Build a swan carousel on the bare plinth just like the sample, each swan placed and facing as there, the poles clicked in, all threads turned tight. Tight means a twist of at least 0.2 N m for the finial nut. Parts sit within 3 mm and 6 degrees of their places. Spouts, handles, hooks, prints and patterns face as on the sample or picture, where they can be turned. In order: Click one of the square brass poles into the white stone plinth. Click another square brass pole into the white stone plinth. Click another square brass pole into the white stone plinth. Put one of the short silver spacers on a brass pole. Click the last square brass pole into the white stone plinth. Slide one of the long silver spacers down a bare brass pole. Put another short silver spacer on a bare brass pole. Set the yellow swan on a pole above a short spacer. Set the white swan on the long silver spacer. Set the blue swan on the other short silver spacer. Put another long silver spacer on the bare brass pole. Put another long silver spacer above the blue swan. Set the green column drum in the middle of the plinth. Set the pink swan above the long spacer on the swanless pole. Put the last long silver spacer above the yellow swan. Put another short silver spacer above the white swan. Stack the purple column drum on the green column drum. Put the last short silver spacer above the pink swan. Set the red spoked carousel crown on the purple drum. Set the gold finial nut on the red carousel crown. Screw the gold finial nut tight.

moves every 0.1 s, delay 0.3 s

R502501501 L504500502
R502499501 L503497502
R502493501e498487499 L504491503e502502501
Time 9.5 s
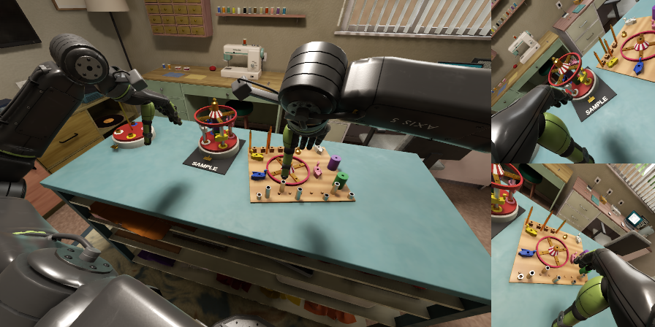C541 R528567330500600500544500590096t515488623i521606624m504606625r487607622l472604602e588525278 L442569362500600500458500409096t515512623i521394624m504394625r487393622l472396602e387564301 E526542

R501484501e497478499 L504482503e502493501
R501477501e497473499 L504475503e501485501
R501476501e497473499 L504474503e501482500
R501477501e497473499 L504475502e502485501
R501479501e497474499 L505477502e503490502
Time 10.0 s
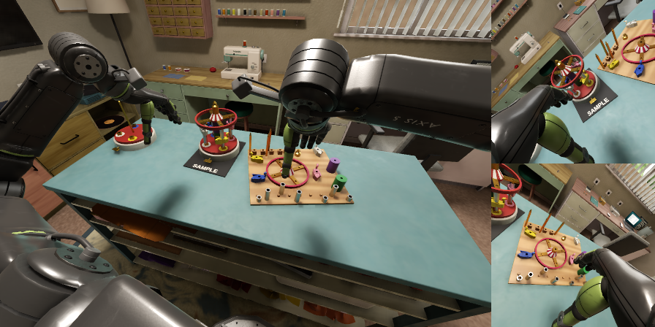C541 R528566330500600500544500590096t515488623i521606624m504606625r487607622l472604602e588525277 L442567363500600501458501409096t515512623i521394624m504394625r487393622l472396602e387564301 E526542

R501481501e498475499 L505479503e503492503
R502481501e498475499 L504479503e503491502
R502482501e498475499 L504480503e503493503
R501487501e498478500 L504484503e505500504
R501494501e498485501 L505492503e505508504
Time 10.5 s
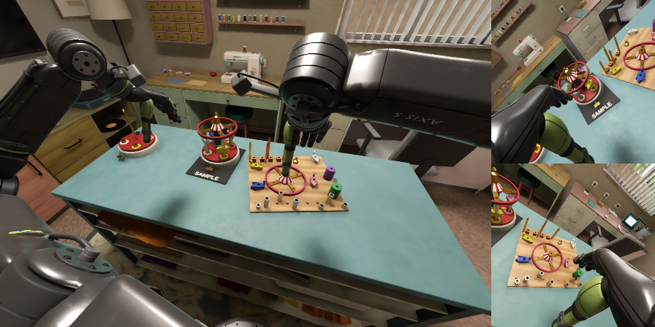C541 R528565330500600500544500590096t515488623i521606624m504606625r487607622l472604602e588525277 L442567363500600500458500409096t515512623i521394624m504394625r487393622l472396602e386562301 E526542

hold
L504500502
hold
hold
hold
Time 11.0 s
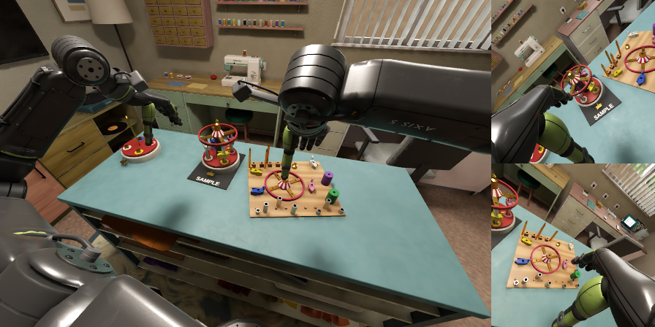C541 R528568330500600500544500590096t515488623i521606624m504606625r487607622l472604602e588525278 L442569363500600500458501409096t515512623i521394624m504394625r487393622l472396602e387564301 E526542

B501504506
B502513518
B504523533
B505533545
L498502505 B506541556
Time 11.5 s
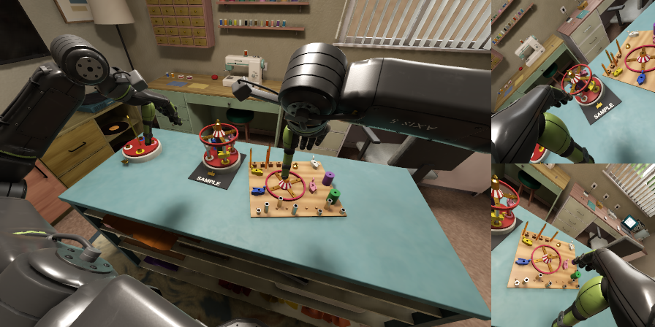C541 R527567330499600500544500590096t515488623i521606624m504606625r487607622l472604602e587525277 L441568363500600501458501409096t515512623i521394624m504394625r487393622l472396602e387564303 E526542

B506547565
B507551571
L503499501 B507553574
B506554574
B506552572
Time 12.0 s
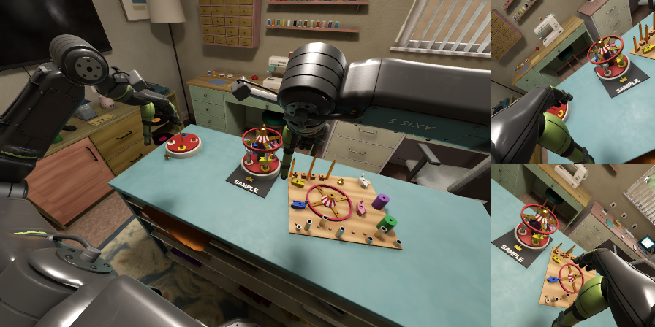C542 R527567330500600500544500590096t515488623i521606624m504606625r487607622l472604602e587525278 L441569363500600500458500409096t515512623i521394624m504394625r487393622l472396602e387565301 E526542

B506548567
L504499501 B506542559
B506535550
B505526538
B504516524
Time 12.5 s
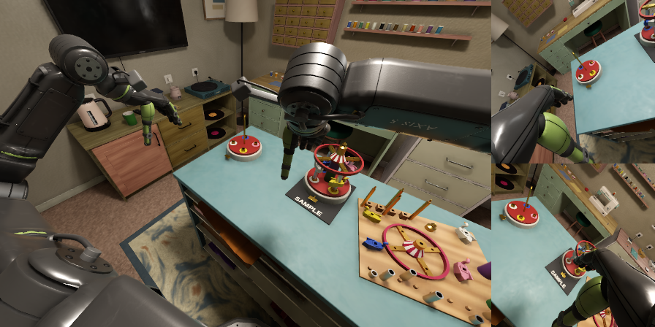C542 R528567328500600499544500590096t515488623i521606624m504606625r487607622l472604602e592525272 L443570361501600500458500409096t515512623i521394624m504394625r487393622l472396602e392565300 E526542

B502506511
L507498501 B504504508
B509510518
B516519533
B522527547
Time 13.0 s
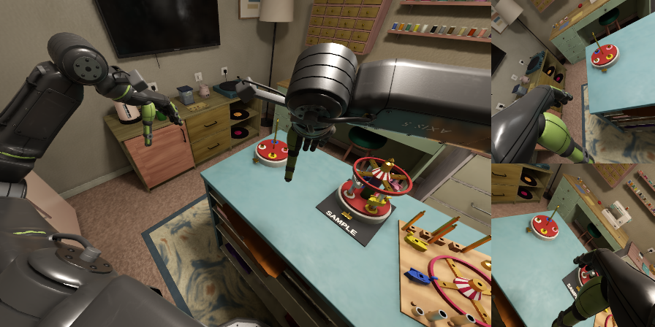C542 R529567327500600500544500590096t515488623i521606624m504606625r487607622l472604602e591525274 L443569360500600500458500409096t515512623i521394624m504394625r487393622l472396602e388564299 E526542

B528534558
L501501501 B532539567
L503500500 B534541572
B534542575
B534543575
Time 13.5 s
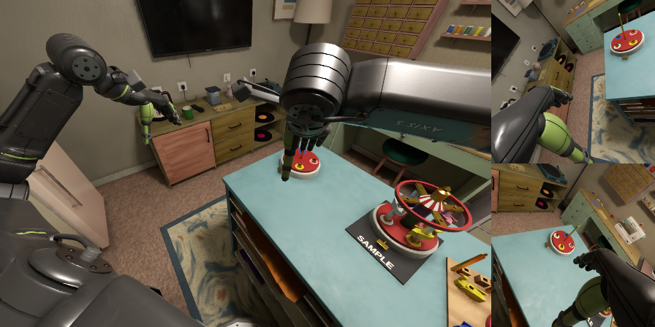C542 R528567328500600500544500590096t515488623i521606624m504606625r487607622l472604602e589525275 L442569360500600500458501409096t515512623i521394624m504394625r487393622l472396602e388566299 E526542

B533541572
B531537566
B527532557
L504499499 B522526546
B516518533
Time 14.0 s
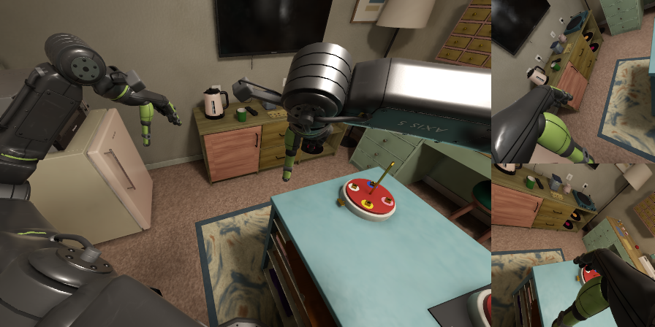C542 R528567327500600500544500590096t515488623i521606624m504606625r487607622l472604602e592525270 L442569360501600500458500409096t515512623i521394624m504394625r487393622l472396602e391566299 E526542

B510510520
hold
hold
L505499502
hold
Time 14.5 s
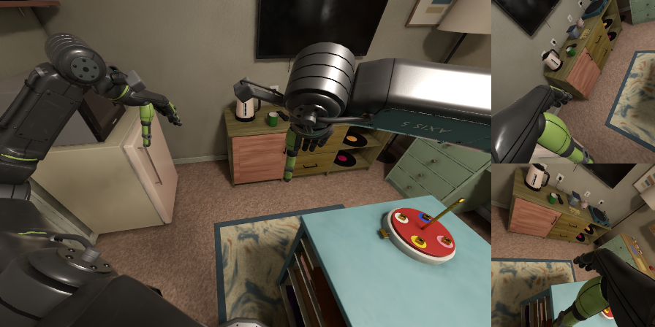C542 R529567327500600500544500590096t515488623i521606624m504606625r487607622l472604602e591525274 L443569359500600500458500409096t515512623i521394624m504394625r487393622l472396602e388566299 E526542

hold
L502501503
hold
hold
hold
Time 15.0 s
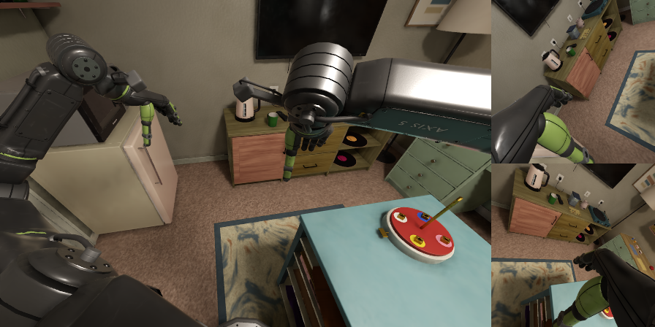C542 R528567328500600500544500590096t515488623i521606624m504606625r487607622l472604602e590525274 L442569360500600500458500409096t515512623i521394624m504394625r487393622l472396602e388565299 E526542

hold
E496500
L503500502 E480500
E454500
E422500
L503500502 E392500
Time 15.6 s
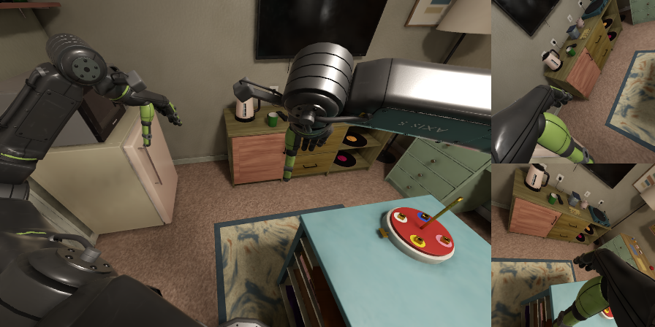C542 R528567328500600500543500590096t515488623i521606624m504606625r487607622l472604602e589525275 L441569360500600500459501409096t515512623i521394624m504394625r487393622l472396602e387566298 E525542

E367500
E349500
E340500
E341500
E351500
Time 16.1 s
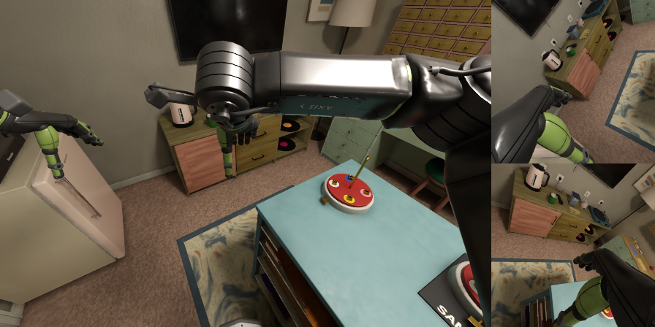C542 R469567327500600500487500599096t515488623i521606624m504606625r487607622l472604602e550525317 L380569307500600501515501401096t515512623i521394624m504394625r487393622l472396602e368566226 E492542

E369500
E395500
E427500
hold
hold
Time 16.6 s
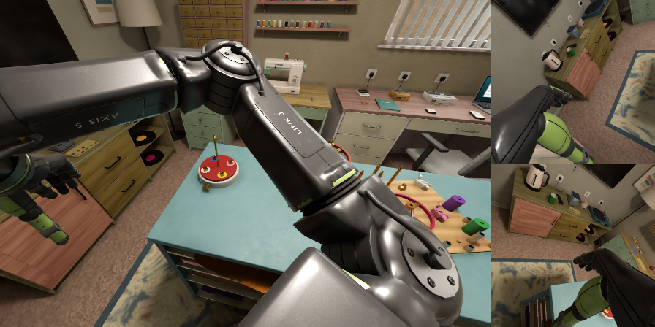C541 R410567279500600500422500562096t515488623i521606624m504606625r487607622l472604602e475525327 L359569202500600500580501439096t515512623i521394624m504394625r487393622l472396602e407566136 E448542

hold
hold
hold
hold
hold
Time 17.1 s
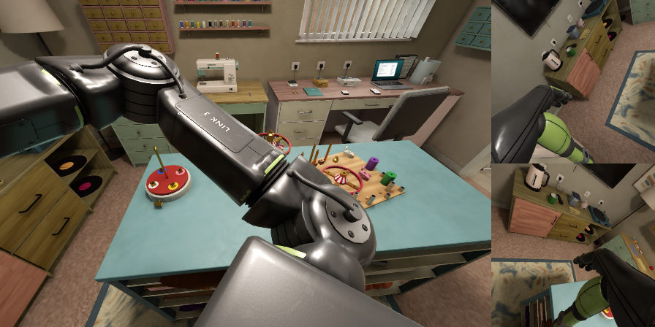C541 R404567266500600500414500551096t515488623i521606624m504606625r487607622l472604602e461525323 L365569183500600500587501451096t515512623i521394624m504394625r487393622l472396602e421566124 E440542

hold
Ri498500500m500487500r500495501
Ri496500500m500461491r500472499l501485506
Ri495500500m501444468r501440477l505454502
Rm502455454r502442452l507437477
Ri498500500m502478461r505468448l506454454
Rr502494469l504483458
Rr500500489l501499481
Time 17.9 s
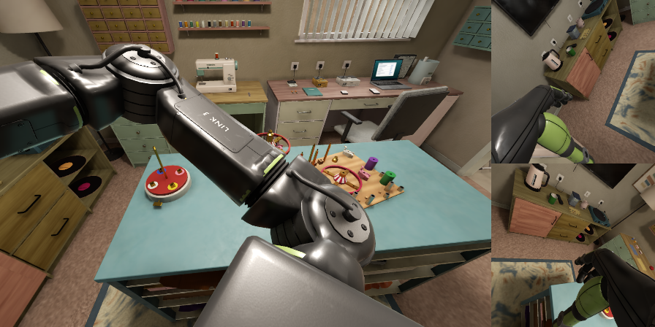C541 R404567266500600500414500551074t515488623i516604624m505549595r488547598l474556603e461525323 L365569183500600500587501451096t515512623i521394624m504394625r487393622l472396602e421566124 E440542

Rm500500498l500502495
Rr500500498l501500498
R500502501499500500500r500500499
R500504500496501499500l500500498
R500505499493502498500
R500506497491502498500e498501498
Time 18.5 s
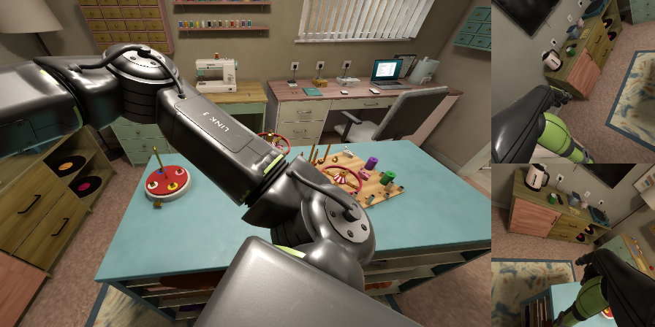C541 R404567266500600499414500551072t515488623i515606624m506544575r490540566l479539561e461525323 L365569183500600500587501451096t515512623i521394624m504394625r487393622l472396602e421566124 E440542

R501507495488503498500e499501499
R502508493485504497500e499504501
R502508492482505496500e499507503
R502507490479506495500e500508505
R502506489476508493500e501510507
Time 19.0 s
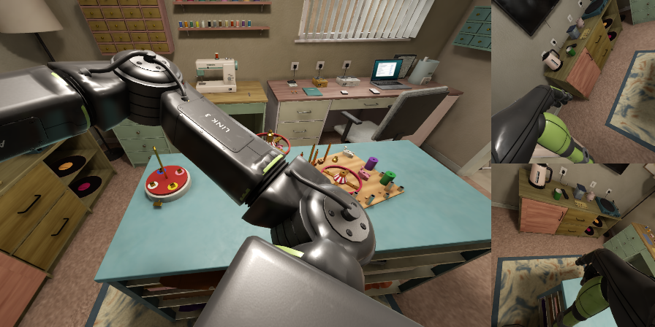C541 R405570262503598481417514554072t515488623i515606624m506544575r490540566l478539560e462528326 L365569183500600500587500451096t515512623i521394624m504394625r487393622l472396602e421566124 E440542

R502504488473510492500e501512508
R502501488470512492500e503514510
R501496488468513490500e504515511
R499492490466515488500e505516511
R497487493463518487500e507519513
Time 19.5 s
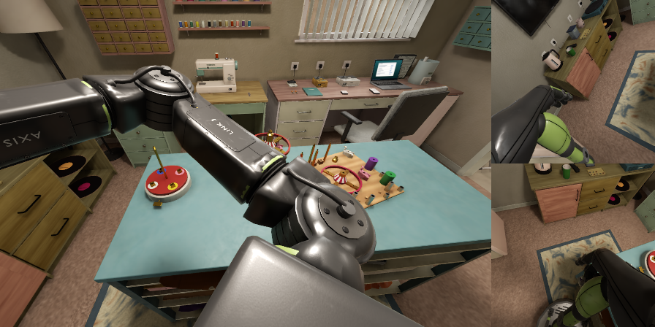C541 R406571252507574434432552551072t515488623i515606624m506544575r490540566l478539560e465535333 L365569183500600500587501451096t515512623i521394624m504394625r487393622l472396602e421566124 E440542

R495483497461520484500e509521514
R492478502459521482500e511519514
R489475509457522480500e513519514
R487473518457522477500e514521514
R487472526457522475500e516519513
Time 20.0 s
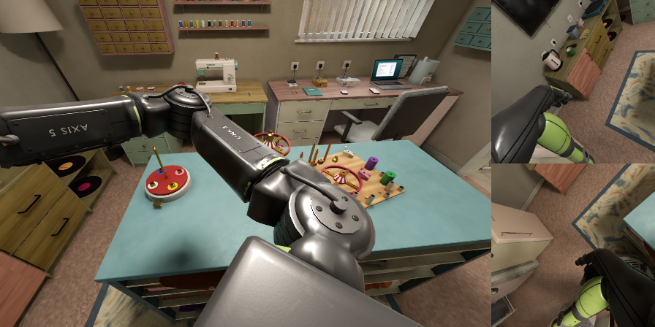C541 R403558248488513402466593516072t515488623i515606624m506544575r490540566l478539560e471547342 L365569182500600500587501451096t515512623i521394624m504394625r487393622l472396602e421566124 E440542

R487472532457521475500e519515514
R490476537459519474500e520514513
R493476539461516474500e520507512
R498481537463512475500e522504512
R503483534465509476500e522502511
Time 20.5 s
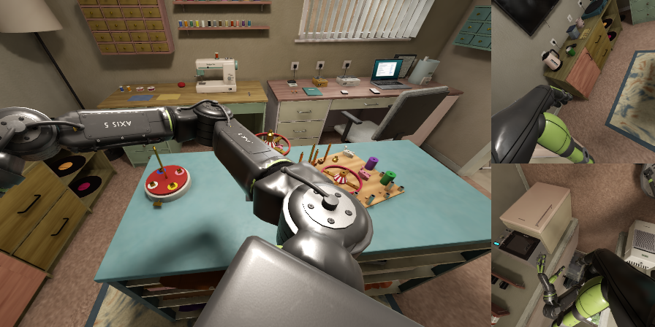C541 R396543262448461424501589454072t515488623i515606624m506544575r490540566l478539560e482558350 L365569182499600500587501451096t515512623i521394624m504394625r487393622l472396602e421566124 E440542

R508483530468506477500e520497509
R513484524471503477500e521494509
R517484518472500478500e520490508
R521485514474498479500e520490507
R523485511475497479500e521490507
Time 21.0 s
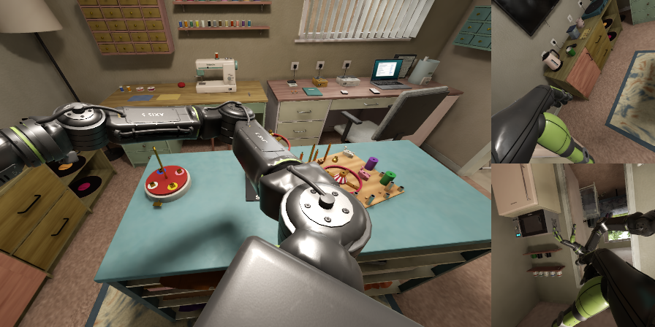C542 R398531280417458464523533409072t515488623i515606624m506544575r490540566l478539559e495559356 L365569182500600500587501451096t515512623i521394624m504394625r487393622l472396602e421566124 E440542

R524487509475496479500e522489506 Le499508502
R524488508475496478500e521489504
R525491507475495477500e524489504
R525492506475495477500e523491503
R524495506475495477500e523493502
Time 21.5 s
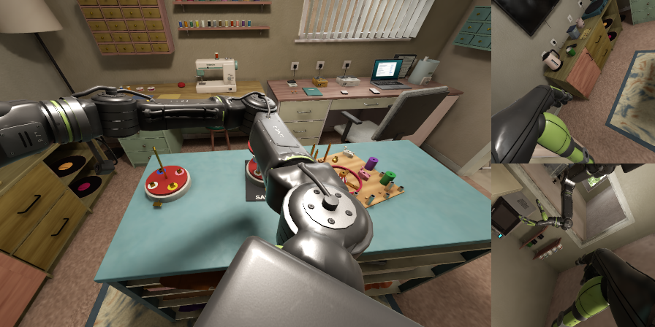C542 R409524285406478474530483406072t515488623i515606624m506544575r490540566l478539559e508554360 L365569182500600500587500451096t515512623i521394624m504394625r487393622l472396602e421566124 E440542

R524497505475495476500e523494501
R524499505476495475500e523495500
R524502507476496475500e525497499
R523509513477499473500e531500498
R521522523481506471500e541501495
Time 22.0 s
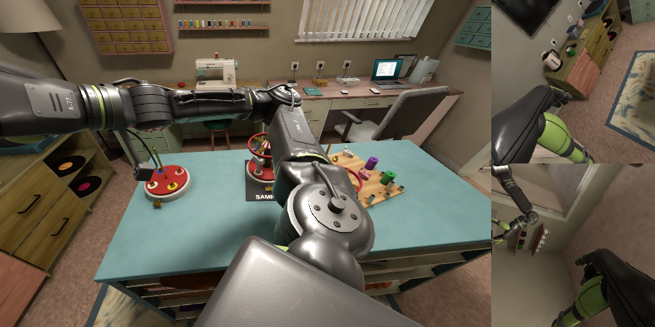C541 R423523286405507469518433429072t515488623i515606624m506544575r490540566l478539559e523550361 L364569182500600500587501451096t515512623i521394624m504394625r487393622l472396602e421566124 E440542

R518540540491516471500
R514557558506524473500
R513564574519529476500
R518564583527529478500
R527560590530530478500
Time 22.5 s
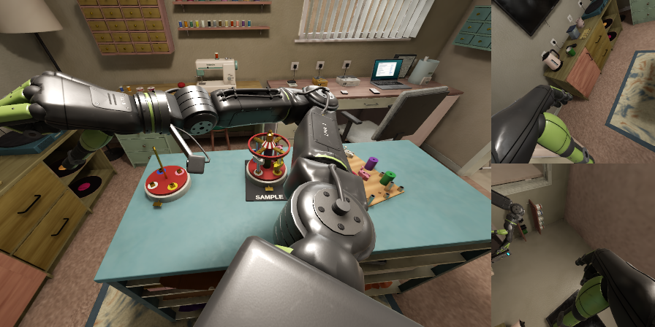C541 R433540300413546483468421448072t515488623i515606624m506544575r490540566l478539559e547552358 L364569182500600500587501451096t515512623i521394624m504394625r487393622l472396602e420567124 E440542

R539555593529530476500
R552548593525530474500e535510477 Le499508502
R564541590519532474500e532512475
R576534585512536476500e532512473
R588527578504542480500e530511471
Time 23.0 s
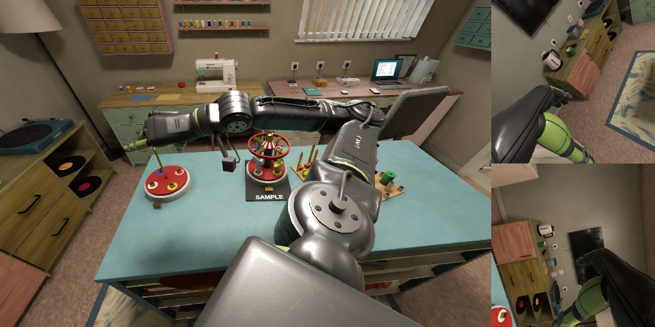C541 R456573353456569558412479458072t515488623i515606624m506544575r490540566l478539559e569556346 L364569182500600500587501451096t515512623i521394624m504394625r487393622l472396602e420566124 E440542

R600521570495550487500e528510469
R604514558489557497500e525512470
R597509542488557506500e522511471
R583507528490553512500e518510474
R570505519493549515500e513509478
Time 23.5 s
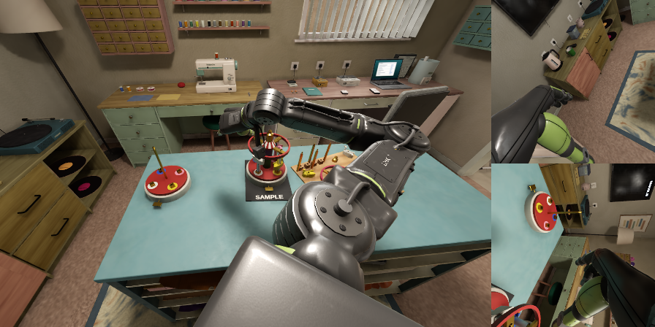C541 R504585386524575562405504531072t515488623i515606624m506544575r490540566l478539559e584563331 L364569182500600500587501451096t515512623i521394624m504394625r487393622l472396602e420567124 E440542

R561504514495545516500e510509481
R554504510497542516500
R550505506499539516500
R546505503500536515500
R543505501501534514500
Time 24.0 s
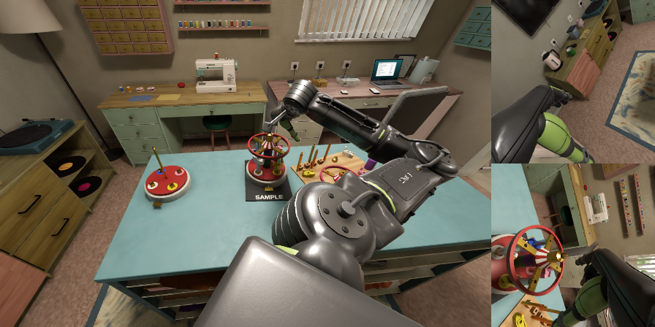C541 R545589393537591517470495595072t515488623i515606624m506544575r490540566l478539559e590567321 L364569182500600500587501451096t515512623i521394624m504394625r487393622l472396602e420567124 E440542

R539506499501532512500
R536507497501530511500
R533506497501528510500
R531506496501525509500
R528506495501523508500
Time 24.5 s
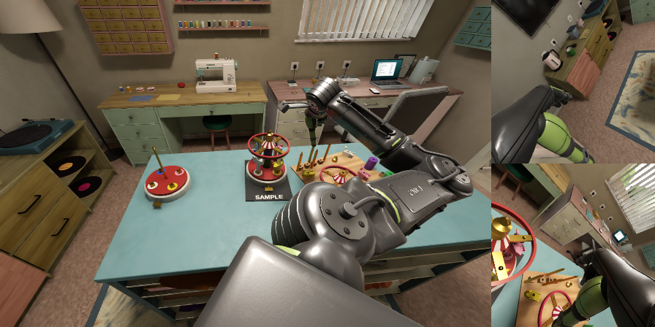C541 R564591391520598502525493597072t515488623i515606624m506544575r490540566l478539559e593571314 L364569182500600500587501451096t515512623i521394624m504394625r487393622l472396602e420567124 E440542

R525507495502521507500
R522506495502518505500
R519506495501516504500
R516505496500514504500
R513504497500511503500
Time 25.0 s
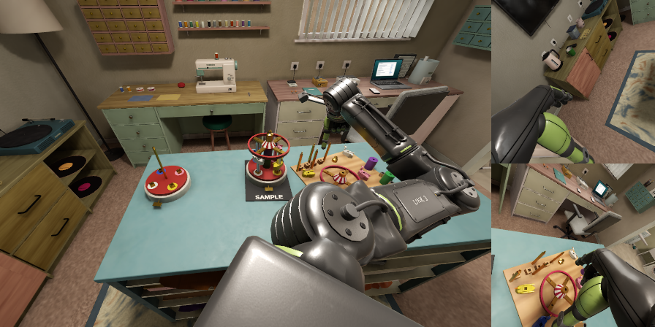C541 R580594387505600499565497576072t515488623i515606624m506544575r490540566l478539559e594574309 L364569182500600500587501451096t515512623i521394624m504394625r487393622l472396602e420567124 E440542

R510504498501508502500
R507503499501506501500
R504503500500504501500
hold
hold
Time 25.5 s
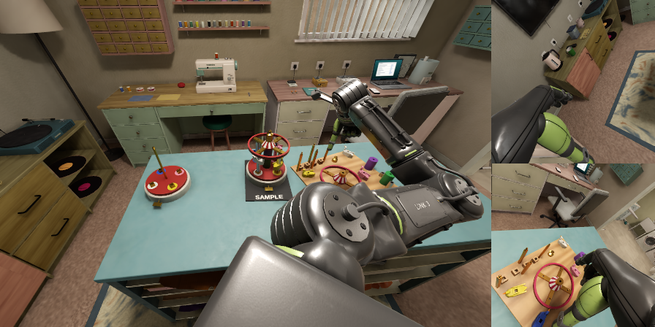C541 R585595385500600500577499564072t515488623i515606624m506544575r490540566l478539559e595575307 L364569182500600500587501451096t515512623i521394624m504394625r487393622l472396602e420567124 E440542

hold
hold
R499502502
R499503503
hold
R499503503
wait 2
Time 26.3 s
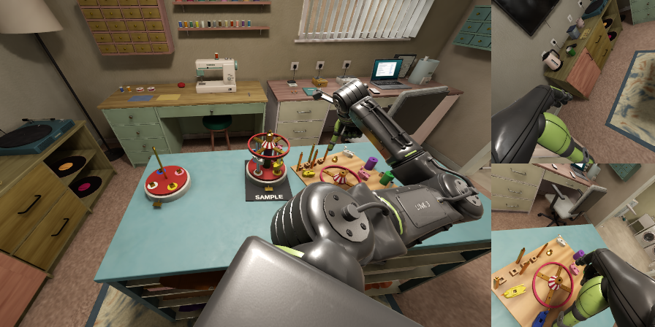C541 R585595385500600500578500563072t515488623i515606624m506544575r490540566l478539559e595575307 L364569182500600500587501451096t515512623i521394624m504394625r487393622l472396602e420567124 E440542

R493501506502502501500t500505501i500495501
R485503512505504503500t500512501i500489501
R477513518508505504500t500513501i500486501
R473523521510506504500t500513500i500486500
R471529522510507505500t500512500i500487500
R472531521510507505500t500513500i500487500
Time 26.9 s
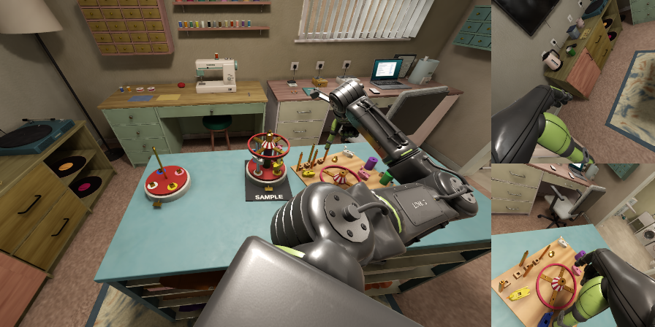C541 R579597390497600507581499559055t515499624i515594625m506544575r490540566l478539559e593577311 L364570182500600500587501451096t515512623i521394624m504394625r487393622l472396602e420567124 E440542

R476530518509506503500t500513500i500487500
R481528514507504502500t500511500i500488500
R488523510504503502500t500509500i500489500
R493518506t500509500i500489500
R497511503501500501500t500509500i500496500
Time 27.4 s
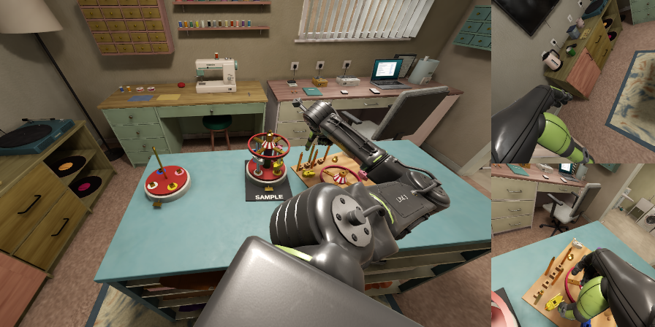C541 R566612399492597524587495549026t515517624i515573625m506544575r490540566l478539559e589582315 L364569182500600500587501451096t515512623i521394624m504394625r487393622l472396602e420567124 E440542

R499505502501500500500t500509500i500495500
Rt501513497i502486496m500500499r500500499l501500499
R499502502t500503500i500497500m500500499r499500500l501500500
Rt501516495i502485495m500500498r500500499l500500499
R497504505t500503499i500498500m500499500l500501500
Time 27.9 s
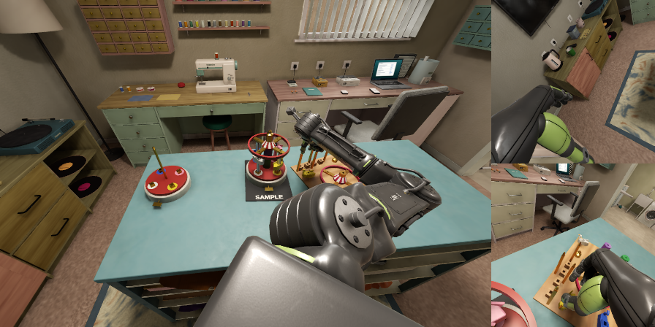C541 R564616401491596527588495548009t515530624i516564625m506544574r490540566l478539559e588583316 L364569182500600500587501451096t515512623i521394624m504394625r487393622l472396602e420567124 E440542

R496506508t500495501i499506501m500500501r500500501l500500501
R495512510t499492502i498508502r500500501
R495519510t499494502i498507502
R496526508i499503501e498509497
R497532505
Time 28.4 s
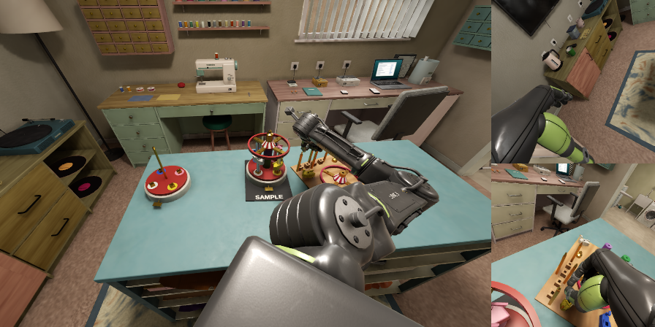C541 R563617403491596527588495548000t516535623i516557624m506543574r490540566l479539559e587583318 L364569182500600500587501451096t515512623i521394624m504394625r487393622l472396602e420567124 E440542

R499533503i500501500
R499529502t500506500i500496500
R500522501
R500515501i500495500
R500508502t500505500i500495500
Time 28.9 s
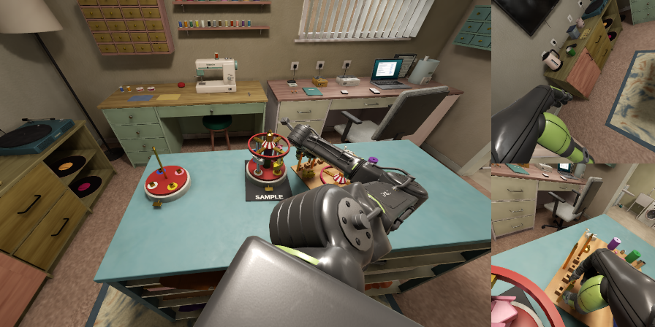C541 R562631405491596526588495548006t515531624i515562625m506544574r490540566l479539560e585586319 L364569182500600500587501451096t515512623i521394624m504394625r487393622l472396602e420567124 E440542

Rt500501500
Rt501504498i501496498m500500499r500500499l500500499
Rm500500497r500500497l501500497
Rt501508498i501495498
Rt500507499m500500497r500500497l501500497
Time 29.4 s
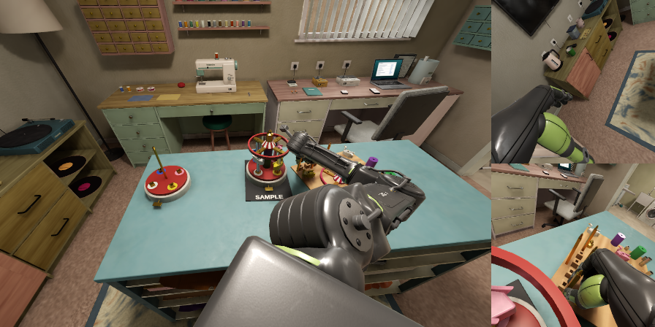C541 R562636405491596527588495548000t515536625i516556626m506544574r490540566l479539560e585587319 L364569182500600500587501451096t515512623i521394624m504394625r487393622l472396602e420567124 E440542

R499500502t500506499m500500497r500501498l500501498
R499488501
R499474501
R499461502
R499452502m500500499r500501499l500500499e504491500
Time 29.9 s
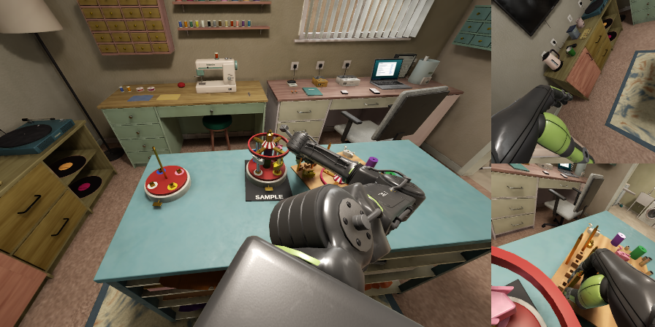C541 R562635405491596526588495548000t515538625i516557626m506544570r490540562l479540556e585586318 L364569182500600500587501451096t515512623i521394624m504394625r487393622l472396602e420567124 E440542

R499447502e503491502
R499446502e501490505
R497446502499498500500e500489507
R494447501499496500500e498489509
R486449501500492500500
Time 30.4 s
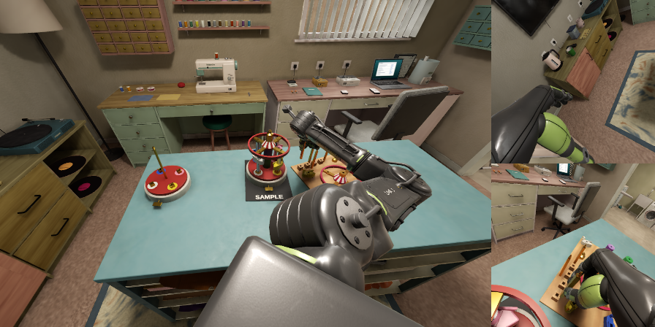C541 R562607405491596527588495548000t515538625i516557626m506544568r490542561l479540555e586581322 L364569182500600500587501451096t515512623i521394624m504394625r487393622l472396602e420566124 E440542

R478451501500488500500e497483512
R471459501499484500500e498481511
R467467500499482500500e498482509
R464475500500481500500e498485507
R462482501500480501500
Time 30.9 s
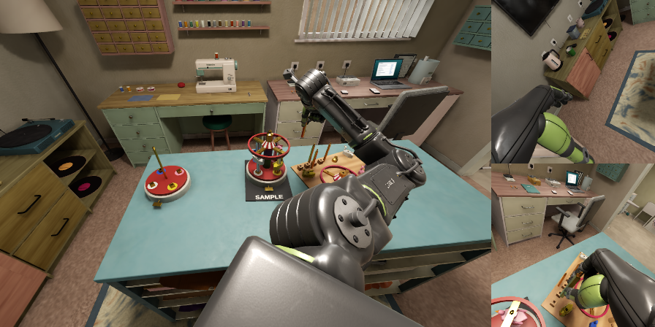C541 R553580404487596524578495563000t515538625i516557626m506544568r490542561l479540555e584572329 L364569182500600500587500451096t515512623i521394624m504394625r487393622l472396602e420567124 E440542

R461488501500480501500
R460492500500480500500
R459495500500480500500
R458497500500480500500
R457500500500481500500
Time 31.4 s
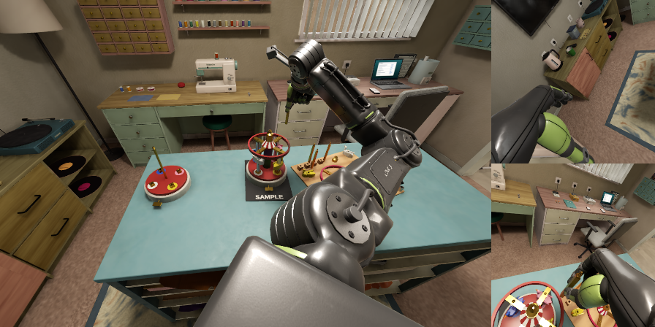C542 R533569403479596517550495586000t515538625i516557626m506544568r490542561l479540555e580566335 L364569182500600500587501451096t515512623i521394624m504394625r487393622l472396602e420567124 E440542

R456503500500481501500
R454506500500480501500
R451507500500480500500
R449509500500480500500
R447511500500481500500
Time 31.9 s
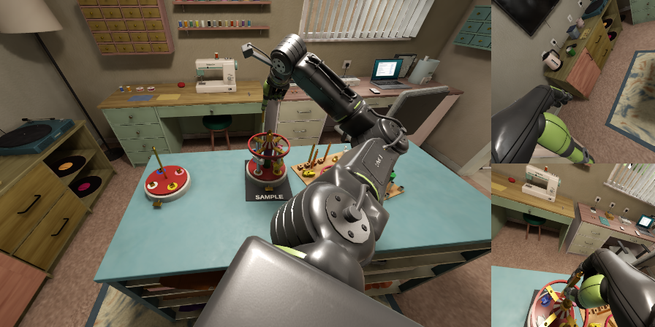C542 R509569402474596509516495599000t515538625i516557626m506544568r490542561l479540555e575562341 L364569182500600500587501451096t515512623i521394624m504394625r487393622l472396602e420567124 E440542

R446514499500481500500t502506499
R445515499500482501500
R446517499500483501500
R446518499500484500500
R446520499500485500500
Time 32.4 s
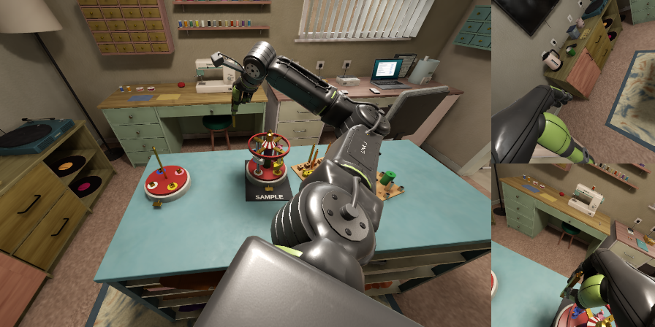C542 R481574400473596499480495598000t515538625i516557626m506544568r490542561l479540555e564556349 L364569182500600500587501451096t515512623i521394624m504394625r487393622l472396602e420567124 E440542

R446521499500486500500
R446522499500487501500e467491511
R447523499500488501500e466490510
R448523500500490501500
R449525499500491500500
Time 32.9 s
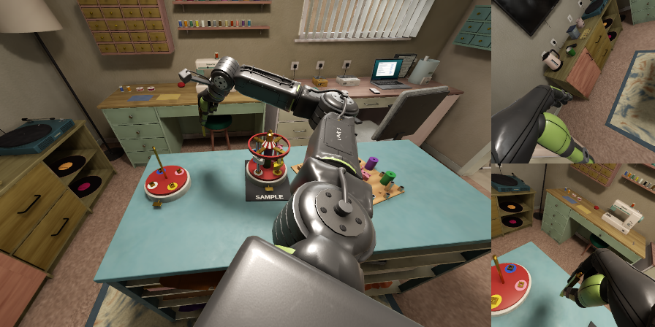C542 R452585398474596491454496589000t516538625i516557626m506544568r490542561l479540555e546552357 L364569182500600500587500451096t515512623i521394624m504394625r487393622l472396602e420567124 E440542

R449526499500491500500
R449527499501492500500
R450529499501494500500
R452530499500495501500
R458530500500496501500
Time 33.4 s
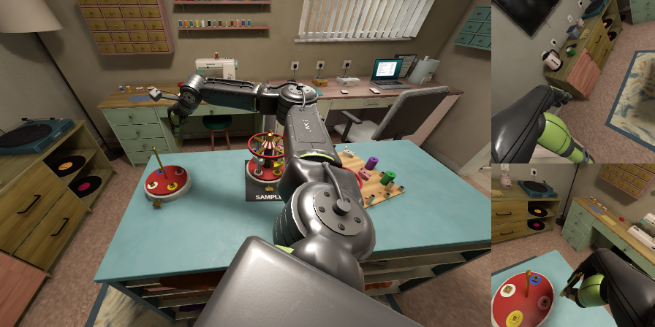C542 R428595397476596487440496580000t516538625i516557626m506544568r490542561l479540555e523551361 L364569182500600500587501451096t515512623i521394624m504394625r487393622l472396602e421567124 E440542

R465528501500497500500
R475524502500498500500
R485520502e487503496
R493512503
hold
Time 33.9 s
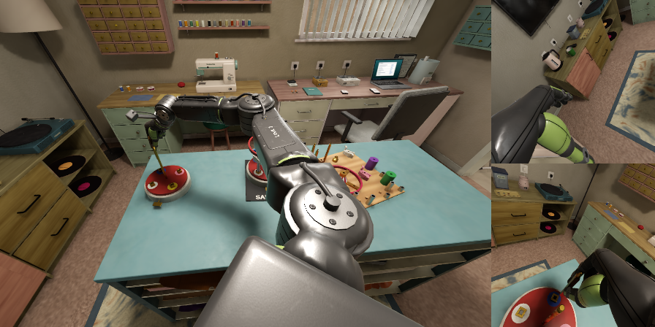C542 R406610395477596485434496575000t516538625i516557626m506544568r490542561l479540555e502558358 L365569182500600500587501451096t515512623i521394624m504394625r487393622l472396602e421567123 E440542

hold
R500502502
hold
hold
R500505505
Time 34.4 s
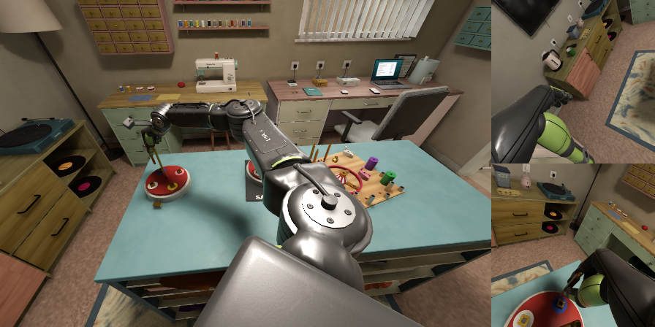C542 R404614395477596485434496575000t516538625i516557626m506544568r490542561l479540555e500559358 L365569182500600500587501451096t515512623i521394624m504394625r487393622l472396602e421567124 E440542

R502508506t500506498
R503509507499501499500
R503509507
R502510506
R501511504
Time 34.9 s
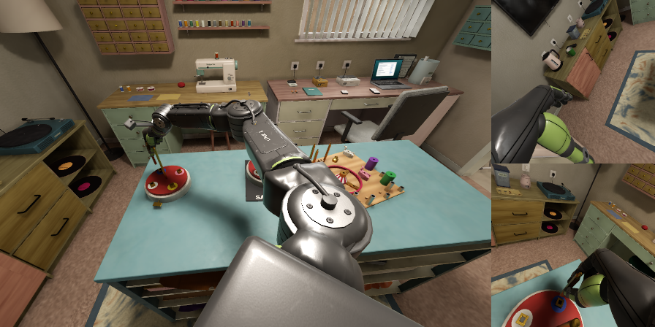C542 R405616397477596485434496575000t515538625i516557626m506544568r490542561l479540555e500560358 L365569182500600500587501451096t515512623i521394624m504394625r487393622l472396602e421567124 E440542

hold
hold
R499502503
hold
hold
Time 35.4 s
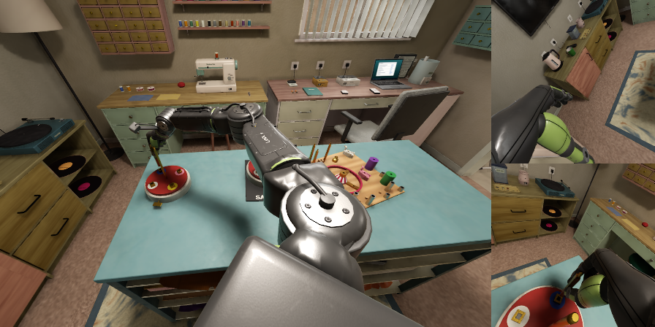C542 R406619397477596485434497575000t515538625i516557626m506544568r490542561l479540555e500561358 L365569182500600500587501451096t515512623i521394624m504394625r487393622l472396602e421567124 E440542

R498501503499501499500
R499502502498502499500
R499505502
R499509502499501499500
R499510502
R498509502
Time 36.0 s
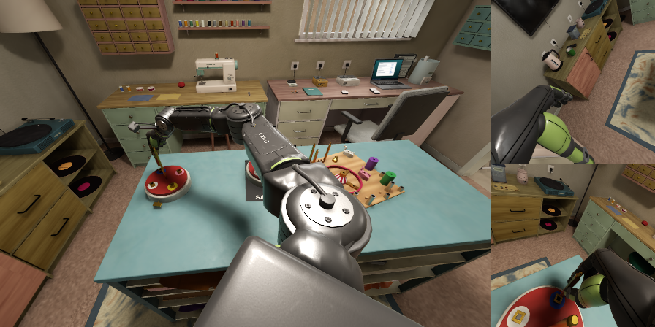C542 R406619397478596484436498576000t515538625i516557626m506544568r490542561l479540555e500561358 L365569182500600500587501451096t515512623i521394624m504394625r487393622l472396602e421567124 E440542

R499508503
R499507503
R499507503
R499506503
hold
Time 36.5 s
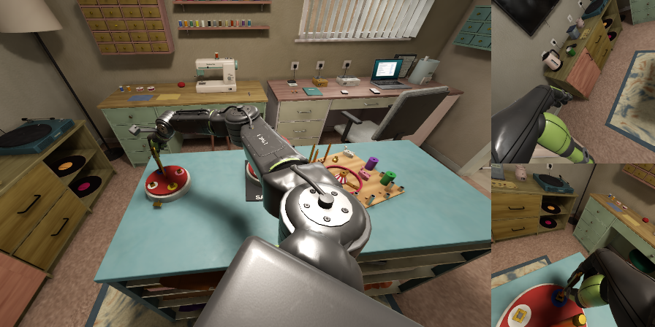C542 R406623397478596483436499577000t515538625i516557626m506544568r490542561l479540555e499563357 L365569182500600500587501451096t515512623i521394624m504394625r487393622l472396602e421567124 E440542

R499506503
hold
hold
R500501502
R500496502
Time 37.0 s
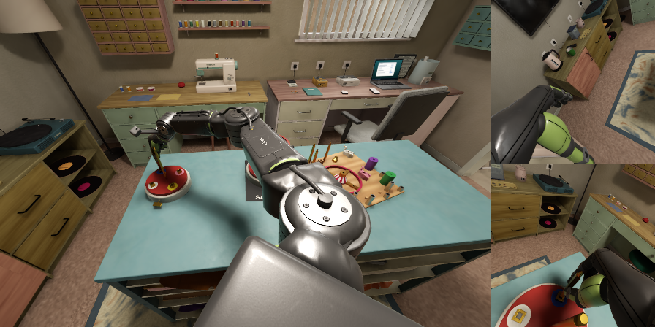C541 R405623398478596484436498577000t515538625i516557626m506544568r490542561l479540555e498563357 L365569182500600500587501451096t515512623i521394624m504394625r487393622l472396602e420567124 E440542

R500492503
R499490503
R499492502
R499496502
hold
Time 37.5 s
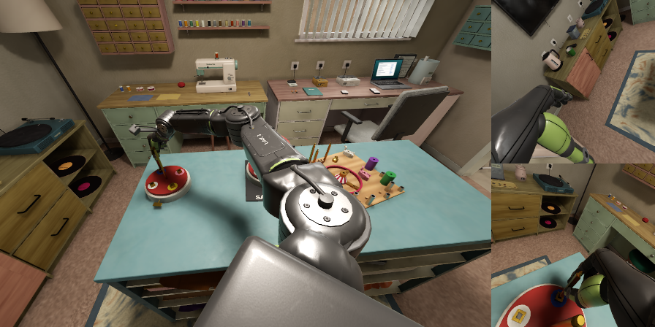C542 R406620397478596483436499577000t515538625i516557626m506544568r490542561l479540555e499562357 L365569182500600500587500451096t515512623i521394624m504394625r487393622l472396602e421567123 E440542

hold
hold
hold
hold
hold
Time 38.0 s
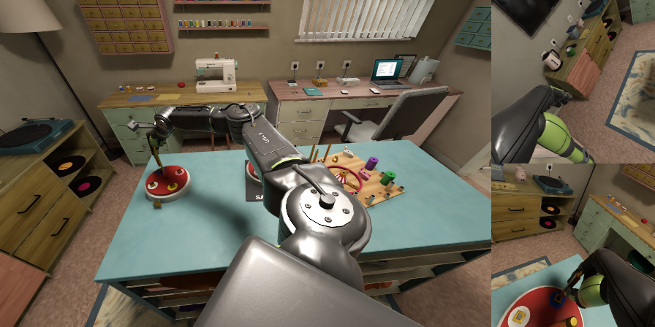C542 R406618397478596483436499577000t515538625i516557626m506544568r490542561l479540555e500561358 L365569182500600500587501451096t515512623i521394624m504394625r487393622l472396602e421567124 E440542

R499507501499500500500
R499513501498501500500
R499514502
R499510502
R499507502499500500500
R499507502
R499507502
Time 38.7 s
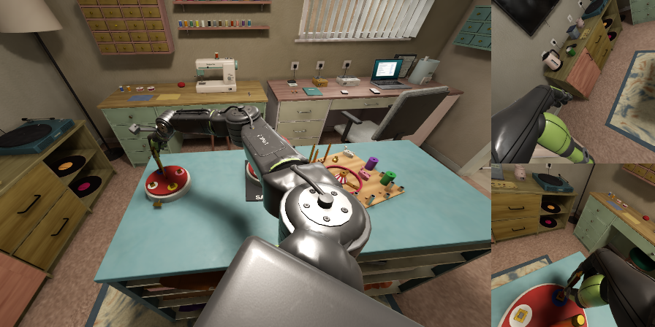C542 R406622397478596482437500577000t515538625i516557626m506544568r490542561l479540555e499563357 L365569182500600500587500451096t515512623i521394624m504394625r487393622l472396602e421567124 E440542

R499507503e501496501
R499507503e501496501 L499501503
Re502496501
hold
hold
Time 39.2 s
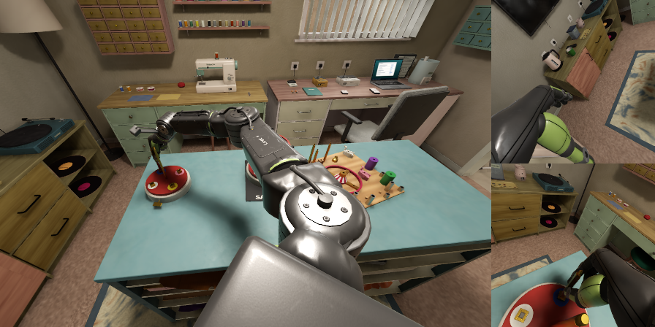C541 R406623397478596481437500577000t515538625i516557626m506544568r490542561l479540555e498563357 L365569182500600500587501451096t515512623i521394624m504394625r487393622l472396602e421567124 E440542

R500501502
R500495502
R499492503
R499490503
R499493503
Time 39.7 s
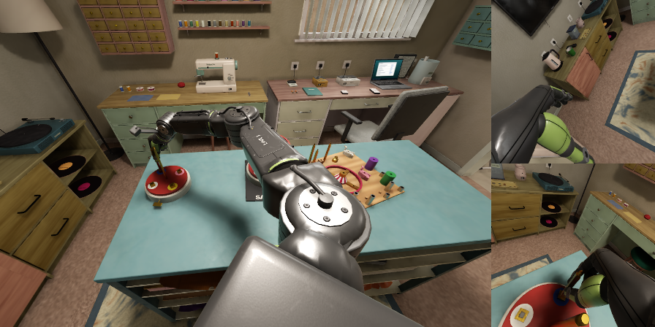C542 R406622397478596481437501577000t515538625i516557626m506544568r490542561l479540555e499562357 L365569182500600500587500451096t515512623i521394624m504394625r487393622l472396602e421568124 E440542

R499496503
hold
R498501502
hold
hold
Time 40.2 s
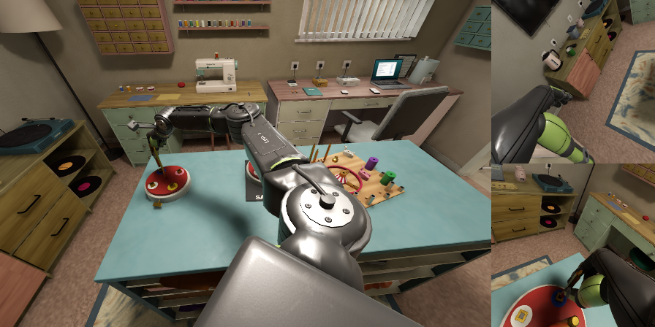C542 R406618397478596481437501577000t515538625i516557626m506544568r490542561l479540555e499561358 L365569182500600500587500451096t515512623i521394624m504394625r487393622l472396602e421568124 E440542

R499508503501500501500
R499513503501500502500
R500514504501501502500
R499510504
R499508503
R499507503
R499507503
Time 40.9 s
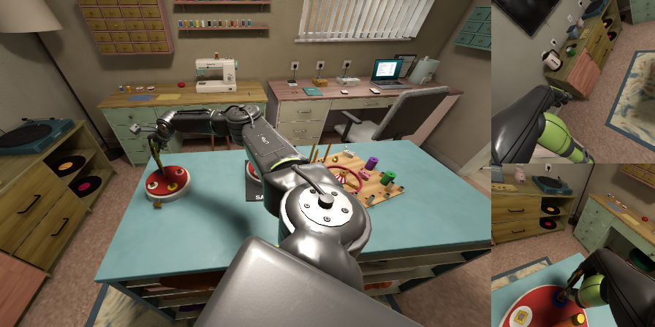C542 R406623397476596483438498578000t515538625i516557626m506544568r490542561l479540555e500563358 L365569182500600500587501451096t515512623i521394624m504394625r487393622l472396602e421568124 E440542

R499508502
hold
hold
hold
R500501503
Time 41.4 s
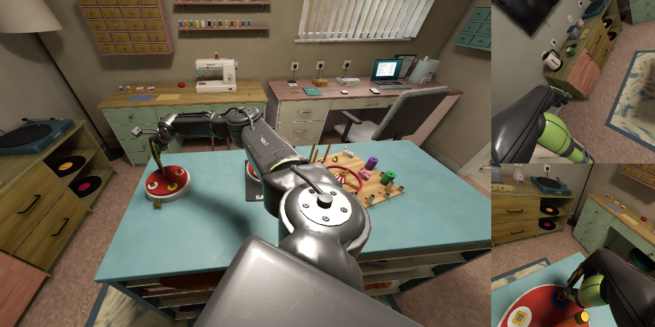C541 R406624398475595483438497578000t515538625i516557626m506544568r490542561l479540555e499564358 L365569182500600500587501451096t515512623i521394624m504394625r487393622l472396602e420568124 E440542

R500496503
R499492503
R498490502
R499493502
R499496502
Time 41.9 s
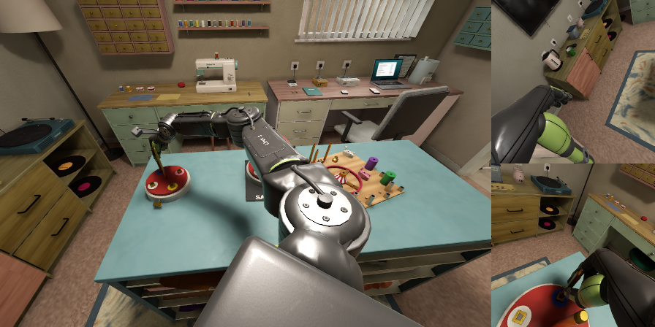C542 R406622397476596483438498578000t515538625i516557626m506544568r490542561l479540555e500563358 L365569182500600500587500451096t515512623i521394624m504394625r487393622l472396602e421567124 E440542

hold
R499501503
hold
hold
hold
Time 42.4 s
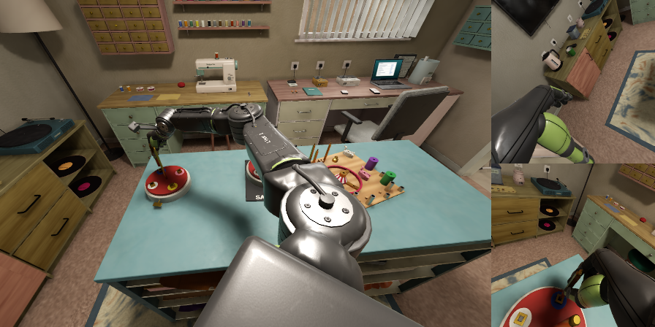C542 R406619397476596483438498578000t515538625i516557626m506544568r490542561l479540555e501561358 L365569182500600500587501451096t515512623i521394624m504394625r487393622l472396602e421568124 E440542

R500508502499500500500
R500514501
R500514501499500501500
R499510502499501501500
R500508502
R499507502e501495501
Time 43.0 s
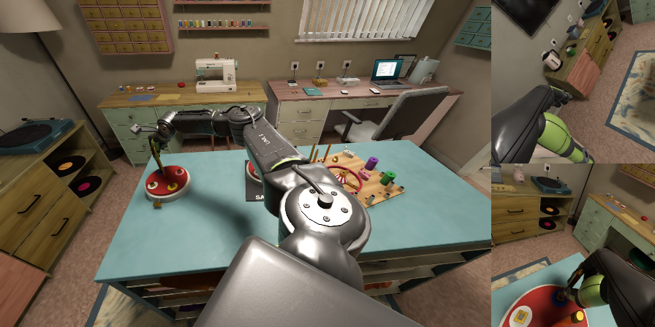C542 R406623397475595482438498578000t515538625i516557626m506544568r490542561l479540555e501563358 L365569182500600500587500451096t515512623i521394624m504394625r487393622l472396602e421568124 E440542

R499507502
R499506502
R499505503
hold
hold
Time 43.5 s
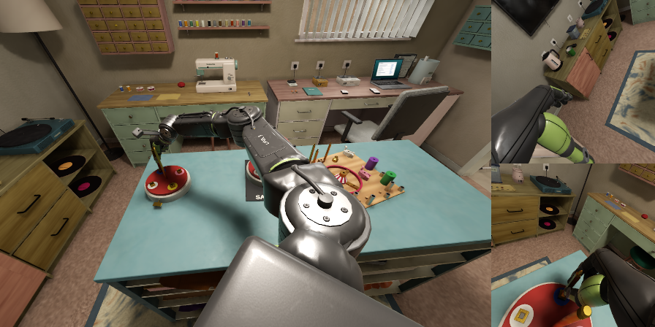C542 R406625397475595482438498579000t515538625i516557626m506544568r490542561l479540555e500563358 L365569182500600500587501451096t515512623i521394624m504394625r487393622l472396602e421567124 E440542

hold
R499503502
R499504502t500504498i500496499
R499505503t500501500i500499500
Rt500499500i500501500
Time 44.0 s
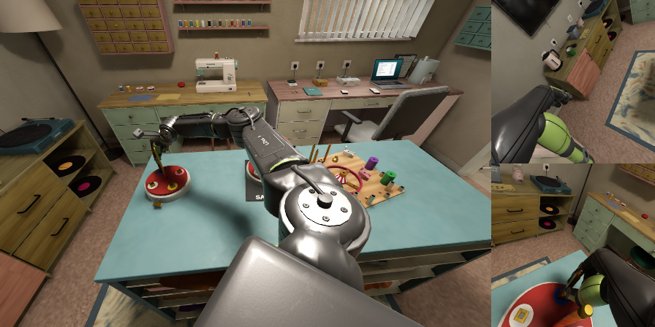C542 R406625397475595482438498579000t515538625i516557626m506544568r490542561l479540555e500564358 L365569182500600500587501451096t515512623i521394624m504394625r487393622l472396602e421567124 E440542

R498501503t500497500i500503500
R499498503t500495500i499505500
R499491503500500499500t500491500i499509500m500500502r500500502l500500502
R499485502501501498500t500493500i499506500m500499503r500499503
R498482502503502495500i500503500m500499504r500498503
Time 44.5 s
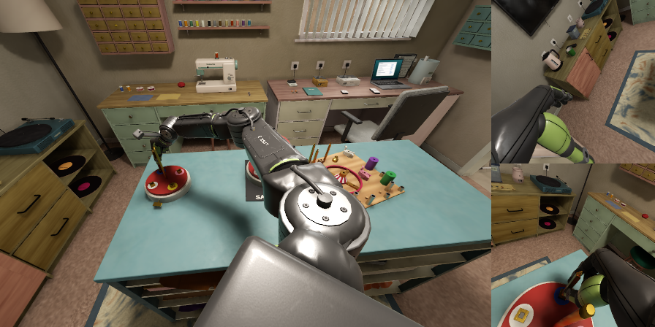C542 R406625397475595482438498579004t515534625i516561626m506544568r490542561l479540555e500564358 L365569182500600500587501451096t515512623i521394624m504394625r487393622l472396602e421567124 E440542

R497484501504504492500r500499503l500500502
R492488499506505490500m500500502
R488493497507505489500m500501502l500500502
R489498495506506490500
R492503494506506491500
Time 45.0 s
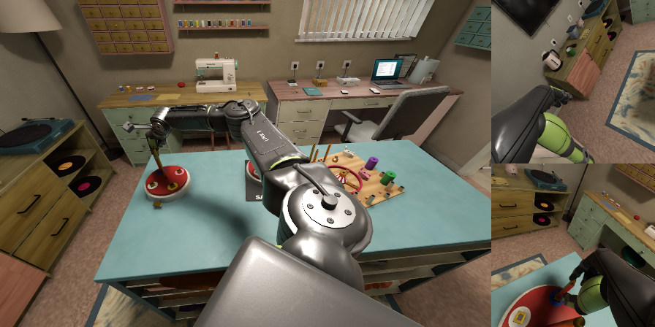C542 R405617396484598489442500582011t515528625i515566626m507543573r490540565l478540558e497557357 L365569182500600500587501451096t515512623i521394624m504394625r487393622l472396602e420567124 E440542

R496508495505504492500l501499501
R499511496503502494500
R501512499
R500511501
R499510502500498500500
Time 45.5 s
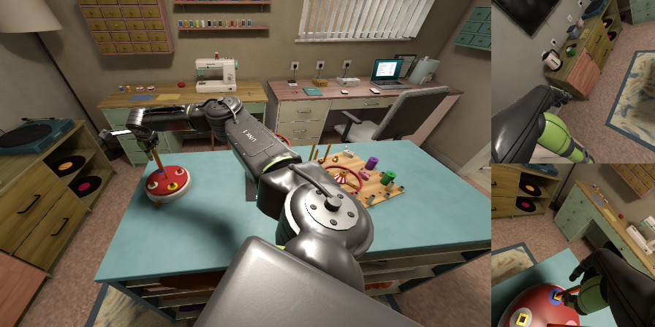C542 R403618393499600500449500586012t515528625i515566626m507544574r490540566l479539560e488556353 L365569182500600500587500451096t515512623i521394624m504394625r487393622l472396602e421567124 E440542

R499510502500496500500
R500511502500493500500r499500501e506497503
R500510502500490500500
R501512501499489499500m499499501
R502513502499490499500
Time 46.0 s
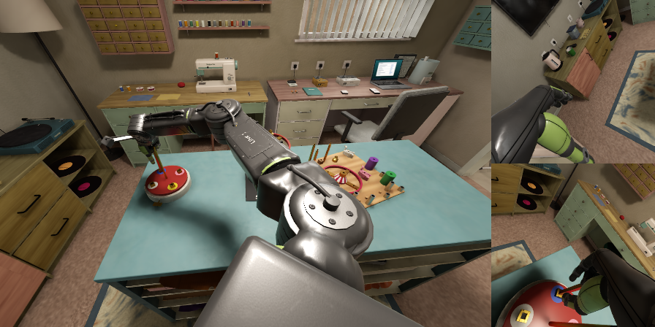C541 R403621393499600501444499583012t515528625i515566626m507544574r490540565l479539560e488557354 L365569182500600500587501451096t515512623i521394624m504394625r487393622l472396602e421567124 E440542

R502513502499494499500
R501512502
Rm500500503r500500502
R501512502498500499500
hold
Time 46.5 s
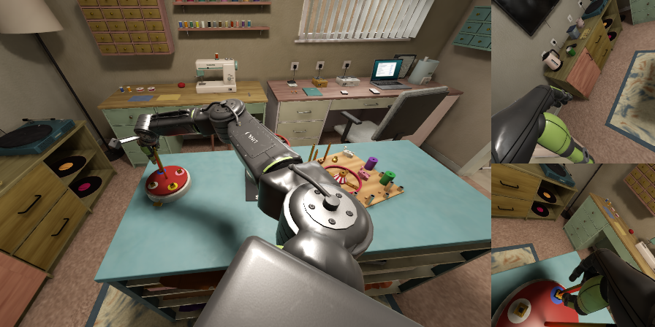C541 R403621394499600502434498575011t515528625i516565626m506543573r490540565l479539560e490557355 L365570182499600500587501451096t515512623i521394624m504394625r487393622l472396602e420567124 E440542

hold
R501515502498497499500
R502518502498494499500m501500503r501501502
R504520501498493499500
R504522501498492498500m500500504
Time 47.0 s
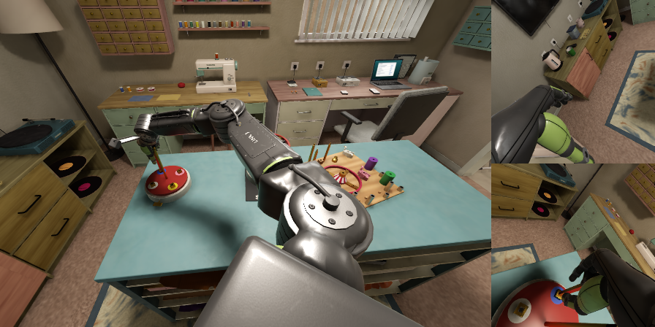C541 R403621394499600501432498574011t515528625i516565626m506543573r490540566l479539560e490558355 L365570183500600500587501451096t515512623i521394624m504394625r487393622l472396602e420567124 E440542

R505525502498492498500
R505526504498493498500
Rm500501506r499501503
R504526504
Rm499501507
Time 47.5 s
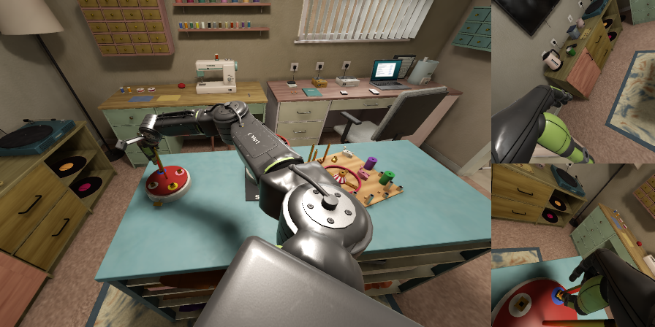C541 R403622394497600503423496563011t515528625i515565626m507543571r491540565l479539560e492559357 L364570183499600501587501451096t515512623i521394624m504394625r487393622l472396602e420567125 E440542

hold
Rm499501508r499501504
R504528504r499501505
R505531503496499497500m499501509
hold
Rm499502510 L496499507
Rr500501505
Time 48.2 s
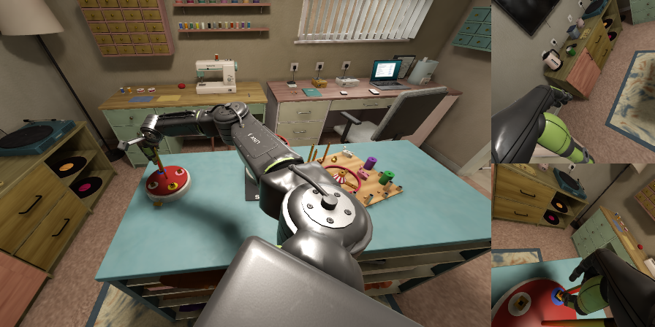C541 R403622395497600503422496563011t515528625i515565626m506543571r490540565l479539560e491560358 L364570183499600501587501451096t515512623i521394624m504394625r487393622l472396602e420566126 E440542

Rm500502511r500501506
R505530504
R504524504m500502512
R504516504
R503508504r500501505
R502500504m499503510
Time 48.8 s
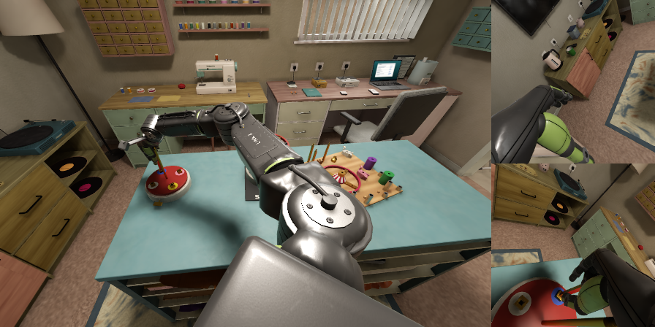C541 R403622395497600503422496563011t515528625i515565626m507542573r490540566l479539560e491560358 L364570183500600501587501451096t515512623i521394624m504394625r487393622l472396602e420566126 E440542

R501495505 L498499505
R500491506m499503508
R500491509m500502505r500501499
R500492512499500501500t501503499i500497499m500500495r500500496
R503498515496500503500t501507498i501493498m500499491r500499496l500500499
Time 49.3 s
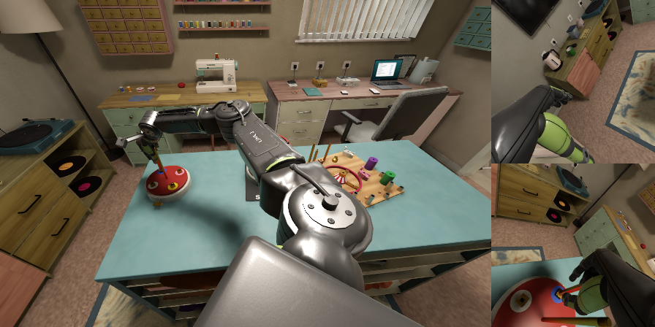C542 R404619392500600500422500562012t515528625i515566626m506544583r490541571l479539560e494558356 L365569182500600500587500451096t515512623i521394624m504394625r487393622l472396602e421567124 E440542

R504503514492502506500t501507498m500499491r500499496l500500497
R503508511492508507500t500506499i500495499r500500497l501500497e509498503
R502510507494514505500t499500501i499500501r500500499l500500501e508496502
R500509504496513504500t499497502e506496502
R500508502498508502500t500495501i500499501r500500501
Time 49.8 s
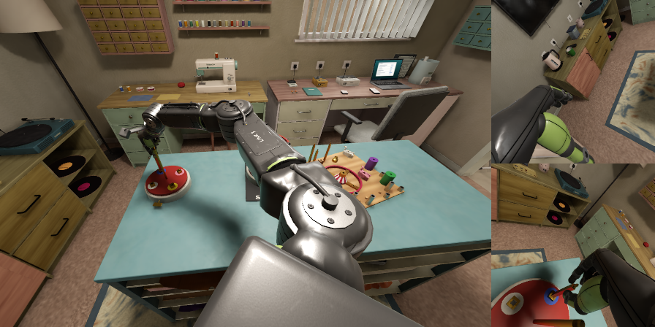C542 R405617397494600493424500565002t516534623i516559624m506544576r490540566l479539558e495559356 L365569182500600500587501451096t515512623i521394624m504394625r487393622l472396602e421567124 E440542

R499505502499504501500t500496500i500497500
R499503503i500496501
R499501503i501496500
R499499503i501495500
R499497502t500504500i500496499m500500499
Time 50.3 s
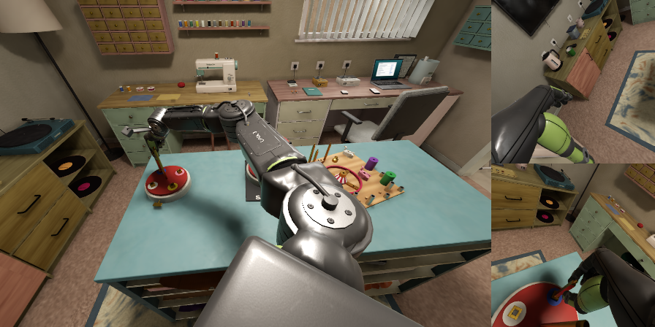C542 R406620397488599490435500576006t515530624i516557625m506544575r490540566l478539559e496559357 L365569182500600500587501451096t515512623i521394624m504394625r487393622l472396602e421568124 E440542

R499497502t501508498i501492497m500500497r500500497l501501498
hold
Rt500506499i501491497m500500497r500500497l501500497
Rm500500497r500500497l500500498
Rm500500497r500500497l500500498
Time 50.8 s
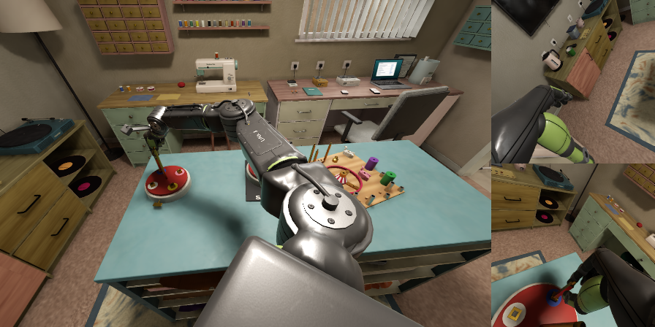C542 R406618397488599490435500576000t516534623i516554626m506544573r490540565l479539558e496558356 L365569182500600500587501451096t515512623i521394624m504394625r487393622l472396602e421568124 E440542

Rt500503499i501494498
Rt500501499i500498499m500500501r500500501l501500500
Rt500499500i500501500m500500502l500500501
Rt500496500i500503500
Rt500496500i500503500r500500501l500500501
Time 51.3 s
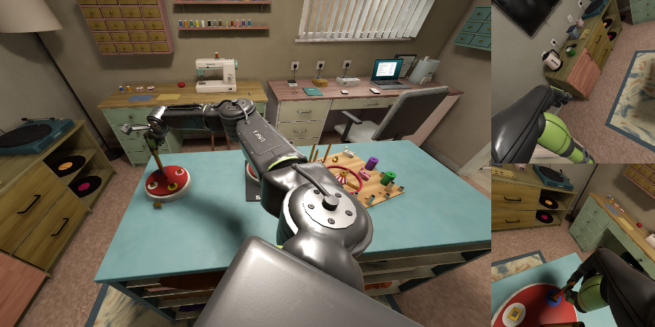C542 R406618397488599490435500576001t515534624i516556626m506544571r490540562l479540556e496558357 L365569182500600500587501451096t515512623i521394624m504394625r487393622l472396602e421568124 E440542

Rt500498500
Rt500502500i499502500
Rt500502501i499504500m500500502r500500502l500500501
R499502502t500501501l500500502
Rr500500502
Rt500499500m500499501
Rr500500501l500500501
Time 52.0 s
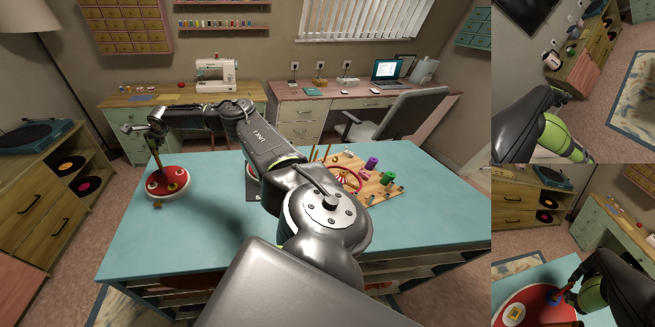C542 R406618397488599490435500576004t515533624i516560626m506544572r490540564l478540557e496558357 L365569182500600500587500451096t515512623i521394624m504394625r487393622l472396602e421568124 E440542

hold
R499500503
R503490503500501500500
R510479504500503500500
R523471506499506501500
R535469506499509501500t500497500i500503500
R544472507499511501500
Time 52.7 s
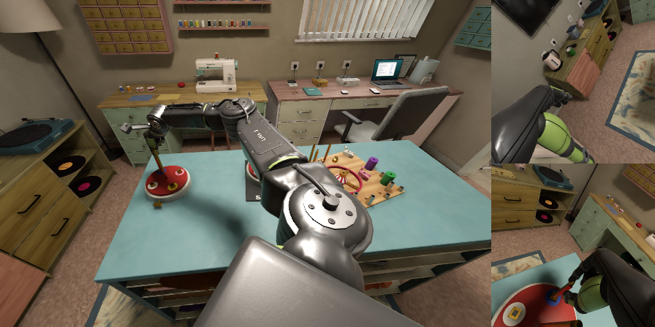C542 R407615397488599490436500577005t515532624i515561626m506544574r490540566l478540559e499555358 L365569182500600500587500451096t515512623i521394624m504394625r487393622l472396602e421568124 E440542

R548476508499512501500t500498500
R550480508499513501500
R551482508499513502500
R552485508499513502500
R553486508499513501500
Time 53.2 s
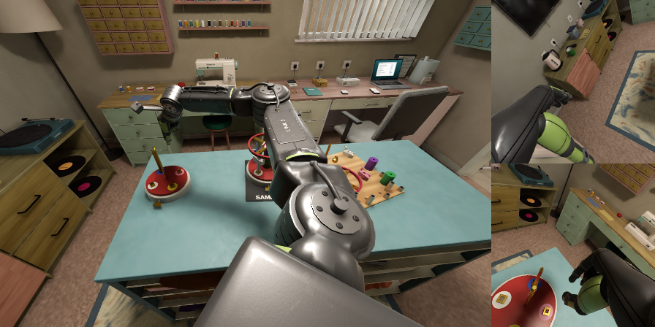C542 R428599400483598492451499587009t515529624i516563626m506544574r490540566l478540559e523550361 L365569182500600500587500451096t515512623i521394624m504394625r487393622l472396602e420568124 E440542

R553488508499513501500
R553489508499514501500
R554491508499514501500
R554491508499513502500
R554493507499514502500
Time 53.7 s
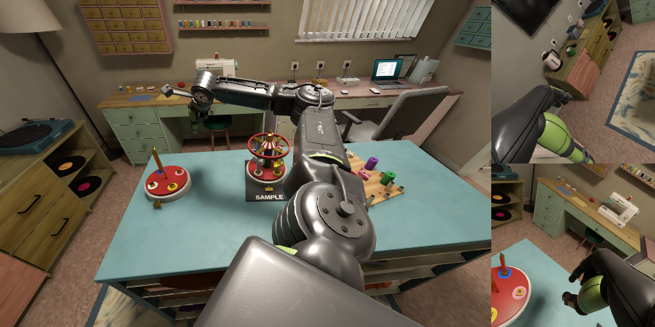C542 R459590403478598497477498597009t515529624i516563626m506543574r490540566l478540559e547552357 L364569182500600500587501451096t515512623i521394624m504394625r487393622l472396602e420568124 E440542

R554494507500514501500e535514481
R554495508500514501500e531517480
R555496508499514501500e530520479
R554497508500514502500
R554499507500514501500
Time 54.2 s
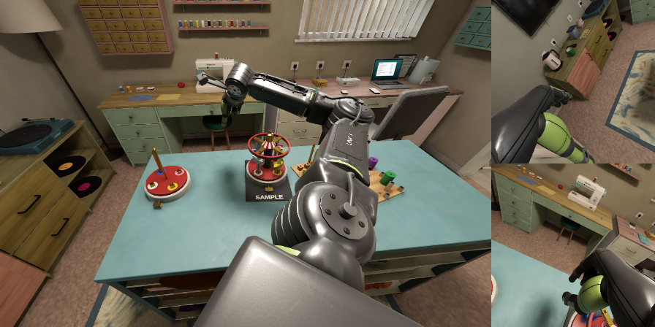C542 R485584406475597503500497600009t515529624i516563626m506543574r490540566l478540559e565558348 L364569182499600500587501451096t515512623i521394624m504394625r487393622l472396602e420567124 E440542

R554499507500514501500
R554499507500514501500
R555501508501514501500
R555503508501514501500e518515477
R554504508501514501500e515516478
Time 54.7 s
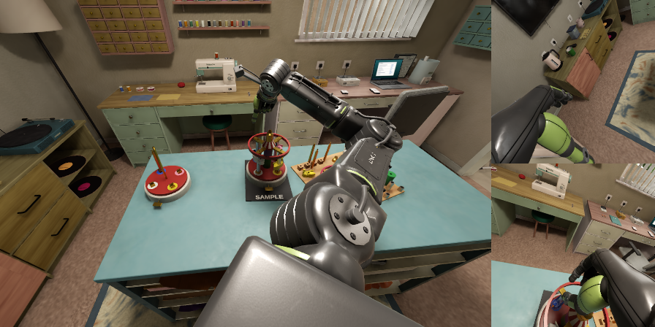C542 R515582409473596510526498596009t515529624i516563626m506543574r490540566l478540559e577566338 L364569182500600500587501451096t515512623i521394624m504394625r487393622l472396602e420567124 E440542

R554505507501514501500
R554507507501514501500
R554509507501514501500
R554510508501514501500
R554512508501514501500e509510482
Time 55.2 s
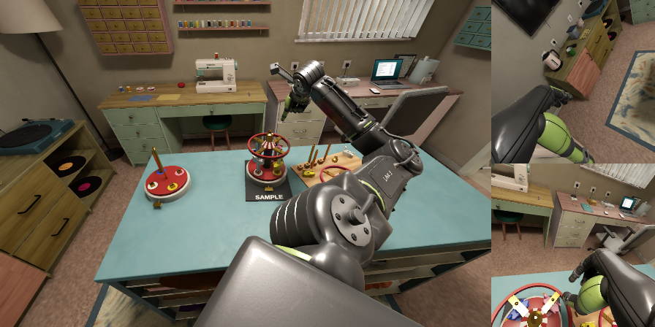C542 R544583412474595519550497586009t515529624i516563626m506543574r490540566l478540559e585573327 L364570182500600500587501451096t515512623i521394624m504394625r487393622l472396602e420567124 E440542

R552516507501514501500e507511484
R551519507502514501500
R550523507502513500500
R548527507501513500500
R544533506501512501500
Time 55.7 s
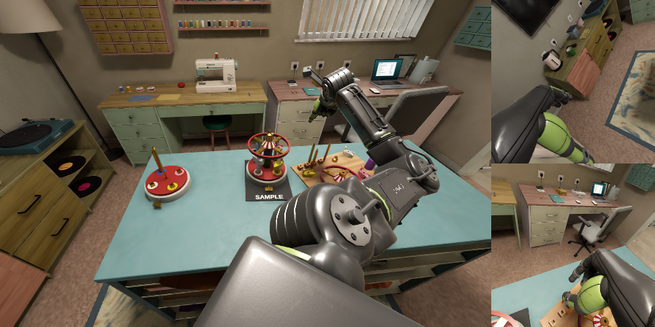C541 R576589416478594528573496569009t515529624i516563626m506543574r490540566l478540559e588576320 L364569182500600500587501451096t515512623i521394624m504394625r487393622l472396602e420567124 E440542

R538538506502510500500
R528541505501507500500e500516488
R518539504501505500500
R510534502
R505526502500502499500
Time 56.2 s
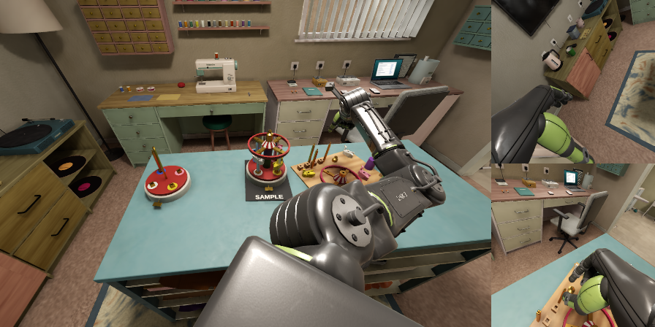C541 R597604418483593533584496554009t515529624i516564626m506543574r490540566l478540559e589581317 L364569182500600500587501451096t515512623i521394624m504394625r487393622l472396602e420567124 E440542

R501515502
R500506502500500500500
hold
hold
R498504505500499500500
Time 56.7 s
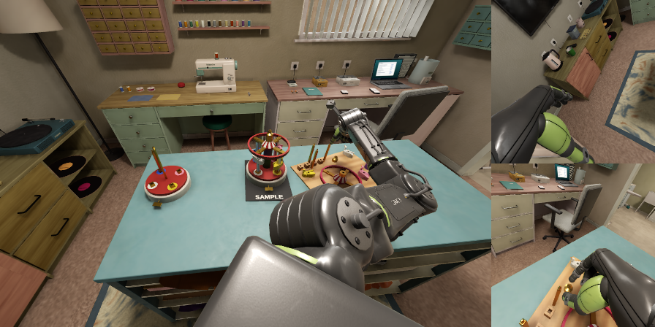C541 R601617418485593534586495551009t515529624i516564626m506543574r490540566l478540559e588585316 L364569182500600500587501451096t515512623i521394624m504394625r487393622l472396602e420567124 E440542

R497506508500497500500
R496511509499496500500
R497517509499496500500
R498525507500497500500
R499531505500498499500
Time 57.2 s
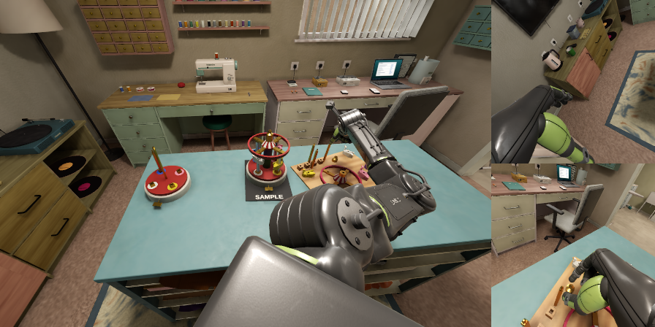C541 R600619420483593534584496554009t515529624i516564626m506543574r490540566l478540559e587585317 L364569182500600500587501451096t515512623i521394624m504394625r487393622l472396602e420567124 E440542

R499531503
R499528502t500505500i500494500
R500521502
R500514502t500505500i501493500
R500508502t500505500i501493500
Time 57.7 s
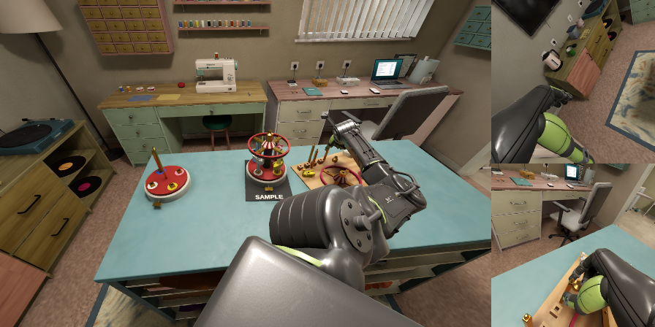C541 R599631422483593533582495557009t515529624i516563626m506543574r490540566l478540559e585589318 L364569182500600500587501451096t515512623i521394624m504394625r487393622l472396602e420567124 E440542

Rt500504500i501494500
Rt500501500
Rt500504498i501493497m500500499r500500499l501500499
Ri501494498m500500497r500500497l501500498
Rt501508498i501494498
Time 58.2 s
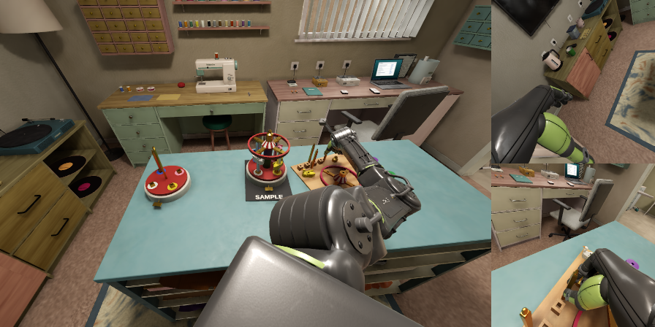C541 R599636422483593533582495557000t515535625i516555627m506543574r490540566l478540559e584590318 L364569182500600500587501451096t515512623i521394624m504394625r487393622l472396602e420567124 E440542

R499500502t501507499m500500497r500500497l500500498
R499489502
R498476502
R491463505i501493498m500500498r500501499l500501499e507489496
R483456508e505487501
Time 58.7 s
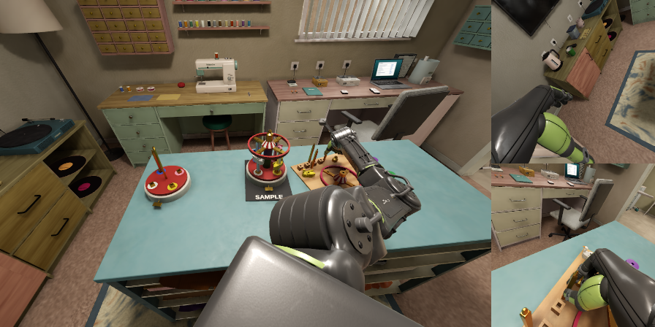C542 R599635422483593533582495557000t515535625i517554626m506543570r490540562l479540557e584589318 L364569182500600500587501451096t515512623i521394624m504394625r487393622l472396602e420567124 E440542

R473455511e502486507
R465458513
R459462514500499501500
R456467514
R453470514
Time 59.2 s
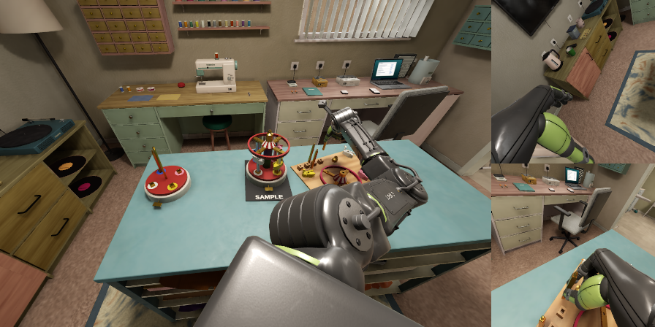C541 R589611426483593533582495557000t515535625i517554626m506543568r490541561l478541555e585582323 L364569182500600500587501451096t515512623i521394624m504394625r487393622l472396602e420567124 E440542

R451472513
R449475512e486487521
R448478511e484487521
R447479510500499500500e483484521
R447481508e482482520
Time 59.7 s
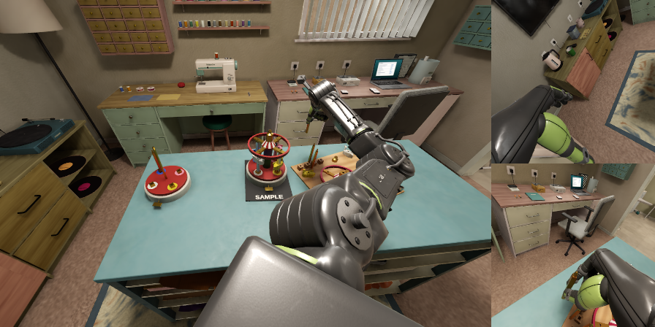C542 R564594432482593533582495557000t515535625i517554626m506543568r490541561l478541555e578573335 L364569182500600500587501451096t515512623i521394624m504394625r487393622l472396602e420567124 E440542

R447482506499499500500e480483519
R447484504
R447485503
R447487501
R447488499500499500500
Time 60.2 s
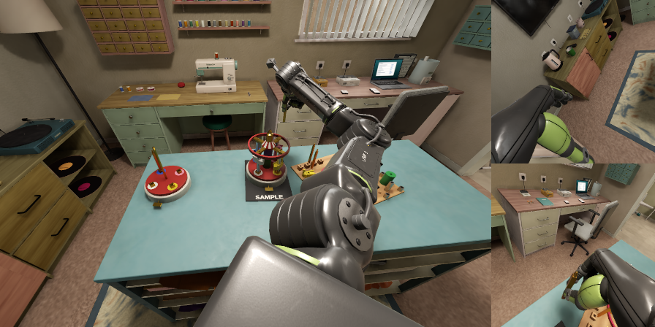C542 R536583434482593532581495558000t515535625i517554626m506543568r490541561l478541555e567562347 L364569182500600500587500451096t515512623i521394624m504394625r487393622l472396602e420567124 E440542

R448489498
R448490496
R447491494
R448492492499499500500
R448493490
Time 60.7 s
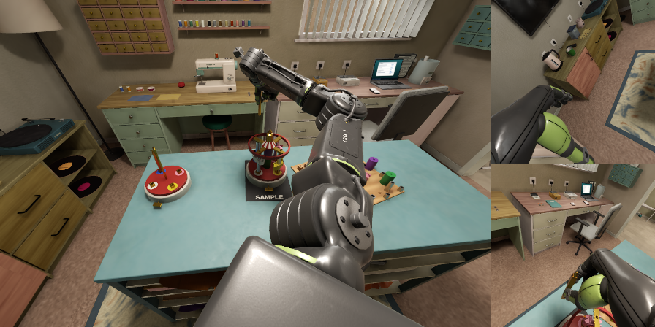C542 R508576433482593532581495559000t515535625i517554626m506543568r490541561l478541555e551551355 L364569182500600500587501451096t515512623i521394624m504394625r487393622l472396602e420567124 E440542

R449494488500499500500t502507498r500500499e468481505
R449495486
R450495484
R449498482
R449499480499499500500
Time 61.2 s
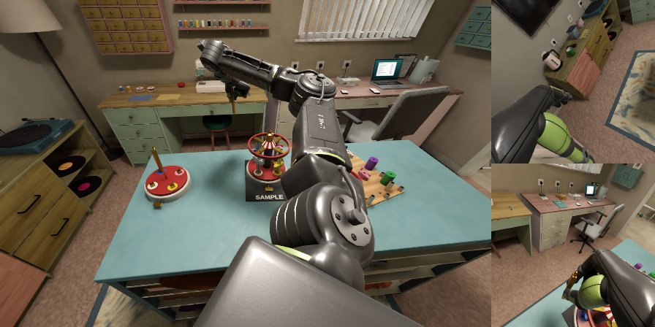C542 R483571427482593532580495560000t515536625i517554626m506543568r490541561l478541555e533541359 L364569182500600500587500451096t515512623i521394624m504394625r487393622l472396602e420567124 E440542

R450500479
R451501477e464489494
R452502475500499500500
R452503472
R452506470
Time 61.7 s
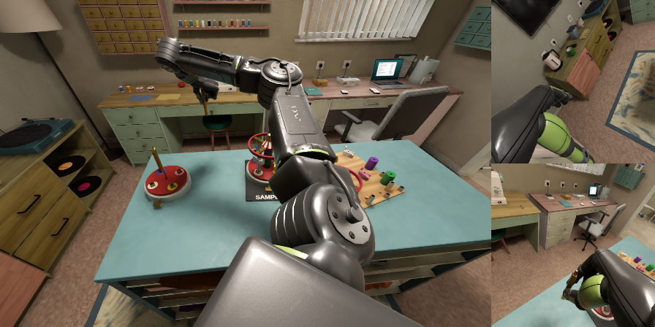C542 R457569416482593531580495560000t516536625i517554626m506543568r490541561l478541555e512536358 L365569182500600500587501451096t515512623i521394624m504394625r487393622l472396602e421567124 E440542

R453508469
R454510468e462497484
R455513466499499500500e462498482
R457516465e463501480
R459522465e465506479
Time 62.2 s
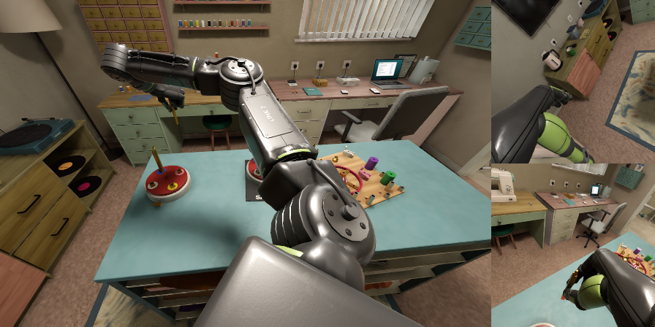C542 R431571399482593531579495561000t516536625i517554626m506543568r490541561l478541555e490536352 L365569182500600500587501451096t515512623i521394624m504394625r487393622l472396602e421567124 E440542

R462527467500499501500
R468538472
R476548479
R486554489
R495555498e494522498
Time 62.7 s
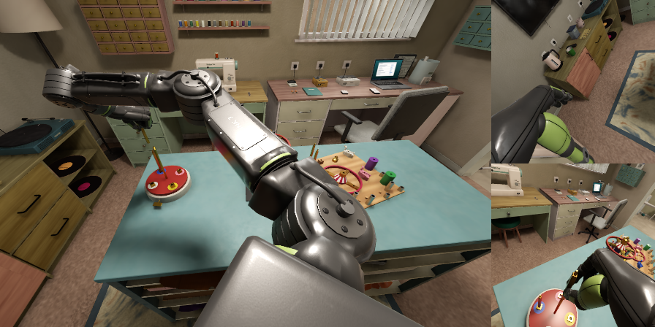C541 R410582380481593531578496562000t516536625i517554626m506543568r490541561l478541555e472542342 L365569182500600500587501451096t515512623i521394624m504394625r487393622l472396602e421567124 E440542

R499552502
R499545501
R499535501
R499526501
R499515502
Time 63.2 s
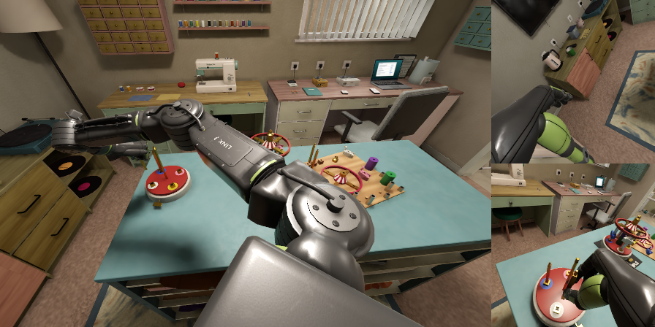C542 R405611376481593531578496562000t516536625i517554626m506543568r490541561l478541555e467555339 L365569182499600500587501451096t515512623i521394624m504394625r487393622l472396602e421567124 E440542

hold
hold
hold
R500505502499496500500
R500509502498492501500
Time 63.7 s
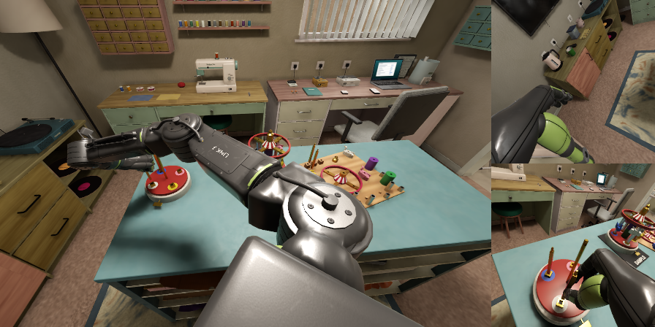C542 R405617376481593531578496562000t516536625i517554626m506543568r490541561l478541555e467559339 L365569182500600500587501451096t515512623i521394624m504394625r487393622l472396602e421567124 E440542

R499511502498492501500
R499511502498495501500
R499510502499497501500
R499509502
R499507502
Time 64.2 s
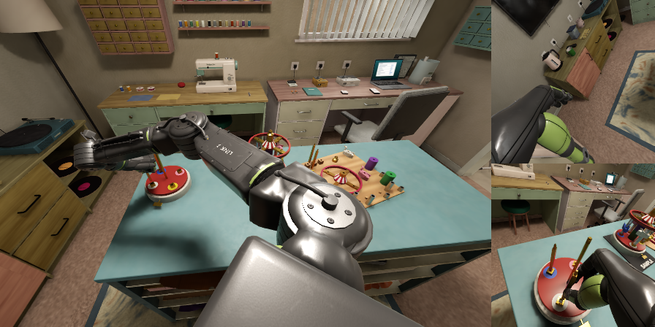C542 R405621375477594526572498569000t516536625i517554626m506543568r490541561l478541555e470560342 L365569182500600500587501451096t515512623i521394624m504394625r487393622l472396602e421567124 E440542

R499506501
R499506501
R499507502
hold
hold
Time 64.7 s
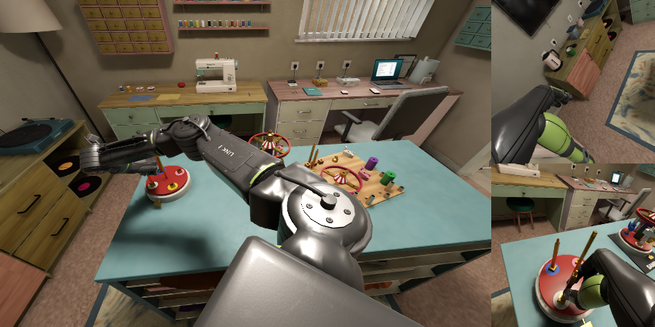C542 R405623376476593526571499570000t516536625i517554626m506543568r490541561l478541555e471561342 L365569182500600500587501451096t515512623i521394624m504394625r487393622l472396602e421567124 E440542

R499502501
hold
hold
hold
R499497502e498490500
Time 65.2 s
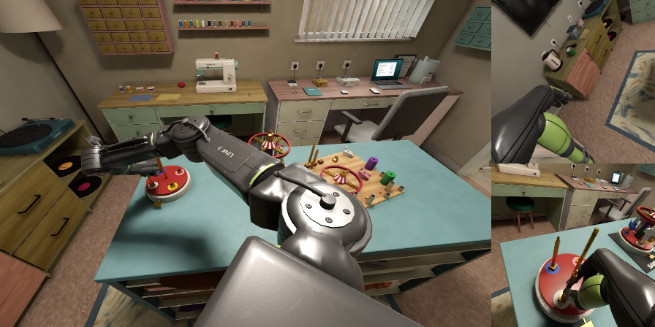C542 R405625376476593526571499570000t516536625i517554626m506543568r490541561l478541555e471562342 L365569182500600500587501451096t515512623i521394624m504394625r487393622l472396602e421567124 E440542

R499492502e499489501
R499490502
R500491501
R499493502
R499497502t500507498
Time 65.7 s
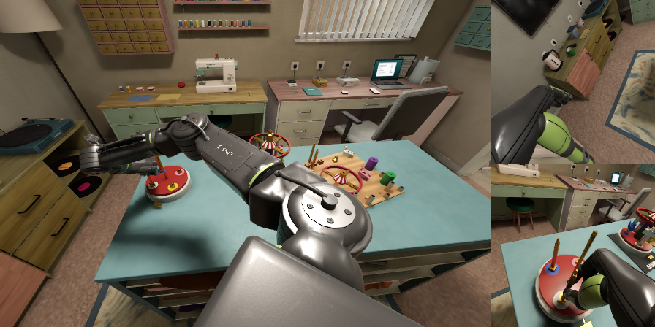C542 R405621376476594526571499570000t516536625i517554626m506543568r490541561l478541555e471559342 L365569182500600500587500451096t515512623i521394624m504394625r487393622l472396602e421567124 E440542

R498499502
hold
R499502501
hold
R500504502
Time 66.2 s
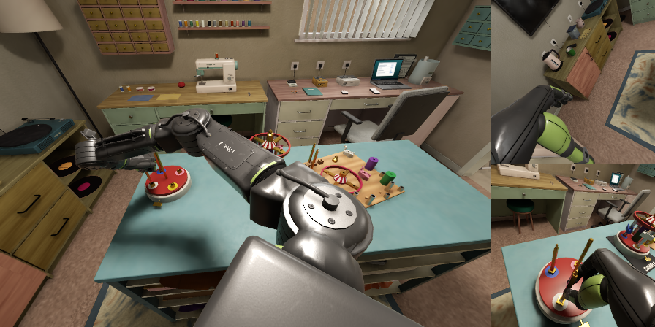C542 R405619376476594526571499570000t515536625i517554626m506543568r490541561l478541555e471558343 L365569182500600500587501451096t515512623i521394624m504394625r487393622l472396602e421567124 E440542

R499510502500501501500
R499516501499502502500
R499515501
R500511501499501501500
R499507501
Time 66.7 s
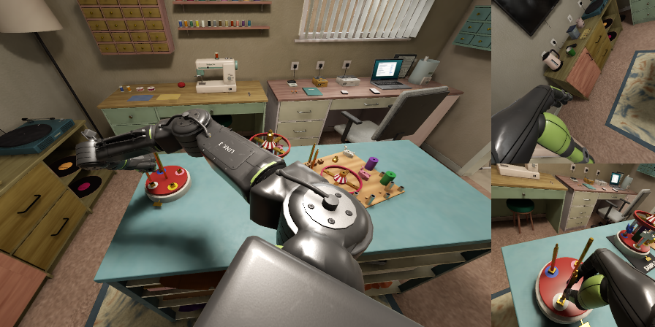C542 R405621376475593526572500569000t515536625i517554626m506543568r490541561l478541555e471560342 L365569182500600500587501451096t515512623i521394624m504394625r487393622l472396602e421567124 E440542

R499508501
R499510501
R499511502
hold
R499506501
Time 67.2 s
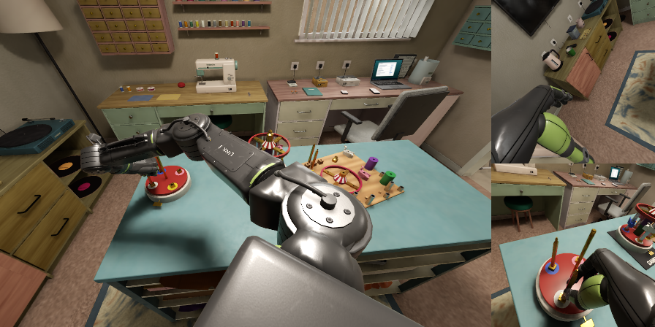C541 R405624376474593526573501568000t515536625i517555626m506543568r490541561l478541555e471562343 L365569182500600500587501451096t515512623i521394624m504394625r487393622l472396602e420567124 E440542

hold
hold
R499500501
R499495501
R499491502
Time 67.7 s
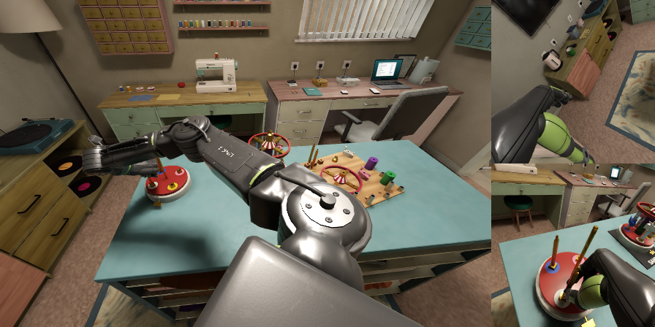C541 R405625376474593526573501568000t515536625i517555626m506543568r490541561l478541555e471562342 L365569182500600500587501451096t515512623i521394624m504394625r487393622l472396602e421567124 E440542

R499491501
R499493501
R499496501
R499499502
hold
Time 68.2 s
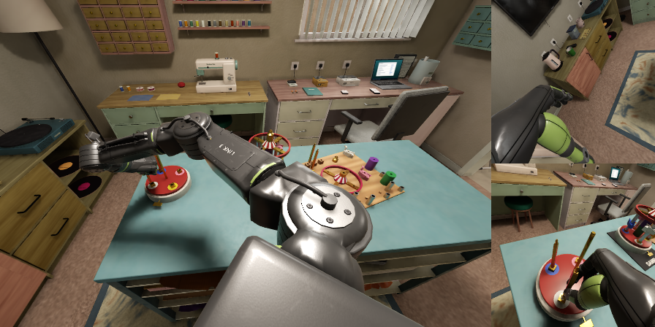C542 R405621375474593526573501569000t515536625i517555626m506543568r490541561l478541555e471560343 L365569182500600500587501451096t515512623i521394624m504394625r487393622l472396602e421567124 E440542

hold
hold
R499508502502502499500
R499514502504503499500e492502493
R499515501503503499500
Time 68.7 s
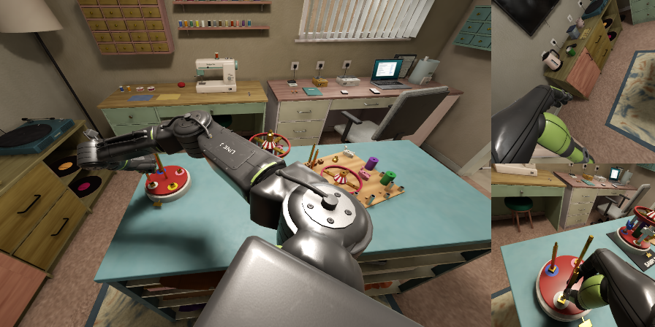C542 R405620375474593526573501569000t515536625i517555626m506543568r490541561l478541555e472559343 L365569182500600500587500451096t515512623i521394624m504394625r487393622l472396602e421567124 E440542

R499510502502502499500
R499508502
R500507502
R500507501
R499508501
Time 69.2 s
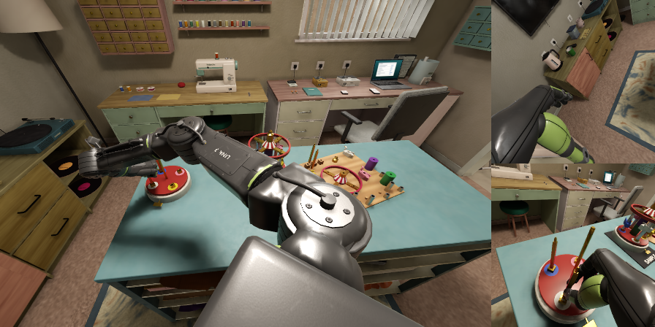C542 R405625376477592531576497565000t515536625i517555626m506543568r490541561l478541555e468562340 L365570182500600500587500451096t515512623i521394624m504394625r487393622l472396602e421568124 E440542

R499508502
hold
hold
hold
R499500501
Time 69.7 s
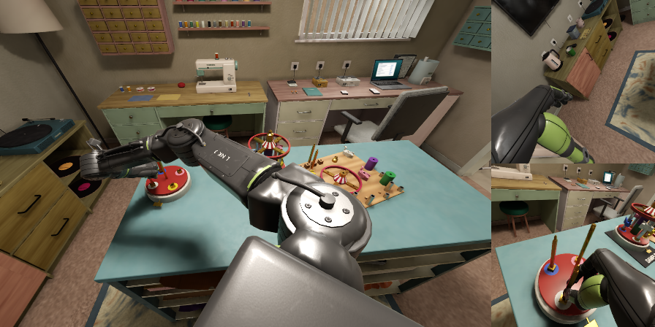C541 R405626376477592531576497565000t516536625i517555626m506543568r490541561l478541555e468563340 L365570182500600500587501451096t515512623i521394624m504394625r487393622l472396602e421567124 E440542

R499495501
R499491502
R499490502
R499493501
R499496501
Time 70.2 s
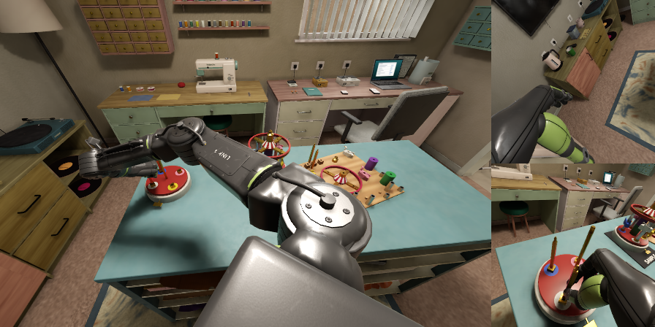C542 R405624376477592531575497566000t515536625i517555626m506543568r490541561l478541555e469562340 L365569182500600500587500451096t515512623i521394624m504394625r487393622l472396602e421567124 E440542

hold
hold
hold
hold
R499508501500501501500
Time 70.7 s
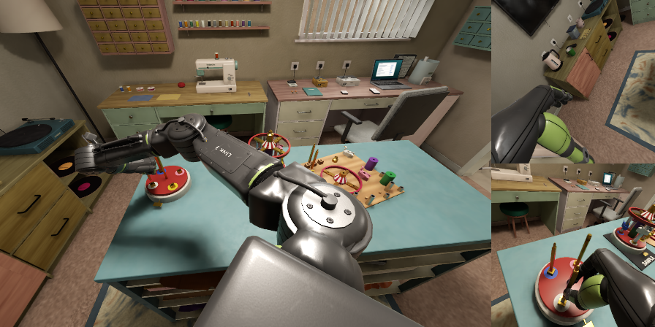C542 R405621376477592531575497565000t515536625i517555626m506543568r490541561l478541555e469560341 L365570182500600500587500451096t515512623i521394624m504394625r487393622l472396602e421568124 E440542

R498514500
R498514500499501501500
R498510501
R498508501
R499507501
R499507501
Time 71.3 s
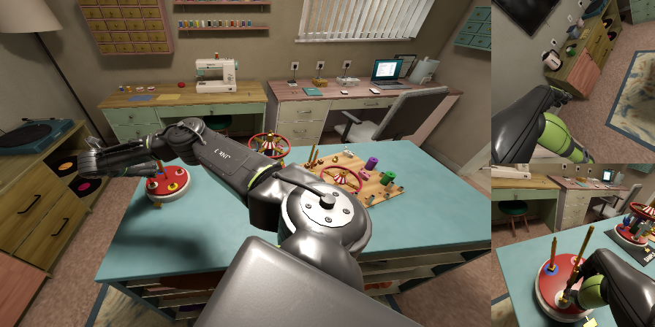C542 R405626375476592531577498564000t515536625i517555626m506543568r490541561l478541555e468563340 L365570182500600500587500451096t515512623i521394624m504394625r487393622l472396602e421568124 E440542

R499508501
hold
hold
hold
R499500502
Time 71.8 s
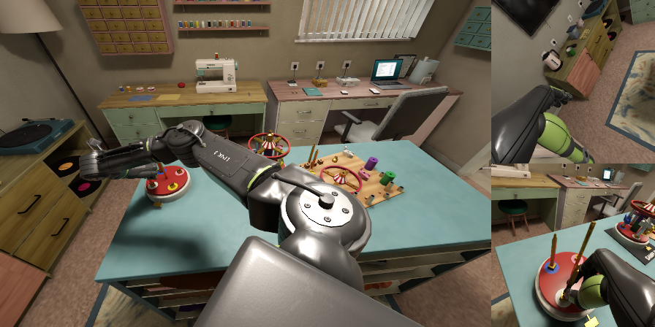C541 R405627376476592531577498564000t516536625i517555626m506543568r490541561l478541555e468564340 L365570182500600500587501451096t515512623i521394624m504394625r487393622l472396602e420567124 E440542

R499495502
R499492502
R499491501
R500493501
R500496502
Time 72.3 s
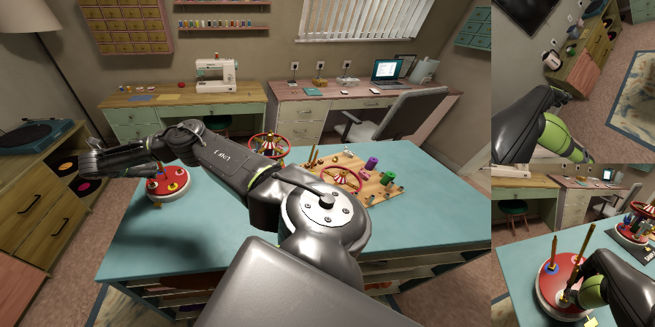C542 R405624375476592531576498565000t515536625i517555626m506543568r490541561l478541555e469563340 L365569182500600500587500451096t515512623i521394624m504394625r487393622l472396602e421567124 E440542

R499499502
hold
hold
hold
R499508502501501500500e496497497
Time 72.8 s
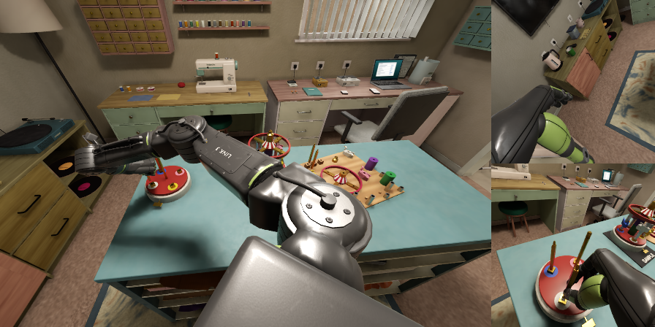C542 R405622375476592531576498564000t515536625i517555626m506543568r490541561l478541555e469561340 L365570182500600500587500451096t515512623i521394624m504394625r487393622l472396602e421568124 E440542

R499514502502501499500e495502495
R499514502e495505496
R499511502501501499500e496503496
R499507502
R499507502
R499507502
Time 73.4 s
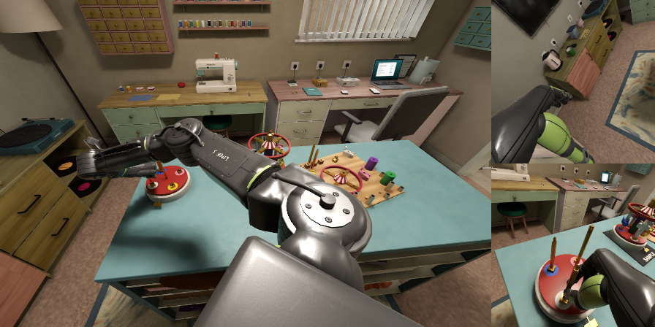C542 R405626376478592533577496564000t515536625i517555626m506543568r490541561l478541555e467563338 L365569182500600500587500451096t515512623i521394624m504394625r487393622l472396602e421567124 E440542

R499508501
hold
R499507502
hold
hold
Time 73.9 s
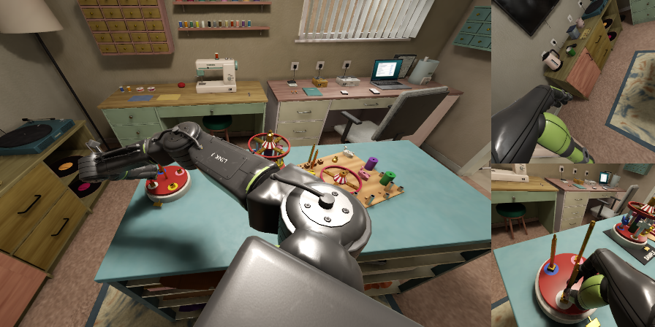C541 R405628376478591534578496563000t516536625i517555626m506543568r490541561l478541555e466564338 L365570182500600500587501451096t515512623i521394624m504394625r487393622l472396602e420567124 E440542

R499500501
R500495501
R499491502
R499490502
R499493501
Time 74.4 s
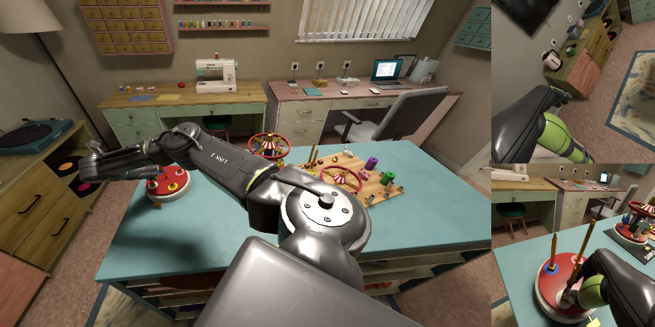C541 R405627376478592534578496563000t515536625i517555626m506543568r490541561l478541555e467564338 L365570182500600500587501451096t515512623i521394624m504394625r487393622l472396602e421567124 E440542

R500496501
hold
hold
hold
hold
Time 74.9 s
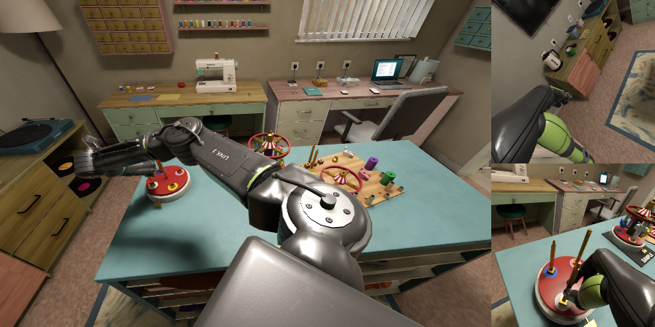C541 R405622376478592534578496563000t515536625i517555626m506543568r490541561l478541555e468562339 L365570182500600500587501451096t515512623i521394624m504394625r487393622l472396602e421568124 E440542

hold
R498503501
hold
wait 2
R500508502
R500513501500501500500
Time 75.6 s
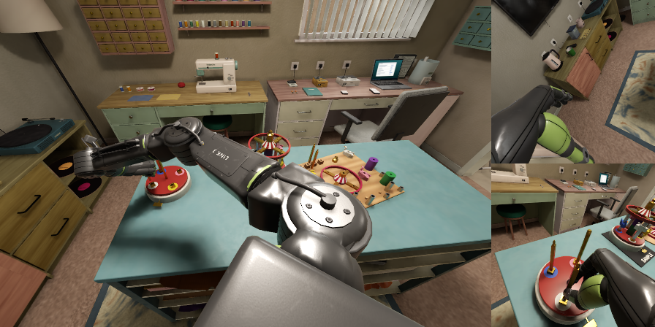C542 R405623376478592534578496563000t515536625i517555626m506543568r490541561l478541555e467562339 L365570182500600500587501451096t515512623i521394624m504394625r487393622l472396602e421568124 E440542

R500513501500501501500
R499509501
R500508502
R499507501
R499507501
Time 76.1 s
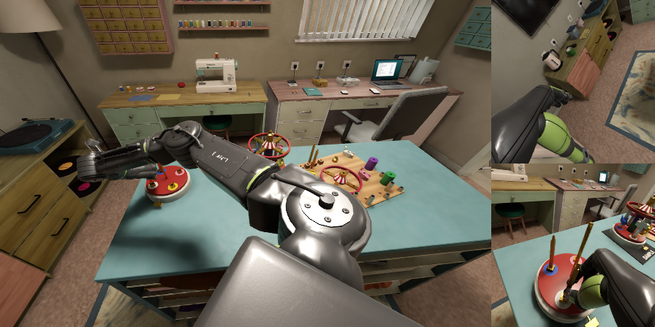C542 R405627375477591534578496562000t515536625i517555626m506543568r490541561l478541555e467564338 L365570182500600500587501451096t515512623i521394624m504394625r487393622l472396602e421568124 E440542

R499506501
R499505502
hold
hold
hold
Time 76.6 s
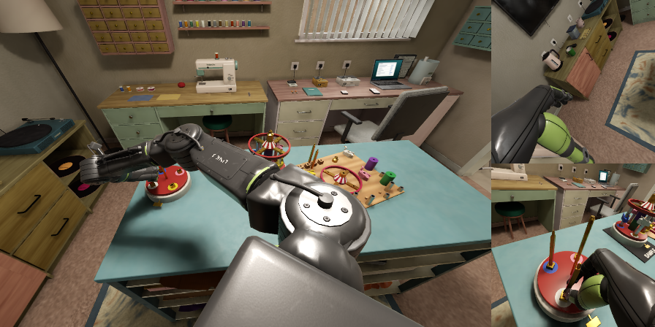C542 R405629375477591534578496562000t515536625i517555626m506543568r490541561l478541555e467566338 L365570182500600500587501451096t515512623i521394624m504394625r487393622l472396602e421568124 E440542

R499503502
R499504502t500505499i500495499
R499505501t500502500i500498500
Rt500499500i500501500
R499501502t500497500i500503500
R499497502t500495500i500505500
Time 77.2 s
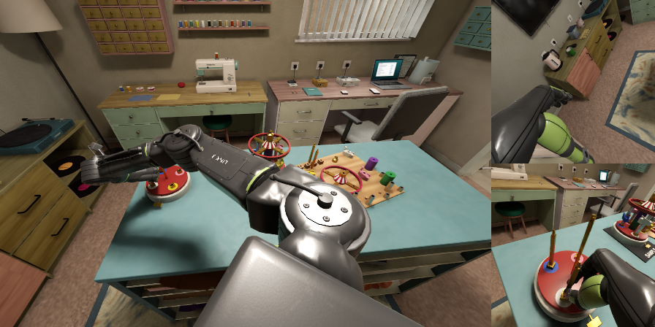C542 R405630375477591534578496562000t515535625i516555626m506543568r490541561l478541555e467566338 L365570182500600500587501451096t515512623i521394624m504394625r487393622l472396602e421568124 E440542

R499487502499501499500t500490500i499512499m500500502r500500502l500500501
R499478502497501498500t500495499i499509499r500500503l500499503
R498474503493503496500i499505499m500500502
R497477504490504494500m500500502r500500502l501499503
R494484507488505493500t500501500m500500502r500500502l500500501
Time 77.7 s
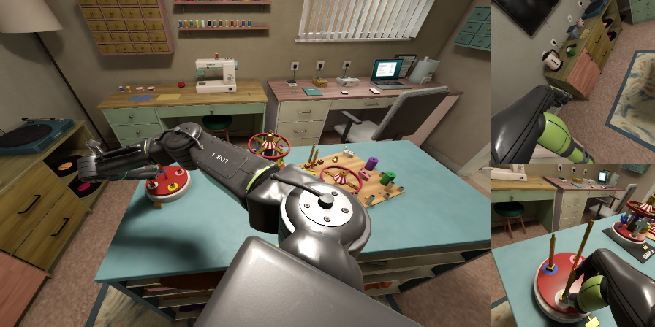C542 R405624375479592532579496562012t515527625i516565626m506543570r491541562l478540557e467563338 L365570182500600500587500451096t515512623i521394624m504394625r487393622l472396602e421568124 E440542

R492493510490504494500m500500502l500500501
R493498508493503496500m500500502r500500502
Rm500500502
R498502504499500500500
hold
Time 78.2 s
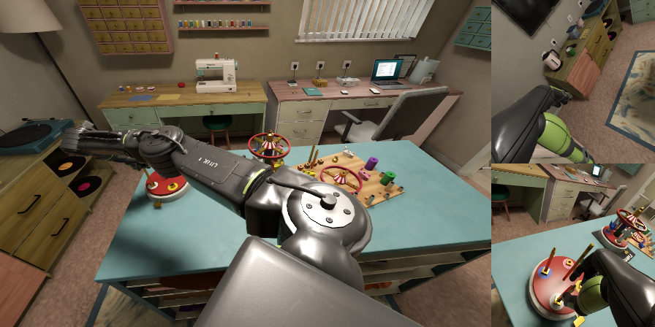C542 R404616377490598517582499557011t515528624i515566625m506543572r491541565l478539559e456562324 L365570182500600500587500451096t515512623i521394624m504394625r487393622l472396602e421568124 E440542

hold
hold
hold
hold
R496501503
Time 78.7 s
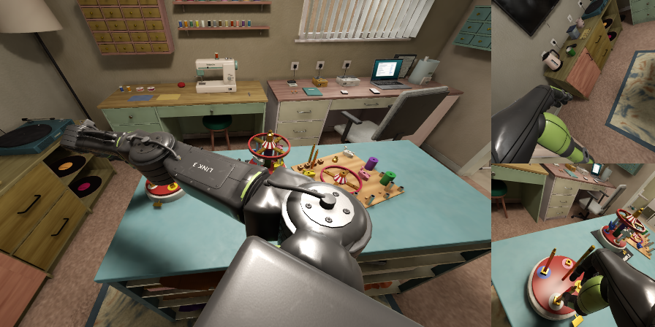C542 R404616378490598516582499557011t515528624i515566625m506543574r491541566l478539559e455562324 L365570182500600500587501451096t515512623i521394624m504394625r487393622l472396602e421567124 E440542

hold
hold
hold
hold
hold
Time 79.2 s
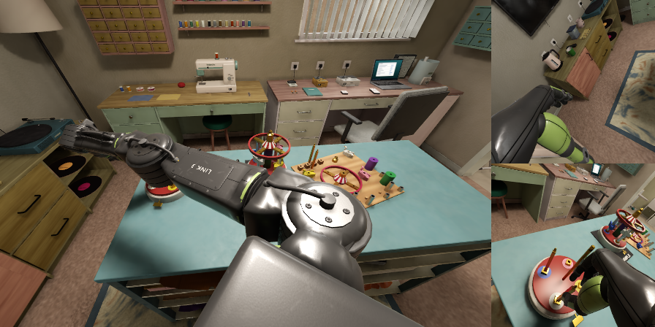C541 R403616378490598516582499557011t515528624i515566625m506543574r491541566l478539559e455562323 L365570182500600500587500451096t515512623i521394624m504394625r487393622l472396602e421568124 E440542

hold
R497503504
R499503504 B502501500
R502502504 B504503500
R504502504 B506505500
R506503503 B507506500
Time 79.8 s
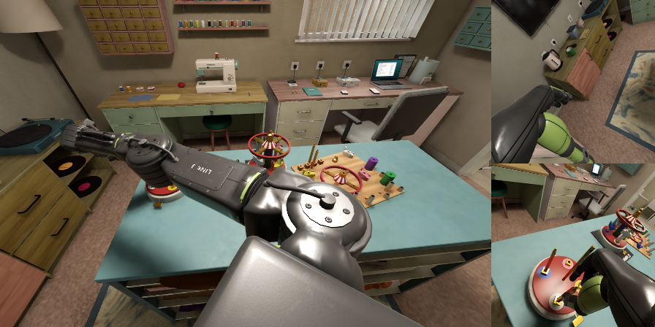C541 R404616378490598516582499557011t515528624i515566625m506543574r491541566l478539559e455562324 L365569182500600500587501451096t515512623i521394624m504394625r487393622l472396602e420568124 E440542

R508502503 B509507500
R511502504e515490521 B510507500
R512502505 Le501505500 B511508500
R513502505 B512509500
R515503504e518493517 Le500505500 B513510500
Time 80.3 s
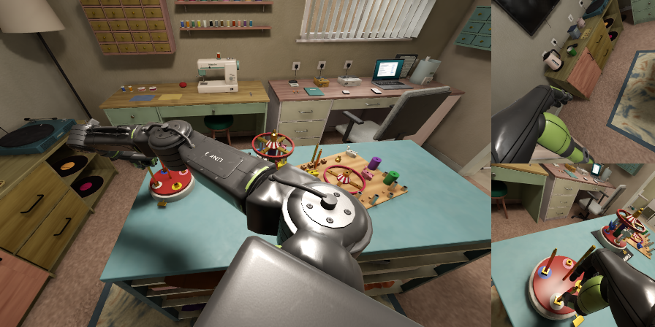C541 R410617379490598516582499557011t515528624i515566625m506543574r491541566l478539559e464561335 L365570182499600500587501451096t515512623i521394624m504394625r487393622l472396602e421569124 E440542

R514500504 B513509500
R514503504 B512509500
R514503504 B512509500
R513502504 B511509500
R510502504 B510507500
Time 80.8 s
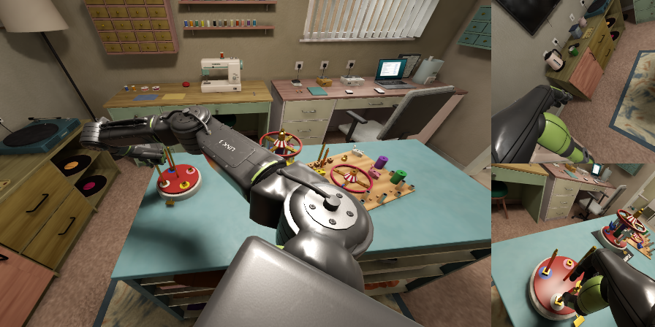C542 R418615380490598516582499557011t515528624i515566625m506543574r491541566l478539559e474556344 L365569182500600500587500451096t515512623i521394624m504394625r487393622l472396602e422566123 E440542

R509502503 B508506500
R508502503 B507505500
R506502503 B505504499
R503502502 B504503500
hold
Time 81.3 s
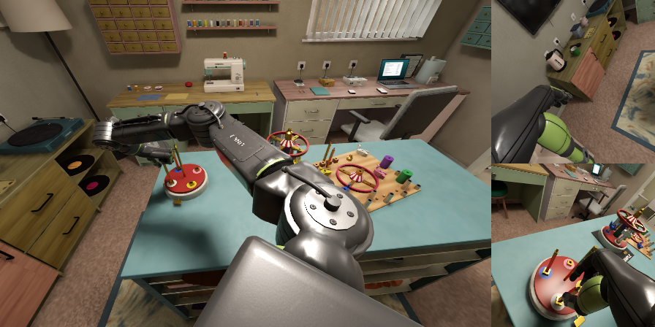C542 R423615381490598516583499557011t515528624i515566625m506543574r491541566l478539559e480556349 L365569182500600500587501451096t515512623i521394624m504394625r487393622l472396602e421566123 E440542

hold
hold
R495502504494500496500
R490503505489500493500
R489507502488499493500
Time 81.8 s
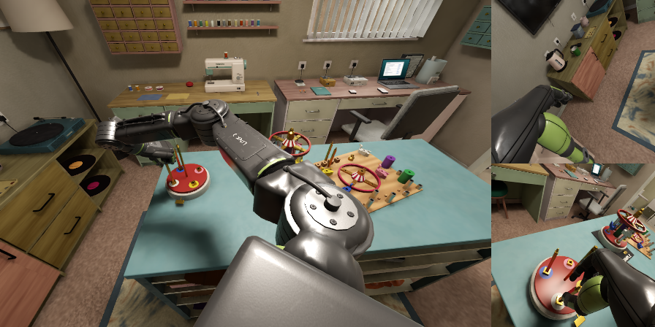C542 R424615381490598516582499557011t515528624i515566625m506543574r491541566l478539559e480556349 L365569182500600500587501451096t515512623i521394624m504394625r487393622l472396602e421566123 E440542

R492511500491499494500
R496512500
R498511501499500499500
R499510502500498500500
R499510502500496500500
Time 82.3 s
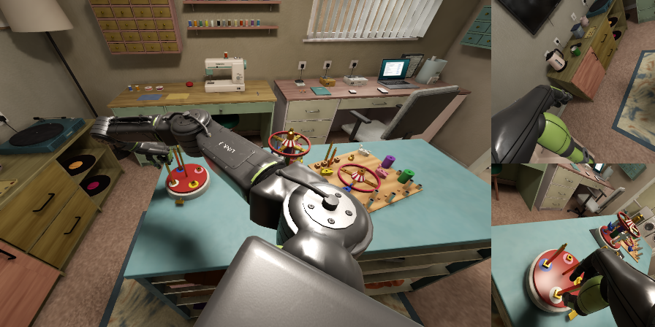C542 R421619380500600500582500557011t515528624i515566625m506543574r491541566l478539559e470559341 L365569182500600500587501451096t515512623i521394624m504394625r487393622l472396602e421566123 E440542

R499510502500493500500
R498510502500490500500m500501501r499499500
R498510501499489500500
R498511501499490500500m500501503
R499511502500494501500r500500501
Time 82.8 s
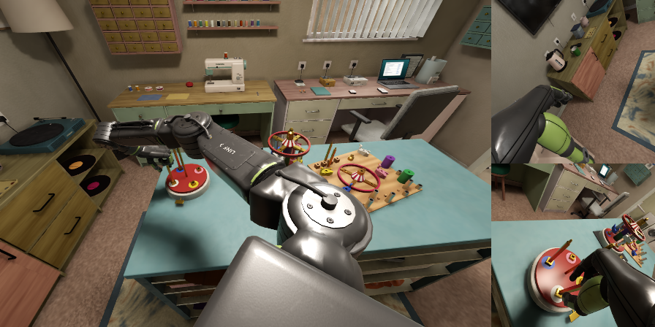C541 R421621380500600501576499565011t515528624i515566625m506543572r490540565l478539559e472560344 L365569182500600500587501451096t515512623i521394624m504394625r487393622l472396602e421566124 E440542

R499511501
R499511501499499500500m499500504r500500502
hold
R499511502m499500505
Rm500501505 L498500504
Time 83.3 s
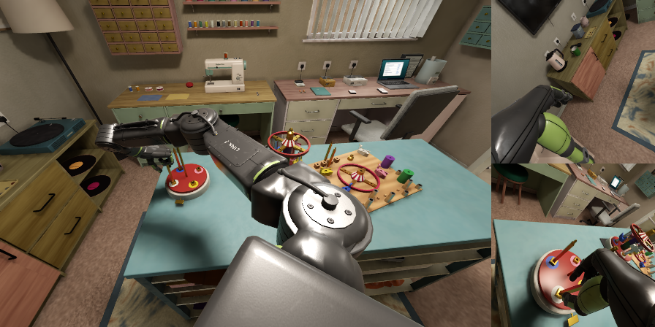C541 R421621380500600500569500572011t515528624i515566625m506543572r490540565l478539559e474559346 L365569183500600500587501451096t515512623i521394624m504394625r487393622l472396602e421566124 E440542

Rm500501505
R499513501500498501500m500501505
R499515500500495501500r500501502
R499518500499494500500
R499520500499493500500
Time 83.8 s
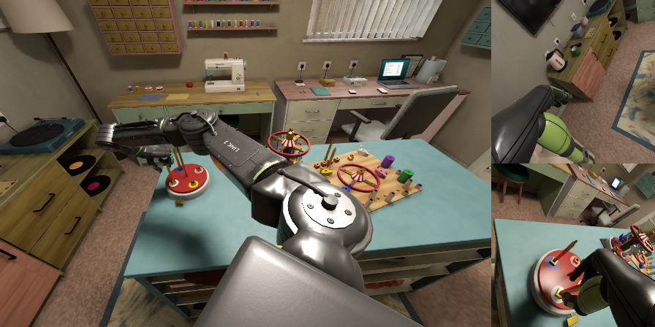C541 R420621381500600500568499573011t515528624i515566625m506543573r490540565l478539559e474559346 L365569183500600500587501451096t515512623i521394624m504394625r487393622l472396602e421566124 E440542

R498522500499493500500m500501505r500500503
R499524500499493500500
R500524499499495500500
R501524499499497501500m500500507r500500505
hold
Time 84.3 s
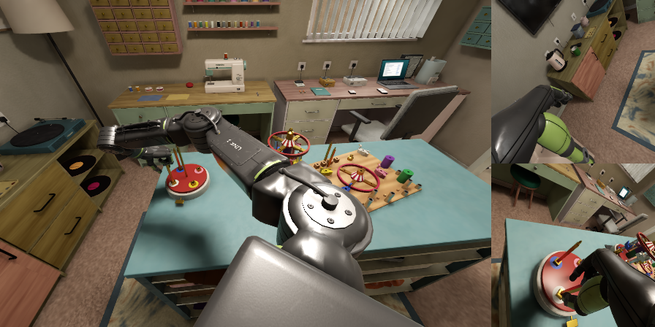C541 R420621381501600501559499580011t515528624i515566625m506544572r490540564l478539559e476559348 L364569183500600500587501451096t515512623i521394624m504394625r487393622l472396602e420566125 E440542

hold
R501518500e503498503
R501512500m499500507r500501505
R501505499r500501505
R502498500
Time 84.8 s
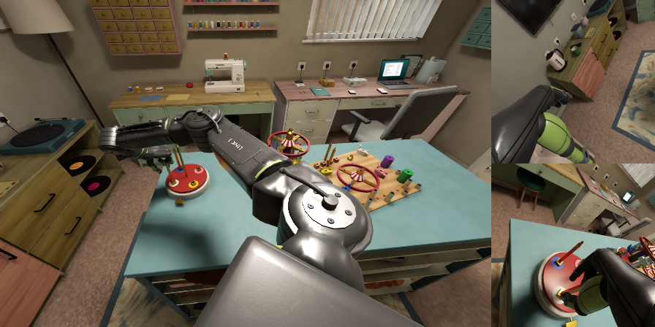C541 R420621381501600501557499582011t515528624i515566625m507543574r490539566l478539559e477559348 L364569183500600500587501451096t515512623i521394624m504394625r487393622l472396602e421566124 E440542

R502494501
R503490502m500500503
R506490502r500500498
R509493502i500499500m500501497r500500497
R511499501503500504500t500504499i500496499m500501495r500500497l501500499
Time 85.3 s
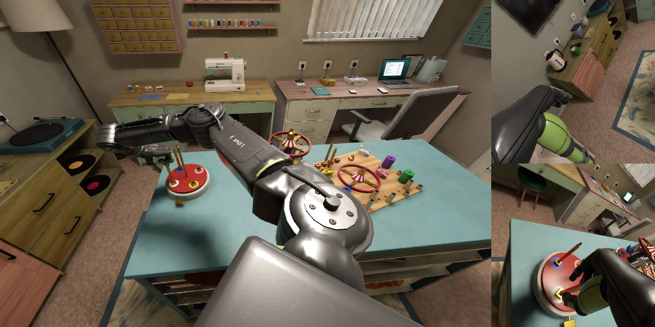C542 R421618379500600500557500582011t515528624i515566625m506543580r490540570l478539559e479556348 L365569182500600500587500451096t515512623i521394624m504394625r487393622l472396602e421567123 E440542

R511504500505502508500t501506499i501494499m500500495r500500497l501500497
R508508499505508507500t501506499i501494499m500499497r500500497
R504510498504515505500t500502501i500498501m500500499r500500499l500500501
R500510498503517504500t499496501i499499501r500500501
R499507500502515503500i500498501
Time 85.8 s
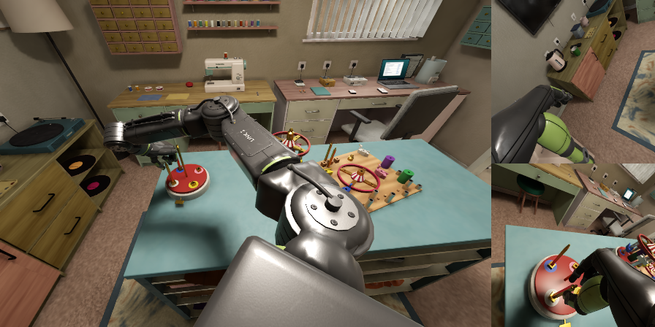C542 R425617379492600506561500579004t516533623i516560624m506543574r490540565l479540557e487555353 L365569182500600500587501451096t515512623i521394624m504394625r487393622l472396602e421567123 E440542

R499504501501509501500i500495500
Rt500499500i501494500
R499501502i501494500
R499499502t500502500i501495500
R499497502t501506499i501495498m500500499r500500499
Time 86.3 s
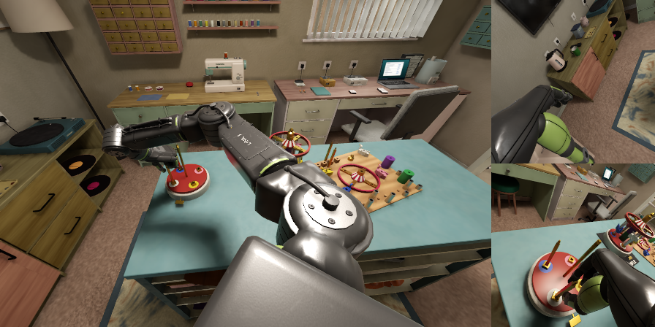C542 R426619378490599512576500565005t515529625i516556626m506543574r490540566l479539559e484558351 L365569182500600500587501451096t515512623i521394624m504394625r487393622l472396602e421567123 E440542

R499497501t501508498i501493497m500500497r500500497l500500497
Ri501494497m500500497
Rt500508498i501492497m500500497r500500497
R498500500500500501500i501493497m500500497r500500497l501501498
Rm500500497l501501498
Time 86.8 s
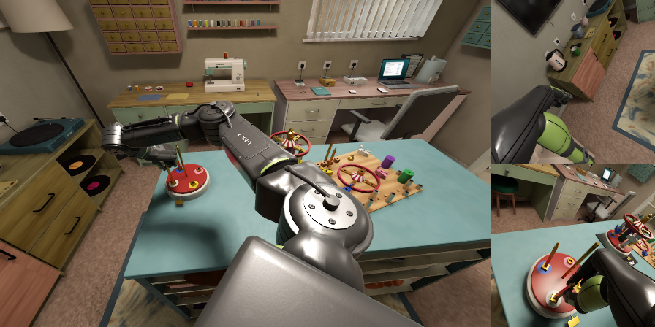C542 R426618378491599512576500565000t516533624i517552626m506543572r490540564l479540557e484557351 L365569182500600500587501451096t515512623i521394624m504394625r487393622l472396602e421567123 E440542

Rm500500497r500500497l500501498
Rt501506499i501495499
Rt500502500i500498500m500500501r500500501l500500501
Rt500499500i500501500
R498501501t500496500i500502501
Rt500494500i500503501
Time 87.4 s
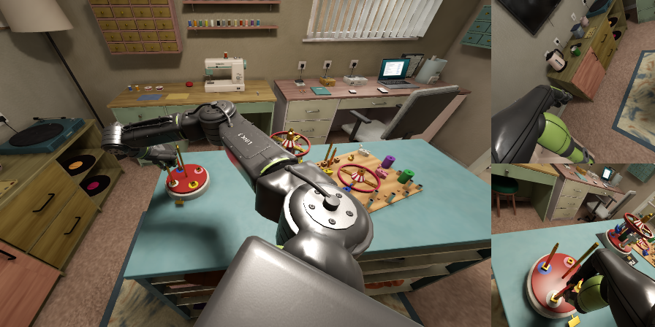C542 R426618378490599512576500565000t515533624i517552626m506543567r491540560l479541554e484557351 L365569182500600500587501451096t515512623i521394624m504394625r487393622l472396602e421567123 E440542

Ri499510499m500500503r500500502l500500501
Rt500501500m500500504l500499503
Rt500504500i499505498m500500504r500500502l500498503
Rr500500502l500499503
Rt500502500i500499500m500500501r500500502
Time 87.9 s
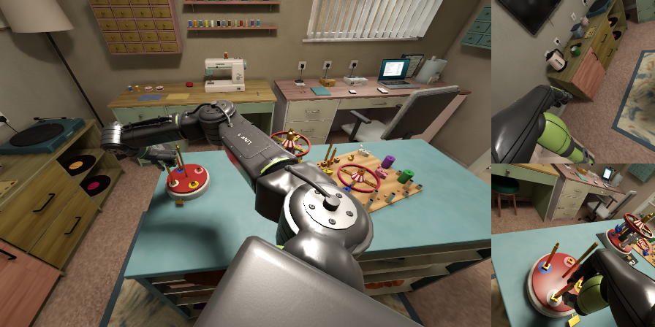C542 R426617378490599512576500565009t515528624i516561626m506543571r491540563l479540557e484557352 L365569182500600500587500451096t515512623i521394624m504394625r487393622l472396602e421567124 E440542

Rm500500501
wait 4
R500502501
Re501494500 Le499509502
R500502502
hold
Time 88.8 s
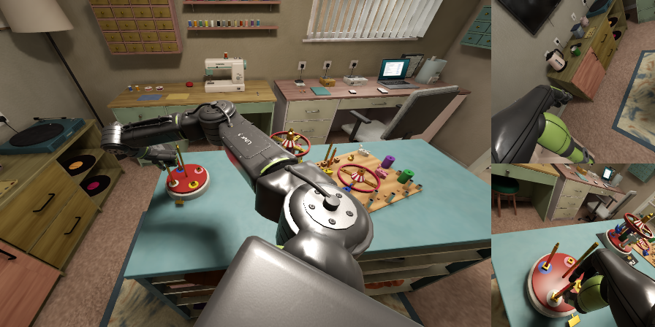C542 R426618378490599512576500565006t515532624i516562625m506543574r491540565l478539559e484557352 L365569182500600500587501451096t515512623i521394624m504394625r487393622l472396602e421567123 E440542

hold
hold
R500489502
R501475502500499500500
R506462504500497500500
R513456506500494499500t500497500i500502500
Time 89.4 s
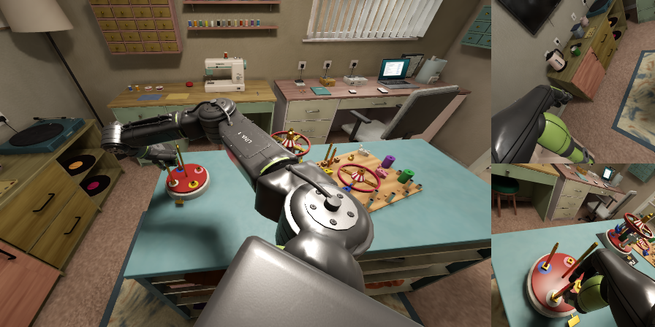C542 R426617378490599512576500565006t515532624i516562625m506543574r491540565l478539559e485555352 L365569182500600500587501451096t515512623i521394624m504394625r487393622l472396602e421567124 E440542

R523456510500490499500e534471511
R532460514500487500500i499502500e546468512
R540466516500485500500i499501500e556476512
R544472516500484500500e560487510
R547478517500485499500e561495506
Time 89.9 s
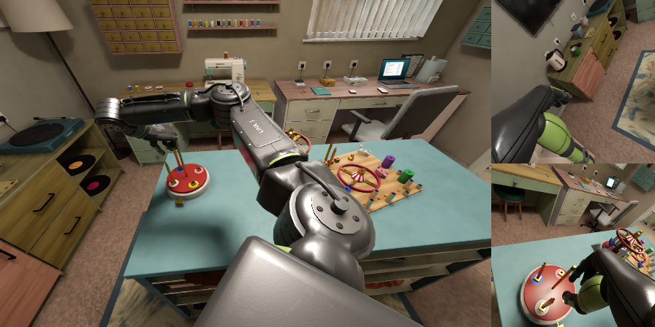C542 R434595381489599511568499573009t515530624i516564625m506543574r491540565l478539560e499542357 L365569182500600500587500451096t515512623i521394624m504394625r487393622l472396602e421567124 E440542

R548481517500486499500
R550485517500487499500
R551487517500488500500
R552491516500489500500
R552494516500491500500
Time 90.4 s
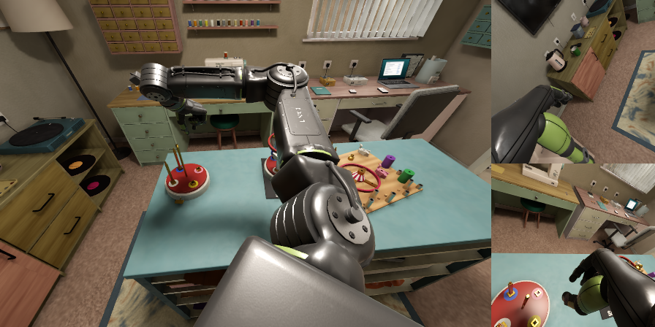C542 R461579389486599508543499590010t515529624i515564625m506543574r491540565l478539560e532541359 L365568182500600500587501451096t515512623i521394624m504394625r487393622l472396602e421566123 E440542

R553496515501493500500
R553497515501495499500
R553499514500496499500
R553501513500498500500
R554502513
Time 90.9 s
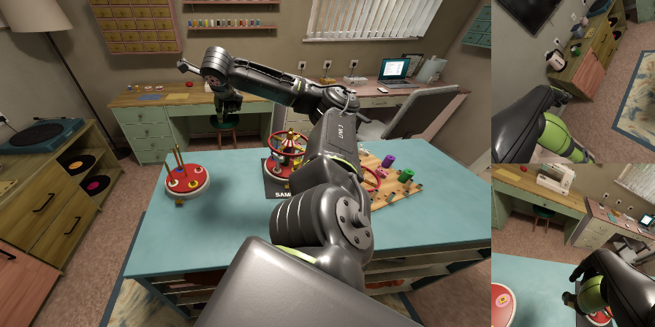C542 R486575395484598507529498596010t515529624i515564625m506543574r491540565l478539560e559555352 L364569182500600500587501451096t515512623i521394624m504394625r487393622l472396602e420566123 E440542

R554504512500502500500
R554505511500504499500
R553507511500505499500
R553508510501507500500e517521478
R554510509501509500500e515520478
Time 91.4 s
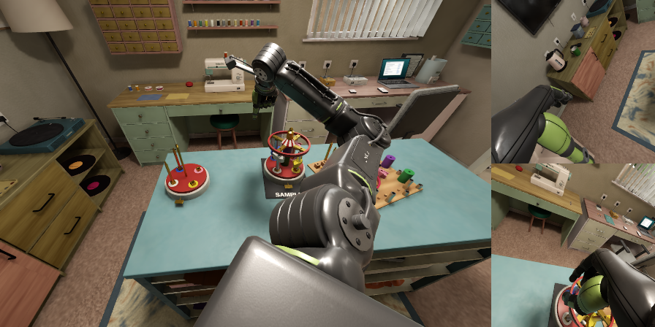C542 R515575401484598507528498596010t515529624i515564625m506543574r491540565l478539560e574567341 L364569182500600500587501451096t515512623i521394624m504394625r487393622l472396602e420566123 E440542

R553511509500511500500e514516479
R553512509500513500500e512515480
R553514507501514500500
R552516507501516500500
R552517506500517499500
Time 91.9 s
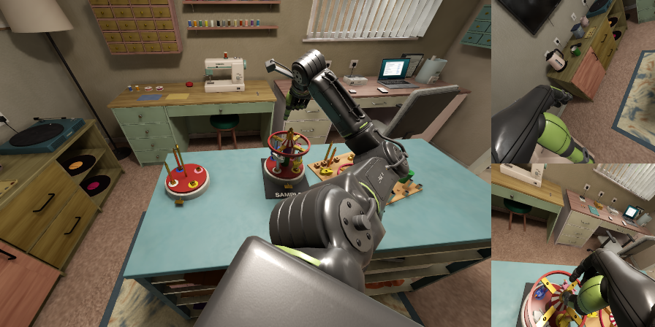C541 R547580406485598511546497589010t515529624i515564625m506543574r491540565l478539560e581576331 L364569182500600500587501451096t515512623i521394624m504394625r487393622l472396602e420566124 E440542

R550518505500518499500
R548520505500519499500e506509485
R545522505501519500500
R542524504501519500500
R540526503500519499500
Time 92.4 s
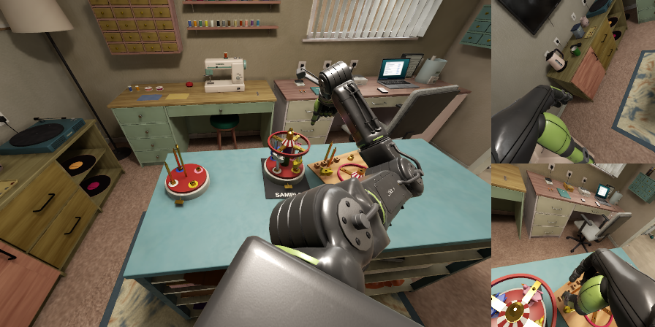C541 R575588408490598516571496570010t515529624i515564625m506543574r491540565l478539560e585580323 L364569182500600500587501451096t515512623i521394624m504394625r487393622l472396602e420566124 E440542

R539530503500519499500
R536534503500519499500
R529536502500516499500
R521536502501512499500e499513493
R512532502501507500500
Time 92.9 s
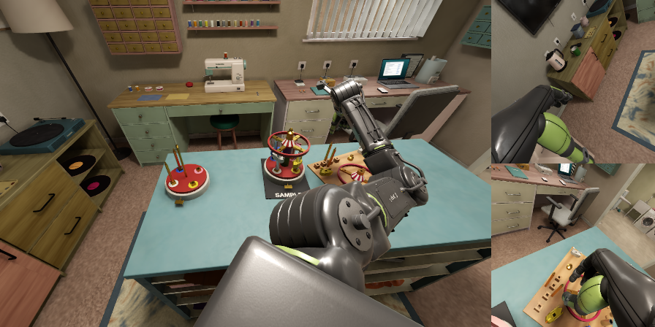C541 R595600409496598519589495545010t515529624i515564625m506543574r491540565l478539560e586583320 L364569182500600500587501451096t515512623i521394624m504394625r487393622l472396602e420567124 E440542

R506525502500503500500
R502514502
hold
hold
R499502502
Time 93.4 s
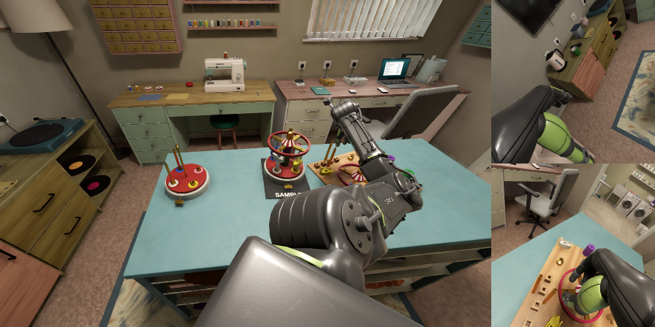C541 R603615409499598520595495530010t515529624i515564625m506543574r491540565l478539560e585587319 L364569182500600500587501451096t515512623i521394624m504394625r487393622l472396602e420566124 E440542

R499503503500501500500
R497504505
R495505508500502500500
R495511510500503500500
R495518510500503500500
R496526508
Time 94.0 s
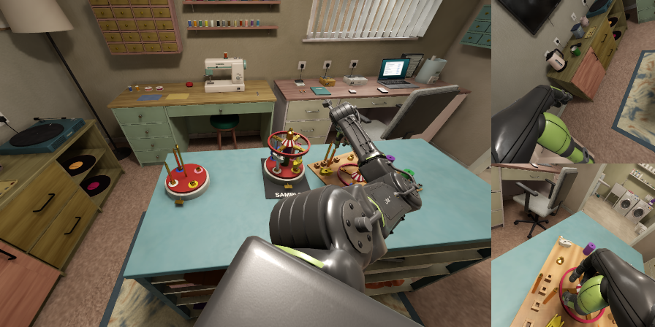C541 R603616409499598520596495529010t515529624i515564625m506543574r491540565l478539560e584587321 L364569182500600500587501451096t515512623i521394624m504394625r487393622l472396602e420566124 E440542

R497531505499501500500
R499532503
R499528502t500505500i501496500
R500522502
R500515502t500505500i501495500
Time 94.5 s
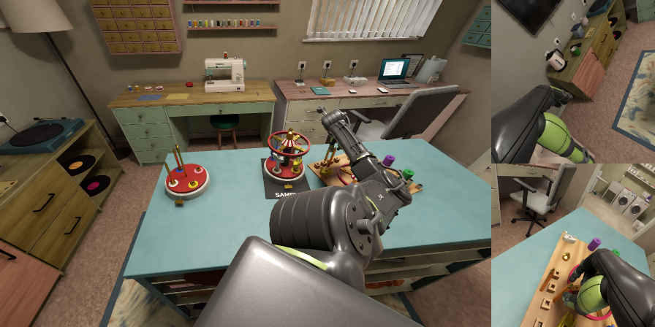C542 R601629412500598519597495525010t515529624i515564625m506543574r491540565l478539560e581589323 L364569182500600500587501451096t515512623i521394624m504394625r487393622l472396602e420566124 E440542

R500508502t500504500i500495500
Rt500504500i500496500
Rt500504500i500495500
Ri500498500
Rt500504498i501496498m500500499l501500499
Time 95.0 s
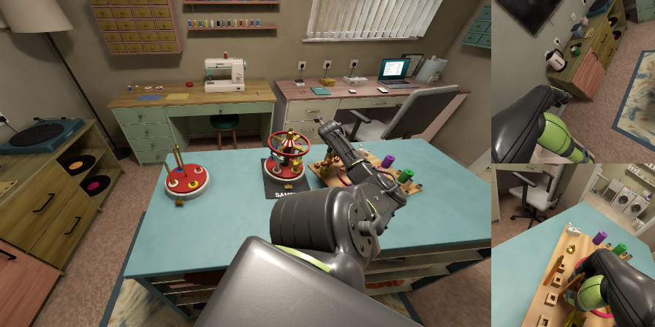C541 R601635412500598519597495525000t515536624i516558626m506543574r491540565l478539560e580591322 L364569182500600500587501451096t515512623i521394624m504394625r487393622l472396602e420566124 E440542

R500503502500500500500i501496498m500500497r499500498l501500498
R500501502t500506498i501494498r500500497l501500497
R499490502m500500497
R499475502m500500497r500501498l500501498
R499461502e507491497
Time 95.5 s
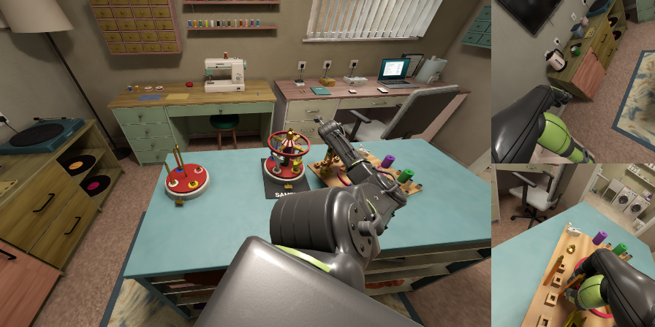C542 R601635412500598519597495525000t515537624i516556625m506544572r490540564l479539558e580591322 L364569182500600500587501451096t515512623i521394624m504394625r487393622l472396602e420566124 E440542

R499453501e506489500
R498448502
R496447502500498500500
R491448501500495500500
R486450499499492500500
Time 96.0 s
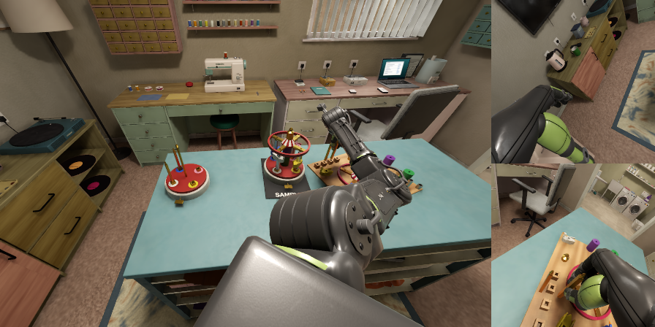C541 R601616412500598520597495525000t515537624i516556625m506544569r490541562l479540556e582585324 L364569182500600500587501451096t515512623i521394624m504394625r487393622l472396602e420566124 E440542

R479453497499487500500
R474458496500483500500
R470465495500482500500
R468472495500481500500
R467478495499480500500t502505499m500500499r500500499l500500499e499502500
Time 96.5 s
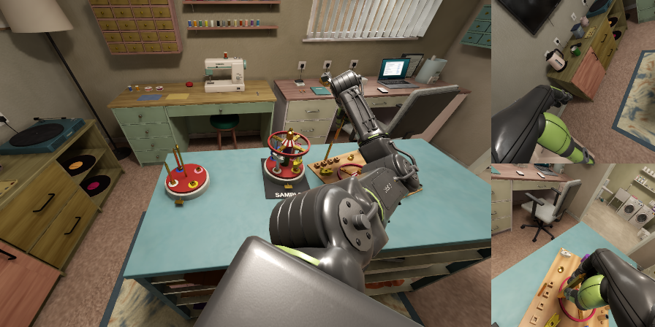C542 R594588411497598519591495540000t515537624i516556625m506544569r490541562l479540556e584577327 L364569182500600500587501451096t515512623i521394624m504394625r487393622l472396602e420566124 E440542

R466483494499481500500
R465486494500481501500
R464489494500480501500
R463491494500480500500
R462493494500481500500e503495498
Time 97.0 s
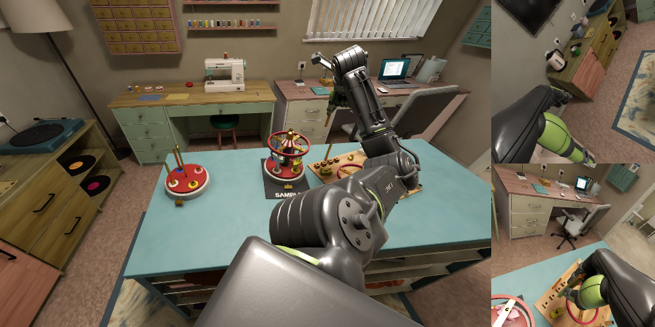C542 R576574407491598517572495569000t516537625i516556625m506544568r490541561l479540555e583577328 L364569182500600500587501451096t515512623i521394624m504394625r487393622l472396602e420567124 E440542

R461495494499481501500e503494499
R460497494499480500500
R459499493500480500500
R458501493500481501500
R456502493500481501500
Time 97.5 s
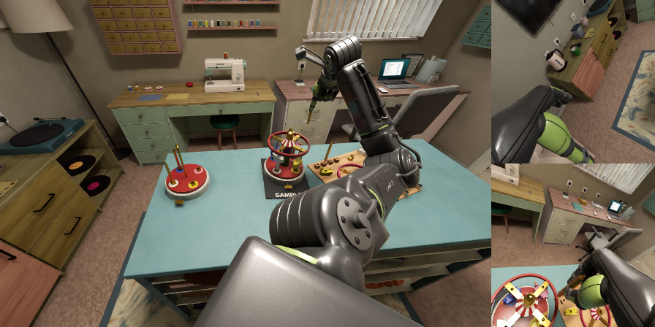C541 R553569402485598512539495592000t516537625i516556625m506544568r490541561l479540555e583574329 L364569182500600500587500451096t515512623i521394624m504394625r487393622l472396602e420566124 E440542

R454504492500480500500
R452506491500480500500e494500507
R450508491499481500500e491500510
R448509491499481501500
R447511491500481501500
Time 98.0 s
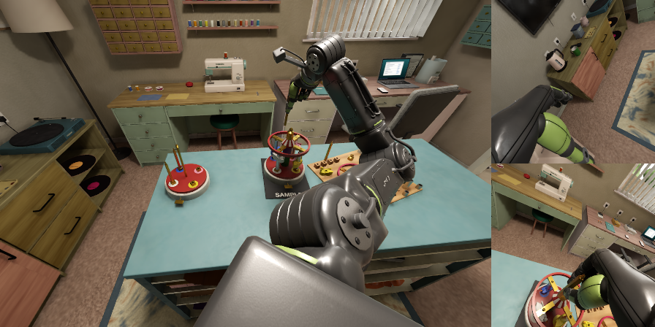C541 R529570396482598506504495600000t516537625i516556625m506544568r490541561l479540555e580573333 L364569182500600500587501451096t515512623i521394624m504394625r487393622l472396602e420566124 E440542

R447514491500483500500
R448515490500484500500
R448517490500484501500
R448518491500485501500
R448520491500487500500
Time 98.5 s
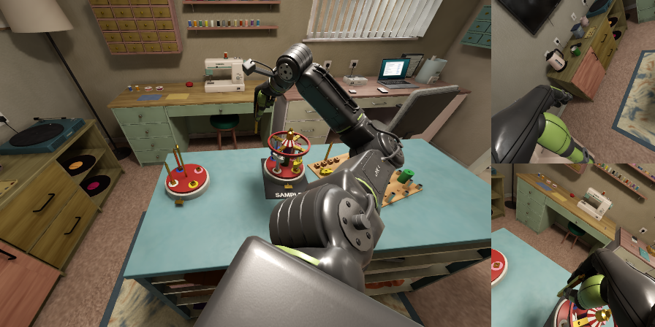C542 R504575391481598500474495596000t516537625i516556625m506544568r490541561l479540555e575569339 L364569182500600500587501451096t515512623i521394624m504394625r487393622l472396602e420567124 E440542

R449522491500488500500
R450524491500489501500
R451526491500490501500
R452529492500491501500
R453531492500492500500
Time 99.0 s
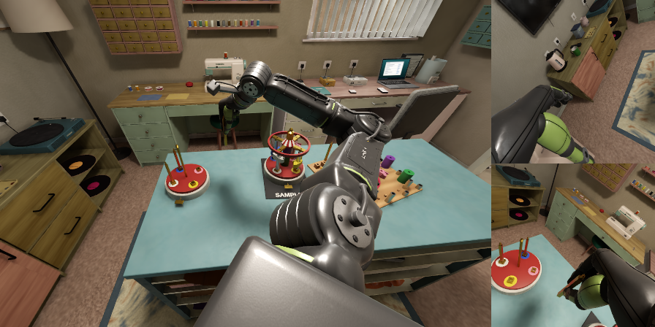C542 R477584384482598495450495587000t516537625i516556625m506544568r490541561l479540555e566560348 L364569182500600500587501451096t515512623i521394624m504394625r487393622l472396602e420567124 E440542

R456535493500494500500
R461538494500495501500
R471540496500496501500t500506498e476494508
R481538498e481496506
R491531500e490499503
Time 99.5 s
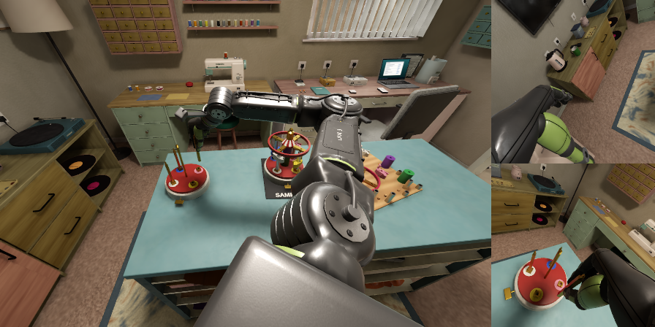C542 R453600379483598492438496578000t516537625i516556625m506544568r490541561l479540555e550553356 L364569182500600500587501451096t515512623i521394624m504394625r487393622l472396602e421567124 E440542

R497525501
R499514502
hold
hold
R500501502500499500500
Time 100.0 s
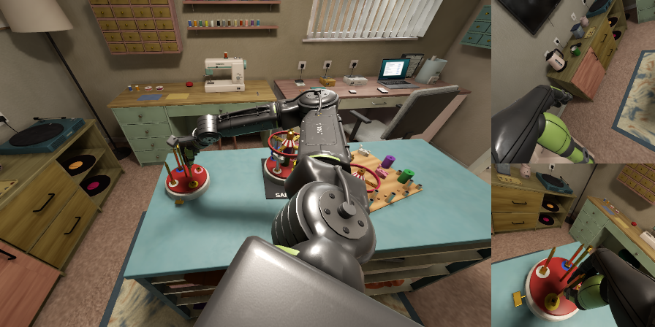C542 R446616377482598491436495577000t515537624i516556625m506544568r490541561l479540555e543553358 L365569182500600500587500451096t515512623i521394624m504394625r487393622l472396602e420567124 E440542

hold
R500501503500500500500
hold
hold
hold
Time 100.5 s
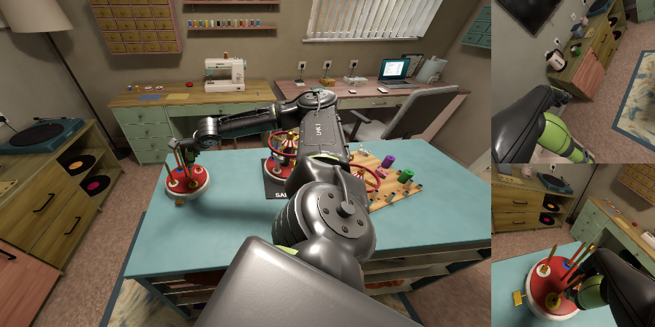C542 R446616377482598492435495576000t515537624i516556625m506544568r490541561l479540555e543553358 L364569182500600500587501451096t515512623i521394624m504394625r487393622l472396602e420567124 E440542

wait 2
R499506501499501499500
R499510500499503498500
R499512500
R499511500499501499500
R500510500
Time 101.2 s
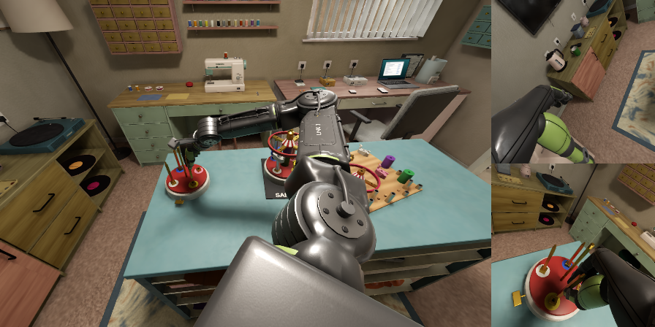C542 R446618377483598491437496578000t515537624i516556625m506544568r490541561l479540555e542553359 L364569182500600500587501451096t515512623i521394624m504394625r487393622l472396602e420567124 E440542

R500509501499501500500
R499508501
R499507502
R499506502
R500506502
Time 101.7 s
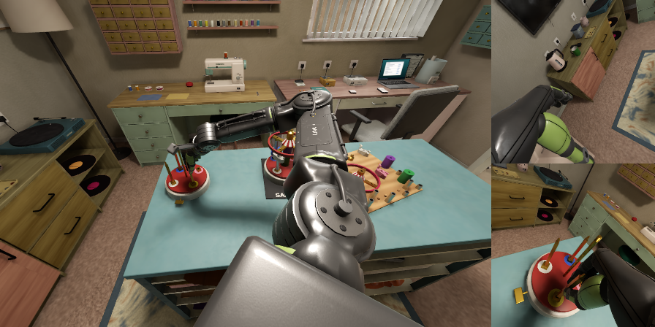C542 R446622376484598491438498579000t515537624i516556625m506544568r490541561l479540555e541554359 L364569182500600500587501451096t515512623i521394624m504394625r487393622l472396602e420567124 E440542

hold
hold
hold
hold
hold
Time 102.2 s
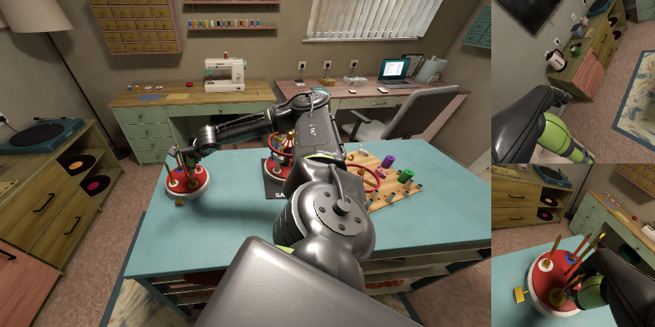C542 R446624376484598491438497579000t515537624i516556625m506544568r490541561l479540555e541554359 L364569182500600500587501451096t515512623i521394624m504394625r487393622l472396602e420567124 E440542

R499502501
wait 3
R500504501
R500506501t500504499i500496499
R499506502t500501500i500499500
Rt500499500i500501500
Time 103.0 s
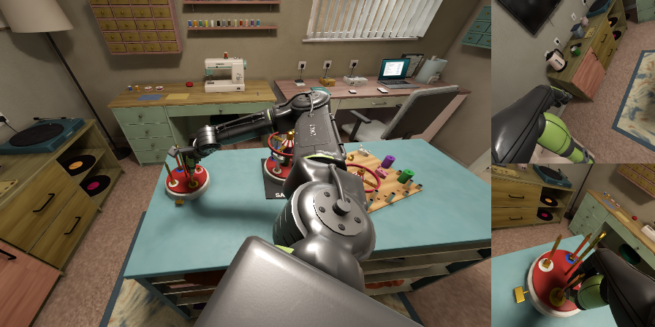C542 R446624376484598491438497579000t515537624i516556625m506544568r490541561l479540555e540554359 L364569182500600500587501451096t515512623i521394624m504394625r487393622l472396602e420567124 E440542

R500501502t500497500i500503500
R500499502t500495500i499505500
R499492502t500492500i499508500m500500502r500500502l500500502
R499486502500501499500t500494500m500499503l500499503
R499484501501502497500m500499504
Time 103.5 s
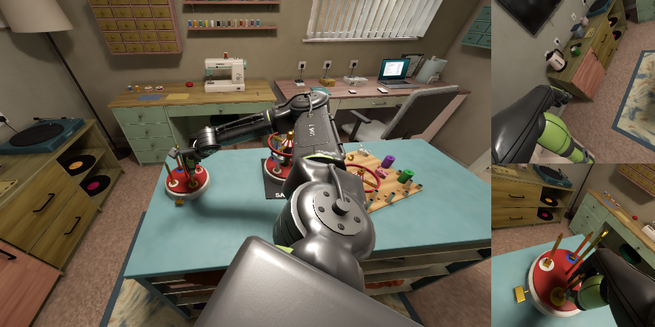C542 R446624376484598491438497579002t515534625i516559626m506544568r490541561l479540555e540554359 L364569182500600500587501451096t515512623i521394624m504394625r487393622l472396602e420567124 E440542

R498486500503504495500r500500502l501499503
R495490499503505494500m500500502
R491494497503506493500m500501502r500500502e481488503
R491499494503506493500r500500502
R493502492503505494500
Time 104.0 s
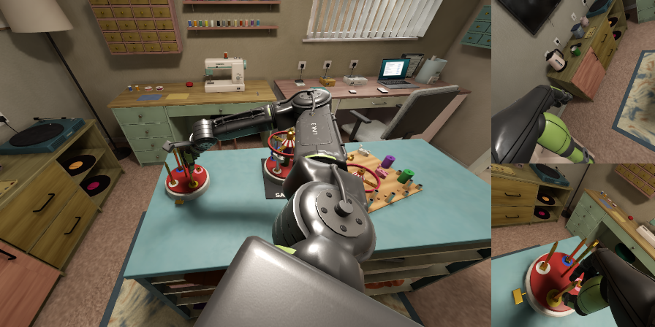C542 R445616376490599495442498582011t515528625i515565626m506543573r490541564l479539559e538552360 L364569182500600500587501451096t515512623i521394624m504394625r487393622l472396602e420567124 E440542

R497507493502504495500
R500511496502503496500
R501512499
R500512501
R499510502499498500500
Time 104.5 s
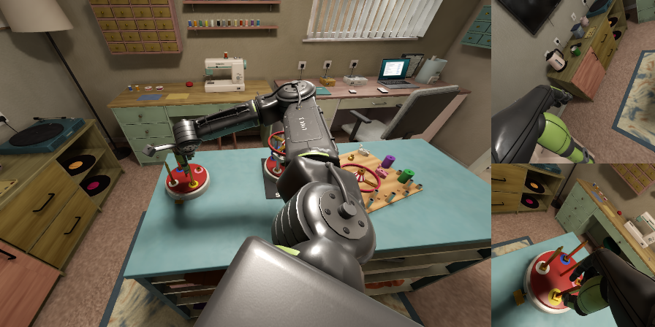C542 R443617372499600500449500586012t515528625i515566626m506544574r490541566l479539560e529549361 L365569182500600500587501451096t515512623i521394624m504394625r487393622l472396602e421566124 E440542

R499509502499495500500
R501510502500492500500r500499500
R502510501500490500500
R503511501499489499500r499499501
R502512501499490499500r499500501
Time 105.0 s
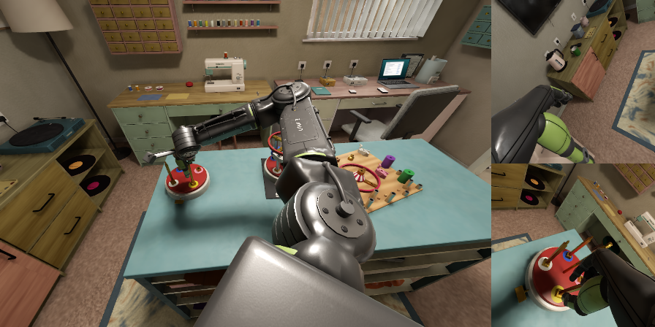C541 R443620372500600500446500584012t515528625i515566626m506544574r490541566l479539560e529550361 L365569182500600500587501451096t515512623i521394624m504394625r487393622l472396602e421566124 E440542

R502512502499494499500m499500502
Rr500500502
Rm500500503
hold
R503512501m500500504
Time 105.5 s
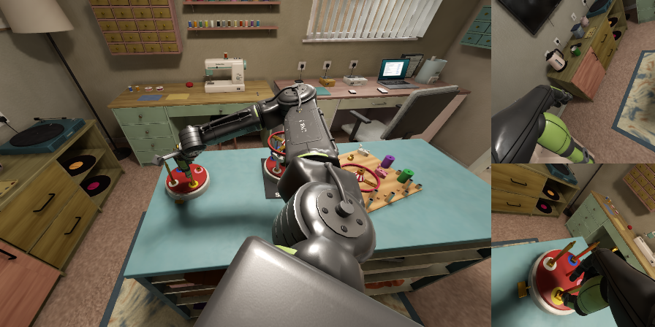C541 R443621373499600502434498575012t515528625i515566626m506544572r490540565l479539560e532551361 L364569182500600500587501451096t515512623i521394624m504394625r487393622l472396602e420566124 E440542

R504514501498497499500
R505517501498494499500m500500504r500501502
R505519502498493499500
R506521502497493499500m500500505
R507523502497493498500r500501503
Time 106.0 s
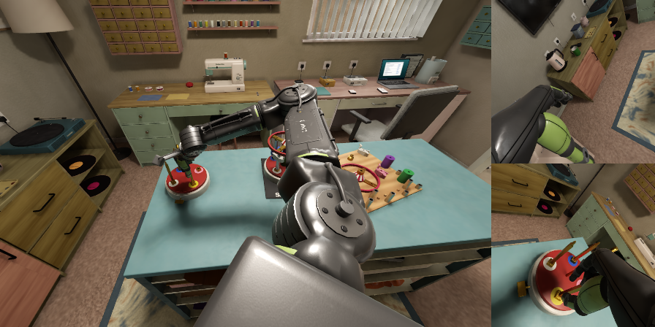C541 R443621373499600502431498572011t515528625i515565626m506543572r490540565l479539560e533551361 L364569183500600500587501451096t515512623i521394624m504394625r487393622l472396602e420566124 E440542

R507525502497494498500m499500506
R507525502497496498500r500501504
Rm499500507
Rr499501505
R506525503m500500508
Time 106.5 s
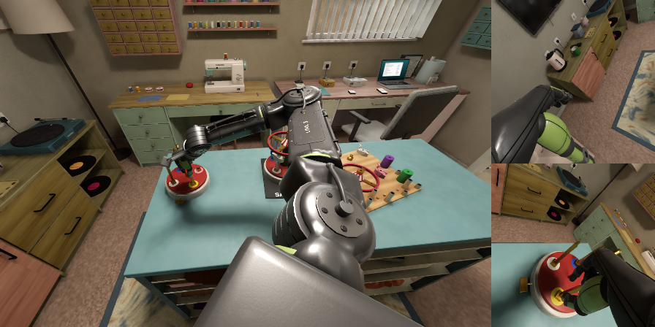C541 R443621373497600503423496563011t515528625i515565626m506543572r490540564l479539560e535552362 L364569183500600501587501451096t515512623i521394624m504394625r487393622l472396602e420566125 E440542

R506524503r499501506
R506519502m500500509
R505513502
R504506502m500501508
R503500502
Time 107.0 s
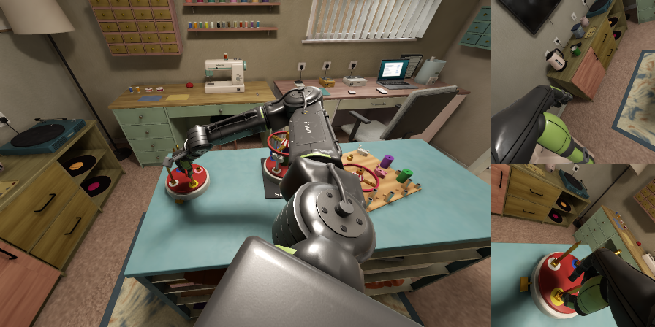C541 R444621373498600503422496563011t515528625i515565626m506543573r490540566l479539560e535552362 L364569183500600500587501451096t515512623i521394624m504394625r487393622l472396602e420565125 E440542

R501495504
R499491506m500501505 L498499504
R499490509m500500502r501499498
R500492512498501500500t500501500i500498500m500501496r501499497
R503499514495501502500t500506499i500494499m500501494r500500497l500500499
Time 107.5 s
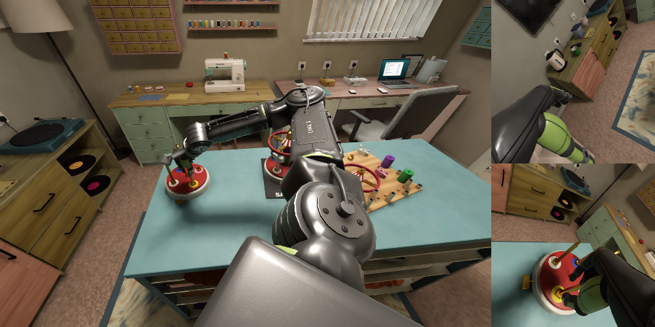C541 R445619371500600501422499563011t515528625i515566626m506543580r489541570l479539560e537551360 L364569183500600500587501451096t515512623i521394624m504394625r487393622l472396602e421566124 E440542

R504504514493501506500t501507498i501493498m500501494r500500497l500500497
R504508510493507507500t500507498i501493498m500499497r500500497
R503509506494514506500t499502501i500498501m500500499r500500499l500500501
R501508503496513504500t499497501
R500507502498508502500t500495501i500499501r500500501
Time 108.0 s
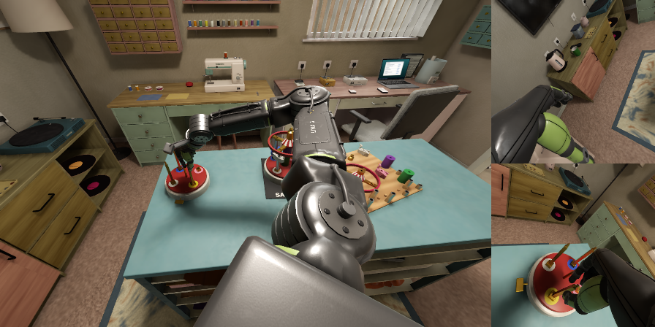C542 R446617376493600493425500567002t516534623i516558624m506544574r490540565l479539557e540552359 L364569182499600500587501451096t515512623i521394624m504394625r487393622l472396602e420566123 E440542

R500505502i500495500
R500503502499501500500i501495500
R500501502i501495500
R500499502t500504500i501497499
R500497501t500508498i501493497m500500498r500500498l500500498
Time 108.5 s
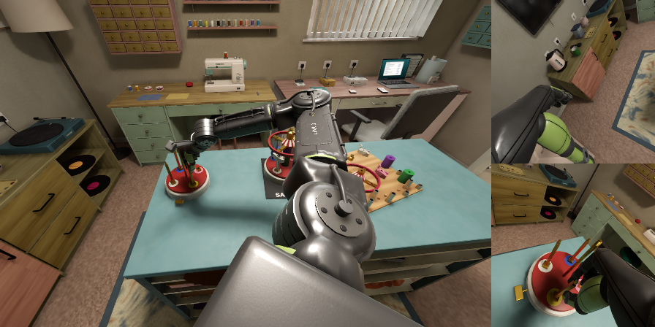C542 R446619377488599490435500576005t515530624i516556626m506544574r490540566l479539559e541553359 L364569182500600500587500451096t515512623i521394624m504394625r487393622l472396602e421566123 E440542

R499497501t500508498i501493497m500500497r500500497l501500497
R499498501t500506498i501492497m500500497r500500497
Rm500500497r500500497l501501497
Rt501504499m500500497r500500497
Rm500500497r500500497l500500498
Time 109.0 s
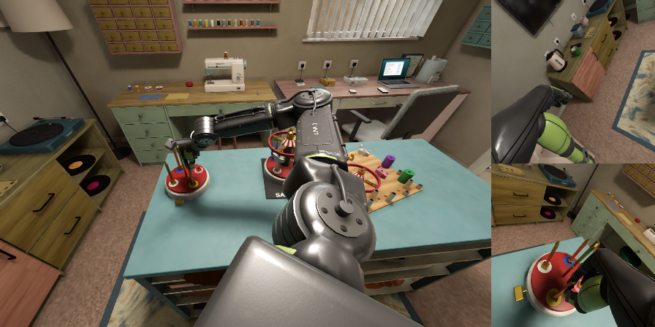C542 R446618376488599490435500576000t515535623i516555626m506544572r490540564l479539557e541553359 L364569182500600500587501451096t515512623i521394624m504394625r487393622l472396602e421566123 E440542

Rt501503499i501494498l500500499
Rt500501500i500498500m500500501r500500501
Rt500499500i500501500m500500502l500500501
Rt500497500i500503500
Rt500497500
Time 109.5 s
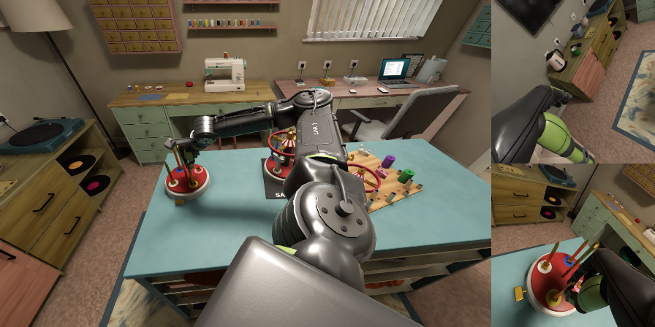C542 R446617376488599490435500576000t515535623i516555626m506544568r490540560l479540554e541553359 L364569182500600500587501451096t515512623i521394624m504394625r487393622l472396602e421566123 E440542

Rt500499500
Rt500502500i499505500m500500501r500500501l501500501
Rt500501501m500500502r500500502l500500502
Rt500500501m500500502l500499502
Rm500500502r500500502l500500502
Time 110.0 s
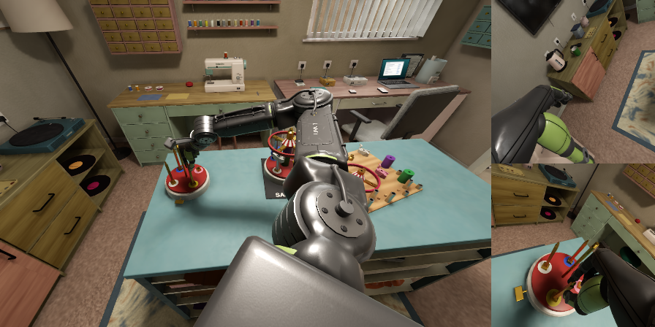C542 R446617377488599490435500576003t515533623i516558626m506544570r490540562l479539555e541553359 L364569182500600500587501451096t515512623i521394624m504394625r487393622l472396602e421566123 E440542

Rt500499500m500500502r500500502l500500502
hold
Rr500500501l500500502
R500500502
R503490503500503500500
R508478504500506500500
R516473505500511501500
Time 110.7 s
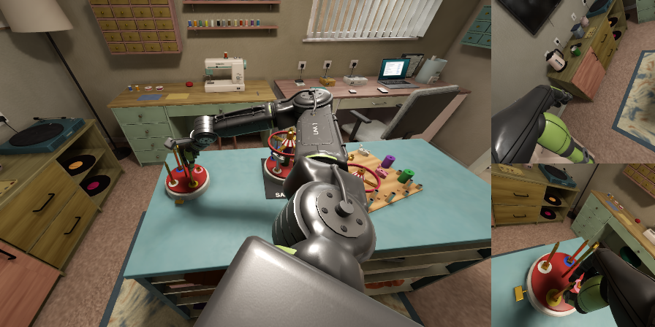C542 R446616377488599490435500576006t515532624i515562626m506544574r490540565l478539560e541553359 L364569182500600500587501451096t515512623i521394624m504394625r487393622l472396602e421566123 E440542

R521475505499515501500
R515486504499511500500
R505497503
R499502503500501499500
hold
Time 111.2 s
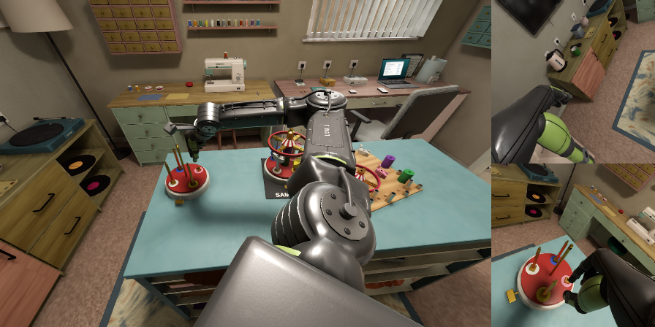C541 R453605378485599492450500587006t515532624i515562626m506544574r490540565l478539560e548553357 L364569182500600500587501451096t515512623i521394624m504394625r487393622l472396602e420566124 E440542

R499502502500500500500 L499500503
R500502501
hold
hold
hold
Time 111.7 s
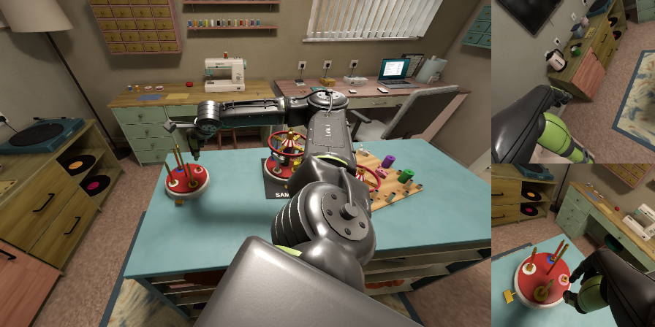C542 R454605378486599492451500587006t515532624i515562626m506544574r490540565l478539560e548553357 L364569182500600500587501451096t515512623i521394624m504394625r487393622l472396602e420566124 E440542

R499503501e502505499 Le499508503
Re502507500
R500503502499500500500
R499502502e502506499 Le500508502
Re502507499
hold
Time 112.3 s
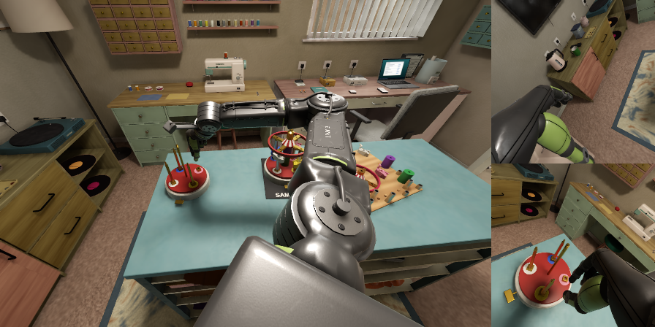C542 R454605378486599492451500587006t515532624i515562626m506544574r490540565l478539560e548554357 L364569182500600500587501451096t515512623i521394624m504394625r487393622l472396602e420566124 E440542

hold
Re502507499 Le500507502
R499503501
Re502509499 Le500508502
hold
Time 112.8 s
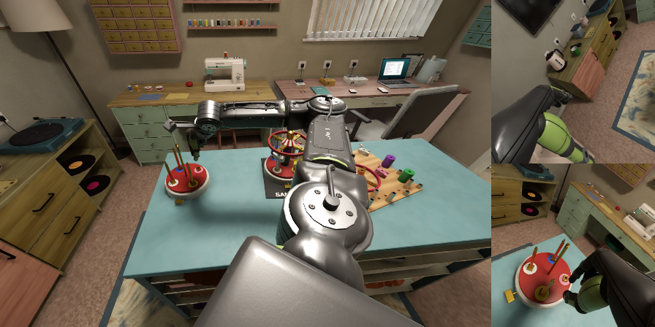C542 R454604378486599492451500587006t515532624i515562626m507544574r490540565l478539560e548557357 L364568182500600500587501451096t515512623i521394624m504394625r487393622l472396602e421566123 E440542

Re502506498
Re502508498
R500503501499500500500
Re501503499
hold
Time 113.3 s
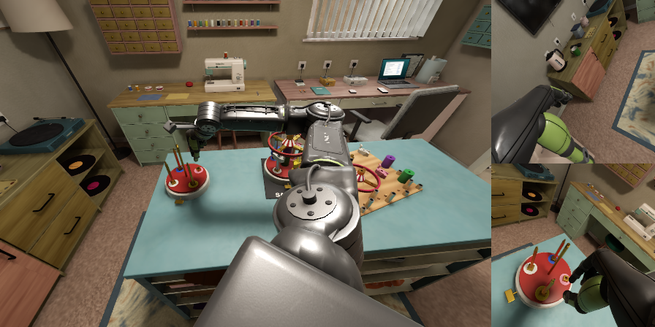C542 R453605378486599492451500587006t515532624i515562626m507544574r490540565l478539560e548562357 L364569182500600500587500451096t515512623i521394624m504394625r487393622l472396602e421566123 E440542

R500502502
hold
hold
R501489502500501500500
R505475504500503500500
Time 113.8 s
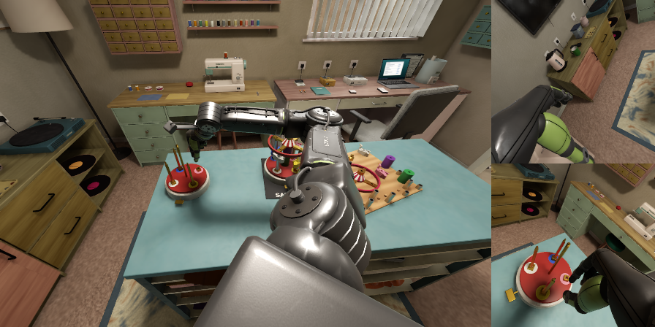C542 R454605378486599492451500587006t515532624i515562626m507544574r490540565l478539560e548564356 L364569182500600500587501451096t515512623i521394624m504394625r487393622l472396602e421566123 E440542

R515465507500508501500
R525464511499513501500t500494500i500505500
R532468513499516500500t500493500i500507500
R535475514499518500500
R537483515500519501500
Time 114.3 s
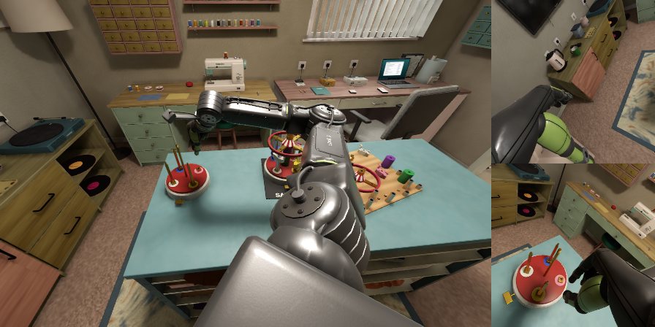C542 R460592380484599494461500592008t515531624i515563626m506544574r490540566l478539560e552559355 L364569182500600500587501451096t515512623i521394624m504394625r487393622l472396602e421566123 E440542

R538488514500519501500
R539491513499518501500
R539493513499518501500
R540495512500519500500
R540497512500519500500
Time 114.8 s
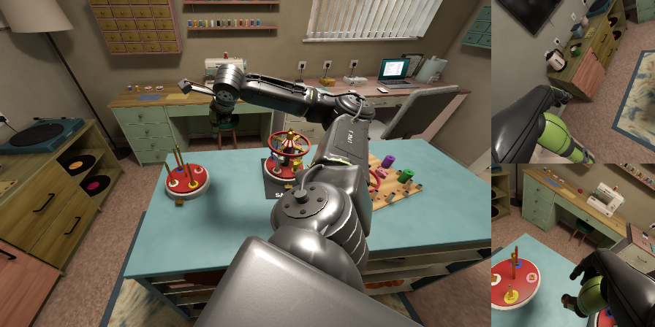C542 R477582386481598499491499600016t515525624i515569626m506544574r490540566l478539560e563550349 L364569182500600500587500451096t515512623i521394624m504394625r487393622l472396602e421566123 E440542

R541499511500519501500
R542500511500519501500
R542501510500518500500
R543502509500518500500
R544503508500519501500
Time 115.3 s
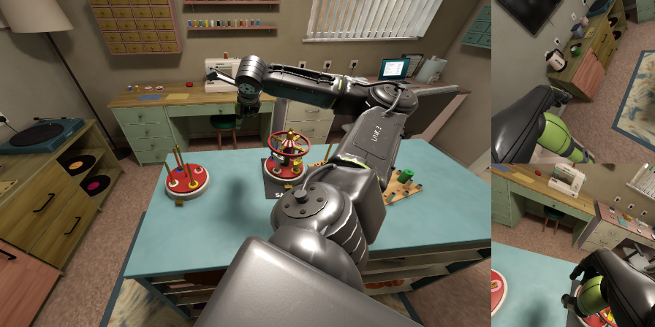C542 R502579392480598506529500596016t515525624i515569626m506544574r490540566l478539560e574541340 L364569182500600500587501451096t515512623i521394624m504394625r487393622l472396602e420566124 E440542

R545504508501519501500
R546505507501519500500
R546506506500519500500e516493476
R547507505500519500500
R549508504501518500500
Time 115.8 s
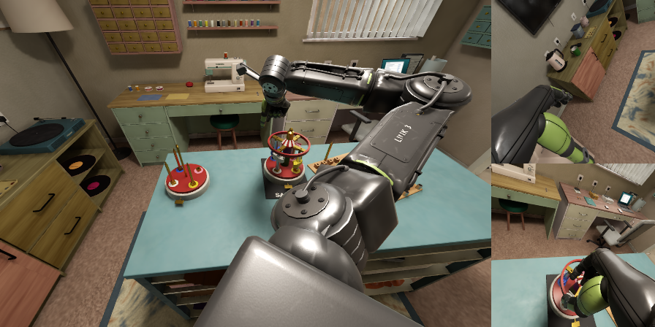C541 R526579396482597514560499580016t515525624i515569626m506544574r490540566l478539560e582535329 L364569182500600500587501451096t515512623i521394624m504394625r487393622l472396602e420566124 E440542

R551509503501518500500
R551510501501518501500
R550511500501518500500
R550512499501518500500
R550513498501517500500
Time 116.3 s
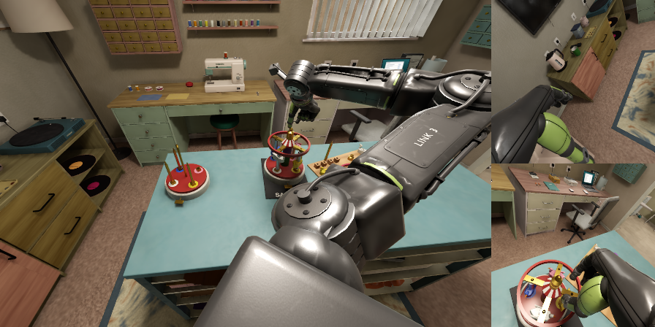C541 R553583397487597521583499556016t515525624i515569626m506544574r490540566l478539560e588532319 L364569182500600500587501451096t515512623i521394624m504394625r487393622l472396602e420566124 E440542

R551513496501516500500
R551514495501515500500
R550515494501515500500e510504478
R549515493501514499500
R549516491501514499500
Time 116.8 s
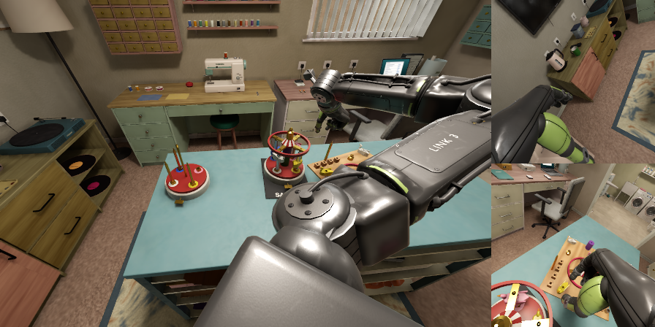C541 R577588395493596526595499530016t515525624i515569626m506544574r490540566l478539560e592532310 L364569182500600500587500451096t515512623i521394624m504394625r487393622l472396602e420566124 E440542

R549517490501513499500
R549518489501512500500
R549518488501512500500
R548519487501512499500
R548520486501511499500
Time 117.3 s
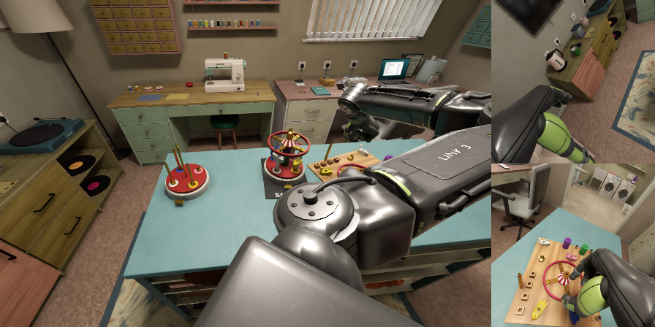C541 R607597389500596529600499503016t515525624i515569626m506544574r490540566l478539560e595535304 L364569182500600500587501451096t515512623i521394624m504394625r487393622l472396602e420566124 E440542

R547521485501510499500
R547522484501509499500
R546523483501509499500
R546525482501509499500
R545527481501508499500
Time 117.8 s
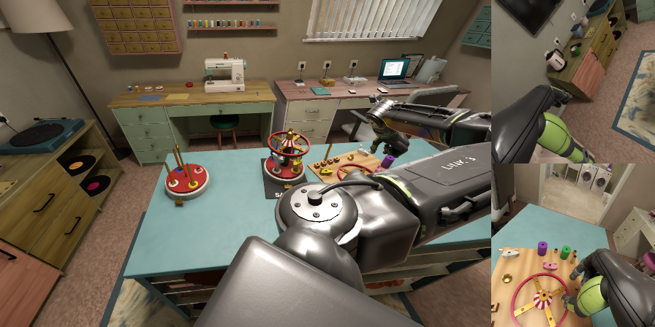C541 R630606381506595531599498485016t515525624i515569626m506544574r490540566l478539560e598541300 L364569182500600500587500451096t515512623i521394624m504394625r487393622l472396602e420566124 E440542

R543529481501507499500
R540530482501506499500
R533531485500505499500
R525531489500504499500
R515527494
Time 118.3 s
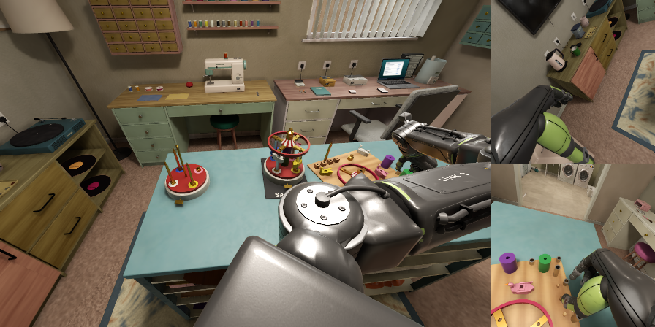C541 R657621369512594532595498470016t515525624i515569626m506544574r490540566l478539560e599552298 L364569182500600500587501451096t515512623i521394624m504394625r487393622l472396602e420566124 E440542

R508522497
R503513500
hold
hold
hold
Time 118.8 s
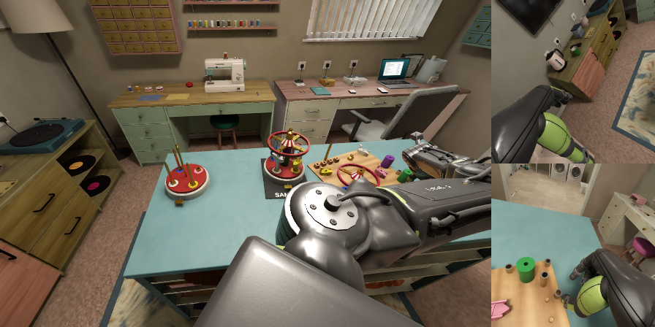C541 R664633365513594532594498467016t515525624i515569626m506544574r490540566l478539560e599561299 L364569182500600500587501451096t515512623i521394624m504394625r487393622l472396602e420566124 E440542

hold
R501503504
R502505506500501500500
R502509508
R503513508
R502519507
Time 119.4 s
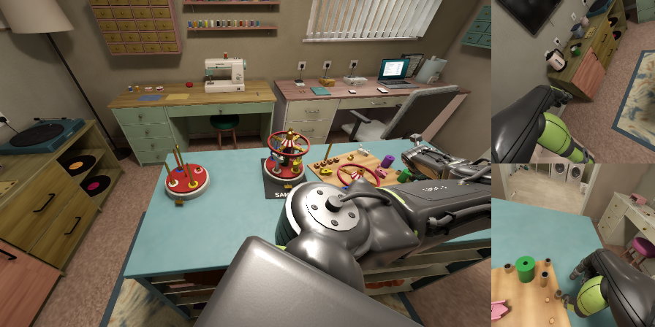C541 R665634367514594531594498466016t515525624i515569626m506544574r490540566l478539560e599562301 L364569182500600500587501451096t515512623i521394624m504394625r487393622l472396602e420566124 E440542

R502523505
R501523503
R500521502t500505500i500494500
R500516501
R500511501t500505500i500493500
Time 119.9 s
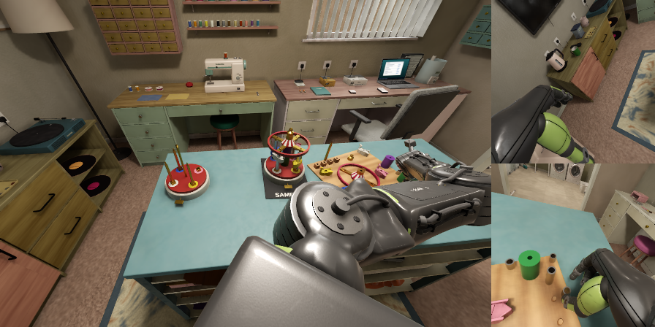C541 R666644369514594531594498466016t515525624i515569626m506544574r490540566l478539560e596570306 L364569182500600500587501451096t515512623i521394624m504394625r487393622l472396602e420566124 E440542

Rt500504500i500493500
Rt500504500i500493500
Rt500504500
Rt501503499i501495498l501500499
Rt501504499i501495498m500500497r500501498l501500497
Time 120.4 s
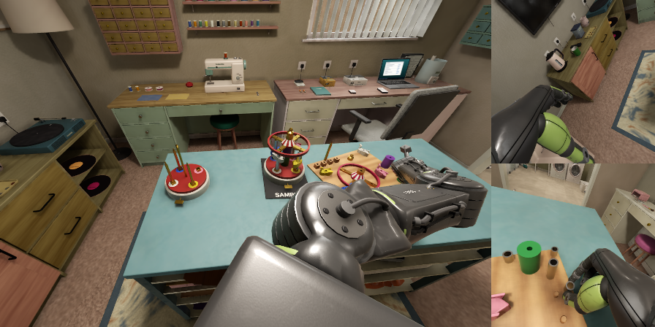C541 R666647368514594531594498466006t515531625i515560626m506544574r490540566l478539560e595573307 L364569182500600500587501451096t515512623i521394624m504394625r487393622l472396602e420566124 E440542

Rt501504498r500500497
R500500502m500500497l500500497
R498489503500499500500m500500497r499500498l500501498
R497479504
R498484502
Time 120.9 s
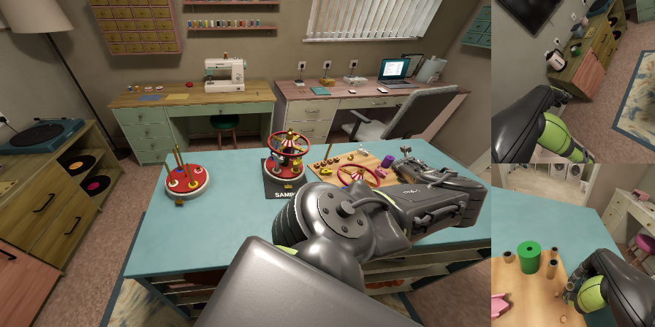C541 R666647368514594531594498466006t515531624i516559626m507544571r491540563l479539557e595573307 L364569182500600500587501451096t515512623i521394624m504394625r487393622l472396602e420566124 E440542

R499495502r500501499
hold
hold
hold
hold
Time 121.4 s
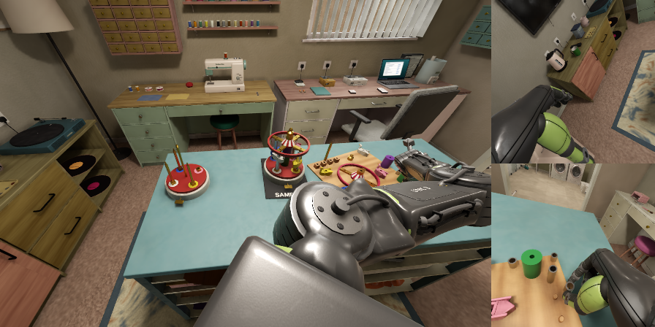C541 R665640369514594532594498466006t515531624i516559626m507544569r490541561l479540555e597568305 L364569182500600500587501451096t515512623i521394624m504394625r487393622l472396602e420566124 E440542

R490483508500496500500
R480464515500492500500
R472457520499490500500
R467461523499489500500e503464488
R463466526500487501500
R461469527500486501500
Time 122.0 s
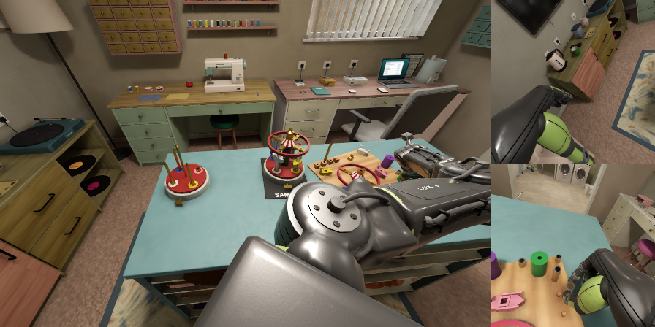C541 R658628374511594533597497475006t515531624i516559626m507544569r490541561l479540555e599558302 L364569182500600500587501451096t515512623i521394624m504394625r487393622l472396602e420566124 E440542

R459472527500486500500
R457474526500486500500
R455476526500485501500
R454477526500484501500
R453479525500484500500
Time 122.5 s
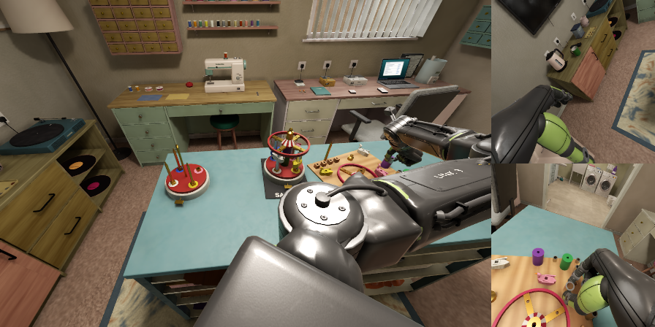C541 R636610387503594534600497500006t515531624i516559626m507544569r490541561l479540555e598545301 L364569182500600500587501451096t515512623i521394624m504394625r487393622l472396602e420566124 E440542

R453480524500484500500
R452482524500484501500
R452483523500484501500
R451484521500484500500
R451485520500484500500
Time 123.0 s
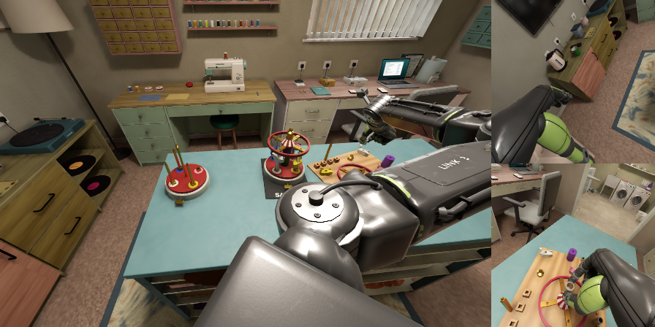C541 R610597400492594533596498529006t515531624i516559626m507544569r490541561l479540555e596539305 L364569182500600500587501451096t515512623i521394624m504394625r487393622l472396602e420566124 E440542

R450486519500484501500
R450487518500484501500
R450487517500483500500
R449488515500483500500
R449489514501484501500
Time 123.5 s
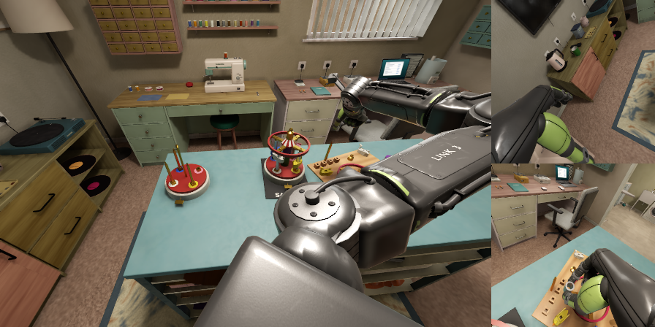C541 R586589409484594530585498553006t515531624i516559626m507544569r490541561l479540555e593537311 L364569182500600500587501451096t515512623i521394624m504394625r487393622l472396602e420566124 E440542

R448490513500484501500
R448491512500483500500
R447492511500483500500
R447493509500483501500
R447493508500483501500
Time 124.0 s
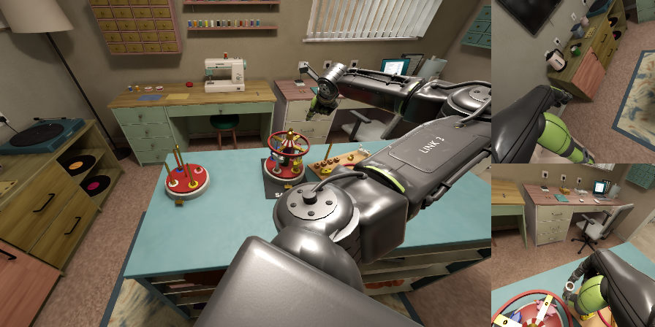C541 R556582416475594523562498579006t515531624i516559626m507544569r490541561l479540555e589537321 L364569182500600500587501451096t515512623i521394624m504394625r487393622l472396602e420566124 E440542

R447494506500483500500
R446495505500483500500
R445496504500483500500
R445497503500483501500
R445498501500483501500
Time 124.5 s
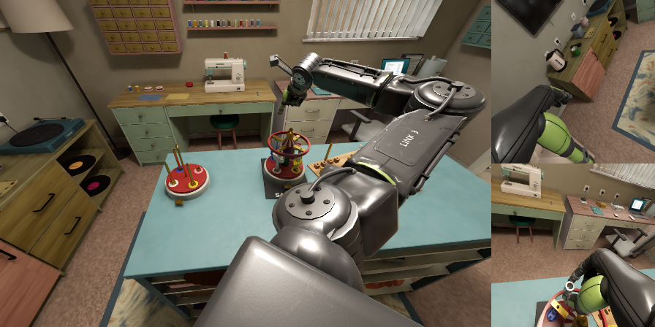C542 R527577418469594513534498594006t515531624i516559626m507544569r490541561l479540555e582540332 L364569182500600500587501451096t515512623i521394624m504394625r487393622l472396602e420566124 E440542

R445498499500484501500
R445500498500484500500
R444501497500483500500
R443503496500483500500
R443504494500483501500
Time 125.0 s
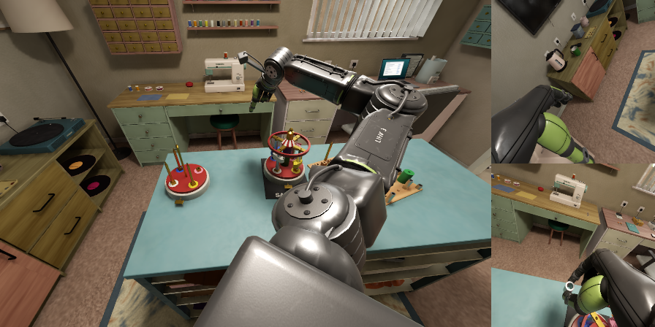C542 R498575417466594503504498600006t515531624i516559626m507544569r490541561l479540555e570547345 L364569182500600500587501451096t515512623i521394624m504394625r487393622l472396602e420566123 E440542

R444506492500483501500
R444508491501483500500
R443510490501483500500
R443512489500484500500
R445516488500484500500e465510509
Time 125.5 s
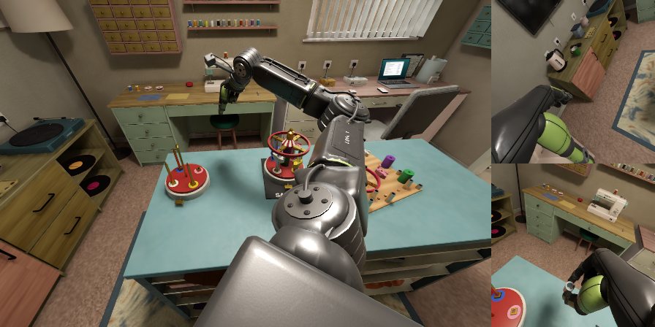C542 R468577412467594492472498596006t515531624i516559626m507544569r490541561l479540555e552558355 L364569182500600500587501451096t515512623i521394624m504394625r487393622l472396602e420566123 E440542

R447521487500484500500e467509506
R450526487500485501500
R454533487500487501500
R463537489500490500500
R474539492500493500500
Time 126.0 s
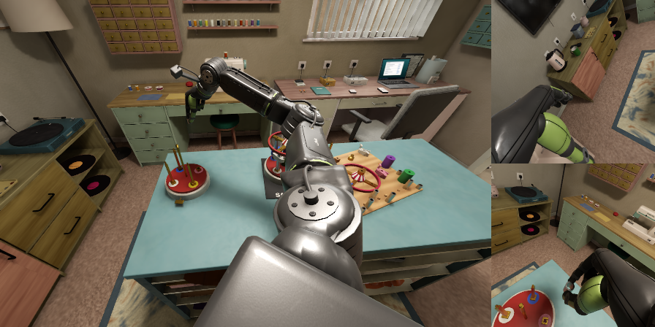C542 R442584405470594484447498585006t515531624i516559626m507544569r490541561l479540555e531565360 L364569182500600500587501451096t515512623i521394624m504394625r487393622l472396602e421566123 E440542

R485534497500496500500
R493527500
R497515501
hold
hold
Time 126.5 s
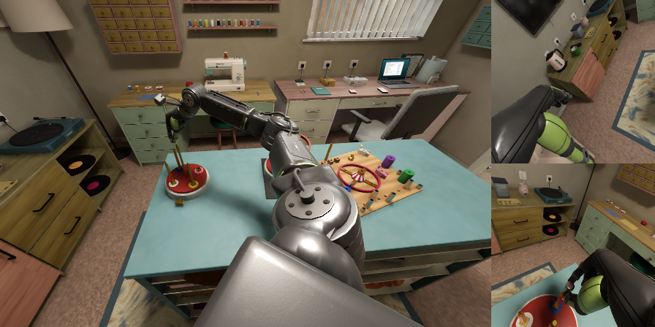C542 R427603400473594479435498576006t515531624i516559626m507544569r490541561l479540555e522573359 L365569182500600500587501451096t515512623i521394624m504394625r487393622l472396602e421566123 E440542

hold
R499504503
R498506503
R498510503499500500500
R499513503
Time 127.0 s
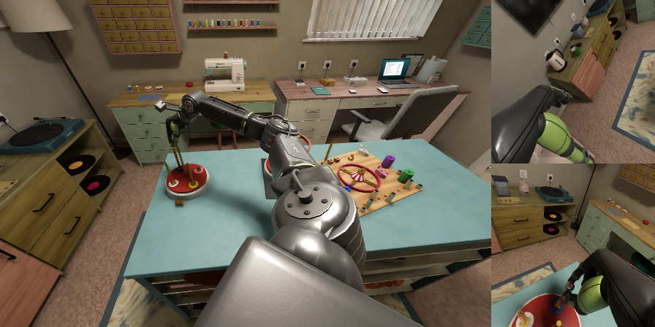C542 R427604400473594480436498576006t515531624i516559626m507544569r490541561l479540555e522573359 L365569182500600500587501451096t515512623i521394624m504394625r487393622l472396602e421566123 E440542

R500513502
R499510502
R499507502
R499507502
R499507502
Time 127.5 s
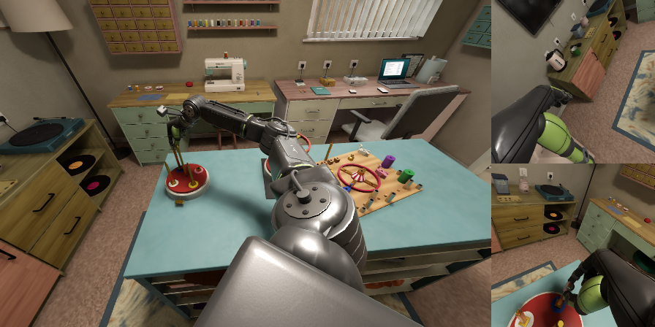C542 R427609400473594479436498576006t515531624i516559626m507544569r490541561l479540555e522575359 L365569182500600500587501451096t515512623i521394624m504394625r487393622l472396602e421566123 E440542

R499506502
hold
hold
hold
R500508502
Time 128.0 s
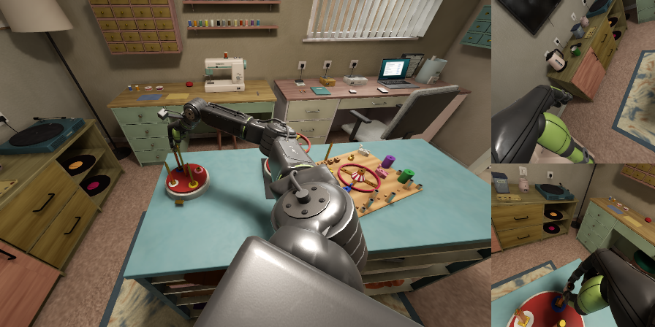C542 R427611400473594479436498576006t515531624i516559626m507544569r490541561l479540555e522575359 L365569182500600500587501451096t515512623i521394624m504394625r487393622l472396602e421566123 E440542

R500515502
R499524502
R499529502
R499532502
R500533502
R499530502
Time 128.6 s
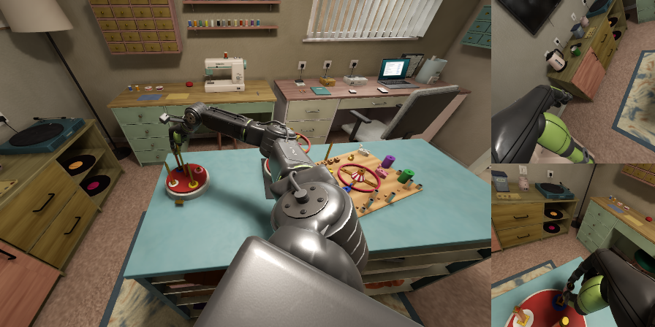C542 R426619400473594479435498576006t515531624i516559626m507544569r490541561l479540555e522578358 L365569182500600500587501451096t515512623i521394624m504394625r487393622l472396602e421566123 E440542

R499525502
R499518502
R500512502
R500508502
R499506502
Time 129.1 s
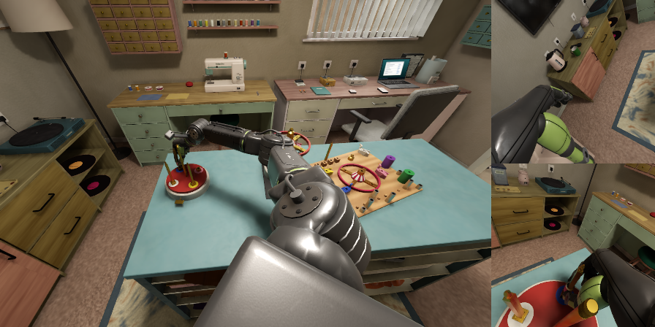C542 R426631400473594479436498576006t515531624i516559626m507544569r490541561l479540555e521583356 L365569182500600500587501451096t515512623i521394624m504394625r487393622l472396602e421566123 E440542

R499505502
hold
hold
hold
Rt501502500i500498499
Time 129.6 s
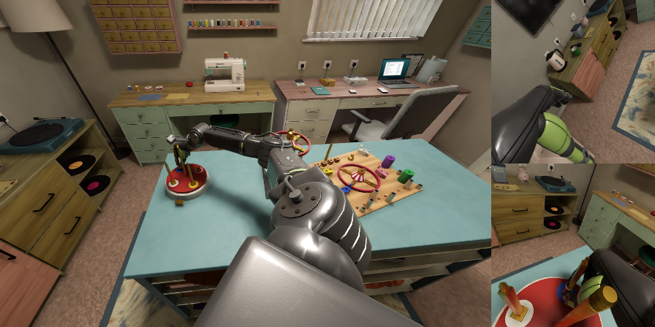C542 R426634400472594479436498576006t515531624i516559626m507544569r490541561l479540555e520584356 L365569182500600500587501451096t515512623i521394624m504394625r487393622l472396602e421566123 E440542

Rt500499500i500499500
Rt500498500i500502500
Rt500496500i500504500
Rt500496500i499505500
Rt500498500i499507500m500500501r500500501l500500501
Rt500501500i499504500m500500502r500500502l500500502
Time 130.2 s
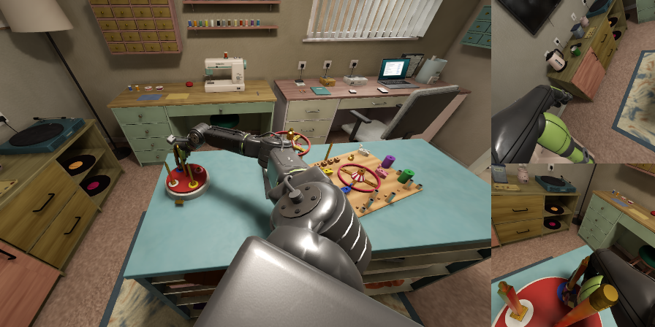C542 R427634400473594479436498576009t515529624i516561626m507544569r490541561l479540555e520584356 L365569182500600500587501451096t515512623i521394624m504394625r487393622l472396602e421566123 E440542

Rt500501500r500499503
Rm500500502r500499503l500500502
Rm500500502r500500502
Rr500500502
Rm499500502l500499501
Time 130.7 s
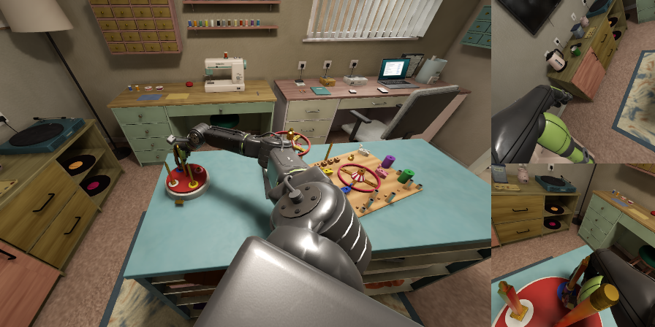C542 R427634400473594479436498576013t515527624i515567626m507544572r490540565l478540558e520584356 L365569182500600500587501451096t515512623i521394624m504394625r487393622l472396602e421566123 E440542

hold
R499495503
R500484503m500500501l501500501e508488504
R505471503500501500500e515482506
R513462504500504500500
R523458505500507500500t500502500i500495499
R532460506500509500500t500504499i501493498m500500498r500500498l500500498
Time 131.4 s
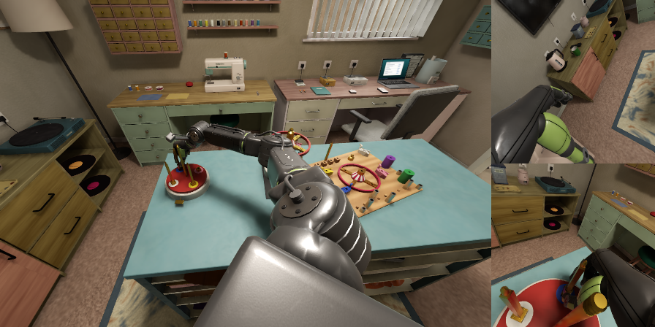C542 R427627400472594479436498577013t515527624i515567626m506544574r490540566l479539560e523580357 L365569182500600500587500451096t515512623i521394624m504394625r487393622l472396602e421566123 E440542

R538466506500511499500t500501500i500496499m500499500r500500499l500500499
R542471507500513499500t500502500i500497500m500500498r500500498l500500498
R544474507500513499500i500499500m500500497r500501498l500500498
R546476507500514499500t500500501i500503501m500500501r500500501l500500501
R548479507500514499500m500500502
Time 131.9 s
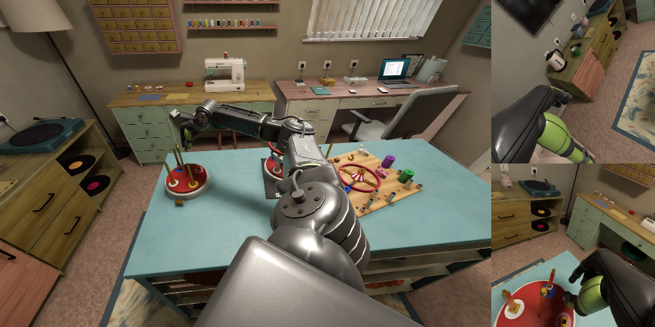C542 R445606402470594486451497587008t515530624i515561625m506543573r490540565l479539558e540569358 L365569182500600500587501451096t515512623i521394624m504394625r487393622l472396602e421566123 E440542

R549481507500514498500
R549483507500515498500m500500501
R549485507500515498500
R550487507500515499500
R551488507500515499500e531471475
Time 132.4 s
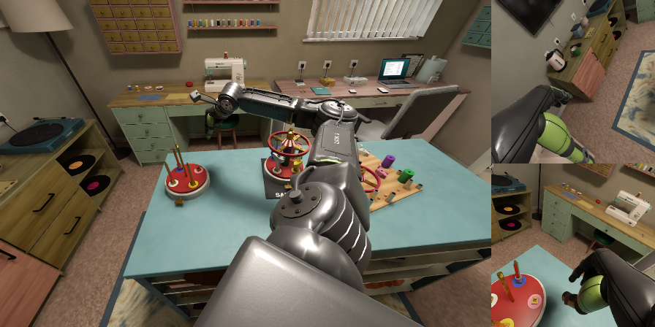C542 R470594405469595495476497597009t515529625i516564626m506543574r490540566l479539559e559554352 L364569182500600500587501451096t515512623i521394624m504394625r487393622l472396602e421566123 E440542

R551489507500515498500
R551490508500515498500
R552492508499516498500
R552493508499516498500
R552495507500516498500
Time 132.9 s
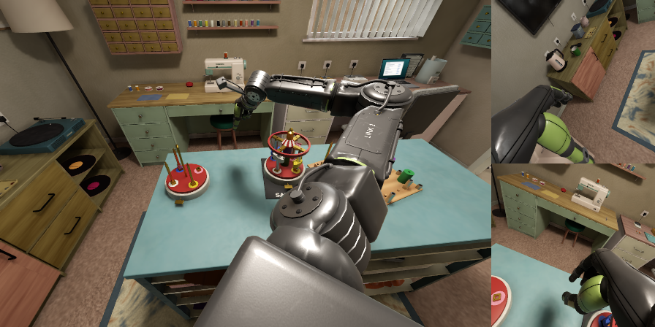C542 R498587408471596505504496600009t515529625i516564626m506543574r490540566l479539559e573540340 L364569182500600500587501451096t515512623i521394624m504394625r487393622l472396602e420566124 E440542

R552496507500515498500
R552497508499515498500
R552498508499516498500
R552500508499517499500
R552502508500516498500
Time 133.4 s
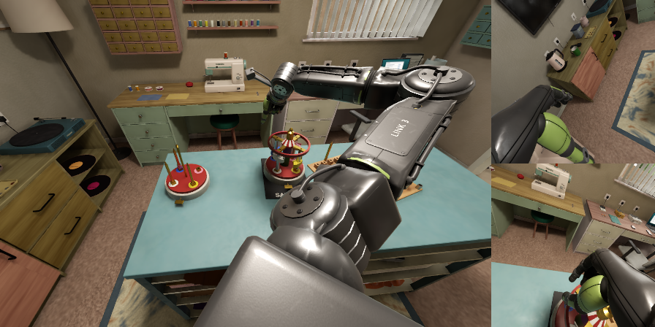C541 R526583411476596512533497594009t515529625i516564626m506543574r490540566l479539559e581532329 L364569182500600500587501451096t515512623i521394624m504394625r487393622l472396602e420566124 E440542

R553504508500516498500
R552506508499516498500
R552507508499516499500
R551510507499516498500
R551513507499516498500
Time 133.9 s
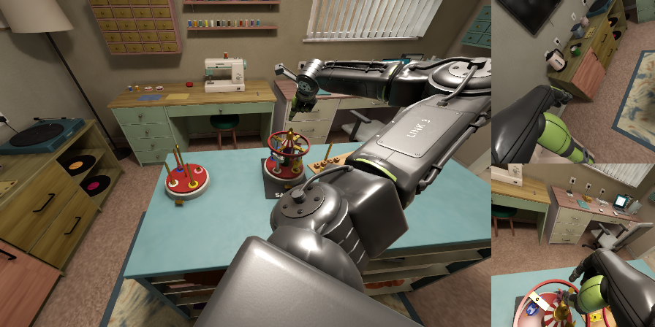C541 R552583414482597517557496582009t515529625i516564626m506543574r490540566l479539559e584529323 L364569182500600500587501451096t515512623i521394624m504394625r487393622l472396602e420566124 E440542

R550516508499515498500
R549521508499515498500
R547525507499514498500
R542531507499513499500
R537536506499512499500
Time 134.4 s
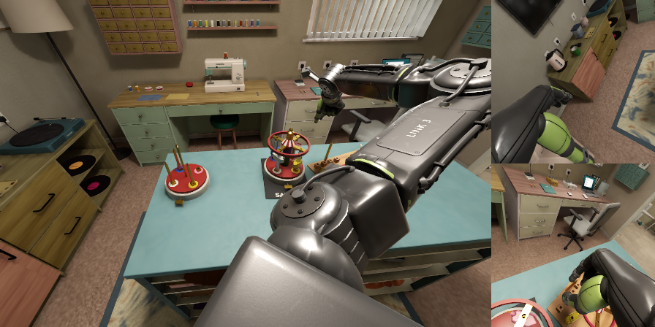C541 R580589417490598519578496563009t515529625i516564626m506543574r490540566l479539559e585530323 L364569182500600500587501451096t515512623i521394624m504394625r487393622l472396602e420566124 E440542

R529540505499509499500
R520539504500506499500
R512535504500504499500
R506529503
R502520502
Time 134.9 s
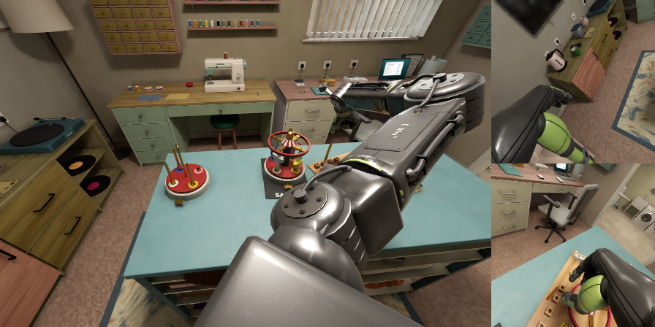C542 R601608419495598519590496544009t515529625i516564626m506543574r490540566l479539559e583538329 L364569182500600500587501451096t515512623i521394624m504394625r487393622l472396602e420566123 E440542

hold
R500503501
hold
R500502502
R499503504500501500500
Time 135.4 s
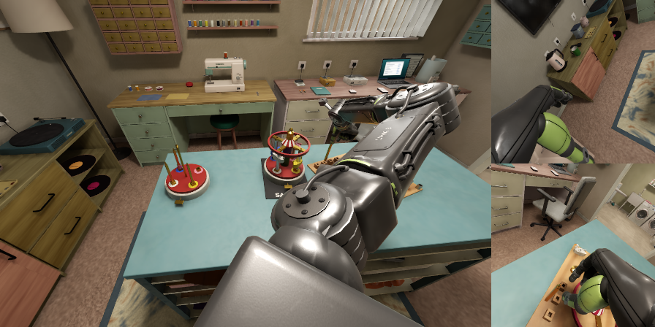C542 R602616419496598519590495543009t515529625i516564626m506543574r490540566l479539559e581541332 L364569182500600500587501451096t515512623i521394624m504394625r487393622l472396602e420566123 E440542

R498504507500502500500
R497508509500502499500
R497514510500502499500
R498521508500502500500
R498527506500502500500
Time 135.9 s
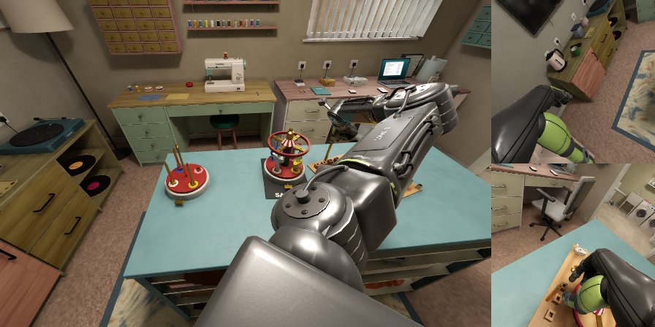C541 R602617421496598520591495541009t515529625i516564626m506543574r490540566l479539559e580542334 L364569182500600500587501451096t515512623i521394624m504394625r487393622l472396602e420566124 E440542

R499530505
R500529503
R500523502t500507500i500494500
R500516502
R500510502t500507500i500493500
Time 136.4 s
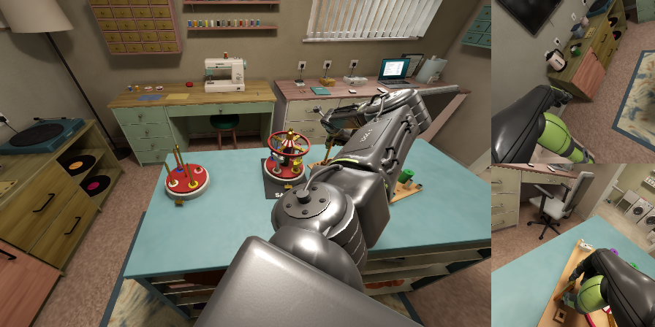C542 R601630423497598520592495539009t515529625i516564626m506543574r490540566l479539559e575548340 L364569182500600500587501451096t515512623i521394624m504394625r487393622l472396602e420566123 E440542

R501506502t500506500i501493500
Rt500506500i501493500
Rt500504498i501495498
Rt500505497i501494497m500500498r500500498l500500498
R500503502i501496497m500500497r500500497
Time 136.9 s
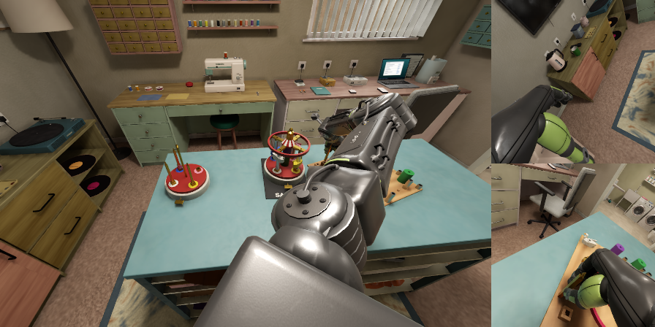C542 R601634423497598520592495539000t515537626i516557627m506543574r490540566l479539559e573550342 L364569182500600500587501451096t515512623i521394624m504394625r487393622l472396602e420566124 E440542

Rt501507498i500498498m500500497r500500497l501500497
Rm500500497r500501498
hold
Rm500500498r500501498l500501499
R502502502
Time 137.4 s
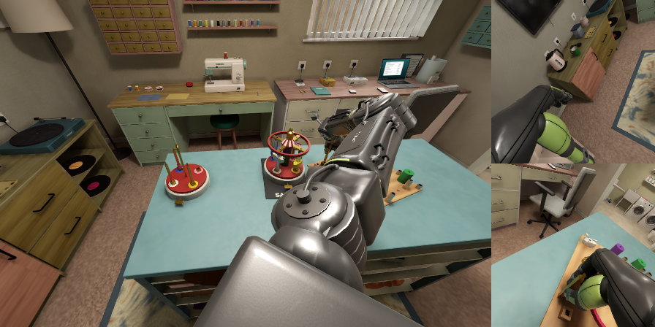C542 R601634423497598520592495539000t515537624i516556626m506543571r490540563l479539556e573550342 L364569182500600500587501451096t515512623i521394624m504394625r487393622l472396602e420566123 E440542

hold
hold
hold
R500490502
R500475502
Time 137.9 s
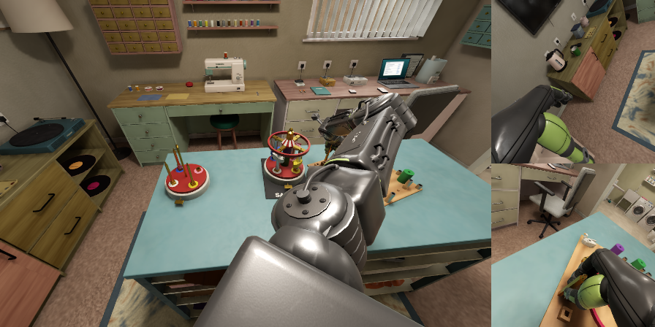C542 R601634423497598520592495539000t515537624i516556626m506544569r490541561l479540555e573550342 L364569182500600500587501451096t515512623i521394624m504394625r487393622l472396602e420566123 E440542

R501461502e519483480
R501453502
R500448501
R497448501499499500500
R492449501499497500500
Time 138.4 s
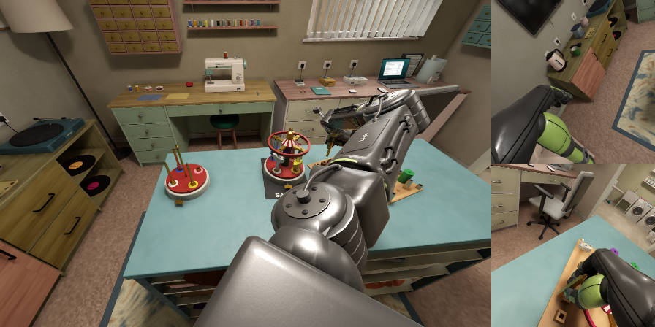C542 R601621423498598520592495539000t515537624i516556626m506544569r490541561l479540555e579544336 L364569182500600500587501451096t515512623i521394624m504394625r487393622l472396602e420566123 E440542

R487450501500495500500
R480452499500493501500
R473456498500490501500
R465462497500487500500
R459467496500485500500
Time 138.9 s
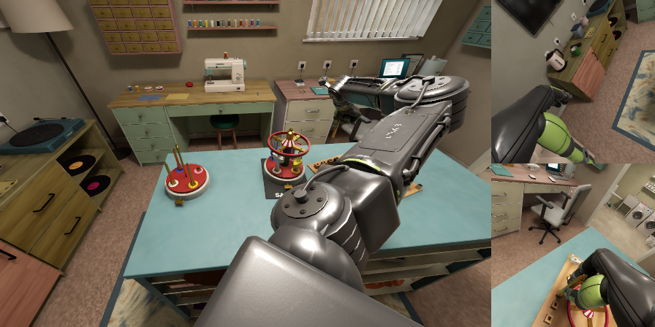C542 R596590422496598519589495545000t515537624i516556626m506544569r490541561l479540555e582535329 L364569182500600500587501451096t515512623i521394624m504394625r487393622l472396602e420566123 E440542

R454473495500484501500
R452479494499483501500
R449485494499482500500
R447489494500481500500
R446493494500480501500
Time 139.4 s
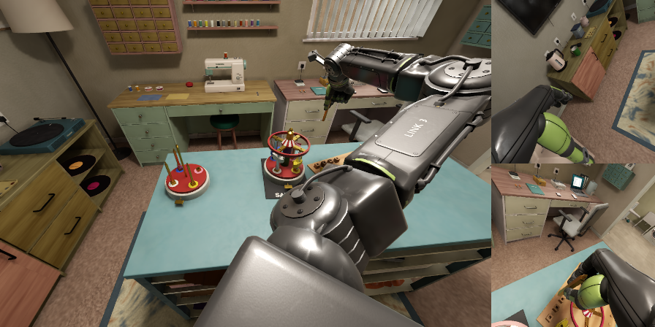C541 R573572419491598517574495567000t515537624i516556626m506544569r490541561l479540555e584529324 L364569182500600500587501451096t515512623i521394624m504394625r487393622l472396602e420566124 E440542

R446497494500480501500
R446501494500481501500
R446503494500481501500
R445505494499481500500
R446507494500481500500
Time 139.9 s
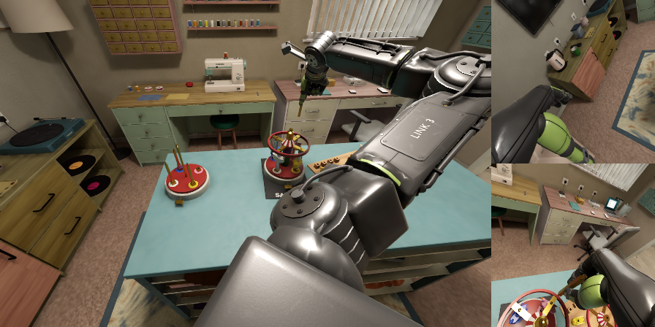C541 R545568414486598513545494589000t515537624i516556626m506544569r490541561l479540555e583529325 L364569182500600500587501451096t515512623i521394624m504394625r487393622l472396602e420566124 E440542

R446510494500480500500
R446511493500480501500
R446513493499481501500
R447515494500481500500
R447517494500482500500
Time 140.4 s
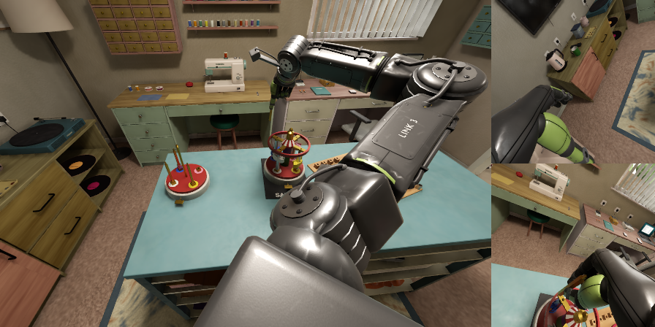C542 R519571410483598508514494599000t515537624i516556626m506544569r490541561l479540555e578534333 L364569182500600500587501451096t515512623i521394624m504394625r487393622l472396602e420566124 E440542

R448518494500482501500
R448520494500482501500
R449522494500482500500t502505499m500500499
R450525494500482500500
R451527494500483500500
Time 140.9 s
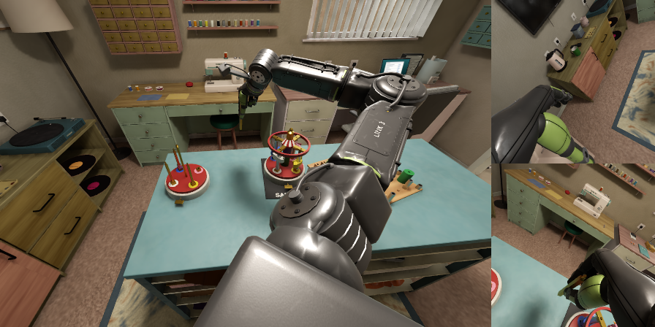C542 R491579405481598501480495598000t515537624i516556626m506544569r490541561l479540555e568544345 L364569182500600500587501451096t515512623i521394624m504394625r487393622l472396602e420566123 E440542

R452528495500483501500
R453531494500484501500
R457536495500485500500
R462539496500487500500
R471540497500490500500
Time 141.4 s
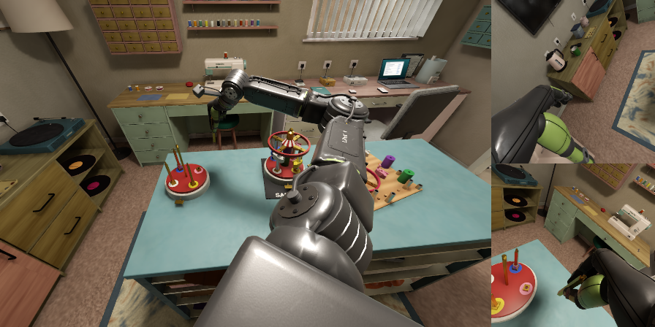C542 R462594400481598494447495585000t516537625i516556626m506544568r490541561l479540555e553560355 L364569182500600500587501451096t515512623i521394624m504394625r487393622l472396602e421566123 E440542

R481538498500493500500
R491532500
R498524502
R500513502
hold
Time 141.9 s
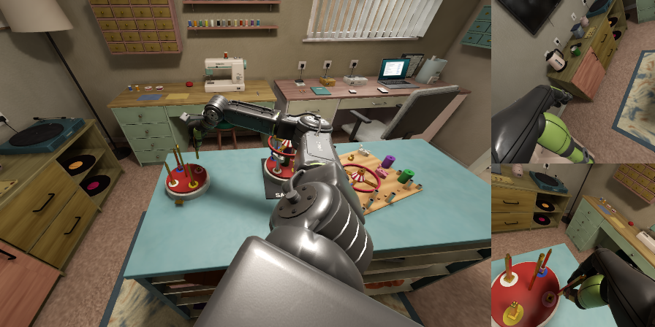C542 R449612398483598491434496575000t516537625i516556626m506544568r490541561l479540555e543571357 L365569182500600500587501451096t515512623i521394624m504394625r487393622l472396602e421567123 E440542

R499502502
hold
R499502502
R497504501499499498500
R495506501499498496500t500505498
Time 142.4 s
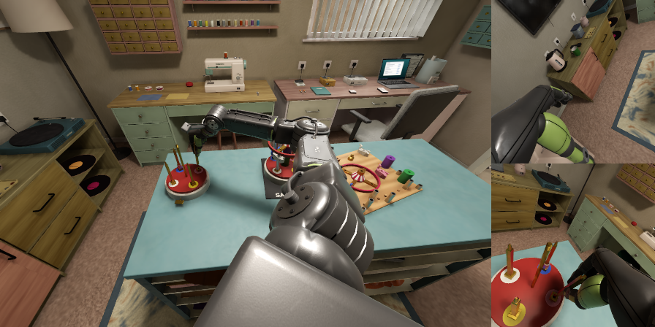C542 R449616398483598491434495575000t516537625i516556626m506544568r490541561l479540555e543572357 L364569182500600500587501451096t515512623i521394624m504394625r487393622l472396602e421567123 E440542

R495508501499498496500
R497510501499499497500
R498510502
R499509502500500499500
R500508502
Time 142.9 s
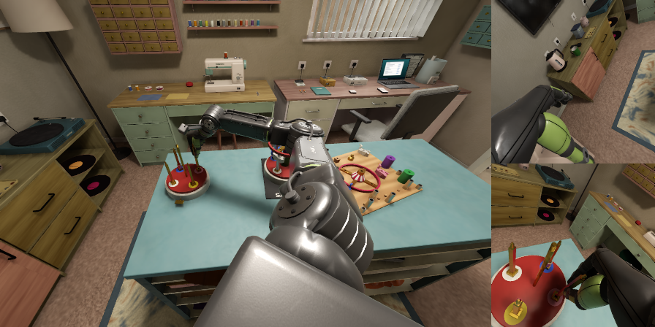C542 R447619398488599490432500574000t516537624i516556626m506544568r490541561l479540555e539574357 L364569182500600500587501451096t515512623i521394624m504394625r487393622l472396602e421567123 E440542

R499507502
R499507502
R499506501
R500505502
R500503502
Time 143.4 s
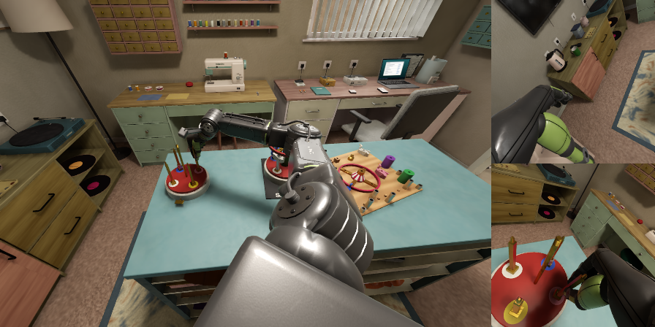C542 R447622398489599490432500574000t516537624i516556626m506544568r490541561l479540555e538575357 L365569182500600500587501451096t515512623i521394624m504394625r487393622l472396602e421567123 E440542

hold
hold
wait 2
R498502502
hold
hold
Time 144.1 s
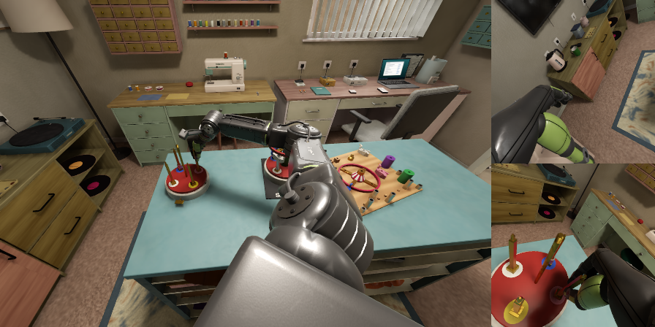C542 R447622398489599490432500574000t516537624i516556626m506544568r490541561l479540555e539575357 L364569182500600500587501451096t515512623i521394624m504394625r487393622l472396602e421567123 E440542

hold
R500503502
R500505502t500504499i501496499
R500506502t500501500i500499500
Rt500499500i500501500
R499501502t500497500i499503500
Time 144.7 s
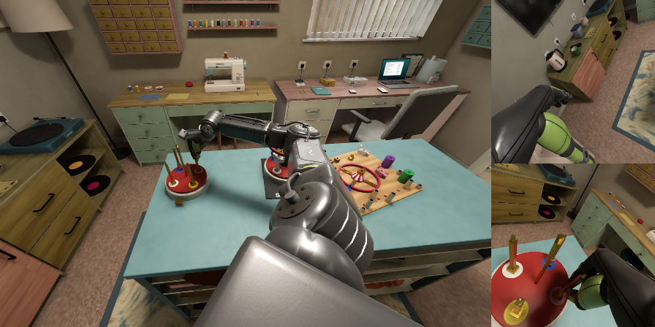C542 R447623398489599490432500574000t516537624i516556626m506544568r490541561l479540555e538576357 L364569182500600500587501451096t515512623i521394624m504394625r487393622l472396602e421567123 E440542

R499498502t500495500i499505500
R499492502t500492500i499508500m500500502r500500502l500500502
R500487502500501499500t500494500r500499503l500499503
R499484502502503498500m500501503
R498485501503504497500i500501500m500500502r500500502l500499502
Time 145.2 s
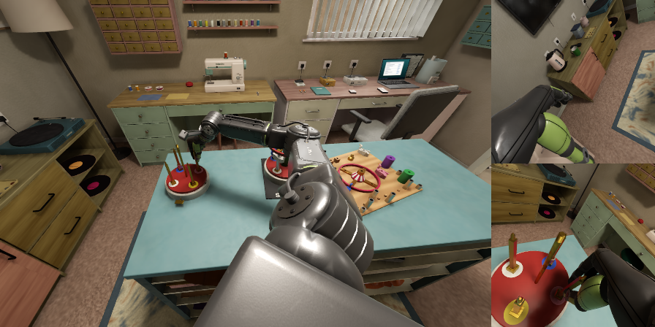C542 R447622398489599490432500574006t515532625i515562626m506544569r490541561l479540556e538575357 L364569182500600500587501451096t515512623i521394624m504394625r487393622l472396602e421567123 E440542

R495490499503505495500m500500502r500500502
R492495496503505495500m500500502
R492500494503505495500m500500502l501500501
R494503492504505496500
R498507494503504497500m500500501
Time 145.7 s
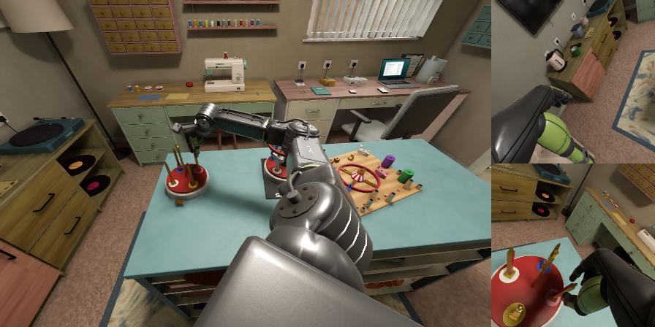C542 R446615397494600495438500578011t515528624i515566626m507544572r490540565l478539559e535575358 L364569182500600500587501451096t515512623i521394624m504394625r487393622l472396602e421567123 E440542

R500511496502503498500
R501512499
R500511500500500499500
R500510502500498499500
R499509502500496500500
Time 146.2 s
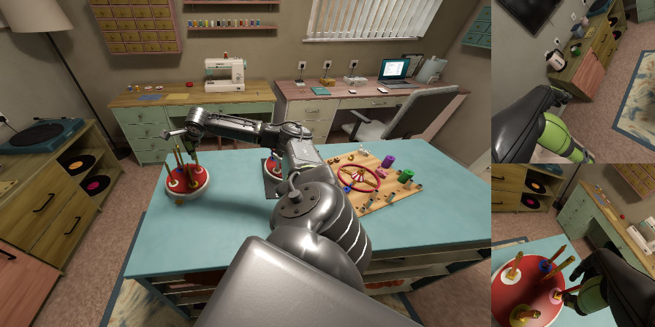C542 R445618393499600500443499582012t515528624i515566626m507544574r490540566l479539560e533577358 L365569182500600500587501451096t515512623i521394624m504394625r487393622l472396602e421567124 E440542

R500510502499492500500
R501510502499489500500m499500501r499500501
R502511502499489499500
R502512502499490499500
Rm500500502r500500502
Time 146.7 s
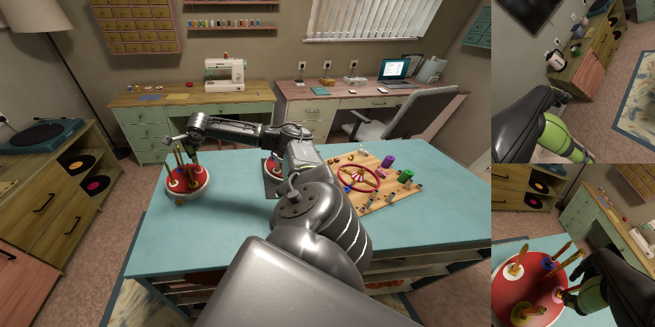C541 R445620394499600501436499577011t515528624i515565626m507544573r490540565l479539560e534577358 L364569182500600500587501451096t515512623i521394624m504394625r487393622l472396602e421566124 E440542

Rm500500503
hold
hold
R502514501499496499500m500500503
R503517501499493499500r500500502
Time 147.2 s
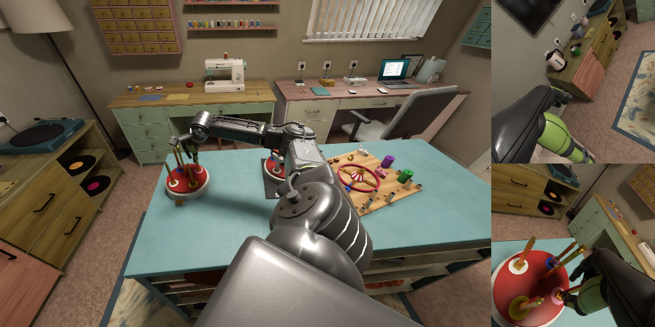C541 R445620394499600501428498570011t515528624i515565626m506543573r490540565l479539560e535576358 L364569183500600500587501451096t515512623i521394624m504394625r487393622l472396602e420566124 E440542

R505519500498493499500m500500504
R505521500497493499500
R505524501497492498500r500500503
R505525503498493498500m500500505
R505525503497496497500m500500506r500501504
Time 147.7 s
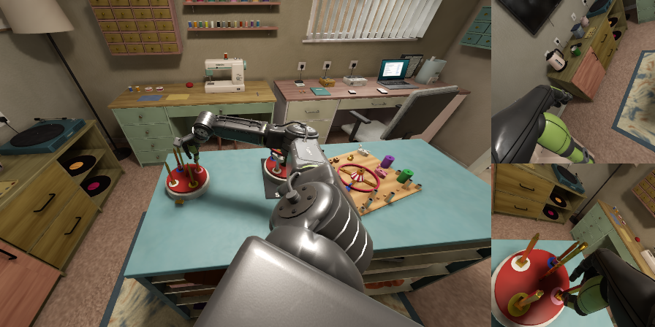C541 R445620394498600502422497562011t515528624i515565626m506543572r490540565l479539560e537576359 L364569183500600501587501451096t515512623i521394624m504394625r487393622l472396602e420566125 E440542

R505525502496498497500
Rm500500507
hold
Rm499501508r500502505
R505528502
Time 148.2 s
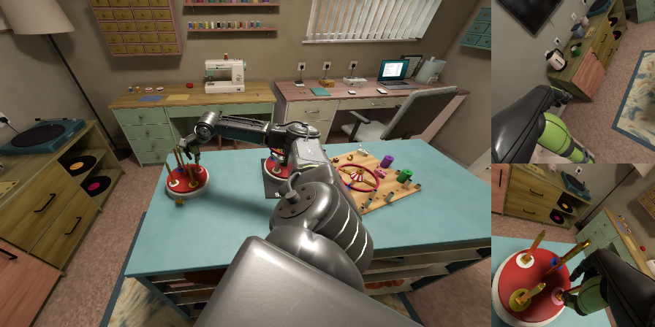C541 R445621395497600503418496556011t515528624i515565626m507543572r490539564l479539560e538575359 L364569183500600500587501451096t515512623i521394624m504394625r487393622l472396602e420565125 E440542

R505530502
Rm499501509r499502505
hold
Rr499501506
Rm500501510
hold
R504523502r500502506
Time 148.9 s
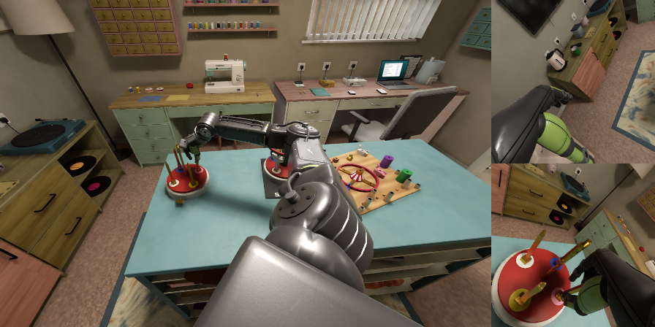C541 R445621395497600504418495557011t515528624i515565626m506543572r490540565l479539560e537576360 L364569184500600501587501451096t515512623i521394624m504394625r487393622l472396602e420565126 E440542

R504515502m499501510
R502507503m499501510
R501499504
R500494504e503489502
R499491505m500502506r500501502e502490502 L498499504
R499490508r500500499
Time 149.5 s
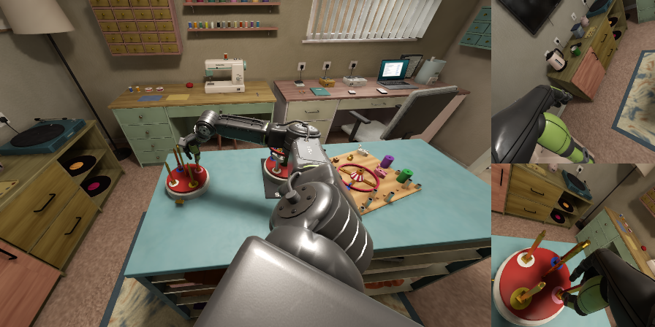C541 R446620394499600502417498556010t515528624i515565626m506542577r490541569l479539560e537575359 L364569183500600500587500451096t515512623i521394624m504394625r487393622l472396602e420565124 E440542

R500492511t500501500i500497500m500501495r500499495
R502498513495500503500t500506499i501493498m500500492l500500499
R503503513492501505500t500507499i501492498m500500492l500500497
R503507511493508505500t500507498i501493498r500500497
R502509507495515505500t500499500i500502501r500500499l500500501
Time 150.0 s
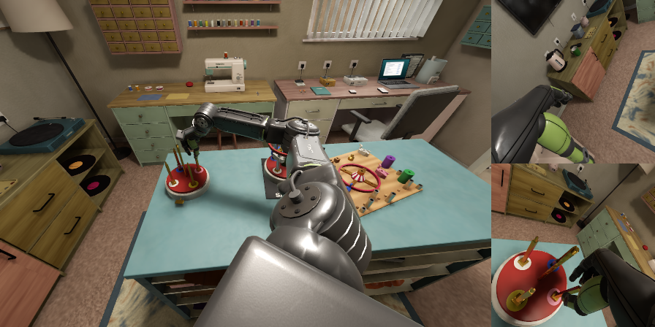C542 R446615395499600500417500556010t515529624i515564626m506544580r490541568l479539560e537573358 L365569182500600500587501451096t515512623i521394624m504394625r487393622l472396602e421566123 E440542

R502509503496517504500t500502500i500499500m500500498r500500498l500500501
R501508503497516503500t500503499i500498499m500500497r500500497l500501498
R500506503498510501500t500505499i500496499m500500497l501500497
R499503502m500500497r500500497l501501498
R499501502m500500497r500500497l501501498
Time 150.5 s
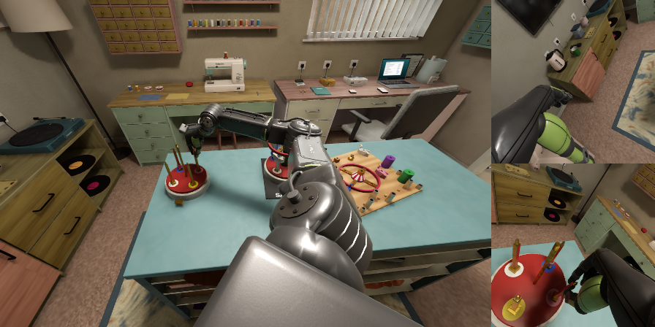C542 R447618398489599490431499572001t515534624i516557624m506544573r490541565l479539558e539573357 L364569182500600500587501451096t515512623i521394624m504394625r487393622l472396602e421566123 E440542

R499499502t500504499i500498499m500500497l500500498
R499498502m500500497r500500497l500500498
R499497502t501504499m500500497r500501498l500501498
R500498502i500498500m500500497r500501498
Rm500500497r500501499
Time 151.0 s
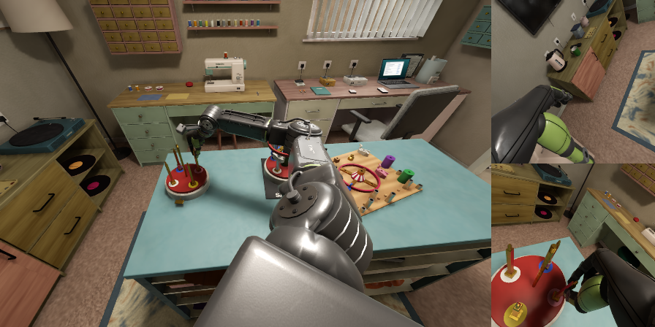C542 R447617398488599490435500576000t515535623i516555624m506544568r490540560l479540554e539573357 L364569182500600500587500451096t515512623i521394624m504394625r487393622l472396602e421566123 E440542

R499501502r500501499
Rt501505499i501496499
hold
hold
Rt500503499i500498499
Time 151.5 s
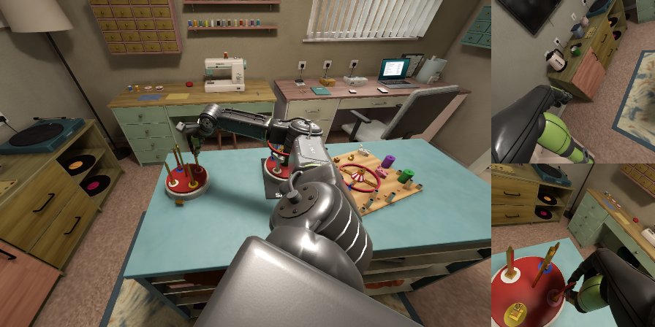C542 R447616398488599490435500576000t515535624i517555624m506544565r490542558l479541552e539573357 L364569182500600500587501451096t515512623i521394624m504394625r487393622l472396602e421566123 E440542

Rt500500499i499500500
Rt500498500i499502500
Ri500502500
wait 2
R503489502500501500500
R508476502500504500500i499501500m500500501r500500501l500500501
R519467501500509500500i499502500m500499503r500498503l500499502
R529466500500514499500t500494500i499508500m500499505l500499503
R535471500500518499500t500492501i499510501m500500505r500498503l500499504
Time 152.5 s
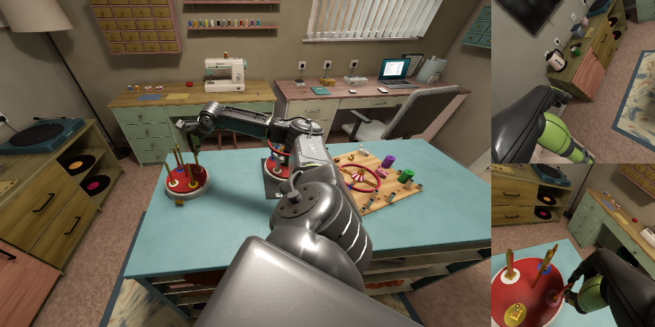C542 R449611398488599491437499578003t515533624i516557624m506544565r490542558l479541553e540571357 L365569182500600500587500451096t515512623i521394624m504394625r487393622l472396602e421566123 E440542

R537478500500519499500m500500505r500499503l500499504
R538485499500519499500m500500504l501499503
R538488499500520499500t500498500i500502500r500500502l501499502
R537491498500520499500m500500502r500500502
R537493498499519499500l500500501
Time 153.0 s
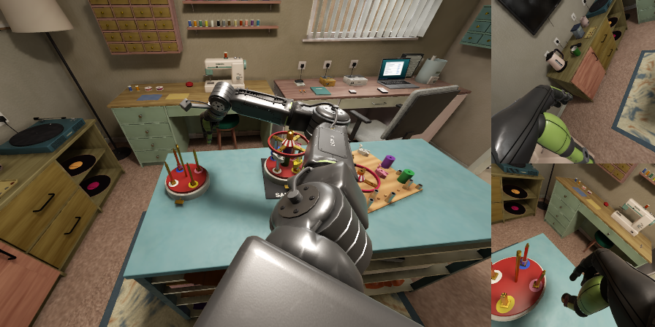C542 R469595397486599496467499595015t515526625i515568625m506543573r490539563l479539558e554559354 L364569182500600500587501451096t515512623i521394624m504394625r487393622l472396602e421566123 E440542

R537494498499519499500
R537495497500519499500r500501501
R537497496500519498500e521480483
R537498496499519498500r500501501
R536499496499520499500
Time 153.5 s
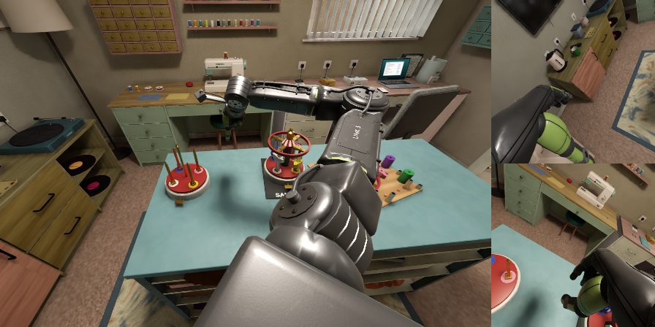C542 R487591395487599501500499600016t515525624i515569625m507543574r490539565l479539559e566546347 L364569182500600500587501451096t515512623i521394624m504394625r487393622l472396602e421566123 E440542

R537500496499520499500
R536500496499519499500
R536501495499519498500
R536502494499519498500
R536503494499519499500
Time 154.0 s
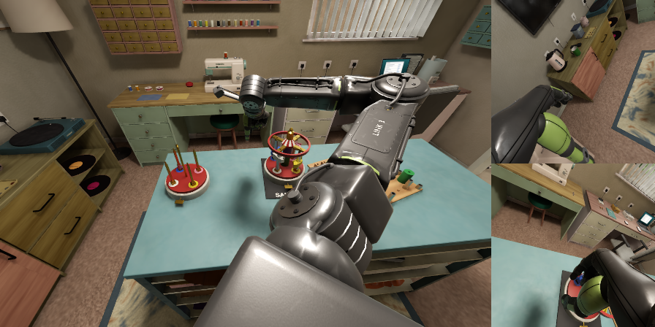C542 R509590391490599505538499592016t515525624i515569625m507543574r490540566l479539559e574537339 L364569182500600500587501451096t515512623i521394624m504394625r487393622l472396602e420566123 E440542

R536503494499519499500
R536504494499519499500
R536504493499519498500
R535505493499520499500
R535506492499520499500 L498500503
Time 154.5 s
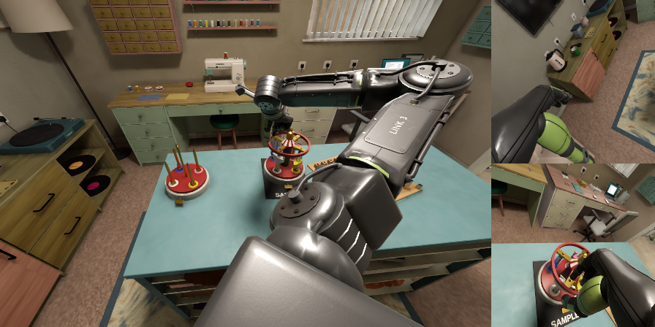C541 R529590387494600507568499573016t515525624i515569625m507543574r490540566l479539559e579531331 L364569182500600500587501451096t515512623i521394624m504394625r487393622l472396602e420566124 E440542

R536506492499519499500
R536506492498519499500e511494481
R535507492498519499500
R535508491499520499500
R535509491499520499500
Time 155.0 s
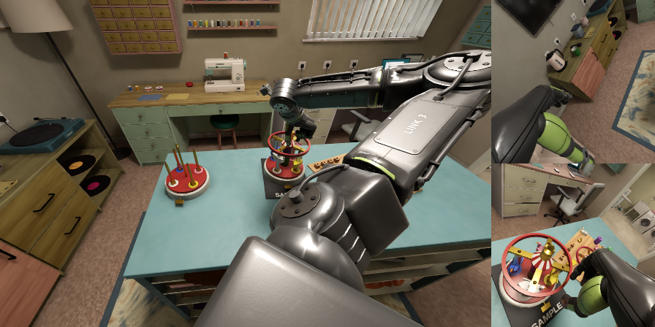C541 R549593382498600507590499544016t515525624i515569625m507543574r490540566l479539559e583527324 L364569182500600500587501451096t515512623i521394624m504394625r487393622l472396602e420566124 E440542

R535509490499519499500
R536509490499519499500
R535510489498519499500
R535511490498519499500
R535513489499519500500
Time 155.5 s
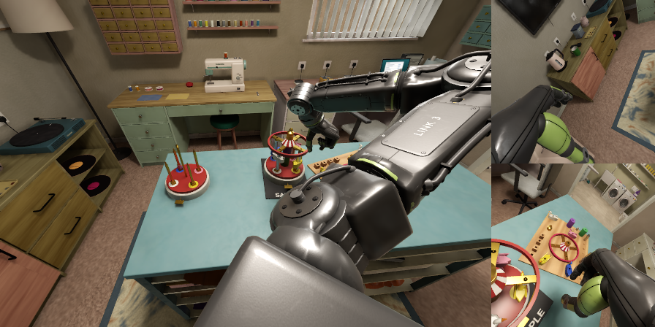C541 R568597375501600506600499509016t515525624i515569625m507543574r490540566l479539559e586525318 L364569182500600500587501451096t515512623i521394624m504394625r487393622l472396602e420566124 E440542

R535513488499520500500
R535514488498520500500e508502485
R535515488498519500500
R535517487499519499500
R535519487499519499500
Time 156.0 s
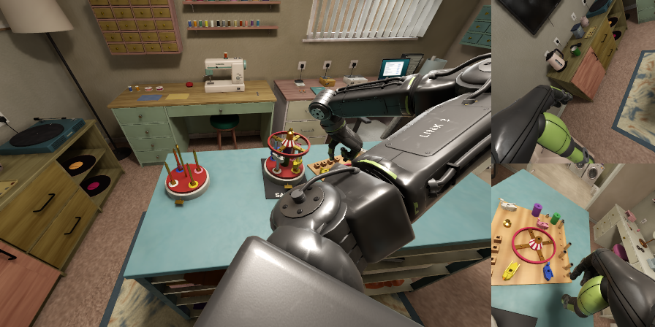C541 R585602369502600503597499476016t515525624i515569625m507543574r490540566l479539559e588525314 L364569182500600500587501451096t515512623i521394624m504394625r487393622l472396602e420566124 E440542

R534521487499519500500
R534524486499519500500
R535529486499519500500
R533533486498519500500e508518496
R527536489499516500500e507520498
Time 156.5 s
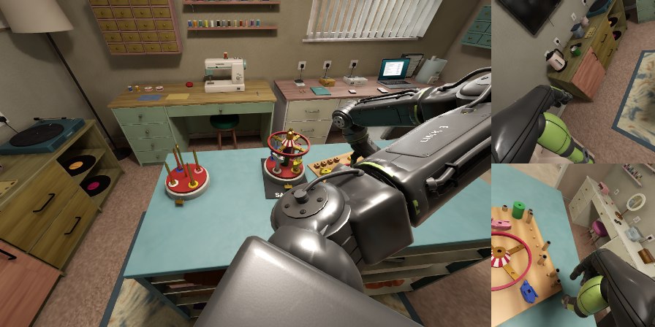C541 R604612360502600500583498444016t515525624i515569625m507543574r490540566l479539559e590529313 L364569182500600500587501451096t515512623i521394624m504394625r487393622l472396602e420566124 E440542

R520536492499511500500
R512531496499506500500
R505524498500503500500
R501514500
R501506501
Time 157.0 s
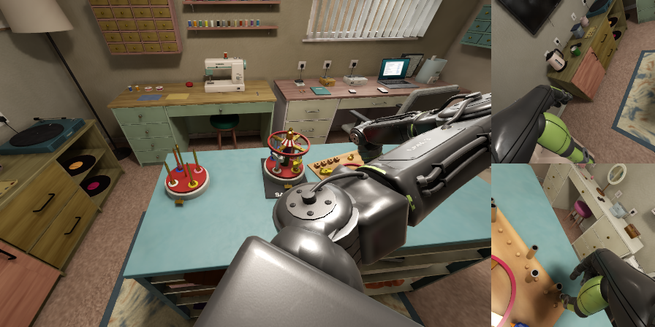C541 R616629354501600498566498425016t515525624i515569625m507543574r490540566l479539559e592540316 L364569182500600500587501451096t515512623i521394624m504394625r487393622l472396602e420565124 E440542

R500502502
hold
R500502502
R501504501
R501507500499500499500
R501511500
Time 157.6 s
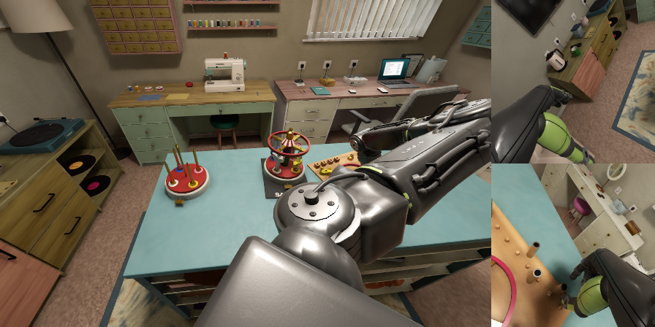C541 R617633354501600498565498424016t515525624i515569625m507543574r490540566l479539559e592541317 L364569182500600500587501451096t515512623i521394624m504394625r487393622l472396602e420565124 E440542

R501514501
R501514502
R501513502t500505500i500496500
R500511501
R499508501t500505500i500496500
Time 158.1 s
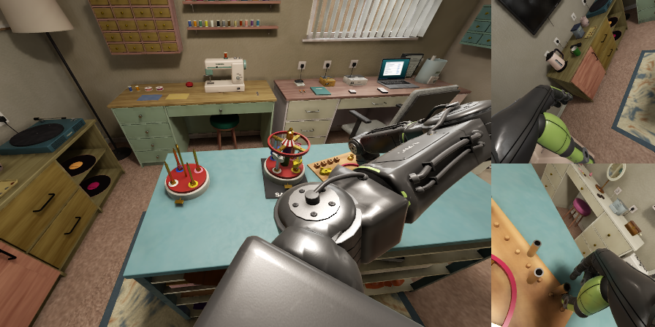C541 R618637353502600497565497424016t515525624i515569625m507543574r490540566l479539559e591544319 L364569182500600500587501451096t515512623i521394624m504394625r487393622l472396602e420565124 E440542

Rt500504500i500496500
Rt500504500i500496500
Rt500504500i500495500
Rt500504500i500495500
Rt500502499i500498499
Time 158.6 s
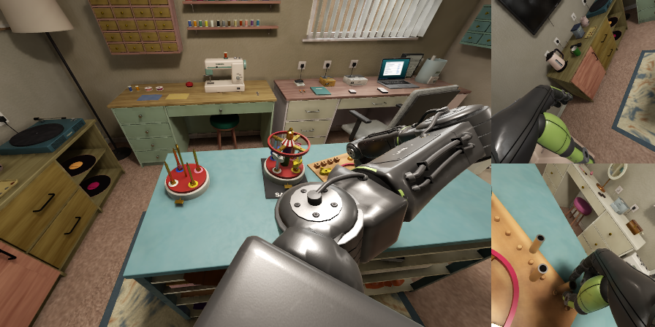C541 R617640353502600498565497424006t515532624i515563625m507543574r490540566l479539559e591546320 L364569182500600500587501451096t515512623i521394624m504394625r487393622l472396602e420565124 E440542

Rt501504498i501496498m500500498r500500498l500500498
R500500502m500500497r500500497
R499489502500499500500t501506499i501495499m500500497l501500497
R497478502500498500500t500506499m500500497r500500497
R489471504500492500500
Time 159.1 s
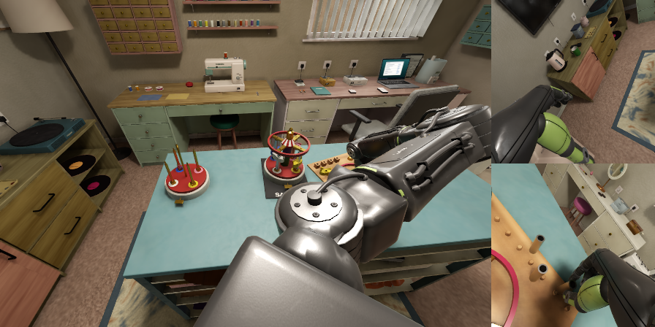C541 R618640353502600498565497424004t515533624i516561625m507543573r490540565l479539558e591545320 L364569182500600500587501451096t515512623i521394624m504394625r487393622l472396602e420565124 E440542

R482472506500486500500m500500498r499501498l500501499
R486482505499489500500
hold
hold
R500503502
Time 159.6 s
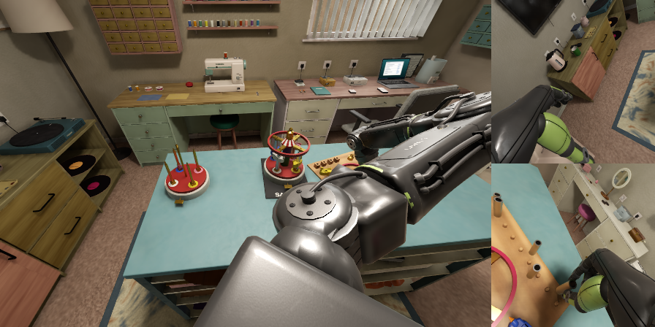C541 R612627355503600498576497435004t515533624i516561625m507543569r490541561l479540555e591536315 L364569182500600500587501451096t515512623i521394624m504394625r487393622l472396602e420566124 E440542

hold
hold
Re507504487
Re512513481
Re514520478
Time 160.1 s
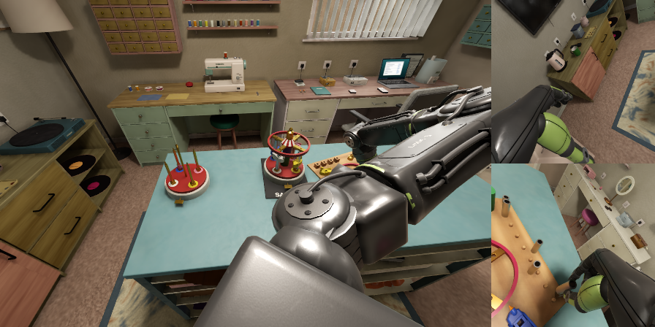C541 R612627355502600498576497435004t515533624i516561625m507543569r490541561l479540555e591536315 L364569182500600500587501451096t515512623i521394624m504394625r487393622l472396602e420565124 E440542

R500502502500500500500e513522477
Re511524479
Re509523481
Re508526481
R500501502e507526481
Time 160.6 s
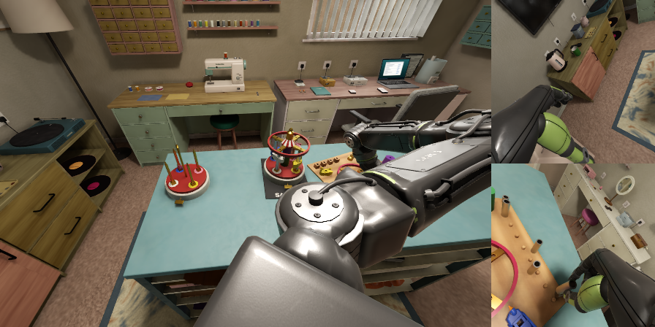C541 R612627355502600498576497435004t515533624i516561625m507543569r490541561l479540555e596547308 L364569182500600500587501451096t515512623i521394624m504394625r487393622l472396602e420566124 E440542

Re505527481
Re503521486
hold
hold
hold
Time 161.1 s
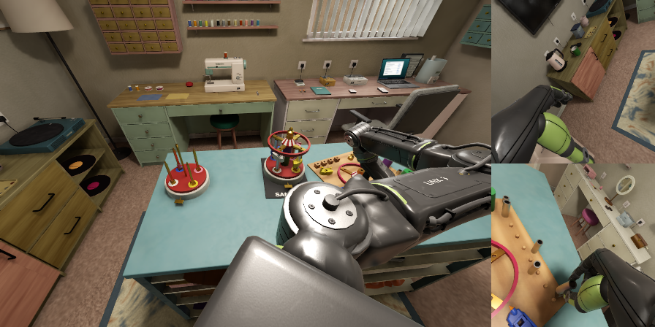C541 R612626355502600498576497435004t515533624i516561625m507543569r490541561l479540555e598561303 L364568182500600500587500451096t515512623i521394624m504394625r487393622l472396602e420565124 E440542

hold
R499500502
R494492503500496500500e503486492
R487483505500490500500e504474491
R481480506500485500500e502466492
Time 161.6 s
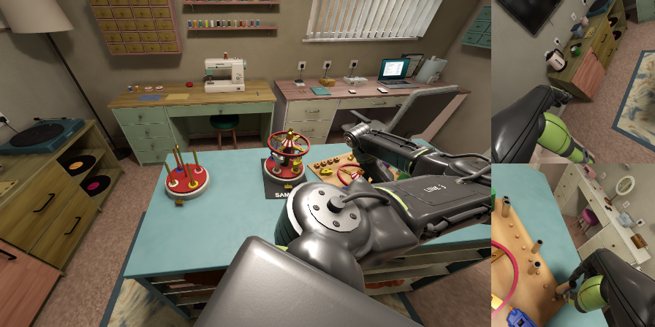C541 R612627355502600498576497435004t515533624i516561625m507543569r490541561l479540555e598562303 L364569182500600500587501451096t515512623i521394624m504394625r487393622l472396602e420566124 E440542

R477483508500483500500e500463494
R474487508500481500500e497462497
R473489509500481500500e495464499
R473490508499481500500t501505499m500500499e497473495
R473490508499481501500
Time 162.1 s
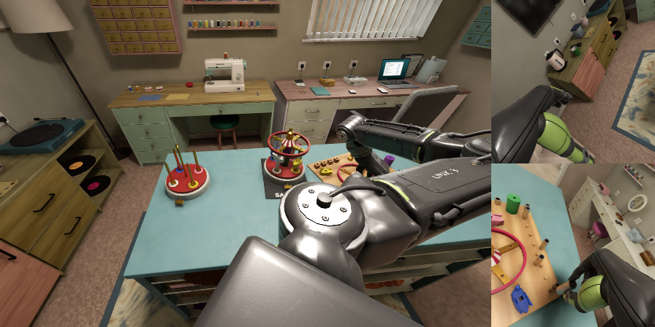C541 R602617358503600499590497458004t515533624i516561625m507543569r490541561l479540555e597546304 L364569182500600500587501451096t515512623i521394624m504394625r487393622l472396602e420566124 E440542

R472491509500481501500
R472491509500481500500
R471492508500481500500
R470492508500481500500
R468492509500481500500
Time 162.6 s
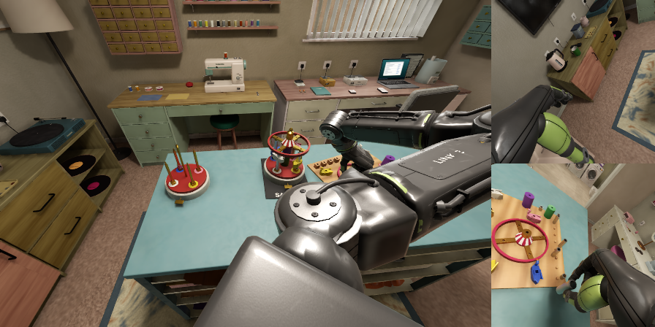C541 R587611361503600500600497492004t515533624i516561625m507544568r490541561l479540555e595538306 L364569182499600500587501451096t515512623i521394624m504394625r487393622l472396602e420566124 E440542

R468492509500481500500
R467493509500481501500
R466493509500481501500e500500499
R464492509500481500500e500501502
R463492509500481500500e498501505
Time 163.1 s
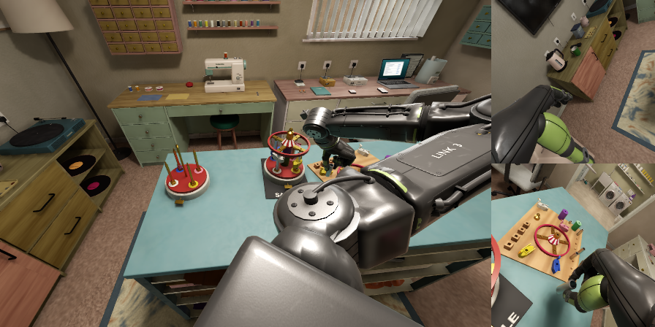C541 R569605366503600501595497530004t515533624i516561625m507544568r490541561l479540555e594535309 L364569182500600500587501451096t515512623i521394624m504394625r487393622l472396602e420566124 E440542

R462493509500481500500
R460493509500481500500
R457493509500481500500
R455493509500481501500
R452492509500481501500
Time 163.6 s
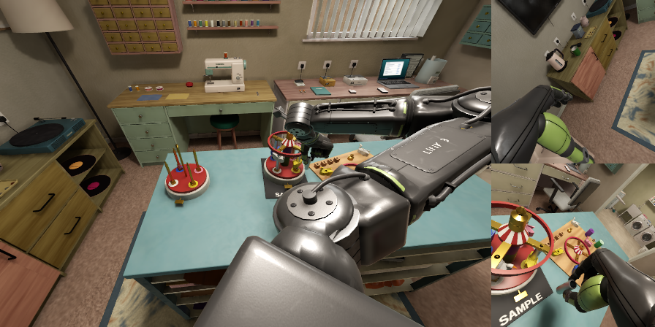C541 R548600370503600502578496562004t515533624i516561625m507544568r490541561l479540555e591536317 L364569182500600500587501451096t515512623i521394624m504394625r487393622l472396602e420566124 E440542

R450492508500481500500
R447493508499481500500
R446493508499483500500e478517532
R446493508500485501500
R446494508500486501500
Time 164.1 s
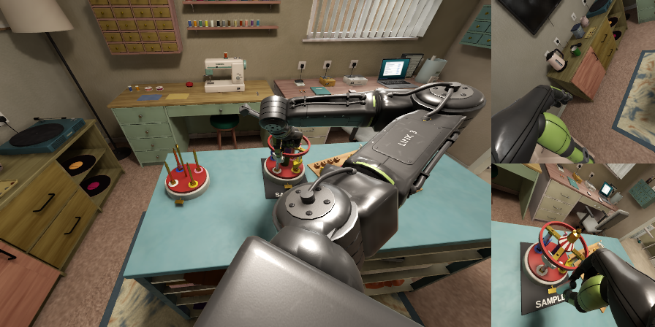C541 R525596373502600503555496583004t515533624i516561625m507544568r490541561l479540555e582540332 L364569182500600500587501451096t515512623i521394624m504394625r487393622l472396602e420566124 E440542

R446495507500487500500
R445495506500489500500
R445495505500491501500
R446496505500493501500
R449497505500494500500e451514519 Le499507502
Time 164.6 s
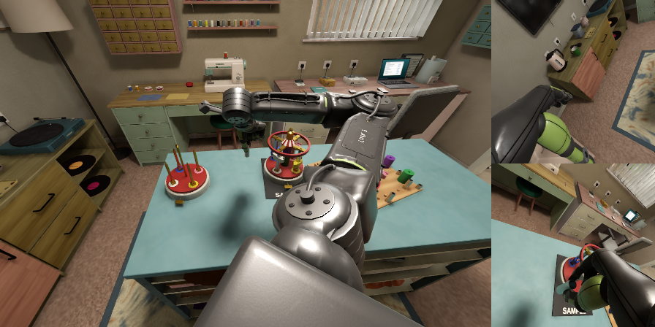C542 R493591376501600503531497595004t515533624i516561625m507544568r490541561l479540555e562553350 L364569182499600500587501451096t515512623i521394624m504394625r487393622l472396602e420566124 E440542

R452498504500495500500e453503514
R451497503501497500500e455494512
R448499502e450492509
R445500503e447492506
R444502502500501501500e445493502
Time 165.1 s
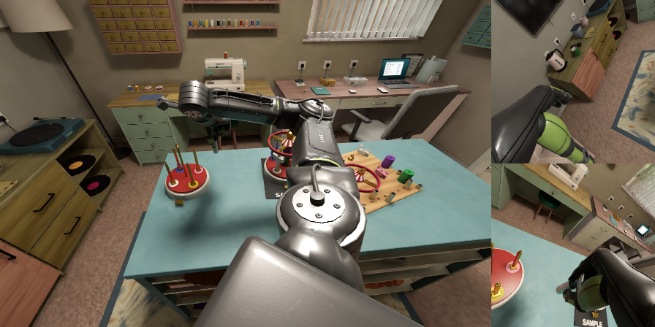C542 R469590378501600503523497597004t515533624i516561625m507544568r490541561l479540555e536559360 L364569182499600500587501451096t515512623i521394624m504394625r487393622l472396602e420567124 E440542

R445504501500503501500e446489497 Le499507502
R446506501500504500500e448483493
R450509501501505500500e449480489
R456512500501506501500e455487487
R468516501500505501500
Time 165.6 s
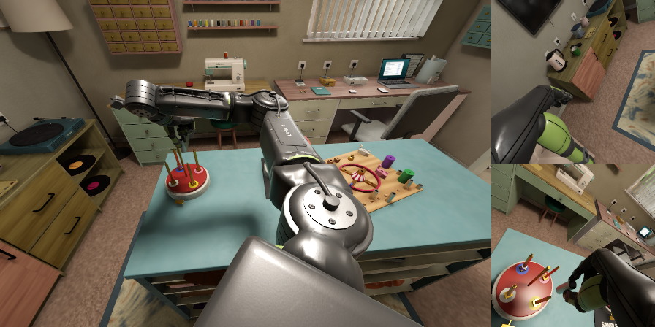C542 R437591378502600502527497596004t515533624i516561625m507544568r490541561l479540555e507554360 L365569182500600500587501451096t515512623i521394624m504394625r487393622l472396602e421567124 E440542

R481517501500503501500
R491515502
hold
hold
R499502501
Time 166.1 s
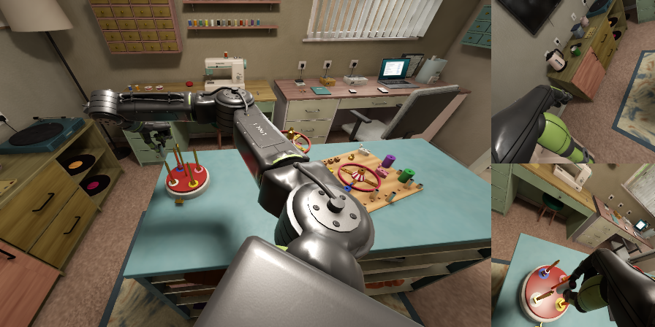C542 R425596378501600503533497594004t515533624i516561625m507544568r490541561l479540555e492551355 L365568182500600500587501451096t515512623i521394624m504394625r487393622l472396602e421565123 E440542

hold
R499505501
R499509502499500499500
R499513502499500498500
R498514502499500498500
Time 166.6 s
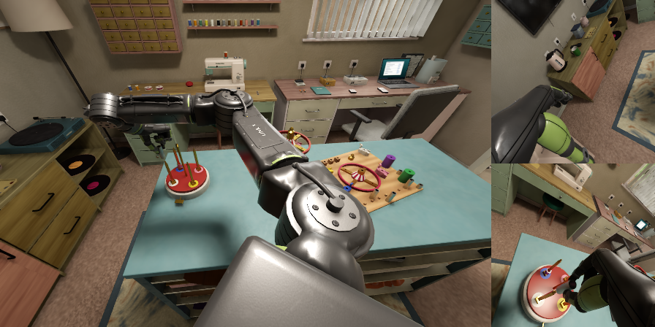C542 R425596378501600503533497594004t515533624i516561625m507544568r490541561l479540555e492552355 L365568182500600500587501451096t515512623i521394624m504394625r487393622l472396602e421565123 E440542

R499513502
R499511502
R500509502
R500507502
R499506502
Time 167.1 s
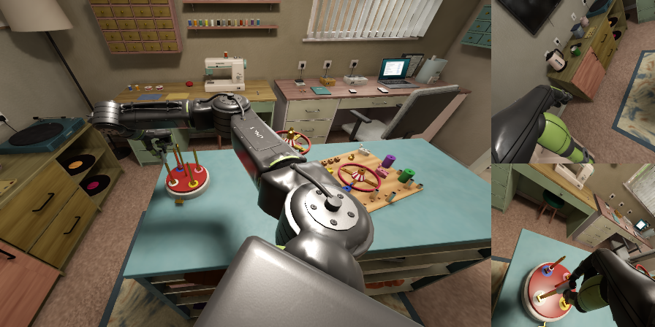C542 R425602378503600502533497594004t515533624i516561625m507544568r490541561l479540555e491554355 L365568182500600500587501451096t515512623i521394624m504394625r487393622l472396602e421565123 E440542

R499506501
R499505501t502505499i500495499
hold
hold
hold
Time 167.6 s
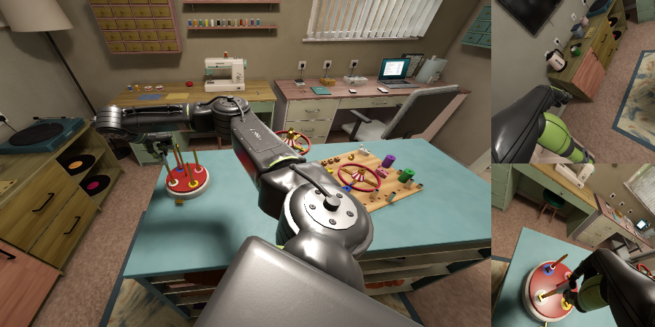C542 R425604378503600502533497594004t516533624i516561626m507544568r490541561l479540555e491556355 L365568182500600500587501451096t515512623i521394624m504394625r487393622l472396602e421565123 E440542

R499508502
R499515502
R499524502
R499529502
R499532501t499505499
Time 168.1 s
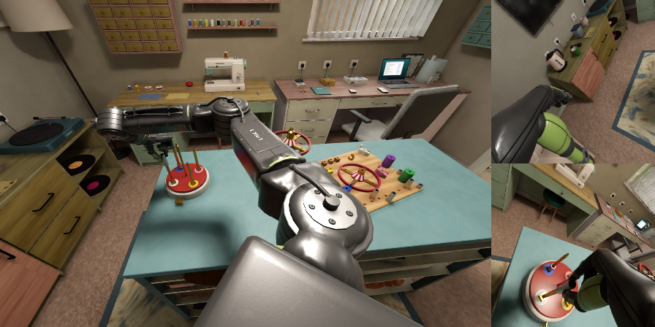C542 R425607378503600502533497594004t517533625i515561626m507543568r490541561l479540555e491557355 L365568182500600500587501451096t515512623i521394624m504394625r487393622l472396602e421565123 E440542

R499532501e498509498
R499529501e497507498 Le500507502
R499524502
R499520501
R498516502
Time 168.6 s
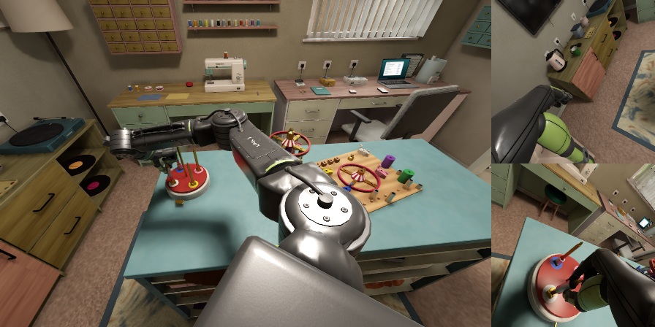C542 R425623378503600502533497594004t515534625i515561626m507543566r490541561l479540555e490564354 L365569182499600500587501451096t515512623i521394624m504394625r487393622l472396602e421567124 E440542

R498509502
R498506502
R498504502
hold
hold
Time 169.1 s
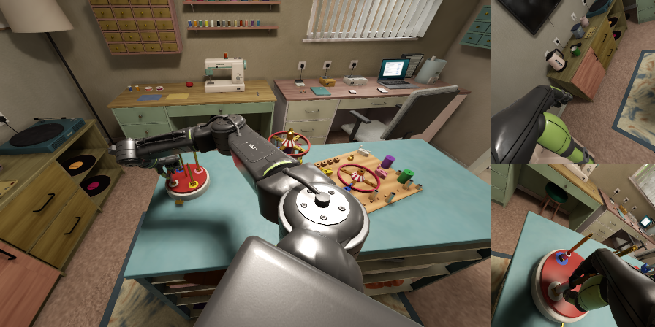C541 R425629378503600502533497594003t515534625i515561626m507543567r490541561l479540555e489567354 L364569182500600500587501451096t515512623i521394624m504394625r487393622l472396602e421566123 E440542

Rt501503499i501496499
Rt500501500i500499500
Rt500499500i500501500
Rt500497500i499503500
Rt500495500i499505500
Rt500494500i499506500m500500503r500500502l500500502
Ri500503500m500499505
Rt500498500m500499506r500500502
Ri500499500m499500506r500500502l500500502
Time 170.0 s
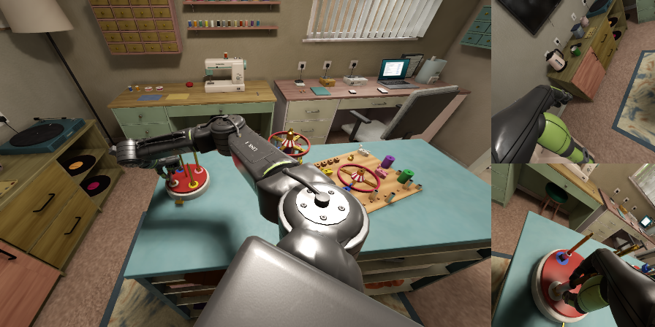C541 R425629378503600502533497594011t515529625i515566626m507543568r490541561l479540556e489567354 L364569182500600500587501451096t515512623i521394624m504394625r487393622l472396602e421566124 E440542

Rm499501505r500500502
Rm499502504r500500502
Rm500502504l501499501
Rm500502503r500499501
Rm500502502
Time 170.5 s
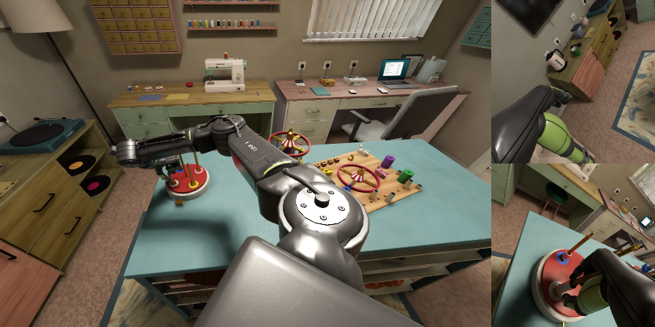C541 R425629378503600502533497594013t515527625i515567626m506543575r490541565l478540559e489567354 L364569182500600500587501451096t515512623i521394624m504394625r487393622l472396602e421566124 E440542

hold
R499499502m500501500
R500489502
R501476502499499500500
R505462501500496501500m500500499
R511454499500493501500e523475511
R519453497500490502500m500500499e532474513
R524456495500486502500t500498500i500502500m500499499e540478512
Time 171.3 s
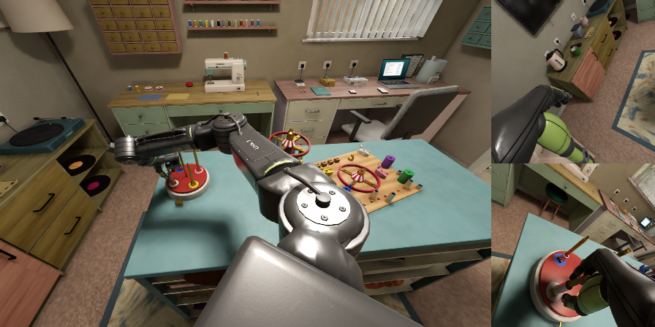C542 R426622377502600502532498595014t515527625i515567626m506545577r490540566l479539559e493563355 L365569182500600500587500451096t515512623i521394624m504394625r487393622l472396602e421566123 E440542

R528462494500484503500m500499499e544484510
R530468494499483503500m500499499e547486507
R530474494499482503500
R530479494499482503500
R530482493498482503500
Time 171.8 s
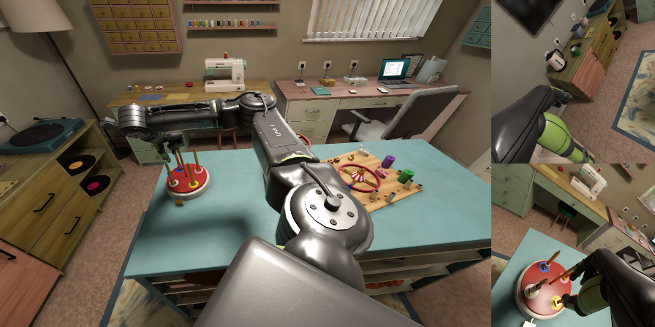C542 R437598374497600503509497600016t515525625i515568626m506544575r490540566l479539559e514553361 L365569182500600500587501451096t515512623i521394624m504394625r487393622l472396602e421566123 E440542

R530484494498482504500
R531487494498482504500
R531490494498482503500
R530491495498482503500
R530492495498482503500
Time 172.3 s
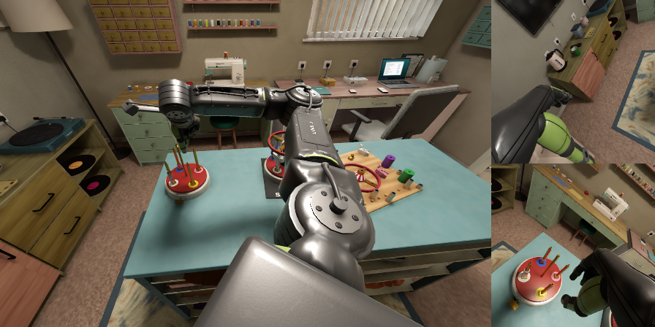C542 R455585369489599498472499596016t515525625i515568626m506544575r490540566l479539559e541552359 L364568182500600500587500451096t515512623i521394624m504394625r487393622l472396602e421565123 E440542

R530495494497482503500
R530497494497482503500
R530499495497483502500
R529501495497483502500
R523505496497486502500
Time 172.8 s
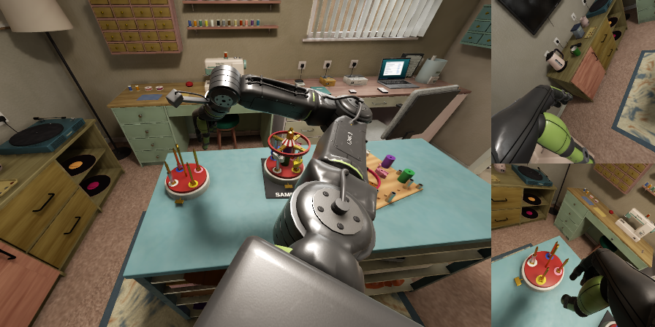C542 R470581365485599491445499584016t515525625i515568626m506544575r490540566l479539559e566556348 L364568182500600500587500451096t515512623i521394624m504394625r487393622l472396602e421565123 E440542

R516508498498490501500
R508507500499494500500
hold
hold
hold
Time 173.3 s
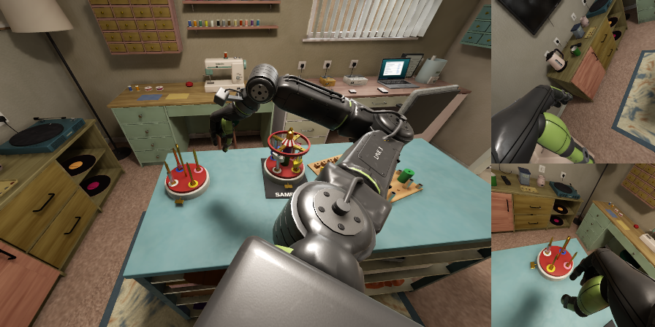C541 R482582361485598484426500568016t515525625i515568626m506544575r490540566l479539559e577559339 L364568182500600500587501451096t515512623i521394624m504394625r487393622l472396602e421565123 E440542

R500502502
B495496500
B486490500
B476482500
B467475501
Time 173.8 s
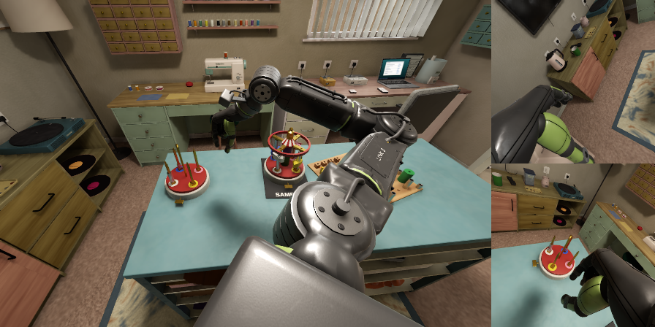C541 R483582361486598484426501567016t515525625i515568626m506544575r490540566l479539559e578559339 L365569182500600500587500451096t515512623i521394624m504394625r487393622l472396602e421565123 E440542

B459469501
B453465501
B449462500
B448461501
B448462501
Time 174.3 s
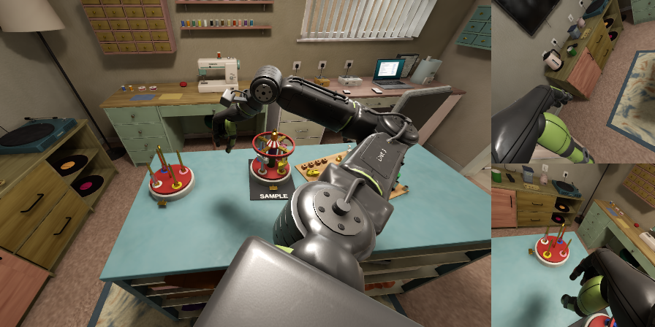C541 R483582361485598484426500567016t515525625i515568626m506544575r490540566l479539559e578559338 L365568182500600500587501451096t515512623i521394624m504394625r487393622l472396602e421565123 E440542

B451463501
B455466500
B461471500
B468477500
B478483500
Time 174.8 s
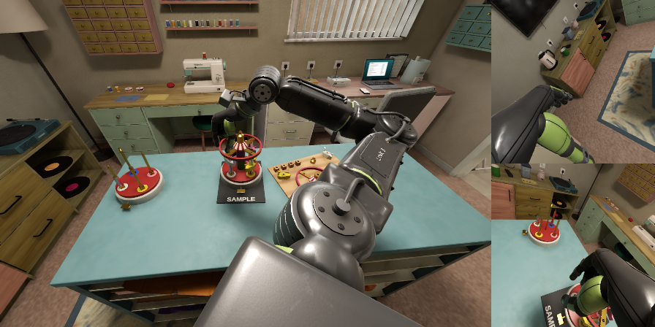C541 R482582361485598483426500567016t515525625i515568626m506544575r490540566l479539559e574559339 L364568182499600500587501451096t515512623i521394624m504394625r487393622l472396602e417565123 E440542

B488491500
hold
hold
hold
hold
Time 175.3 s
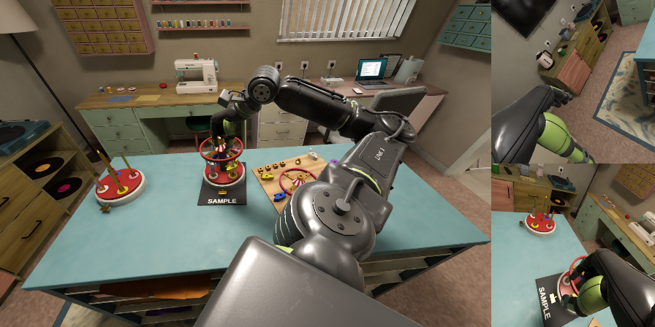C541 R482582361485598483426500567016t515525625i515568626m506544575r490540566l479539559e577559339 L364569182500600500587501451096t515512623i521394624m504394625r487393622l472396602e420565123 E440542

hold
hold
hold
hold
R508498500499495501500
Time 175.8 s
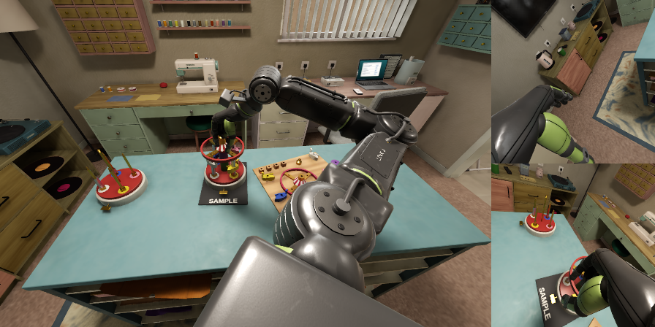C541 R482582361485598484426500567016t515525625i515568626m506544575r490540566l479539559e577559339 L364568182499600500587501451096t515512623i521394624m504394625r487393622l472396602e421565123 E440542

R518496498498490502500
R526503496498485502500
R529513495497482502500
R530520495496482502500e519514474
R529523495496482502500e516515476
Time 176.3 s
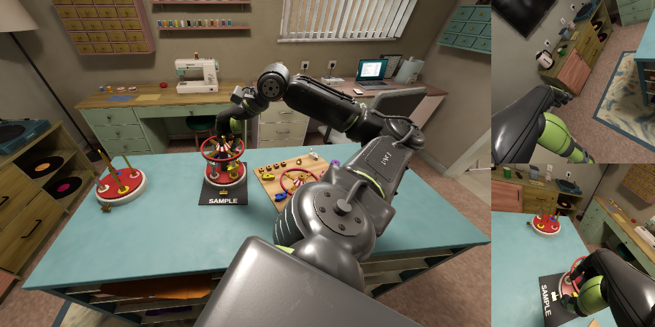C542 R489581359486597480418500557016t515525625i515568626m506544575r490540566l479539559e582561334 L364568182500600500587501451096t515512623i521394624m504394625r487393622l472396602e421565123 E440542

R529525495496481502500e512514479
R530527495496481501500
R530528495497481501500
R530530495496481501500
R530530495496481500500
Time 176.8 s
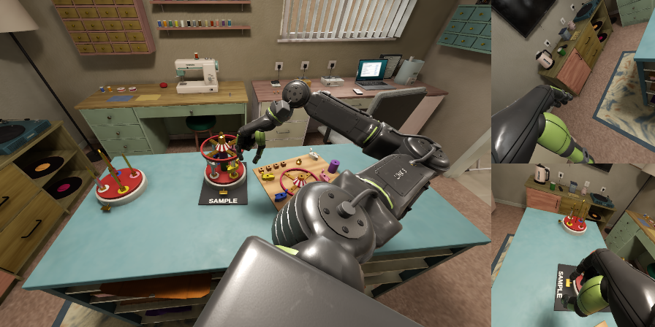C541 R505593355491595469403499526016t515525625i515568626m506544575r490540566l479539559e589567324 L364569182500600500587501451096t515512623i521394624m504394625r487393622l472396602e421565123 E440542

R530531495496481500500e504507491
R529533495496481500500e504507491
R529535495496481500500e503505493
R529537494496481499500e502501496
R528539494496482498500e501501498
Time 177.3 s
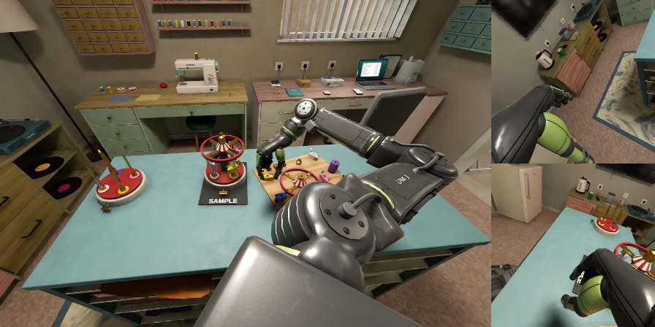C541 R523609350502592460401498488016t515525625i515568626m506544575r490540566l479539559e590570320 L364568182500600500587501451096t515512623i521394624m504394625r487393622l472396602e421565123 E440542

R525538495497484498500e500503499
R521535497498486499500
R514529498499491500500
R507523500499495500500
R503514501
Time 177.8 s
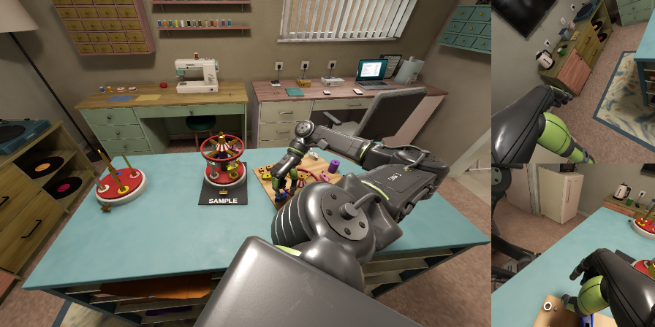C541 R537628347516589458408498460016t515525625i515568626m506544575r490540566l479539559e588571322 L364568182500600500587501451096t515512623i521394624m504394625r487393622l472396602e421565123 E440542

hold
hold
hold
R502503498500500499500
R505505494
R506509491
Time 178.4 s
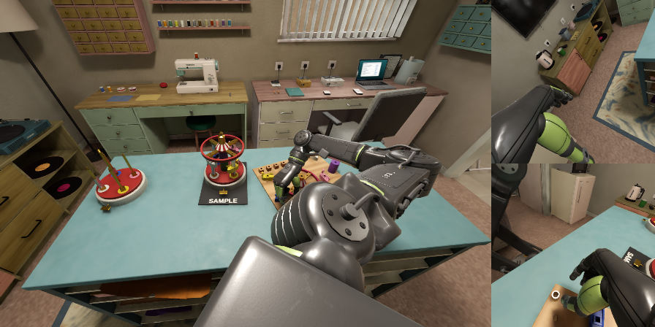C541 R539632346517589458409497458016t515525625i515568626m506544575r490540566l479539559e588572323 L364568182500600500587501451096t515512623i521394624m504394625r487393622l472396602e421565123 E440542

R506514491
R505520494
R503523497e503507491
R501523500e501508494
R501522502t500507500i500493500
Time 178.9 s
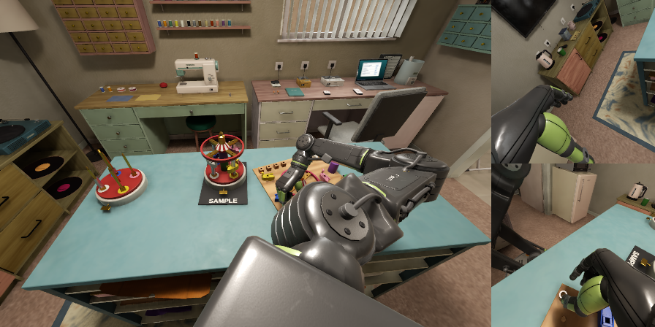C541 R541636342518589458409498458016t515525625i515568626m506544575r490540566l479539559e590573320 L364568182500600500587501451096t515512623i521394624m504394625r487393622l472396602e421565123 E440542

R500517502
R500511501t500507499i500492499
R499506501t500506499i501492499
Rt500503500i500495500
Rt501504499i501495499m500500499r500500499l500500499
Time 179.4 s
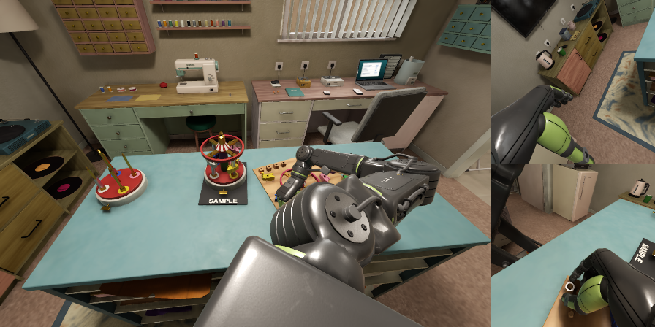C541 R542646341518589458409498458007t515531625i515562626m506544575r490540566l479539559e588576321 L364568182500600500587501451096t515512623i521394624m504394625r487393622l472396602e421565123 E440542

Rm500500497r500500497l500500498
Ri501496498l500500497
Rm500500497r500500497
R500500502m500500497r500501498l501501498
R498490502
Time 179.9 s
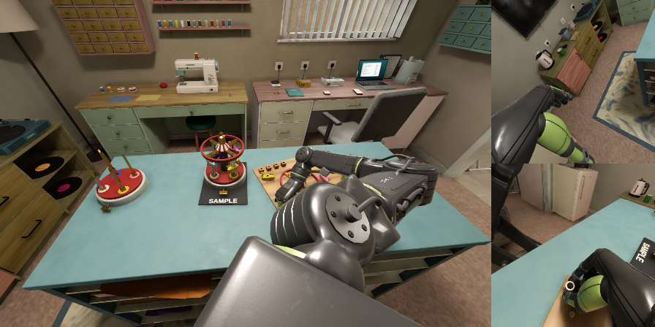C541 R542647341517589458409498458005t515531625i516560626m506544573r490540564l479539558e588576321 L364568182500600500587500451096t515512623i521394624m504394625r487393622l472396602e421565123 E440542

R494478502500502500500
R484468504500505500500
R476462506500507500500
R468462507500510500500e503496496
R462466508499512500500e501499499
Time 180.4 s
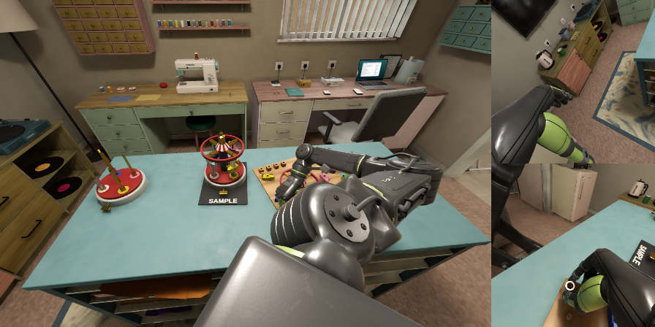C541 R540640341517589458408498460005t515531625i516560626m506544569r490541562l479540556e590573320 L364568182500600500587501451096t515512623i521394624m504394625r487393622l472396602e421565123 E440542

R458471509499513500500e498499504
R456474509500514500500
R454476509500515501500
R453479509500515501500
R452481510500516501500
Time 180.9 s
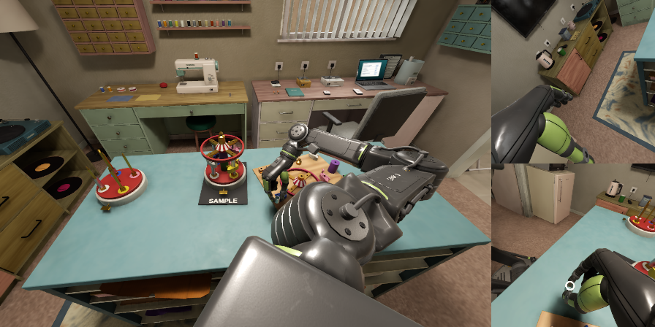C541 R519619345507589455402499482005t515531625i516560626m506544569r490541562l479540556e588571324 L364568182500600500587501451096t515512623i521394624m504394625r487393622l472396602e421565123 E440542

R451482510500516500500e490498514
R451484510500516500500
R451485510500516501500
R450486509500516501500
R450487509500517501500
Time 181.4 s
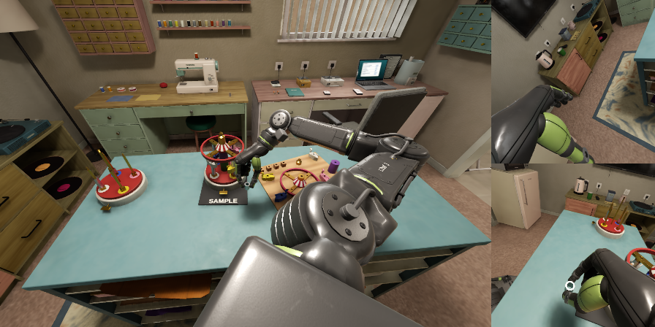C541 R495609349496589455400499507005t515531625i516560626m506544569r490541562l479540556e581568334 L364568182500600500587501451096t515512623i521394624m504394625r487393622l472396602e421565123 E440542

R449489510500517501500
R449490510500517500500
R449490510500517500500
R449491510500517500500
R449492510501517501500 L499500503
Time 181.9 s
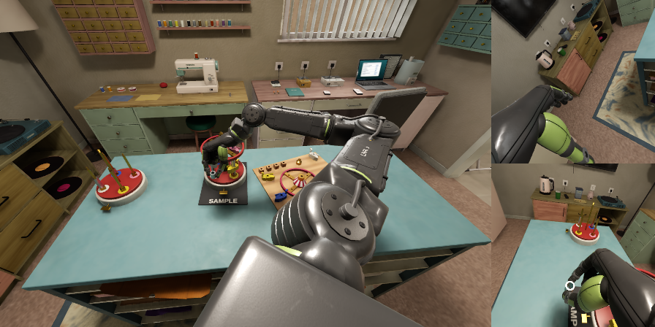C541 R468601354482589458407498536005t515532625i516560626m506544569r490541562l479540556e568560346 L364568182500600500587501451096t515512623i521394624m504394625r487393622l472396602e421565123 E440542

R449493510501517501500
R448494510500517500500e456483516
R448495511500517500500
R448495511501517500500
R448498510500518500500t499505499m500500499r500501499l500500499
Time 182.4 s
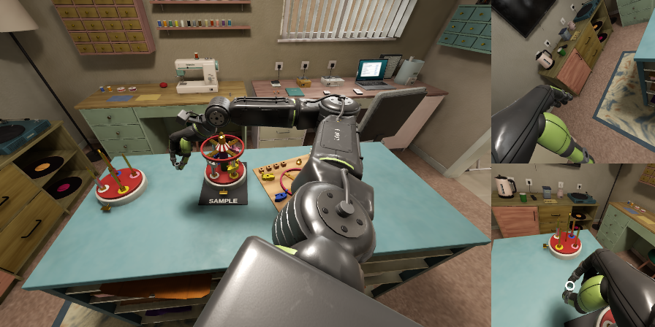C542 R441595358471589465422498562005t515532625i516560626m506544569r490541562l479540556e546552357 L364568182499600500587501451096t515512623i521394624m504394625r487393622l472396602e421565123 E440542

R447498510500518500500
R448499510500518500500
R448501510501517500500e442489494
R448503510501517500500e441490489
R448506510500517500500e440494484
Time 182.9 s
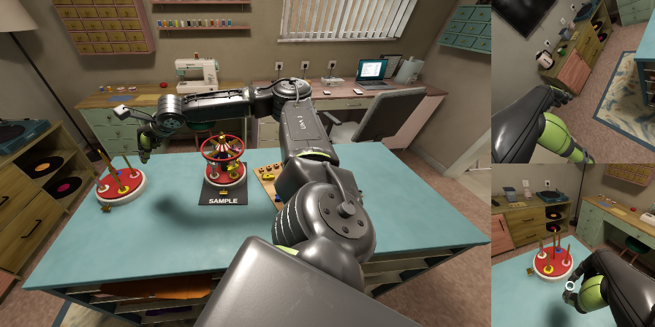C542 R410592363461589477447499585005t515532625i516560626m506544569r490542561l479540555e517546360 L365568182500600500587501451096t515512623i521394624m504394625r487393622l472396602e421566123 E440542

R450509510500517500500
R456513509501515500500
R464516507501513500500
R476518506500509500500
R487518505500505500500
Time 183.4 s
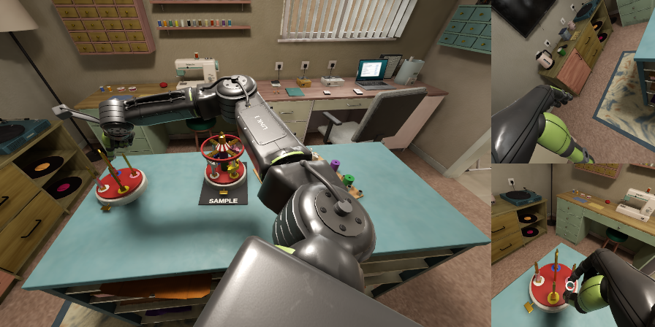C542 R385594367457589488471499596005t514532625i516560626m506544569r490542561l479540555e487545352 L365568182500600500587501451096t515512623i521394624m504394625r487393622l472396602e421565123 E440542

R495512504t501504499
hold
hold
hold
R501511503499500500500
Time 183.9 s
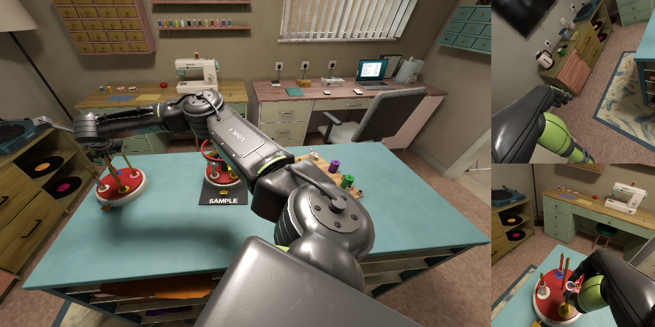C542 R376601369456589493482498598005t515532625i516560626m506544569r490542561l479540555e478549347 L365568182500600500587501451096t515512623i521394624m504394625r487393622l472396602e421565123 E440542

R503519504498500500500
R503521504497500500500e503504502
R502516504e502500501
R501513503
R500511501
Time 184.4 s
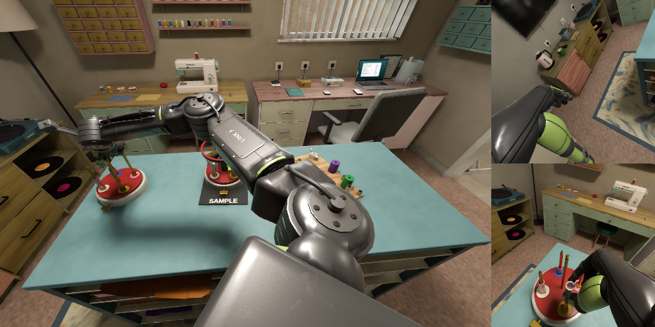C542 R377606369455589491482501598005t515532625i516560626m506544569r490542561l479540555e478552348 L365568182500600500587501451096t515512623i521394624m504394625r487393622l472396602e421565123 E440542

R499508501
R499507502
R499506502
R499505502
R499504502
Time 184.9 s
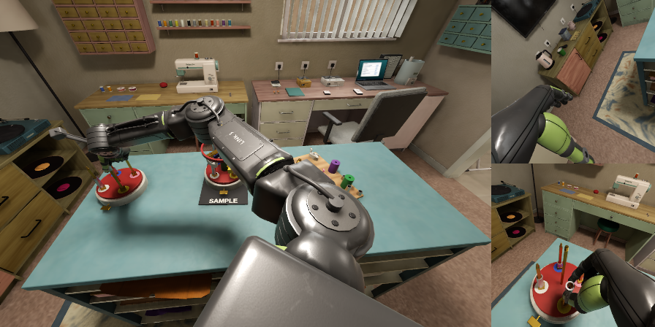C542 R378611370455589491482501598005t515532625i516560626m506544569r490542561l479540555e478553348 L365568182500600500587501451096t515512623i521394624m504394625r487393622l472396602e421565123 E440542

hold
hold
hold
R499508502
R499515502
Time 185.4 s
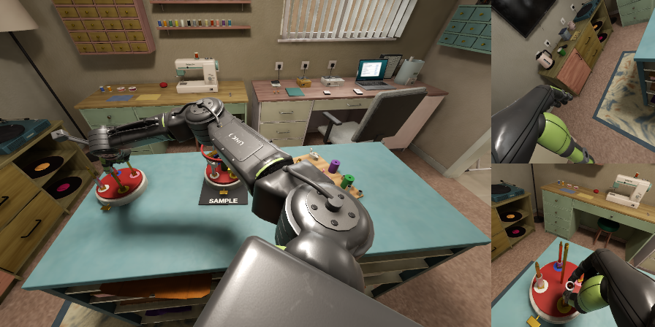C542 R378612370455589491482501598005t515532625i516560626m506544569r490542561l479540555e478554348 L365568182500600500587501451096t515512623i521394624m504394625r487393622l472396602e421565123 E440542

R499523501
R499529502
R499532502
R499533501e496512496
R499529501e496510496
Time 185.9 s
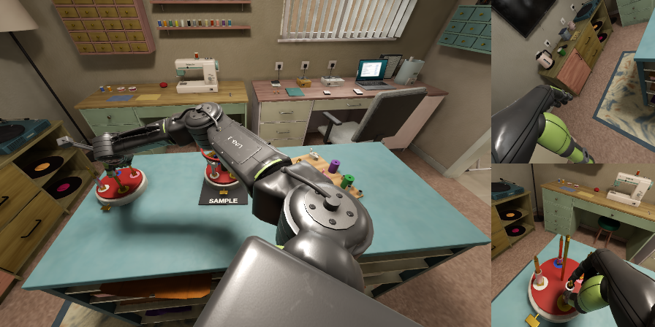C542 R378622370455589491482501598005t515532625i516560626m506544569r490542561l479540555e477559347 L365568182500600500587501451096t515512623i521394624m504394625r487393622l472396602e421565123 E440542

R499525502e497509496
R499518502e497505497
R499513501
R499508502
R499506502
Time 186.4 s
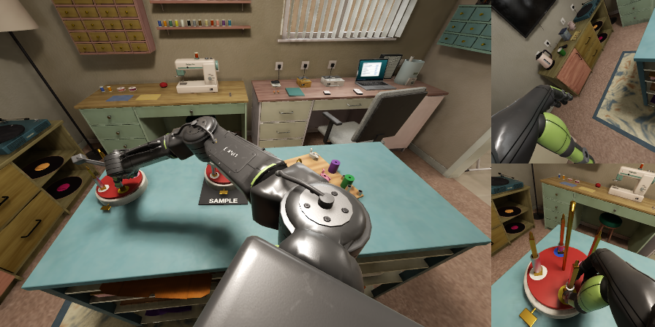C542 R378634370455589491482501598005t515532625i516560626m506544569r490542561l479540555e475566345 L365568182500600500587501451096t515512623i521394624m504394625r487393622l472396602e421566123 E440542

hold
hold
hold
Rt500502499i500498499
Rt500501500i500500501
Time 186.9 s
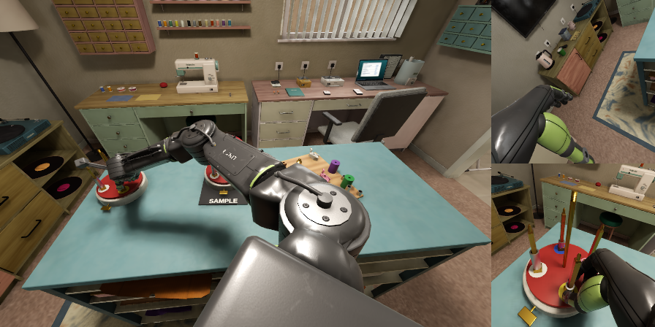C541 R378635370455589491482501598005t515532625i516560625m506544569r490542561l479540555e474567344 L365568182500600500587501451096t515512623i521394624m504394625r487393622l472396602e421566123 E440542

Rt500498500i500502500
Rt500496500i500504500
Rt500494500i499506499m500500502r500500501l500500501
Rt500497500r500500502l500499502
Ri499503500m500500502l500499504
Rm500500502r500500502l501499503
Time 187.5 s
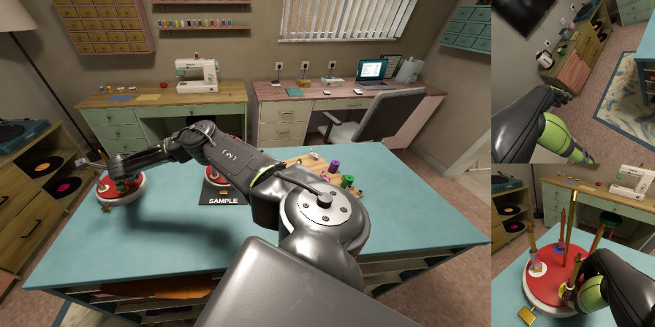C542 R378635370455589491482501598013t515527625i516565625m506544570r490542561l478540555e474567344 L365568182500600500587501451096t515512623i521394624m504394625r487393622l472396602e421565123 E440542

Rm500500502r500500502l500500502
Rm500500502l500500501
Rm500500502r500500502l500500501
Rr500499501
Rr500499501
R501495502500499500500m500500501r500499501
R504483501500497500500
R512472501500493499500
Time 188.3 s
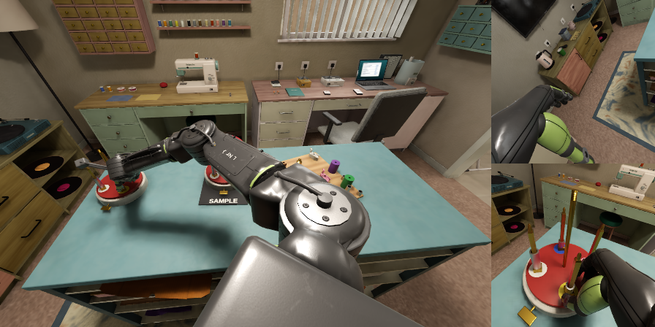C542 R378635370455589491482501598014t515527625i515567626m507544574r490541565l478539559e474567344 L365568182500600500587501451096t515512623i521394624m504394625r487393622l472396602e421566123 E440542

R522466501500487498500e533470523
R530466501500483498500t500494500i500506500e542469524 Le499509502
R533470501500481497500
R534475500501480497500
R534478501501480498500
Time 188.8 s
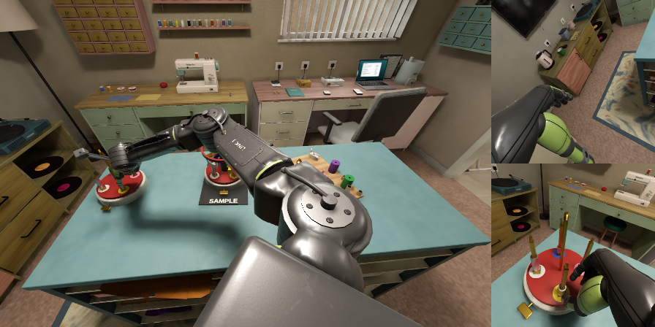C542 R385622369458590486469500595014t515526625i515567626m507543574r490540566l478539559e488556353 L365569182500600500587501451096t515512623i521394624m504394625r487393622l472396602e421566123 E440542

R534481502501480498500
R533483502501480497500
R533484502501480497500
R533485503501480498500
R533486503501480498500
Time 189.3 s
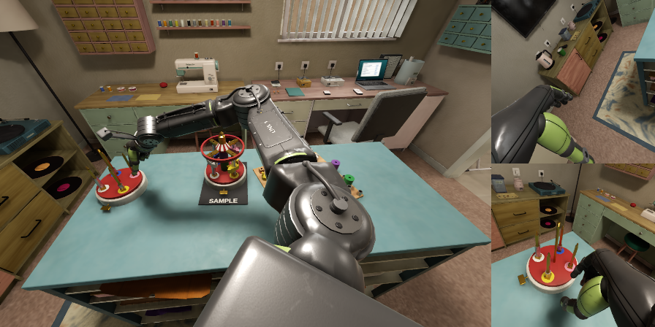C542 R404608368469592475437500578022t515521625i515573626m507544574r490540566l478539559e510549360 L365568182500600500587501451096t515512623i521394624m504394625r487393622l472396602e421566123 E440542

R533488503502480498500
R532489504502480498500
R533490505502480498500e527499498
R533491505502480499500
R533491505502480499500
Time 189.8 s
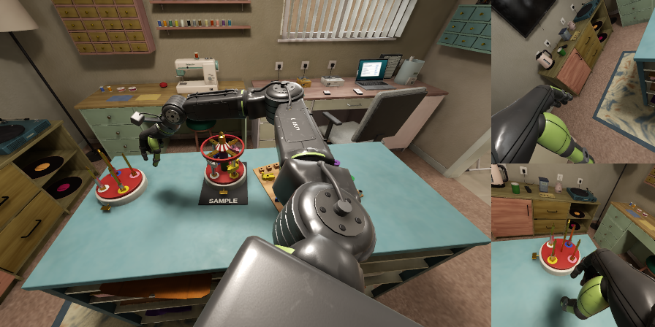C542 R424599368484594469412500548022t515521625i515573626m507544574r490540566l478539559e527550361 L365568182500600500587501451096t515512623i521394624m504394625r487393622l472396602e421566123 E440542

R533493505502480499500
R532493506502480499500
R532494506502480499500
R532495506503480499500
R533496507503480500500
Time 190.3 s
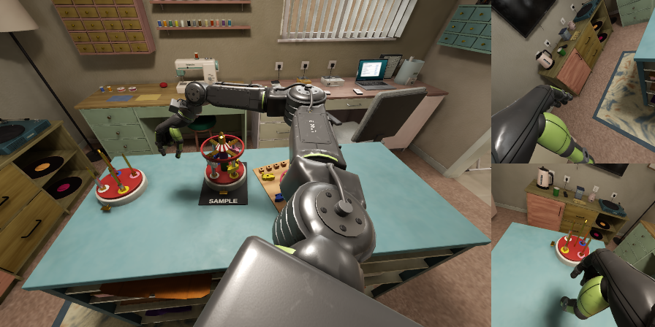C542 R443594369496595469401500514022t515521625i515573626m507544574r490540566l478539559e538551360 L365568182500600500587501451096t515512623i521394624m504394625r487393622l472396602e421566123 E440542

R533497508502481500500
R532497507502481500500
R532498508502480500500
R532499508502480500500
R532500509502480500500
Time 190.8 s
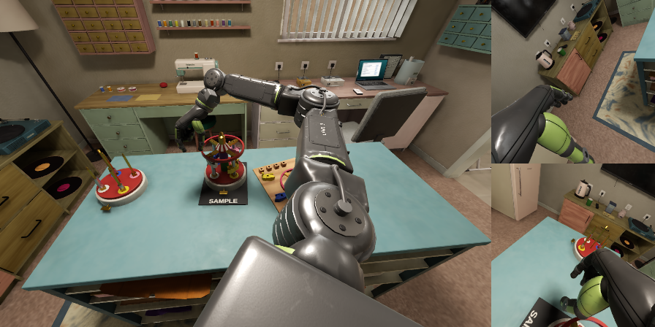C542 R459591372505596474402500481022t515521625i515573626m507544574r490540566l478539559e544552358 L364568182500600500587501451096t515512623i521394624m504394625r487393622l472396602e421566123 E440542

R533501509502481500500
R533503510502481501500
R532504510502480501500
R532505511501480501500
R532507511501481501500
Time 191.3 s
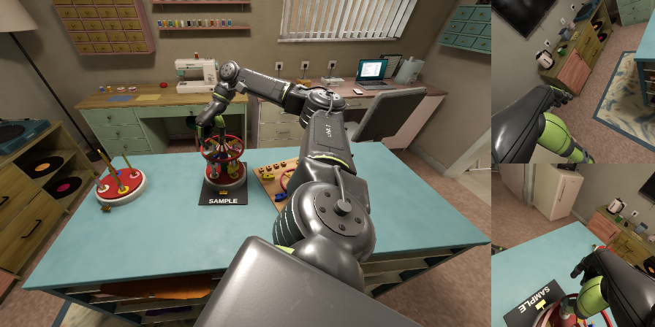C542 R479590376512598482417500445022t515521625i515573626m507544574r490540566l478539559e547553357 L364568182500600500587501451096t515512623i521394624m504394625r487393622l472396602e421566123 E440542

R532509511502481501500
R532511512502480501500
R532513513501480501500
R533516513501480501500
R533520514501481502500
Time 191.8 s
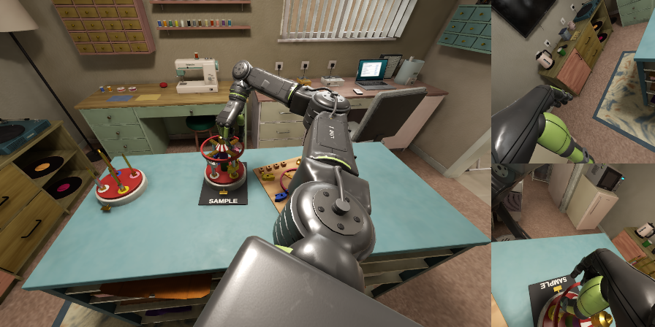C542 R495592380514599490439500421022t515521625i515573626m507544574r490540566l478539559e549554356 L364568182500600500587501451096t515512623i521394624m504394625r487393622l472396602e421566123 E440542

R532526514501481502500
R532532514500480502500
R530539514500481502500
R525547514500484501500
R519550511501488501500
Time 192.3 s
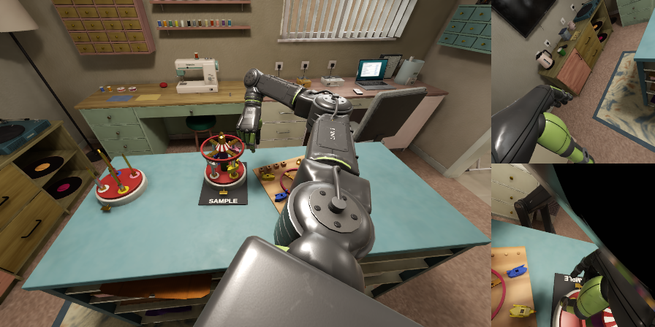C542 R515604387512599497474500403022t515521625i515573626m507544574r490540566l478539559e551556356 L364568182500600500587501451096t515512623i521394624m504394625r487393622l472396602e420566123 E440542

R512548508501492501500e499502500 Le499508501
R507540506500495501500
R502532504
R501523502
hold
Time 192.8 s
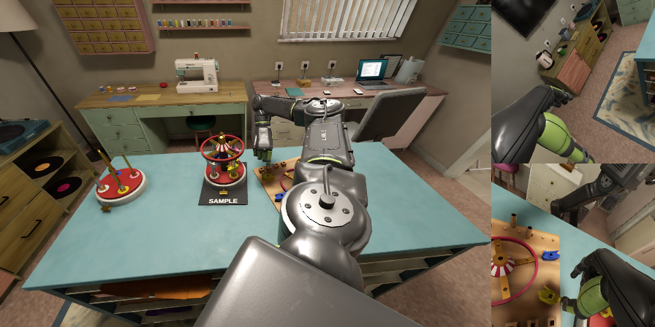C542 R524625391511599500493500400022t515521625i515573626m507544574r490540566l478539559e546558357 L364568182500600500587501451096t515512623i521394624m504394625r487393622l472396602e421566123 E440542

hold
R500502503
hold
hold
hold
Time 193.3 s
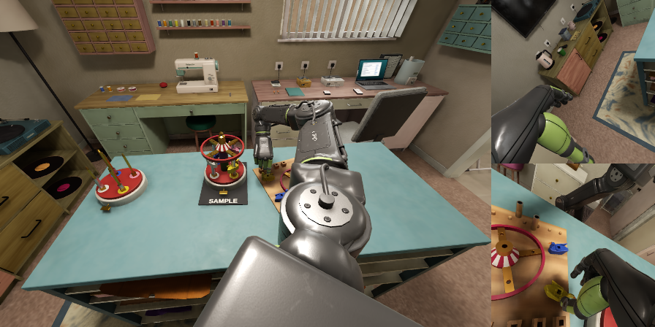C542 R524632391510599499494500400022t515521625i515573626m507544574r490540566l478539559e545559358 L364568182500600500587501451096t515512623i521394624m504394625r487393622l472396602e421566123 E440542

R500507503
R500512503500501499500
R500519502
R500524502500501500500
R500524503
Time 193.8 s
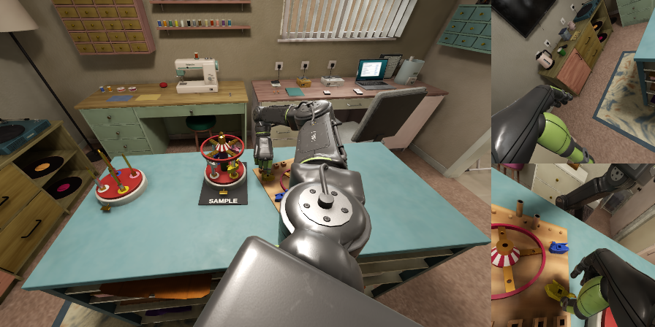C542 R525634391511599500493500400022t515521625i515573626m507544574r490540566l478539559e544560358 L364568182500600500587501451096t515512623i521394624m504394625r487393622l472396602e421566123 E440542

R500522503t500507500i500494500
R500517503
R500512503t500506500i500494500
R499507503t500505500i500494500
Rt500505500i500494500
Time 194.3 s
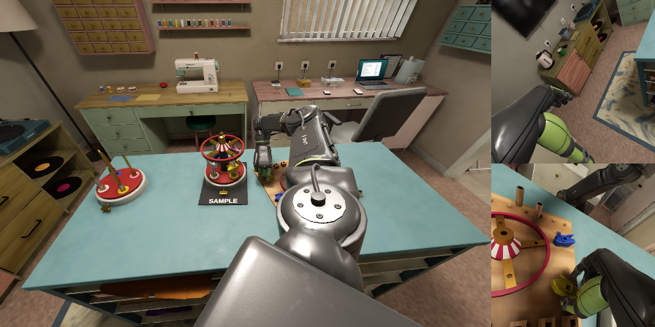C542 R525644391511599500493500400016t515525625i515569626m507544574r490540566l478539559e539564359 L364568182500600500587501451096t515512623i521394624m504394625r487393622l472396602e421566123 E440542

Rt500503499i500496499
Rt500504498i501496498m500500497r500500498l500501498
Rr500500497l501500497
Rm500500497l501500497
Rm500500497r500500497l500501498
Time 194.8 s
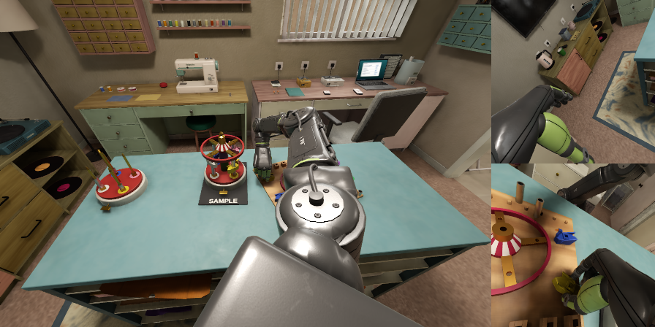C542 R525645391511599500493500400012t515527625i515566626m507544574r490540566l478539559e539565359 L364568182500600500587501451096t515512623i521394624m504394625r487393622l472396602e421566123 E440542

hold
R500495503
R500483503
R500469502502500500500m500500499r500501499l501500499
R500458501507500500500
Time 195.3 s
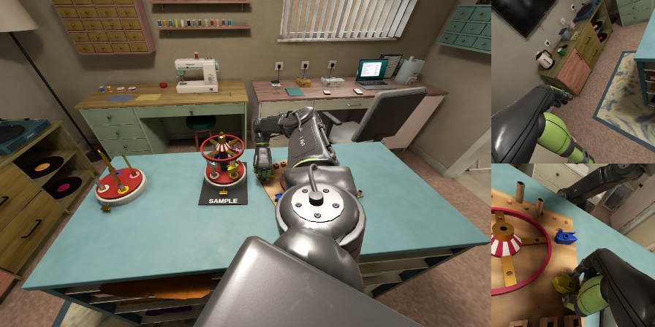C542 R525643391511599500493500400012t515528624i515566625m507544569r490540561l478540556e539564359 L364568182500600500587501451096t515512623i521394624m504394625r487393622l472396602e421566123 E440542

R500450500510501500500
R499448500511501500500
R495449500511503500500
R490450500511505501500
R484451499509509503500
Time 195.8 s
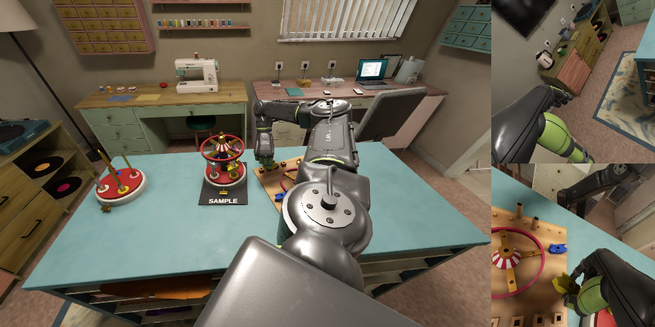C542 R524621391510599513492514401012t515528624i515566625m507544568r490541561l479540555e556557353 L364568182500600500587501451096t515512623i521394624m504394625r487393622l472396602e420566123 E440542

R478453498506512504500
R473458497502515506500
R469464497500517507500
R467471497498518507500
R466476497496518507500
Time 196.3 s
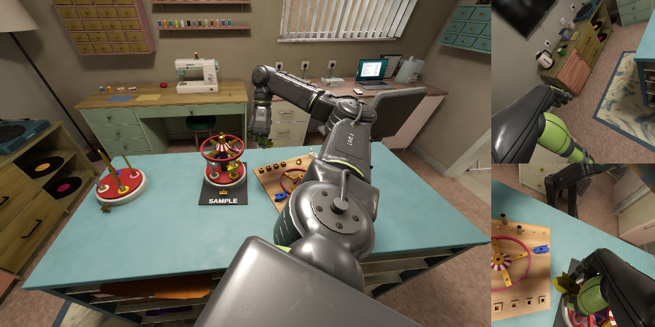C542 R515594390508596526473527407012t515528624i515566625m507544568r490541561l479540555e561556351 L364568182500600500587501451096t515512623i521394624m504394625r487393622l472396602e420566123 E440542

R466481498495518507500
R465484498494518506500
R465487498492518505500
R464490498491517503500
R464492498490517502500e488492504 Le499509502
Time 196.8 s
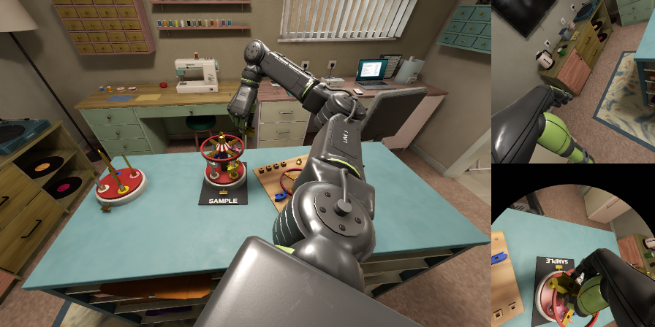C542 R495580387504599515439515422012t515528624i515566625m507544568r490541561l479540555e554553354 L364568182500600500587501451096t515512623i521394624m504394625r487393622l472396602e421566123 E440542

R463493498490518501500
R463494498491518500500
R463498497492518499500
R462498497494519499500
R462499497496520499500
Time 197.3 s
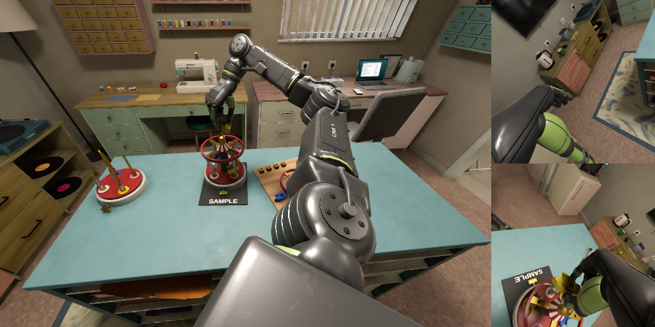C542 R478576384504600498418502442012t515528624i515566625m507544568r490541561l479540555e545550358 L364569182500600500587501451096t515512623i521394624m504394625r487393622l472396602e421566123 E440542

R461500496498520500500
R461502496499520500500t501504500
R460503496500520500500e491492501
R459504496500520500500
R458504495500520501500
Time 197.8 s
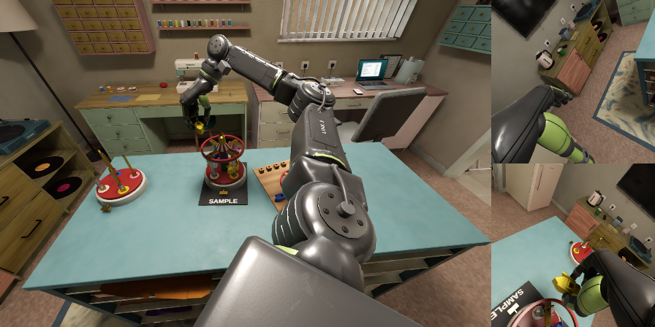C542 R455575381503599490402501479012t515527624i515566625m507544568r490541561l479540555e538549359 L365569182500600500587501451096t515512623i521394624m504394625r487393622l472396602e421566123 E440542

R458506495500520501500
R457507495500519501500
R456508495500519500500
R455510495500519500500
R454512495500520501500
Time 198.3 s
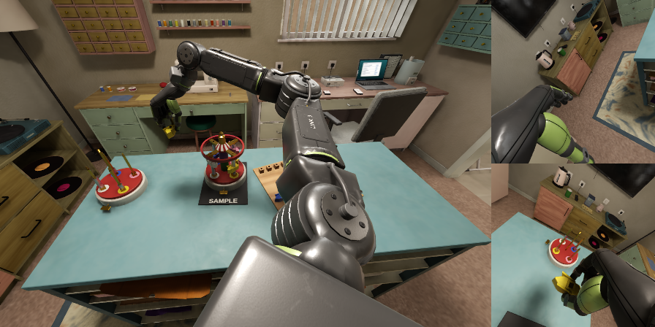C542 R433577377499599489401501515012t516528625i515566625m507544568r490541561l479540555e528545360 L365568182500600500587501451096t515512623i521394624m504394625r487393622l472396602e421566123 E440542

R453514494501520501500
R452515494501519500500e460490493
R451517494500519500500e456488489
R450519494500519500500e452494486
R450522494500519501500e451498482
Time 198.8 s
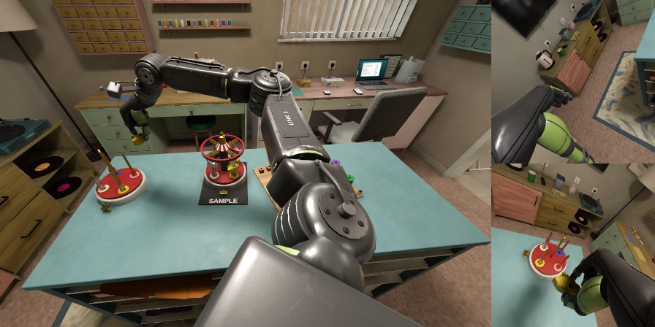C542 R411582374496599491411501545012t516528625i515566625m507544568r490541561l479540555e508542359 L365568182500600500587501451096t515512623i521394624m504394625r487393622l472396602e421566123 E440542

R452525494500518501500
R457528495500515500500
R464528496500513500500
R474527498500509500500
R485524500501505500500
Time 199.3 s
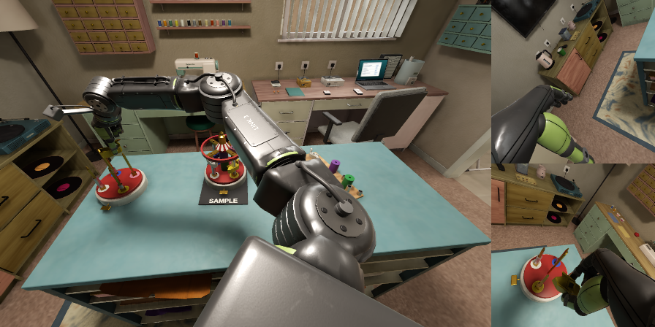C542 R385593370493599492429501571012t516528625i515566625m507544568r490541561l479540555e482543349 L365568182500600500587501451096t515512623i521394624m504394625r487393622l472396602e421566123 E440542

R493517501500503500500
R497509502
hold
hold
hold
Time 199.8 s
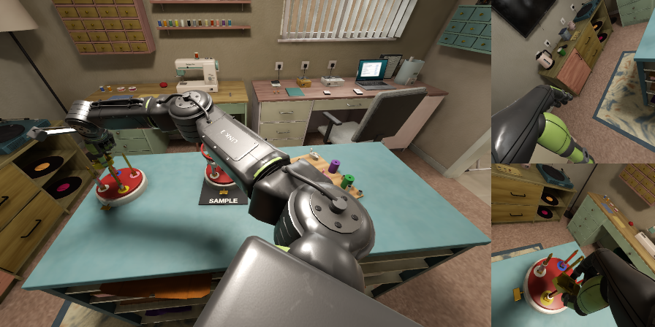C542 R378603369493599493437501577012t516528625i515566625m507544568r490541561l479540555e472549343 L365568182500600500587501451096t515512623i521394624m504394625r487393622l472396602e421565123 E440542

R499504503499499500500
R498507504498499500500
R498511505
R498513503498500500500
R498512502
R498510502
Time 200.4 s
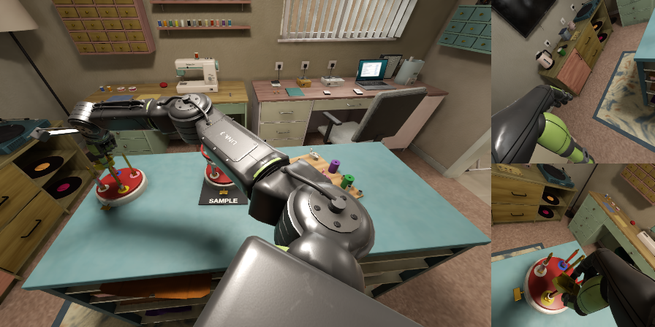C542 R378605369493599491436502577012t516528625i515566625m507544568r490541561l479540555e472550343 L365568182500600500587501451096t515512623i521394624m504394625r487393622l472396602e421566123 E440542

R499508502
R499507502
R499506502
R499505502
R499504502
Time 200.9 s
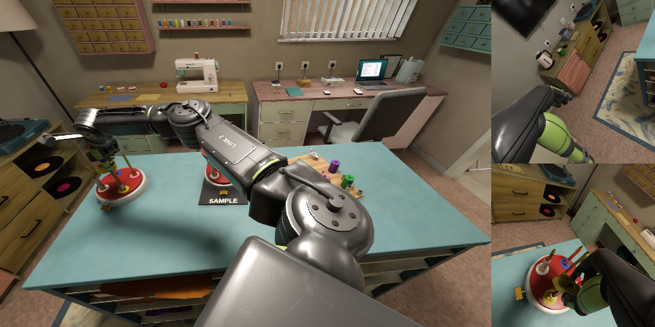C542 R378609369493599490436503577012t516528625i515566625m507544568r490541561l479540555e471553343 L365568182500600500587501451096t515512623i521394624m504394625r487393622l472396602e421566123 E440542

hold
hold
hold
R498508502500498500500
R498516502500496500500
R498526502e498505498
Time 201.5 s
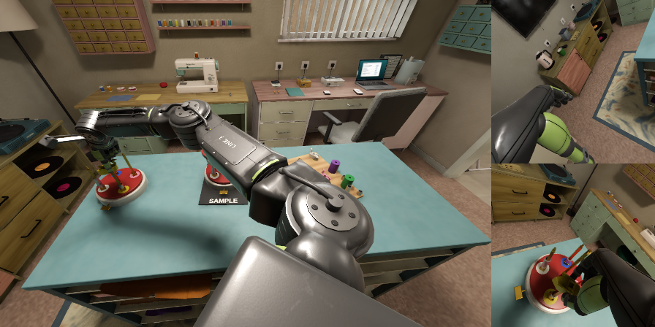C542 R378610369493599490436503577012t516528625i515566625m507544568r490541561l479540555e471553343 L365568182500600500587501451096t515512623i521394624m504394625r487393622l472396602e421566123 E440542

R499531502e497508498
R499530502
R499527502
R498520502
R498514502
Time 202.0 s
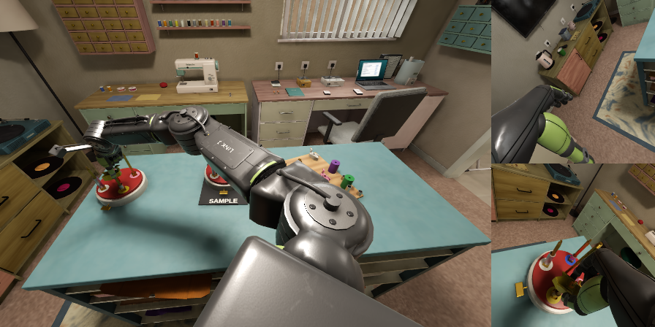C542 R378621369493599490433503575012t516528625i515566625m507544568r490541561l479540555e470559342 L365568182500600500587501451096t515512623i521394624m504394625r487393622l472396602e421566123 E440542

R498508502
R498506502
hold
hold
R499502502
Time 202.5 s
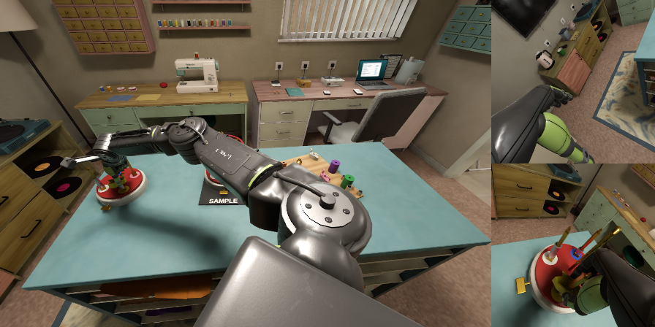C542 R378628369493599490434503575012t516528625i515566625m507544568r490541561l479540555e469563340 L365568182500600500587501451096t515512623i521394624m504394625r487393622l472396602e421566123 E440542

hold
hold
Rt500503499i500497500
Rt500501500i500499500
Rt500499500i500501500
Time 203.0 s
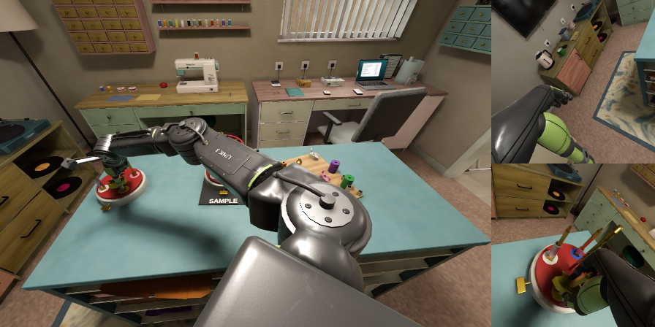C542 R378628369493599490434503575012t516528625i515566625m507544568r490541561l479540555e469563341 L365568182500600500587501451096t515512623i521394624m504394625r487393622l472396602e421566123 E440542

Rt500496500i500503500
Rt500496500i500503500
hold
Rt500498500m500500503r500500502l500500502
Rm500500504l500499503
Rm500500504
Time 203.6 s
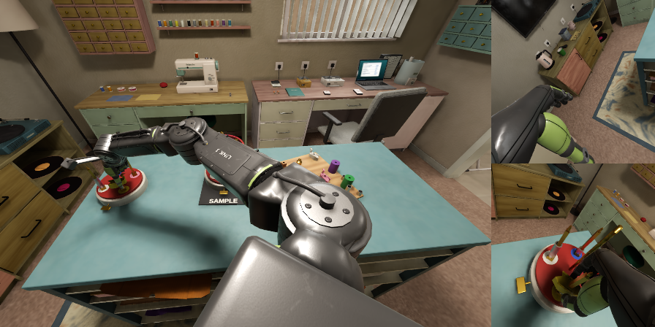C542 R378628369493599490434503575018t516524625i515570625m507544568r490541561l479540555e469563341 L365568182500600500587501451096t515512623i521394624m504394625r487393622l472396602e421566123 E440542

Rr499500502l500499503
Rm499500502
Rr500500502
Rr500500502
R498500502
R500489503r500499501
R503476504499501500500
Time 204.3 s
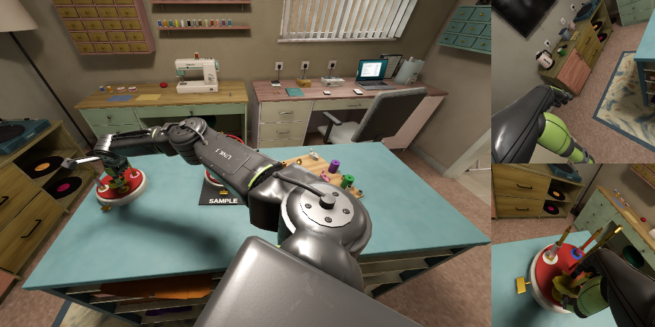C542 R378628369493599490434503575019t515523625i515570626m506543574r490541565l479539559e469563341 L365568182500600500587501451096t515512623i521394624m504394625r487393622l472396602e421566123 E440542

R511465506499503500500
R520460508500505500500t500497500i500503500e524466519
R529460511500507500500e530463520
R536464513500509499500e536468519
R541469514500510499500e539474518
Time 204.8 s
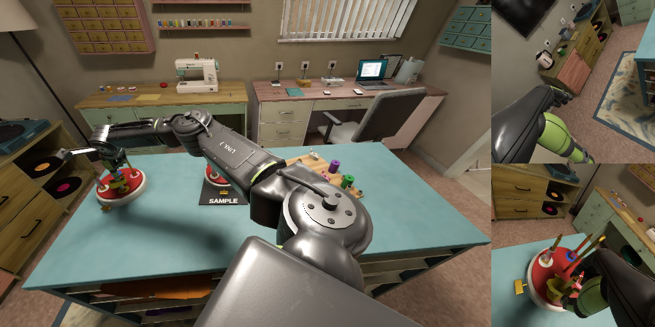C542 R383614371492599490437503577020t515523625i515571626m506543574r490540566l479539560e476553346 L365568182500600500587500451096t515512623i521394624m504394625r487393622l472396602e421566123 E440542

R543472515500511500500
R546477516499512500500
R547480516499512499500
R548483516499512499500
R549485517500512499500
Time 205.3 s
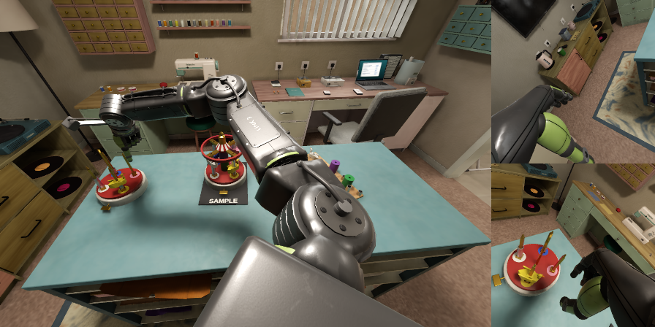C542 R402598376490599492450502587023t515520625i515573626m506544574r490540566l479539560e497541356 L365568182500600500587501451096t515512623i521394624m504394625r487393622l472396602e421566123 E440542

R550486517500512500500e542493505
R550488517500513500500
R550490517499513499500
R550492517499513499500
R551493518500512499500
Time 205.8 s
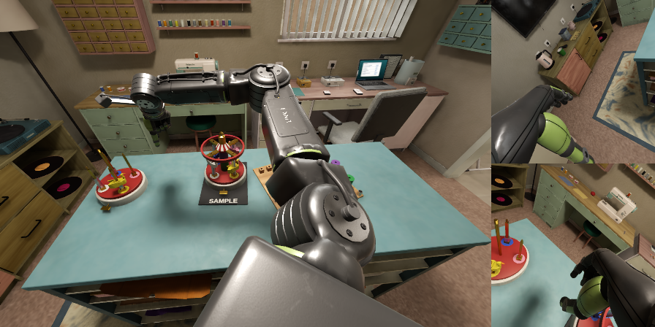C542 R431587385488599495474501596023t515520625i515573626m506544574r490540566l479539560e519539359 L365568182500600500587501451096t515512623i521394624m504394625r487393622l472396602e421566123 E440542

R551494517500512499500
R551495517500513499500
R551496517500513499500
R551497517500513500500
R552499517500513500500
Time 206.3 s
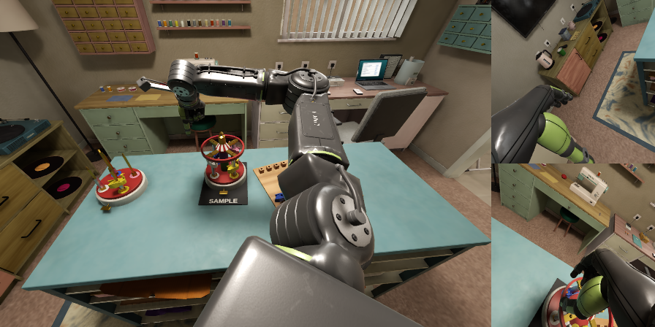C542 R459583393488599498497502600023t515520625i515573626m506544574r490540566l479539560e540544358 L365568182500600500587501451096t515512623i521394624m504394625r487393622l472396602e421566123 E440542

R552500518500513499500
R551501517499513499500
R551502517500513499500
R552503517500513499500
R551504517500513499500e521521486
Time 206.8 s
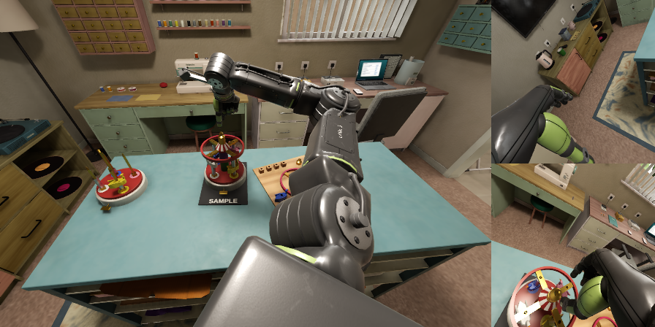C542 R484581400488599501518501598023t515520625i515573626m506544574r490540566l479539560e556553354 L364568182500600500587501451096t515512623i521394624m504394625r487393622l472396602e420566123 E440542

R551505517500513500500
R550507517500513500500
R551508517500513499500
R551509517500513499500
R551510517500513499500
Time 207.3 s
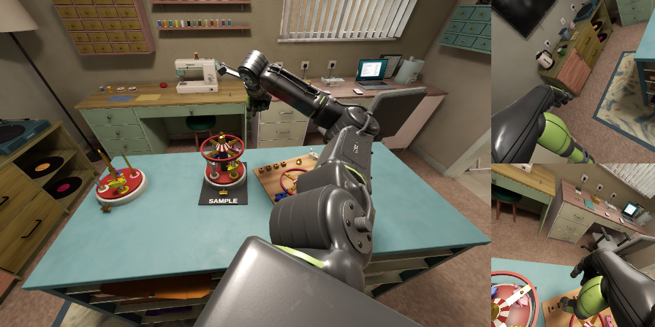C542 R514582409489599504544501590023t515520625i515573626m506544574r490540566l479539560e567563347 L364568182500600500587501451096t515512623i521394624m504394625r487393622l472396602e420566123 E440542

R551511517500513499500e511516488
R550513517500512500500e510513489
R549515517500512500500e510511489
R549517517500513499500e509510489
R548520516500513499500
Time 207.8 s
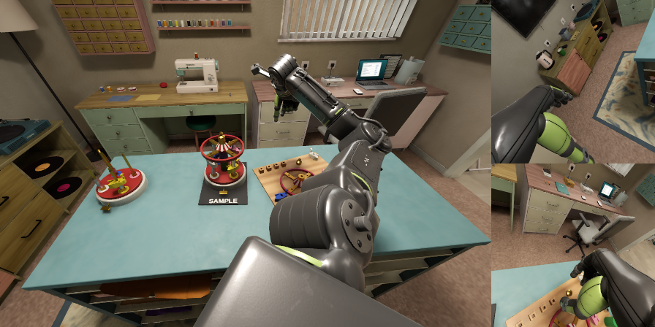C542 R539586416490599506562501579023t515520625i515573626m506544574r490540566l479539560e573570341 L364568182500600500587501451096t515512623i521394624m504394625r487393622l472396602e420566123 E440542

R547522516500512499500
R546526516501511499500
R544529516501511499500
R541534514500511499500
R536538514500509500500
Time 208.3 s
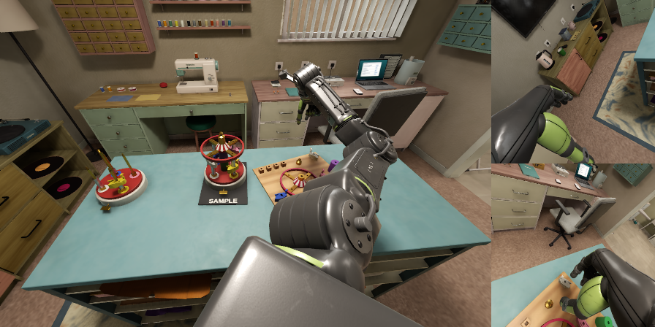C542 R568596425493599508579501561023t515520625i515573626m506544574r490540566l479539560e575572339 L364568182500600500587501451096t515512623i521394624m504394625r487393622l472396602e420566123 E440542

R529544512501507500500e500510498
R521548510501506499500
R511548507
R504542505500501500500
R500534503
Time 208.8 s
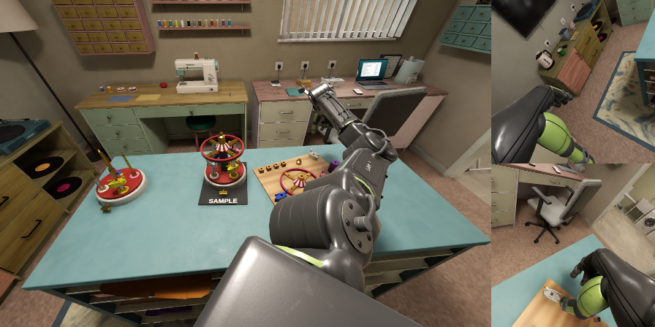C542 R585614430494599509587500549023t515520625i515573626m506544574r490540566l479539560e574574339 L364568182500600500587501451096t515512623i521394624m504394625r487393622l472396602e420566123 E440542

R499525503
R499515503
hold
hold
hold
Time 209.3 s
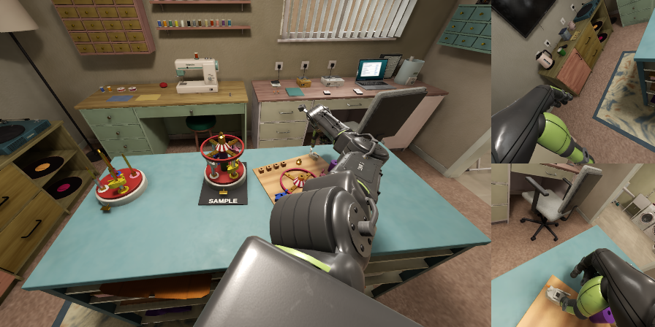C542 R587632430495599510588500547023t515520625i515573626m506544574r490540566l479539560e572576340 L364568182500600500587501451096t515512623i521394624m504394625r487393622l472396602e420566123 E440542

hold
hold
R500504504
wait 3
R498508502500502500500
R497514501500503500500
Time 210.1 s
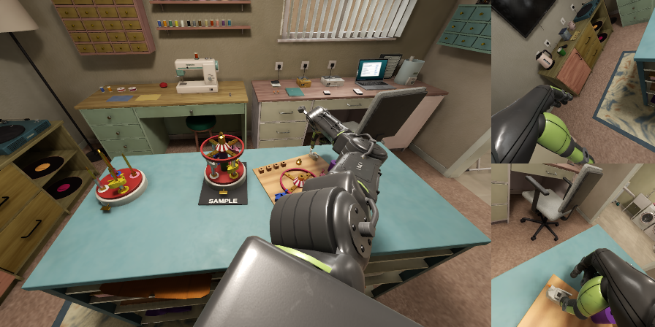C542 R588632431495599510588500547023t515520625i515573626m506544574r490540566l479539560e572576340 L364568182500600500587501451096t515512623i521394624m504394625r487393622l472396602e420566123 E440542

R497521501499503500500
R498525502499502500500e498510498
R498526503
R499524503t500506500i500495500
R500518503
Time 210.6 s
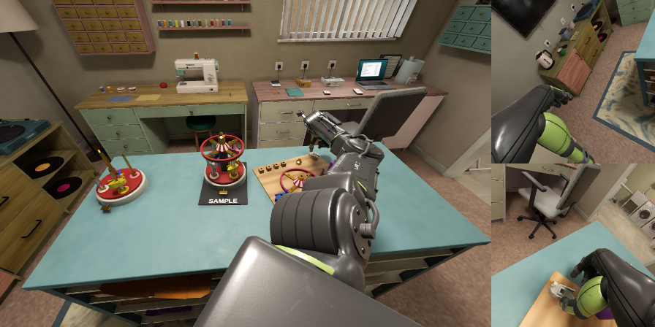C542 R586640430495599509590500543023t515520625i515573626m506544574r490540566l479539560e570578341 L364568182500600500587501451096t515512623i521394624m504394625r487393622l472396602e420566123 E440542

R500513504t500506500i500494500
Rt500505500i500494500
R500505504t500505500i500494500
Rt500502500i500497500
Rt500504499i500495499m500500499r500500499l500500499
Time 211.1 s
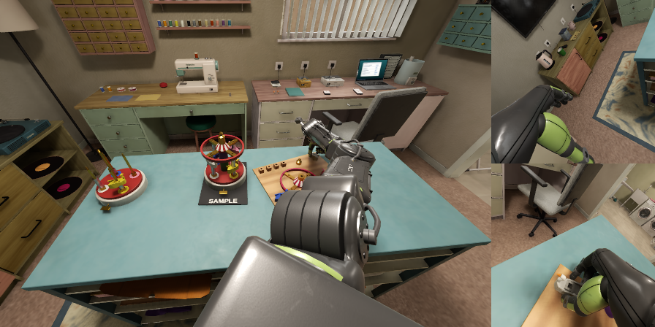C542 R586646430495599509590500543013t515527625i516567626m506543574r490540566l479539560e568581342 L364568182500600500587501451096t515512623i521394624m504394625r487393622l472396602e420566123 E440542

Ri500495498m500500497r500500497l500500498
Rt500506498i500493498l501500497
R499502504m500500497r500500497
R496491503500499500500m500500497r500501498l501501498
R491479501500496500500
R484469498499490500500
R477463495499484500500
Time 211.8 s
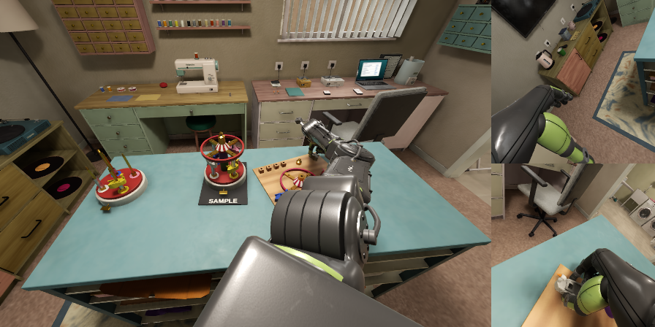C542 R586644429495599509590500544012t515528624i515565625m506544570r490540562l479539556e569580341 L364568182500600500587501451096t515512623i521394624m504394625r487393622l472396602e420566123 E440542

R473462493500482500500
R472466493500481499500
R471470493499481500500
R471472493499480500500e511503486
R471474493500480501500e509504488
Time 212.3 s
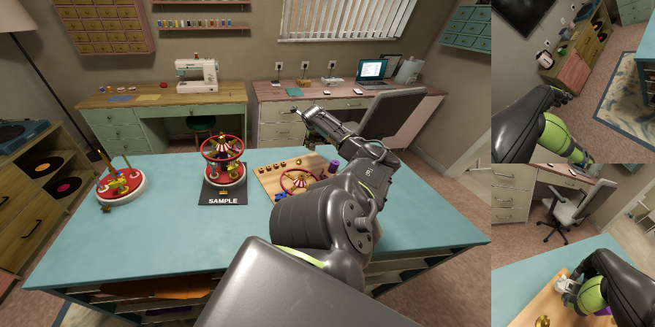C541 R573622426494599508572499569012t515528624i515565625m506544569r490541562l479540556e578577334 L364568182500600500587501451096t515512623i521394624m504394625r487393622l472396602e420566124 E440542

R471475493500481501500e507502491
R471476493499481500500e506499493
R471476493499480500500e504500495
R471477493499480500500
R471478493500481501500
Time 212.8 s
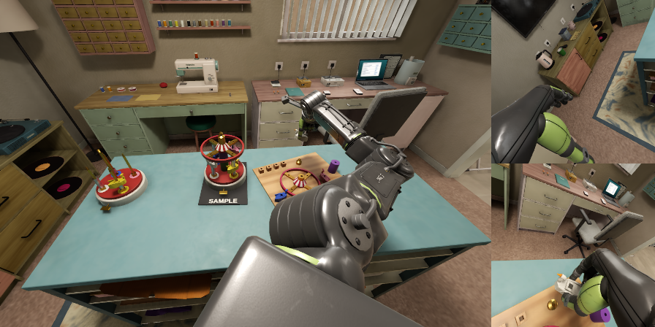C542 R559608421491599505547499588012t515528624i515565625m506544569r490541562l479540556e581577330 L364568182500600500587501451096t515512623i521394624m504394625r487393622l472396602e420566123 E440542

R471479493500481501500
R471479493499480500500
R470479493499480500500
R470480493500481500500
R471481493500481500500
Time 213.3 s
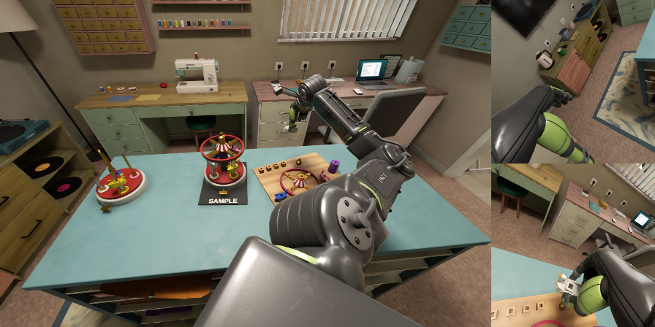C542 R544595416490599501512500599012t515528624i515565625m506544569r490541562l479540556e581574332 L364568182500600500587501451096t515512623i521394624m504394625r487393622l472396602e420566123 E440542

R472481493499481501500e494498507
R471481493499481501500e493498508
R471482493500481500500e493494509
R471484493500480500500e493493509
R472486493499481500500e492494509
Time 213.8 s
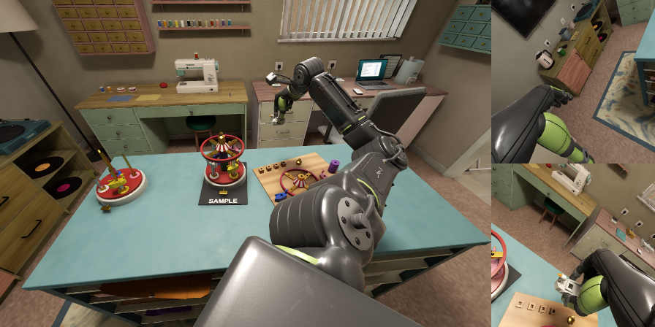C542 R527583410490599497473500596012t515528624i515565625m506544569r490541562l479540556e577571336 L364568182500600500587501451096t515512623i521394624m504394625r487393622l472396602e420566123 E440542

R476491494499484500500
R480497496500488500500
R489501499500493501500
hold
R500502502
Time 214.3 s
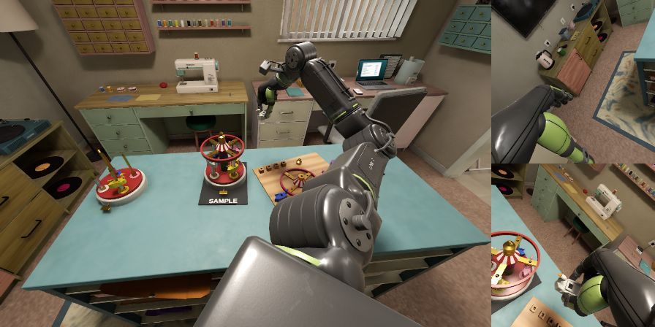C542 R515577407492600495448500585012t515528624i515565625m506544569r490541562l479540556e573567341 L364568182500600500587501451096t515512623i521394624m504394625r487393622l472396602e420566123 E440542

hold
hold
Rt499506499i501494499r500501499l500500499
hold
hold
R499501501
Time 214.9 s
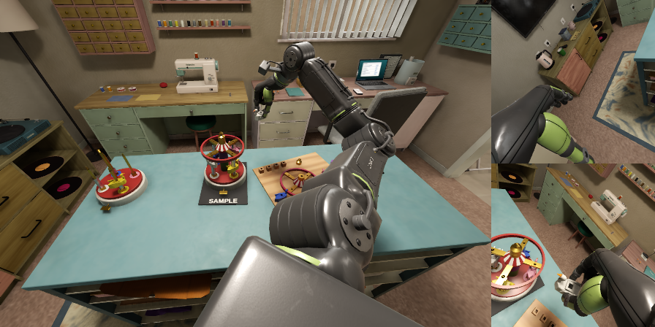C542 R514577406491599494446500584012t515528624i515565626m506544569r490541561l479540555e573567342 L364568182500600500587501451096t515512623i521394624m504394625r487393622l472396602e420566123 E440542

hold
hold
hold
B502502500
B508506500
R499502502 B516512500
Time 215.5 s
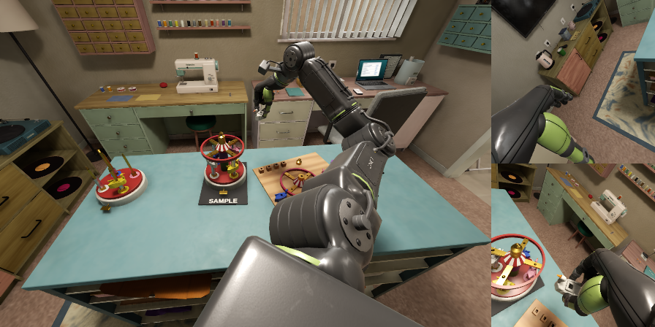C542 R514576406491599494446500584012t514528624i515565626m506544569r490541561l479540555e573567342 L364568182500600500587501451096t515512623i521394624m504394625r487393622l472396602e420566123 E440542

B525519501
Rt502506499 B533526501
B540531501
B545535501
B549538502
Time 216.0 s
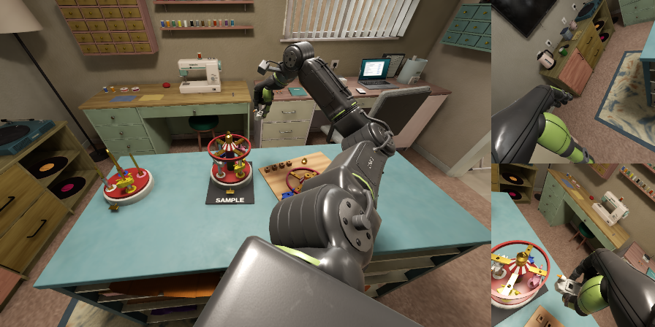C542 R514576406491599494446500584012t514528624i515565626m506544569r490541561l479540555e572567342 L364568182499600500587501451096t515512623i521394624m504394625r487393622l472396602e420566123 E440542

B551540502
B553541502
B554542501
B552541501
B549538501
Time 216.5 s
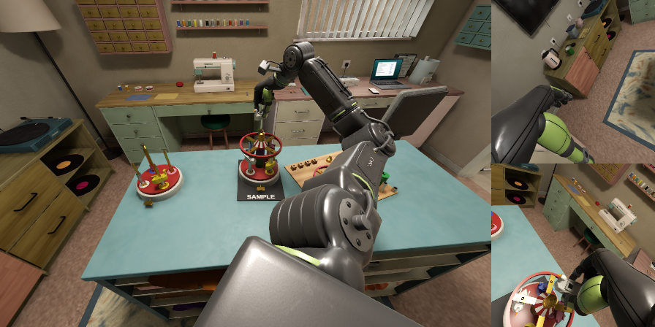C542 R514576406491599494446500584012t515528625i515565626m506544569r490541561l479540555e573567342 L364568182500600500587501451096t515512623i521394624m504394625r487393622l472396602e420566123 E440542

B545535502
B540531501
B533526501
B526520501
B517514501
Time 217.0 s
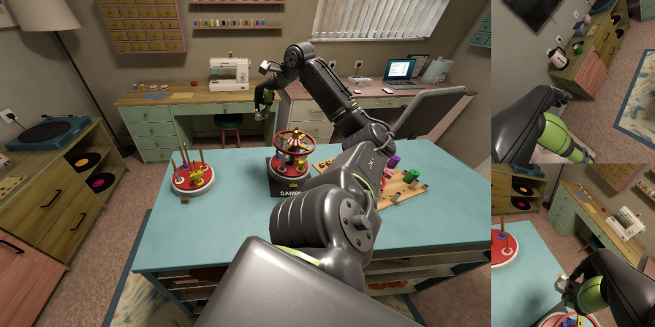C542 R515576406491599495446500584012t515528625i515565626m506544569r490541561l479540555e576567342 L365569182500600500587500451096t515512623i521394624m504394625r487393622l472396602e423566124 E440542

B509507500
hold
hold
hold
hold
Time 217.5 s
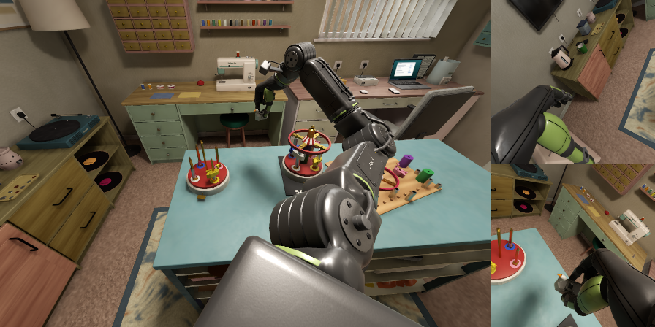C541 R515576406491599495446500584012t515528625i515565626m506544569r490541561l479540555e574567341 L365568182500600500587500451096t515512623i521394624m504394625r487393622l472396602e421566124 E440542

R497500501
R493494500500495500500
R486488498500490500500
R479488496500486500500
R474493494500483500500
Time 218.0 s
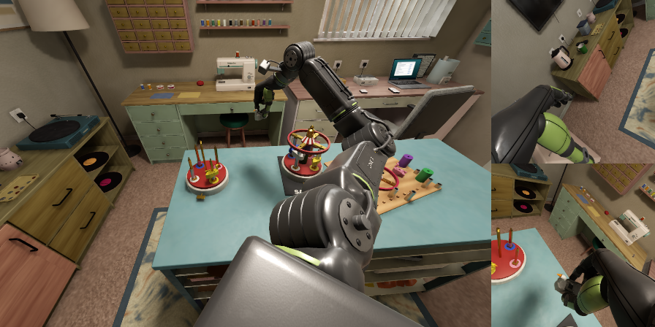C542 R514575406491599494444500583012t515528625i515565626m506544569r490541561l479540555e573567342 L364568182500600500587501451096t515512623i521394624m504394625r487393622l472396602e420566123 E440542

R472498494499481500500
R472501494499481500500
R472503494500481500500
R472504494500481500500
R472504494500482500500
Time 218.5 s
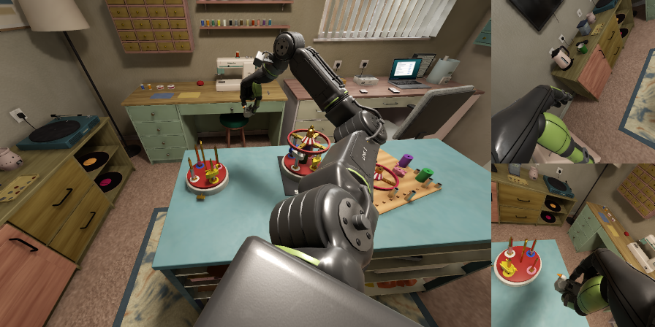C542 R501571402493599491421500562012t515528625i515565626m506544569r490541561l479540555e567561347 L364568182500600500587501451096t515512623i521394624m504394625r487393622l472396602e420566123 E440542

R472505494500482500500
R472507494500481500500
R472508494500481500500
R472508494499481500500
R472508494499482500500
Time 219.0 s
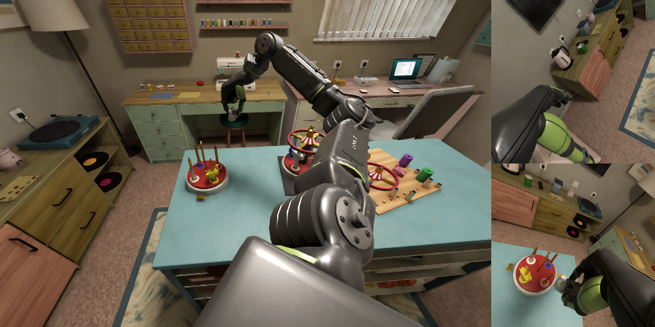C542 R485573397497599490404500527012t515528625i515565626m506544569r490541561l479540555e559555352 L364568182500600500587501451096t515512623i521394624m504394625r487393622l472396602e420566123 E440542

R472510494500482500500
R472511493500481500500
R473511493500481500500e479489506
R473512494500481500500
R472513494500482500500
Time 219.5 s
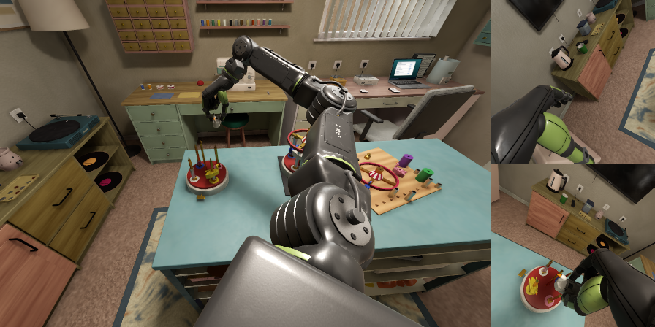C542 R472577393501599489400500496012t515528625i515565626m506544569r490541561l479540555e547549357 L364568182500600500587501451096t515512623i521394624m504394625r487393622l472396602e421566123 E440542

R472515493500482500500
R472517494500481500500
R472519494500481500500
R472522494500482500500
R473526494500482500500
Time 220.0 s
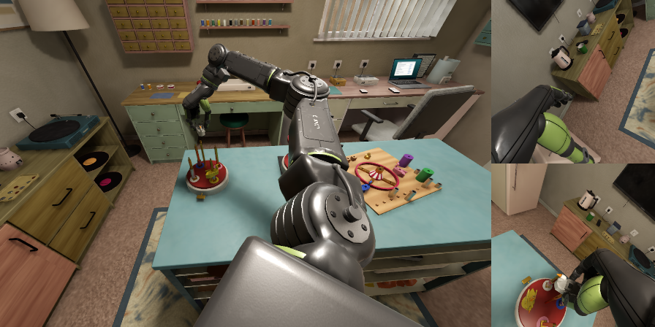C542 R457583388504599491407501462012t515528625i515565626m506544569r490541561l479540555e531545360 L364568182500600500587501451096t515512623i521394624m504394625r487393622l472396602e421566123 E440542

R477531495500485500500
R483534497500489500500t500506499e480507500
R491530501500494500500e492504499
R497523502e501505501
R500514502e507503501
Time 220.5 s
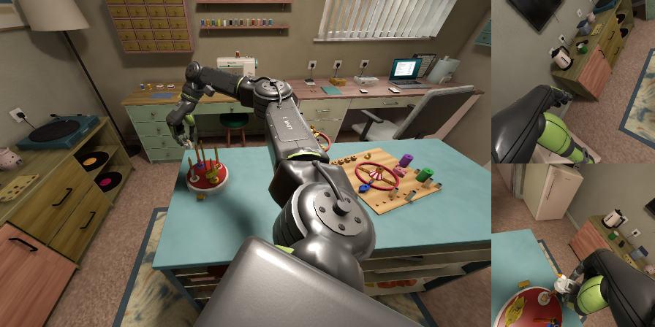C542 R445597384507599492422501437012t515528625i515565626m506544569r490541561l479540555e513549360 L365568182500600500587501451096t515512623i521394624m504394625r487393622l472396602e421566123 E440542

hold
hold
hold
R499503502499501500500
R500504501
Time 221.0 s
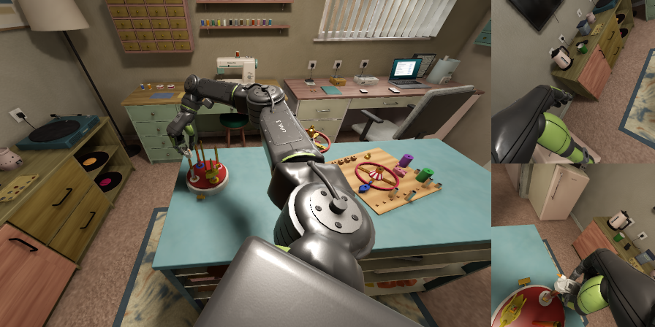C542 R445603384507599493423501436012t515528625i515565626m506544569r490541561l479540555e512551360 L365568182500600500587501451096t515512623i521394624m504394625r487393622l472396602e421566123 E440542

R501508501498500500500
R501512502
R500513502
R499511502
R499508503
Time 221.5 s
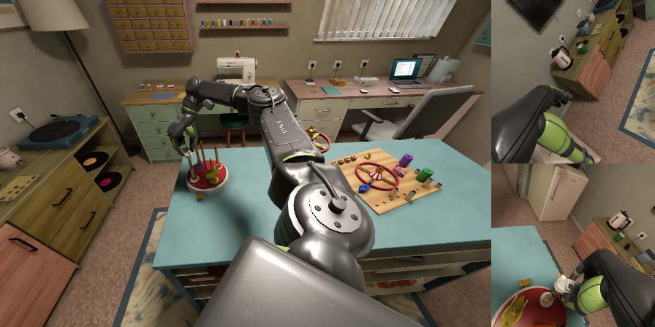C542 R445606384507599491423499436012t515528625i515565626m506544569r490541561l479540555e513552361 L365568182500600500587501451096t515512623i521394624m504394625r487393622l472396602e421566123 E440542

R499506503
R499506502
R499506502
hold
hold
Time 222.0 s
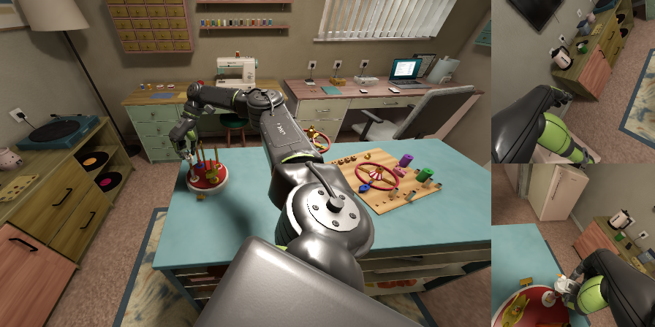C542 R445608384507599491423499436012t515528625i515565626m506544569r490541561l479540555e513554361 L365568182500600500587501451096t515512623i521394624m504394625r487393622l472396602e421566123 E440542

hold
R499508503
R499515503
R499521502
R498522502
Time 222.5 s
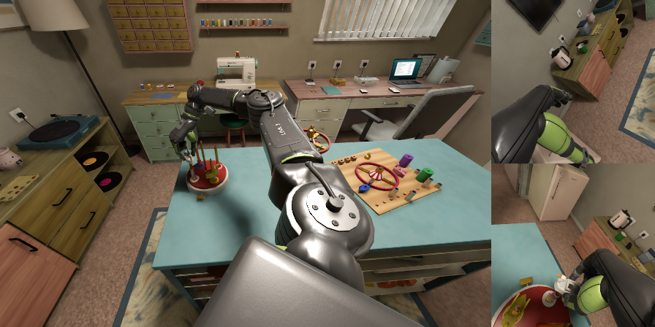C542 R445610384507599491423499436012t515528625i515565626m506544569r490541561l479540555e512555361 L365568182500600500587501451096t515512623i521394624m504394625r487393622l472396602e421566123 E440542

R498518503
R499513503
R499509502
R499507502
hold
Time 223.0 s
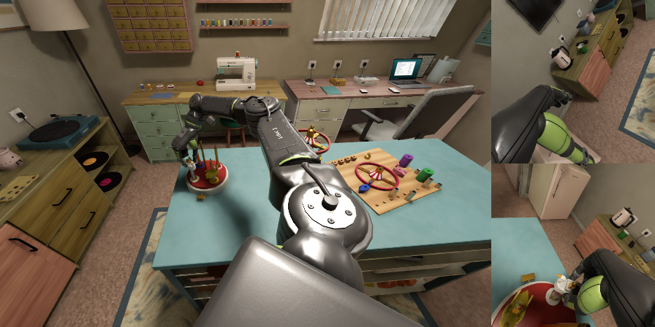C542 R445618384507599490423499436012t515527625i515565626m506544569r490541561l479540555e511558360 L365568182500600500587501451096t515512623i521394624m504394625r487393622l472396602e421566123 E440542

hold
Rt500505499i500496499
Rt500502500i500499500
Rt500499500i500501500
Rt500497500i500503500
Rt500495500i500505500
Rt500495500i500506500m500500502r500500502l500500502
Rt501498500i500503500
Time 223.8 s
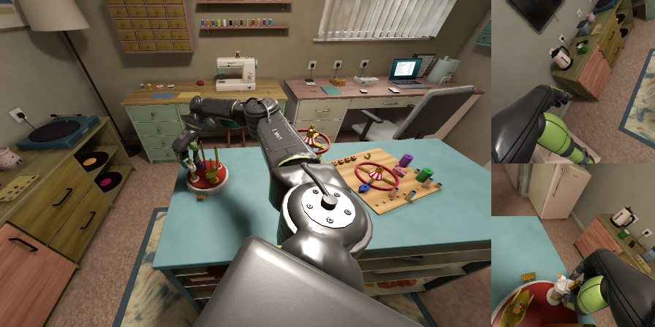C542 R445619383507599491423499436015t515525625i515566626m506544569r490541561l479540555e511559360 L365568182500600500587501451096t515512623i521394624m504394625r487393622l472396602e421566123 E440542

Rm500500502
Rt500501499m500500502r500500502l500500502
Rm500500502
Rm500500502r500500502
Rm500500502r500499501l500500501
Rm500500502r500499501
R499500503r500499501l500499501
R499490503e507488502
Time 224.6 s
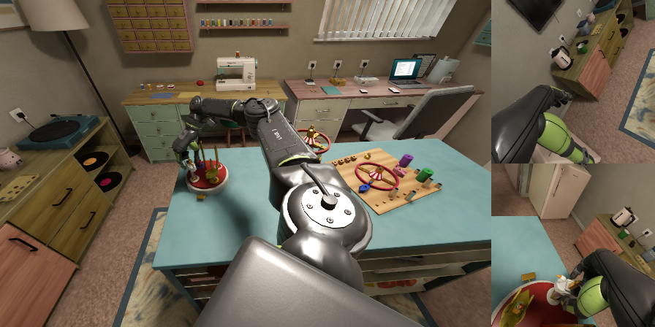C542 R445619383507599491423499436020t515523624i515571626m506543573r490541565l478540559e511559360 L365568182500600500587501451096t515512623i521394624m504394625r487393622l472396602e421566123 E440542

R499476503500501499500l501499501
R502462504500503499500
R507454505500505500500
R515455509499511500500
R519462510499515500500
R513479508499511500500e527489499
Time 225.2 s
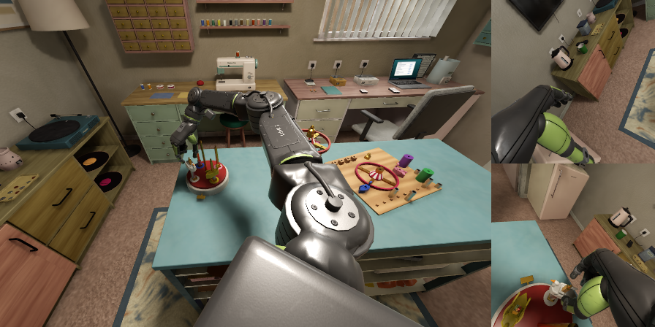C542 R446607384507599491421500439020t515523624i515571626m506543574r490540566l479539560e516552361 L365568182500600500587500451096t515512623i521394624m504394625r487393622l472396602e421566123 E440542

R504494505e512493499
hold
hold
hold
Re506503500
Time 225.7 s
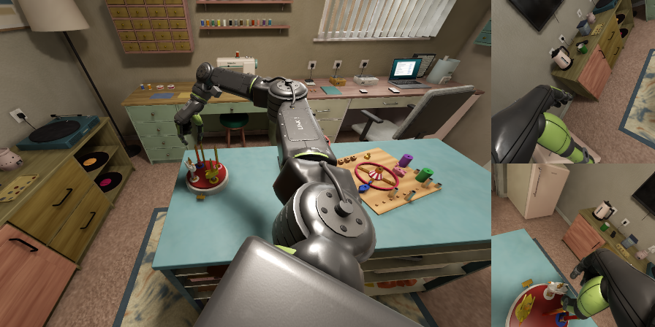C542 R452593386505599489412499452020t515523624i515571626m506543574r490540566l479539560e524548361 L364568182500600500587501451096t515512623i521394624m504394625r487393622l472396602e421566123 E440542

Re506506500
R499503502e505511501
Re506511500
R499502502e504509501
Re504509501
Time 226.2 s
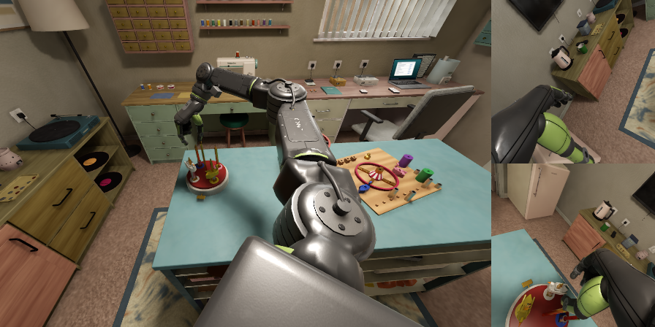C542 R452593386506599489412500452020t515523624i515571626m506543574r490540566l479539560e524551361 L365568182500600500587501451096t515512623i521394624m504394625r487393622l472396602e421566123 E440542

Re504510501
R499502502e503511500 Le499508502
Re501511500
Re501509500
hold
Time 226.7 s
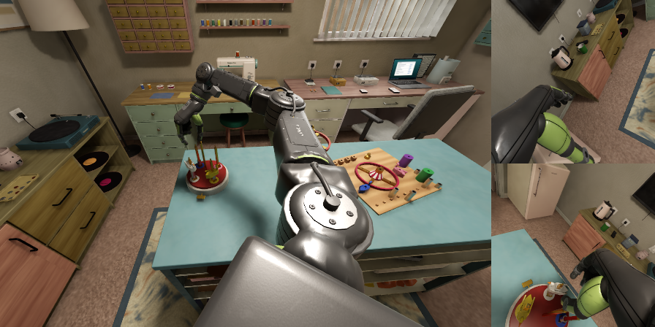C542 R452593386506599489412500452020t515523624i515571626m506543574r490540566l479539560e523557361 L365568182500600500587501451096t515512623i521394624m504394625r487393622l472396602e421566123 E440542

hold
hold
hold
R505494502499506500500
R511486502499512500500
R516485502500516500500
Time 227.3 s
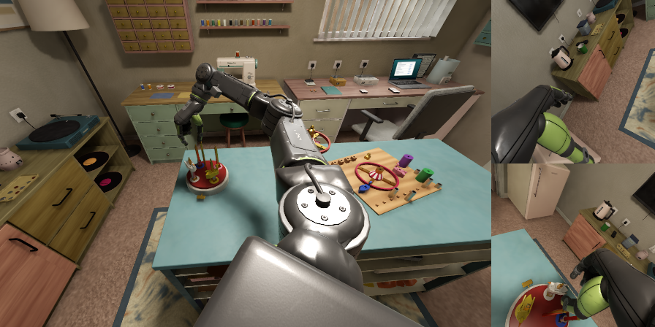C542 R452593386506599489413500452020t515523624i515571626m506543574r490540566l479539560e523560361 L365568182500600500587501451096t515512623i521394624m504394625r487393622l472396602e420566123 E440542

R518490501500518500500
R519494501499519500500
R519496501499519500500t500498500i500502499
R519497502499519500500
R519497502499520500500
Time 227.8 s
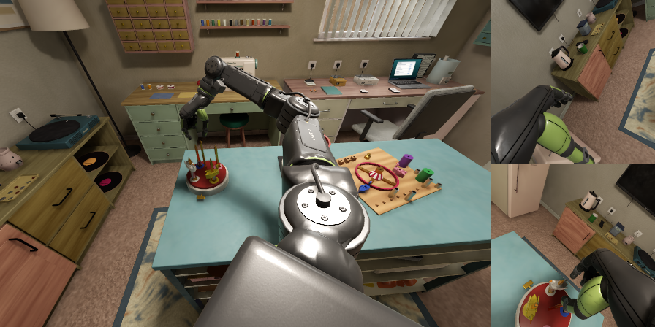C542 R460586386503599488402500479020t515523624i515571626m506543574r490540566l479539560e539558359 L365568182500600500587501451096t515512623i521394624m504394625r487393622l472396602e420566124 E440542

R520498501499520500500
R520499501499519500500
R520500501499519500500
R520500501499519500500
R520500501499520500500
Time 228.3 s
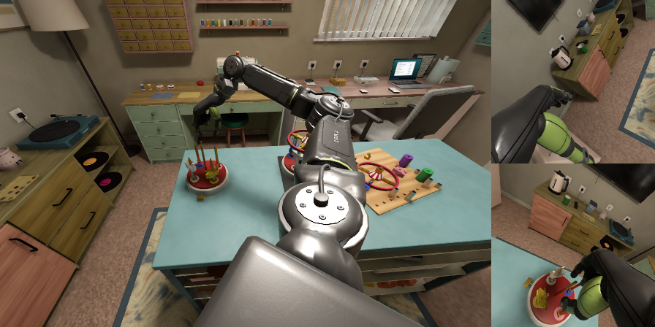C542 R471584385498599486401500515023t515521624i515573625m506543574r490540566l479539560e556555354 L364568182500600500587501451096t515512623i521394624m504394625r487393622l472396602e420566124 E440542

R521501501499520500500
R521501500499519500500
R521501500499519500500
R521501501500519500500
R521501501500519500500e522495480
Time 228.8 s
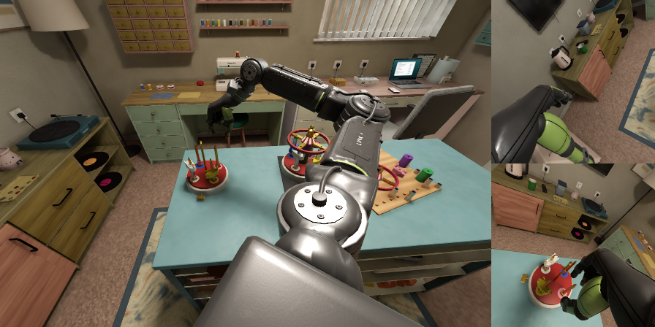C542 R482583384493599487413500549023t515521624i515573625m506543574r490540566l479539560e569552345 L364568182500600500587501451096t515512623i521394624m504394625r487393622l472396602e420566124 E440542

R521502500499520500500e521497480
R519502501499519500500
R512502501499511500500
hold
hold
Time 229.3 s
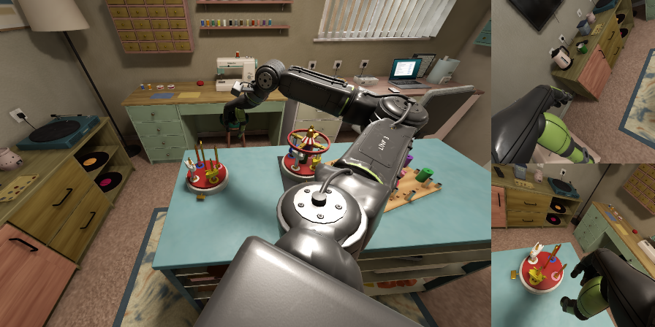C541 R492583384488599490433500574023t515521624i515573625m506543574r490540566l479539560e579549337 L364568182500600500587501451096t515512623i521394624m504394625r487393622l472396602e420566124 E440542

R499502503500500500500
hold
R501502501500501500500
R509502501500508500500
R517502501500516500500
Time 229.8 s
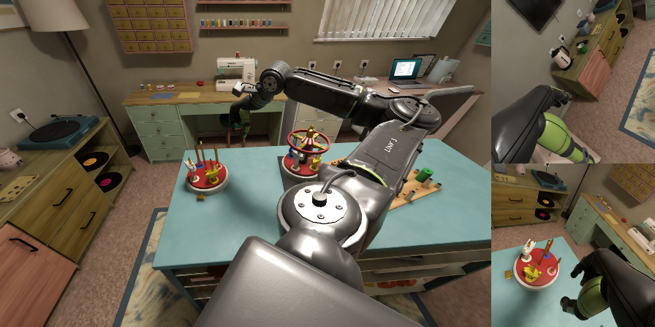C542 R494583384488599490438500579023t515521624i515573625m506543574r490540566l479539560e580549336 L364568182500600500587500451096t515512623i521394624m504394625r487393622l472396602e420566124 E440542

R521502500499519500500 L499500503
R522503499499519500500
R522503500500519500500
R522503500500520501500
R522504500499520501500
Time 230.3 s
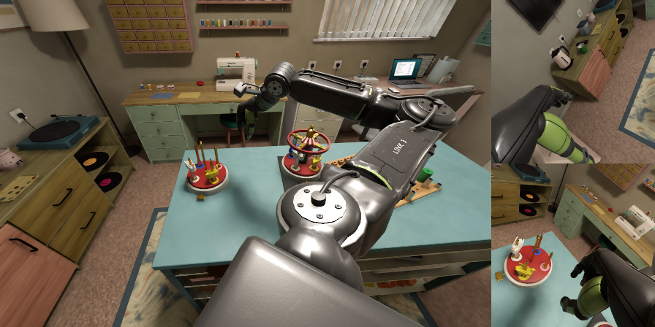C541 R502584383485599493460500592023t515521624i515573625m506543574r490540566l479539560e585546330 L364568182500600500587501451096t515512623i521394624m504394625r487393622l472396602e420566124 E440542

R523504500499519500500
R522504500500519500500
R522504500500520500500e509498484
R523504500499520500500
R523504500499519500500
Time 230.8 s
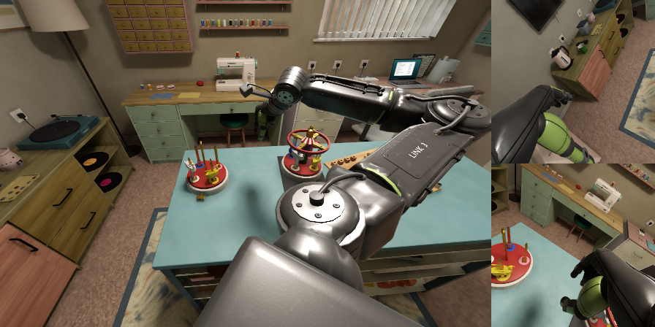C541 R513584382483599498492500600023t515521624i515573625m506543574r490540566l479539560e589543322 L364569182500600500587501451096t515512623i521394624m504394625r487393622l472396602e420566124 E440542

R523504500500519500500
R523505499500519500500
R523505500500519500500
R523506500500519500500
R524506500500520500500
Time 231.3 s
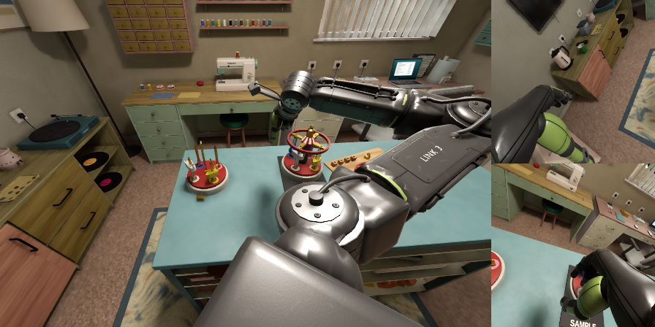C541 R526585382483598505528500596023t515521624i515573625m506543574r490540566l479539560e592541317 L364568182500600500587501451096t515512623i521394624m504394625r487393622l472396602e420566124 E440542

R524506499500520501500
R524506500500519500500e505499488
R524506500500519500500
R524506500500520500500
R525506500500520500500
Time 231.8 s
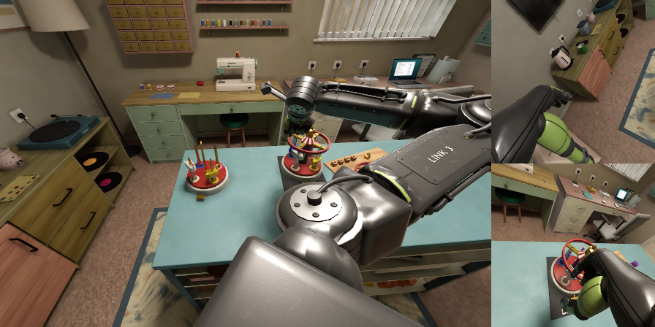C541 R540588380485598512563500577023t515521624i515573625m506543574r490540566l479539560e593539314 L364568182500600500587501451096t515512623i521394624m504394625r487393622l472396602e420566124 E440542

R525507500500519500500
R525508499500519500500
R525508499500519500500
R525508500500520500500
R526508500500520500500
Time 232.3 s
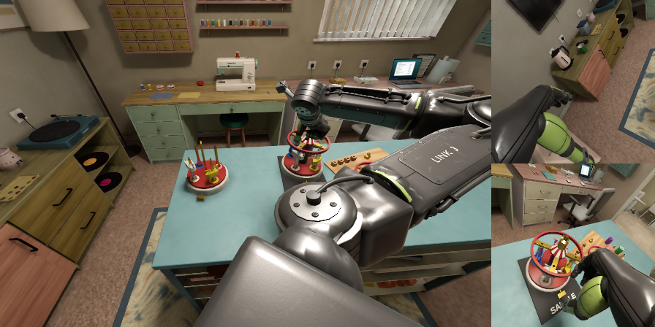C541 R552590380489598517585500553023t515521624i515573625m506543574r490540566l479539560e593538312 L364568182500600500587501451096t515512623i521394624m504394625r487393622l472396602e420566124 E440542

R526508500500519500500
R526509500500519500500e504503492
R526509500501519500500
R527510500501520499500
R528511499500520499500
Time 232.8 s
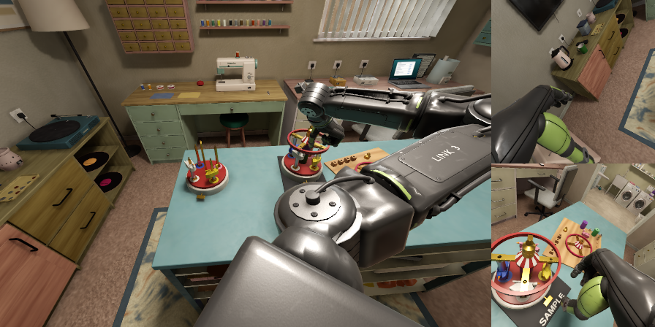C541 R567593379496598520598500519023t515521624i515573625m506543574r490540566l479539560e594538311 L364568182500600500587501451096t515512623i521394624m504394625r487393622l472396602e420566124 E440542

R527511500500519500500
R527511500500519500500
R528512500501519499500
R529513500501519499500
R529514500500520499500
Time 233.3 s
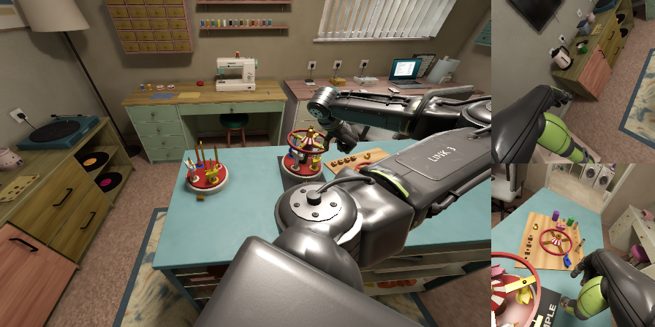C541 R583598377504598522598500480023t515521624i515573625m506543574r490540566l479539560e594540312 L364568182500600500587501451096t515512623i521394624m504394625r487393622l472396602e420566124 E440542

R530515500500520499500
R530517500501519500500
R530518500501519500500
R531520499500519499500e502511500
R532523500500519499500
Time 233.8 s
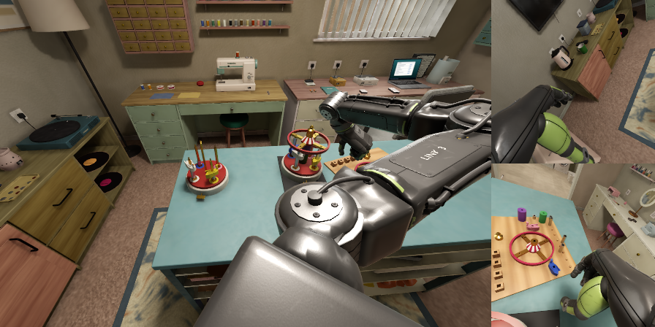C541 R598604376512597520586499449023t515521624i515573625m506543574r490540566l479539560e593543314 L364568182500600500587501451096t515512623i521394624m504394625r487393622l472396602e420566124 E440542

R532527500501520499500
R531531500501519499500
R527535500500516499500
R521536501500512499500
R512531502500507499500
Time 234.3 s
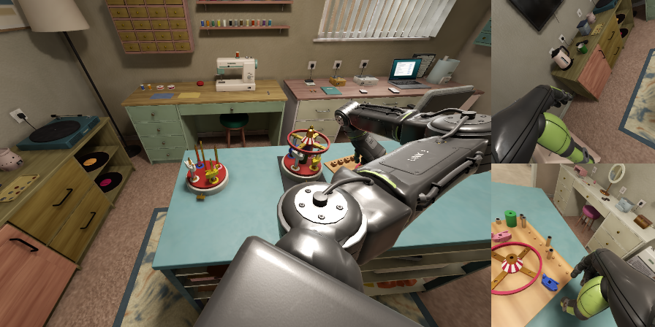C541 R615616375520597515562500422023t515521624i515573625m506543574r490540566l479539560e591550320 L364569182500600500587501451096t515512623i521394624m504394625r487393622l472396602e420566124 E440542

R505524501
R502515501
hold
hold
hold
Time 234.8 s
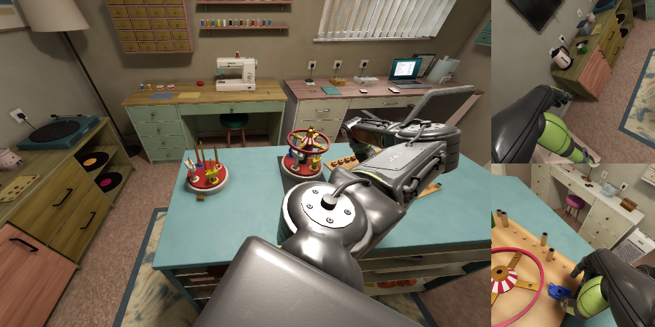C542 R623632374523597512550499413023t515521624i515573625m506543574r490540566l479539560e588557325 L364569182500600500587501451096t515512623i521394624m504394625r487393622l472396602e420566124 E440542

hold
hold
R501502501
hold
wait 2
R502507503500501500500
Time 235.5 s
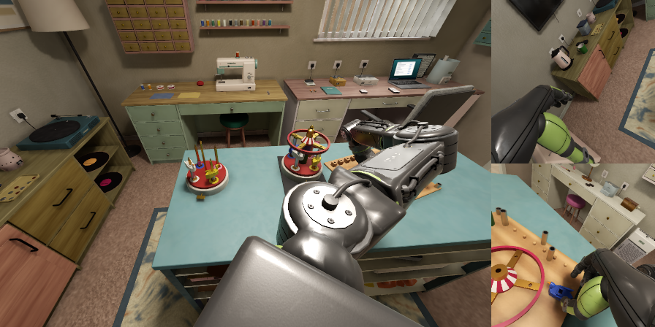C541 R623632374523597512550499413023t515521624i515573625m506543574r490540566l479539560e588557325 L364569182500600500587501451096t515512623i521394624m504394625r487393622l472396602e420566124 E440542

R504512503
R504519503501501500500
R503523503
R501524503
R501522502t500505500i499497500
R501518502
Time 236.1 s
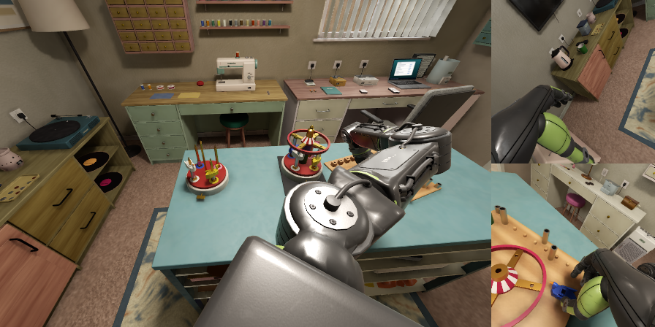C541 R625637374523596513549500413023t515521624i515573625m506543574r490540566l479539560e587561327 L364569182500600500587501451096t515512623i521394624m504394625r487393622l472396602e420566124 E440542

R500512502i500496500
R500507502t500503500i500496500
Rt500503500
R500503502t500503500i500496500
Rt500503500i500496500
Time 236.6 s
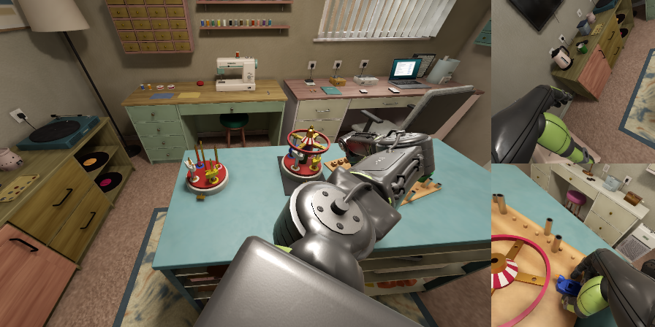C541 R625645375523596513549500413016t515526624i515570625m506543574r490540566l479539560e585565329 L364568182500600500587501451096t515512623i521394624m504394625r487393622l472396602e420566124 E440542

Rt500503500
Rt500502500i500498500l500500499
R500501502t500503499i500497499m500500498r500500498l500500498
R499489502t500505499i500495499m500500497r500500497l500500497
R498476501499499500500m500500497
R493463502499496501500i501496499m500500497r500500497l500501498
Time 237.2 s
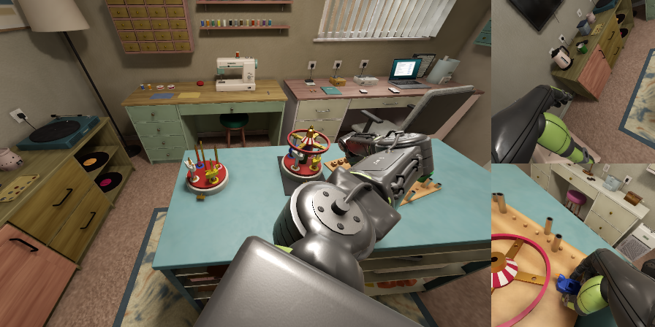C541 R625645375523597513549500413012t515528624i515567625m506543573r490540565l479539558e585565329 L364569182500600500587501451096t515512623i521394624m504394625r487393622l472396602e420566124 E440542

R490458503500494500500r499501498
R492471503m500500498l500501498
hold
hold
R500503503
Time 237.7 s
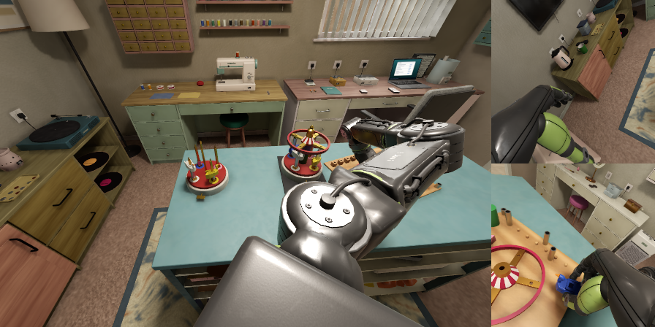C541 R622627375522596514554500416011t515529624i515567625m506543569r490541561l478540555e589554324 L364569182500600500587501451096t515512623i521394624m504394625r487393622l472396602e420566124 E440542

R498499502500499500500
R489482503500494501500
R479465504499488501500e511481478
R470459505499484500500 L498500503
R466461507500482499500
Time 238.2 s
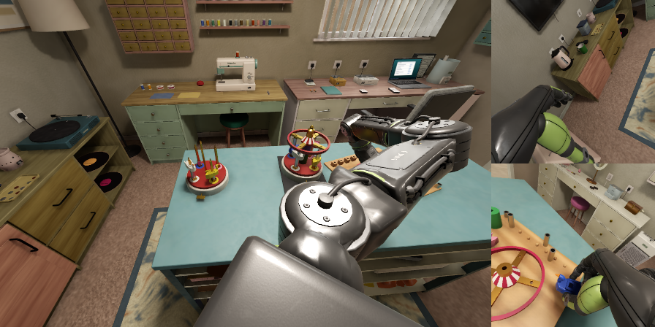C542 R618621376520597516559501419011t515529624i515567625m506543569r490541561l478540555e590552322 L364568182499600500587501451096t515512623i521394624m504394625r487393622l472396602e420566124 E440542

R464466508500481500500
R464471508500480500500
R464476508500480500500
R465479507500481500500e500479489
R465482508499481501500e499479491
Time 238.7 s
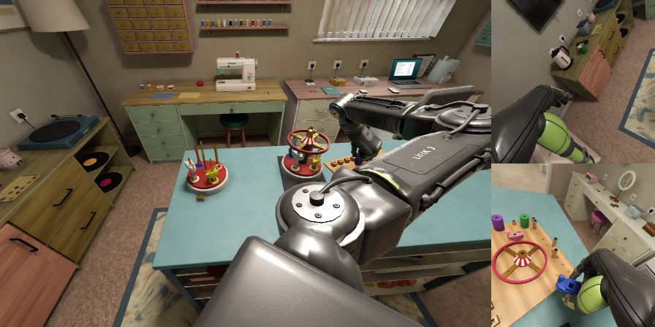C541 R602603379515596521581500441011t515529624i515567625m506543569r490541561l478540555e592543316 L364569182500600500587500451096t515512623i521394624m504394625r487393622l472396602e420566124 E440542

R464483508499480501500
R464485508500480500500
R464486508500481500500
R464488508500481500500
R464489508500481500500
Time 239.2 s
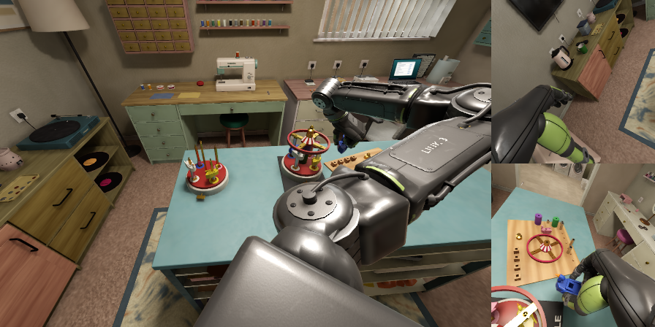C541 R581591382506597525597500477011t515529624i515567625m506543569r490541561l478540555e591536315 L364568182500600500587501451096t515512623i521394624m504394625r487393622l472396602e420566124 E440542

R464490508500480501500
R464491508500480501500
R465492508500481500500
R465493509500481500500
R464493509500480501500
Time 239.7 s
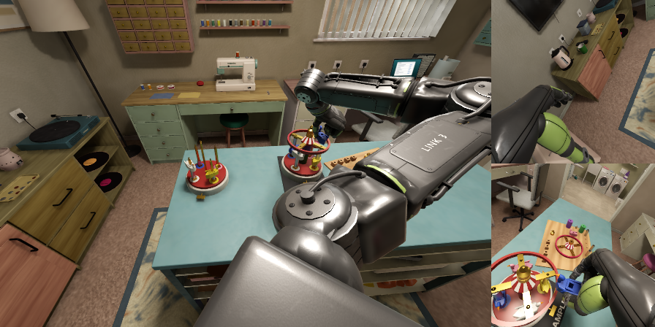C541 R563585385497597526600500509011t515529624i515567625m506543569r490541561l478540555e589534318 L364568182500600500587501451096t515512623i521394624m504394625r487393622l472396602e420566124 E440542

R464494509500480501500
R464495508500481500500t501504499r500501499
R464496508500481500500
R463497509500480500500e498507507
R464497509500480500500
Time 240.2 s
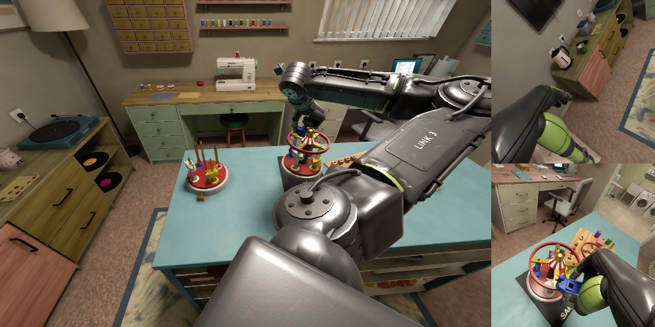C541 R544581389489597523590500544011t515529624i515567625m506543569r490541561l478540555e586535324 L364568182500600500587501451096t515512623i521394624m504394625r487393622l472396602e420566124 E440542

R464497509500481501500
R464498508500481501500
R464499508500480501500
R464500509500480500500
R464500509501481500500
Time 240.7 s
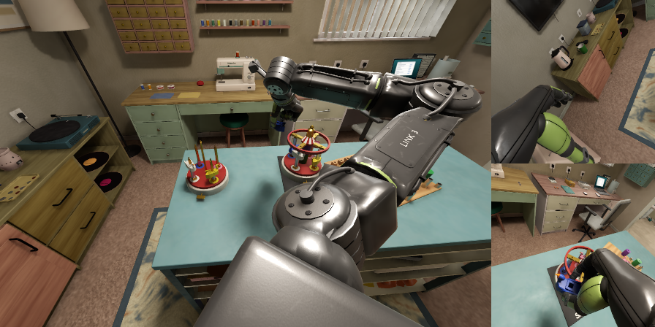C541 R522578392480597517566500576011t515529624i515567625m506543569r490542560l478540555e582539331 L364568182500600500587501451096t515512623i521394624m504394625r487393622l472396602e420566124 E440542

R464501509500481500500
R463502509500481501500
R463503509500481501500
R464503509501480500500
R464504509500480500500
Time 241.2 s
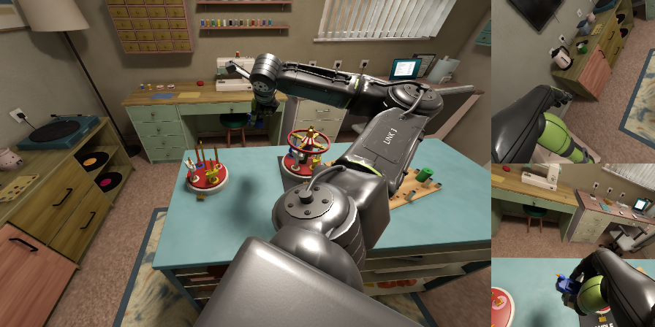C542 R505578396476597509538501593011t515529624i515567625m506543569r490542560l478540555e575543339 L364568182500600500587501451096t515512623i521394624m504394625r487393622l472396602e420566124 E440542

R463505508500481500500
R463506508500481501500
R463507509500481501500
R463508509500481500500
R463509509500480500500
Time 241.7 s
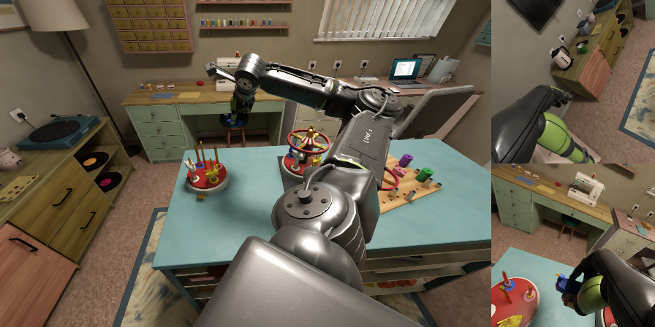C542 R485579399474597500502500600011t515529624i515567625m506543569r490542560l478540555e566549348 L364568182500600500587501451096t515512623i521394624m504394625r487393622l472396602e420566124 E440542

R463510509500480501500
R463512508500481501500
R463514508501481500500
R463519508501481500500
R464523509500481500500
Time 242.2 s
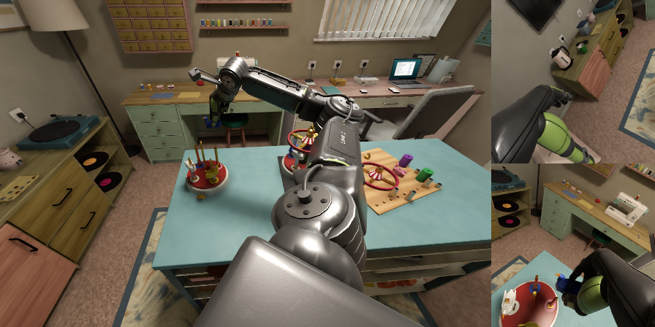C542 R464584403476596490463501593011t515529624i515567625m506543569r490542560l478540555e553558355 L364568182500600500587501451096t515512623i521394624m504394625r487393622l472396602e420566123 E440542

R470529508500484500500e479509505
R478533506501489500500
R489530504501494501500
R496525502
R500514502500500500500
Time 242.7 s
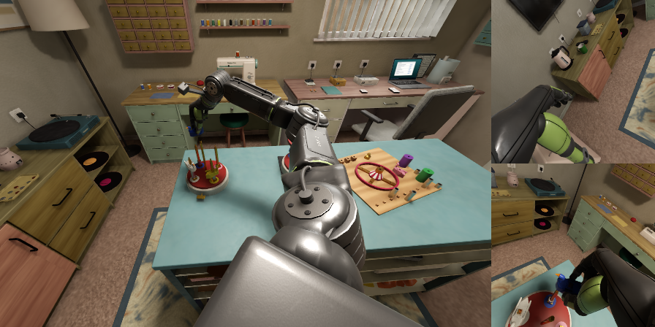C542 R449598405480597484439500579011t515529624i515567625m506543569r490542560l478540555e538565359 L365568182500600500587501451096t515512623i521394624m504394625r487393622l472396602e421566123 E440542

R500506502
hold
hold
R499504502500499500500
R498506501499498500500
R498510501
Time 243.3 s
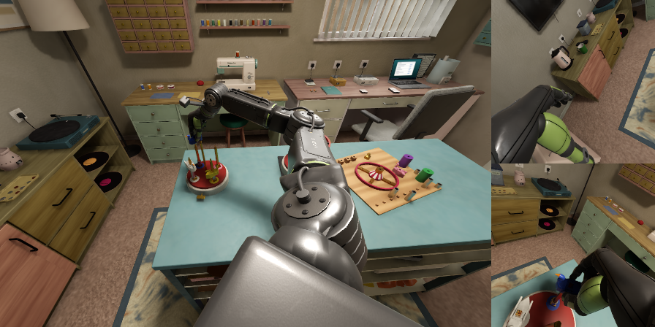C542 R449602405479597484438500579011t515529624i515567625m506543569r490542560l478540555e538567359 L365568182500600500587500451096t515512623i521394624m504394625r487393622l472396602e420566124 E440542

R498513501500499500500
R499513501
R499510502
R499508502
R499506502
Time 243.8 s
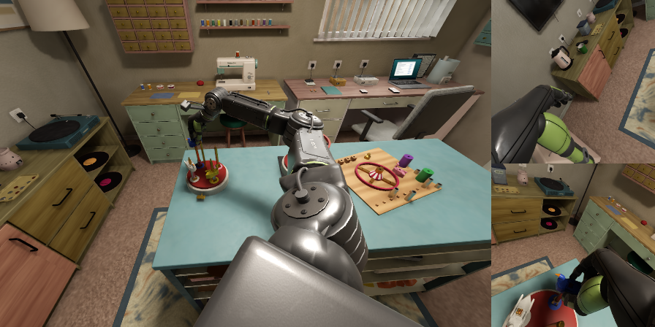C542 R448606405480596483436500577011t515529624i515567625m506543569r490542560l478540555e538568359 L365568182500600500587501451096t515512623i521394624m504394625r487393622l472396602e420566123 E440542

R499506502
R500505502
R500504502
hold
hold
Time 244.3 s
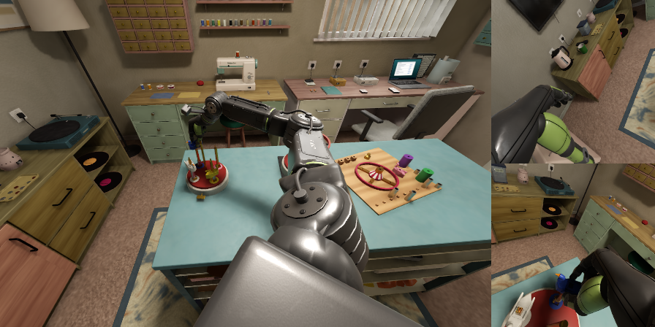C542 R448609405480596483436500577011t515529624i515567625m506543569r490542560l478540555e538569359 L365568182500600500587501451096t515512623i521394624m504394625r487393622l472396602e420566124 E440542

R499509502
R499517502
R499526502
R499530502
R500531502
R500527502
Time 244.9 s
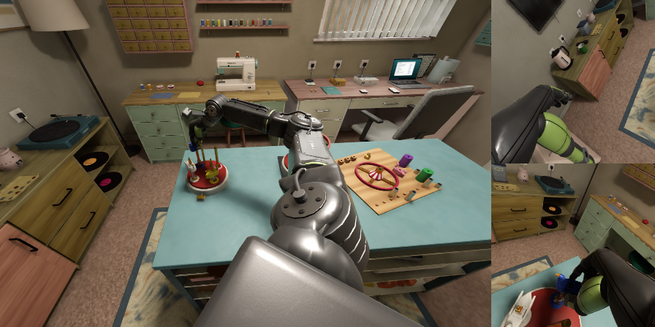C542 R448615405480596483436500577012t515528624i515567625m506543569r490542560l478540555e538570358 L365568182500600500587501451096t515512623i521394624m504394625r487393622l472396602e420566124 E440542

R500519502
R500513502
R499508502
R499507502
hold
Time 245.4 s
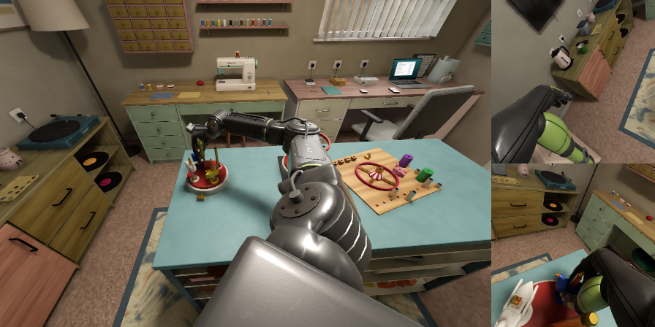C542 R448625405480596483436500577012t515528624i515567625m506543569r490542560l478540555e537574358 L365568182500600500587501451096t515512623i521394624m504394625r487393622l472396602e420566123 E440542

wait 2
Rt500502500i500498500
Rt500499500i500499500
Rt500498500i500502500
Rt500497500i500503500
hold
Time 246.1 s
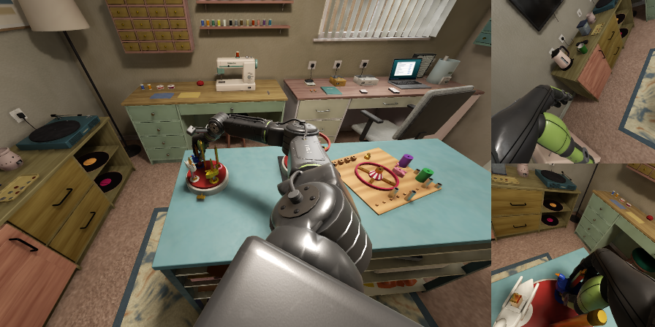C542 R448627405480596483436500577012t516528624i515567625m506543569r490542560l478540555e537574358 L365568182500600500587501451096t515512623i521394624m504394625r487393622l472396602e420566124 E440542

Rt500497500i500501500m500500501r500500501l500500501
Rm500500503r500500502l500499502
Ri500501500m500500504l501499503
Rt500499500m500500502r500500502
Rm500500502r500500502
Rm500500502r500500502l500500502
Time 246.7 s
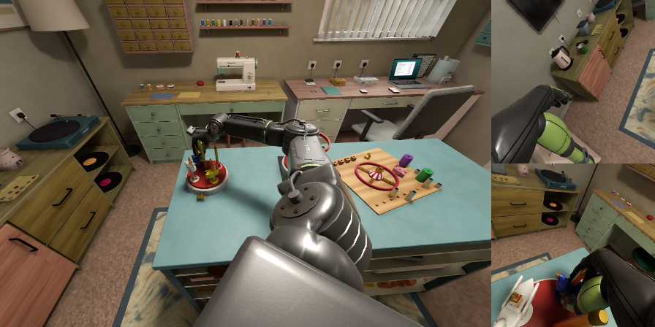C542 R448627405480596483436500577018t515524624i515571625m506543572r490541563l479539558e537574358 L365568182500600500587501451096t515512623i521394624m504394625r487393622l472396602e420566123 E440542

hold
Rr500499501
R500495503r500499501
R501483503
R507470504500504500500
R518462506499510500500r500500501
R520467506499511500500
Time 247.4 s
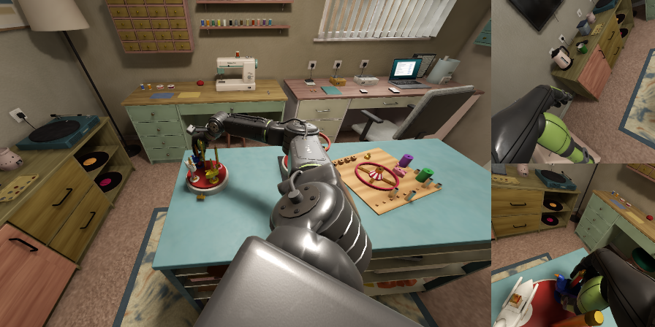C542 R448624405480596483436500577019t515523624i515571625m506543574r490541565l478539559e538573358 L365568182500600500587500451096t515512623i521394624m504394625r487393622l472396602e420566123 E440542

R510484504
hold
hold
hold
hold
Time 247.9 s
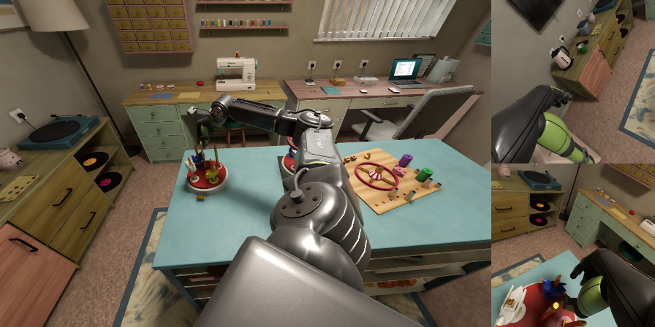C542 R454611406478596485446501584019t515523624i515571625m506543574r490541566l478539559e543567358 L364568182500600500587501451096t515512623i521394624m504394625r487393622l472396602e420566124 E440542

R516490505500508500500
R531479508500516500500t500504499i500496499m500500499r500500499l500500499
R539476509500519500500t500501500i500498500m500500501r500499500l501500500
R538480507500519500500t500503500i500497500m500501500r500500499
R537482508500520500500t500503500i500498500m500501498r500500497l500500498
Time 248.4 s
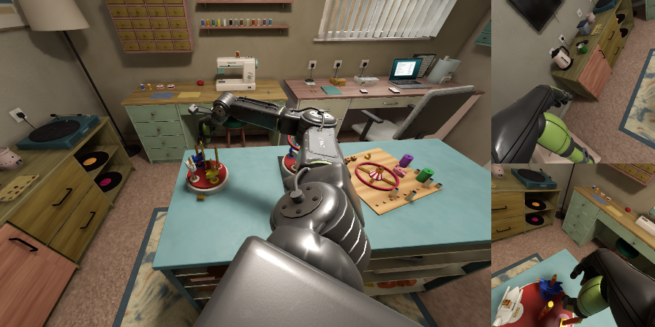C542 R463605408476596489459500591016t515525624i516569625m506543573r490540566l478539559e549563356 L365568182500600500587501451096t515512623i521394624m504394625r487393622l472396602e420566123 E440542

R537485508500520500500t500499500i500501500m500500501r500500501l500500501
R538487507499519499500i499501500m500500501r500500501l500500501
R539488506499519499500
R539488505500519500500e523481484
R539489504500519500500
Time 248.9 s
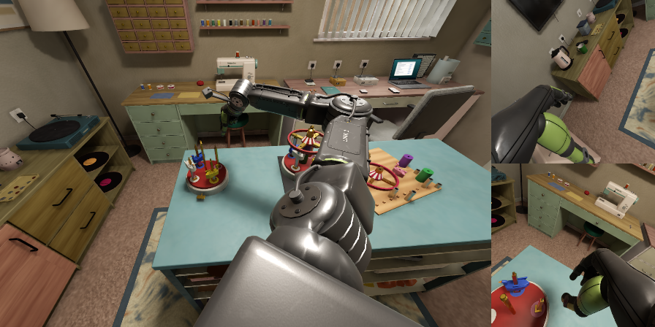C542 R481596411474596497491500600016t515525624i515569625m506543574r490540566l479539559e561552351 L364568182500600500587500451096t515512623i521394624m504394625r487393622l472396602e420566124 E440542

R540490504500519500500
R540492504500520499500
R541492503500520499500
R541492502499519500500
R542493502499519500500
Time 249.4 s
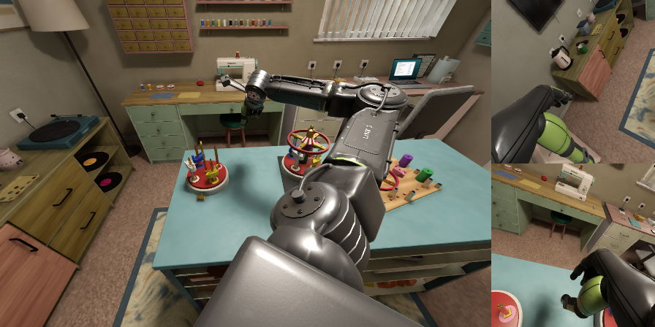C542 R505589413475596509530499595017t515524624i515569625m506544574r490540566l479539560e571544344 L364568182500600500587501451096t515512623i521394624m504394625r487393622l472396602e420566124 E440542

R542494501500519500500
R542495500500519500500
R543495499500519499500
R544495498500520499500
R545496497500520500500
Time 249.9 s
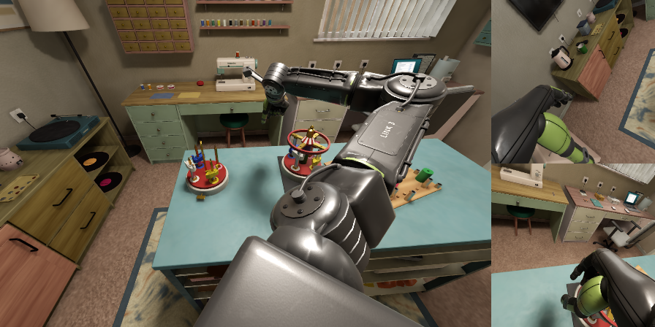C542 R528584412479596517562500579017t515524624i515569625m506544574r490540566l479539560e577537336 L364569182500600500587501451096t515512623i521394624m504394625r487393622l472396602e420566124 E440542

R546497496499519500500
R547497496499519499500
R548498494500519499500
R548499493500519499500
R549500491500519500500
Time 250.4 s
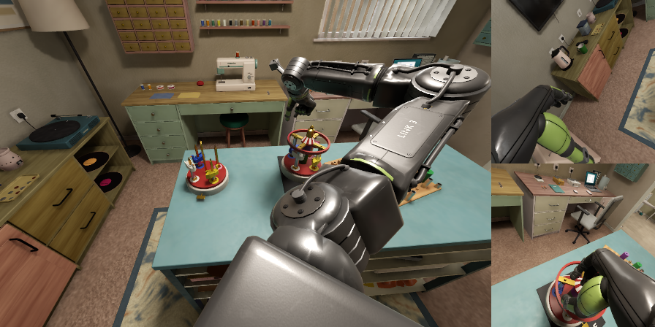C541 R553581409487596523586499552017t515524624i515569625m506544574r490540566l479539560e582532328 L364569182500600500587501451096t515512623i521394624m504394625r487393622l472396602e420566124 E440542

R550502490500520500500
R551502489500519499500e511497479
R551503488499518499500
R552505486499518499500
R551506485500518499500
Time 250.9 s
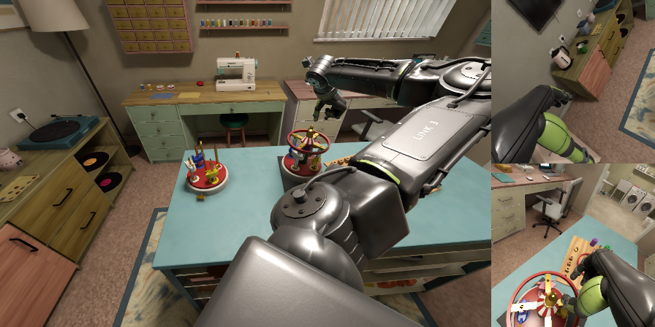C541 R577581404495596527598499522017t515524624i515569625m506544574r490540566l479539560e586529319 L364569182500600500587501451096t515512623i521394624m504394625r487393622l472396602e420566124 E440542

R550507484500517499500
R550508483500516500500
R550510481500516500500
R549512480500515499500
R548514480499514499500
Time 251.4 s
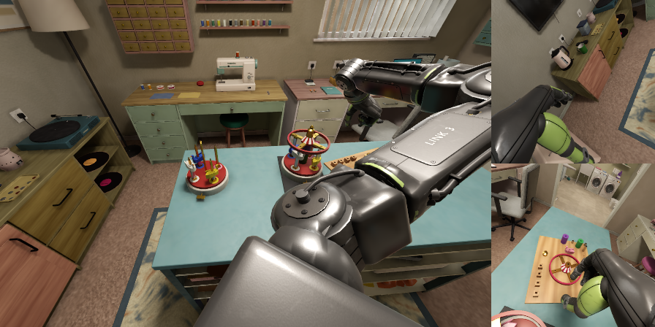C541 R608584393505596527599499487017t515524624i515569625m506544574r490540566l479539560e590529313 L364568182500600500587501451096t515512623i521394624m504394625r487393622l472396602e420566124 E440542

R548516479499514499500
R547519477500513499500
R546521477500512499500
R544525477500511500500
R542528477500510500500
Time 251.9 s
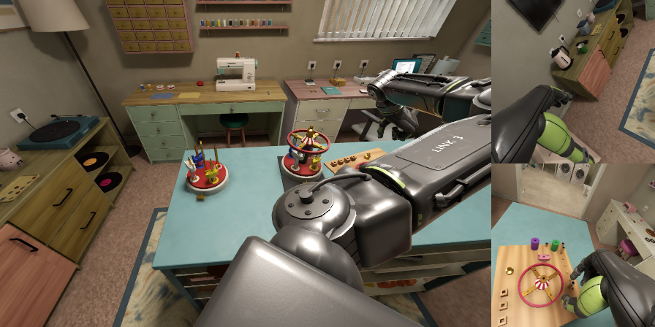C541 R634592381512596525593498462017t515524624i515569625m506544574r490540566l479539560e593532308 L364568182500600500587501451096t515512623i521394624m504394625r487393622l472396602e420566124 E440542

R539533477500509499500
R536537478499508499500
R532542481499507499500
R526546485500506499500
R518546490500504499500
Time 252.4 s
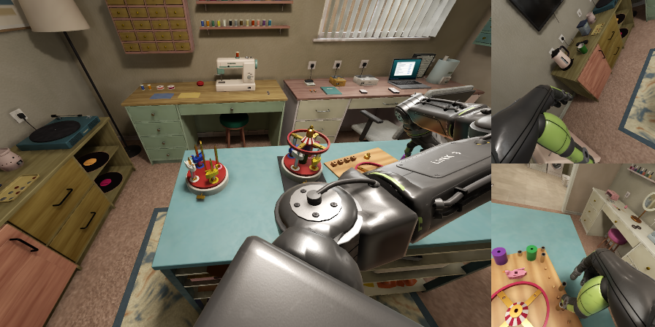C541 R654606369516596522585498448017t515524624i515569625m506544574r490540566l479539560e596542305 L364569182500600500587501451096t515512623i521394624m504394625r487393622l472396602e420566124 E440542

R511542494500503500500
R506535497
R503527500
R501515501
hold
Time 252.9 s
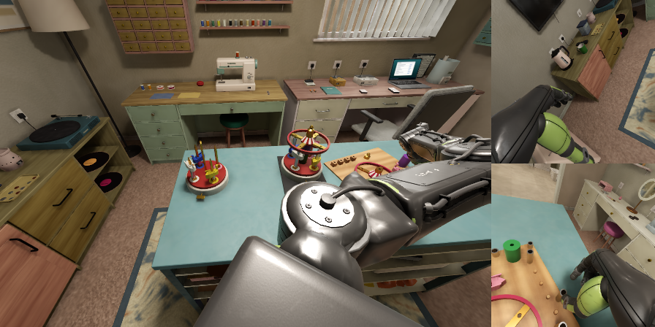C541 R663630362517596521582498442017t515524624i515569625m506544574r490540566l479539560e597557308 L364568182500600500587501451096t515512623i521394624m504394625r487393622l472396602e420566124 E440542

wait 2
R500502502
R500504502
R500507501499500499500
R501511501
R501514501
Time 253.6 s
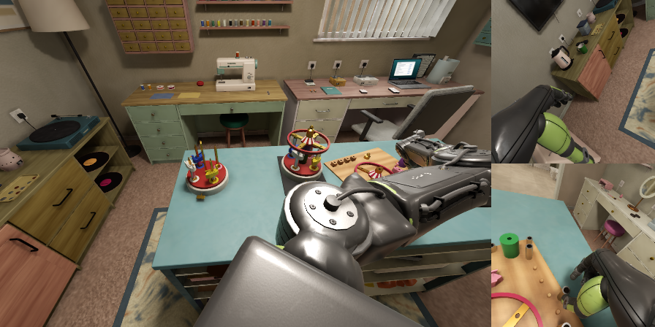C541 R663632362518596521581498442017t515524624i515569625m506544574r490540566l479539560e596559309 L364569182500600500587501451096t515512623i521394624m504394625r487393622l472396602e420566124 E440542

R501516501
R500516502
R500513502t500504500i500496500
R500510501
Rt499504500i500496500
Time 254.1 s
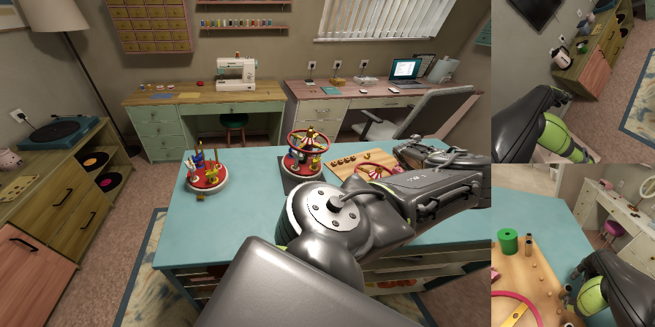C541 R663637362518596521581497442017t515524624i515569625m506544574r490540566l479539560e595564310 L364569182500600500587501451096t515512623i521394624m504394625r487393622l472396602e420566124 E440542

R501504501t499503500i500496500
Rt500503500i501496500
R500502502t500503500i500495500
Rt500503500i500495500
Rt500503500i500495500
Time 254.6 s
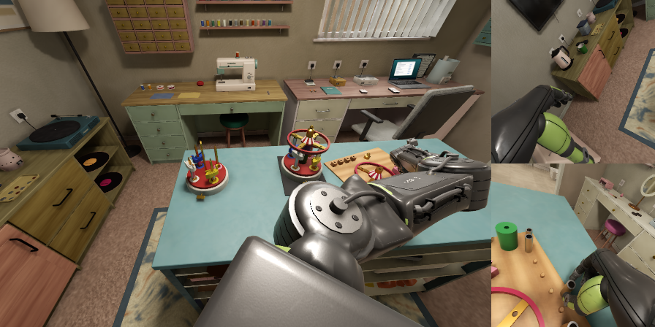C541 R664641362518596521581497442009t515530624i515563625m506544574r490540566l479539560e595566311 L364568182500600500587501451096t515512623i521394624m504394625r487393622l472396602e420566124 E440542

Rt500501500i500498500
R499495503t501504499i501497499m500500498r500500498l500500498
R498482504500499500500m500500497r500500497
R494469507500498500500t501506499i501494499m500500497r500500497l501500497
R487459513500495500500m500500497r500500497l501501498
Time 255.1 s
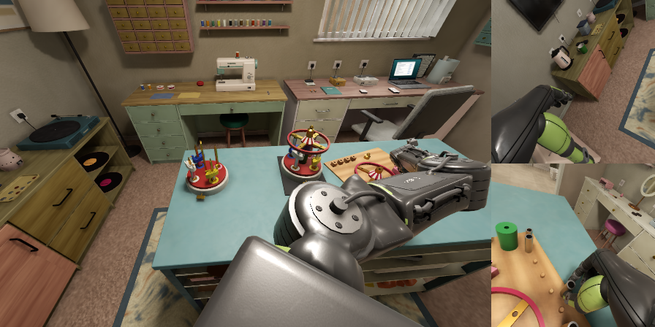C541 R663640362518596521581497442006t515531625i515560626m506544574r490540566l479539560e595565310 L364569182500600500587501451096t515512623i521394624m504394625r487393622l472396602e420566124 E440542

R480456521499493500500i500494498m500500497r500501498
R474458526499491500500r500501498l500501499e500464493
R470463529500489501500
R467466530500488501500
R465468531500487500500
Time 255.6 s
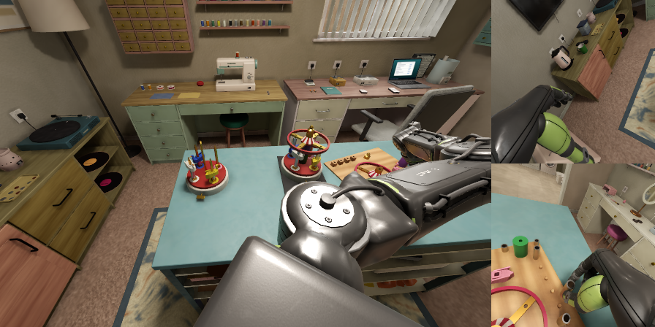C541 R655618370517596522587496451005t515532625i516559626m507544569r490541561l479540556e596549308 L364569182500600500587501451096t515512623i521394624m504394625r487393622l472396602e420566124 E440542

R463470531500487500500
R461472531500487500500
R459475531500486501500
R458477531500485501500
R457478529500485500500
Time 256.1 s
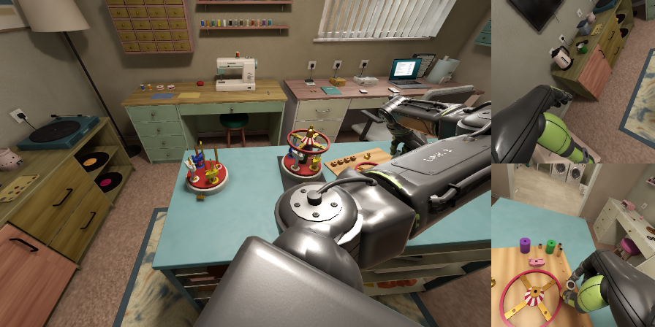C541 R638601384512596525595496470005t515531625i516559625m507544569r490541561l479540555e594538310 L364569182500600500587501451096t515512623i521394624m504394625r487393622l472396602e420566124 E440542

R456479528500486500500
R455481527500485500500
R455483525500485501500
R454484523500485501500
R453484522500485500500
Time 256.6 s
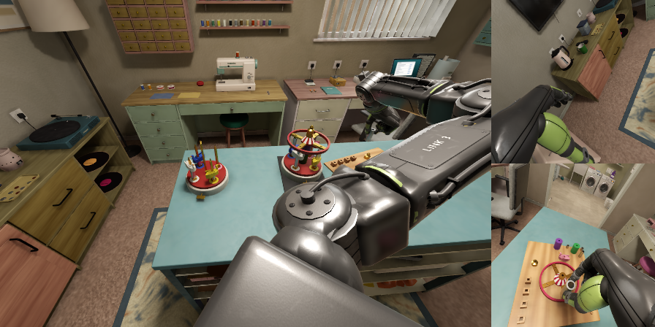C541 R612587400504596527600496499005t515531625i516559625m507544569r490541561l479540555e590533315 L364569182500600500587501451096t515512623i521394624m504394625r487393622l472396602e420566124 E440542

R452485520500484500500
R452487519500484500500
R452488517500484500500
R450489515500484501500
R450490514500484501500
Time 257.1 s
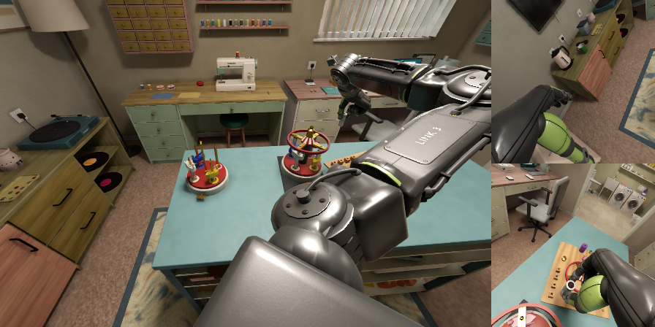C541 R587578411496596527596497528005t515531625i516559625m507544569r490541561l479540555e587531321 L364569182500600500587501451096t515512623i521394624m504394625r487393622l472396602e420566124 E440542

R449492512500484500500
R448493510500484500500
R448494508500484501500
R447495506500484501500
R446496504500484500500
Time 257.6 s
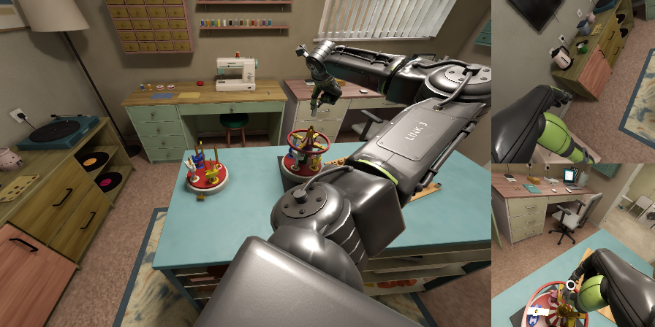C542 R559572416488596524584497555005t515531625i516559625m507544569r490541561l479540555e582532328 L364568182500600500587501451096t515512623i521394624m504394625r487393622l472396602e420566124 E440542

R446497503500484500500
R446499501500484501500i501496499l500500499
R445501498500484501500
R444503496500484501500
R443505495500484500500
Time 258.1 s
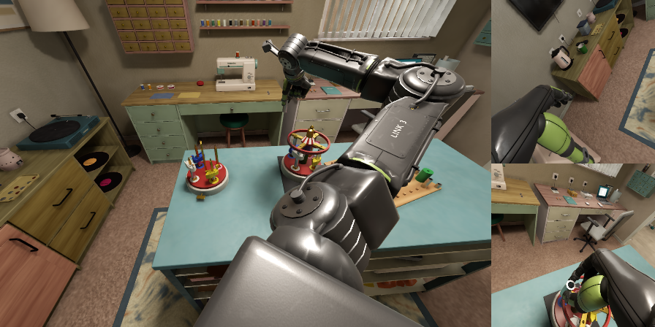C542 R534569417482596520566497575005t515531625i516559625m507544569r490541561l479540555e576536337 L364568182500600500587501451096t515512623i521394624m504394625r487393622l472396602e420566124 E440542

R443508493500484500500
R444511491500484500500
R445514489500484501500
R446518488500485501500
R449524487500485501500
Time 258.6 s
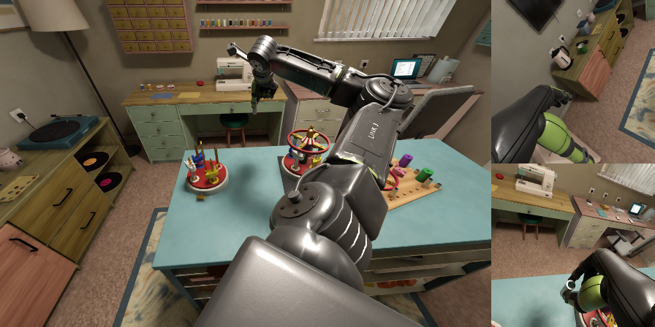C542 R504571413477596514542497591005t515532625i516560626m507544569r490541561l478540555e565546348 L364568182500600500587501451096t515512623i521394624m504394625r487393622l472396602e420566124 E440542

R452531487500486500500
R460536489500489500500
R470540492500493500500
R481538495500496501500
R490531498500497501500
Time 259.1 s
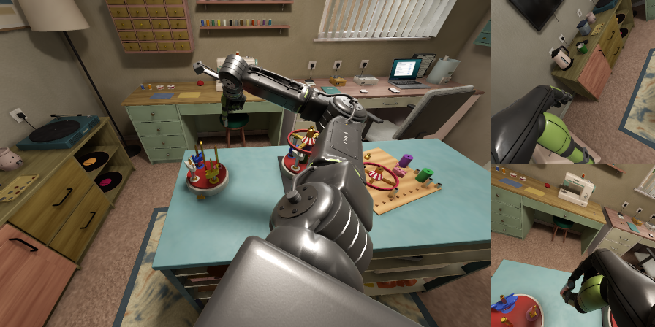C542 R475585405474596507514497599005t515532625i516560626m507544569r490541561l478540555e554559355 L364568182500600500587501451096t515512623i521394624m504394625r487393622l472396602e420566124 E440542

R496520500
R499510501
hold
hold
hold
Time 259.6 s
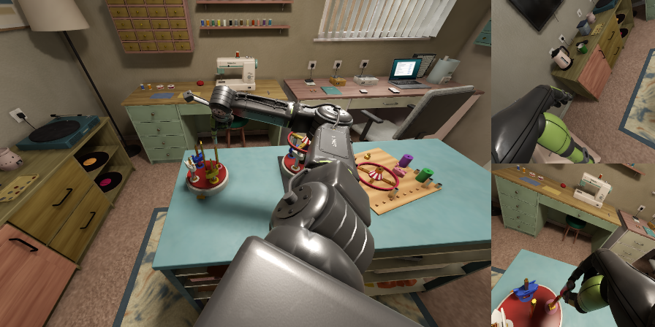C542 R469598403473596505509497600005t515532625i516560626m507544569r490541561l478540555e552562355 L365568182500600500587501451096t515512623i521394624m504394625r487393622l472396602e420566124 E440542

hold
hold
R499502503
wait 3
R499502501
R498503501499500501500
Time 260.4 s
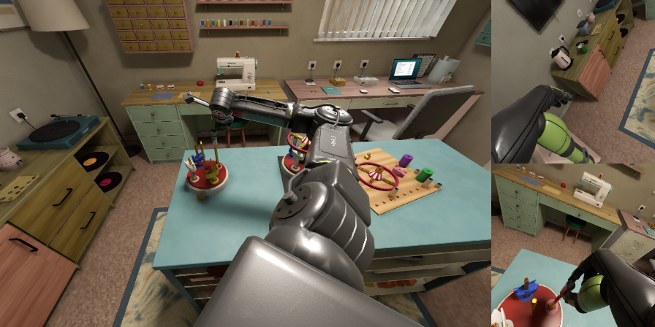C542 R469598403473596506509497600005t515532625i516560626m507544569r490541561l478540555e552562355 L364568182500600500587501451096t515512623i521394624m504394625r487393622l472396602e420566124 E440542

R498508501
R499512502499500501500
R500513502
R500510502
R499508502
R499507502
R499506502
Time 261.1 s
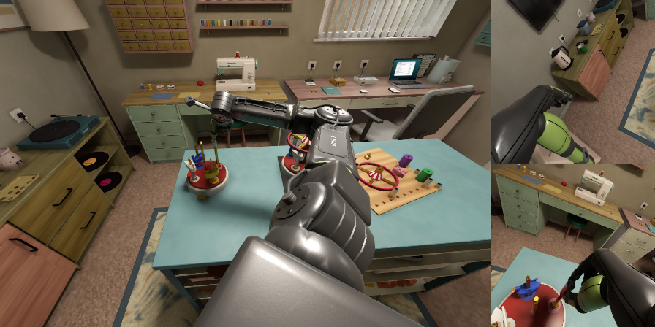C542 R469602403472596504509498600005t515532625i516560626m507544569r490541561l478540555e553562355 L364568182500600500587501451096t515512623i521394624m504394625r487393622l472396602e420566124 E440542

R500505502
R499504502
hold
hold
hold
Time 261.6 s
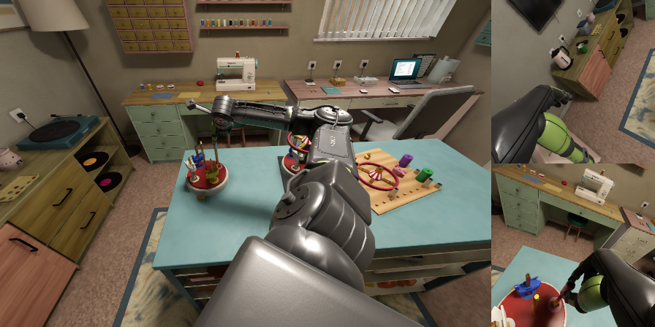C542 R469604403472596504509498600005t515532625i516560626m507544569r490541561l478540555e553562355 L364568182500600500587501451096t515512623i521394624m504394625r487393622l472396602e420566124 E440542

R500508501
R500515501
R500523502
R499529502
R499532502
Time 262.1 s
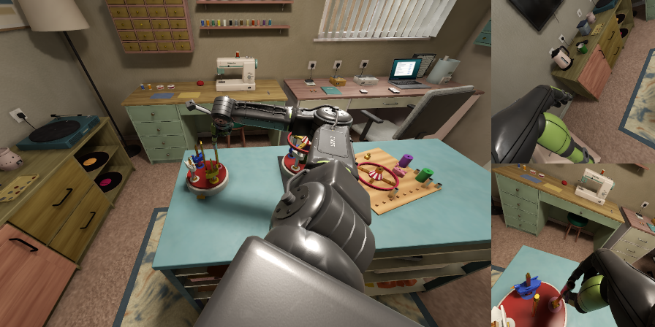C542 R469607403472596504509498600005t515532625i516560626m507544569r490541561l478540555e553563355 L364568182500600500587501451096t515512623i521394624m504394625r487393622l472396602e420566124 E440542

R500532502
R500529501
R499525501
R499518502
R500512502
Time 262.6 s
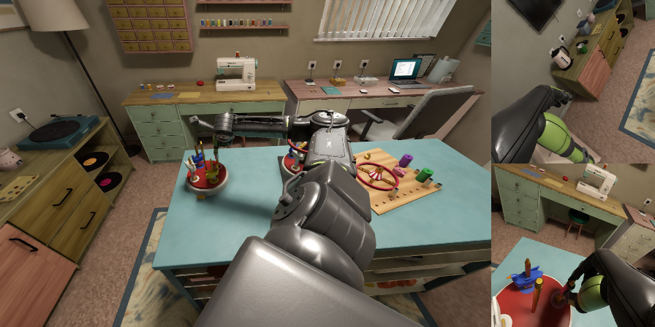C542 R469620403472596504509498600005t515532625i516560626m507544569r490541561l478540555e552566355 L364568182500600500587501451096t515512623i521394624m504394625r487393622l472396602e420566124 E440542

R500508501
R499506501
hold
Rt502506499
hold
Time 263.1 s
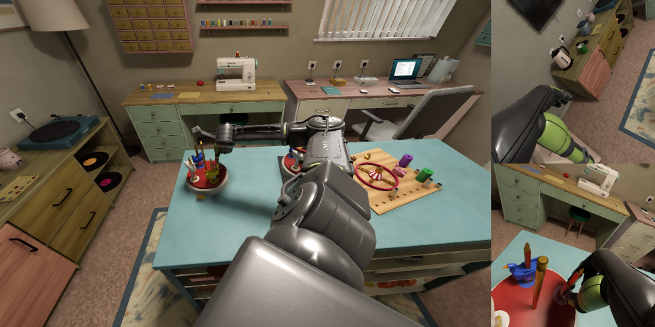C542 R469627403472596504509498600005t515532625i516560626m507544569r490541561l478540555e551568355 L364568182500600500587501451096t515512623i521394624m504394625r487393622l472396602e420566124 E440542

hold
hold
R500504502
R500505502t500504499i500496499
Rt500501500i500499500
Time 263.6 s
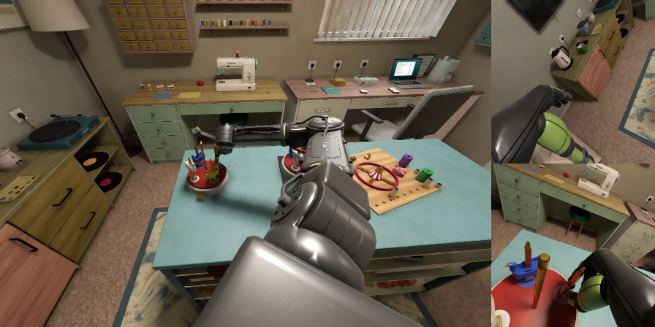C542 R469627403472596504509498600005t516532625i516560626m507544569r490541561l478540555e551569355 L364568182500600500587501451096t515512623i521394624m504394625r487393622l472396602e420566124 E440542

Rt500499500i500501500
Rt500497500i500503500
Rt500495500i500505500
Rt499495499i499506499m500500502r500500502l500500502
Rt499497500m500499503r500499503
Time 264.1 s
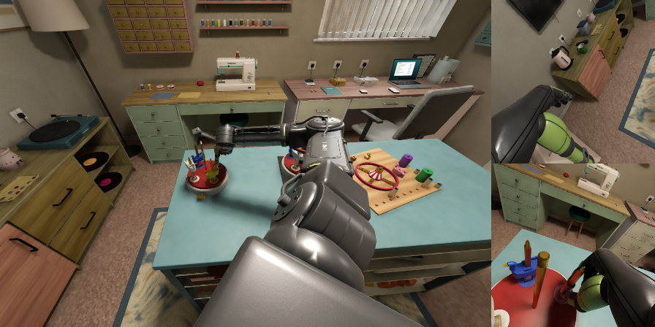C542 R469628403472596504509498600006t516531625i516561626m507544569r490541561l478540555e551569355 L364568182500600500587501451096t515512623i521394624m504394625r487393622l472396602e420566124 E440542

Rt499499500i499502500m500499504
Rm500500502r500500502l500500502
Ri500499500m500500502r500500502
R499502502t500501500r500500502
Rm500500502r500500502
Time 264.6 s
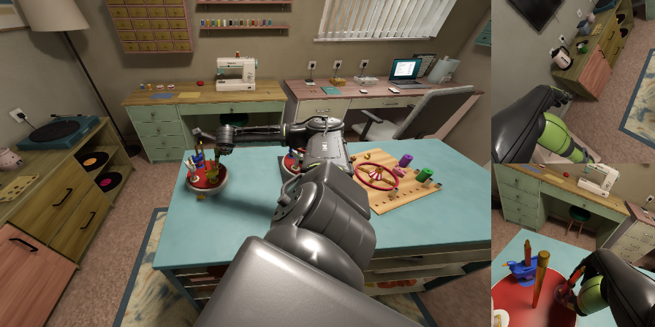C542 R469628403472596504509498600013t515527625i515566625m507543573r490540565l478540558e551569355 L364568182500600500587501451096t515512623i521394624m504394625r487393622l472396602e420566124 E440542

Rl501499501
R499501502500499500500
R499497502499494500500
R499492503498489499500t500502499l500500501
R499488503498484498500t500501499i500499500
R499485503499482497500t500504500i500496500
R499486503500481496500t500501500i500498500
R498488503501481495500t500504499i501496499m499501499r500500499l500500499
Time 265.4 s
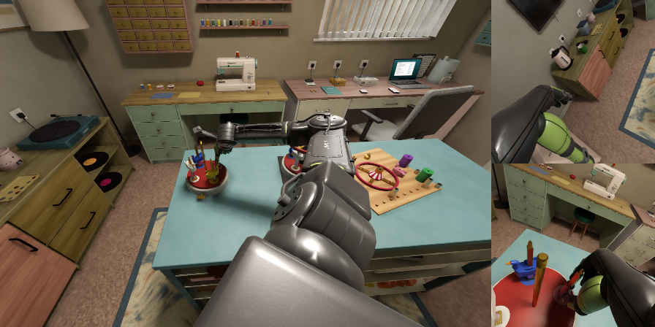C542 R469624403473596498495500600011t515529624i515566625m507543574r490540566l479539560e553565354 L364568182500600500587501451096t515512623i521394624m504394625r487393622l472396602e420566124 E440542

R497493503502481494500t499504500i500496500m499501500r499500500l500499500
R498496503502482494500
R499500502502489496500i500497501
R499501502501496498500t500504500i500496500l501500500
Rt500504500i500495500r501500500
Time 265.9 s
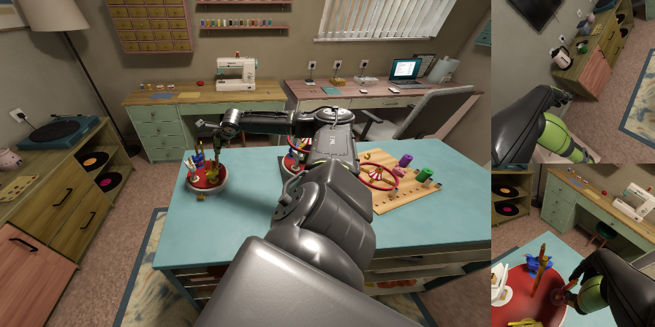C542 R469618403484598493461500592004t515533624i516561625m506544574r490540566l478539560e554562354 L364568182500600500587501451096t515512623i521394624m504394625r487393622l472396602e420566124 E440542

Rt501505500i501494500
Rt500501499i500498499
Rt501505498i501494497m500500499r500500499l500500499
R500501502t501507498i501493497m501500497r500500497l500500497
R500499502t501507498l501500497
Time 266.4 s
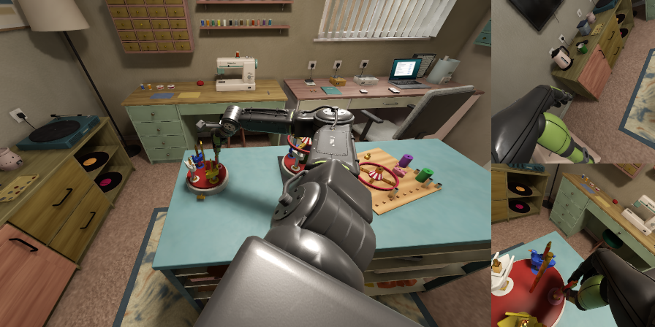C542 R469618403486599493458500591000t515536625i516557626m506544574r490540566l479539560e554562354 L364568182500600500587501451096t515512623i521394624m504394625r487393622l472396602e420566124 E440542

R500496502m500500497r500500497
R499495502m500500497r500500497l501501497
Rm500500497
R499499502m500500497r500500497l500500498
R499499502m500500497r500500497l500501498
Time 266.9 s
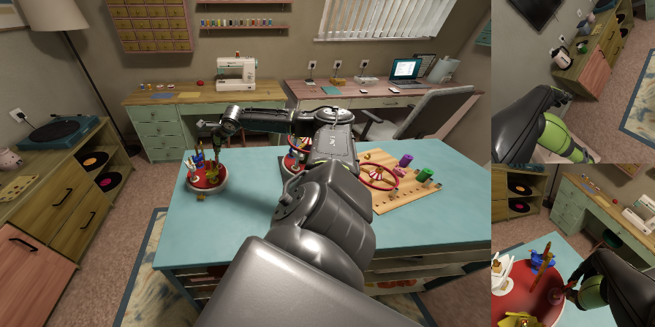C542 R469617403486599493458500591000t514537624i516557626m506544570r491540562l480539556e554562354 L365568182500600500587501451096t515512623i521394624m504394625r487393622l472396602e420566123 E440542

hold
R500501502t502504499i501495499m500500498
Rt500502500i500498500m500500501r500500501l500499501
Rt500499500i500501500l500499501
Rt500497500i499503500
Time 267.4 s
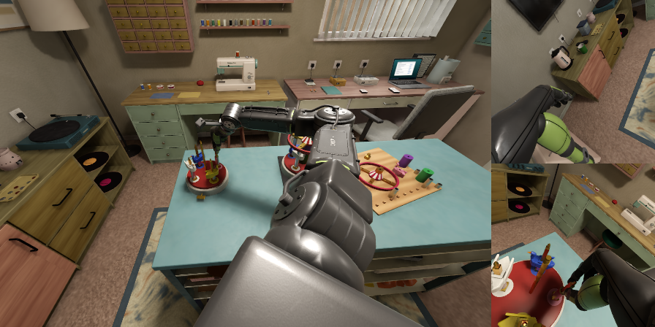C542 R469616403486599493458500591000t514537624i516557626m507544566r491540559l479541553e554562354 L365568182500600500587501451096t515512623i521394624m504394625r487393622l472396602e420566123 E440542

Rt500496499i499504499
Rt500497500
Rm500500501r500500501l500500501
Rt501499500m500499503r500500503l500499502
Rt501499500m500498504r499501503l501499503
R499502502m500499504r499501503
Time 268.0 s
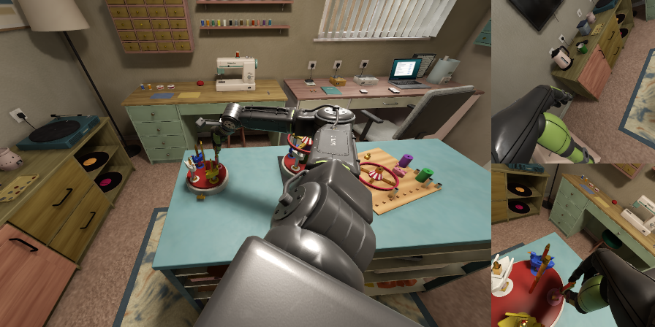C542 R469616403486599493458500591005t514533624i515561625m507544568r491540560l479540554e554562354 L364568182500600500587501451096t515512623i521394624m504394625r487393622l472396602e420566124 E440542

Rr500500502l500500502
Rm500501502r500500502l500500502
Rr500500502
R500500502
R502489502500502500500l500501501
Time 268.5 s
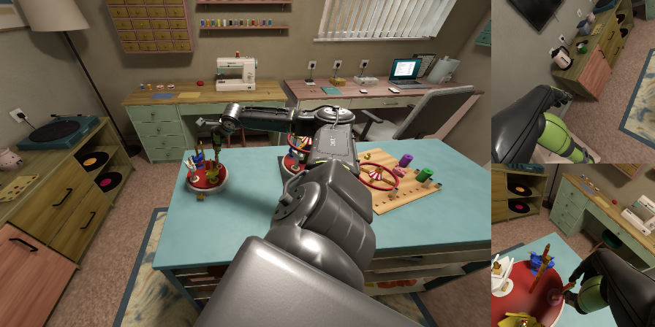C542 R469616403486599493458500591006t514532624i515562625m507543573r490540565l479539558e554562354 L364568182500600500587501451096t515512623i521394624m504394625r487393622l472396602e420566124 E440542

R504480502500503500500
R503485502
R501496502
hold
hold
R510487503500508500500
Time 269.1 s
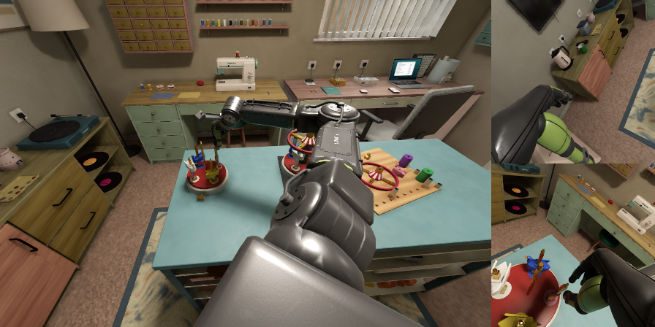C542 R470609403486599494460500592006t514532624i515562625m507544574r490541566l479539559e556559354 L364568182500600500587501451096t515512623i521394624m504394625r487393622l472396602e420566124 E440542

R522473503500516501500t501493500i500507500
R529470502500519501500
R529477502499519500500
R529483503499519500500
R529487503499518500500
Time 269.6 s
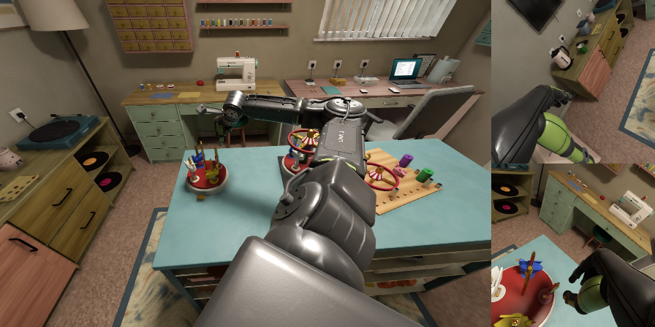C542 R478600403484599497478499598013t515527624i515567625m507544574r490541566l479539559e560551351 L365568182500600500587501451096t515512623i521394624m504394625r487393622l472396602e420566124 E440542

R530489502500518500500
R530489502500519500500
R530490501500519500500
R530491501500519500500
R531493501500519500500
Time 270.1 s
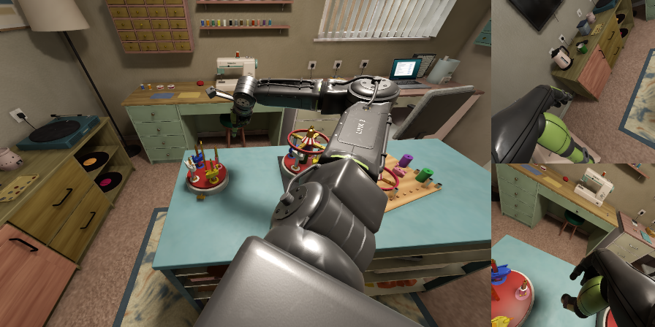C542 R492593404483599502509500600016t515525624i515569625m507544574r490541566l479539559e567539345 L364568182500600500587500451096t515512623i521394624m504394625r487393622l472396602e420566124 E440542

R531494500500519500500
R531494500500519500500
R532495500500519500500
R533495499500519500500
R533496499500518500500
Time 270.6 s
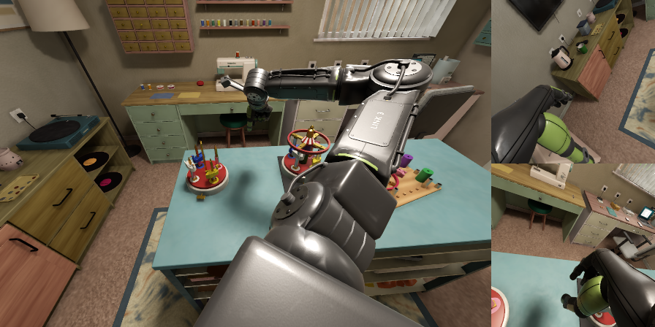C542 R509587403484598509544499590016t515525624i515569625m507544574r490541566l479539559e571531339 L364568182500600500587501451096t515512623i521394624m504394625r487393622l472396602e420566124 E440542

R533497499500518500500
R534498498500519500500
R534498498500519500500
R535498498500519500500
R536499497500519500500
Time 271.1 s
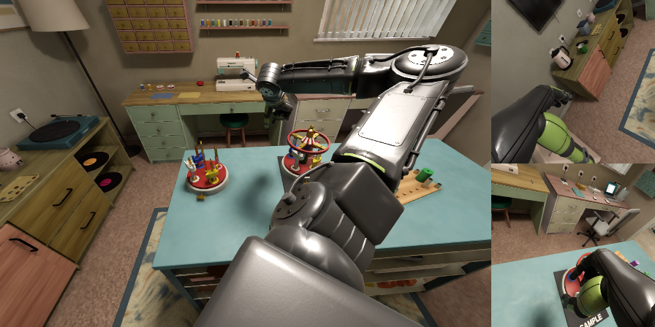C541 R529584402488598515574499567016t515525624i515569625m507544574r490541566l479539559e575526333 L364568182500600500587501451096t515512623i521394624m504394625r487393622l472396602e420566124 E440542

R536499496500519500500
R537500495500519500500
R538501495501519500500
R538502495501519499500
R539502494500519499500
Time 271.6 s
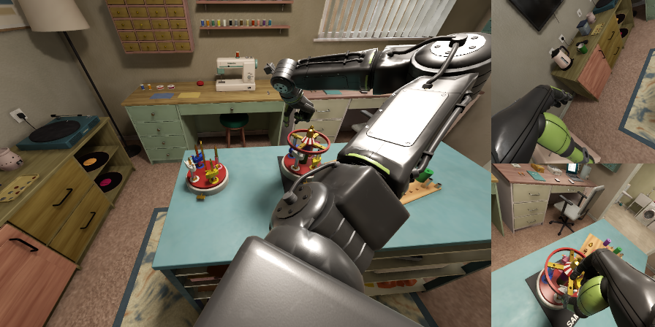C541 R549582399493598519593499537016t515525624i515569625m507544574r490541566l479539559e578522327 L364568182500600500587501451096t515512623i521394624m504394625r487393622l472396602e420566124 E440542

R540503493500519499500
R541504493500519500500
R543505492501519500500
R544506491501519499500
R545507489501518499500
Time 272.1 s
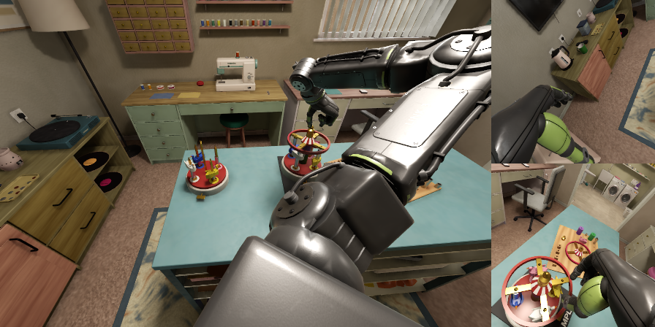C541 R569583395500598522600498506016t515525624i515569625m507544574r490541566l479539559e580519322 L364569182500600500587501451096t515512623i521394624m504394625r487393622l472396602e420566124 E440542

R546508488500518499500
R548510487500519499500
R549512486500519499500
R549514486501518499500
R548516485501517499500e510507488
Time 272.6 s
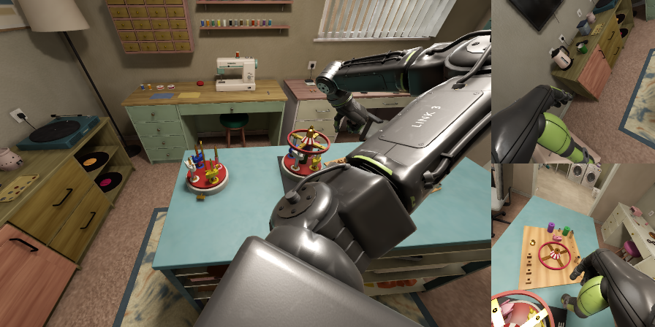C541 R593586388508597522596498472016t515525624i515569625m507544574r490541566l479539559e583520317 L364569182500600500587501451096t515512623i521394624m504394625r487393622l472396602e420566124 E440542

R547519484500516499500e510509489
R546521483500515498500e510511491
R545524483500513498500e509511492
R543527484500512499500
R541531484501511499500
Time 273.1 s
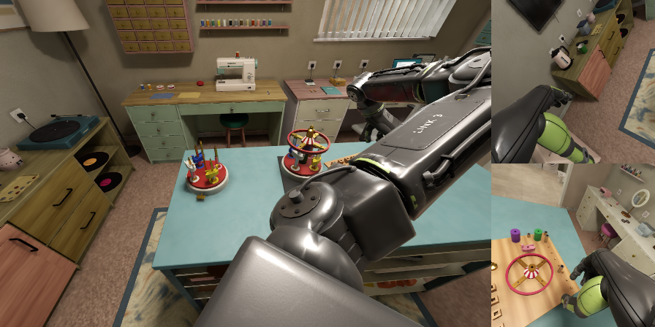C541 R622594378517597519580498440016t515525624i515569625m507544574r490541566l479539559e587525316 L364568182500600500587501451096t515512623i521394624m504394625r487393622l472396602e420566124 E440542

R538535485501510499500
R532541487500509499500
R525544490500507499500
R516544494500504499500
R509540497
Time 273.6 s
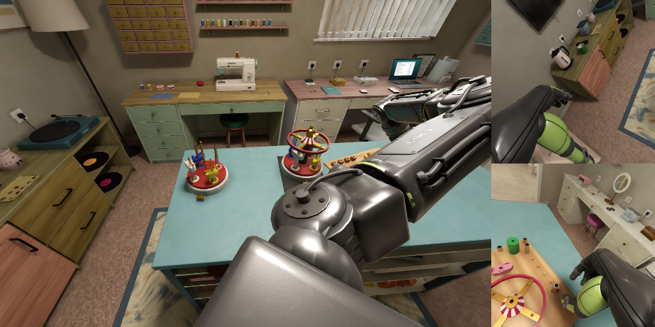C541 R642609369521596517568498427016t515525624i515569625m507544574r490541566l479539559e590537318 L364568182500600500587501451096t515512623i521394624m504394625r487393622l472396602e420566124 E440542

R504532500
R501523501
R500513502
hold
R500502502
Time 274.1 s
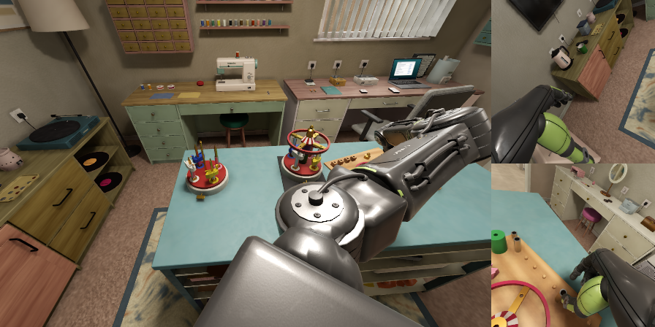C541 R648629366523596516564497423016t515525624i515569625m507544574r490541566l479539559e590549321 L364568182500600500587501451096t515512623i521394624m504394625r487393622l472396602e420566124 E440542

hold
R500503502
R500506502500501500500
R500509502
R501513502
R501516502
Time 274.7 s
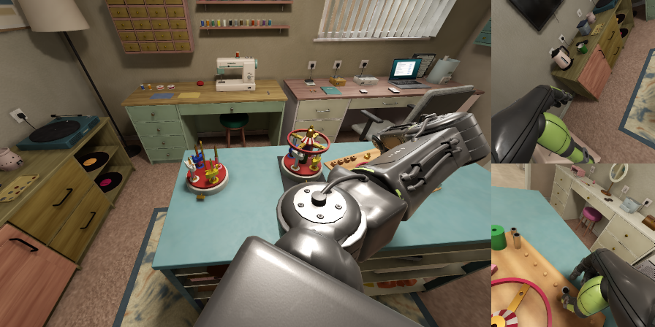C541 R648632366523596516563498423016t515525624i515569625m507544574r490541566l479539559e590550322 L364568182500600500587501451096t515512623i521394624m504394625r487393622l472396602e420566124 E440542

R500517502
R501515501t500504500i500496500
R501512501
R500508502t500504500i500496500
R500505502t500503500i500496500
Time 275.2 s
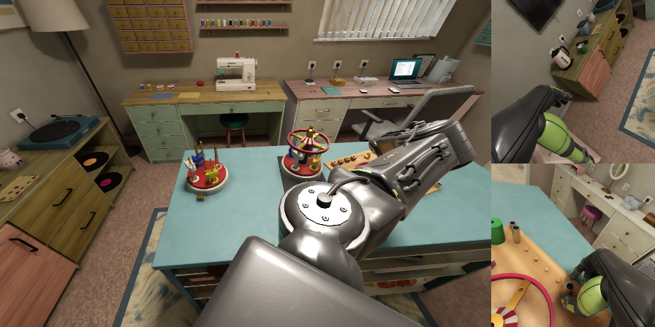C541 R649639366523596516563498423013t515527624i515567625m507544574r490541566l479539559e589555323 L364568182500600500587501451096t515512623i521394624m504394625r487393622l472396602e420566124 E440542

Rt500503500i500496500
Rt499503500i500496500
Rt499503500i500495500
Rt500501500i500499500
Rt501503499i501496499r500500499
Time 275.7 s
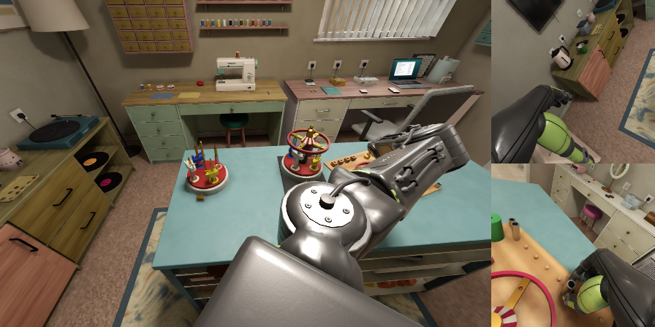C541 R649640366523596515563497423006t515531624i515561626m507544574r490541566l479539559e589557324 L364568182500600500587501451096t515512623i521394624m504394625r487393622l472396602e420566124 E440542

Rm500500497r500500497l500500498
Rt500505499i500495499
Rm500500497r500500497l501500497
R501503501m500500497
Rr500501498l500501498
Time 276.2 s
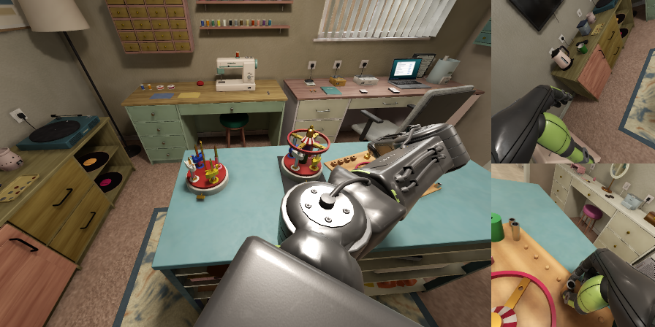C541 R649640366523596515563497423005t516532624i516560626m507544571r490541563l478539558e589557324 L364568182500600500587501451096t515512623i521394624m504394625r487393622l472396602e420566124 E440542

Rt500504499
hold
hold
R500490502
R499477502
R494465502500498500500
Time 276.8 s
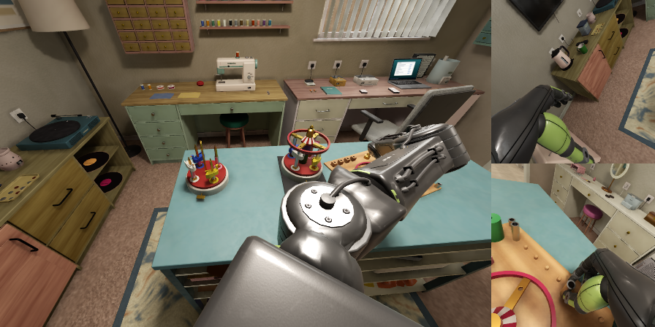C541 R649640366523596515563497423005t515532624i516560626m507544569r490541561l478540555e589557324 L364568182500600500587501451096t515512623i521394624m504394625r487393622l472396602e420566124 E440542

R488461503500497500500
R491473503
R497491503500499500500
R500502503
hold
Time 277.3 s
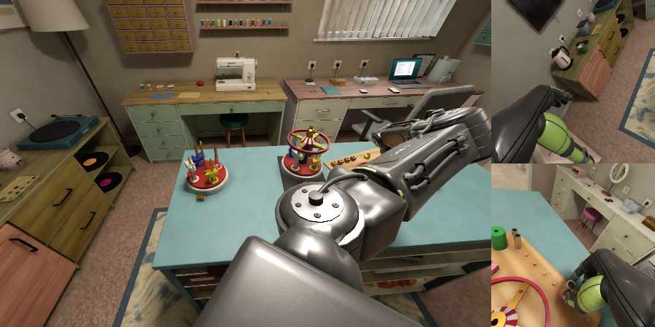C541 R645624366523596516565497424005t515532624i515560626m507544569r490541561l478540555e591543319 L364568182500600500587501451096t515512623i521394624m504394625r487393622l472396602e420566124 E440542

hold
hold
R500502500
hold
hold
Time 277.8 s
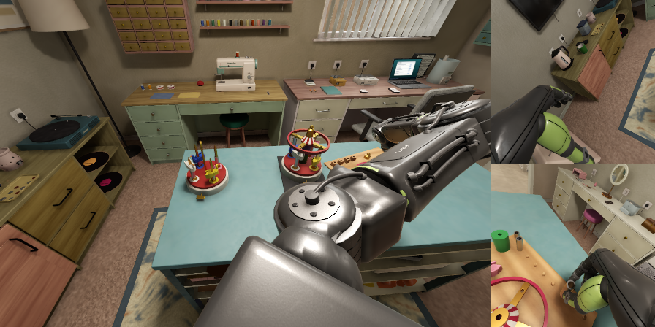C541 R645623366522596517566498425005t515532624i515560626m507544569r490541561l478540555e591543319 L364568182500600500587501451096t515512623i521394624m504394625r487393622l472396602e420566124 E440542

hold
R486485504499496500500
R471469507499492500500
R462463508500490500500
R458468509500489500500
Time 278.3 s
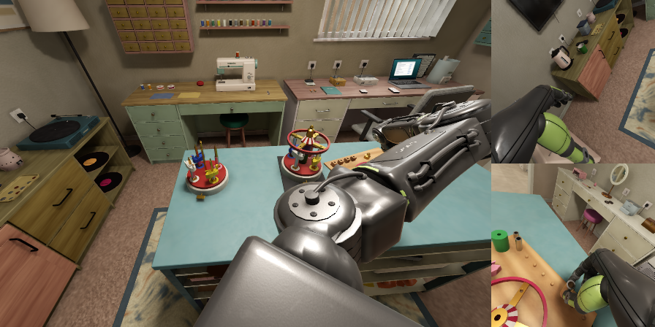C542 R643621367522596517567497426005t515532624i515560626m507544569r490541561l478540555e591541318 L364568182500600500587501451096t515512623i521394624m504394625r487393622l472396602e420566124 E440542

R456473510500487500500
R453477511500486500500
R452480511500485500500
R451482511499484501500
R450483511499484501500
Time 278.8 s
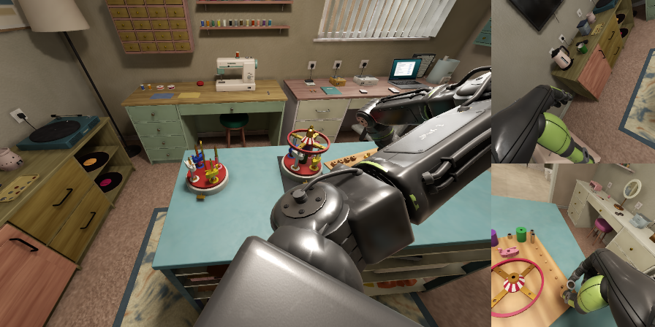C541 R620603371519596521582497443005t515532624i515560626m507544569r490541561l478540555e588525312 L364568182500600500587501451096t515512623i521394624m504394625r487393622l472396602e420566124 E440542

R450485512500483501500
R450487512500482500500
R450489512500481500500
R449491512500481501500
R451492512500481501500e500497497
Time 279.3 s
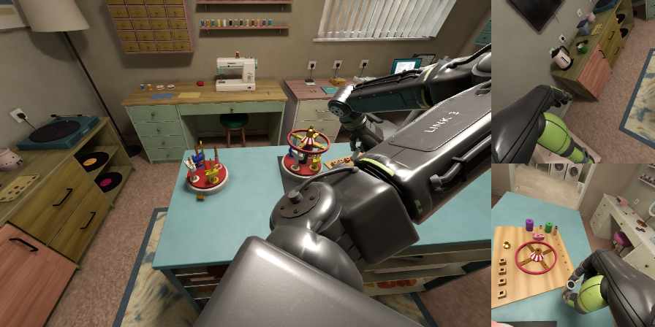C541 R591593377511596526597496474005t515532624i515560626m507544569r490541561l478540555e585518311 L364568182500600500587501451096t515512623i521394624m504394625r487393622l472396602e420566124 E440542

R452493511500481501500e500499499
R453494511500481501500e499499501
R454494511500481500500
R456495511500481500500
R457497511499481501500
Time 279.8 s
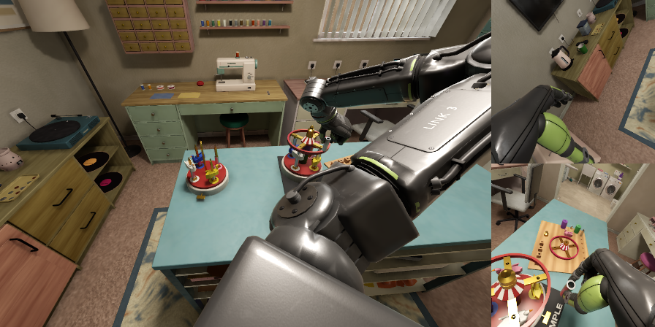C541 R564588382500596528600497509005t515532624i515560626m507544569r490541561l478540555e583517315 L364569182500600500587501451096t515512623i521394624m504394625r487393622l472396602e420566124 E440542

R457497511500481501500
R458497510500481500500
R459498510500481500500
R460499510500481501500
R460499510500481501500
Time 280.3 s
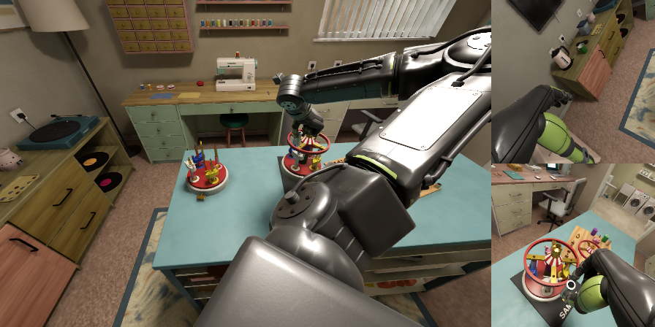C541 R544586386492596526592497540005t515532624i515560626m507544569r490541561l478540555e580519322 L364569182500600500587501451096t515512623i521394624m504394625r487393622l472396602e420566124 E440542

R461499510500481500500
R462500510500481500500
R462501510500481501500
R463501510500481501500
R464501510500481500500
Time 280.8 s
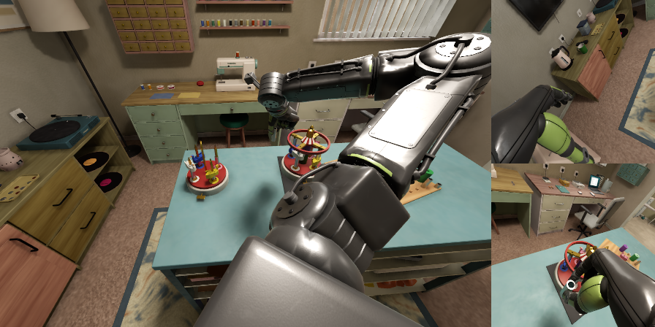C541 R522585391484596521572497569005t515532624i515560626m507544569r490541561l478540555e576524330 L364569182500600500587501451096t515512623i521394624m504394625r487393622l472396602e420566124 E440542

R464501509500481500500
R464502509500481501500
R465502510500481501500
R465503510500481500500
R465503509501481500500
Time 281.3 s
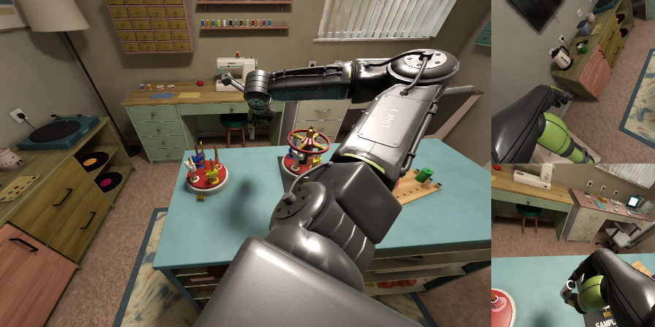C541 R501585395476596512540498592005t515532624i515560626m507544569r490541561l478540555e572530338 L364569182500600500587501451096t515512623i521394624m504394625r487393622l472396602e420566124 E440542

R466504509501481501500
R467504509500481501500
R467505509500481501500
R466505509500481500500
R467506509500481500500
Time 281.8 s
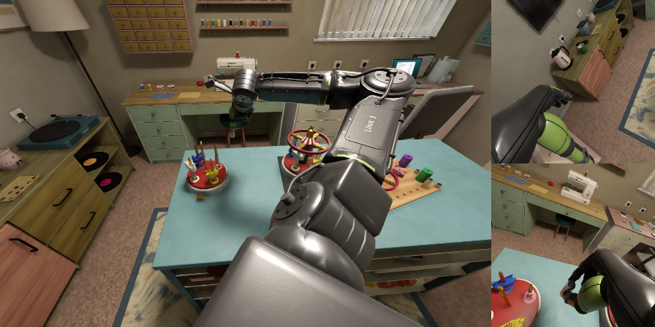C542 R485585398474596505509498600005t515532624i515560626m507544569r490541561l478540555e566540346 L364569182500600500587501451096t515512623i521394624m504394625r487393622l472396602e420566124 E440542

R467507509500481500500
R468507509500481501500
R468508509500481501500
R468509509500481500500
R468511508500481500500
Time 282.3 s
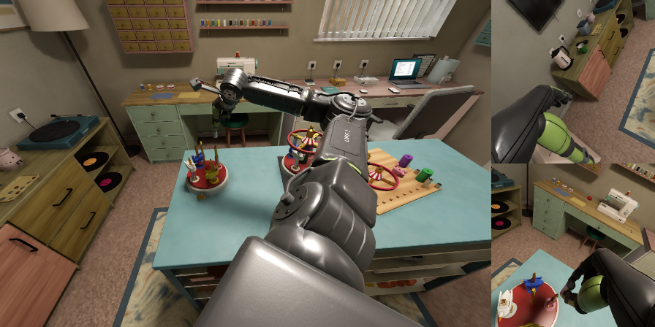C542 R467588401473596494474498597005t515532624i515560626m507544569r490541561l478540555e556557354 L364569182500600500587501451096t515512623i521394624m504394625r487393622l472396602e420566124 E440542

R468513508501481500500
R471516507501482500500
R479518506500487500500
R487518505500492500500
R494512503
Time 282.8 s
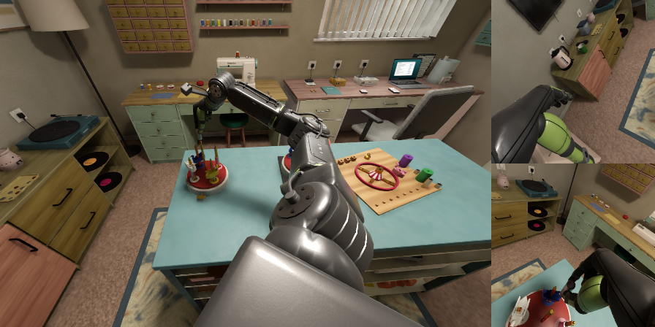C542 R450594405477596485440498580005t515532624i515560626m507544569r490541561l478540555e539573358 L365569182500600500587501451096t515512623i521394624m504394625r487393622l472396602e420566124 E440542

R498506502
hold
hold
hold
R499502503500499500500
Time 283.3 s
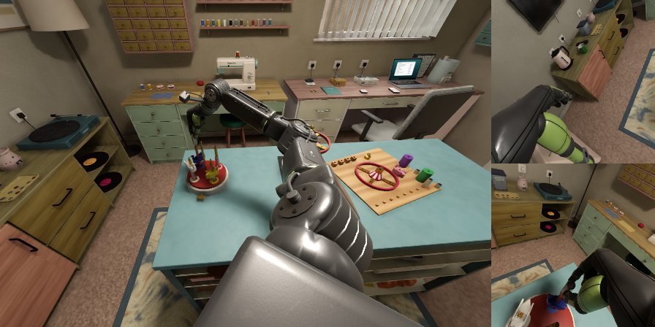C542 R448598405478596484437498578005t515532624i515560626m507544569r490541561l478540555e535575358 L365569182500600500587501451096t515512623i521394624m504394625r487393622l472396602e420567124 E440542

R499501504
hold
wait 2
R499503502501500502500
R499505501501500503500
R500508501501500503500
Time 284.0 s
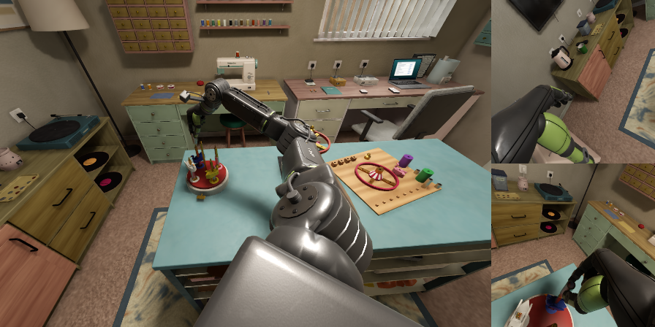C542 R448597406478596484436498577005t515532624i515560626m507544569r490541561l478540555e535575358 L365568182500600500587501451096t515512623i521394624m504394625r487393622l472396602e420567124 E440542

R500512502
R499513502
R499511502
R499509502
R500507503
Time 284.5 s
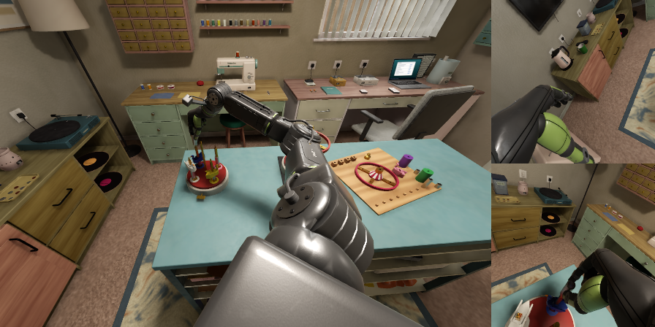C542 R448601406474596486436494577005t515532624i515560626m507544569r490541561l478540555e538576357 L365568182500600500587501451096t515512623i521394624m504394625r487393622l472396602e420567124 E440542

R500506502
R499505502
hold
hold
hold
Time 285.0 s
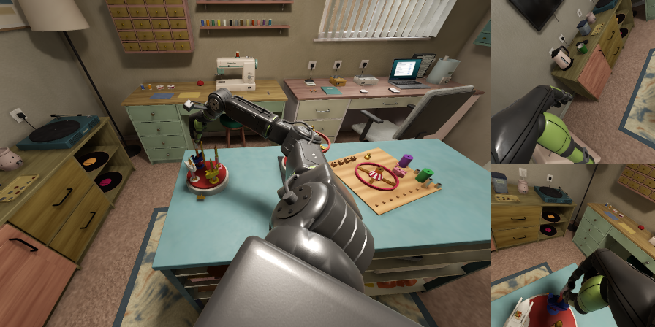C542 R448604405474596486436494577005t515532624i515560626m507544569r490541561l478540555e538577357 L365568182500600500587501451096t515512623i521394624m504394625r487393622l472396602e420566124 E440542

R500509502
R500517502
R500524502
R499525502
R499521502500501500500
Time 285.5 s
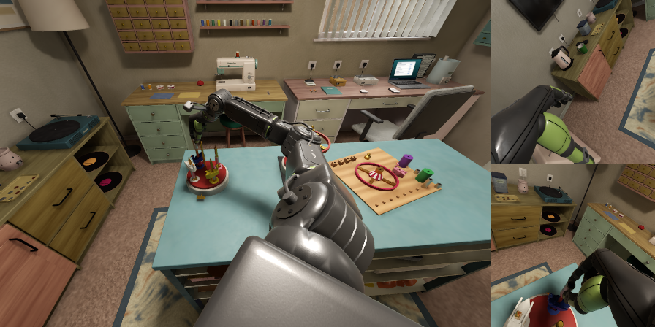C542 R448607405474596486436494577005t515532624i515560626m507544569r490541561l478540555e538578356 L365569182500600500587501451096t515512623i521394624m504394625r487393622l472396602e420566124 E440542

R499514502
R500509502
R500506502
hold
R499503503
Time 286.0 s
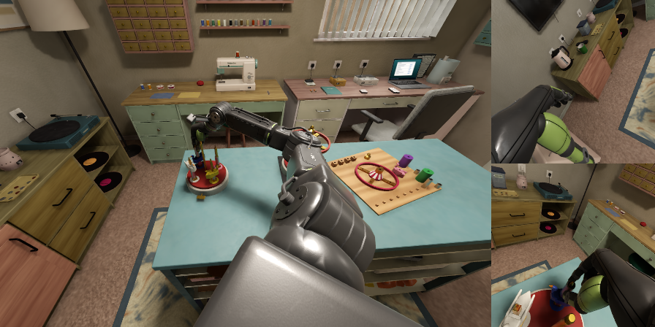C542 R448615405474596486437494577005t515532624i515560626m507544569r490541561l478540555e539580355 L365568182500600500587501451096t515512623i521394624m504394625r487393622l472396602e420566124 E440542

hold
hold
hold
hold
R500503502
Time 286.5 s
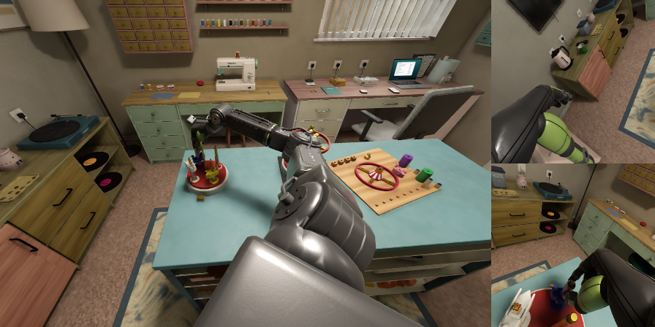C542 R448616406474596486437494577005t515532624i515560626m507544569r490541561l478540555e539581355 L365569182500600500587501451096t515512623i521394624m504394625r487393622l472396602e420566124 E440542

hold
R499503502
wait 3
Rt500502499i500498499
Rt500499500i500499500
Rt500498500i500502500
Rt500496500i499504500
Rt500495500i499507500m500500501r500500501l500500501
Rt500497500m500500502r500499503l500499502
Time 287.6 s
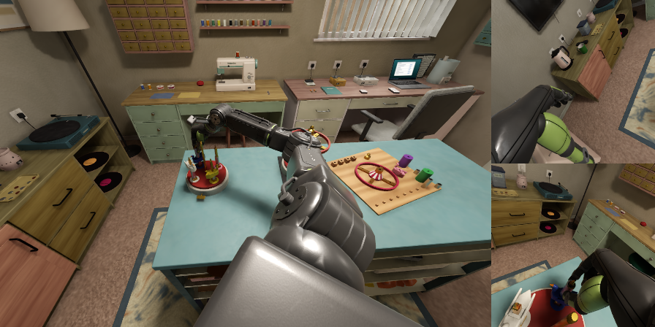C542 R448616405474596486437494577007t515530624i515561626m507544569r490541561l478540555e539581355 L365569182500600500587501451096t515512623i521394624m504394625r487393622l472396602e420566124 E440542

Rt500499500i500503500l501499503
Rt500501500m499500502r500499503l501499503
Rm499500502
Rm500500502r500500502
Rm500500502
Rm500500502
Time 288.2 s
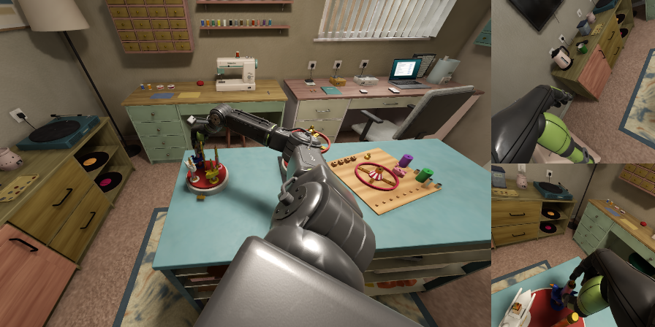C542 R448616405474596486437494577013t515527624i515567626m506544573r490540566l479539559e539581355 L365569182500600500587501451096t515512623i521394624m504394625r487393622l472396602e420566124 E440542

hold
R500496502
R500484502
R502469502500502500500
R506458502500505500500
R513459501500510500500
R520467500499515500500
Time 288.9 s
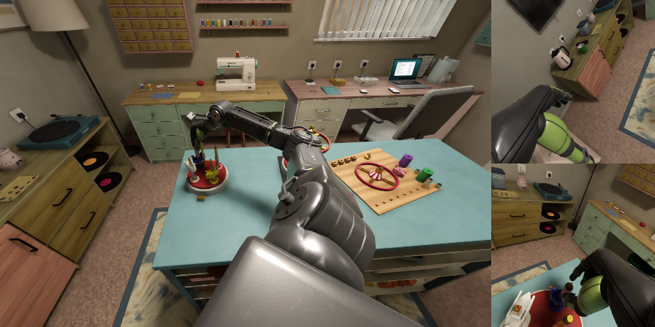C542 R449606405474596487438494579013t515527624i515567626m506544574r490540566l479539559e539578356 L365568182500600500587501451096t515512623i521394624m504394625r487393622l472396602e420566123 E440542

R525476499499518500500t500488500i500511499
R526482498499519500500t500487500
R527485498499518499500i500510500
R527488499499518499500t500496500
R528489499499519500500
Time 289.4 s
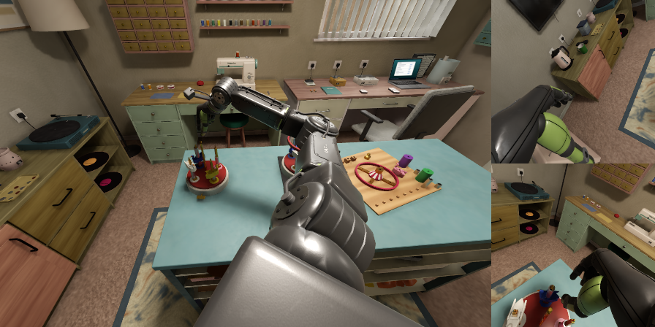C542 R459591404471596494461494592026t515519624i515575625m506544574r490540566l479539559e549567356 L365569182500600500587501451096t515512623i521394624m504394625r487393622l472396602e420566124 E440542

R530490498499519500500
R531491498499518500500e523458485
R532493498499518500500e520461483
R534493498498519500500e520464481
R537494497498519499500
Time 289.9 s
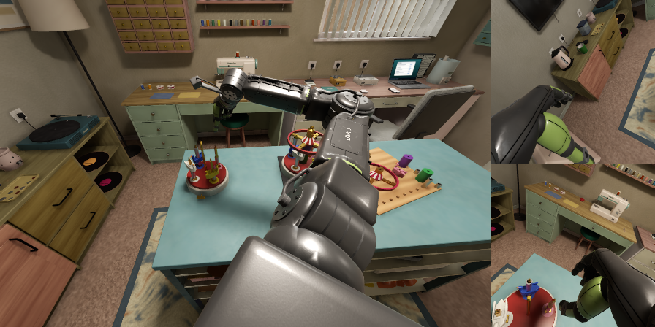C542 R475585402471596503494495600032t515515624i515579626m506544574r490540566l479539559e561548351 L364569182500600500587501451096t515512623i521394624m504394625r487393622l472396602e420566124 E440542

R539494497499518500500
R542496497499518500500
R546496496499518500500
R550497495498517499500
R552498496498515499500
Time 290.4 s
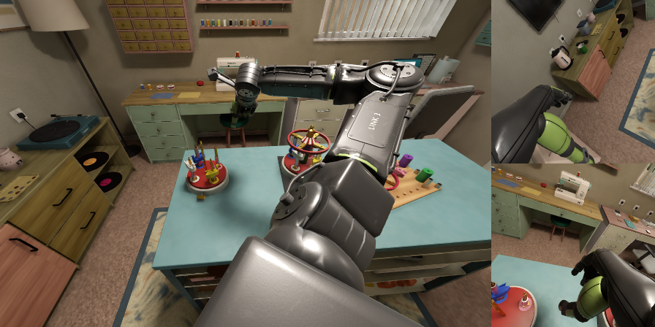C542 R496581400473596511528497596032t515515624i515579626m506544574r490540566l479539559e570532340 L364568182500600500587501451096t515512623i521394624m504394625r487393622l472396602e420566124 E440542

R553499496498513500500
R553501496499511500500
R553503496499508500500
R550505496499506500500
R544506497
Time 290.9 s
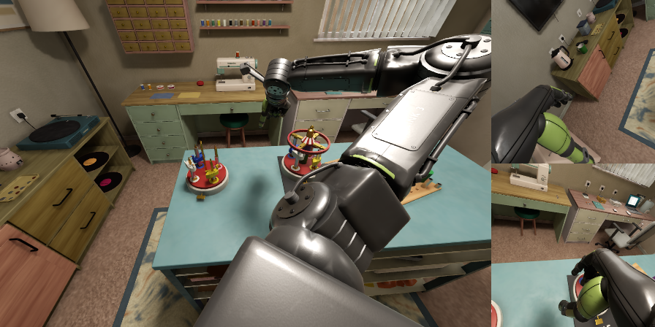C541 R524579397476596516553499585032t515515624i515579626m506544574r490540566l479539559e580522324 L364568182500600500587500451096t515512623i521394624m504394625r487393622l472396602e420566124 E440542

R535507498499501499500
R524509500
R514508501
R506505502
hold
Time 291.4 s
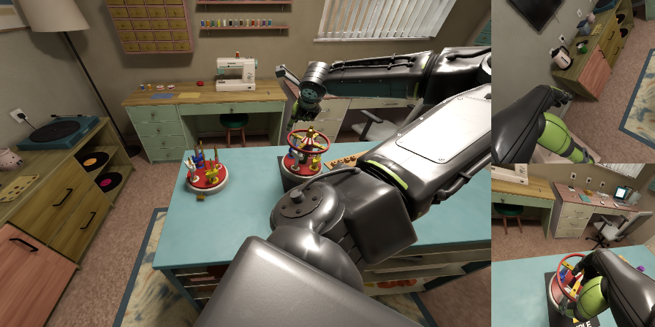C541 R545582394477596516558500582032t515515624i515579626m506544574r490540566l479539559e587520310 L364568182500600500587501451096t515512623i521394624m504394625r487393622l472396602e420566124 E440542

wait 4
R499501502
hold
hold
hold
B497498500
B490492500
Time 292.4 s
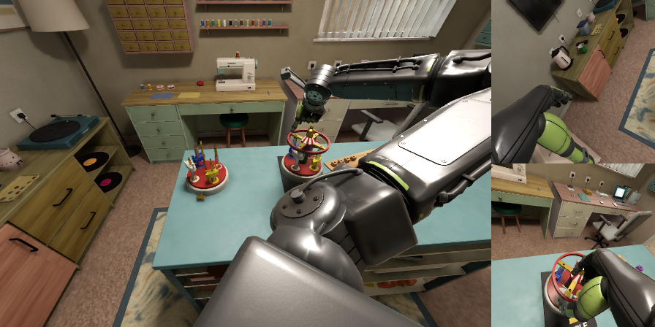C541 R546582394477596516558500582032t515515624i515579626m506544574r490540566l479539559e588521309 L364568182500600500587501451096t515512623i521394624m504394625r487393622l472396602e420566124 E440542

B479483499
B468474499
B460467499
B455462499
B452460499
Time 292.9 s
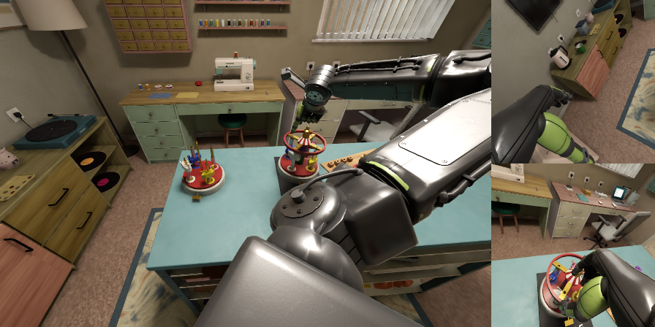C541 R548582394478596516558500582032t515515624i515579626m506544574r490540566l479539559e589521309 L365569183500600500587500451096t515512623i521394624m504394625r487393622l472396602e422566124 E440542

B453461499
B456464499
B462469499
B469475499
B479483499
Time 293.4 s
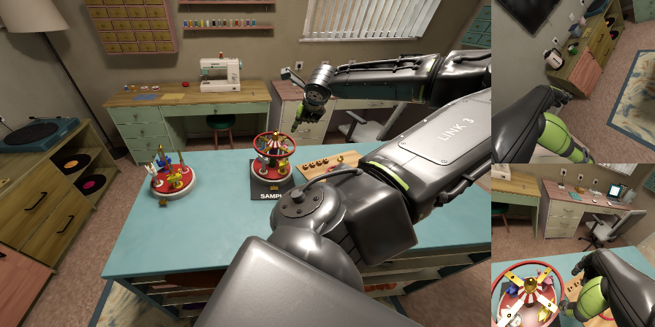C542 R546582394477596516558500582032t515515624i515579626m506544574r490540566l479539559e584521309 L364568182499600500587501451096t515512623i521394624m504394625r487393622l472396602e417566123 E440542

B490492500
hold
hold
hold
R503502502
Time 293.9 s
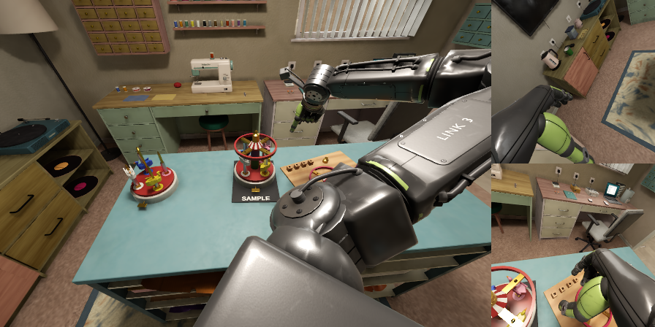C541 R546582394477596516558500582032t515515624i515579626m506544574r490540566l479539559e586521310 L364568182499600500587501451096t515512623i521394624m504394625r487393622l472396602e419566124 E440542

hold
hold
hold
R509497504500504500500
R523495507500509500500
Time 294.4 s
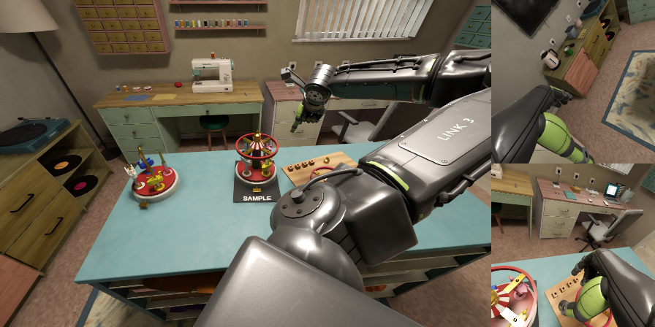C541 R547582394477596516558500582032t515515624i515579626m506544574r490540566l479539559e587521309 L364568182499600500587501451096t515512623i521394624m504394625r487393622l472396602e420566124 E440542

R537500509500514500500
R546509510499517500500
R550516509499519500500
R550520508500519499500
R550522505500519499500
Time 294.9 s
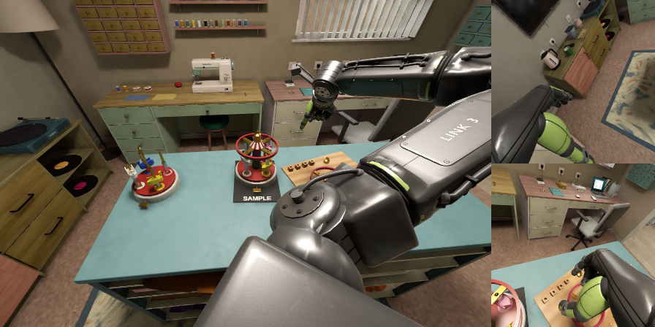C541 R561582397480596520572500570032t515515624i515579626m506544574r490540566l479539559e588520308 L364568182500600500587501451096t515512623i521394624m504394625r487393622l472396602e420566124 E440542

R549523503500520500500
R549524500500520500500
R548525498500519499500
R548526495500519499500
R547527494500519499500
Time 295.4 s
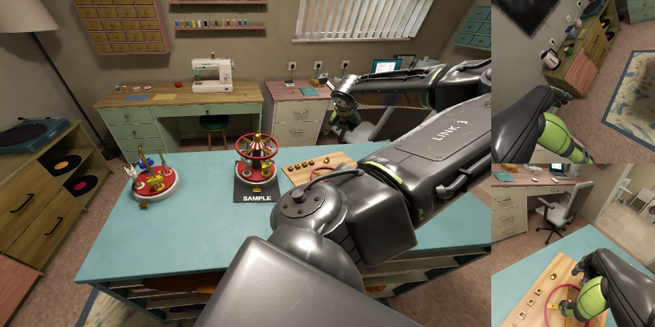C541 R591594398489596526593501536032t515515624i515579626m506544574r490540566l479539559e589523309 L364568182500600500587501451096t515512623i521394624m504394625r487393622l472396602e420566124 E440542

R546527492500519499500
R545528490499519499500
R544529488499518500500
R544530486500518500500
R542531484500518499500
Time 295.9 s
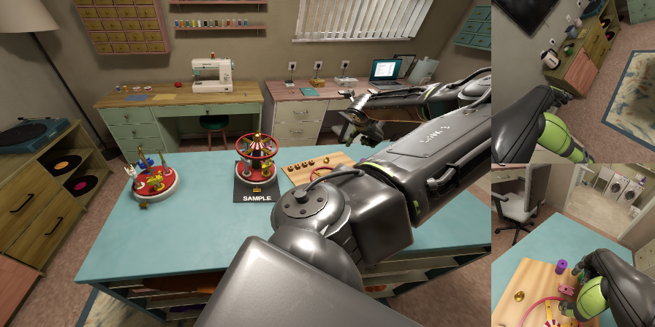C541 R614606394498596528600500506032t515515624i515579626m506544574r490540566l479539559e590529313 L364568182500600500587501451096t515512623i521394624m504394625r487393622l472396602e420566124 E440542

R540532484500517499500
R535531485499514499500
R529529487499512500500
R519525492500508500500
R510521496500505499500
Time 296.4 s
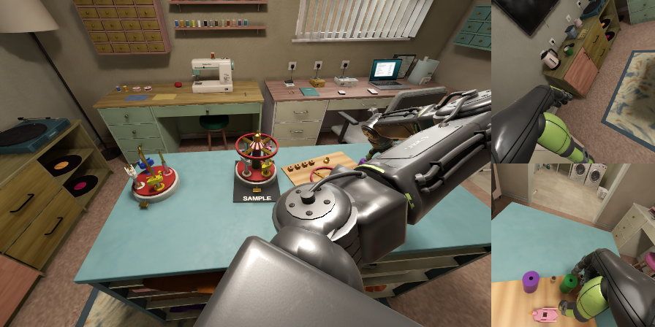C541 R636622385507596527597500475032t515515624i515579626m506544574r490540566l479539559e591540317 L364568182500600500587501451096t515512623i521394624m504394625r487393622l472396602e420566124 E440542

R505513499
hold
hold
hold
R501504501
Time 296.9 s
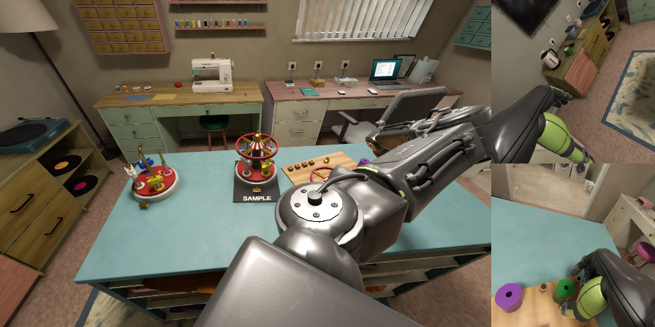C541 R642630382510596526594500467032t515515624i515579626m506544574r490540566l479539559e591546319 L364568182500600500587501451096t515512623i521394624m504394625r487393622l472396602e420566124 E440542

R503507502500500501500
R503511502
R502514503
R501514502
R500513502t500506500i500495500
R500510501
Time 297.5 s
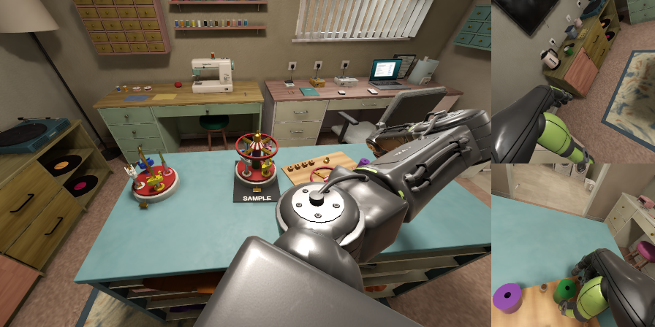C541 R643635382509596526594501467032t515515624i515579626m506544574r490540566l479539559e591548320 L364568182500600500587501451096t515512623i521394624m504394625r487393622l472396602e420566124 E440542

R500507501t500506500i500495500
Rt500504500i500494500
R500503502t500504500i500494500
Ri500494500
Rt500501499i500497499
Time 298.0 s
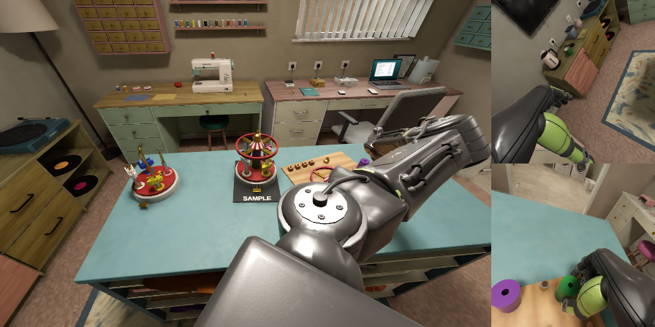C541 R643638382509596526594500467022t515521624i515573626m506544574r490540566l479539559e591551321 L364568182500600500587501451096t515512623i521394624m504394625r487393622l472396602e420566124 E440542

Rt500504499i500494499m500500498r500500498l500500499
Rm500500497r500500497l500500497
Rt500506499m500500497
Rm500500497r500500497l501500497
Rm500500497l500501498
R501503501m500500497r500501498
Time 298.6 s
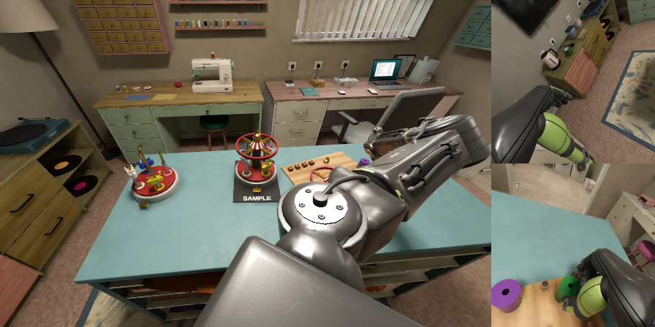C541 R643638382509596526594500467020t515522624i515570626m506544571r490540563l479539557e591551321 L364568182500600500587501451096t515512623i521394624m504394625r487393622l472396602e420566124 E440542

hold
hold
hold
R497490503499498500500
R494480505499497500500
R496484504
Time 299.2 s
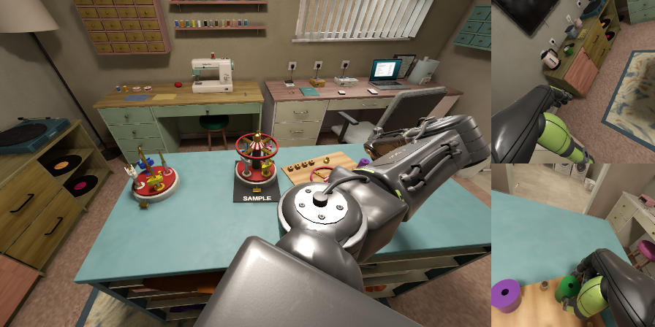C541 R643638382509596526594500467020t515522624i515570626m506544568r490541561l478540555e591551321 L364568182500600500587501451096t515512623i521394624m504394625r487393622l472396602e420566124 E440542

R498495503
hold
hold
hold
hold
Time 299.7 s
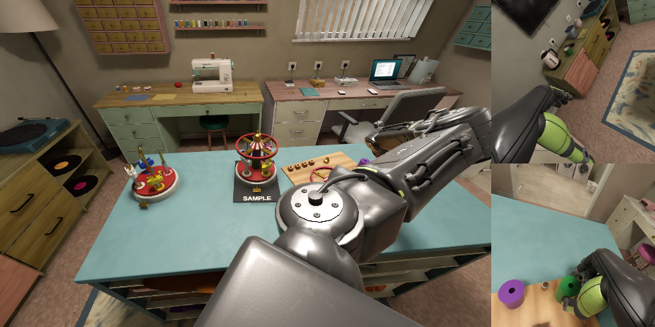C541 R641631383508596526595500469020t515522624i515570626m506544568r490541561l478540555e591546320 L364568182500600500587501451096t515512623i521394624m504394625r487393622l472396602e420566124 E440542

R487486509500493500500
R474471517500486500500
R467466521500482500500
R464471522500481500500
R462476523500480500500
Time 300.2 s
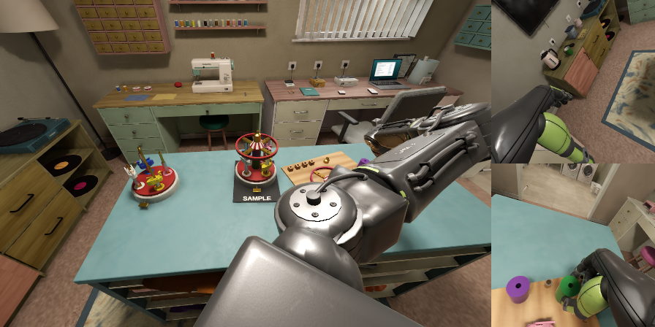C541 R636625386506596527598500479020t515522624i515570626m506544568r490541561l478540555e591541318 L364568182499600500587501451096t515512623i521394624m504394625r487393622l472396602e420566124 E440542

R461480523500481501500
R460481523500481501500
R459481522500481500500
R458483521500481500500
R456484521500481501500
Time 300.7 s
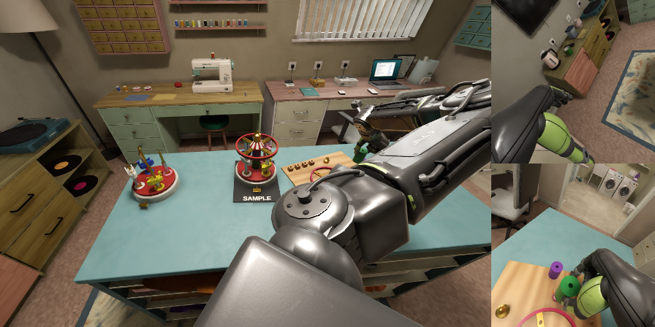C541 R613610398495596527598500518020t515522624i515570626m506544568r490541561l478540555e590532315 L364568182500600500587501451096t515512623i521394624m504394625r487393622l472396602e420566124 E440542

R455484521500481501500
R453484521500480500500
R452485520500481500500
R451486518500482501500
R451486517500482501500
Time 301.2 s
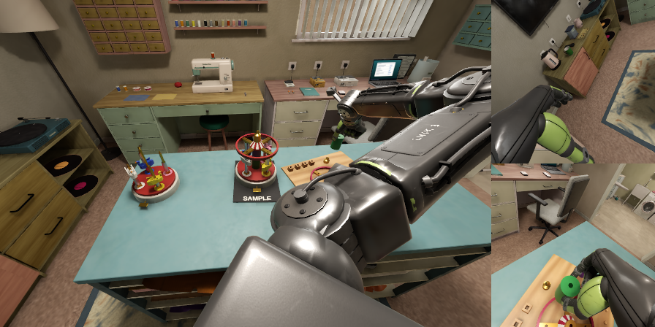C541 R591601408487596524588500548020t515522624i515570626m506544568r490541561l478540555e588529317 L364568182500600500587501451096t515512623i521394624m504394625r487393622l472396602e420566124 E440542

R450487516500482500500
R450488514500483500500 L499500503
R450488513500484501500
R450488512501485501500
R450489511500486500500
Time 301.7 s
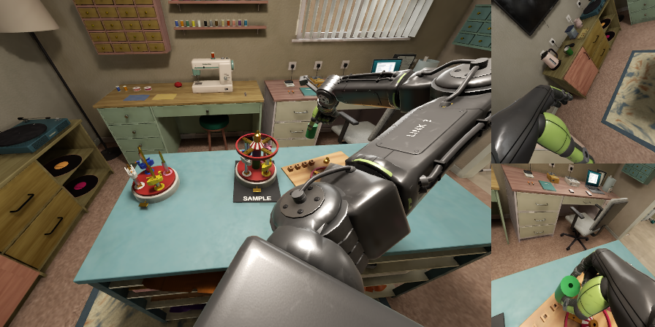C541 R564593415480596518567500574020t515522624i515570626m506544568r490541561l478540555e585529322 L364568182500600500587501451096t515512623i521394624m504394625r487393622l472396602e420566124 E440542

R449489509500487500500
R449490508500487501500
R449490506500488501500
R449491505500489500500
R449491503500489500500
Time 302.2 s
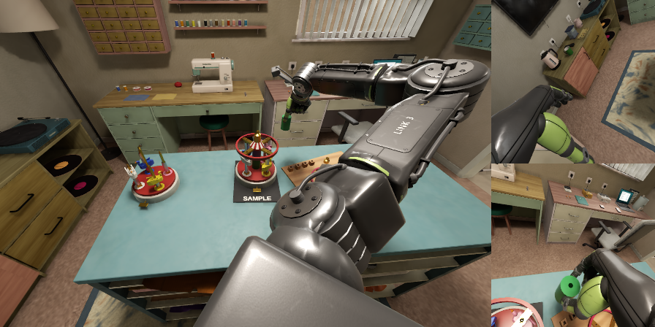C542 R534585420475596511544500590020t515522624i515570626m506544568r490541561l478540555e579532331 L364568182500600500587501451096t515512623i521394624m504394625r487393622l472396602e420566124 E440542

R449492502500490501500
R448492501500491501500
R448493499500492500500
R448493497500492500500
R447493496500493500500
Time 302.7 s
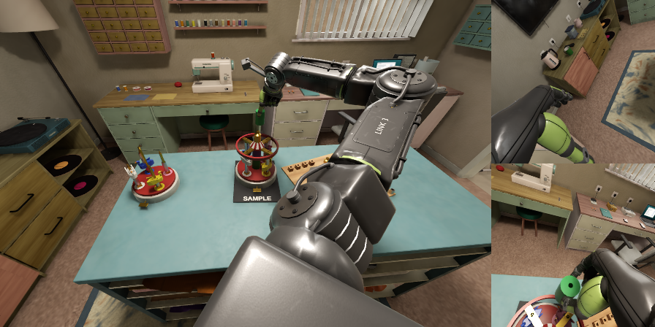C542 R507579420473596507526500596020t515522624i515570626m506544568r490541561l478540555e571539342 L364568182500600500587501451096t515512623i521394624m504394625r487393622l472396602e420566124 E440542

R447494494500494500500
R447495493500495500500e457542522
R447494492500496500500
R446493490500496500500
R446495487500497500500
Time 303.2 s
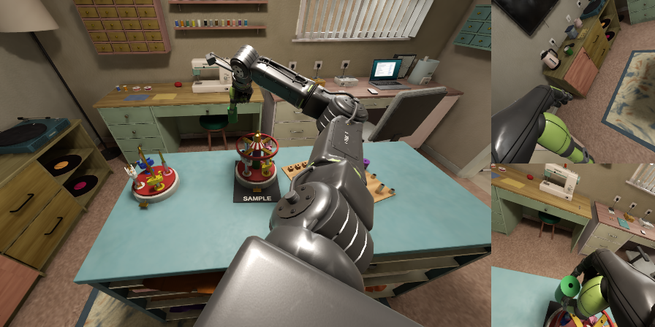C542 R482576416473596504516500599020t515522624i515570626m506544568r490541561l478540555e552560355 L365568182500600500587501451096t515512623i521394624m504394625r487393622l472396602e420567124 E440542

R447496485500498500500
R447497484
R447497483500499500500
R446498482500500500500
R447499480
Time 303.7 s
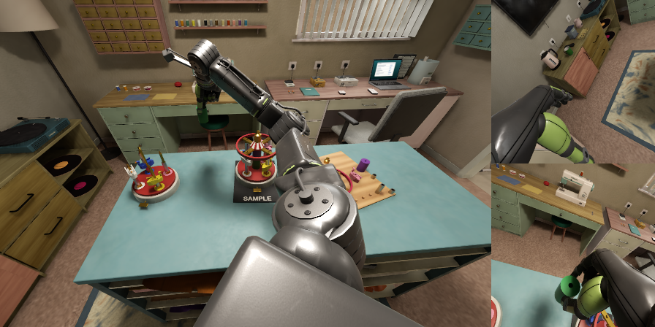C542 R451572407473596503511501599020t515522624i515570626m506544568r490541561l478540555e523569360 L365568182500600500587501451096t515512623i521394624m504394625r487393622l472396602e420567124 E440542

R447500478500502500500
R447501477501503500500
R447503475501503500500e455491486
R449506475500504500500
R455509477500505500500
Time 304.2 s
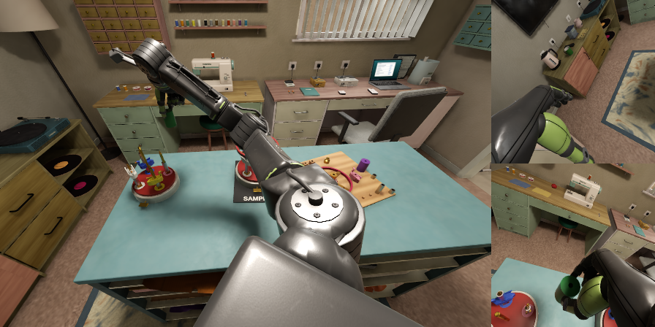C542 R426571397473596504514500599020t515522624i515570626m506544568r490541561l478540555e497568356 L365568182500600500587501451096t515512623i521394624m504394625r487393622l472396602e420567124 E440542

R461512479500504501500
R473515486500503501500
R484516493
R493511498
hold
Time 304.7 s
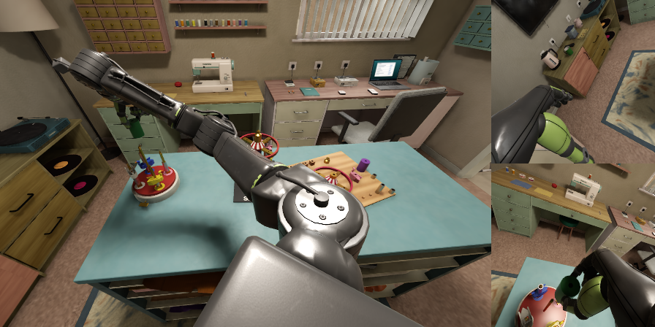C541 R404575385473596506521500598020t515522624i515570626m506544568r490541561l478540555e479565347 L365568182500600500587500451096t515512623i521394624m504394625r487393622l472396602e421566124 E440542

hold
R499502502
R499503502
R500511503
R500518504501500500500
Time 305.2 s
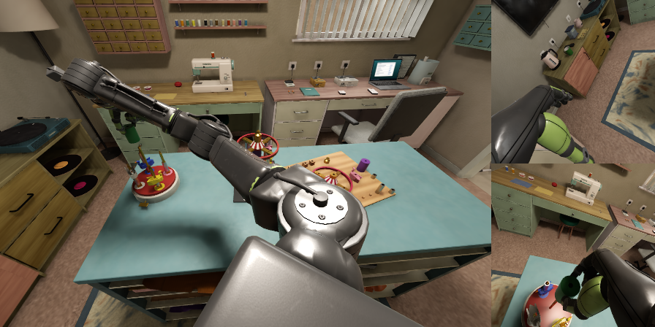C542 R403578384473596506521500598020t515522624i515570626m506544568r490541561l478540555e477567346 L365568182500600500587501451096t515512623i521394624m504394625r487393622l472396602e421566124 E440542

R500517504
R500512504
R500508503
R499508502
R499507501
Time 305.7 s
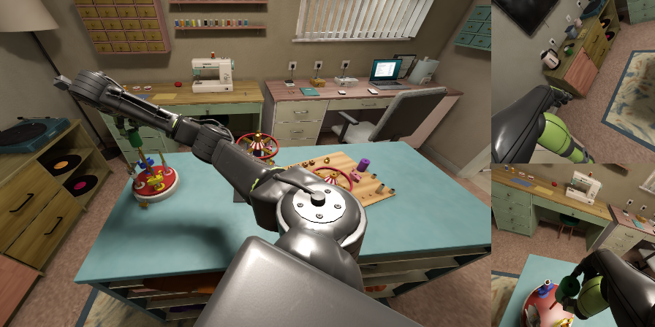C542 R403583385473596507521499598020t515522624i515570626m506544568r490541561l478540555e479570347 L365568182500600500587500451096t515512623i521394624m504394625r487393622l472396602e421566124 E440542

R499506501
R499504502
hold
hold
hold
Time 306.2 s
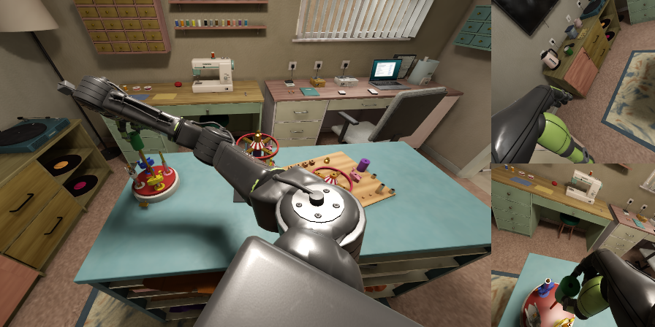C542 R403586385473596507521499598020t515522624i515570626m506544568r490541561l478540555e479572347 L365568182500600500587501451096t515512623i521394624m504394625r487393622l472396602e421566124 E440542

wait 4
R499509502
R499517502
R499526502
R499531502
R499536501e508514500
R499537501
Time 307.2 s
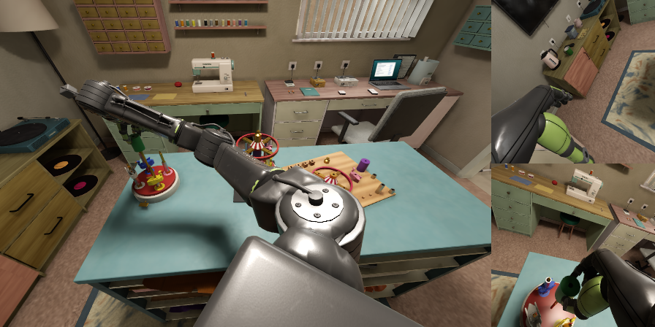C542 R403592385473596507521499598020t515522624i515570626m506544568r490541561l478540555e480575347 L365568182500600500587501451096t515512623i521394624m504394625r487393622l472396602e421566124 E440542

R499537502
R499538502
R499538501
R499537501
R499533501
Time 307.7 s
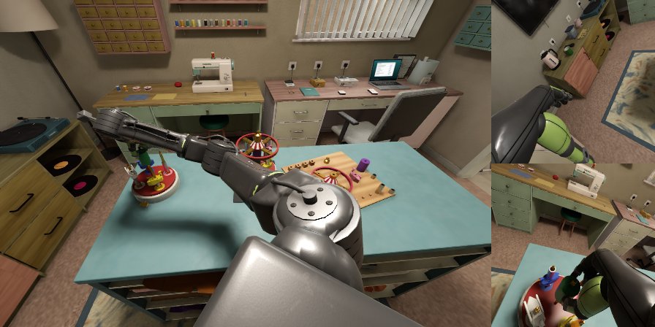C542 R403610385473596507521499598020t514522624i515570626m506544568r490541561l478540555e483583345 L365568182500600500587501451096t515512623i521394624m504394625r487393622l472396602e421567124 E440542

R499527501
R500520501
R500514502
R499509502
R499506502
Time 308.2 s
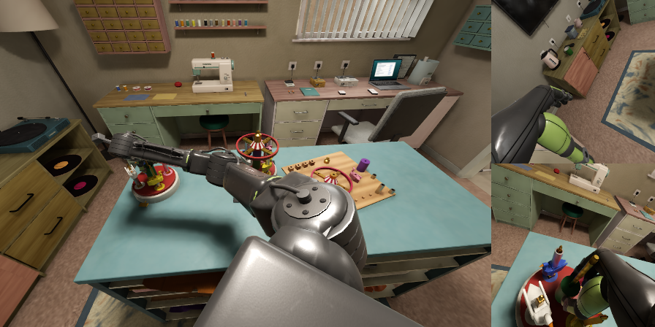C542 R403624385473596507521499598020t514522624i515570626m506544568r490541561l478540555e485590343 L365568182500600500587501451096t515512623i521394624m504394625r487393622l472396602e421567124 E440542

hold
L499500503
hold
hold
Rt501502500i501497499
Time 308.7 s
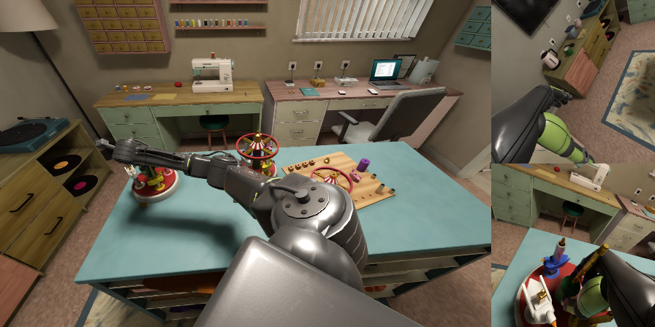C542 R403627385473596507521499598020t514522624i515570626m506544568r490541561l478540555e485591343 L365568182500600500587501451096t515512623i521394624m504394625r487393622l472396602e421567124 E440542

Rt499500500i500499500
Rt500498500i500502500
Rt500496500i500504500
Rt500494500i500507500m500500502r500500501l500500501
Rt500497500i500505500m500500504r500500502l500500502
Rt501499500m500500505r500499503
Rm500500504r500499503l500500502
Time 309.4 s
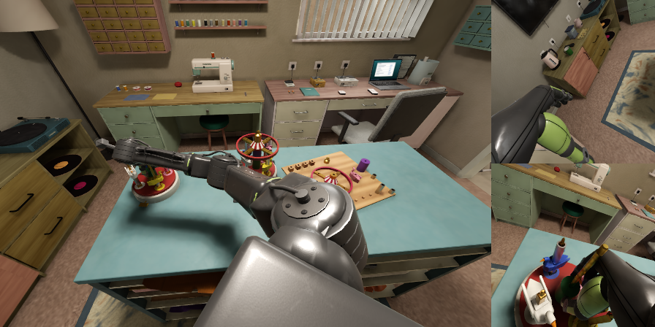C542 R403627385473596507521499598025t514519624i515574626m506544568r490541561l478540555e485591343 L365568182500600500587501451096t515512623i521394624m504394625r487393622l472396602e421567124 E440542

Ri500499499
Rr500500502l500500502
Rm500500501l501499502
hold
hold
R500489502
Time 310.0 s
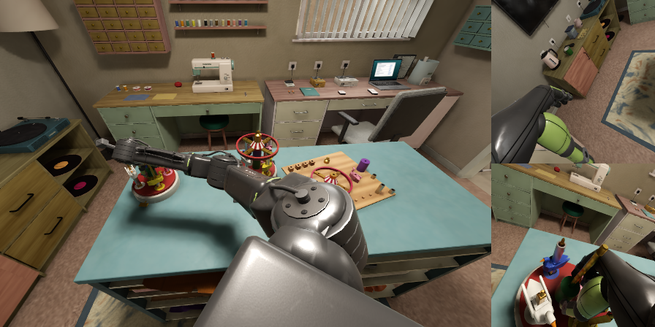C542 R403627385473596507521499598028t515517624i515576625m506544574r491540565l479539559e485591343 L365568182500600500587501451096t515512623i521394624m504394625r487393622l472396602e421567124 E440542

R502474503
R508461504e507484512
R514457505t500505500i500496500e513482515
R523456508
R530459510500499500500i500496500
R536464511t500500501i500500501
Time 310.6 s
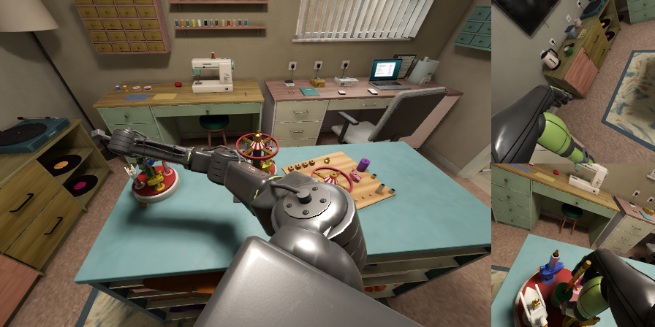C542 R406614385473596507521499598028t515517624i515576625m506544574r491540566l479539559e488585347 L365568182500600500587501451096t515512623i521394624m504394625r487393622l472396602e421567124 E440542

R541468511t500504500i500496500m500500498r499500499l500500499
R545474512499500500500t500501500i500498500m499500500r499500500l500500501
R547478512t500505499i500495499m500500499l500500499
R549482512499501501500t500499500i500500501m500500501r500500501l500500501
R550485512t500499500i500500501e546487509
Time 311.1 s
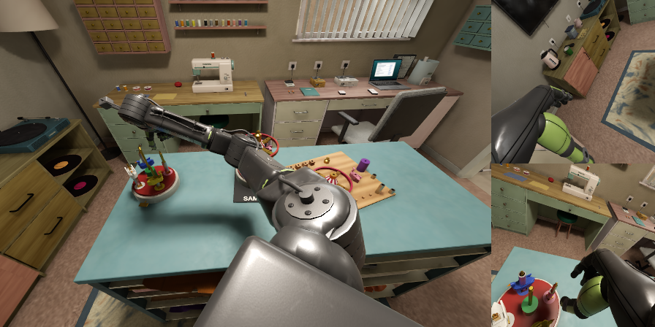C542 R427592390472596507520499598019t515523624i515571625m506544573r490540565l479539559e504580355 L365568182500600500587501451096t515512623i521394624m504394625r487393622l472396602e420567124 E440542

R551487511500502500500i500501500
R552489510500503500500m500500501
R553493510499503500500
R553495510499504500500
R552496509499504500500
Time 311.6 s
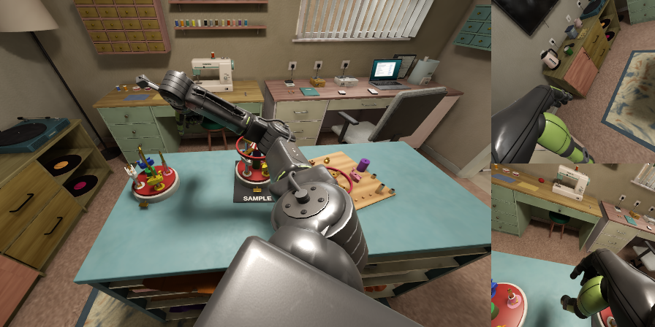C542 R451583394471595508523499597019t515523624i515571626m506544574r490540566l479539560e529574359 L365568182500600500587501451096t515512623i521394624m504394625r487393622l472396602e420567124 E440542

R551497508500504501500
R551498507500505500500e564428473
R552498505500506500500e553428465
R555500506500507501500e545441459
R555502506500507500500
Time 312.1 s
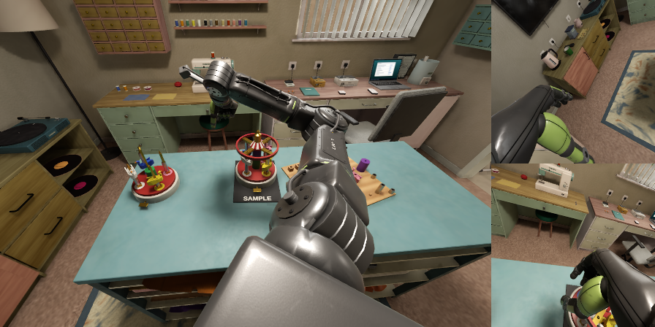C542 R479580398471595510529499596019t515523624i515571625m506543574r490540566l479539560e560552351 L365568182500600500587501451096t515512623i521394624m504394625r487393622l472396602e420567124 E440542

R554504505499508500500
R554505504499508500500
R554506504500508500500
R554506503500509500500
R553507502500510500500
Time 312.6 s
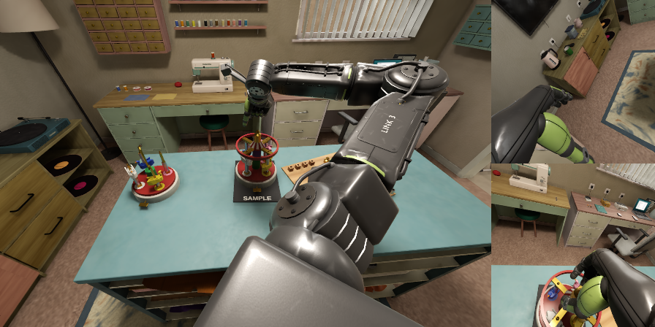C541 R508580399472595513542500591019t515523624i515571625m506543574r490540566l479539560e578530332 L365568182500600500587500451096t515512623i521394624m504394625r487393622l472396602e420566124 E440542

R553509501500510500500
R553510500500511499500
R553511500500512499500
R552512499500512500500
R552513498500512500500
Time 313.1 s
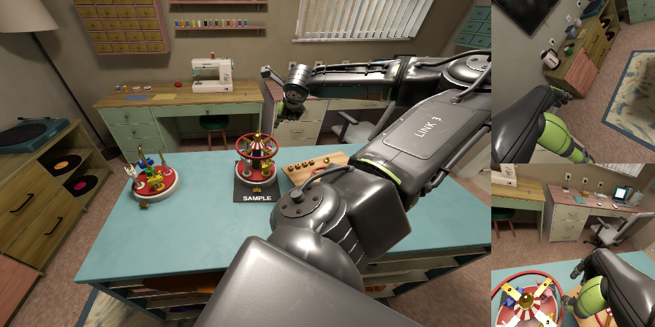C541 R537583399474595518557500582019t515523624i515571625m506543574r490540566l479539560e586525316 L365568182500600500587501451096t515512623i521394624m504394625r487393622l472396602e420566124 E440542

R552514498500513500500
R552516498500513500500
R551517497500514499500
R551518496500514499500
R551519495500515500500
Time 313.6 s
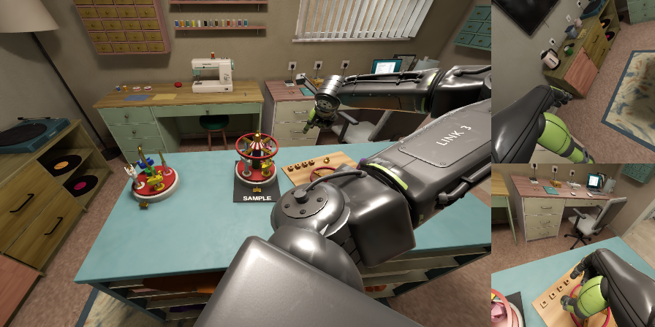C541 R565589398478595524574500567019t515523624i515571625m506543574r490540566l479539560e591525306 L364568182500600500587501451096t515512623i521394624m504394625r487393622l472396602e420566124 E440542

R550521495500515500500
R549523494500515500500
R548525494500515499500
R546528494500515499500
R544530494501515499500
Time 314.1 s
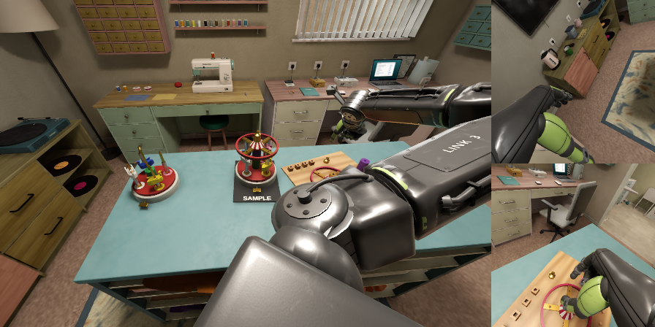C541 R593599395485594529589500545019t515523624i515571625m506543574r490540566l479539560e594529302 L364568182500600500587501451096t515512623i521394624m504394625r487393622l472396602e420566124 E440542

R540535494501515500500
R536538495500513500500
R527539497500509499500
R516538498500506499500
R507532500
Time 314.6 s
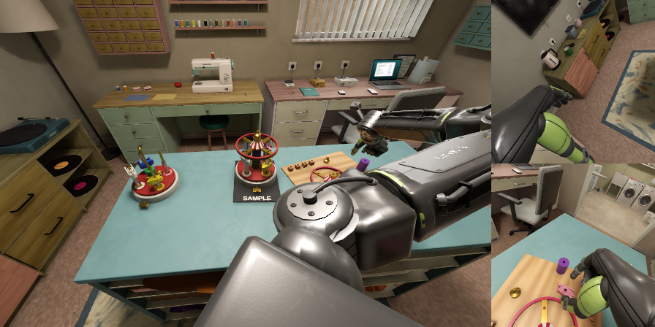C541 R619617390494594534599500517019t515523624i515571625m506543574r490540566l479539560e596538305 L364568182500600500587501451096t515512623i521394624m504394625r487393622l472396602e420566124 E440542

R503524501
R500514501
R500506501
hold
hold
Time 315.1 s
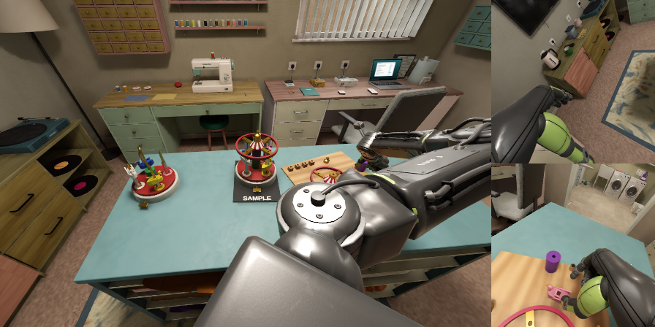C541 R623631389496594534599500512019t515523624i515571625m506543574r490540566l479539560e596547308 L364568182500600500587501451096t515512623i521394624m504394625r487393622l472396602e420566124 E440542

hold
hold
R501502502
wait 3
R499503503500501500500
R499504505
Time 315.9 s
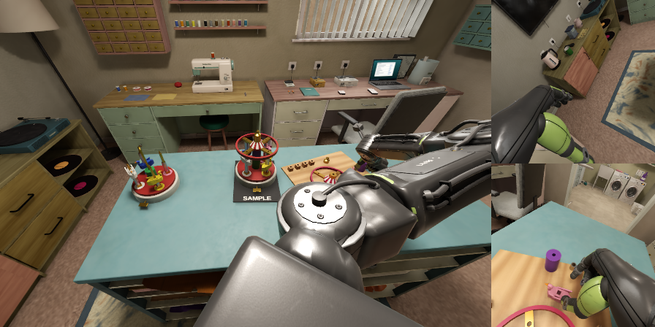C541 R624631389497594534599499512019t515523624i515571625m506543574r490540566l479539560e596547309 L364568182500600500587501451096t515512623i521394624m504394625r487393622l472396602e420566124 E440542

R499508506
R499513506500500501500
R500519505
R500522503
R500522503
R499520502t500505500i500496500
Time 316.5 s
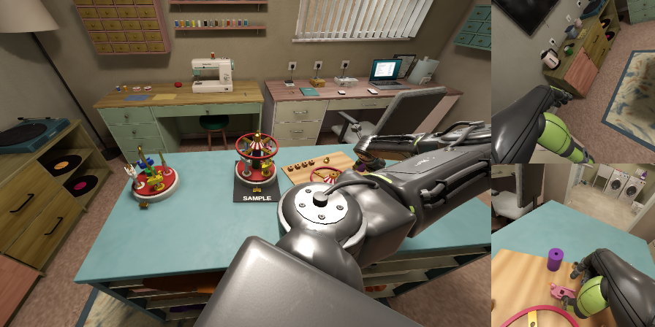C541 R623634391496594534599500511019t515523624i515571625m506543574r490540566l479539560e595550311 L364568182500600500587501451096t515512623i521394624m504394625r487393622l472396602e420566124 E440542

R500516501
R500511501i500496500
Rt500504500i500496500
R500503502t500504500i500496500
Rt500502499i500498499l500500499
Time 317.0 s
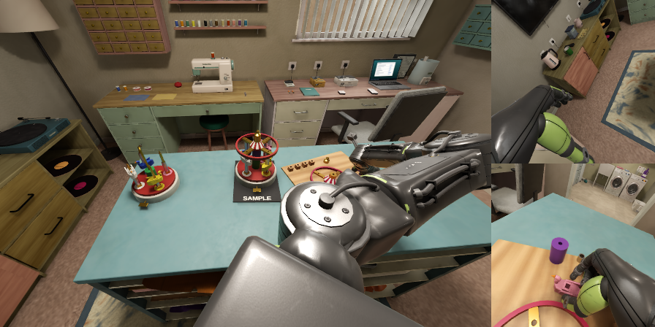C541 R623644391496594534599500511014t515527624i515568625m506543574r490540566l479539560e595556314 L364568182500600500587501451096t515512623i521394624m504394625r487393622l472396602e420566124 E440542

Rt500503499i500496499m500500497r500500498l500500498
Rt500505499i500495499r500500497l501500497
Rm500500497r500500497
R500500501m500500497r500500497l501500498
R498490502499499500500
R495477505499498500500i501495499m500500498r500501498l500501498
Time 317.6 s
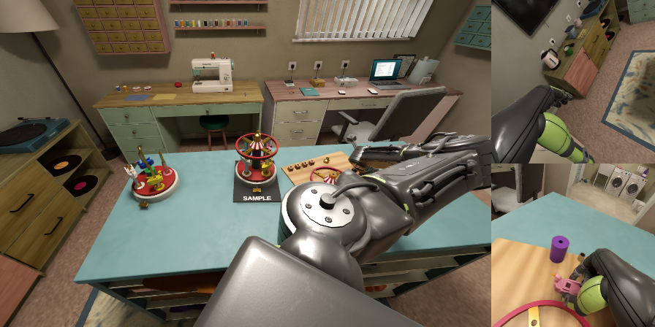C541 R623644391496594534599500511012t515528624i515566625m506544572r490540564l479539557e594556314 L364568182500600500587501451096t515512623i521394624m504394625r487393622l472396602e420566124 E440542

R488465511500494500500
R480459516500491500500
R471460521500487500500
R465464526500484500500
R461469528500483500500
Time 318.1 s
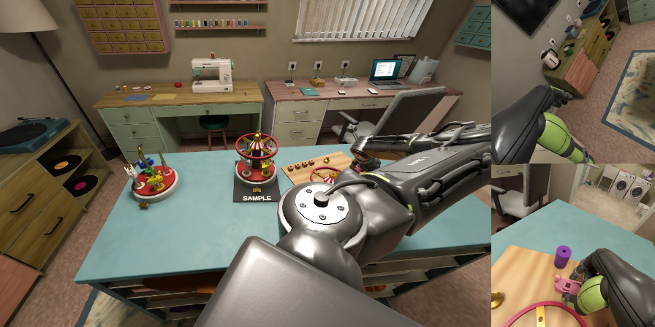C541 R617627396493594533598500521012t515528624i515566626m506544569r490541561l479540555e595547312 L364568182500600500587501451096t515512623i521394624m504394625r487393622l472396602e420566124 E440542

R458473528500483501500
R456476528500483501500
R454478527500483500500
R453481526500483500500
R452483526500484501500
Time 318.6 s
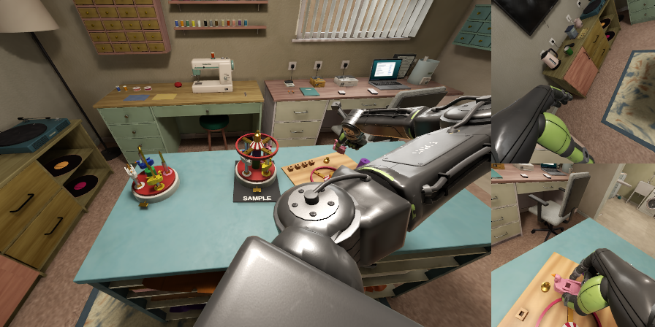C541 R594611410483594529587500550012t515528624i515566626m506544569r490541561l479540555e592539315 L364568182500600500587501451096t515512623i521394624m504394625r487393622l472396602e420566124 E440542

R451484524500485501500
R451486522500486500500
R450487520500487500500
R450489519500488501500
R450490517501489501500
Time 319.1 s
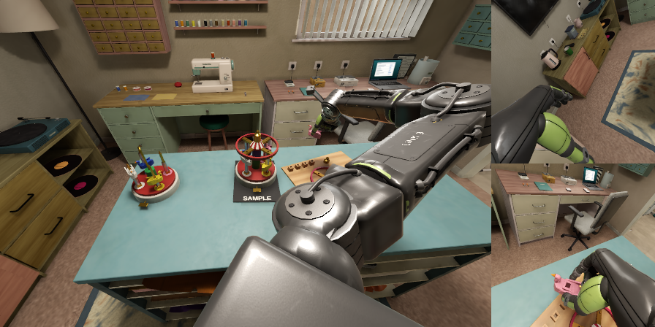C541 R568601421475594523569500572012t515528624i515566626m506544569r490541561l479540555e587538324 L364568182500600500587501451096t515512623i521394624m504394625r487393622l472396602e420566124 E440542

R450491515500489500500
R449491512500490500500
R448492511500492500500
R448493509500493500500
R449495507500494500500
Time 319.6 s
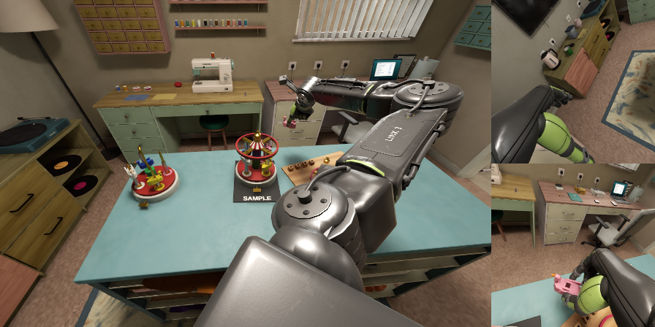C542 R541595428471594518553501585012t515528624i515566626m506544569r490541561l479540555e580541334 L364568182500600500587501451096t515512623i521394624m504394625r487393622l472396602e420566124 E440542

R449495505500495501500
R448496503500495501500
R448496501
R447497499500498500500
R447498497
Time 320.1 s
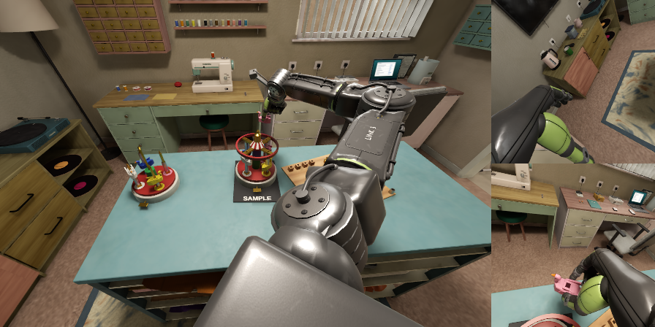C542 R516591430469594515545501589012t515528624i515566626m506544569r490541561l479540555e569547345 L365568182500600500587501451096t515512623i521394624m504394625r487393622l472396602e420566124 E440542

R447498495
R447499493
R447500491500502500500
R447500488500503500500
R447501486500504500500e461510510
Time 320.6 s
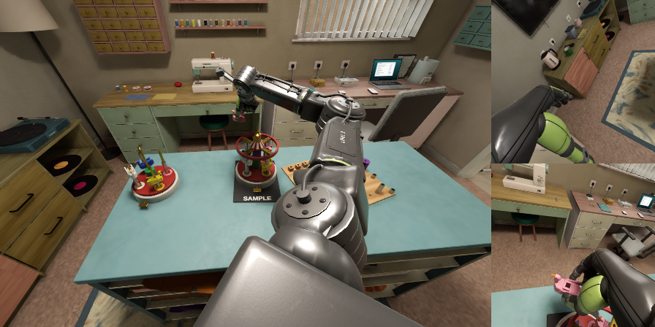C542 R488589427469594514543501590012t515528624i515566626m506544569r490541561l479540555e553558355 L365568182500600500587501451096t515512623i521394624m504394625r487393622l472396602e420567124 E440542

R447502484500505500500
R447502482500506500500
R447504480500508500500
R447505479500509500500
R447507476500509500500
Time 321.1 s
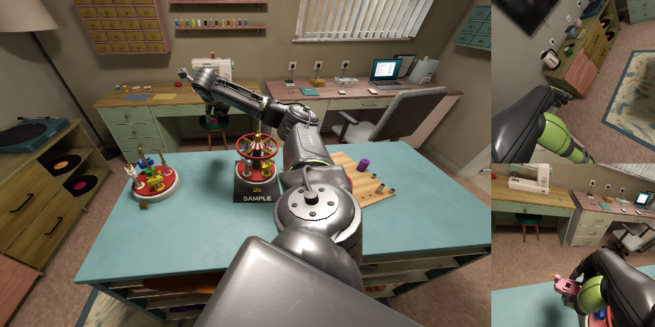C542 R460589419470594517551501586012t515528624i515566626m506544569r490541561l479540555e528565360 L365568182500600500587501451096t515512623i521394624m504394625r487393622l472396602e420567124 E440542

R447508474500510500500
R449510473500511500500e444499487
R450512472500512500500
R455514474500511500500
R461518476500510500500
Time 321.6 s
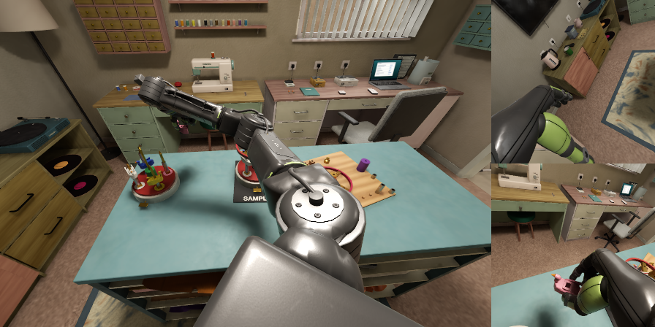C542 R433592405474594522566501575012t515528624i515566626m506544569r490541561l479540555e499568357 L365568182500600500587500451096t515512623i521394624m504394625r487393622l472396602e420567124 E440542

R473519484500507500500
R484518492500504500500
R494513498
hold
hold
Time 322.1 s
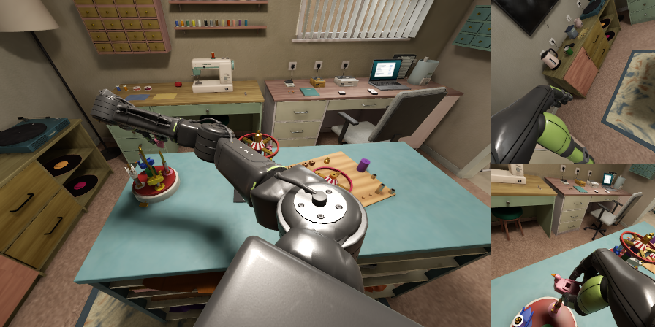C541 R416600395478594526577500564012t515528624i515566626m506544569r490541561l479540555e478569347 L365568182500600500587501451096t515512623i521394624m504394625r487393622l472396602e421567124 E440542

hold
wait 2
R498502503
hold
R498502502
hold
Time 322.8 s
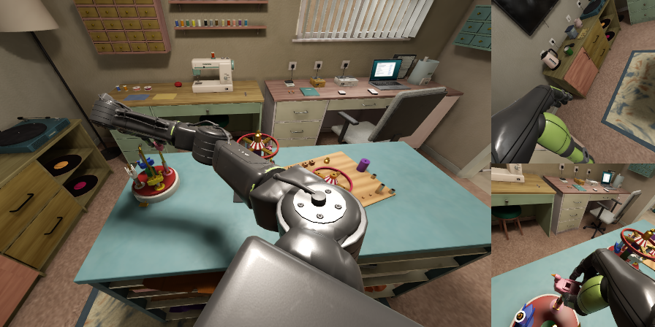C542 R415601394477594526577501564012t515528624i515566626m506544569r490541561l479540555e478570346 L365568182500600500587501451096t515512623i521394624m504394625r487393622l472396602e420567124 E440542

hold
R498505500500501500500
R498508499
R498512499500501499500
R498513500
R498513500
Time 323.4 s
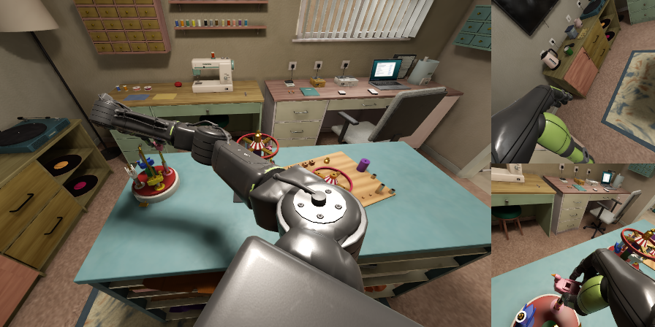C542 R415602394478594527577500563012t515528624i515566626m506544569r490541561l479540555e477570346 L365568182500600500587501451096t515512623i521394624m504394625r487393622l472396602e420567124 E440542

R499511501
R499508502
R499507502
R499506502
R499506502
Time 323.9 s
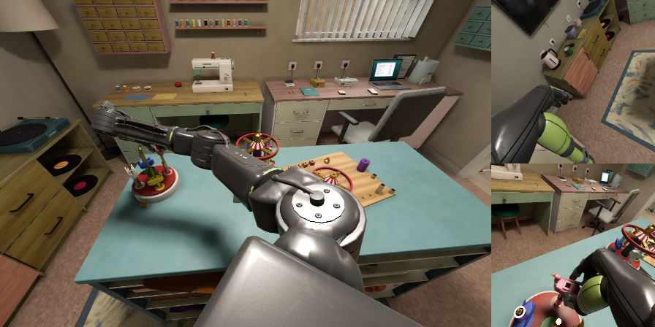C542 R415607393478594527578500563012t515528624i515566626m506544569r490541561l479540555e477573345 L365568182500600500587501451096t515512623i521394624m504394625r487393622l472396602e420567124 E440542

hold
hold
hold
R499508502
R499515502
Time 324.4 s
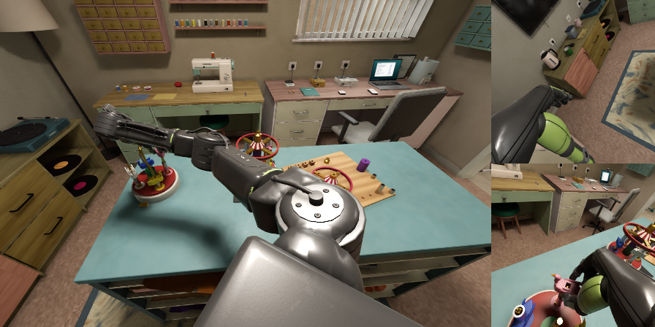C542 R415608393478594527578500563012t515528624i515566626m506544569r490541561l479540555e477574345 L365568182500600500587501451096t515512623i521394624m504394625r487393622l472396602e420567124 E440542

R499521501
R499522501
R499519502
R499513502
R499508502e502499502
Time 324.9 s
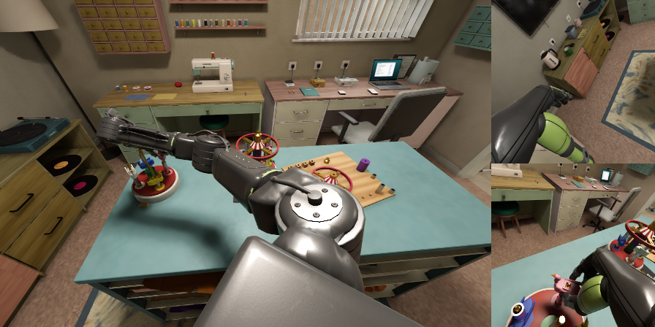C542 R415615393479594527578500563012t515528624i515566626m506544569r490541561l479540555e477577344 L365568182500600500587501451096t515512623i521394624m504394625r487393622l472396602e420567124 E440542

R499506502
R499504502
hold
hold
Rt500502500i500498500
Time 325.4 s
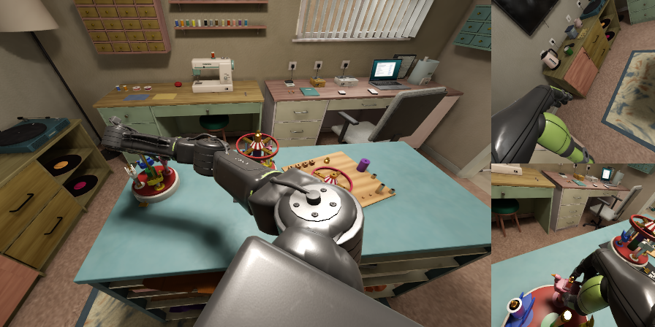C542 R415619393478594527578500563012t515528624i515566626m506544569r490541561l479540555e477577344 L365568182500600500587501451096t515512623i521394624m504394625r487393622l472396602e420567124 E440542

Rt500499500i500499500
Rt500498500i500502500
Rt500496500i500504500
Rt500496500i500504500
Rm500500501r500500501l500500501
Rm500500502r500500502l500499502
Rm500499503r500499503l500499503
Rm500499503r500500502
Rm500500502r500500502l500500502
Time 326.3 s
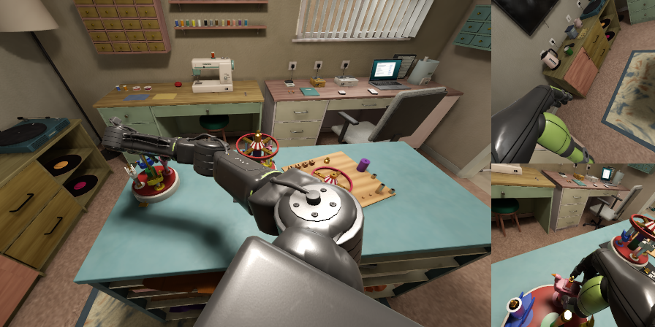C542 R415619393478594527578500563019t515523625i515571626m506544570r490540562l478540556e477578344 L365568182500600500587501451096t515512623i521394624m504394625r487393622l472396602e420567124 E440542

Rm500500502r500500502
Rm500501502
Rl501500501
R499495502
R499483502
R504470505
R512461509500499500500
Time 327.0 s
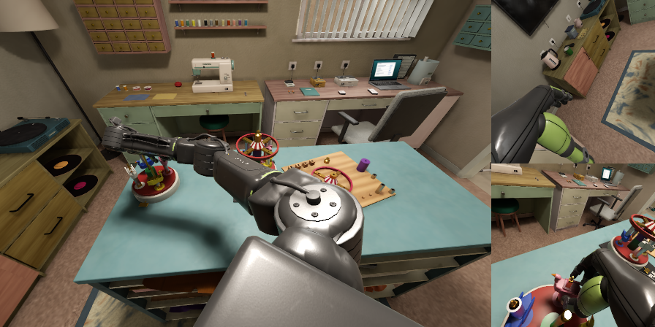C542 R415618393479594527578500563019t515523625i515571626m507544574r490540566l479539559e477577344 L365568182500600500587501451096t515512623i521394624m504394625r487393622l472396602e421567124 E440542

R514467510
R508484507500499500500
hold
hold
hold
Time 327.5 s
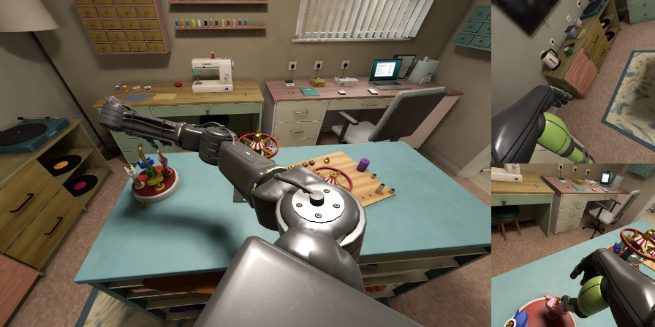C542 R419602396478594527577500564019t515523625i515571626m507544574r490540566l479539559e482572348 L365568182500600500587501451096t515512623i521394624m504394625r487393622l472396602e420567124 E440542

hold
hold
Re503490504
Re503486505
R499501502e504483505
Re504484504
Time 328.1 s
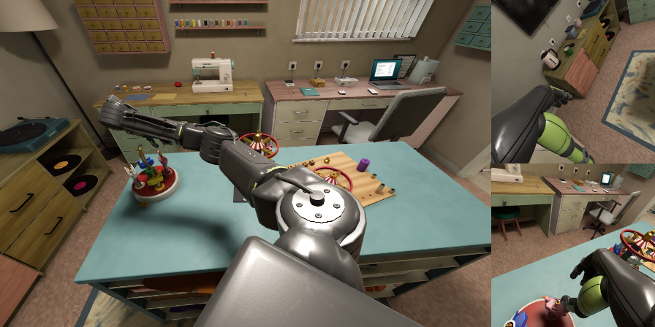C542 R419602395478594527577500564019t515523625i515571626m507544574r490540566l479539559e482570349 L365568182500600500587501451096t515512623i521394624m504394625r487393622l472396602e420567124 E440542

Re504483504
Re503481504
R499502503e503484502
Re502491501
R498501502
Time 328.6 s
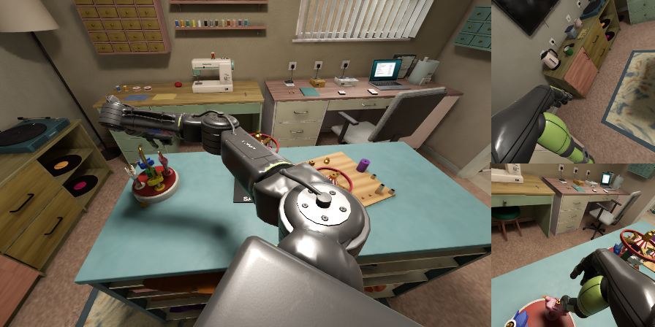C542 R419602395478594527577500564019t515523625i515571626m507544574r490540566l479539559e483561351 L365568182500600500587500451096t515512623i521394624m504394625r487393622l472396602e421566124 E440542

hold
hold
hold
R503490502
R508477502500499500500
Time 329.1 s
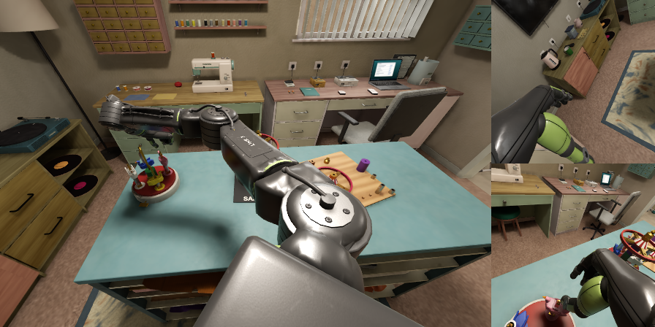C542 R419602396478594526577500564019t515523625i515571626m507544574r490540566l479539559e483560351 L365569182500600500587501451096t515512623i521394624m504394625r487393622l472396602e420567124 E440542

R521469503500496501500
R534469503500495500500t500502499i500497499
R545474504500495500500t500502500e551486518
R549480503500494500500i500498500e556489515
R553487502499495500500e558494512
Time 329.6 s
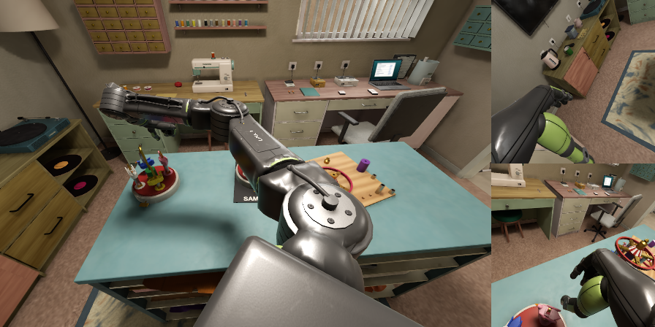C542 R428590396476594526574500568019t515523624i515571626m507544574r490540566l479539559e494556356 L365569182500600500587500451096t515512623i521394624m504394625r487393622l472396602e420567124 E440542

R553490502499496500500
R553493503500497500500
R554499502
R554497500
R554499500
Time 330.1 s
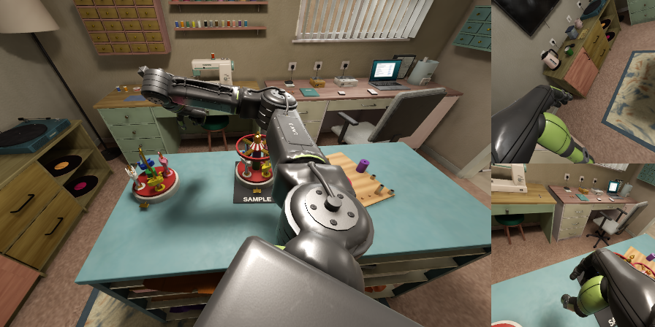C542 R459582396474593524567500574016t515525625i515569626m507544574r490540566l479539559e525554361 L365570182500600500587500451096t515512623i521394624m504394625r487393622l472396602e420569124 E440542

R554501500500502499500
R554502500500503499500
R554503499500505500500e548504480
R554504498499506500500e547505477
R554506498499507500500e544505475
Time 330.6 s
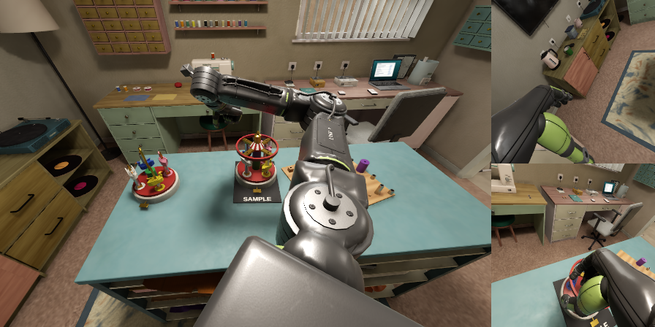C542 R485581394475593526569499572016t515525625i515569626m507544574r490540566l479539559e552555355 L365569182500600500587501451096t515512623i521394624m504394625r487393622l472396602e420568124 E440542

R554506498500508500500e542504472
R554507497500509500500e539505469
R553508497500510499500e538501467
R553510496499512500500e535494463
R553510496499513500500e532482461
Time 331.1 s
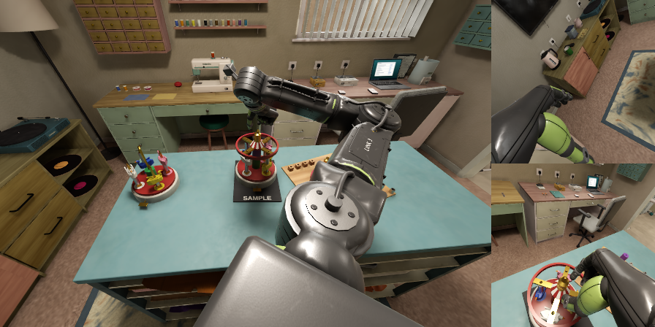C541 R515581392478593529578499562016t515525625i515569626m507544574r490540566l479539559e575556341 L365568182500600500587500451096t515512623i521394624m504394625r487393622l472396602e420566124 E440542

R553510496500514499500e528480461
R553510495500515499500e524486462
R552512495500516500500e521484462
R552513495500518500500
R551513494500519500500
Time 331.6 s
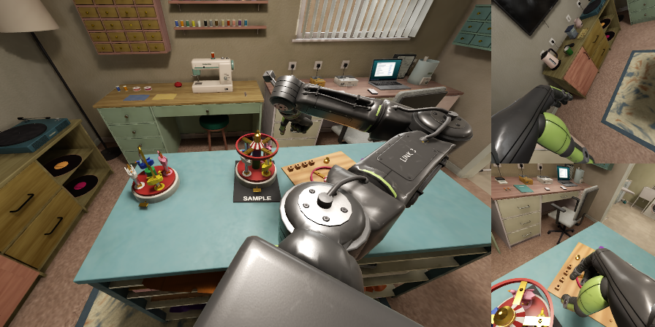C541 R544586389486593533591499542016t515525625i515569626m507544574r490540566l479539559e589549323 L365568182500600500587500451096t515512623i521394624m504394625r487393622l472396602e420567124 E440542

R550513494500519500500
R548514494500519499500
R545514494500519499500
R543514494500519499500
R542514494500519500500
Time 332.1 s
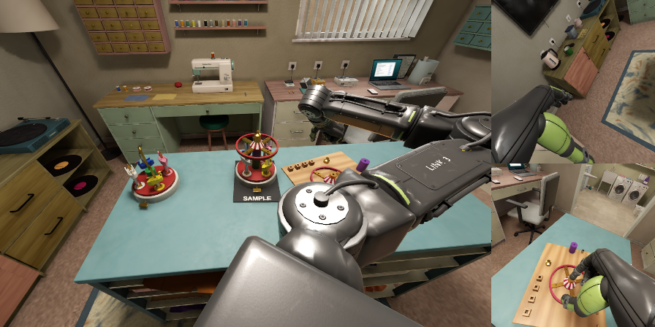C541 R574593384499593537600499505016t515525625i515569626m507544574r490540566l479539559e595546311 L364569182500600500587501451096t515512623i521394624m504394625r487393622l472396602e420567124 E440542

R540515494499520500500
R538516495499520499500
R536516495500519499500e503505492
R536516495500519500500e503508493
R535516495500519500500
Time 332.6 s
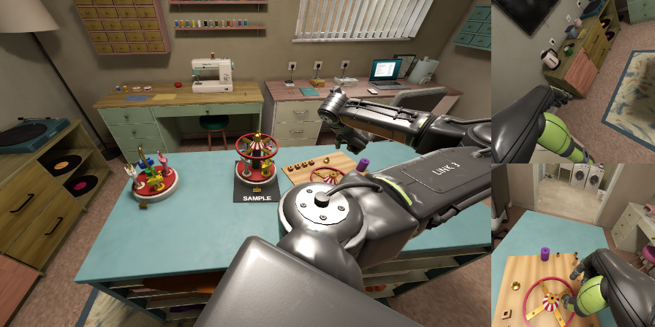C541 R594599381511593535596498473016t515525625i515569626m507544574r490540566l479539559e597547307 L364569182500600500587501451096t515512623i521394624m504394625r487393622l472396602e420567124 E440542

R534517495500519499500
R532519495500519499500
R531520495500519500500
R531521495499519500500
R531522495499519499500
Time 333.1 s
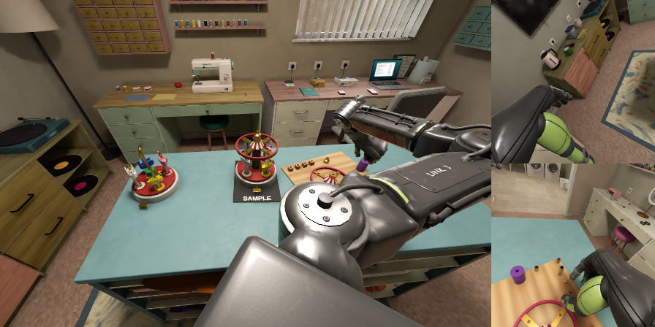C541 R615608376524593528579498438016t515525625i515569626m507544574r490540566l479539559e596551309 L364569182500600500587501451096t515512623i521394624m504394625r487393622l472396602e420567124 E440542

R530525496500519499500
R529528496500519500500
R525531496500517500500
R521533497500514499500
R513530499500509499500
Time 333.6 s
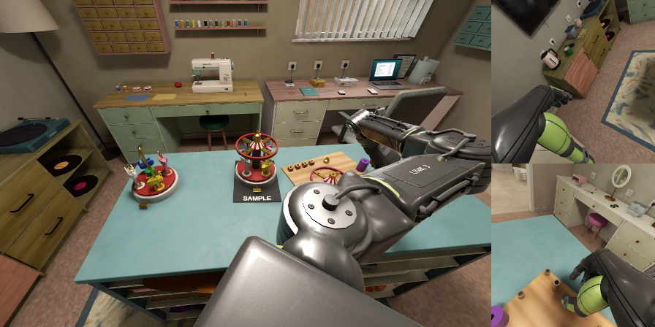C541 R630620373532593519555498417016t515525625i515569626m507544574r490540566l479539559e594558316 L364569182500600500587501451096t515512623i521394624m504394625r487393622l472396602e420567124 E440542

R506524500500504500500e499516499
R502514501e502511494
R501506501
hold
hold
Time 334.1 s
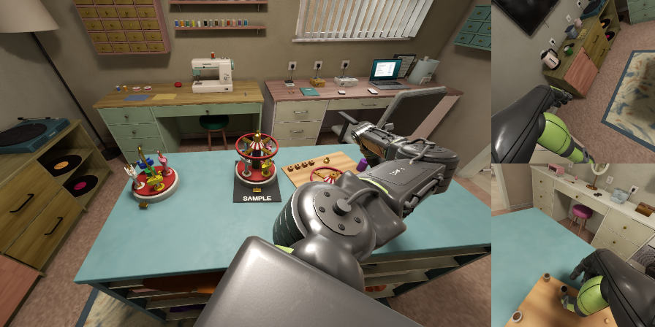C541 R636633371534593514543498410016t515525625i515569626m507544574r490540566l479539559e590567321 L364568182500600500587501451096t515512623i521394624m504394625r487393622l472396602e420567124 E440542

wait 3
R501503502
hold
hold
R500502502
hold
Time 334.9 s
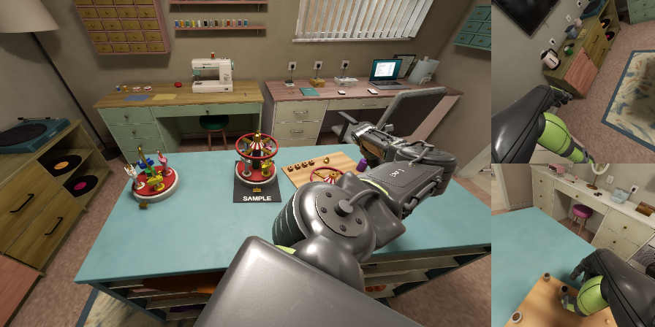C541 R637633371534593514543498410016t515525625i515569626m507544574r490540566l479539559e590568321 L364569182500600500587501451096t515512623i521394624m504394625r487393622l472396602e420567124 E440542

R501504502500501500500
R503506503
R503510504
R503514503499500499500
R502515502
R501514502
R500512502t500505500i500494500
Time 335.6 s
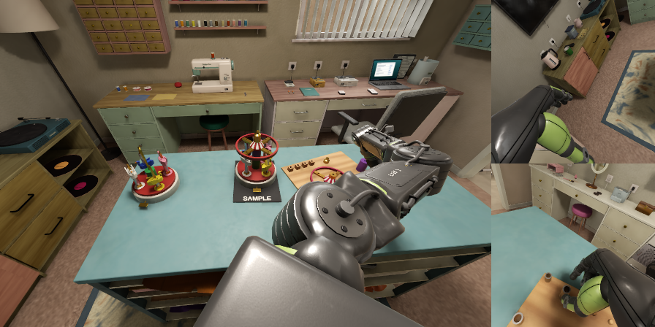C541 R638635371535593514542498409016t515525625i515569626m507544574r490540566l479539559e588569323 L364569182500600500587501451096t515512623i521394624m504394625r487393622l472396602e420567124 E440542

R500510502
Rt500505500i500494500
Rt500505500i500494500
R501503502500500500500t500505500i501494500
Rt500505500i501493500
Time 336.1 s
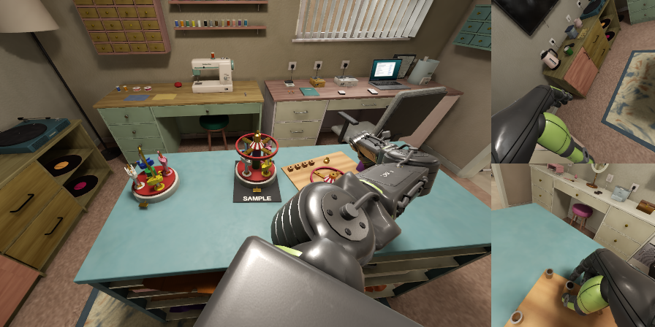C541 R638640371535593513542497409010t515529625i515564626m507544574r490540566l479539559e587572324 L364569182500600500587501451096t515512623i521394624m504394625r487393622l472396602e420567124 E440542

Rt500504499i500495499
Rt500505498i500495498m500500497r500501498l500500498
Rr500500497
R499496502m500500497r500500497l500500497
R498483502m500500497r500500497
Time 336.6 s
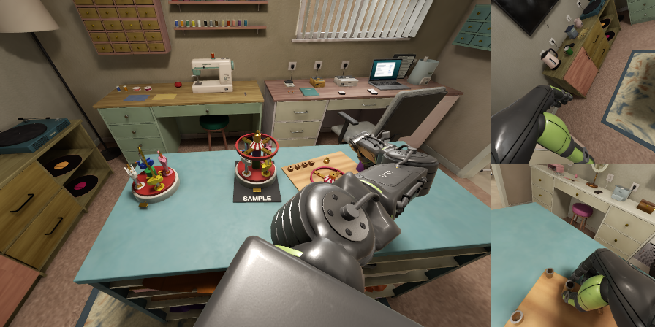C541 R638640371535593513542497409005t515532625i515560626m507544574r490540566l479539559e587572324 L364569182500600500587501451096t515512623i521394624m504394625r487393622l472396602e420567124 E440542

R494470503500497500500
R486461504500493500500
R476458505500488500500t501504499m500500499r500501499l500501499
R468460507499484500500
R464466508499481500500
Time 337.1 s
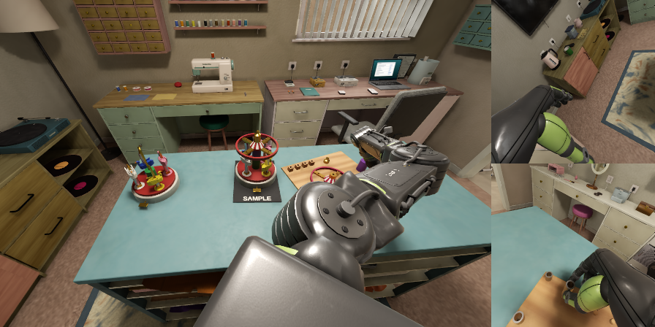C542 R635628372534593515546497411005t515532624i515560626m507544569r490540561l479539556e591565319 L364568182500600500587501451096t515512623i521394624m504394625r487393622l472396602e420567124 E440542

R462473508500480500500
R461478508500480500500
R461481507499481501500
R470487505499485501500
R485495503
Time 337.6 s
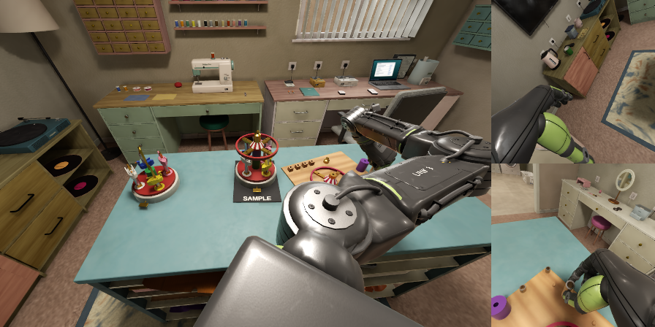C541 R616609375528592526573497432005t515532624i516560626m507544569r490541561l478540555e596554311 L364569182500600500587500451096t515512623i521394624m504394625r487393622l472396602e420567124 E440542

R496501503500498500500
hold
hold
R484495504500492500500
R468489505500484500500
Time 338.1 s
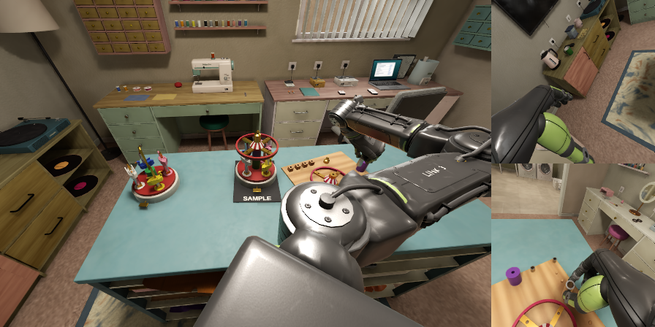C541 R608605377524593529582497442005t515532624i516560626m507544569r490541561l478540555e596552310 L364569182500600500587501451096t515512623i521394624m504394625r487393622l472396602e420567124 E440542

R461486505500481500500
R462488506500481500500
R462490506500480500500
R461491506499480500500
R461491506499480501500
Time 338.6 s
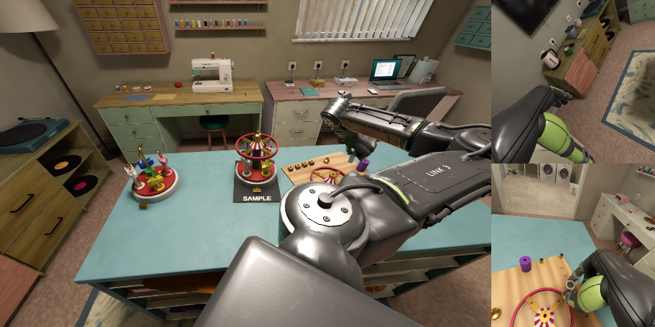C541 R595600378517593534592497462005t515532624i516560626m507544569r490541561l478540555e596550309 L364569182500600500587501451096t515512623i521394624m504394625r487393622l472396602e420567124 E440542

R461492506500480501500
R462492505500480500500
R462493505500481500500
R461494505500481501500e500502500
R461494505500480501500e499503501
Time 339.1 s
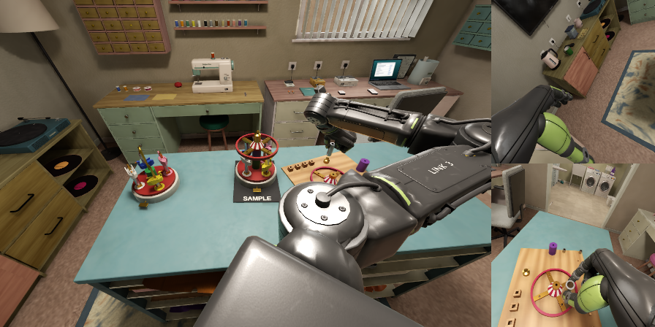C541 R574594381504593537600497498005t515532624i516560626m507544569r490541561l478540555e596547310 L364569182500600500587500451096t515512623i521394624m504394625r487393622l472396602e420567124 E440542

R462495505500480500500e500502501
R462495505500480500500
R461496504500480500500
R461496504500480500500
R461496504500481501500
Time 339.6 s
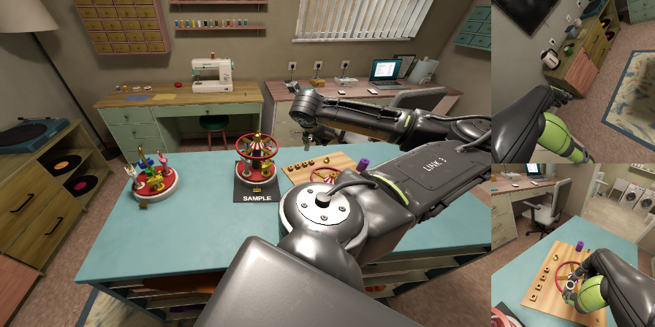C541 R553590382490593536594497534005t515532624i516560626m507544569r490541561l478540555e594548315 L364568182500600500587501451096t515512623i521394624m504394625r487393622l472396602e420567124 E440542

R461497504499481501500
R461497503500480500500
R462498503500480500500
R461498503500480501500e495506509
R461498503500481501500
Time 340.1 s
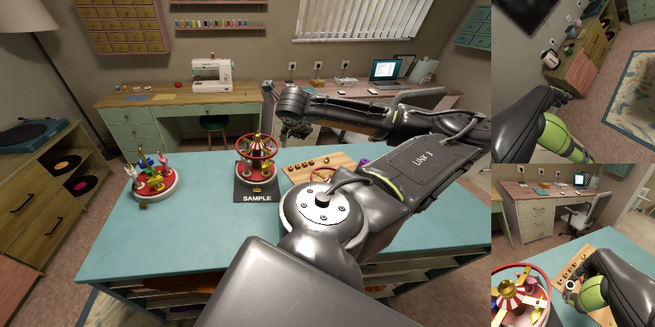C541 R529587383477593529573497568005t515532624i516560626m507544569r490541561l478540555e590548322 L365569182500600500587501451096t515512623i521394624m504394625r487393622l472396602e420567124 E440542

R461498503500481500500
R461499503500480500500
R461500502500480500500t502505499m500500499
R461500502500480500500
R460500502500480501500
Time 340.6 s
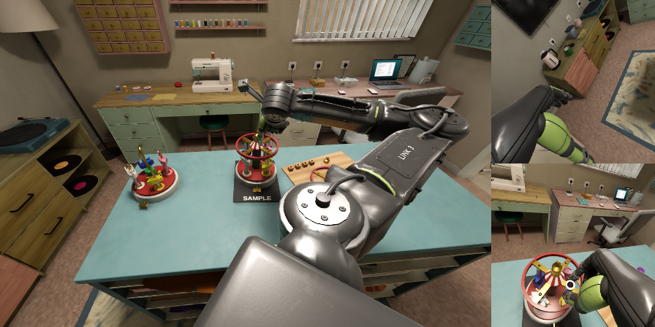C541 R510585383469593520547497588005t515532624i516560626m507544569r490541561l478540555e584550331 L365568182500600500587501451096t515512623i521394624m504394625r487393622l472396602e420566124 E440542

R460500501500481501500
R461500501500481501500
R461501501500480500500
R460501501500480500500
R460502500500481500500
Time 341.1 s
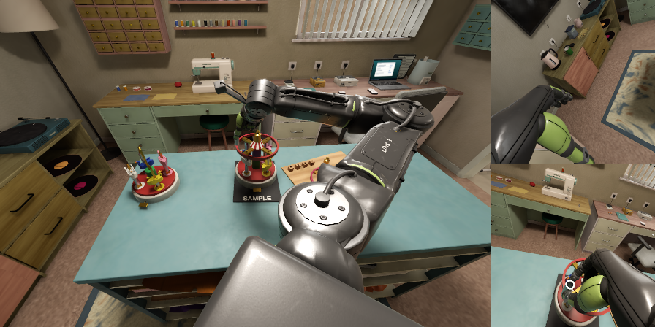C541 R489584383463593507513497599005t516532625i516560626m507544568r490541561l478540555e576551340 L365568182500600500587501451096t515512623i521394624m504394625r487393622l472396602e420567124 E440542

R460502500500481501500
R460503500500480501500
R460503500500480500500
R460503499500481500500
R460504499500481500500t500504499
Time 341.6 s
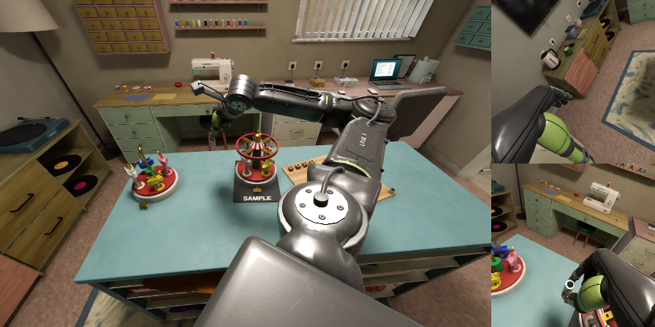C542 R466584382463593492472498596005t516532625i516560626m507544568r490541561l478540555e564554349 L365568182500600500587501451096t515512623i521394624m504394625r487393622l472396602e420567124 E440542

R460505499500481501500
R460505498500480501500
R460506498500480500500e468503511
R459507498500481500500e465502510
R459508497500481500500e464502508
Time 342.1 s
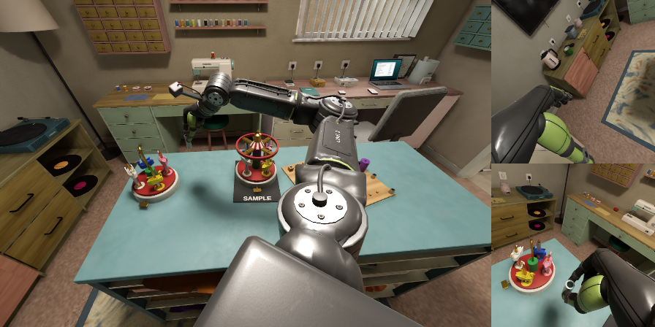C542 R447586380468593480443498582005t516532625i516560626m507544568r490541561l478540555e548557357 L365568182500600500587501451096t515512623i521394624m504394625r487393622l472396602e420567124 E440542

R460510497500480500500
R460511497500480501500
R461515497500481501500
R464517497501483500500
R474518498501488500500
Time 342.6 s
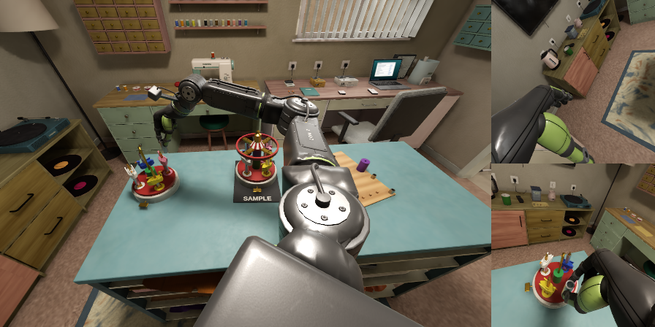C542 R426589377477592469417498556005t516531625i516560626m507544568r490541561l478540555e526560361 L365568182500600500587501451096t515512623i521394624m504394625r487393622l472396602e420567124 E440542

R484518500500493500500
R493512502500497500500
hold
R500502502
hold
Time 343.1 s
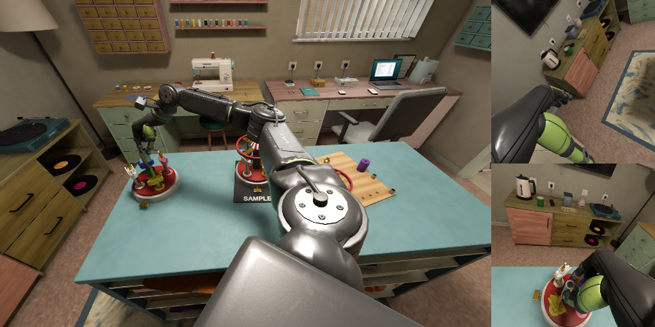C542 R412597375485592465406498535005t516531625i516560626m507544568r490541561l478540555e511564360 L365568182500600500587501451096t515512623i521394624m504394625r487393622l472396602e420567124 E440542

R500503502t499505499
R500505500500500501500
R500507499
R500510499500500501500
R500512500
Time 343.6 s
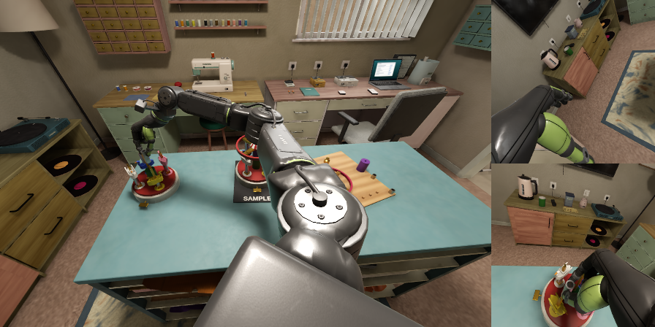C542 R412598375484593466406497535005t515532625i516560626m507544568r490541561l478540555e512565360 L365568182500600500587500451096t515512623i521394624m504394625r487393622l472396602e420567124 E440542

R499512501
R499511501
R499509502
R499507502
R499505502
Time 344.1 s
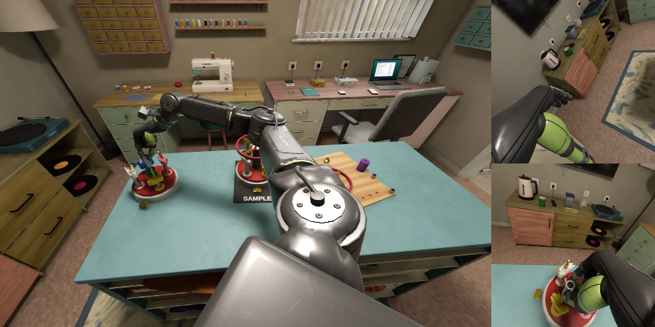C542 R412602374483592466406496535005t514532625i516560626m507544568r490541561l478540555e513567360 L365568182500600500587501451096t515512623i521394624m504394625r487393622l472396602e420567124 E440542

R499505502
hold
R499503502
Rt502504499
hold
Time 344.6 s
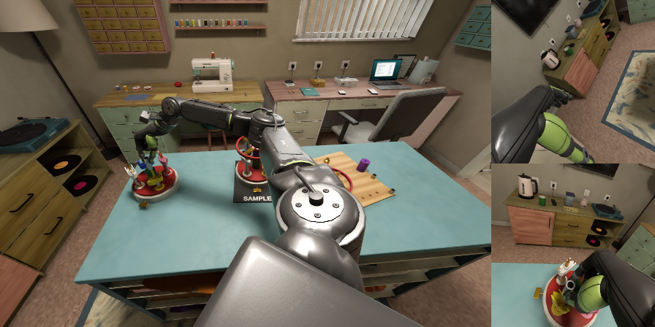C542 R412604374483592466406496535005t514532625i516560626m507544568r490541561l478540555e513568360 L365568182500600500587501451096t515512623i521394624m504394625r487393622l472396602e420567124 E440542

R500504502
R500510502
R499516502
R499522502
R499524502
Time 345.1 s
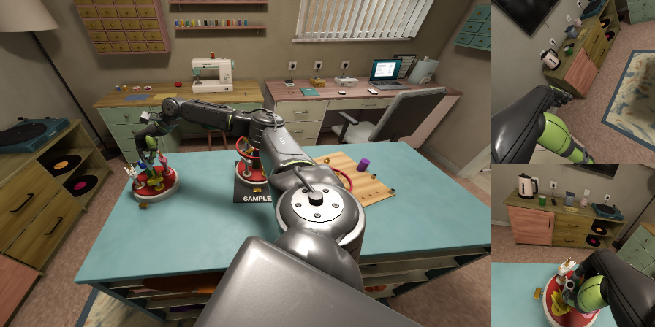C542 R412606374483592466406496535005t516531625i516560626m507544568r490541561l478540555e513568360 L365568182500600500587501451096t515512623i521394624m504394625r487393622l472396602e420567124 E440542

R499521502
R499514503e504499500
R500509503
R500506503501500500500
hold
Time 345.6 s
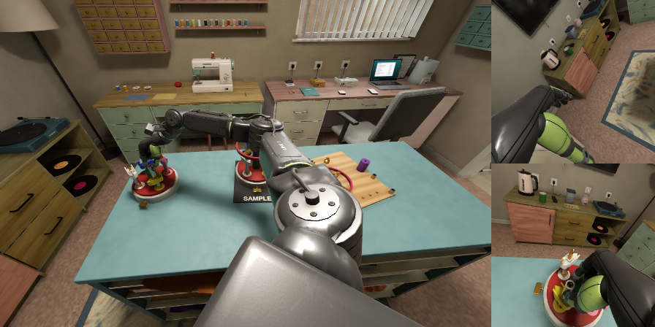C542 R412615373483592466406496535005t516531625i516560626m507544568r490541561l478540555e513572359 L365568182500600500587501451096t515512623i521394624m504394625r487393622l472396602e420567124 E440542

R499503502
hold
hold
hold
Rt499503499i500497499
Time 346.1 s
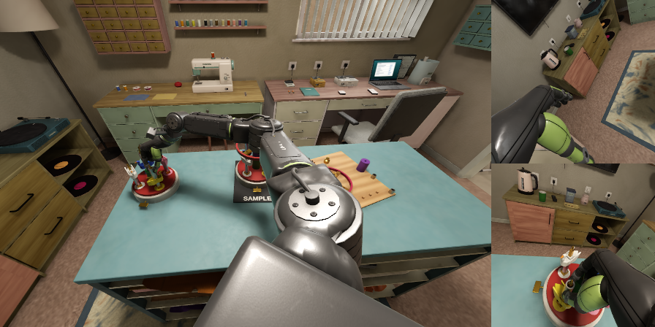C542 R412616374483593466406496535005t516532625i516559626m507544568r490541561l478540555e513571359 L365568182500600500587501451096t515512623i521394624m504394625r487393622l472396602e420567124 E440542

Rt500501500i500499500
Rt500499500i500501500
Rt500497500i499503500
Rt500495500i499505500
Rt500495500i500507500m500500502r500500502l500500502
Rt500498500i500505500l500499503
Ri500502500
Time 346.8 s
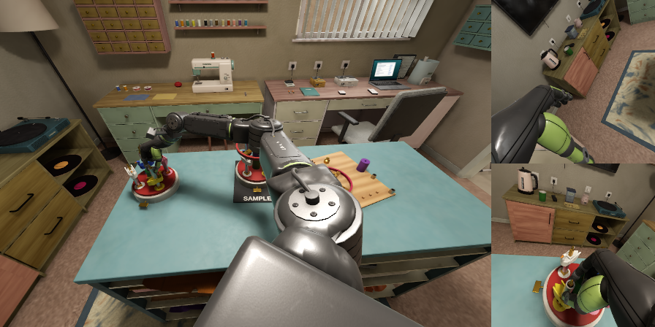C542 R412616374483593466406496535010t516528625i515562626m507544568r490541561l478540555e513572359 L365568182500600500587501451096t515512623i521394624m504394625r487393622l472396602e420567124 E440542

Rt500501500m500500502r500500502l501499502
hold
Rm499500502r500500502l500500501
Rm499500502l500500501
Rr500499502
R500500502m500500502
R501488503
R502478504499501500500
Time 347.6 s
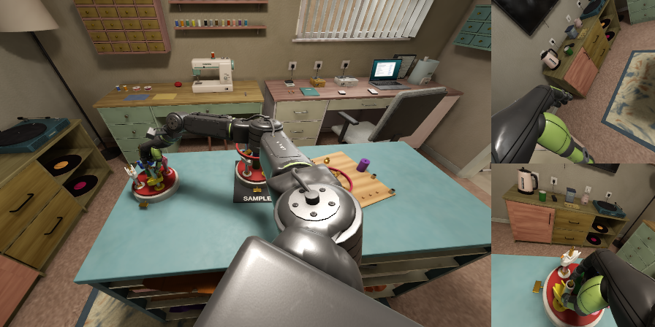C542 R412616374483593466406496535014t516527625i515567626m506544573r490541565l479539560e513572359 L365568182500600500587501451096t515512623i521394624m504394625r487393622l472396602e420567124 E440542

R501483504
R500495502
hold
hold
hold
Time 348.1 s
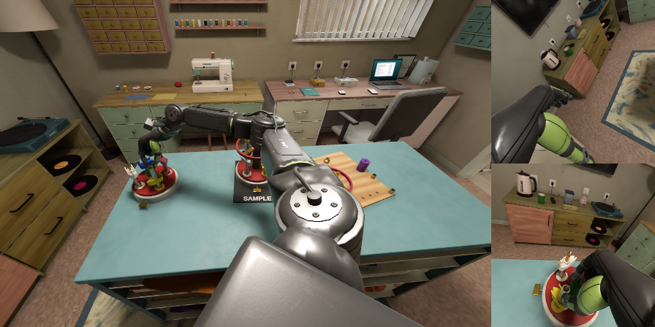C542 R413609374483592466407496536014t516527625i515567626m506544574r491540566l479539560e514569360 L365568182500600500587501451096t515512623i521394624m504394625r487393622l472396602e420567124 E440542

hold
hold
R498502502
hold
R499502502
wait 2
R508482507500503500500
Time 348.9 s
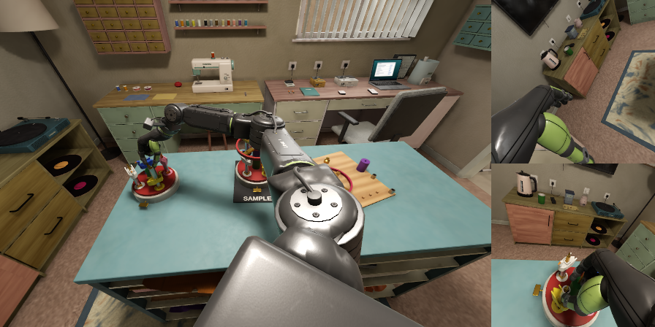C542 R413609374483592466407496536014t516527625i515567626m506544574r491540566l479539560e514569360 L365568182500600500587501451096t515512623i521394624m504394625r487393622l472396602e420567124 E440542

R517462513500507500500t500498500i500502500
R527454519499511500500
R535461522499514500500
R541468525499516501500
R544474526498517501500
R547480527498518500500
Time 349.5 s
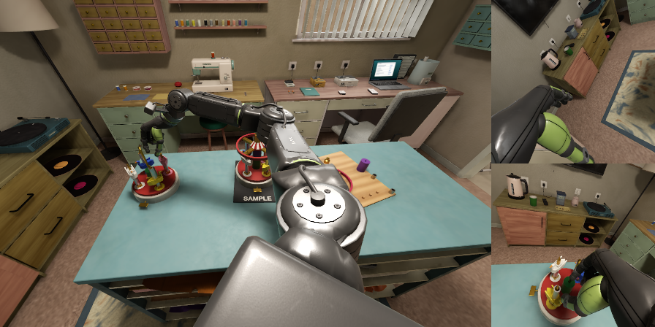C542 R421594379479592468412496547016t515525625i515568626m506544574r491540566l479539560e525562361 L365568182500600500587501451096t515512623i521394624m504394625r487393622l472396602e420567124 E440542

R548485526499519500500
R549489524499519501500
R549492523498519501500
R549494522498519501500
R548496520499519501500
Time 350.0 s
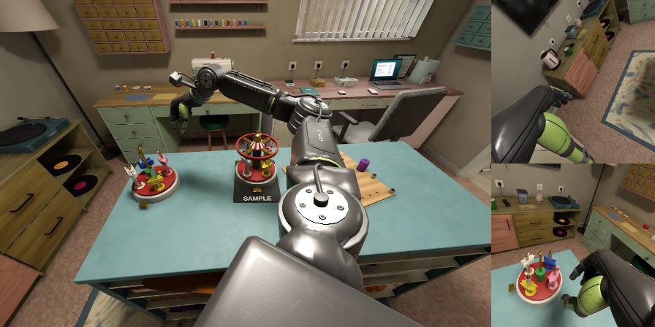C542 R446581392468591476432496574017t515525625i515569626m506544574r491540566l479539560e547557357 L365568182500600500587500451096t515512623i521394624m504394625r487393622l472396602e420567124 E440542

R548499519499519501500
R549501518499519501500e536495480
R549502517499519500500
R549503515499519501500
R549505513499519501500
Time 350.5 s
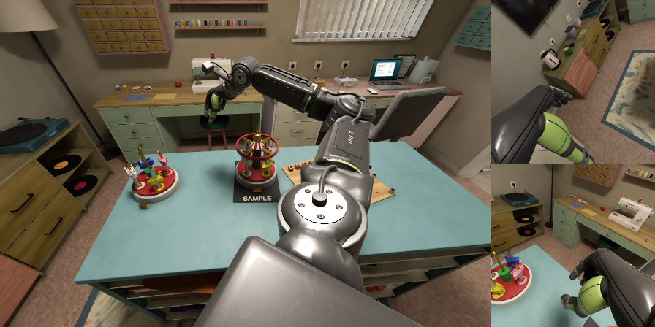C542 R472578402459590487463496593017t515525625i515569626m506544574r491540566l479539560e565553348 L365568182500600500587500451096t515512623i521394624m504394625r487393622l472396602e420567124 E440542

R549505512500520501500
R549506511500520501500
R549507510500519501500
R549508509499519501500e523498473
R548509507499519501500e521498473
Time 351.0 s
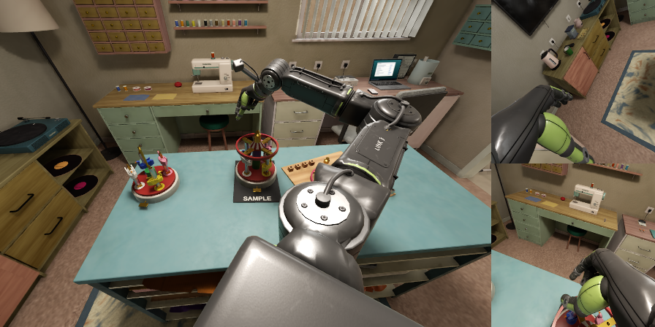C542 R501579410454589504502496600017t515525625i515569626m506544574r491540566l479539560e579551337 L365568182500600500587501451096t515512623i521394624m504394625r487393622l472396602e420567124 E440542

R548510505500519501500e519497473
R549511504500519500500e519498472
R549511503500519501500e517499473
R548511503500519501500e516499473
R549513501500520501500e514500474
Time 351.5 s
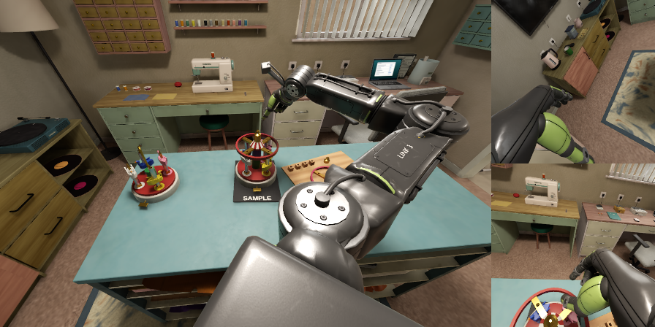C542 R527582413457588520537497593017t515525625i515569626m506544574r491540566l479539560e588549325 L365568182500600500587500451096t515512623i521394624m504394625r487393622l472396602e420566124 E440542

R549514499500520501500
R549514498500519500500
R549514497501519500500
R549515496501520501500
R548517495500520501500
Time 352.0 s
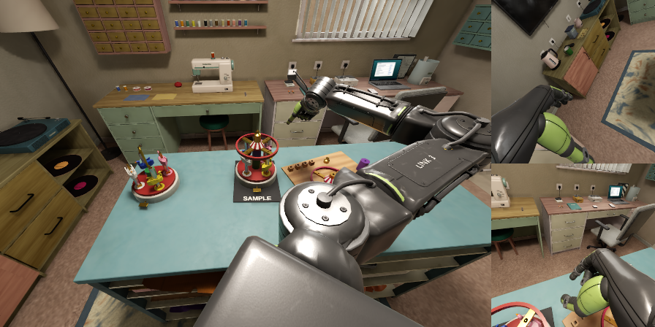C541 R551588412463587534565498576017t515525625i515569626m506544574r491540566l479539560e594549315 L365568182500600500587500451096t515512623i521394624m504394625r487393622l472396602e420567124 E440542

R548517493500519500500e508506479
R549518492501519500500
R549519491501519500500
R548519490501519500500
R549520488501520500500
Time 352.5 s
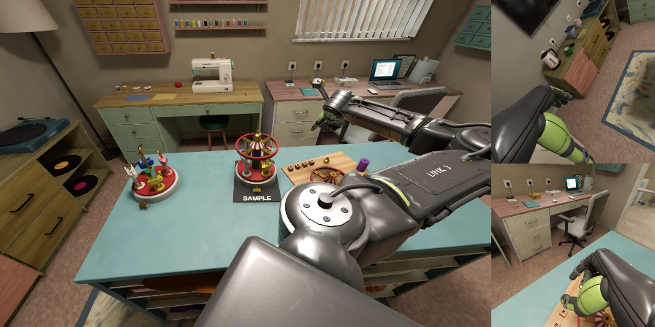C541 R578595409477586546587498549017t515525625i515569626m506544574r491540566l479539560e597552307 L364568182500600500587501451096t515512623i521394624m504394625r487393622l472396602e420567124 E440542

R549522487501520500500
R549523486501519500500
R548524485501519500500
R547526484501519500500
R547527483501519500500
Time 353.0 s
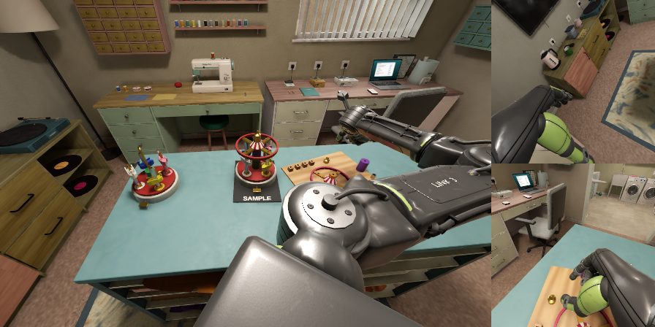C541 R608606401496584554599498511017t515525625i515569626m506544574r491540566l479539560e599557302 L364569182500600500587500451096t515512623i521394624m504394625r487393622l472396602e420567124 E440542

R546529483501518500500
R543532483500517500500
R536533485500515500500
R528532489500511499500
R518528494500507499500
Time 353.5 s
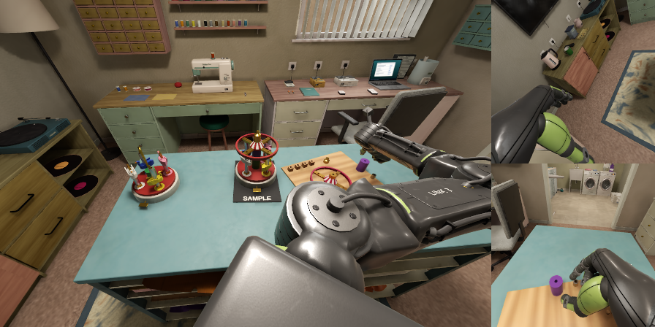C541 R631619392512583554598498480017t515525625i515569626m506544574r491540566l479539560e598564301 L364569182500600500587501451096t515512623i521394624m504394625r487393622l472396602e420567124 E440542

R509522497500504500500
R503513499500502500500
R501506501
hold
hold
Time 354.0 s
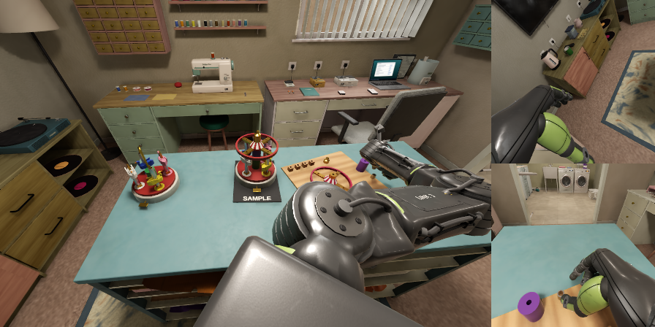C541 R642633387520583552594498466017t515525625i515569626m506544574r491540566l479539560e597571302 L364569182500600500587501451096t515512623i521394624m504394625r487393622l472396602e420567124 E440542

R501503506
R503504510
R504509513
R505513512
R503519510
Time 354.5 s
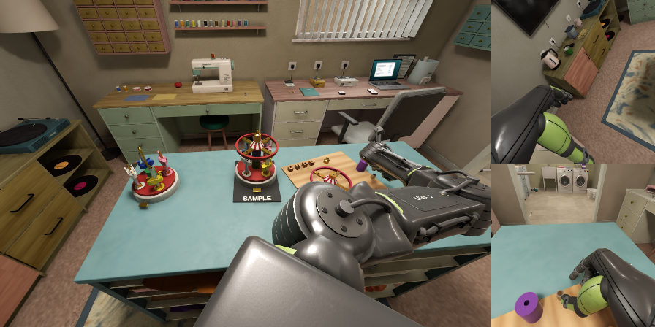C541 R643633389521583552594498465017t515525625i515569626m506544574r491540566l479539560e596572305 L364569182500600500587501451096t515512623i521394624m504394625r487393622l472396602e420567124 E440542

R502522506
R501523504
R501521502t500506500i500493500
R500516501
R500511501t499506500i500492500
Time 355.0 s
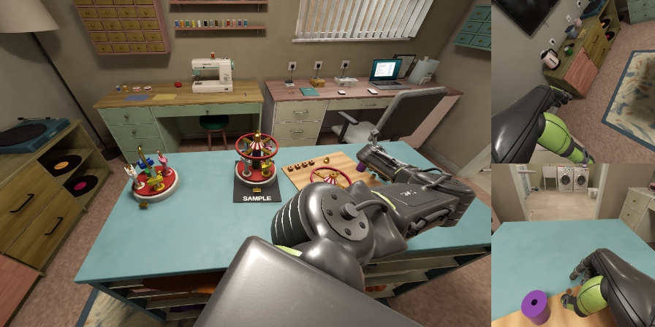C541 R645642393521583552594498465017t515525625i515569626m506544574r491540566l479539560e593578310 L364569182500600500587501451096t515512623i521394624m504394625r487393622l472396602e420567124 E440542

Rt500505500i501492500
Rt500505500i501492500
Rt500503499i501495498
R500503502t501505498i501494497m500500498r500501498l500500498
Rm500500497r500500497
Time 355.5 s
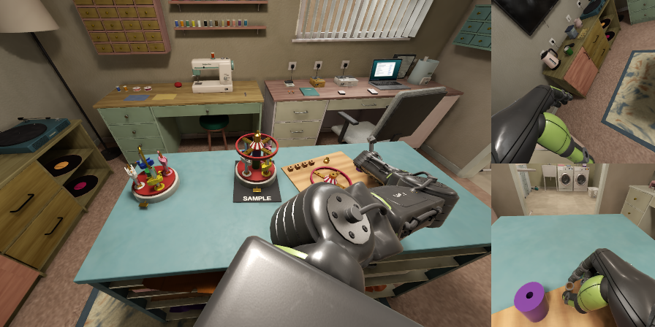C541 R645647392521583552594498465006t515531625i516560627m506544574r491540566l479539560e591580311 L364569182500600500587501451096t515512623i521394624m504394625r487393622l472396602e420567124 E440542

Rt500505498i500496498m500500497l500500497
Ri500496499m500500497r499500497
hold
R501502501m500500498l500501498
hold
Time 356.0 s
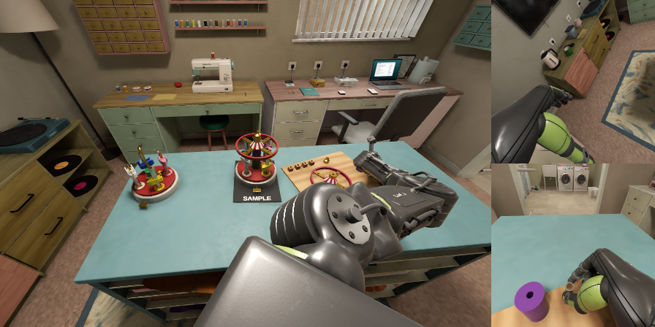C541 R645647393521583552594498465006t515531624i516559625m506544571r490540563l479539557e591580311 L364569182500600500587501451096t515512623i521394624m504394625r487393622l472396602e420567124 E440542

Rr500501499
hold
hold
R498489502500499500500
R494475503500498500500
R486464506499496500500
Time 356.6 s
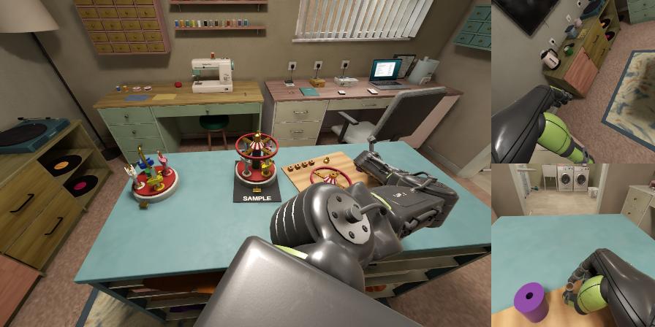C541 R645646392521583552594498465006t515531624i516559626m506544569r490541561l478540555e591580311 L364569182500600500587501451096t515512623i521394624m504394625r487393622l472396602e420567124 E440542

R480462508499494500500
R484475507500495500500
hold
hold
hold
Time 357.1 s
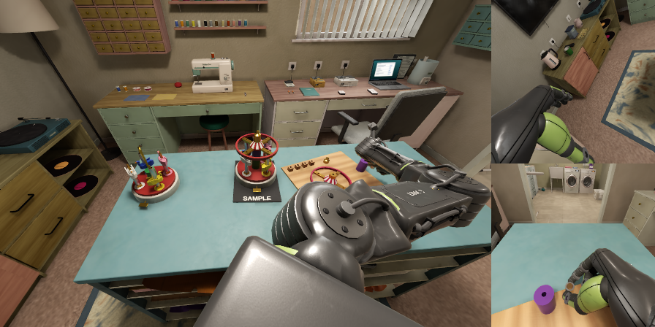C541 R638629395517583553596498472006t515531624i516559626m506544569r490541561l478540555e596571307 L364569182500600500587500451096t515512623i521394624m504394625r487393622l472396602e420567124 E440542

hold
hold
R484486505500495500500e506487489
R467471510500490500500e508478486
R458466513500487500500
R456469513500487500500
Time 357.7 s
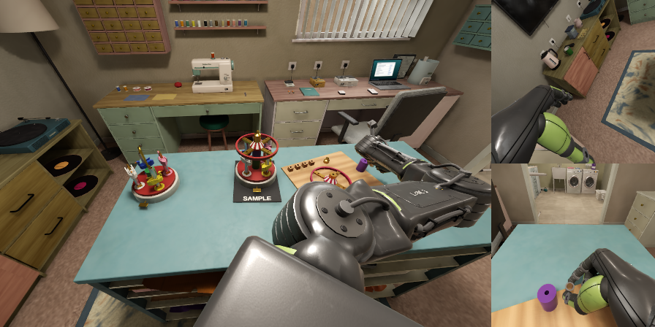C541 R638629395517583553596498473006t515531624i516559626m506544569r490541561l478540555e596569306 L364569182500600500587501451096t515512623i521394624m504394625r487393622l472396602e420567124 E440542

R454472513499487500500
R453475513499486500500
R452477513500486500500
R451478512500487501500t502505499m500500499
R450479511500487501500
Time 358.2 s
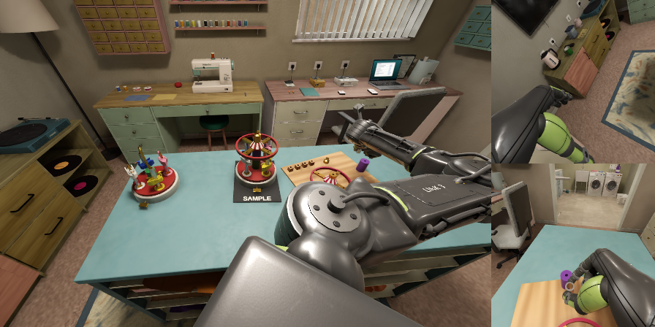C541 R612610401503583556600497499006t515531624i516559626m506544569r490541561l478540555e598560304 L364569182500600500587500451096t515512623i521394624m504394625r487393622l472396602e420567124 E440542

R450481510500487500500
R450482509500487500500
R449483509500487501500t499505499
R448484509500488501500
R448485508500489500500
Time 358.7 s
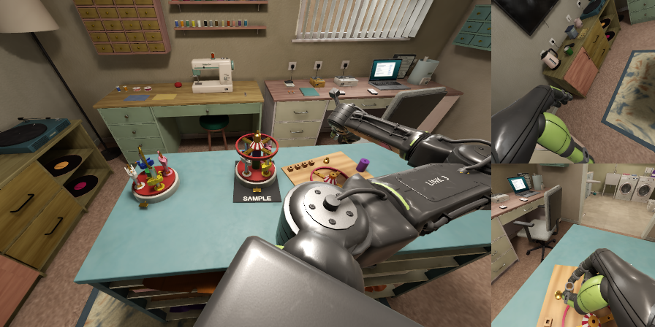C541 R588599406491583555598497520006t517531624i516559626m506544568r490541561l478540555e597556308 L364569182500600500587501451096t515512623i521394624m504394625r487393622l472396602e420567124 E440542

R448486506500489500500
R448487505500489500500
R448488505500489500500
R447489504500489500500
R447489503500490501500
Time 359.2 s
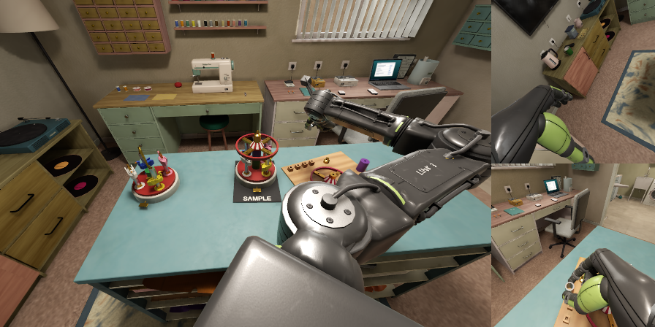C541 R557589409478583551590498542006t515531624i516559626m506544568r490541561l478540555e593553318 L364569182500600500587501451096t515512623i521394624m504394625r487393622l472396602e420567124 E440542

R447490502500490501500
R447491501500491500500e482504524
R446491500500491500500
R446491499500491500500
R446493498499492500500
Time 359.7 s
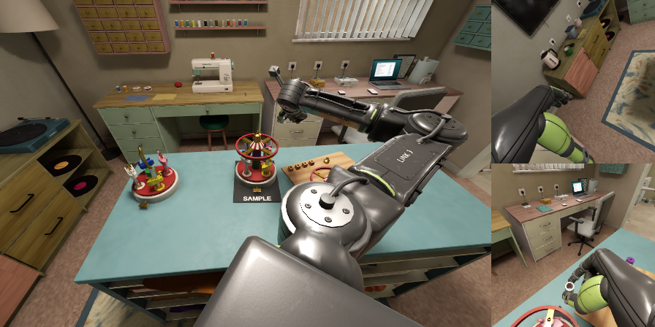C541 R531583409469583547582498557006t515531624i516559626m506544568r490541561l478540555e584553332 L365569182500600500587501451096t515512623i521394624m504394625r487393622l472396602e420567124 E440542

R446494497499493501500
R446494496500493501500
R447495495500493500500
R446496494500494500500
R446497493500494500500
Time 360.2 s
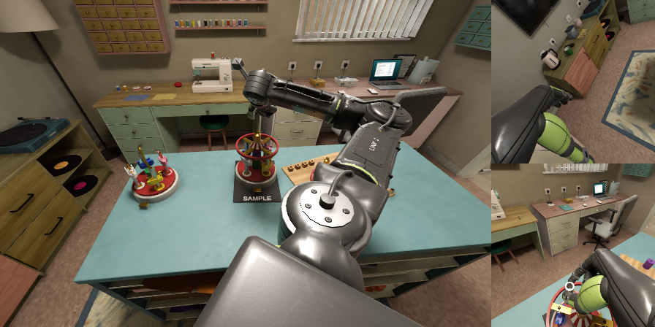C542 R499577406462583541572498570006t515531624i516559626m506544568r490541561l478540555e568554346 L365568182500600500587501451096t515512623i521394624m504394625r487393622l472396602e420567124 E440542

R446498492500494500500
R446499490500495500500
R446500489500496500500
R446501488500496500500e453499512
R446502488500496501500e453497508
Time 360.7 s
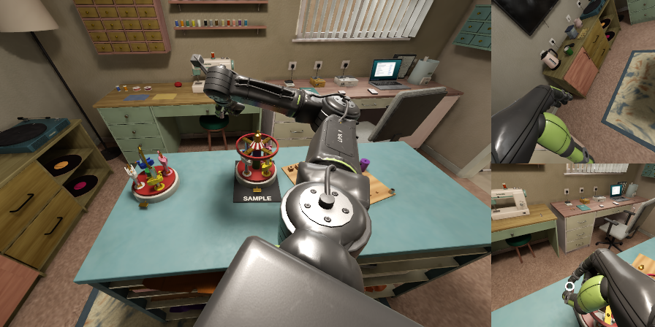C542 R473575402458583537564498576006t515531624i516559626m506544568r490541561l478540555e546556357 L365568182500600500587501451096t515512623i521394624m504394625r487393622l472396602e420567124 E440542

R446503487500496501500e451498505
R446505486500497500500e450500503
R446506484500498500500e449500499
R447507483500498500500e449499495
R447511482e450499492
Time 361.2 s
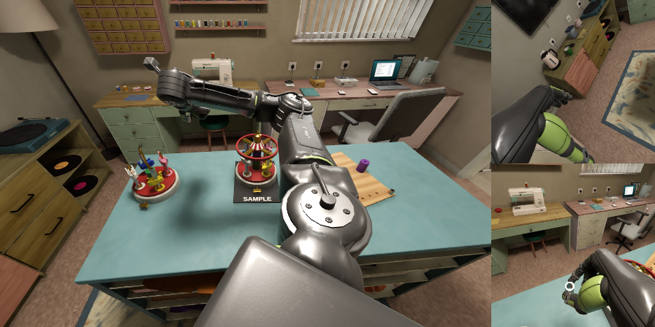C542 R445576395456583534559498581006t515531624i516559626m506544568r490541561l478540555e520557361 L365569182500600500587501451096t515512623i521394624m504394625r487393622l472396602e420568124 E440542

R448514482500499501500
R449517482
R450521481
R452527481
R457532482
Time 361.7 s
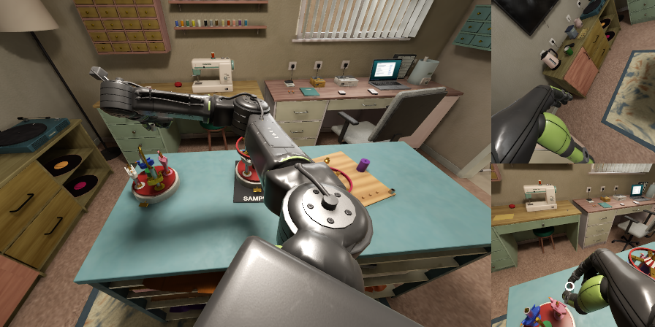C542 R417580385455583533557499582006t515531624i516559626m506544568r490541561l478540555e494557356 L365568182500600500587501451096t515512623i521394624m504394625r487393622l472396602e420567124 E440542

R467536487501500500500e469511480
R478536491e479510485
R488532496500500500500
R494526499
R498515501
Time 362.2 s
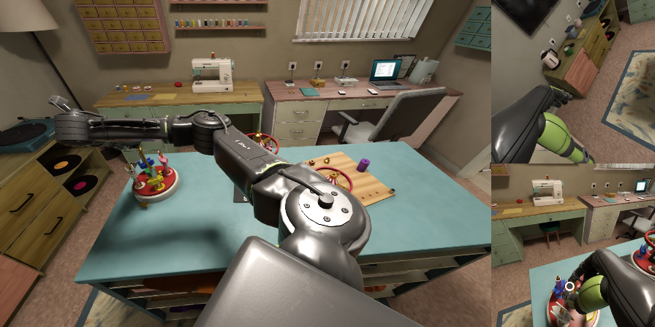C541 R395595376455583534557498582006t515531624i516559626m506544568r490541561l478540555e476564346 L365569182500600500587501451096t515512623i521394624m504394625r487393622l472396602e420567124 E440542

R499506501
R499502502
R499502502
R499503502
R498506502499500500500
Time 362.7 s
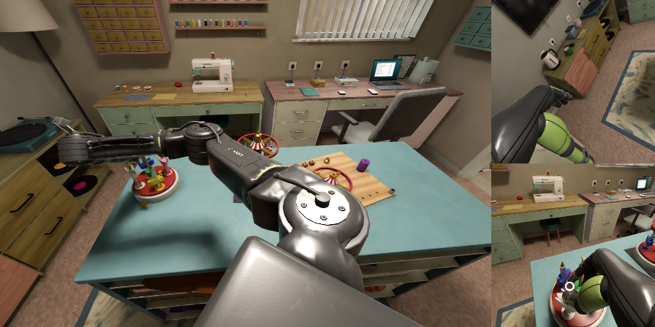C542 R393603375455583533557498582006t515531624i516559626m506544568r490541561l478540555e474567344 L365569182500600500587501451096t515512623i521394624m504394625r487393622l472396602e420567124 E440542

R498510503498500501500
R498513503
R498513503
R498512501499500500500
R499511501
R499508502
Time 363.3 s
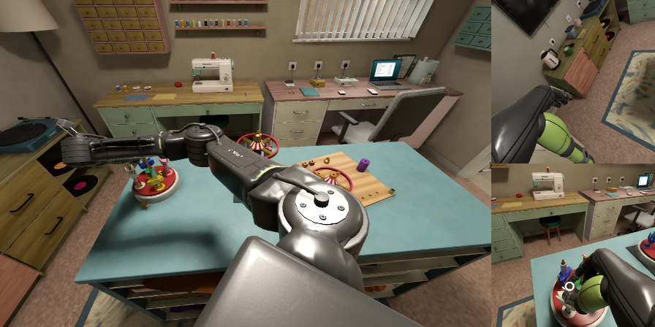C542 R392607375454583532557500582006t515531624i516559626m506544568r490541561l478540555e474569344 L365569182500600500587501451096t515512623i521394624m504394625r487393622l472396602e420567124 E440542

R499506502
R499506501
R499506501
hold
hold
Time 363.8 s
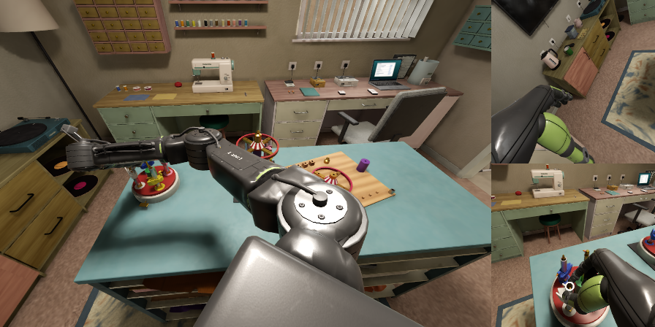C542 R392610375454583532557501582006t515531624i516559626m506544568r490541561l478540555e474571343 L365569182500600500587501451096t515512623i521394624m504394625r487393622l472396602e420567124 E440542

hold
hold
hold
R499503502
hold
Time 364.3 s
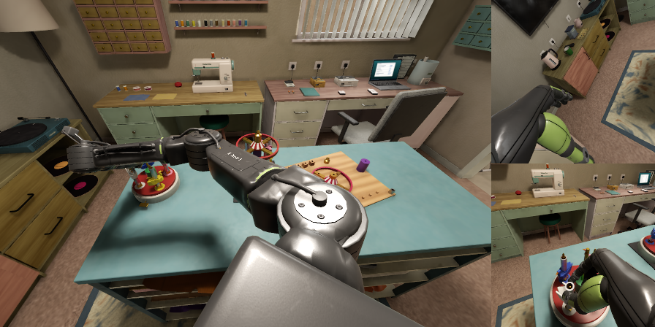C542 R392611375454583531557501582006t515531624i516559626m506544568r490541561l478540555e474571343 L365569182500600500587501451096t515512623i521394624m504394625r487393622l472396602e420567124 E440542

hold
hold
R499507501
R499511501
R499512502
R499509502
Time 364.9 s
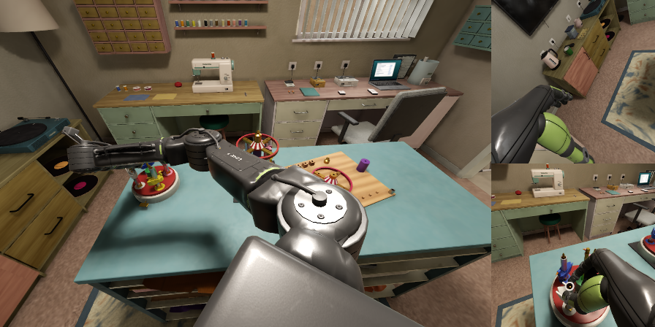C542 R392612375454583531557501582006t515531624i516559626m506544568r490541561l478540555e474571343 L365569182500600500587501451096t515512623i521394624m504394625r487393622l472396602e420567124 E440542

R499507502
R499506502
hold
hold
hold
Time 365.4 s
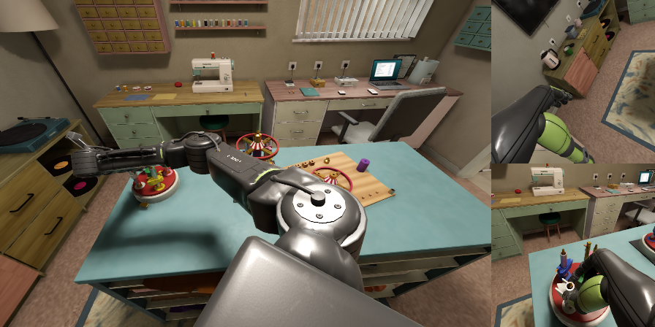C542 R392616375454583532557501582006t515531624i516559626m506544568r490541561l478540555e474573342 L365569182500600500587501451096t515512623i521394624m504394625r487393622l472396602e420567124 E440542

Rt500502499i500497499
Rt500499500i500499500
Rt500498500i500502500
Rt500496500i499505500
Rt500495500i499509499m500500502r500500501l500500501
Rt500497500i499507500m500499503r500500502l501499502
Rt500500501i500503500m500499504r500499503l501499503
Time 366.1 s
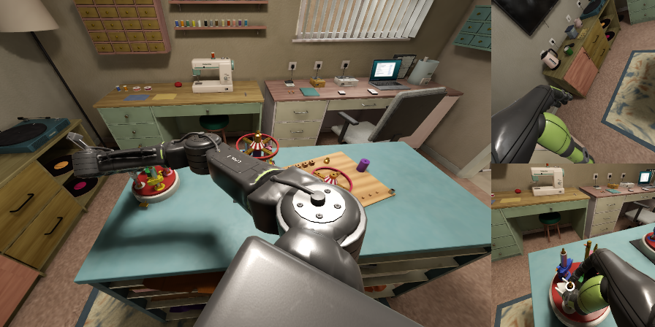C542 R392616375454583531557501582009t515529624i515561626m506544568r490541561l478540555e474573342 L365569182500600500587501451096t515512623i521394624m504394625r487393622l472396602e420567124 E440542

Rt500501500m500499503r500499503l501499503
Rm500500502r500500502l500500502
Rm500500502r500500502l500500502
hold
hold
R499489501
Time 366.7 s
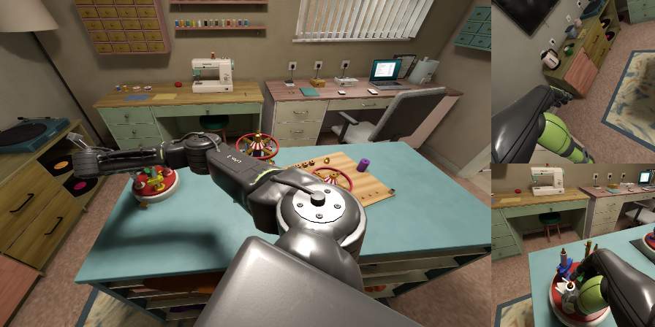C542 R392616375454583531557501582013t515527624i515567626m506543574r490540566l479539559e474573342 L365569182500600500587501451096t515512623i521394624m504394625r487393622l472396602e420567124 E440542

R499475501e500483504
R501461503e500476506
R502457503e502475506
R501472503e501484503
R500491502
hold
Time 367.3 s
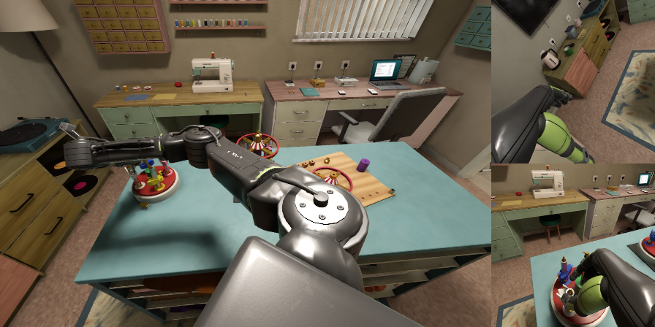C542 R392600375454583531557501582013t515527624i515567626m506543574r490540566l479539560e474565345 L365568182500600500587501451096t515512623i521394624m504394625r487393622l472396602e420567124 E440542

hold
hold
hold
R515488510500499500500
R532476520500498500500t500494500i500506500
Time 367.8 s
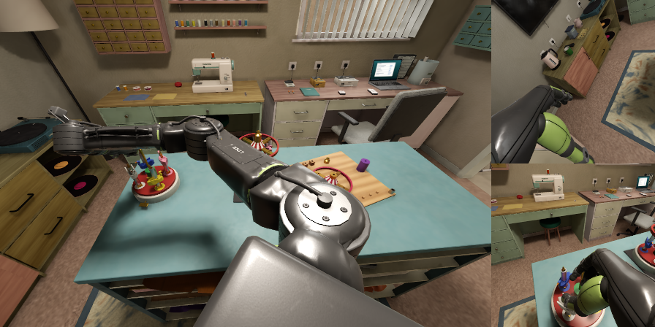C542 R392598375454583531557501582013t515527624i515567626m506543574r490540566l479539560e474564345 L365568182500600500587500451096t515512623i521394624m504394625r487393622l472396602e420567124 E440542

R545474526t500488500i500512500
R548481526499498499500
R548487526e550490521
R548490525
R550492523500499500500
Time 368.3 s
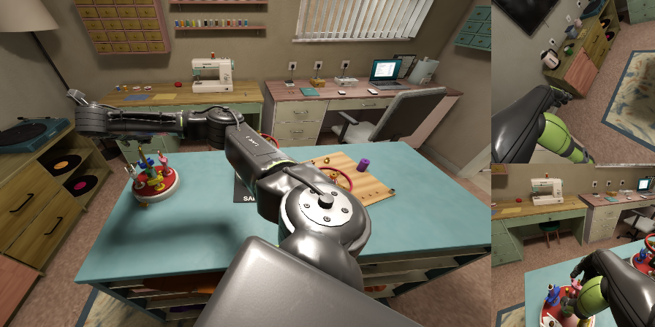C542 R409588384454583530555500583028t515517624i515577626m506543574r490540566l479539560e491561355 L365568182500600500587501451096t515512623i521394624m504394625r487393622l472396602e420567124 E440542

R551493523
R551495523499500499500
R550496522499501499500
R551497520
R552499519500502499500
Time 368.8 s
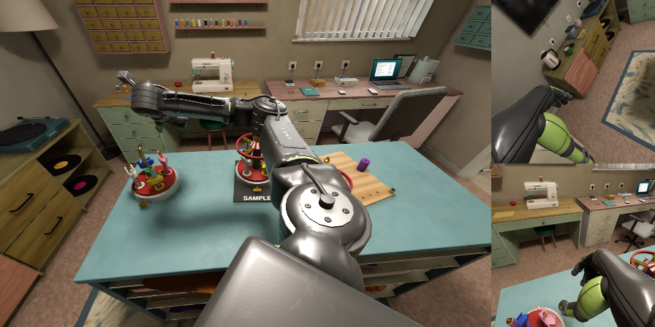C542 R437582395453583529554500584031t515515624i515579626m506543574r490540566l479539560e518558361 L365568182500600500587501451096t515512623i521394624m504394625r487393622l472396602e420566124 E440542

R552499518
R551500517499502500500
R551501516499503500500
R552501516500504500500
R552502514500504499500
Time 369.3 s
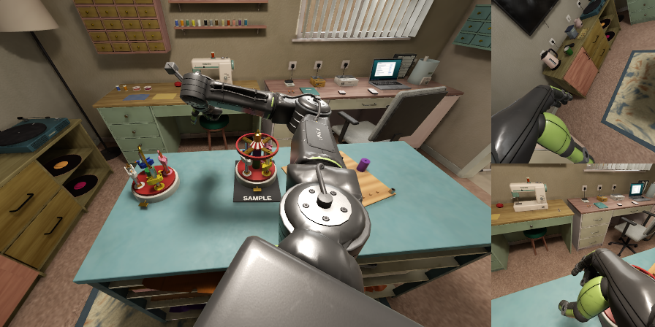C542 R465580404455584531556500583031t515515624i515579626m506543574r490540566l479539560e544557358 L365568182500600500587501451096t515512623i521394624m504394625r487393622l472396602e420567124 E440542

R553502513499504499500
R552503512499505499500
R552503512500505500500
R552505510500506500500e535497474
R553505509499506499500
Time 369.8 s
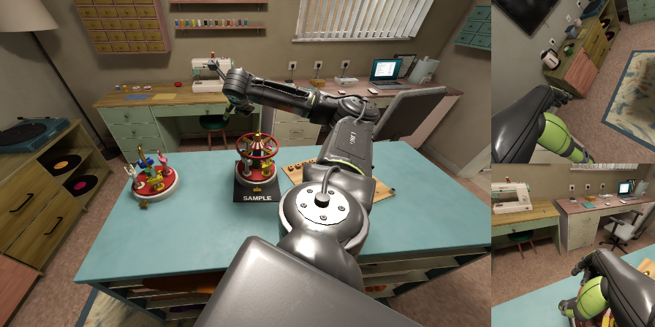C542 R493579410458584534563500578031t515515624i515579626m506543574r490540566l479539560e566553348 L365568182500600500587501451096t515512623i521394624m504394625r487393622l472396602e420566124 E440542

R553506508499506499500
R553507507499507500500
R553506506500508500500
R553506505500508499500
R553508503500508499500e522502470
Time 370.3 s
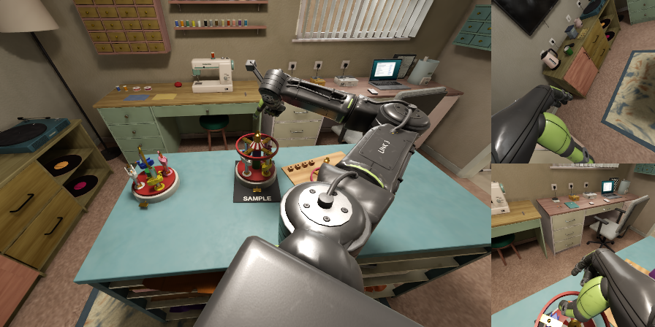C542 R524582414462585538572501569031t515515624i515579626m506543574r490540566l479539560e581552335 L365569182500600500587501451096t515512623i521394624m504394625r487393622l472396602e420567124 E440542

R553509502500509500500
R553510502499509500500
R553511501499510499500
R553511500500510499500
R552511499500510500500
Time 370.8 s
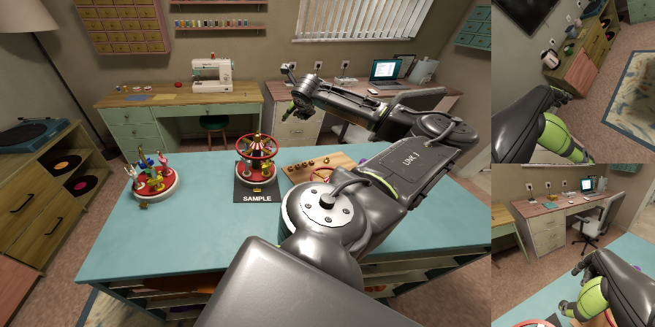C541 R550585415469585543581501559031t515515624i515579626m506543574r490540566l479539560e590552322 L365569182500600500587501451096t515512623i521394624m504394625r487393622l472396602e420567124 E440542

R552513498500511500500
R552514497499511499500
R552515496499512499500
R552516495500512500500e508506479
R552518494500512500500e507507481
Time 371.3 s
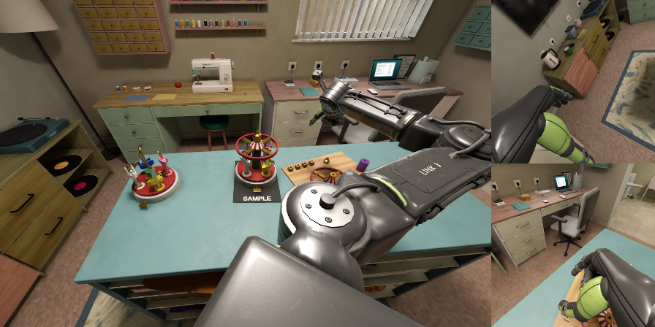C541 R579591413478585547591500542031t515515624i515579626m506543574r490540566l479539560e595552312 L364569182500600500587501451096t515512623i521394624m504394625r487393622l472396602e420567124 E440542

R551520493499512500500e506507483
R550522492499513499500
R549524492500513499500
R548527492500513499500
R546530491499513500500
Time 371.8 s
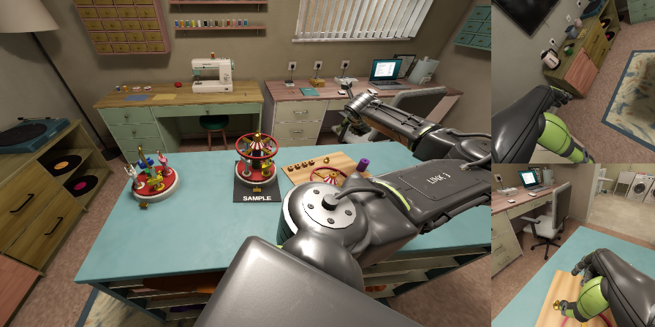C541 R610601408491586551598500518031t515515624i515579626m506543574r490540566l479539560e597556307 L364568182500600500587501451096t515512623i521394624m504394625r487393622l472396602e420567124 E440542

R542534491500512500500
R538538491500511499500
R529539494500509499500
R520538497499506500500
R511533499499503500500
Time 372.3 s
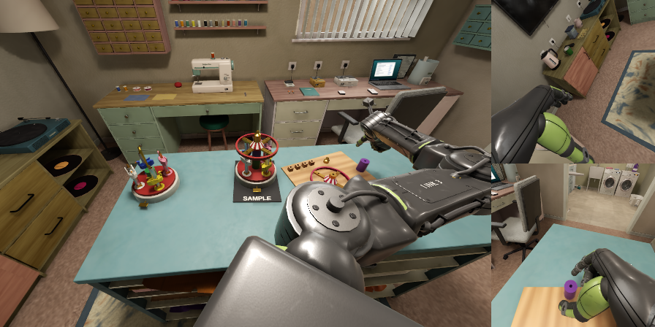C541 R631616403501586552600500498031t515515624i515579626m506543574r490540566l479539560e597563307 L364569182500600500587501451096t515512623i521394624m504394625r487393622l472396602e420567124 E440542

R505525500
R501514501500501499500
R500506501
hold
hold
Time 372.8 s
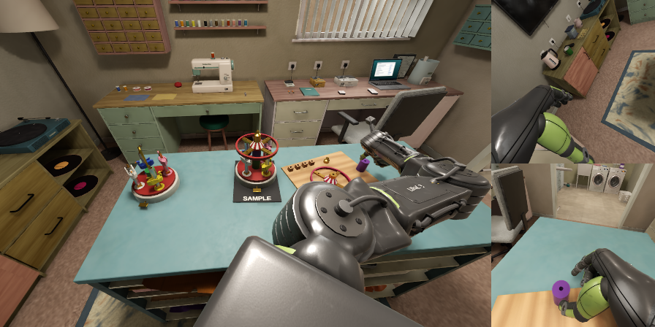C541 R637630402504586551600500492031t515515624i515579626m506543574r490540566l479539560e595570310 L364568182500600500587501451096t515512623i521394624m504394625r487393622l472396602e420567124 E440542

R501503505
R501504509500500501500
R501506511
R501508511
R501512508
R500514506
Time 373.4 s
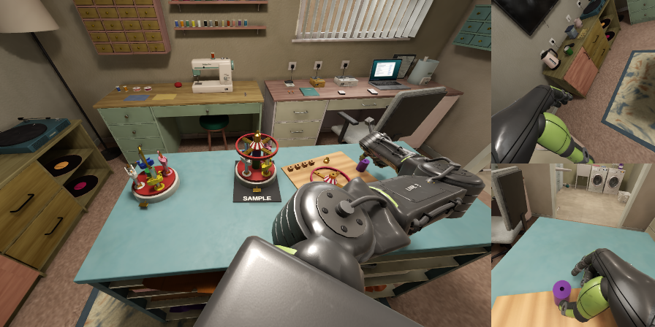C541 R637631404504586551600500492031t515515624i515579626m506543574r490540566l479539560e594571312 L364569182500600500587501451096t515512623i521394624m504394625r487393622l472396602e420567124 E440542

R501514503
R500512502t500506500i500495500
R500510502
R500508502i500494500
Rt500504500i500494500
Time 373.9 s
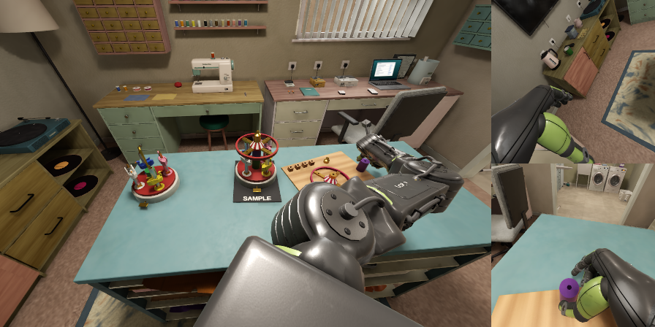C541 R638637406504586551600500492030t515516624i515578626m506543574r490540566l479539560e591574315 L364568182500600500587501451096t515512623i521394624m504394625r487393622l472396602e420567124 E440542

Rt500504500i500494500
Ri500494500
Rt500502500i500496499
Rt500504499i500494498m500500497r500500498l500500498
Rt500505499r500500497l501500497
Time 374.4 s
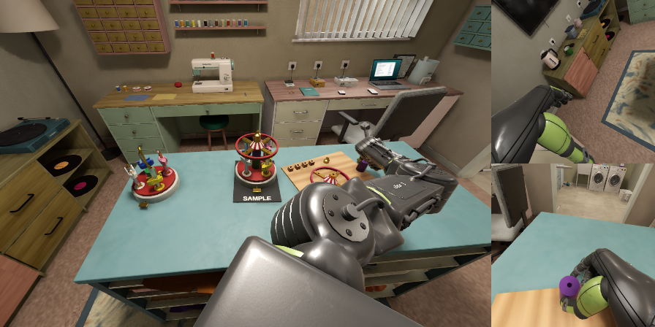C541 R638638406504586551600500492021t515521625i515571626m506543574r490540566l479539560e591575316 L364569182500600500587501451096t515512623i521394624m504394625r487393622l472396602e420567124 E440542

Rt500507499i500493499m500500497r500500497
Ri501494499m500500497r500500497l501501497
hold
R501503502
Rm500501498r500501498l500500499
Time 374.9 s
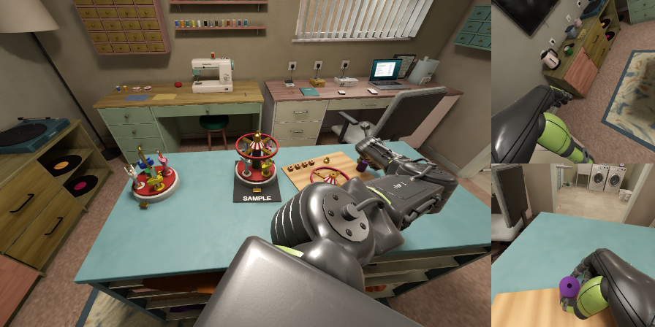C541 R638638406504586551600500492020t515521624i514570625m507543571r490540563l479539557e591575316 L364569182500600500587501451096t515512623i521394624m504394625r487393622l472396602e420567124 E440542

hold
hold
R498490503
R494476505500499500500
R486464508500497500500
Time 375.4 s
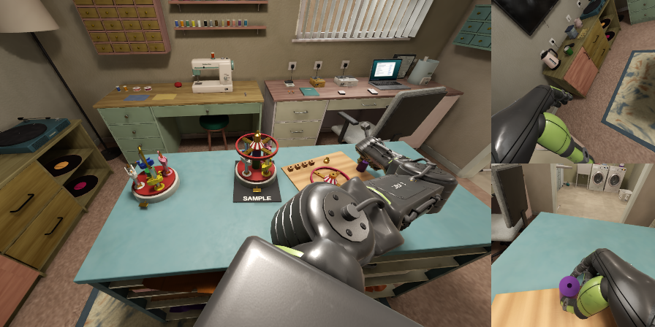C541 R638638406504586551600500492020t515521624i515570625m507544568r490541560l479540554e591575316 L364569182500600500587501451096t515512623i521394624m504394625r487393622l472396602e420567124 E440542

R477460511500496500500
R468461515500495500500
R461465517500494500500
R457470518500494500500
R454474519500493500500
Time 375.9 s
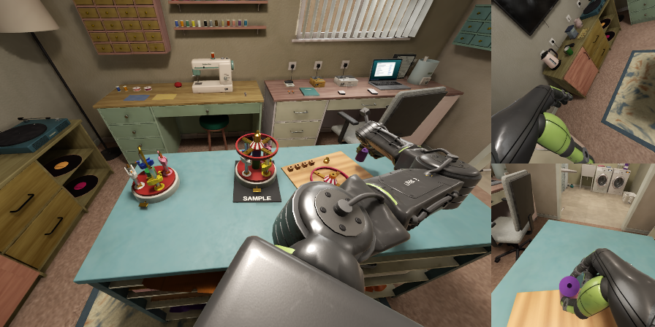C541 R629619410501586552600500497020t515521624i515570625m507544568r490541560l479540554e594566314 L364569182500600500587501451096t515512623i521394624m504394625r487393622l472396602e420567124 E440542

R452477519500492501500
R452479517500492501500
R451480516500493500500
R450482515500493500500
R449484514500492500500
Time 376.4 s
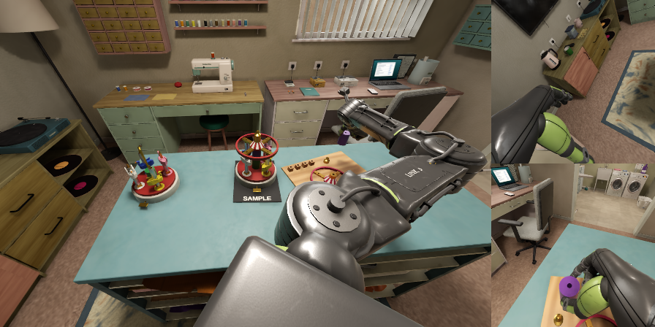C541 R601603419494586551599500512020t515521624i515570625m507544568r490541560l479540554e592560318 L364568182500600500587501451096t515512623i521394624m504394625r487393622l472396602e420567124 E440542

R449486513500492500500
R449487512500492500500
R448488511500492501500
R448488510500491501500
R448489508500491500500
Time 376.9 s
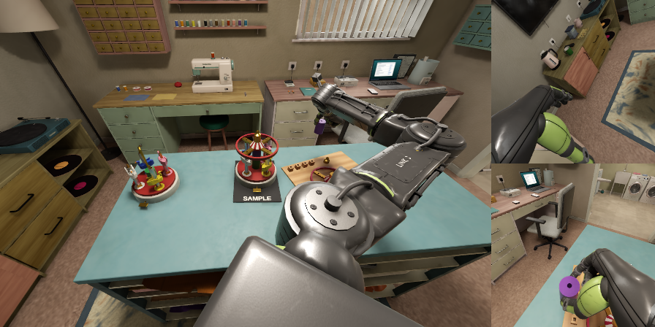C542 R574593425487586550597500526020t515521624i515570625m507544568r490541560l479540554e587557327 L364568182500600500587501451096t515512623i521394624m504394625r487393622l472396602e420567124 E440542

R448490507499492500500
R448491506500492500500
R448492504500492500500
R449492503500492500500
R448493502500491501500
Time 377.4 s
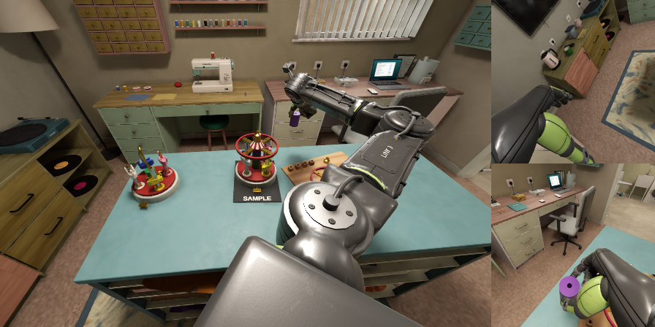C542 R549587428480586547592500539020t515521624i515570625m507544568r490541560l479540554e579555337 L365568182500600500587501451096t515512623i521394624m504394625r487393622l472396602e420567124 E440542

R448494500500491501500
R448494499500492500500
R448494498500492500500
R448494497500492500500
R449495495500492500500t502507499
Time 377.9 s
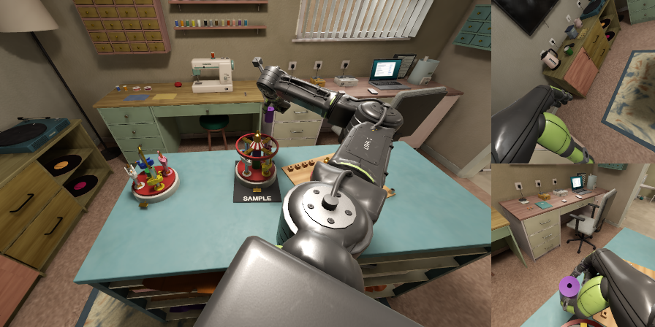C542 R518582427472585544584500554020t515521624i515570625m507544568r490541560l479540554e569555346 L365568182500600500587501451096t515512623i521394624m504394625r487393622l472396602e420567124 E440542

R448496493500491500500
R448497492500491500500
R448497491500492500500
R449497490499492501500
R449497488499491501500e473496509
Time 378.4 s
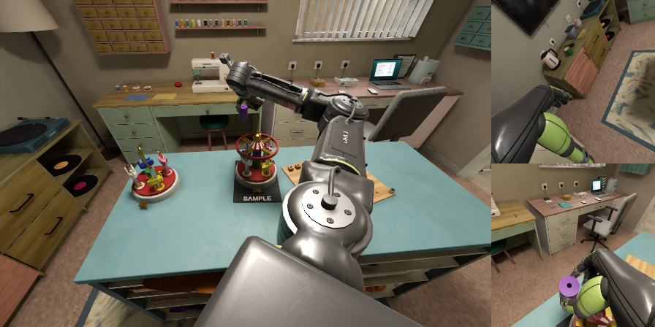C542 R493579424466585539576500565020t516521625i515570625m507544568r490541560l479540554e555555354 L365568182500600500587501451096t515512623i521394624m504394625r487393622l472396602e420567124 E440542

R449498486500491500500e472494508 Le499508502
R448499485500492500500
R449499484500492500500
R449499482500492500500
R449501481500492500500
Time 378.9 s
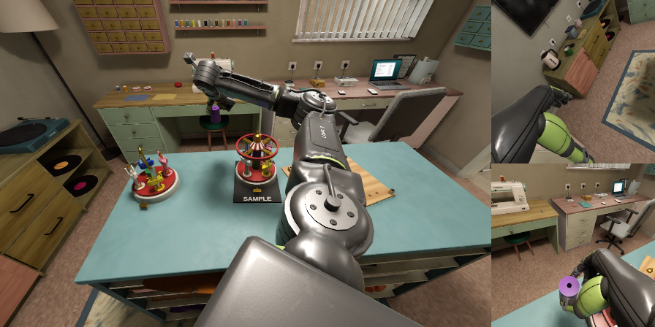C542 R463577415460586532564501577020t516521625i515570625m507544568r490541560l479540554e538554360 L365568182500600500587500451096t515512623i521394624m504394625r487393622l472396602e420567124 E440542

R449501480500491501500
R449501479500491501500
R449502477500492500500t500507499e464495498
R449503475500492500500e463494496
R450504474500491500500
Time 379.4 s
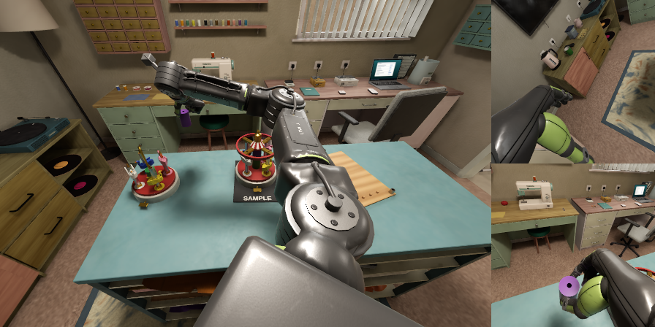C542 R438576404455585527552501585020t516521625i515570625m507544568r490541560l479540554e519553361 L365568182500600500587501451096t515512623i521394624m504394625r487393622l472396602e420567124 E440542

R452506474500492500500
R456508475500493500500
R463510479500494501500
R473511485500495501500
R483512491500497500500
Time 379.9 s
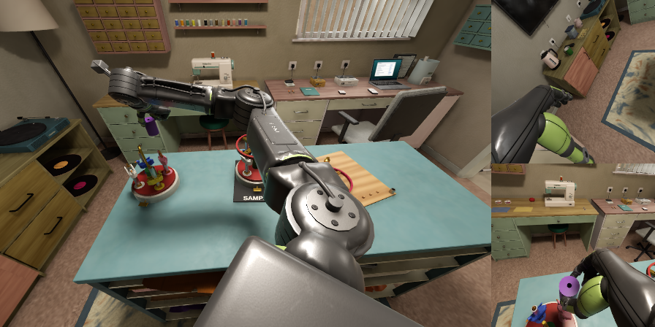C542 R410578389452585520539501592020t515522625i515570625m507544568r490541560l479540554e499553358 L365568182500600500587501451096t515512623i521394624m504394625r487393622l472396602e420567124 E440542

R491508496
hold
hold
hold
R499505502499500500500e500496500
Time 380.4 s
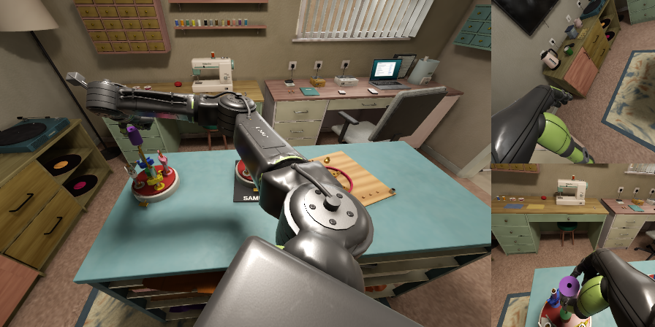C542 R404581384451585518535501594020t515522625i515570625m507544568r490541560l479540554e493554356 L365568182500600500587501451096t515512623i521394624m504394625r487393622l472396602e420567124 E440542

R499507501498500501500
R498508501
R499509501
R499509502
R499508502
R499507502
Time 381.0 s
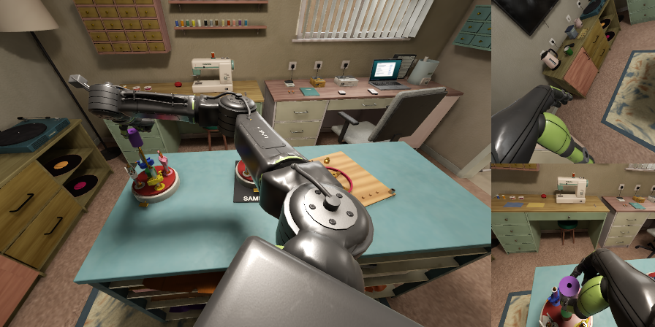C542 R404584384450585517535502594020t515522625i515570625m507544568r490541560l479540554e493555356 L365568182500600500587501451096t515512623i521394624m504394625r487393622l472396602e420567124 E440542

R499506501
hold
hold
R500502502
hold
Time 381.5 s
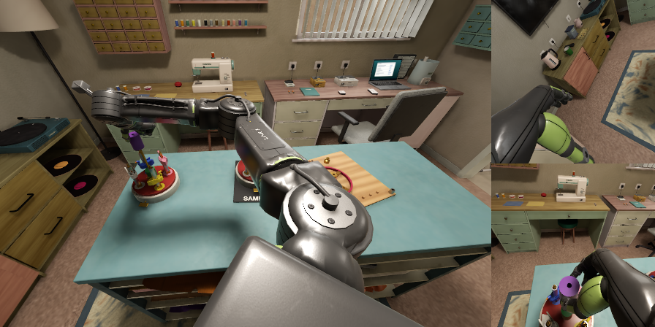C542 R404587384450585517535502594020t515522625i515570625m507544568r490541560l479540554e493556356 L365568182500600500587501451096t515512623i521394624m504394625r487393622l472396602e420567124 E440542

R499503502
R499509502
R499517502
R499527502
R499533501
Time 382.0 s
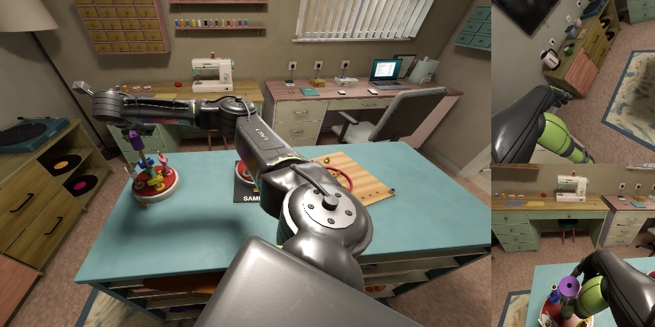C542 R404587384450585517535502594020t515522625i515570625m507544568r490541560l479540554e493557356 L365568182500600500587501451096t515512623i521394624m504394625r487393622l472396602e420567124 E440542

R500537501e502510500
R499537501
R499534502
R499529501
R500521501
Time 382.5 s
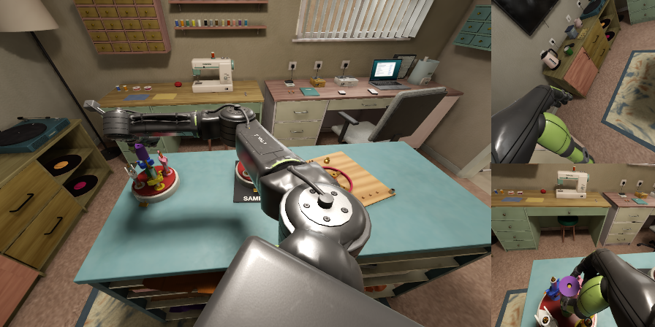C542 R404604384450585517535502594020t515522625i515570625m507544568r490541560l479540554e494563356 L365568182500600500587501451096t515512623i521394624m504394625r487393622l472396602e420567124 E440542

R500514501
R499509502
R499506502
R499504501
hold
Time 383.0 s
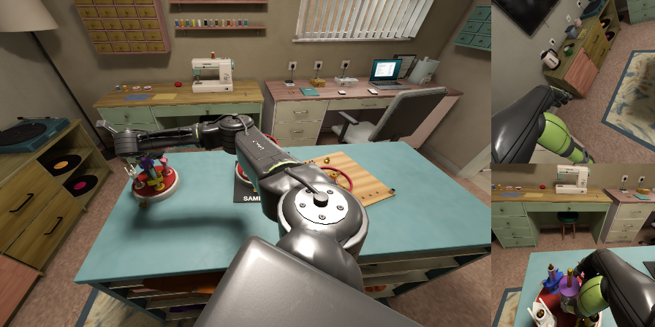C542 R404613384450585517535502594020t515522625i515570625m507544568r490541560l479540554e494568355 L365568182500600500587501451096t515512623i521394624m504394625r487393622l472396602e420567124 E440542

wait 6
Rt500503500i500497500
Rt500499500i500499500
Rt500498500i500502500
R499502501t500496500i500504500
Rt500495500i500506500m500500502r500500502l500500501
Rt500497500m500499504r500499503l500499502
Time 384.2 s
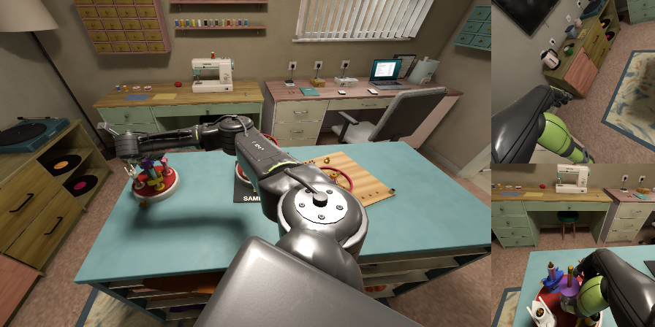C542 R404614384450585517535502594022t515521625i515571626m507544568r490541560l479540554e494568355 L365568182500600500587501451096t515512623i521394624m504394625r487393622l472396602e420567124 E440542

R499502502m500499505r500499504l500499504
Rm500500504r500499503
Rr500500502
Rr500500502l501500501
Rm500500501
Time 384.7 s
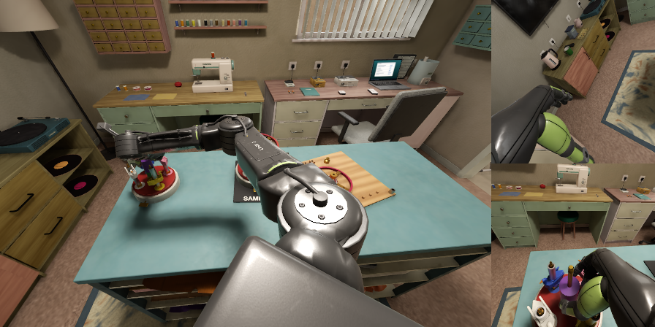C542 R403614384450585517535502594029t515517625i515577626m507543572r490540563l478539558e493568355 L365568182500600500587501451096t515512623i521394624m504394625r487393622l472396602e420567124 E440542

Rl500500501
hold
R500495502
R501483502
R501481502
R500491502
hold
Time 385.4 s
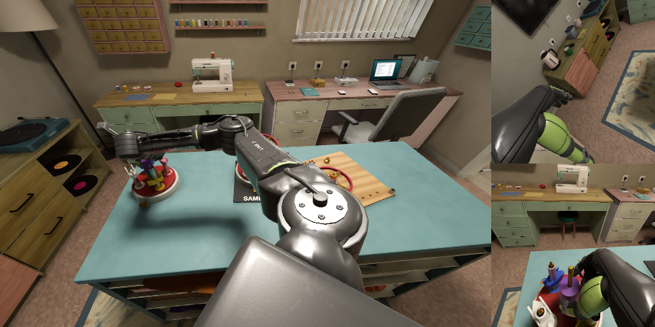C542 R404612384450585517535502594029t515516625i515577626m507544574r490540566l478539560e494567355 L365568182500600500587501451096t515512623i521394624m504394625r487393622l472396602e420567124 E440542

hold
R499502502
R506492504e507489504
R519475508499501499500
R533466513499502499500t500506500i500494500
R542469515500503500500
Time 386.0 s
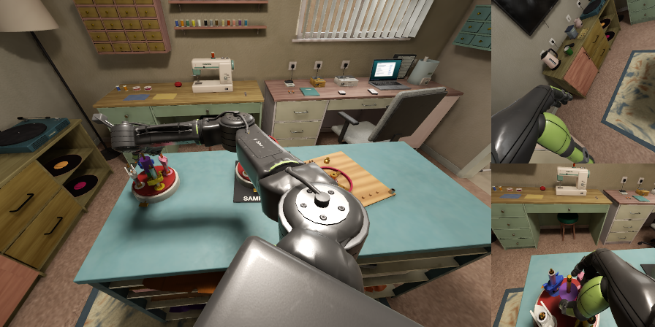C542 R405606384450585517535502594029t515516625i515577626m507544574r490540566l478539560e495564356 L365568182500600500587500451096t515512623i521394624m504394625r487393622l472396602e420567124 E440542

R547477516500504499500t500506500i500494500
R550482516500505499500t500501499
R551485516500505499500t500505499i500493499m500500498r500501499l501500499
R552488515499506499500t500502500i500498500m499500500r500501500l501500500e545491502
R553490514499506499500t500503500i500495499l500500499e545491498
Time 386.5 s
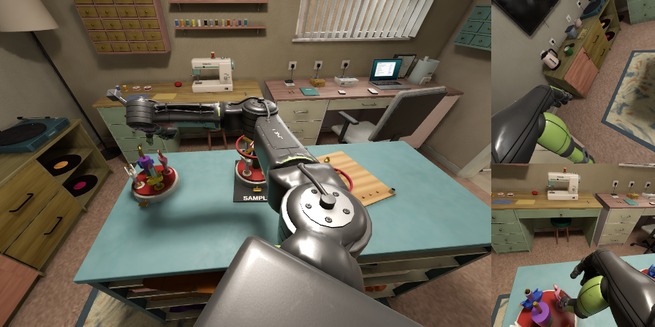C542 R424591390452586519540502592020t515522625i515571626m507544574r490540566l478539560e515558361 L365568182500600500587501451096t515512623i521394624m504394625r487393622l472396602e420567124 E440542

R553492513500507499500t500500501i500502500m500500501r500500501l500500501
R554495512500507499500
R554495511499508499500
R554496510499508499500
R553497509500509499500t500500499
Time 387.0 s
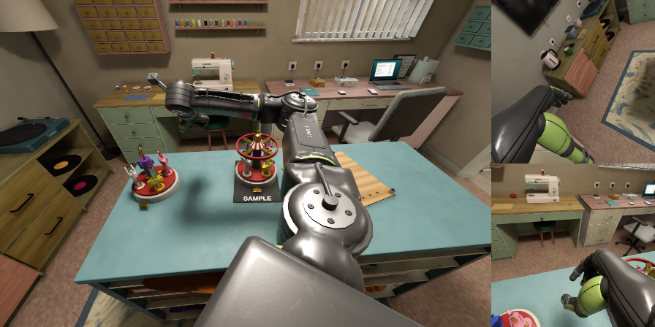C542 R456584397456586525551501586016t515525625i515568625m506544574r490540566l479539560e538556360 L365568182500600500587500451096t515512623i521394624m504394625r487393622l472396602e420567124 E440542

R553498508500509499500
R553499507500509499500
R554500506499510499500
R554501505499511499500
R553502504500511499500
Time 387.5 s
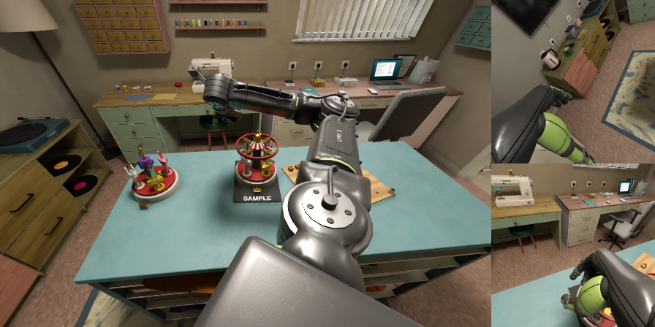C542 R486581401461587532565501576016t515525624i515569625m506544574r490540566l479539560e560555352 L365568182500600500587501451096t515512623i521394624m504394625r487393622l472396602e420567124 E440542

R553502503500512499500e533502475
R553503501499512500500e531504474
R553504500499512500500e529504472
R553505500500513499500
R553506499500514499500
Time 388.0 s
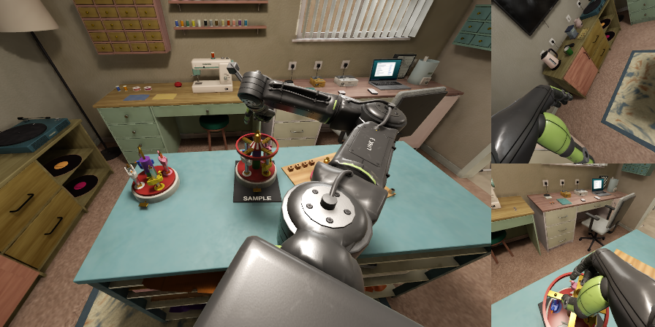C542 R515581402470587539579501561017t515525624i515569625m506544574r490540566l479539560e576555340 L365568182500600500587500451096t515512623i521394624m504394625r487393622l472396602e420567124 E440542

R553506497499514499500
R553507496499514499500
R553507496499515499500e520502470
R552508495499515499500e518503470
R552509494499516499500e517502470
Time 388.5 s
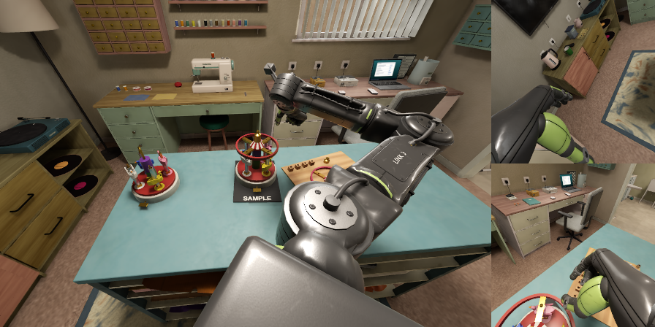C541 R541583400480588544591500542017t515525624i515569625m506544574r490540566l479539560e588555325 L365568182500600500587500451096t515512623i521394624m504394625r487393622l472396602e420567124 E440542

R552510492499516499500e513503471
R552511491500516499500
R551512491500517500500
R551512490499518500500
R551513489499518499500
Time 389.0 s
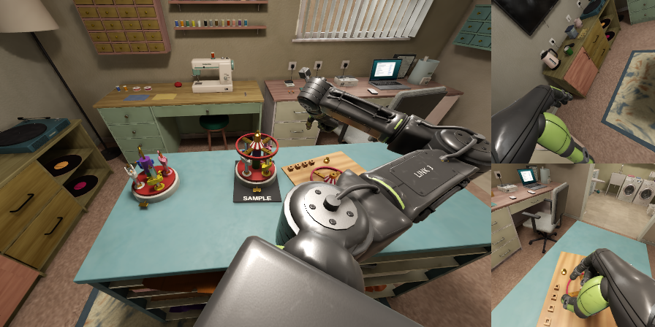C541 R570586396494588547599499515017t515525624i515569625m506544574r490540566l479539560e595556313 L364568182500600500587501451096t515512623i521394624m504394625r487393622l472396602e420567124 E440542

R550515488499518499500
R550516487499518499500
R550518486499518499500
R549519485499519500500
R548521485499519500500
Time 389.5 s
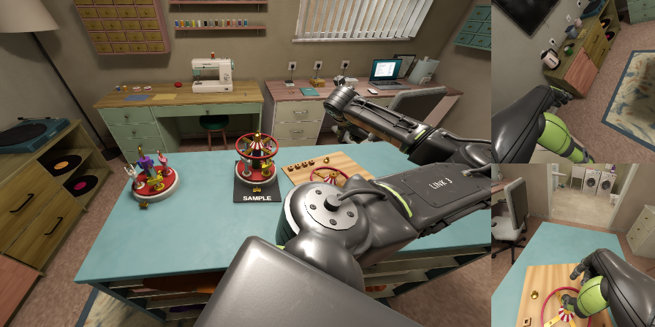C541 R598593389509589546598499482017t515525624i515569625m506544574r490540566l479539560e598557304 L364568182500600500587501451096t515512623i521394624m504394625r487393622l472396602e420567124 E440542

R547523485500519499500
R546526484500519499500
R545529484499519500500
R542533484499518500500
R539537485499516500500
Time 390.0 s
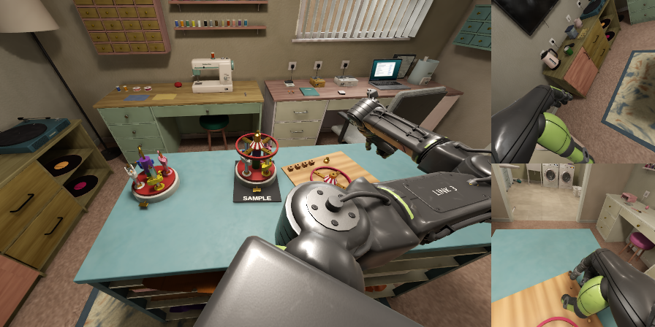C541 R625603379525589539586498450017t515525624i515569625m506544574r490540566l479539560e599561302 L364568182500600500587501451096t515512623i521394624m504394625r487393622l472396602e419567124 E440542

R532539488499514499500
R523539491500510499500
R514536495500506500500
R507530498500503500500
R502520501
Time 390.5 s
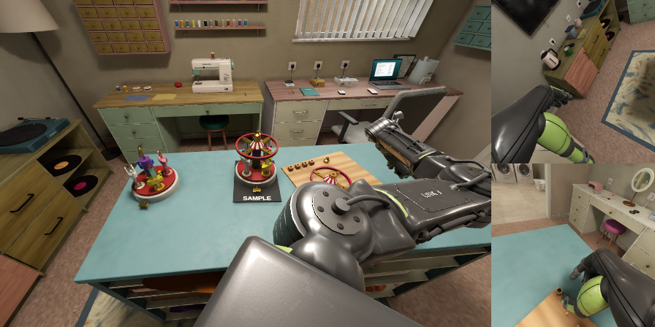C541 R645621370535589529568497426017t515525624i515569625m506544574r490540566l479539560e596569305 L364568182500600500587501451096t515512623i521394624m504394625r487393622l472396602e419567124 E440542

R500510502500501500500
hold
hold
R500502501
hold
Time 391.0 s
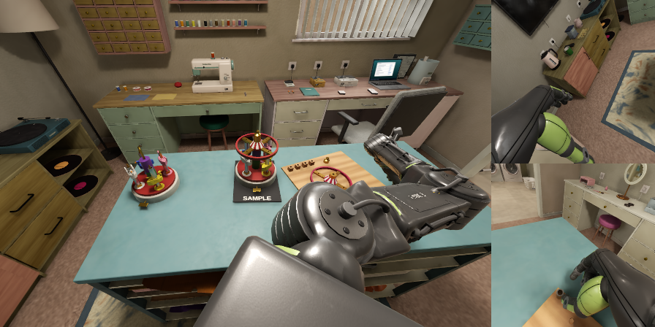C541 R648632369536589528564498423017t515525624i515569625m506544574r490540566l479539560e595574307 L364568182500600500587501451096t515512623i521394624m504394625r487393622l472396602e419567124 E440542

hold
R501502502
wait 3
R503503503
R506505505
R507509506
R507514506
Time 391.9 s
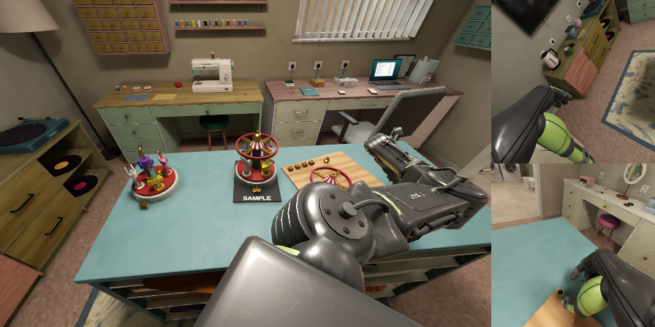C541 R649632369536589528564498423017t515525624i515569625m506544574r490540566l479539560e595574307 L364568182500600500587501451096t515512623i521394624m504394625r487393622l472396602e419567124 E440542

R505519505
R503523503
R502524502
R501522502t500504500i500495500
R500516502
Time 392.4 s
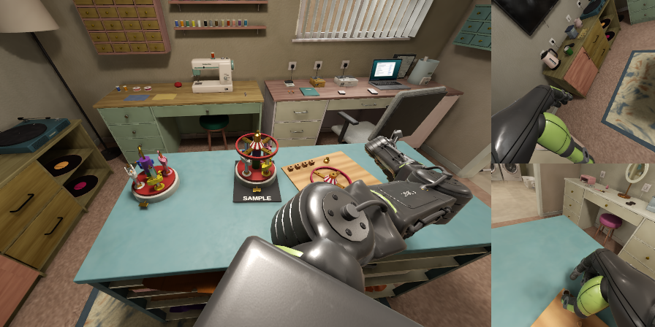C541 R652639371536589527564498423017t515525624i515569625m506544574r490540566l479539560e592578312 L364568182500600500587501451096t515512623i521394624m504394625r487393622l472396602e419567124 E440542

R500511501i500495500
Rt500503500i500495500
R501504501t500503500i500495500
Rt500503500i501495500
Rt500503500i501495500
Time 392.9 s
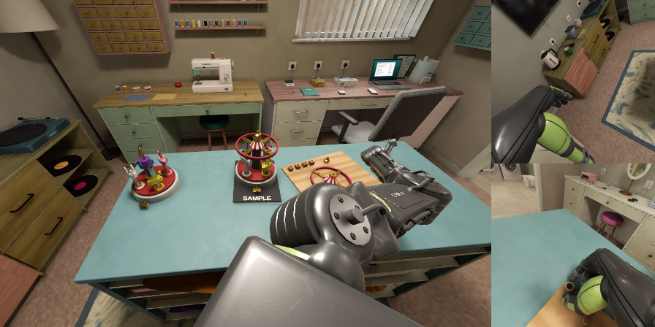C541 R652646371536589528564498423010t515529624i515564625m506544574r490540566l479539560e590581313 L364568182500600500587501451096t515512623i521394624m504394625r487393622l472396602e419567124 E440542

Rt500501500i500497499
Rt500503499i500496498m500500498r500500498l500501498
R500500502m500500497r500500497l501500497
R499490502t500506499i500495499m500500497
R499481502m500500497r500500497l500500497
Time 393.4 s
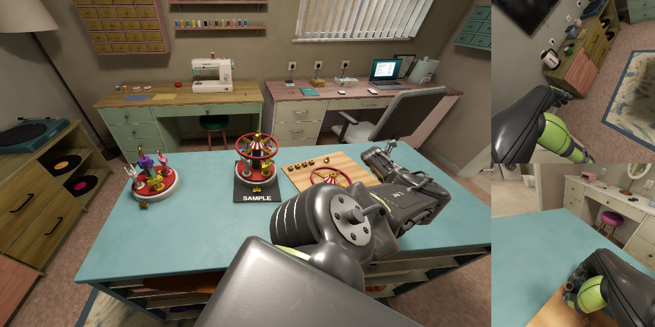C541 R652646371536589528564498423006t515530624i516559625m506544574r490541566l479539560e590581313 L364568182500600500587501451096t515512623i521394624m504394625r487393622l472396602e419567124 E440542

R499485502i501495499m500500497
hold
hold
Rt501505499r499501499l500501499
hold
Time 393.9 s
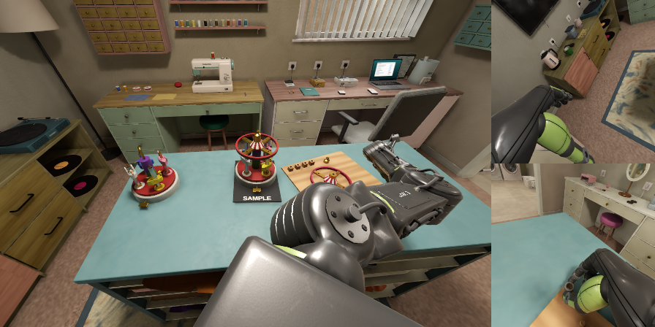C541 R652640371536589528564498423005t515531624i516559626m507544569r490540562l479539556e592578312 L364568182500600500587501451096t515512623i521394624m504394625r487393622l472396602e419567124 E440542

R500502502
hold
R500502503
hold
hold
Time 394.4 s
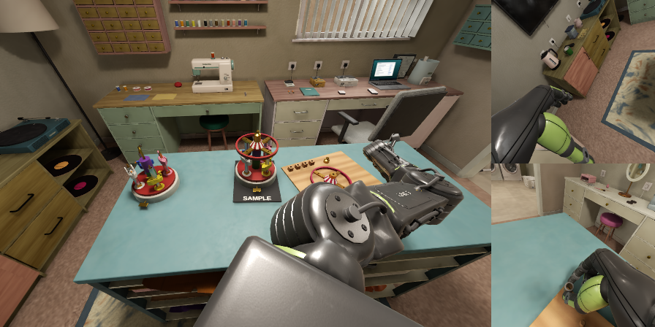C541 R652640371536589528564498423006t515531624i516559626m507544569r490541561l478540555e592578312 L364568182500600500587501451096t515512623i521394624m504394625r487393622l472396602e419567124 E440542

hold
R490484506499495500500
R479466512499491500500
R470459516500488500500
R465464518500486500500
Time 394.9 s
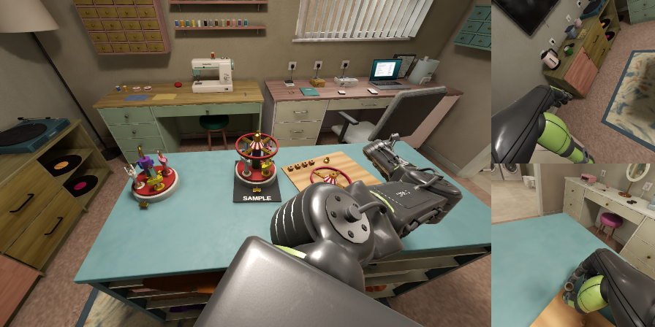C542 R650637372535589528566497425005t515531624i516559626m507544569r490541561l478540555e593577311 L364568182500600500587501451096t515512623i521394624m504394625r487393622l472396602e419567124 E440542

R461469521500484500500
R458473522500483500500
R456475521500483500500
R455477520499483500500
R454479520500483501500t502505499i500496499
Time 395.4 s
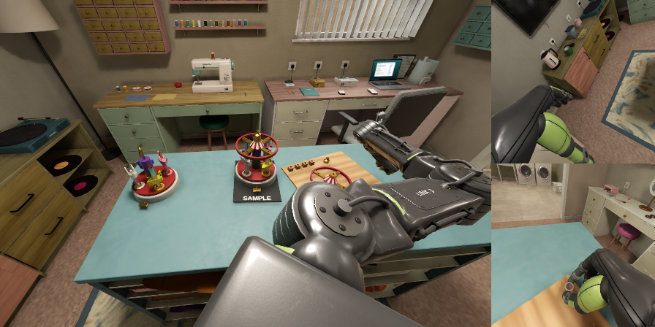C541 R629616383526589537585497448005t515531624i516559626m507544568r490541561l478540555e597567306 L364568182500600500587500451096t515512623i521394624m504394625r487393622l472396602e419567124 E440542

R454480520500483501500
R453481519500483500500
R452482519500483500500
R452483518500484500500
R452484517500484500500
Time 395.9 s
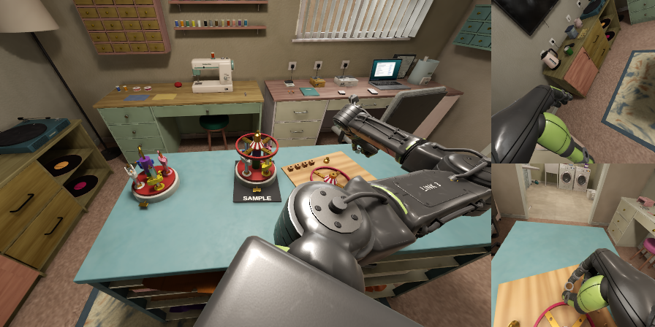C541 R603603392513589543597497477005t516531625i516559626m507544568r490541561l478540555e596562308 L364568182500600500587501451096t515512623i521394624m504394625r487393622l472396602e419567124 E440542

R451485516500484501500
R451486515499485501500
R450487514499485500500
R450487514500486500500
R450488513500486501500
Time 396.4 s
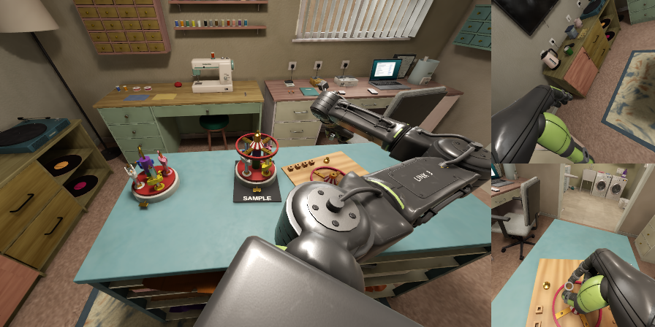C541 R577594400500589545600497506005t516531625i516559626m507544568r490541561l478540555e593559316 L364568182500600500587501451096t515512623i521394624m504394625r487393622l472396602e420567124 E440542

R449489512500486501500
R449489510500487500500
R449489509500487500500
R448490509500488500500e484501520
R448491508500488500500e483501521
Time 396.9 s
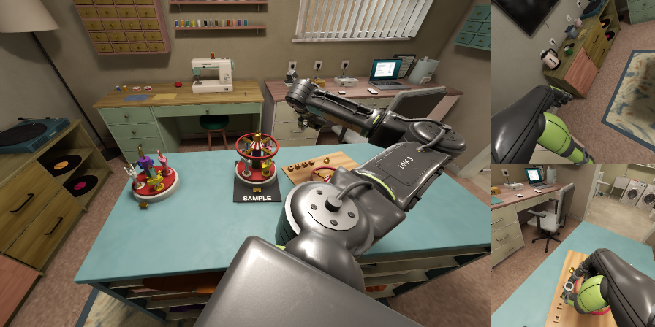C541 R552587405489589543596498529005t516531625i516559626m507544568r490541561l478540555e587557328 L364568182500600500587501451096t515512623i521394624m504394625r487393622l472396602e420567124 E440542

R448493507500488500500e480500521
R448493505500489501500
R447493504500490501500t500505499
R447494503500490500500
R446495502500490500500
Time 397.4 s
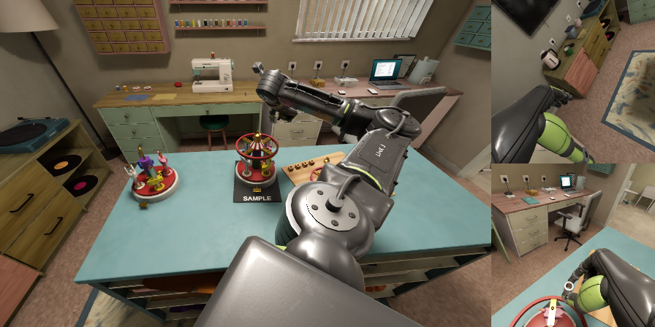C542 R521582408479589540586498550005t516531625i516559626m507544568r490541561l478540555e575556341 L365568182500600500587501451096t515512623i521394624m504394625r487393622l472396602e420567124 E440542

R446496501500490501500
R446497500500491501500
R446498499500492500500
R446498498500492500500
R446499497500492500500
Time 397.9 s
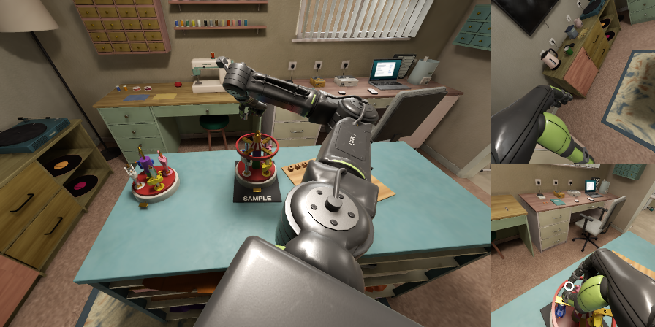C542 R495579408472589536577498564005t516531625i516559626m507544568r490541561l478540555e558555353 L365568182500600500587501451096t515512623i521394624m504394625r487393622l472396602e420567124 E440542

R445501496500493500500e460496511
R445503495500494500500e460494509
R445504493500494500500
R445506492500494501500
R446509491500495501500
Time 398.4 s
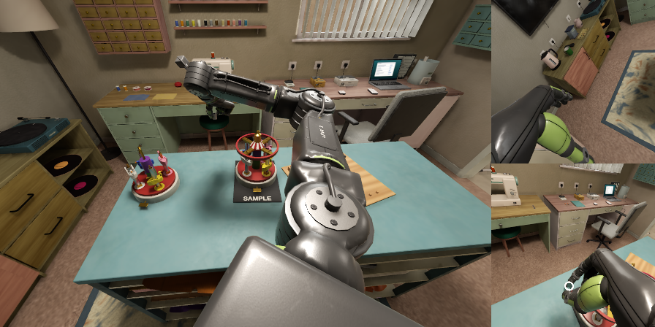C542 R463578405468589531567498574005t516531625i516559626m507544568r490541561l478540555e536553360 L365568182500600500587501451096t515512623i521394624m504394625r487393622l472396602e420567124 E440542

R446511490500496500500
R447515489500496500500
R448520489500496500500t499505499
R451526489500497500500e458504491
R455531489500498500500e462505490
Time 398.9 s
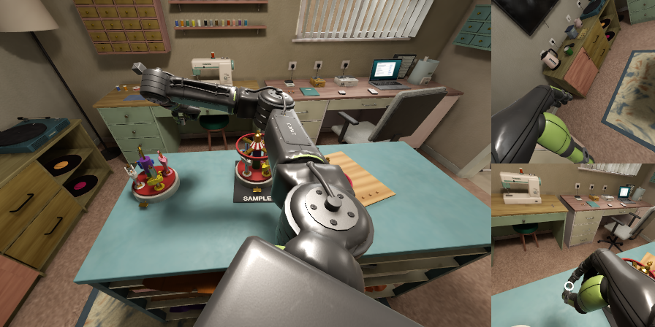C542 R435583399465589528561498579005t516531625i516559626m507544568r490541561l478540555e512554361 L365568182500600500587501451096t515512623i521394624m504394625r487393622l472396602e420567124 E440542

R466534492
R477536495500499500500
R488533498
R494526499
R497515501
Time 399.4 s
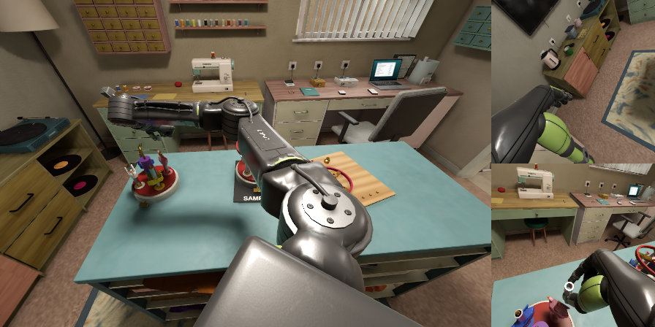C542 R416599394465590527558498581005t515531625i516559626m507544568r490541561l478540555e494559356 L365568182500600500587501451096t515512623i521394624m504394625r487393622l472396602e420567124 E440542

hold
hold
hold
hold
hold
hold
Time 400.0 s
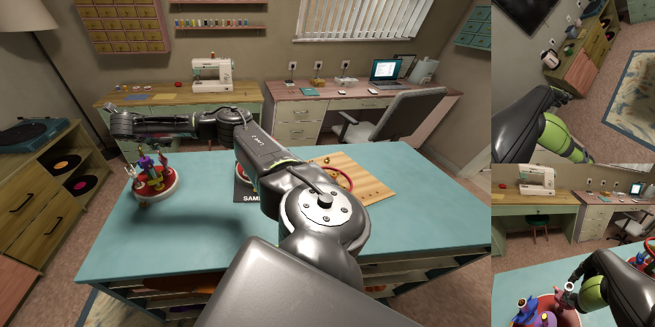C542 R416604393465589528558498581005t515531625i516559626m507544568r490541561l478540555e492562355 L365568182500600500587501451096t515512623i521394624m504394625r487393622l472396602e420567124 E440542

hold
R498503502500500501500t502505499
R498504503500500502500
R498509503
R498513502
R498513501
R499511501
R499508502
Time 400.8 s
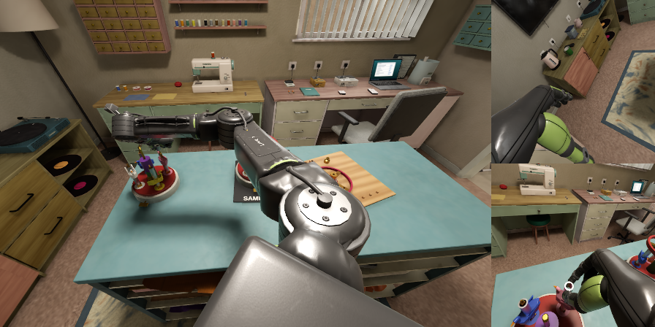C542 R415607394463589528558499581005t516531625i516559626m507544568r490541561l478540555e492564355 L365568182500600500587501451096t515512623i521394624m504394625r487393622l472396602e420567124 E440542

R499507502
R499506502
R500506502
hold
hold
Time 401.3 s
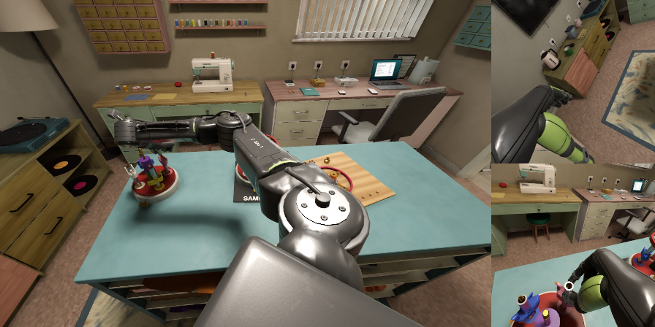C542 R415610394463589528558499581005t516531625i516559626m507544568r490541561l478540555e492565355 L365568182500600500587501451096t515512623i521394624m504394625r487393622l472396602e420567124 E440542

hold
R499507502
R499512502
R499513501t500505499
R499510501e501499500
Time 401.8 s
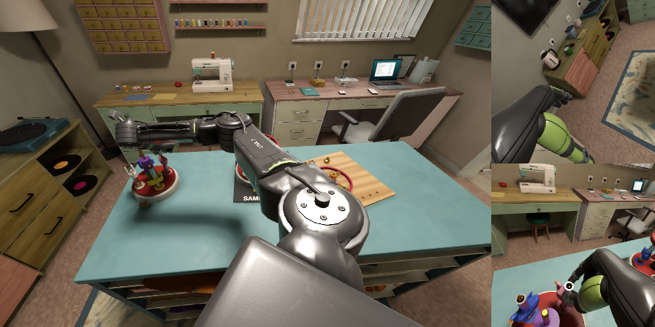C542 R415611394463589528558499581005t516531625i516559626m507544568r490541561l478540555e492566355 L365568182500600500587501451096t515512623i521394624m504394625r487393622l472396602e420567124 E440542

R499507502e501497501 Le502504500
R499505502
hold
hold
hold
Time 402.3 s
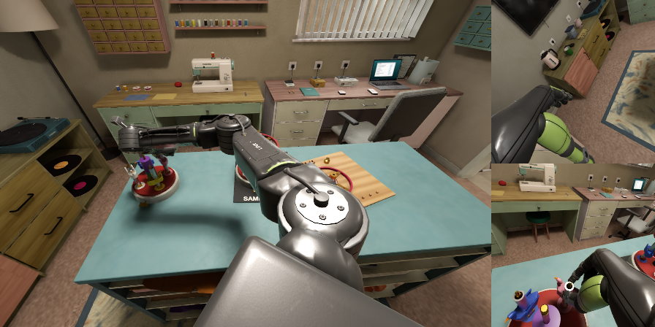C542 R415615394463589528558499581005t515531625i516559626m507544568r490541561l478540555e492567354 L365568182500600500587500451096t515512623i521394624m504394625r487393622l472396602e421567124 E440542

hold
Rt500503499i500496499
Rt500501500i500499500
Rt500499500i500501500
Rt500497500i500503500
Rt500495500i499505500
Rt500495499i499507499m500500502r500500502l500500502
Rt500498500r500499503l501499503
Ri500502500m500500502r500499503
Rt500501500m500500502r500499503l501499503
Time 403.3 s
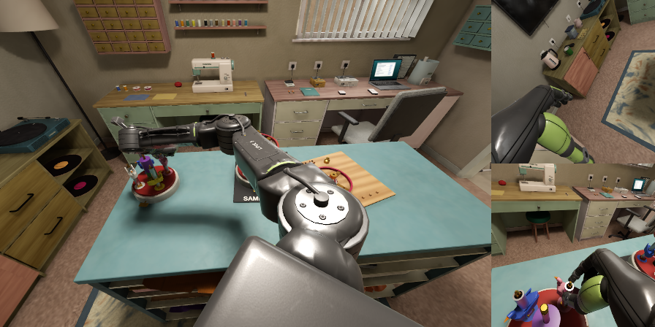C542 R415615394463589528558499581013t515527625i515564626m507544569r490541561l478540555e492567354 L365568182500600500587501451096t515512623i521394624m504394625r487393622l472396602e421566124 E440542

Rm500500502r500500502l500500502
Rm500500502
Rm500500502r500500501l500500501
hold
R500500502m499500502
R503490502500499500500
R509479502499497500500
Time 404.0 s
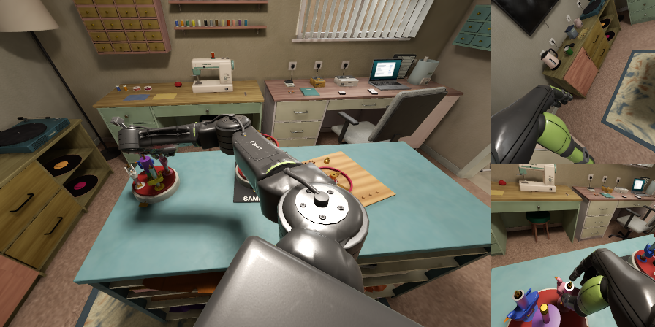C542 R415615394463589528558499581013t515527624i515567626m507544573r490540566l478539560e492567354 L365568182500600500587501451096t515512623i521394624m504394625r487393622l472396602e421566124 E440542

R521471502499494499500
R532468502498492498500t500495500i500505499
R541471502498489497500t500493500i500507499
R545475502498488497500i500506500e556482510
R548479502498488496500
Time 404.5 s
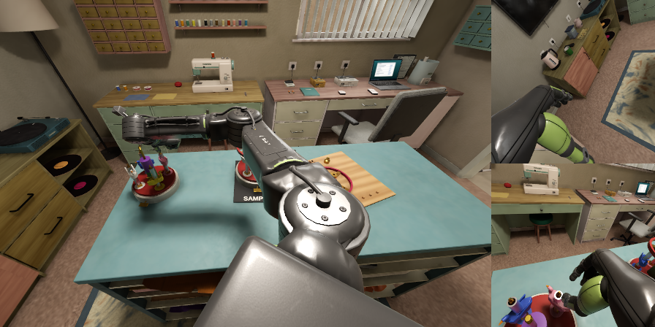C542 R424603393463590524552499585015t515526624i515567626m506544575r490540566l478539560e503562359 L365568182500600500587500451096t515512623i521394624m504394625r487393622l472396602e421567124 E440542

R549481502498487496500
R549484502498486496500
R550486502498487496500
R551488502498487496500
R552489502499486496500
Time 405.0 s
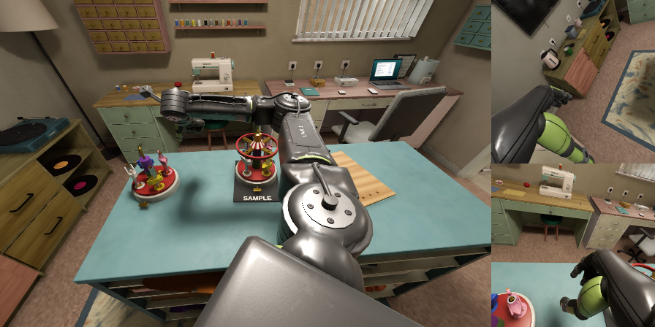C542 R449590393464592513530499595023t515520624i515574626m506544575r490540566l478539560e534556360 L365568182500600500587501451096t515512623i521394624m504394625r487393622l472396602e421566123 E440542

R552491502499486496500
R552492502499486496500
R552493502499486496500
R552495502499486495500
R553497502500486495500
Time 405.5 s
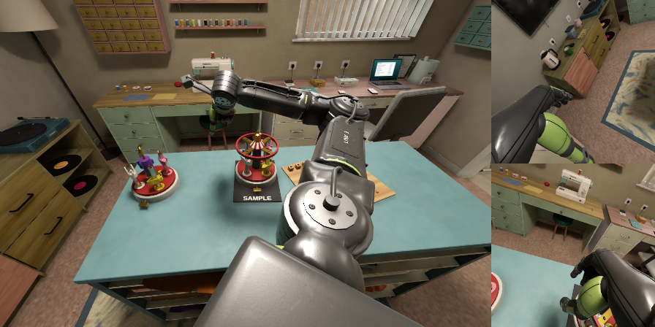C542 R477584392469595503506499600024t515520624i515574626m506544575r490540566l478539560e563555350 L365568182500600500587501451096t515512623i521394624m504394625r487393622l472396602e420566124 E440542

R553498502500486496500e538507463
R553499501500486496500e534510462
R553500501501486495500e530510463
R553502501501486495500e526508463
R553504501501486496500e521510466
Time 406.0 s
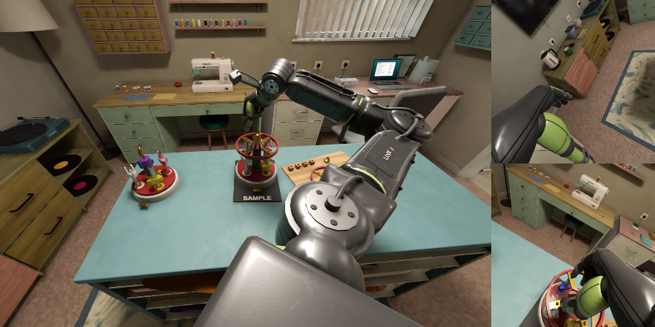C542 R506580391476597496480500598024t515520624i515574626m506544575r490540566l478539560e583557332 L365568182500600500587500451096t515512623i521394624m504394625r487393622l472396602e420565123 E440542

R553506501501485496500e517510469
R553508501501485495500e514512472
R553509501502486496500
R552511501502486496500
R552514500502486496500
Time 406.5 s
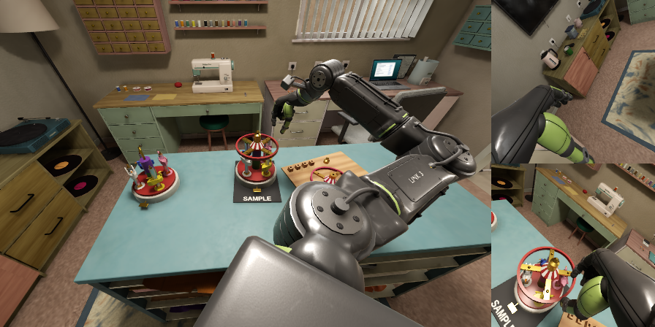C541 R538583391486599493453499588024t515520624i515574626m506544575r490540566l478539560e593562317 L365569182500600500587501451096t515512623i521394624m504394625r487393622l472396602e420566124 E440542

R551516500502486496500
R550520501503486496500
R549524501503487496500
R547528501502488497500
R545531500502488497500
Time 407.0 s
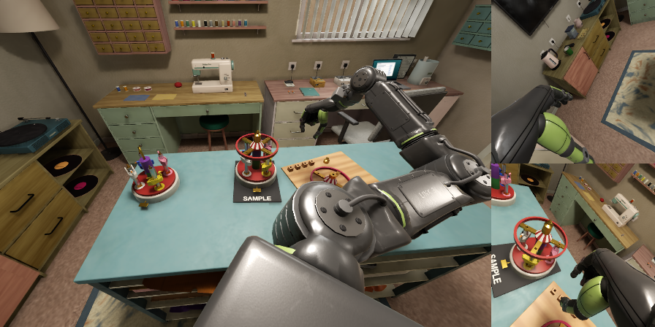C541 R563590390493600495434499575024t515520624i515574626m506544575r490540566l478539560e595567310 L364569182500600500587501451096t515512623i521394624m504394625r487393622l472396602e420566124 E440542

R540536500502489497500
R536540501502490497500
R530545501502492498500
R524548501502493498500
R517546501501495498500
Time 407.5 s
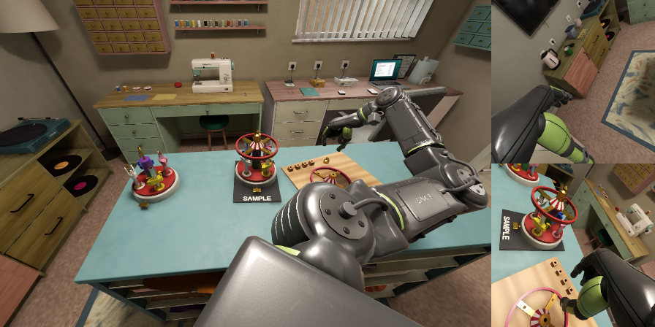C541 R586606389498600498420500560024t515520624i515574626m506544575r490540566l478539560e594572310 L364569182500600500587501451096t515512623i521394624m504394625r487393622l472396602e420566124 E440542

R510542502501497499500
R505534502
R503526502
R501515502
hold
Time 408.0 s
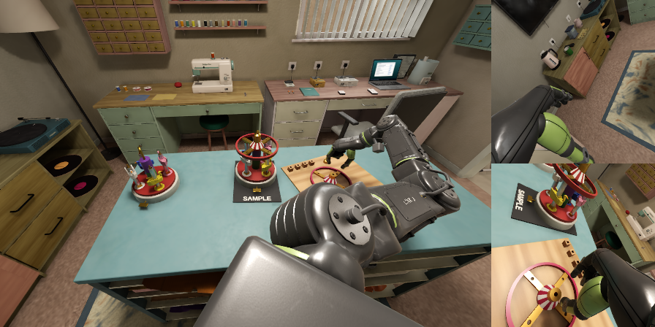C541 R594630389499600500416499554024t515520624i515574626m506544575r490540566l478539560e591580313 L364569182500600500587501451096t515512623i521394624m504394625r487393622l472396602e420566124 E440542

R500502502
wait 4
R501502501
hold
hold
hold
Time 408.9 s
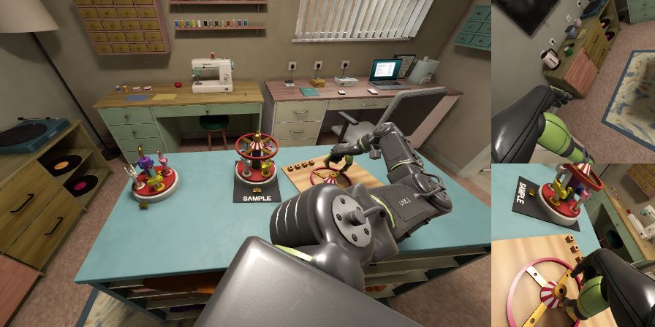C541 R594632389499600500416499554024t515520624i515574626m506544575r490540566l478539560e590581313 L364569182500600500587501451096t515512623i521394624m504394625r487393622l472396602e420566124 E440542

R500505501
R500509500
R501513500499500499500
R501515501
R500516501
R500515501t500506500i500494500
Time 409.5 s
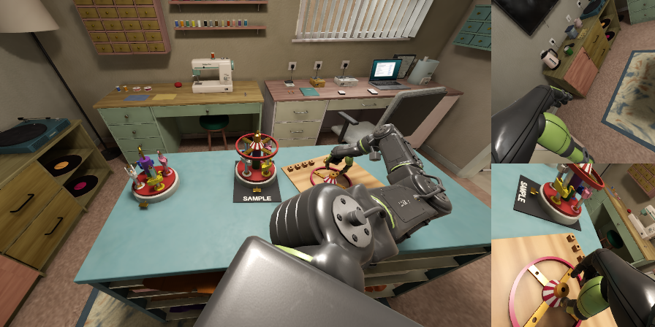C541 R595634388500600500416500554024t515520624i515574626m506544575r490540566l478539560e590582313 L364569182500600500587501451096t515512623i521394624m504394625r487393622l472396602e420566124 E440542

R500512502
R500508502i500494500
Rt500504500i500494500
Rt500504500i500494500
Rt500500499i500498499
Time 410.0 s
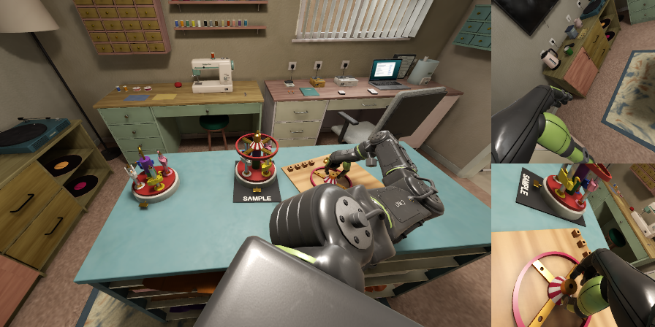C541 R595640388500600499416501554015t515526624i516568626m506544575r490540566l478539560e589585313 L364569182500600500587501451096t515512623i521394624m504394625r487393622l472396602e420566124 E440542

Rt500504499i500494498m500500498r500500499l501500499
Rt500505499m500500497r500500497l501500497
Rt500506499
R500500502m500500497r500500497l500500497
R500489502m500500497r500500497l500500498
R500475502t501506499m500500497l500501498
R499461502m500500497r500501498l500501498
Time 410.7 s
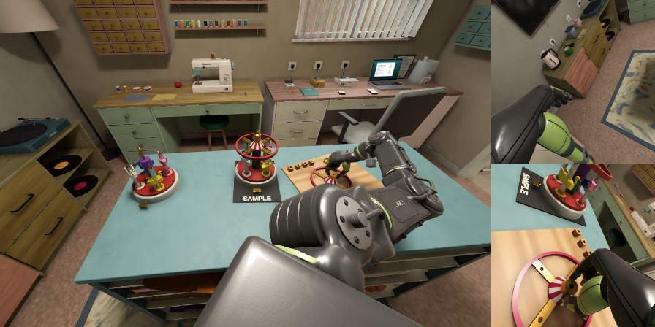C541 R595640388500600499416501554014t515526624i515565625m506544572r490540563l479539557e589585313 L364569182500600500587501451096t515512623i521394624m504394625r487393622l472396602e420566124 E440542

R498452502
R494447502
R488447502t500506499m500500498r500501499
R481450502
R474453501
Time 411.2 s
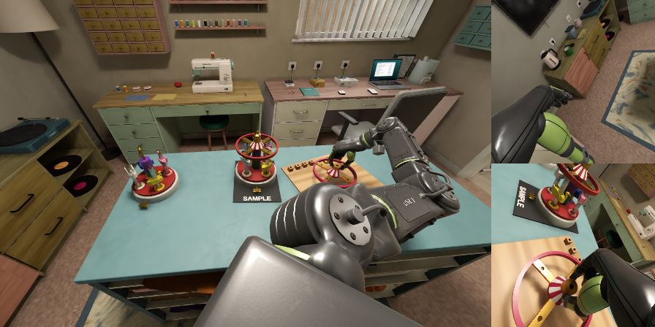C541 R594618388501600500416501554013t515526624i515565625m506544568r490541560l478540554e593576311 L364569182500600500587501451096t515512623i521394624m504394625r487393622l472396602e420566124 E440542

R467457501
R461462501500500501500
R456467501
R453471501
R451475501
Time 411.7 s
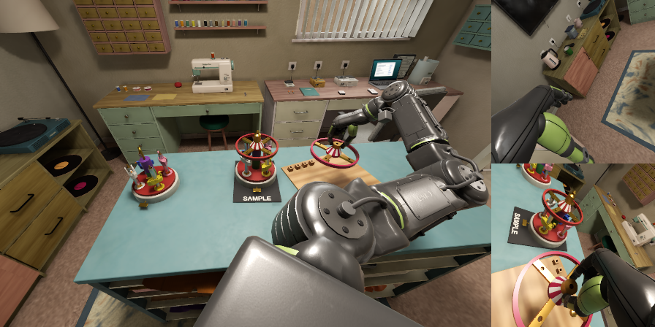C541 R579593388501600500416501554013t515526624i515566625m506544566r490541560l478540554e595567311 L364569182500600500587501451096t515512623i521394624m504394625r487393622l472396602e420566124 E440542

R449478501500501500500
R447481501
R447484501
R446487501
R445489501
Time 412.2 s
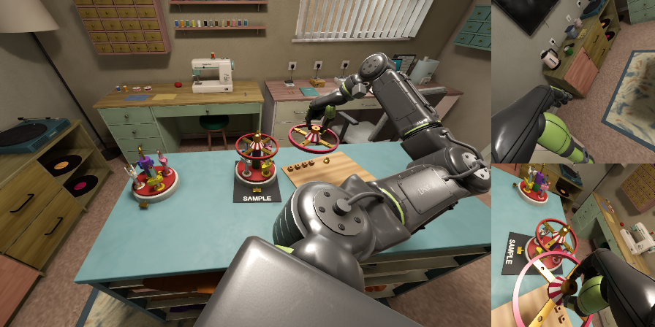C541 R553579387501600500416501555013t515526624i515566625m506544566r490541560l478540554e593562316 L364569182500600500587501451096t515512623i521394624m504394625r487393622l472396602e420566124 E440542

R444491500e489496519
R444492500
R444494501500501501500
R443496501
R443497500
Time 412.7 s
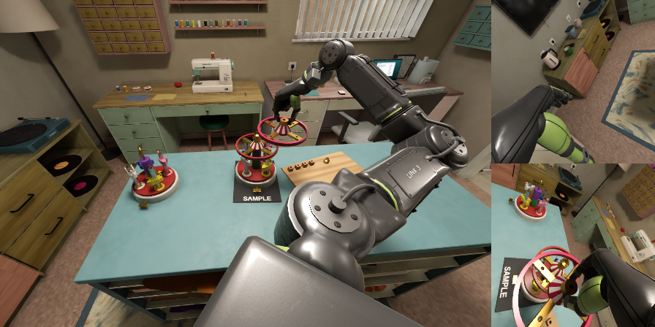C541 R523573387501600500416501555013t515526624i515566625m506544566r490541560l478540554e587558328 L364569182500600500587501451096t515512623i521394624m504394625r487393622l472396602e420567124 E440542

R443498500
R444499500500501500500
R444500500
R443502500
R443503500
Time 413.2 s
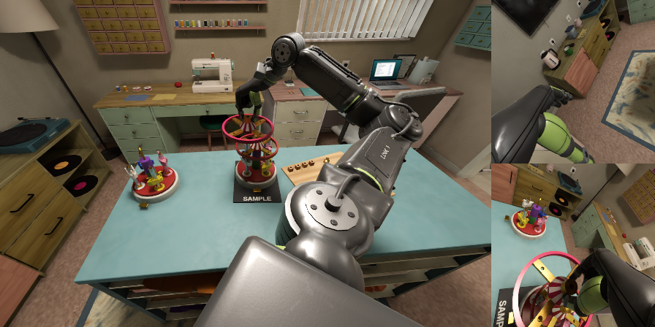C542 R493570386501600500417501556013t515526624i515566625m506544566r490541560l478540554e572554343 L365569182500600500587501451096t515512623i521394624m504394625r487393622l472396602e420567124 E440542

R443504500t499505499i501494499
R444504500
R444505500
R444506500500501500500
R444508500e451498509
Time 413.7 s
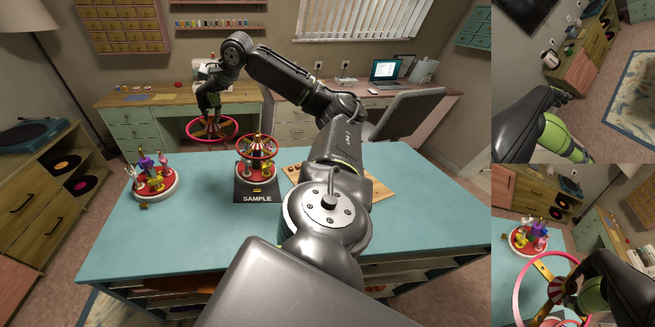C542 R466571385501600500417501556013t515526624i515566626m506544566r490541560l478540554e549554357 L365569182500600500587501451096t515512623i521394624m504394625r487393622l472396602e420567124 E440542

R444509500e453497505
R444510500
R444511500
R444512500
R446515500501501500500
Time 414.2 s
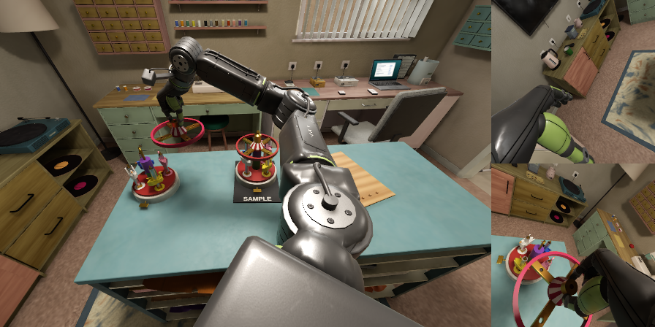C542 R436574385501600499418501557013t514526624i515566626m506544566r490541559l478540554e522554361 L365568182500600500587501451096t515512623i521394624m504394625r487393622l472396602e421566123 E440542

R452517501
R460517501
R472517501
R482515502t501506499
R491510503
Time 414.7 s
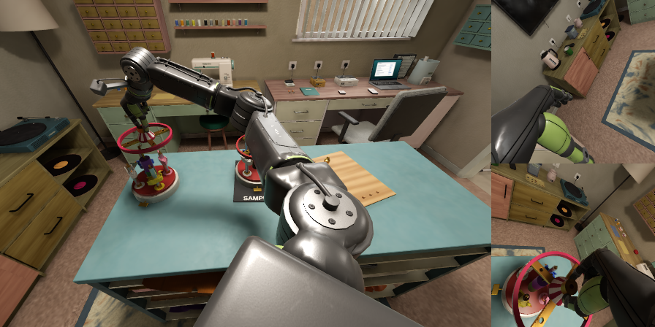C542 R409580384502600500418501557013t514526624i515566626m506544566r490541559l478540554e497555357 L365568182500600500587501451096t515512623i521394624m504394625r487393622l472396602e421566123 E440542

hold
hold
hold
hold
R499502502
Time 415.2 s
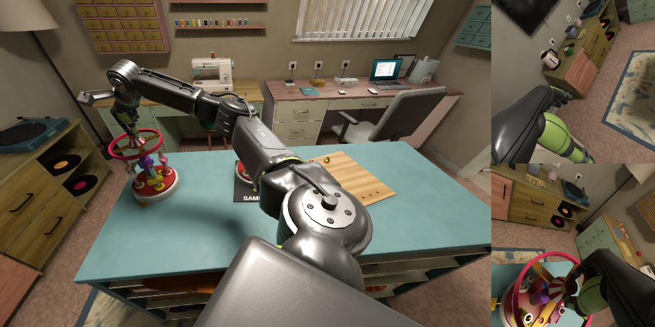C542 R402585384501600500418501557013t514526624i515566626m506544566r490541559l478540554e493556355 L365568182500600500587501451096t515512623i521394624m504394625r487393622l472396602e421566123 E440542

R498502502
hold
hold
hold
R500501502499501500500
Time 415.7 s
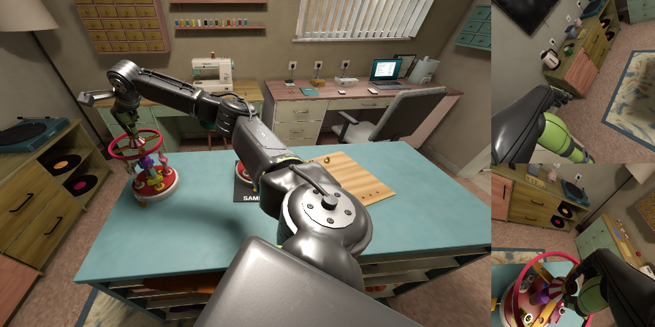C542 R402585384501600500418501557013t514526624i515566626m506544566r490541559l478540554e492556355 L365568182500600500587501451096t515512623i521394624m504394625r487393622l472396602e421566123 E440542

R500501502499502500500
R500504502499503500500
R499507502
R499509502
R499508502
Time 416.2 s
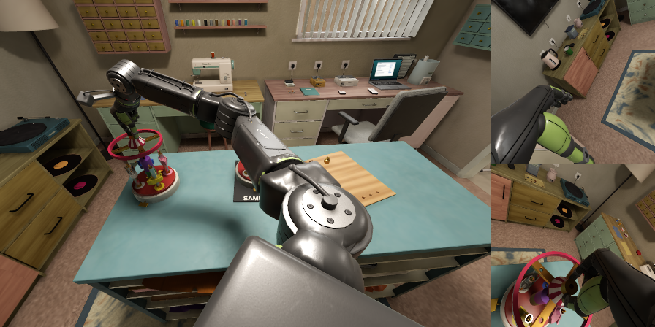C542 R402585384501600499419501559013t514526624i515566626m506544566r490541559l478540554e492556355 L365568182500600500587501451096t515512623i521394624m504394625r487393622l472396602e421566123 E440542

R499507502
R500506502e502495502
Re502494502
Rt502506499i501495499
R499502502
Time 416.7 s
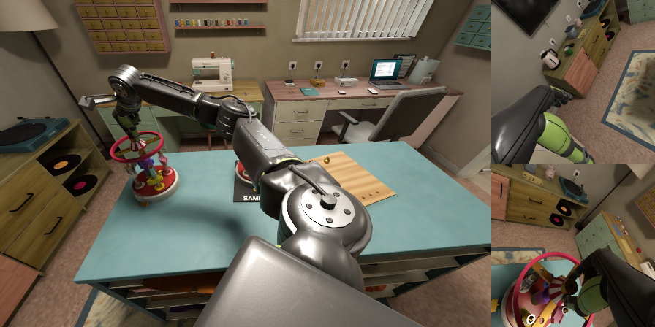C542 R402589384501600499420501560013t514526624i515566626m506544566r490541559l478540554e493557356 L365568182500600500587501451096t515512623i521394624m504394625r487393622l472396602e421566123 E440542

hold
R499502502
R499507502499500500500
R499513502498500501500
R500519503
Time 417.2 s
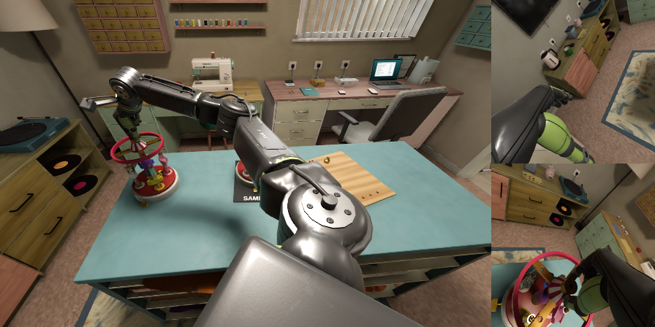C542 R402589384501600499420501560013t515527625i516566626m506544566r490541559l478540554e493557356 L365568182500600500587501451096t515512623i521394624m504394625r487393622l472396602e421566123 E440542

R500523502499500501500
R499520502
R499515502
R499510501
R499508501
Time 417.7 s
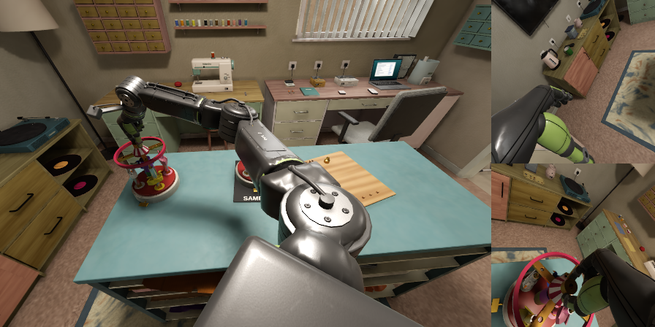C542 R402597384499600497420501560013t515527625i516566626m506544566r490541559l478540554e495561356 L365568182500600500587501451096t515512623i521394624m504394625r487393622l472396602e421566123 E440542

R499507502
R499507502
R499506501
R499505501
hold
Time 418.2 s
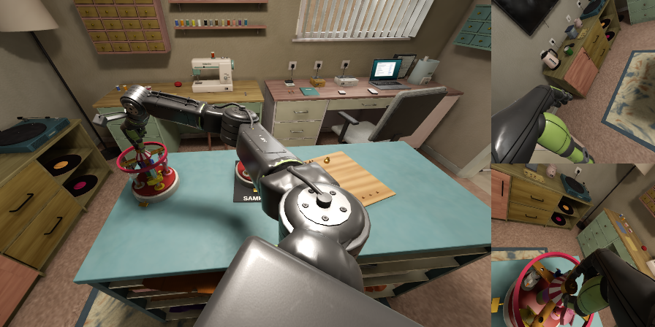C542 R402601384499600497420501560013t515527624i516566626m506544566r490541559l478540554e495563356 L365568182500600500587501451096t515512623i521394624m504394625r487393622l472396602e421566123 E440542

hold
R499502502
hold
Rt500504499i500496499
Rt500501500i500499500
Rt500499500i500501500
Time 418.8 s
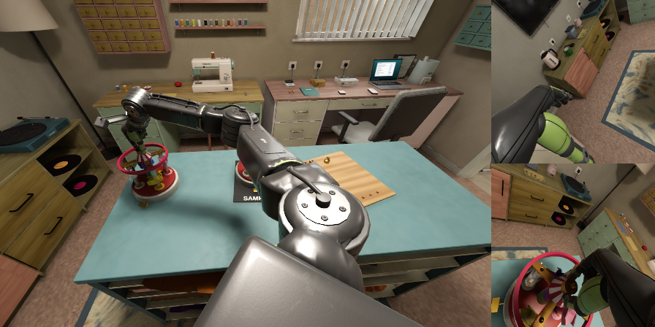C542 R402602384499600497420501560014t515526625i515567626m506544566r490541559l478540554e495563356 L365568182500600500587501451096t515512623i521394624m504394625r487393622l472396602e421566123 E440542

Rt500497500i500503500
Rt500495500i500505500
Ri500505500m500499503r500500502l500500502
Rt501498500i500503500m500499506r500499505l500499504
Rm500500506
Ri500499500m500501505r500499503l501499503
Rt500501500m500500502r500500502
Rm500500502
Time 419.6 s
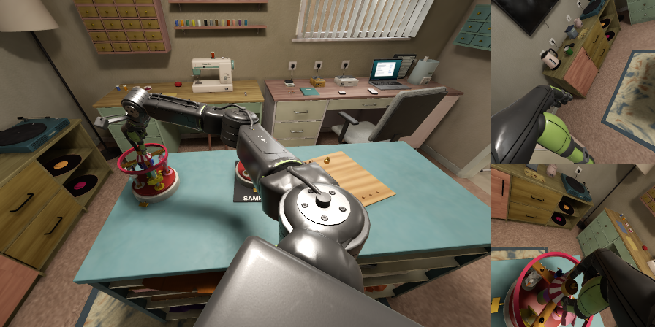C542 R402602384499600497420501560021t515522625i515572626m506543571r490541564l478539557e495563356 L365568182500600500587501451096t515512623i521394624m504394625r487393622l472396602e421566123 E440542

Rl500500501
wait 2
R499497502
R499491502
R499484502
R499481501
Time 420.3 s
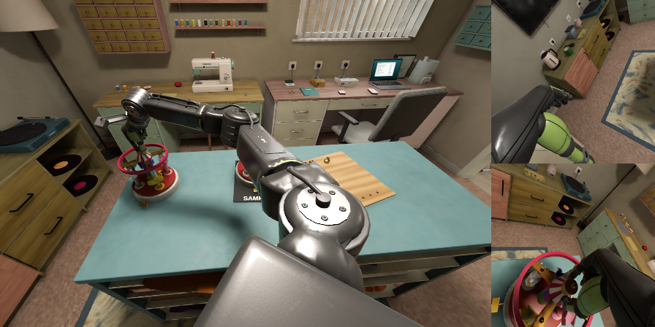C542 R402600384499600497420501560020t515523625i515572626m506543574r490541566l479539560e495563356 L365568182500600500587501451096t515512623i521394624m504394625r487393622l472396602e421566123 E440542

R499484501
R499489502
R499495503
hold
hold
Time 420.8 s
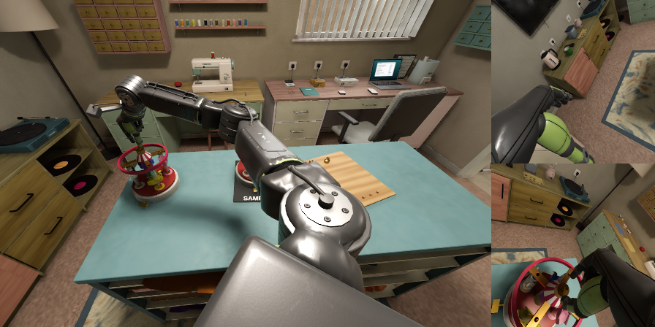C542 R402592384499600497420501560020t515523625i515572626m506543574r490541566l479539560e494560356 L365568182500600500587501451096t515512623i521394624m504394625r487393622l472396602e421566124 E440542

hold
Rt500499500i500502500m500500501
Rt500492501i501510501m499501512
Rt500480501i502521501m499510532
Rt500471499i505528499m498538546
Rt500474497i505522497m501559536
Ri506513497m501546517
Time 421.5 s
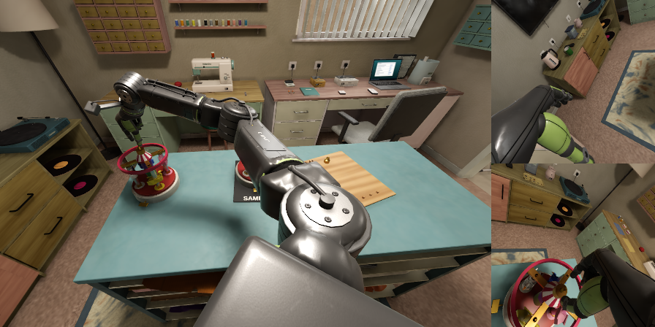C542 R402592384499600497420501560034t515514626i516583627m505544589r490541566l479539560e494559356 L365568182500600500587501451096t515512623i521394624m504394625r487393622l472396602e421566123 E440542

Rm502529503
Rm501511500
Rt500499500
hold
R501498502
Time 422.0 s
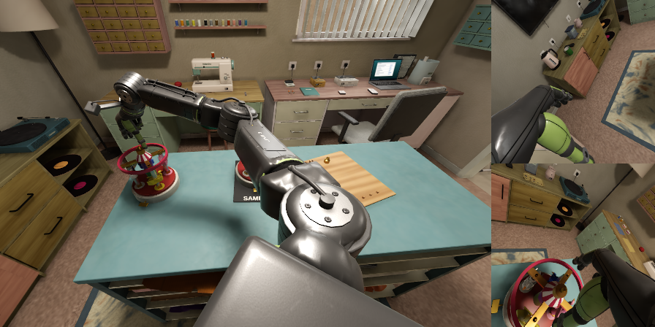C542 R402592384499600497420501560096t515488623i524606624m506605626r490541566l479539560e494559356 L365568182500600500587501451096t515512623i521394624m504394625r487393622l472396602e421566123 E440542

R506487503499501500500
R515478505500503500500t500515501i500491501m500490499
R528475508500506500500t500517501i500488501m500488499
R541478510500509500500t500515501i500487501m500489500
R548482512500511500500t500513500i500488500m500487500e541490510
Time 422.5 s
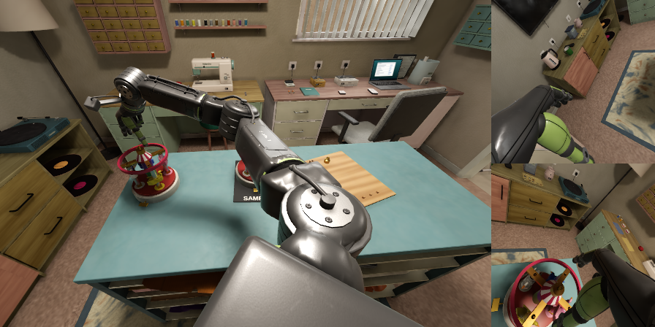C542 R405586385499600497421501562096t515491624i524603625m506604625r490541566l479539560e496557357 L365568182500600500587500451096t515512623i521394624m504394625r487393622l472396602e421566123 E440542

R551487512499512499500t500514500i500488500m500487500e544491507
R552492512499512499500t500513500i500490500m500488500
R552496512500511499500t500510500i500489500m500488500
R552496513500511500500t500502500i500490500m500490500
R553498513499512500500t500501500i500495500m500495500
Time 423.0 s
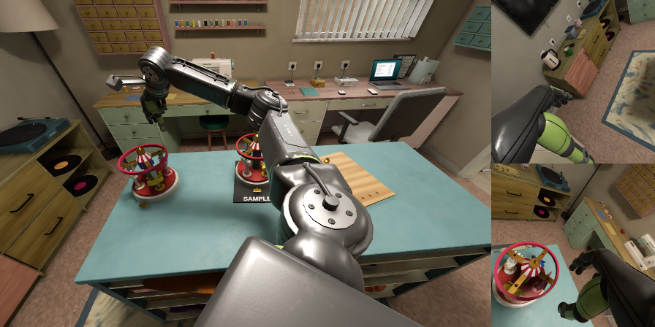C542 R434577390499600498437501577049t515517624i524581626m506581625r490541566l479539560e518554361 L365568182500600500587500451096t515512623i521394624m504394625r487393622l472396602e421567124 E440542

R553500513499512499500t500499500m500499500
R553501512500512499500t500505499i500498499m500498499r500500499l500501498
R553502512500511499500t500500499i500498500m500499500r500500501l501500500
R553504512499511499500t500504500i500496500m500497500r500500499l500500499
R553505513499512499500t500499500i500501500m500501500r500500501l500500501
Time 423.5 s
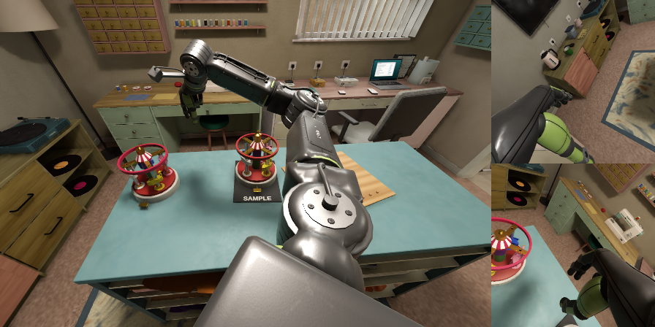C542 R459575395498600498453501588039t515520624i524574625m506574625r490541565l479539559e540554359 L365568182500600500587501451096t515512623i521394624m504394625r487393622l472396602e420566124 E440542

R552505513500512500500t500505500i500498500m500498500r500500499l500500499
R552506512500512500500t500499500i500501500m500500501r500500501l500500501
R553508512500512499500
R553509512500511499500m500501500
R553509513500511500500e532501478
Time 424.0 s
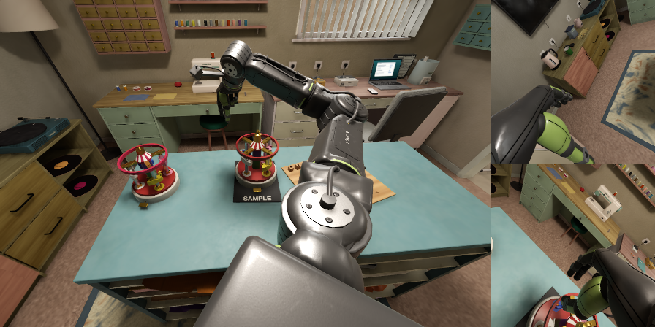C542 R488576401498600499473501596033t515524624i524571625m506572625r490540565l479539559e561554351 L365568182500600500587501451096t515512623i521394624m504394625r487393622l472396602e420566124 E440542

R552510513500512500500
R552512512500512499500
R553513512499512499500
R553513512500512499500
R552514512500511499500
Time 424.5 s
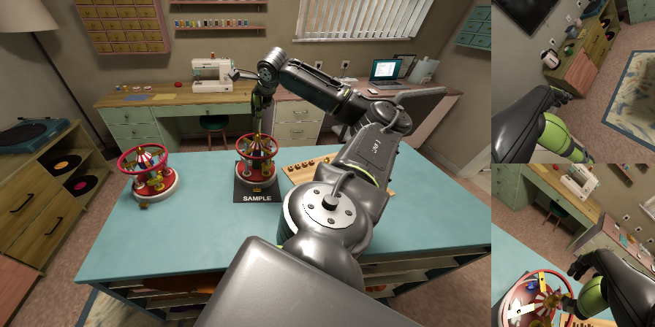C542 R516581406499600499495501600036t515521624i524572625m506573625r490540566l478539560e576554340 L365568182500600500587501451096t515512623i521394624m504394625r487393622l472396602e420566124 E440542

R551515512500511500500
R551517512500511500500e516503480
R551518512500512499500e515505480
R551519512500512499500
R550521512500511499500
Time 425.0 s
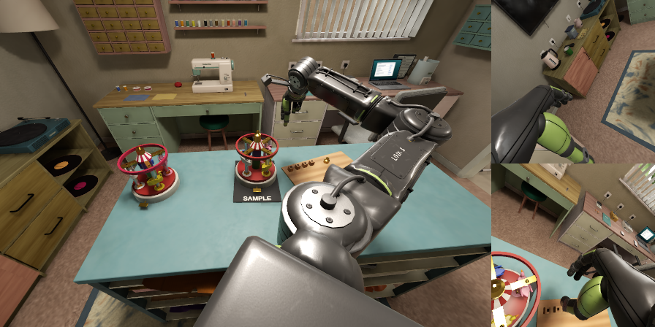C541 R545588411499600499516501599036t515521624i524572625m506573625r490540566l478539560e585554330 L365568182500600500587501451096t515512623i521394624m504394625r487393622l472396602e420566124 E440542

R549523511500511500500
R549525511500511500500
R547527511500510499500
R545529511501510499500
R543532510501510499500e503509494
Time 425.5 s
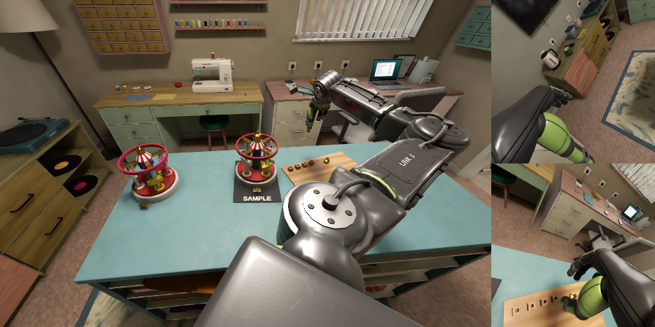C541 R572598416499600499536501593036t515521624i524572625m506573625r490540566l478539560e589555325 L364569182500600500587501451096t515512623i521394624m504394625r487393622l472396602e420567124 E440542

R541536509500509499500
R536541509500508500500
R530543508500507500500
R522542506500505499500
R514537505500503499500
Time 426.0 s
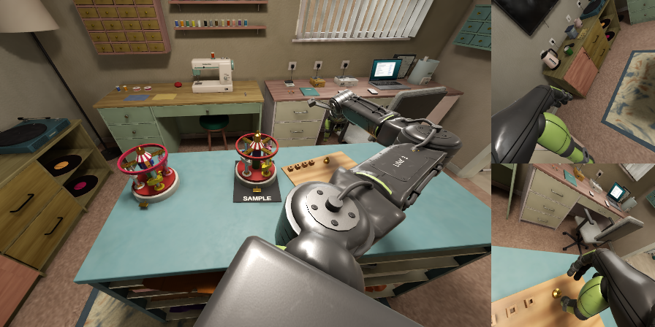C541 R594616420500600499552501586036t515521624i524572625m506573625r490540566l478539560e587559327 L364568182500600500587501451096t515512623i521394624m504394625r487393622l472396602e420566124 E440542

R508531503
R503523503
hold
R500505502
hold
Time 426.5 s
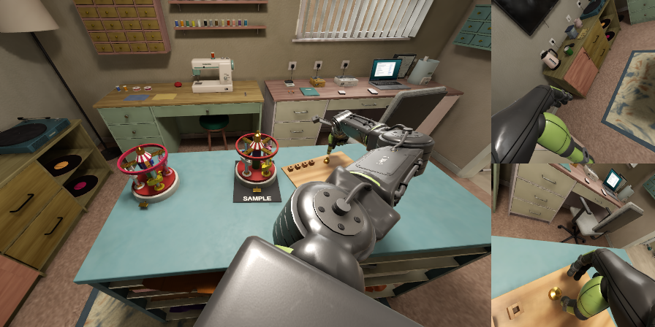C542 R601633422500600499556501583036t515521624i524572625m506573625r490540566l478539560e584564331 L364568182500600500587501451096t515512623i521394624m504394625r487393622l472396602e420566124 E440542

hold
hold
hold
R501503503
R501504503
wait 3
R500508500500501500500
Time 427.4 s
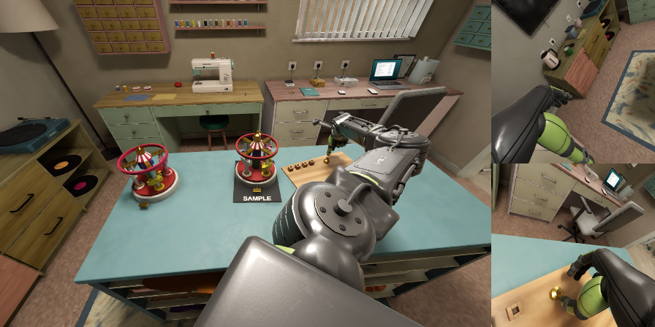C542 R602634422500600499556500583036t515521624i524572625m506573625r490540566l478539560e583565331 L364568182500600500587501451096t515512623i521394624m504394625r487393622l472396602e420566124 E440542

R500513499501501500500
R500520500e505509491
R500524501e502510495
R501526501
R500524502t500504500i500495500m500495500
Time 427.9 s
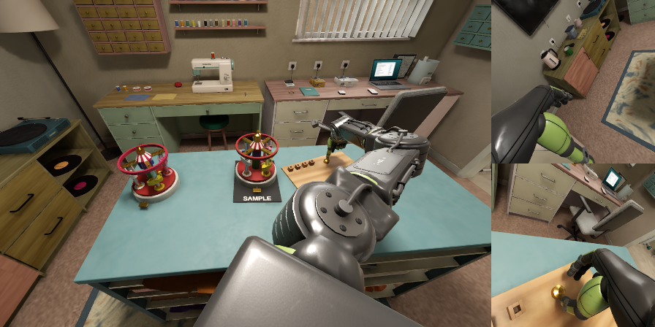C541 R601638421500600500557500582036t515521624i524572625m506573625r490540566l478539560e584566331 L364568182500600500587501451096t515512623i521394624m504394625r487393622l472396602e420566124 E440542

R500519503
R500512503i500495500m500495500
R501508502t500503500i500495500m500495500
Ri500495500m500495500
Rt500503500i500495500m500495500
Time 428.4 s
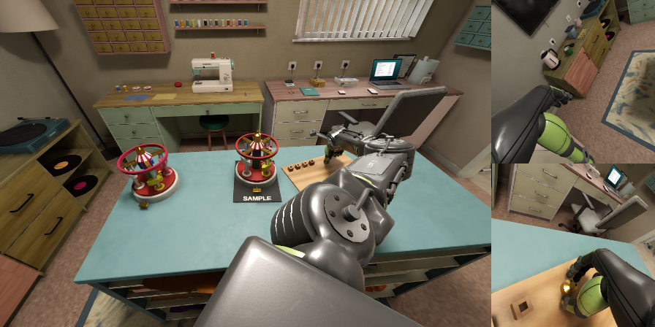C542 R601648421500600500557500582027t515525624i524567625m506567625r490540566l478539560e581571333 L364568182500600500587501451096t515512623i521394624m504394625r487393622l472396602e420566124 E440542

Rt500503500i500494500m500495500
Rt500501500i500499500m500499500
Rt500505499i499498499m500498499r500500498l501500499
R500501502t501508498r500500497l501500497
R497492502500499500500t501509498i499496498m500496498
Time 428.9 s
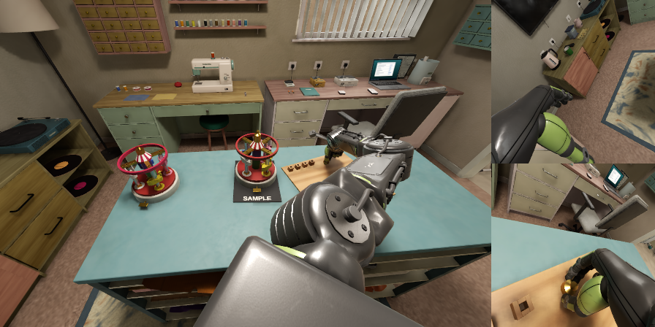C542 R601648421500600500557500582022t515526624i524562626m506562626r490540566l478539560e581571333 L364568182500600500587501451096t515512623i521394624m504394625r487393622l472396602e420566124 E440542

R492481501500497500500i500495499r500500497l501500497
R483470499499494500500r500500497
R475464497499491500500r500500497l500500498
R469462495500488500500r500500497l500500498
R465463495500487501500
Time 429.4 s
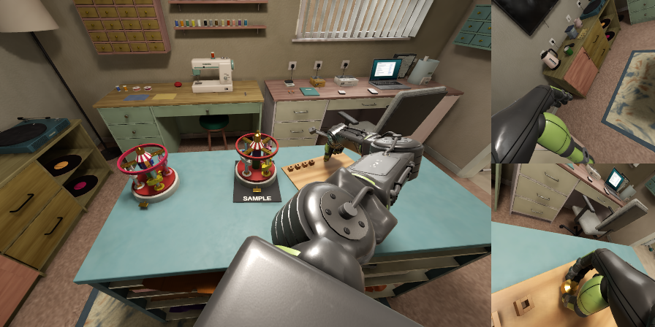C542 R598639420500600500553500585020t515527624i524562626m507562625r490540562l479539556e584566329 L364568182500600500587501451096t515512623i521394624m504394625r487393622l472396602e420566124 E440542

R462465495500486501500r500501498l500501498
R461467495499486500500
R460468494499486500500
R459469494499485501500r499501499l500501499e506496490
R459470494499484501500
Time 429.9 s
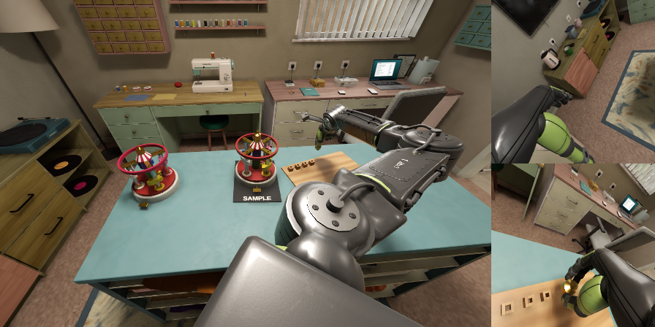C541 R577616416501600501529499596020t515527624i524562626m507562625r491541558l479540553e590558323 L364568182500600500587501451096t515512623i521394624m504394625r487393622l472396602e420566124 E440542

R458470494500484501500
R457471494500484500500
R456472494499484500500
R455473494499484500500
R455473494500484501500
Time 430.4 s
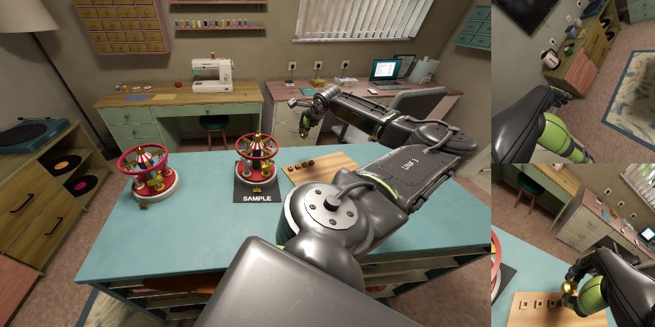C541 R557601412500600501503499600020t515527624i524562626m507562625r490542558l478541552e590556322 L364569182500600500587501451096t515512623i521394624m504394625r487393622l472396602e420566124 E440542

R455474494500484501500
R454475493499483500500e492500511
R454477493499483500500e489502515
R454479493500483500500
R457483494500485501500
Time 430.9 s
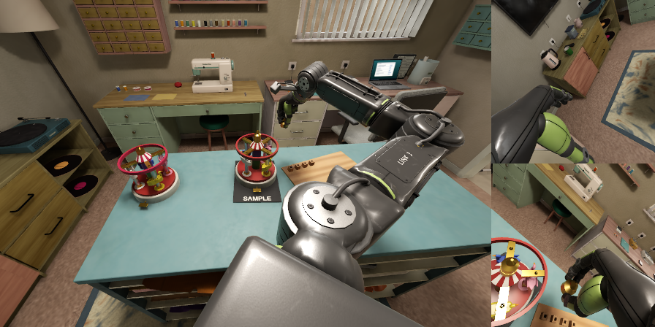C541 R531584407500600500470500595020t515527624i524562626m507562625r490542558l478541552e585554329 L364568182500600500587501451096t515512623i521394624m504394625r487393622l472396602e420566124 E440542

R463490495499487501500
R473499497499490500500
R482507499500493500500
R491507500
R497504501
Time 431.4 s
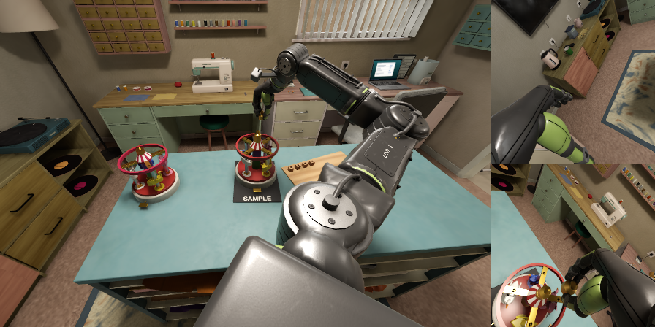C542 R512578404500600500448500585020t515527624i524562626m507562625r490542558l478541552e578554338 L365569182500600500587501451096t515512623i521394624m504394625r487393622l472396602e420567124 E440542

hold
hold
B504503500
B514510501
B526519502
B533525502
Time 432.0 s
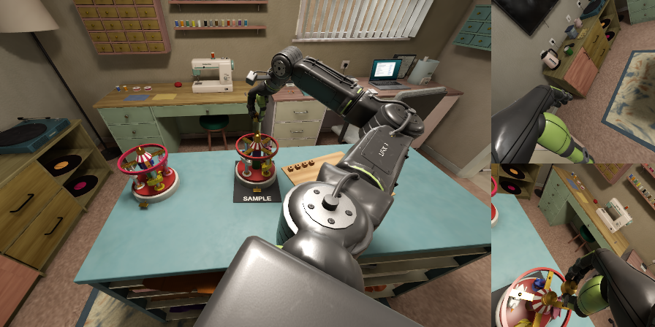C542 R510579404500600500447500585020t515527624i524562626m507562625r490542558l478541552e577554339 L365569182500600500587501451096t515512623i521394624m504394625r487393622l472396602e420567124 E440542

B532524501
B522517501
hold
hold
hold
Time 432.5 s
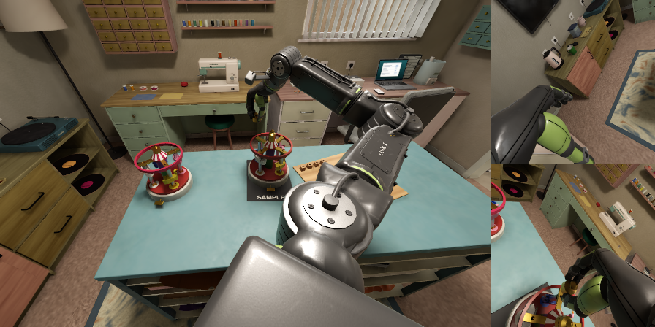C541 R510579404501600500446500584020t515527624i524562626m507562625r490542558l478541552e578554339 L365570182500600500587500451096t515512623i521394624m504394625r487393622l472396602e421567124 E440542

hold
hold
Rt502508499m500497500
hold
hold
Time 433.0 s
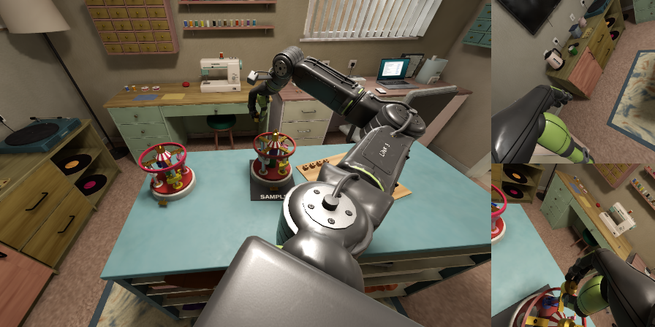C541 R510579404500600500447500585020t515527624i524562626m507562625r490542558l478541552e577554339 L364569182500600500587500451096t515512623i521394624m504394625r487393622l472396602e420567124 E440542

hold
hold
R490494500500497500500
R481487499500493500500
R467487496500488500500
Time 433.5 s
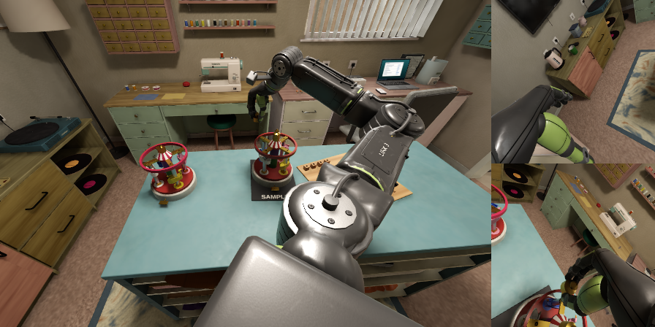C542 R511579404500600500447500585020t516527625i524562626m507562626r490542558l478541552e577554339 L365568182499600500587501451096t515512623i521394624m504394625r487393622l472396602e420567124 E440542

R455492494500484500500
R449498492499481500500
R449501492499481500500
R449504492500481500500
R448506492500481500500
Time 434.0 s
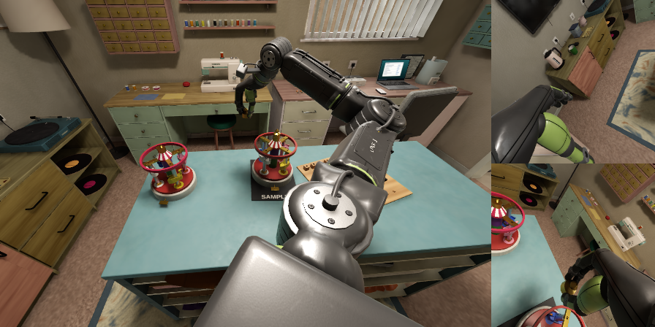C542 R495573401500600500431500572020t516527625i524562626m507562626r490542558l478541552e567554347 L365569182500600500587501451096t515512623i521394624m504394625r487393622l472396602e420567124 E440542

R448507492500481500500
R448508492500481500500
R449509492500481501500
R449511492500481501500
R449513492500481500500e460500509
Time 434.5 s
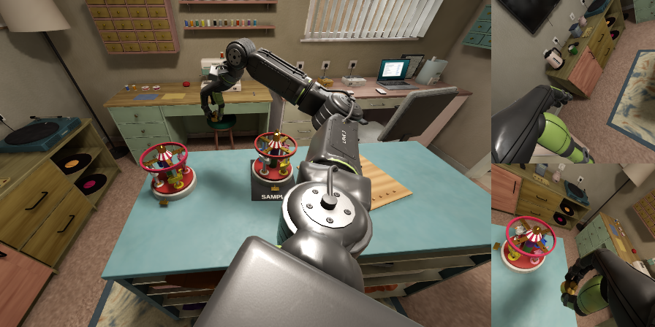C542 R468575396500600500410500544020t516527625i524562626m507562626r490542558l478541552e548555357 L365569182500600500587501451096t515512623i521394624m504394625r487393622l472396602e420567124 E440542

R448514492500481500500e458500507
R449516493500481500500e456501504
R451519493500481500500e455504501
R457520493500484501500e460504499
R464521495500487501500
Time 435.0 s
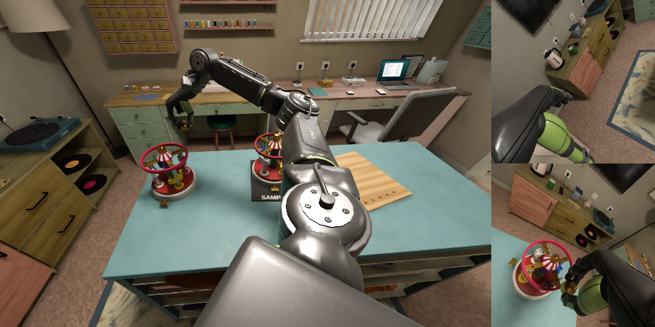C542 R440582391500600500400500509020t516527625i524562626m507562626r490542558l478541552e524557361 L365569182500600500587501451096t515512623i521394624m504394625r487393622l472396602e420568124 E440542

R476520498500491500500
R486518499500495500500
R494512501
hold
hold
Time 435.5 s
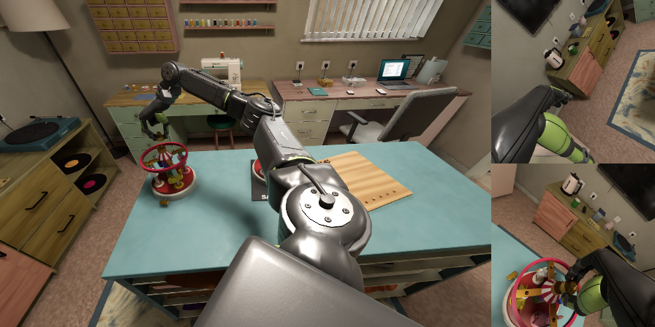C542 R422591387500600499401500485020t516527625i524562626m507562626r490542558l478541552e507559360 L365569182500600500587501451096t515512623i521394624m504394625r487393622l472396602e421567124 E440542

hold
Rt500507498i498495498m500497498
R499502503
hold
R499503503
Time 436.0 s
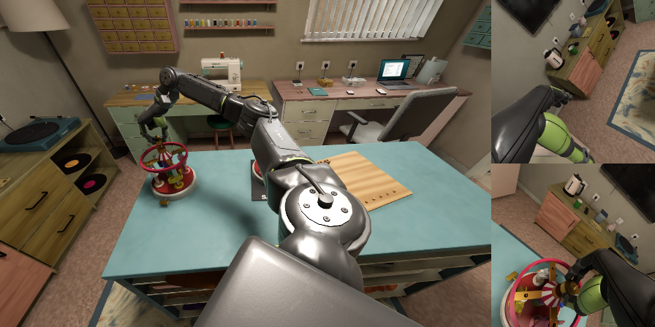C542 R421592387500600499401500484020t516527625i524562626m507562626r490542558l478541552e507560360 L365569182500600500587501451096t515512623i521394624m504394625r487393622l472396602e421567124 E440542

R498505502
R498507502
R499508502
R499508503
R499507503
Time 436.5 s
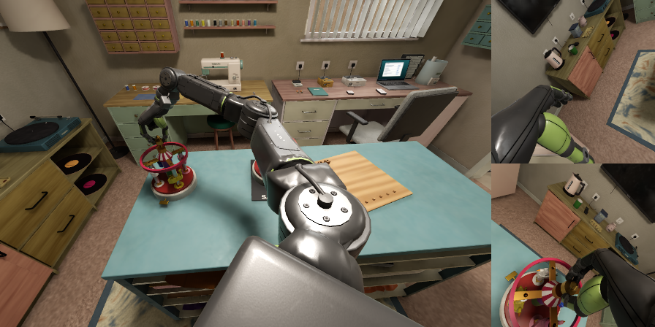C542 R421594387500600499401500484020t515527624i523562625m507562625r490542558l478541552e507560359 L365569182500600500587501451096t515512623i521394624m504394625r487393622l472396602e420567124 E440542

R499507502
R499507502
R499505503i500496499
R499504503
hold
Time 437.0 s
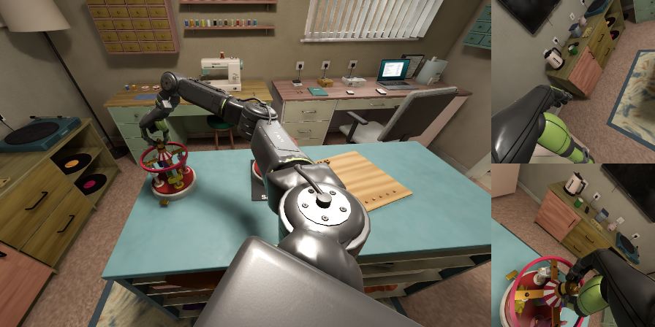C542 R421597387500600499401500484020t515526624i523562625m507562625r490542558l478541552e507561360 L365569182500600500587501451096t515512623i521394624m504394625r487393622l472396602e420567124 E440542

hold
R499502503500518500500t500511498
R500502503501536500500t500513497i499495499m499496499r500501499
R500502503501543500500i499494499l500501499
R500502503500544500500i498493498
R499502503499546500500t502512497r500501499
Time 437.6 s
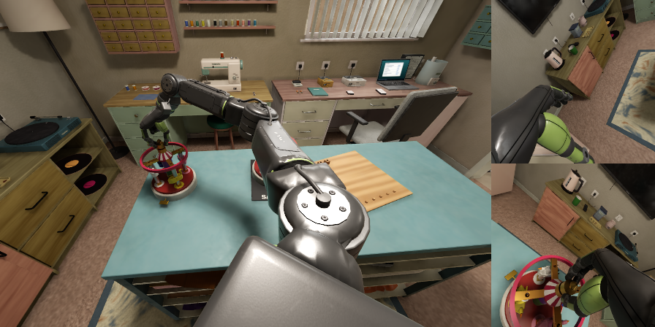C542 R421597387500600500400500502020t515527624i524562625m507561625r490542558l478541552e512561360 L365569182500600500587500451096t515512623i521394624m504394625r487393622l472396602e421567124 E440542

R499502503499549500500
R499502502500552501500
R499502502501553500500
R499501502500553500500e461494492
R499501502500548500500
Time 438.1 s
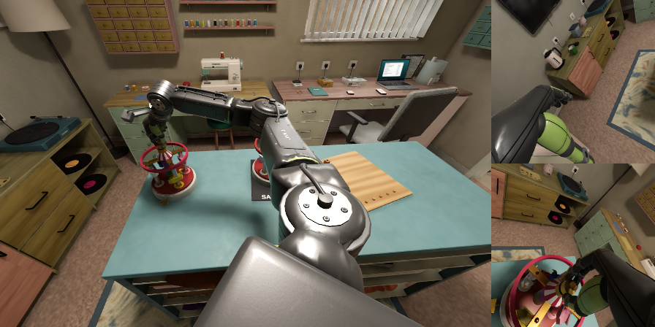C542 R421597387500600500435501576019t514527624i524562626m506562625r490543556l478542551e510560360 L365569182500600500587501451096t515512623i521394624m504394625r487393622l472396602e420567124 E440542

R499501502500540500500
R499501501500529500500
R499501501499520499500 L499500503
R499501502499510499500
hold
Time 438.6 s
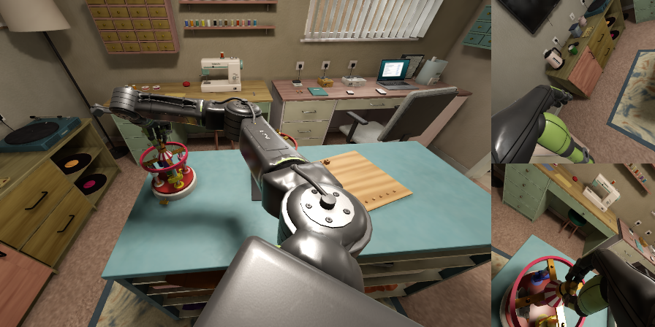C542 R422597388499600501512499599019t514527624i523562626m506562625r490543556l478542551e493559356 L365568182500600500587501451096t515512623i521394624m504394625r487393622l472396602e421566124 E440542

hold
R498502501t503509498i499495499m500497499
R498503501499496500500t501503500i500498500m500499500
R498503501499478500500t500499500i500501500m500501500
R498503502499458500500t500497500i500503500m500503500e538499514
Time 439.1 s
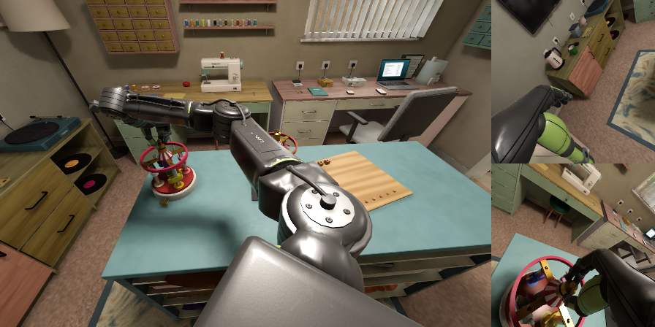C542 R422597387500600501525499597019t514527624i524562626m506562625r490543556l478542551e490559354 L365568182500600500587501451096t515512623i521394624m504394625r487393622l472396602e421567124 E440542

R499503502500448500500t500495499i500505499m500504499
R500502502500446500500t500495499i500507499m500507499r500498503l501498502
R500503502499447500500t501497500i500505500m500505500r500499503l500499503
R500502502499448500500t501501500r500498506l500498505e529497505
R500502502500451500500
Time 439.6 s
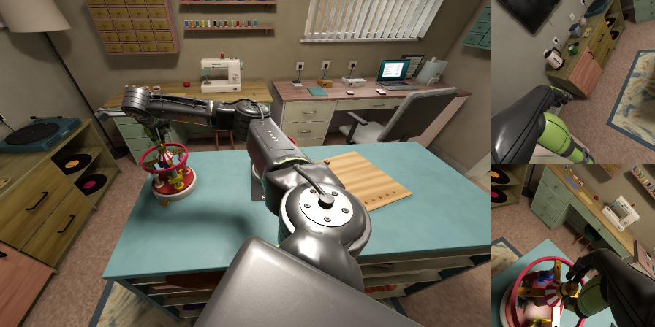C542 R421598387501600500447500585032t514522624i524568625m506569625r490542558l478541552e507560360 L365569182500600500587501451096t515512623i521394624m504394625r487393622l472396602e420568124 E440542

R500502503500454501500r500500502
R499502503499455500500t501501501r500500502l501500502
R499503503499455500500r500500502
R498502502500459500500t500504501i500494500m501495500r500499503l501500503
R499502502500475500500t500506500
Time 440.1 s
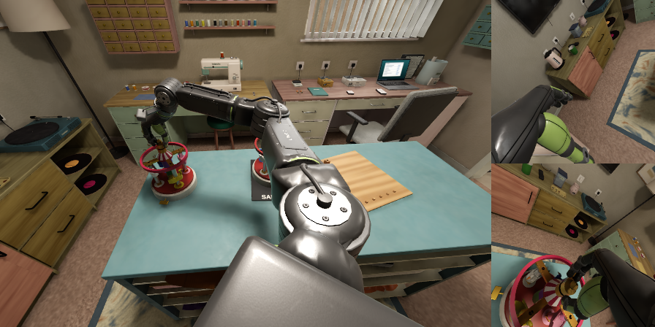C542 R421597387501600500401501514032t515523624i524570626m506570625r490541563l478539557e514561361 L365569182499600500587501451096t515512623i521394624m504394625r487393622l472396602e420567124 E440542

R499502501500491500500t500506500i500494500m500495500
R500501502t500501500i500494500m500494500r500500501
R499502502500505500500i500494500
R499502503500521500500t500500499i500498499m500494500
R500503503500537500500t501508498i499497498m500499499
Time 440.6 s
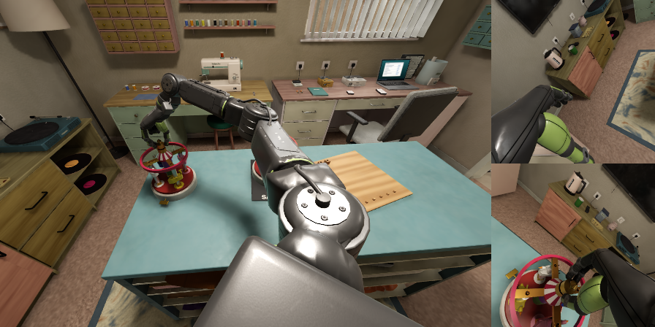C542 R421597387500600500401500484023t515526625i524564626m506564626r490540566l479539560e507562359 L365569182500600500587501451096t515512623i521394624m504394625r487393622l472396602e420567124 E440542

R501502502500544500500t502514497i499496498m500499498r500500498l500500498
R500502501500545500500t502516496i499493498m500497497r500500497
R498502502500546501500i499492498m499495498r500500497l501500497
R498501502500549501500t503513497r500500497
R498501502500552500500t504513497r500500497l501501497
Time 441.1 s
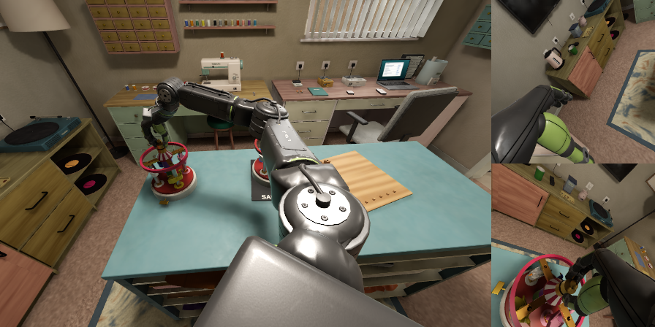C542 R421597387501600500410501544019t514528624i524563626m507563625r490540564l479539558e515561361 L365569182500600500587501451096t515512623i521394624m504394625r487393622l472396602e420567124 E440542

R498502502500554500500r500500497
R498501501500552500500e459495491
R498501501500546500500t505514497r500501497l500500498
R498501501500538500500
R498501501500527500500
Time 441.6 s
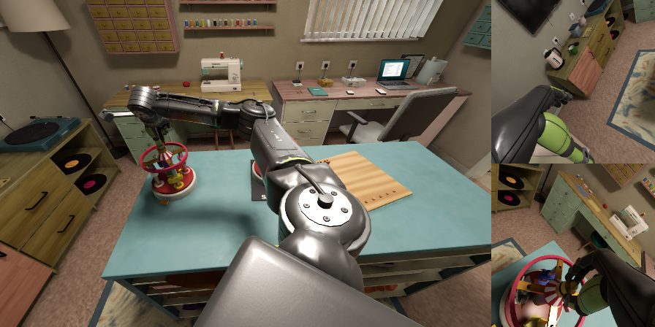C542 R421598387500600500481500598019t513528624i524562626m506561625r490540560l479540555e501560359 L365569182500600500587501451096t515512623i521394624m504394625r487393622l472396602e420567124 E440542

R498502501499517500500r500501498l500501498
R498502501499509500500
hold
Ri498493498r499501499l500501499
hold
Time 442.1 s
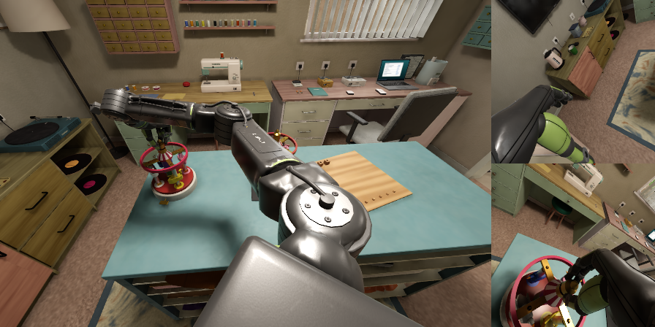C542 R422598387500600501525499597019t513528625i524562626m506562625r490542557l479541552e490560354 L365569182500600500587501451096t515512623i521394624m504394625r487393622l472396602e420567124 E440542

Rt504509498i499495499m500497499
Rt501502500i500499500m500499500r501500500l500499500
Rt500498500i500501500m500502500r501499501
Rt500496500i500503500m500504500
R498502501t500494499i500508499m500507499r500499501l501500501
Rt501494499i500510499m500510499r499500503l501498503
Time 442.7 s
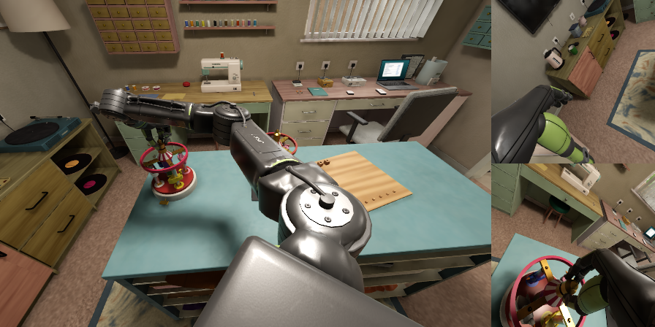C542 R422598387500600501525499597021t513527625i524563626m506563626r491542556l478541551e490560354 L365569182500600500587501451096t515512623i521394624m504394625r487393622l472396602e420567124 E440542

Rt501497500i500507500m500506500r499499503l501499505
Rt501499500m501503500r500499507
Rt501500500l500500502
Ri499499500r500500504l500500502
Rt501500500
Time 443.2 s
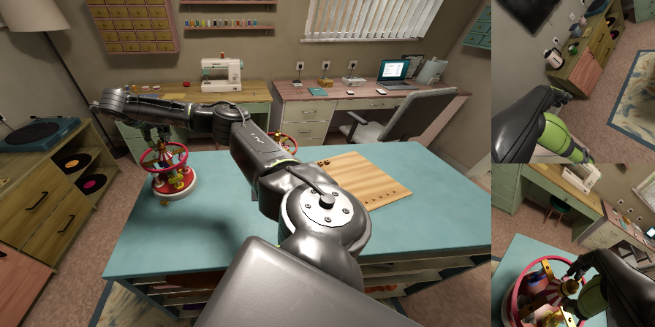C542 R421598387500600500525500597037t514521624i524573626m506573625r490540561l479540556e490560354 L365569182500600500587501451096t515512623i521394624m504394625r487393622l472396602e420567124 E440542

Rr500500502l500500502
Rr500500501l500500502
Re502494501
R499502502e502486502
Rl501499501e501479500
R499501502e501476500
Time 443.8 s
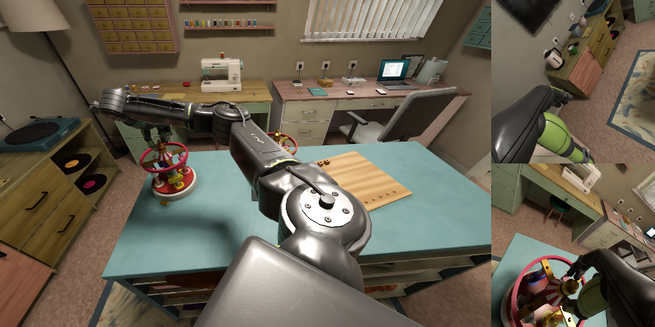C542 R421598387500600500525500597037t515521624i523572626m507573625r490540566l478540559e490559354 L365569182500600500587501451096t515512623i521394624m504394625r487393622l472396602e421567124 E440542

Re501476499
R499501502e501479499
Re500478498
Re500478497
Re499479496
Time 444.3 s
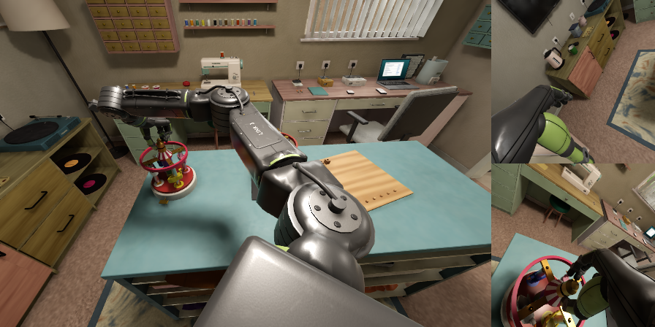C542 R421597387500600500525500597037t515521624i523572626m507573625r490540566l479539560e490549354 L365568182499600500587501451096t515512623i521394624m504394625r487393622l472396602e420567124 E440542

Re499475494
R499500502e498475493
Re497477492
R499501503501500500500
Re500490497
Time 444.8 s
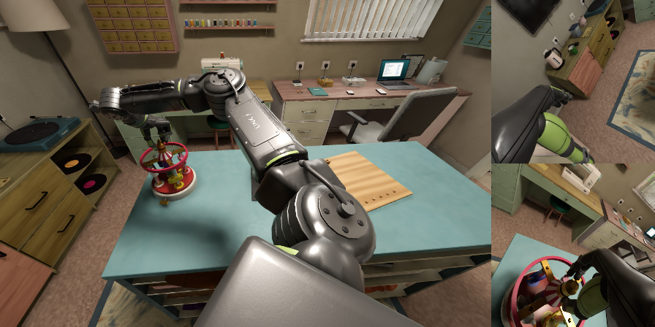C542 R421597387500600500525500597037t515521624i523572626m507573625r490540566l479539560e489538352 L365569182500600500587501451096t515512623i521394624m504394625r487393622l472396602e420567124 E440542

R500502502
hold
hold
R500502502499500500500t500502500i500497499m500498500
R500502501499496499500t500503500m500499500e507501503
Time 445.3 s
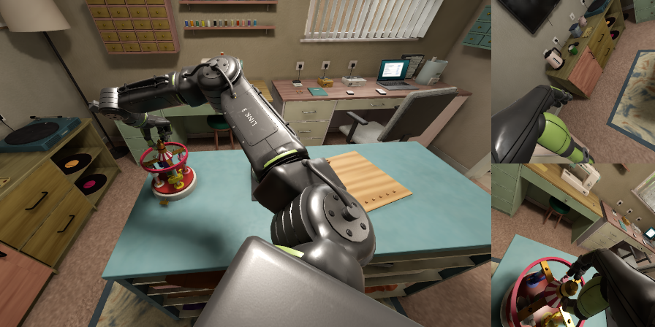C542 R421598387500600501525500597037t515521624i523572626m507573625r490540566l479539560e488534350 L365569182500600500587501451096t515512623i521394624m504394625r487393622l472396602e420567124 E440542

R500502502499478499500t500507499i500496499m500497499r500500498l500500498
R500502503499458500500t500501500i500501500m499500500r499500500l500501500
R500501503499448500500t500504499i500499500m500498500r500500499l500500499
R500502502500447500500t500500501i500501500m500501500r500500501l500500501
R499502502500450500500t500505499i500498500m500498500r500500499l500500499e538508510
R499503502500453500500t500509498i500497499m500497499r500500497l500500497
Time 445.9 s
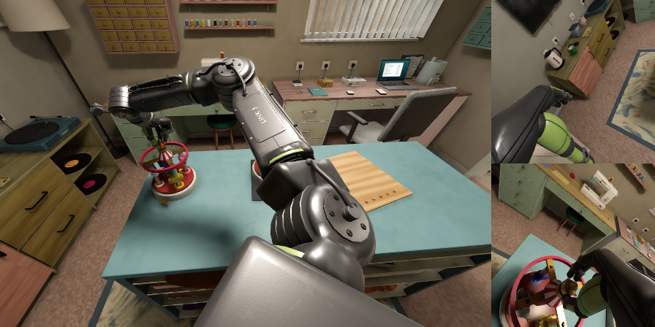C542 R422597387501600499475501597030t515525624i523570625m506571625r490540565l479539559e502536356 L365569182500600500587501451096t515512623i521394624m504394625r487393622l472396602e420567124 E440542

R498502502499456501500t500498500i500501501m500500501r500500501l500500501
R499502503499459501500t499496501m500501501
R499502503500461500500t499495501r500500502l500500502
R498503502500460500500
R498502502499459500500t500499500e489523501
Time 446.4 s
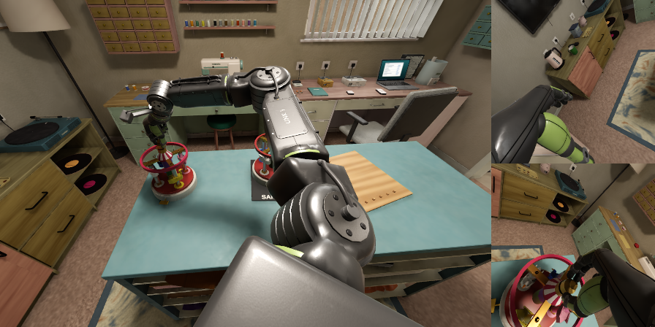C542 R422597387501600499414501552028t516526624i523569625m506569625r490540565l479539558e515543360 L365569182500600500587501451096t515512623i521394624m504394625r487393622l472396602e420567124 E440542

R499502502499463500500t500506500i500494500m500495500
R500504502500478500500t500506500e491512499
Ri500494500m500495500e500505500
R500502502500500500500t500499500i500494500m500495500
R499501502500506500500t500499500i500499500m500495500
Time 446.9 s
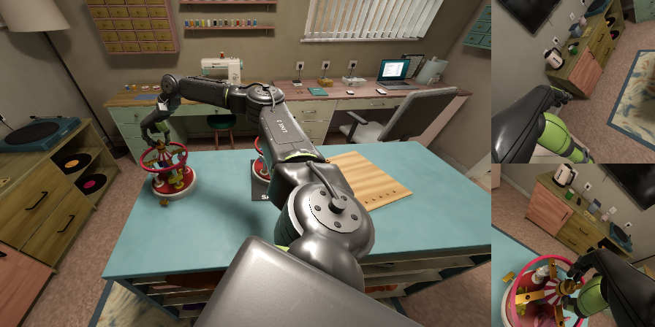C542 R422597387500600499401500485024t515527625i523566626m506566625r490540566l478539560e509552360 L365569182500600500587501451096t515512623i521394624m504394625r487393622l472396602e420567124 E440542

R499502503500520500500t500503499i500497499m500499499
R500502503500533500500t501509498i500496498m500499498r500501499l501500499
R501502502500539500500t502513497i499494498m500497498r500500497l501500497e520485501
R500502502500541500500t503513497i499493498m500496499
R499502502500542500500i498492498r500500497l501500497
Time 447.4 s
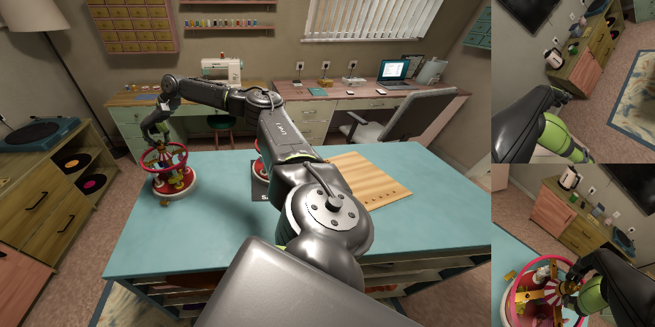C542 R422598387501600500401501511021t514527624i524564626m506563625r490540566l479539559e514552361 L365569182500600500587500451096t515512623i521394624m504394625r487393622l472396602e420568124 E440542

R498502502500545500500r500500497l501500497e491496499
R498502502500548501500t503511497m500496498r500500497
R498502502500551501500r500500497l500500498
R498502502500552500500r500500497l500500498e463491492
R498502502500553500500
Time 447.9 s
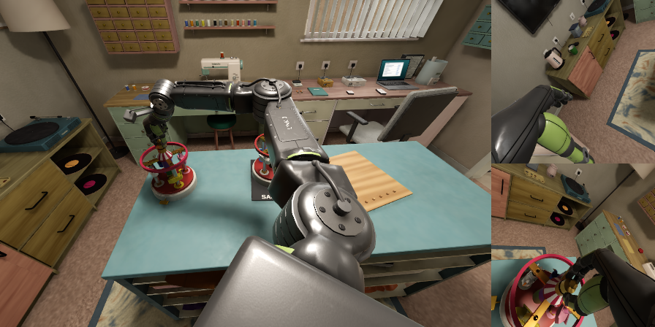C542 R422598387500600499438501578019t514529624i524564626m506562625r490540561l479539555e512548360 L365569182500600500587501451096t515512623i521394624m504394625r487393622l472396602e420568124 E440542

R498502501500553500500e454491484
R498501501500547500500t504512497i499494498m500498499r499501499l500501499
R499501501500539499500
R499501501499529499500e471499485
R499501501499520500500t505512497m500496499r500501499l500501499
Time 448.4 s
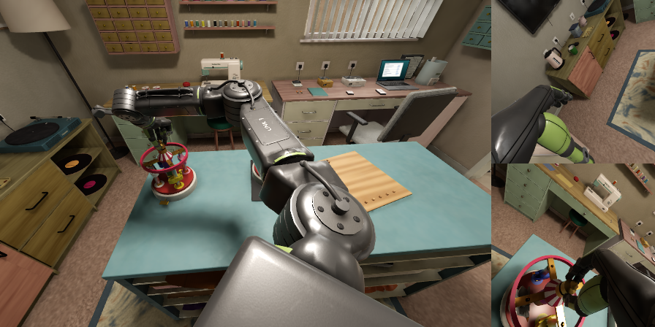C542 R422598387499600500518500598019t513528624i524563625m506562624r491540558l479539553e491546354 L365569182500600500587500451096t515512623i521394624m504394625r487393622l472396602e420568124 E440542

R499501501499511500500
hold
Rr500502499l500501499
hold
hold
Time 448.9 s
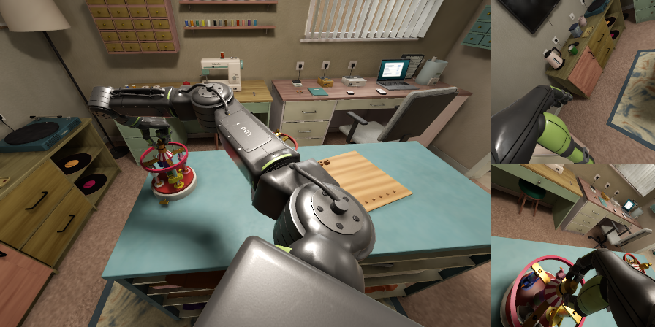C542 R422598387500600500554500584020t515528624i524563625m506563625r490541557l478541551e482547349 L365569182500600500587501451096t515512623i521394624m504394625r487393622l472396602e420567124 E440542

hold
hold
R498500501
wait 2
R498501501t502509498i499494499m500497499
R498502501500496500500t501503499i500498499m500499499
R498502502500478500500t500499500i500501500m500501500
R498502503500459500500t500496500i500503500m500502500e540491519
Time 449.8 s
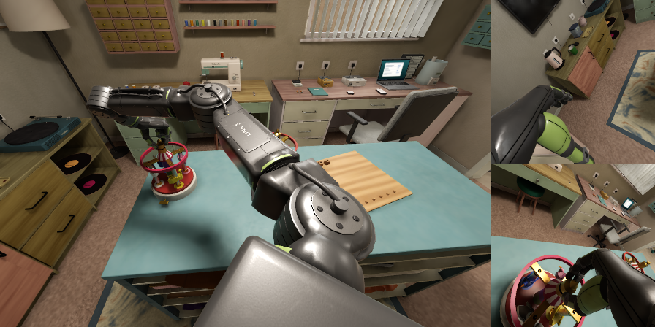C542 R422597387500600499554500584020t516529624i524564626m506563625r490543556l478542551e481546349 L365569182500600500587501451096t515512623i521394624m504394625r487393622l472396602e420567124 E440542

R499502503499450500500t500495500i500505500m500504500
R500502502499448500500i500504500
R499502502500448500500i500503500m500503500r500500501l500500501e547501514
R500502503500449500500r500500503l500498504
R500502503499450500500m500501500r500499503l501497504
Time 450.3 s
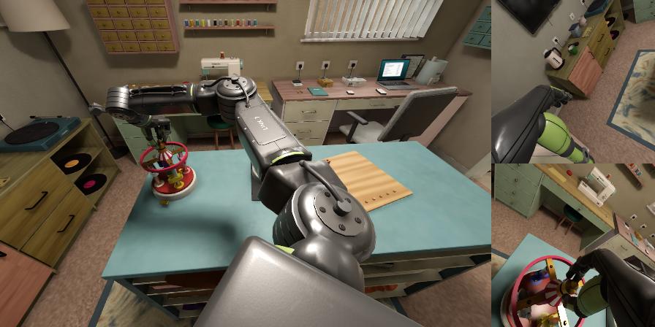C542 R421597387500600499488501599029t516524624i524569626m506568625r490543556l478542551e500545357 L365568182500600500587501451096t515512623i521394624m504394625r487393622l472396602e420567124 E440542

R500503503499452500500r500498506l500499504
R499503503499455500500r500499504l501500502
R499503503499459500500r500500504e508505501
R500503503499460500500r500500502l500500502
R500502502500459500500r500500502l500500502
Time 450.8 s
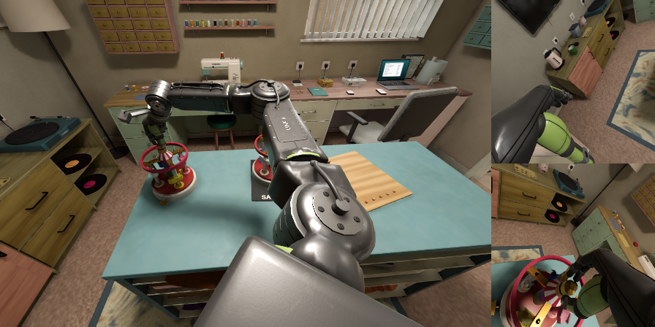C542 R421597387501600500411501546031t516524624i524570626m506570625r490541562l478540556e515549361 L365569182500600500587501451096t515512623i521394624m504394625r487393622l472396602e420568124 E440542

R499502502500459500500t499501501i500496500m500497500r500499503l500499503e483514499
R498503502500470501500t499504501i500493500m500495500r500499502
Ri500493500m500495500
R500502502500497500500t500503500i500493500m500495500
R500502502500501499500t500501499i500493499m500495500
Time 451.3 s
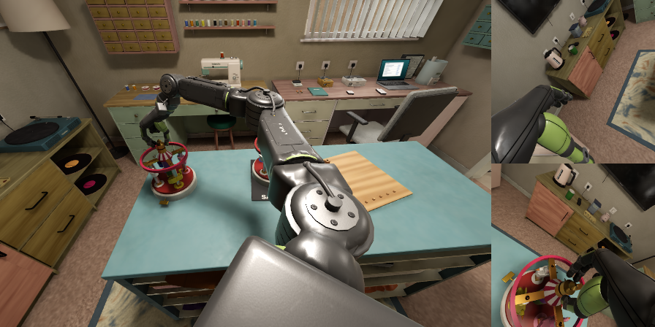C542 R421597387500600499401500487027t515524625i524567626m506567625r490540566l478539559e509555360 L365569182500600500587501451096t515512623i521394624m504394625r487393622l472396602e420567124 E440542

R499502502500513499500i499498499m500495500
R499503503500529500500t501506499i499496499m500498499
R501502503500539500500t501512498i499496499m500499499r500500498l501501499
R501502502500541500500t502516496i499493498m500497497r500500497l501501497
R499502502500542500500t502513497m499495497r500500497
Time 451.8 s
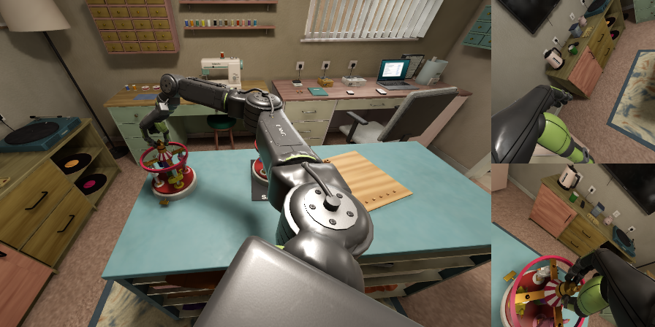C542 R421597387501600500400501505021t515525625i524561626m506561626r490540566l478539559e512554361 L365569182500600500587500451096t515512623i521394624m504394625r487393622l472396602e421568124 E440542

R498502502500545501500i498491497m499494497r500500497l501500498e497495499
R498502502500548501500r500500497l500500498
R499502501500550500500r500500497l500500498
R499502501500552499500
R498502501500553500500r500500497l500501498
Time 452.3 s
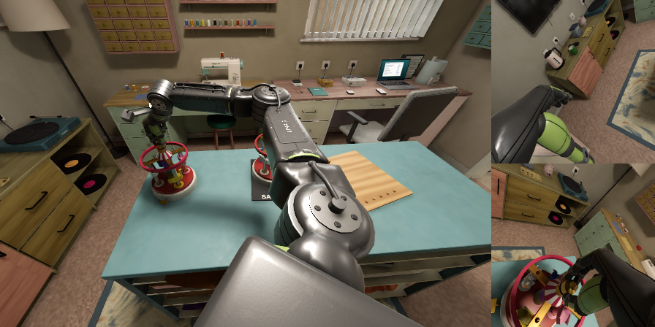C542 R421596387500600499441500581019t514528624i524562626m506562625r490540561l479540555e513550361 L365568182500600500587500451096t515512623i521394624m504394625r487393622l472396602e420566124 E440542

R499502501500553500500e453491486
R499502500500549499500
R498502500500542499500t504512497r500501498l500501498
R498502500499532500500
R499502499499522500500
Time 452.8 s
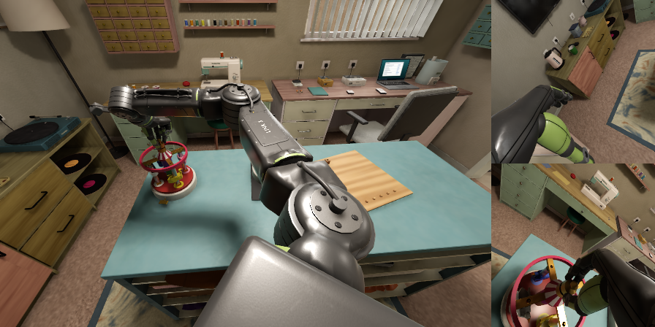C542 R422597387500600500528500596019t513528624i524562626m506562625r491540558l479541553e492549355 L365568182499600500587501451096t515512623i521394624m504394625r487393622l472396602e420567124 E440542

R499502499499513499500r499502499
R498502500
hold
R498502500499500500500
Rt502511497
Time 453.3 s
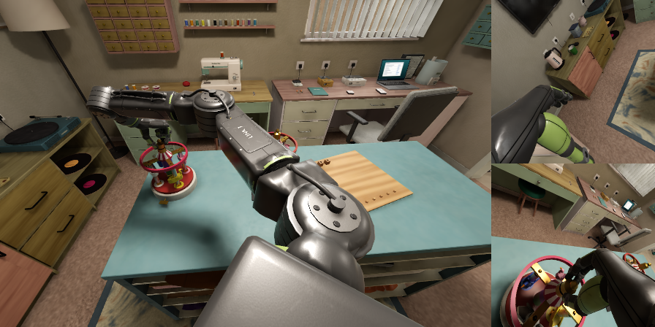C542 R422597387501600500554499584019t514528624i524562626m506562625r490542556l478542551e481550349 L365568182500600500587501451096t515512623i521394624m504394625r487393622l472396602e421567124 E440542

Rt501505499i499496499m500498499
R498502500499499500500t500499500i500501500m500501500
R498502501499486500500t500497500i500502500m500502500
R498502502499466500500t500495500i500504500m500504500e534492517
R499502502499453500500i499507499m500505500r500499502l500499501
R500502502499449500500m501505500r500499504l501497503
R500502503499448500500i500503499m501502500r500497505l501498505
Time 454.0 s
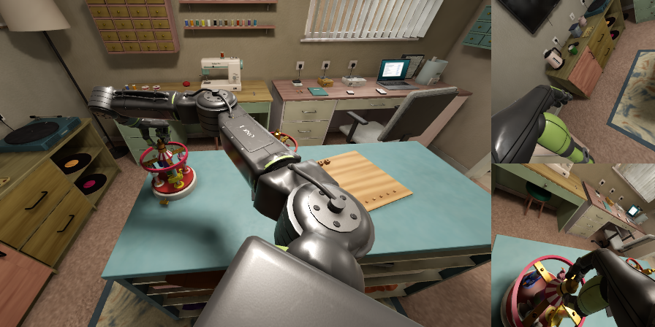C542 R421597387500600500525500597027t514525624i524566626m506567625r490542556l478542551e488549353 L365568182500600500587500451096t515512623i521394624m504394625r487393622l472396602e421567124 E440542

R499502503499448500500t501500500r500499506l500499503e545500511
R499502502499449500500i500499500l500500502
R499502502500451501500r500501503l500500502
R500503503499454501500r500500502
R500502503499456500500r500500502l501500502
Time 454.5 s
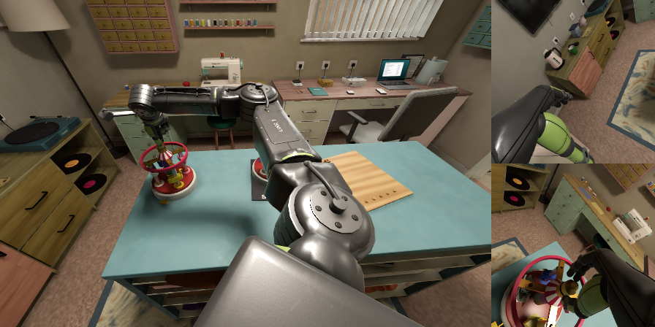C542 R421597387501600499443501582032t515523624i524570625m507570625r490540563l478539556e510550360 L365568182500600500587501451096t515512623i521394624m504394625r487393622l472396602e420567124 E440542

R499502503499458500500
R499502503500459501500l500500502
R499502503500458500500
R499502502500465500500t500505500i500496500m500495500l500500501
R499502502500482500500e491499500
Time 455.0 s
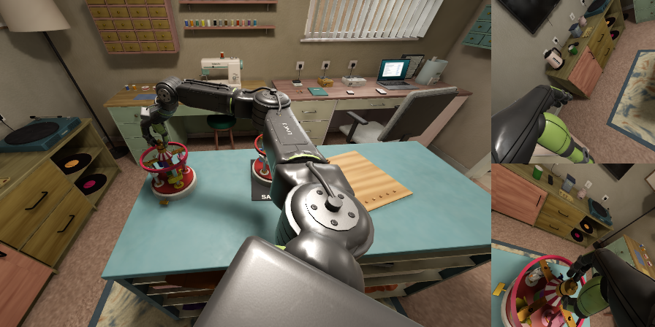C542 R421597387500600499401501516031t515523624i524570625m507570625r490540566l479539559e514555361 L365569182500600500587501451096t515512623i521394624m504394625r487393622l472396602e420567124 E440542

R499502502500495500500i500496500m500495500
Rt500499500i500496500m500495500
R499503502500508500500i500496500m500495500
R499503503500525500500i500495500m499500500
R500502503500537500500i500495500m500501500
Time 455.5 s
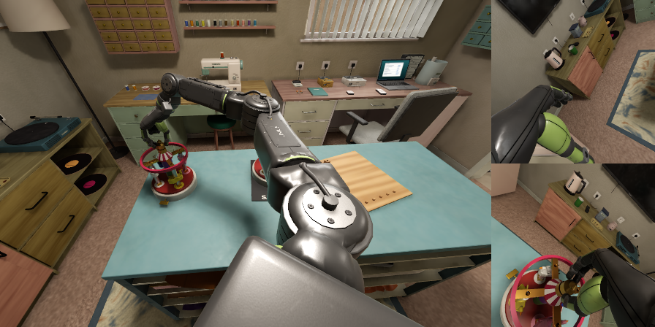C542 R421597387500600500401500484024t515526625i524565625m507564625r490540566l478539559e508556360 L365569182500600500587501451096t515512623i521394624m504394625r487393622l472396602e420568124 E440542

R500501502500541500500t500503500i499500500m500498500e519486501
R500502502500542500500t500507499i499498499m500495499r500500499l501500499
R500503502500544500500t501512497i499496498m500493497r500500497l501500497e498495500
R499502502500547500500t501511497i499494498m500493497
R499502502500550500500r500500497l501500497
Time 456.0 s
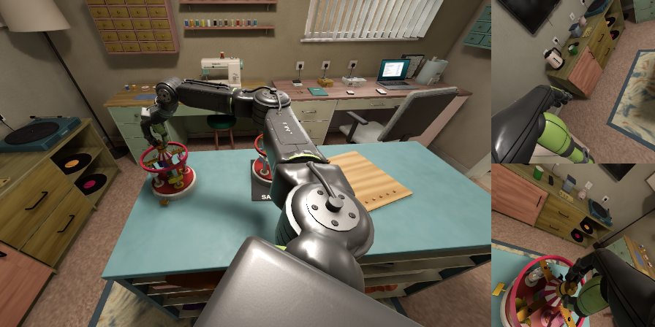C542 R421597387501600500414501551021t515527624i524563625m506563626r490540565l479539559e515552361 L365568182500600500587500451096t515512623i521394624m504394625r487393622l472396602e420567124 E440542

R499502501500551501500r500500497l501500498
R499502501500551500500l501500498
R499502501500550500500r500500497l500500498e456491488
R499502500500546500500
R499501500500540500500t502510498r500501497l500501498
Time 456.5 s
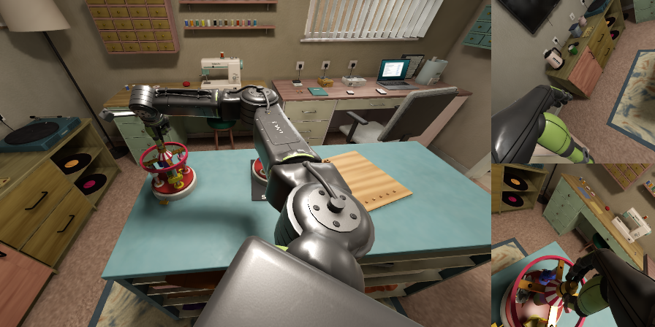C542 R421598387500600500478500598020t514528624i524562625m507562625r490540561l479539555e503551359 L365569182500600500587501451096t515512623i521394624m504394625r487393622l472396602e420567124 E440542

R499502500499531499500
R498502500499521499500
R498502500499512500500m499493497r500501498l500501499e488494493
R499502500499505500500
hold
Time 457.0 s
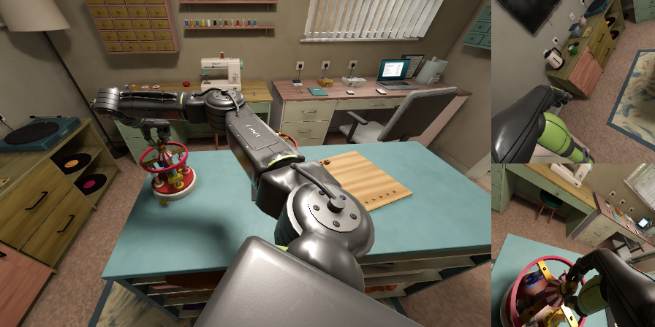C542 R422598387500600500541500591020t514528624i524562625m507563626r490541558l479540552e486551352 L365569182500600500587501451096t515512623i521394624m504394625r487393622l472396602e420567124 E440542

R498502500t502509498r499501499l500501499
hold
Rt501504499i500497499m500497499
R498502500499499500500t500499500i500501500m500501500r501499500l500499501
R498502500499486500500t500497500i500502500m500502500
R499502501499467500500t500495500i500504500m500504500
R499502502499455500500t500496500i500503500
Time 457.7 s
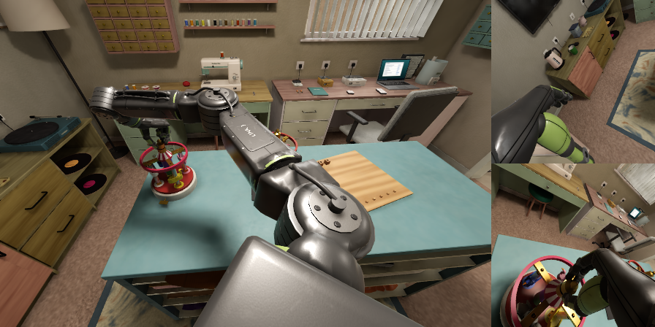C542 R422597387500600500545500589020t515528624i524563625m506563626r490542556l478542551e484549351 L365568182500600500587501451096t515512623i521394624m504394625r487393622l472396602e420567124 E440542

R499502503499451500500t500498500
R499502503499450500500i500503500m500503500r500499502l501500502e544501513
R500502503499450500500r499499506l501499504
R500502503500451501500r499499505l500499503
R500503502500452501500l500499505
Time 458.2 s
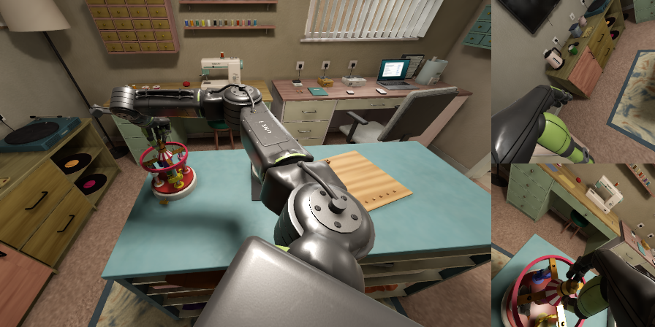C542 R421597387501600499479501598029t515523624i524567626m506568626r491541556l478541552e504550359 L365568182500600500587501451096t515512623i521394624m504394625r487393622l472396602e420567124 E440542

R499502502499454500500r500500502e517503502
R499502503499457500500r500500502l501499503
R499502503499458500500r500500502l501500502
R500503503499458500500r500500502
R499503503500458501500t500503500i500496500m500495499r500500503
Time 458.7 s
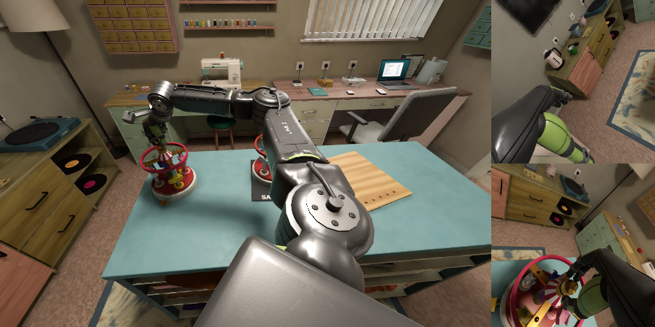C542 R421598387501600500411501547032t515523624i524570625m506570626r490540562l478539558e515554361 L365569182500600500587501451096t515512623i521394624m504394625r487393622l472396602e420568124 E440542

R499503502500471501500t500504500i500495500m500494499
R499502501500488500500t500504501i500494500m500494500
Rt500504500i500494500m500495500
R499501502500501500500t500499500i500494500m500495500
R499502503500514500500t501502500i500498500m500499500
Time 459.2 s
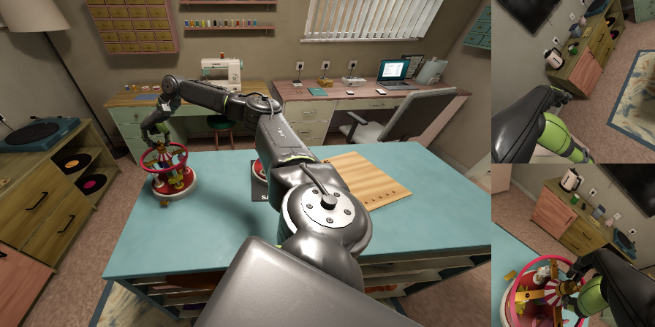C542 R421598387500600499401500485024t515526624i524565626m506564625r490540566l479539560e509557360 L365569182500600500587500451096t515512623i521394624m504394625r487393622l472396602e420568124 E440542

R500503503500530499500t501507499i499498499m500498499r500501499l500500499e523489503 Le499506502
R500502503500540500500t501513497i499497498m500497498r500500497l500500497
R500502502500542500500i499495498m500496498
R499502502500542500500t502512497i499494498m500495498r500500497l501500497
R498502502500545500500i498493498m500494498r500500497l501501498e496496499
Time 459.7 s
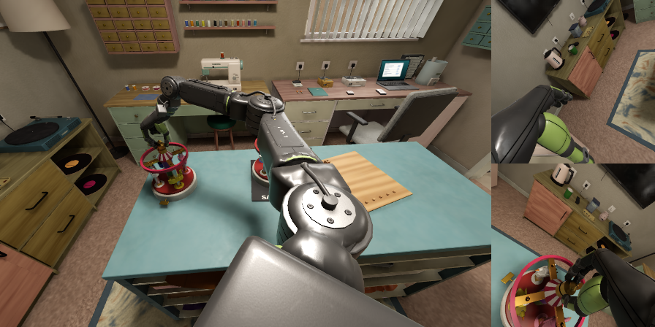C542 R421598387501600499401501513021t514527625i524563626m506562626r490540566l479539559e514554361 L365569182500600500587500451096t515512623i521394624m504394625r487393622l472396602e420568124 E440542

R498502502500549500500r500500497l501501498
R499502502500551500500r500500497l500500498
R499502501500551500500
R498502501500551500500r500501497l500500498
R498502501500549500500e457492487
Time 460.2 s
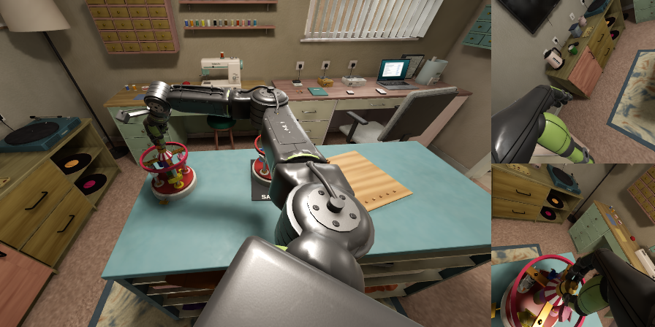C542 R421597387501600499443501582019t514528624i524563625m506562625r490540561l479540555e509552360 L365568182500600500587501451096t515512623i521394624m504394625r487393622l472396602e420567124 E440542

R499502500500544500500
R499502500500537499500r499501498l500501498
R498502500499527499500
R498502500499517499500
R499502500499509500500t503511497r500502499l500501499
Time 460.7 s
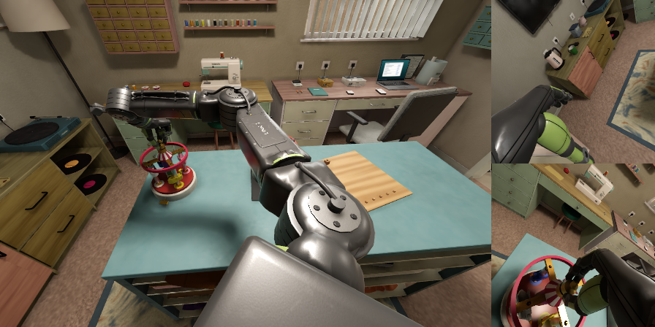C542 R422598387500600500530500595019t514528624i524563625m506562625r490541557l479540552e489551354 L365569182500600500587501451096t515512623i521394624m504394625r487393622l472396602e420568124 E440542

hold
hold
Rt502508498i499495499m500496498
R498502501499496500500t500503499i500498499m500498499
R498502502499479500500t500499500i500501500m500501500r500499500e520494510
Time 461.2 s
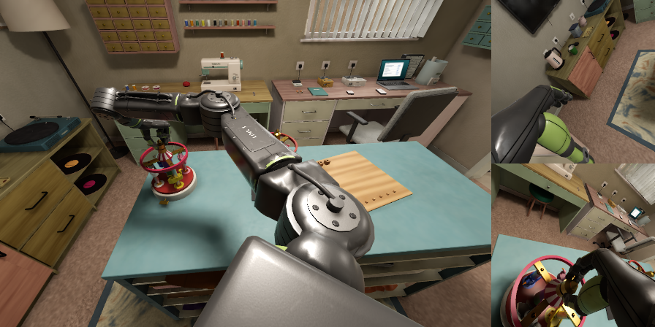C542 R422598387500600500545500589019t514529624i524563626m506563625r490543556l478542551e485551351 L365569182500600500587501451096t515512623i521394624m504394625r487393622l472396602e420568124 E440542

R498501502500461500500t500496500i500503500m500503500 Le501504500
R499501502500452500500t500495500i500505500m500504500
R500503502499451500500t500495500i500505500m500506499r500499502l500499501e545498514
R500501503499451500500t500498500m500504500r500499506l501498505
R500502502499451500500m500502500l500498504
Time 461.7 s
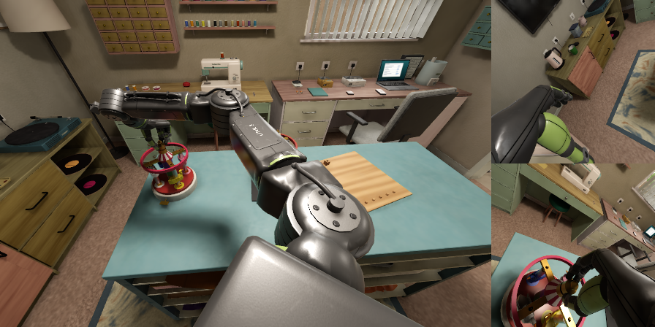C542 R421598387500600500508500600025t514526624i524566626m506566626r490542556l478542550e497551357 L365569182500600500587501451096t515512623i521394624m504394625r487393622l472396602e421567124 E440542

R499502503500451500500t501501500l501499506
R499503503500452500500r500500502
R499502503499455500500r500500502l501499504e514503502
R500502503499458501500r500500502l500500502
R499502503499458501500r500500502
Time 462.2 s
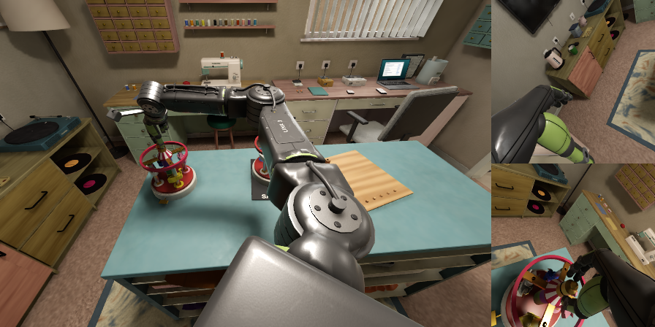C542 R421596387501600500427501568032t515523624i524570626m506570625r490541562l479539557e514552361 L365568182500600500587501451096t515512623i521394624m504394625r487393622l472396602e421565123 E440542

R500504503499458500500r500500502
R499501502500462500500t500504500i500494500m500495500r500499502
R499502502500477500500
Rt500504500i500494500m500495500
Rt500499500i500494500m500495500
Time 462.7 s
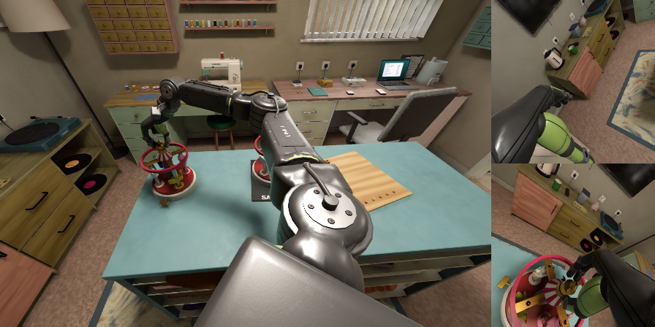C542 R421598387500600499400500497031t515524624i524570626m506570625r490541565l478539559e510557360 L365569182500600500587501451096t515512623i521394624m504394625r487393622l472396602e420568124 E440542

R500502502500506500500i500494500m500495500
R499502503500521500500i500498499m500495500e520492503 Le499507502
R500503503500535500500t500501500i499497499m500499500
R501502503500541500500t500507499i499495499m500498499r500500499
R500502502500542500500t501511498i499493498m500496497r500500497l500500498
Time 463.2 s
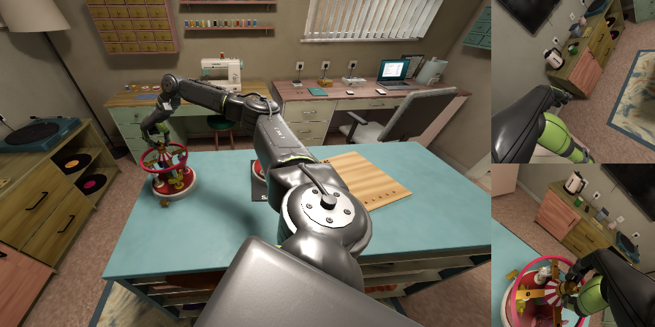C542 R421598387501600499400500497022t515524624i524561626m506562626r490540566l479539559e511556360 L365569182500600500587501451096t515512623i521394624m504394625r487393622l472396602e421568124 E440542

R499502502500543500500t501512497i498491497m500494497l501500497
R500502502500547500500r500500497e492497499
R500502502500549500500r500500497l501501498
R499502501500550500500r500500497l500500498
R499502501500551500500t502510498r500500497l500500498
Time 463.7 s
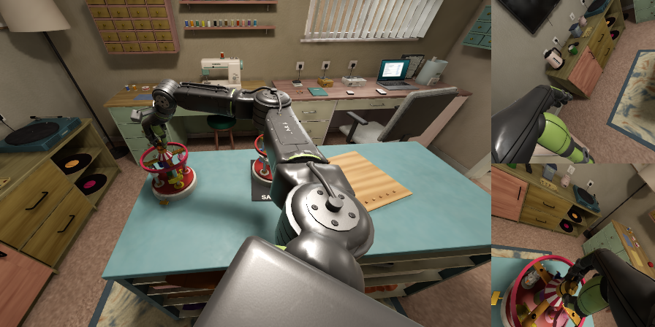C542 R421598387500600499427501569019t514527624i524561626m507562625r490540563l479539557e514553361 L365569182500600500587500451096t515512623i521394624m504394625r487393622l472396602e420567124 E440542

R499502501500551499500e458490488
R499502500500547499500r500501497l500501498
R499502500500541499500
R499502500500532500500
R499502499499523500500t503510498r499501499l500501498
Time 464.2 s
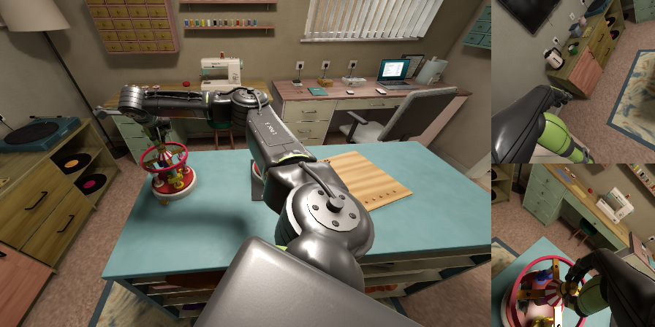C542 R421597387500600500501500600019t514527624i524561626m507562625r490540559l479540554e495550356 L365568182500600500587500451096t515512623i521394624m504394625r487393622l472396602e421566123 E440542

R499502499499514500500
hold
Rr500501499
hold
hold
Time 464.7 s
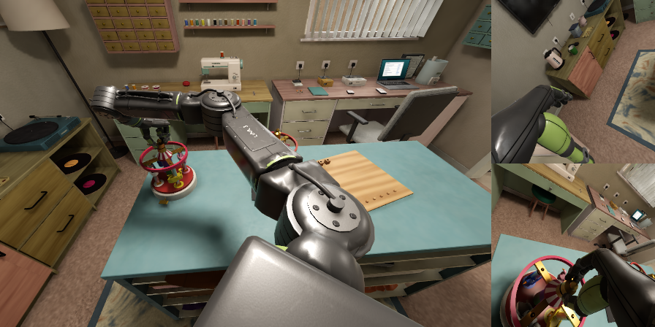C542 R422597387500600500545500589019t515528624i524561626m507562625r490541557l478542551e485551351 L365568182500600500587501451096t515512623i521394624m504394625r487393622l472396602e421566123 E440542

Rt501505499i499495499m500497499
R498502500499496500500t500501500i500499500m500499500e504495502
R498502501499479500500t500498500i500502500m500502500e521494510
R498502501499460500500t500496500i500503500m500504500
R499503501499451500500t500494500i499508499m500506499r500499502l500499501
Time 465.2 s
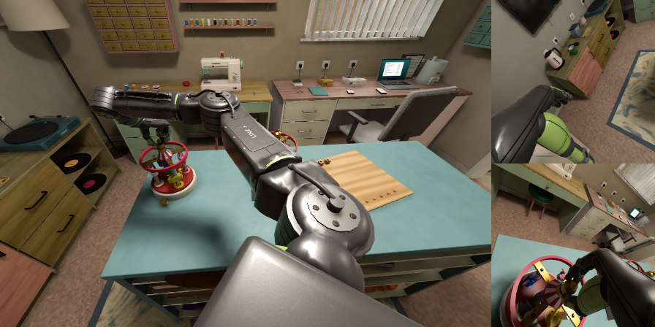C542 R422598387500600500541499591021t515527624i524563626m507564626r490542556l478542551e485552352 L365569182500600500587501451096t515512623i521394624m504394625r487393622l472396602e420568124 E440542

R499502502499450500500t500496500i499508499m500506499r500499504l500499504e545497514
R499502503499451500500t499500500i500505499m500503499l500499503
R499502502499451500500t500502500i500501500m500501500r500499506l501499505
R499501502499451500500i500499500l500500503
R499502503499452500500r500500504l500500503
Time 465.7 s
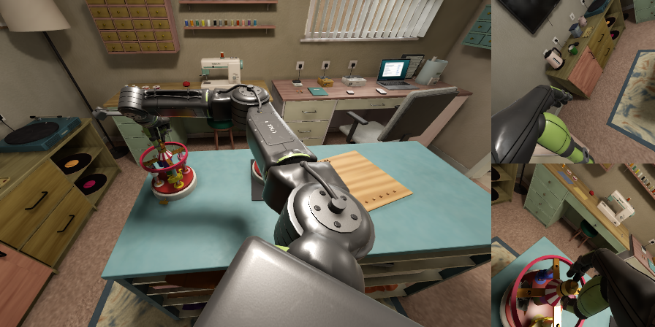C542 R421597387501600500456500590033t515523624i524571625m507570625r490541560l478540554e506550359 L365568182500600500587500451096t515512623i521394624m504394625r487393622l472396602e420566124 E440542

R499502503499455501500i500499500r500500502l500500502e515503502
R499502503499457501500r500500502
R499502503499458501500
R499503503499458500500
R499502502500462500500t500505500i500495500m500495500l501499501
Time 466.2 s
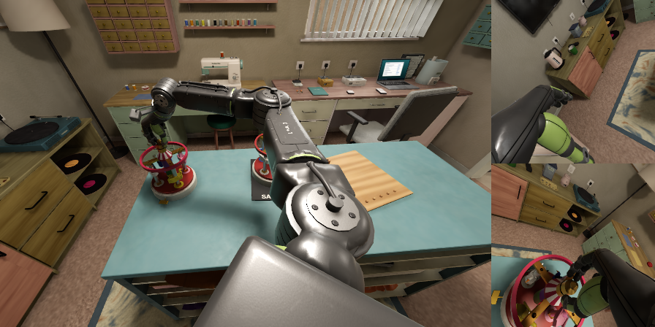C542 R421597387501600500404501527031t515524624i524570625m507570625r490540566l478540559e515554361 L365569182500600500587501451096t515512623i521394624m504394625r487393622l472396602e420567124 E440542

R499502502500477501500
Ri500495500m500495500
R499501502500500500500t500499500i500495500m500495500
R499501502500506500500i500495500m500495500
R499502503500521499500i500494500m500498500
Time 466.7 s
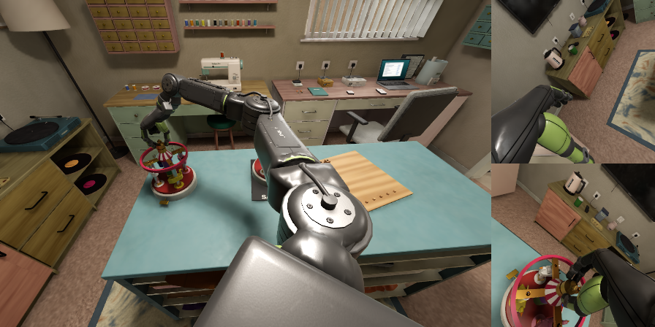C542 R421597387500600499401500484024t515527625i524565625m507566625r490540566l479539560e508557360 L365568182500600500587501451096t515512623i521394624m504394625r487393622l472396602e420567124 E440542

R500503503500535499500t500506499i500498499m500499499e522489503
R500502503501541500500t501511498i499497498m499498498r500501498l500500498
R500502502501541501500t501514497i499496498m499495498r500500497
R499502502500543501500t501511497i498494498r500500497l501500497
R499502502499547500500t501511497i498493498m500494498r500500497e490497499
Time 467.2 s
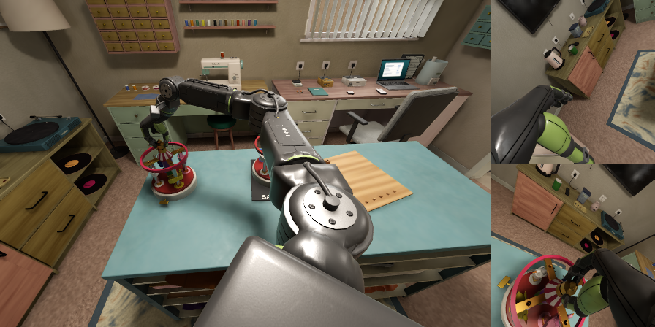C542 R421597387501600500404501527021t515527624i524563625m506563625r490540566l479539559e515554361 L365568182500600500587501451096t515512623i521394624m504394625r487393622l472396602e420567124 E440542

R499502502499550500500r500500497l501501497
R499502502500551500500i499493498r500500497
R499502502500551500500
R499502501500550500500r500500497l500500498e457491489
R499502501500547500500
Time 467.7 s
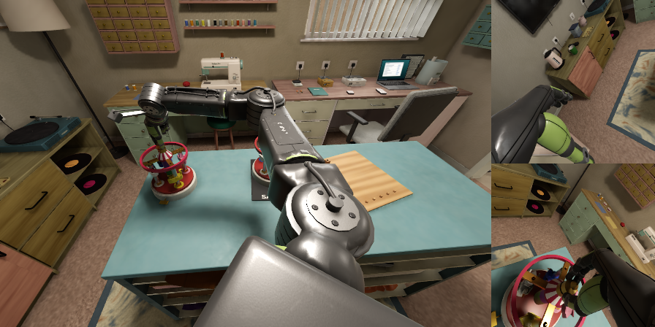C542 R421597387500600499465501594020t515528624i524563625m506563625r490540560l479540555e508553360 L365568182500600500587501451096t515512623i521394624m504394625r487393622l472396602e420567124 E440542

R499502501500541499500
R499502500500533499500r500501498l500501498
R499502500500523499500e479497489
R499502500499513500500
R499502500499506500500t502510498r499501499l500501499
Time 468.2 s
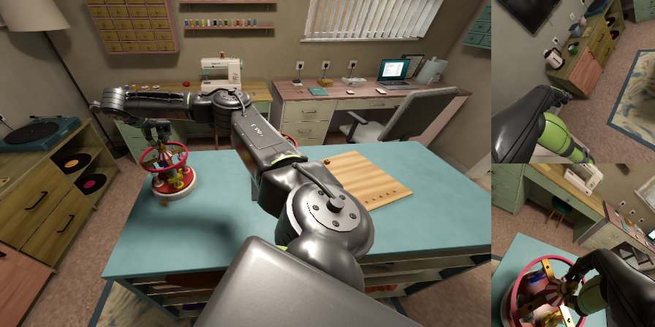C542 R422597387500600500534500594019t514528624i524562625m506563625r490540558l479540552e488552353 L365568182500600500587500451096t515512623i521394624m504394625r487393622l472396602e421567124 E440542

hold
hold
Rt501506499i499496499m500497499
R499502501499495500500t499500500i500499500m500499500
R499502502499478500500t499498500i500502500m500502500
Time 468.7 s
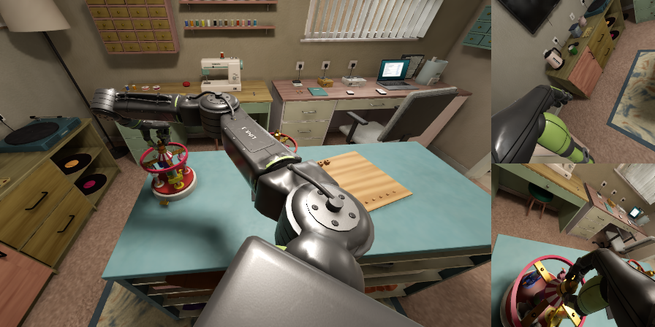C542 R422598387500600500546500589019t515529624i524563625m506563625r490542556l478542551e484552351 L365569182500600500587501451096t515512623i521394624m504394625r487393622l472396602e420568124 E440542

R498502502499461500500t499496500i500503500m500504500
R499502502499452500500t500495500i500504500m500504500e545495517
R499502502499450500500t500497500
R500502502499450500500t500499500i500503500m500502500r501499502l500499501
R499502503499451501500m500502500r500499504l500499503
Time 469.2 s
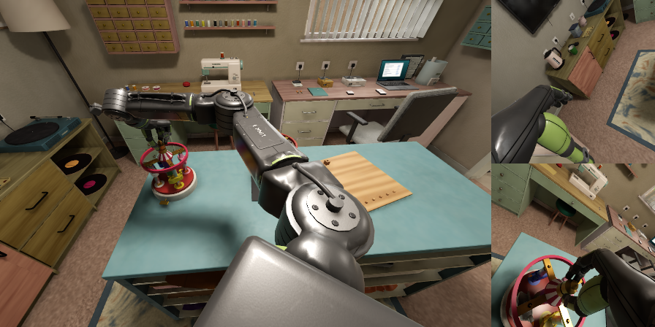C542 R421597387501600499490501600029t515524624i524567626m506568625r490542556l478542551e497551357 L365568182500600500587501451096t515512623i521394624m504394625r487393622l472396602e420567124 E440542

R499503503500452501500r500499508l501497505e533501505
R499502503500452500500l501498506
R500501502499454500500l500500503
R499502502499456501500r500500502l500500503
R499502503499457501500r500500502
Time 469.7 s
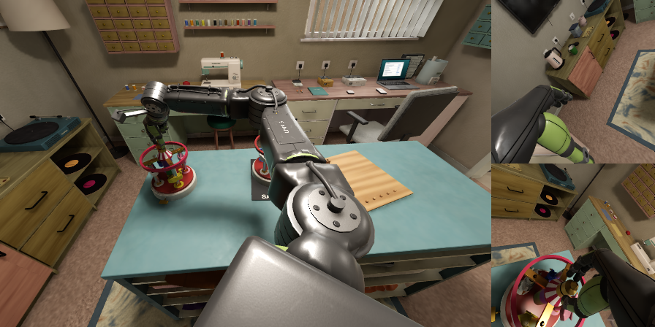C542 R421597387501600500421501562031t515523624i524569626m506570626r490540563l479539556e514552361 L365568182500600500587500451096t515512623i521394624m504394625r487393622l472396602e420566124 E440542

R499502503500457500500
R499502502500463500500t500505500i499493500m500494500l500500501
R499502502500479500500
Rt500505500i500493500m500494500
Rt500500499i500493500m500494500
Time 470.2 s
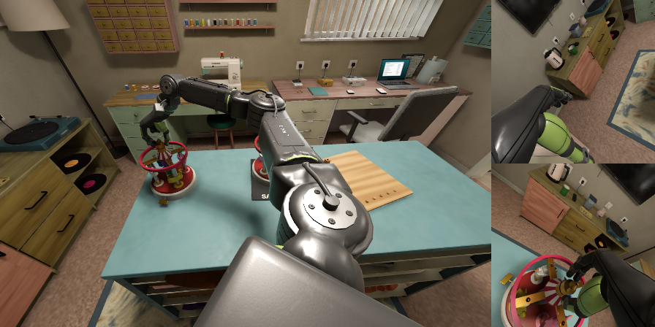C542 R421596387501600499400500490029t515524624i524568626m506569626r490540566l478539559e510556360 L365568182500600500587501451096t515512623i521394624m504394625r487393622l472396602e420566123 E440542

R499502502500507500500t500499500i500498500m500494500
R499503503500523500500t500504499i499497499m500499499e521492503
R500503503500536500500t501510498i499496498m500499498r500500499l501500499
R501502503500541500500t502514497i499494498m500497498r500500497l501501497
R500502502500541500500t502514497i499493498m500495498
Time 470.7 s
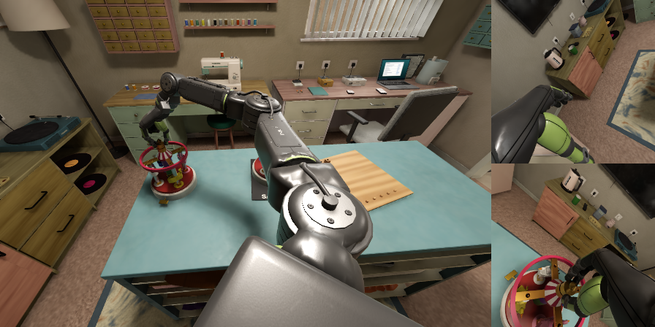C542 R421597387501600500400501499022t514525625i524562626m506562626r490540566l478539559e511556360 L365568182500600500587500451096t515512623i521394624m504394625r487393622l472396602e421567124 E440542

R499502502500543500500t502512497i499492497r500500497l501500497
R499502502500547500500m500494497r500500497l500500498e489498499
R499502502500550500500l500500498
R499502501500551500500i498492498r500500497l500500498
R499502501500551500500
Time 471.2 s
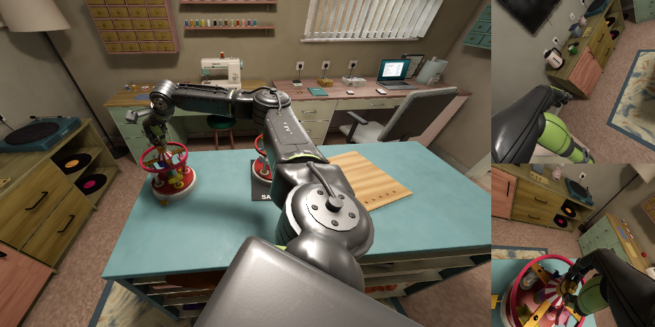C542 R422598387501600499435501576019t514528624i525562626m506563625r490540562l479540555e513553361 L365568182500600500587500451096t515512623i521394624m504394625r487393622l472396602e420567124 E440542

R498502501500551500500r500501497l500501498e458490488
R498502500500547500500
R499502500500540499500
R499502500500531499500t504512497r500501498l500501499
R499502500499522500500
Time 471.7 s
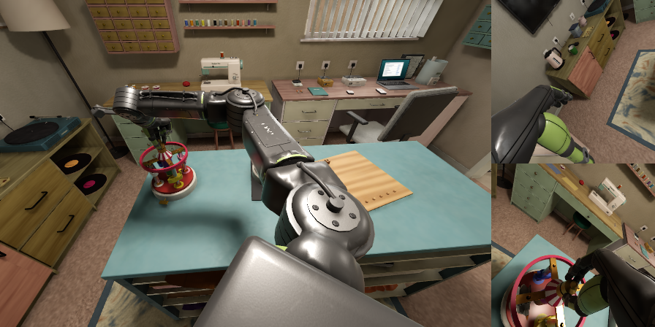C542 R422597387500600500518500598019t514528624i524562626m506563625r490541558l478541552e495551356 L365568182500600500587501451096t515512623i521394624m504394625r487393622l472396602e420567124 E440542

R499502500499513500500
Rr499501499l500501499
hold
hold
Rt501506499i499496499m500497499
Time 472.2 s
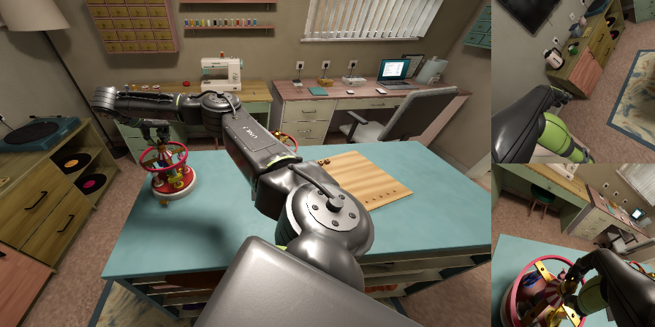C542 R422597387500600500545500589019t515528624i524562626m506563625r490542556l478542551e485552352 L365568182500600500587501451096t515512623i521394624m504394625r487393622l472396602e420567124 E440542

R498502501499497500500t499500500i500499500m500499500r501500500
R498502501499480500500t500498500i500502500m500502500e518493509
R498502502499461500500t500496500i500504500m500504500
R499502502499452500500t500494500i499509499m500505499r500499502l500499501
R499501502500450500500t500497500i499507499m500505499r500497503l501497503
R500503503500450500500i499503499m500503500r499498506l501498506e542501512
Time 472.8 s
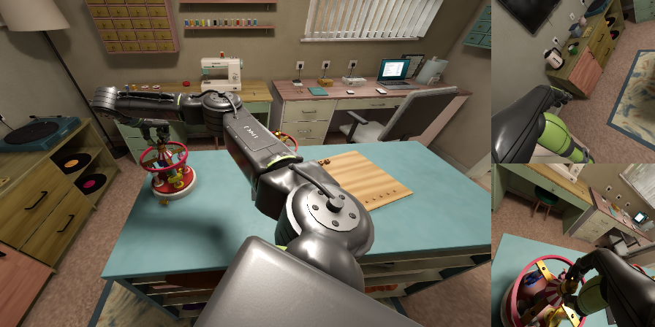C542 R422597387500600500518500598024t515526624i525565626m506566625r491542556l478542551e493550355 L365568182500600500587500451096t515512623i521394624m504394625r487393622l472396602e421566124 E440542

R500503503499451500500t500501500l500499504
R499502503499452500500i500499500r500500503l500500502
R499504502499452500500i500499500m500499500r500500502l500500502
R500501502499454501500r500500502
R500502503499456501500r500500502
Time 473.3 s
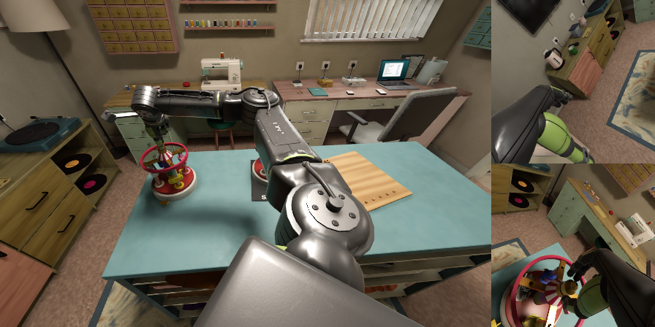C542 R421598387501600500440501580032t515523624i523571625m507571625r490540562l478540556e512554361 L365569182500600500587501451096t515512623i521394624m504394625r487393622l472396602e420568124 E440542

R499502503499457500500r500500502l500500502
R499502503500457500500r500500502e486503499
R499502502500463501500t500504500i500496500m500496500l501499502
R499502502500480501500
R499502502500494500500t500504500i500496500m500495500
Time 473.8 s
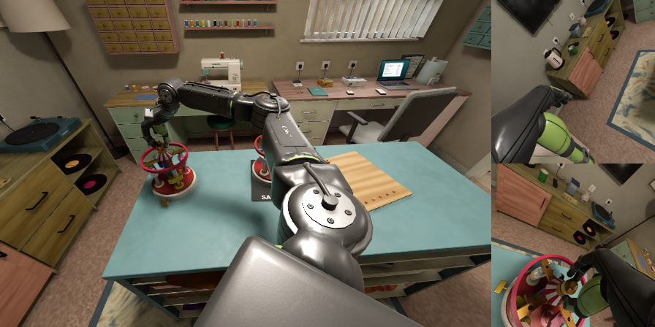C542 R421598387501600500400501502031t515524624i523570625m507570625r490540565l478540559e512557360 L365569182500600500587501451096t515512623i521394624m504394625r487393622l472396602e420568124 E440542

Rt500499500i500496500m500495500
R499502502500507500500i500496500m500495500
R499503503500523500500i500496500m500495500
R500503503500536499500i500495500m500501500
R500502502500541500500t501504500i500499500m500499500e518488502
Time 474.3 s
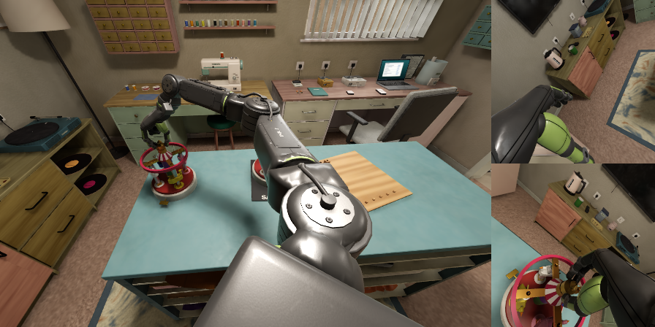C542 R421598387500600500401500488023t515525624i523564625m507563625r490540566l479539560e509558360 L365569182500600500587501451096t515512623i521394624m504394625r487393622l472396602e420568124 E440542

R500502502500541500500t501508499i500498499m499496498r500501499l500501498
R500502502500543500500t501512497i499496498m499493497r500500497l501500497
R499502502500546500500i499495498l501500497
R499502502500548500500r500500497l501500497e481491497
R499501502500549500500r500500497
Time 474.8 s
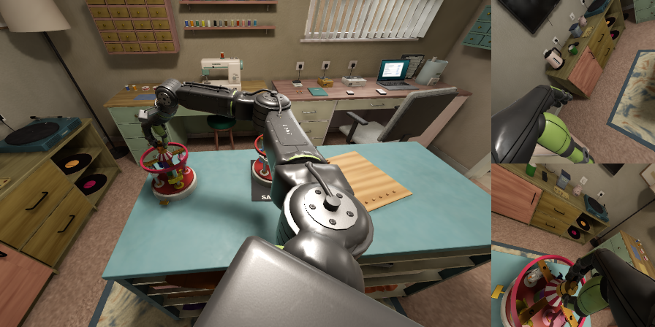C542 R421598387501600499413501549021t515527624i524563625m506563626r490540565l479539559e515554361 L365569182500600500587501451096t515512623i521394624m504394625r487393622l472396602e420568124 E440542

R499501501500550500500r500500497l500500498
R499501501500550500500r500500497l500500498e459493489
R499502501500547500500
R499501500500541500500r500501497l500501498
R499501500500533500500
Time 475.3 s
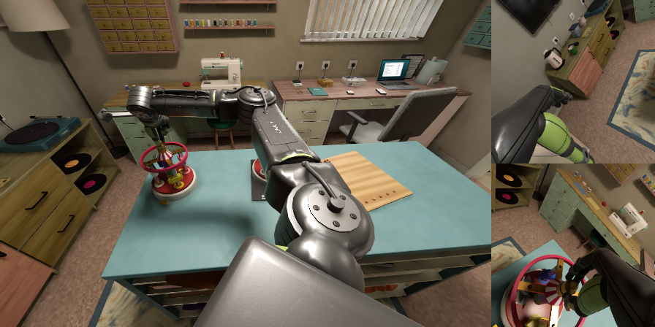C542 R422598387500600499492501600019t515528624i524562625m506562625r490540560l479539554e499551358 L365569182500600500587500451096t515512623i521394624m504394625r487393622l472396602e420567124 E440542

R499502500500523500500
R499502500500513500500r500501499l500501499
R499502500499506500500
hold
Ri499494498r499501499l500501499
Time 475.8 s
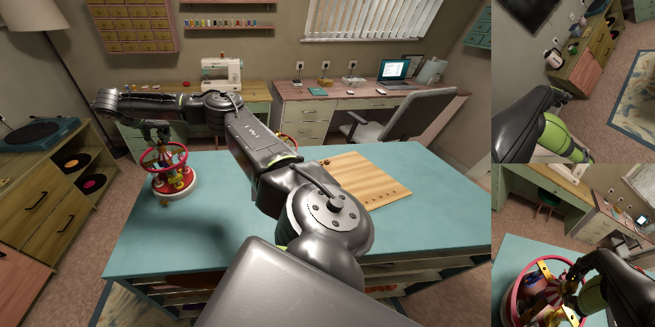C542 R422598387500600500543500590019t515528624i524562625m506563625r490541557l479540552e485552352 L365569182500600500587500451096t515512623i521394624m504394625r487393622l472396602e420568124 E440542

hold
Rt500505499i499497499m500496499r500501500
R498502500499498500500t500501500i500499500m500499500r501499501l500499501
R498501501499489500500t500498500i500502500m500502500
R499502502499469500500t500496500i500504500m500504500e529493514
R499502502499454500500t500496500
R500503502499448500500t500499500
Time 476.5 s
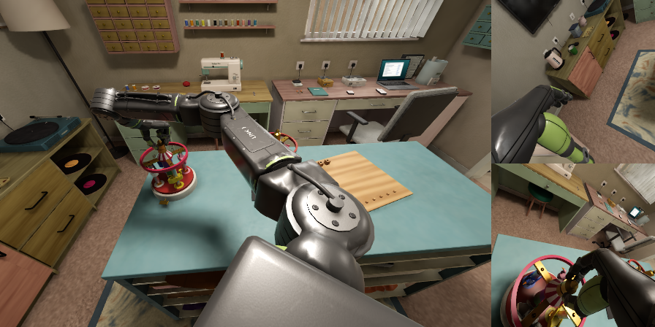C542 R422598387500600500544500590021t515528624i524564625m506564626r491541557l478541552e486552352 L365569182500600500587501451096t515512623i521394624m504394625r487393622l472396602e420568124 E440542

R499502503499448500500i500502500m500503499r500499502l500500502
R499503503499448500500t500500501i500502500r499499504l500500503e542502510
R499502502499449501500l501499503
R499501502499451501500t500499500r499501505l500499502
R499503502500454501500l500500502
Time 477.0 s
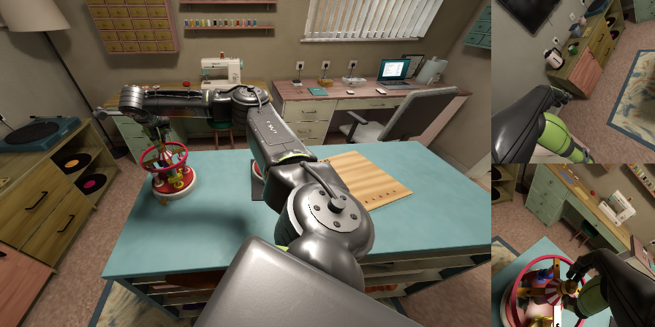C542 R421598387501600499462501593028t515525624i524568625m506568625r491540559l478541553e508552360 L365568182500600500587501451096t515512623i521394624m504394625r487393622l472396602e420567124 E440542

R499502503500456501500i500501500r500501503l500500502
R499502503499458500500r500500502
R499502503499458500500l500500502
R499502502500457501500
R499502502500462501500t500504500i500495500m500496500r500500501l501499502
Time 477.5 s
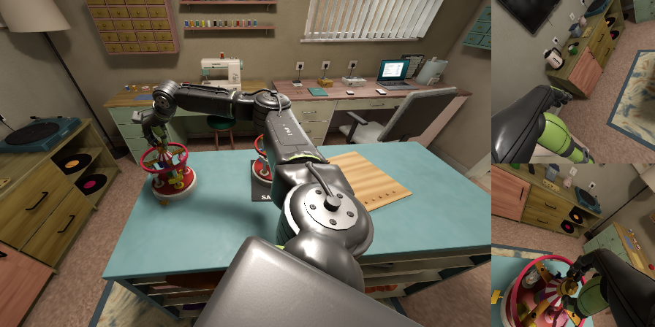C542 R421598387501600500405501532031t515524624i524570625m506570625r490541564l478540557e514556361 L365569182500600500587501451096t515512623i521394624m504394625r487393622l472396602e420568124 E440542

R499502502500477500500
Rt500504500i500495500m501496500
Rt500499500i500495500m501496500
R499502502500506500500i500495500m500496500
R499502503500522500500i500495500m500496500
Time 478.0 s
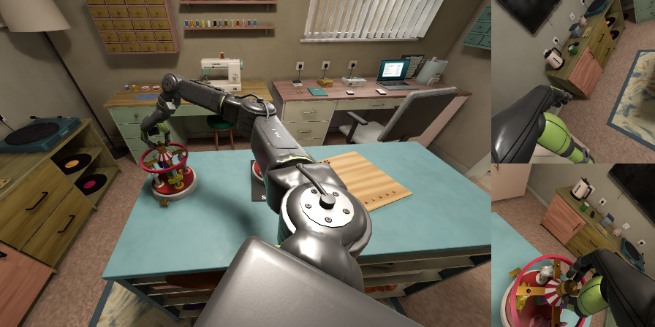C542 R421598387501600499404500474025t515526624i524566625m506566625r490540566l479539560e505559359 L365569182500600500587501451096t515512623i521394624m504394625r487393622l472396602e420568124 E440542

R500502503500537500500t500504500i499499500m499500500
R500502503500542500500t501509499i499498499m500499499r500500498l500500498
R500502503500542500500t501513497i498496498m500497498r500500497e517488502 Le499506502
R499502502500543500500t501510498i499494498m500495498l501500497
R499502502500546500500t501511497i499492497m500494498r500500497e497498500
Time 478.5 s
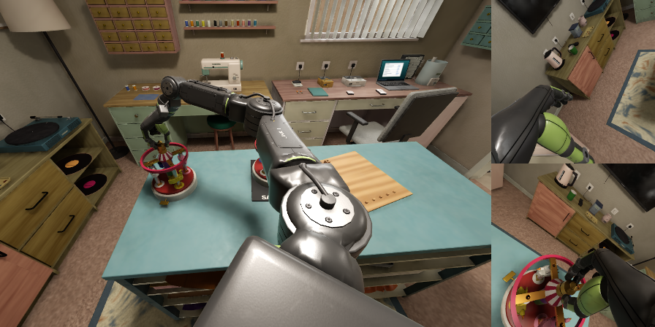C542 R421598387501600500401501510022t515526624i524563626m506564625r490540566l479539560e514557361 L365569182500600500587500451096t515512623i521394624m504394625r487393622l472396602e420568124 E440542

R499502502500548501500r500500497l501501498
R499502502500550500500r500500497l501500498
R499502501500552500500i498493498r500500497l500500498
R499502501500553500500e458491490
R499502501500551500500r500501497l500500498
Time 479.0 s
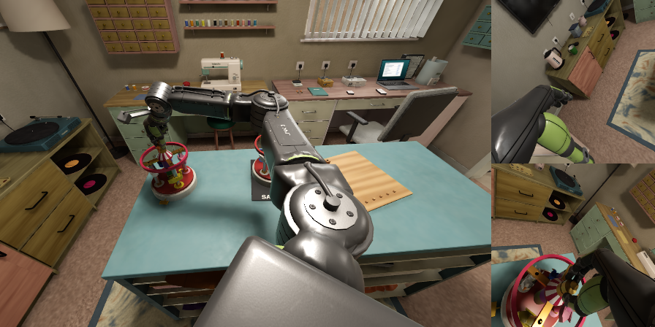C542 R422598387500600499440501580019t514528624i524562625m506563625r490540562l479540556e510555360 L365569182500600500587500451096t515512623i521394624m504394625r487393622l472396602e420568124 E440542

R499501501500545499500e458492485
R499502500500537499500
R499502500500527500500r500501498l500501499
R499502500499518500500
R499502500499509500500
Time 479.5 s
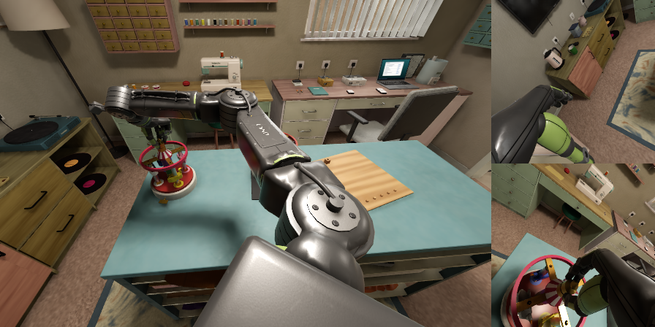C542 R422598387500600500530500595020t514528624i524562625m507563625r490541558l479539553e489553354 L365568182499600500587501451096t515512623i521394624m504394625r487393622l472396602e420567124 E440542

Rt502510498m499494498r499501499l500501499
hold
hold
Rt501507499i499495499m500496499
R499502501499495500500t500502500i500498500m500499500
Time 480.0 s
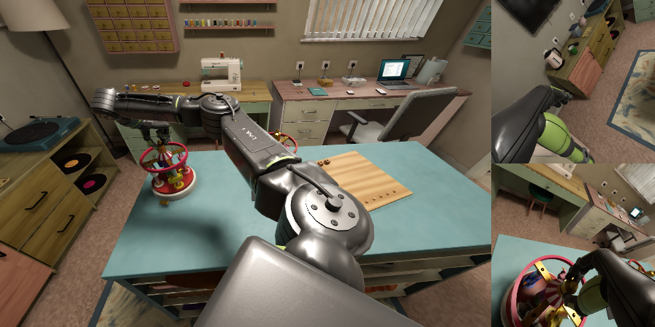C542 R422598387500600500546500589020t515528624i524563625m506563625r490542556l478541551e485553351 L365569182500600500587500451096t515512623i521394624m504394625r487393622l472396602e420568124 E440542

R499502501499478500500t500499500i500501500m500501500
R499502502499459500500t500496500i500503500m500503500e539497518
R499502502499449500500t500495499i500504499m500504499 Le501504500
R499502502499448500500e547497514
R499504502500448500500t500499500i500504500m500503500r500498502l501499502
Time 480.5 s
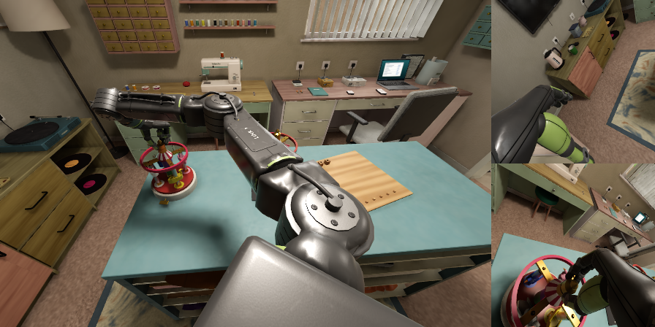C542 R422598387500600500516500599023t515527624i524565626m506565626r490542556l478541551e493553356 L365569182500600500587500451096t515512623i521394624m504394625r487393622l472396602e420568124 E440542

R499501502500448500500r500499504l500499503
R499501503499451500500l501497504
R499502503499454500500m501501500r500499506l501499505e520502503
R499503503499455501500
R499502503499456501500r500500504l500501503
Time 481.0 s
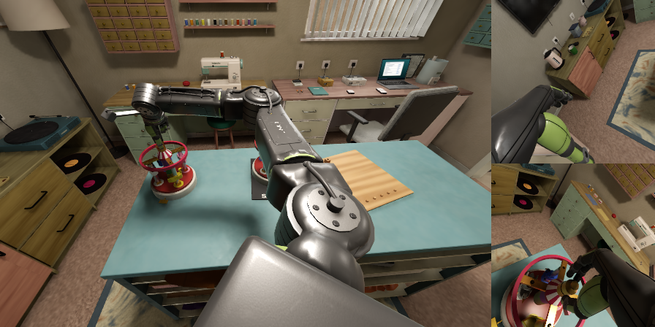C542 R421596387501600500436501577031t515524624i524570626m506569625r490541559l478540553e513553361 L365567182500600500587501451096t515512623i521394624m504394625r487393622l472396602e421565123 E440542

R500503503499457500500r500500502l500500502
R499501502500457500500r500500502
R499502501500458501500t500504500i500494500m500496500
R499502502500472501500t500505500m500495500
R499502502500489500500i500494500m500495500
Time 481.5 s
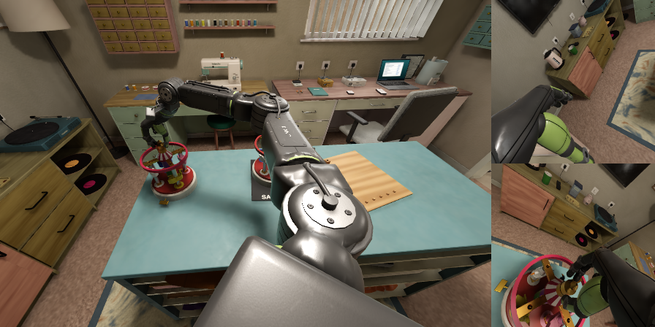C542 R421598387501600499400501507031t515524624i524570626m507570625r490540565l478539559e511558360 L365569182500600500587501451096t515512623i521394624m504394625r487393622l472396602e420567124 E440542

Rt500499500i500494500m500495500
R499502503500502500500i500494500m500495500
R499503503500517500500t500502500i499498500m499500500e520495504
R500503504500533499500t500508499i499498499m500499499
R501502503500541500500t501513497i499497498m500498498r500500497l501500498
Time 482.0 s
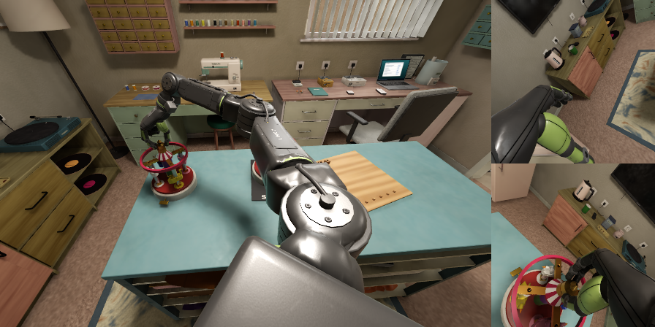C542 R421597387500600499403500474023t515526625i524562626m507564625r490540566l478539559e505559359 L365569182499600500587501451096t515512623i521394624m504394625r487393622l472396602e420567124 E440542

R500502502500542500500t501510498
R499502502500542500500t502510498i499493498m500496499r500500497l501501497
R498502502500544500500t502510498m499495499r500500497
R499502502500546500500m499495498l501500498
R499502502500548500500i498493498r500500497l500500498
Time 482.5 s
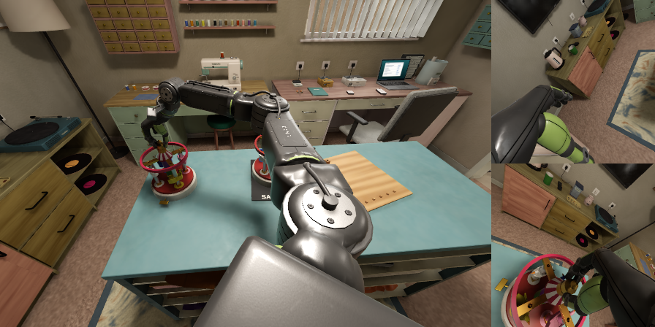C542 R421598387501600499409501542020t514528624i524563626m507564625r490540563l479539557e515555361 L365569182500600500587501451096t515512623i521394624m504394625r487393622l472396602e420567124 E440542

R499502502500550500500t503510497l500500498
R499502501500550500500r500501497l500500498
R499502501500549500500
R499502501500544500500r500501498l500501498e462494488
R499501500500537499500
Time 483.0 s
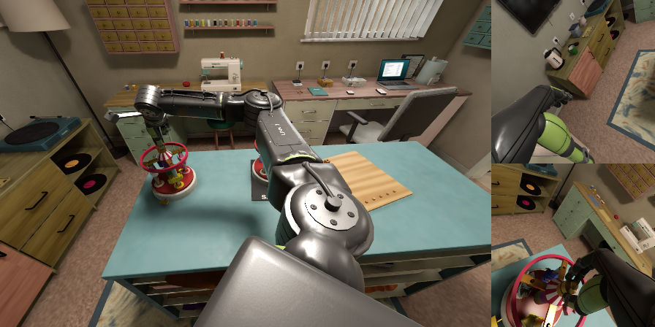C542 R422598387500600499466501594019t515528624i524563626m506563625r490540559l479540554e504554359 L365569182500600500587501451096t515512623i521394624m504394625r487393622l472396602e420567124 E440542

R499501500500527499500
R499502500500517500500r500501499l500501499
R499502500499509500500
hold
Rt501510498r499501499
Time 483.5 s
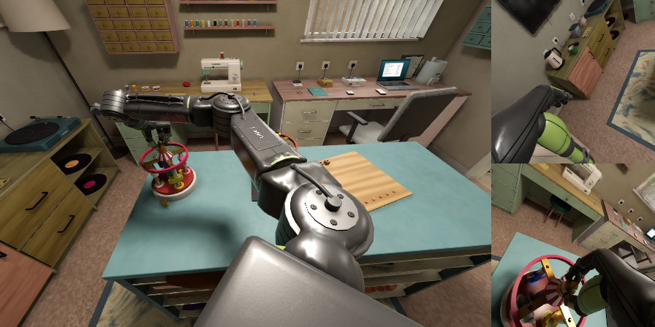C542 R422599387500600500533500594019t515528624i524563626m506563625r490541557l478541552e489554353 L365569182500600500587500451096t515512623i521394624m504394625r487393622l472396602e421568124 E440542

hold
Rt501507498i499494498m500497499r500501500
Rt500502500i500498500m500499500r501500500
R498502501500496500500t500499500i500501500m500501500
R498502501499479500500t500497500i500503500m500503500r500499500
R499502502499462500500t500495500i499504500m500504500e537496515
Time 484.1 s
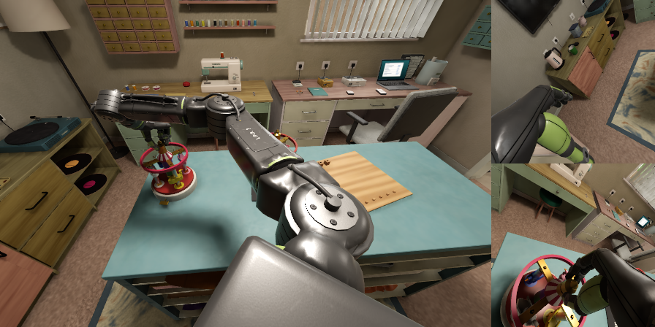C542 R422599387500600500536500593020t515528624i524564626m506564625r490543556l478542551e487554353 L365569182500600500587501451096t515512623i521394624m504394625r487393622l472396602e420568124 E440542

R500502503499455500500t500497500
R500502503500453500500i500502500
R499503502500453500500i500503499m500501500r500498503l501498504
R499502502499453500500i500502499r500499506l500499503
R499502502499453500500t500499500m501501500r500499505l501498506e529500504 Le499507502
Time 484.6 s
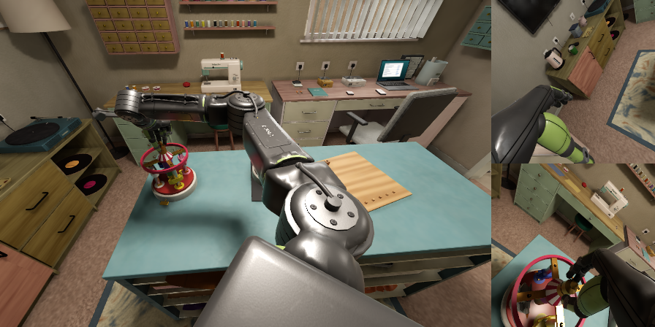C542 R421599387501600500465500594029t515524624i524568626m506568625r490542556l478542551e503555359 L365570182500600500587501451096t515512623i521394624m504394625r487393622l472396602e420569124 E440542

R500502503499453501500
R500501503499455501500r500500502l501499504
R499502503499456500500r500500502l500500502
R499502503500457500500r500500502l500500502
R499503502500457500500t500501500i500499500m500499500r500500503
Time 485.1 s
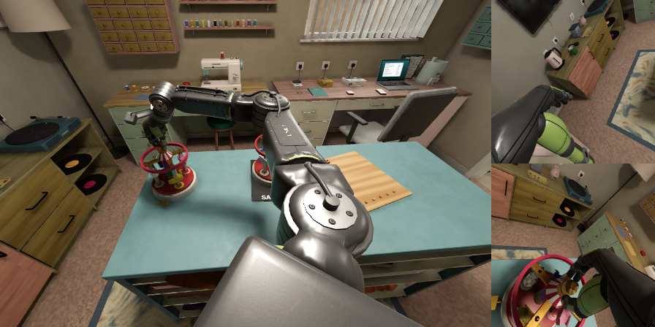C542 R421598387501600500407501536031t515524624i524570625m507569625r490540563l479539558e515556361 L365569182500600500587501451096t515512623i521394624m504394625r487393622l472396602e420568124 E440542

R499502502500468501500t500505500i500495500m500495500
R499502502500485501500
R500502502500496500500t500501500i500495500m500495500
Rt500499500i500495500m500495500
R499502503500512500500t500498500i500495500m500495500
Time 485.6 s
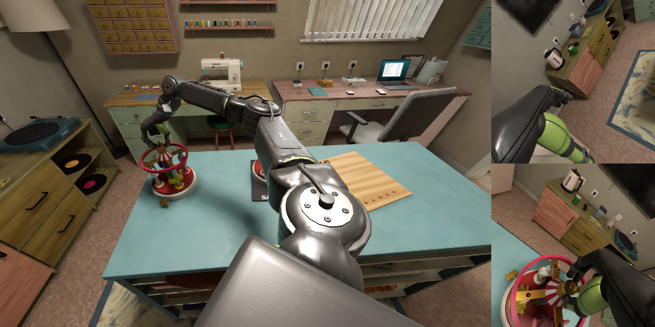C542 R421598387500600500401500485025t515526624i524566625m507565625r490540566l479539560e509559360 L365569182500600500587500451096t515512623i521394624m504394625r487393622l472396602e420568124 E440542

R499502503500529499500i500495500m500501500e522491504
R500502503500540499500t500504499i500499499m500499499
R501502502500543500500t501509498i499498498m499496498r500500498l500500499
R500502502500544501500t501512497i499495498m499493497r500500497l501500497
R499502502500545501500
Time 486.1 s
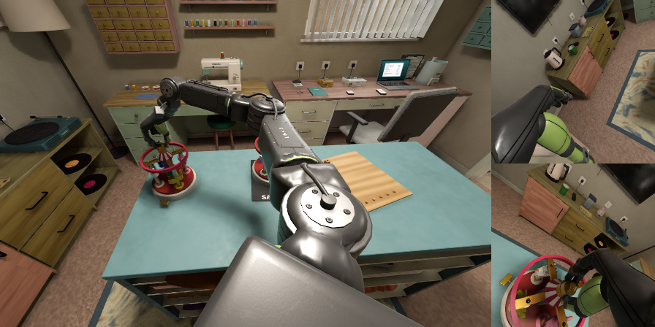C542 R421598387501600500404501527022t515526624i524562625m507563625r490540566l479539560e514556361 L365569182500600500587500451096t515512623i521394624m504394625r487393622l472396602e420568124 E440542

R499502502500547500500t501509498r500500497l501501497
R499502502500548500500i499494498r500500497e477490496
R499502502500548500500r500500497l500500498
R499501501500548500500r500500497l500500498
R499502501500547500500
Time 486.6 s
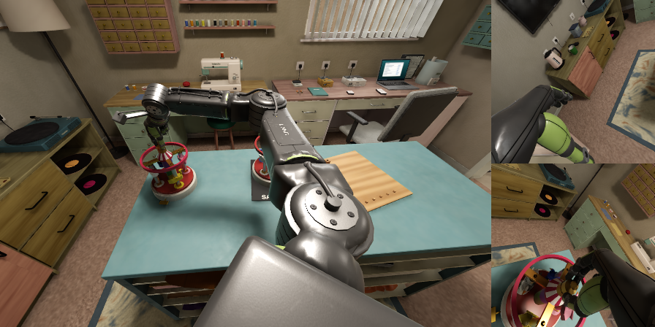C542 R421598387500600499448501585019t515528624i524562625m506563625r490540562l479540556e510553360 L365568182499600500587501451096t515512623i521394624m504394625r487393622l472396602e420567124 E440542

R499502500500541500500r500501497l500501498
R499502500500532500500
R499502500499523500500
R499502500499515500500r499501499l500501498
hold
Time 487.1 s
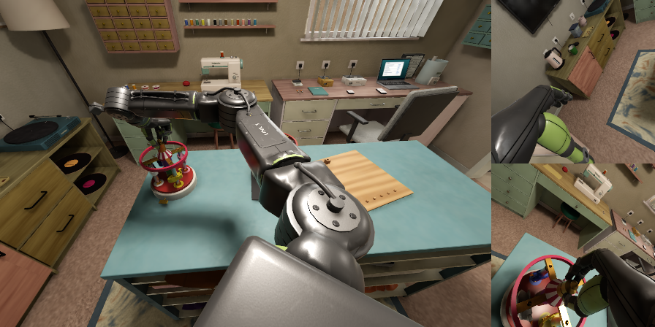C542 R422597387500600500526500596019t515528624i524562625m506563625r491541557l479540553e492552355 L365567182500600500587501451096t515512623i521394624m504394625r487393622l472396602e421566123 E440542

hold
Rt501508498m500494498r500501499
R499502500499496499500t500504499i499498499m500497499
R499502501499480499500t500499500i500501500m500501500r500499500
R498502501499463500500t500497500i500502500m500503500r500499501
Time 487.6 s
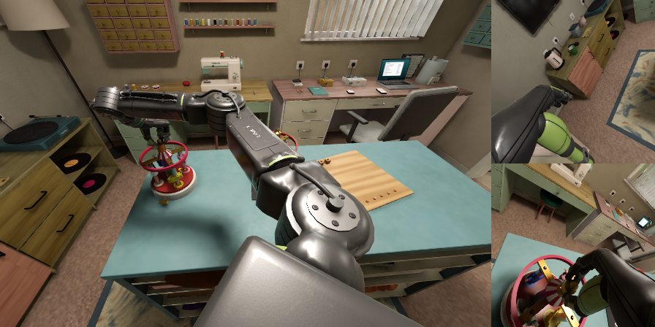C542 R422597387500600500536500593019t515528624i524562625m506563625r490542557l478541551e488552353 L365567182500600500587501451096t515512623i521394624m504394625r487393622l472396602e421566123 E440542

R499502502499454501500t500496500i500503500m500504500
R499502502499452501500e543500513
R499502503499452500500t500499500
R499502503499452500500i500503500m500502500r500500503l501498502
R499503502499453500500m500502500l500498505
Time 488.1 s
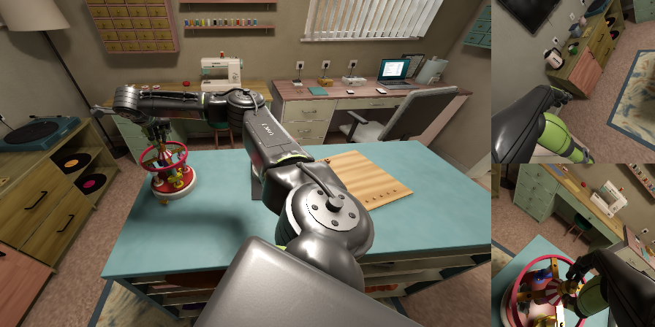C542 R421597387500600500474500597027t515525624i524566625m506567625r490541557l478541551e503553359 L365568182500600500587501451096t515512623i521394624m504394625r487393622l472396602e420566124 E440542

R499502502500453501500t500500501r500501505l500499504
R499502503499454501500t500499501r500499505l500499502e513501501 Le499508502
R500502503499456501500r500499505l500501503
R499501503500457501500i499501500
R499502502500457500500t500502500i499500500m501499500r500500502l501500504
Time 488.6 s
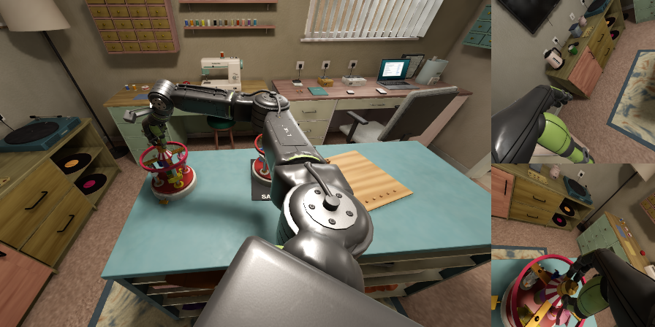C542 R421597387501600499410501543030t515524624i524569625m506569625r490541562l478539555e515555361 L365568182499600500587501451096t515512623i521394624m504394625r487393622l472396602e420567124 E440542

R499502502500468500500t500506500i500496500m501495500
R499502502500485500500t500506500m500495500
R499502502500496500500t500503500i500496500m500495500
R499502502500500500500t500500499i500496500m500495500
R499503502500512500500i500496500m500495500
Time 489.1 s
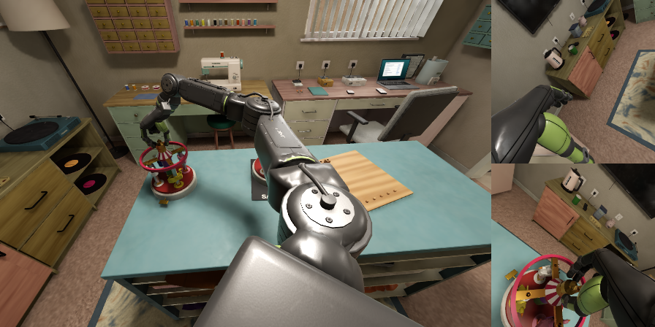C542 R421597387500600500401500485024t515527625i524566625m507566625r490540566l479539560e508558360 L365568182500600500587501451096t515512623i521394624m504394625r487393622l472396602e420567124 E440542

R499503503500529500500i500496500m500500499
R500502503500539500500t500503500i499500500m500498499
R500502502500542500500t501508498i499499499m500496498r500500499l500500499e516488501
R500501501500544500500t501512497i499496498m500494498r500500497l500500497
R499502501500546500500t502512497i499494498m499493497
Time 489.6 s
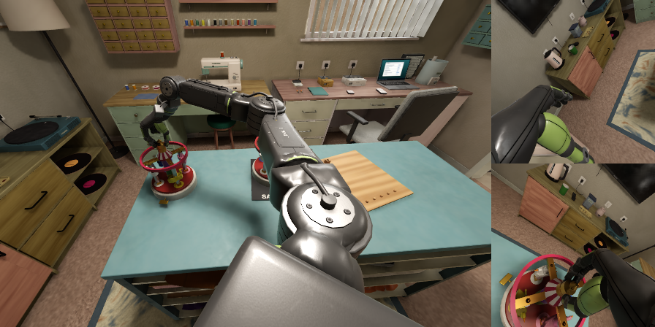C542 R421597387501600500402501519022t515526624i524563626m507563625r490540566l479539560e514557361 L365568182500600500587500451096t515512623i521394624m504394625r487393622l472396602e420567124 E440542

R499502501500548500500r500500497l501500497
R499501501500548501500t502510498r500500497l501500498
R499501501500548500500m500493498r500500497l501500498e469491494
R499501501500548500500r500500497l500500498
R498501501500547500500
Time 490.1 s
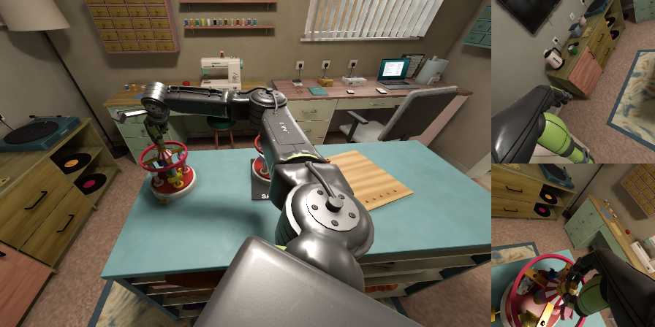C542 R422597387500600500448500585020t514528624i523563625m506562625r490540562l479539556e510553360 L365567182500600500587500451096t515512623i521394624m504394625r487393622l472396602e420566124 E440542

R498502500499541500500r500501497l500500498
R499502500499533499500
R499502500499524499500
R499502500499515499500r499501499l500501499e485496493
R499502500499507500500
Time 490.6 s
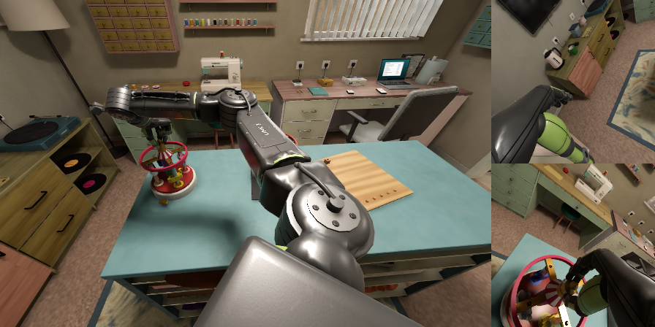C542 R422597387500600500526500597020t514528624i523563625m506562626r491541558l479539553e492552355 L365567182500600500587501451096t515512623i521394624m504394625r487393622l472396602e420566124 E440542

hold
Rt504511498r500501499l500501499
hold
Rt502507498i500497499m500495498
Rt500501500i500499500m500499500l500499500
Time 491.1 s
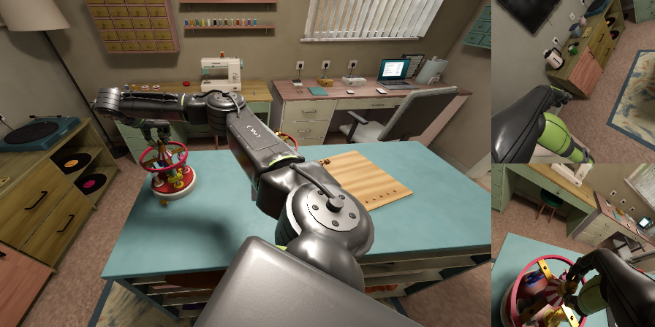C542 R422598387500600500535500594019t514528624i523563625m506562626r490542557l478541552e488552353 L365568182499600500587501451096t515512623i521394624m504394625r487393622l472396602e420567124 E440542

R498502501500494499500t499498500i500501500m500501500r500499501l500499501
R498502501500477500500t499496500i499503500m500503500
R499502502499461500500t500495500i500504500m500504500
R500502502499454500500t500497500m500502499e543496514
R500502503499453500500i500502500m500503499
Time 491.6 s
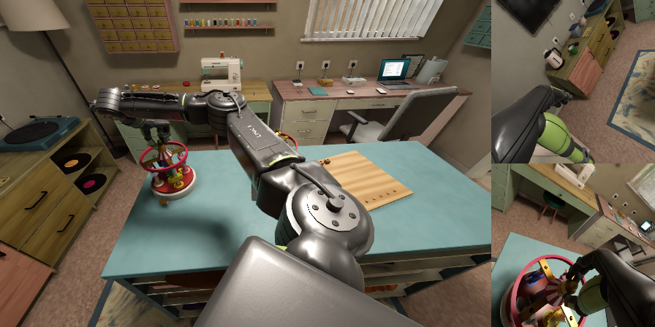C542 R422598387500600500513500599026t513525624i523566625m506566626r490541557l478540552e492552355 L365568182500600500587500451096t515512623i521394624m504394625r487393622l472396602e421567124 E440542

R500502502499453500500t501500500i500501500m500503500r500500503l501499502
R499500503500459501500t502506500i500495500m500495500r500499509l501499507
R499502503500476501500i500496500m500495500l501499507
Rt501505500i500495500m500494499
R499502502500500500500t500499500i500495500m500494500
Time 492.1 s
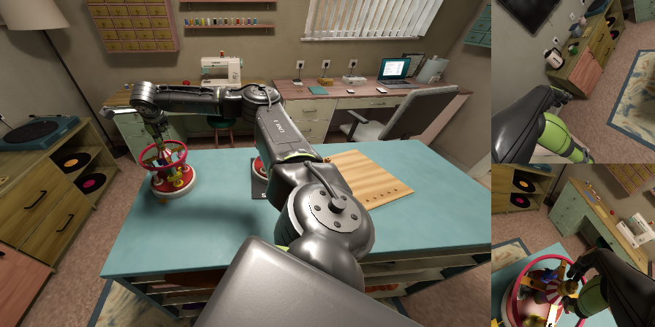C542 R421596387500600500442501582028t514524624i524567625m506568626r490540561l479539555e511551360 L365566182500600500587501451096t515512623i521394624m504394625r487393622l472396602e421564123 E440542

R499502502500507500500i500495500m500499500
R500502502499524500500t500503499i500499499m500499499
R500503501499540500500t501509498i499499499m500498498r500500499l500500499e473491495
R500503501500547499500t501512498i499497499m500495498r500500497l500500497
R499502501501546499500t501510498l501500497
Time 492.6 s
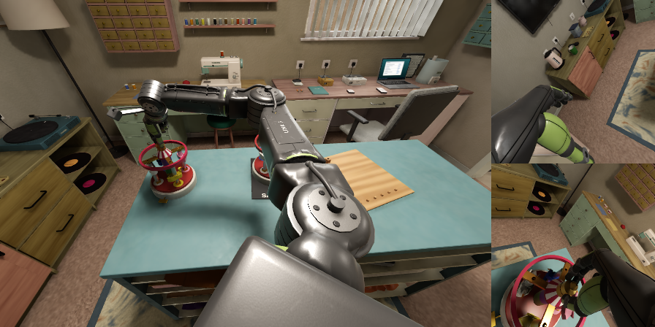C542 R421596387500600499449501586022t515526624i524562626m507564626r490540566l479539560e510552360 L365566182500600500587501451096t515512623i521394624m504394625r487393622l472396602e421564123 E440542

R499502501501541499500i499495499m499494498r500500497
R500502501500533500500t504510497i499494498m499493497r500500497l501501497
R500502501500523500500m499492497r500500497
R500502501500515499500t505510498r500500497l500500498
Rr500500497l500500498
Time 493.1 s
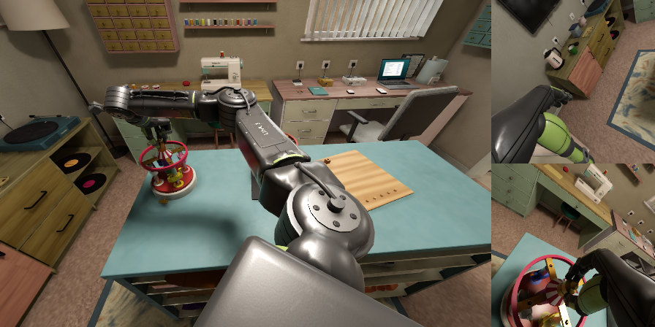C542 R422597387500600500522500597020t513529624i524563626m506564626r490540562l479539556e492551355 L365567182500600500587500451096t515512623i521394624m504394625r487393622l472396602e421565123 E440542

R499502501499502500500t506510498l500500498
hold
Ri498493498m500495498r500501498l500501499
Rt503507499i499495499m500497499r500501499
Rt500502500i500499500m500499500r500500501l500500501
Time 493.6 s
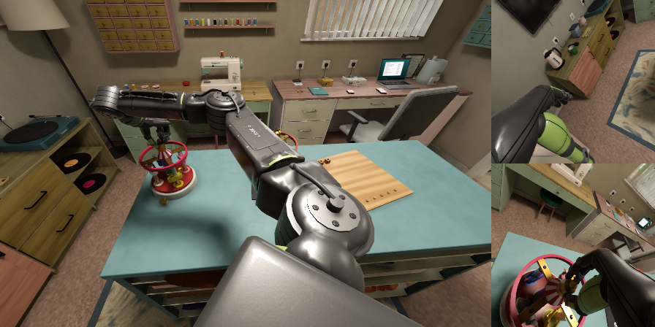C542 R422597387500600499535501594019t514529624i524564625m506562625r491540558l479540552e487551353 L365567182500600500587501451096t515512623i521394624m504394625r487393622l472396602e420565123 E440542

R498502501500494500500t500499500i500501500m500502500r500499501l500499501
R498502502500476500500t500496500i500503500m500504500e523493510
R498502503500460500500t500495500i500504500m500505500
R500502503500453500500t500496500i500504500
R500503502499452500500m500503500r500500502l501500501
R499502502499452500500t501500500l501499502
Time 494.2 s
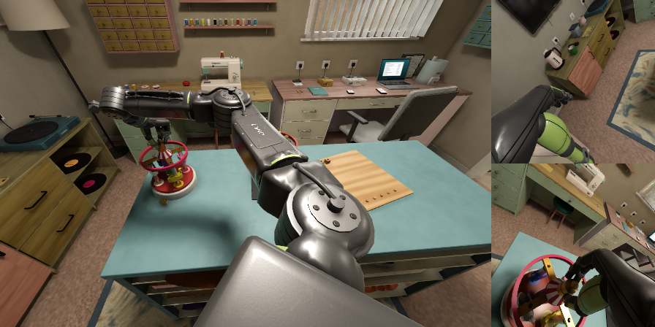C542 R421597387500600500505500600027t513525624i525567626m506567625r491539559l478540553e496551357 L365567182500600500587501451096t515512623i521394624m504394625r487393622l472396602e421566124 E440542

R499501502499453500500i499501500r499501504l500499505e533502506
R500502503500454501500t501500500r499501504
R500502503500455501500t501500500
R500503503499456500500m501500500r500500502l501500502
R499501503499457500500r500500502
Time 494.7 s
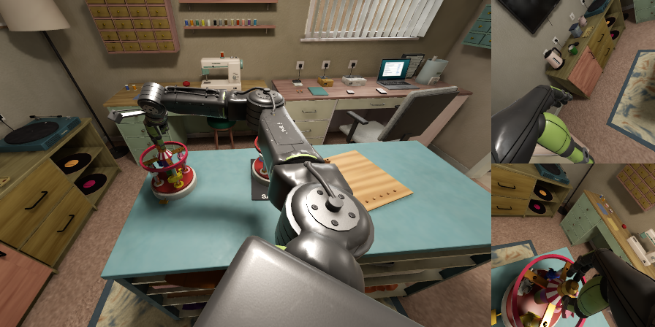C542 R421598387501600500427501568031t514524624i524570626m506570625r490540563l479539557e514554361 L365568182499600500587501451096t515512623i521394624m504394625r487393622l472396602e420567124 E440542

R499502503500460501500r500500502
R499502502500465501500l500501501
R499502502500474500500
R499502502500482500500
R499502502500491500500
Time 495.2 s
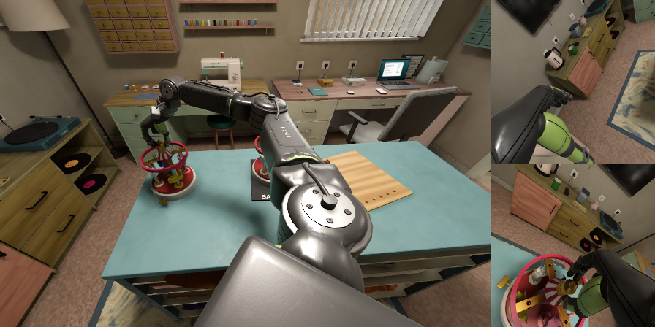C542 R421598387500600500400500500031t515524624i524570626m507570625r490540566l479539559e512558360 L365568182500600500587501451096t515512623i521394624m504394625r487393622l472396602e420567124 E440542

hold
hold
R500502502500500500500
hold
Rt500505500i500494500m500495500
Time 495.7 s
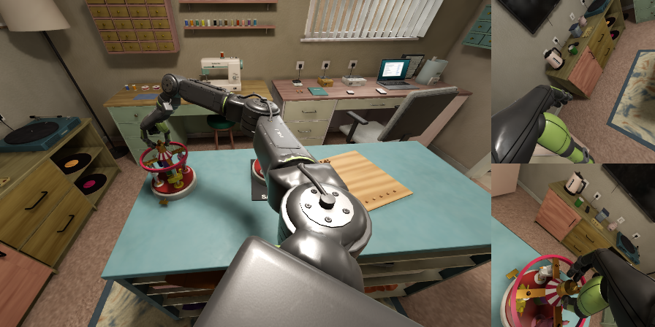C542 R421597387500600500401500484031t515524624i524570626m507570625r490540566l479539560e508559360 L365568182500600500587501451096t515512623i521394624m504394625r487393622l472396602e420567124 E440542

R499503503
Rt500505500i500493500m500494500
Rt500499500i500493500m500494500
Rt500501500i500498500m500499500
Rt501512497i499494498m499496498r500500499l500500499
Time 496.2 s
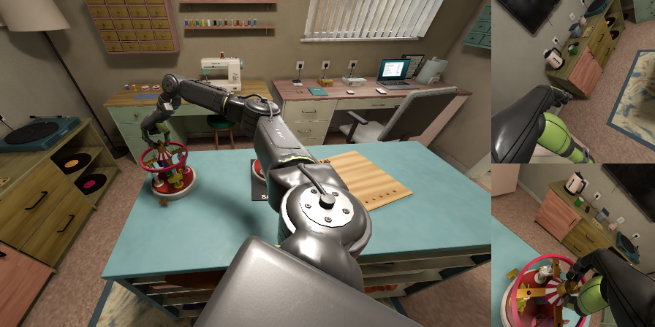C542 R421598387500600500401500484023t515527625i524564626m507564626r490540566l479539560e508559360 L365568182500600500587501451096t515512623i521394624m504394625r487393622l472396602e420567124 E440542

Rt502525492i498490496m499491495r500500497l500500497
Rt504533487i498485494m499486493
Rr500500497l501500497
R498501502500505500500i497483494r500500497l501501498e508494502
R498501502500516500500t503528489i497484494m500488495l501501498e515492503
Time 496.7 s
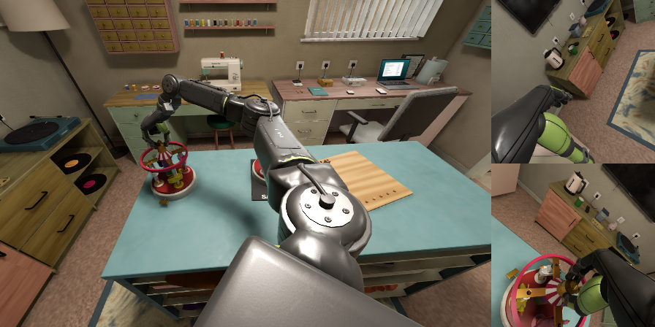C542 R421598387500600500401500484018t515529624i524563626m506562625r490540563l479539557e508559360 L365568182500600500587501451096t515512623i521394624m504394625r487393622l472396602e420567124 E440542

R499501502500524500500t502523492i497487496m500491497r500500497l500500498
R499501503500528500500t503526491i497486495m500489496l500500498
R499502503500529500500t505527490m499488495r500501497l500500498
R499502503500529500500t508530489i497485495m499486494l500501498
R499501504500524500500t510530488i497485494r500501498l500501498
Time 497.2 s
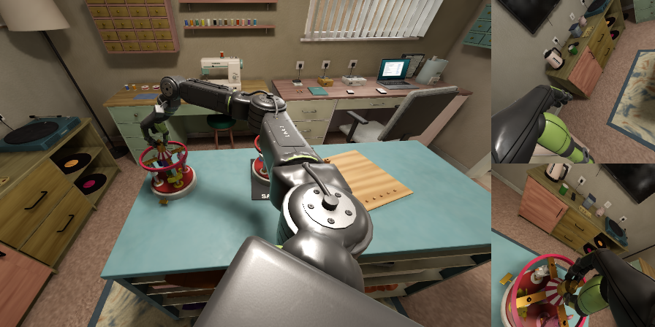C542 R421597387500600500402500520018t511529624i524561625m507563625r490540559l479540554e514556361 L365567182500600500587501451096t515512623i521394624m504394625r487393622l472396602e420566124 E440542

R499501504500513500500m499486493r500501498
Rt512531488l500501499
hold
Rt513531488r500502499
R499501504500506500500
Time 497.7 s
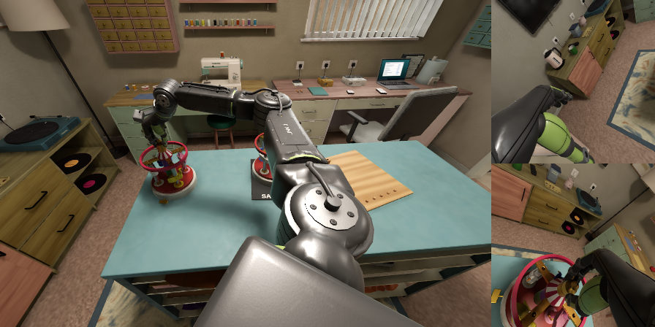C541 R421597387500600500411500545017t509529624i525560625m506562625r490542556l478541551e516554361 L365568182500600500587501451096t515512623i521394624m504394625r487393622l472396602e420566124 E440542

R499501503500517500500
R499501503500520500500t513532487i496485494m500488495e497493500
R499501503500512500500
hold
Rt512531487i496483493m500492496
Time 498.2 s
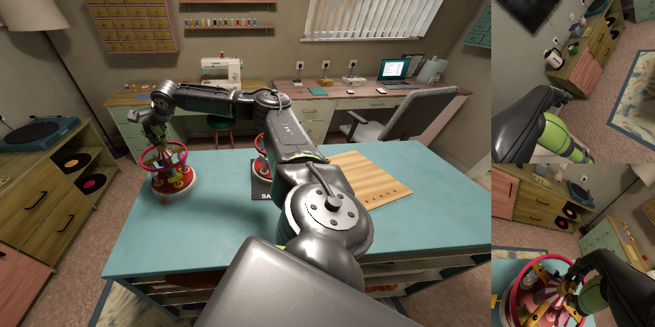C542 R422598387500600501421500561016t511529624i525562625m505559624r490543556l478542551e515555361 L365568182499600500587501451096t515512623i521394624m504394625r487393622l472396602e420567124 E440542

hold
Rt507518495i498490497m500496499
Rt500502500i501498500m500499500
R498502500499493500500t500498500i501501500m500502500
R498502500499478499500t500496500i501504500m500504500
R498503500499466499500t502494499i500507499m500508500r500499502l500499501
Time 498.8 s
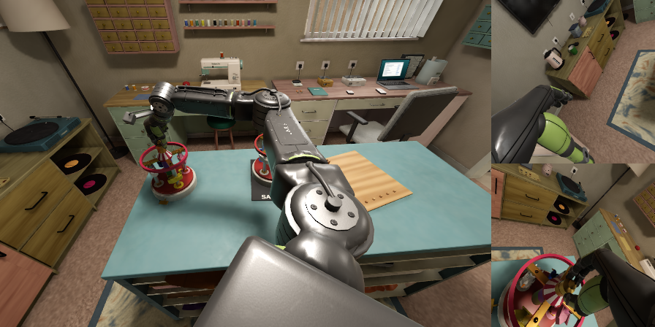C542 R422598387500600501421499562018t512528624i524563626m505559624r490543556l478542551e515554361 L365568182500600500587501451096t515512623i521394624m504394625r487393622l472396602e420568124 E440542

R499503501499462499500t503495500m500510501r500498504l501498503
R499502502499464500500t502498500m501508501r500497505l501498506
R499502502500469501500t501501501m501503501r500499506l500500504
R500502502500475500500t501502500l500500502
R500502502500482500500i500500501r499501503l500500502
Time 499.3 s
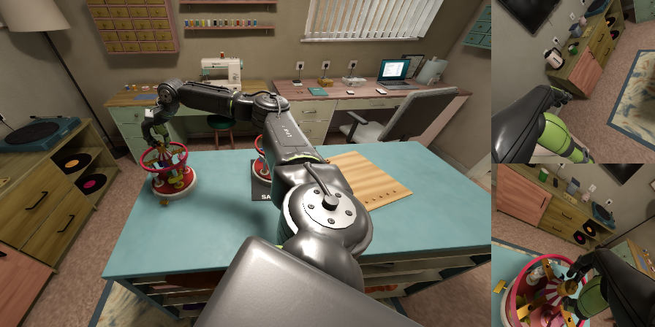C542 R421598387500600499400500507033t514522624i524570625m506570625r490541560l479540556e513557361 L365568182500600500587501451096t515512623i521394624m504394625r487393622l472396602e420568124 E440542

R499502502500489500500r500500502
Rr500500502l500500502
hold
Rr500499501
Rl501499501
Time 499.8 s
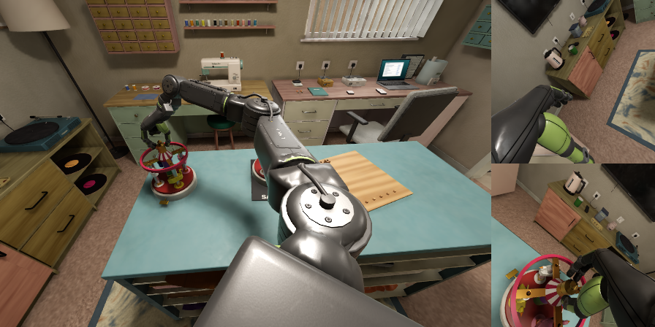C542 R421598387500600500401500484031t515524624i524570626m506570625r490541565l478540558e508558360 L365568182500600500587501451096t515512623i521394624m504394625r487393622l472396602e420568124 E440542

hold
hold
R500503503
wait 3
Rt500504500i500493500m500495500
R498501502
Rt500504500i500493499m500495500
Rt500504500i500493499m500495500
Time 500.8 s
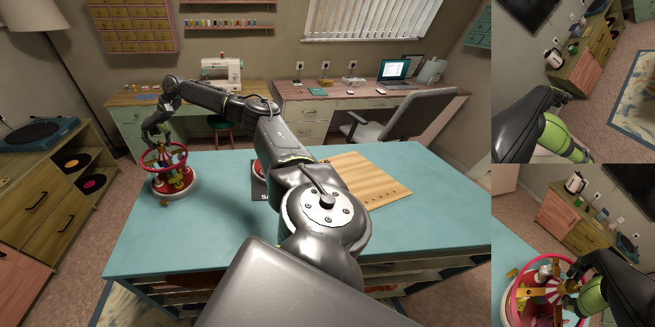C542 R422598387500600500401500484026t515526624i524567626m506567625r490540566l479539560e509559360 L365568182500600500587501451096t515512623i521394624m504394625r487393622l472396602e420568124 E440542

Rt500499500i499498500m500495500
Ri499499500m500495500
Rt501507499i499496499m500497499
Rt502520495i499490497m499494497r500500498l500500498
R500502503500501500500t502525492i498488496m499491495r500500497
R499502502500511500500r500500497l501500497
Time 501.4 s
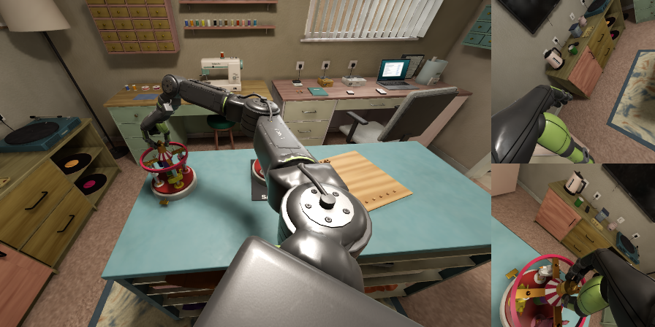C542 R421598387500600500401500484021t515526624i524563626m507562626r490540566l479539560e508558360 L365569182500600500587501451096t515512623i521394624m504394625r487393622l472396602e420568124 E440542

R499502502500522500500i497487496m500490496r500500497e519491504
R499502503500528500500t503524492i498486495m500489495r500500497l501501497
R499502504500527500500t506527491i497485495m500487494r500500497
R499502504500517500500t509530489m499485493r500500497l500500498
Rt511531488i496484494m499484493r500500497l500500498
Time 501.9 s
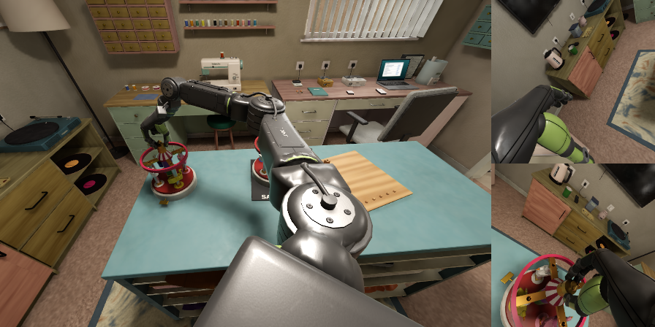C542 R421598387500600500401500510018t510529624i524561625m506562626r490540562l479539556e513556361 L365569182500600500587501451096t515512623i521394624m504394625r487393622l472396602e420568124 E440542

Rt511528489i497485494m499487494l500500498
Rt511531488i497483493m499487494r499501498l500501498
hold
Rr500501499l500501499
R499502501500507500500t511531487r500502499l500501499
R499502501500518500500
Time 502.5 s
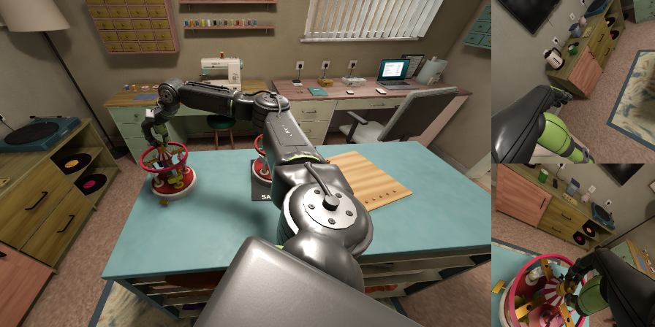C542 R421598387500600500403500525016t511529624i526561626m506560625r490540557l479541552e515556361 L365568182500600500587501451096t515512623i521394624m504394625r487393622l472396602e420568124 E440542

R499501501500520500500
Rt514531488i495483493r500501499
hold
R498501501499501500500
Rt517531487i495482493
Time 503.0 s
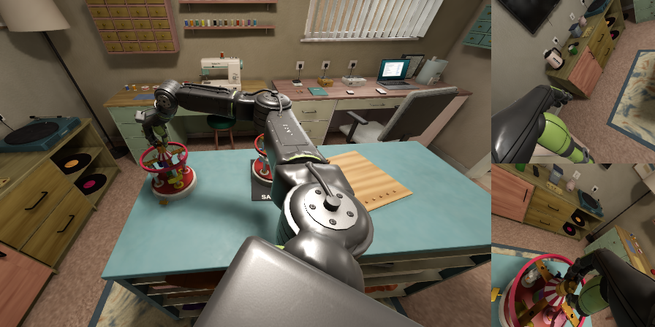C542 R421598387500600500410500544015t509530623i526561625m506560625r490542556l478541551e516555361 L365568182500600500587501451096t515512623i521394624m504394625r487393622l472396602e420568124 E440542

hold
Rt510516496i498491497m499493497
Rt499500500i501499500m500499500
Rt499498500i501502500m500502500
R499502501t500497500i500504500m501504500
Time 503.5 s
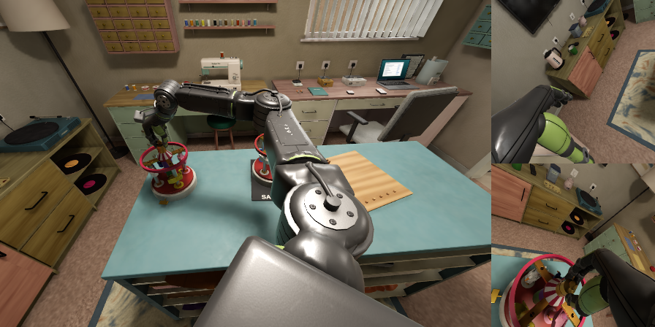C542 R421598387500600500410500544016t509530624i524562626m506560625r490543556l478541551e516555361 L365568182500600500587501451096t515512623i521394624m504394625r487393622l472396602e420568124 E440542

Rt503493500i500509500m500510500r500499502l500499501
Rt506494500i499508500m500510500r500498506l501497503
Rt506497500i499505499m500506500r500499505l500498505
Rt504500500m500501500r500499503
Rt502502500i499500500r500500502l500500502
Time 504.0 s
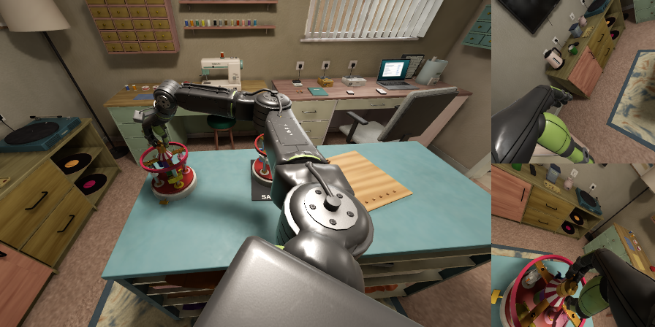C542 R421598387500600500411500545032t510522624i525569626m506569625r490541558l478540552e516555361 L365569182500600500587501451096t515512623i521394624m504394625r487393622l472396602e420568124 E440542

Rr500500502l501500502
Rr500500502
Rr500500502l500500502
Rr500500502l500500502
R499499502t501487500i500512500m500513500r500500502
R499495502t501481500i500519500m500519500l500500502
R499488502r500499501
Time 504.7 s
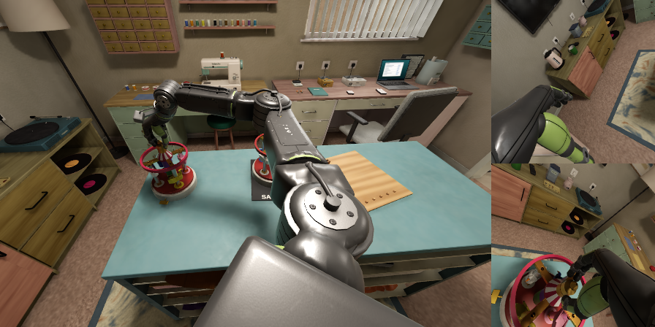C542 R421598387500600500411500545033t514523624i523571626m506571625r490541564l479539558e516555361 L365569182500600500587501451096t515512623i521394624m504394625r487393622l472396602e420568124 E440542

R500480502t500491500
R503474499
R508471494
R515471486e518486500
R523474476e525488500
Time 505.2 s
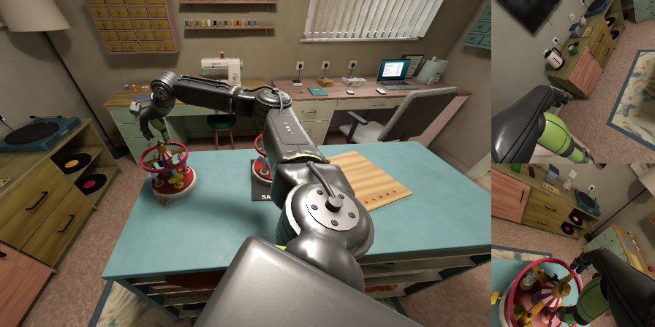C542 R422588386500600500411500545070t515504624i523589626m506589625r490540566l478539560e516552361 L365569182500600500587501451096t515512623i521394624m504394625r487393622l472396602e420568124 E440542

R529480471e531492499
R531486470
R527491474
R519496481
R511500489
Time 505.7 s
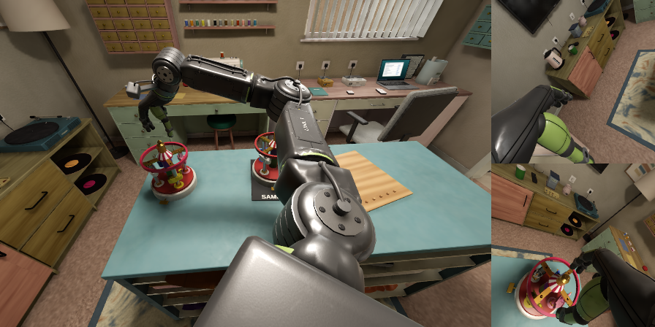C542 R436575372500600500411500545070t515504624i523589625m506589625r490540566l478539560e529548361 L365568182500600500587501451096t515512623i521394624m504394625r487393622l472396602e420567124 E440542

hold
hold
hold
hold
hold
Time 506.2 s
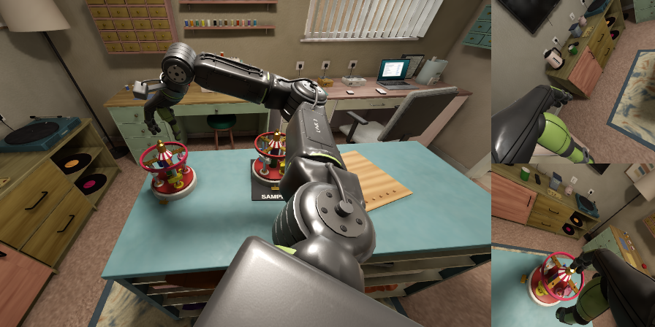C542 R440574367500600500411500545070t515504624i523589625m506589625r490540566l478539560e534548360 L365568182500600500587500451096t515512623i521394624m504394625r487393622l472396602e420567124 E440542

hold
hold
hold
hold
hold
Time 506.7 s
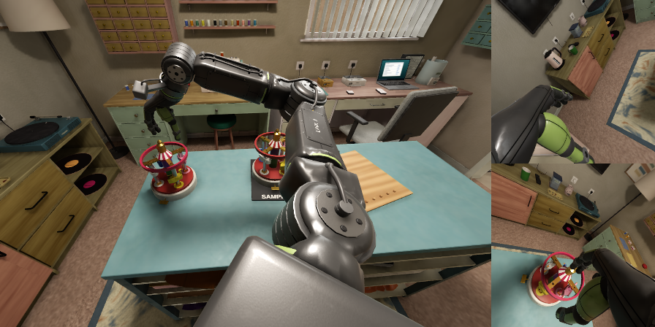C542 R440574367500600500411500545070t515504624i523589625m506589625r490540566l478539560e534548360 L365568182500600500587501451096t515512623i521394624m504394625r487393622l472396602e420567124 E440542

hold
hold
hold
hold
hold
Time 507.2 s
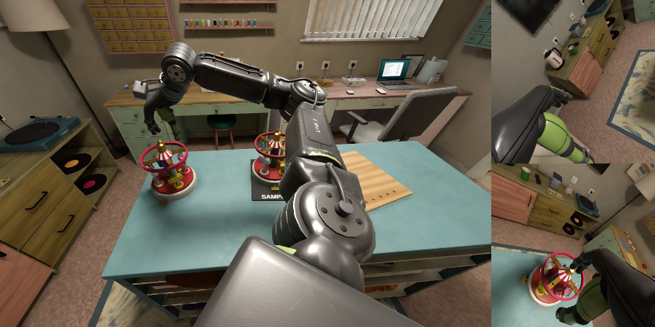C542 R440574367500600500411500545070t515504624i523589625m506589625r490540566l478539560e534548360 L365568182500600500587501451096t515512623i521394624m504394625r487393622l472396602e420567124 E440542

done
